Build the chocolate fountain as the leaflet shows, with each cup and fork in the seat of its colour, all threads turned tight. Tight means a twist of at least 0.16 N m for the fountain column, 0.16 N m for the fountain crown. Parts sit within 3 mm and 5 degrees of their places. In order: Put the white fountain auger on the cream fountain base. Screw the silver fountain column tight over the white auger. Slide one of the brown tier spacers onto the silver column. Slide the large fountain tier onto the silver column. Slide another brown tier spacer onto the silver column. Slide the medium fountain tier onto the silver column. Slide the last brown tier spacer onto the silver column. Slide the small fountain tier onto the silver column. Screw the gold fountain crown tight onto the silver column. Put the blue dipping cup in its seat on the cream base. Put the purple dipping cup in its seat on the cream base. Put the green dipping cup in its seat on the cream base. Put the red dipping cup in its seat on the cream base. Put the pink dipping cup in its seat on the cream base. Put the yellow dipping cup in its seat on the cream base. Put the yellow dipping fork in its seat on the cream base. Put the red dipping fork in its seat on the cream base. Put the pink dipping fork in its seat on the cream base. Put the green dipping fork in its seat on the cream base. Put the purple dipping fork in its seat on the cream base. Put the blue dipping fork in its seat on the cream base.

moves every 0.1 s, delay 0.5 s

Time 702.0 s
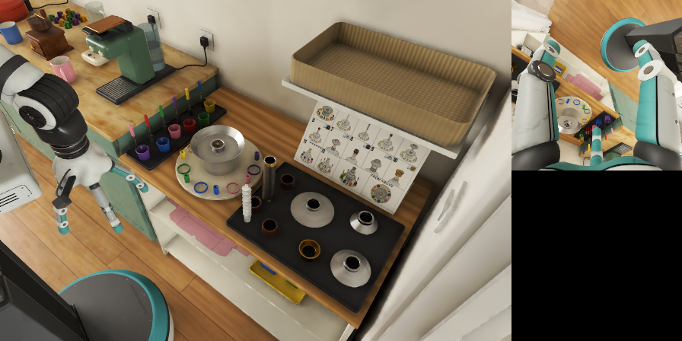C548 R419645362500600500438500578158t500410647i585472647m553573647r447573647l415472647e338524379

hold
R500502505
R500506513
R499511526t500504500i496501500m498497500r502497500l504501500
R498516539t500507500i493502500m496494500r504494500l507502500
R497520549t500510500i491503500m494492500r506492500l509503500
R496522553t500510500i490503500m494492500r506492500l510503500
R494524555t500509500i490503500m494491500r506491500l510503500
R492525555501499500500t500506500i490504500m494491500r506491500l510504500
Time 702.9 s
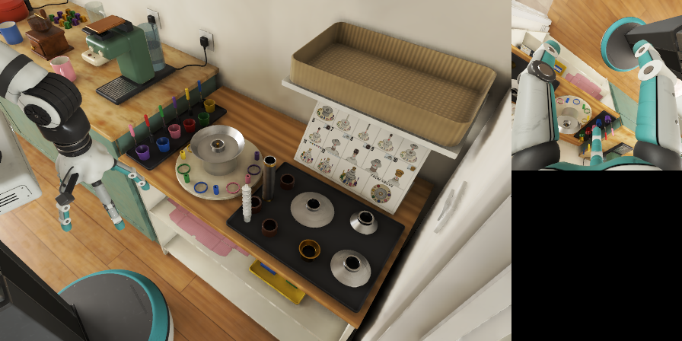C548 R419649370500600500438500578158t500412647i583473647m552571647r448571647l417473647e339524379

R490525555t500505500i490504500m494491500r506491500l510504500
R488525554t500505500i490504500m493491500r507491500l510504500
R486526553t500507500i490503500m493491500r507491500l510503500
R485526553t500508500i489503500m493491500r507491500l511503500
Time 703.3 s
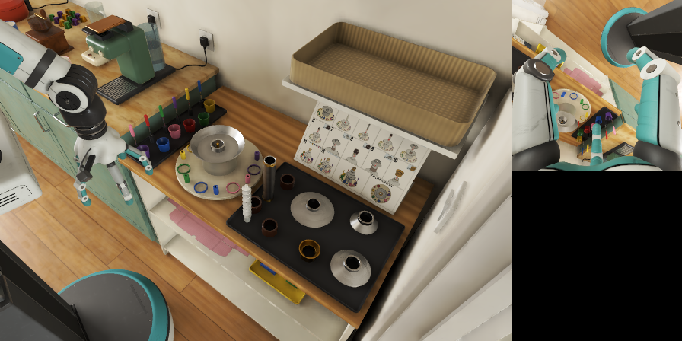C548 R417657390500600499438501578137t500424647i572476647m545562647r455562647l428476647e345524379

R485526553501499500500t500508500i489503500m493491500r507491500l511503500
R485526553t500508500i489503500m493491500r507491500l511503500
R485525550t500509500i489504500m493491500r507491500l511504500
R485523546t500509500i489504500m493490500r507490500l511504500
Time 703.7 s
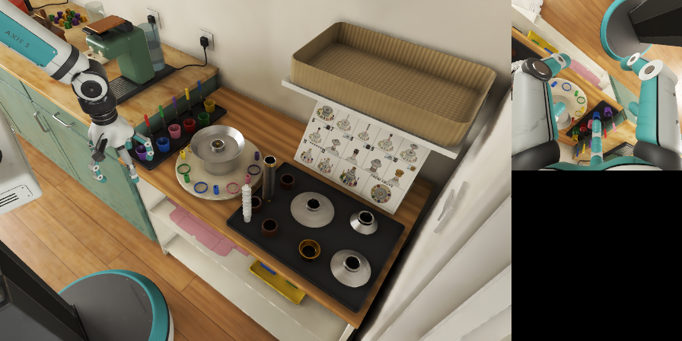C548 R412668413500600499437501578114t500430647i561481647m537551647r463551647l439481647e356526386

R488518536t500509500i489504500m493490500r507490500l511504500
R492512525t500509500i488504500m493490500r507490500l512504500
R496506513t500510500i488504500m493490500r507490500l512504500
R498501504t500511500i489504500r507491500l511504500
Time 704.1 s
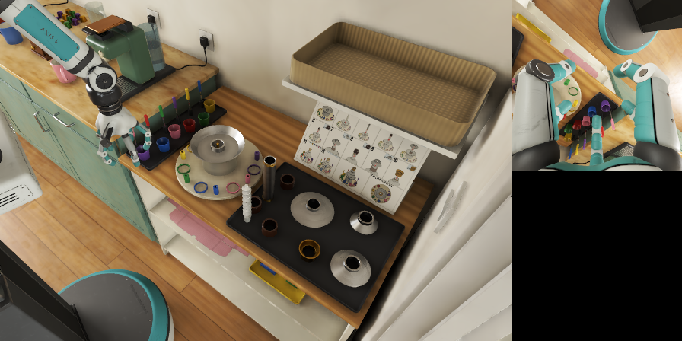C548 R405680436500600499437501577090t500441647i548484647m529541647r471541647l452484647e366530401

R500499500t500511499i494502499m496495499r504495499l506502499
Rt500511499i495501499m497496499r503496499l505501499
Rt500511500
Rt500503499i494502498m497495498r504495498l506502498
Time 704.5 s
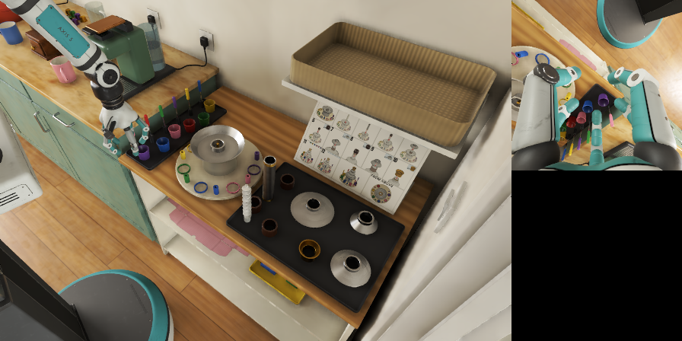C548 R401686448500600499437501577064t500452647i535489647m521529647r479529647l465489647e369534410

Rt500511496i482506492m489484492r511484492l518506492
R500498497t500501500i500500501m500500501r499500500l500500501
Rt500502501
Rt500499501i504499502m502503502r497504502l496499502
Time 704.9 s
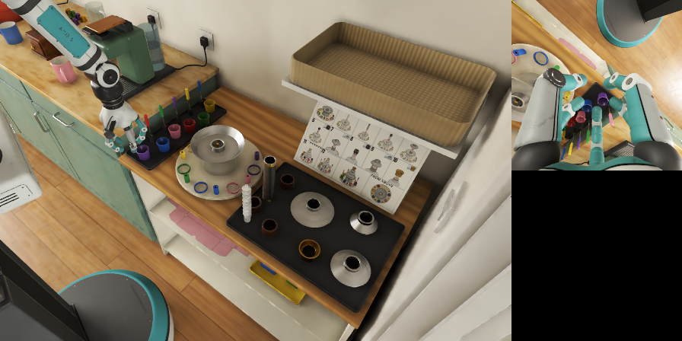C548 R401686448500600500437500577045t500466646i528491646m517524646r483524646l472491646e369534410

Rt500501501i505499501m503504501r497505502l495499501
hold
Rm502503501 B500499500
Ri502499501r499501501l498499501 B503495500
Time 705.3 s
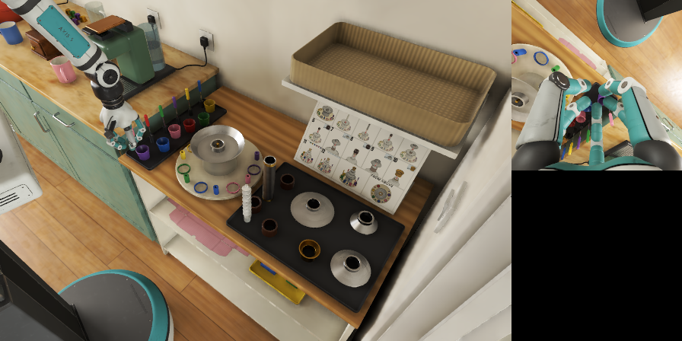C548 R401685448500600500437500577034t500471646i522493645m514519645r486519645l478493645e368534410

B508488500
B513479500
B518470499
B522462499
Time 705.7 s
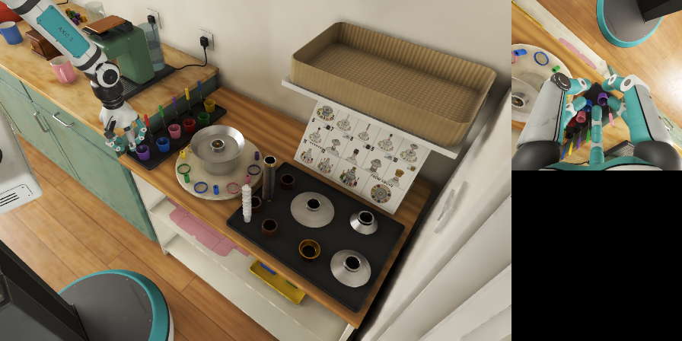C548 R401686448500600500437500577040t500471647i526492646m516522646r483523646l474492646e369534410

B526456499
B530451499
B532447499
B534444499
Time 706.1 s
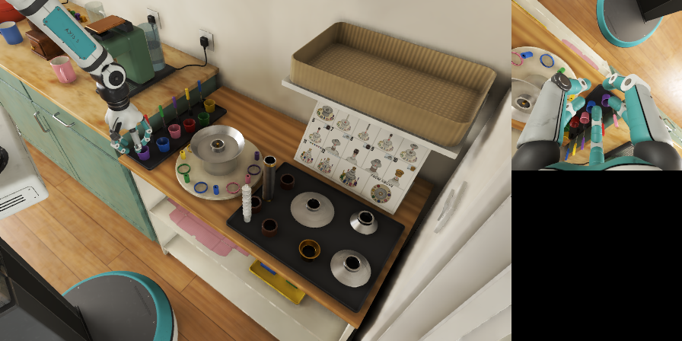C548 R410685445500600500437500577041t500472647i527491647m517523646r483523647l473491647e378534406

B535442499
B536441499
B535441499
B534443499
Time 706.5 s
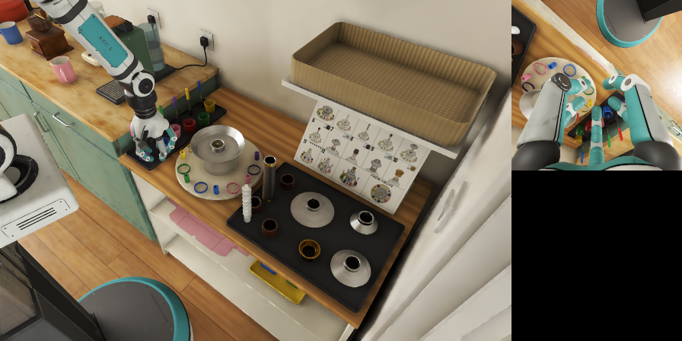C548 R433685436500600500437500578041t500472647i527491647m517523646r483523647l473491647e400534398

B533446499
B530450499
B527455499
B523462499
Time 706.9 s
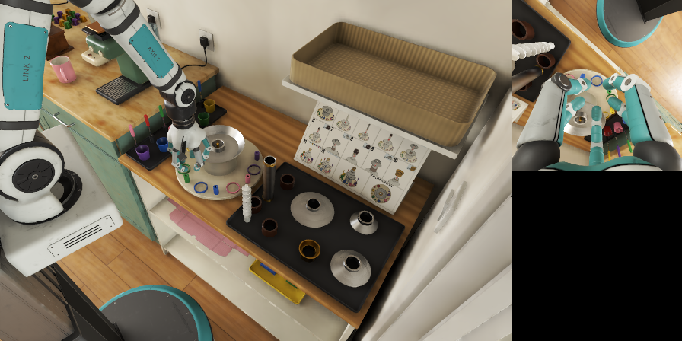C548 R461686425500600500437500578041t500472647i527491647m517523646r483523647l473491647e428534387

B519469499
B514477499
B509485500
hold
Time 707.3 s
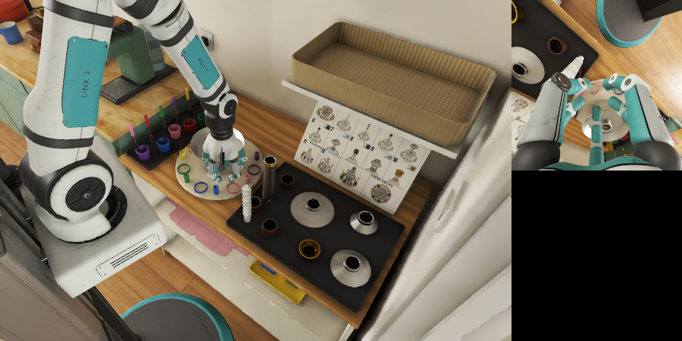C548 R485686416500600500437500578041t500472647i527491647m517523646r483523647l473491647e451534378

hold
hold
hold
hold
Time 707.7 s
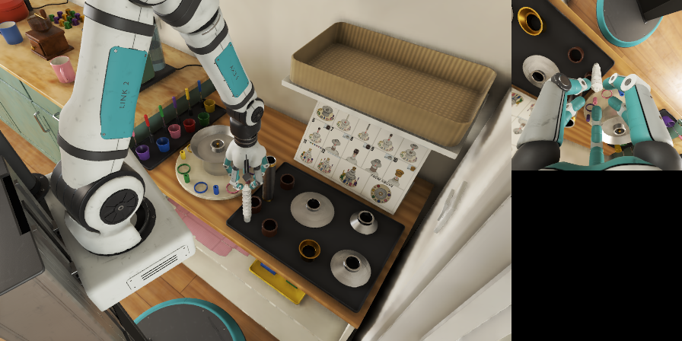C548 R497686411500600500438500578041t500472647i527491647m517523646r483523647l473491647e463534373

hold
hold
hold
hold
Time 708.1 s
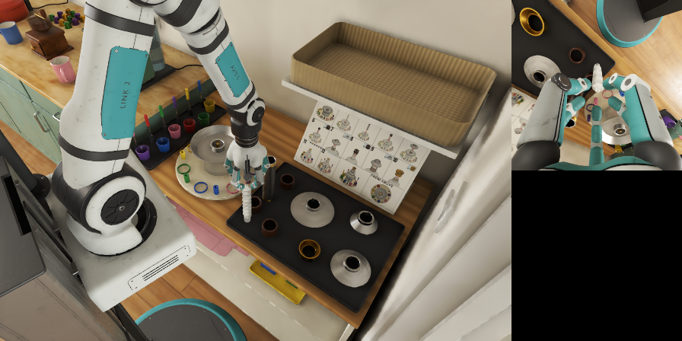C548 R496685411500600500438500578041t500472647i527491647m517523646r483523647l473491647e463534374

R499507502
R498514506
R497517508500499500500
R497516507
R498514503501499500500
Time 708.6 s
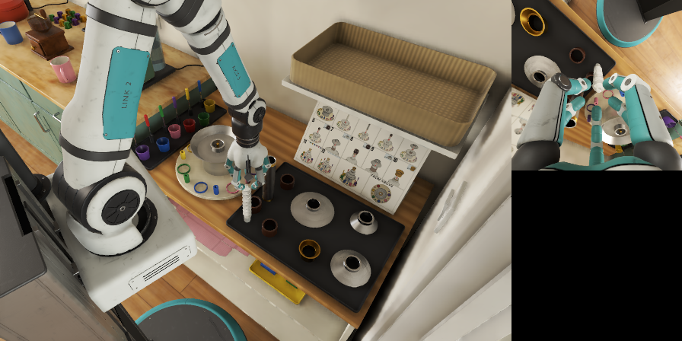C548 R496686411500600500438500578041t500472647i527491647m517523646r483523647l473491647e463534374

R499513499
R500514498
R500515499
R500514499
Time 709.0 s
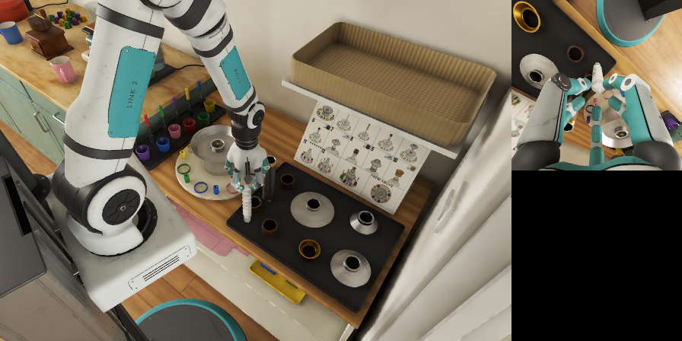C548 R496691414500600499437500578040t500472647i527491647m517523646r483523647l473491647e467538380

R500511498
R500506498
hold
hold
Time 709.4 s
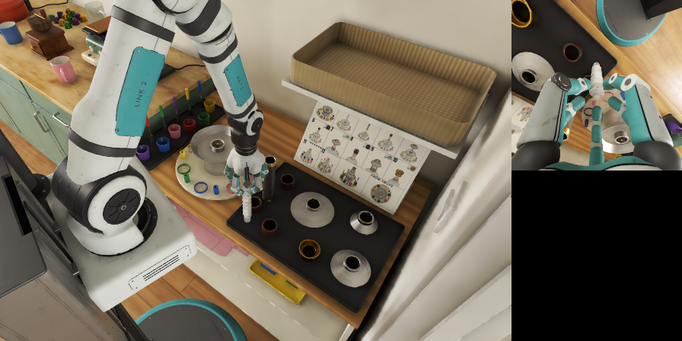C548 R495698415500600500437500577040t500472647i527491647m517523646r483523647l473491647e470542384

Rt500502500i498501500m499499500r502498500l502501500
Rt500505500i494502500m497496500r504495500l506502500
Rt500509500i491503500m495493500r505493500l509503500
Rt500511500i489503500m494491500r504495500l511503500
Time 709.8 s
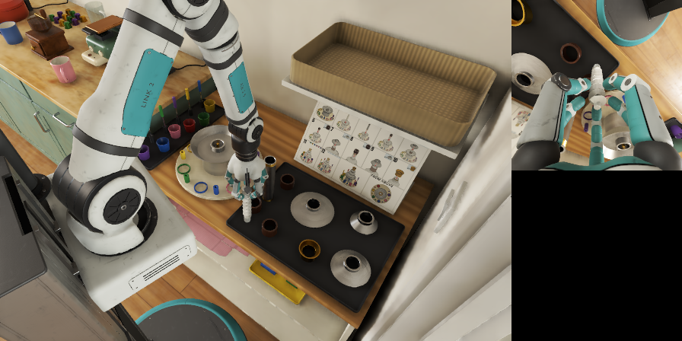C548 R495702415500600500437500577040t500472647i527491647m517523646r483523647l473491647e472544386

Rt500505500i494502500m497496500r504495500l506502500
Ri498501499m499499499r501498499l502501499
Rt500504497i493502495m496494495r505493495l508502495
Rt500509495i487504492m492489493r508489492l513504492
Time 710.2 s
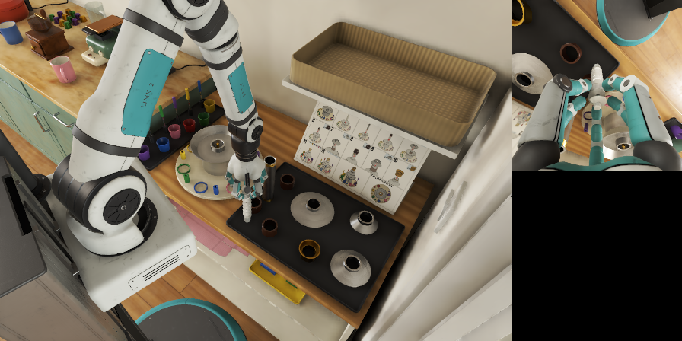C548 R495702415500600500436500577032t500476647i523493647m514520647r486519647l477493647e472544386

Rt500511494i484505491m490486491r510486491l516505491
Rm491487492r509487492
hold
hold
R499490498
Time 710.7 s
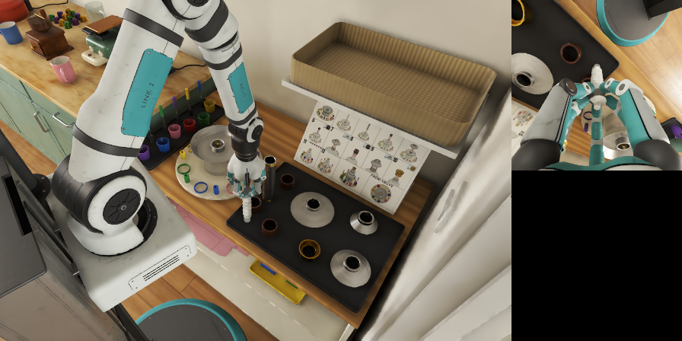C548 R495702415500600500437500577024t500481647i519494647m512517646r488517647l481494647e472544386

R499481499
R498473500
R497469503
R493465513
R489462523
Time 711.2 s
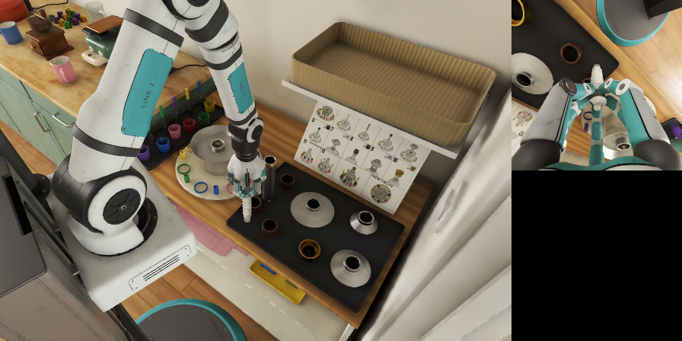C548 R495701415500600500437500577023t500481646i519494646m512516646r489516646l482494647e471543385

R484463533
R482465539
R481469543500501500500
R480473545
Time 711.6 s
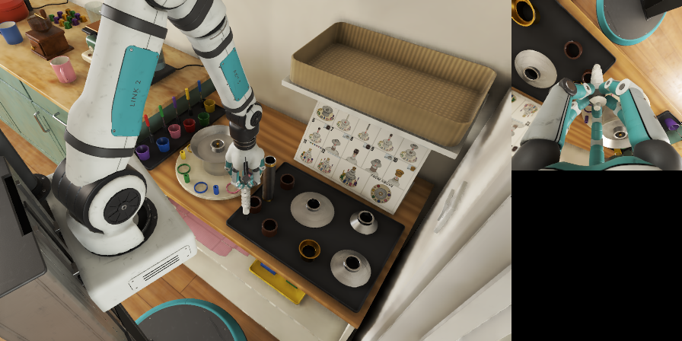C548 R494688418500600500437500577023t500481646i519494646m512516646r489516646l482494647e464536378

R479478547
R479483549
R478491550i485506492r508487493l514506492
R478498549
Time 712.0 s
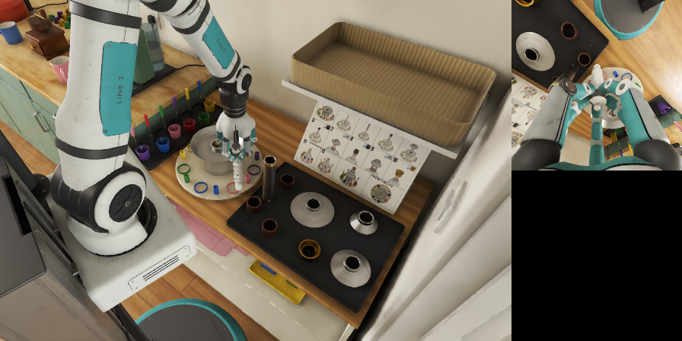C548 R486673434501600500437500578023t500481646i519494646m512516646r489516646l482494647e455533376

R481504543
R485506535
R488507527
R491506521
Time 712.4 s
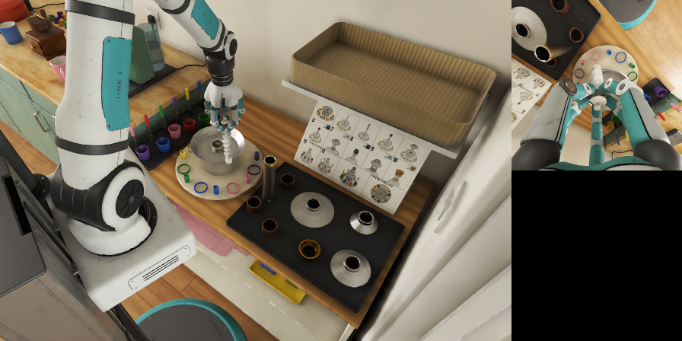C548 R477666456501600500437501578023t500481646i519494646m512516646r488516646l482494647e451536384

R492505516
R494504512501501500500
R497502506
hold
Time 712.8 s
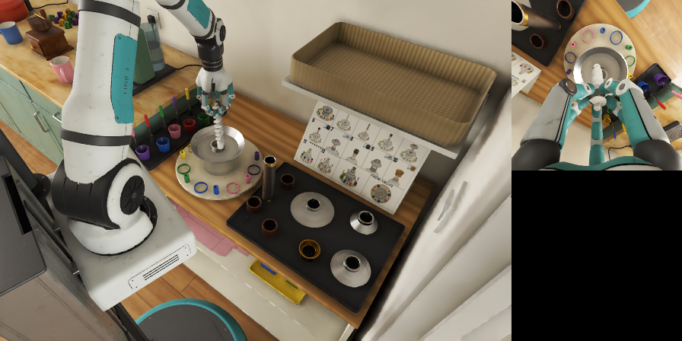C548 R470669472500600499437501578023t500481646i518494646m512516646r488516647l481494647e450542395

hold
hold
hold
R499501499
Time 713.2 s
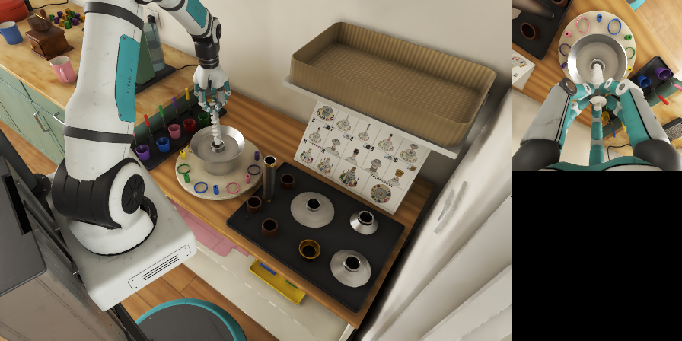C548 R467671478500600500438500578023t500481646i518494646m512516646r488516647l481494647e449546399

R500503499
R500506498501500501500
R500507498
R500508498i486507492m492487493r508487492
R500509498
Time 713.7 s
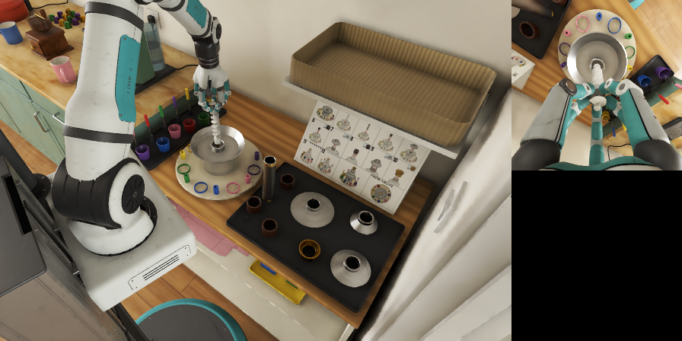C548 R467671478500600500438500578023t500481646i518494646m512516646r488516647l481494647e449546399

R500509498
R500507499
R500504499
hold
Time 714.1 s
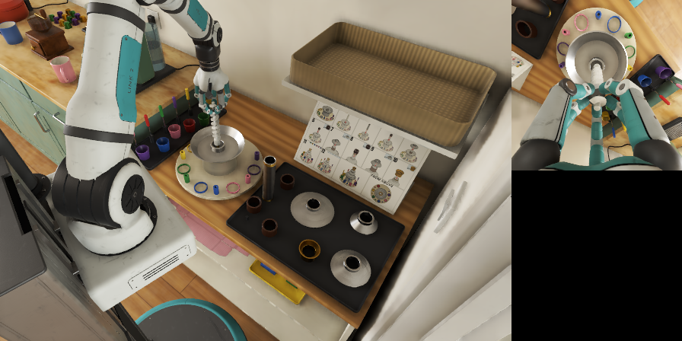C548 R467674478499600501438499578023t500481646i518494646m512516646r488516647l481494647e450547401

hold
Rt500508496i489505494m494490494r506490494l511505494
Rt500503498i496502498m498497498r502496498l504502498
Rt500499500i501500500m500501500r500501500l499500500
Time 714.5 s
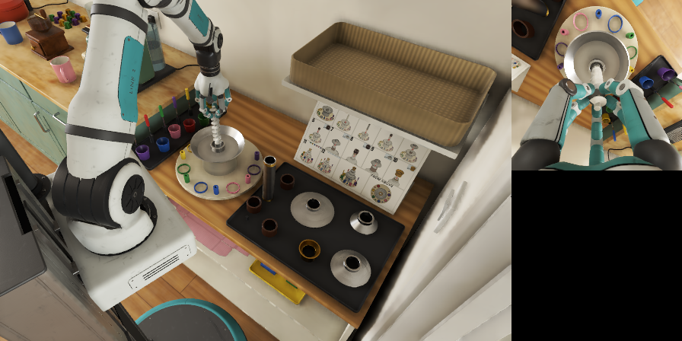C548 R467678478499600501438499578023t500481646i519494646m512516646r488516647l482494647e450549402

R499499498
Rt500499500i501500500m501500500r499500500l499500500
Rt500499500m501500500r499500500
Rt500497500i503499500m502502500r498502500l497499500
Rt500493499i507498499m504505499r496505499l493498499
Rt500494500i506498500m503505500l494498500
Ri504499500m502503500r498503500l496499500
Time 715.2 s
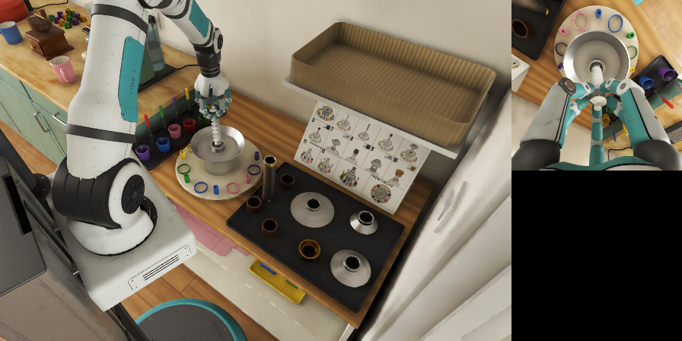C548 R467678478499600501438499578027t500479646i520494647m513518647r487518647l480493647e450548402

hold
hold
R500490498
R500481498
R500472498
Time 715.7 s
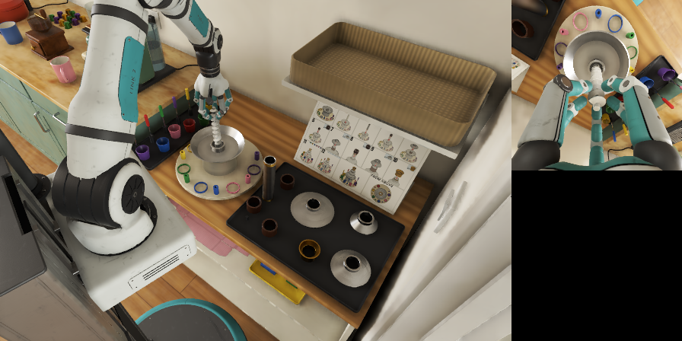C548 R467678478499600501438499578038t500473646i526492646m516522646r484522646l474492646e450548402

R501467498500499500500
R507467493500493500500
R515470486499487500500t500498500i502499500m501501500r499501500l498499500
R525478477499480500500t500494500i505498500m503504500r497504500l495498500
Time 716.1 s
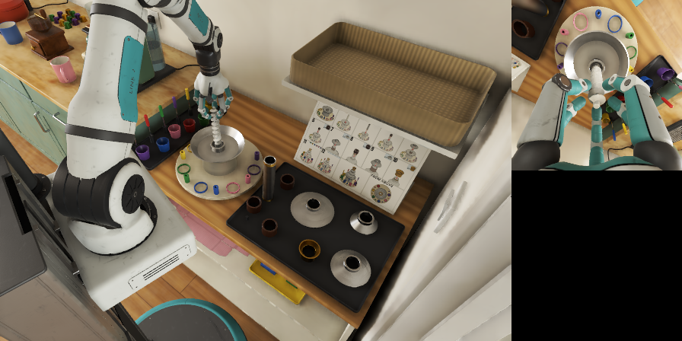C548 R467675478499600501438499578039t500473646i526492647m516522646r484522647l474492647e450547400

R532487471500474500500t500494500i506498500m504505500r496505500l494498500
R536500467500470500500r497504500
R536509467500467499500t500498500
R534516469500465499500
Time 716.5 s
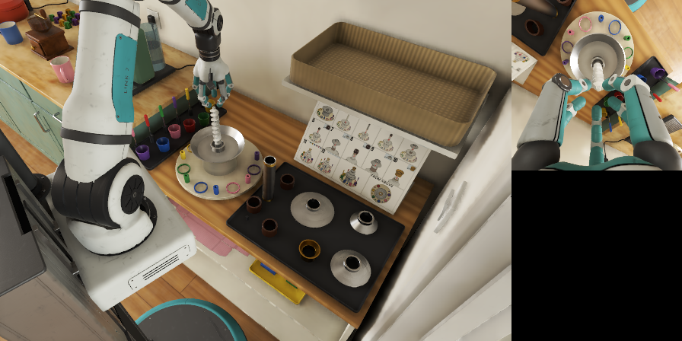C548 R470662475499600500430499572039t500472646i527492647m516523646r484522647l473492647e449541393

R532520471500465500500
R530525472500465500500
R529528473500465499500
R528532474500466499500
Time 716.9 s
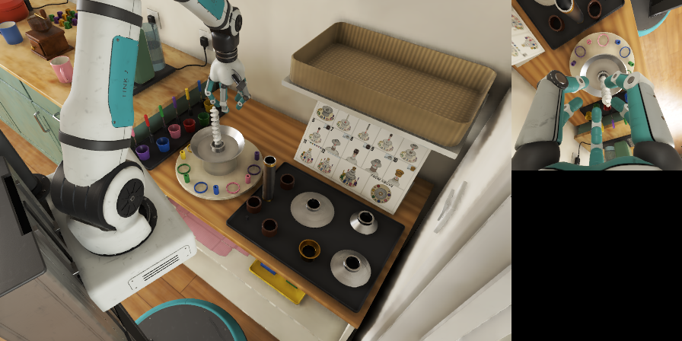C548 R485661463499600500407499536051t500466646i532490647m520527646r480527647l468490647e454538386

R528534474500467499500
R526534475500470499500
R524531478500475499500
R517524483500483500500
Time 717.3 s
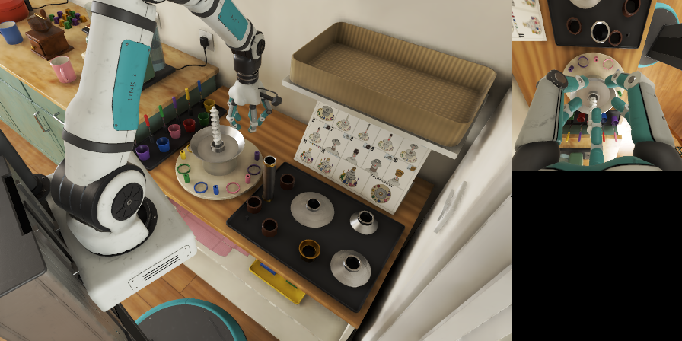C548 R499671452499600500401499485051t500466646i532490647m520527646r480527647l468490647e461540386

R511515489501490500500
R505507494501495499500
hold
hold
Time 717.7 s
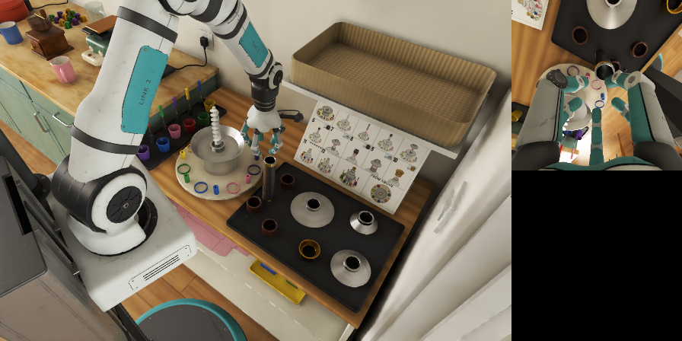C548 R510686442500600500417499445052t500466646i532490647m520528646r480527647l468490647e471546389

hold
R500503499
R501509499
R500514499
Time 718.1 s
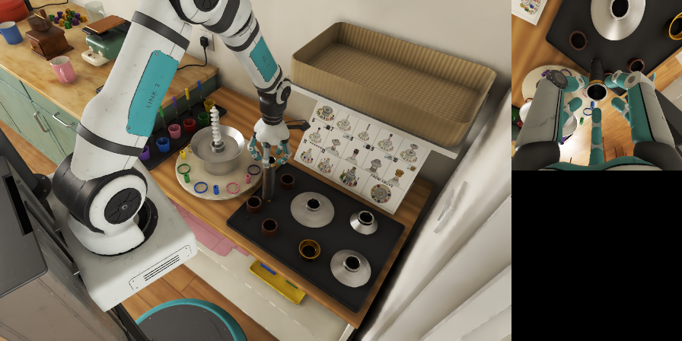C548 R513691439500600500423500437052t500466646i532490647m520528646r480527647l468490647e474548390

R500516498
R500515498500500500500
R500513498
hold
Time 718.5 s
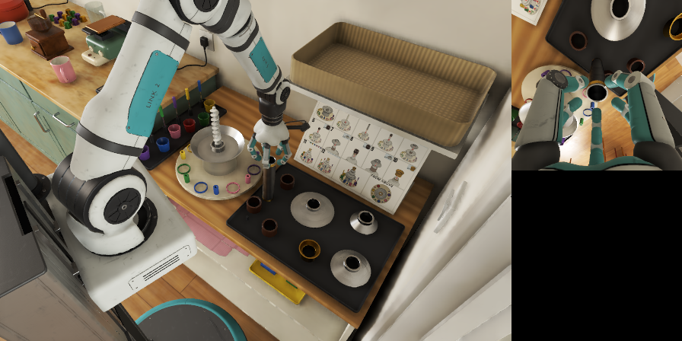C548 R513693439500600500422500437052t500466646i532490647m520528646r480527647l468490647e475549391

R499501499
hold
Rt500503500i497501500m498497500r502497500l504501500
R500499498t500507500i493502500m496495500r504494500l507502500
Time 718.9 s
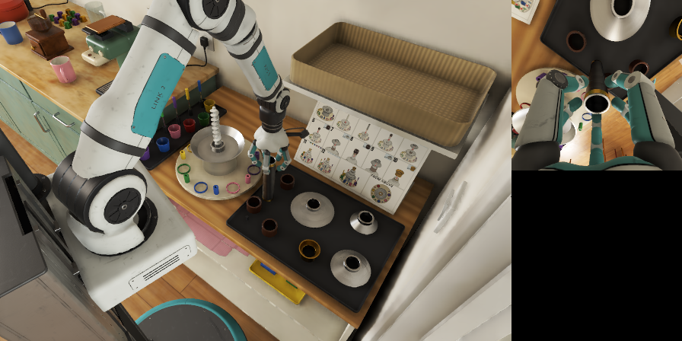C548 R513699439500600500422500437052t500466646i532490647m520528646r480527647l468490647e477553394

Rt500510500i490503500m494492500r506492500l510503500
Rt500501499i498500499m499498499r502498499l502501499
Rt500505498i492502497m495493497r505493497l508503497
Rt500509496i487504494m492489494r508489494l513504494
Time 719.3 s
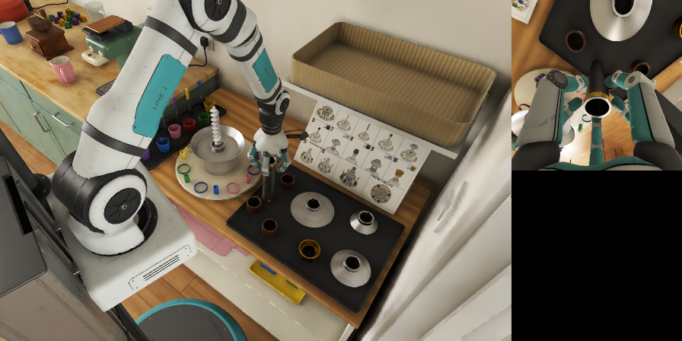C548 R513700439500600500422500437051t500467646i532490647m520527646r480527647l468490647e477553394

Rt500512495i483506492m490486492r511486492l517505492
hold
Rm491487493
Rt500510496r509487493
hold
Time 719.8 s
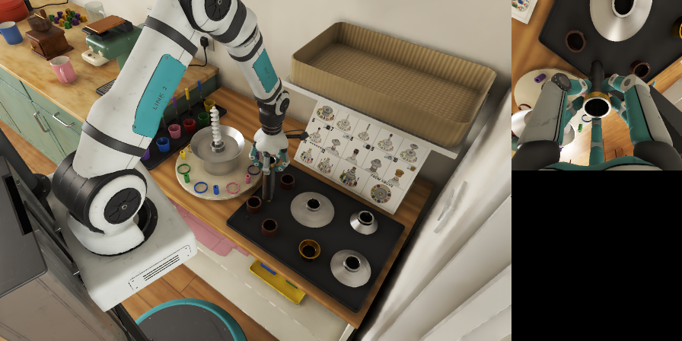C548 R513700439500600500422500437036t500474645i525491646m516521646r485521646l475492646e477553394

hold
R500490499
R500481499
R498470499
R495463500500499500500
R490454505500497500500
R484449508500495501500
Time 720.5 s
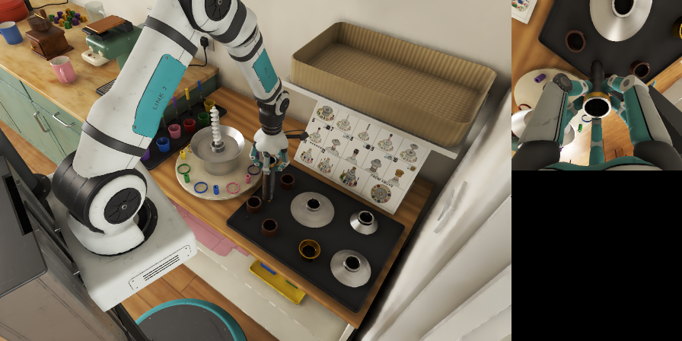C548 R513699439500600500422500437033t500475646i524492646m515520645r485520646l477492646e477552393

R478448511500493501500
R474450514500492500500
R472452516500492500500
R471453518500492500500
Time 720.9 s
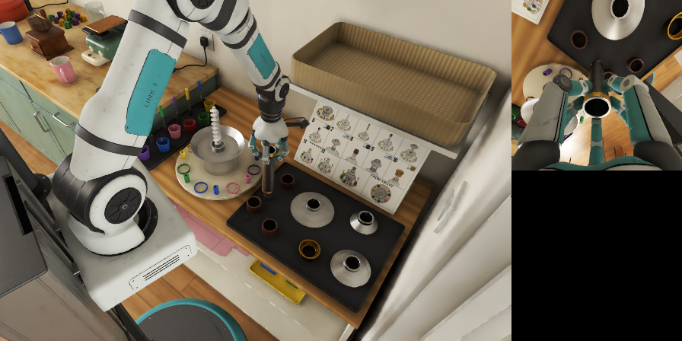C548 R511684440500600500424500436033t500475646i524492646m515520645r485520646l477492646e470544387

R471454520500491501500
R471454521500491501500r510488493l514505493
R471455523500491500500
R471457524500491500500
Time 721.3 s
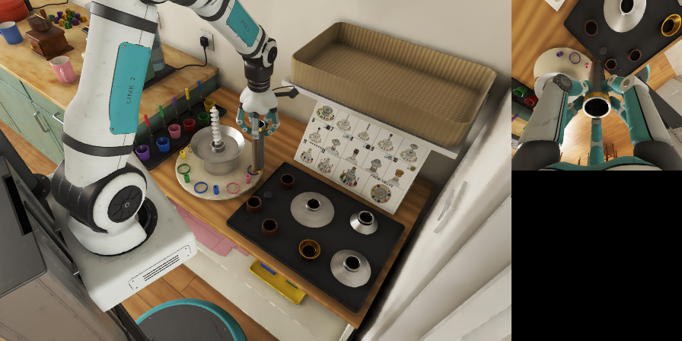C548 R499660447500600500432500426033t500475646i524492646m515520645r485520646l477492646e459535379

R471460526500492501500
R473464528500493501500
R476473526500494500500
R479483523500495500500
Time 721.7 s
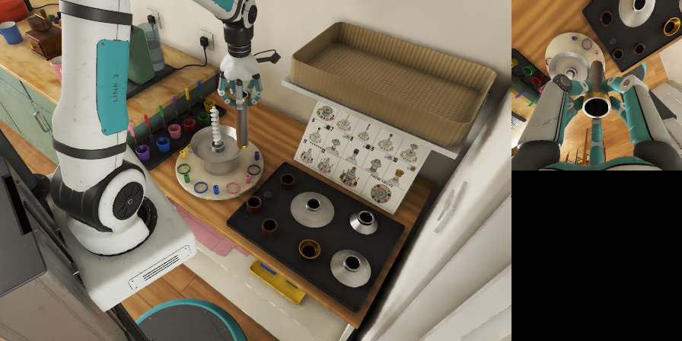C548 R488643456500600500441500419033t500475646i524492646m515520645r486520646l477493646e451531374

R481491520500497501500
R484496518501498501500
R486500514501498500500
R488501511
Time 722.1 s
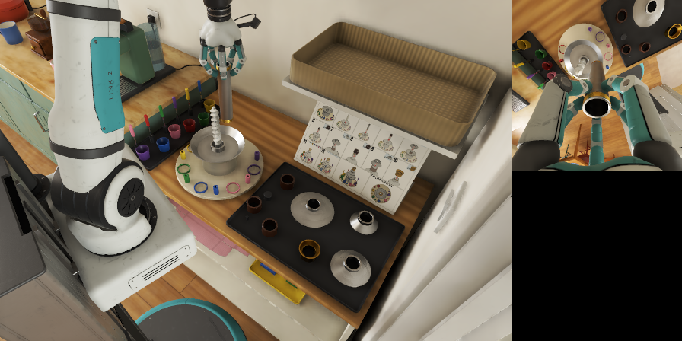C548 R476629468500600500451500413033t500475646i524492646m515520646r486520646l477493646e447531376

R493500505
hold
R500498498
hold
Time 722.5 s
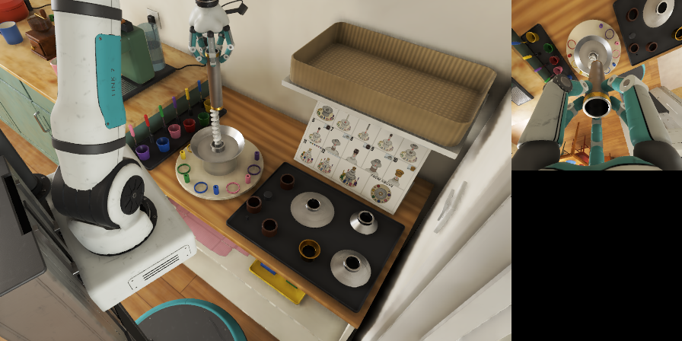C548 R469627476500600500454500411033t500475646i524492646m515520646r486520646l477493646e446534381

hold
R500500499t500510495i485507493r509487492
R499503499
R499507498
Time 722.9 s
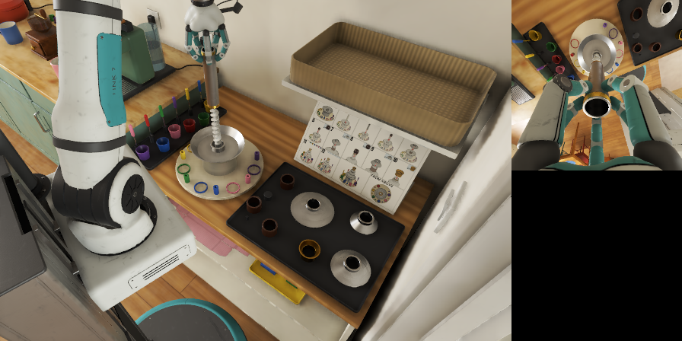C548 R467627478500600500454500411033t500475646i524492646m515520646r486520646l477493646e445534383

R500510498
R500515498
R500521498
R499531498
R500539498
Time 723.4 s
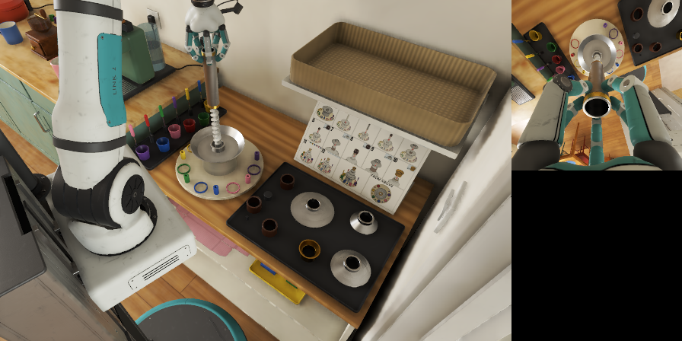C548 R467629478500600500454500411033t500475646i524492646m515520646r485520646l477493646e446535383

R500544498
R500545498
R499544498
R499540498
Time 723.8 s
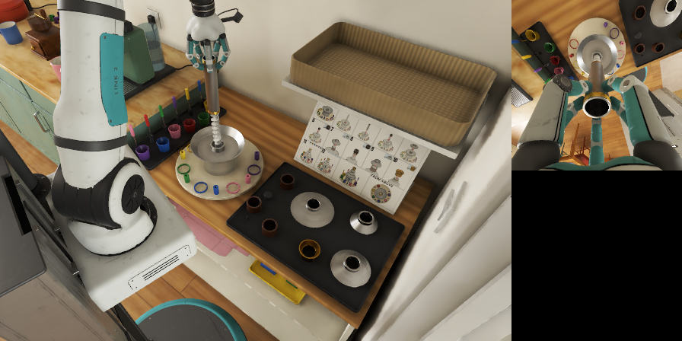C548 R467637478500600500454500411033t500475646i524492646m515520646r485520646l477493646e446536386

R499530498
R500519498
R500508498
hold
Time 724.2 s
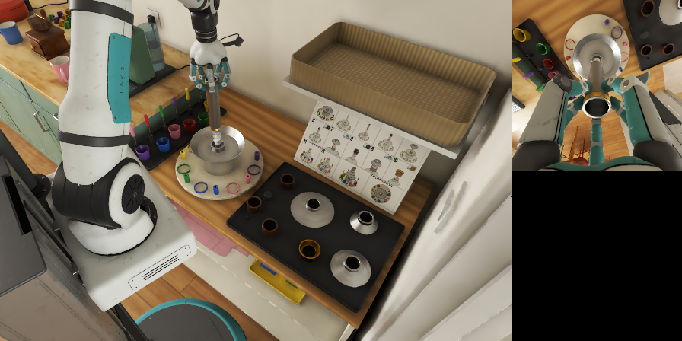C548 R467657478500600500454500411033t500475646i524492646m515520646r485520646l477493646e448541394

hold
hold
hold
R501500498
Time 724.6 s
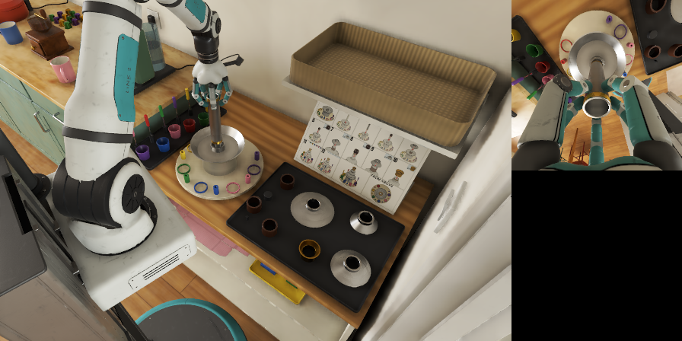C548 R467669478500600500454500411033t500475646i524492646m515520646r485520646l477493646e449545398

R501502498
R501506498i485506492r510488493
R500508498
R500509498
R500508498
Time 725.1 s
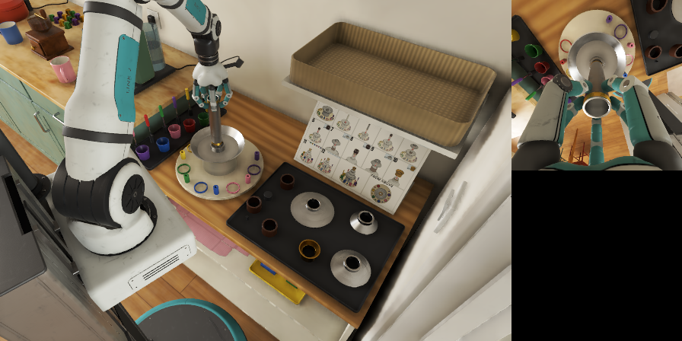C548 R467669478500600500454500411033t500475646i524492646m515520646r485520646l477493646e449545398

R500504498
hold
hold
R500500498500508500500
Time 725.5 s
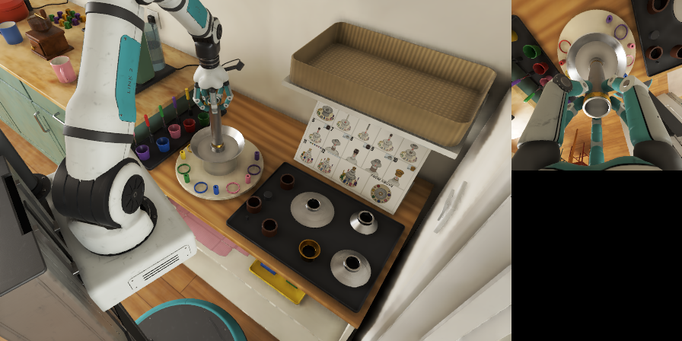C548 R467672478500600500454500411034t500475645i524492646m515521646r486520646l477493646e449546400

R500500498500518500500
R500500498500533500500
R501500498500546500500
R501500498500552500500
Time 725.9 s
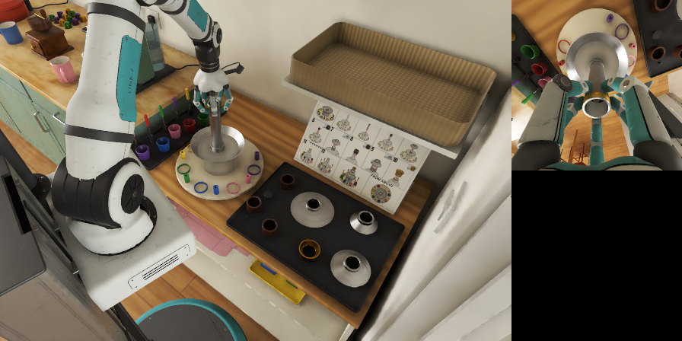C548 R467674478500600500455500411034t500475645i524492646m515520646r485520646l476493646e450547401

R500500498500554500500
R500500498500554500500
R500500498500554500500
R500500498500554500500r511487492
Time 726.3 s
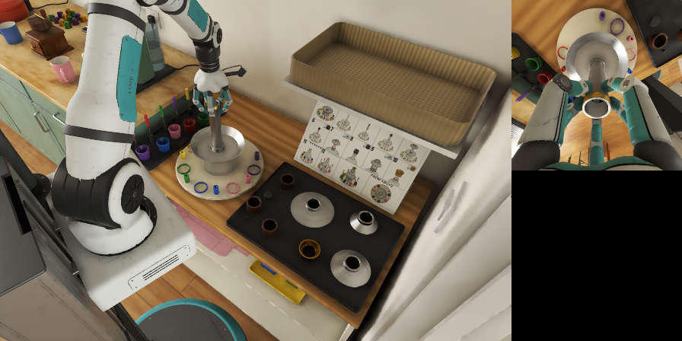C548 R467674478500600500426500432034t500475645i524492646m515521646r485520646l476493646e450547401

R500500498500554500500
R500500498500554500500
R500500498500554500500
R500500498500554500500
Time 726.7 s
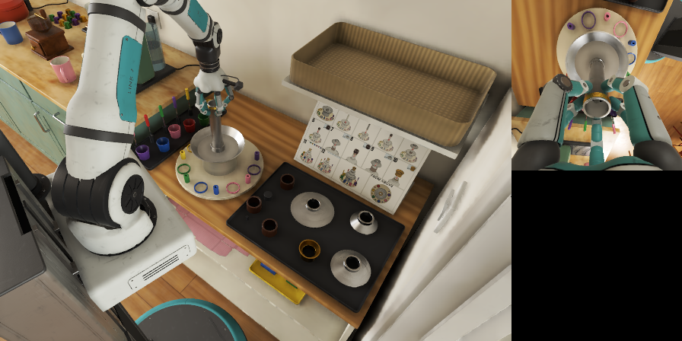C548 R467675478500600500400500504034t500475645i524492646m515521646r485520646l476493646e450547401

R500499498500554500500
R500499498500554500500
R500499498500554500500
R500499498500554500500
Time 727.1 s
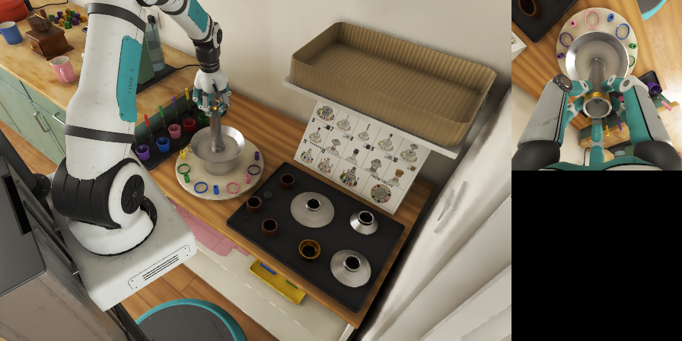C548 R467675478500600500433500574034t500475645i524492646m515521646r486520646l477493646e450547401

R500499498500554500500i485507493r509486492l513504494
R500499498500554500500
R500499499500554500500
R500499499500553500500
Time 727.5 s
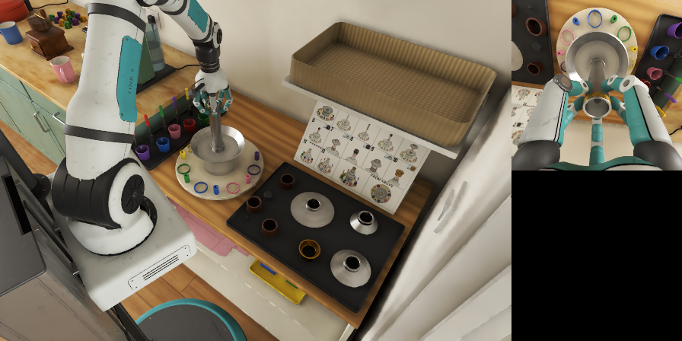C548 R467675478500600500506500600033t500475645i524492646m515520646r486520646l477493646e450547401

R500499498500553500500
R501499498500554500500
R501499498500554500500
R500499499500554500500i485508492
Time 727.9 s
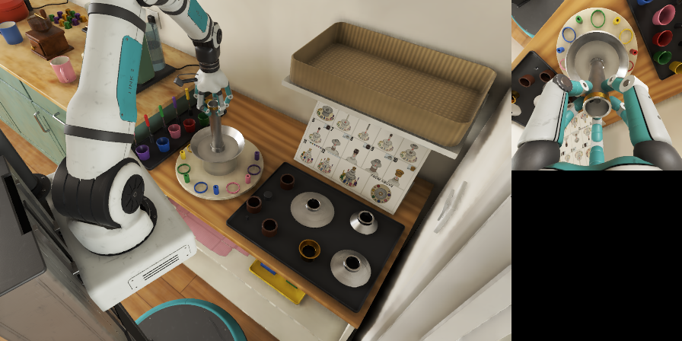C548 R467675478500600500576500565033t500475645i524492646m515520646r486520646l477493646e450547401

R500499499500554500500
R500499498500554500500
R501498498500553499500
R501498498500553499500
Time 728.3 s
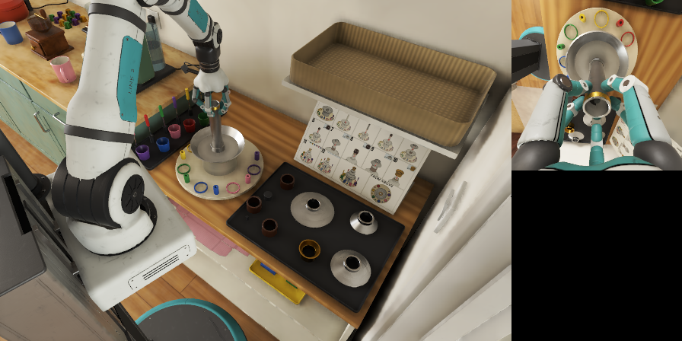C548 R467675478500600500600500492033t500475645i524492646m515520646r486520646l477493646e450547401

R500498498500551500500
R500499498501540500500
R501500499500526500500t500508496i489506494m493490494r508490494l511504495
R500500498500512500500t500503499i496502498m498497498r503497498l504501498
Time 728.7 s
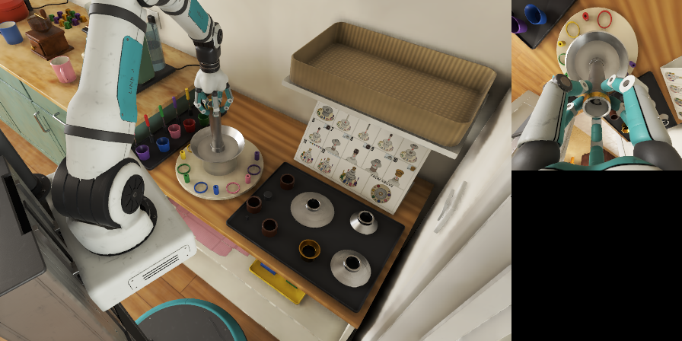C548 R467675478499600500564500423033t500475645i524492646m515520646r485520646l476493646e450547401

R500500498500504500500t500499500i501500500m501500500r500501500l499500500
hold
Rt500499500i501500500m501500500r499500500
Rt500499500i501500500m501501500l499500500
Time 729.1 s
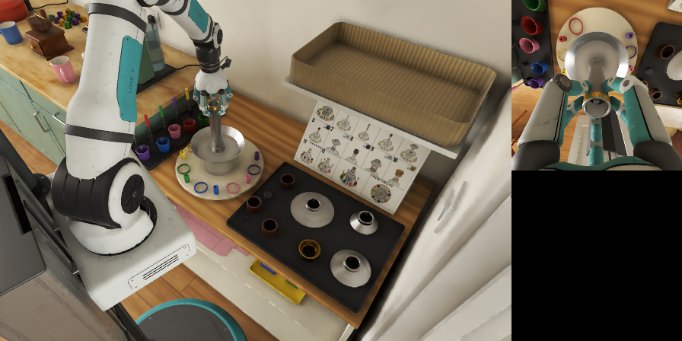C548 R467675478500600500504500400033t500475645i524492646m515520646r485520646l476492646e450547401

Rt500497500i503499500m502503500r499502500l498499500
Rr499502500l498499500
Rm501502500
Ri502500500r498502500l498499500
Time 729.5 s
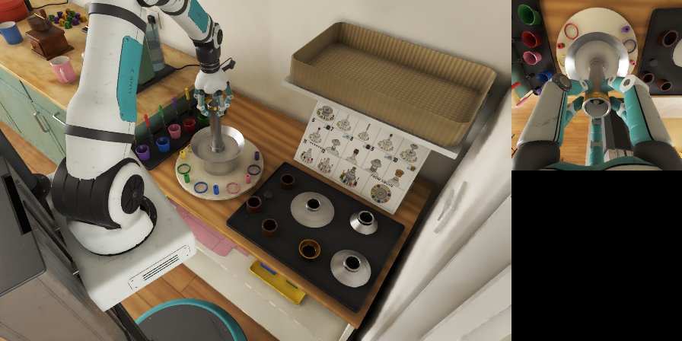C548 R467675478499600500497500400037t500473646i525491646m516521646r484521646l474492646e450547401

R500498499500498500500t500499500m501501500r499502500l498499500
R500498499500492500500r499502500
R500499499500483500500
R500499498500468500500t500499501m500501501
R500499498501454500500i501499501m500501501
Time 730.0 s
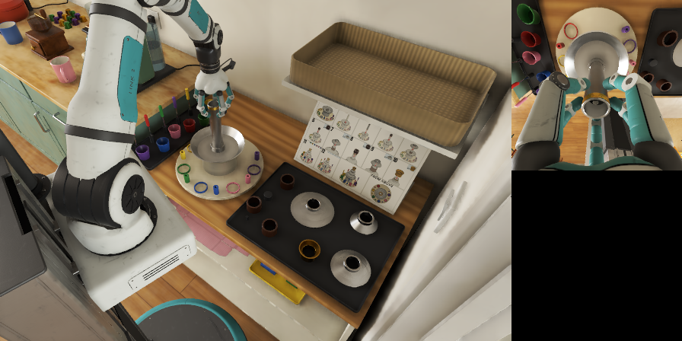C548 R467675478499600500498500400043t500470646i528491646m517524646r483523646l472491646e450548401

R500499498501447500500
R500499499500446500500
R499499499500446500500
R499499499500446500500
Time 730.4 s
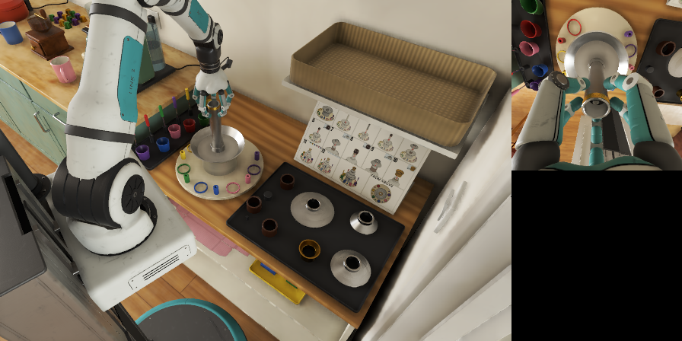C548 R467675478500600499524500403045t500469646i529491646m518525646r482525647l471490646e450548401

R500498498500446500500
R500498498500446500500
R500499498501447500500
R500499498500447501500
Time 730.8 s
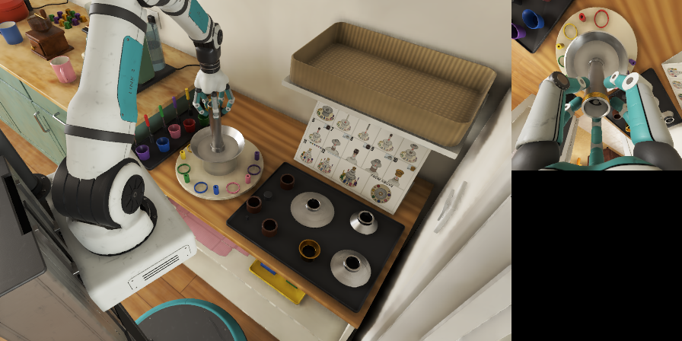C548 R467675478500600500586500449046t500469647i530490647m518526647r482525647l471490646e450548401

R500499498500446500500
R500499499500446500500
R499499499500446500500
R500499498500446500500
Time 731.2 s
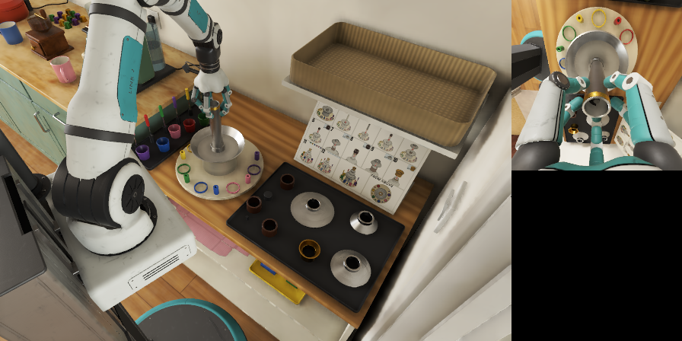C548 R467675478500600500597500525046t500469647i530490647m518526647r482525647l471490646e450547401

R500499498500446500500
R500499498500446500500
R499499499500446500500
R499499499500446500500
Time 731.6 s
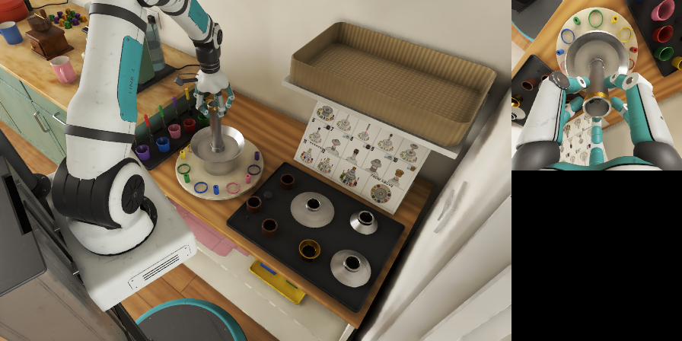C548 R467675478500600500549500587046t500469647i530490647m518526647r482525647l471490646e450548401

R500499499500446500500
R500499498500446500500
R500498498500446500500
R500498498500446501500
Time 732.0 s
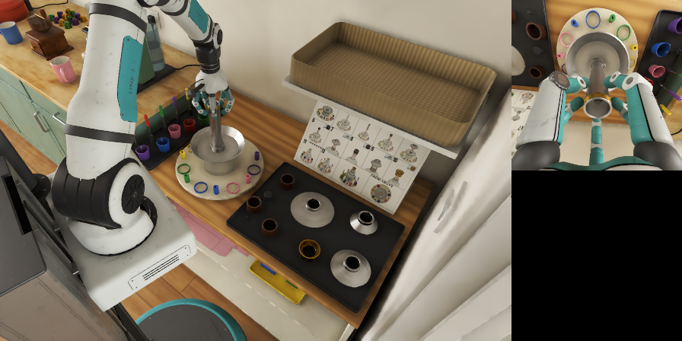C548 R467675478500600500472500596046t500469647i530490647m518526647r482525647l471490646e450548401

R500499499500446501500
R500499499501447500500
R500499498501447500500
R499499498500446500500
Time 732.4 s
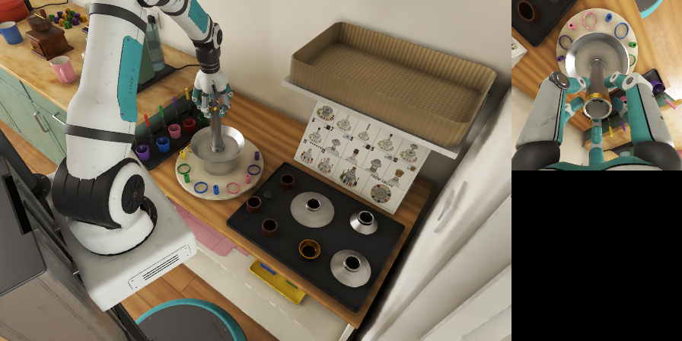C548 R467675478500600500412500547046t500469647i530490647m518526647r482525647l471490646e450548401

R500499498500446500500
R500499499501448500500
R500499498501460500500
R500498498500475500500
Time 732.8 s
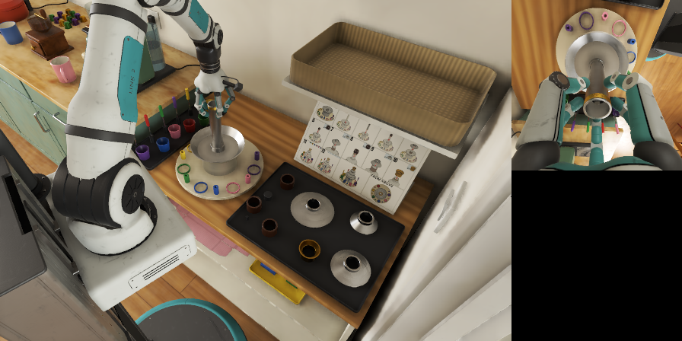C548 R467675478500600500405500470046t500469647i530490647m518526647r482525647l471490646e450548401

R500498498500488500500
hold
hold
Rt500502500i497501500m499498500r501499500l501500500
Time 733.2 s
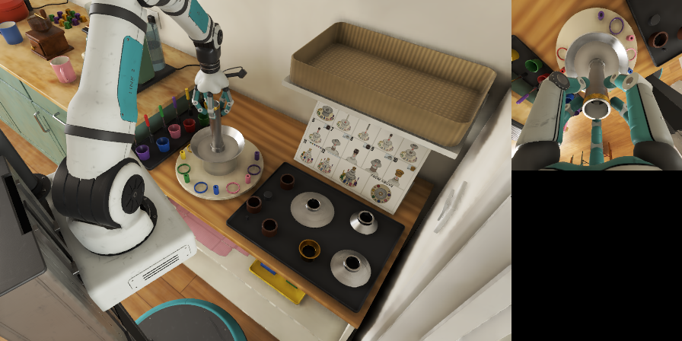C548 R467675478500600500448500415046t500469647i530490647m518526647r482525647l471490646e450548401

Rt500506500i494502500m497495500r503496500l504501500
hold
Rt500506500i494502500m497495500r503496500l504502500
Rt500503500i495502500m497496500r503496500l505502500
Rt500502499i498501499m499499499r501499499l501500499
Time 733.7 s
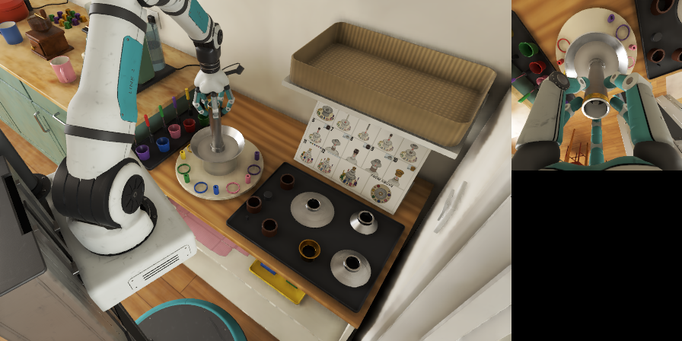C548 R467675478500600500457500410046t500469647i530490647m518525647r482525647l471490646e450547401

Rt500506497i492503496m495494496r505493496l507502497
Rt500511495i487505493m491489493r509488493l513504494
Rt500513494i483506491m489486491r511485491l517505492
Rt500509496i489504495m493490495r507490495l511504495
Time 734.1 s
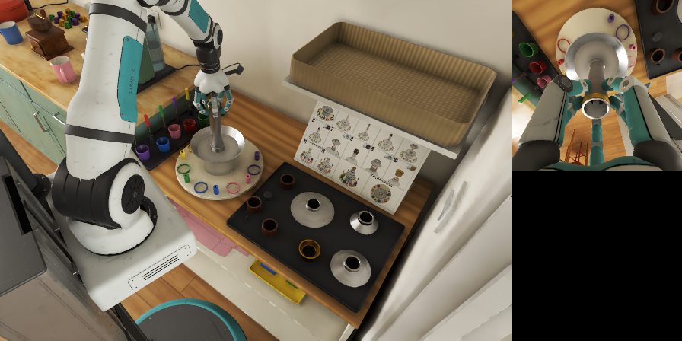C548 R467675478500600500457500410036t500474647i524492648m515521648r484522647l474492647e450547401

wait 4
R499498498
hold
hold
R499499498500508500500i489504494
R499499498500518500500
R499499498500533500500t500510496i487505494m491490494r508489494l512504495
R499499498500546500500t500511495i486505493m490488493r509487493l514504494
R499499498500552500500t500512494i484506492m489487492r510486492l515504492
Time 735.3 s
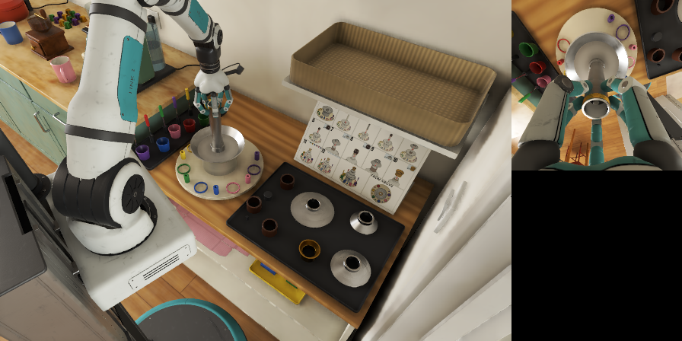C548 R467675478500600500457500410034t500475647i523492647m515520646r485521646l475492646e450547401

R499499498500554500500
R499499499500554500500l515505492
R499499499500554500500
R499499499500554500500
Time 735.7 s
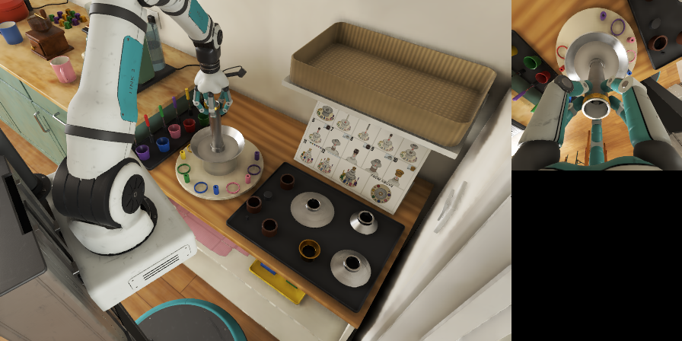C548 R467675478500600500428500430034t500475647i523492647m515520646r485521646l475492646e450547401

R499499499500554500500
R500498499500554500500
R500498499500554500500
R500498499500554500500
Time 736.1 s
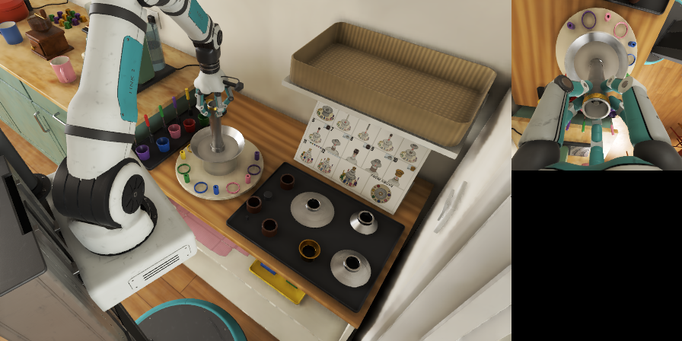C548 R467676478500600500400500502034t500475646i523492646m515520646r485521646l476492646e450547401

R500498499500554500500
R500498498500554500500
R500498498500554500500
R500498498500554500500
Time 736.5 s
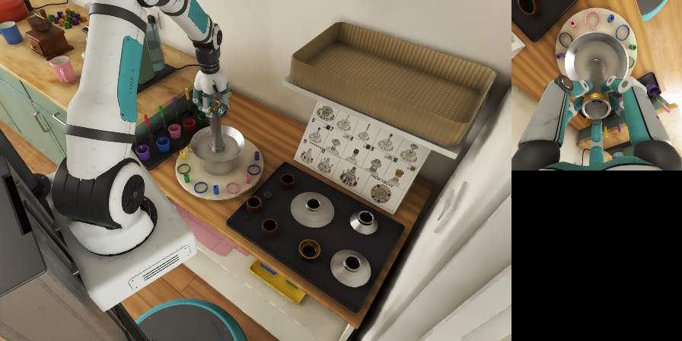C548 R467676478500600500432500573034t500476646i523492646m515520646r485521646l476492646e450548401

R500498498500554500500
R500498498500554500500
R500498498500554500500
R500498498500554500500
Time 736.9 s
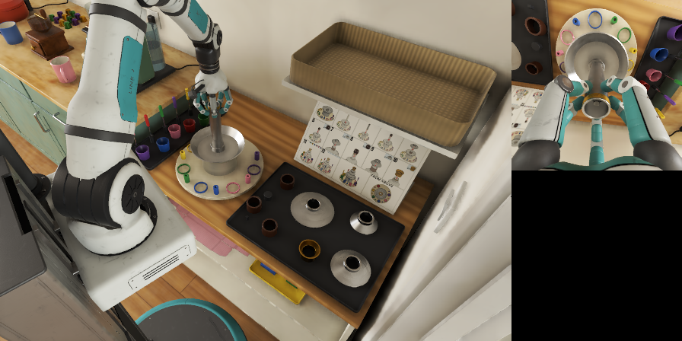C548 R467676478500600500504500600034t500476646i523492646m515520646r485521646l476492646e450548401

R500498498500554500500
R500497497500554500500
R500497497500554500500
R500498497500554500500
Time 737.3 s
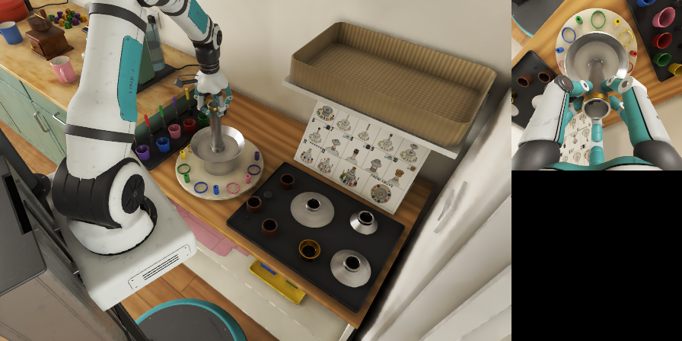C548 R467676478500600500575500567034t500476646i523492646m515520646r485521646l476492646e450548401

R500497497500554500500m488487492r509485492l515504493
R500497497500554500500
R500497497500554500500
R499497497500554500500
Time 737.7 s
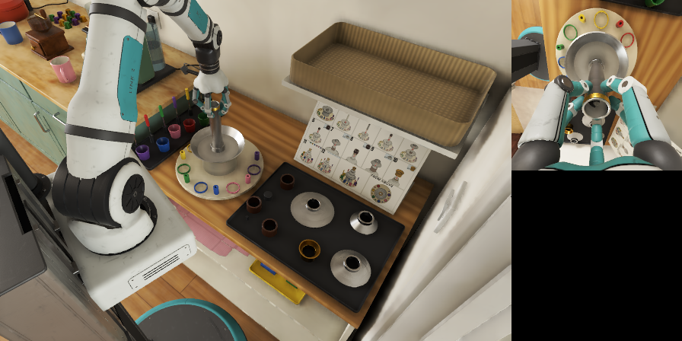C548 R467676478500600500600500493034t500476646i523492647m515520646r485521646l476492646e450547401

R499497497500552500500
R499498498500540500500
R498498498500525500500t500509496i488505494m492490494r507490494l511504495
R498498498500512500500t500503498i496502498m497497498r503496498l504501498
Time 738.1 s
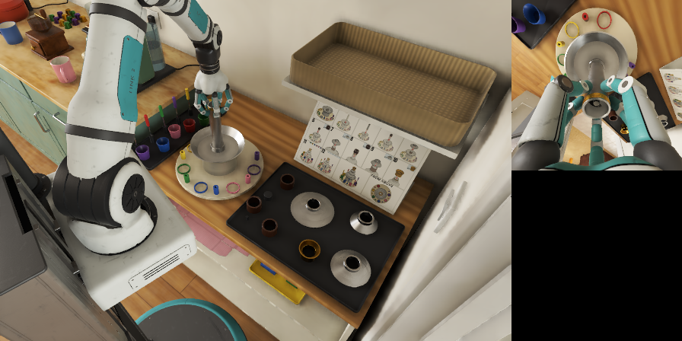C548 R467676478500600500565500424034t500475646i523492647m515520646r485520646l476492646e450547401

Rt500499500i501500500m500501500r500501500l499500500
Rm500501500
Rm500501500r499501500l499500500
Rt500499500i500500499
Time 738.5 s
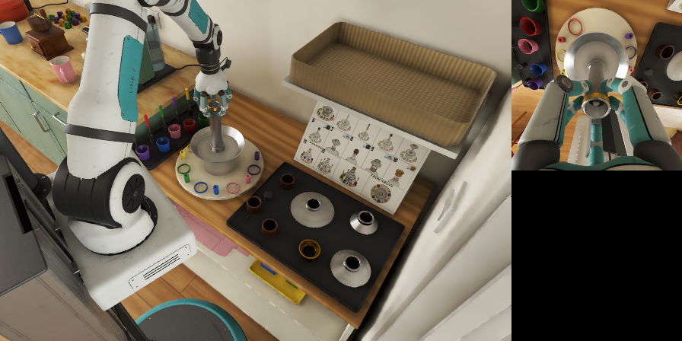C548 R467676478500600500505500400034t500475646i523492647m514520646r485520646l476491646e450548401

Rt500497500i502499500m501502500r498502500l497499500
Rt500495499i505498499m503504499r497503500l496499500
Ri505499499r498503500
Rt500498500i503500499m502503500
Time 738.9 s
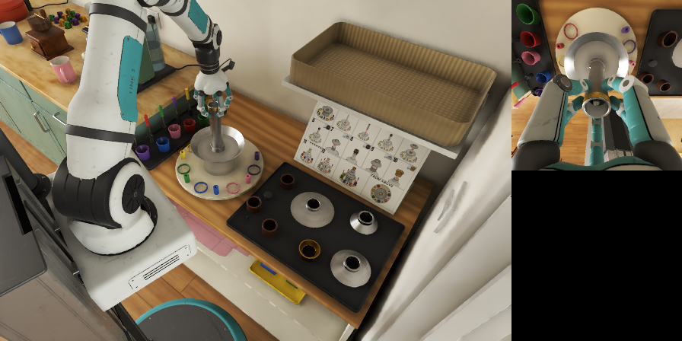C548 R467676478500600500498500400038t500473647i526491647m516522647r484522646l474491646e450548401

R500499498500499500500i501500500
R500499498500493500500
R500499498500483500500
R500499499500469501500
R500499499500458501500
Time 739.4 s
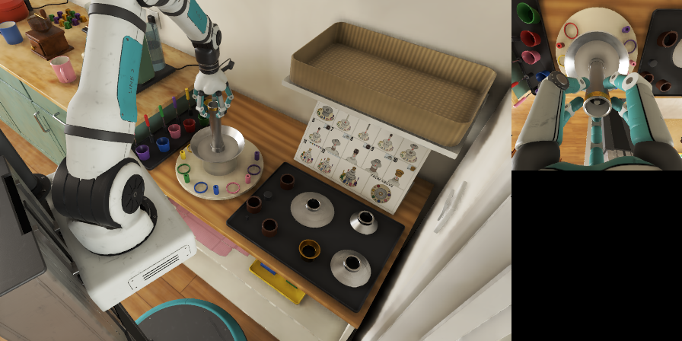C548 R467676478500600500498500400046t500468646i530490646m518525646r482525646l471490646e449548401

R500499498501453500500
R500498498501452500500
R500498498500451500500
R500499499500453500500
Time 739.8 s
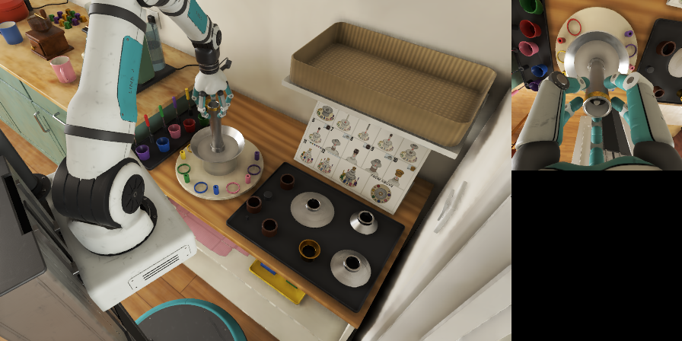C548 R467676478500600500524500403047t500469647i530490646m519526647r482525646l470490646e450548401

R500499499500464500500
R499499499500476500500
R499499498500488500500
R500499498
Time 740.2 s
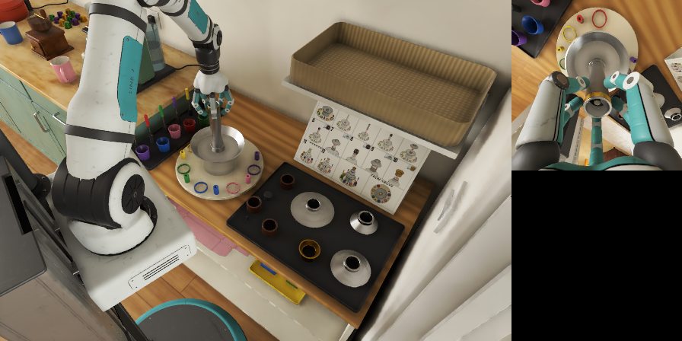C548 R467676478500600500581500441047t500469647i530490646m519526647r482525646l470490646e450548401

hold
Rt500502500i499501500m499499500r501499500l501501500
Rt500505500i496502500m497496500r503496500l504502500
Rt500505500i492503500
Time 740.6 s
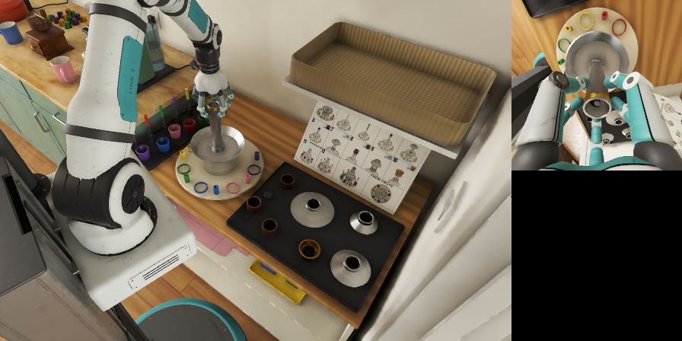C548 R467676478500600500597500477047t500469647i530490646m519526647r482525647l470490646e450548401

Rt500505500i496501500m497496500r503496500l504501500
Rt500505500i495501500m497496500r503496500l504501500
Rt500502500i500499500m497496500r500499500l504501500
Rt500500499m500499500l504501500
Rt500505498i493502497m496494497r505494497l505502498
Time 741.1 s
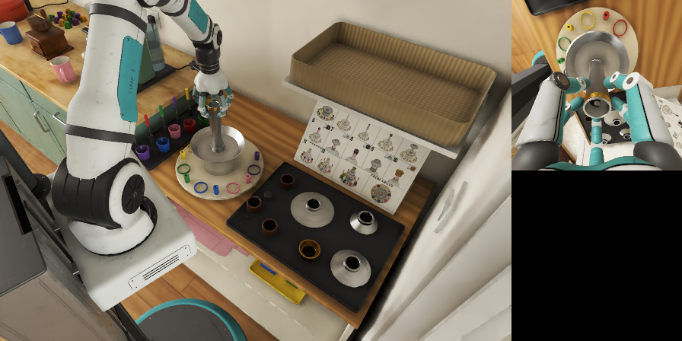C548 R467676478500600500597500477042t500472647i528491646m517524647r483523647l472491646e450548401

Rt500510495i486505493m492489493r509488493l511504494
Rt500512495i484506493m490487492r510487493l513504493
R499499498501501500500i486505493
R499498498501507500500
R500498498500517500500i486505493r509487492l513504493
R500499498500531500500t500511495i485505493m490487492r509486492l514504493
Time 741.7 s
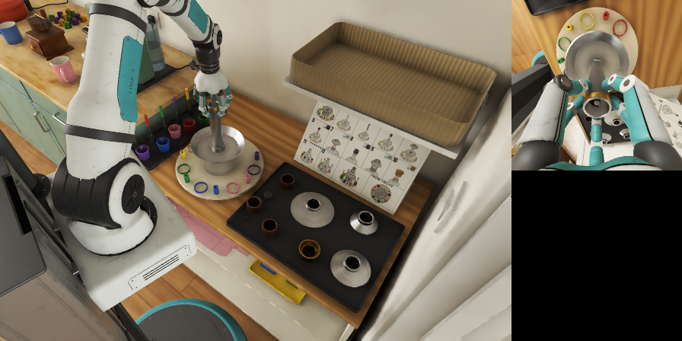C548 R467676478500600500597500477035t500475647i525492646m515521647r485521647l476492647e450548401

R500498498500542500500t500512495
R500498498500547500500i484506492m489486492r510485492
R500498498500548500500
R500498498500549500500
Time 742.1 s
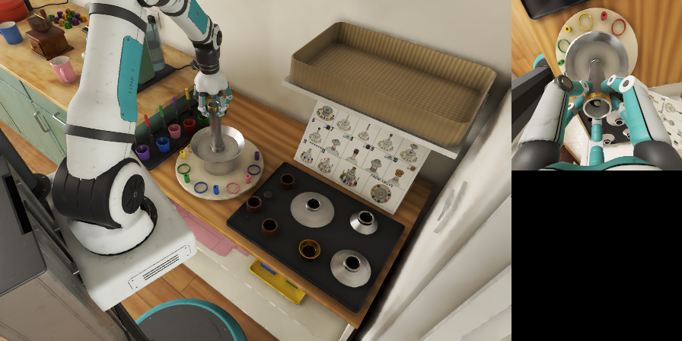C548 R467676478500600500594500465034t500476646i524492646m515520647r486521646l477492646e450548401

R500498498500547500500t500512494i485509492m487488492r508485492
R500498498500537500500i485511492m485490492r506484492l515500493
R500498498500525500500
R499498498500513500500i488516492m482492492r503482492l517495493
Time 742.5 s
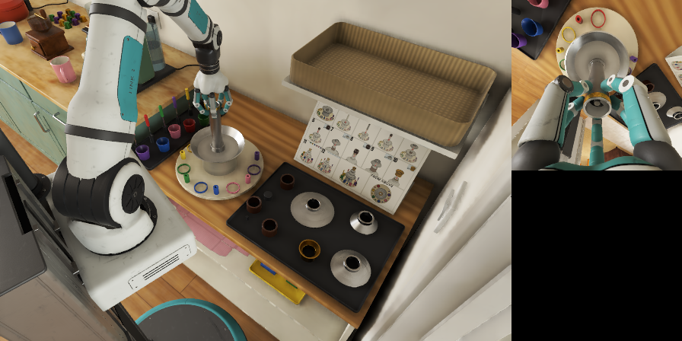C548 R467676478500600500553500415034t500476647i524490646m517519647r487521646l477494646e450548401

R499498498500505500500i490518492r501481492l517493493
Ri491520492m482492492r500480492l518492493
Rm481493491l518491492
Rt500509496i491512494m489492494r504486494l513498494
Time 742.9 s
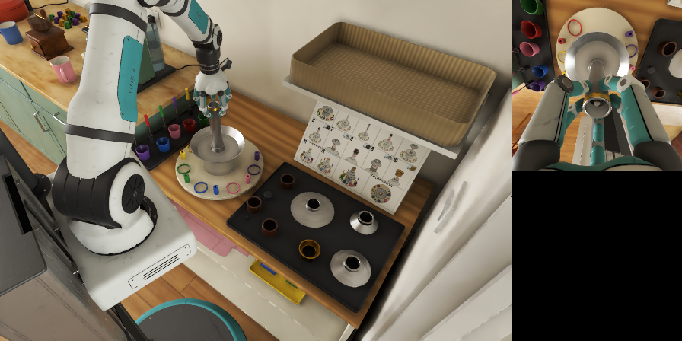C548 R467676478500600500503500400033t500476647i521486646m518518646r490523646l476498646e450548401

Rt500503498i495502498m496497498r501495498l505499498
Rt500501500i498497500m502499500r501501500l500501500
Rt500500499i498497500m502500500r500502500l500501500
Ri498497499l499500500
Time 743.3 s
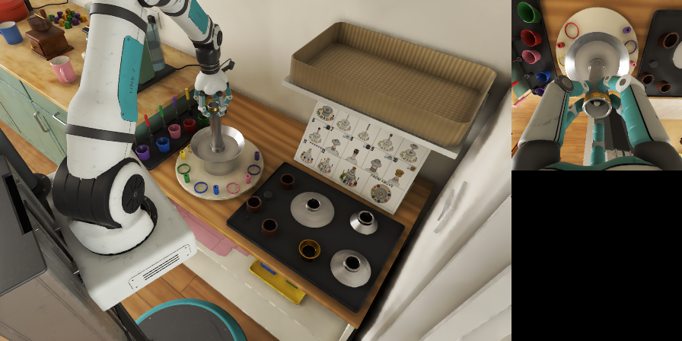C548 R467676478500600500499500400033t500475647i524492646m516519646r488521646l476495646e450548401

Rt500500499i499497499m501501500r499501500
Rt500498500i500496499m502502500r498503500l497499500
R500499498t500493500i505497499m503507500r495504500l494496500
Rt500493500i508500499m502507500r494504500l494495500
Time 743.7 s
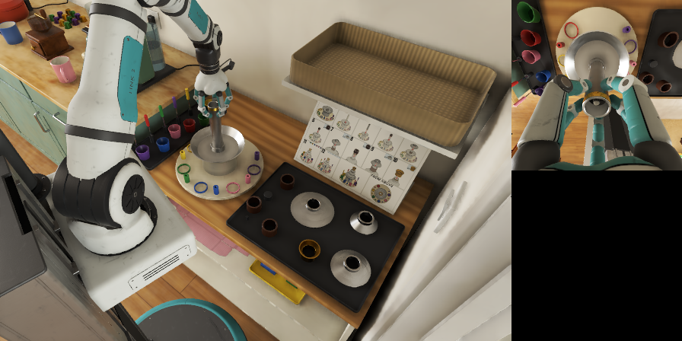C548 R467676478500600500499500400036t500473647i525489647m519519647r489523647l474496646e450548401

Rt500495500i507503500m500505500r494502500l496495500
Rt500499500i504504501m499503500
hold
Rm499501500r499500500l500499500
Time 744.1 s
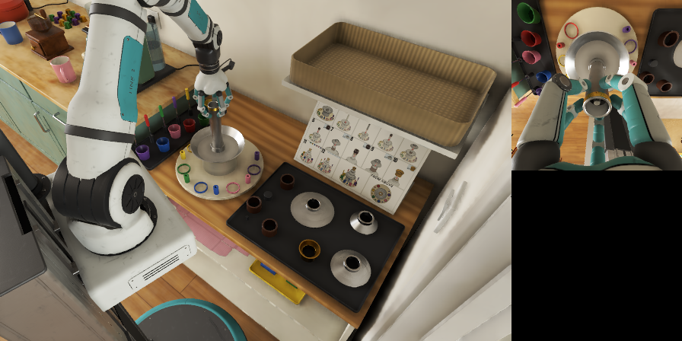C548 R467676478500600500498500400042t500471647i525485646m520521647r487526646l472495646e450548401

Ri500501500
hold
hold
R500490498
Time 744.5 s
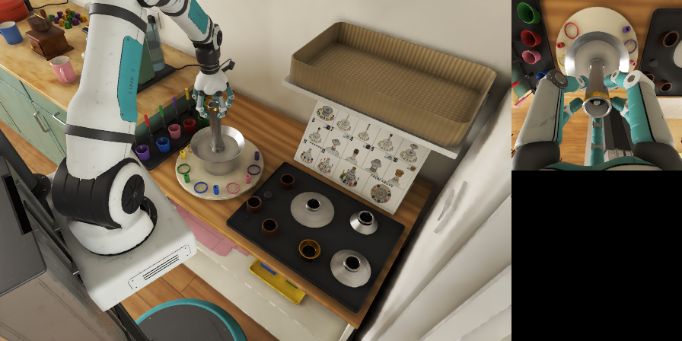C548 R467676478500600500498500400051t500467647i532489647m520527647r481528646l468490646e450548401

R500480498
R501475497500499500500
R503475495500498500500
R508477492500497500500
R513482487500495500500t500498500i502500500m501502500r498501500l498499500
R521491481500493500500t500494500i505498500m503504500r496504500l495498500
R528500475500491500500i505498500m503505500l494498500
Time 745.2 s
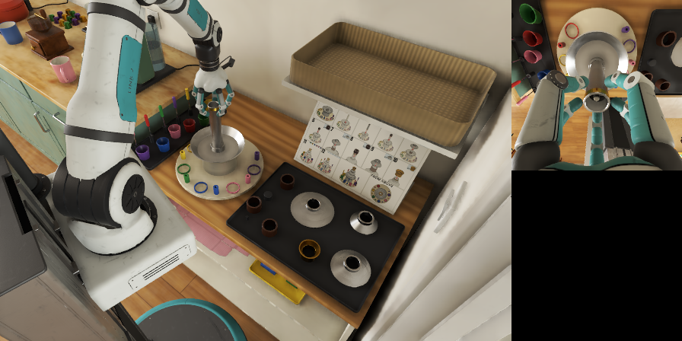C548 R467671478500600500498500400051t500467647i532490647m520527647r481528646l468490646e449545398

R535514470500488500500
R538525468500485500500r499502500
R538534469500483499500i501500500
R535539470500481499500
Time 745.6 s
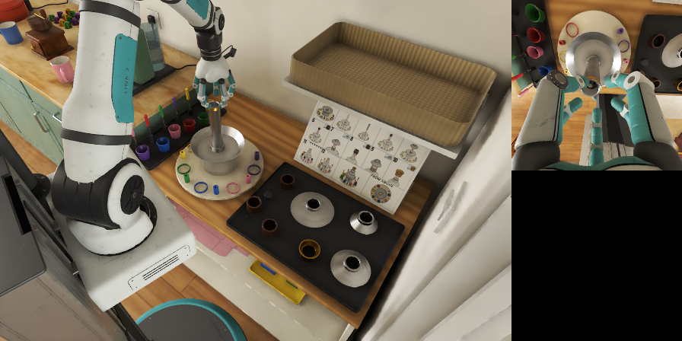C548 R471663474500600500505500400052t500466647i533490647m520528647r480528646l467490646e450541392

R532543472500480500500
R531545474500480500500
R530548477500480499500
R528549480500481499500
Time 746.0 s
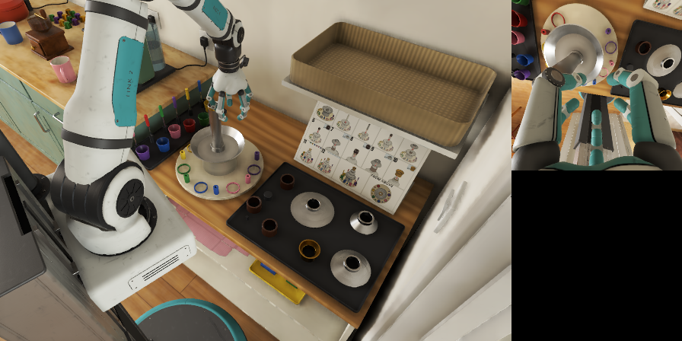C548 R487670462499600500524500403062t500461647i537488647m523532647r477532647l462488646e458542391

R528550485501481500500
R529550490501481500500
R532550496500482499500
R534547504500484499500
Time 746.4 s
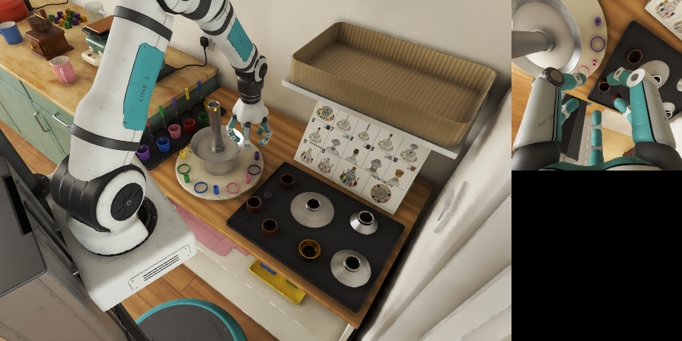C548 R501689451499600500551500414062t500461647i537488647m523532647r477532647l462488646e469550396

R534540511501486499500
R532532515501489499500
R525521513501492500500
R517512510500495500500
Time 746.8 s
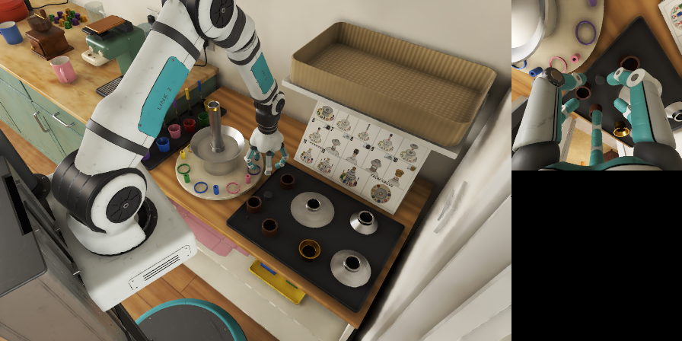C548 R514712446499600500573501431062t500461647i537488647m523532647r477532647l462488646e482566402

R508504505
hold
R500498499501500499500
hold
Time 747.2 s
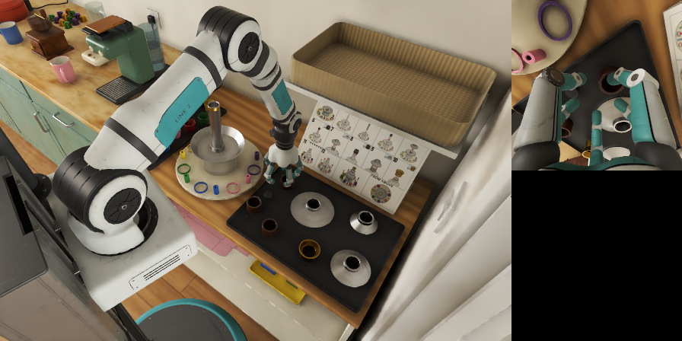C548 R528728452499600500585500447062t500461647i537488647m523532647r477532647l462488646e490584406

hold
hold
hold
hold
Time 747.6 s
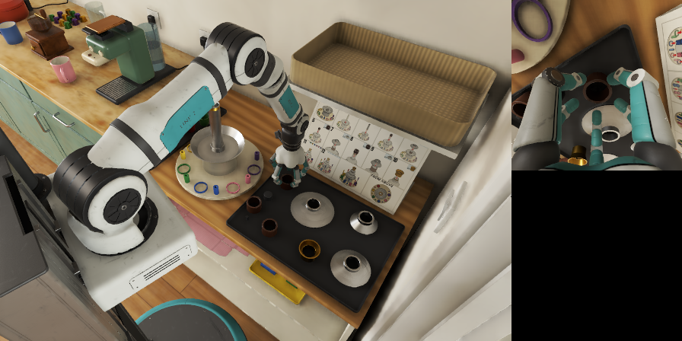C548 R531731454499600499586500449062t500461647i537488647m523532647r477532647l462488646e491586407

R500499499
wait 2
R500505499
R500511499
R500514499
R499513499
R499507499
hold
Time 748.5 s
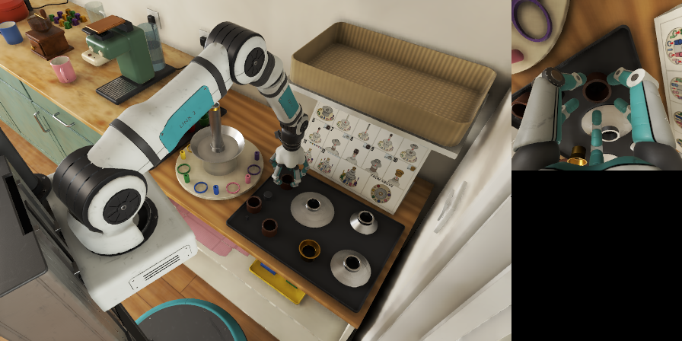C548 R531731454500600500586500449062t500461647i537488647m523532647r477532647l462488646e491587407

R500499499
Rt500502500i498501500m499498500r501499500l501500500
Rt500505500i495502500m497495500r503496500l504501500
Rt500508500i492503500m495493500r505493500l507502500
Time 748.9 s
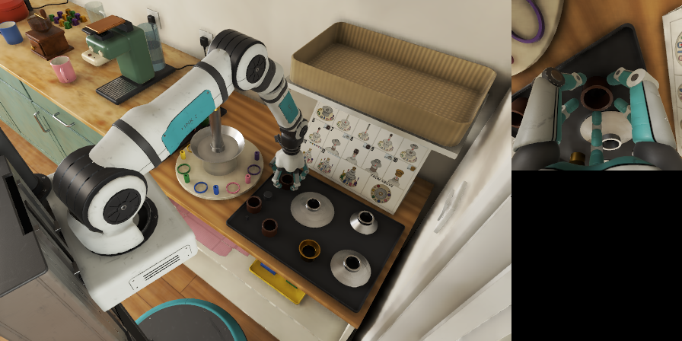C548 R531737454500600500586500449062t500461647i537488647m523532647r477532647l462488646e492591408

Rt500505500i495501500m497496500r506492500l510503500
Rt500505500i495501500m497496500r503496500l504501500
Rt500501500i495501500m497496500r500500499l504501500
Rt500503499i495502498m497496498r502496498l502501499
Rt500506497i491503496m495493496r505492496l507503497
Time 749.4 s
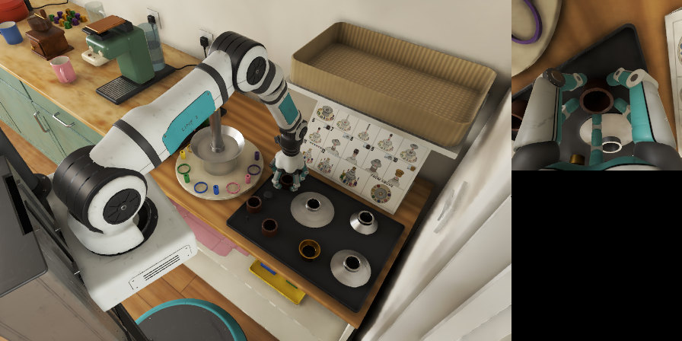C548 R531737454500600500586500449057t500464647i535489647m521530647r478530647l464488646e492592408

Rt500507497i491503496m495492496r507491496l509503496
hold
Rr506492497
hold
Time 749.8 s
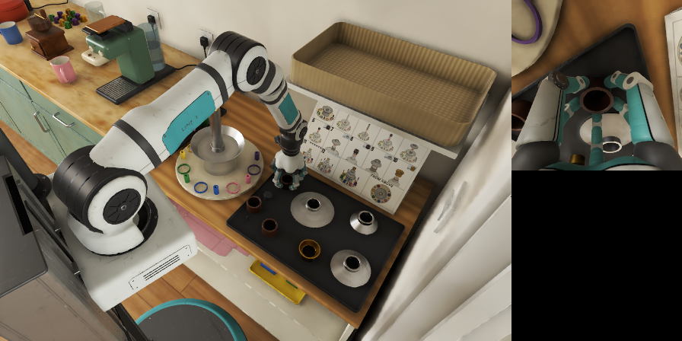C548 R531737454500600500586500449049t500467647i530490647m519526647r481527647l469490647e492592408

hold
R499494497
R497488496
R491481491
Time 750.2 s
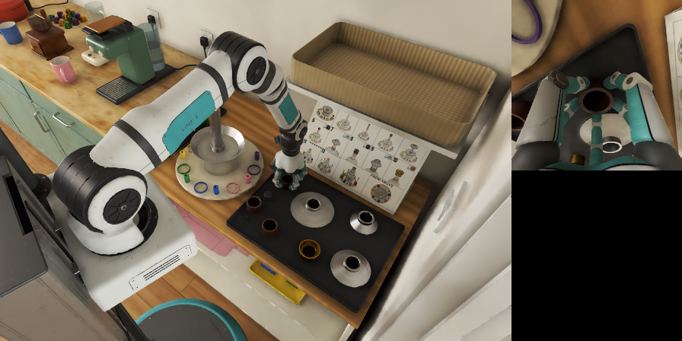C548 R531737454500600500586500449047t500468646i530490646m518525646r482526646l470490646e492592408

R483475487
R474465485
R467456487500499500500
R464451493
R464450499500499501500
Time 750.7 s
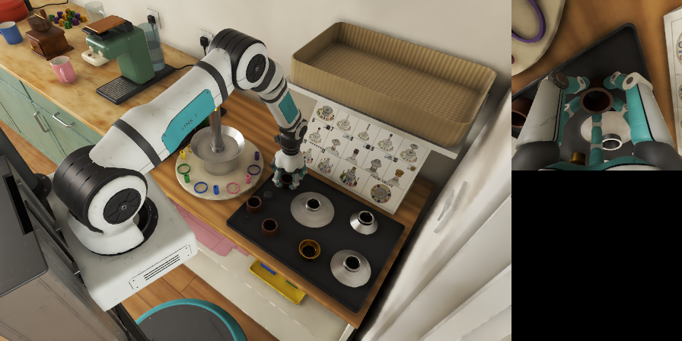C548 R530734453500600500586500449047t500468646i530490646m518525646r482526646l470490646e491587407

R466449506
R468448512499499501500
R470448516499498500500
R472448518
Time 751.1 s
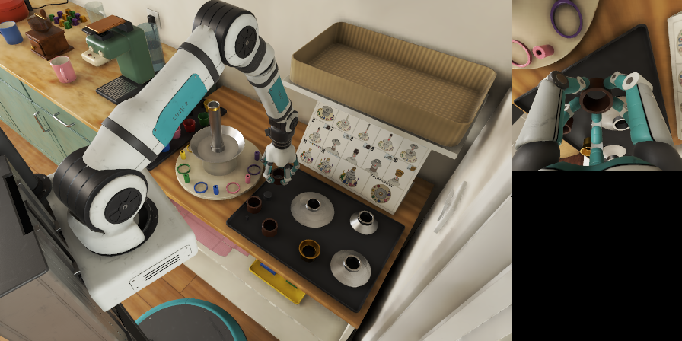C548 R519718448501600500587500450047t500468646i530490646m518525646r482526646l470490646e482567403

R473447519500499501500
R474447520500499501500
R473449522
R471452523500499501500
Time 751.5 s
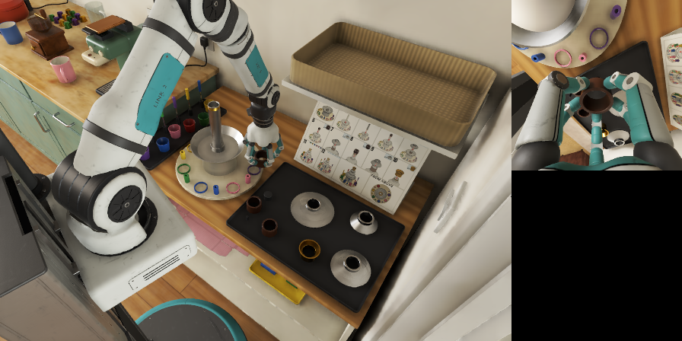C548 R504697452500600500587500451047t500468646i530490646m518525646r482526646l470490646e469552398

R468461524
R465473524500499500500
R463487524500499500500
R464497523
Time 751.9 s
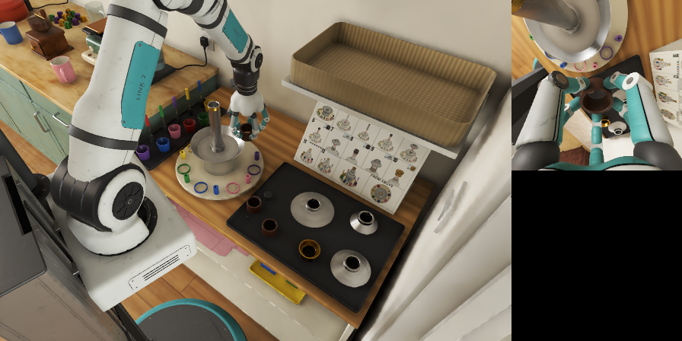C548 R492674460500600500588500453047t500468646i530490646m518525646r482526646l470490646e459542391

R472503517
R481505511
R491503504
hold
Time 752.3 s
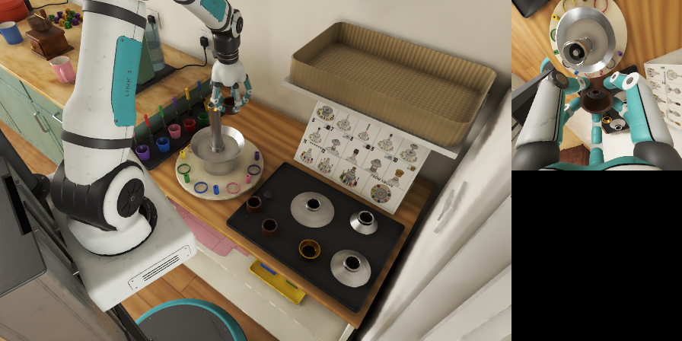C548 R478660471500600500589500454047t500468646i530490646m518525646r482526646l470490646e451540391

hold
hold
hold
R499502499t500505498i492503497m497493498r504493498l507502498
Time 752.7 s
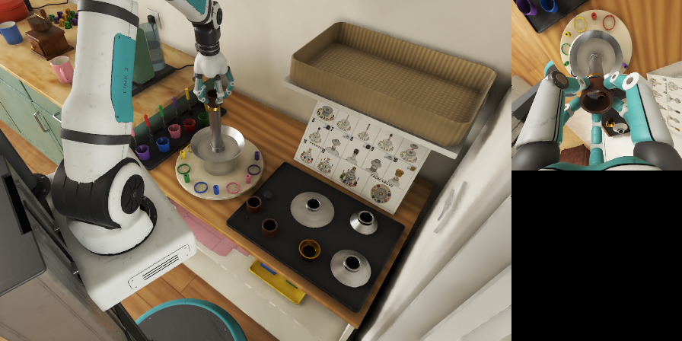C548 R467662478500600500589500454047t500468646i530490646m518525646r482526646l470490646e448542395

R500505499i493503497m498494498r503494498l506502498
R500508498t500504498i494502497m498495498r503495498l505502498
R500510498t500504499i495502498r503495498
R499514498l504502498
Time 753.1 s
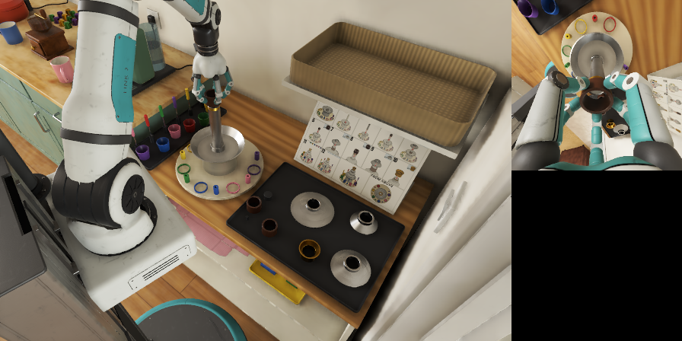C548 R467662478500600500589500454047t500468646i530490646m518525646r482526646l470490646e448542395

R500519499t500503499m498496498
R500526498r502496499
R500532498m499496499l504501499
R499535498i495502498
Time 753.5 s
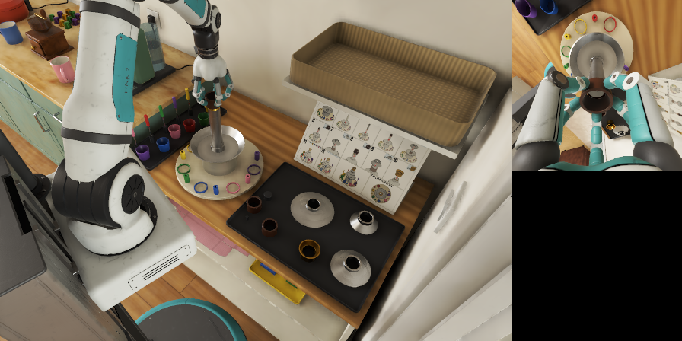C548 R467665478500600500589500454047t500468646i530490646m519526646r481526647l470490646e449544397

R499533499
R500526499
R500518498500499499500
R499508498499499496500
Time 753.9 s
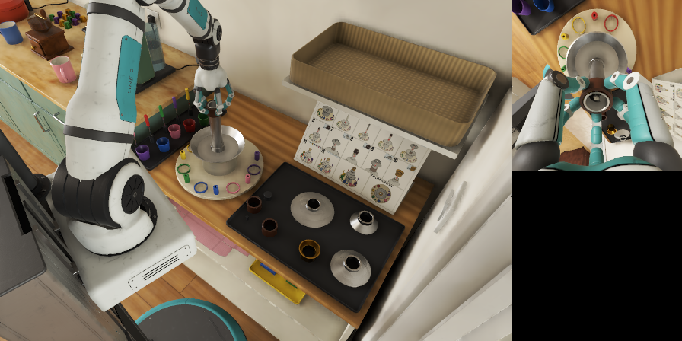C548 R467677478500600500589500454047t500468646i530490646m519526646r481526647l469490646e450548402

R498501499497500492500
R497498500494500489500
R497498500493500486500
R497498500492500484500
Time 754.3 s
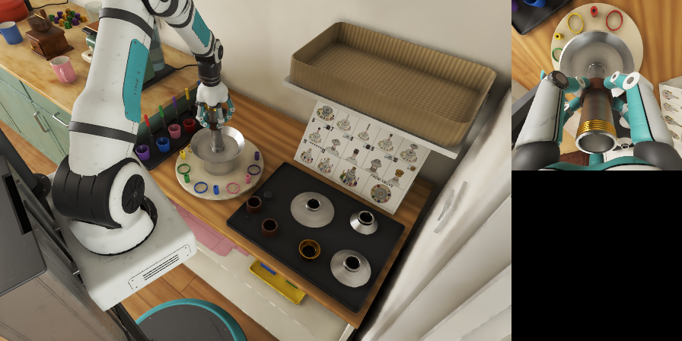C548 R467689478500600499589499455048t500468646i530490646m519526647r481526647l469490646e451554407

R497497500492500484500i495501499m497496498r503495498
R497497500491500483500
R496498500491500483500
R496498501492500483500r505496498
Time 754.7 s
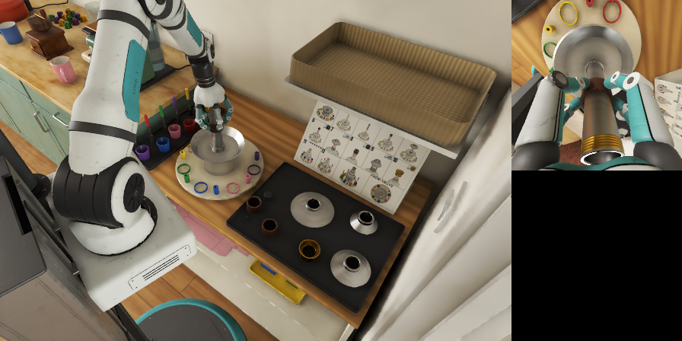C548 R467689478515599492588483455048t500468646i530491646m519526647r481526647l469490646e446556410

R496498500493500484500
R497499500493500487500
R498500500495500490500i497501499r503496498
R499506499497500494500r503495497
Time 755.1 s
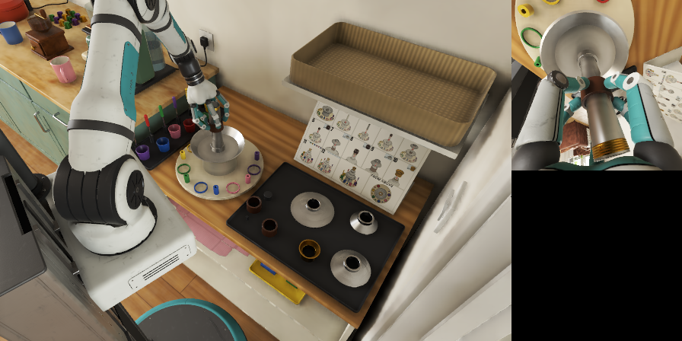C548 R466689479538590480581457459050t500468646i530491647m521527647r479527648l470490646e439563416

R499513498t500501500
R500520498499500499500i498500499
R500525498
R500527498
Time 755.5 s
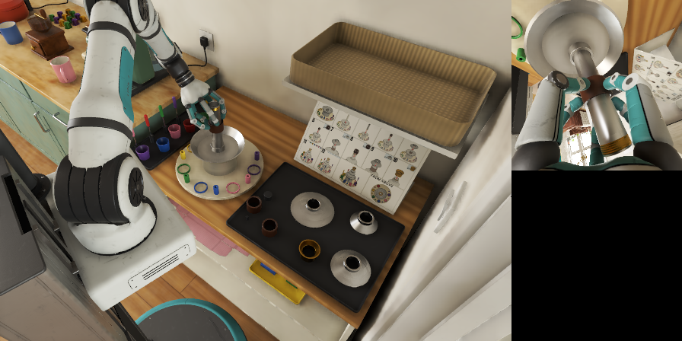C548 R465689479555579472570439464048t500470645i528491646m519526647r480527648l470490646e434570420

R500526498
R500522498
R500517498m495496498l502502499
R500513498
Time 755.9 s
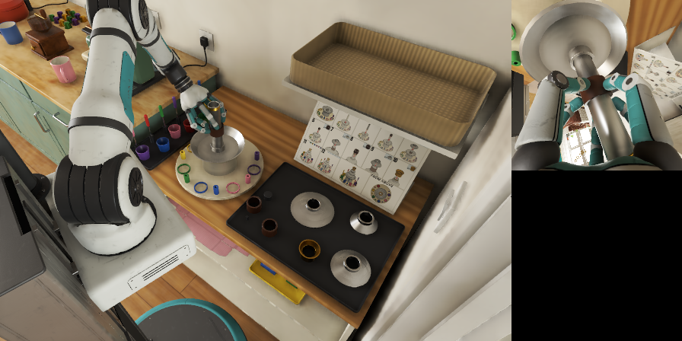C548 R465697479556578471569437465049t500470645i528491646m520526647r479528647l470490646e433576423

R500510498
R500507498
Ri499501500r506494498
hold
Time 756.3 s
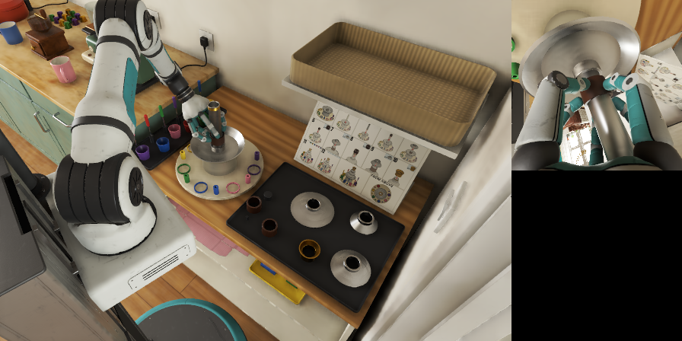C548 R465705479556578471569437465049t500470645i528491646m520526647r479528647l470491646e433582426

hold
Ri499500500m497498499r503497499l501500500
R501501498i499500500m500499500r500500499l500500501
Rt500499500i500499500m501500500r499500500l499500500
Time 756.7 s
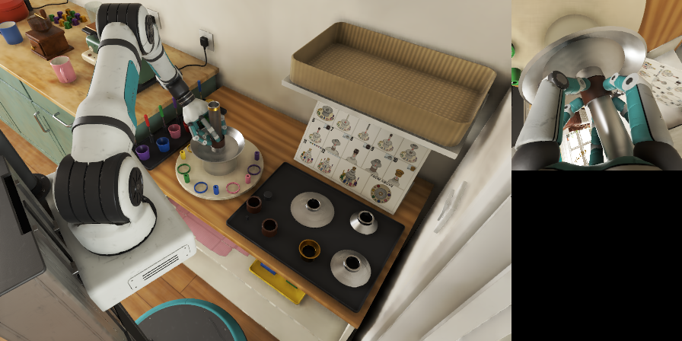C548 R465707479556578471569437465050t500470645i528492646m520528647r479528648l470492646e433584427

Ri501499500m501500500r499500500
Rt500498500i502499500m500501500r499500500l499499500
Rt500498500m500501500r500501500l498499500
Rt500493501i505498500m502504500r498504500l495498500
Rt500489501i508497500m503505499r498504499l493497500
R500499498t500490501i508497500
Rt500495501l496497501
Rt500500501m501501500
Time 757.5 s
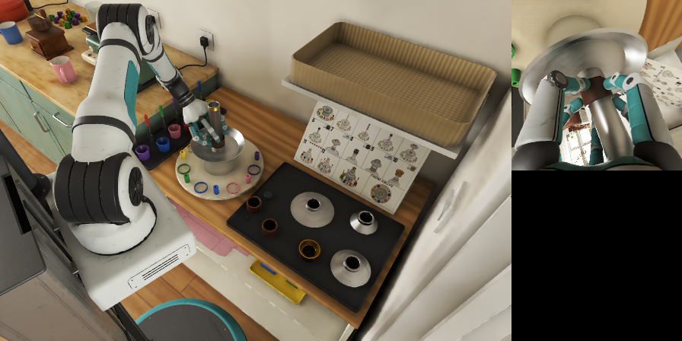C548 R465708479556578471570437465053t500468645i530491646m521529647r478529648l469491646e433584427

Rt500501500
Rt500501500
hold
hold
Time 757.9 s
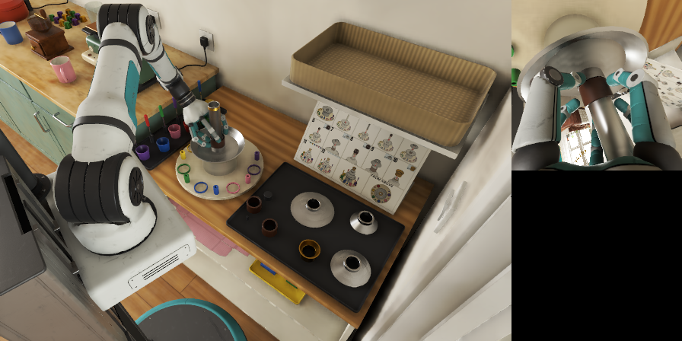C548 R465708479556578471569437465066t500458646i537488646m524533646r476533647l462489646e433584427

R500490499
R500479499
R500470498
R500466497
R500463499
R500462499
R499463498
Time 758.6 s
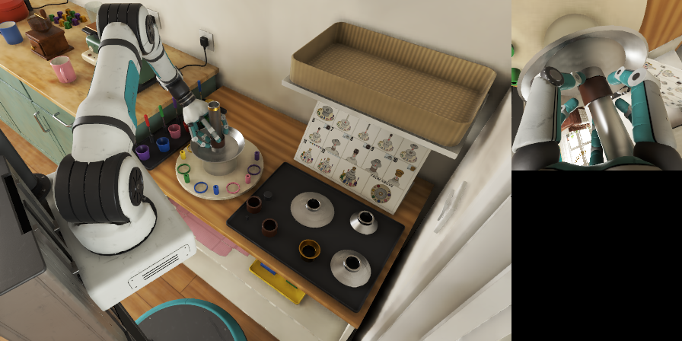C548 R465705479556578471569437465066t500459647i538488646m524533646r476533647l461487647e433581425

R499463498
R499463499
R499463499
R496463499501500501500
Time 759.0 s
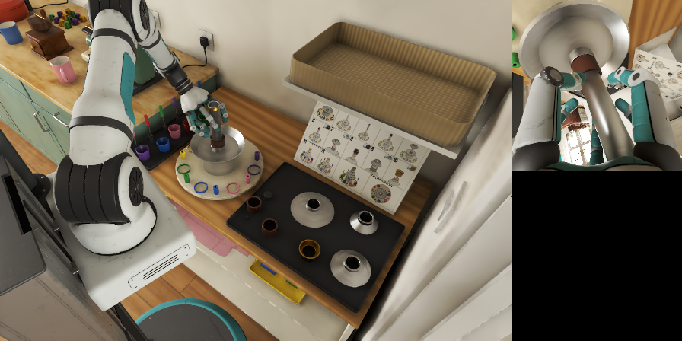C548 R465691479556578472570437465066t500459647i538488646m524533646r476533647l461487647e433571421

R493464498501500502500t500501500i499500500m499499500r501499500l501500500
R496468494502500503500t500503499i497501500m498497499r502497499l504501499
R504474488502501504500t500504499i496501499m497496499r503496499l506502498
R516480481502501504500t500501500i499500500m500499500r501499500l502501500
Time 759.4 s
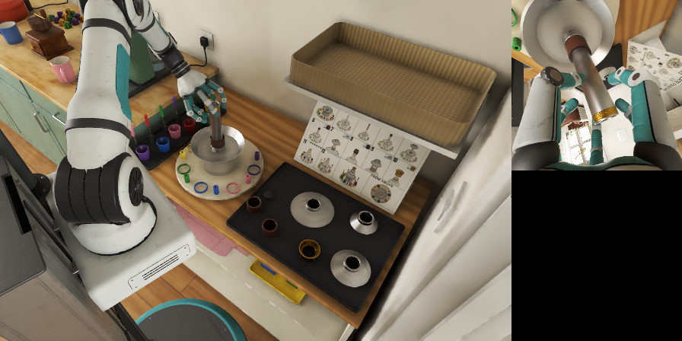C548 R465675479556578472570437465066t500459647i538488646m524533646r476533647l461487647e433562415

R525488475502500505500t500499501i501500501m501501501r499501501l498500501
R535499469503500506500l497499501
R543509465504501508500
R546518464505501509500
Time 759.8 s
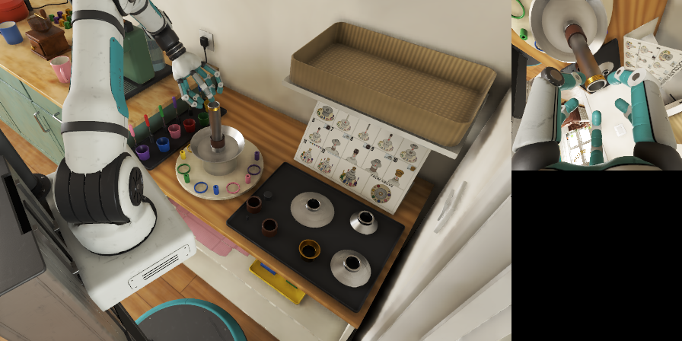C548 R463661478553581474572441463062t500461646i537488646m523532646r477532646l463488646e434553408

R546524466505500509500
R544529468505500509500
R542533470505500509500
R541536473505500510500
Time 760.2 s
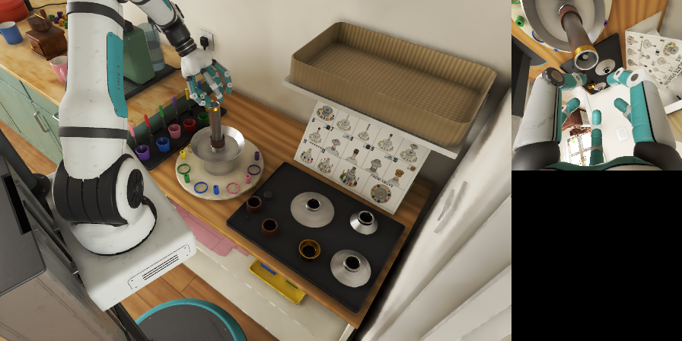C548 R476659467546586476576449461062t500461647i537488647m523532647r477532647l463488647e442544398

R540538475506501510500
R539540477506501509500
R538542478505500509500
R538543479505500509500
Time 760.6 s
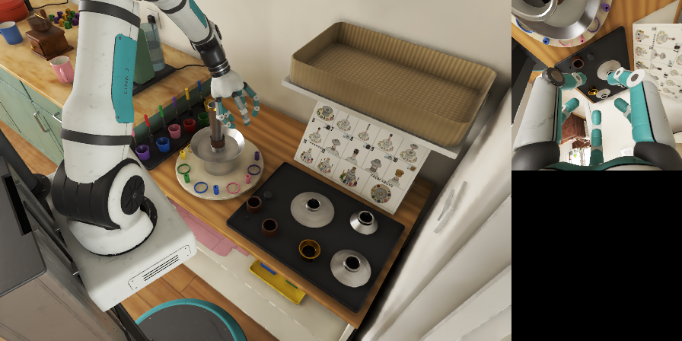C548 R495670454533593483582463457063t500460647i537488647m523532647r477532647l463488647e454542394

R538543480505500508500
R538543481505500508500
R538543481505500507500
R540542481504500506500
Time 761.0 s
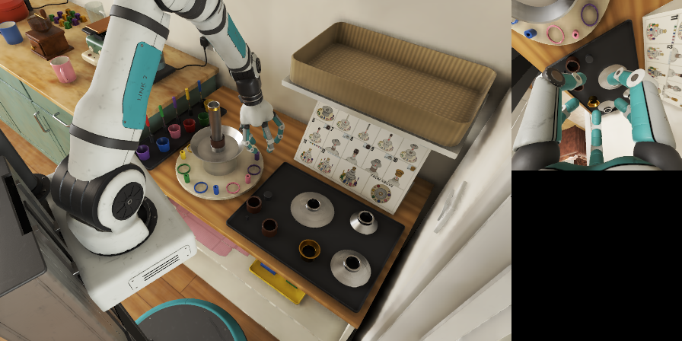C548 R512688445519598490586478454063t500460647i537488647m523532647r477532647l463488647e469549395

R540540481503500505500
R538536481502500503500
R535530482
R526521486
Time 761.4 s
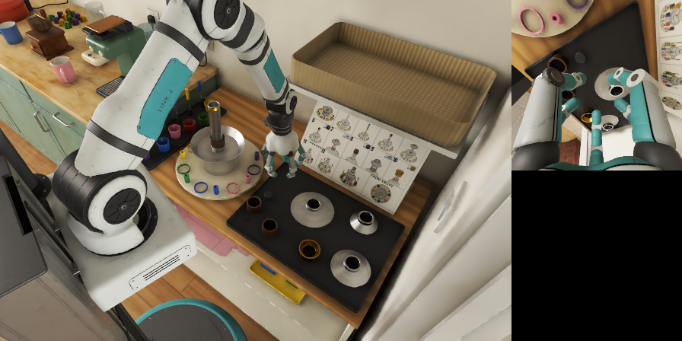C548 R528707437506600496588493453063t500460647i537488647m523532647r477532647l463488647e487563396

R517513490
R508506495
hold
hold
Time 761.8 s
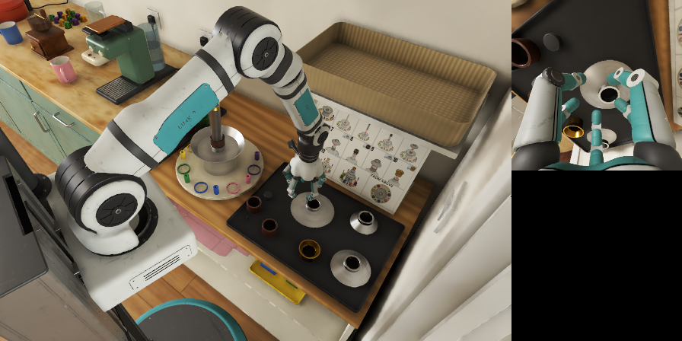C548 R545724430499600500588501453063t500460647i537488647m523532647r477532647l463488647e501579393

hold
R500499499
R500500499
R500505498
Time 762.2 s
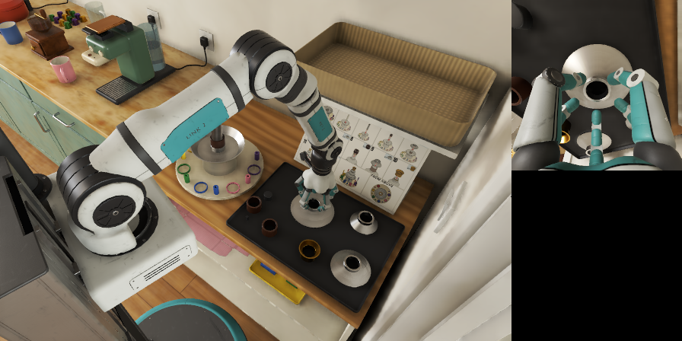C548 R552729427499600500588500453063t500460647i537488647m523532647r477532647l463488647e504583392

R500510498
R500513499
R499513499
R499508499
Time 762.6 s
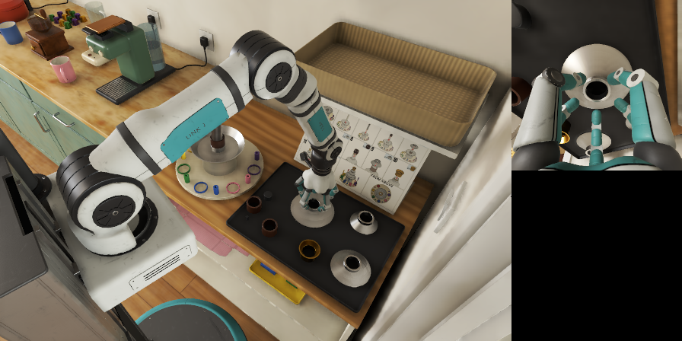C548 R552729427500600500588500453063t500460647i537488647m523532647r477532647l463488647e504584392

hold
hold
Rt500502500i498501500m499498500r502498500l502501500
Rt500506500i494502500m497495500r504495500l505502500
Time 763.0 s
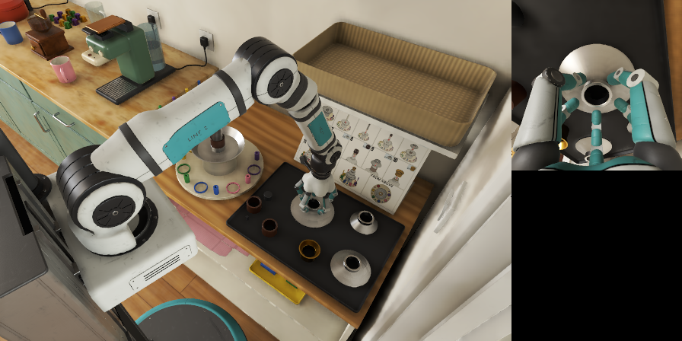C548 R552735426499600500588500453063t500460647i537488647m523532647r477532647l463488647e505588393

Rt500509500i491503500m495493500r506493500l508503500
Rt500506500i494502500m497496500r503495500l505502500
Rt500506500i493502500m497496500r504495500l505502500
Rt500502499i497501499m499499499r502498499l502500499
Rt500505498i492502497m496495498r505494497l506502498
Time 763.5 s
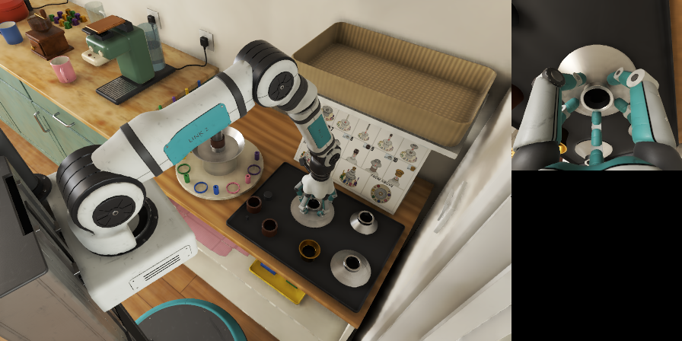C548 R552735426500600500588500453061t500461647i537488647m523531647r477531647l463488647e505588393

Rt500508496i488503495m494492496r507490495l510503496
hold
Ri491503497r506492497
hold
hold
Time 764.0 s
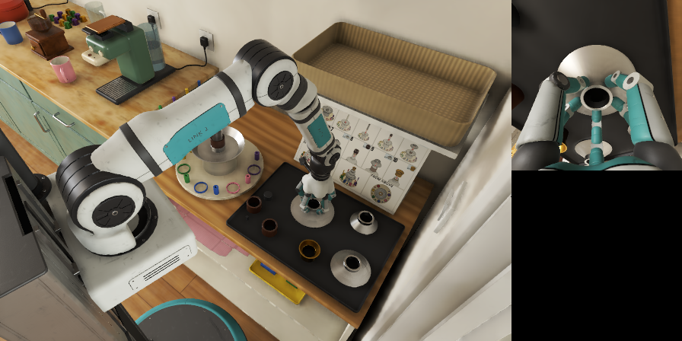C548 R552735427500600500588500453047t500468647i530490646m519525646r481526647l469490646e505588393

R499496498
R498490498
R495479499
R490470500
R482460504
R475453507
R470451511
R467453514
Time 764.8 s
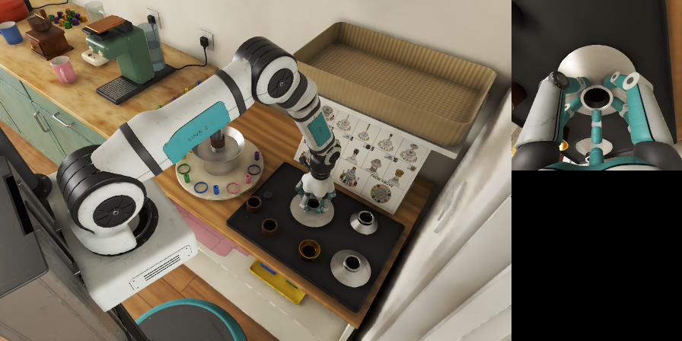C548 R551731426500600500588500453047t500469646i530491646m519525646r481526647l470491646e504584392

R465454517
R464455519
R464457519
R464458520500499500500
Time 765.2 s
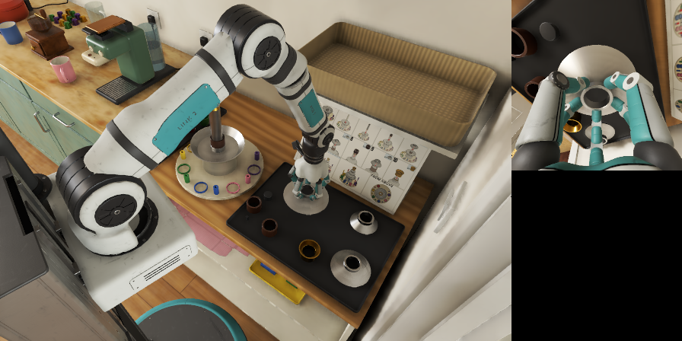C548 R541713429500600500588500453047t500469646i530491646m519525646r481526647l470491646e495567391

R463458521
R463458522
R463459522
R463460522
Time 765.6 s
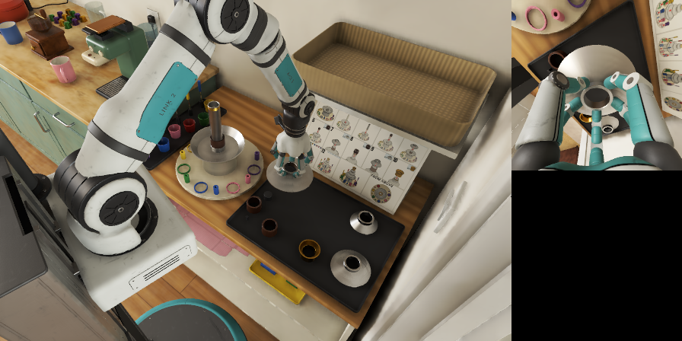C548 R526694438500600500588500453047t500469646i530491646m519525646r481526647l470491646e481553390

R462461523
R462463524
R462466526
R461471528501499501500
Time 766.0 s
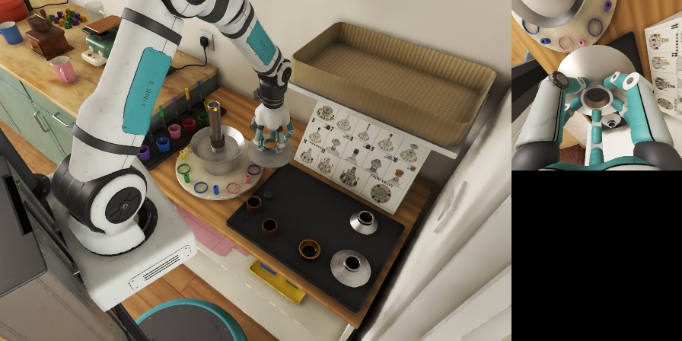C548 R510677447501600500589499454047t500469646i530491646m519525646r481526647l470491646e467543387

R460481530
R459491531
R460501530
R464506527i492502497
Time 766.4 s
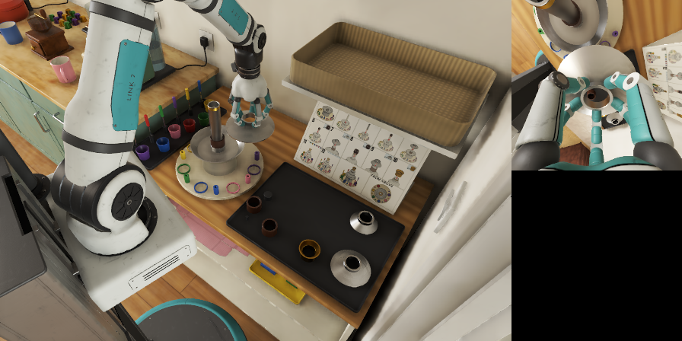C548 R493661458501600500589499454047t500469646i530491646m519525646r481526647l470491646e457537385

R473507520
R482504512
R491501504
hold
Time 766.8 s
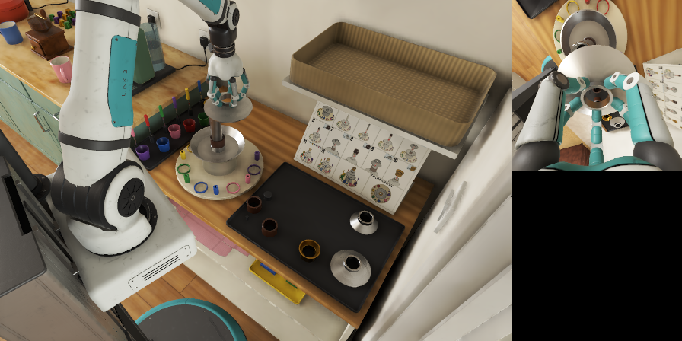C548 R476657472500600500589500454047t500469646i530491646m519525646r481526647l470491646e451539389

hold
hold
R500501499t500508497m494491496r506491496l510502496
R501503499i491502497m493491496l511502496
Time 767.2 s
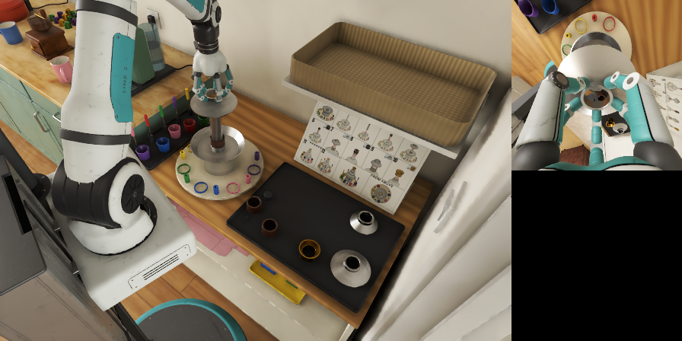C548 R467660478500600500589500454047t500469646i530491646m519525646r481526647l470491646e448541394

R501506499
R500509499
R499514498
R499519498
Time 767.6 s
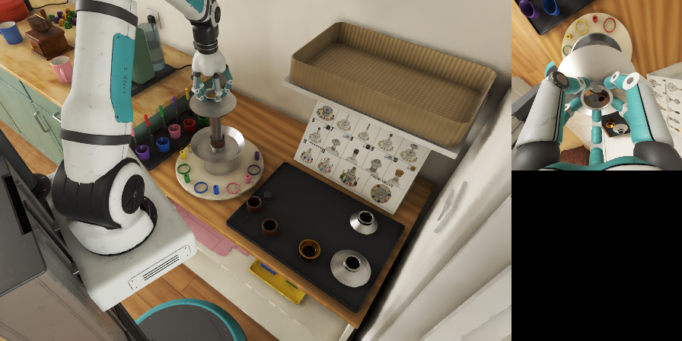C548 R467660478500600500589500454047t500469646i530491646m519525646r481526647l470491646e448542394

R500526498
R500532498
R500534498
R500532499
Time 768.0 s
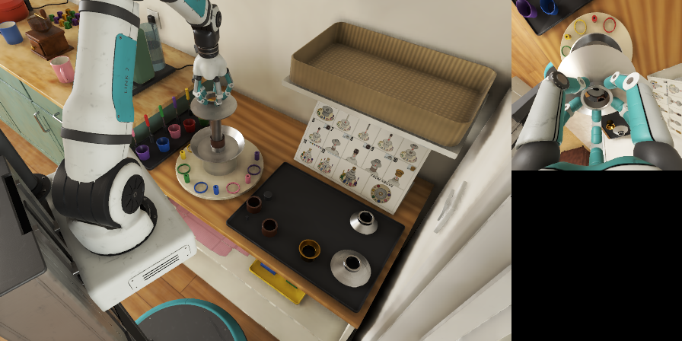C548 R467665478500600500589500454047t500469647i530491646m518525646r481526647l470490646e449543396

R500526498
R499517498499500499500
R499506498496500493500
R498497499493500486500
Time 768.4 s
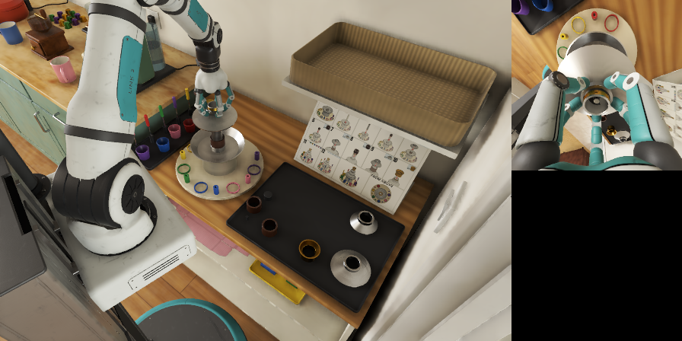C548 R467678478500600500589500454047t500469647i530491646m518525646r481526647l470490646e450549403

R496493500490500481500
R496492500488500477500
R496492501488499475500
R495494501488499476500t500508497i491501497m497494497l509504496
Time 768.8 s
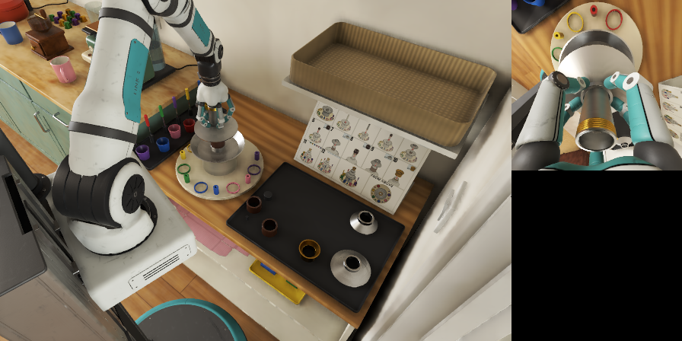C548 R467687478504600497589496454046t500468647i530490646m518525646r481525647l470490646e450554407

R495494501489500478500i494502498r505494497l505503498
R496495501491500482500
R497502500495500489500i496502498m493493496r508492495l504503498
R499510499i498501498r509492494l504501498
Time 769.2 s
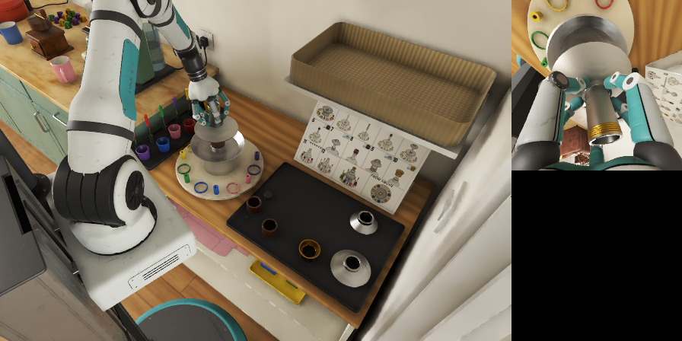C548 R466684479534592482582462458042t500469646i526491645m517523646r483522646l474490645e440559413

R500518498t500507498i499500499m491492495
R500525498t500505499r509489494
R501526498
R501523498i500500501l501501500
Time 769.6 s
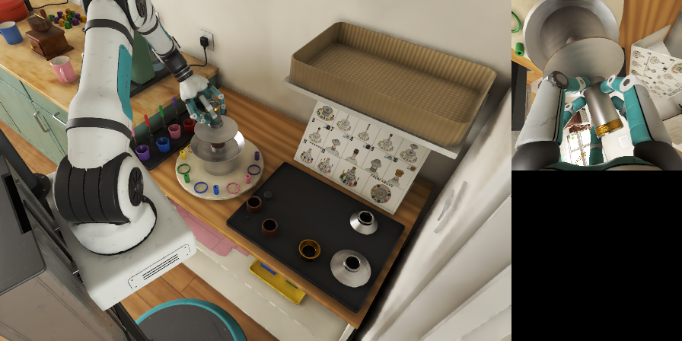C548 R465684479555579472570438464047t500470646i522493644m520525647r480526648l476493644e434567419

R500518497m491491495
R500515497m490491495r510487494l501502500
R501514498i500501500m490491495
R501513498
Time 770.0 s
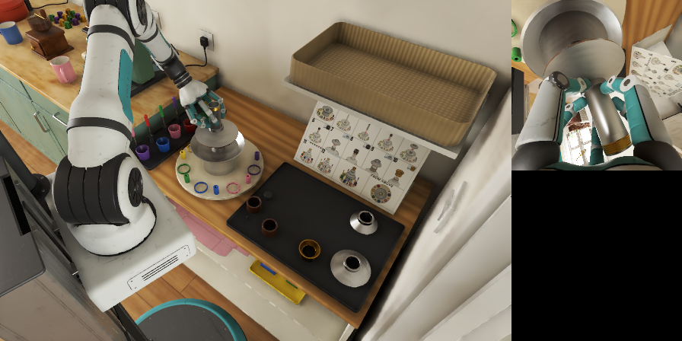C548 R465691480556578472569438464048t500471645i522493643m519526647r480528647l477492643e433573422

Ri497501498r510488494
Rt500504499l503500499
Ri498500499
Ri499501500r510487494
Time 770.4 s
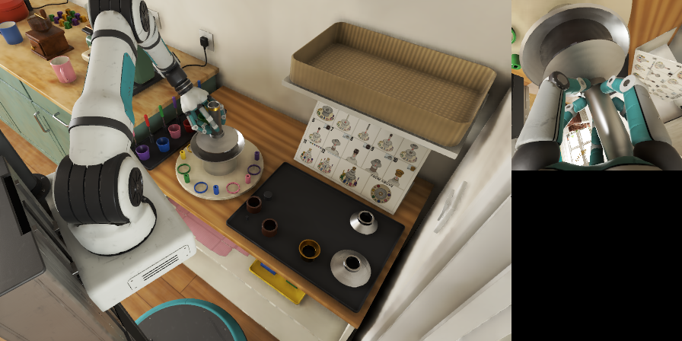C548 R465696479556578472569437464048t500470645i522493644m519527647r480528647l476494644e433577424

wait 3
Ri500502500m490491495l503499500
Ri500502500
Ri500502499l503499499
Rl503500499
Ri499501499
hold
Rt500502500m494494497r507492496l502500499
R499501498t500501500i499500500m498498499r502498499l501500500
R499498498t500499500i501500500m500501500r500501500l499500500
R498495499
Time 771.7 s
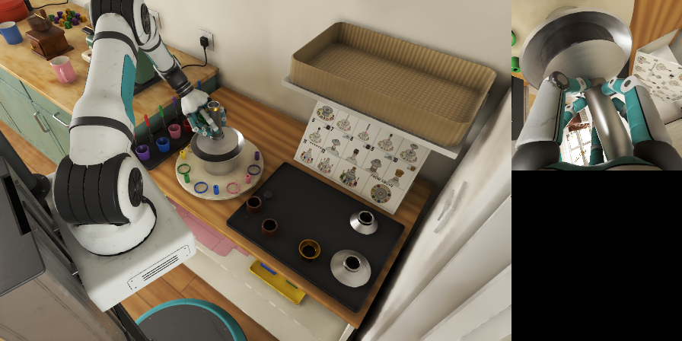C548 R465698480556578472569438464048t500471645i522495643m518527647r480528647l476494644e433577424

R498491499t500499500i502499500m500501500r500500499l499499500
R498489499t500499500r500500499l499499500
R498489498t500496500i504499500m502502499r499502499l496499500
Rt500492500i511496501m504505499r497505499l490496501
Rt500492501i512495503m505506499r496505500l489496502
Rt500494501i511495503r498503500l491496502
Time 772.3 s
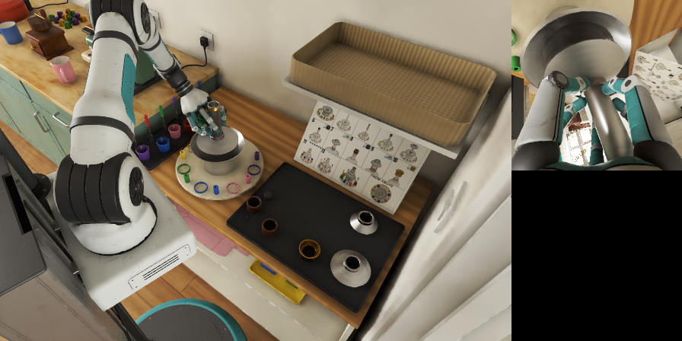C548 R465696480556578471569437465053t500469646i523495643m520529647r478531648l474494644e433576423

Ri507496502m501501500r500499500
Rm499498500l497498500
Rt500499500r501498500l498499500
R501499498
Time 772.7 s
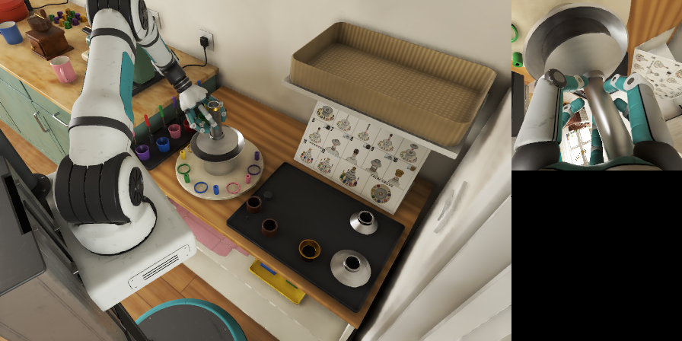C548 R464693480556578472569437465064t500462646i532492644m523533646r475534647l467490645e433575423

hold
hold
hold
R499490498
R499480498
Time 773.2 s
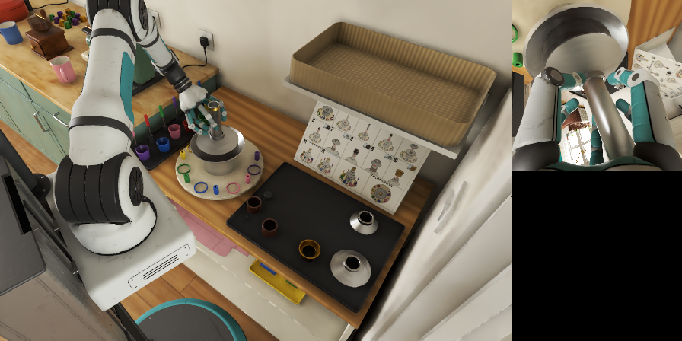C548 R464693480556578471569437465066t500459647i538488646m524534646r475533647l462488646e433575423

R500470498
R500466498
R500463499
R499463499
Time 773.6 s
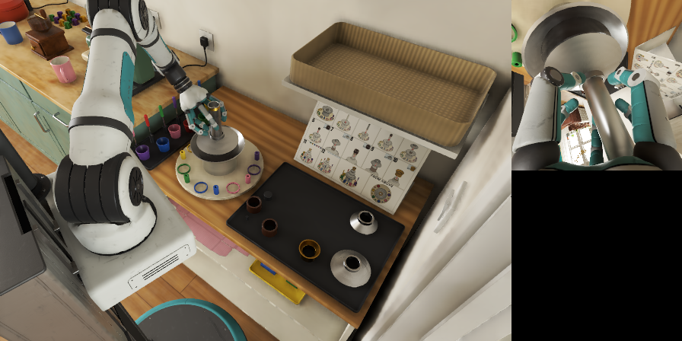C548 R465692480556578471569437465065t500459647i538488646m524533646r476533647l461488646e433574422

R497464498500501501500
R495465497501501502500t500501500i499500500m500499500r501499500l501500500
R496469492502502503500t500503499i496501499m498497499r503497499l503501499
R498474485502502503500t500506498i492502498m495493498r506493497l508502498
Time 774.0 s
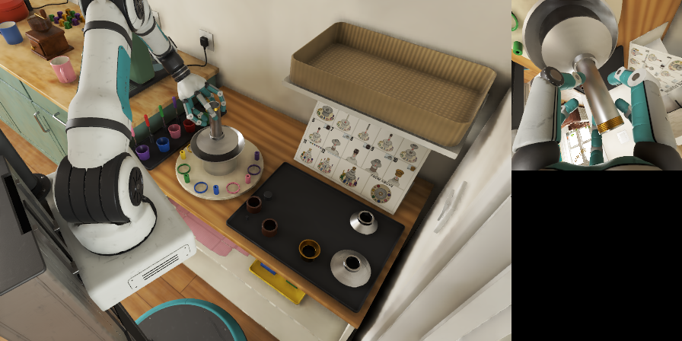C548 R464679480556578472569437464065t500459647i538488646m524533646r476533647l461488646e433565418

R503482475502502504500t500501500i499500500m500500501r501499500l500499500
R508490467503503505500i502499501r499502501l498499501
R516503459504504507500t500497501m502503501
R522515454505504509500
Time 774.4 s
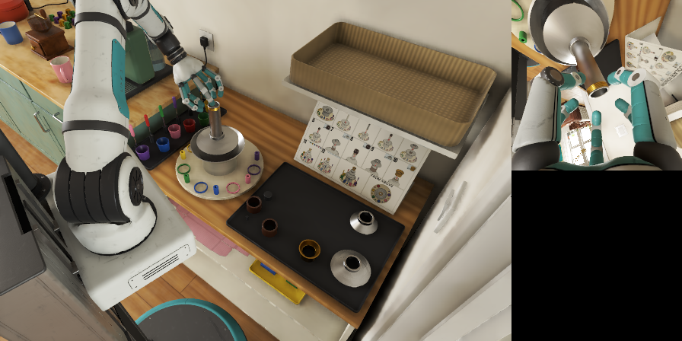C548 R463665478553580472571440462064t500460646i538488646m524532646r476532647l462488646e433557411

R527525455506505510500
R529532459506505510500
R530538464506505510500
R530541468507506511500
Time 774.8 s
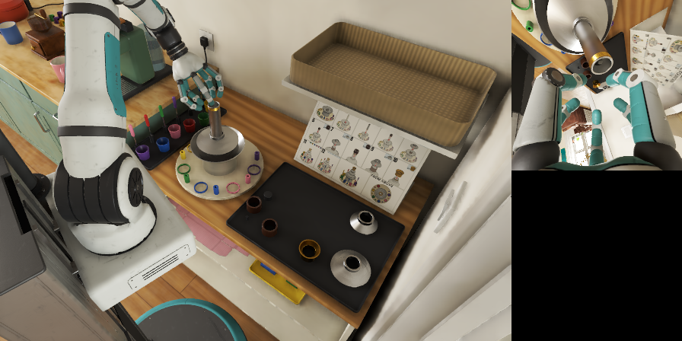C548 R466661466546585474573447457061t500461646i536488646m523532647r478531646l463488646e437546401

R529545472508506511500
R528547475508505510500
R526549477508505509500
R524550479508505509500
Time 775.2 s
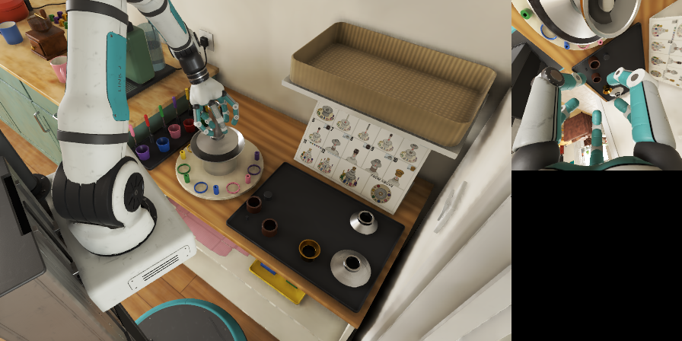C548 R478675449531593479577463448062t500460646i537488647m523532646r477532647l462488646e446541394

R522552480508504508500
R520552481508504507500
R516549482506504506500
R512544483505503504500
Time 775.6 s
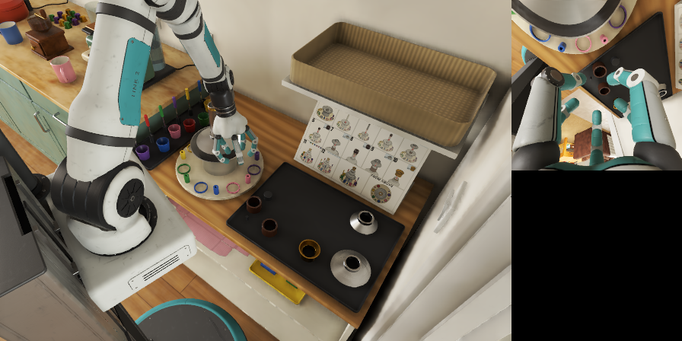C548 R490695439514598488576481438062t500460646i537488647m523532646r477532647l462488646e460547397

R508533487503501502500
R505521491502501501500
R501510495
hold
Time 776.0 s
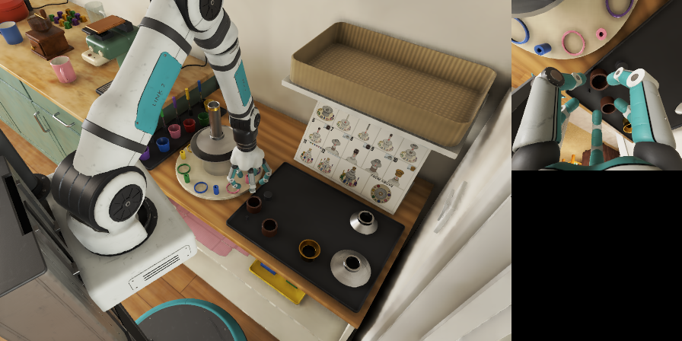C548 R498718431502600497573496432062t500460646i537488647m523532646r477532647l462488646e476560402

hold
hold
hold
hold
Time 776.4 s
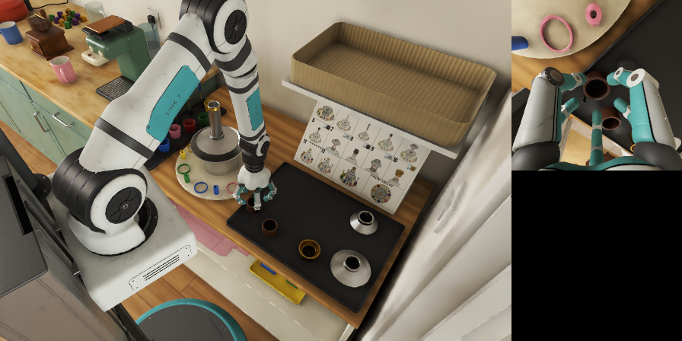C548 R501729428500600500572500431062t500460646i537488647m523532646r477532647l462488646e483569404

hold
R500499500
hold
R500499499
hold
R500500498
R500505498
R500510499
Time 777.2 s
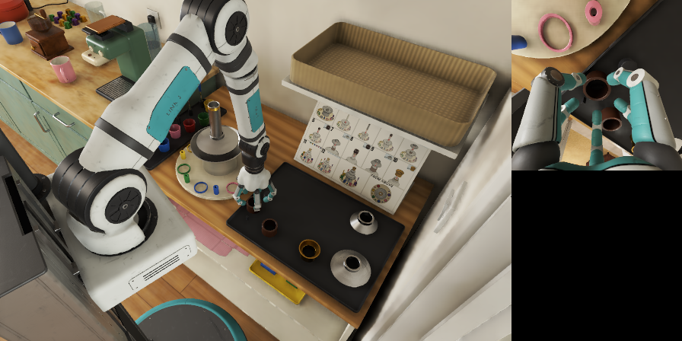C548 R501729428500600500572500431062t500460646i537488647m523532646r477532647l462488646e483569404

R500513499
R499513498
R500508498
R500502499
hold
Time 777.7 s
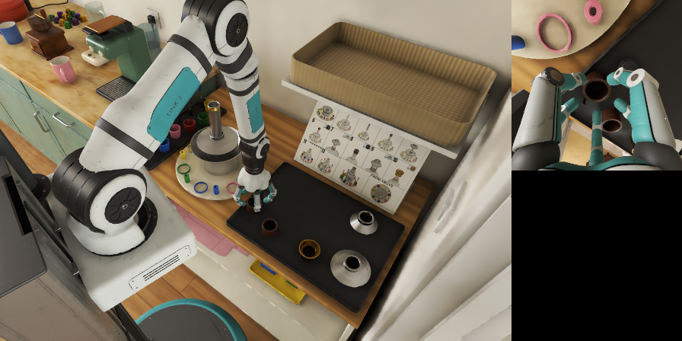C548 R501731428500600500572500431062t500460646i537488647m523532646r477532647l462488646e484571405

Rt500501500i498501500m499499500r501498500l501501500
Rt500505500i495502500m497496500r503495500l505502500
Rt500508500i492503500m495493500r505493500l508503500
Rt500510500i495502500m494492500r503496500l510503500
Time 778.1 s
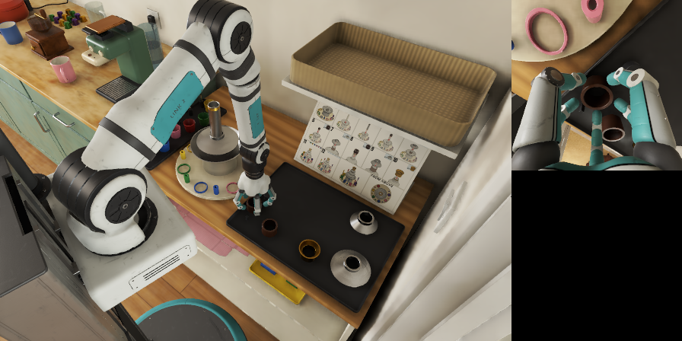C548 R501735428500600500572500431062t500460646i537488647m523532646r477532647l462488646e485574406

Rt500504500i495502500m497496500r503496500l505501500
Rt500501500i499500500m500499500r501499500l501500500
Rt500503499i494501498m497495498r504494498l505501498
Rt500507497i490503496m494491496r506491496l510503496
Rm494492496
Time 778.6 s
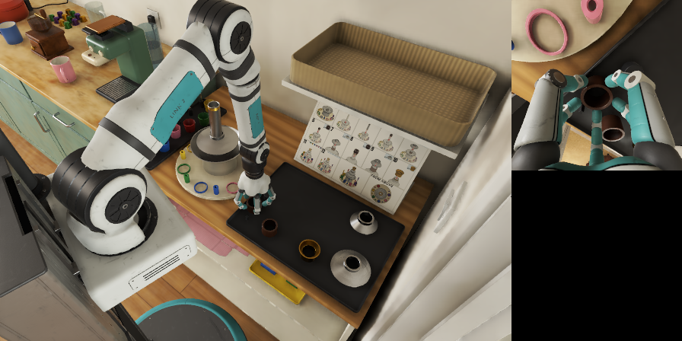C548 R501735428500600500572500431049t500468647i531490647m519526647r481527647l469490647e485574406

Rl509503496
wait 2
R500494499l508503497
R500488500
R500479503
R499471506
R497459511
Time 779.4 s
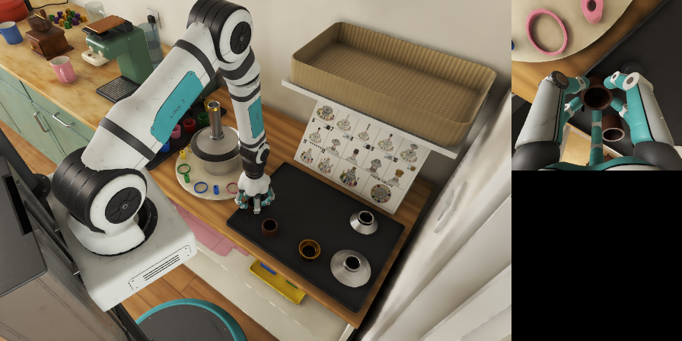C548 R501735428500600500572500431046t500468646i530490647m518525646r482525647l470490646e485574406

R494451515
R490446519
R488446520
R486447522500499500500
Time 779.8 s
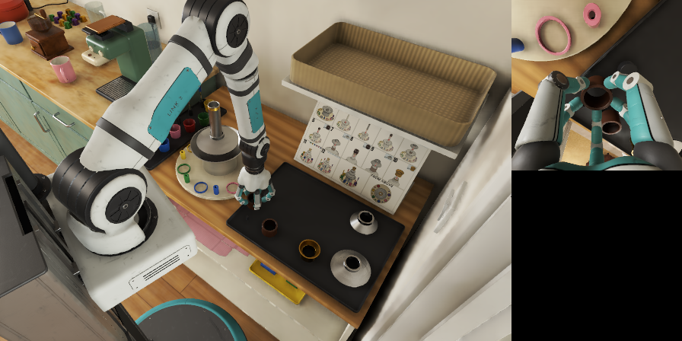C548 R501727430500600500572500431046t500468646i530490647m518525646r482525647l470490646e482567404

R484448522
R483448524
R482449524
R481450525
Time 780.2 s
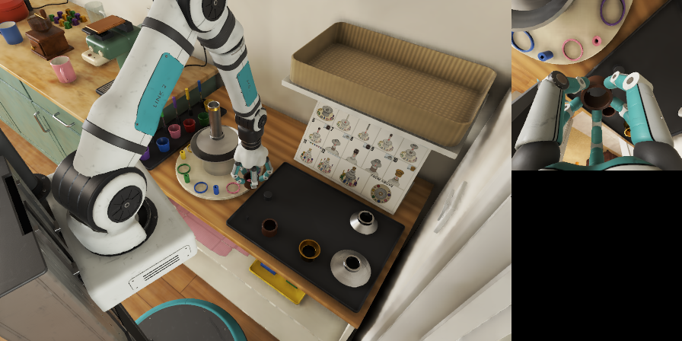C548 R497705438500600500572500431046t500468646i530490647m518525646r482525647l470490646e471552397

R480451526
R479453528
R477457529
R477467530
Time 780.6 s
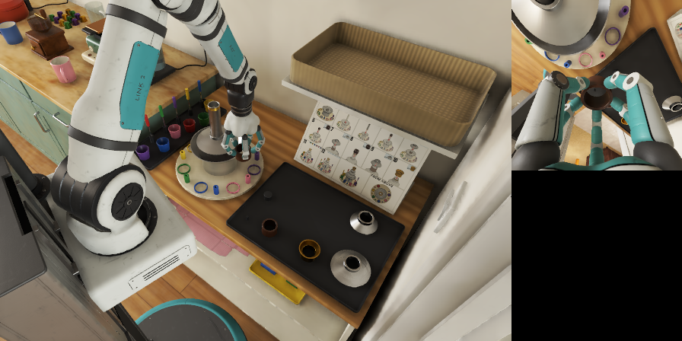C548 R489680449501600500573500431046t500468646i530490647m518525646r482525647l470490646e460542390

R477478530
R477491530
R478499529
R482504522
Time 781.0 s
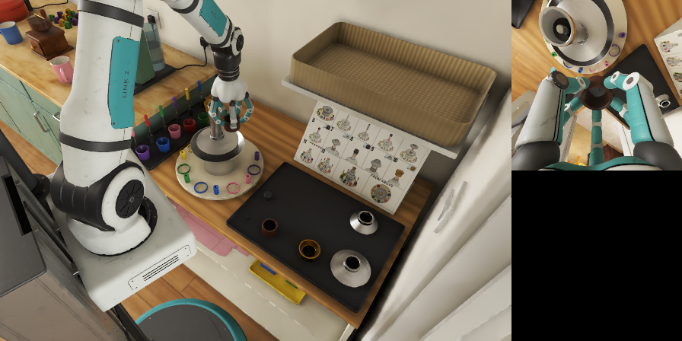C548 R480663460501600500573500431046t500468646i530490647m518525646r482525647l470490646e452537385

R488505515
R494503506
hold
hold
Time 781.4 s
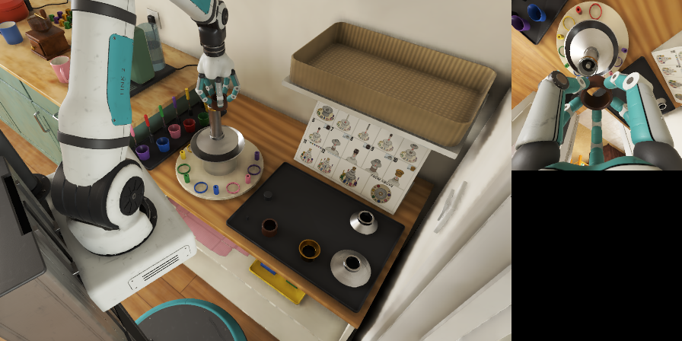C548 R471658474500600500573500431046t500468646i530490647m518525646r482525647l470490646e449539391

Ri490502497m496493497r506493497l508502497
hold
R499501499
R499504499
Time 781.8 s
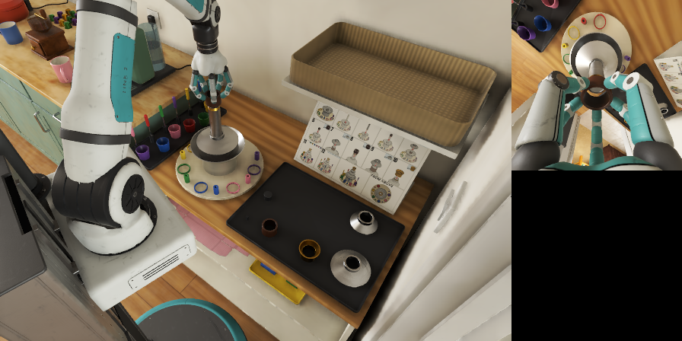C548 R467660478500600500573500431046t500468646i530490647m518525646r482525647l470490646e448542394

R500507499
R500510498
R500516498
R500521498
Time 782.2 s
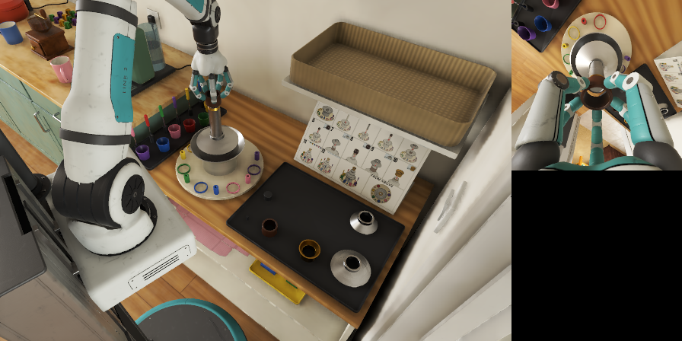C548 R467660478500600500573500431047t500468646i530490647m519525646r482526647l470490646e448542394

R500527499
R499531498
R499533498
R500533498
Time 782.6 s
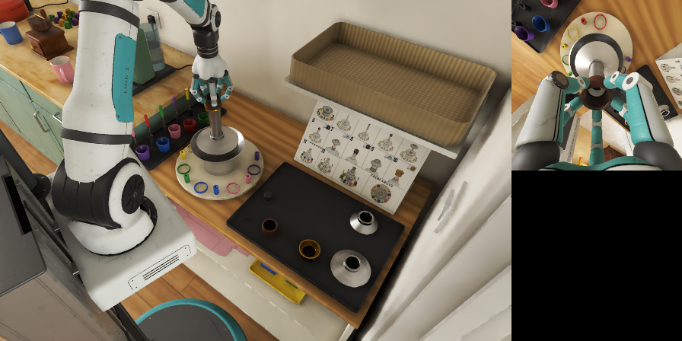C548 R467665478500600500573500431046t500468646i530490647m519525646r482526647l470490646e449543397

R500532498
R500530498
R500522499
R500514499i490503496m494493497r504493497
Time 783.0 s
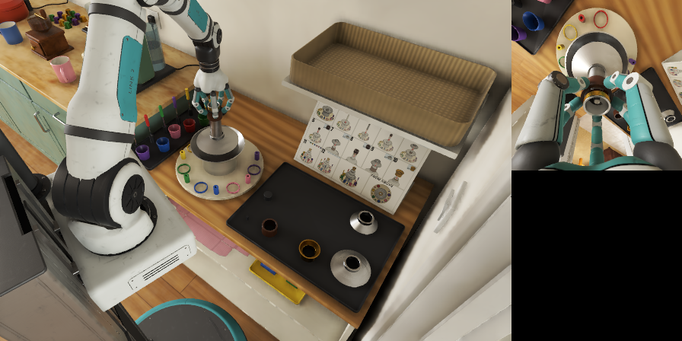C548 R467678478500600500573500431046t500468646i530490647m519525646r482526647l470490646e450549403

hold
R499501498
hold
hold
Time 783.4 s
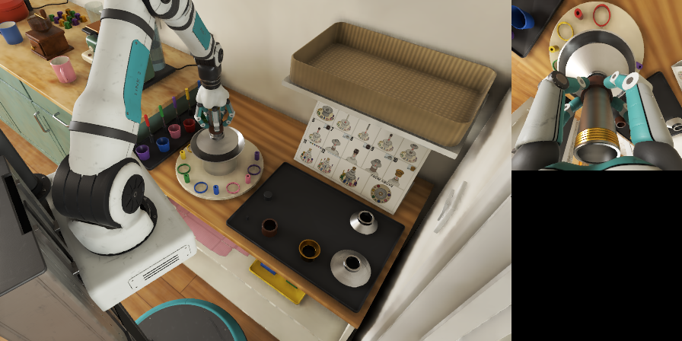C548 R467691478500600500573500431046t500468646i530490647m519525646r482526647l470490646e451555408

Rt500505498i493502497m497494497r504494497l506501498
Rt500502499i498501499m499498499r501498499l502501499
Rt500499500i501500500m500501500r500501500l499500500
Rm500501500
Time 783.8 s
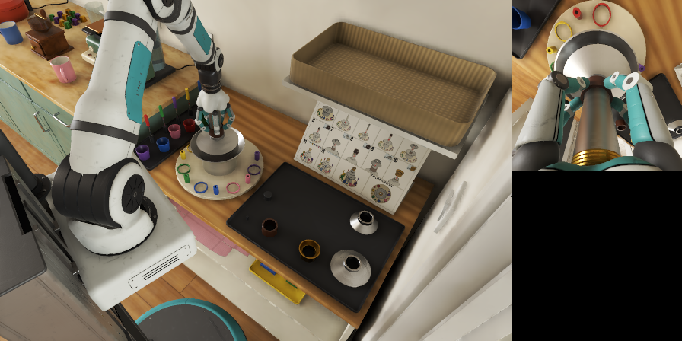C548 R467693478500600500573500431048t500468646i531490647m519526646r481526646l469490646e451556409

Rt500499500m500501500r500501500l499500500
Rt500499500i501499500m501501500r499501500
Rt500497500i503499500m502502500r498502500l497499500
Rt500495500i507498500m504504500r496505500l495498500
Ri505498500r497504500
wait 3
R500490498
R500479498
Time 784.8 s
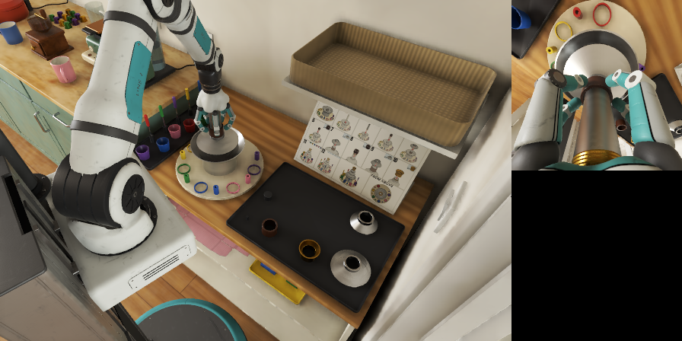C548 R467693478500600500573500431059t500462646i536488647m522530646r478530647l465488647e451556409

R500469499
R500464499
R500462499
R500462498
R501464497
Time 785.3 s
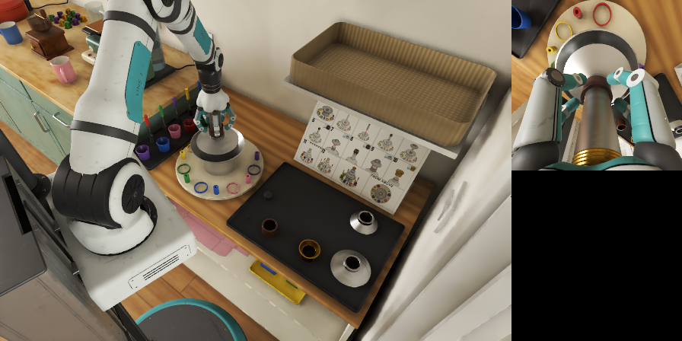C548 R467691478500600500573500431061t500462646i537488647m523531646r477531647l463488647e451554407

R503466495
R509470489
R517476481t500499500m500501500l499500500
R529486470
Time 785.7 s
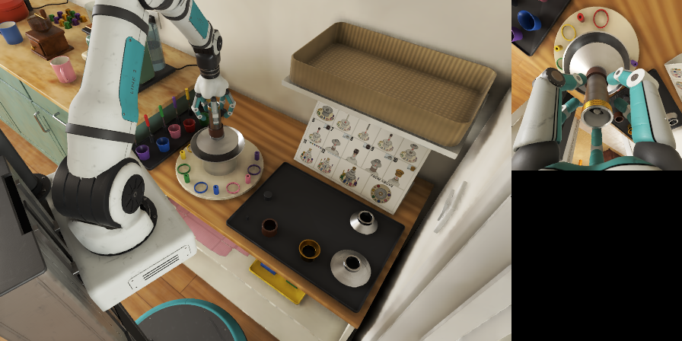C548 R467676478500600500573500431061t500462646i537488647m523531646r477531647l463488647e449547400

R537495461
R541505457
R542513456
R542519457
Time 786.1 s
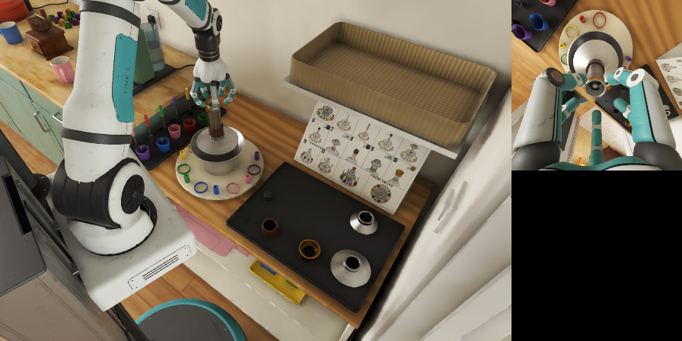C548 R470662475500600500573500431061t500461646i537488647m523531646r477531647l463488647e450541392

R541521458
R540523458
R539525458
R539526459
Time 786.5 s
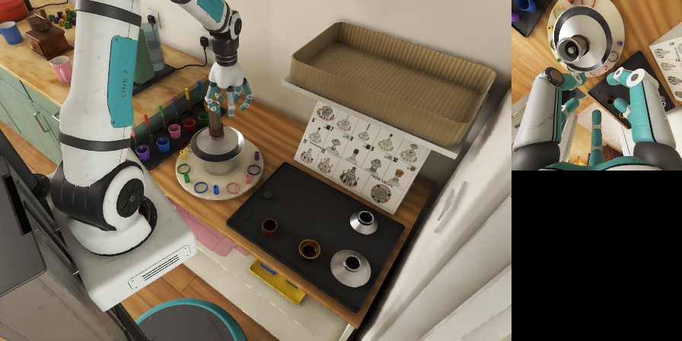C548 R486662460500600501573501431062t500461646i537488647m523532647r477531647l462488647e455537384

R539527459
R538528459
R538529460
R538529460500501500500
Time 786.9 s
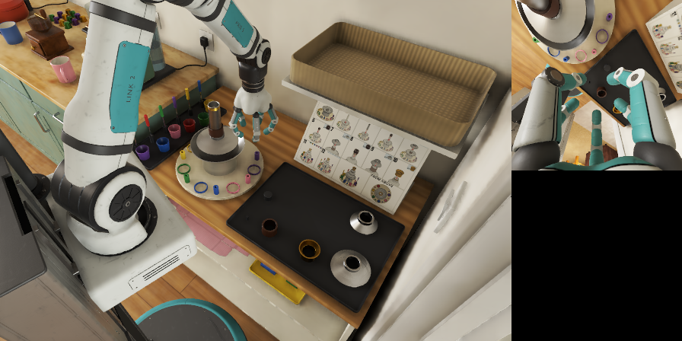C548 R504672442500600501573501431062t500461646i537488647m523532647r477531647l462488647e464538381

R538529460
R538530461
R537530461
R537530461
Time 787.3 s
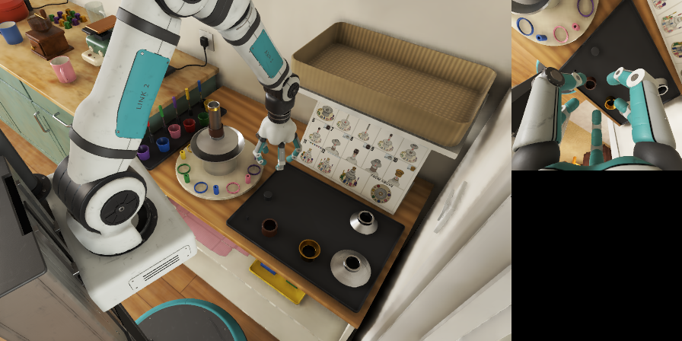C548 R521684425500600500573501431062t500461646i537488647m523532647r477531647l462488647e477543380

R538530461
R538531462
R537531462499501499500
R537532462
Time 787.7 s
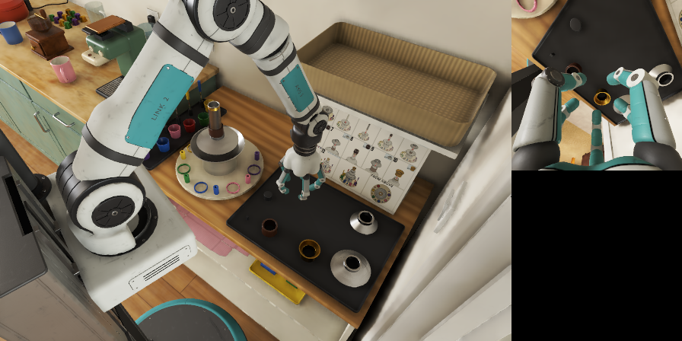C548 R538697409499600501572501431062t500461646i537488647m523532647r477531647l462488647e491552376

R536531462
R534529464
R531525468
R523519476
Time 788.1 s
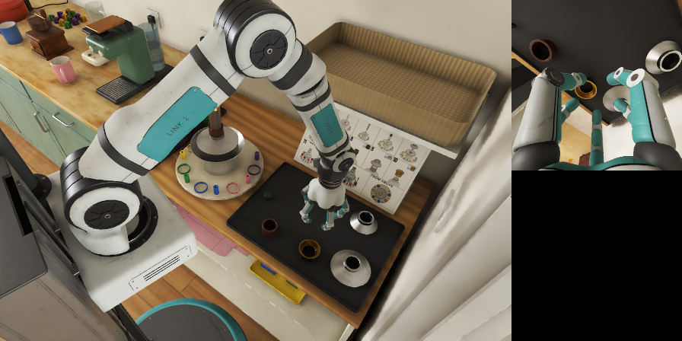C548 R554711393499600500572501431062t500461646i537488647m523532647r477531647l462488647e505564370

R515512485
R506505493500500499500
hold
R499499500
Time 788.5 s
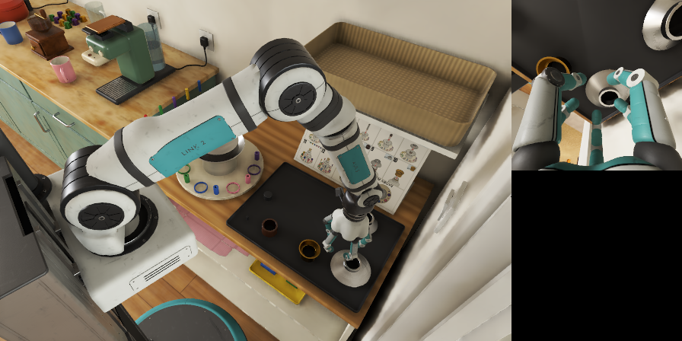C548 R570724378499600500572501430062t500461646i537488647m523532647r477531647l462488647e516579362

hold
hold
hold
hold
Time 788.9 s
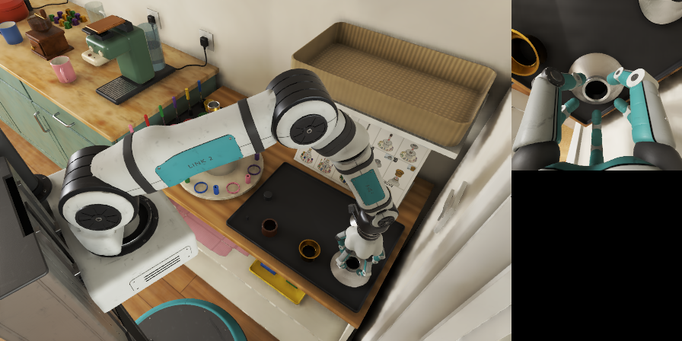C548 R576729372500600500572500430062t500461646i537488647m523532647r477531647l462488647e518583360

R498499500
hold
R499499500
hold
R499499500
R499502500
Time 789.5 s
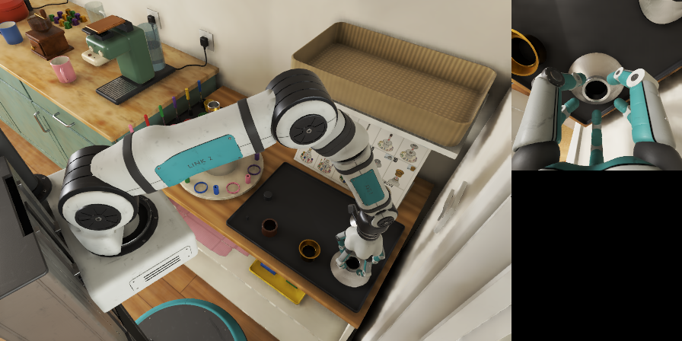C548 R576729372500600500572500430062t500461646i537488647m523532647r477531647l462488647e518583360

R499507499
R499512499
R500514499
R499511500
R499505500
hold
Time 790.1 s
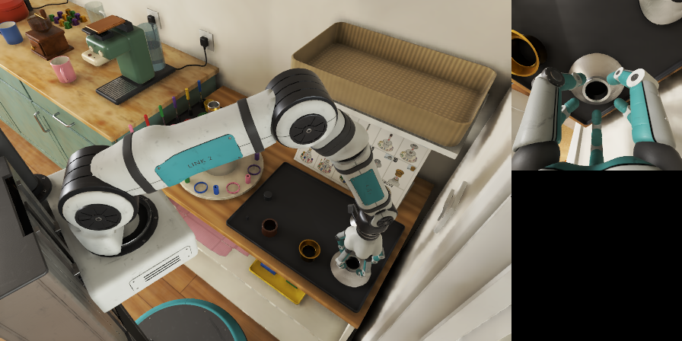C548 R575730372500600500572500430062t500461646i537488647m523532647r477531647l462488647e518584360

hold
Rt500503500i496501500m498497500r502497500l503501500
Rt500507500i493502500m496494500r504494500l507502500
Rt500510500i490503500m494492500r506492500l510503500
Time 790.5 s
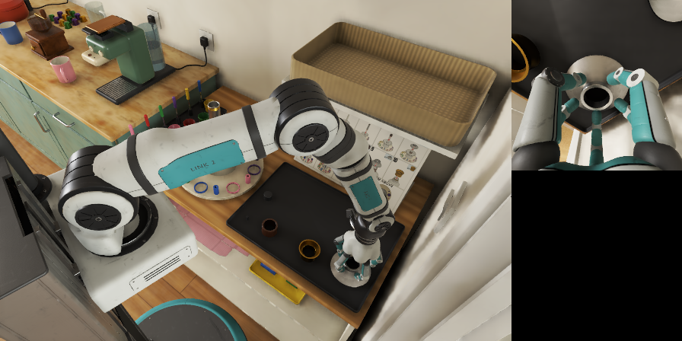C548 R576735372500600500572500430062t500461646i537488647m523532647r477531647l462488647e520588360

Rt500505500i495502500m497496500r503496500l505502500
Ri499501500m497496500r500500499l500500499
Rt500503499i496502498m498497499r503496498l504501498
Rt500506498i491503497m495493497r506492497l509503497
Ri491503497r506492497
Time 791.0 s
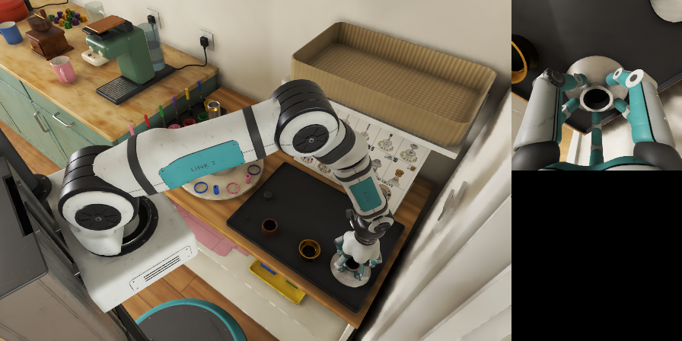C548 R576736372500600500572500430054t500465646i533489647m521529647r479528647l466489647e520588360

hold
hold
R499495499
R498489500
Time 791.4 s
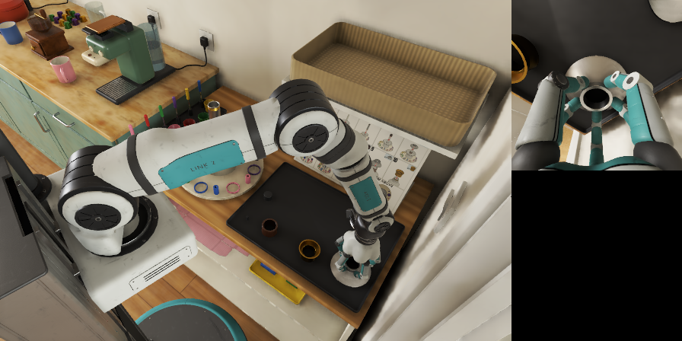C548 R576735372500600500572500430048t500467647i530490647m518526647r481526646l468490646e520588360

R495479504t500507498i492503497m495493497r505492497l509503497
R489472510
R481465518
R473461525t500507497i491503496r505491496l510503496
R467461530
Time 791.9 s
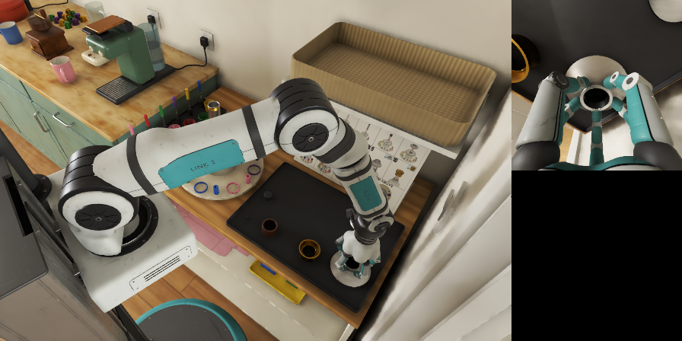C548 R575734372500600500572500430047t500468647i530490647m518525647r482526647l469490647e519586360

R465463533
R464465534
R463467534
R463468534
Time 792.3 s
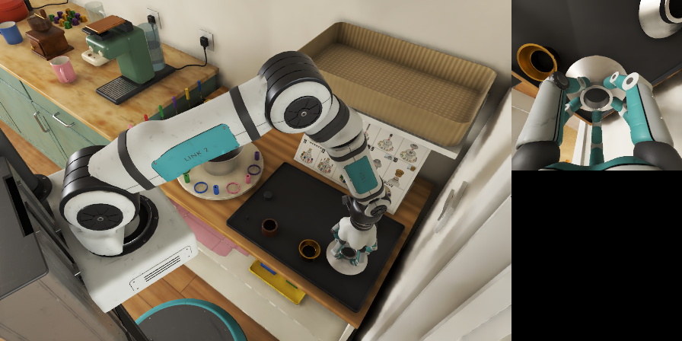C548 R568720379500600500572500430047t500468647i530491647m518525647r481526647l469490647e512573364

R463469535
R462469535500499501500
R462470535
R463470535i492502497m494493496l510502496
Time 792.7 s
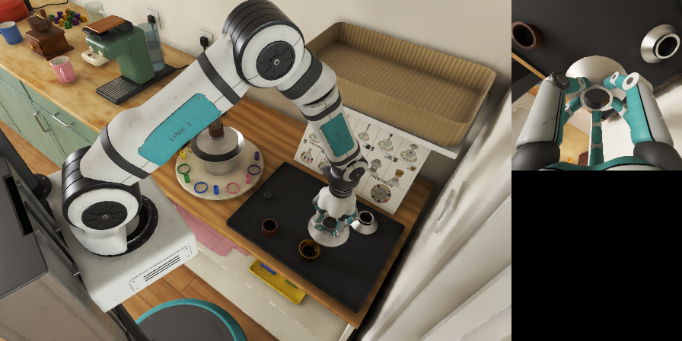C548 R553705394500600500572499430047t500469647i529491646m518525647r481526647l469490647e500558371

R463471535
R462471536
R462471536
R462471535501499500500
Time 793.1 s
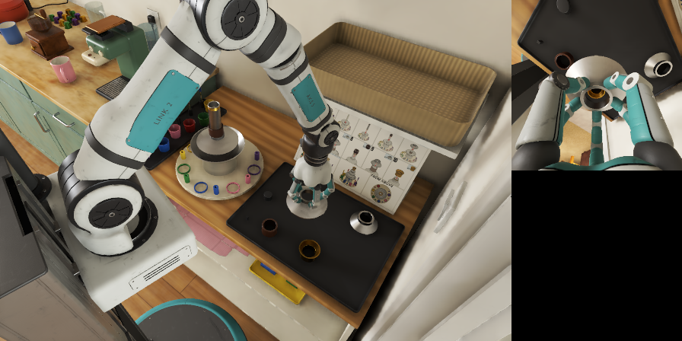C548 R536692409500600499572499431047t500469647i529491646m518525647r481526647l469490647e486547376

R463472535
R462472536
R462473536
R462474537
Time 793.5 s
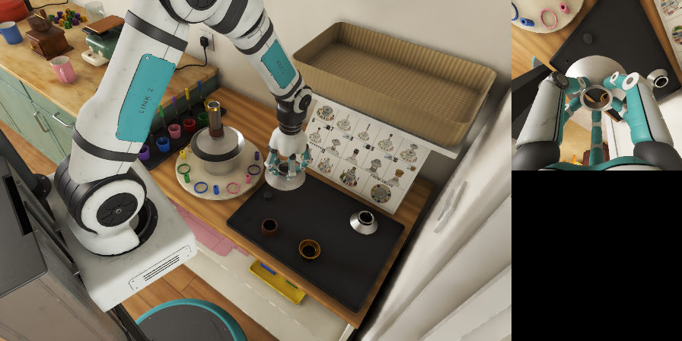C548 R520680425500600499572499431046t500468647i529491646m518525646r481526647l469490646e472540378

R462475537
R462477538
R461480539
R460485540m495494497r506491496l510503496
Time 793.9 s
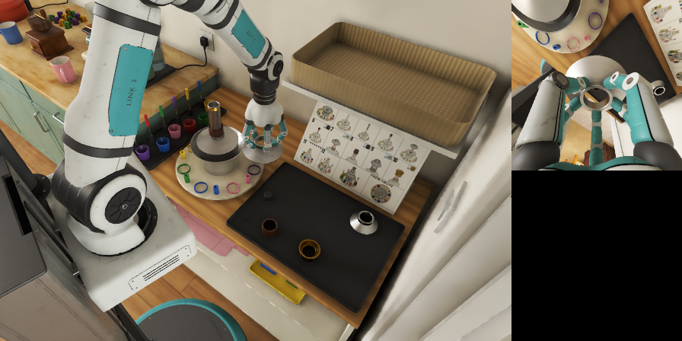C548 R503669441501600500573499431046t500468647i529491646m518525646r481526647l469490646e461536379

R461489540
R464497538
R469504533
R477507524
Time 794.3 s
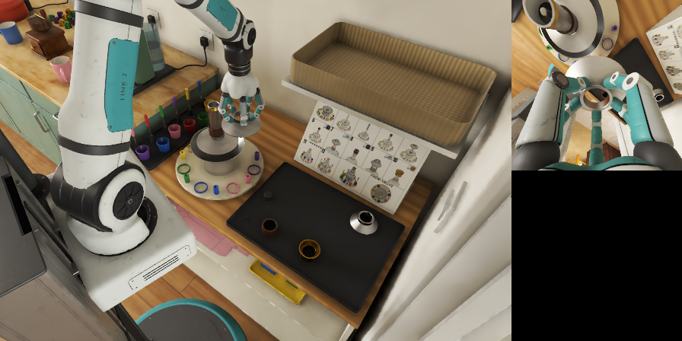C548 R487659457501600500573499431046t500468647i529491646m518525646r481526647l469490646e454535382

R486506515
R494502506
R498499500
Ri492501498
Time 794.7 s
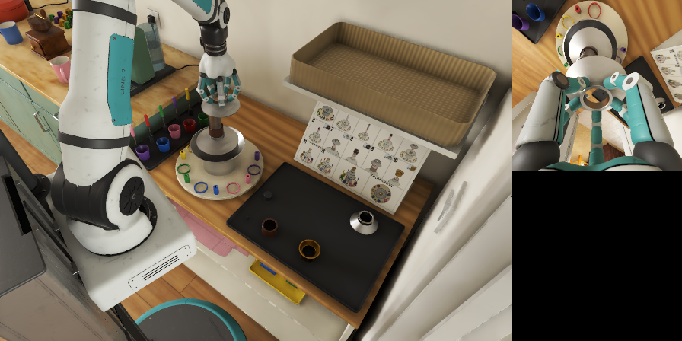C548 R471658474500600500573499431046t500468647i529491646m518525646r481526647l469490646e449540391

hold
R500499499500499500500
hold
R500500498
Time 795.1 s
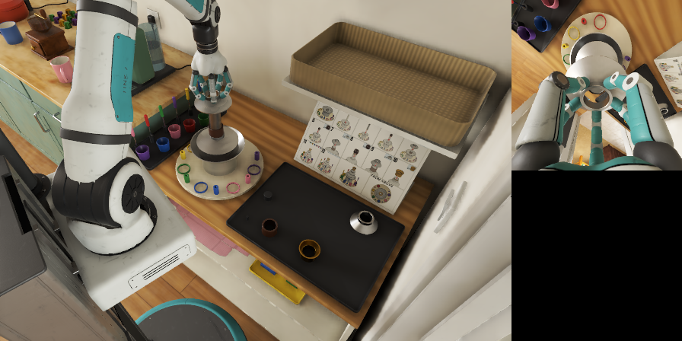C548 R467660479500600500573500431046t500468647i529491646m518525646r481526647l469490646e448542394

R500501498
R501504498
R501507499
R500511499
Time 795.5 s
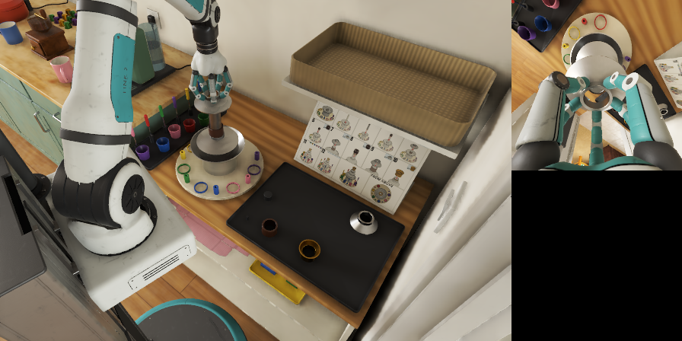C548 R467660479500600500573500432046t500468647i529490647m518525646r481526647l469490646e448542395

R499514498
R499519498
R500525498
R500529498
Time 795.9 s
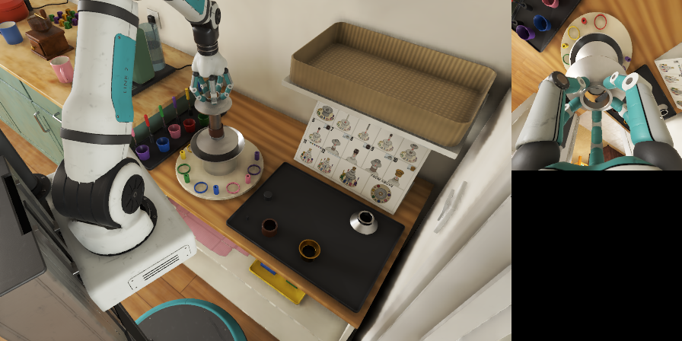C548 R467662479500600500573500432046t500468647i529490647m518525646r482526647l469490646e448543396

R500530499
R500529499
R500527498
R500521498
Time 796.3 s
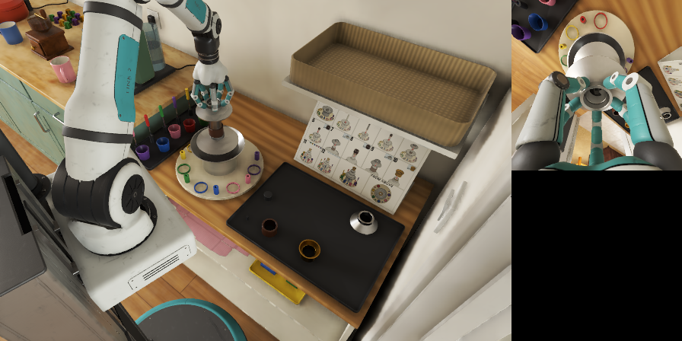C548 R467671478500600500573500432046t500468647i529490647m518525646r482526647l469490646e449546400

R499514498
R499508498
hold
hold
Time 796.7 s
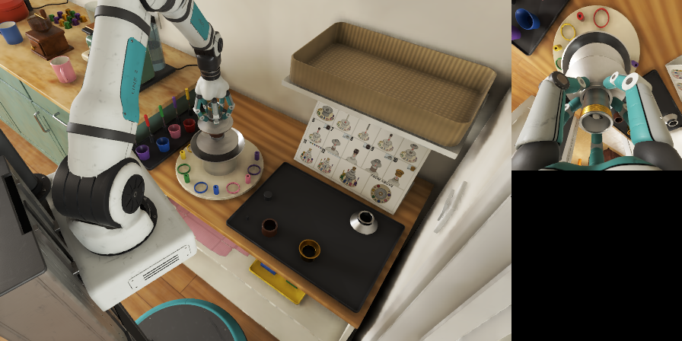C548 R467685478500600500573500432046t500468647i529490647m518525646r482526647l469490646e451552406

Rt500505498i494501498m497496498r504493497l508502497
Rt500502499i498500499m499499499r501498499l503501499
Rt500499500i501500500m500501500r500501500l499500500
R500500498
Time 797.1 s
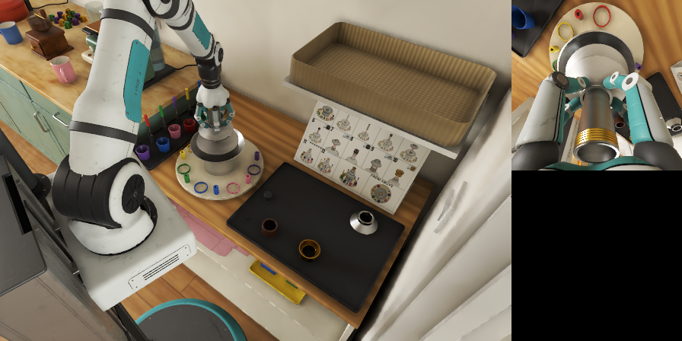C548 R467689478500600500573500432046t500468647i529490647m518525646r481526647l469490646e451554407

Rt500499500i501500500m500501500r499501500l499500500
Rt500499500m501501500
Rt500497500i503499500m502502500r498502500l497499500
Rt500494500i508497500m504504500r497504500l494497500
Rt500495500i508497500m504504500
Ri505499500l497499500
Ri501500500l500501500
Rl501501500
Rl501500500
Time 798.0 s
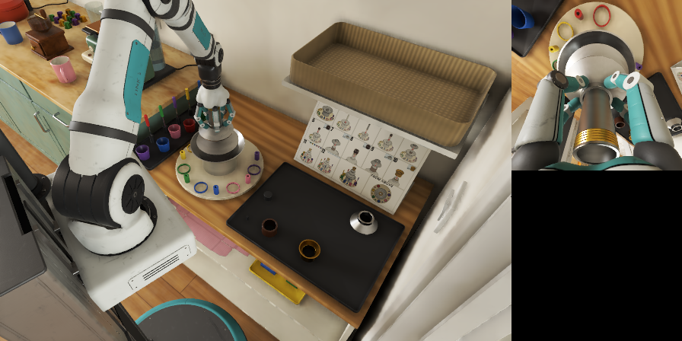C548 R467689478500600500573500432053t500465647i532490647m519528646r480528647l466489647e451554408

hold
hold
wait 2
R500499498
hold
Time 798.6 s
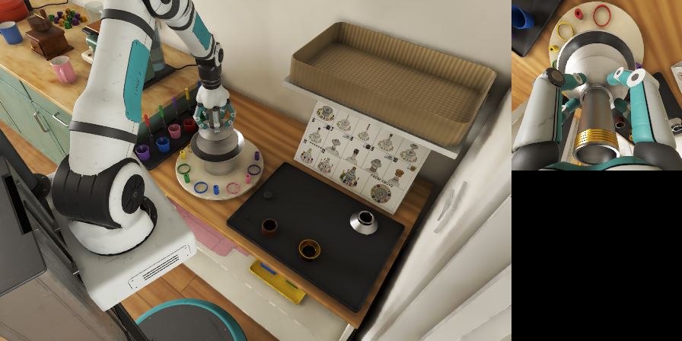C548 R467689478500600500573500432061t500461647i538488647m523531646r477531647l463488647e451554408

hold
R500498498
hold
R500497498
R500490498
R500481499
R500471499
R500465498
R500463498
R500465498
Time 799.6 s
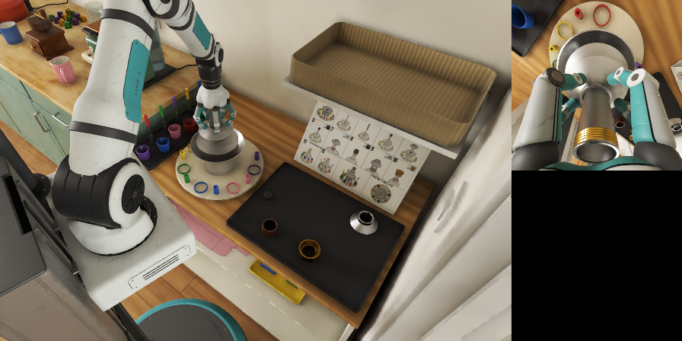C548 R467689478500600500573500432061t500461647i537488647m523531646r477531647l463488647e451553407

R500469495500498500500
R502474490500496500500m500501500
R506479480501494500500
R511484471501491500500
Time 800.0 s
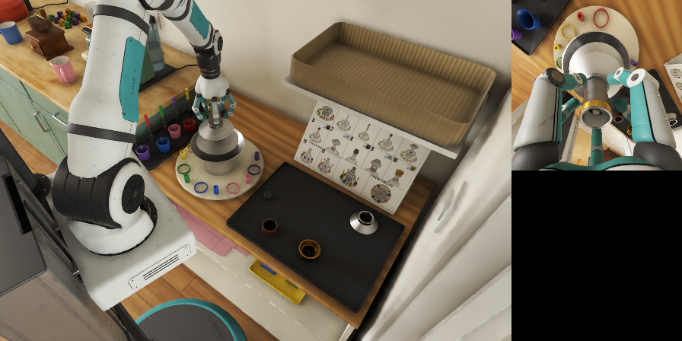C548 R467676478500600500573500432061t500461647i537488647m523531646r477531647l463488647e450547400

R518496460501488500500
R523509453501485500500
R525521451502482500500
R526529454502480500500
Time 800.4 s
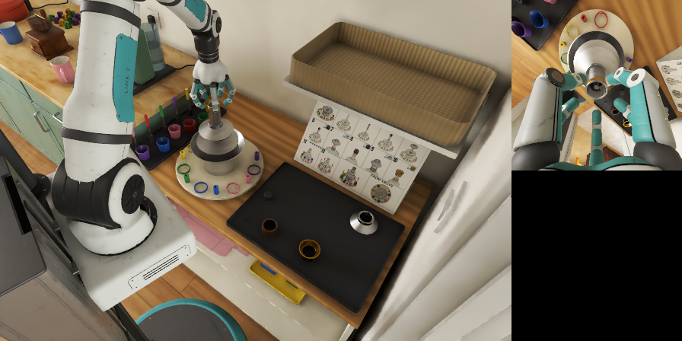C548 R468664476500600501576500435062t500461647i537488647m523532646r477531647l463488647e449541393

R525535457502479500500
R525538460502479500500
R525540462502478500500
R524542463502477501500
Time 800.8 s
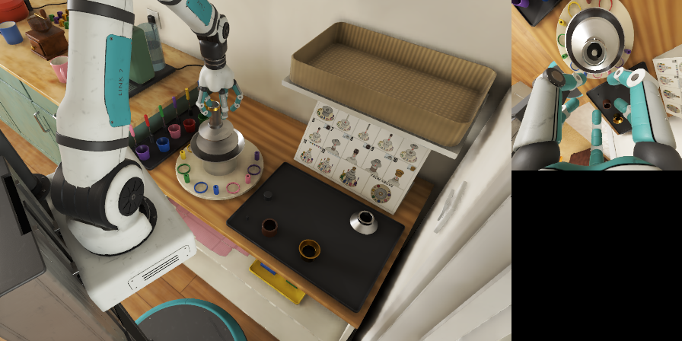C548 R477665459500600503587502451062t500461647i537488647m523532646r477531647l463488647e451535383

R524544464502477501500
R524544465502478501500
R524544466502479501500
R524544466502479500500
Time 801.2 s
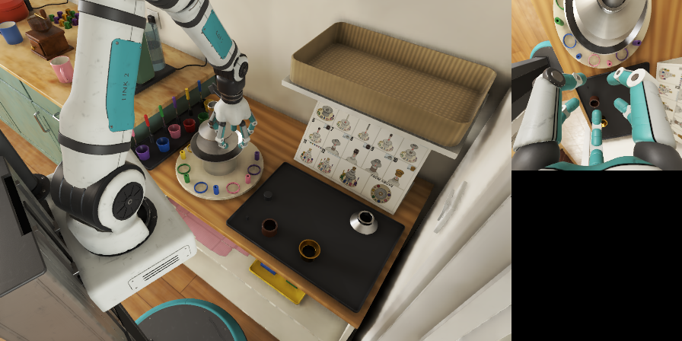C548 R488680441498600506598503480062t500461647i537488647m523532646r477531647l463488647e460538383

R523544465502480500500
R523543466502481501500
R522540468501484501500
R519535470501487500500
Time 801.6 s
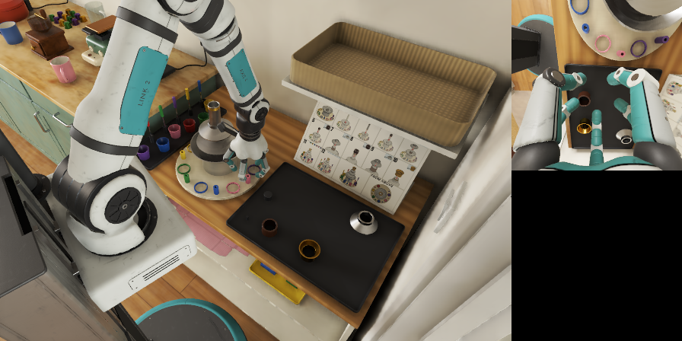C548 R498699427493599507599506513062t500461647i537488647m523532646r477531647l463488647e476547388

R514526477500491500500
R509516485500494500500
R504507493
hold
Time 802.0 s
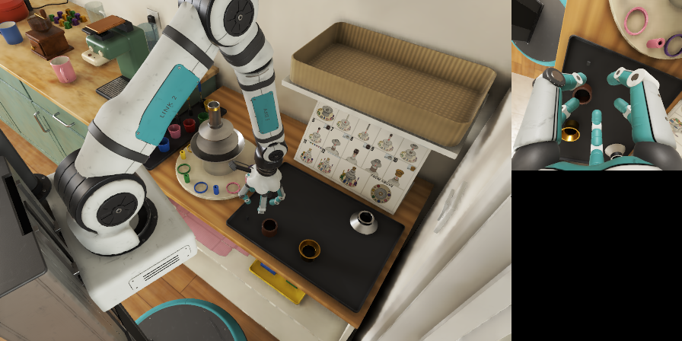C548 R508719413489599508591507540062t500461647i537488647m523532646r477531647l463488647e493561387

hold
R499499499
R500500499
R500506499
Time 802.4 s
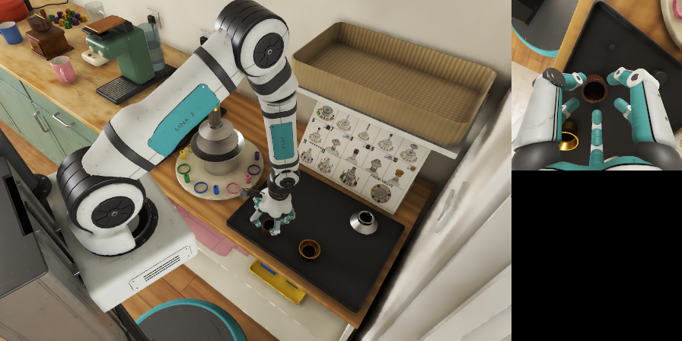C548 R514729405488599507586507551062t500461647i537488647m523532646r477531647l463488647e500568385

R500512499
R499516499
R499516499
R499510499
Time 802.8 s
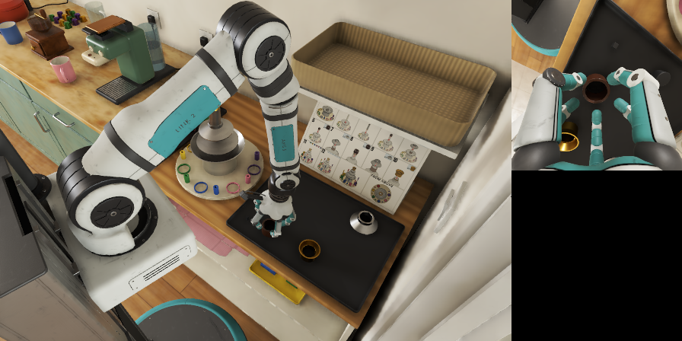C548 R514729404488599507586507551062t500461647i537488647m523532646r477531647l463488647e500568385

hold
hold
Rt500503500i498500500m499499500r501498500l502501500
Rt500506500i495502500m497496500r503495500l505502500
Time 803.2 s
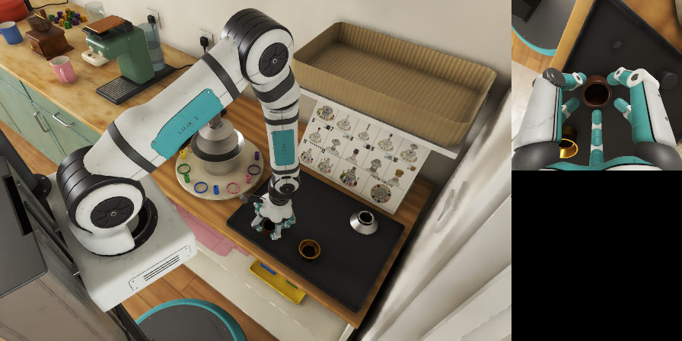C548 R514735405488599507586507551062t500461647i537488647m523532646r477531647l463488647e502574387

Rt500506500i492503500m495493500l508503500
Rt500506500i495502500m494492500r503496500l505502500
Rt500506500i495501500m498496500r503496500l505502500
Rt500503500i499500500m500499500r502498500l501500500
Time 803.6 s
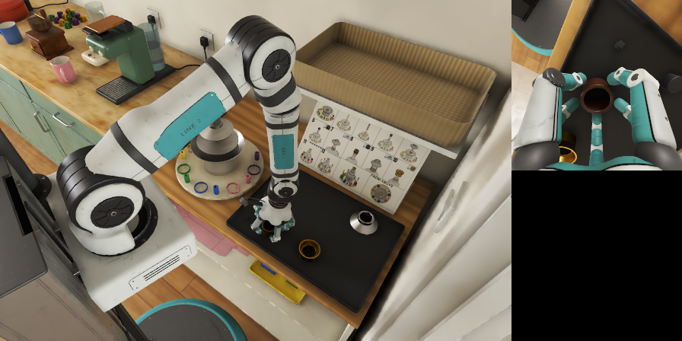C548 R514736405488599507586507551061t500461647i537488647m523532646r477531647l463488647e503575387

Rt500504498i494502498m497495498r504495498l506502498
Rt500507497i490504496m494491496r506491496l510503496
hold
Rt500506497
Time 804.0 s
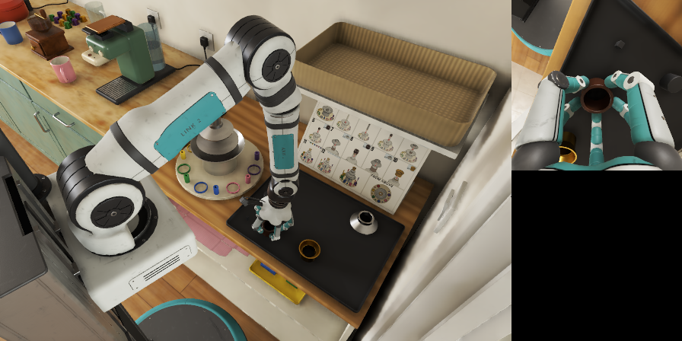C548 R514736405488599507586507551049t500468647i532490647m519527647r480527647l469490647e503575387

hold
Rr506493496
hold
R500499499
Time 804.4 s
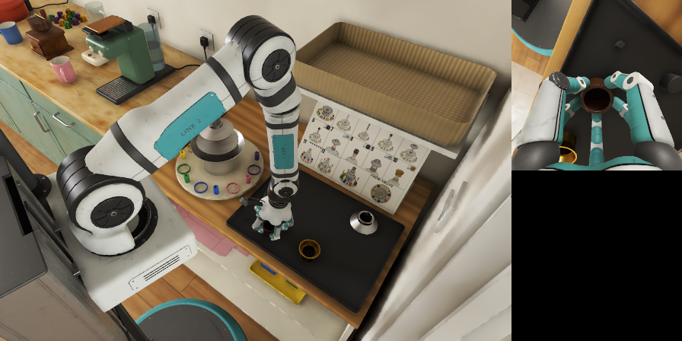C548 R514736405488599507586507551047t500469647i531490647m519526647r481526647l470491647e503575387

R500494499
R499488500
R497479503
R494471507
R490462515
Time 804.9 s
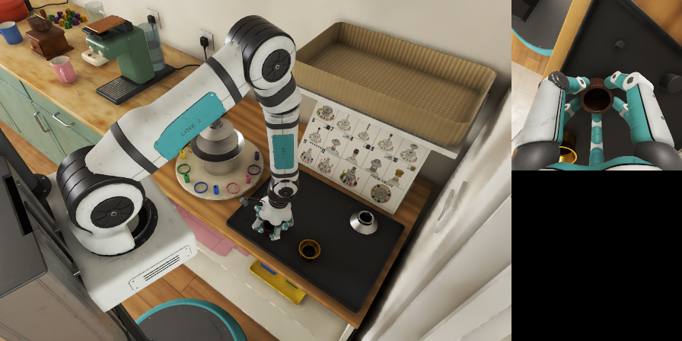C548 R514736405488599507586507551047t500469646i531490646m519526647r481526646l470491646e503575387

R486455522
R482452528
R480453530
R479455532
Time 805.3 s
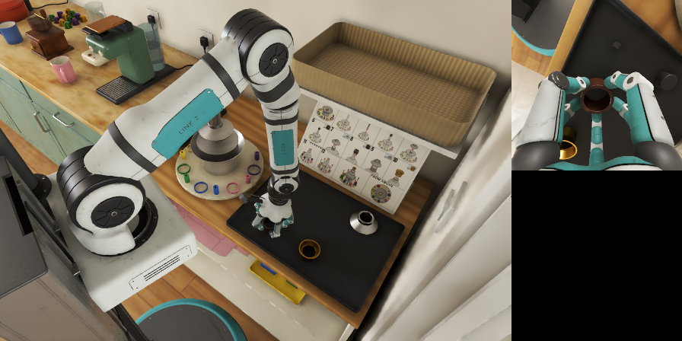C548 R513730406488599507586507551047t500469646i531490646m519526647r481526646l470491646e499568387

R479456533500501501500
R478456534
R478457534
R478457534501500500500
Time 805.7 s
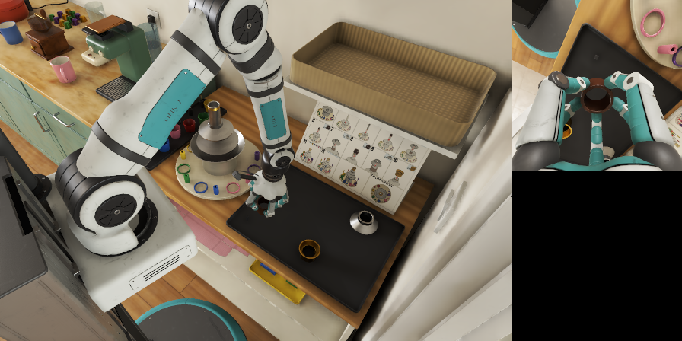C548 R507711416488599507586507551047t500469646i531490646m519526647r481526646l470491646e484553387

R478458535
R478458535
R477459536500501501500
R476461537
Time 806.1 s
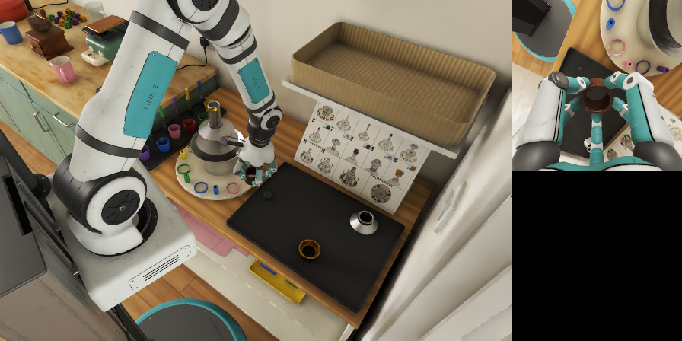C548 R497692431488599506586507550047t500469646i531490646m519526647r481526646l470491646e470542385

R476464538
R475471539
R475478539
R475490537
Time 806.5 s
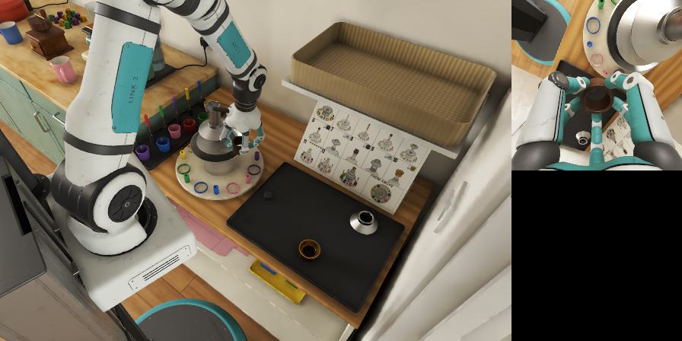C548 R486672448488599507587507549047t500469646i531490646m519526647r481526646l470491646e459537382

R477499533
R483504525
R489504516
R495502507
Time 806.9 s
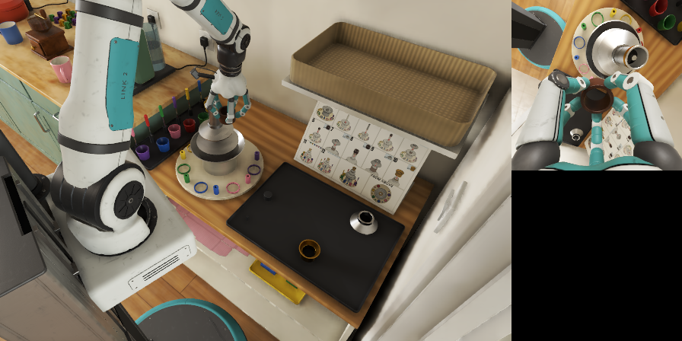C548 R477661463488599507587507549047t500469646i531490646m519526647r481526646l470491646e453537385

hold
hold
hold
R499501498
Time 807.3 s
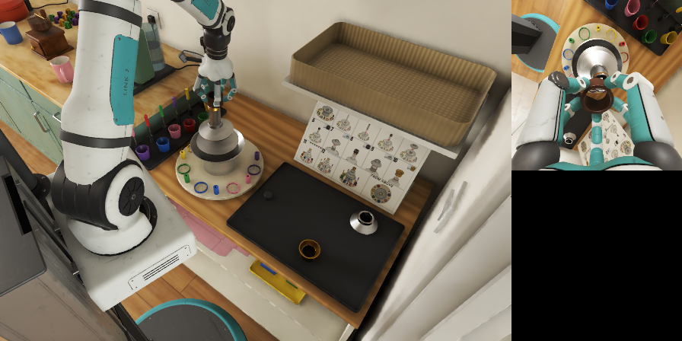C548 R468661477488599506587507549047t500469646i531490646m519526647r481526646l470491646e451541392

R499504498m494492496r505492497
R499508498
R500511498
R500517499
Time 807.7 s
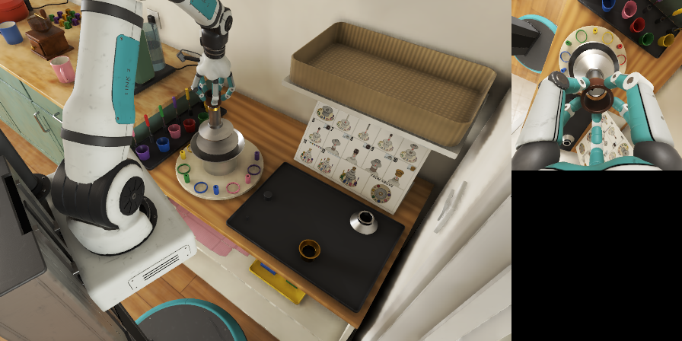C548 R467661478488599507587507549047t500469646i531490646m519526647r481526646l470491646e451541393

R500524499
R500530498
R500531498
R500524498
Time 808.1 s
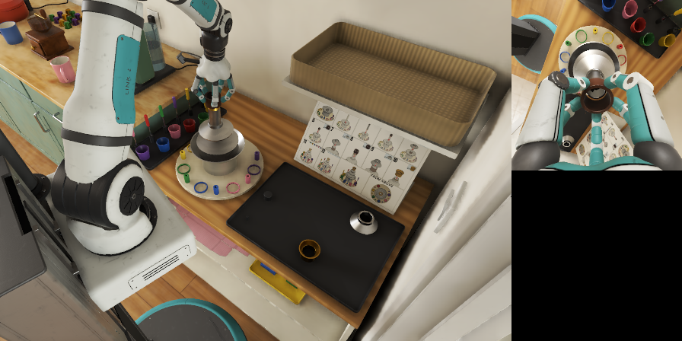C548 R467664478488599507587507549047t500469646i530490646m518526646r481526646l470490646e452542394

R499515498
R499507498
hold
hold
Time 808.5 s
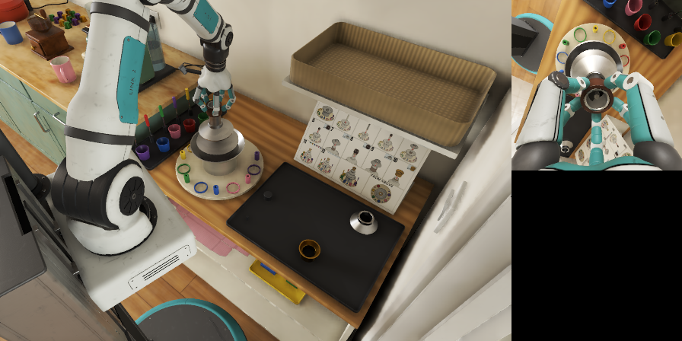C548 R467675478488599507587508549047t500469646i530490646m518526646r481526647l470490646e453547400

Rt500504499i493503498m496494498r504495498l506503498
Rt500501499i498501499m499498499r501498499l502501499
Rt500499500i501500500m500501500r500501500l499500500
hold
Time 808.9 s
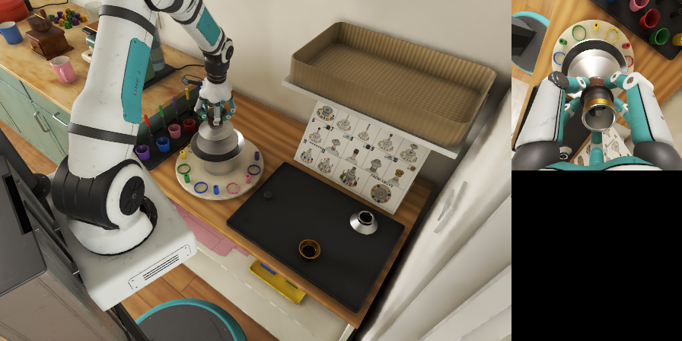C548 R467681478488599507587507549047t500469646i530490646m518526646r481525646l470490646e454549402

Rt500499500i501500500m500501500r499501500l499500500
Rt500499500m501501500
Rt500497500i503499500m502502500r498502500l497499500
R500499498t500495500i505498500m503504500r497504500l495498500
Rl495498500
Rt500497500m502502500
hold
Rr500501500
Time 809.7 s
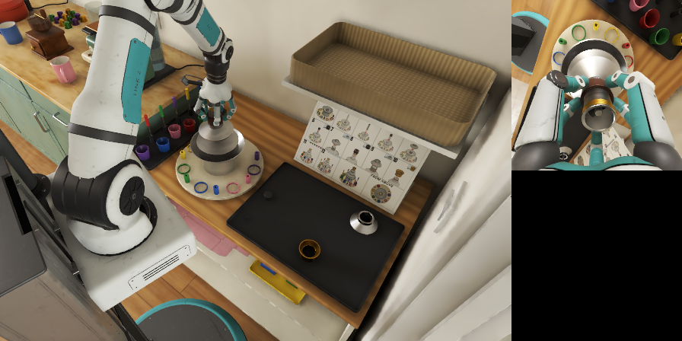C548 R467682478488599507587507549052t500466646i533490647m520528647r480527647l468490647e454549402

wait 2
R500490499
R500479499
R500470498
R500467497
R506468494
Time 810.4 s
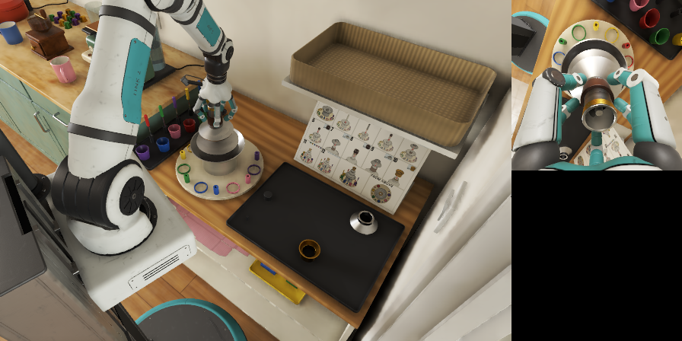C548 R467682478488599507587507549061t500461647i537488647m522531647r477531647l463488647e454549402

R515473490t500499500m501501500l499500500
R526482483
R536491478500500499500
R544503474500500498500
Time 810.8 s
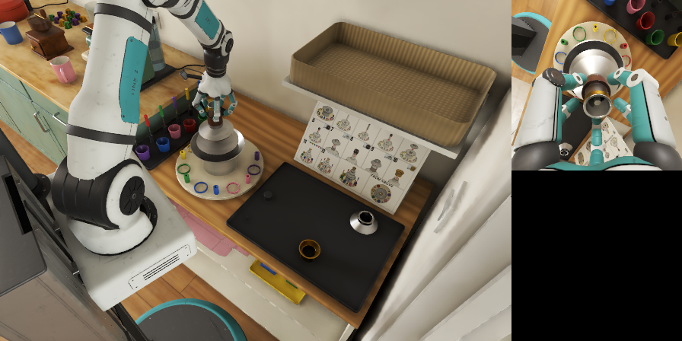C548 R467673478488599507587507549061t500461647i537488647m522531647r477531647l463488647e452544397

R548514471500500498500
R548522469499500497500
R546526469499499496500
R544528469499499496500
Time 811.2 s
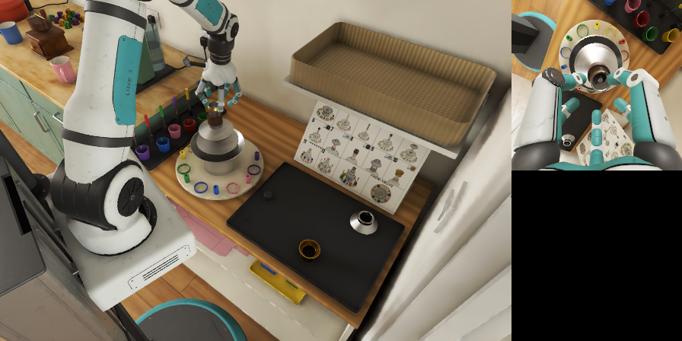C548 R475663473488599507587507549062t500461647i537488647m523532647r477531647l462488647e455540390

R543530470500499496500
R543531470500499496500
R543531469499499496500
R543531470499500496500
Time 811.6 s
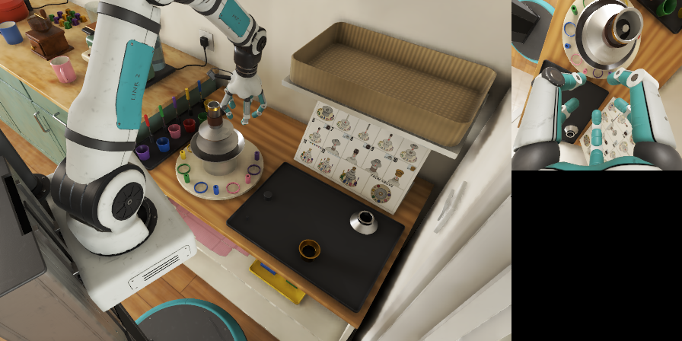C548 R496670461491599507587504549062t500460647i537488647m523532647r477531647l462488647e464543389

R542532470500500496500
R541532469500499496500
R542531469500499496500
R542531470499499496500
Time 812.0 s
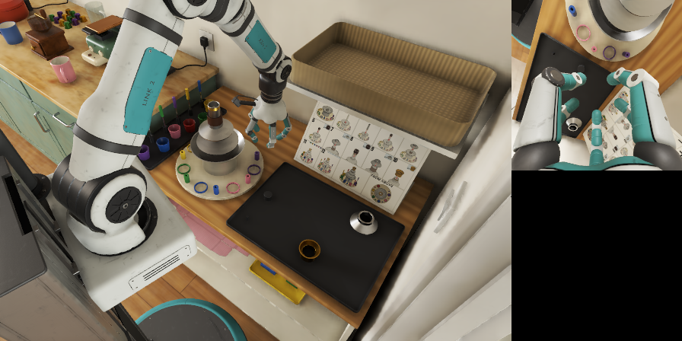C548 R515683449496600506586501551062t500460647i537488647m523532647r477531647l462488647e475548390

R543531470499500496500
R544531471500500496500
R545530471
R546528472500499498500
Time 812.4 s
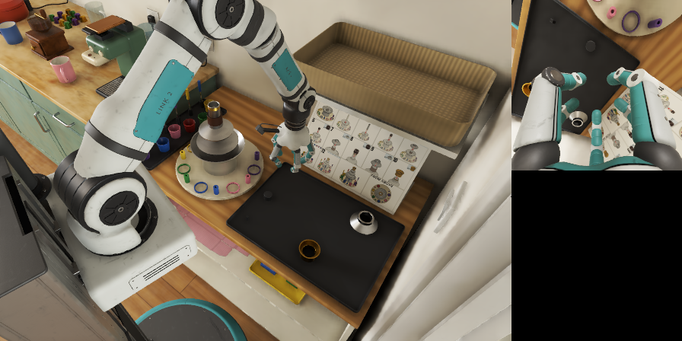C548 R534697437501600505586497552062t500460647i537488647m523532647r477531647l462488647e488557389

R547527474
R549525478500500498500
R551523481
R551518487
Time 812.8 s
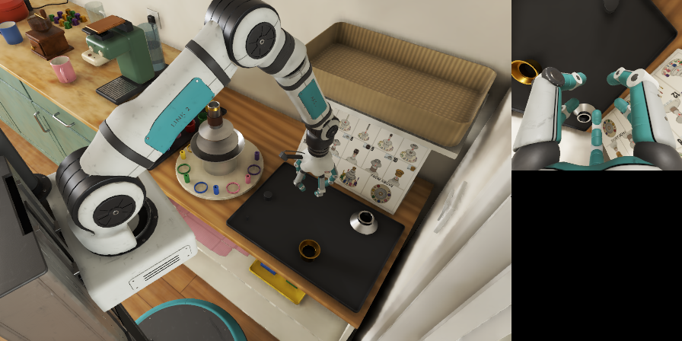C548 R553711425505600505585493552062t500460647i537488647m523532647r477531647l462488647e500569385

R547513493
R536507498
R523503501
R511500501
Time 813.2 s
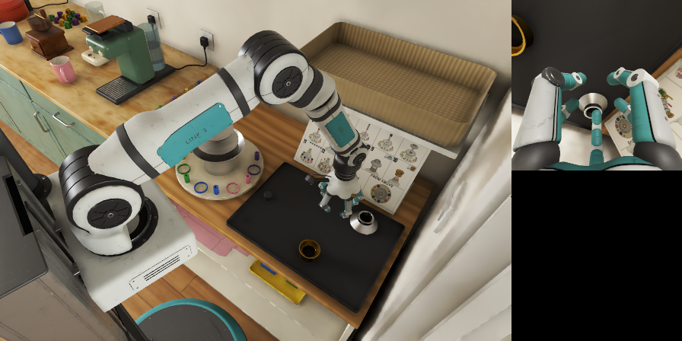C548 R574723415507600505585492553062t500460647i537488647m523532647r477531647l462488647e512586380

hold
hold
hold
hold
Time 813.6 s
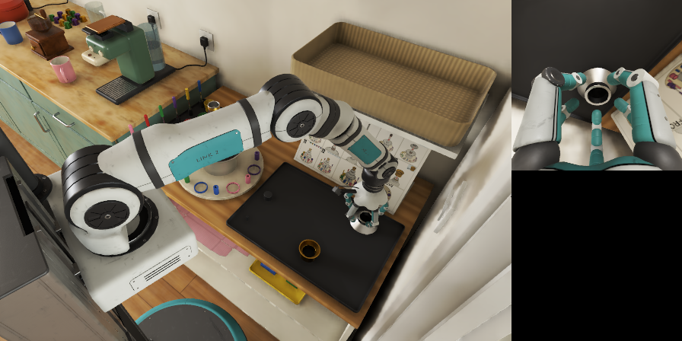C548 R592728413507600505585492553062t500460647i537488647m523532647r477531647l462488647e517601378

hold
hold
R499499500
hold
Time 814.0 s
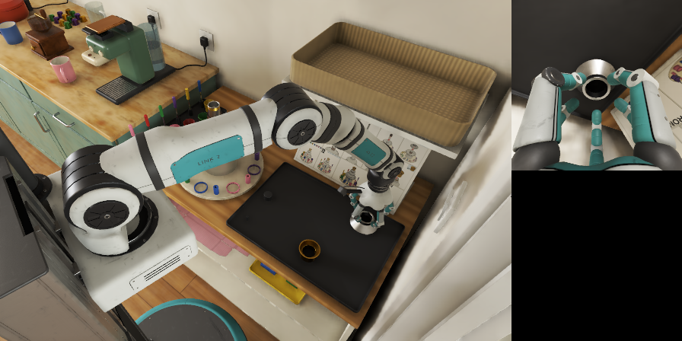C548 R594729413507600505585491553062t500460647i537488647m523532647r477531647l462488647e517601378

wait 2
R500506499
R500512499
R499516499
R500514500
R499509499
hold
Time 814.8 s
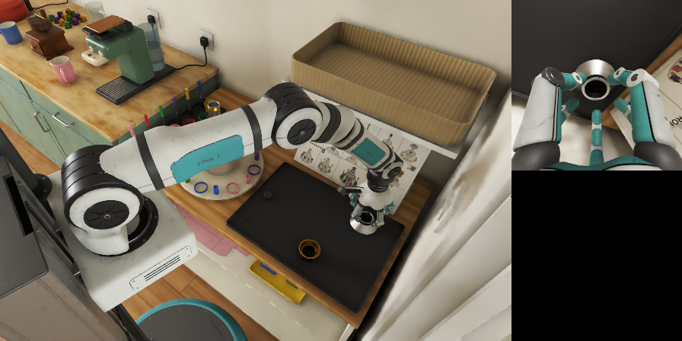C548 R594730413507600505585491553062t500460647i537488647m523532647r477531647l462488647e517602378

hold
Rt500502500i498501500m499498500r501498500l502501500
Rt500505500i495502500m497495500r503495500l505502500
Rt500508500i491503500m495493500r505493500l508503500
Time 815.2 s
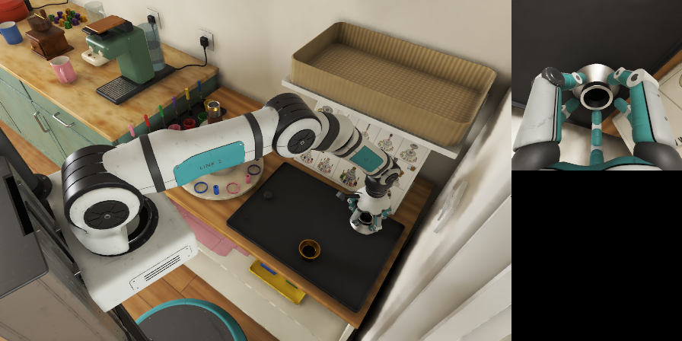C548 R594736413507600505585491553062t500460647i537488647m523532647r477531647l462488647e517608378

Rt500507500i495501500m497496500r503496500l505501500
Rt500505500i495501500m497496500r503496500l505501500
Rt500501500i498500500r501499500
Rt500504499i494502498m496495498r504495498l506502498
Rt500507497i489504496m494491496r507491496l510503496
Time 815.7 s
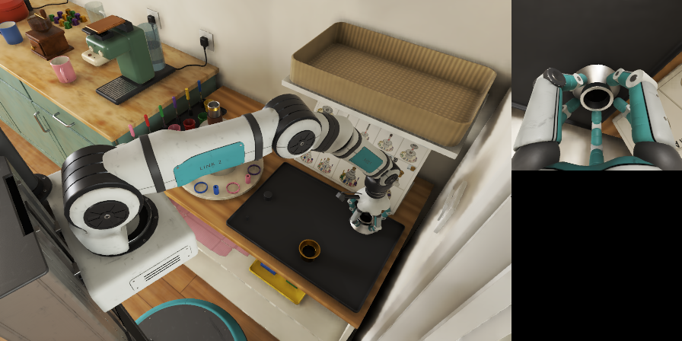C548 R594736413507600505585491553053t500465647i533489647m521528647r480528647l466489647e517608378

Rm494492496
Ri489504495
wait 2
R498494499i490503496
R496488499
R487482498
R475477497
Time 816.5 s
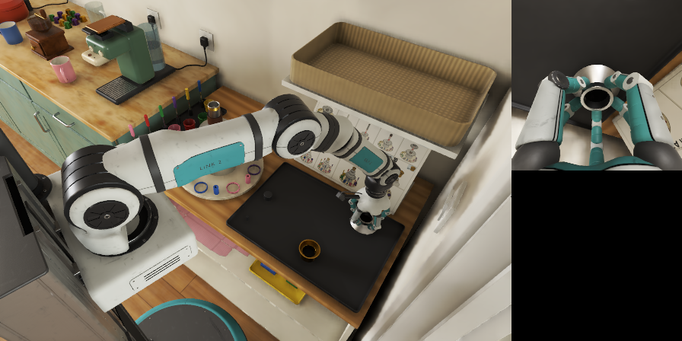C548 R594736413507600505585491553047t500468646i531490647m519526647r482525647l469490647e517608378

R462474501
R452472506
R447471511
R447469515
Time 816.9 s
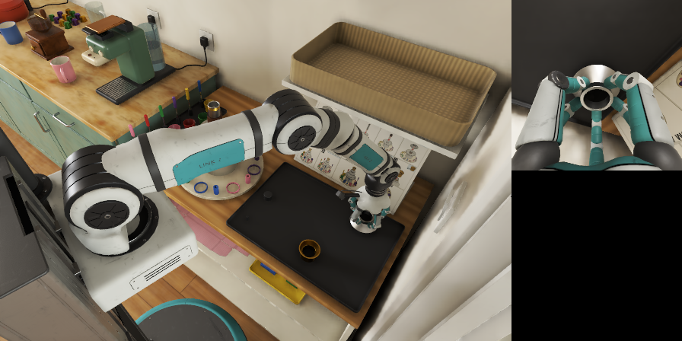C548 R592732413507600505585491553047t500468646i530490647m518525647r482525647l469490647e517602378

R449467519500501501500
R451466521
R453465522
R454464523
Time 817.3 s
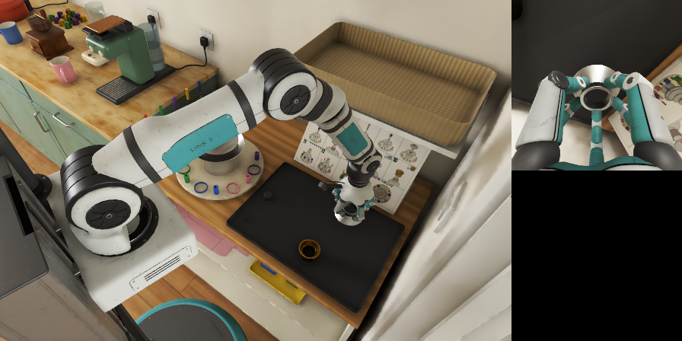C548 R573720415508600505585491552047t500468646i530490647m518525647r482525647l469490647e509580381

R455463524500501501500
R456464525
R457464526r505491496l509504496
R457464527500501500500
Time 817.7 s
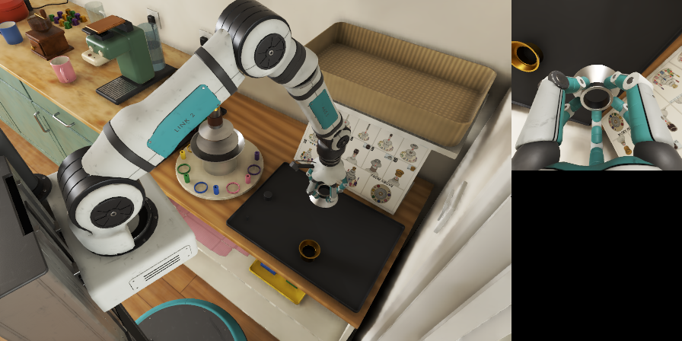C548 R552706423508600505585491552047t500468646i530490647m518525647r482525647l469490647e496563385

R457464527
R457464527
R457465527500501501500
R457466528
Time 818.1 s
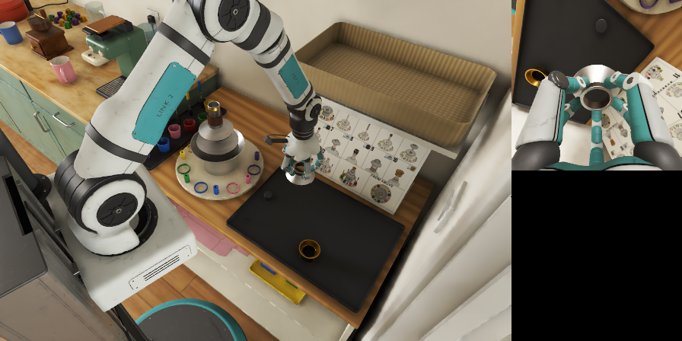C548 R533691434508600505586491551047t500468646i530490647m518525647r482525647l469490647e481550386

R457467529
R456468530
R455470530
R455472531500501501500
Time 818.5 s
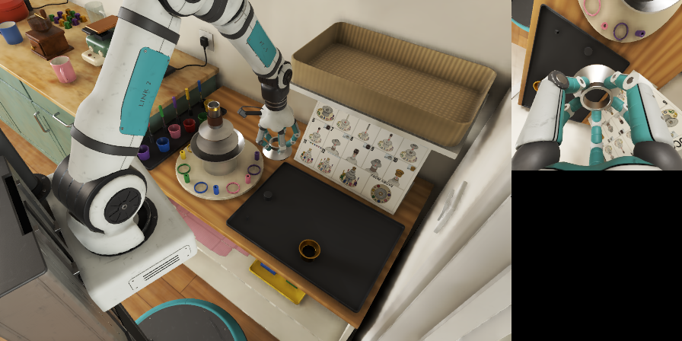C548 R514676446508600504586491550046t500468646i530490647m518525646r481525647l469490647e467541385

R454477532
R453484532
R457494528
R464502522
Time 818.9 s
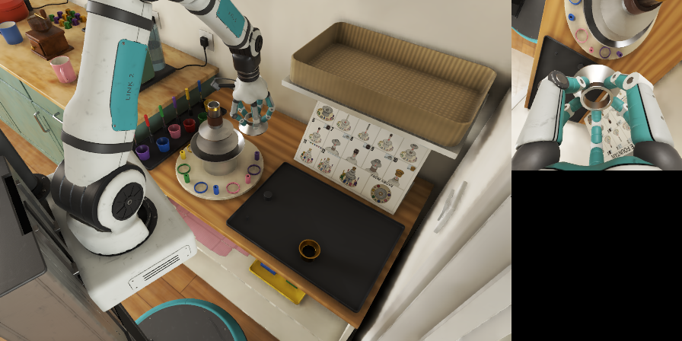C548 R495663459508600504587491549046t500468646i530490647m518525646r481525647l469490647e456537384

R474508515
R483510509
R492506503
hold
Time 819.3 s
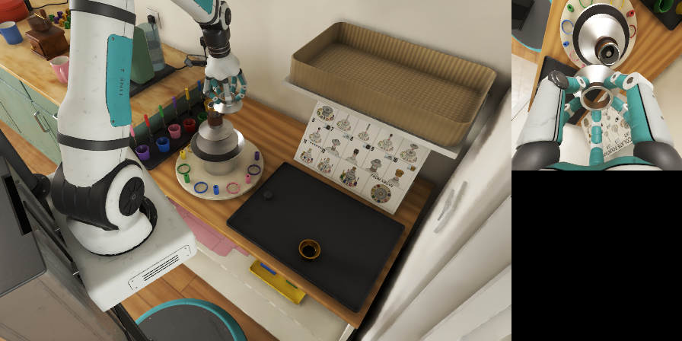C548 R475657473508600504587491549046t500468646i530490647m518525646r481525647l469490647e448538388

hold
hold
hold
hold
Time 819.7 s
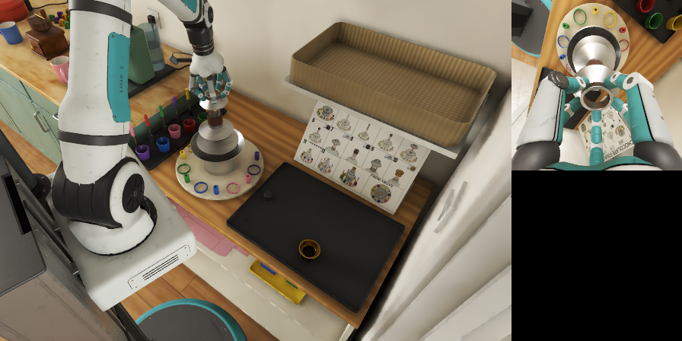C548 R467661478507600504587492549046t500468646i530490647m518525646r481525647l469490647e446540393

hold
R500498497
hold
Ri491502497m496493497r506492496
R500499499
R500500499
R500502499
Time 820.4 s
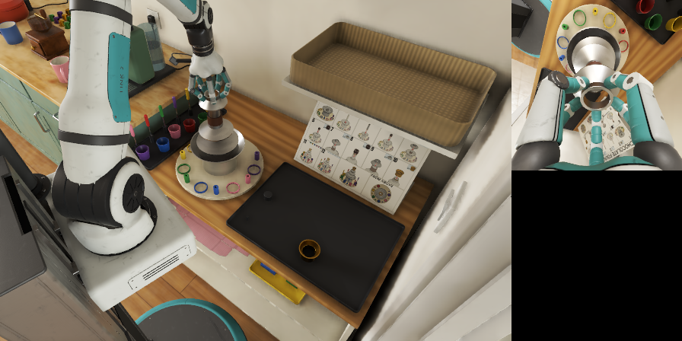C548 R467660478507600504587492549046t500468646i530490647m518525646r481525647l469490647e446540392

R500505499
R500508498
R499511498
R499515498
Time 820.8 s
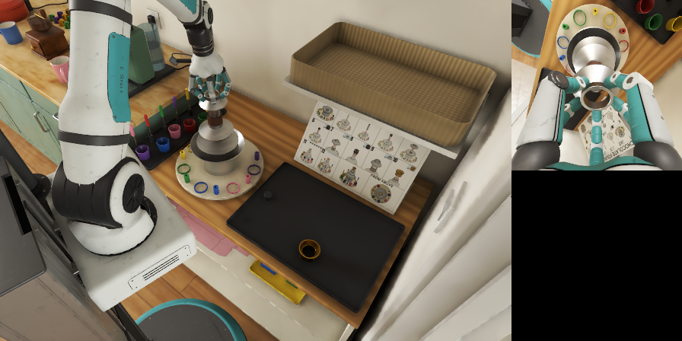C548 R467661478507600504587492549046t500468647i530490647m519525646r482525647l470490646e446540393

R500519499
R500523498
R500522498
R500516498i491503497m494494497r504491497
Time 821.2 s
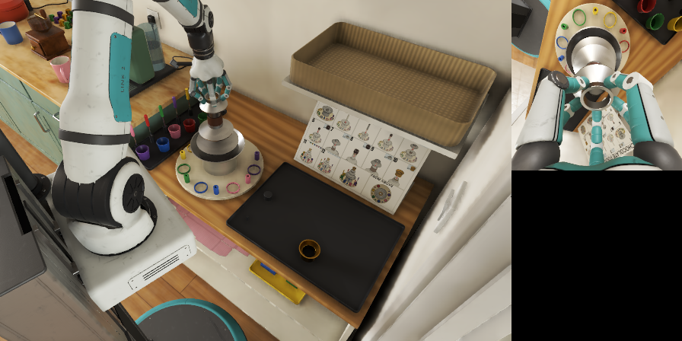C548 R467664478507600504587492549046t500468647i530490647m519525646r482525646l470490646e447542394

R500508498
hold
hold
R500500499t500503499i495501498m497497498r503496498l505501498
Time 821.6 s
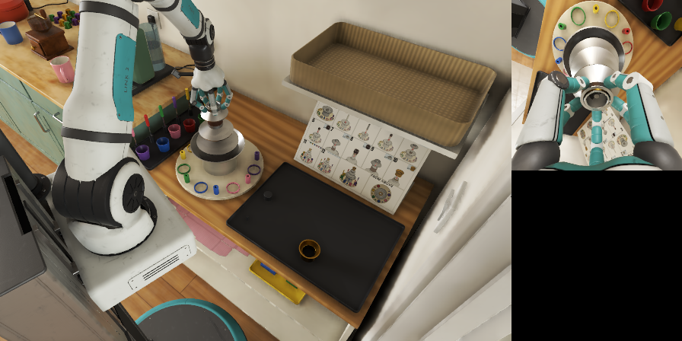C548 R467674478507600504587492549046t500468647i530490647m519525646r482525646l470490646e447545399

Rt500499500i500499500m500499500r501500500l500501500
Ri501500500m501500500r500501500l499500500
Rt500499500i501500500m501501500
Rt500499500i501500500r499501500l499500500
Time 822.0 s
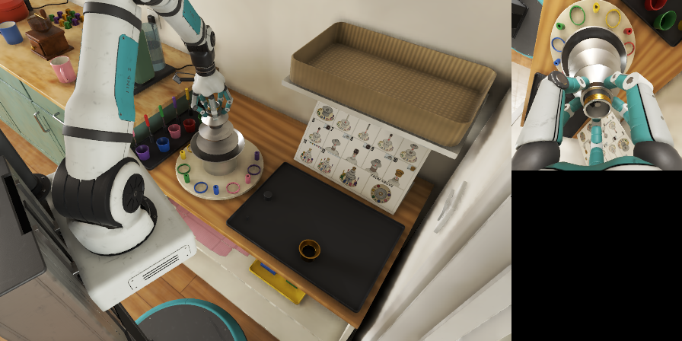C548 R467676478507600504587492549047t500468646i530490647m518525646r481525647l469490646e448546400

Rt500499500i501499500m501501500l499499500
Rt500495500i505498500m503504500r496504500l495498500
Rt500493500m503505500r496505500
Rt500495500
Rt500499500
hold
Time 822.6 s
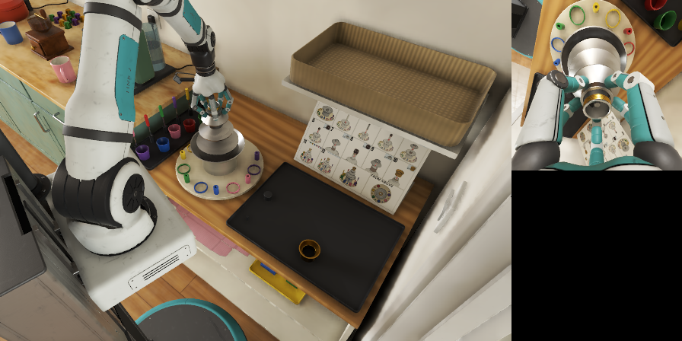C548 R467676478507600504587492549051t500466647i532490647m520527647r480527647l468490647e448546400

hold
R499490498
R499480498r501500499
R500473497500498500500
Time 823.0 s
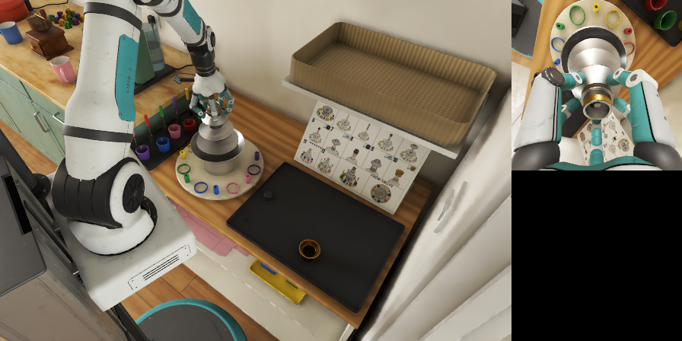C548 R467677478507600504587492549062t500460647i537488647m523531647r477532647l463488647e448546400

R502470493500495500500
R506471486500491500500
R511475478500487500500t500498500i502500500m501501500r499501500l498499500
R520484467500482500500t500495500i505499500m503504500r497504500l495498500
R527493457499477501500t500493500i507498500m504506500r496506500l493498500
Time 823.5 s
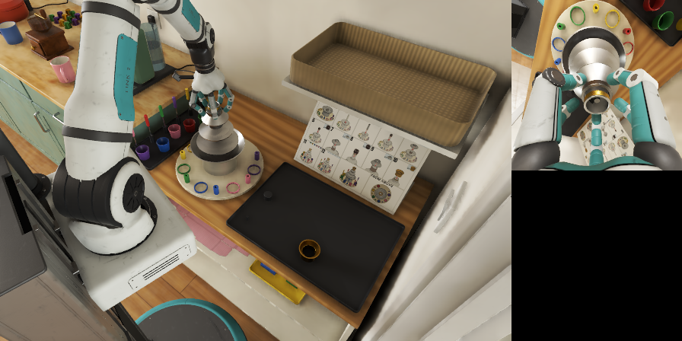C548 R467671478507600504587492549062t500461647i537488647m523532647r477532647l463488647e447543397

R532504453499473501500
R534512453499470500500m502503500r498503500l497499500
R534519454499468500500
R533523456499466500500
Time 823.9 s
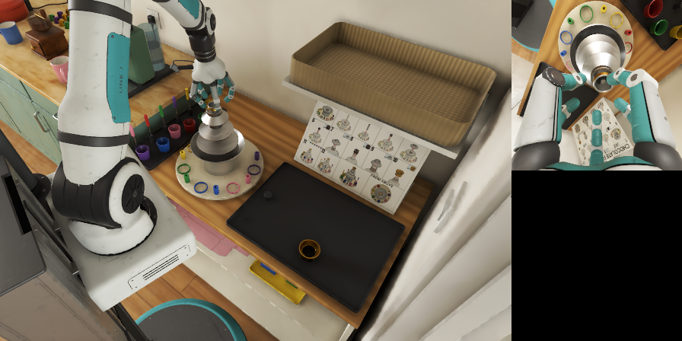C548 R471660472507600506578491562063t500460647i538488647m523532647r477532646l462488647e448536386

R532525458499465500500
R531527459498464500500
R530528460498464499500
R530529462499464499500
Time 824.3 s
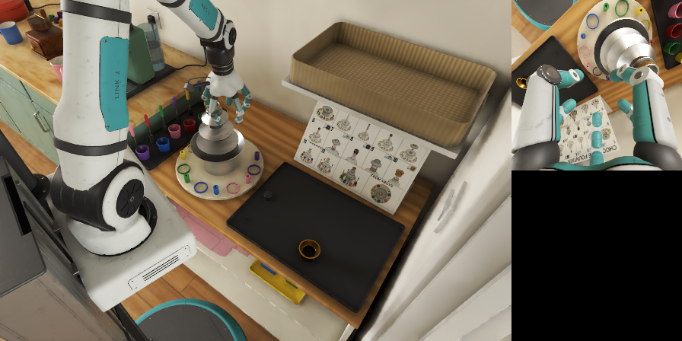C548 R485663452503600507547493588075t500454647i544486647m527537647r473537646l456486647e453533378

R529530462499464499500
R529531463499464499500
R529532465499464499500
R529534465499464498500
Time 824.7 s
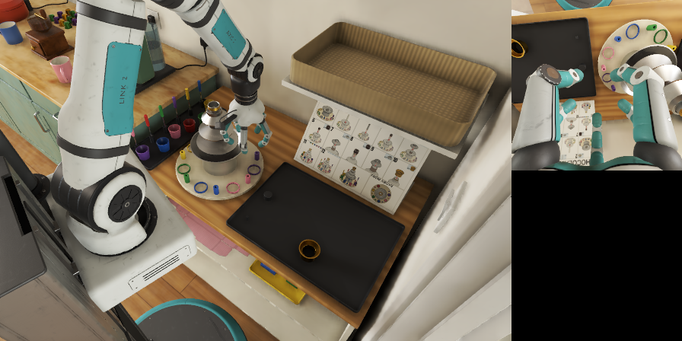C548 R498675435499600505497495600076t500454647i544486647m527537647r473537646l456486647e462535377

R529535465499464498500
R529536464499465498500
R530537465500466498500
R529538465500467499500
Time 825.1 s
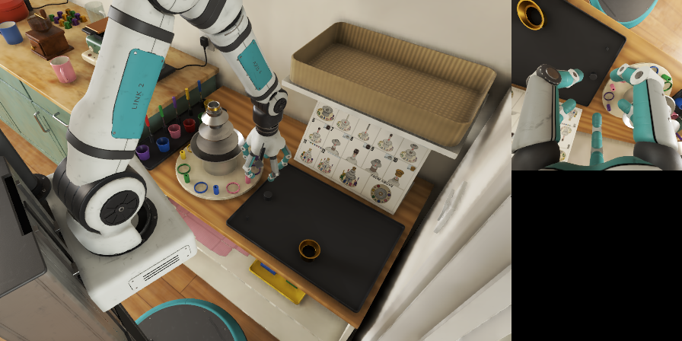C548 R511688420497600503447496585076t500454647i544486647m527537647r473537646l456486647e475542379

R529538465499469498500
R529538465499472498500
R527535468500476498500
R523531472500480499500
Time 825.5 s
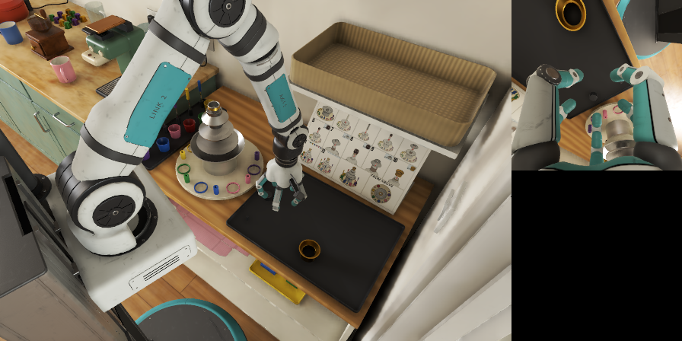C548 R524704405498600501412498547076t500454647i544486647m527537647r473537646l456486647e490552378

R517522479500486499500
R510514486500491499500
R504506493
R501501497
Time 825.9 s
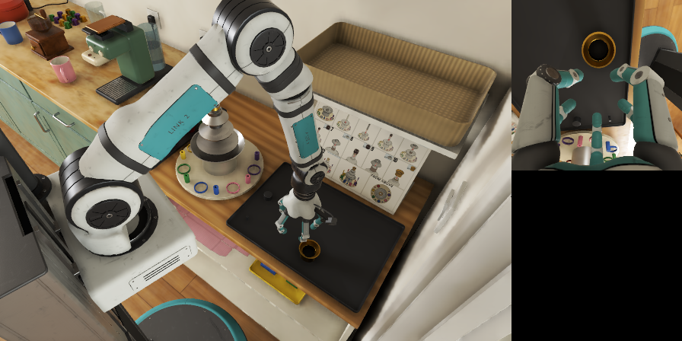C548 R537721391499600500400499505076t500454647i544486647m527537647r473537646l456486647e505565373

hold
hold
hold
hold
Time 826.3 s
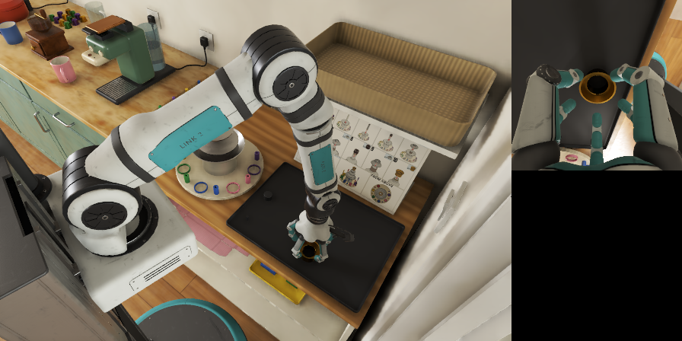C548 R544730383499600500401499486076t500454647i544486647m527537647r473537646l456486647e510572370

R499500500
R499500501
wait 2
R499499499
hold
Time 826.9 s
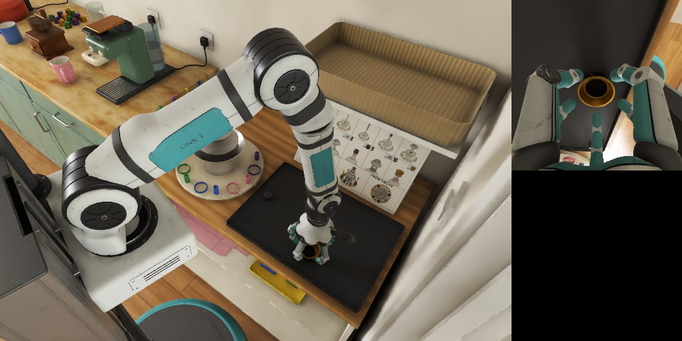C548 R544730383500600500401500486076t500454647i544486647m527537647r473537646l456486647e510572370

R499501499
R499506498
R499512498
R500516499
R500516500
R499514500
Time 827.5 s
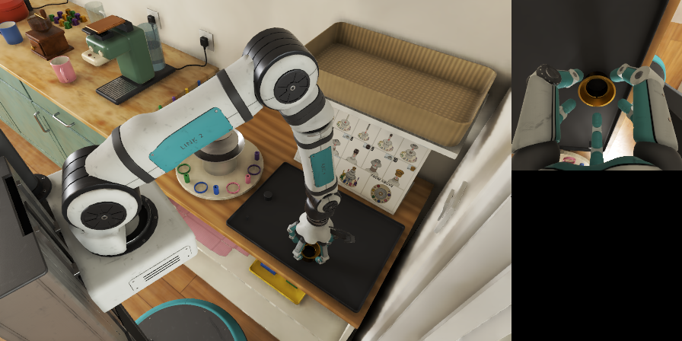C548 R544730383500600500401500486076t500454647i544486647m527537647r473537646l456486647e510572370

R499509499
hold
hold
Rt500502500i498501500m499498500r500499500l502501500
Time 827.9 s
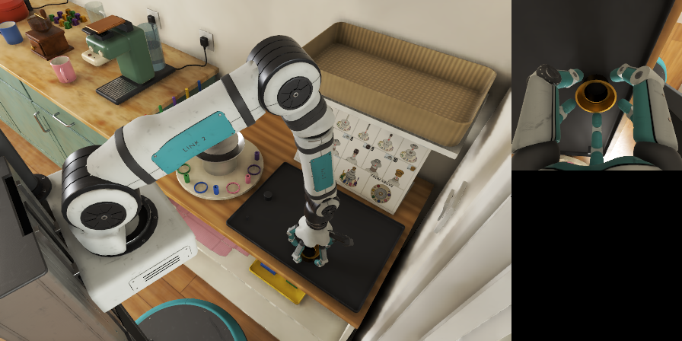C548 R544737383500600500401500486076t500454647i544486647m527537647r473537646l456486647e513578371

Rt500505500i494502500m497495500r503496500l505502500
Rt500509500i491503500m495493500r505493500l508503500
Rt500510500i489503500m493491500r506491500l510503500
Rt500511500i489503500m493491500r507491500l511504500
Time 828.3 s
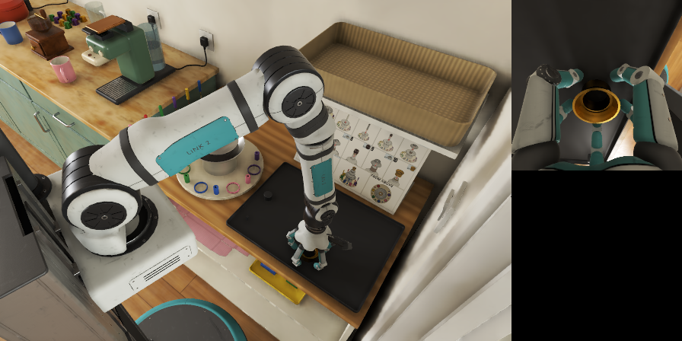C548 R544739383500600500401500486076t500454647i544486647m527537647r473537646l456486647e513580371

Ri494502500r506491500l510503500
Rt500505500i494502500m497495500r503496500l505502500
Rt500501499i498501499m499499499r500500499l502500499
Rt500506498i492503497m495494497r504495498l508502497
Rt500510496i486504494m491488494r508489495l514504494
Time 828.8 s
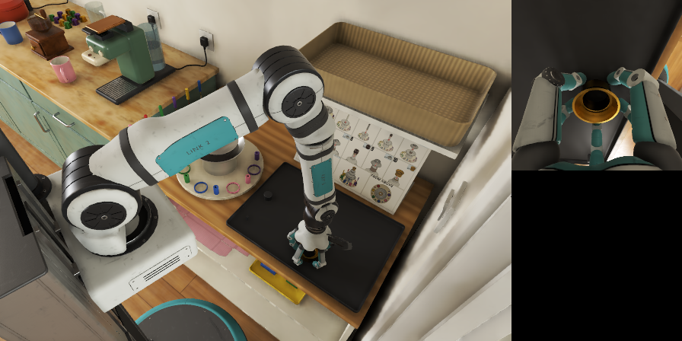C548 R544739383500600500401500486057t500464647i535489647m522530647r478530646l465489647e513580371

Rt500513495i482505492m489485492r510485493l519506492
hold
Rl517505492
Rm490486493
hold
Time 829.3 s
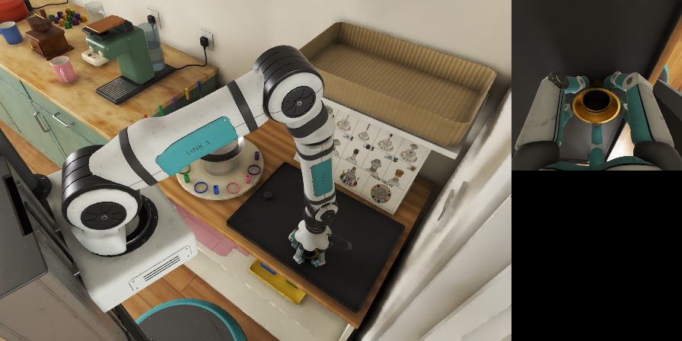C548 R544739383500600500401500486046t500469647i530491647m518525647r482525646l470491647e513580371

hold
R499494500500499500500
R499488501
R496479504500498500500
R492471509500497500500
R484464518500494500500
R478459526500492500500
R474459532500491500500
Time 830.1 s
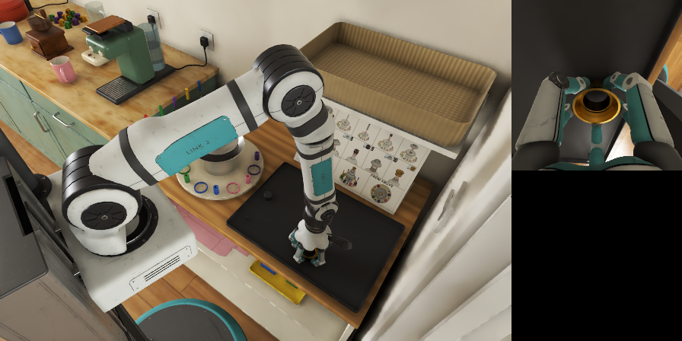C548 R544737383500600500401500485046t500469647i530491647m518525646r482525646l470491647e513578371

R471461535500490500500
R470462536500489501500
R470463536500488501500
R470464537501488500500
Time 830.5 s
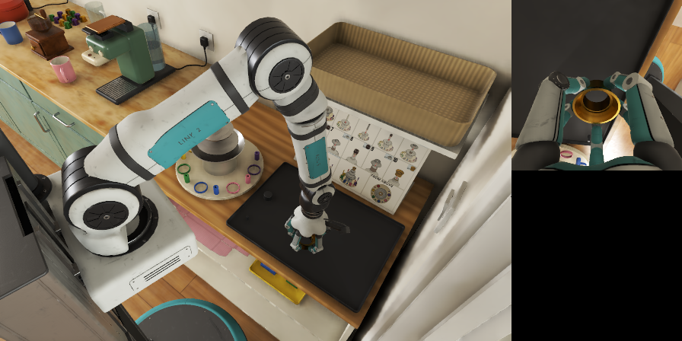C548 R538723390500600500403500478046t500469647i530491647m518525646r482525646l470491647e504565374

R469465537501488500500
R469465537500487501500i482504492m491485493r510487493l517506492
R469466537500487501500
R470466538501487501500
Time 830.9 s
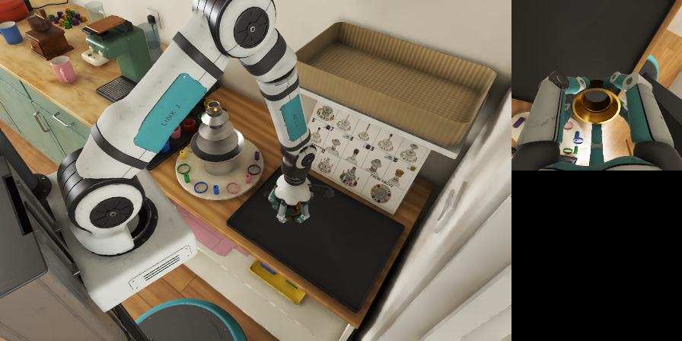C548 R525707406500600499407500462046t500469647i530491647m518525646r482525646l470491647e489552380

R470466538501487501500
R469466538500487501500
R469467538500487500500
R469468538500487500500
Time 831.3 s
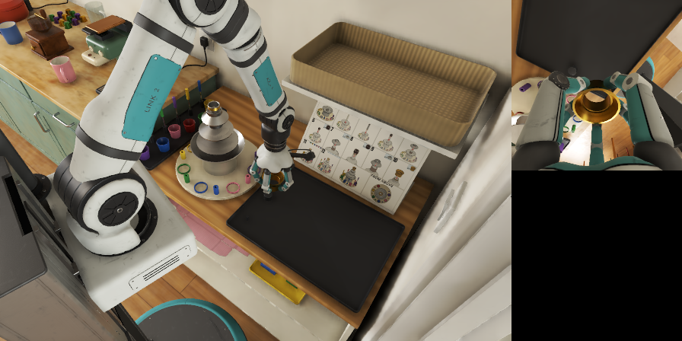C548 R512692422501600500416500446046t500469647i530490647m518525646r482525646l470491647e474543383

R469468538501488501500
R468470540501488501500m490486493r508486494l517504493
R467473541500489500500
R466478542500490500500
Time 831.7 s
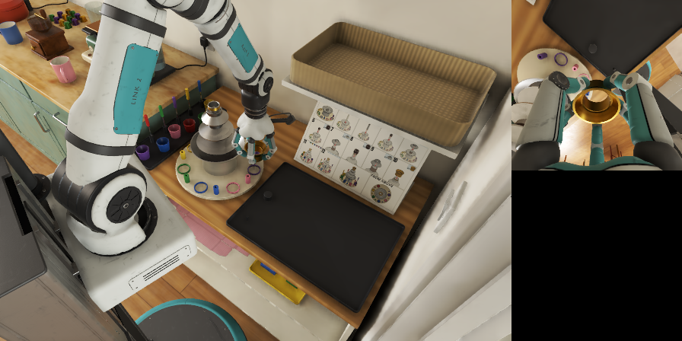C548 R498678439501600500428500430046t500469647i530490647m519525646r483525646l470491647e462538383

R466484542501491501500
R469493539501492501500
R473500534500493501500
R480503525500495500500
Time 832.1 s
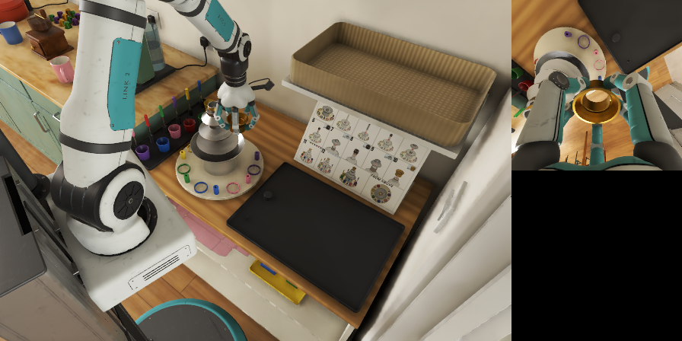C548 R484666456501600500442500419045t500469647i530490647m518525646r482525646l470491647e454537385

R487504516501497500500
R493502506
hold
hold
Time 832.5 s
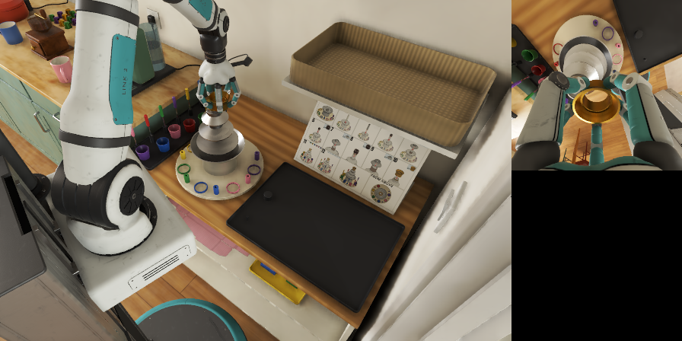C548 R471663474500600499452499412045t500469647i529490647m518525646r482525646l470490647e449541393

hold
hold
hold
hold
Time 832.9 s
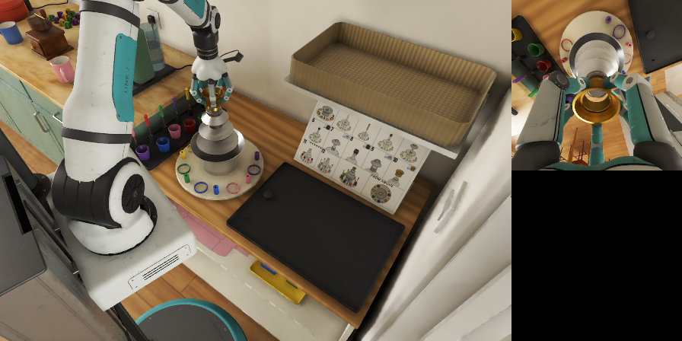C548 R467664478500600500455500411045t500469647i529490647m518525646r482525646l470490647e448543396

R501498498
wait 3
R499501498
R499504498
R500506498
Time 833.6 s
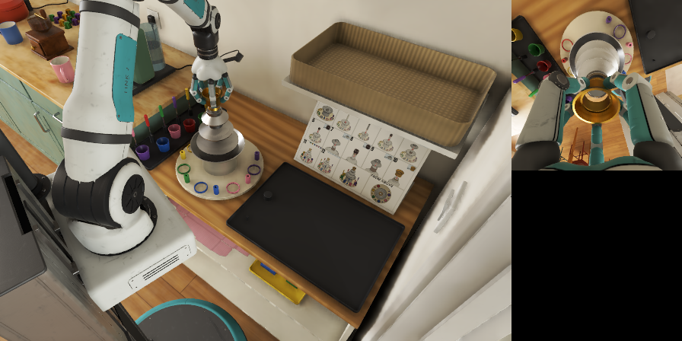C548 R467664478500600500455500411045t500469647i529490647m518525646r482525646l470490647e448543396

R500506498
R500507498
R500506498
R500503498
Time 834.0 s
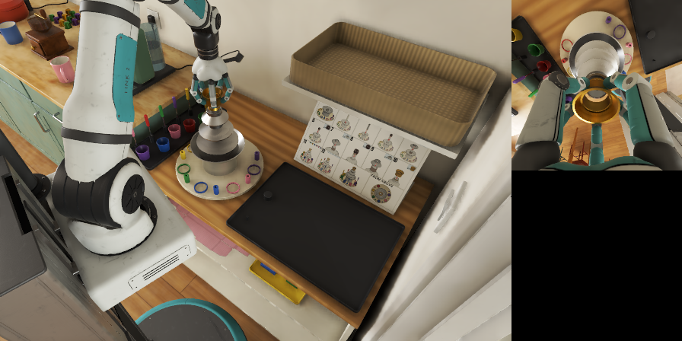C548 R467665478500600500455500411045t500469647i529490647m518525646r482525646l470490647e449543397

hold
hold
R500500498500508500500
R500501498500518500500
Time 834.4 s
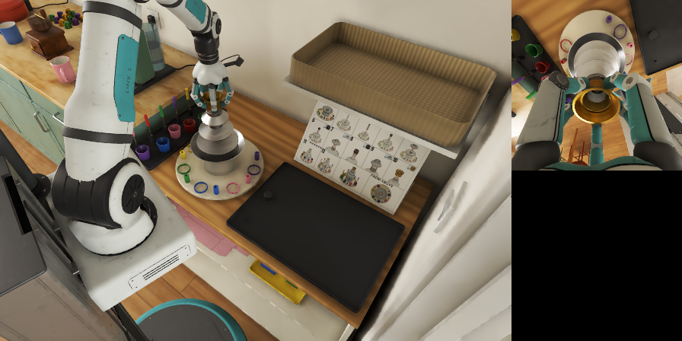C548 R467669478500600500455500411045t500469647i530490647m518525646r482525646l470490647e449545398

R500501498500533500500
R500501498500546500500
R500501498500553500500
R500501498500554500500
R500501498500554500500
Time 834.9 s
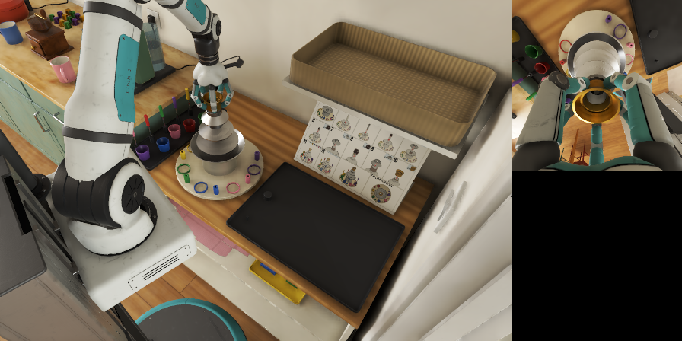C548 R467669478500600500448500415045t500469647i529490647m518525646r482525646l470490647e449545398

R500501498500554500500
R500500498500554500500
R500500498500554500500
R500500498500554500500
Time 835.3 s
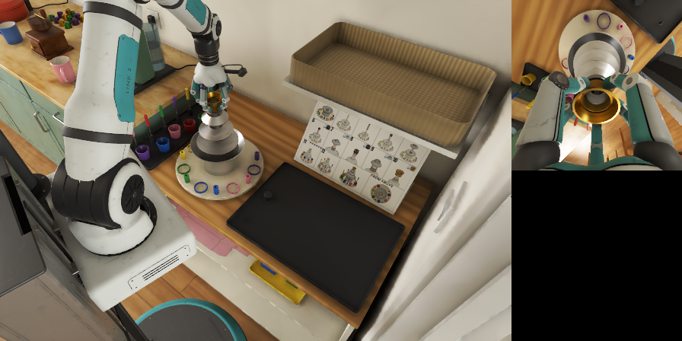C548 R467669478500600500406500465045t500469647i529490647m518525646r482525646l470491647e449545398

R500500498500554500500
R500500498500554500500
R500500498500554500500t500513495i483505493m490487494r509486493
R500500498500554500500
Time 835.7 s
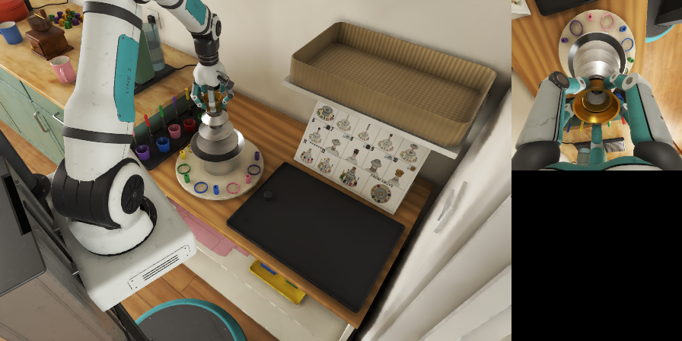C548 R467669478500600500414500551045t500469647i529490647m518525646r482525646l470491647e449545398

R500500498500554500500l518504493
R500500498500553500500
R500500498500553500500
R500500498501554500500
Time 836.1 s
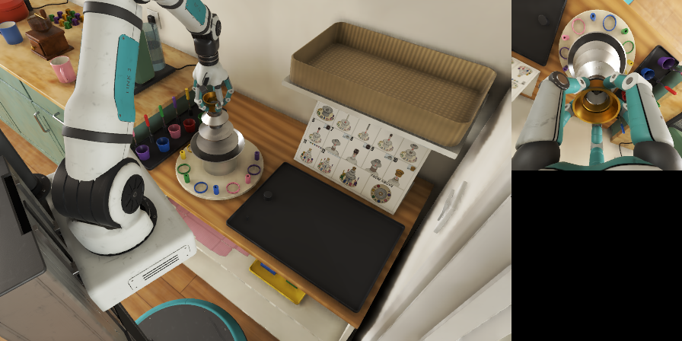C548 R467669478500600500467500594045t500469647i529490647m518525646r482525646l470491647e449545398

R500500498501554500500
R500499498500554500500
R500499498500554500500
R499499498500553500500
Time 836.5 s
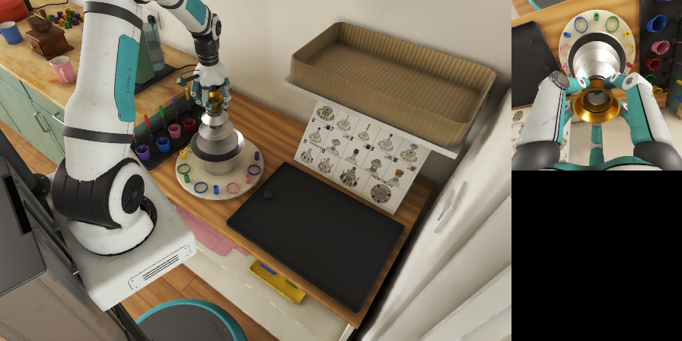C548 R467669478500600500553500585045t500469647i530490647m518525647r482525646l471491647e449545398

R499499498500553500500
R500499498500554500500
R499499498500554500500
R499499498501554500500
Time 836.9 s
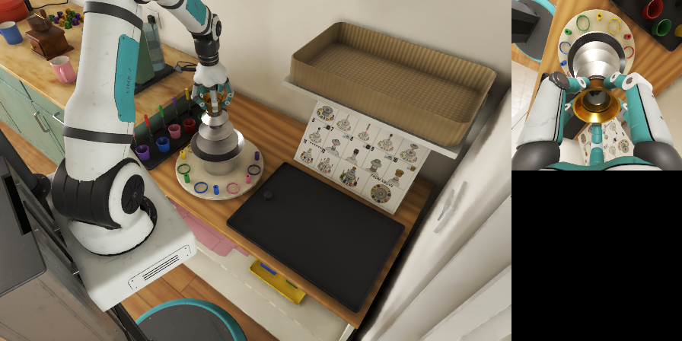C548 R467669478500600500598500522045t500469647i530490647m518525647r482525646l471490647e449545398

R500499498501554500500
R500499498500553500500
R499499498500551500500
R499499498500540500500
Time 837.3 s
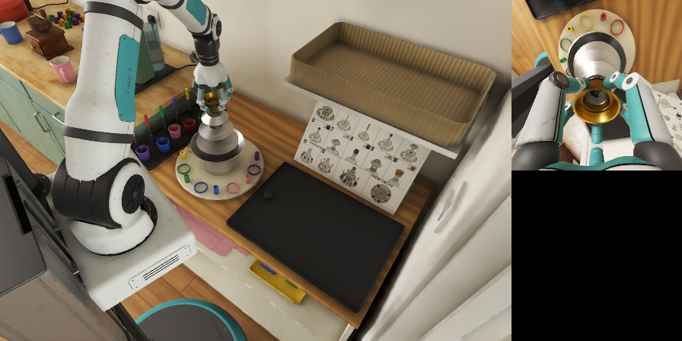C548 R467669478500600500589500454045t500469647i530490647m518525647r482525646l471490647e449545398

R500500498500525500500t500509496i487504495m493489495r506489495l513503494
R500501498500512500500t500503499i495501499m497496499r502496499l505501499
Rt500499500i501500500m500501500r500501500l499500500
Rm500501500
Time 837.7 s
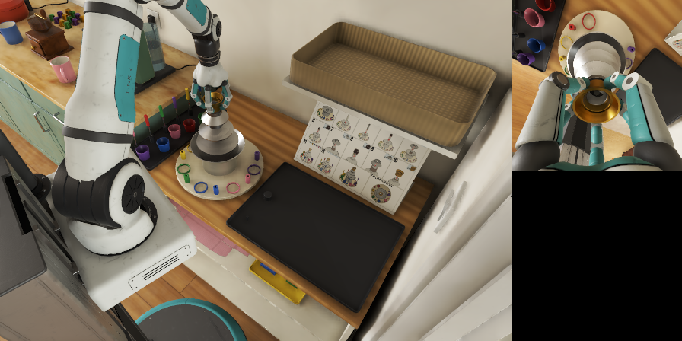C548 R467669478500600500531500405045t500469647i530490647m518525647r482525646l471490647e449545398

Rm500501500r499501500
R500500499t500499500i501500500m501501500l499500500
Rt500497500i502499500m502502500r498502500l498499500
Ri503499500r498502500l497499500
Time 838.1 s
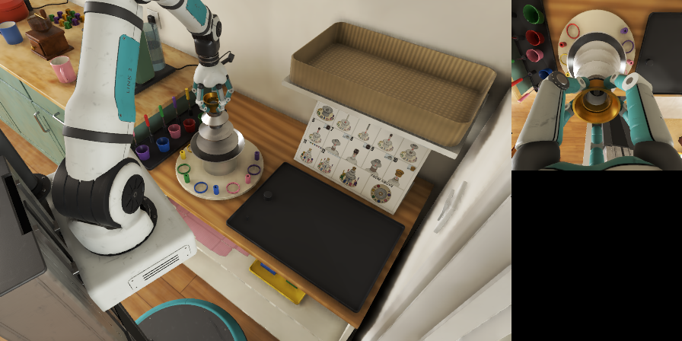C548 R467669478500600500498500400047t500468647i530490647m519525647r482525646l470490647e449545398

Rt500499500
Ri501500500m501501500
R499499498500499500500
R499499498500492500500
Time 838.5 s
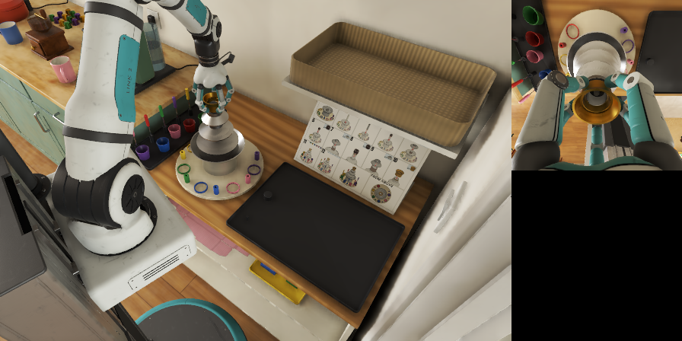C548 R467670478500600500498500400052t500465647i533489647m520527647r480527647l468490647e449545399

R500499498500483500500
R500498499500468500500
R500498499500454500500
R500499498500447500500
R500499498500446500500
R500499499500446500500
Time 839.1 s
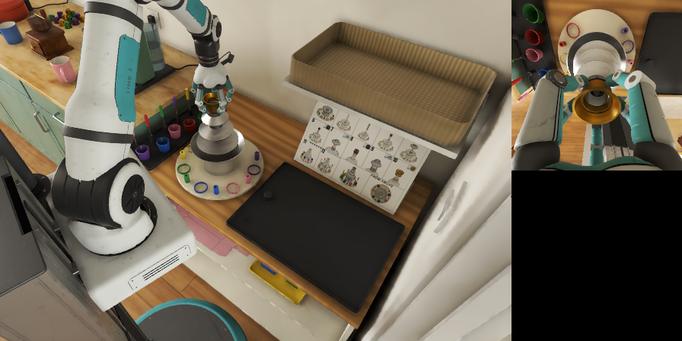C548 R467670478500600500506500400055t500465647i534489647m521529647r479529647l466489647e449545399

R500499499501446500500
R500499498500446501500
R500498498500447500500
R500499498500447500500
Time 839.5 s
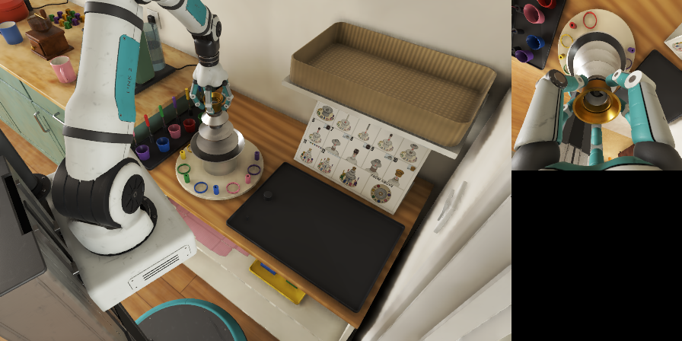C548 R467670478500600500567500426055t500465647i534489647m521529647r479529647l466489647e449545399

R499499498500446500500
R499499498500446500500
R500499499500446500500
R500499499500446500500
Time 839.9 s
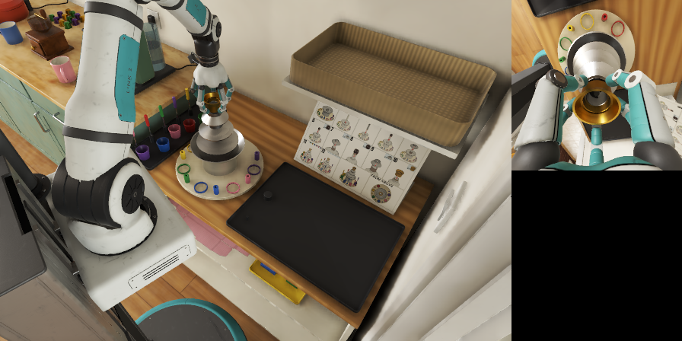C548 R467670478500600500600500496055t500465647i534489647m521529647r479529647l466489647e449545399

R500499498500446500500
R500499498500446500500
R500499498500446500500
R500499499500446500500
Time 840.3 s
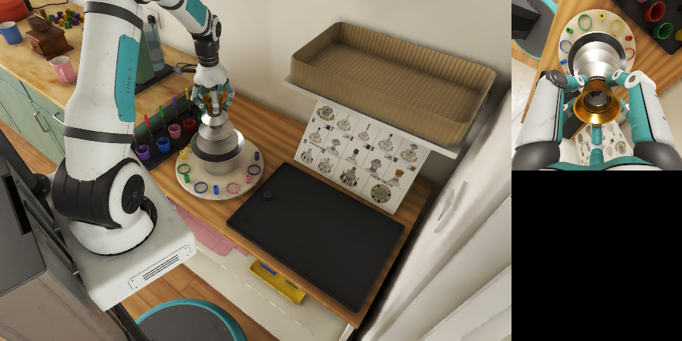C548 R467670478500600500573500569055t500465647i534489647m521529647r479529647l466489647e449545399

R499499499500446500500
R499498498500446500500
R500498498500446500500
R500499498500446500500
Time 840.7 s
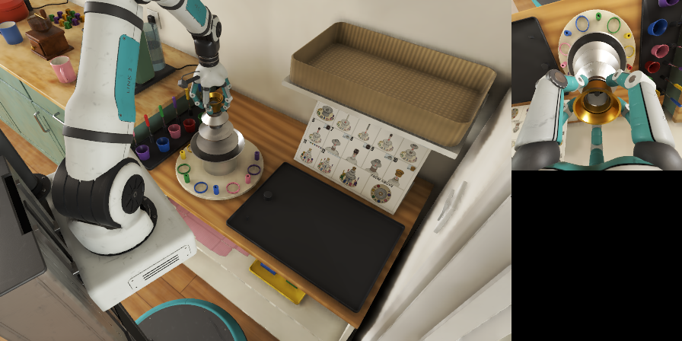C548 R467670478500600500501500600055t500465647i534489647m521529647r479529647l466489647e449545399

R500499499500447500500
R500499499500447500500
R500499498500446500500
R499499498501446500500
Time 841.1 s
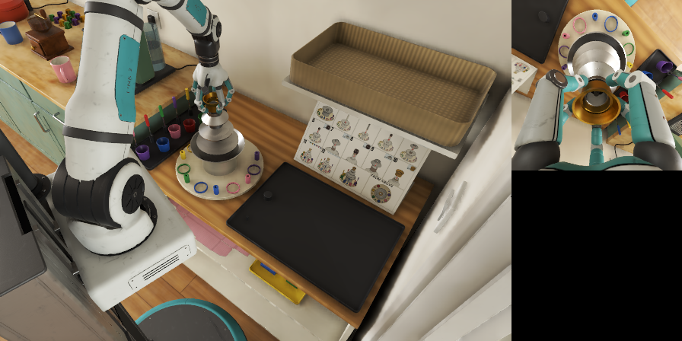C548 R467670478500600500429500571055t500465647i534489647m521529647r479529647l466489647e449545398

R499498498501446500500
R500498498500446500500
R500499498500448500500
R500500499500461500500
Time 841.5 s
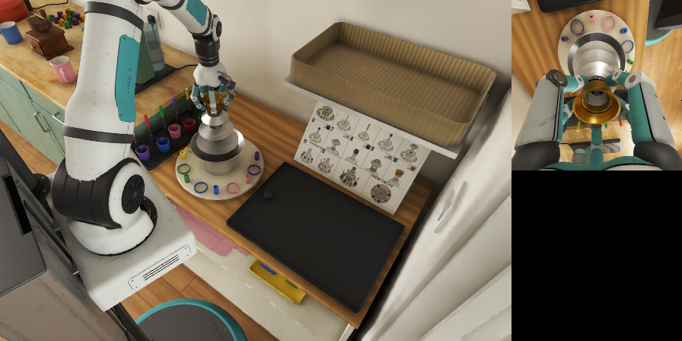C548 R467670478500600500400500499055t500465647i534489647m521529647r479529647l466489647e449545399

R500499499500475500500
R500499498500488500500
hold
hold
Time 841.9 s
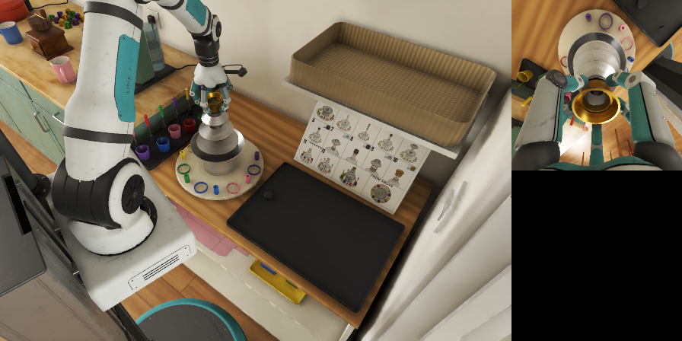C548 R467670478500600500431500428055t500465647i534489647m521529647r479529647l466489647e449545398

Rt500502500i497501500m498498500r501499500l503501500
Rt500506500i494502500m496495500r503496500l506502500
hold
Rt500501499i494502499m497496499r503496500l506502499
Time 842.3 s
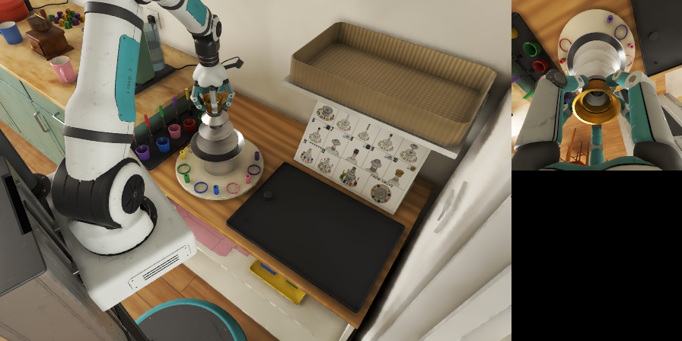C548 R467670478500600500458500409055t500465647i534489647m521529647r479529647l466489647e449545399

Rt500504498i495501498m497496498r502497499l505501498
Rt500509496i489503495m493491495r506492496l511503495
Rt500514495i484505492m490486492r509488493l517505492
Rt500514495i482506492m489485492r510486493l519506492
Ri483505492
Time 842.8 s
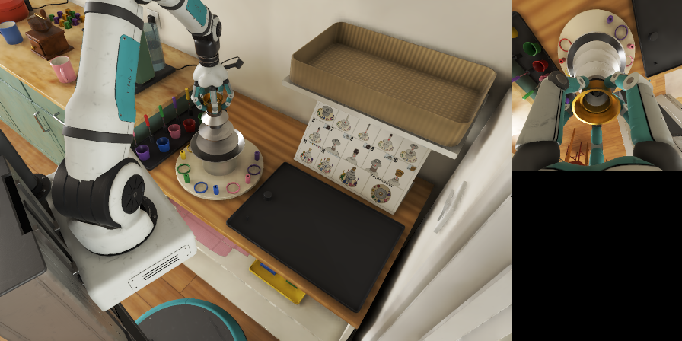C548 R467670478500600500457500410048t500467647i530490648m519526647r481526647l469490648e449545399

hold
Rr509487493l518505492
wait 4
R499497498
hold
hold
R499498498500507500500
R500499498500517500500
R500499498500533500500
R500498498500546500500
R500498498500553500500
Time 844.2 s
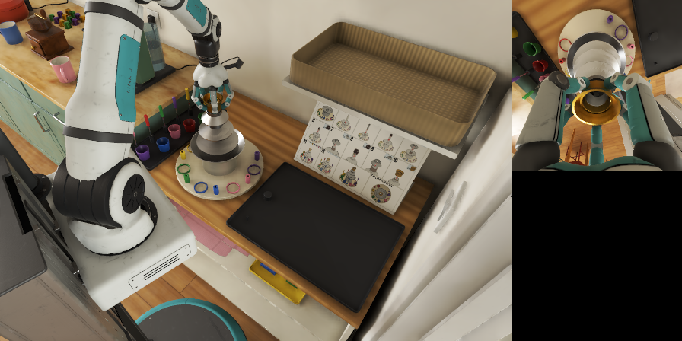C548 R467670478500600500457500410045t500468647i529491647m518524646r482525646l470490647e449545398

R500498498500554500500
R500498498500554500500
R500498498500554500500
R500498498500554500500
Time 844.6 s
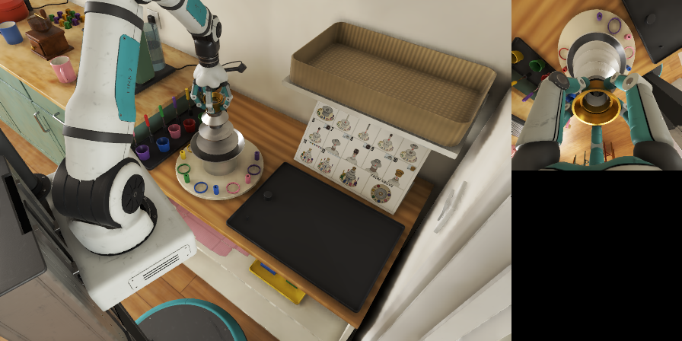C548 R467670478500600500422500437045t500468647i529491647m518524646r482525646l470491647e449545399

R500498498500554500500
R500498498500554500500
R500498498500554500500i483504493m491485493r509486493l519504492
R500498498500554500500
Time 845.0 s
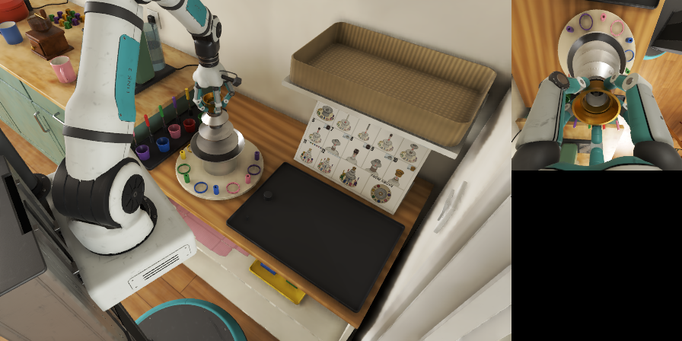C548 R467670478500600500401500512045t500469647i529491646m518525646r482525646l470491647e449545399

R500498498500554500500
R500498498500554500500
R500498498500554500500
R500497498500554500500
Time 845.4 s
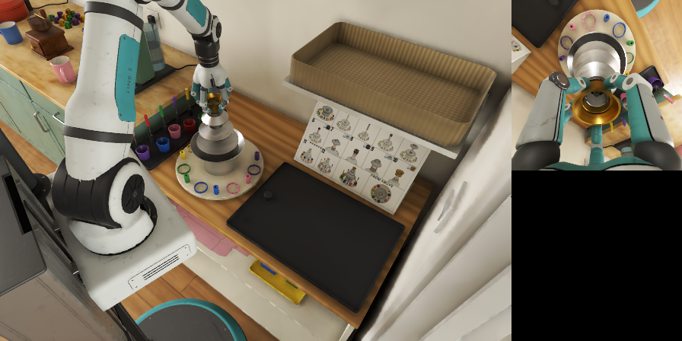C548 R467670478500600500439500579046t500469647i529491646m518525647r482525646l470491647e449545399

R500497498500554500500
R500497498500554500500
R499497498500554500500
R499497498500554500500
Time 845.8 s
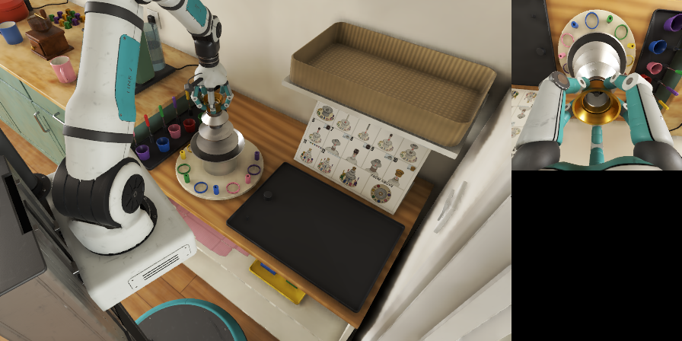C548 R467670478500600500514500599046t500469647i530491647m518525647r482525646l470491647e449545399

R499497498500554500500
R499497498500554499500
R499497498500554499500
R499497498500554500500i482504492m489486492r508486493l518503492
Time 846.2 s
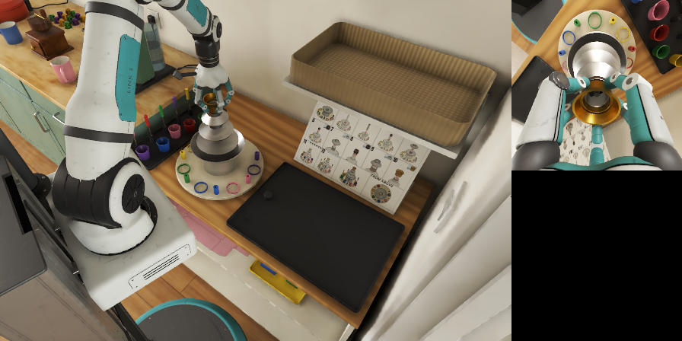C548 R467670478500600500581500559046t500469647i530491647m519524647r482525646l470491647e449545399

R500497498501554500500
R500497498500554500500
R499497498500554500500
R499497498500554500500
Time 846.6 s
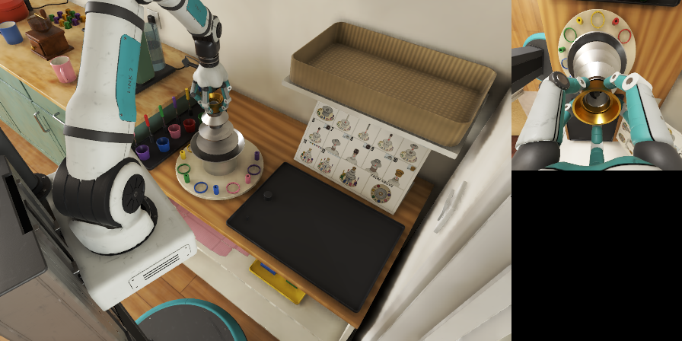C548 R467671478500600500599500483046t500469647i530491647m519524647r483525646l471491647e449545399

R499496498500552500500
R499497498500540500500
R499498499500525500500t500510496i486503494m492489495r506490495l514503494
R499497499500512500500t500503499i495501499m497496499r502496499l505501499
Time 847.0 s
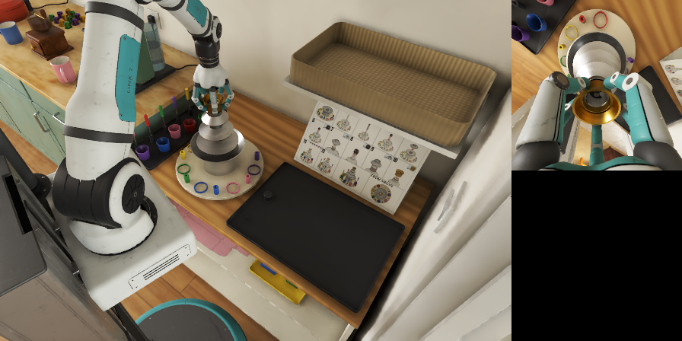C548 R467671478500600500557500418045t500469647i530491647m518524647r482525646l471490647e449545399

R500497498500504500500t500499500i501500500m500501500r500501500l499500500
hold
Rm500501499r499501499
Rt500500499i500500499m500501499l500500499
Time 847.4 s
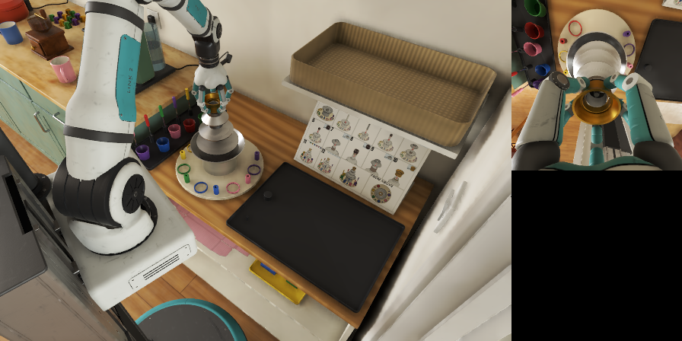C548 R467671478500600500502500400046t500468647i530491647m518524647r482525646l471490647e449545399

R500499499t500497500i502499500m502502500r498502500l497499500
Rm502502500
Rt500498500i502499500l498499500
hold
R499499498500499500500
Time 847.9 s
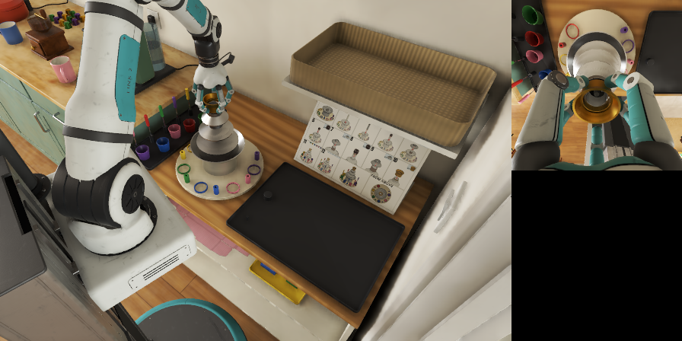C548 R467670478500600500498500400050t500466647i532490647m519526647r481527646l469490647e449545399

R499499498500492500500t500501500
R500499498500483500500
R500499498500468500500
R500499499500454500500
R500499499501447500500
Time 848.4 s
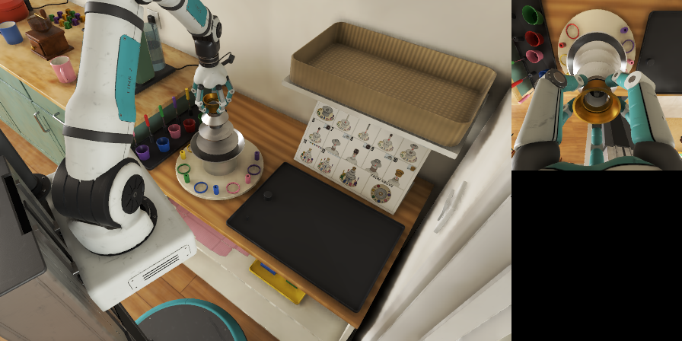C548 R467670478500600500499500400054t500464647i534489647m521528647r480528646l466489647e449545399

R500498498501446500500
R500498498500446500500
R500499498500446500500
R500499498500446500500
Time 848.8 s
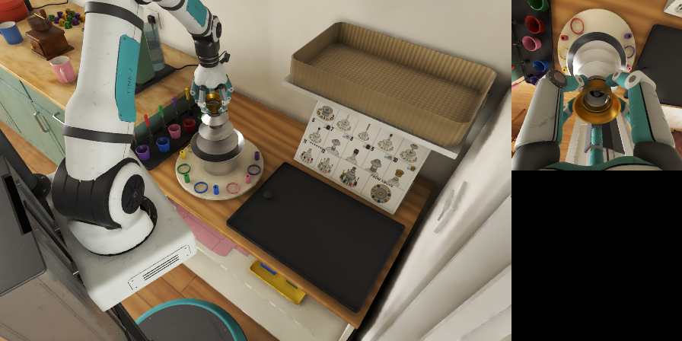C548 R467670478500600500533500406054t500465647i534489647m521528647r480528646l466489647e449546399

R500499498500446500500
R499499498500446500500
R499499499500447500500
R500498499500447500500
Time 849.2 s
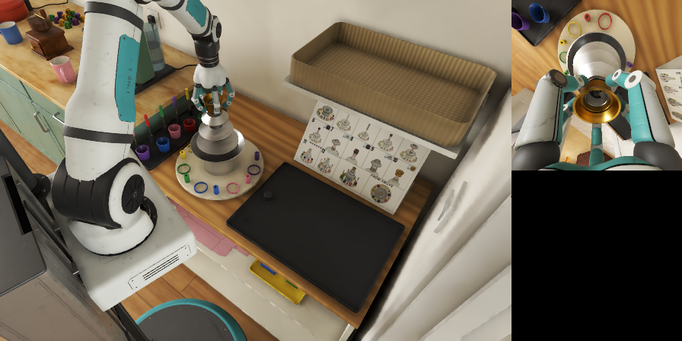C548 R467670478500600500591500458054t500465647i534489647m521528647r480528646l466489647e449545399

R500499498500446500500
R500499498500446500500
R500499498500446500500
R500499499500446500500
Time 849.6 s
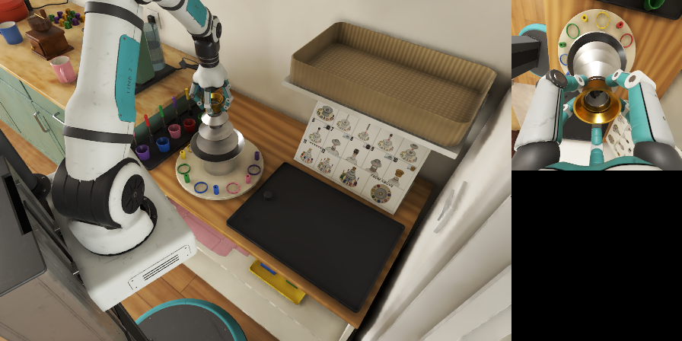C548 R467670478500600500593500536054t500465647i534489647m521528647r480528646l466489647e449545399

R500499499500446500500
R500499499500446500500
R499498498500446500500
R499498498500446500500
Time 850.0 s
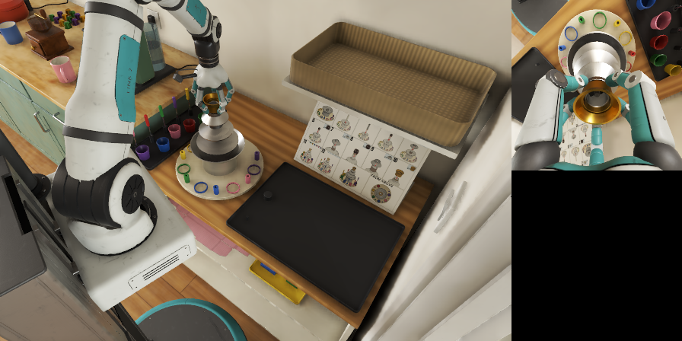C548 R467670478500600500531500595054t500465647i534489647m521528647r480528646l466489647e449545399

R500499498500446500500
R500499499500446500500
R500499499501446500500
R500499498501446500500
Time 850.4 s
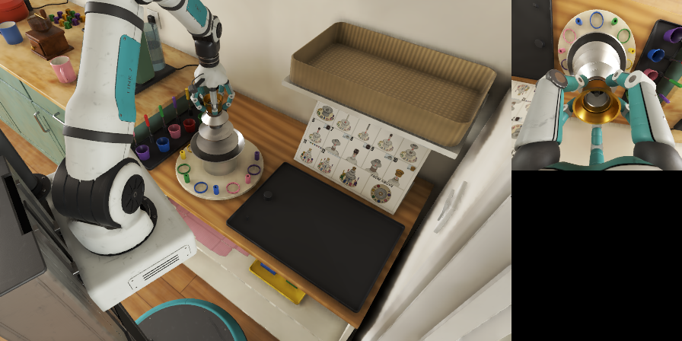C548 R467671478500600500462500593054t500465647i534489647m521528647r480528646l466489647e449545399

R500499498500447500500
R500499498500447500500
R499499499500446500500
R500498498500446500500
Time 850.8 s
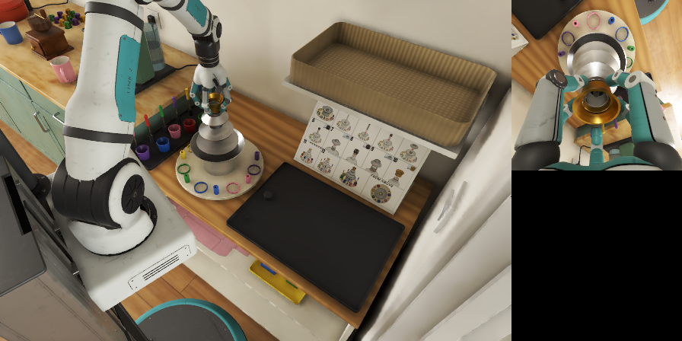C548 R467670478500600500407500537054t500465647i534489647m521528647r480528646l466489647e449545399

R500498498500448500500
R500499498501460500500
R499499499501475500500
R500499499500488500500
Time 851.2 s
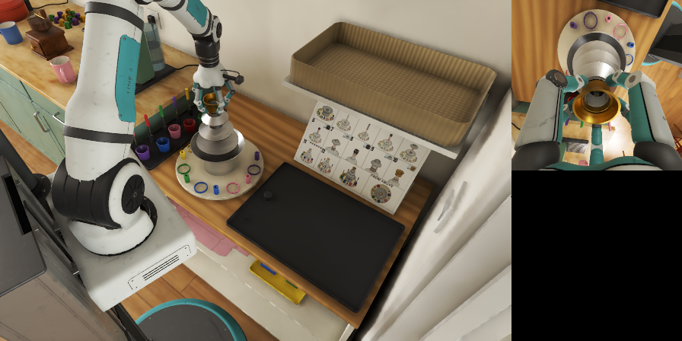C548 R467671478500600500408500460054t500465647i534489647m521528647r480528646l466489647e449546399

R500499498
R500499498
Rt500502500i498501500m499499500r500499501l503501500
Rt500506500i494502500m497496500r502497501l506502500
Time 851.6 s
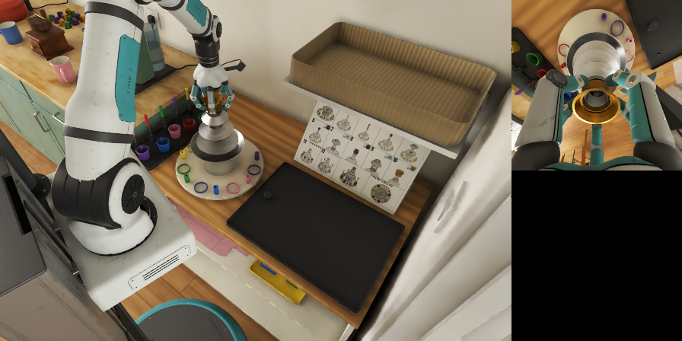C548 R467670478500600500452500412054t500465647i534489647m521528647r480528646l466489647e449545399

Rr503496500
Rt500501500i494502500m497496500r504495500l505502500
Rt500504498i496501498m498497499r502497498l505501498
Rt500508496i490503495m494492496r506492496l511503495
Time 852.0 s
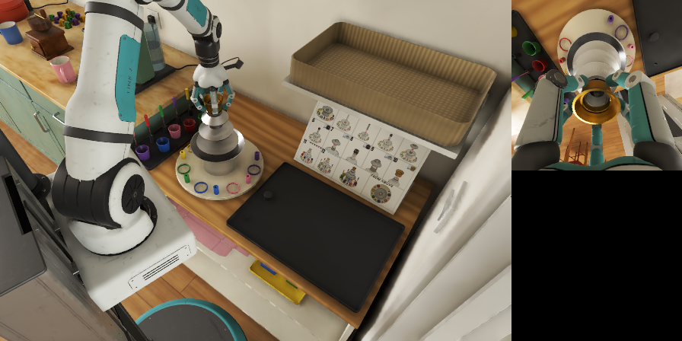C548 R467670478500600500458500409054t500465647i534489647m521528647r480528646l466489647e449545399

Rt500513495i484505492m490487493r509487493l517505492
Rt500514495i482505492m490486493r510486493l518506492
Rt500513495r510486493l518505492
Rm490487493
hold
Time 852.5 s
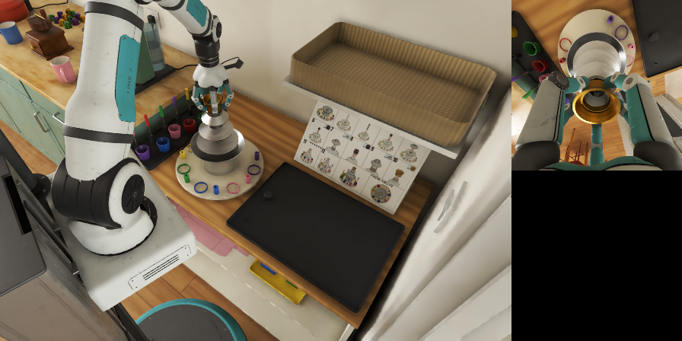C548 R467670478500600500458500409047t500468647i530490647m519525647r481526647l470490647e449545399

hold
R500499498500508500500
R500499498500518500500
R500499498500533500500
R500500498500546500500
R500499498500552500500
R499499498500554500500
R499499498500554500500
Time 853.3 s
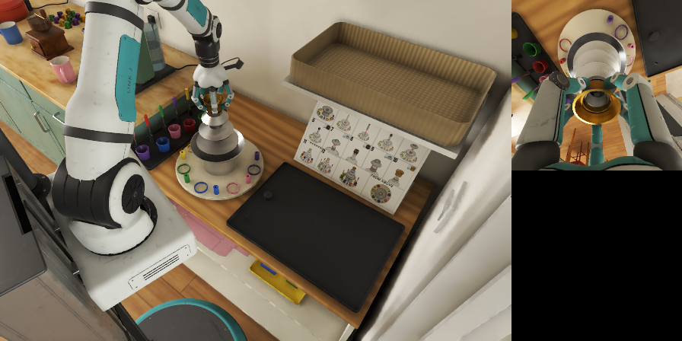C548 R467671478500600500450500413046t500469647i530491646m518525646r482525646l470491647e449545399

R500499498500554500500
R500499498500554500500
R500499498500554500500
R500499498500554500500
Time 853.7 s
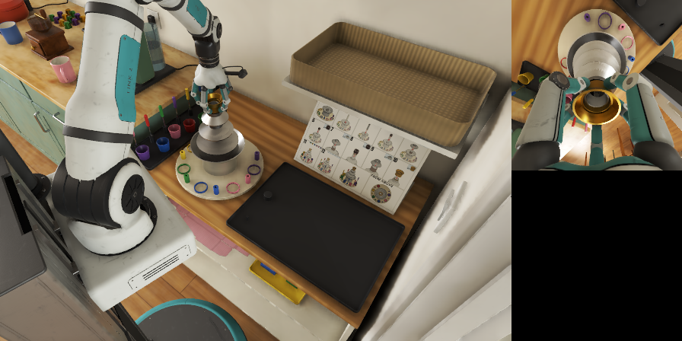C548 R467671478500600500407500463046t500469647i529491646m518525646r482525646l470491647e449545399

R500499498500554500500
R499499498500554500500m491486493r509486493l518503492
R499499498500554500500
R500498498500554500500
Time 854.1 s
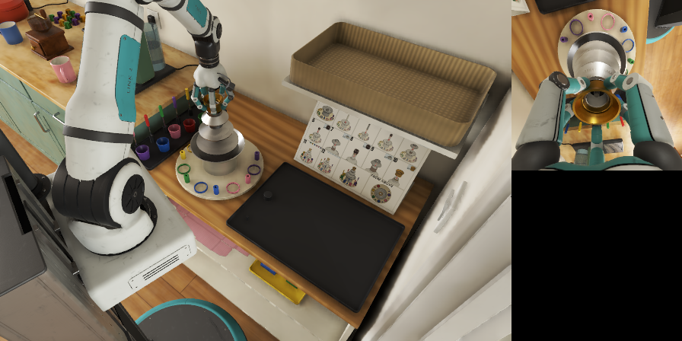C548 R467671478500600500409500540046t500469647i529491646m518525646r482525646l470491647e449545399

R500498498500554500500
R500498498500554500500
R500498498500554500500
R500498498500554500500
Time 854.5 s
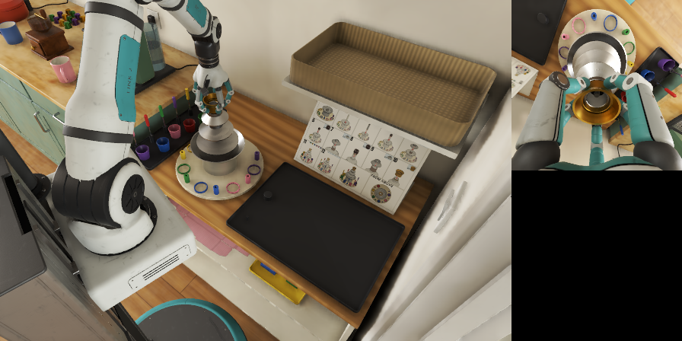C548 R467671478500600500465500594046t500469647i529491646m518525646r482525646l470491647e449545399

R500498498501554500500
R500498498501554500500
R500498498500554500500
R500498498500554500500
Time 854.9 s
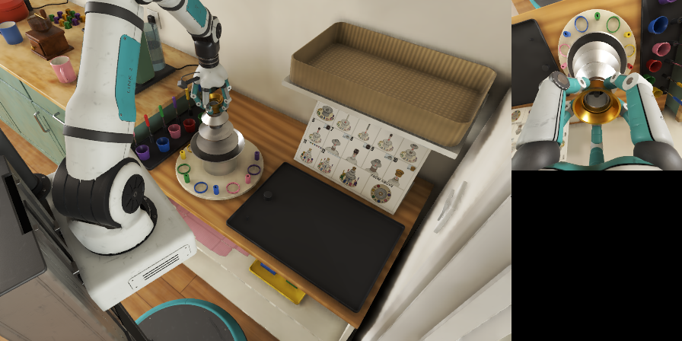C548 R467671478500600500543500590046t500469647i530491646m519525646r482525646l471491647e449546399

R499498498500554500500
R499498498500554500500
R500498498500554500500
R500497498500554500500
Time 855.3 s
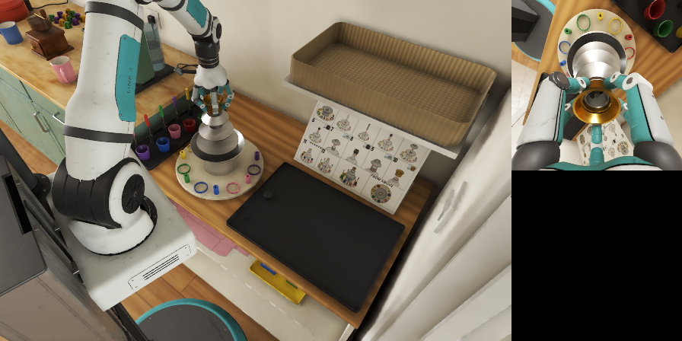C548 R467671478500600500595500533046t500469647i530491646m519525646r482525646l471491647e449546399

R500497498500554500500
R500497498500554500500
R500497498500552499500
R500498498500540499500
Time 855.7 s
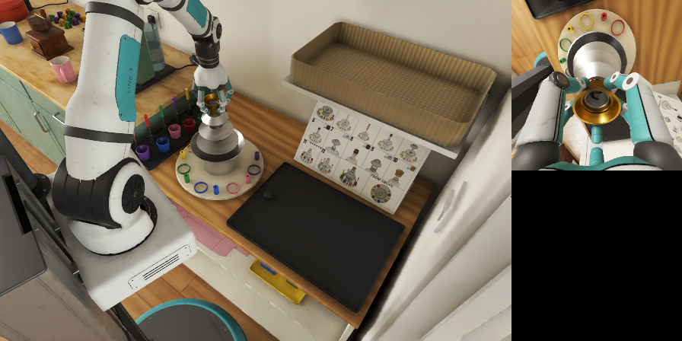C548 R467671478500600500589500455046t500469647i530491646m519525646r482525646l471490647e449546399

R500498498500525500500t500510496i487503495m492490495r506489495l514502494
R500498498500512500500t500503499i495501499m497496499r502496499l505501499
R500498498500504500500t500499500i501500500m501500500r500501500l499500500
Rm501500500r500501500
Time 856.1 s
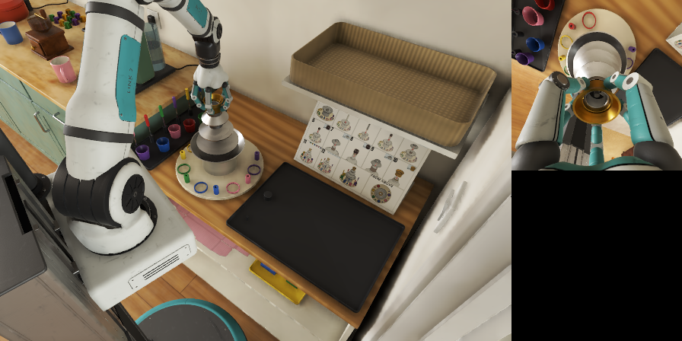C548 R467671478500600500530500405046t500469647i530490646m519524646r482525646l471490647e449546399

Rm501501500
Rt500500499i501500500r500501500l500500499
Rt500498500i502499500m502502500r499502500l498499500
Ri503499499r498502499l498499499
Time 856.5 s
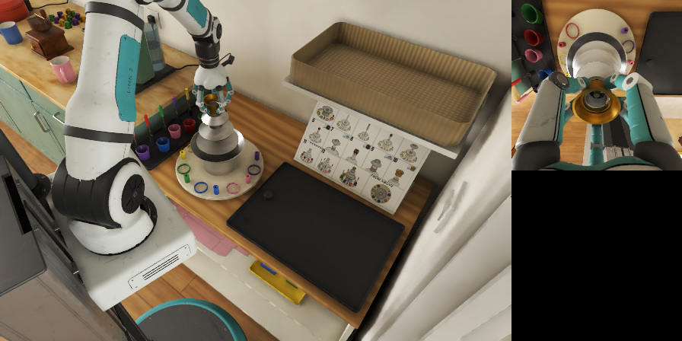C548 R467671478500600500498500400047t500468647i530490647m519525647r481525647l470490647e449546399

Rt500498500i502499500m501501500l498499500
Rt500499500i501500500m500501500r499501500
R499499499500499500500
R499499499500492500500m500501500
R500499499501483500500
R500499498501469500500
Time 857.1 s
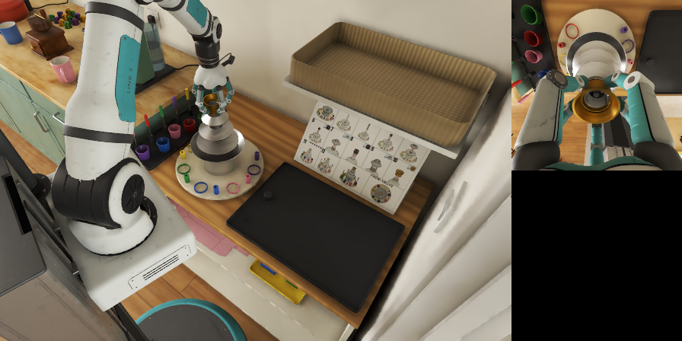C548 R467671478500600500498500400053t500465647i533489646m521527647r480528646l467489647e449546399

R500499498500457500500
R500499498500451500500
R500499498500449500500
R500499498500449500500
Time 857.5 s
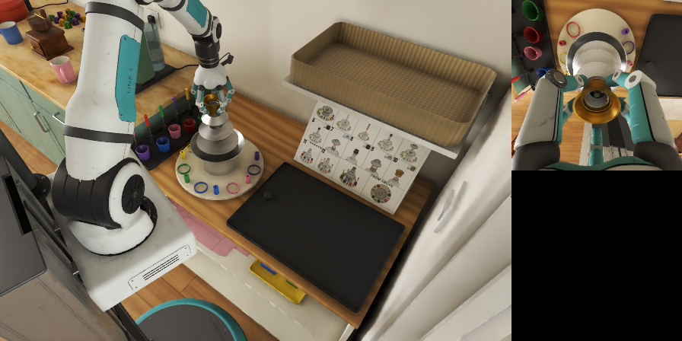C548 R467671478500600500511500401055t500464647i534489647m521528647r479529647l466489647e449546399

R499499499500449500500
R499499499500449500500
R500499498500452500500
R500499498500463500500
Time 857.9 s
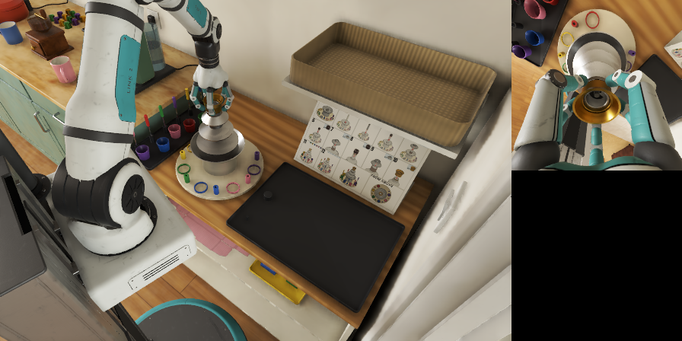C548 R467671478500600500571500430055t500464647i534489647m521528647r479529647l466489647e449546399

R500498498500476500500
R500498499500488500500
hold
hold
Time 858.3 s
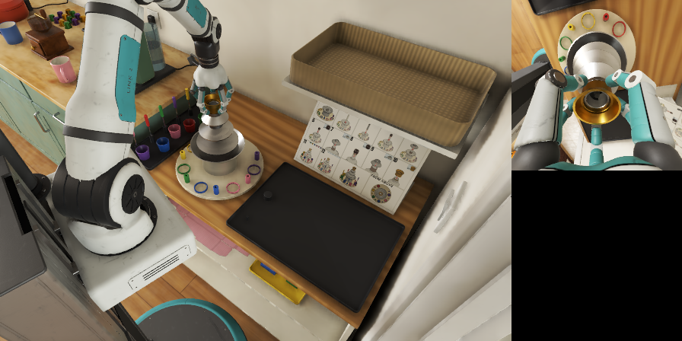C548 R467671478500600500600500496055t500464647i534489647m521528647r479529647l466489647e449546399

Rt500503500i498500500m498498500r501499500l502501500
Rt500506500i495501500m496496500r503496500l505502500
hold
Rt500505500i495502500m497496500r503496500l505502500
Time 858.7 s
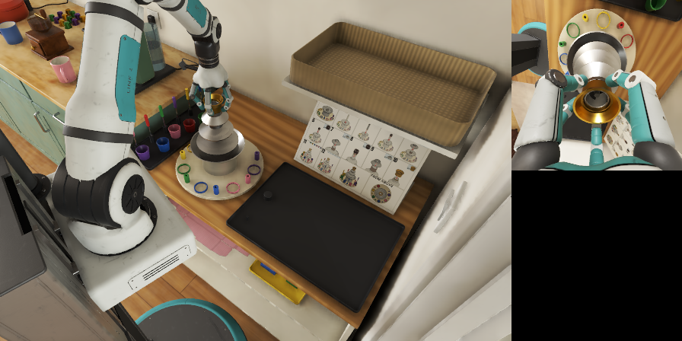C548 R467671478500600500598500519055t500464647i534489647m521528647r479529647l466489647e449546399

Rt500503499i497501499m497496499r502497499l504501499
Rt500508497i491503496m493491496r506492496l510503496
Rt500512494i485505493m490486492r510487493l516505492
Rt500513494i483505492m489485491r511486492l517506492
R500499498500501500500i484505493
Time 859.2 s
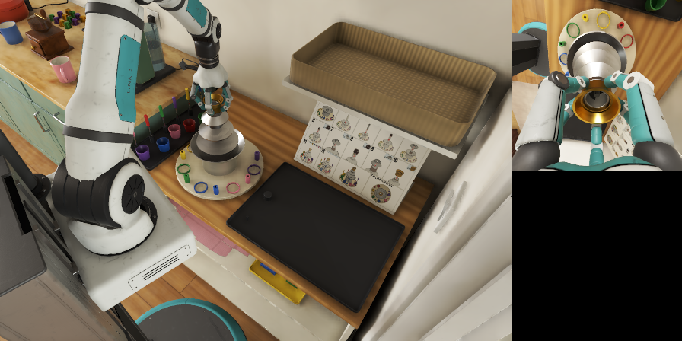C548 R467671478500600500598500518048t500468648i531490647m519526648r481526647l469490647e449546399

R500499498500507500500
R500499498500516500500r510487493l516505493
R500499498501531500500
R500499498501544500500
R500499498500550500500
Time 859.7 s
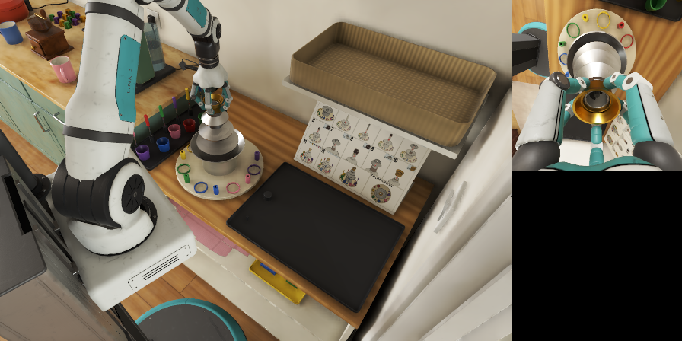C548 R467671478500600500598500518046t500469647i529490646m519525647r482525646l471491646e449546399

R500499498500551500500
R500498498500551500500
R500498498500551500500
R500498498500551500500
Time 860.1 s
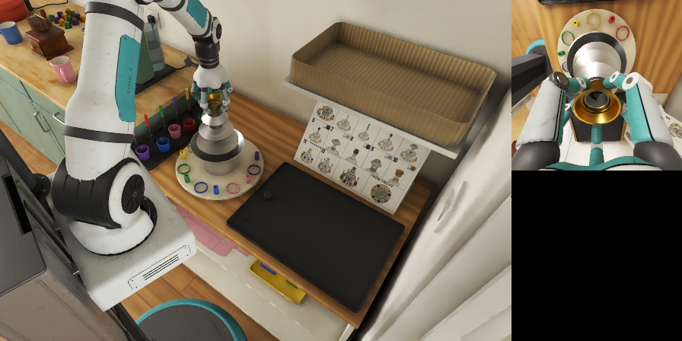C548 R467671478500600500597500476046t500469647i529490646m519525647r482525646l471491646e449546399

R500498498500548500500i485508493m487488492r508486493l517503493
R500498498500538500500
R500499498500526499500i487513493m483490492r504483494l518497493
R499498498500514499500i490518494m483491493r501482494l519493493
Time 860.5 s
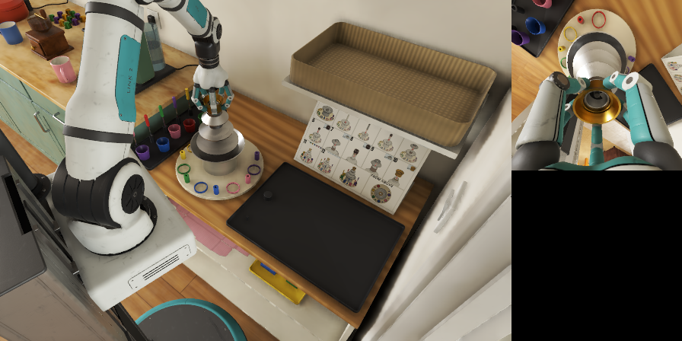C548 R467671478500600500554500416046t500469647i529489646m520524646r483526646l470491646e449546399

Rm483493494r499481494l520490493
Ri489516493l521488493
Rm482494494r498481494
hold
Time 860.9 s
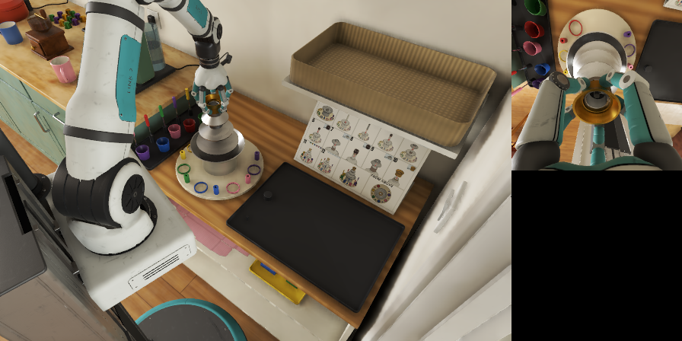C548 R467671478500600500501500400045t500469647i527486646m521522646r487528646l469498646e449546399

R500499499
Rt500506497i493506497m492495497r502492497l509502496
Rt500499500i500499500m501499500r501499500l498509500
Ri500498500m501500500r500499500l497508500
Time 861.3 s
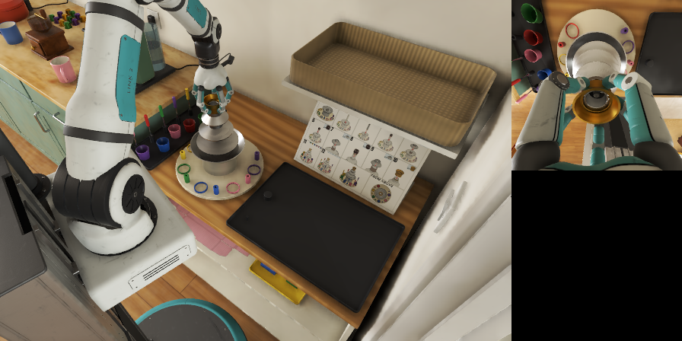C548 R467671478500600500500500400045t500469647i529489646m520522646r486527646l469495646e449546399

Rt500499500i501499500r499499500
Rt500499500i501499500m500501499r499499499l499503499
Rt500498500i501500500r499500499l499502499
Rt500495500i505499500m502504500r496503500l495500500
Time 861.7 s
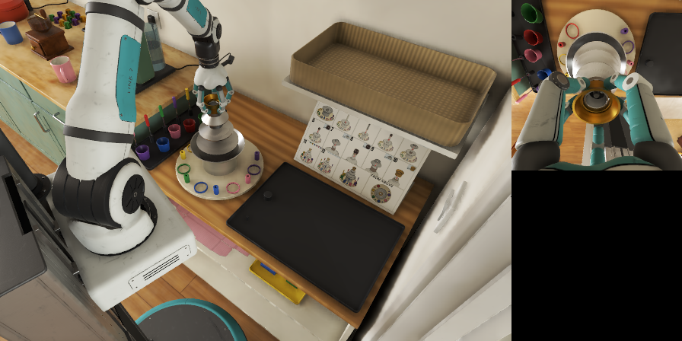C548 R467671478500600500500500400047t500468646i529490646m521523646r485528646l470488647e449546399

Rt500492500i508498500m504509500r492506500l491496500
Rt500490500i510497500m505512500r489508500l490493500
Ri508498500m503509500r492506500
Rr496503501l497496500
Rl499498500
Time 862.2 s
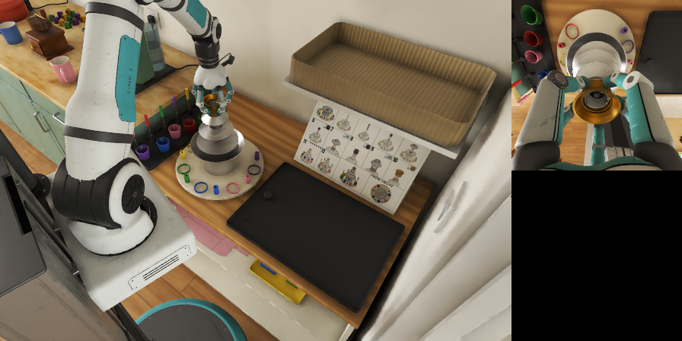C548 R467671478500600500498500400051t500466647i531488647m522524646r485529646l467494646e449546399

hold
hold
R500491498
R500484498
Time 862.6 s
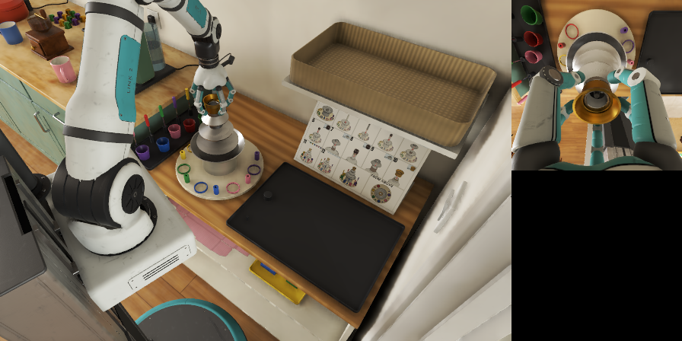C548 R467671478500600500498500400072t500456647i541486647m526535646r474536646l457488647e449546399

R500478498500497500500
R499476498500493500500
R499476499500484500500
R500478499500474500500
R500480499500470500500
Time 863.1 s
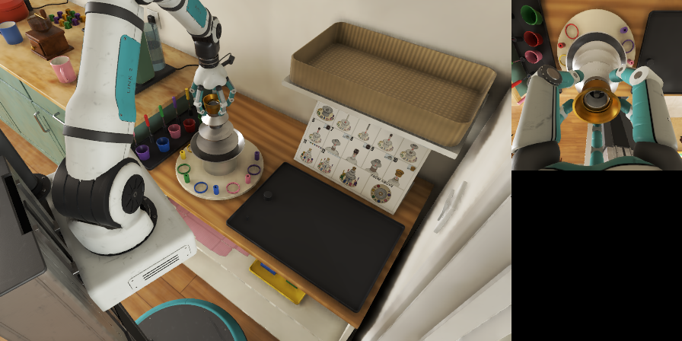C548 R467669478500600500498500400073t500455647i542486647m527536646r474537647l457487647e449544398

R500481498500470501500
R500483498500476501500
R500486498500484500500
R500491499500492500500
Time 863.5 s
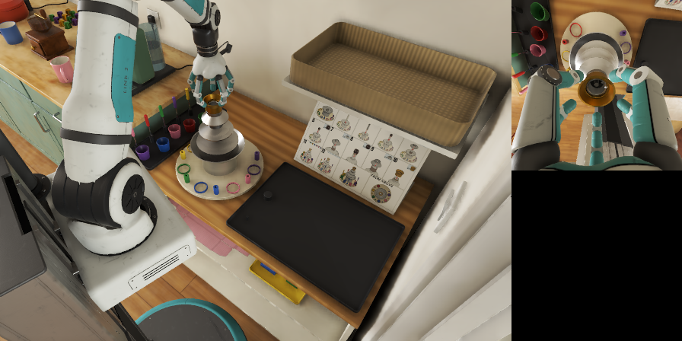C548 R467660478500600500515500401073t500455647i542486647m527536646r474537647l457487647e448541394

R499496499500497500500
R500499498
hold
R500499498
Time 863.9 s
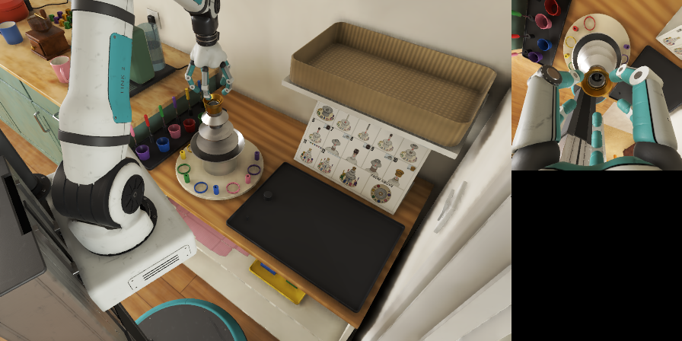C548 R467652478500600500552500414073t500455647i542486647m527536646r474537647l457487647e447539391

hold
B500502500
B499506500
B497512500
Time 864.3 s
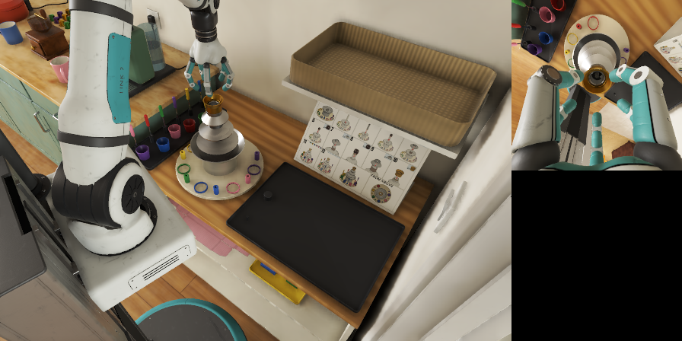C548 R467651478500600500556500417073t500455647i542486647m527536646r474537647l457487647e447539391

B495519500
B493526500
B492532500
B491536501
B491541501
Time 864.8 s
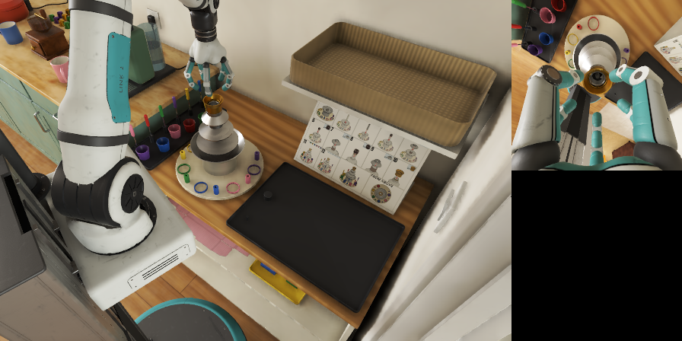C548 R466651479500600500556500417073t500455647i542486647m527536646r474537647l457487647e445539392

B490545501
B489548500
B488550500
B487552501
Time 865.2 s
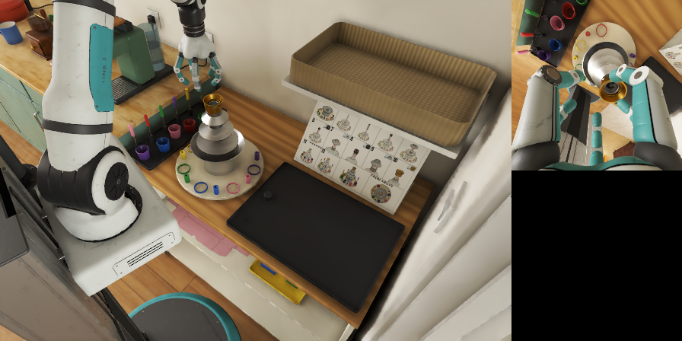C548 R455651488500600500556500417073t500455647i542486647m527536646r474537647l457487647e435539401

B487553501
B487552501
B488551500
B488550500
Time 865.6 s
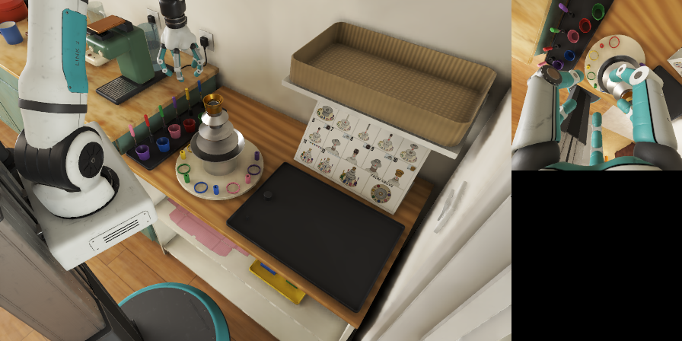C548 R438651501500600500556500417073t500455647i542486647m527536646r474537647l457487647e419539414

B489548501
B489544501
B491539500
B492534500
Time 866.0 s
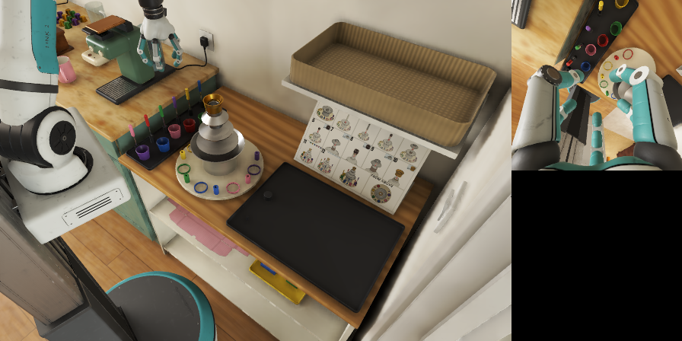C548 R420651516500600500556500417073t500455647i542486647m527536646r474537647l457487647e400539428

B493529501
B494524501
B496518500
B497511500
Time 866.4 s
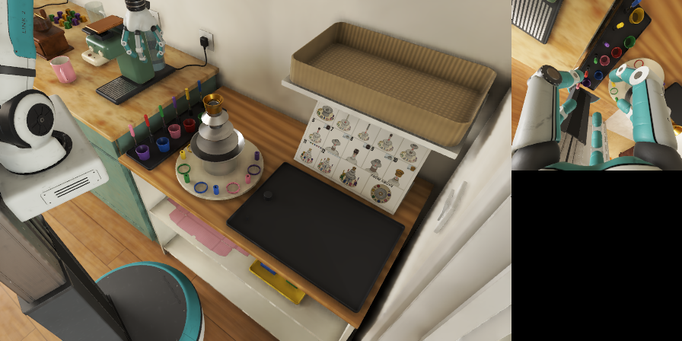C548 R404651528500600500556500417073t500455647i542486647m527536646r474537647l457487647e385539440

hold
hold
hold
hold
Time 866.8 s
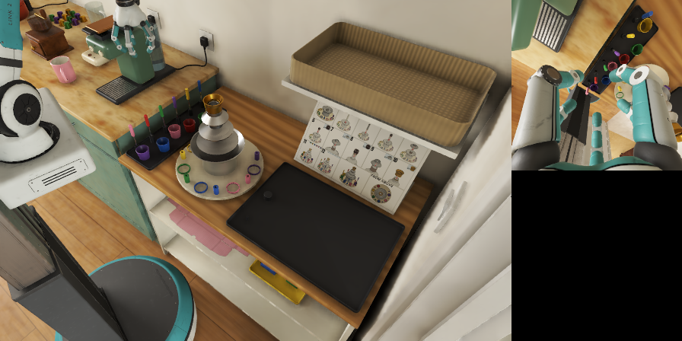C548 R395651535500600500556500417073t500455647i542486647m527536646r474537647l457487647e376539447

hold
R503504493
R509510486
R517517476501501500500
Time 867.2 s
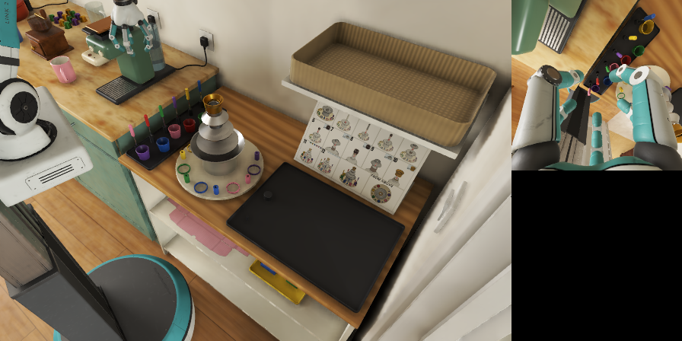C548 R395651535500600500556500417073t500455647i542486647m527536646r474537647l457487647e376539448

R524523470503503501500t500502500i498501500m499499501r501498500l502500500
R528528465506506501500t500505500i495502500m497497501r503495500l505501500
R530531462508509501500t500505500
R530532461510511502500t500505500i495502500m497496500r503495500l505501500
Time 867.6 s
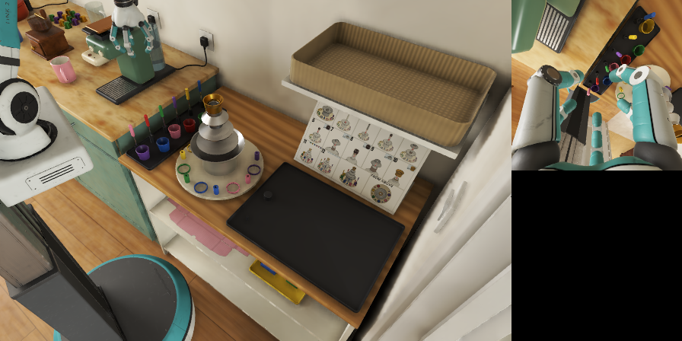C548 R396654533500600500557500418073t500455647i542486647m527536646r474537647l457487647e376539447

R530532462511512502500t500502499i498501499m498497499r502497499l502501499
R526532465511511501500t500506498i492503498m494492497r505493497l508503498
R522532468511511500500t500501500i499500500m499499500r500499500l500501500
R517529473509509499500t500504500i495502499m496495499r503495499l505502499
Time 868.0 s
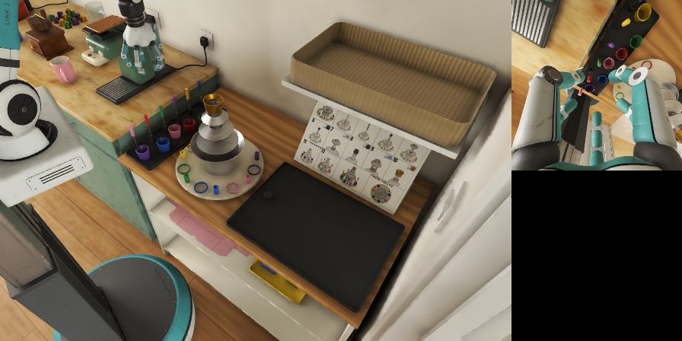C548 R408666520498600507549507413066t500459647i539487647m525534647r476533647l461487647e381537442

R512526479506507499500t500498501i502499501m502502501r498502501l498499501
R508522485505505499500
R505518488504504500500r498503501
R504514489503503500500
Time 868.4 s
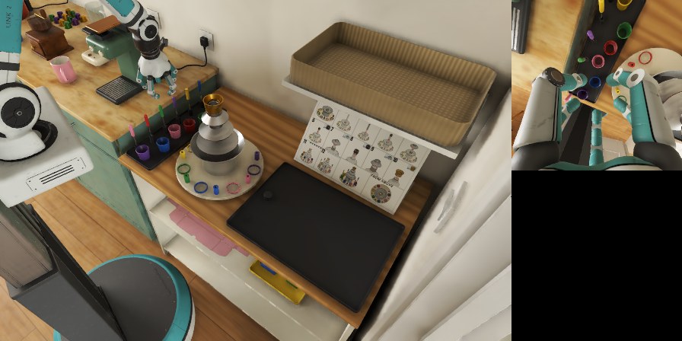C548 R420680506498597524534523409054t500464645i533489645m520528645r480528645l466489645e389537439

R503514490503503500500
R500518492503502499500
R497520494502502499500
R495521495
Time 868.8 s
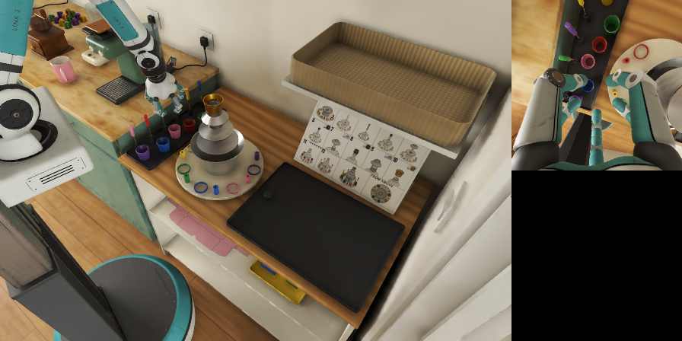C548 R424690499501595531526530408058t500462646i535488646m522530646r478529646l465489646e395540441

R495522495502501500500
R493525496502501500500
R487529499
R481532503
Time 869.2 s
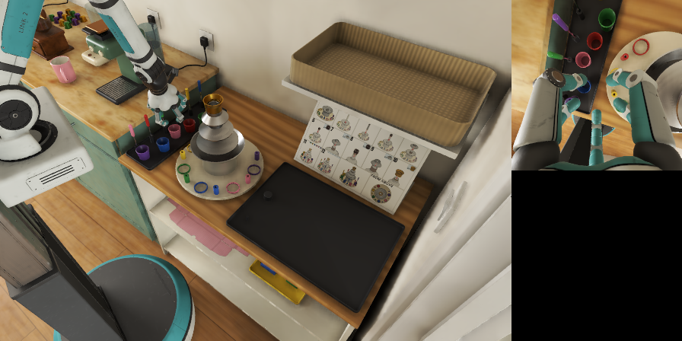C548 R424697496503594534523533408059t500462646i535488646m522530646r478530647l464488646e399544444

R478534506
R476535507
R478529507
R484520505
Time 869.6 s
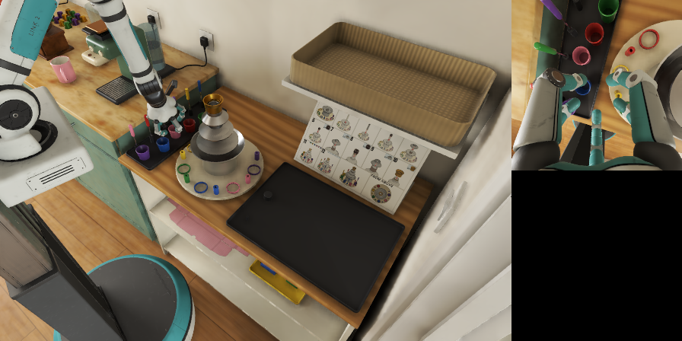C548 R421709495503593536521534409059t500462646i535488646m522530646r478530647l464488646e403552452

R491511502
hold
hold
R500499498
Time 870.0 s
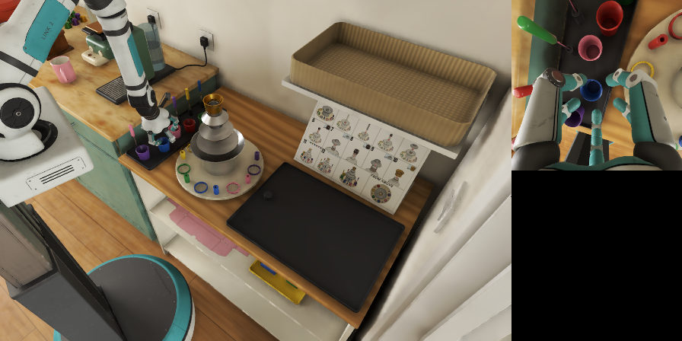C548 R411723499504593536522534408059t500462646i535488646m522530646r478530647l464488646e402564464

R500504498
R501509498
R501514499
R500517500
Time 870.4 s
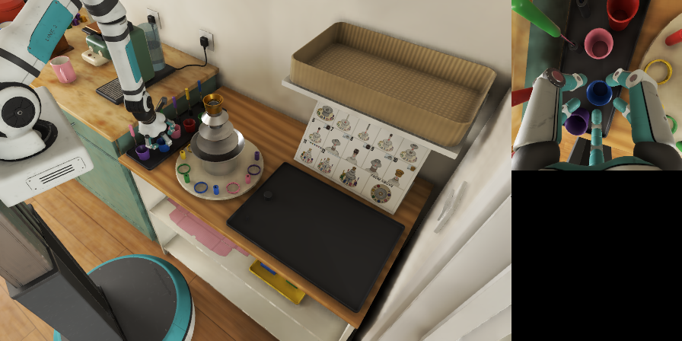C548 R409726499504593536522534409059t500462646i535488646m522530646r478530647l464488646e401567466

R500516500
R500512500
R500506499
hold
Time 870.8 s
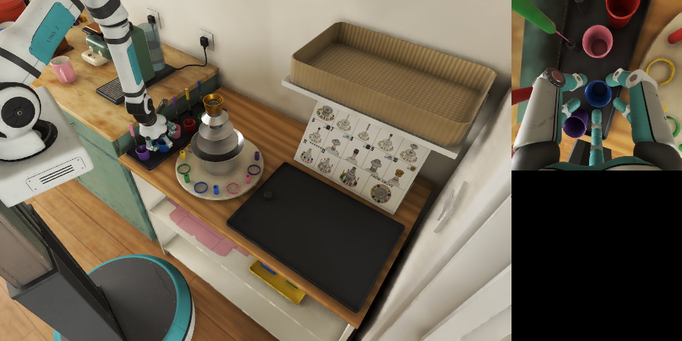C548 R409730499503593536521534409059t500462646i535488646m522530646r478530647l464488646e402570468

R500499499
Rt500501500i499501500m499499500r501499500l501500500
Rt500505500i496502500m497496500r503496500l504501500
Rt500508500i492503500m495494500r505493500l508502500
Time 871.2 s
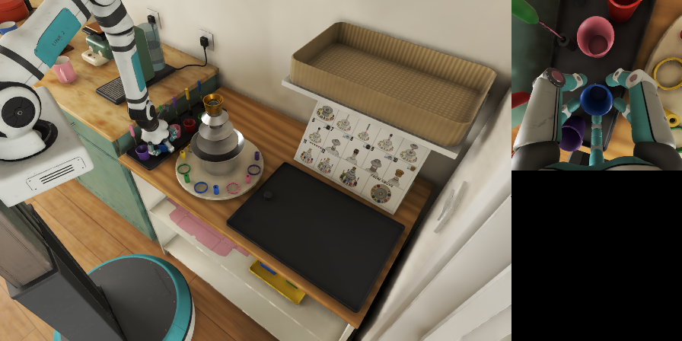C548 R409736500503593536522534409059t500462646i535488646m522530646r478530647l464488646e403576470

Rt500510500i490503500m494492500r506491500l510503500
Rt500502499i497501499m498498499r502498499l502501499
Rt500502499i497501499m498497499r503496498l503501499
hold
Rt500504499i496501499m497496499r503496498l504501499
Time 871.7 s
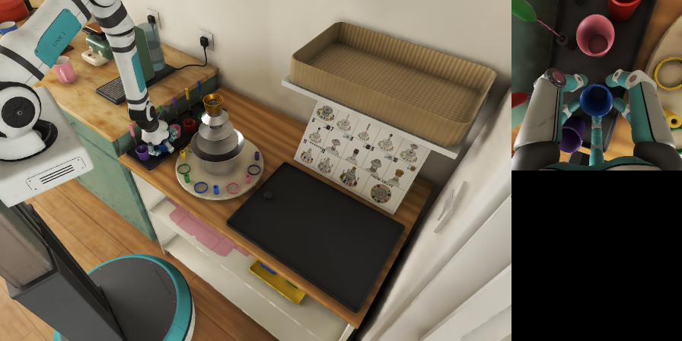C548 R409736500504593536522534409051t500466646i532490646m520527646r480527647l467489646e403576470

Rr503496499
Rm498497499
hold
hold
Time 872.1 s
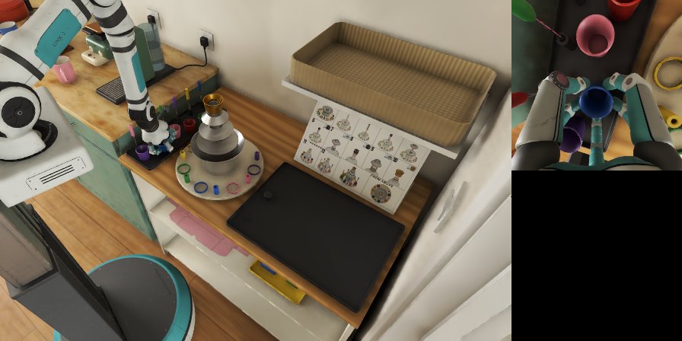C548 R409736500504593536522534409043t500470646i528491646m517524646r482524646l472491646e403576470

hold
hold
R500500499
hold
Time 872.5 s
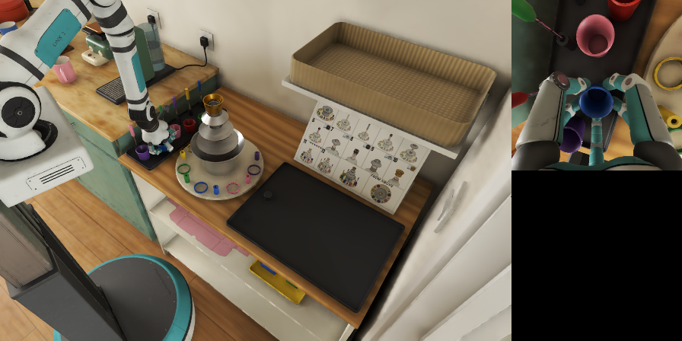C548 R409736500504593536522534409042t500471646i527491646m517523646r483524647l473491646e403576470

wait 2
R500494499
R501488498
R502481492
R505477485
R510473473
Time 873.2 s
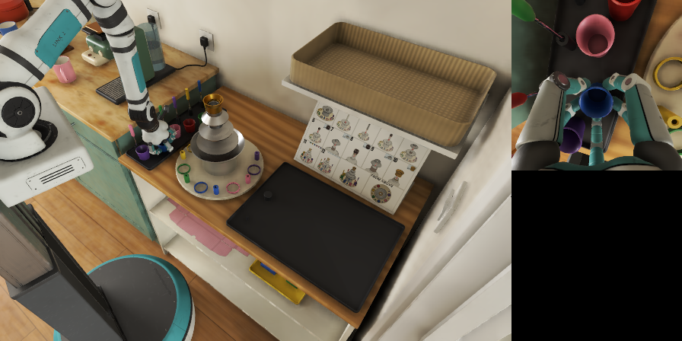C548 R409736500504593536522534409042t500471646i527491646m517523646r483524647l473491646e403576471

R515473462
R519477453
R521482450500499500500
R523487448
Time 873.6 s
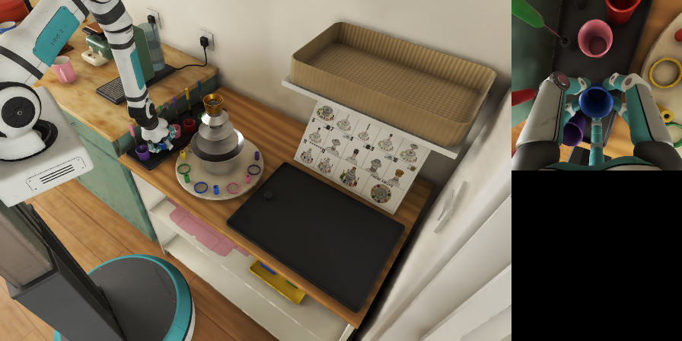C548 R410731498504593536522534409042t500471646i527491646m517523646r483524647l473491646e404569466

R524491448499499500500
R526495448499499500500
R528498450i497502498m497498498r503496498
R530503455500499500500
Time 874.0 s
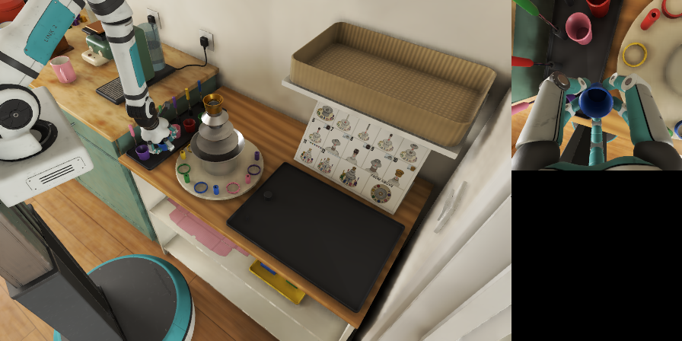C548 R418720479503593536522535409042t500471646i527491646m517523646r483524647l473491646e413560452

R532507461
R532512472
R529515482
R527518493
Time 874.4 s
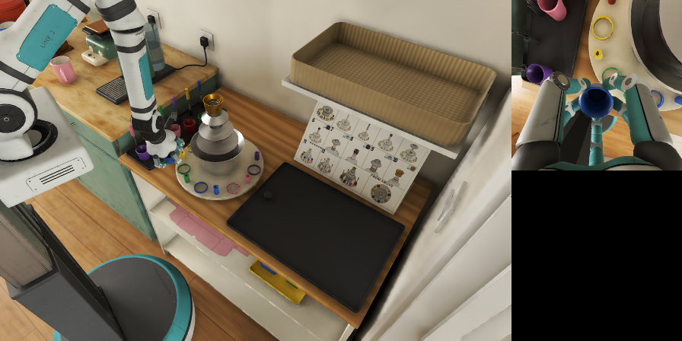C548 R428717460503593536523534409042t500471646i527491646m517523646r483524647l473491646e425557433

R524519500499499499500
R519516505
R513511505
R506506503
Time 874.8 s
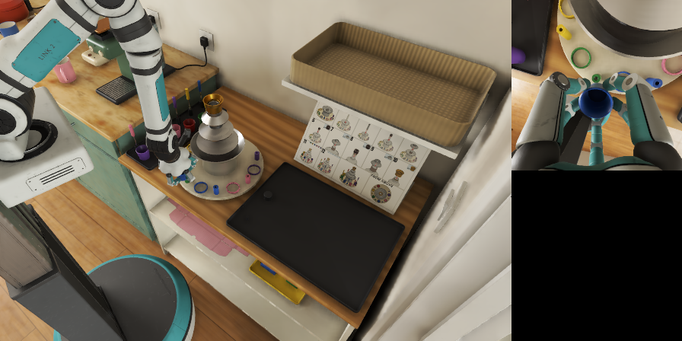C548 R442721446502593536524535409042t500471646i527491645m517523645r483524646l473491646e435562420

hold
hold
hold
hold
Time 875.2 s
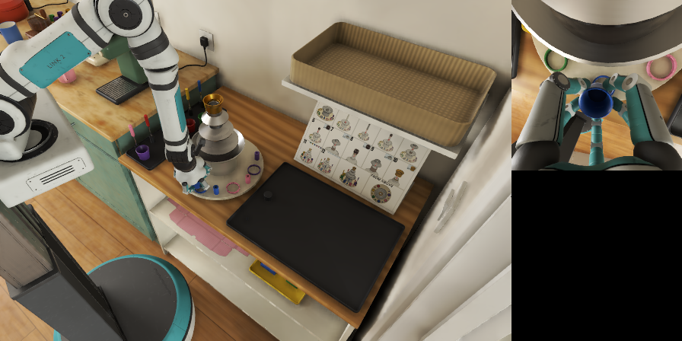C548 R451729446502593535525534409042t500471646i527491645m517523645r483524646l473491646e439570421

hold
Ri498501500m498497499l503502499
R499499500
hold
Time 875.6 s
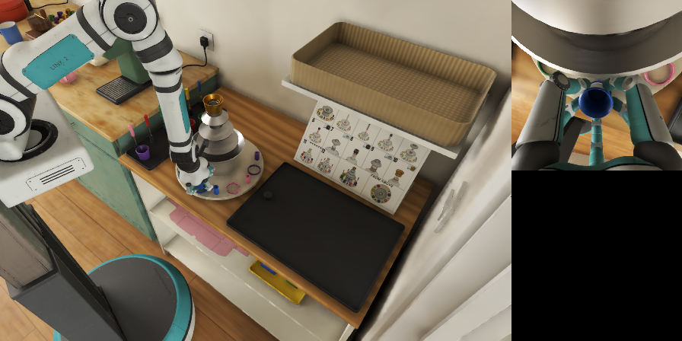C548 R452730447503594535525534409042t500471646i527491645m517523645r483524646l473491646e440570421

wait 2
R500501499499500500500
R501503499497500500500
hold
R500501500
R499503499
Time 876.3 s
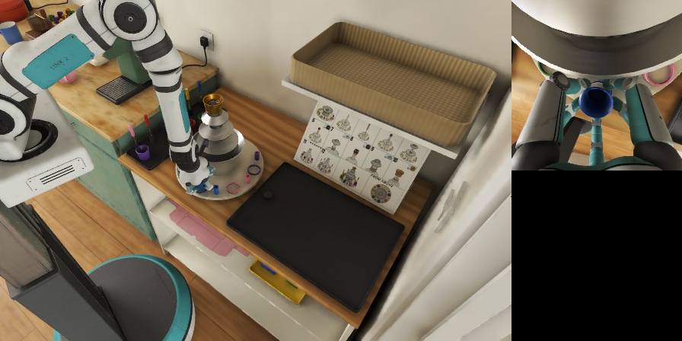C548 R452730447503594535525534409042t500471646i528491646m517523646r483524646l473491646e439570421

R499505499
R500506499
R499505499
R499503499
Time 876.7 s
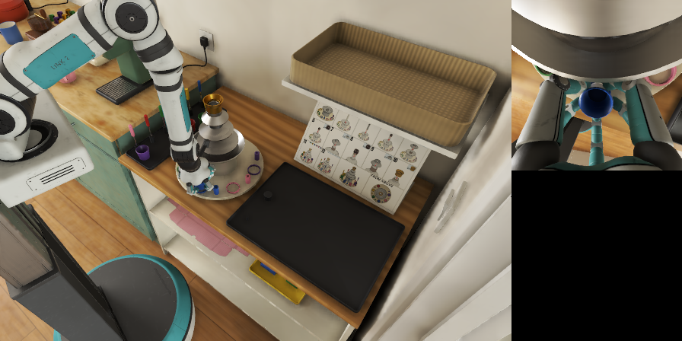C548 R453731447502594533525531408042t500471646i528491646m517523646r483524646l473491646e439571422

hold
Ri497501499m498499500l502500499
hold
Rt500502499r501498499
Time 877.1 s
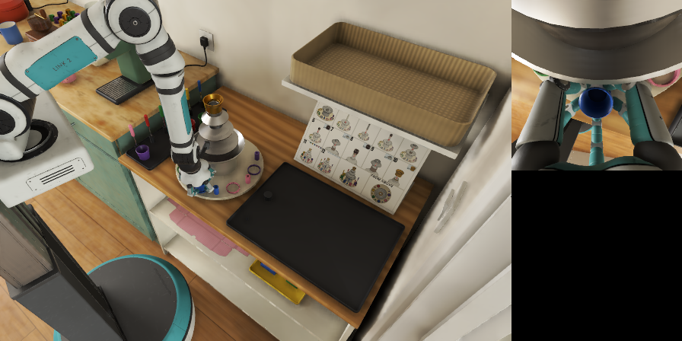C548 R453734446502594533525531408042t500471646i528491646m517523646r483523646l473491646e441573423

Rt500501500i499500500m500499500r500499500l501500500
Rt500499500i501500500m501500499r500501500l500501500
Rl499500500
Rt500499500i501500500m501501500r499501500l499500500
Rt500499500i501500500r499502501l498500500
Rt500497500i503499500m502503500r497504501l497499500
Rt500495500i506498500m503505500r495507501l495498500
Rr493509502l495498501
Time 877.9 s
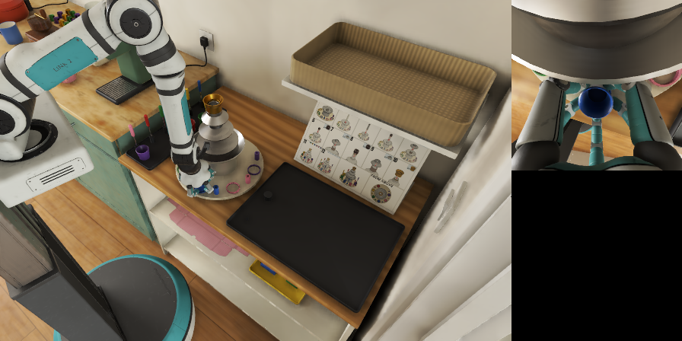C548 R453734446502595533525531408042t500469646i528491646m517523646r484523645l473491646e441573423

Rt500497500m502504501r493509502l496499501
Ri502499500r497504501
Rr500499500l498500500
Rm501501500r501498500
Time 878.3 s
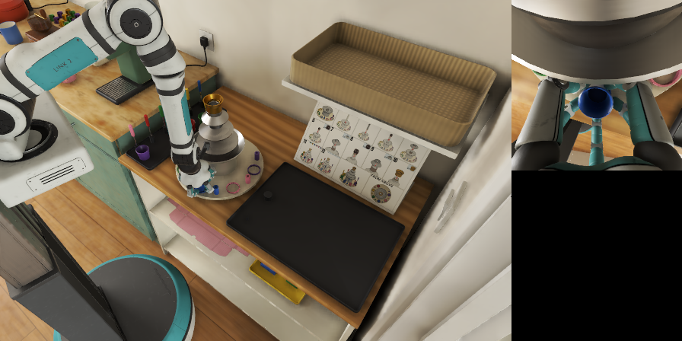C548 R453734446502594533525531408046t500467646i530491646m519525646r483524645l470490646e441573423

hold
hold
R499494499
R499488499502500499500
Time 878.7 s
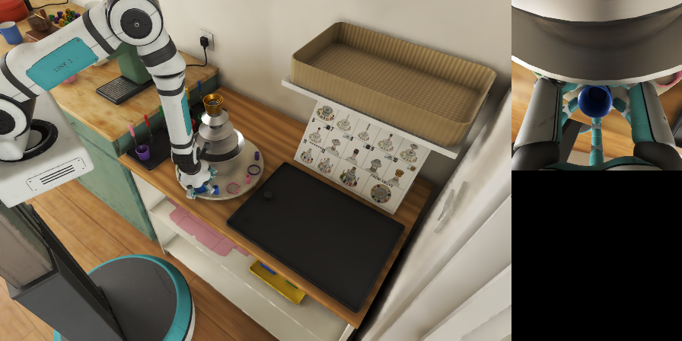C548 R453734446503594533525531408057t500463646i535489646m521530646r478530647l465489646e441574423

R499486498503500499500
R498486497
R497484496501500500500
R494483494
R489482493
R483482494500500501500t500499500
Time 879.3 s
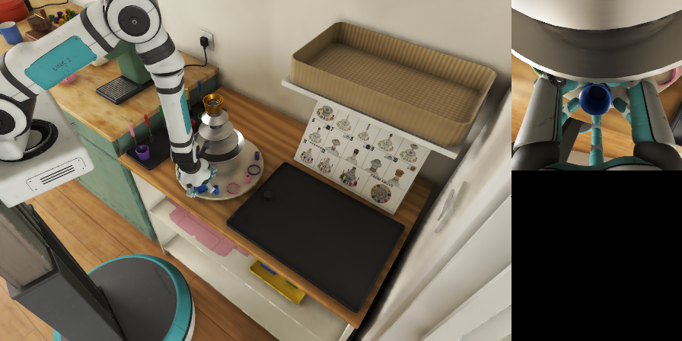C548 R452731446503594534525532409058t500463646i535489646m522530646r478530647l465489646e440570421

R476484499499500502500
R468487505499500503500
R459492514498500505500
R452497522498500506500
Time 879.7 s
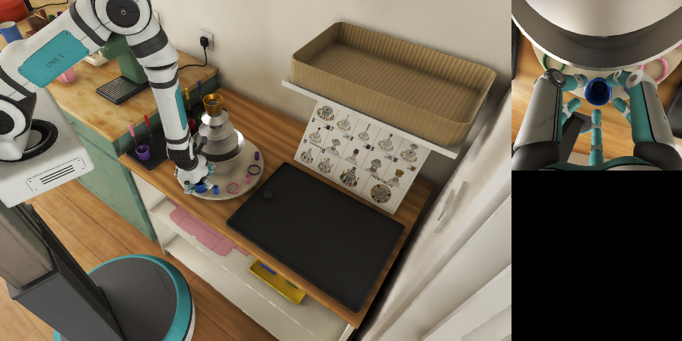C548 R451724445503593536525534409058t500463646i535489646m522530646r478530647l465489646e436564419

R450502531497500508500
R453506536497500509500
R457508541497499509500
R460509544497499509500
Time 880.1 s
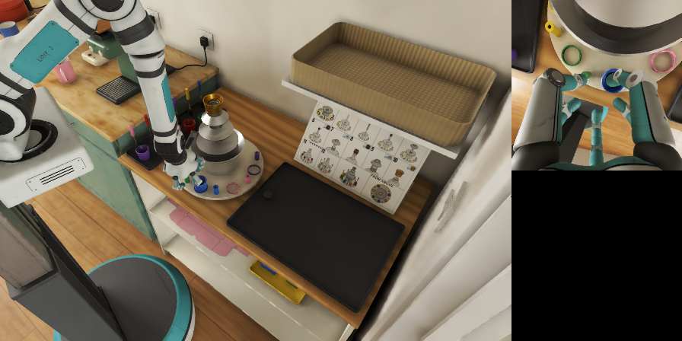C548 R440718445500594534524533409058t500462646i535489646m522530646r478530647l465489646e430558422

R463509546498500508500
R464509546498500508500
R465508541498500507500
R467508535499500506500
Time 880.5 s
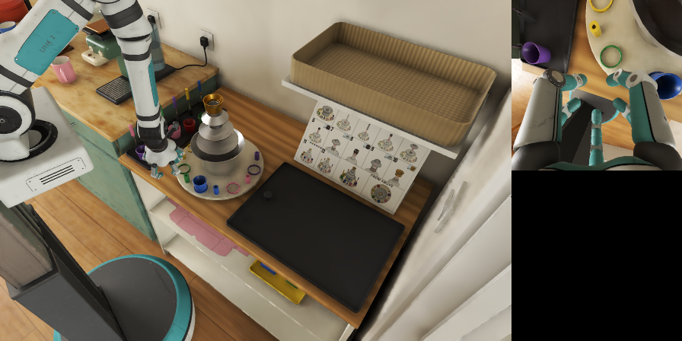C548 R419720459490595530520531407058t500462646i535489646m522530646r478530647l465489646e422559441

R474506524500500504500
R482504514
R492501505
R498500500
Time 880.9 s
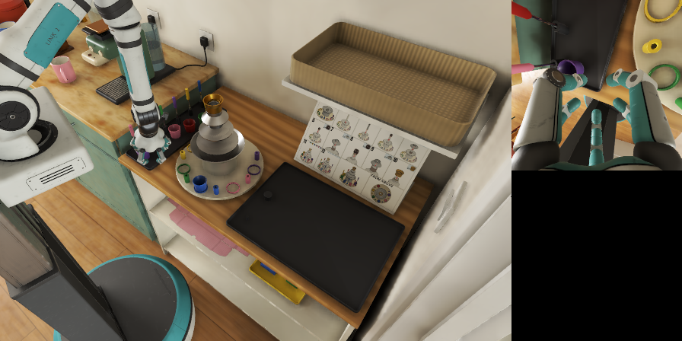C548 R402724479479594525517529406058t500462646i535489646m522530646r478530647l465489646e410564458

hold
R500499499500500501500
hold
hold
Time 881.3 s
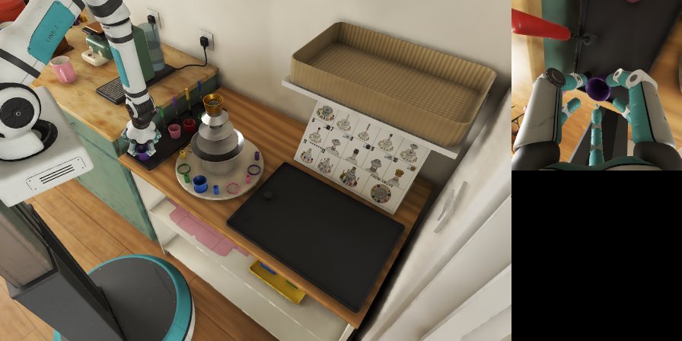C548 R392727488474594524516528405058t500462646i535489646m522530646r478530647l465489646e403567465

R500504498
R500510498
R500515499
R499517500
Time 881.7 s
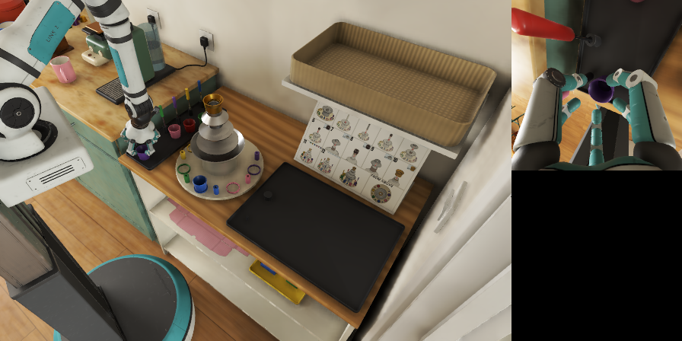C548 R392727488474593524516529406058t500462646i535489646m522530646r478530647l465489646e404567465

R498516499
R499513499
hold
R500501499
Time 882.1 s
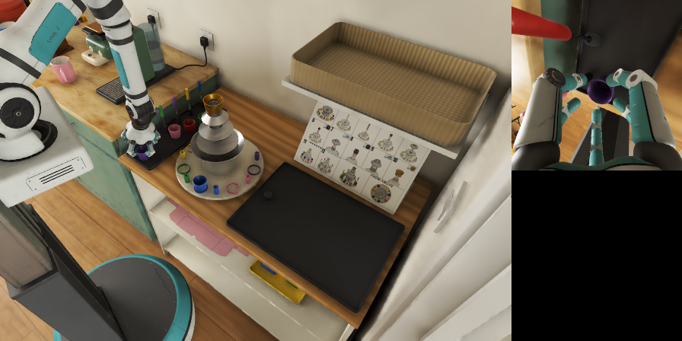C548 R392730488474593524516529405058t500462646i535489646m522530646r478530647l465489646e405571466

R500499499
Rt500501500i499500500m499499500r501499500l501500500
Rt500505500i495501500m497496500r503496500l505501500
Rt500508500i492502500m495494500r505493500l508502500
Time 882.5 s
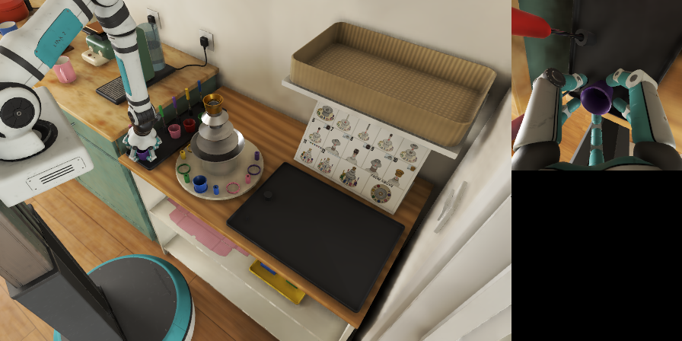C548 R392736488473593524516529405058t500462646i535489646m522530646r478530647l465489646e406576469

Rt500510500i490503500m494492500r507491500l510503500
Rt500502499i497501499m498497499r502497499l503501499
Rt500502499i496502498m498496498r503497498l504501498
Rr502498498l503501498
Ri498501499
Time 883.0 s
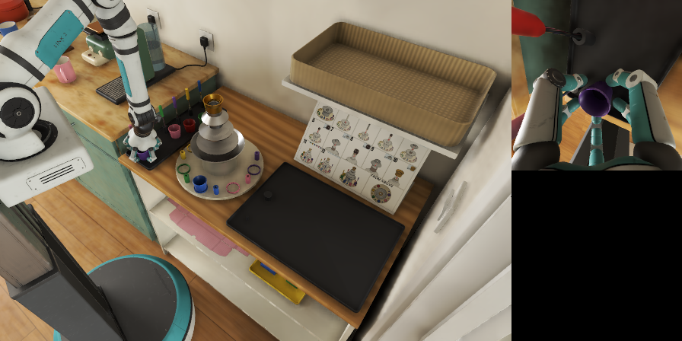C548 R392736488474593524516529406053t500465646i533489646m520528646r479528647l467489646e406576469

hold
hold
Ri498501499r501499499
hold
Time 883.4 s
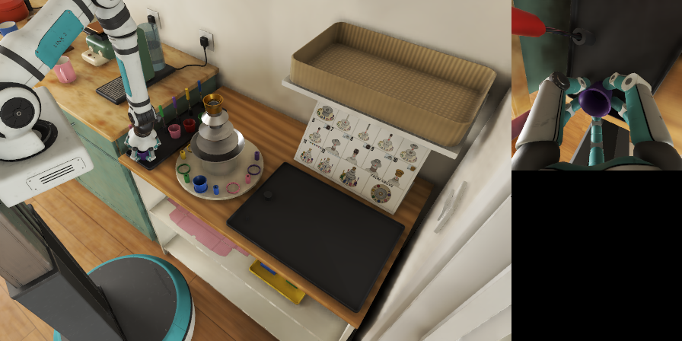C548 R392736488474593524516529405043t500470646i528491646m518524646r483523646l472491646e406576469

hold
Rm498498499
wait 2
R501494498
R502488496
R505480490
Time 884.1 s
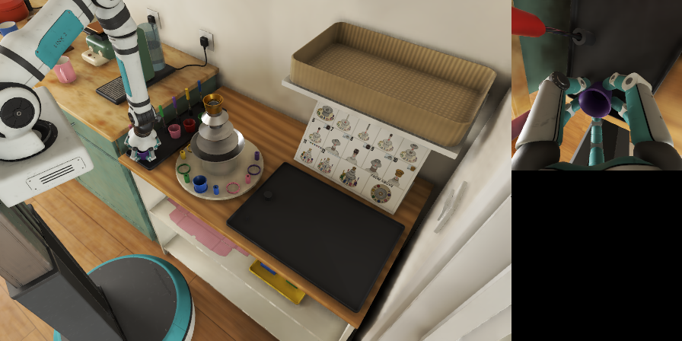C548 R392736488474593524516529406043t500470646i528491646m518524646r483523646l472491646e406576469

R510473482m498497499
R518468472500499500500
R525466463500498500500
R531469458500497500500
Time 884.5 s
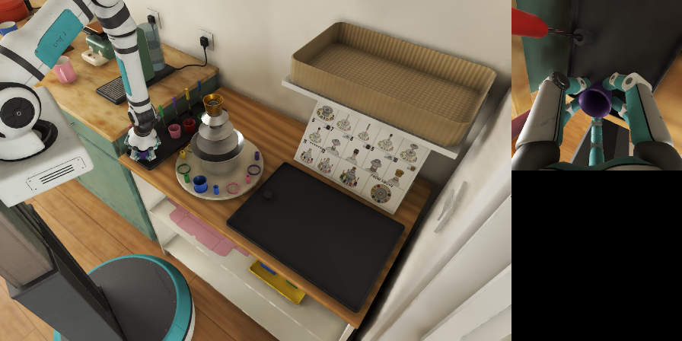C548 R392734488474593524516529406043t500470646i528491646m518524646r483523646l472491646e406574468

R534473456500496500500
R538479456500495500500r501499500
R542483457500495500500
R545487459499494500500
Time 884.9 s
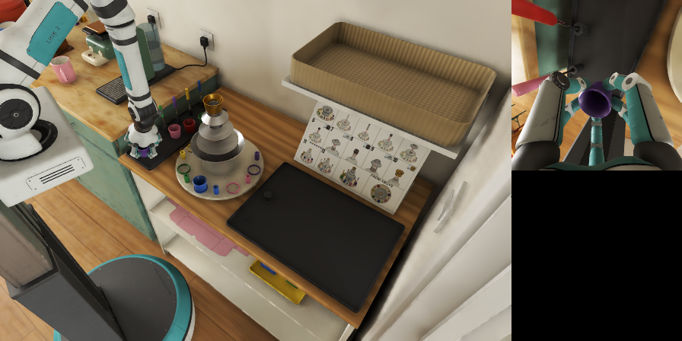C548 R400721477474593524517529406043t500470646i528491646m518524646r483523646l472491646e411561455

R548490461499494500500
R551492465499494500500
R554494469499494500500
R556497473499494500500
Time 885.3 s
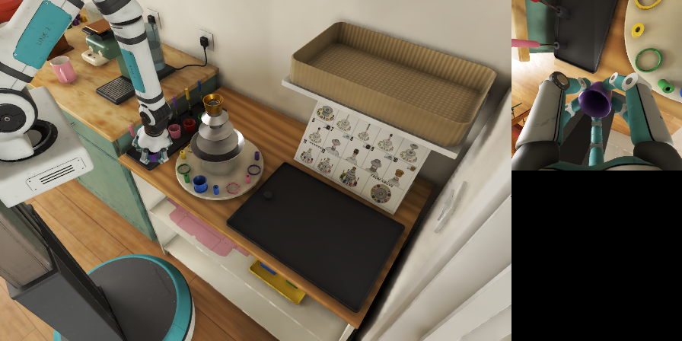C548 R416712459472593523523530407043t500470646i528491646m518524646r483523646l472491646e419553436

R558499478500494500500
R560500483500493500500
R561501488499493499500t500502499
R561504496499494499500
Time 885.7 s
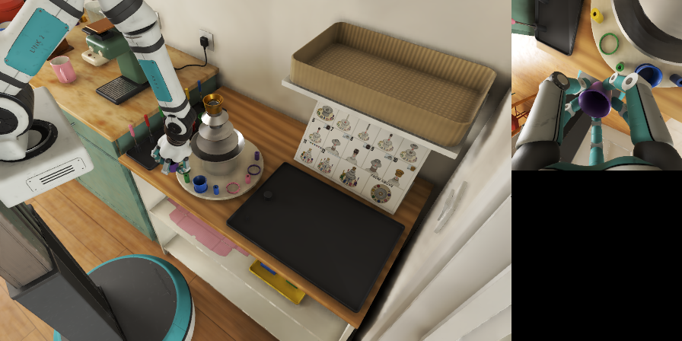C548 R438708445470593520531529410043t500470646i528491646m518524646r483523646l472491646e426553421

R560506503500494499500m497497499
R558508510500494499500
R556511516500495499500
R551515526500495500500r501498499
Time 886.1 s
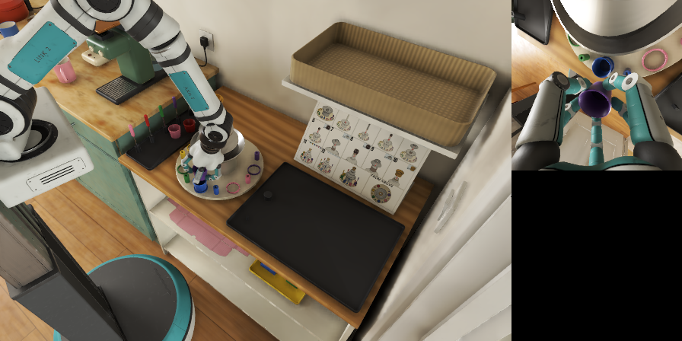C548 R463708437468593517540529413043t500470646i528491646m518524646r483523646l472491646e435561416

R544518533500495499500
R532521538500496499500
R519523539501496499500
R506524538501497499500
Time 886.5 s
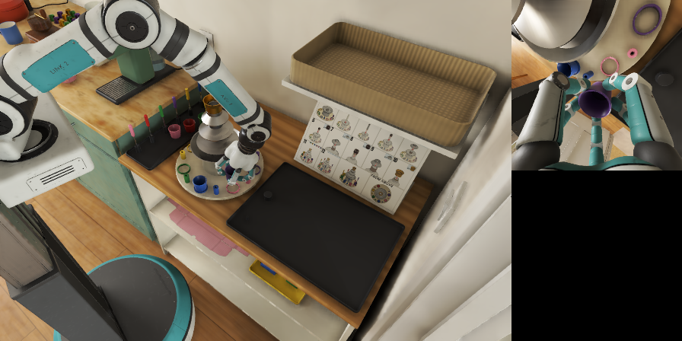C548 R489712441467593514547529417042t500471646i527491646m517524646r483523646l472491646e444577417

R497523535500498499500
R493518527500498499500m498496498
R492513518
R495506509
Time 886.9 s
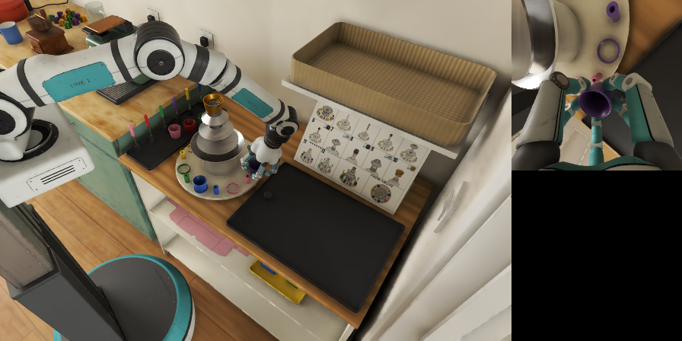C548 R503721456465593511552529420042t500471646i527491646m517524646r483523646l472491646e448599425

hold
hold
hold
hold
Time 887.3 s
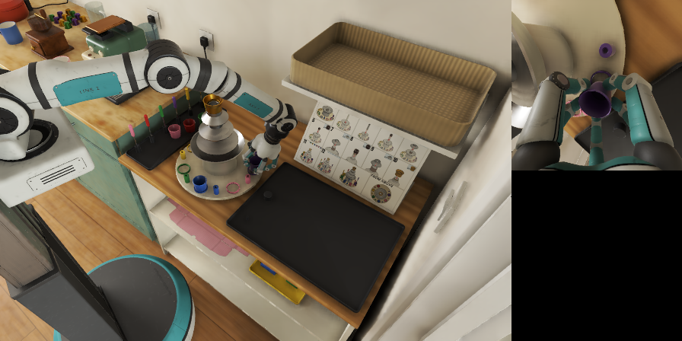C548 R501730468465593510555529421042t500471646i527491646m517524646r483523646l472491646e447609432

hold
hold
R498499500
Rr502500500
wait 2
R499499499500500498500i499501500r501499500
R499500499499500496500m497497498
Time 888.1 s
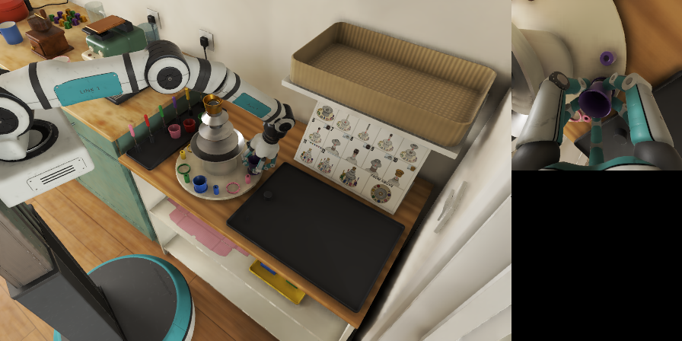C548 R501730469466593510555529421042t500471646i527491646m517524646r483523646l472491646e447609432

R499500499499500495500r501498499
R499500500499499496500
R499500500499500497500
R499501499m498497499
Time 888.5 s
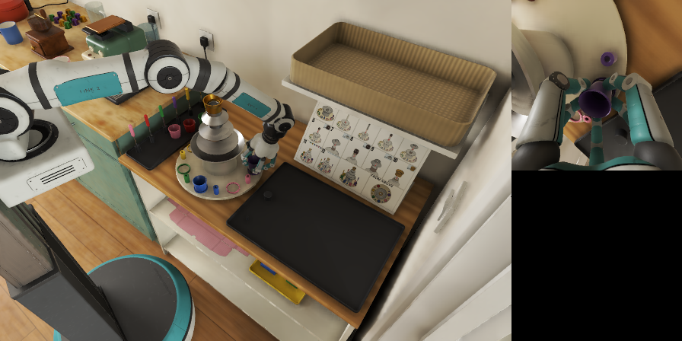C548 R501730469466593510555529421042t500471646i527491646m517524646r483524646l472491646e447609433

R499503499
R499505499
R499505499
R500504499
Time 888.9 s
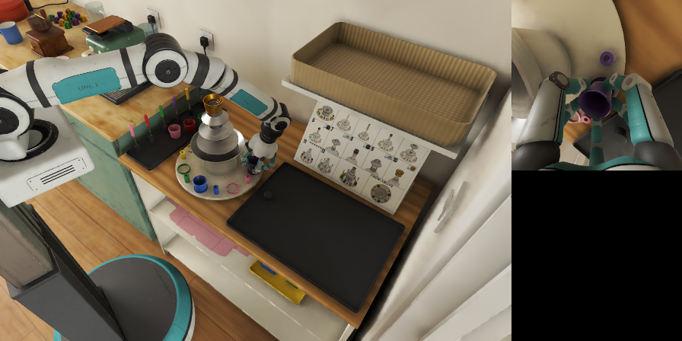C548 R501731469472595509557524421042t500471646i528491646m517524646r483523646l472491646e446605434

R499503499
R499501499
hold
hold
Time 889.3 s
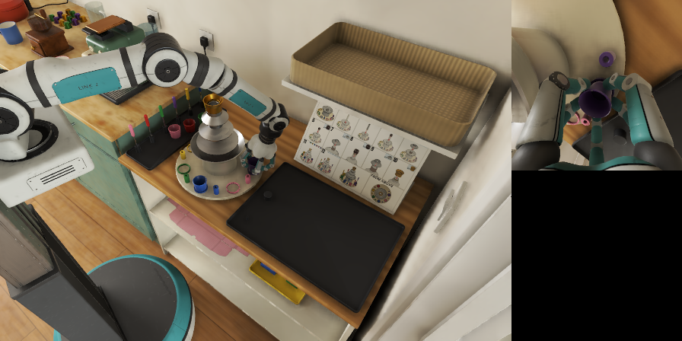C548 R501733469472596509557523421042t500471646i528491646m517524646r483523646l472491646e446606434

Rt500501500i499500500m499499500r500499500l501500500
Rt500501500i499500500m499500500r500500501l501500500
Rt500499500i501500500m500501500r500501500l499500500
Rm501501500r500501500
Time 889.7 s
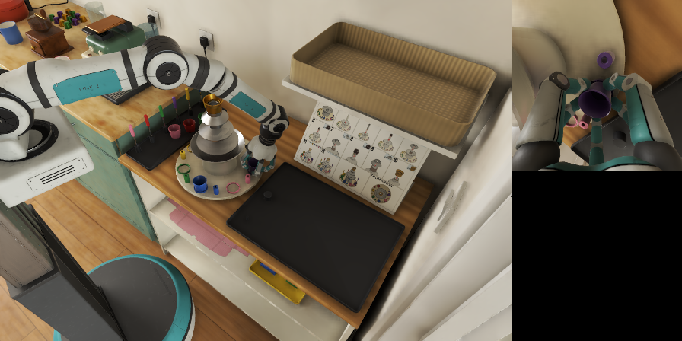C548 R501734469472596509557523421042t500471646i528491646m517524646r483523646l472491646e446607434

Rt500498500i502500500m501501500r499501500l499500500
Ri502499500m502502500r499502500l498500500
Rt500496500i504498500m504505500r497504500l496499500
hold
Rt500497500i504499500r497504500l496499500
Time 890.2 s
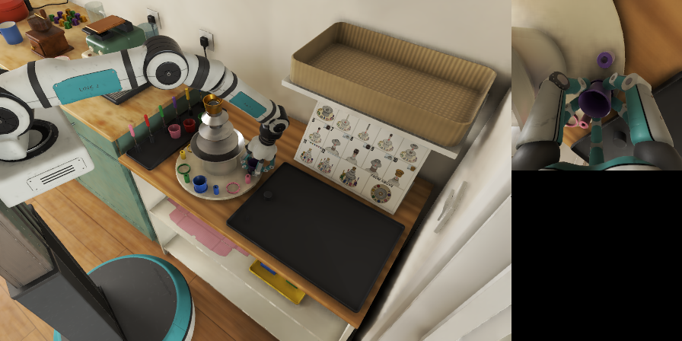C548 R501734469472596509557523421043t500470646i528491646m517524646r483524646l471490646e446607434

Rt500498500i503499500m501502501
Rm501501501
Rt500498501
Ri501500500r499501500l499499500
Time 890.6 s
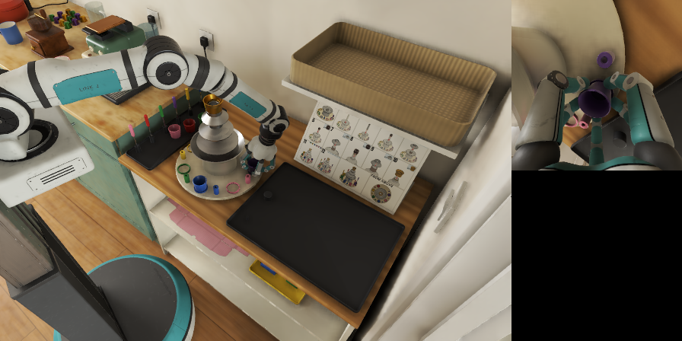C548 R501734469472596509557523421049t500467646i531490646m519527646r481526646l469490646e446607434

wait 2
R500494499501500502500
R501489499501499504500
R503487498501499505500
R505487496501500504500
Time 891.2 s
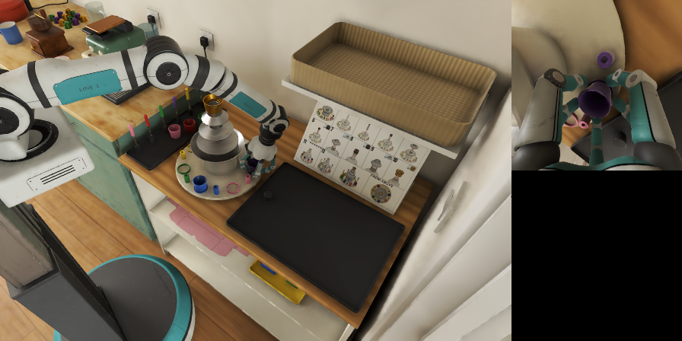C548 R501734469472596509557523421057t500463647i535489646m522530647r478530646l465489646e446607434

R511488490
R515489484501500501500i501500500l499500500
R513489477
R507488472
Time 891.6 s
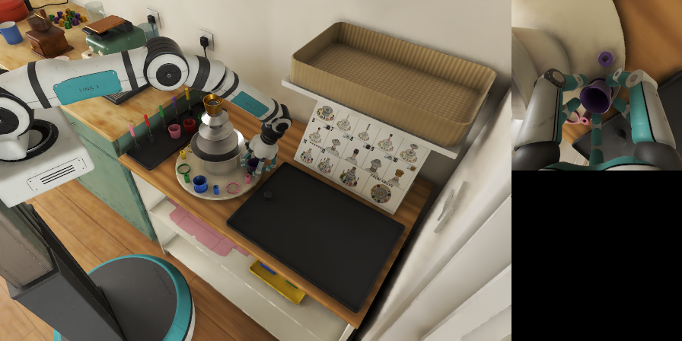C548 R501731469468594509556527422058t500463647i535489646m522530647r478530646l465488646e447609433

R494484466
R480482463
R468482464
R459483468
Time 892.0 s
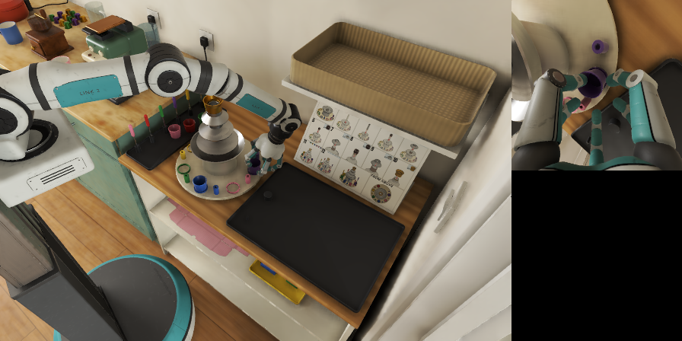C548 R507726463466593511555529422058t500463647i535489646m522530647r478530646l465488646e449610428

R452483473499496500500
R448483477498490499500
R445483481497486499500
R443483484497483499500
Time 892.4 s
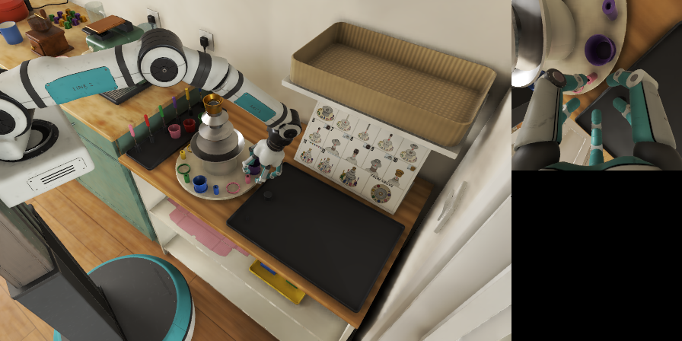C548 R500720448466593511555529422058t500463647i536489646m522530647r478530646l464488646e448593422

R442482489497481499500
R441481494497480498500
R441480500497479498500
R442480505497477498500
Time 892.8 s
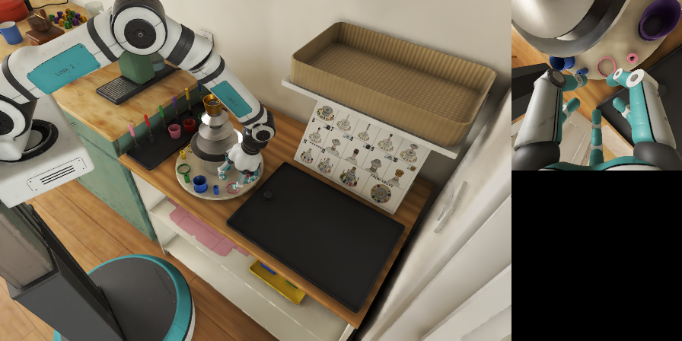C548 R479713437467594505565527428058t500463647i536489646m522530647r478530646l464488646e441572419

R445479513497476498500
R448478522498476497500
R454478532498476497500
R462480540498475497500
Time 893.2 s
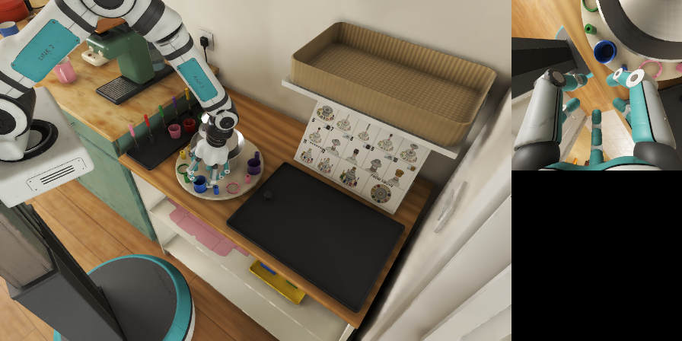C548 R455705434471595492583522449058t500463647i536489646m522530647r478530646l464488646e428555422

R474483549499474496500
R484487554500474496500
R494492557500474497500
R501496558501474497500
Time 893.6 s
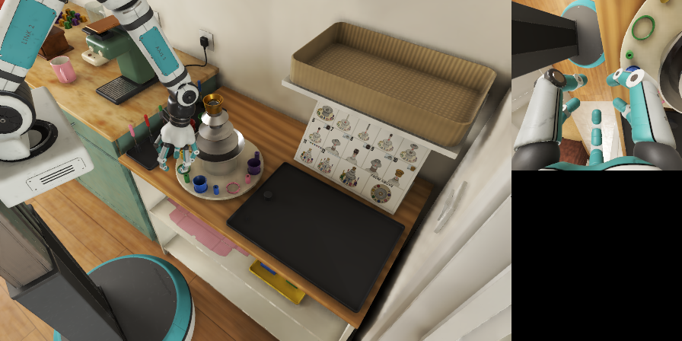C548 R433696442481596479597515482058t500463647i536489646m522530647r478530646l464488646e410543431

R508501558501474496500
R512505557502475496500
R514510555502475496500
R515514554503475496500
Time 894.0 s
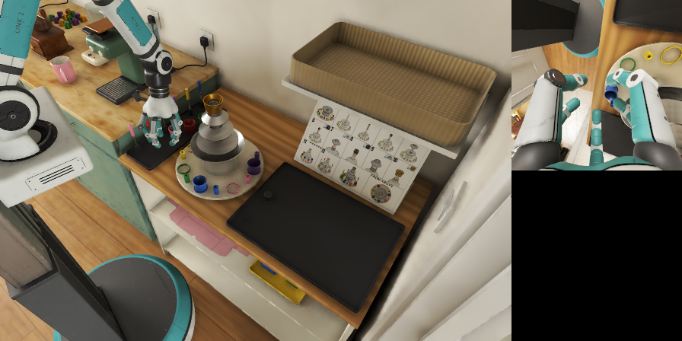C548 R425690465496596473597509520058t500463647i536489646m522530647r478530646l464488646e397542442

R517518552503475496500
R518521550503476497500
R517525549503478497500
R517529547504479497500
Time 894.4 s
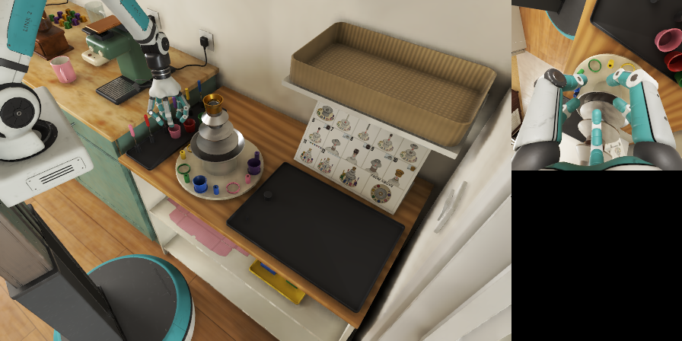C548 R430693490512596476583504555058t500463647i536489646m522530647r478530646l464488646e394549454

R515533545504479497500
R514536542504480498500
R512537537503483498500
R510536532503486499500
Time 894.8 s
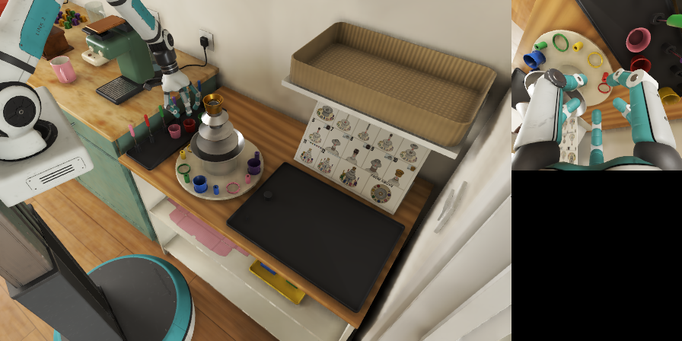C548 R437702513523596485559498581058t500463647i536489646m522530647r478530646l464488646e396562465

R506529523503490499500
R504520514502493499500
R502509506
hold
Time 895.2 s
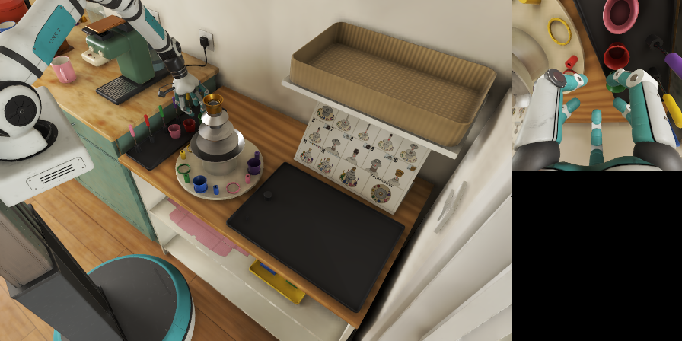C548 R443719534529596497531493595058t500463647i536489646m522530647r478530646l464488646e398579475

R500499499
R500499498501500500500
hold
hold
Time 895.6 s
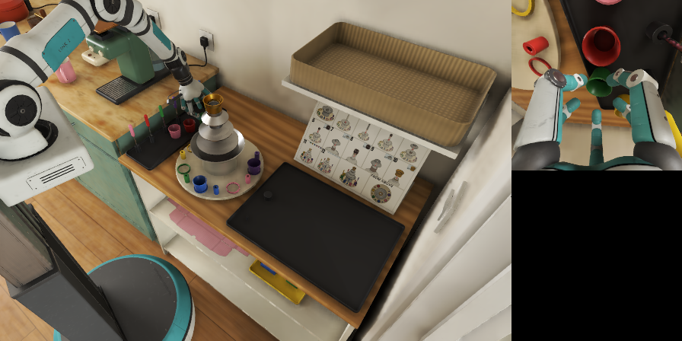C548 R445727541529596501522492597058t500463647i536489646m522530647r478530646l464488646e399590478

hold
hold
hold
R500499498
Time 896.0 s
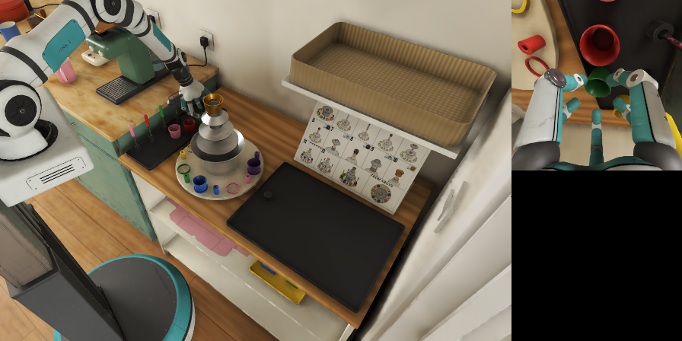C548 R445727541529596502522491597058t500463647i536489646m522530647r478530646l464488646e399589478

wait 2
R500503498
R501508498
R501514498
R501516498
R501514499
R500511499
R500506499
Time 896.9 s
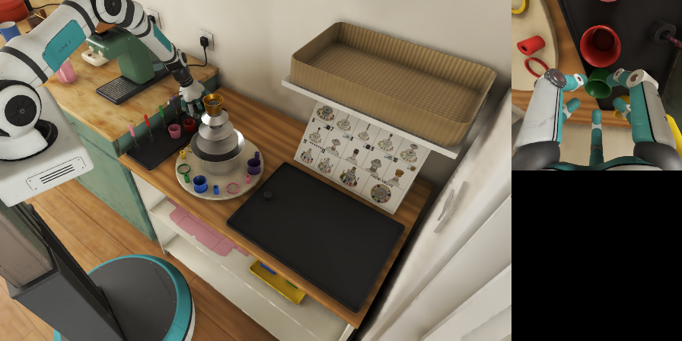C548 R445729540529596502523491597058t500463647i536489646m522530647r478530646l464488646e400591478

hold
hold
Rt500502499i499500500m499499500r501499500l501500500
Rt500506499i496501500m497496500r503496500l504501500
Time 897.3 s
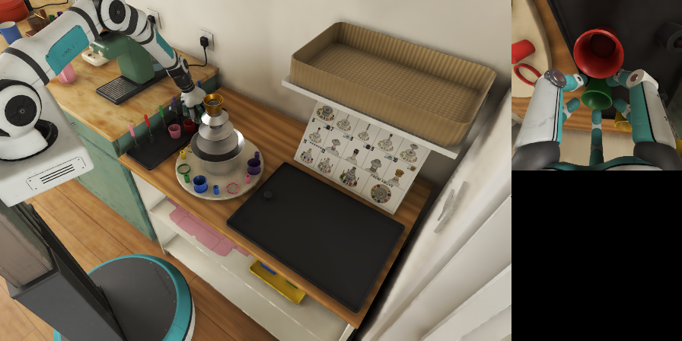C548 R445735540529596502523491597058t500463647i536489646m522530647r478530646l464488646e400596479

Rt500509500i493502500m495493500r505493500l507503500
Rt500510500i490503500m494491500r506492500l510503500
Rt500504500i491503500m497496500r503496500l509503500
Rt500499500i499500500m500499500r500500499l501500500
Rt500504498i497501498m497495497r503496497l503501498
hold
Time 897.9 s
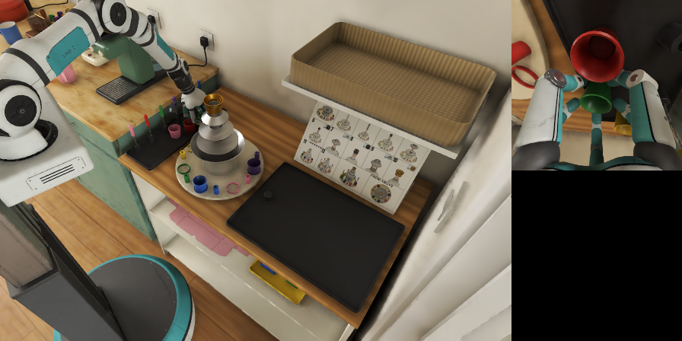C548 R445736540529596502523491597049t500468646i533489646m519527647r480527647l467489646e400597479

Rm497496498r503496499
hold
hold
R500493499l503501499
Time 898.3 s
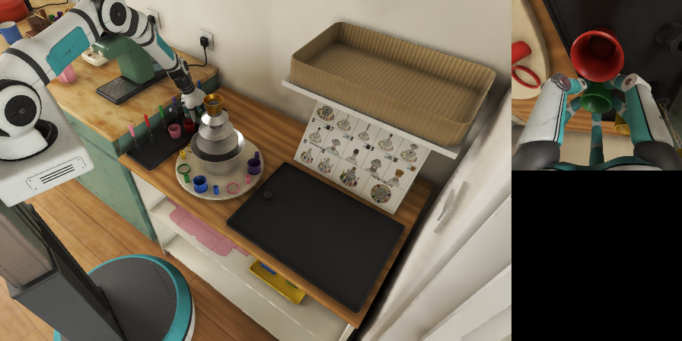C548 R445736540529596502523491597044t500470647i529491647m518524647r482525647l471490647e400597479

R500487499
R502479499
R503474497
R502470491
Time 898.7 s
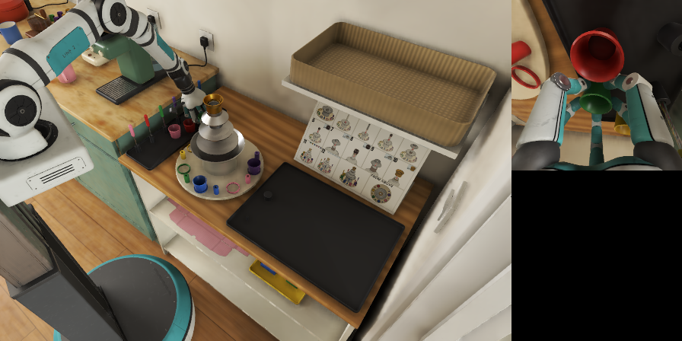C548 R445736540529596502523491597042t500471646i529491646m517524646r482524646l471491646e400597479

R498470483500499500500
R491473470500498500500
R484478459500498500500
R479485450500497500500
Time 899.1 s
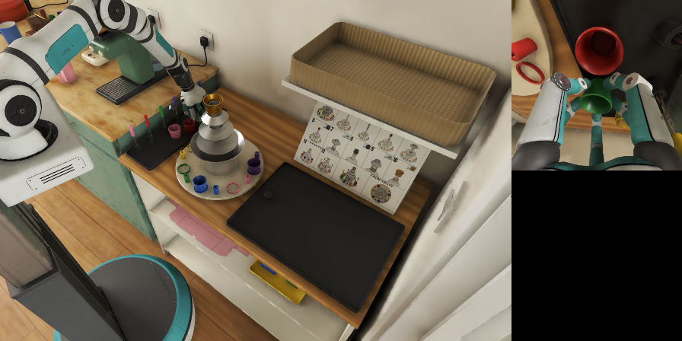C548 R446730541530595502522491597042t500471646i529491646m517524646r482524646l471490646e400591478

R477491446500497500500
R476495444499497500500
R476497445499497500500
R480500451500497501500m499495499
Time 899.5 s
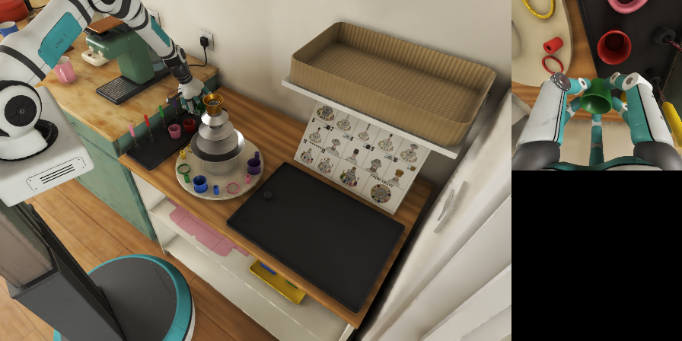C548 R444718531530595503521491597042t500471646i529491646m517524646r482524646l471490646e399575472

R484501457500497501500
R487502460499497500500
R489504462
R492506464500498500500
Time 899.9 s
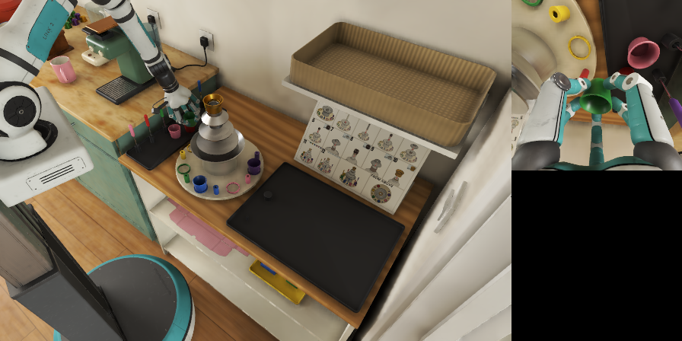C548 R434715509530595504516491598042t500471646i529491646m517524646r482524646l471490646e396562465

R496508464500498500500i496501499m497497498
R501513465500498500500
R506517468
R511520475500499500500
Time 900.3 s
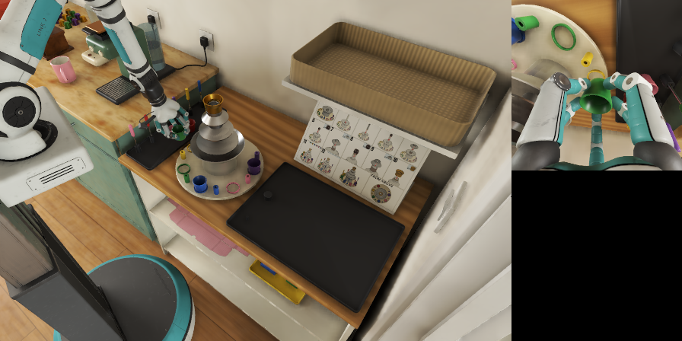C548 R428716491529596505512491599042t500471646i529491646m518523647r483524646l471490646e397558461

R515520482500498500500
R514517488
R510512492
R504506495
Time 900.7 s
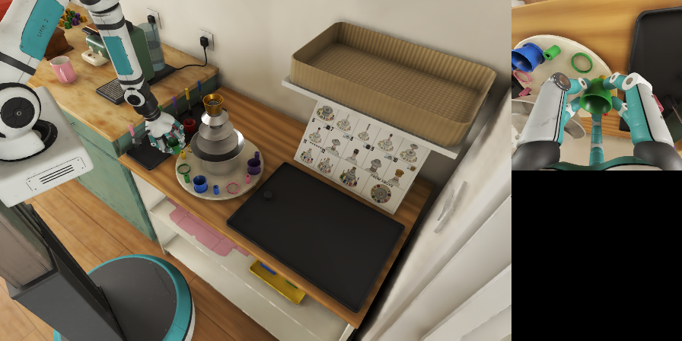C548 R427720476529596506509491599042t500471646i528491646m517523647r482524646l471490646e403560460

R501501498
hold
hold
R500501499500500502500
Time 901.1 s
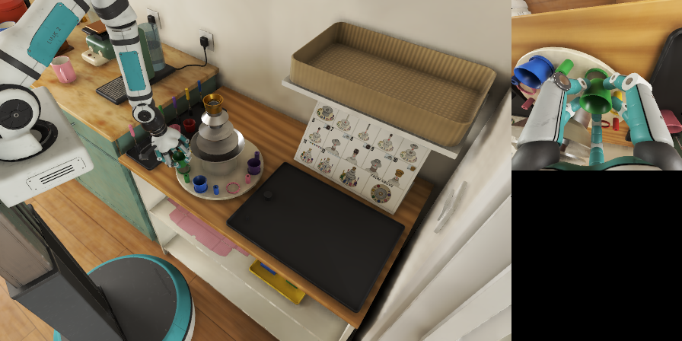C548 R433728470528596506507491599042t500471646i528491646m517523646r482524646l471490646e411567460

R501502500499500504500
hold
R500501499
R500503498
R500505499
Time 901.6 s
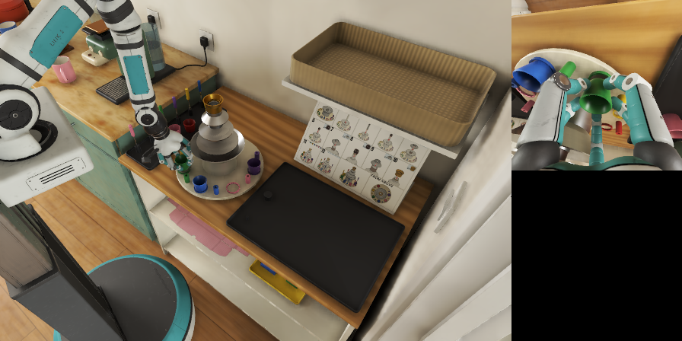C548 R433730469528596506507491599042t500471646i528491646m517523646r482524646l471490646e412568460

R500505499
R500505499
hold
Ri497500499r501496499
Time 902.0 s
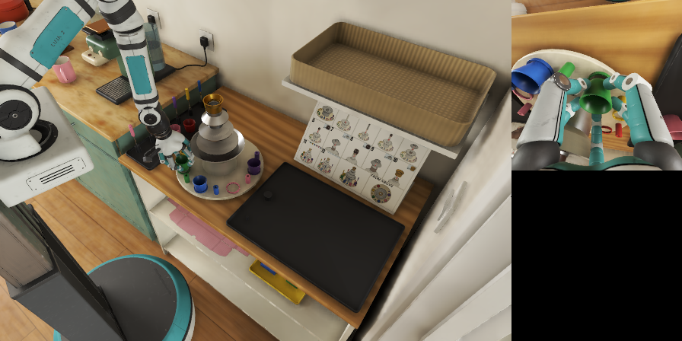C548 R434731469525597505507493599042t500471646i528491646m517523646r482524646l471490646e413569460

hold
R500500499
Rt500503499m498498499r501497499
Rt500501500i499500500m499499500r500499500l501500500
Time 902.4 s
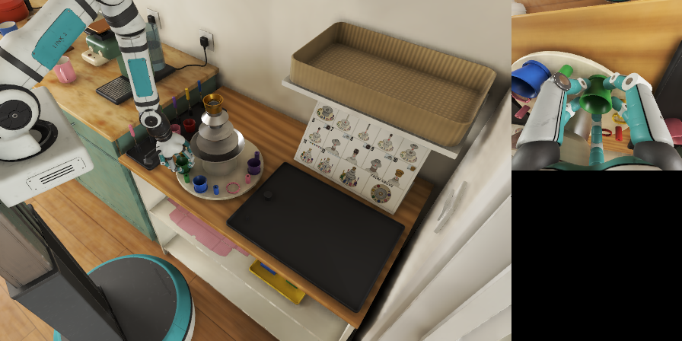C548 R434733469525597505507493599042t500471646i528491646m517523646r483524646l471490646e414571461

Rt500499500i501500500m501500500r500501500l499500500
Rm501501500
Rt500499500i501500500r499501500l499500500
Rt500499500i501500500m501501500r499501500l499500500
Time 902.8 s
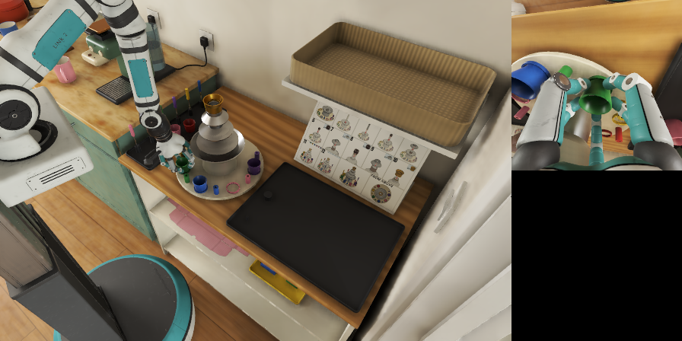C548 R434733469525597505507493599042t500471646i528491646m517523646r482524647l471490646e414571461

Rt500497500i503499500m502503500r498503500l497499500
Rt500494500i506498500m504505500r497505500l494498500
Rm503505500l495498500
Ri503499500l497499500
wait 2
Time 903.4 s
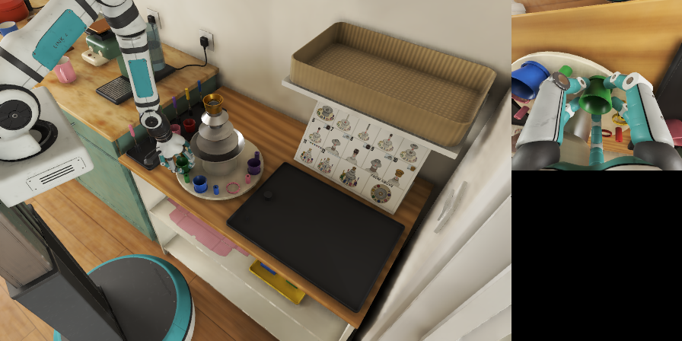C548 R434733470525597505507493599048t500468647i531490646m519526646r481526647l469490646e414571461

hold
hold
R499494498501500497500
R497488498502500494500
R496486498502500493500
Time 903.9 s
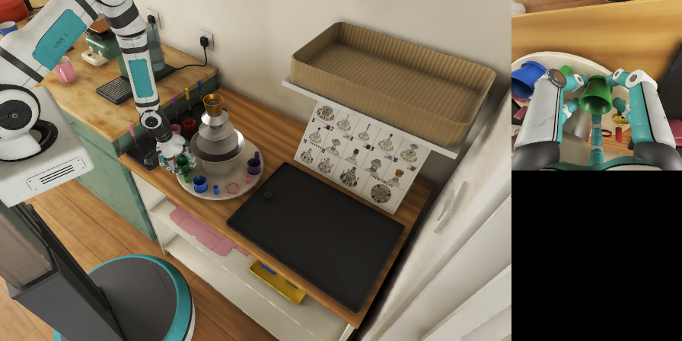C548 R434733469525597505507493599057t500463647i535489646m521530646r478530647l465488646e414571461

R495487498501500494500
R495486500500501498500
R494485502499501501500
R491482506497502503500
R488481510496503504500t500499500i501500500m501501500
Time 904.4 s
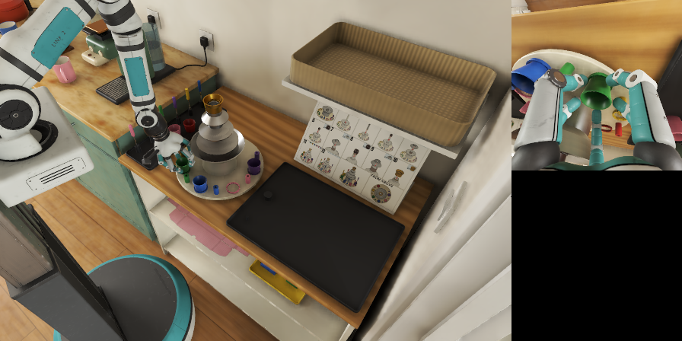C548 R433730469531595507507490599057t500463647i535489646m521530646r478530647l465488646e411569461

R488484514497503504500
R491489515497502504500
R494492514497502504500
R494493513498502504500
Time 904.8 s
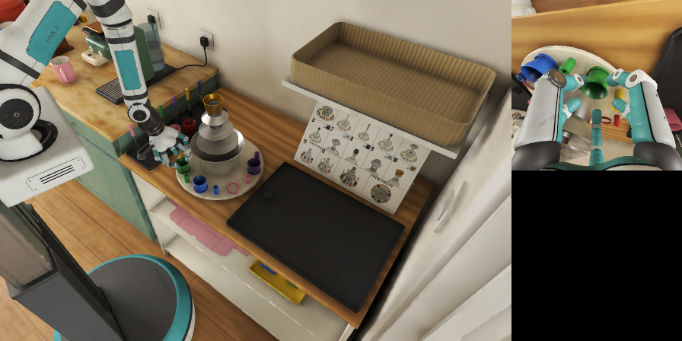C548 R430722471531595504509493599057t500463647i535489646m521530646r478530647l465488646e405562460

R495494513498502503500
R497496513498502504500
R500498514497502504500
R500498514497502504500
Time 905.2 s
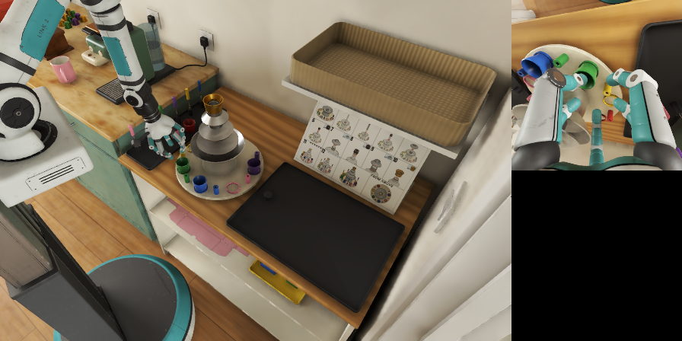C548 R426718477527596499513498599058t500463647i536488647m522531647r478530647l465488646e399558460

R499497517497503505500
R499497522497504506500
R502499529495504508500
R507502537494505510500
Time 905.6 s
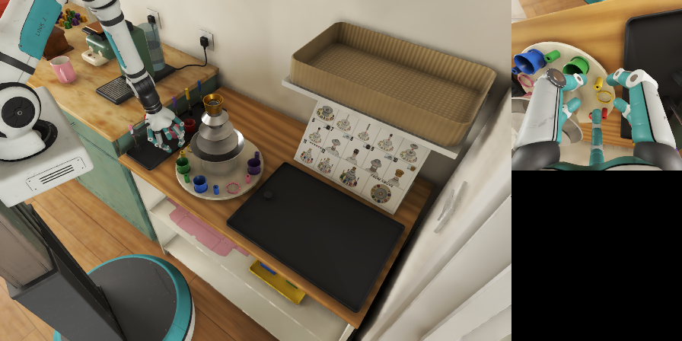C548 R425717483522598495516502599058t500462647i536488647m522531647r478530647l465488646e398558461

R509504542493506512500
R510506543493507512500
R511508542494507511500
R512510540495506510500
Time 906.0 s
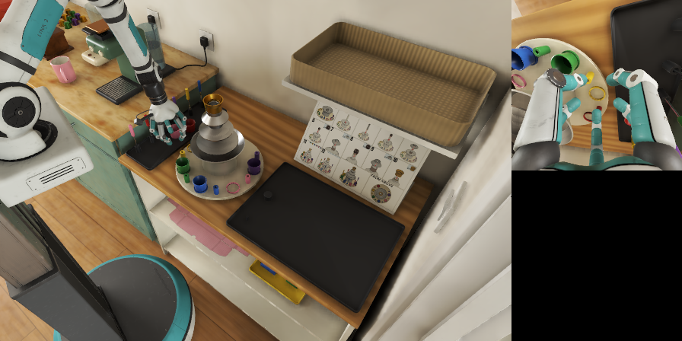C548 R425716493513598488520509598058t500462647i536488647m522531647r478530647l465488646e398561464

R512512538496505509500
R511513536497504508500
R508512530498503507500
R505510522499503504500
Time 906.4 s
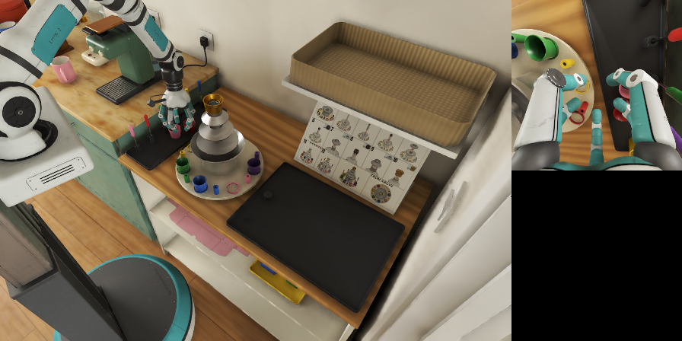C548 R428719512494597477527524593058t500462647i536488647m522531647r478530647l465488646e403577471

R502506513500502502500
hold
hold
R500499498
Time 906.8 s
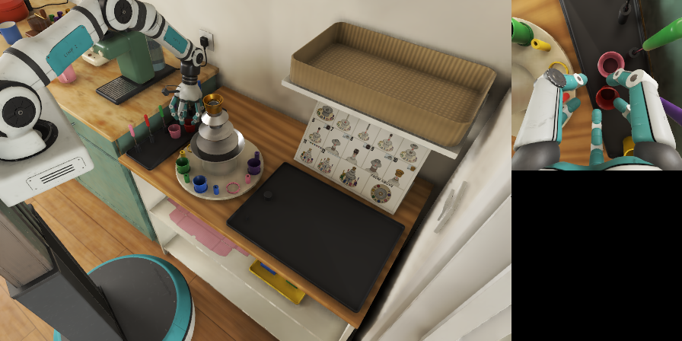C548 R432724527481594472529533590058t500462647i536488647m522531647r478530647l465488646e407599476

R500504498
R499509498500500500500
R499514498
R499516498
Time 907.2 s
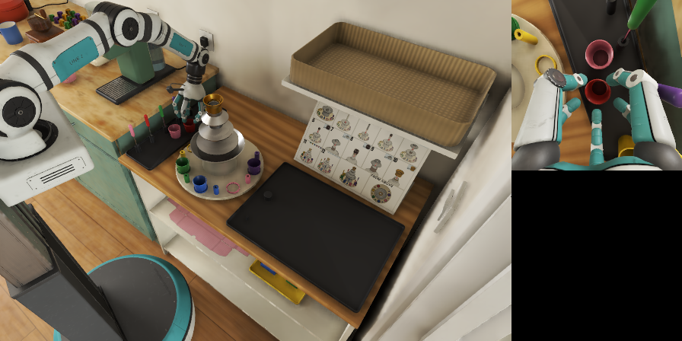C548 R432726531478593472530534589058t500462647i536488647m522531647r478530647l465488646e407605477

R499516498
R499512498
R499506498
hold
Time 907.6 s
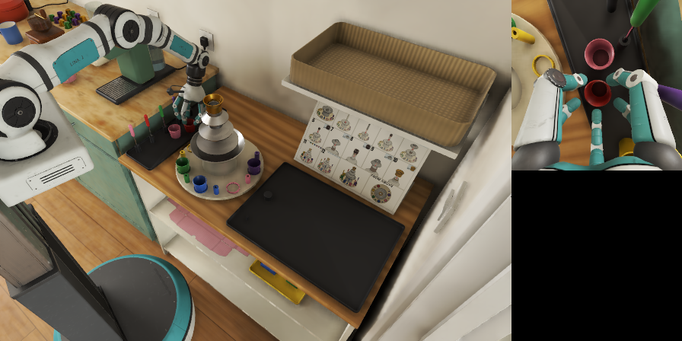C548 R432730530478593471530534589058t500462647i536488647m522531647r478530647l465488646e407608477

hold
Rt500502500i499500500m499499500r501498500l501500500
Rt500506500i495502500m497496500r504495500l505502500
Rt500509500i492503500m495493500r505493500l508503500
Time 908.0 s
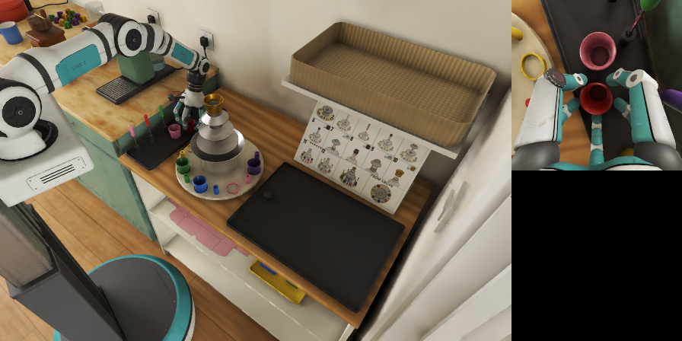C548 R432736530478593471530534589058t500462647i536488647m522531647r478530647l465488646e407613477

Rt500508500i490503500m494491500r503495500l510503500
Rt500506500i495501500m497496500r504495500l505501500
Rt500501500i500500499m500499500r501499500l505501500
Rt500504498i495502498m497496498r504495498l503501499
Rt500505498i494502497m496495497r504495497l504502498
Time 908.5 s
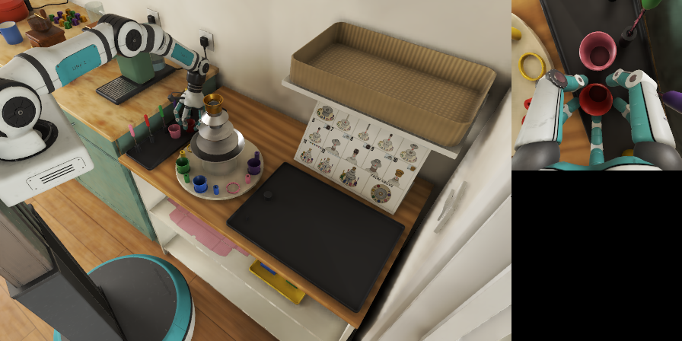C548 R432736530478593472530534589050t500468647i532490647m520528647r481526647l468490647e407613478

Ri493502498
hold
Ri495502498m497495498
hold
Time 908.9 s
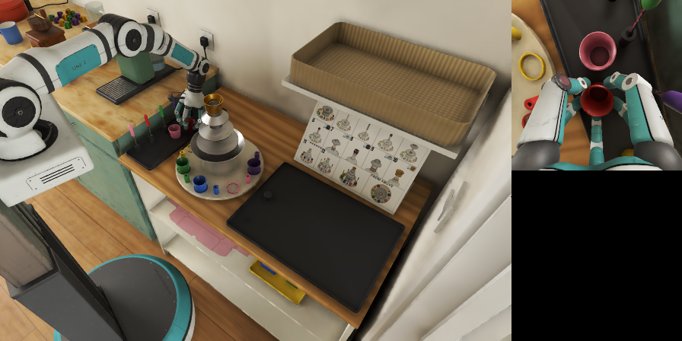C548 R432736530478593472530534589044t500470647i530491647m518525647r482524648l473491647e407613478

hold
R500494498
R501489498500499500500
R506483497500495500500
R513480495500489500500
R522479493500480500500
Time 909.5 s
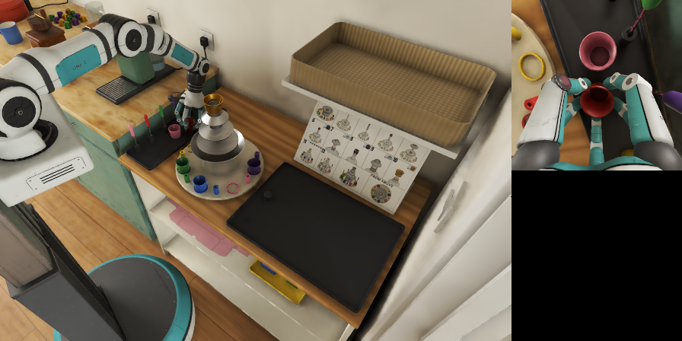C548 R432736530478593472530534589043t500471647i529491646m518525647r482524647l473491646e407613478

R528482491500472500500i495501499r505496498
R531487489500468500500
R531493486500466500500
R530499484500466500500
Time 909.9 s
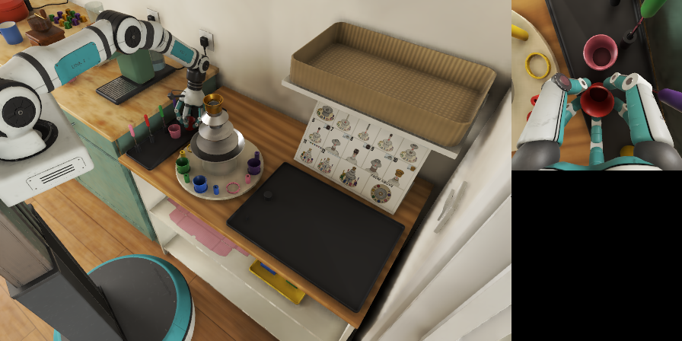C548 R434731530480593470525534591043t500471647i529491646m518525647r482524647l473491646e408609477

R529503482500466499500
R527507478500467499500
R525508476500470499500
R519507479500477500500
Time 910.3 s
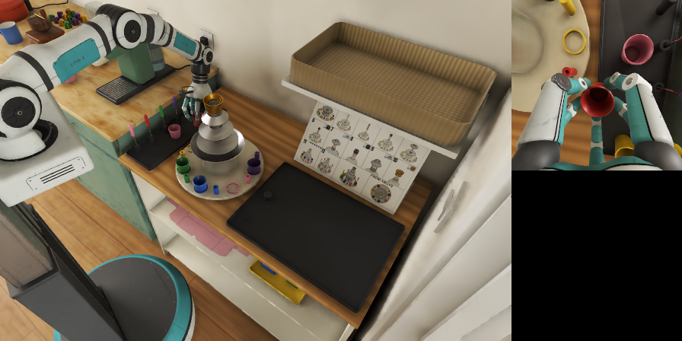C548 R446725526493593465486534593043t500471647i529491647m518525647r482524647l473491646e409605476

R512505484500486500500
R506502491500493499500
hold
hold
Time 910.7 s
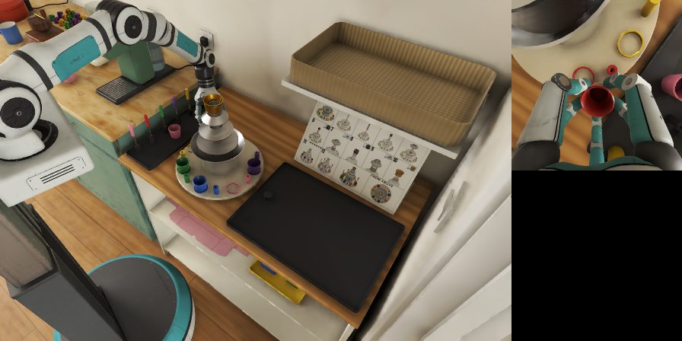C548 R459727518511593466443534575043t500471647i529491647m518525647r482524647l473491646e412600474

hold
hold
R501501498502501501500
R502502498503501502500
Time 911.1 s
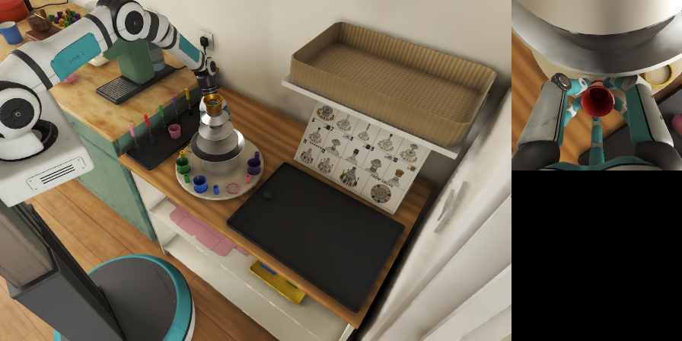C548 R464729513517593469430534563043t500471647i529491647m518525647r482524647l473491646e413598472

R501502498
R500501499i495503498
R499502499501499500500
R499504499
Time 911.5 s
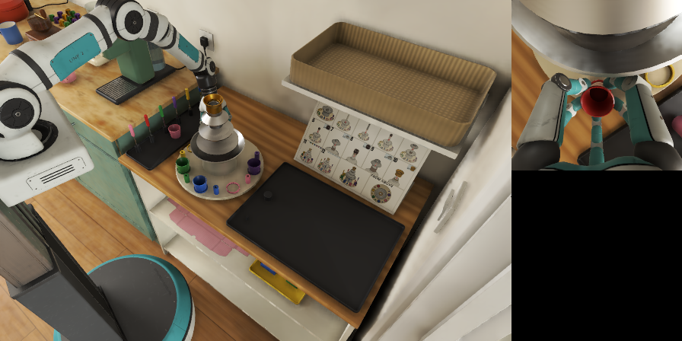C548 R464729513517593469431534563043t500471647i529491647m518525647r482524647l473491646e413598472

R500505498
R500505498
R500503499
hold
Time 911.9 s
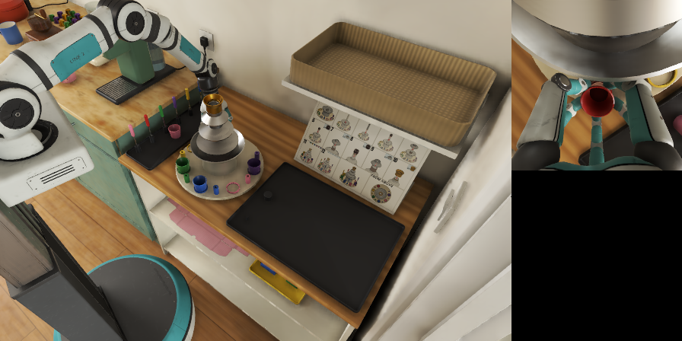C548 R465731513516594471430532565043t500471647i529491647m518525647r482524647l473491646e414599472

hold
Rt500503499i496502499m498497499r504497498l502501499
Rt500501500i499501500m499499500r501499500l501500500
Rt500499500i501500500m500501500r500501500l499500500
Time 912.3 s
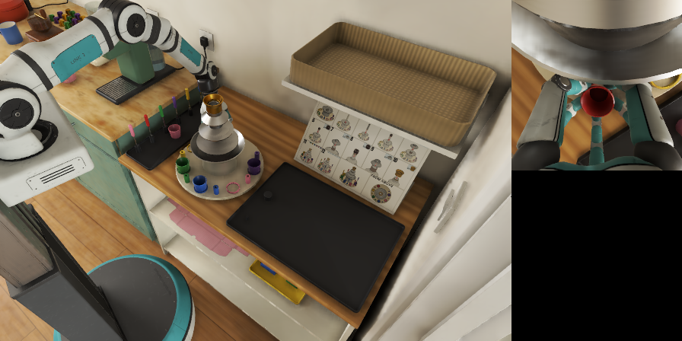C548 R465733513516595471430531564043t500471647i529491647m518525647r482524647l474491646e414600472

Rm500501500r499501500
Rt500499500m500501500r499501500l499500500
Rt500499500i501500500m501501500r499501500l498499500
Rt500497500i503499500m502502500r498503500l497499500
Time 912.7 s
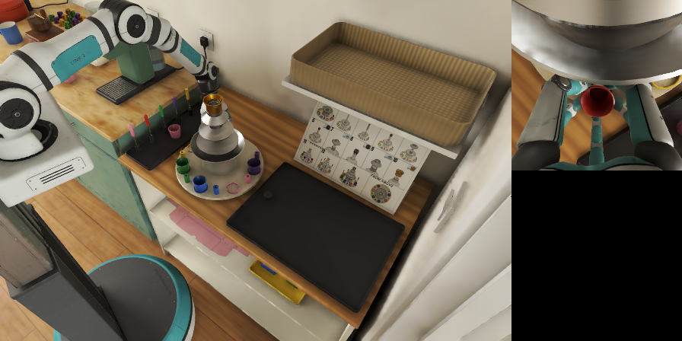C548 R465733513516595472430531564043t500471647i529491647m518525647r482524647l474491646e414600472

Rt500493500i506498500m504505500r496505500l493498500
Rt500494499
Rm502503499
Ri501499500m500501500r500501500
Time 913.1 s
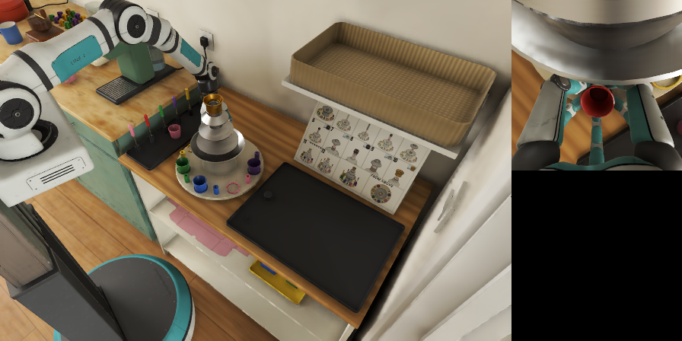C548 R465733513516595471430531564046t500470647i530491647m519526647r481525647l472491646e414601472

Rl499499500
hold
hold
R499494500498500499500
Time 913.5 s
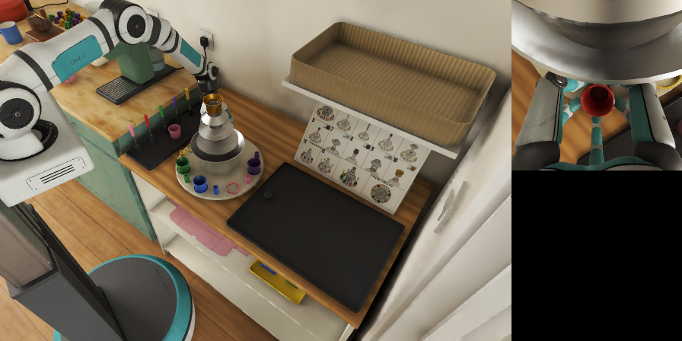C548 R465733513516595472430531564058t500463646i536489647m522530646r478530647l466489646e414600472

R499488501496500498500
R497486502496500498500
R496486503497500498500
R494485503500500500500
R491484503503499502500
R485483503506497504500
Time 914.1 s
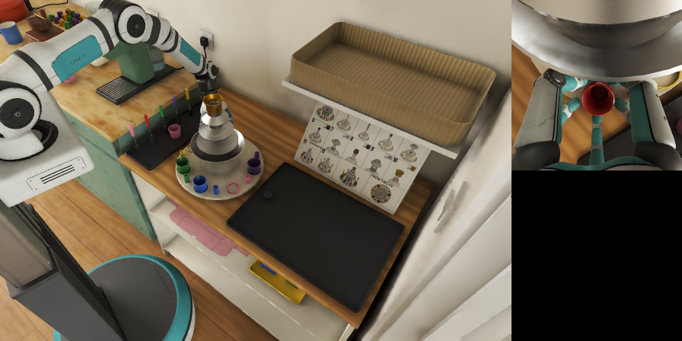C548 R464731513517593469430534563058t500463646i536488647m522530647r478530647l465488646e413600473

R478484504509495505500r500500499l499500500
R466488504515493509500
R456492504519491513500
R458497502519491514500
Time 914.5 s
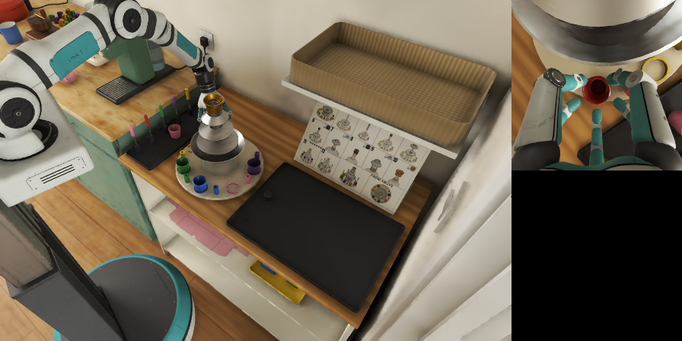C548 R462725515518593469430534563058t500463646i536488647m522530647r478530647l465488646e411595473

R464502501517492513500
R467505500515493512500
R467506499514493512500
R465509498514493512500
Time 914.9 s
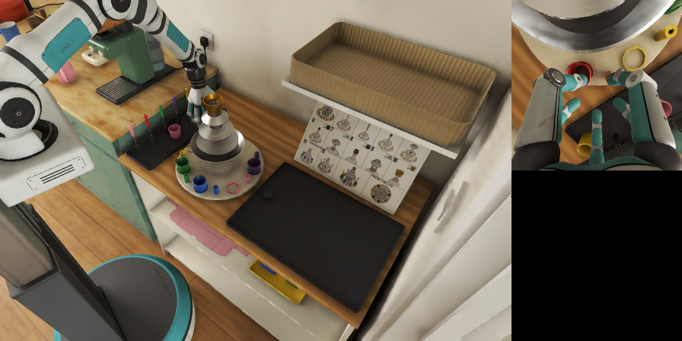C548 R448721518508599489421513560058t500463646i536488647m522530647r479530646l464488646e408580469

R465510499513493512500
R471508499510495509500
R479506500507497507500
R488503499504498504500
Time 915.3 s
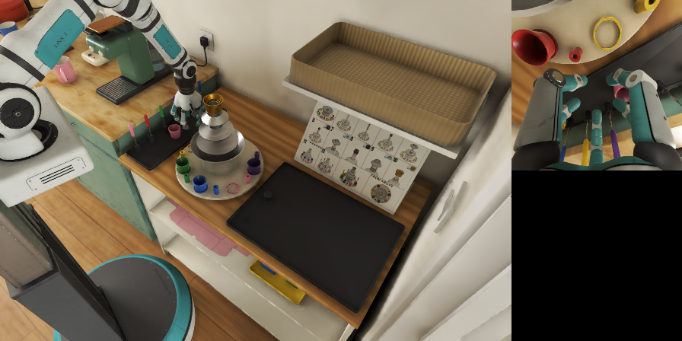C548 R432722519490599511415486550058t500463646i536488647m522530647r478530646l464488646e408574466

R496501499
hold
hold
R499503499
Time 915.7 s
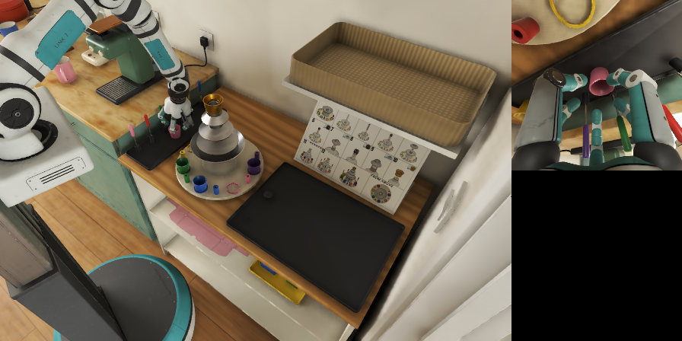C548 R420726520476594524414468541058t500463646i536488647m522530647r478530646l464488646e409575467

R498509499
R498515500
R499517500
R499516499
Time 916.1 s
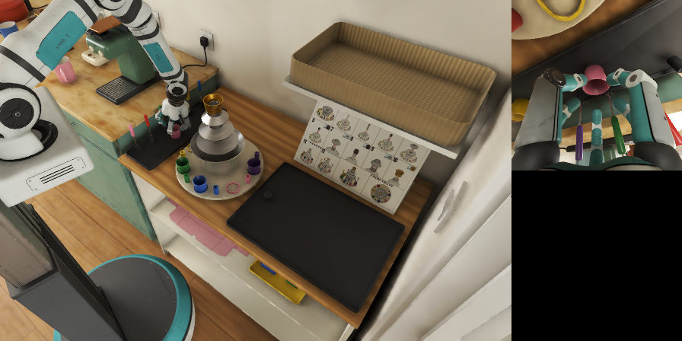C548 R418726520475594525414466539058t500463646i536488647m522530647r478530646l464488646e410576467

R499513499
R499507499
hold
hold
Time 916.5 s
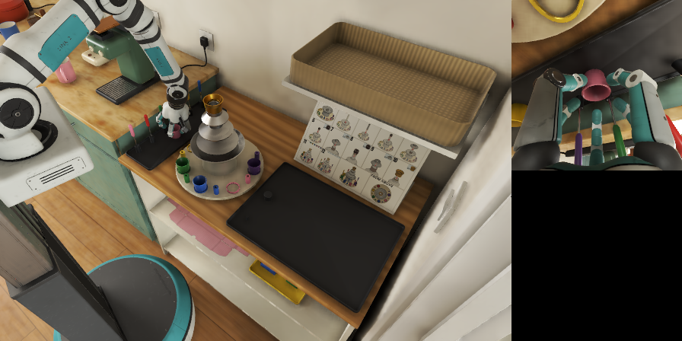C548 R418732520474594524414466539058t500463646i536488647m522530647r478530646l464488646e410581469

Rt500501500i497501499m499498499r500499500l501500500
Rt500505500i494502499m497495499r502496500l505502500
Rt500508500i491503500m495493500r504494500l508503500
Rt500510500i490503500m494491500r506492500l510503500
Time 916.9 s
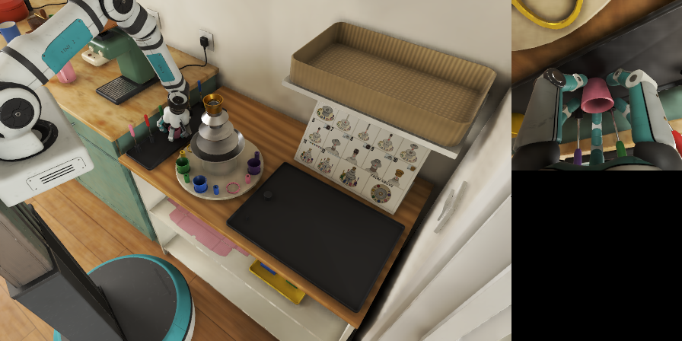C548 R418736520474594525414466539058t500463646i536488647m522530647r478530646l464488646e411584470

Rt500502499i497501499m498498499r502498499l503501499
Rt500502499i496501498m498497498r503497498l504501498
Rl502501498
Ri497501499
hold
Rr501498500l501500500
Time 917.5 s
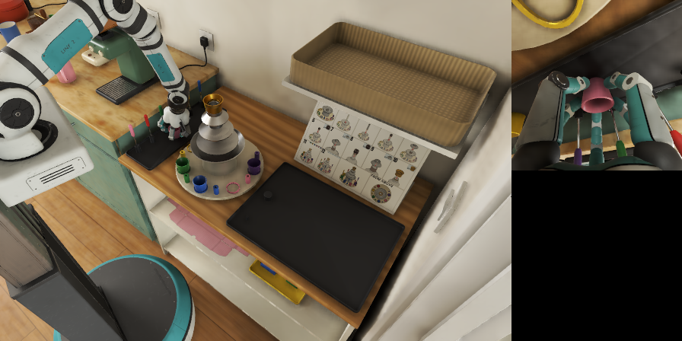C548 R418736520474594525414466539045t500470647i528491647m518524647r481525647l472491647e411584470

hold
R500498498
R500494498
R501488498r502498499l502500499
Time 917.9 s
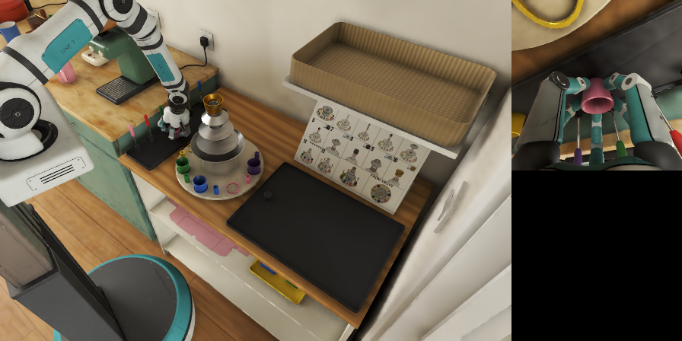C548 R418736520474594525414466539044t500470646i528491646m518524646r482525646l472491646e411584470

R502478496500502500500
R503469491500503500500
R505459482500505500500
R505454472500506501500
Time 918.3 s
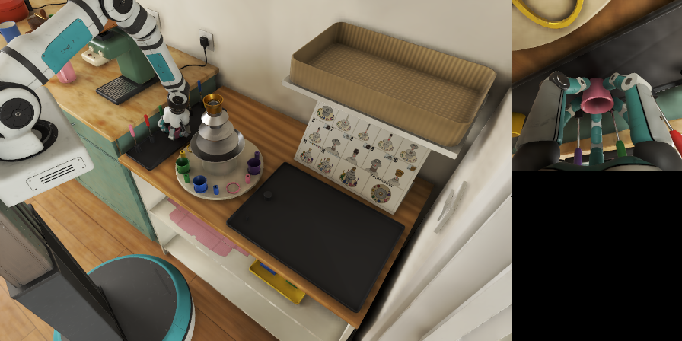C548 R418736520474594525414466539044t500470646i528491646m518524646r482524646l472491646e411583470

R505456462500508501500
R505463453500508500500
R506472446500509500500
R508479443500510500500
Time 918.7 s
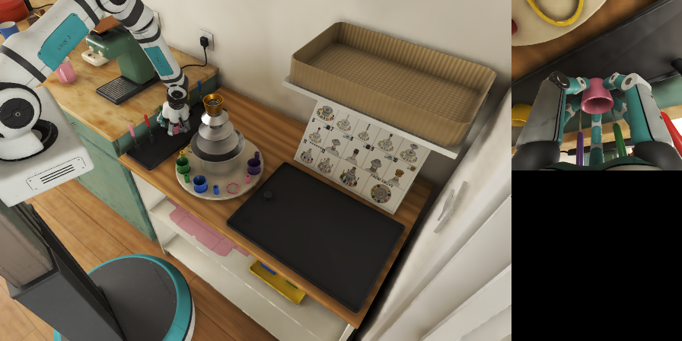C548 R419725518476594526416466542044t500470646i528491646m518524646r482524646l472491646e410572464

R512486442500510500500
R514490441500510500500
R518495441499510501500
R522497443499511500500
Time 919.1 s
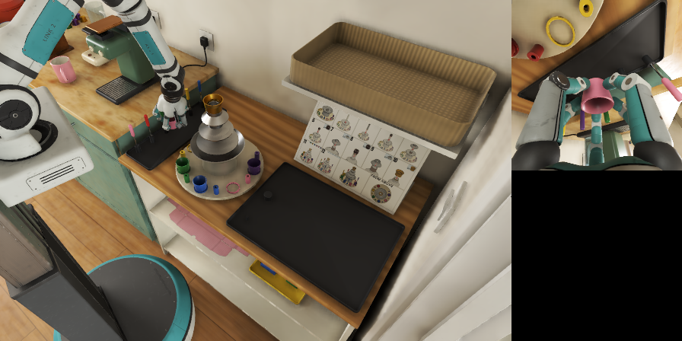C548 R422708501479593529421466551044t500470646i528491646m518524646r482524646l472491646e409555450

R527500445499511500500
R531502447500511500500
R536505451500511500500
R541507456499510500500t500503499m499499500l501500500
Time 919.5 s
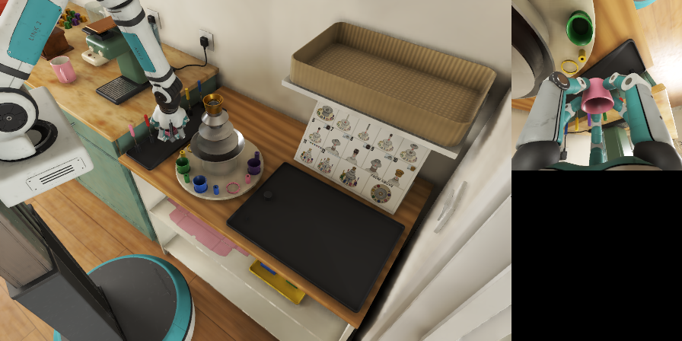C548 R427702476483593532430466563044t500470646i528491646m518524646r482524646l472491646e413547434

R546510463499510500500
R549513470499510500500
R551518479499510499500
R550523489500509499500
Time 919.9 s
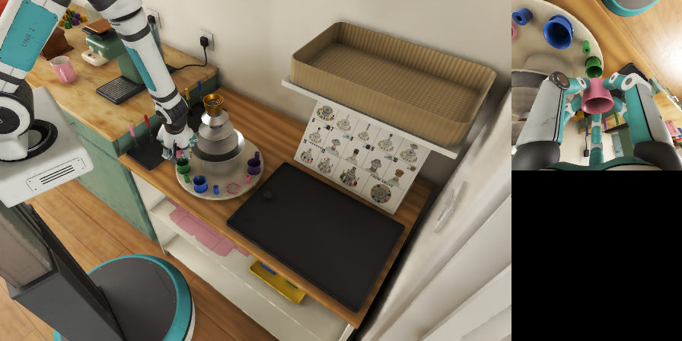C548 R440703454488593535442465573044t500470646i528491646m518524646r482524646l472491646e421547419

R543527500500508499500
R535529508500507499500
R524529514500506499500
R515528517500505500500
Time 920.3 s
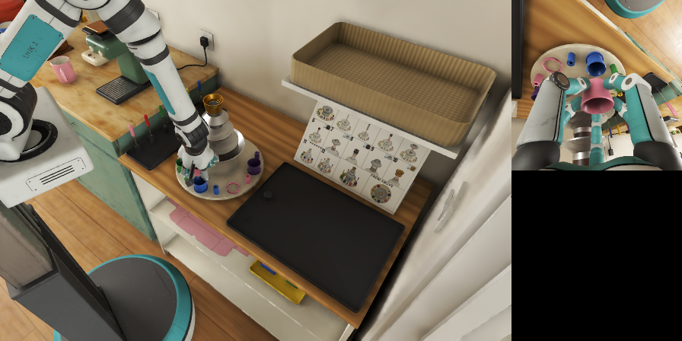C548 R461708439493593535453465581044t500470646i528491646m518524646r482524646l472491646e432555410

R508523515499503499500
R504517511500502499500
R500508506m500498499r501497499
R499502502
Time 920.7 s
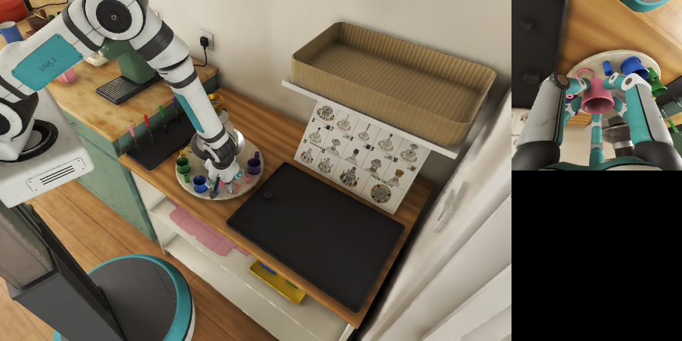C548 R478720440497593536463465586044t500470646i528491646m518524646r482524646l472491646e441570412

hold
hold
hold
hold
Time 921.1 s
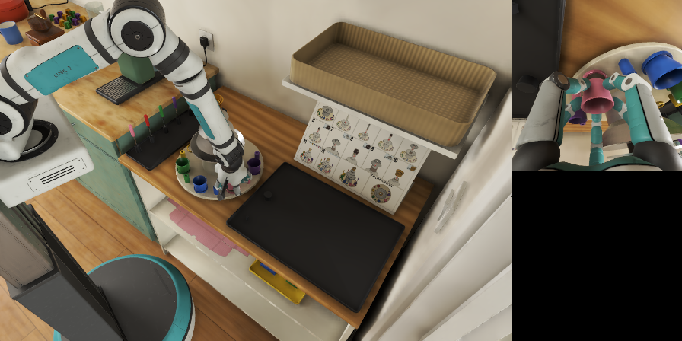C548 R482730446499593536466466588044t500470646i528491646m518524646r482524646l472491646e444577416

R499499500
hold
hold
R499499500
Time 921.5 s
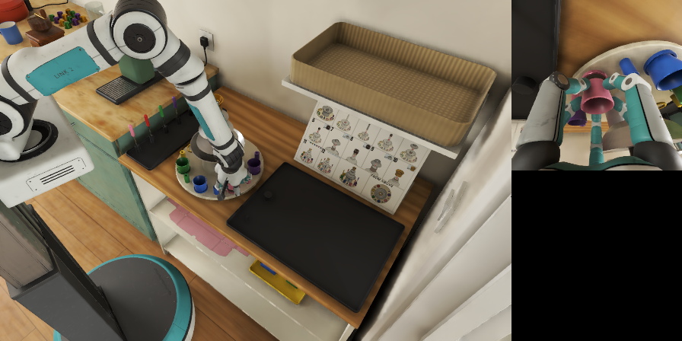C548 R482730446499593536466466588044t500470646i528491646m518524646r482524646l472491646e444577416

hold
R499499500499500500500
R499500500498500500500
R499501500496500499500
R499502500495500499500
R499501501496500499500m499499500r503498499
R499501501
R499501500499501500500
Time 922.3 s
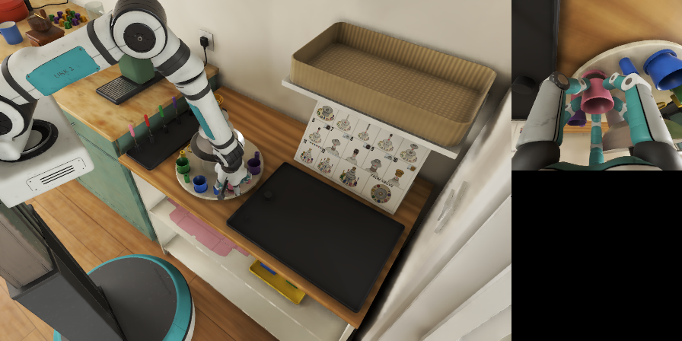C548 R482730447499594535466467588044t500470646i528491646m518524646r482524646l472491646e444577416

R499503499
R499505499
R499506499
R500505499
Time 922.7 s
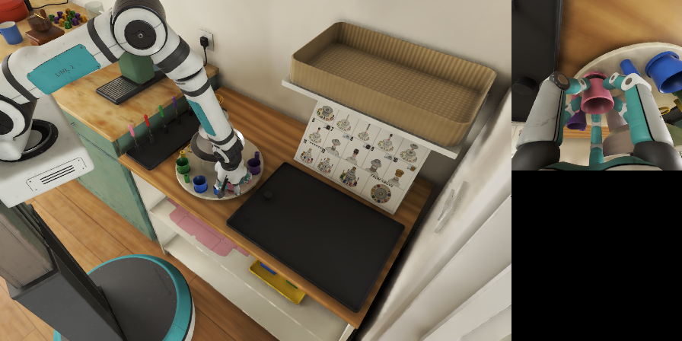C548 R482731447500595530466472590044t500470646i528491646m518524646r482524646l472491646e444577419

hold
R499500500m498498499r501498499l501501500
hold
hold
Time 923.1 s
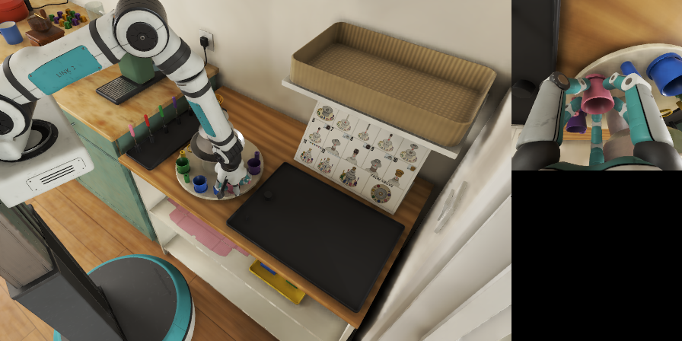C548 R482733447500596529467472590043t500470646i528491646m518524646r482524646l472491646e444579419

Rt500501499m499499499
Rt500501500i499500500m500499500r500499500
Rt500499500i501500500m500501500r500501500l499500500
Rm501501500
Rt500499500i501500500m501501500r499501500
Rt500499500i502499500m501502500r499501500l498499500
Rt500497500i503499500m502503500r498503500l497499500
Rt500495500i506498500m503504500r497504500l495498500
Rm503504500l495499500
Rm502503501r498503501
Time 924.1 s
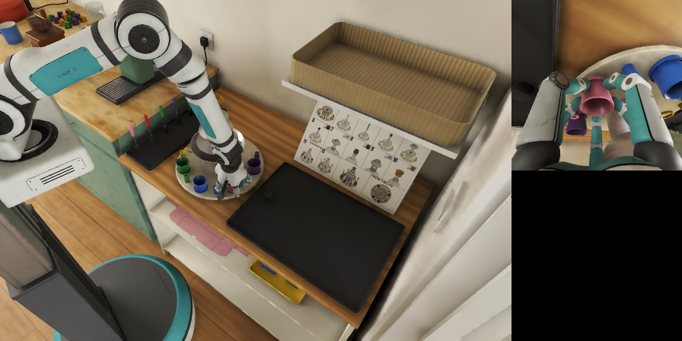C548 R482734447500596529467472590044t500469646i528491646m518524646r482524646l471491646e444579419

Rt500498501
hold
Rt500499500
Rr500501500
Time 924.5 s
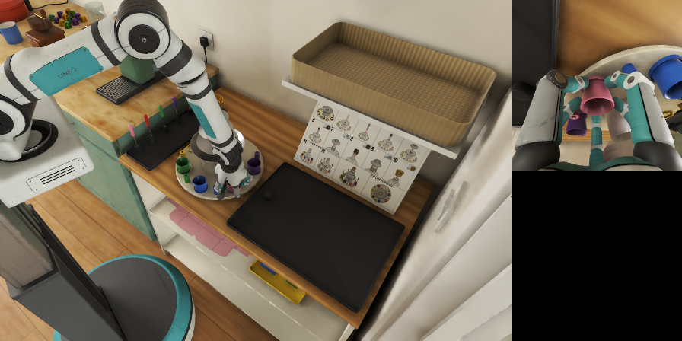C548 R482734447500596529467472590053t500465646i533489646m520528646r480528646l467489646e444579419

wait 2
R499494499502499500500
R499489498504499500500
R499486497505500500500
R499485496505500500500
R500480493503499499500
R500473490501497499500i501500500m501501500l499499500
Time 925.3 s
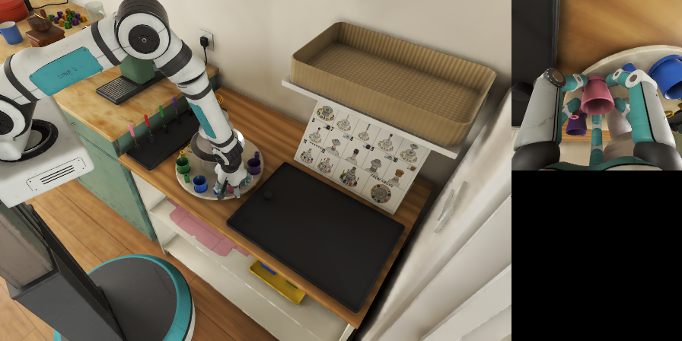C548 R482733447500595530466472590057t500463646i535489646m521529647r479530647l465489646e444579419

R499463488499495500500
R499453488499494500500
R500445492499493499500
R499442497499491499500
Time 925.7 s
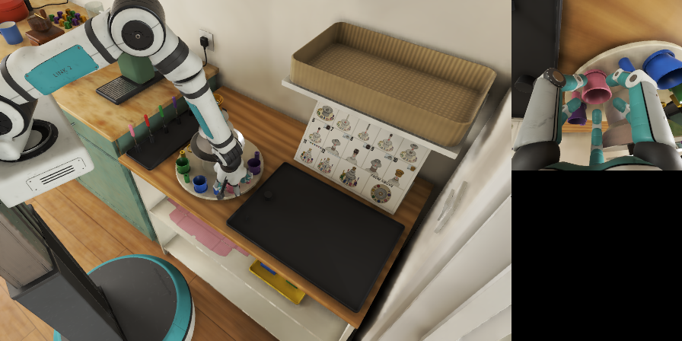C548 R482726445500593536465466588057t500463646i535489646m521529647r479530647l465489646e443574415

R498441505499490499500
R498441512499489499500r499500500
R498443520499489499500
R498446526499489499500
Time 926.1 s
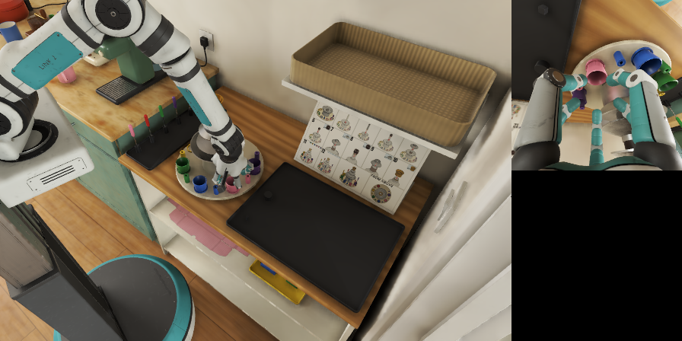C548 R482707441498594535458468585058t500463646i535489646m522530647r479530647l465488646e435559411

R497451534499489499500
R497455539499489499500
R498460545500489499500
R498466549500489499500
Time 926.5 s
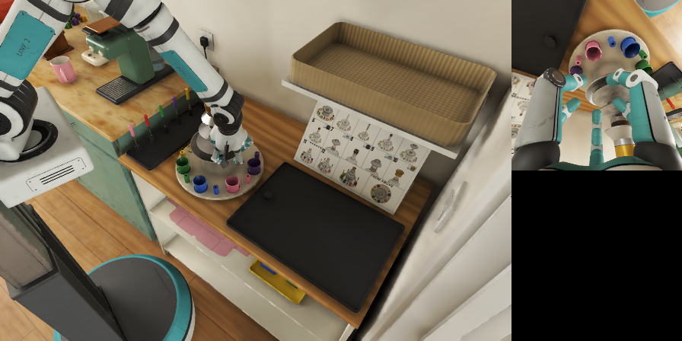C548 R481683445495594533445470578058t500463646i536489646m522530647r478530647l464488646e421545411

R498474553500489499500
R499482555500489498500
R498492557500490498500
R498502558500491499500
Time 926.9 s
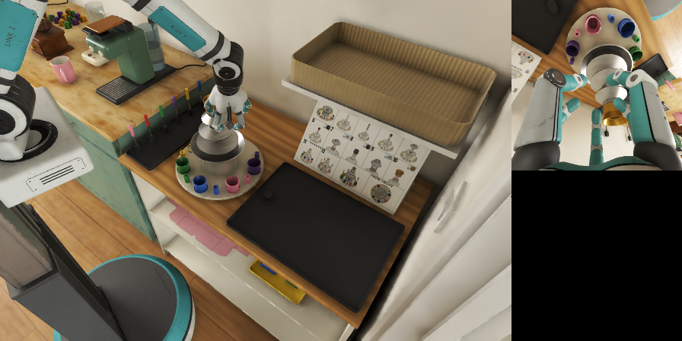C548 R480663462492595530432473568058t500463646i536489646m522530647r478530647l464488646e411539416

R497513556501491499500
R496522553501492499500
R493530548501494499500
R492535544501496499500
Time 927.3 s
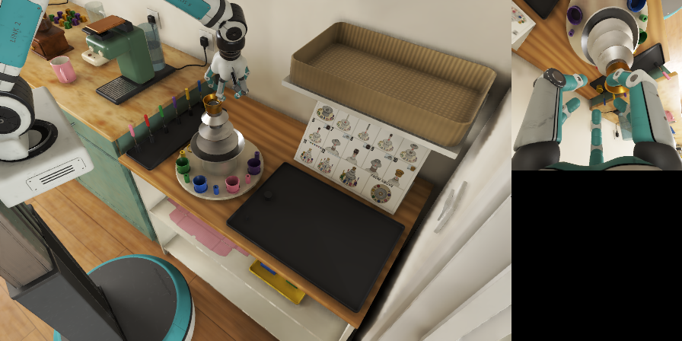C548 R480655486490596528421475557058t500463646i536489646m522530647r478530647l464488646e411541426

R490539541
R488542538
R486544536
R484544534
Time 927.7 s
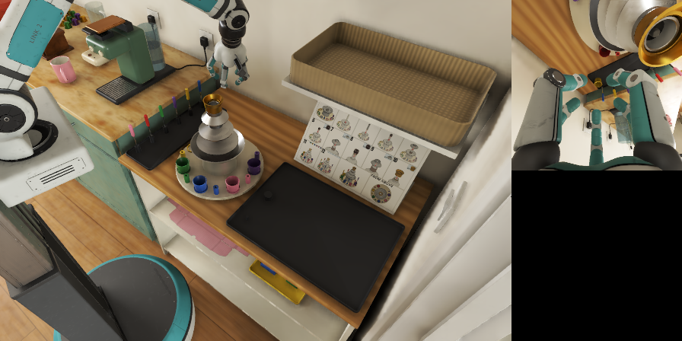C548 R477664509487596526415476547058t500463646i536489646m522530647r478530647l464488646e416552439

R483544533
R482544533
R480543533
R478543533
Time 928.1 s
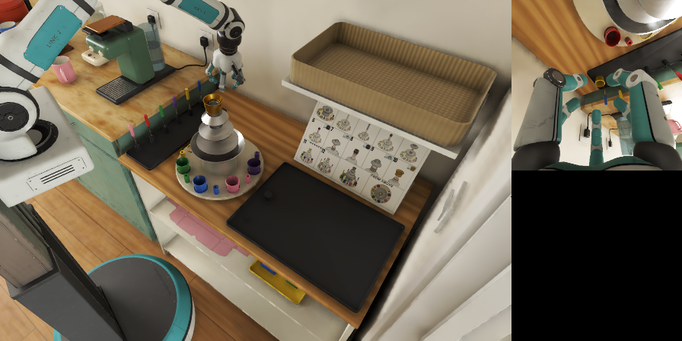C548 R472682527487596526414476546058t500463646i536489646m522530647r478530647l464488646e419565451

R478542534
R477540534
R478536531
R480531527
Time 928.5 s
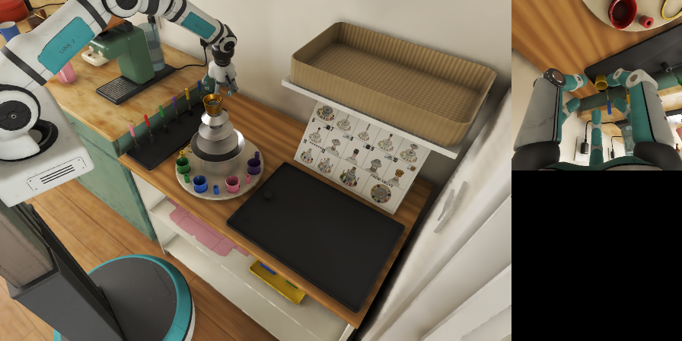C548 R464702542487596526414476546058t500463646i536489646m522530647r478530647l464488646e419581463

R485522520
R490514513
R496506506
hold
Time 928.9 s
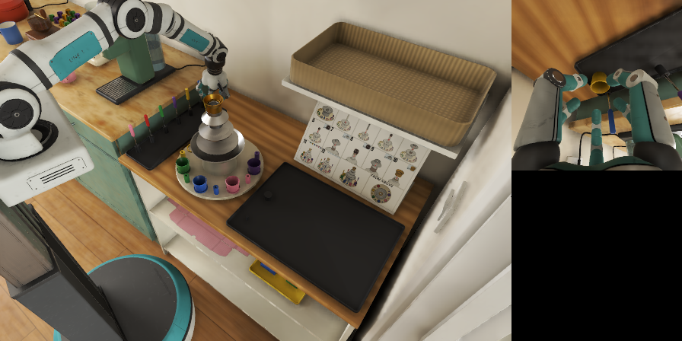C548 R455719557487596526414476546058t500463646i536489646m522530647r478530647l464488646e415600472

hold
hold
hold
hold
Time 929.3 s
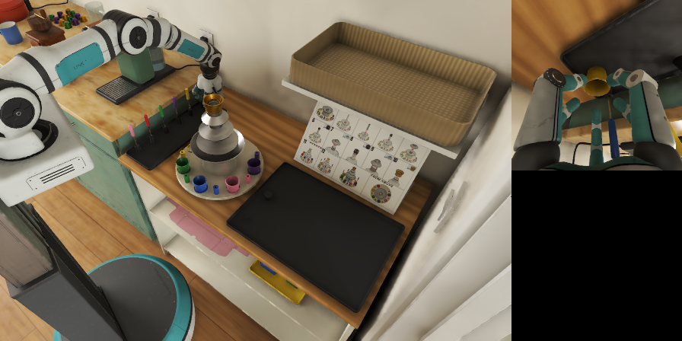C548 R450727563487596526414476546058t500463646i536489646m522530647r478530647l464488646e412610475

R500498498
R500498497
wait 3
R499503499
R499509499
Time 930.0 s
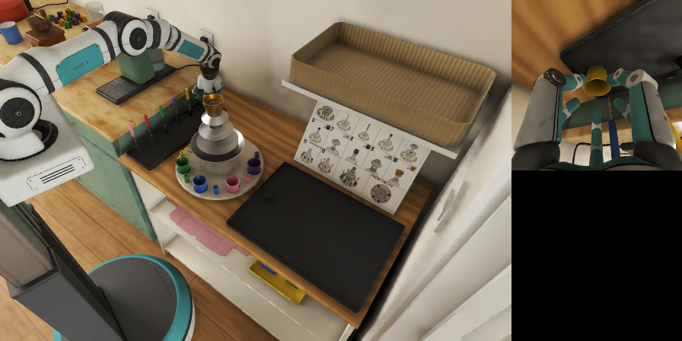C548 R450727563488596527414476546058t500463646i536489646m522530647r478530647l464488646e412610475

R499514499
R500515500
R499515499
R499511499
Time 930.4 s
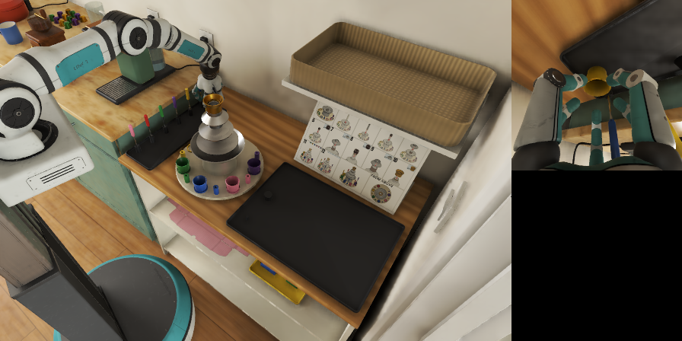C548 R450727563488596527414476546058t500463646i536489646m522530647r478530647l464488646e412611475

R499505499
hold
hold
Rt500501500i499500500m499499500r501499500l501501500
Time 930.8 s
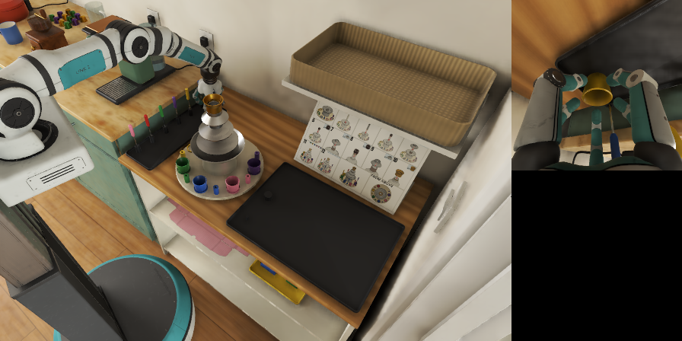C548 R450734564487596526414476546058t500463646i536489646m522530647r478530647l464488646e412618474

Rt500505500i495501500m497496500r504496500l504502500
Rt500508500i492502500m495493500r505493500l507503500
Rt500510500i490503500m493491500r507491500l510503500
Rt500501499i497501499m498497499r502497499l503501499
Rt500502499i496502498m497496498r503496498l504501498
R500499498m498498498
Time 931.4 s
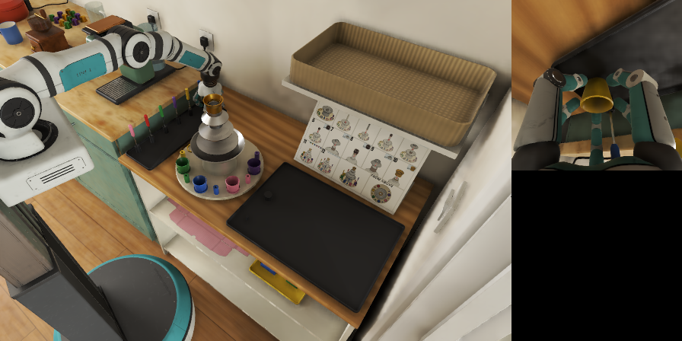C548 R450736564488596526414476546057t500463646i535489646m522530647r478530647l465488646e412620474

hold
Ri497501499l502501500
Rm499498499
hold
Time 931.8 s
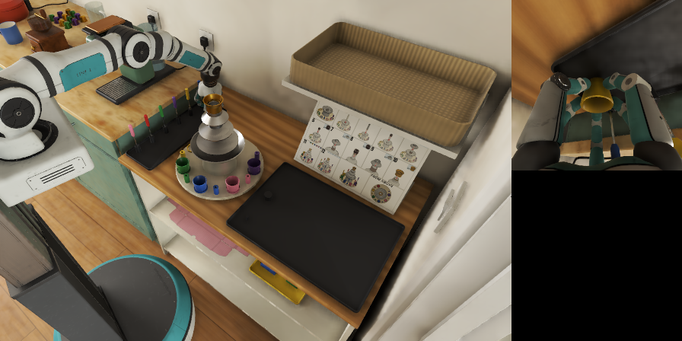C548 R450736564488596526414476546043t500470646i529490646m517524647r482524647l472491646e412620474

R499497498
R500493498
R501488498500502500500
R504479495500508500500
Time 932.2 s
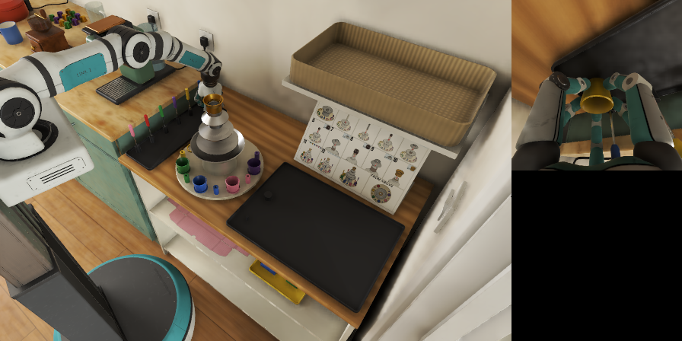C548 R450736564488596526414476546042t500470646i528491646m517523646r483524646l472491645e412620474

R507472490500515500500
R507467483500523500500
R503467474500528500500
R497471467500532500500
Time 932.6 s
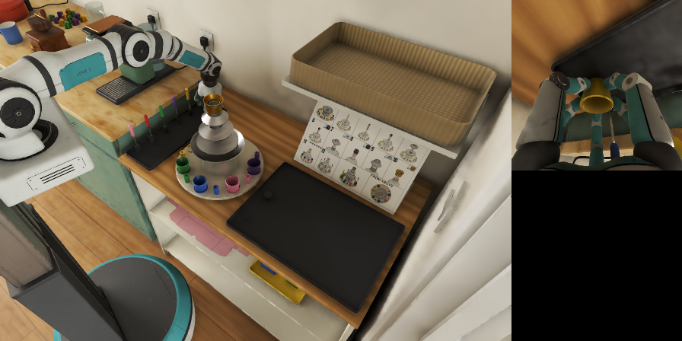C548 R450734564488596527414476546042t500470646i528490646m517523646r483524646l472491646e412617475

R492477463500534500500
R489486464499532500500
R488491468499529500500
R487496472500526500500
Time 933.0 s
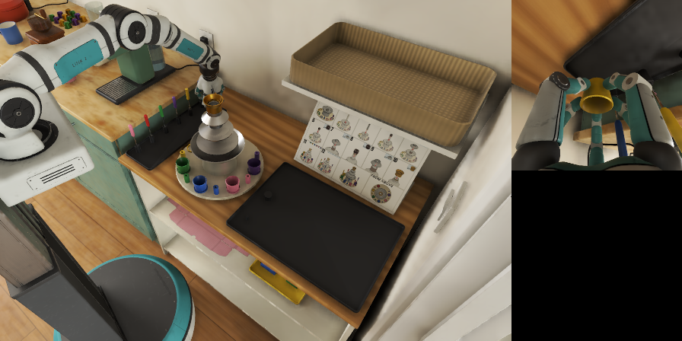C548 R453723559495596529429476567042t500470646i528490646m517523646r483523646l472491646e412596473

R488498476500524500500
R489499477500521501500l502501499
R490499479500520500500
R489501479499520500500
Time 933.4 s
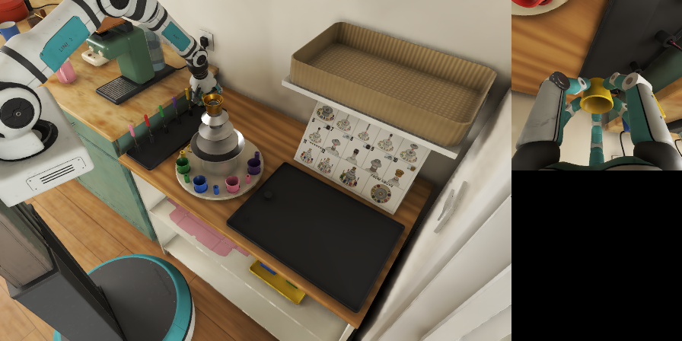C548 R450715544509596528468476592042t500470646i528490646m517523646r483523646l472491646e408577469

R489503479499520500500
R490504478500520500500
R490505478500520500500
R489507476500521500500
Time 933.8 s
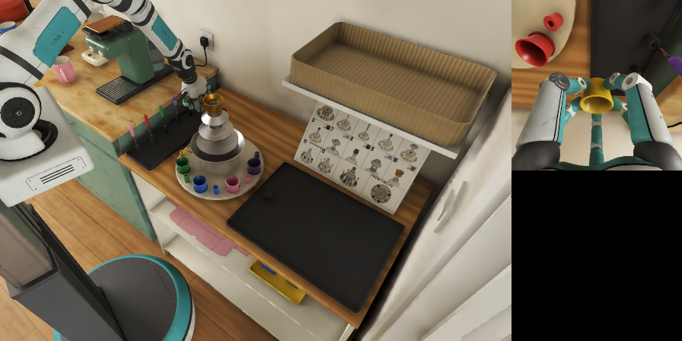C548 R446714534518595524500476597042t500470646i528490646m517523646r483523646l472491646e404571467

R489510473500523500500m499499500
R490511471500523500500t500503499
R493514467500522500500
R496518465500520500500
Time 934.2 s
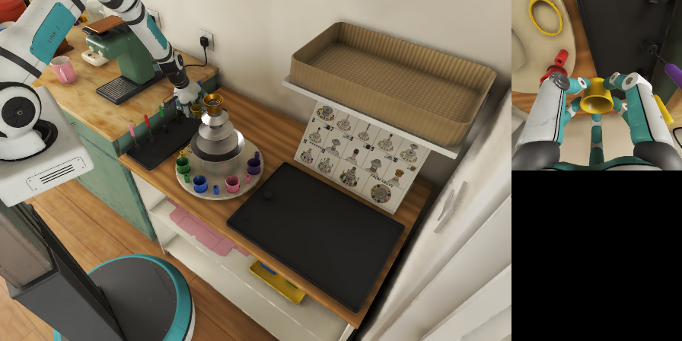C548 R441716525524596517528476593042t500470646i528490646m517523646r483523646l473491646e401569468

R500518467500513500500t500502499
R503515472m498498499
R504510477
R503507483
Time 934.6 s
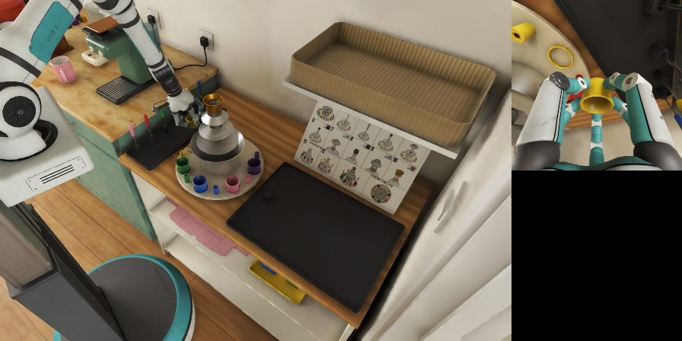C548 R437721514528596509556476580042t500471646i528491646m517523646r483524646l473491646e400569468

R502504489
hold
hold
R499499499
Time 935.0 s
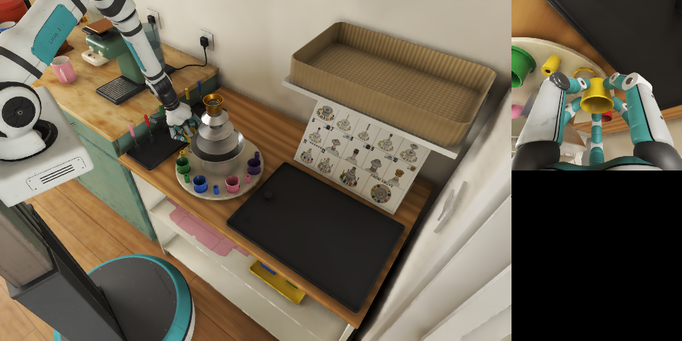C548 R438728501529596504567477570042t500471646i528491646m517523646r483524646l473491645e403572468

hold
hold
R500501499500500501500
R501502499500500503500
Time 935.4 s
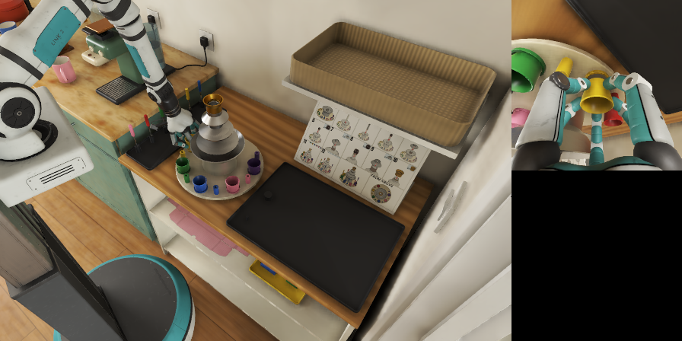C548 R439730498529596504567477570042t500471646i528491646m517523646r483524646l473491645e405573468

R501502499
R501501498
R500502498
R500504499
R500505499
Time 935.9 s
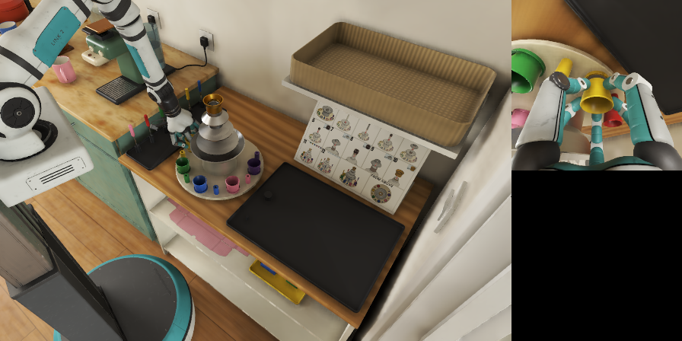C548 R439730498527596504568478570042t500471646i528491646m517523646r483524646l473491645e405573468

R500505498
R499503498
hold
hold
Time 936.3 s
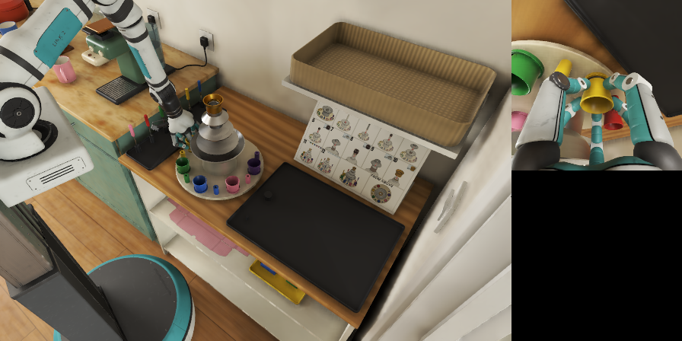C548 R439732498526596504568479570042t500471646i528491646m517523646r483524646l473491645e406574468

Ri498501499m500498499r501498499
Rt500501500i499501500m500499500r501499500l501500500
Rt500499500i501500500m500501500r500501500l499500500
Rm500501500
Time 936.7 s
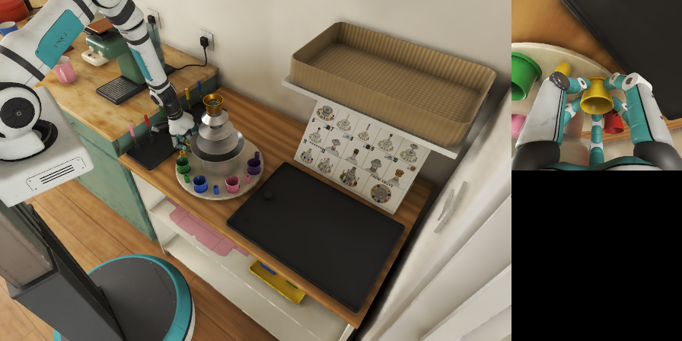C548 R439733498527596504568479570042t500471646i528491646m517523646r483523646l473491645e406576469

Rt500499500i501499500m501501500r499501500
Rt500498500i501499500m501501500l499499500
Rt500497500i503499500m502502500r498502500l497499500
Rt500496500i504499500m503504500r497503500l496498500
Rt500496500i504499500m503504500r497504500l496499500
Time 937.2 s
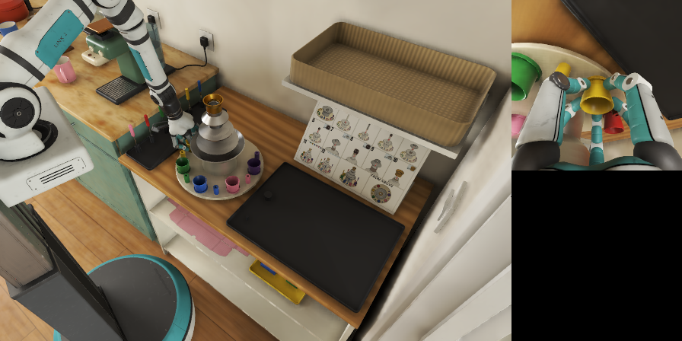C548 R439733498527596504568479570044t500470646i529491646m517524646r482525646l472491646e406576469

Ri503499500l496499500
Rt500498501i503499501l497499501
hold
Rt500499501r499501500
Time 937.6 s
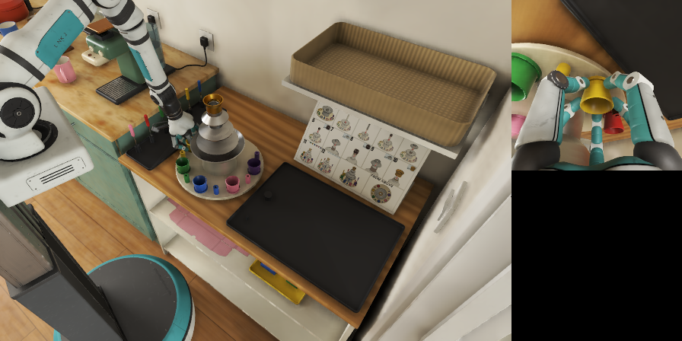C548 R439733498527596504568479570049t500467646i531490646m519526646r481526646l469490646e406576469

Rt500499500m501501500
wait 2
R499495498500500498500
R498491498501500495500
R496488498501500493500
R493488498501500493500
R492485502501500495500
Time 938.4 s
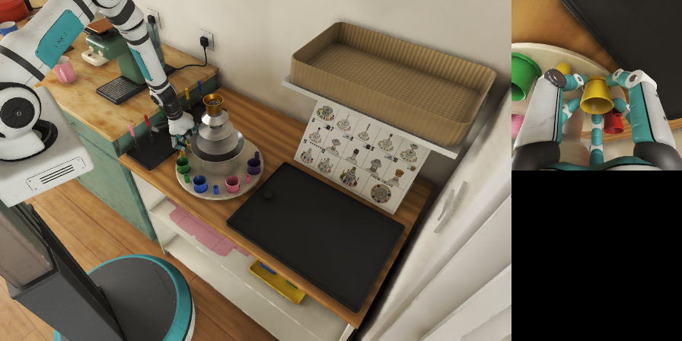C548 R439733498527596504568479570057t500463647i535489647m522530646r478530647l465489647e406576469

R491482505
R490477511500500501500
R489473516500500504500t500501500i498501500r501499500l501500500
R491474520500500505500t500505500i495502500m498497500r503496500l505501500
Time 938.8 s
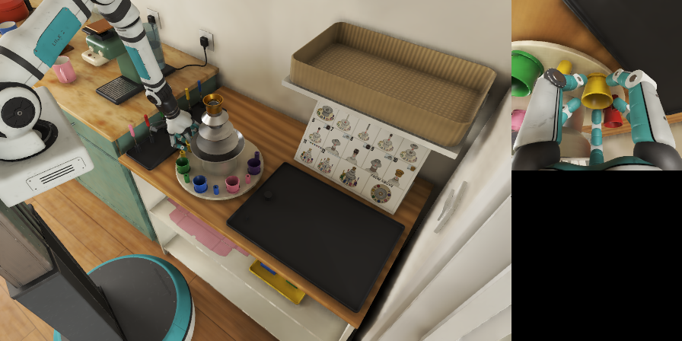C548 R438730498534594505566473570058t500463647i535489647m522530646r478530647l465489647e402572469

R494478520499500505500t500508500i492503500m496494500r505494500l508502500
R496482520499501505500t500511500i490503500m494491500r506492500l510503500
R497482521500501505500t500511500i489504500m493491500r507491500l511504500
R498481525499500506500t500505500i494502500m493491500r504494500l505502500
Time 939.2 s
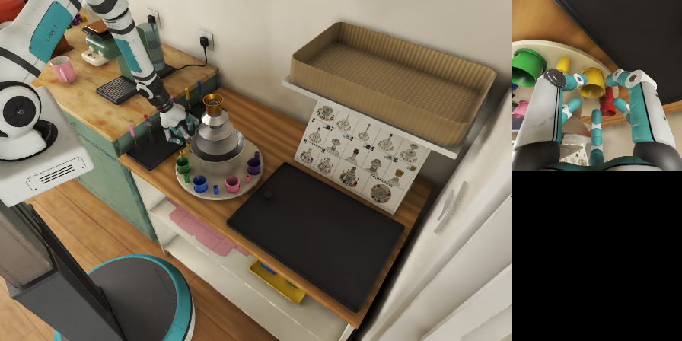C548 R434721502535593505566471570058t500463647i535489647m522530646r478530647l465489647e397565467

R499480531499500507500t500505500i494502500m497496500r503496500l505502500
R499481536499501508500t500501500i498500500l501500500
R501480542499501509500t500504498i494502497m498497498r503496498l506502498
R501480548499500511500t500502500i499500499m499499500r501498500l502501500
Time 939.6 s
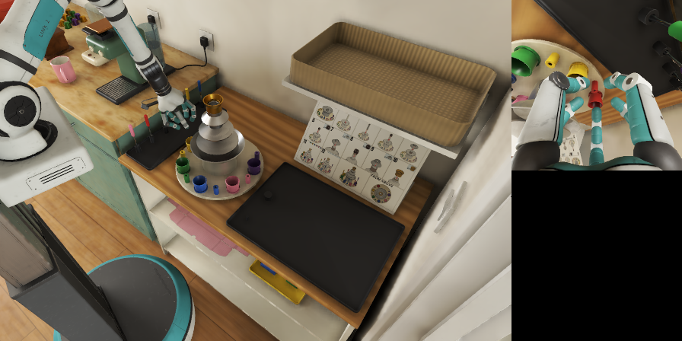C548 R431713511528596504568477570041t500472647i527491647m518524646r483524647l473491647e394561466

R500485549499500511500t500502499i496501498m498498499r502497498l503501498
R500492546500501509500t500502500i496501499m498497499r502497499l503501499
R498500539500501507500t500500501i501500501m500500501r500500501l500500501
R497507531500500505500t500501500i500501500m499499500r501499500l502500500
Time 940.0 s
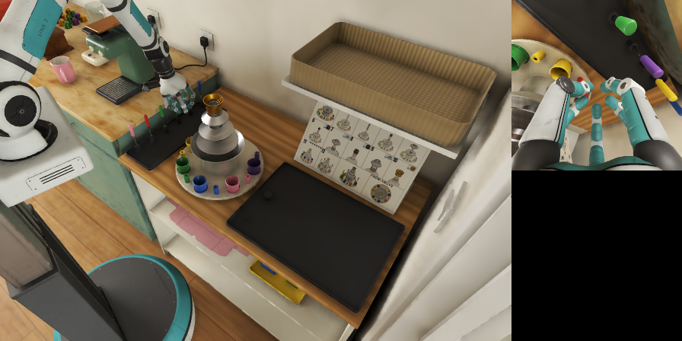C548 R430705525518598502571485569029t500478647i521493647m513518646r487518647l478493647e394563467

R497511521t500499500i503499501m501501501r499501501l498499501
R498510512501500501500t500499500i502499501
R499505505
hold
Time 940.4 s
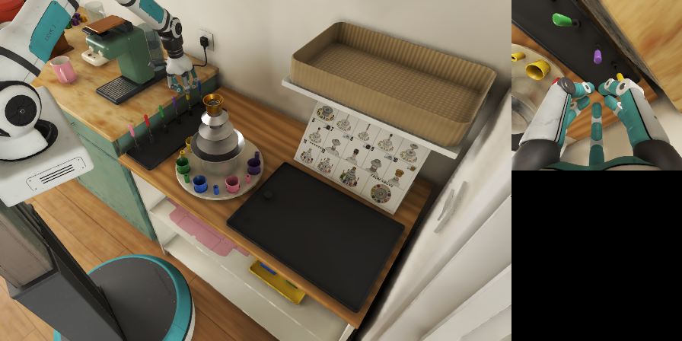C548 R430700546504600500573497569022t500481646i516494645m511516645r489515645l482494645e396575473

hold
R500500498r500501500
R500506498
R500513498
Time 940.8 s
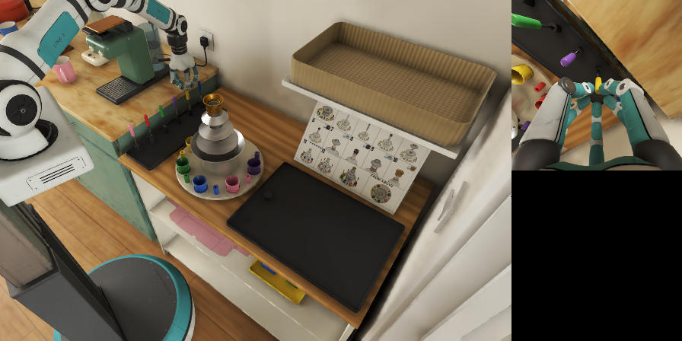C548 R429704555500600500572500569023t500480646i519494646m512516646r488516646l481494646e397583477

R500517499
R500516499
R499510498
hold
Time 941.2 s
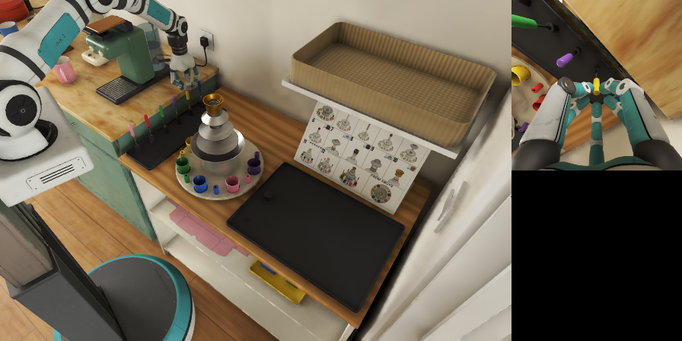C548 R429706555500600500572500569024t500480646i519494647m512516646r488516646l480493647e397584477

hold
Rt500501500i499501500m499499500r500499500l501501500
Rt500505500i495502500m498496500r502496500l505502500
hold
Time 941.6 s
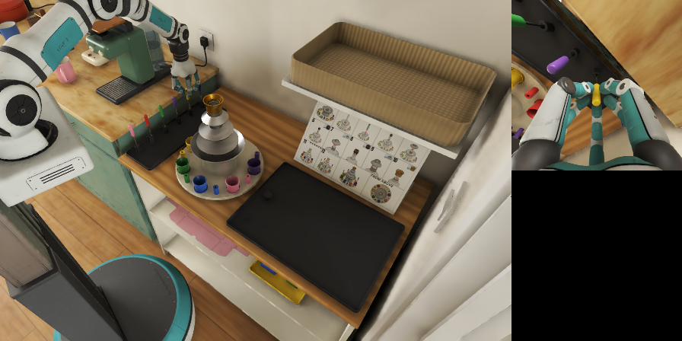C548 R429712555500600500572500569024t500480646i519494647m512516646r488517646l480493647e397589479

Rt500505500i495501500m497496500r503496500l505501500
Rt500505500i495502500m497496500r503496500l505502500
Rt500505500i495502500m497496500r503496500l505502500
Rt500505500i495502500m497496500r503496500l505502500
Rt500501499i498500499m499499499r501499499l502500499
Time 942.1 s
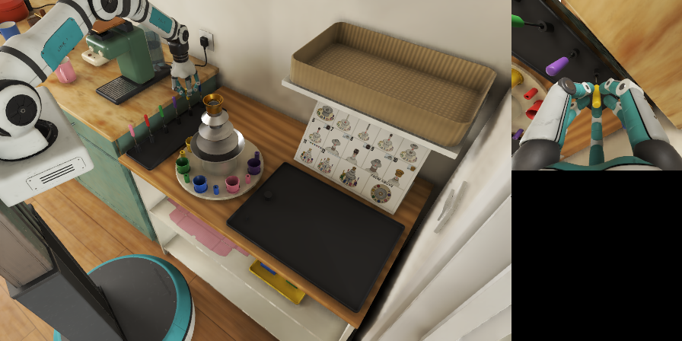C548 R429712555500600500572500569020t500482647i517495647m511515646r489515647l482494647e397588479

Rt500508495i487504492m492490492r508490492l513504492
Rt500515489i477507483m486481484r514481484l523507483
Rt500520486i472509477m483476478r517476478l528509477
Rr517477479
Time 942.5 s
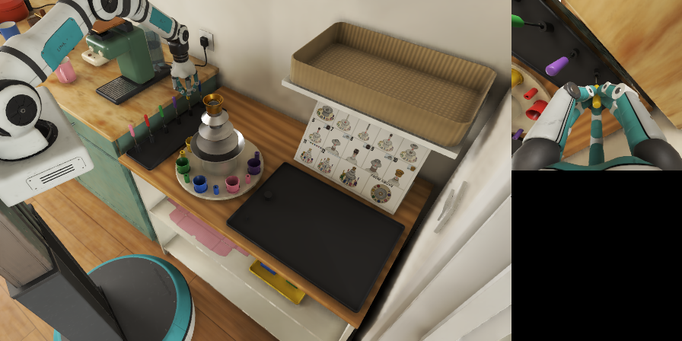C548 R429712555500600500572500569011t500487647i512496647m508511647r491511647l487496647e397588479

Rt500518488i473509479m484478480l527509479
Rr516478480
hold
R500497498
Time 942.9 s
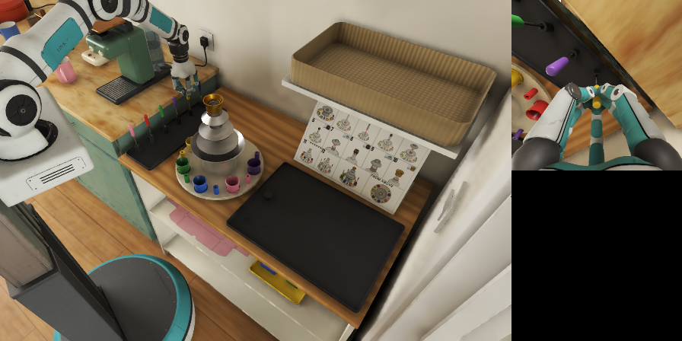C548 R429712555500600500572500569007t500489646i511497646m507510646r493510646l489496646e397588479

R500490498
R500481499
R500471498
R499465496
R499465486
R499468473
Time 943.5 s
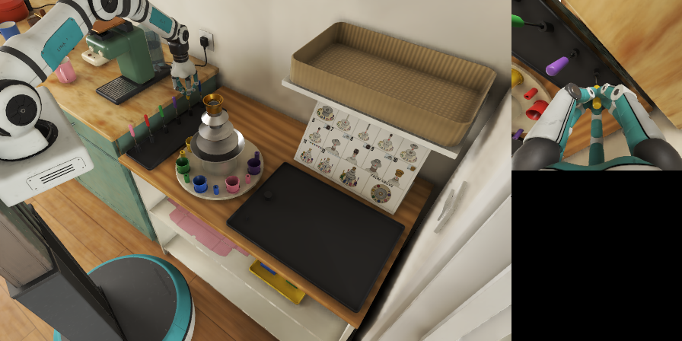C548 R429712555500600500572500569007t500489645i510497646m507509646r493510646l489497646e397587478

R498474458
R497481447
R497489441
R498496439499501500500
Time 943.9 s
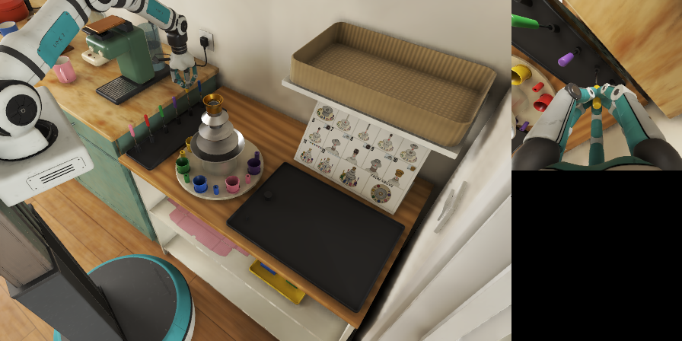C548 R428700554500600501572499569007t500489645i510497646m507509646r493510646l489497646e396577474

R499502439
R500505440
R501508440
R502510441
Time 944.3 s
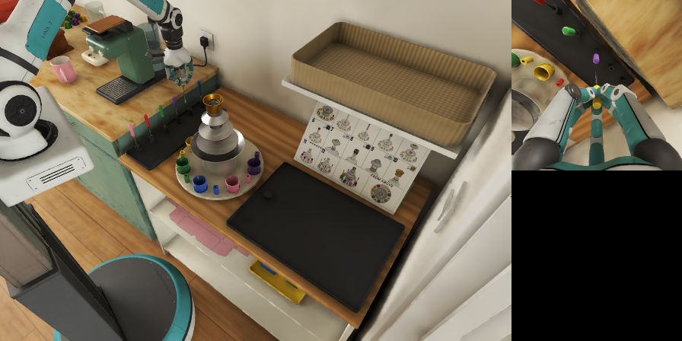C548 R428690536501600501572499569007t500489645i510497646m507509646r493510646l489497646e395559463

R504512446
R506513453
R506511465
R504508477
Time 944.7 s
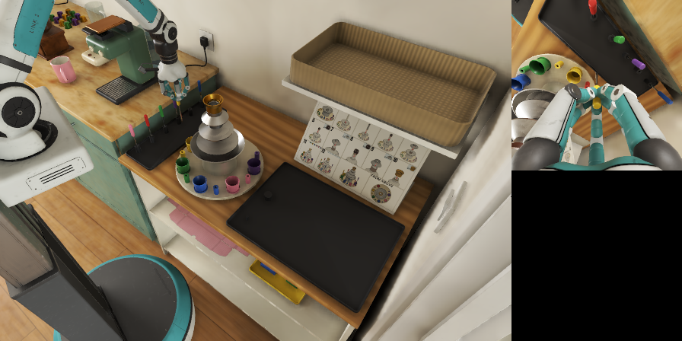C548 R428692507501600501573499568007t500489645i510497646m507509646r493510646l489497646e396549452

R502504488
hold
hold
hold
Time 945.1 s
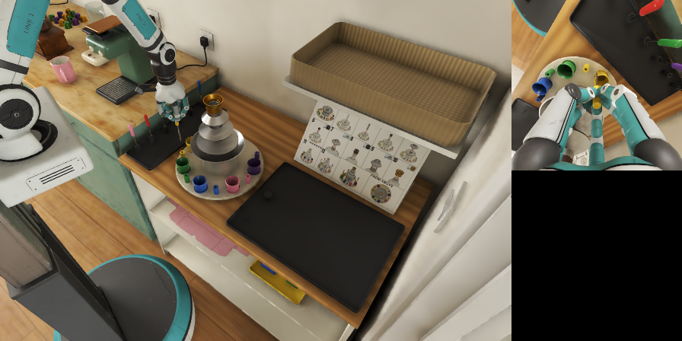C548 R430697489500600500573499568007t500489645i510497646m507509646r493510646l489497646e400546447

R500502499
R500505499501500500500
R500508499
R499510499
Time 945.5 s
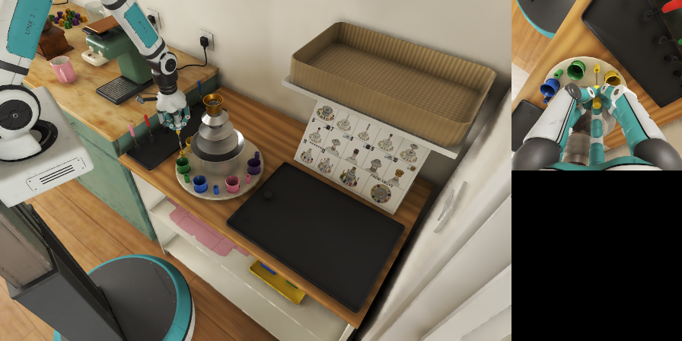C548 R431699485501600500573500568007t500489645i510497646m507509646r493510646l489497646e401546446

R499514499
R500517499
R500516498
R500512498
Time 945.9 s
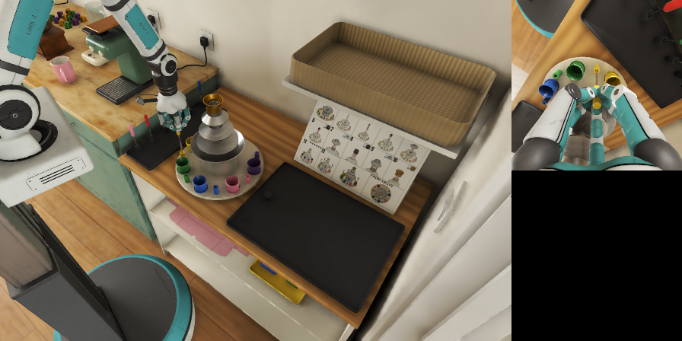C548 R431701485501600501573499568007t500489645i510497646m507509646r493510646l489497646e402548447

R500506498
Rm484477479r516477480
hold
hold
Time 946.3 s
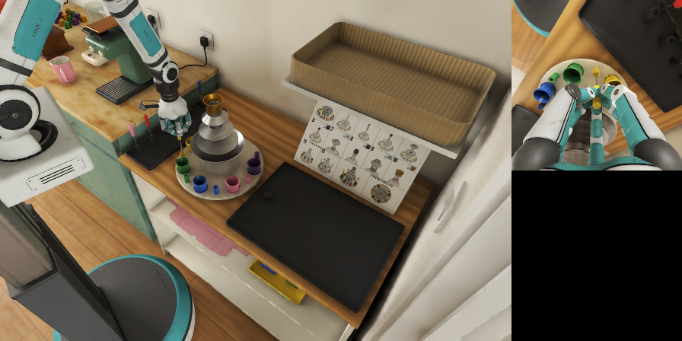C548 R431708485500600500573499568007t500489645i510497646m507509646r493510646l489497646e405552451

Rt500514492i479507485m488482486r512482486l521507486
Rt500505498i492503496m495494496r504494496l508503496
Rt500499500i501500500m500501500r500501500l499500500
R499500499
Rt500499499m500500499r500500499
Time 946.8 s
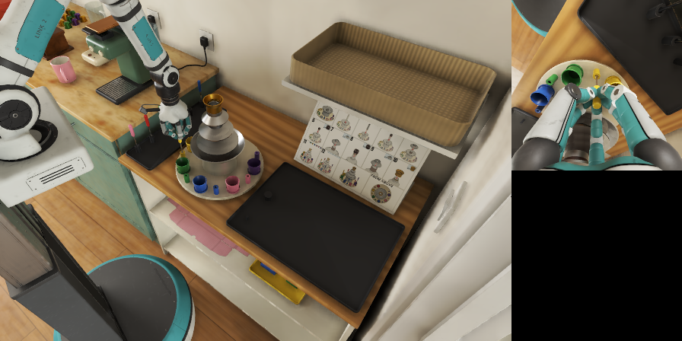C548 R431710485501600501573499568007t500489646i511497646m507510646r492510646l489496646e406554452

Ri500500499m500500499r500500499l500500499
Rt500497499i502499499m502502499r498502499l498499499
Rt500494500i507498499m504505500r496505500l494498499
Rt500493501i508497500m504505501r496506501l493497500
Rt500496501i505498501r498503501l495498501
Rt500498501m501501501l498499501
hold
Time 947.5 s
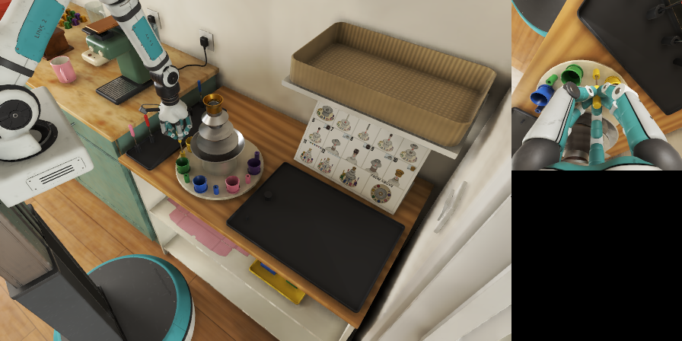C548 R431710485501600501573499568011t500487645i513496646m508511646r491512646l487496646e405554452

hold
hold
hold
R500490499
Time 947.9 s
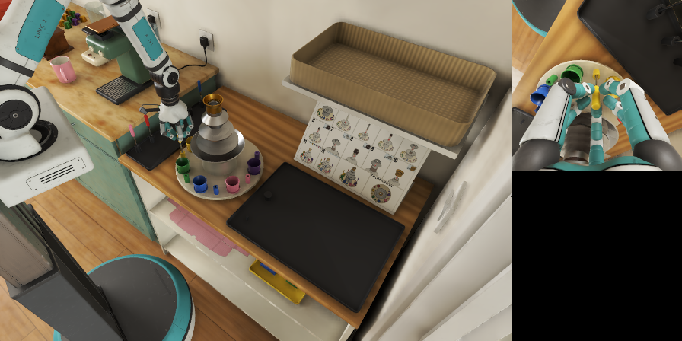C548 R431710485501600501573499568023t500481646i519494646m512516646r488516646l481494646e405554452

R500481499
R498477500
R495478501
R489479506
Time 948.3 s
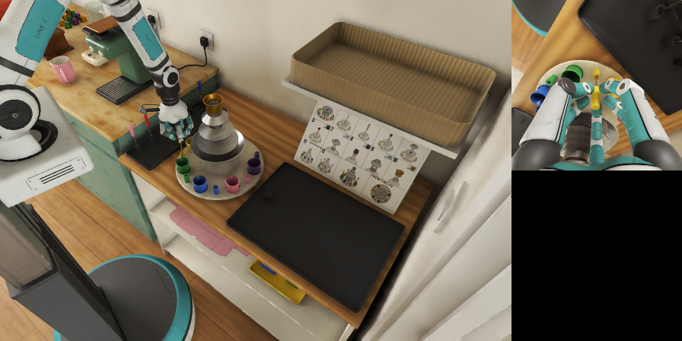C548 R431710485501600501573499568024t500480646i519494647m512516647r488516646l481494646e405554452

R482480512m500501500
R470484520
R460490527
R454499532500501501500
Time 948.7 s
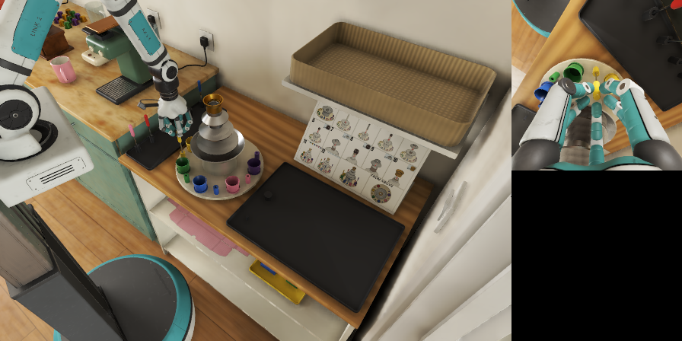C548 R430703485501600501573499568024t500480647i519494647m512516647r488516646l481494646e402548448

R453507534
R457515531
R464519526500500500500
R474517519
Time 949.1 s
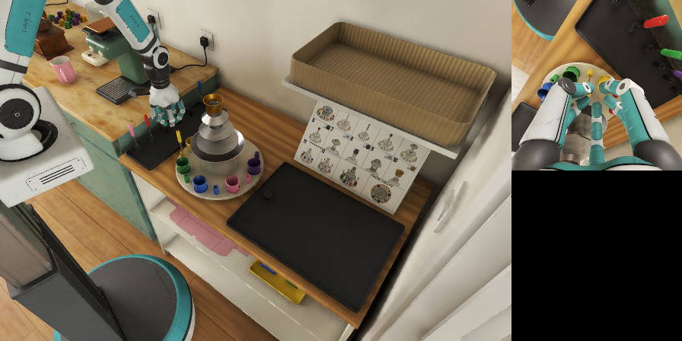C548 R420695492501600501573499568024t500480647i519494646m512517647r488516646l481494646e392544449

R484513512
R493506504
R498501500
R500499498
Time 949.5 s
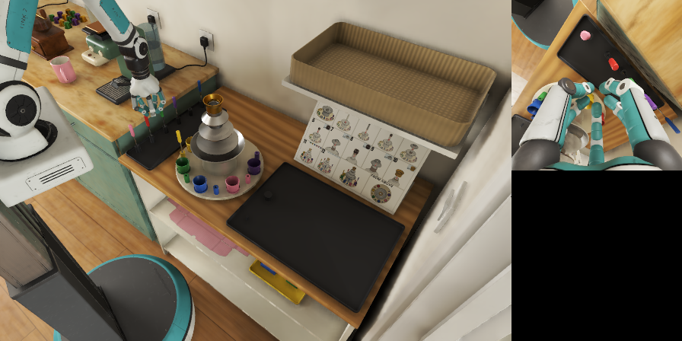C548 R401700506501600500574500568024t500480647i519494646m512517647r488516646l481494646e384550459

hold
hold
hold
R500503499
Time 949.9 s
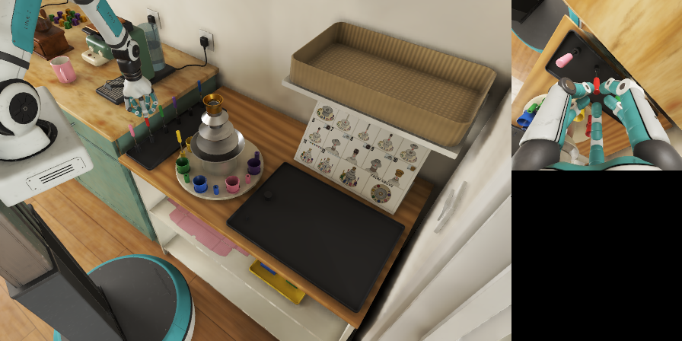C548 R395704511501600500574500568024t500480647i519494646m512517647r488516646l481494646e382553462

R500507499
R500511498
R499514498
R499513499
R500510499
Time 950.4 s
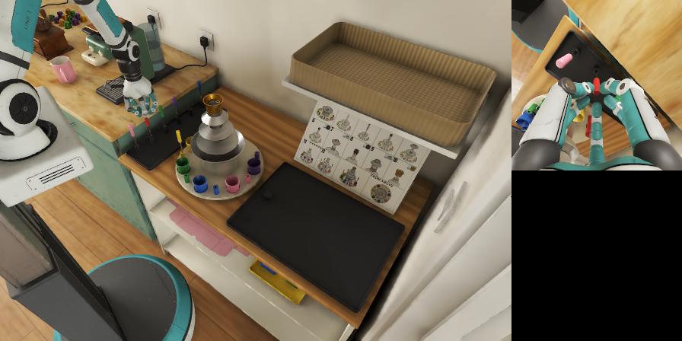C548 R395705511500600500574500568024t500480647i519494646m512517647r488516646l481494646e382553463

hold
hold
hold
Rt500503500i497501500m498497500r502498500l503501500
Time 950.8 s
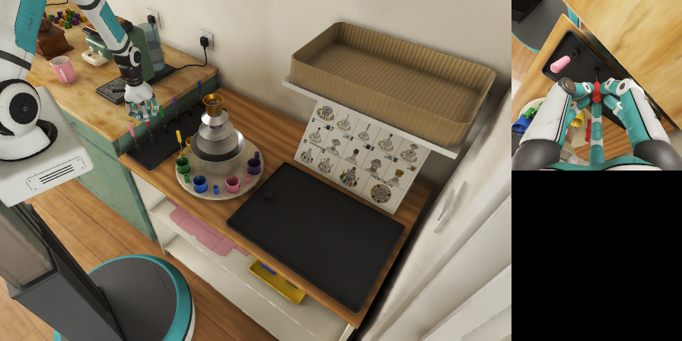C548 R395711511500600500574500568024t500480647i519494646m512517647r488516646l481494646e383557466

Rt500505500i495501500m497496500r503497500l504501500
Rt500505500i495502500m497495500r503497500l504502500
Rt500505500i495502500m497495500r503496500l505502500
Rt500505500i495502500m497495500r502496500l505502500
Rt500505500i495502500m497495500r502496500l505501500
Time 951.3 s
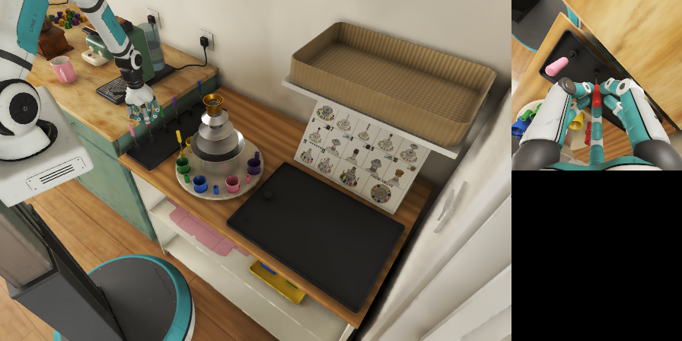C548 R395712511500600500574500568024t500480647i519494647m512517647r488516646l481494646e383558467

Ri495502500r503496500l505501500
Rt500504498i494502497m496494496r503495497l506502497
Rt500512492i483505488m489485487r510486489l517505488
Rt500519486i474508479m483477478r516478480l526508479
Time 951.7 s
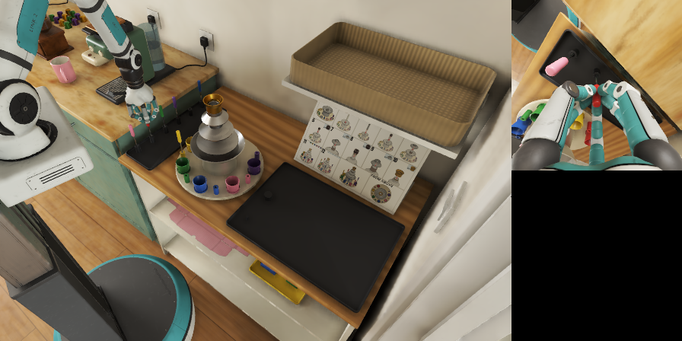C548 R395712511500600500574500568013t500486647i514496647m509512647r491512647l486496647e383558467

R500500499t500521485i472509477m482475477r517477478l528509477
Rt500520486m483476478r516478479
Ri473508479l527509479
Rr516478480
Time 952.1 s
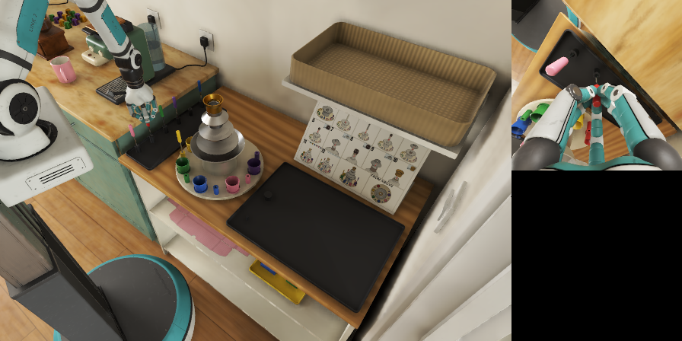C548 R395712511500600500574500568009t500488647i512496648m507510648r492511647l488496648e383558467

hold
R500494499
R500486499
R500477498
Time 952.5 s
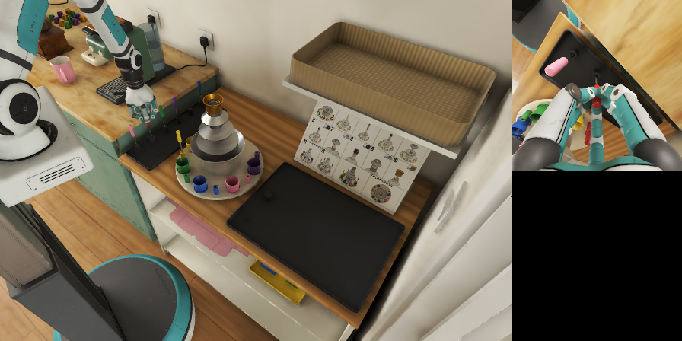C548 R395712511500600500574500568006t500489646i510497646m507509646r493510646l489496646e383558467

R499470498
R505467499
R515468498
R529473498
R542481498
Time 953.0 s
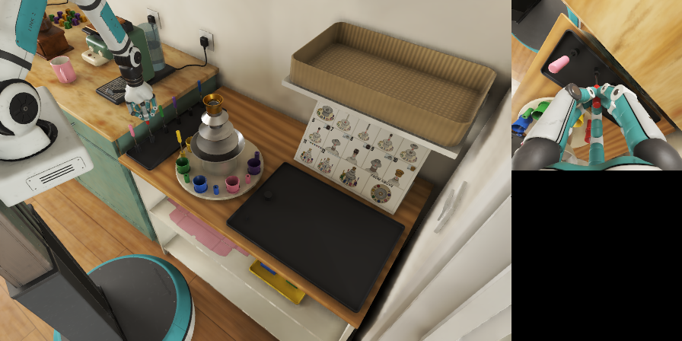C548 R395707511500600500574500568006t500489646i510497646m507509646r493510646l489497646e382554464

R551490498
R555498497500501500500
R556504497
R556508497
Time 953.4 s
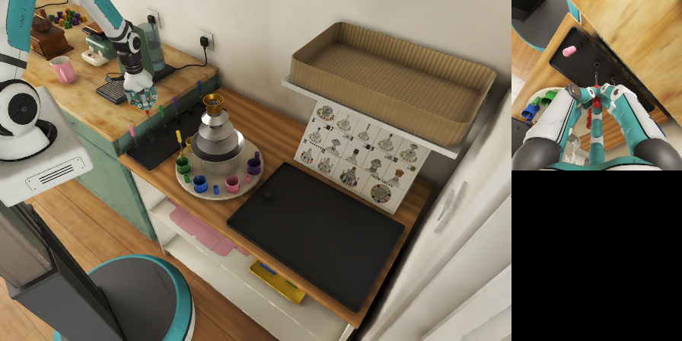C548 R402694510500600500574499568006t500489646i510497646m507509646r493510646l489497646e384547456

R553510497
R548511498
R538509498
R526506498
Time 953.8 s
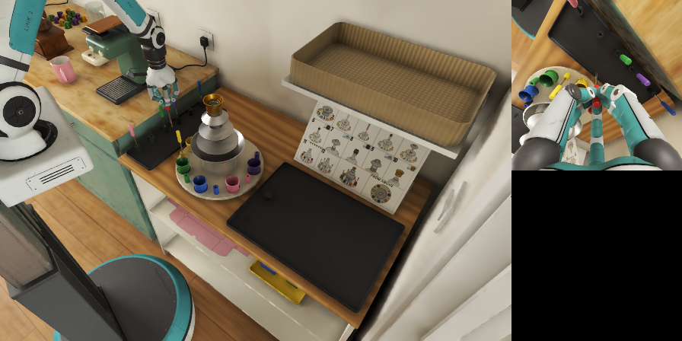C548 R425693510500600500574500567006t500489646i510497646m507509646r493510646l489497646e395550455

R514503498
R506501498
hold
hold
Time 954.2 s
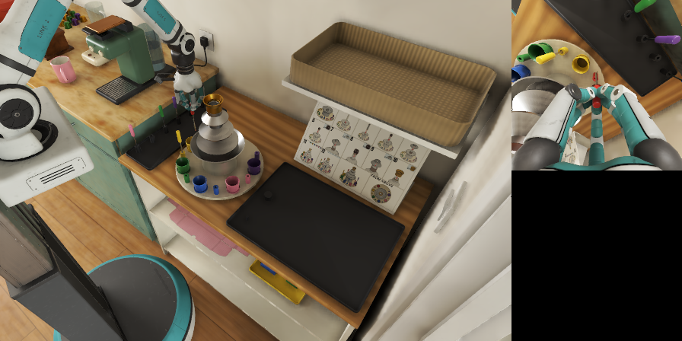C548 R445698510500600500574500567006t500489646i510497646m507509646r493510646l489497646e406558456

hold
R499501499
R499503499
R499507498
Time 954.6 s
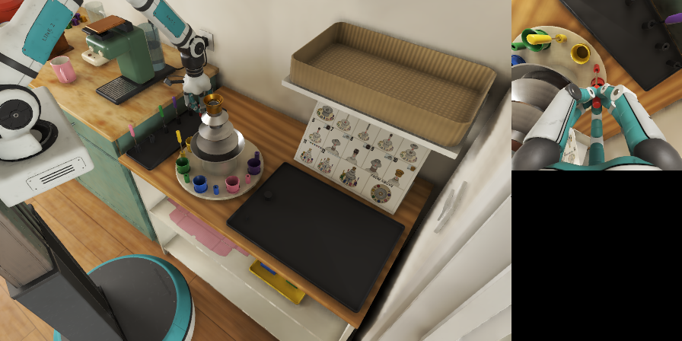C548 R449699510500600500574500567006t500489646i510497646m507509646r493510646l489497646e408560456

R499510498
R499514499
R500517499
R500516499
R500512498
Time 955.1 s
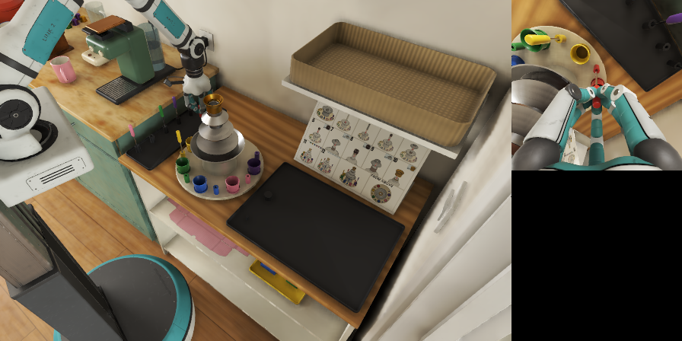C548 R449701510500600500574500567006t500489646i510497646m507509646r493510646l489497646e408561457

R500506498
hold
hold
Rt500515491i479507485m487482485r513483486l521507485
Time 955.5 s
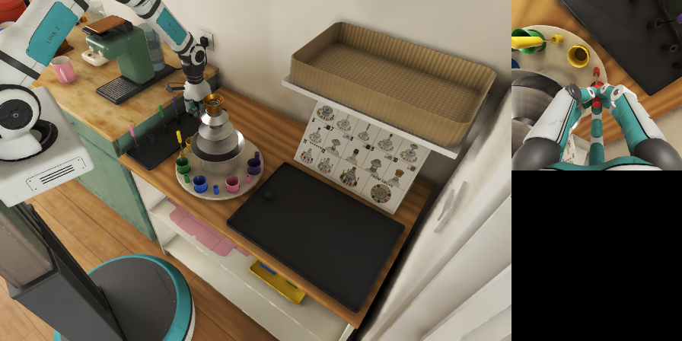C548 R449708510500600500574500567006t500489646i510497646m507509646r493510646l489497646e410565459

Rt500505497i492502496m495493496r505494496l508503496
Rt500499500i501500500m500501500r499500500l499500500
hold
Rt500500499m500500499r500500499
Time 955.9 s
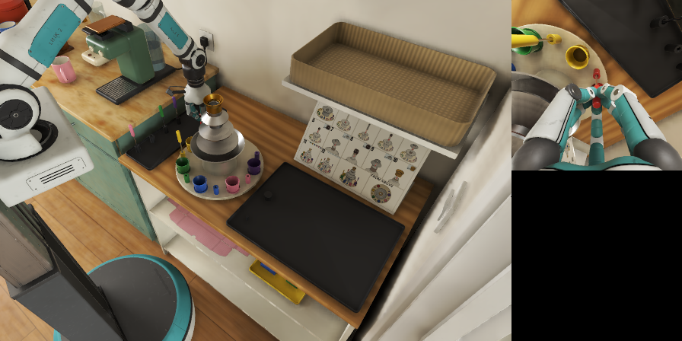C548 R449709510500600500574500567006t500489646i510497646m507509646r493510646l489497646e411566460

R499500499t500500499i500500499m500500499r500500499l500500499
Rt500497499i502499499m502502499r499502499l498499499
Rt500493500i507497500m504506500r496506500l494498500
Rt500493500i508497500m505506500r495507500l493498500
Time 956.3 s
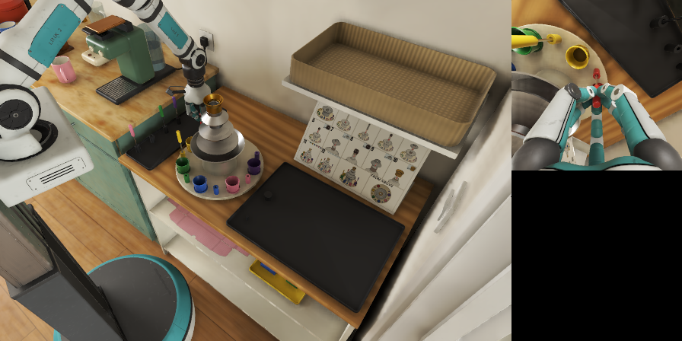C548 R449709510500600500574500567010t500487647i512496647m508511647r492511646l487496647e411566460

Rt500496501i505498501m503504501r497504501l495498501
Rr499501501l498499501
hold
hold
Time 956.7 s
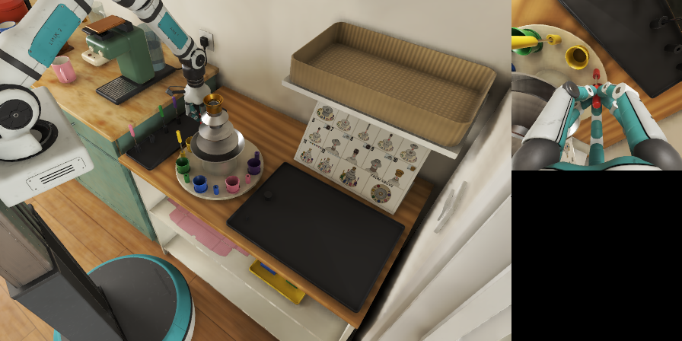C548 R449710510500600500574500567015t500484646i514495646m509513646r491513645l485495646e411566460

hold
hold
hold
R500497498
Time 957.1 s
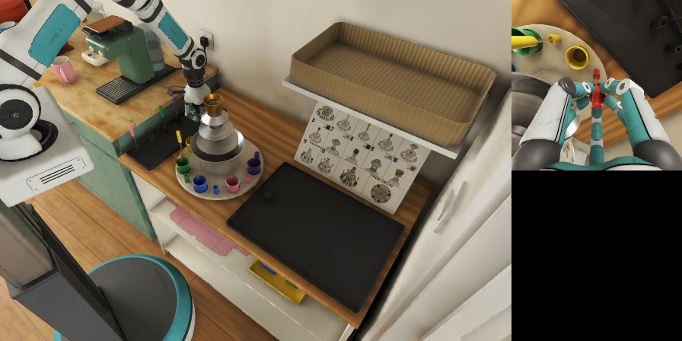C548 R449710510500600500574500567025t500480647i519493647m512517647r488517647l481493647e411566460

R500490498
R500483499
R498480498
R495479498
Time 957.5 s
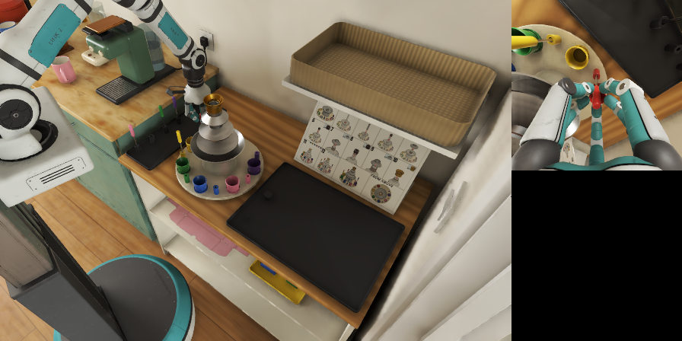C548 R449710510500600500574500567024t500480647i519493647m512517647r488516647l481494647e411566460

R489479496
R482480494500501501500t500499500
R469482491
R458485489500501500500
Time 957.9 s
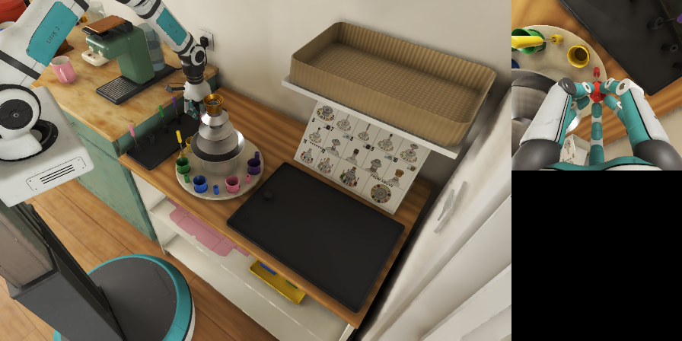C548 R449704510500600500574499567024t500480647i519493647m512517647r488516647l481494647e409562458

R448491487500501500500
R444496486500502500500
R443501486500502500500
R443505486500502500500
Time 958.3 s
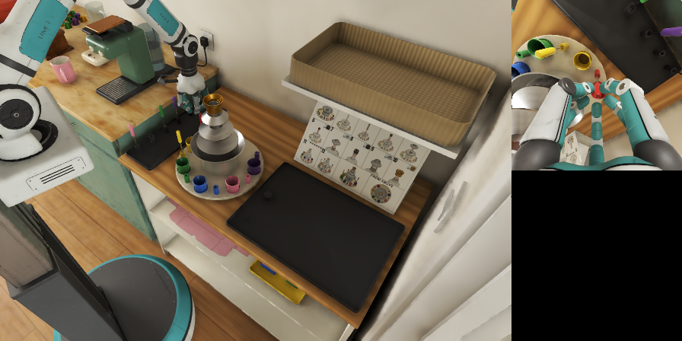C548 R441696508500600501575500566025t500480647i519493647m512517647r488516647l481494647e403554454

R443509487
R444512488500501501500
R449515489500501501500
R456517491500501501500
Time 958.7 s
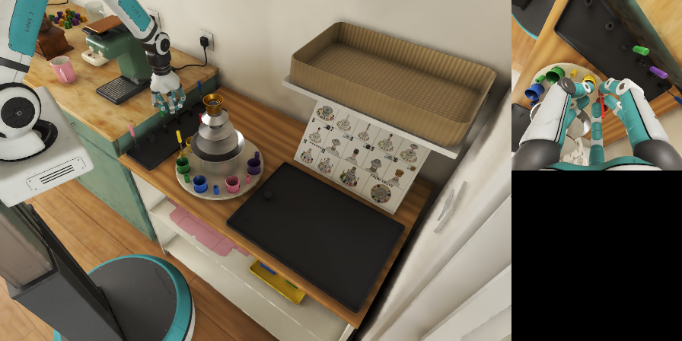C548 R417694502501600500576499564025t500479647i519493647m512517647r488516647l481493647e391546452

R469515494500501501500
R480511496
R491505498
hold
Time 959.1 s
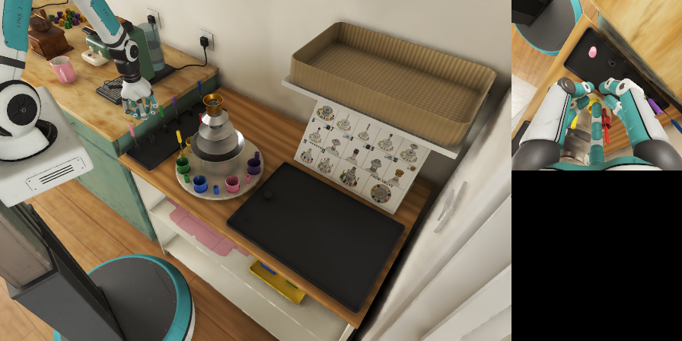C548 R394699497501600500578499563025t500479647i519493647m512517647r488516647l481493647e381545454

R500499499
hold
hold
hold
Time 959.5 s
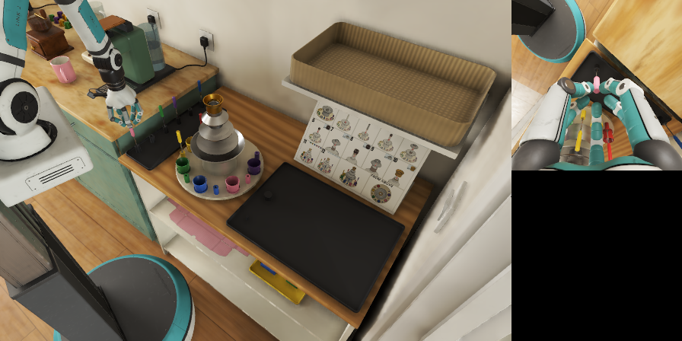C548 R384705496500600500578500562025t500479647i519493647m512517647r488516647l481493647e377547458

R500503498
R500507498
R500511499
R500514499
R500513499
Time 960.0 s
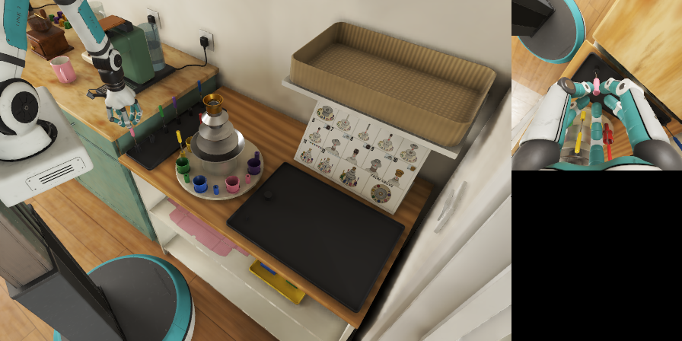C548 R384705496500600500578500562025t500479647i519493647m512517647r488516647l481493647e377547458

R500510498
R500505498
hold
hold
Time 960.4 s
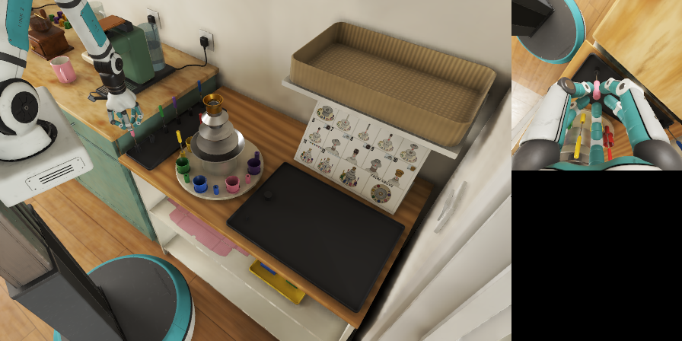C548 R384709496500600500578500562025t500479647i519493647m512517647r488516647l481493647e377551462

Rt500502500i498501500m498498500r501499500l502501500
Rt500505500i495502500m497495500r503496500l505502500
Ri495502500m496495500l505502500
Rt500505500i494502500m496495500r503496500l506502500
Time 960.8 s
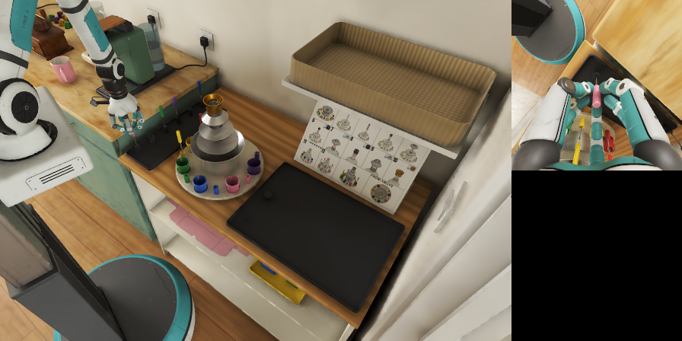C548 R384712496500600500578500562025t500479647i519493647m512517647r488516647l481493647e378553464

Rt500505500i494502499m496495499r503496500l506502499
Rt500505500i494502499m496495499r503496500l506502499
Rt500505500i494502499r503496500l502501499
Rt500501499i497501498m498497498r501498498l503501498
Rt500509494i487504491m492488491r508489491l514504491
Rt500516489i477507483m486479483r514481483l525508483
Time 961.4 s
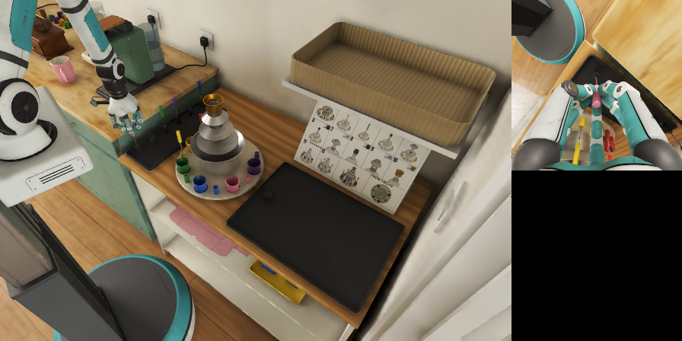C548 R384712496500600500578500562014t500485647i514495647m508512647r491512647l486495647e378553464

Rt500521485i472509477m483475477r518476478l530510477
Rt500520487i472509479r517477480
Rl528509478
hold
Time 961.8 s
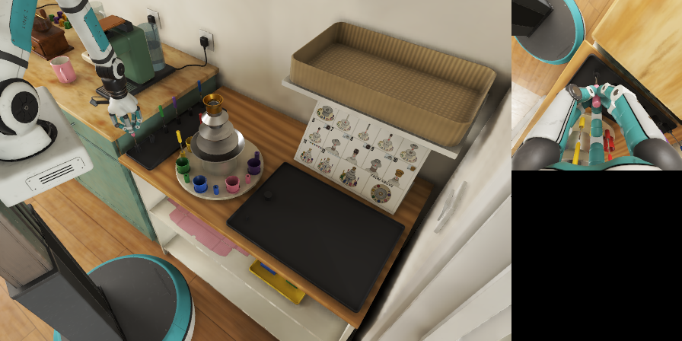C548 R384712496500600500578500562010t500487647i512496647m507510648r492511647l487496647e378553464

hold
R500490499
R500481499
R500472498
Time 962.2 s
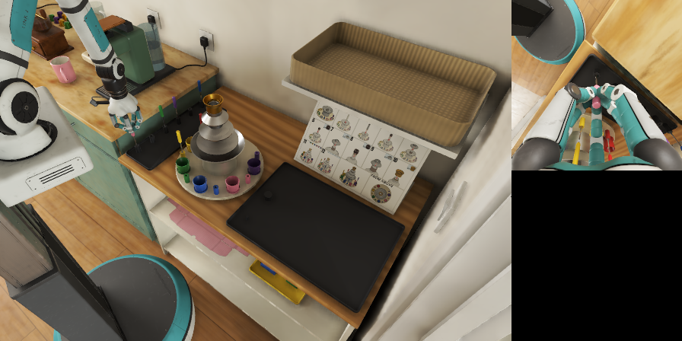C548 R384712496500600500578500562006t500489646i510497646m506509646r493509646l489496646e378553464

R501467497
R509465493
R519466486
R530469477
R538474469
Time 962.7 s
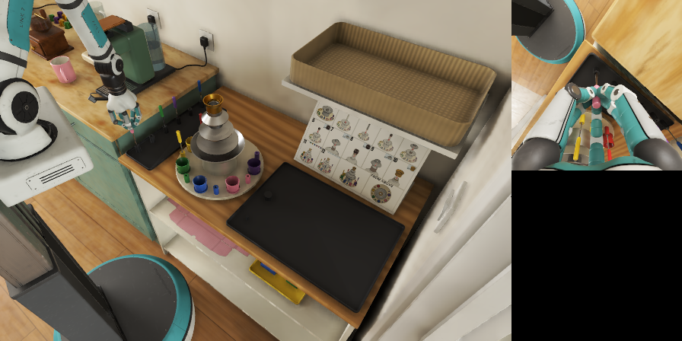C548 R384705496500600500578500562006t500489646i510497646m506509646r493509646l489496646e377548459

R542481465
R544486464
R545489463
R546491463
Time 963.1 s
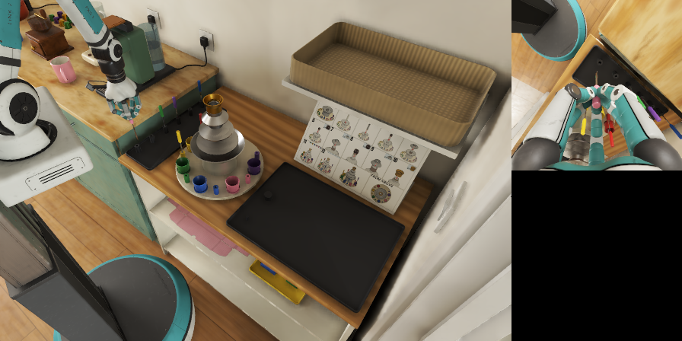C548 R392691491500600500578500562006t500489646i510497646m506509646r493509646l489496646e379538445

R546494464
R547496464
R549497466
R550497467
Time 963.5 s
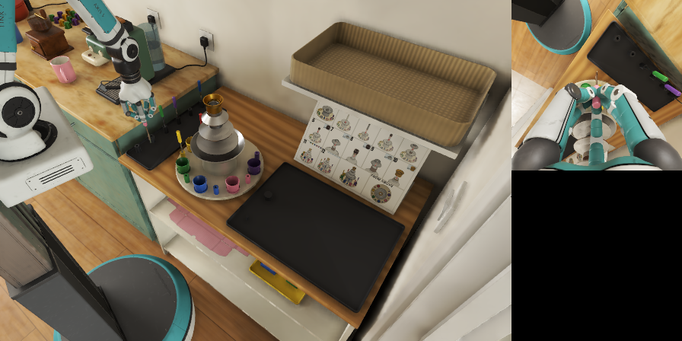C548 R411685476499600501578500562006t500489646i510497646m506509646r493509646l489496646e385533433

R551499469
R552500471499501499500
R554502475
R555504479
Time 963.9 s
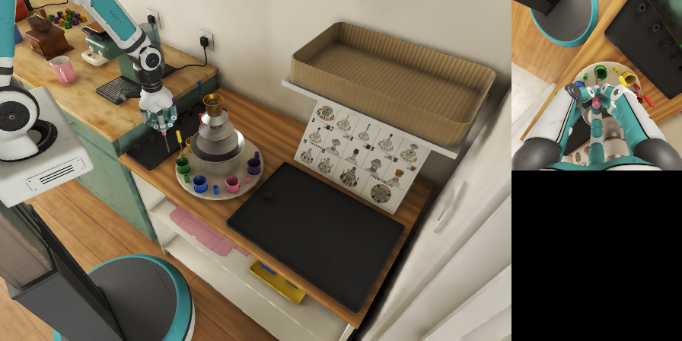C548 R431682462499600501578500562006t500489646i510497646m506509646r493509646l489496646e393533425

R556508486i472508478r517478480l528510478
R556511493500500499500
R555516502
R551520509
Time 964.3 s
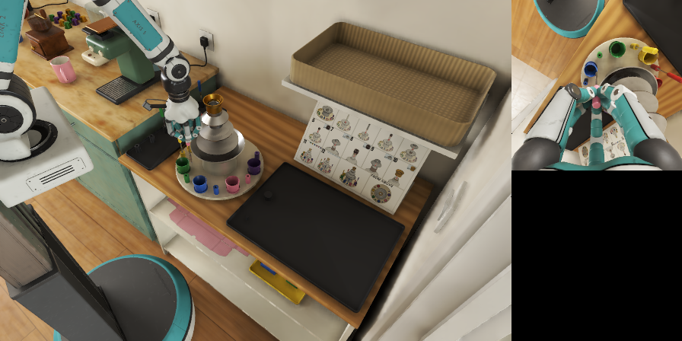C548 R453682450499600500579500561006t500489646i510497646m506509646r493509646l489496646e403536421

R544523514
R536523515
R525519513
R515513509
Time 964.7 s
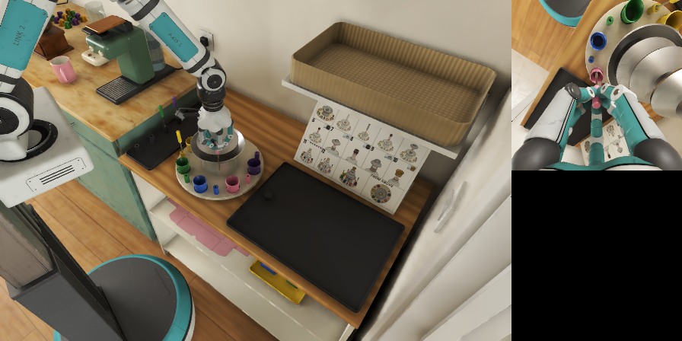C548 R480689448499600500579500562006t500489646i510497646m506509646r493509646l489496646e418546422

R506506504
hold
hold
hold
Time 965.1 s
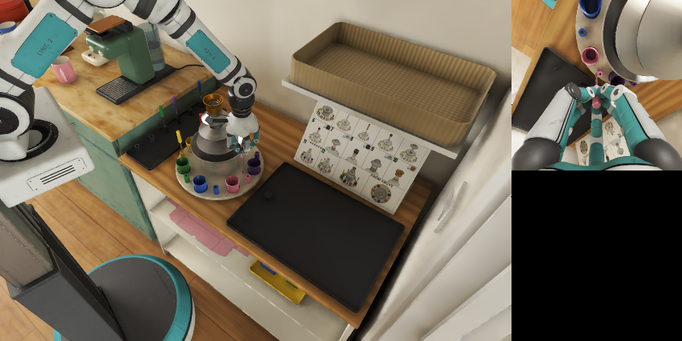C548 R493697453499600500579501562006t500489646i510497646m506509646r493509646l489496646e430559427

hold
hold
hold
R499499500
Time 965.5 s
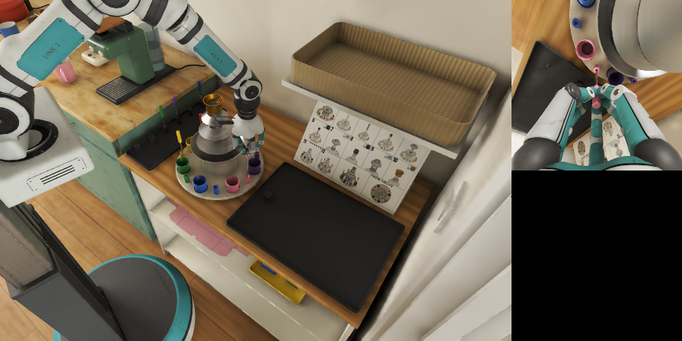C548 R495699454500600500579500562006t500489646i510497646m506509646r493509646l489496646e431561428

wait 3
R499502499
R499505499
R500508499
R500510499
R499514499
R499517499
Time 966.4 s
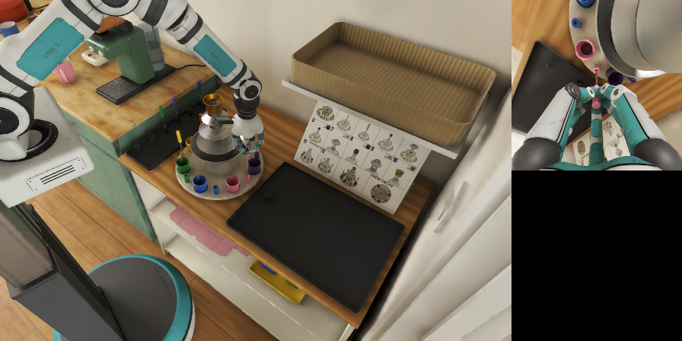C548 R495699455500600500579500562006t500489646i510497646m506509646r493509646l489496646e431561428

R499516499
R499513499
R499506499
hold
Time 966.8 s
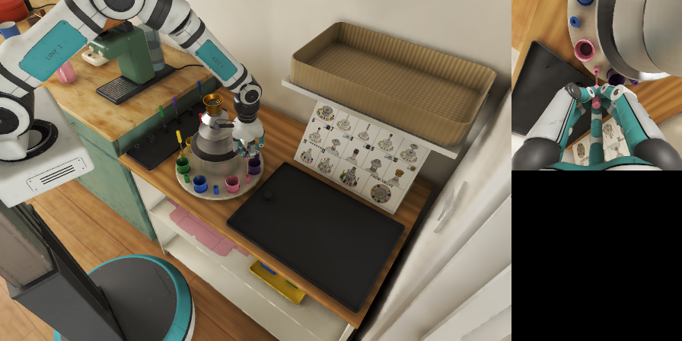C548 R495704455500600500579500562006t500489646i510497646m506509646r493509646l489496646e433564428

hold
hold
Rt500515491i478506485m487481485r513483487l522507485
Rt500505497i492502496m495493496r505494496l508503496
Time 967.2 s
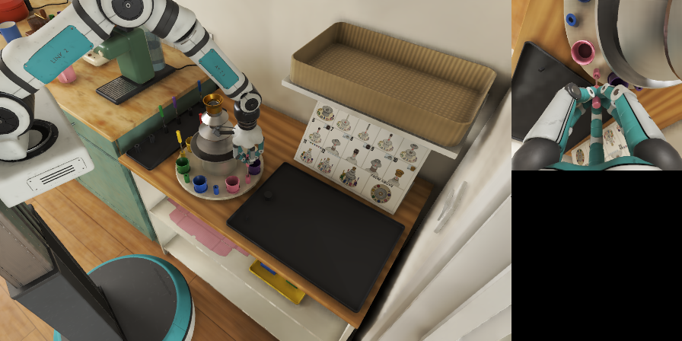C548 R495710455500600500579500562006t500489646i510497646m506509646r493509646l489496646e435568429

Rt500499500i501500500m500501500r500501500l499500500
hold
Rm500500499r500500499
Rt500500499i500500499m500500499r500500499l500500499
Rt500497499i502499499m502502499r499502499l498499499
Rt500493500i507497500m505506500r496505500l494498500
Rt500493500i508497500m505506500r496506500l493498500
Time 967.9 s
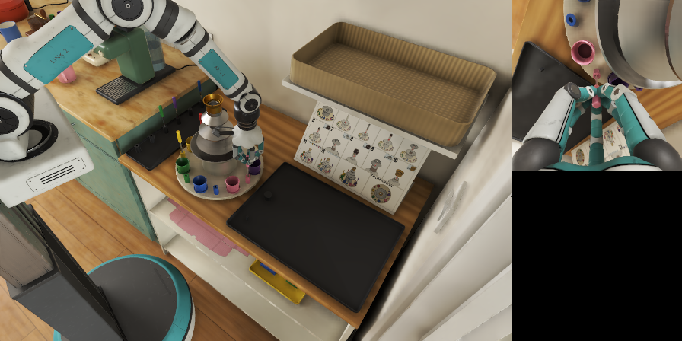C548 R495709455500600500579500562010t500487646i512496647m507511647r492511647l487496647e435568429

Rt500496501i505498501m503504501r497504501l495499501
Rm501501500l498499500
hold
hold
R500491499
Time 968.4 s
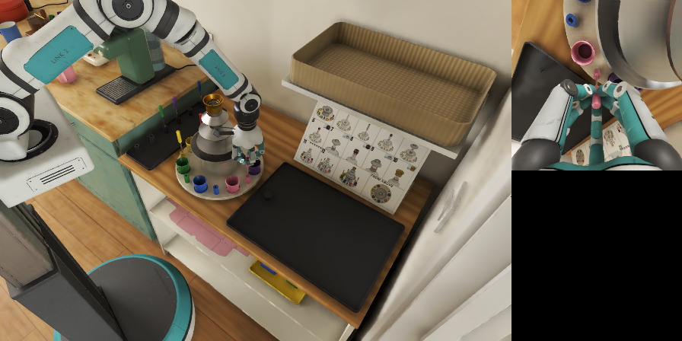C548 R495710455500600500579500562021t500481646i517494646m511515646r489515646l483494646e435568429

R499481499
R496474498
R491471496m500501500
R481468492
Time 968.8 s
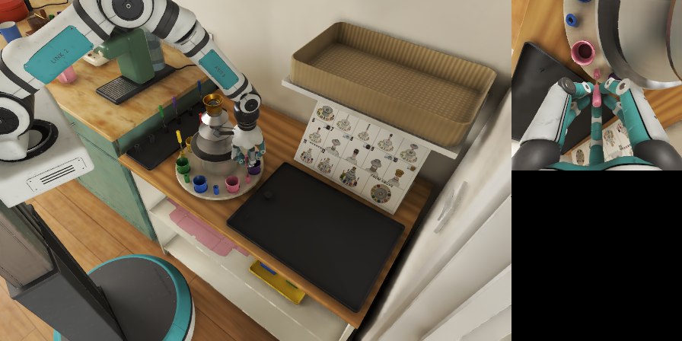C548 R495710455500600500579500562024t500480647i519493647m512516646r488517647l481494646e435568429

R470468488
R458472485
R450479484
R444487489
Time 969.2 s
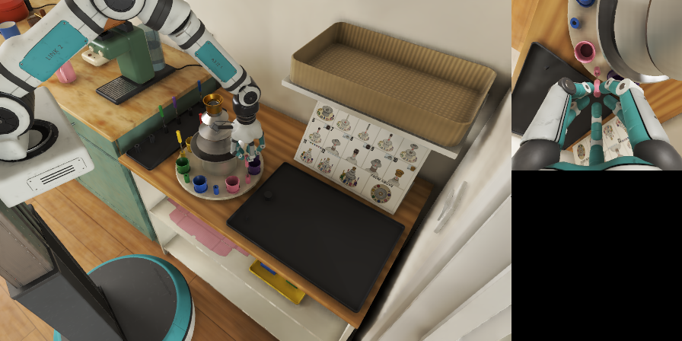C548 R493700454500600500579500562024t500480647i519493647m512516646r488517647l481494646e431561427

R442494497500499501500
R443499508
R445502517
R449504526
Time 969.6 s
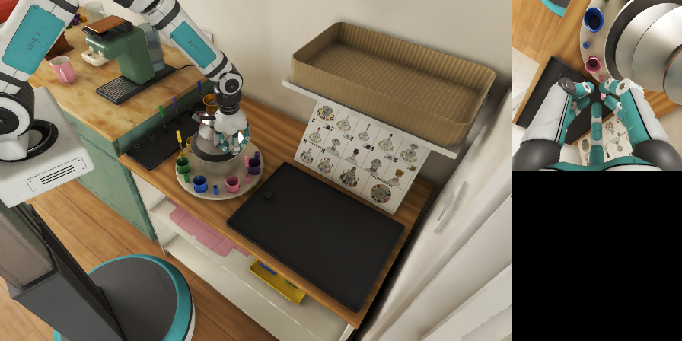C548 R477689448501600500579499562025t500480647i519493647m512517646r488517647l481494646e418546423

R453505533
R458506539
R463506544500499500500
R467506547
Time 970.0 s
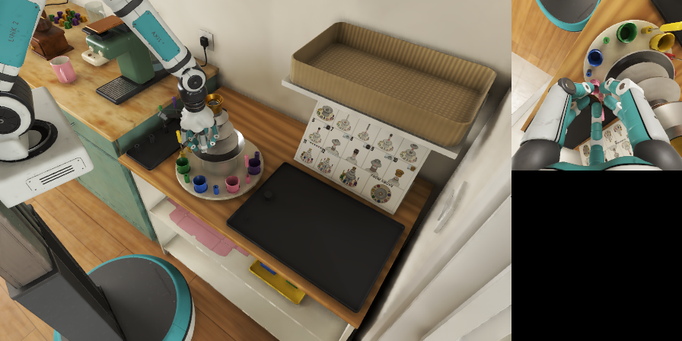C548 R453688451500600500578500562025t500480647i519493647m512517646r488517647l481494646e406538424

R470507549501499501500
R472507550
R475507552
R477508553
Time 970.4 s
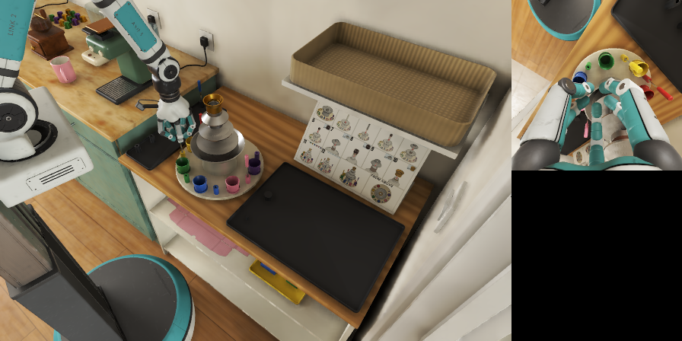C548 R434690467501600499578500563025t500480647i519493647m512517646r488517647l481493646e399538433

R478509553
R479510553501499500500
R480512551
R482513546
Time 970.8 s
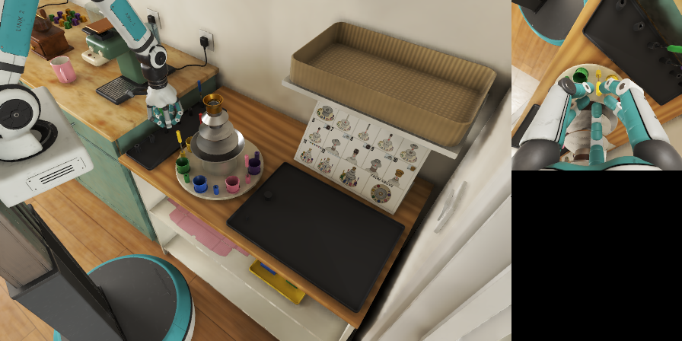C548 R422694489500600499578500563025t500480647i519493647m512517646r488517647l481493646e394543446

R484514539
R487512528
R491509517
R496504507
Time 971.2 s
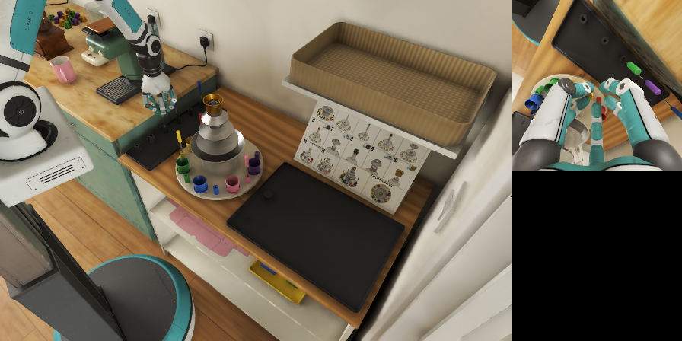C548 R412699512500600499577500564025t500480647i519493647m512517646r488517647l481493646e390552459

hold
hold
hold
hold
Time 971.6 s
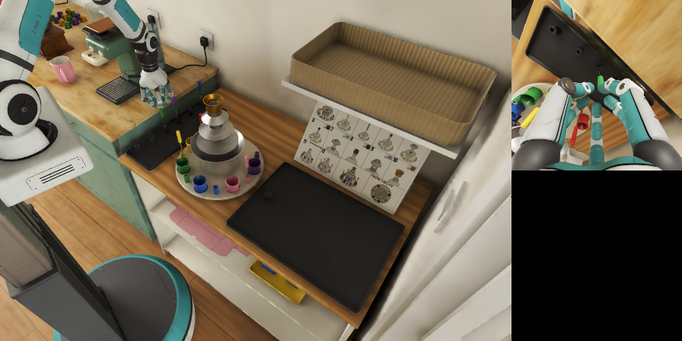C548 R406704525500600500577500564025t500480647i519493647m512517646r488517647l481493646e387560467

hold
hold
hold
hold
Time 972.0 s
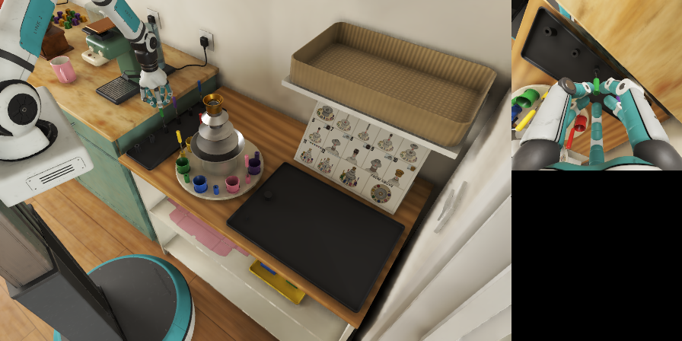C548 R406705526500600500577500564025t500480647i519493647m512517646r488517647l481493646e387560467

R500506498
R500513497
R499516497
R499515498
R500509499
hold
R500499498
Rt500502500i498501500m500499500r501499500l501501500
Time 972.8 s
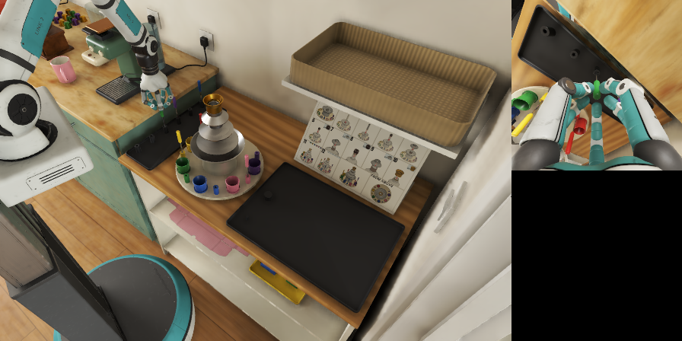C548 R406709525500600500577500564025t500480647i519493647m512517646r488517647l481493646e388563469

Rt500505500i495502500m498496500r503496500l504502500
Rt500505500i495502500
Rt500505500i494502500m497496500r503496500l504501500
Rt500505500i494502499m497496500r503496500l505501500
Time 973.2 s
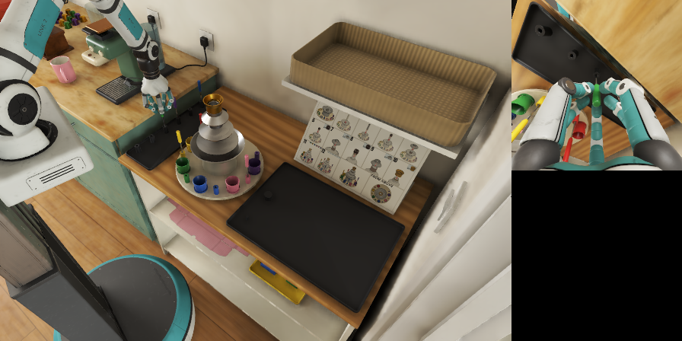C548 R406712525500600500577500564025t500480647i519493647m512517646r488517647l481493646e388565470

Rt500505500i494502499m497496500r503496500
Rt500505500i494502500m497496500r503495500l505501500
Rt500501500i499500500r501499500l505502500
Rt500505497i493502496m496494496r505494496l506502497
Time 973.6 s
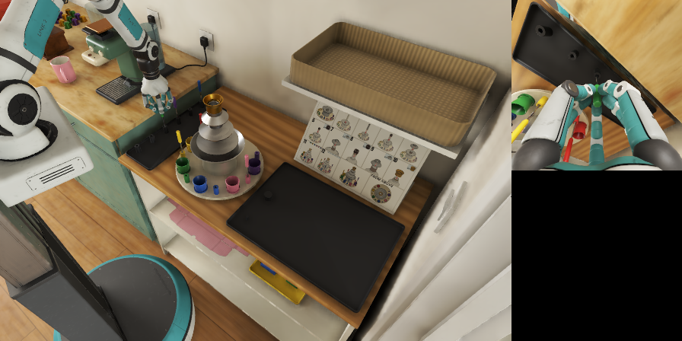C548 R406712525500600500577500564016t500485647i515495647m510514647r490513647l484495646e388565470

Rt500513491i482506487m489485488r512484487l517505488
Rt500520486i473509479m484478480r517476479l525508480
Rt500521485i471510477m483476478r518475477l527509478
Rm483477479
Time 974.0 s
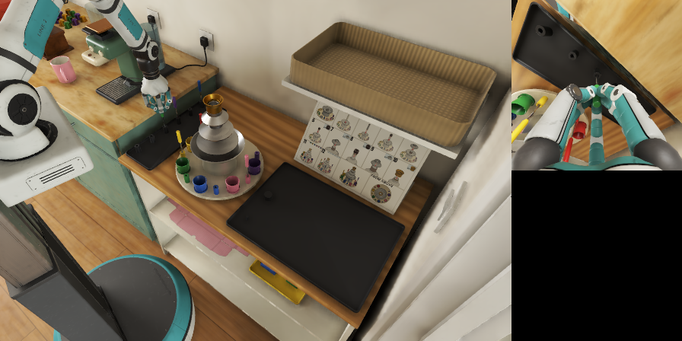C548 R406712525500600500577500564010t500488648i512496648m508511648r492511648l487496648e388565470

Rt500520487
hold
hold
R500490499
R500481499
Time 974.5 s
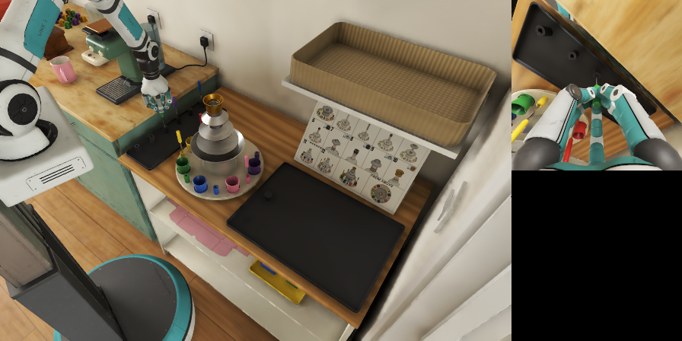C548 R406712525500600500577500564007t500490646i510497646m507509646r493510647l489496646e388565470

R500472499
R500467497
R503465489
R508467478
R514471465
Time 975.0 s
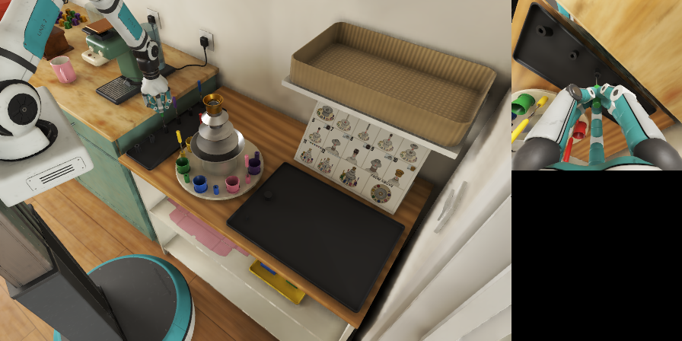C548 R406710525500600500577500564007t500490646i510497646m507510646r493510647l489496646e388562469

R518477455
R520485448
R520491446
R521495445
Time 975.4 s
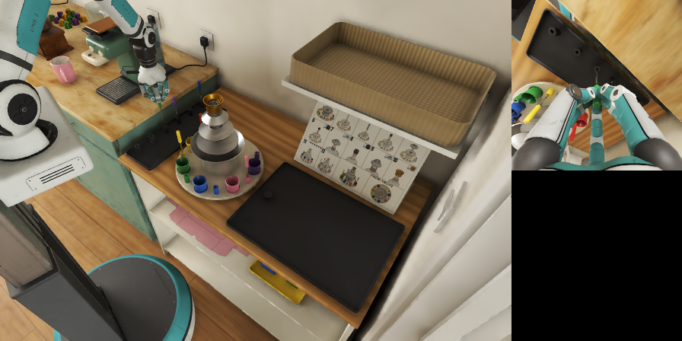C548 R407696523500600500577499564007t500490646i510497646m507510646r493510647l489496646e387552460

R521498445
R521501445499501500500
R522504446
R523509447
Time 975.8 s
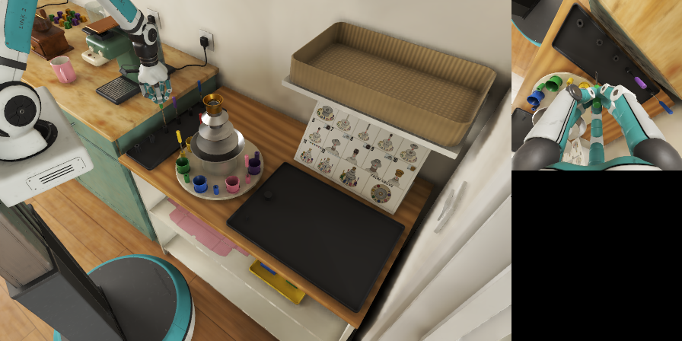C548 R415688503500600501577499564007t500490646i510497646m507510646r493510647l489496646e389542447

R523513448
R523516455
R521518463
R517517474
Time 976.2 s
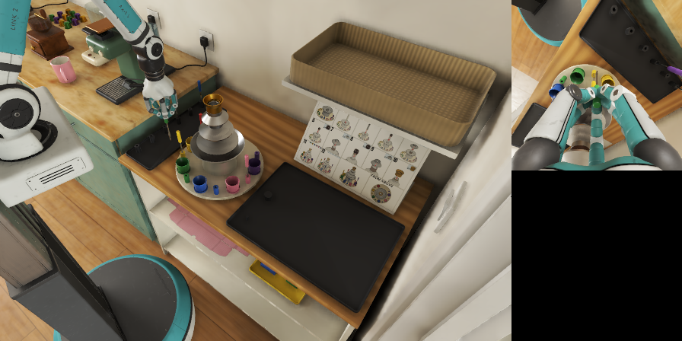C548 R425688480500600500577500563007t500490646i510497646m507510646r493510647l489496646e394538437

R511512484
R505506493
R501501497
hold
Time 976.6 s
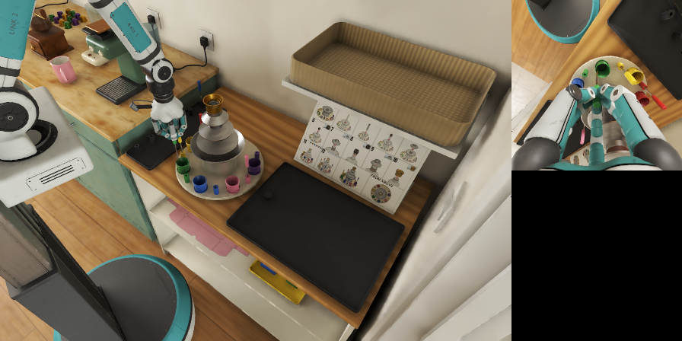C548 R435694460500600500578500563007t500490646i510497646m507510646r493510647l489496646e403540431

hold
R499502499500500499500
R499505499501500498500
R499508498
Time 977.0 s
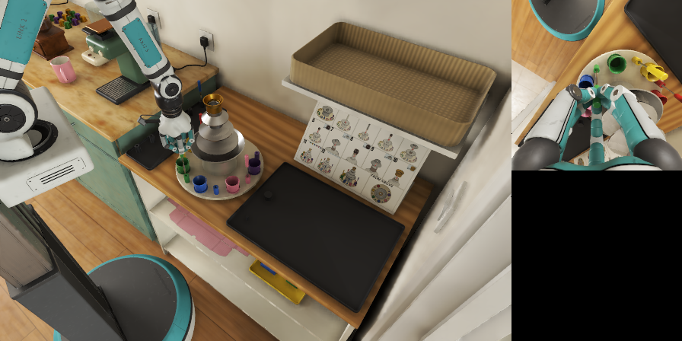C548 R439699455500600500578500563007t500490646i510497646m507510646r493510647l489496646e408542431

R499510498
R499515499
R500518499
R500516498
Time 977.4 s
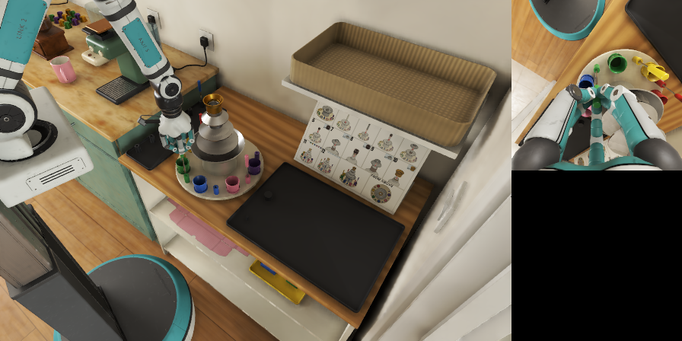C548 R439699455501600500578499563007t500490646i510497646m507510646r493510647l489496646e408542432

R499512498
R499506499
hold
hold
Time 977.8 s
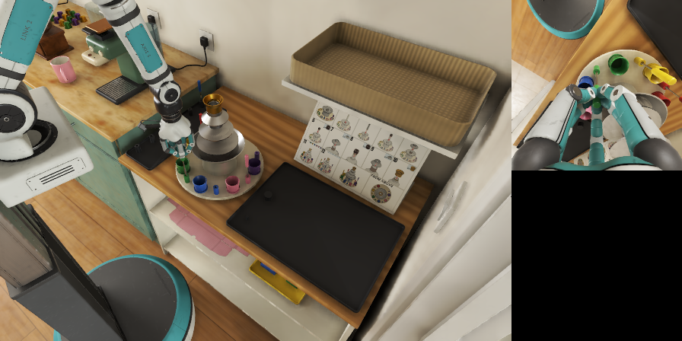C548 R439705455502600501577498563007t500490646i510497646m507510646r493510647l489496646e412547435

Rt500515491i478507484m487482485r514481484l521506485
Rt500505498i492503496m495493496r505493496l507502496
Rt500499500i501500500m500501500r500501500l499500500
hold
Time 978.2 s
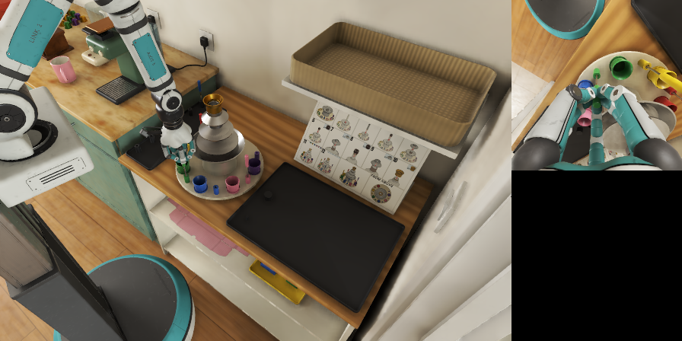C548 R439709455502600501577498563007t500490646i510497646m507510646r493510647l489496646e414549437

Rt500499499m500500499r500500499
Ri500500499m500500499r500500499l500500499
Rt500497499i502499499m502502499r499502499l498499499
Rt500493500i508497500m504505500r496505500l493498500
Rt500492500i509497499m505506500r496506499l492498500
Rt500495501i506498500m503504501r497503500l495499501
Rm501501500r499501500
Ri500500501l501500501
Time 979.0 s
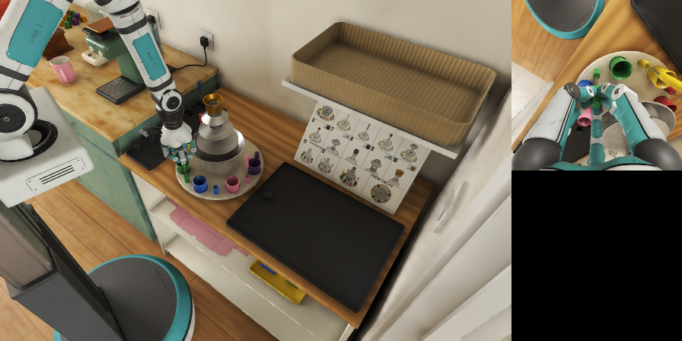C548 R439709455502600501577498563012t500487646i512496646m508512646r491512647l487495646e414549437

Rl501500500
hold
hold
hold
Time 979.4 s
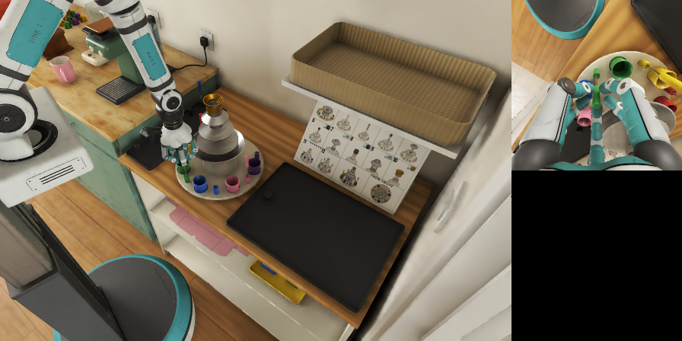C548 R439709455502600501577498563025t500480647i520493646m512517646r488517646l480494646e414549437

hold
hold
R500491499
R500483499
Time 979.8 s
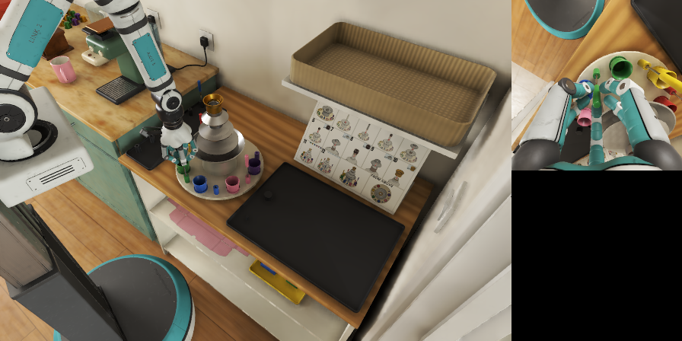C548 R439709455502600501577498563024t500480647i519494647m512516646r488516646l481494647e414549437

R499480500
R498481503
R497481509500501500500
R496481516500503500500
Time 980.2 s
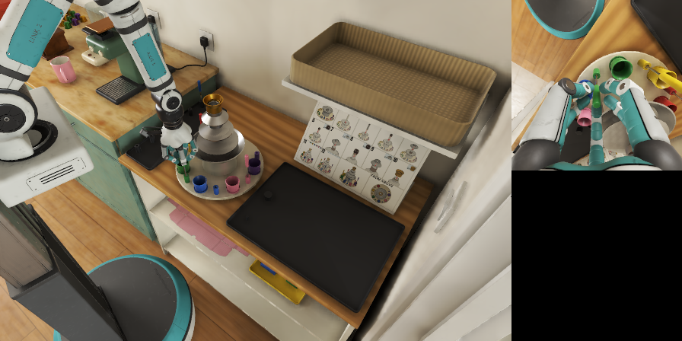C548 R439708455502600501577498563024t500480647i519494647m512516646r488516646l481494646e413548436

R493482528500504500500
R490483538500505501500
R487488547500507501500
R486492552500509501500
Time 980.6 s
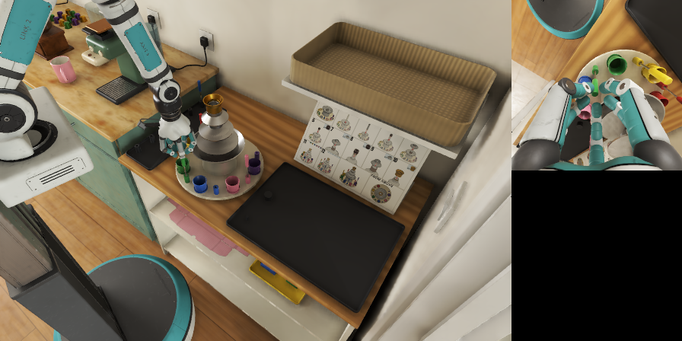C548 R438699458502600501578498562024t500480647i519494647m512516646r488516646l481494646e407543433

R486497554500509501500
R486500554501509500500
R486502554501510500500
R486503554501510501500
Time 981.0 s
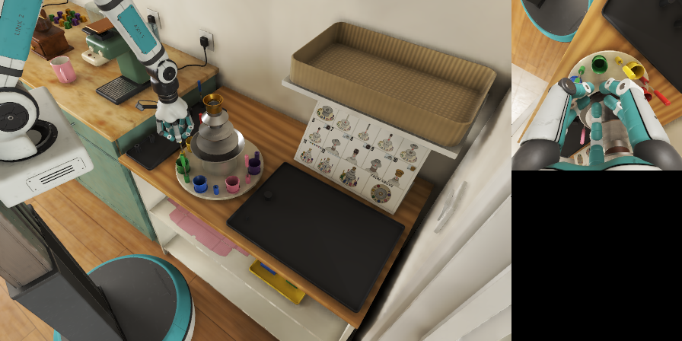C548 R434693473501600500583499556024t500480647i519494647m512516646r488516646l481494646e400541437

R486505554501510501500
R487507553501509500500
R487509553501508500500
R488512552501508501500
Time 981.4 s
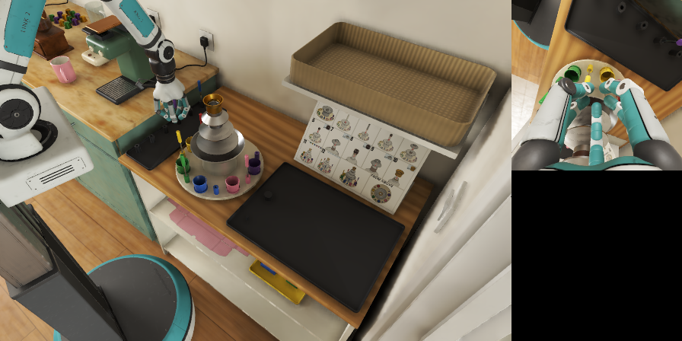C548 R428693497501600499590499544024t500480647i519494647m512516646r488516646l481494646e396546449

R489514547501507501500
R491515539501505500500
R494513528501503500500
R497509517
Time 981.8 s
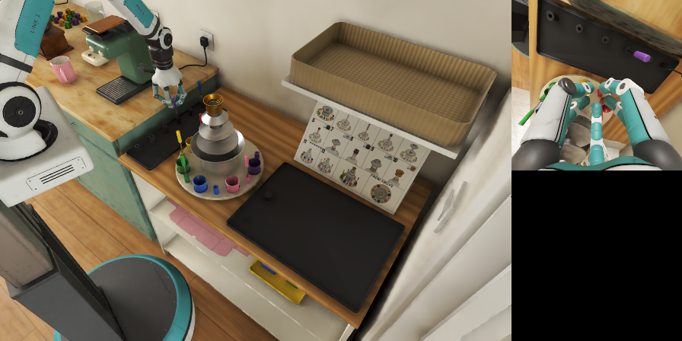C548 R422697520501600499595500531024t500480647i519494647m512516646r488516646l481494646e394556461

R498504507
hold
hold
hold
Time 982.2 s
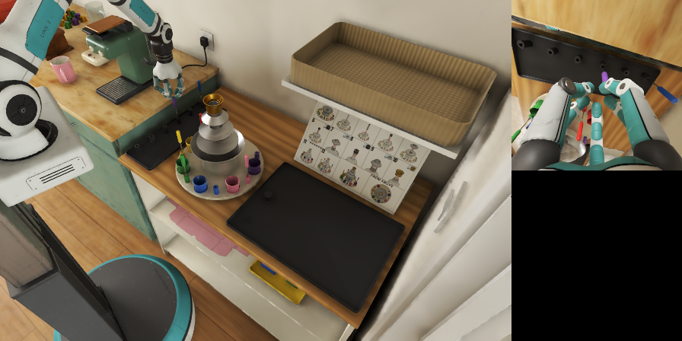C548 R418703538500600499597500524024t500480647i519494647m512516646r488516646l481494646e392568471

R501503499
R501507499
R500511498
R500513498
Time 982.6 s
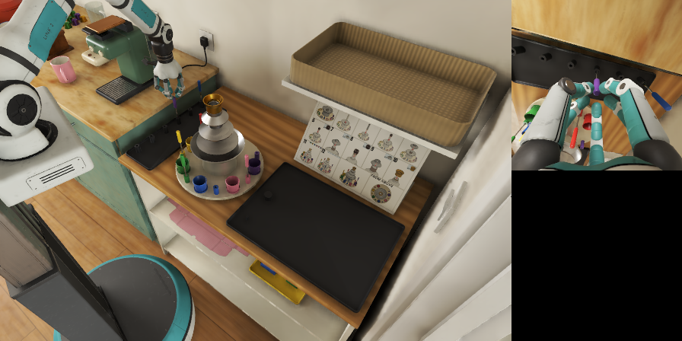C548 R417704540500600500597500523024t500480647i519494647m512516646r488516646l481494646e392569472

R500513498
R500510498
R500505499
hold
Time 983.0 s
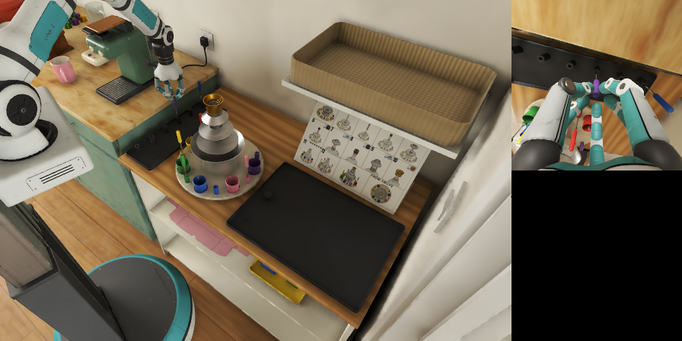C548 R418708540500600500597500523024t500480647i519494647m512516646r488516646l481494646e393572473

hold
Rt500502500i498501500r501499500l501500500
Rt500505500i495502500m498497500r503496500l505501500
Rt500505500
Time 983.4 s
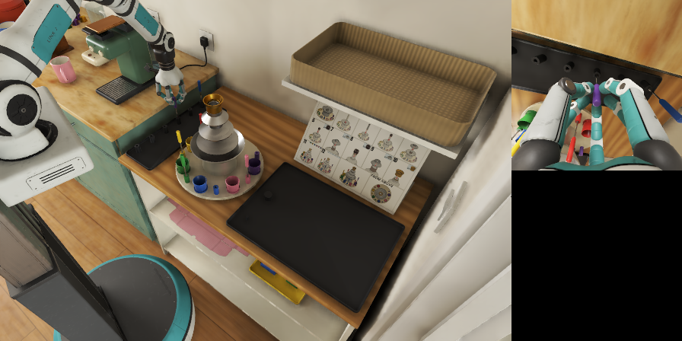C548 R418712540500600500597500523024t500480647i519494647m512516646r488516646l481494646e393575475

Rt500506500i495502500m497497500r503496500l505502500
Rt500506500i495502500m497497500r503496500l505502500
Rt500506500i495502500m497497500r503496500l505502500
Rt500506500i494502500m498496501r503496500l505502500
Rt500501499i498500499m497496500r500500499l502500499
Rt500509495i488503493m494491494r507490493l511503493
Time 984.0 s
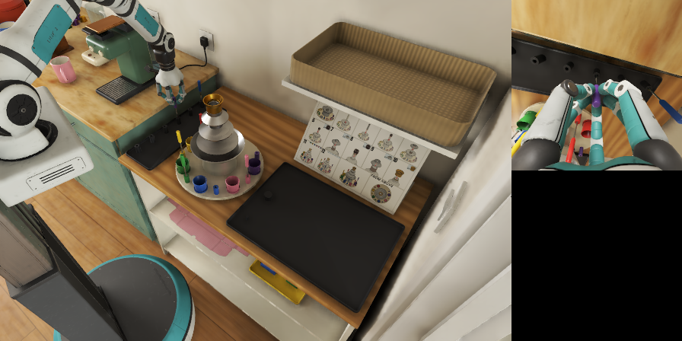C548 R418712540500600500597500523017t500484647i515495647m510514646r490513647l485495647e393575475

Rt500517488i478507483m487482484r514481484l522507484
Rt500520487i474508480m486480481r516478481l526508481
Rt500516490i479506485m488484486r513482486l520507486
Rt500515491
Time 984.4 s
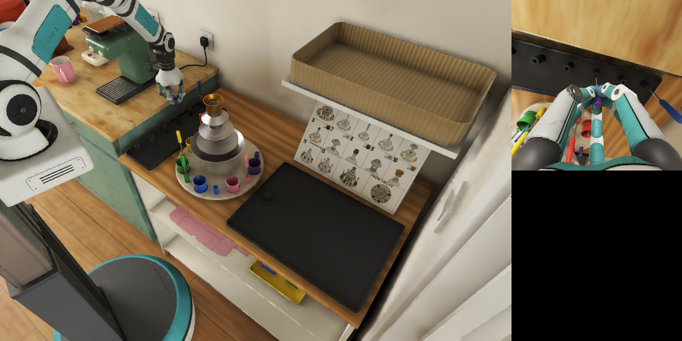C548 R418712540500600500597500523010t500489648i512497648m508512648r492512648l488496648e393575475

hold
hold
R500490498
R500480498
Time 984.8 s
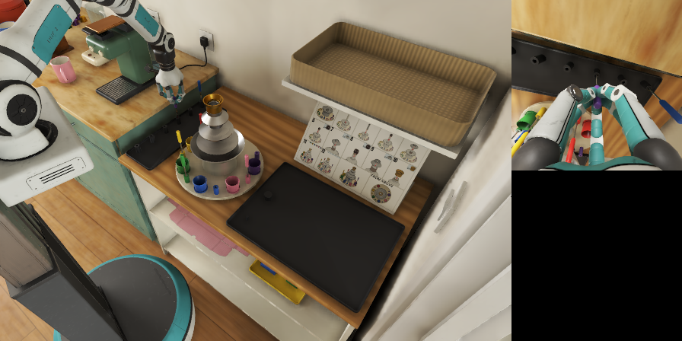C548 R418712540500600500597500523007t500490646i511497646m507511646r492510646l490497646e393575475

R500471499
R501468498
R509466495
R520468490
R533474484
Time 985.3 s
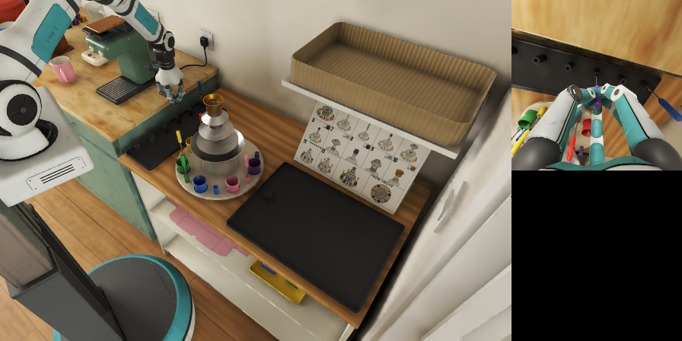C548 R418708540500600500597500523007t500490647i511497646m507511646r492510646l490497646e393572473

R544481480
R550488476
R552493475500501500500
R551498473
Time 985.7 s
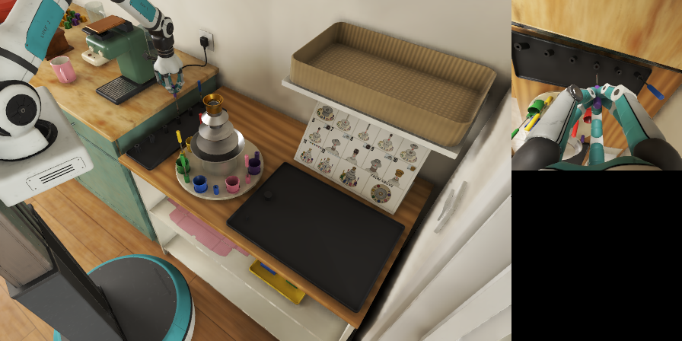C548 R422695538500600500597500524007t500490647i511497646m507511646r492510646l490497646e393564468

R551501472
R551503471
R550504470
R548506469
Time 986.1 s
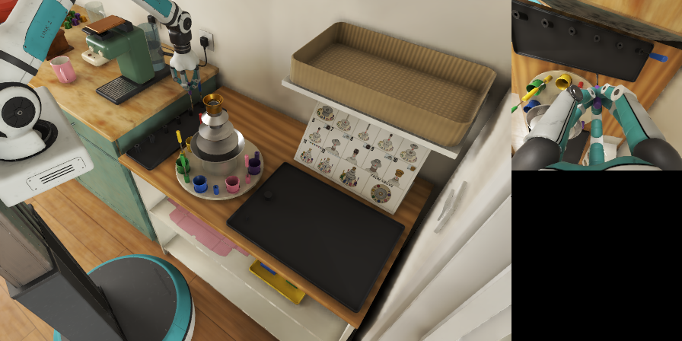C548 R442690530499600501597501523007t500490647i511497646m507511646r492510646l490497646e402562462

R548506468
R547507466
R545507464
R542508462i479505486
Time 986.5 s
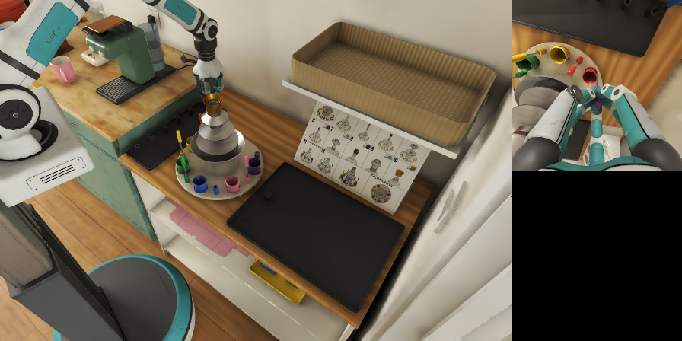C548 R464691518499600500597501523007t500490647i511497646m507511646r492510646l490497646e413565456

R540508461
R534507462
R526506466
R518503474500501499500
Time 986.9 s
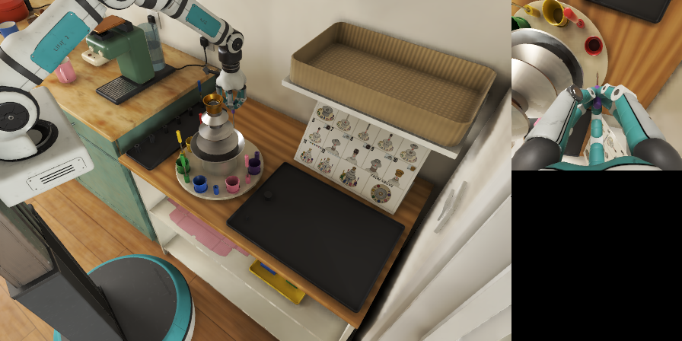C548 R485694504499600500597501523007t500490647i511497646m507511646r492510646l490497646e424570450

R511502482
R505501490
hold
hold
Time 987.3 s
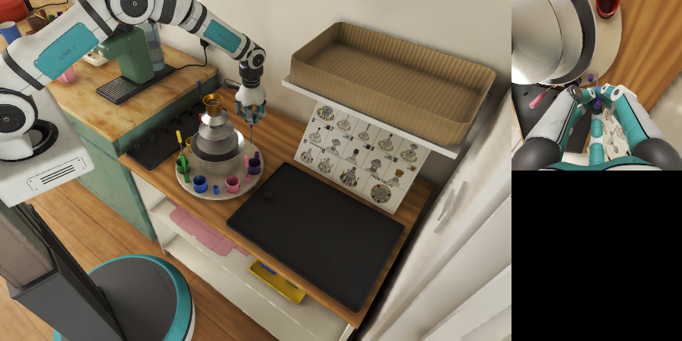C548 R500698489499600500597501523007t500490647i511497646m507511646r492510646l490497646e432574443

hold
hold
hold
R499499500
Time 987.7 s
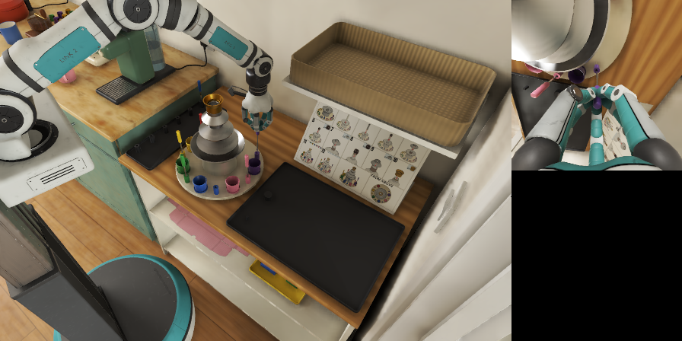C548 R503699484500600500598500522007t500490647i511497646m507511646r492510646l490497646e433575441

Ri479504486m487484486
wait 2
R499501498499500500500
R498503498
hold
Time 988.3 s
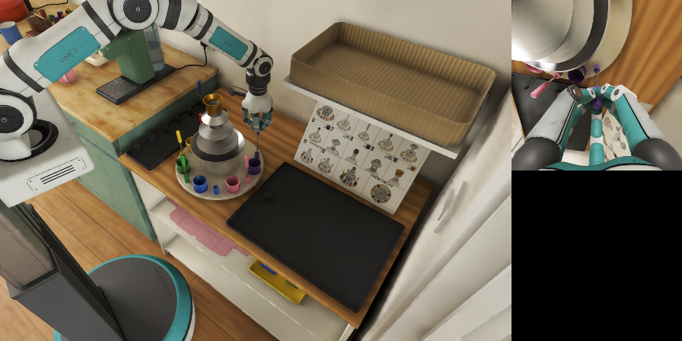C548 R503699485500600500598500522007t500490647i511497646m507511646r492510646l490497646e433575441

R499501498
R500504498
R500509499
R500514499
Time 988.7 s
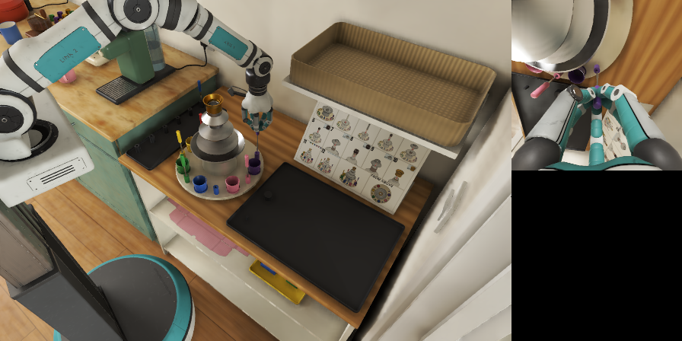C548 R503700484500600499598500522007t500490647i511497646m507511646r492510646l489497646e433576442

R499517499
R499516499
R499512499
R499507499
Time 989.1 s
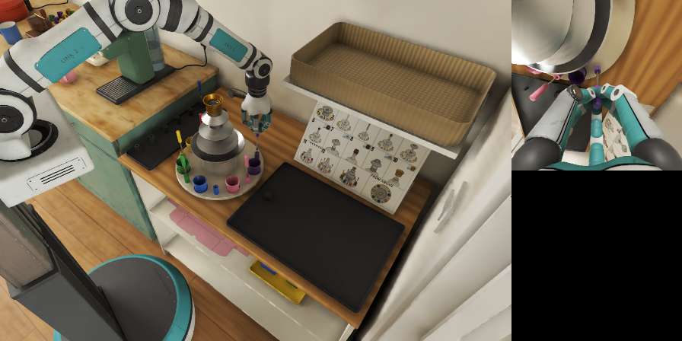C548 R503702484500600499598500522007t500490647i511497646m507511646r492510646l489497646e434577442

hold
Rt500516489i478505485m486483485r514481485l520508485
Rt500517489i477505484m485482484r515480484l522509484
Rt500513492i482504489m489486489r511485489l517507489
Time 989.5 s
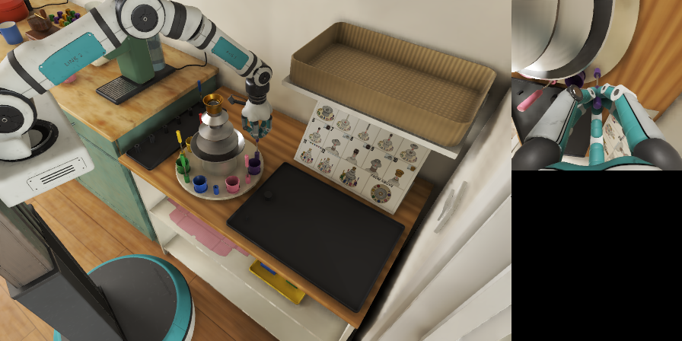C548 R503709484500600499598500522007t500490647i511497646m507511646r492510646l489497646e435582443

Rt500504498i494501497m496495497r504495497l506502497
Rt500499500i501500500m501500500r499500500l500499500
Rl499500500
Rt500499499m500501499r500500499
Ri500500499m500501499r500501499l499500499
Rt500497499i502499499m501502499r499502499l497499499
Rt500492500i507497499m504506500r496506500l493498499
Rt500491500i508497500m505506501r495506500l493497500
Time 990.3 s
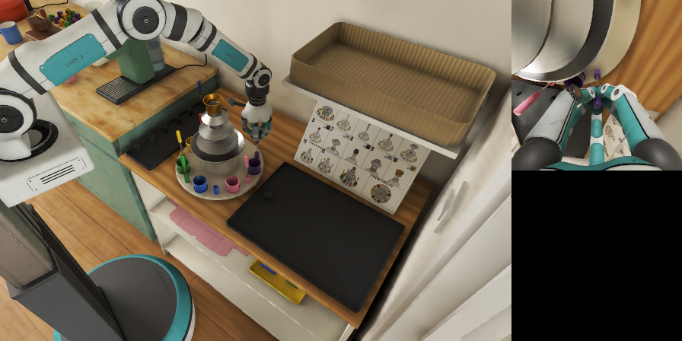C548 R503709484500600499598500522011t500488647i513497647m508512646r491512647l488496647e435582443

Rt500495501i505498501m503504501r497504501l495498501
Ri502499501m501501501r500501501l498499501
Rm500499500r501499500
Rm499498500
hold
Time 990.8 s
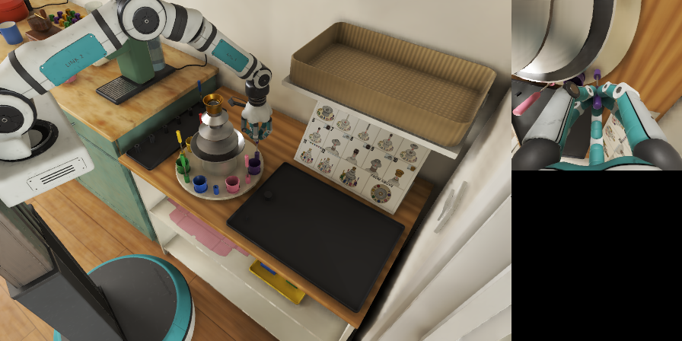C548 R503710484500600499598500522019t500483646i516495646m510515645r489515646l484495646e436582443

hold
R500490499
R499482499
R498478501
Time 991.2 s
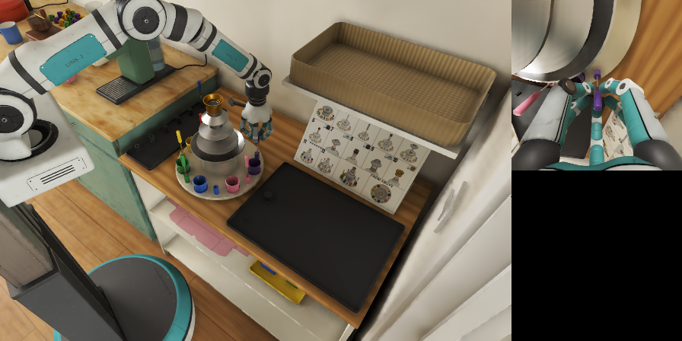C548 R503710484500600499598500522024t500480647i519494647m512517646r488517646l481494647e436582443

R496479503
R493479509
R488480515m501501500
R481482526501500501500
R474484535
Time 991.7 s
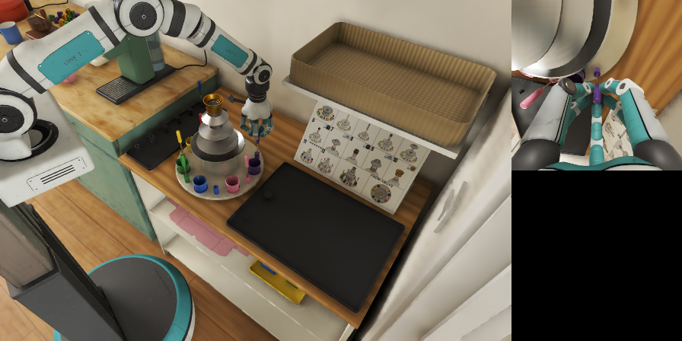C548 R502704485500600499598500522024t500480647i519494647m512516646r488517646l481494647e434578443

R468489542502500501500
R466494545502501502500
R465498547502501502500
R465501547502501502500
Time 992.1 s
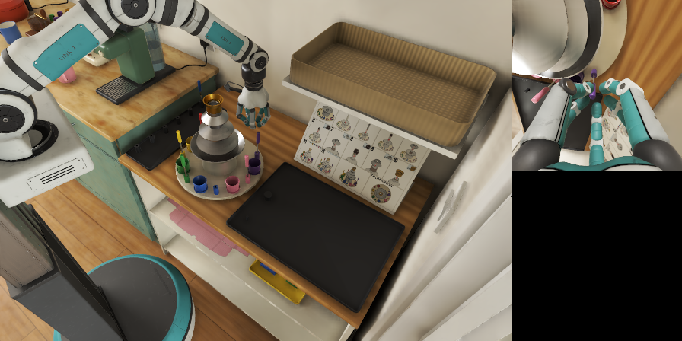C548 R498696492500600500598500522024t500480647i519494647m512517646r488517646l481494647e430573445

R465503546502501502500
R466504545502501501500
R465505546503501501500
R465506546503501502500
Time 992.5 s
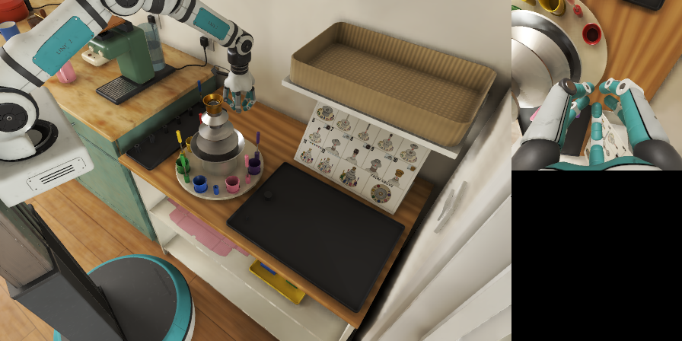C548 R483693511498600502598502521025t500480647i519494647m512517646r488517646l481494647e423572453

R466506545503501502500
R466508545
R466509545502500501500
R466509545502500501500
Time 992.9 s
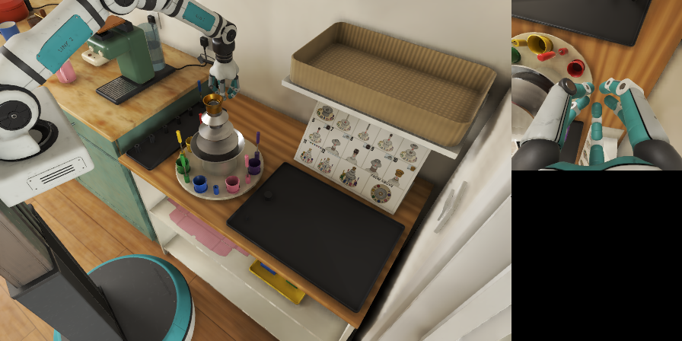C548 R468695531496600504598503519025t500480647i519494647m512517646r488517646l481494647e416577462

R469509541502501501500
R473509536502501501500
R480508526
R486505516
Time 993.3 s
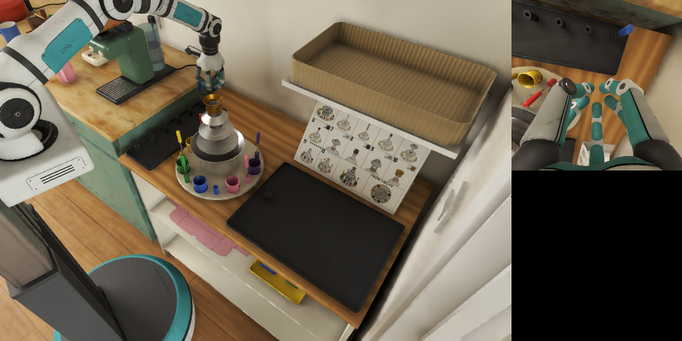C548 R453699552494600507598505519025t500480647i519494647m512517646r488517646l481494647e410586471

R493502507
hold
hold
hold
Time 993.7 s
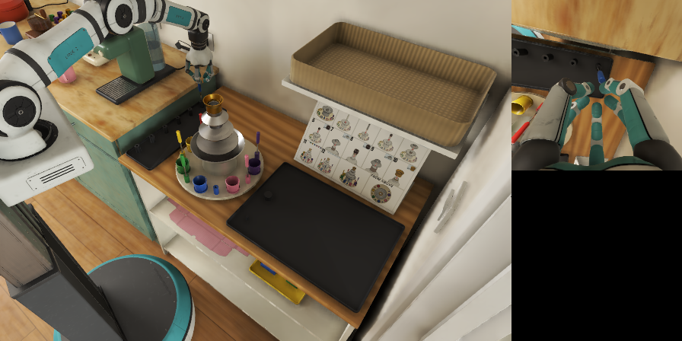C548 R441703568492599508598506518025t500480647i519494647m512517646r488517646l481494647e404600478

hold
R500498498
hold
hold
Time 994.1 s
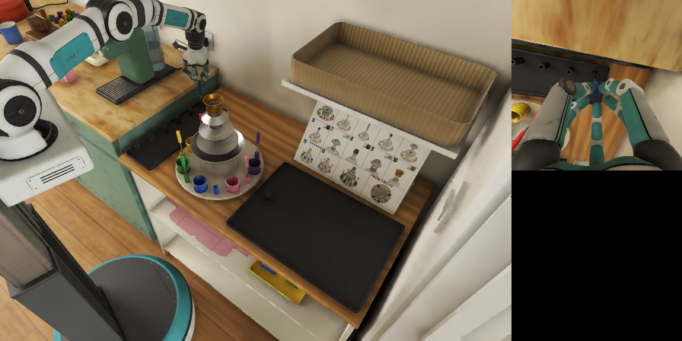C548 R440704570492599509598506518025t500480647i519494647m512517646r488517646l481494647e403602479

hold
R500503497
R500507497
R500512498
R500514499
R500514498
R500510498
hold
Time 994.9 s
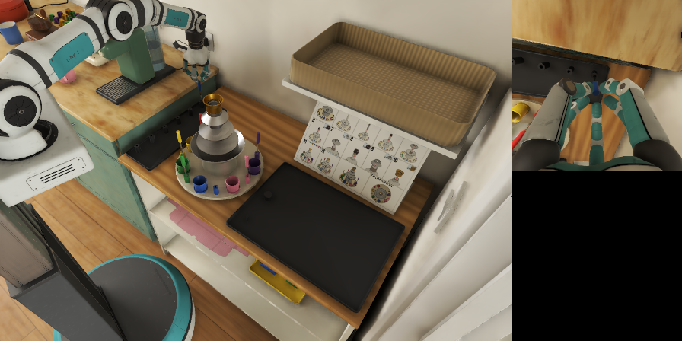C548 R440705569492599509598506518025t500480647i519494647m512517646r488517646l481494647e403603479

R499500498
Rt500502500i498501500m499499500l502501500
Rt500506500i495502500m497496500r502496500l505502500
hold
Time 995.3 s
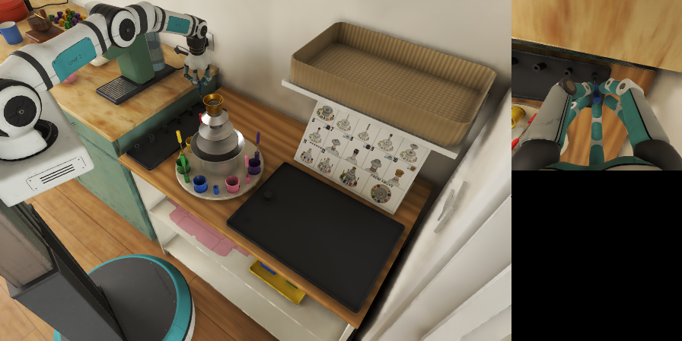C548 R440711570492599509598506518025t500480647i519494647m512517646r488517646l481494647e404609479

Rt500506500i495502500m497496500r503496500l505502500
Rt500506500i494502500m497496500r503496500l505502500
Rt500506500i494501500m497496500r503496500l505501500
Rt500506499i494502499m497496500r503496500l506501499
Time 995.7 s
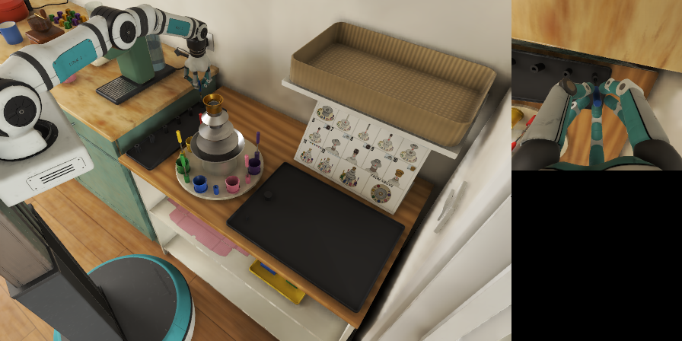C548 R440712569492599509598506518022t500482647i518494647m512516646r488516646l482494647e404609479

R500499498t500502499i497501499m499499499r501499499l503500499
Rt500510494i487504492m493490493r508490493l512504493
Rt500517488i476507483m486481484r514481484l522507484
Rt500523484i470509476m482475477r518475477l529509477
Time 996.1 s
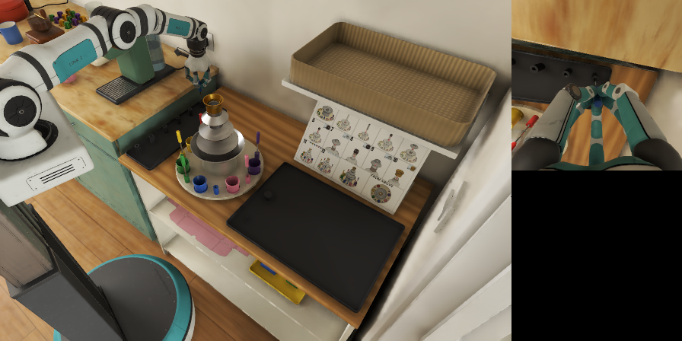C548 R440712570492599509598506518011t500489648i512496648m509512647r491512647l487496647e404609479

Rt500521485m483476478
Rr517476479l527509479
Rr517477479l526510479
hold
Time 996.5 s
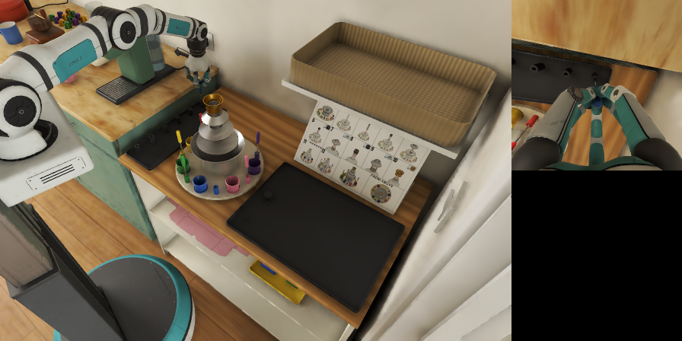C548 R440712569492599509598506518008t500490647i511497647m508511647r492511647l489497647e404609479

R499497498
R499489498
R500479498
R500470498
R499464495
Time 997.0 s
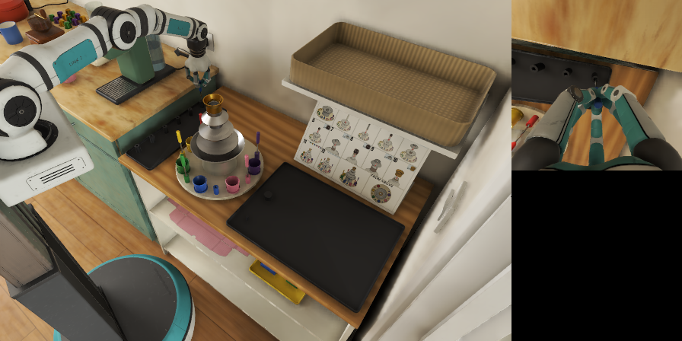C548 R440712569492599509598506518007t500491646i510498647m508510646r492510646l490497646e404609479

R498459485
R498457473
R496461462
R494466454
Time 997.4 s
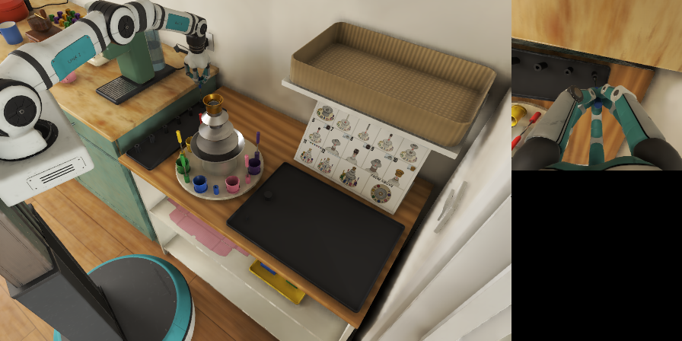C548 R440705569493599509598506518007t500491646i510498647m508510646r492510646l490497646e403602479

R493472448
R493475444
R493479441
R494481440
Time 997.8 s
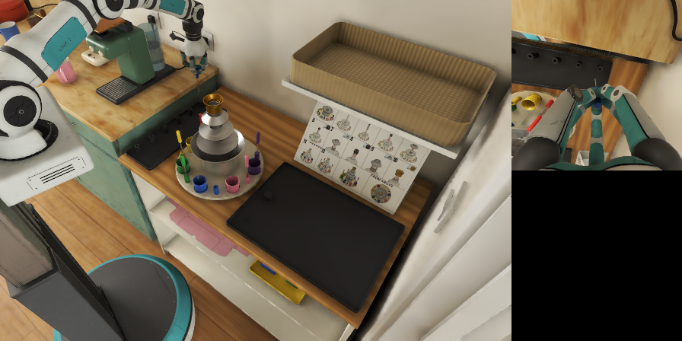C548 R439688560493599510598506518007t500491646i510498647m508510646r492511646l490497646e402579473

R495484439t500520487i471507478m482477479r518477479l526511480
R496486438
R498489438
R500491438
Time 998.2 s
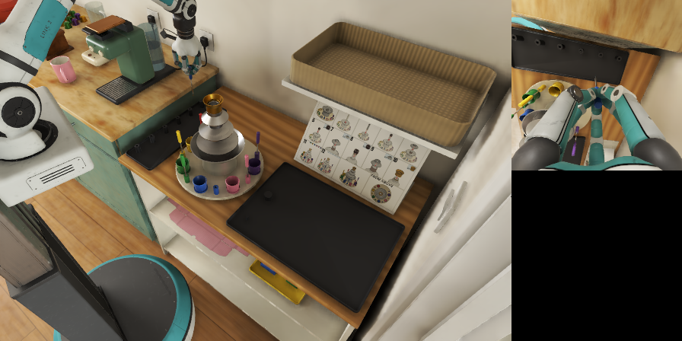C548 R436677534493599510598505518007t500491646i510498647m508510646r492511646l490497646e399556458

R502493438
R504495438
R507498437
R510501438
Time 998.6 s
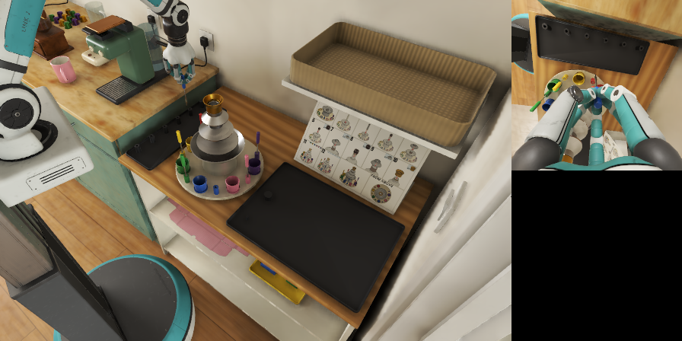C548 R435672511493599510598505518007t500491646i510498647m508511646r492511646l490497646e395542443

R515505440
R520509442
R525516446499501500500
R529522451
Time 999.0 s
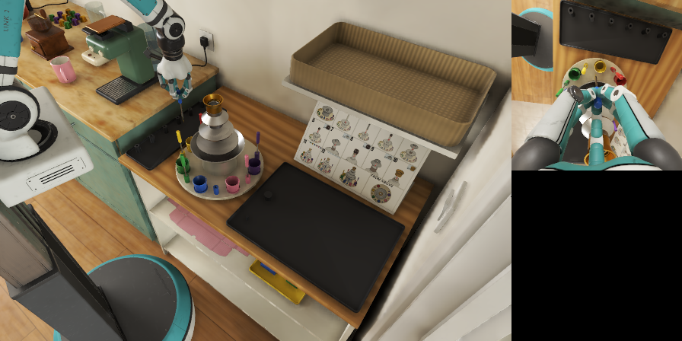C548 R437670485493599510598506518007t500491646i510498647m508511646r492511646l490497646e393534428

R533530458
R535535464500500500500
R534538472
R531538479
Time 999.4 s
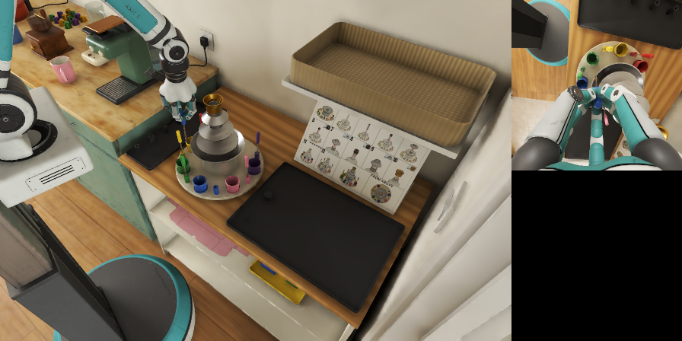C548 R445674461492599510598506517007t500491646i510498647m508511646r492511646l490497646e396532420

R524531486
R515522491
R507511496
R502503499
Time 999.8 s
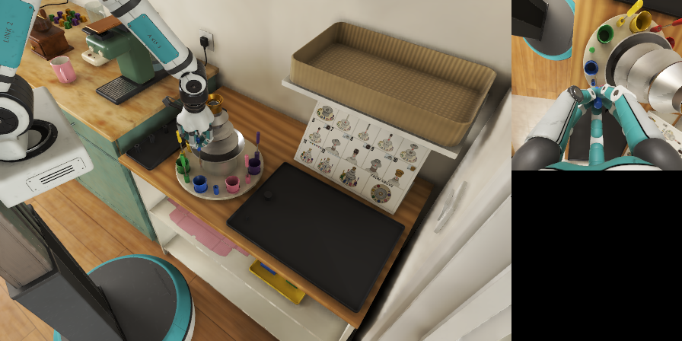C548 R459688445491599510598507517007t500491646i510498647m508511646r492511646l490497646e413541418

hold
Rr518477478
hold
hold
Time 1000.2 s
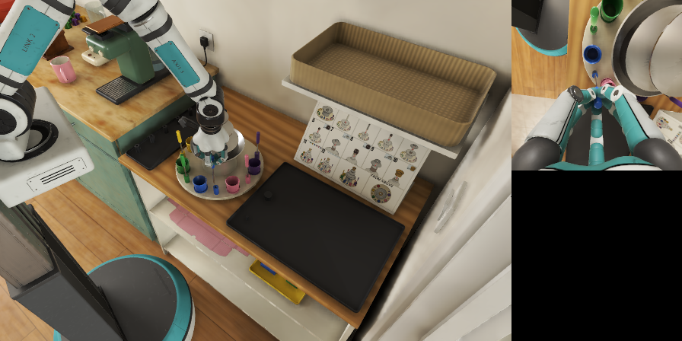C548 R467699441492599510598507517007t500491646i510498647m508511646r492511646l490497646e423549419

hold
R499500500
hold
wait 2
R498501499498500498500
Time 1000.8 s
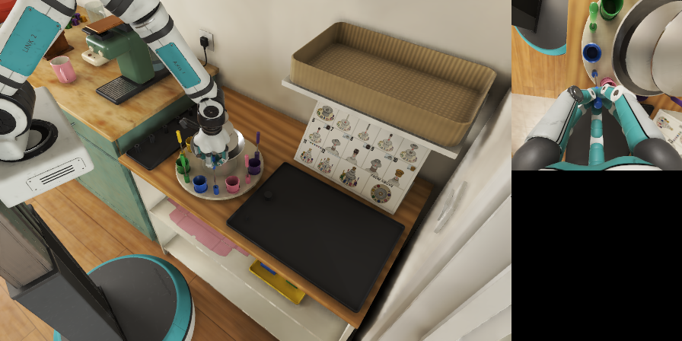C548 R467699441492599510598506517007t500491646i510498647m508511646r492511646l490497646e423549419

R497502499497500496500
R497502500
R499501499
R499505499
R499509499
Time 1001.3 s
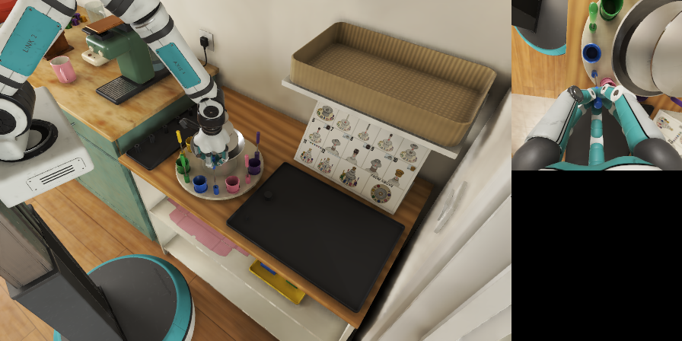C548 R467699441492599509598506517007t500491646i510498647m508511646r492511646l490497646e423549419

R499514499
R500518499
R500517499
R499512499m481477479l525511480
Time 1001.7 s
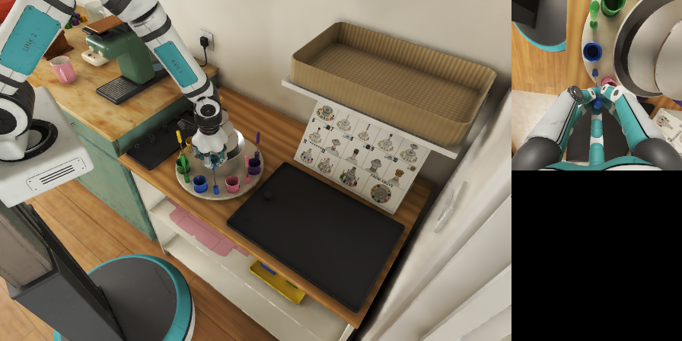C548 R467700441496600507599503517007t500491646i510498647m508511646r492511646l490497646e423549420

R499506499
hold
hold
Rt500515490i477505484m485482484r515482484l520509485
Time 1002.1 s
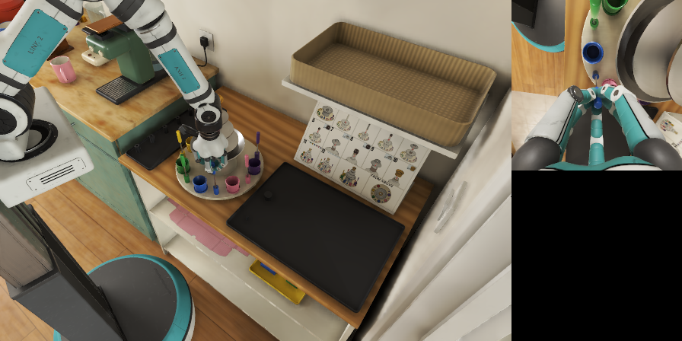C548 R467707441495600507599503517007t500491646i510498647m508511646r492511646l490497646e427554422

Rt500505497i492502496m495493496r505493496l507503496
Rt500499500i501500500m501500500r499500500l499500500
hold
Rm500501499r500501499
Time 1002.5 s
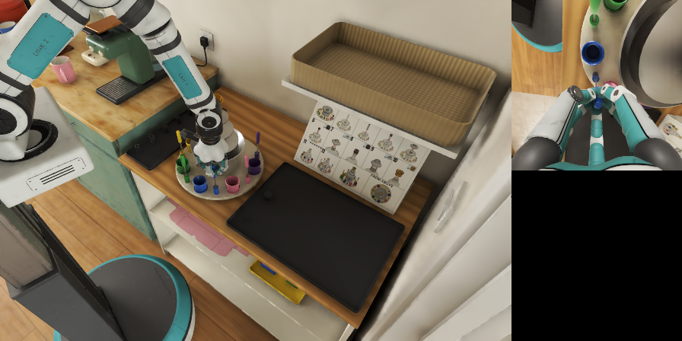C548 R467709441496600507599503517009t500490647i511497647m508511647r492511647l489497647e428555422

Rt500500499i500500499m500501499l500500499
Rt500498499i502499499m501502499r499502499l498499499
Rt500491499i507497499m504505500r496505500l493498499
Rt500490500i508496499m505506500r495507500l491497500
Rt500493501i506498501m503504501r497504501l494498501
Rt500498501i502499501m501501501l498499501
Rm499499500r501499500
Rm499498500r501498500
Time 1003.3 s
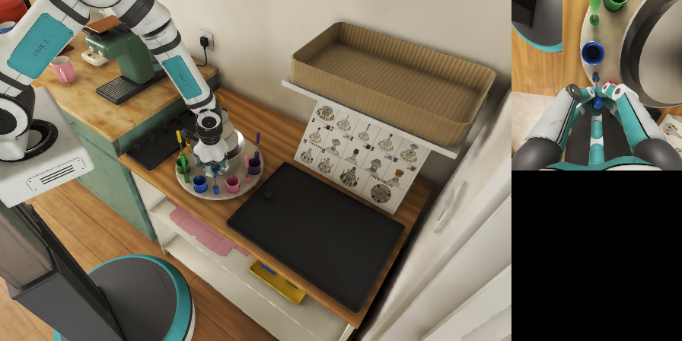C548 R467709441495600507599503517014t500488646i513497646m509513646r491513646l487496646e428555422

Rr501498500
hold
R499498499
R499491499
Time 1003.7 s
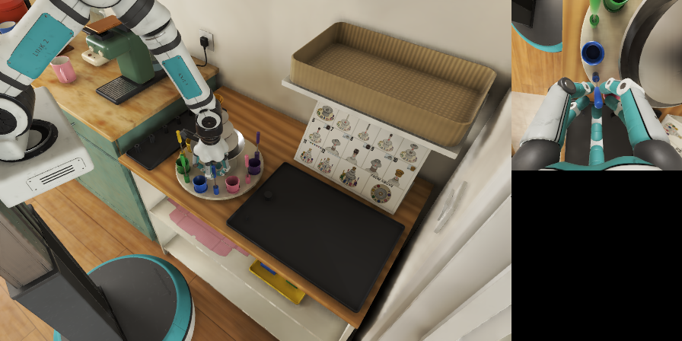C548 R467709441496600507599503517027t500480647i520494647m513518647r487518647l480494647e428555422

R499483499
R499481498
R498481496
R496481492
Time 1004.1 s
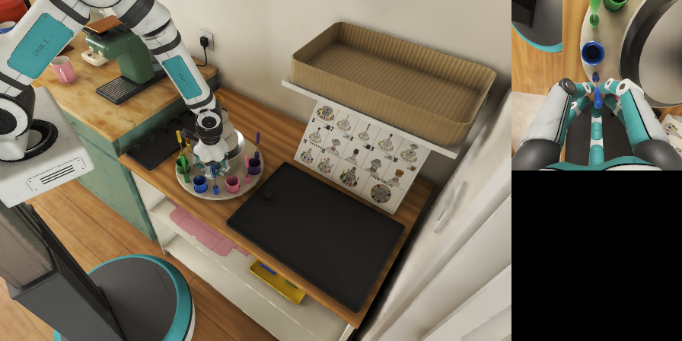C548 R467709441496600507599503517024t500480647i519494647m512516647r488516647l481494647e428555422

R493480486t500499500i501499500m500501500r499501500l499499500
R487476476t500495500i505498500m503504500r497504500l496498500
R482474466t500492500i508497500m505507500r495507500l492497500
R479476461t500490500i510497500m506509500r494509500l490497500
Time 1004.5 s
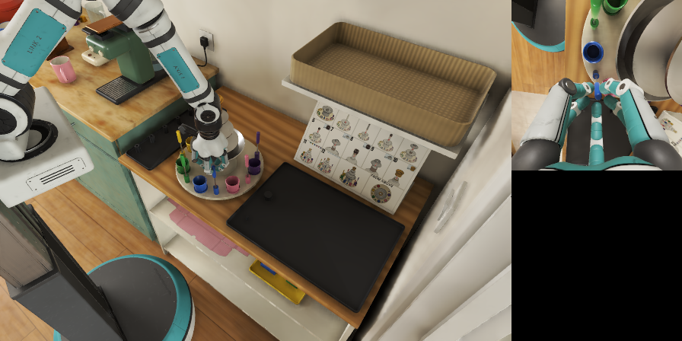C548 R466702441496600507599503517024t500480647i519494647m512516647r488516647l481494647e424550420

R480481462t500491500i509497500m505508500r495508500l491497500
R484487471
R489492481
R494496490m501501500r499501500
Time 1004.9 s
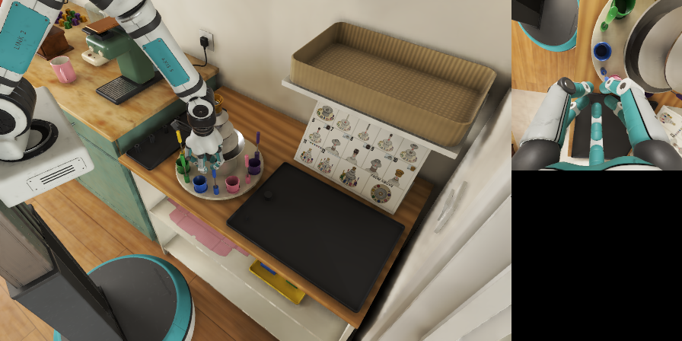C548 R461692431496600507599503517031t500476647i523493647m514519646r486519646l478493646e415541413

hold
hold
hold
hold
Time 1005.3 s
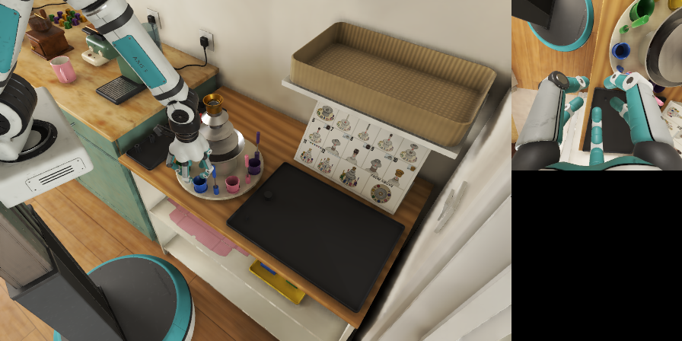C548 R455686419496600507599503517049t500467647i531490647m519527646r481527646l469490646e408535406

hold
hold
hold
hold
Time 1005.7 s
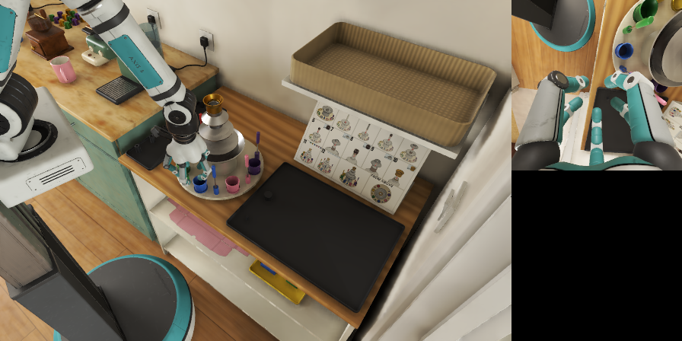C548 R454686418496600507599503517050t500467647i531490647m519527647r481527647l469490646e407535406

hold
hold
hold
hold
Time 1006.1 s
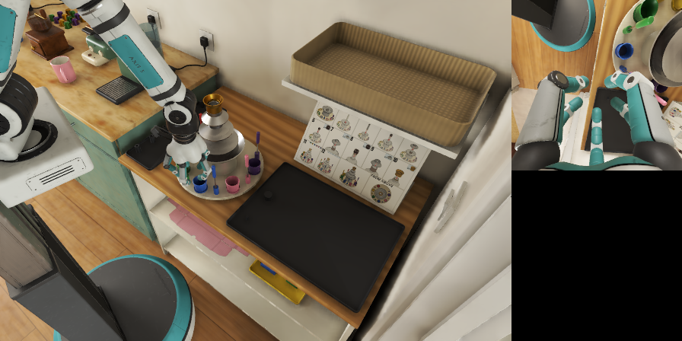C548 R454686418496600507599503517050t500467647i531490647m519527647r481527647l469490646e407535406

hold
hold
hold
hold
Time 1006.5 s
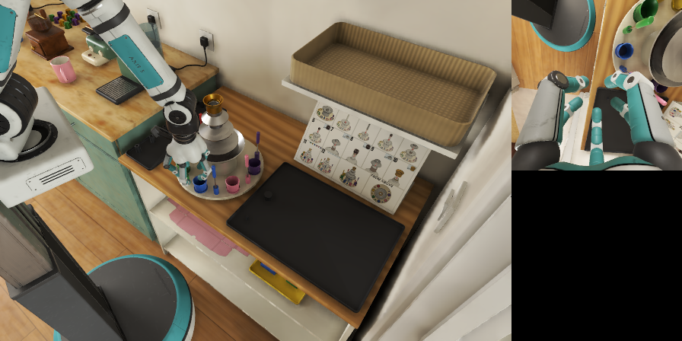C548 R454686418496600507599503517050t500467647i531490647m519527647r481527647l469490646e407535406

done
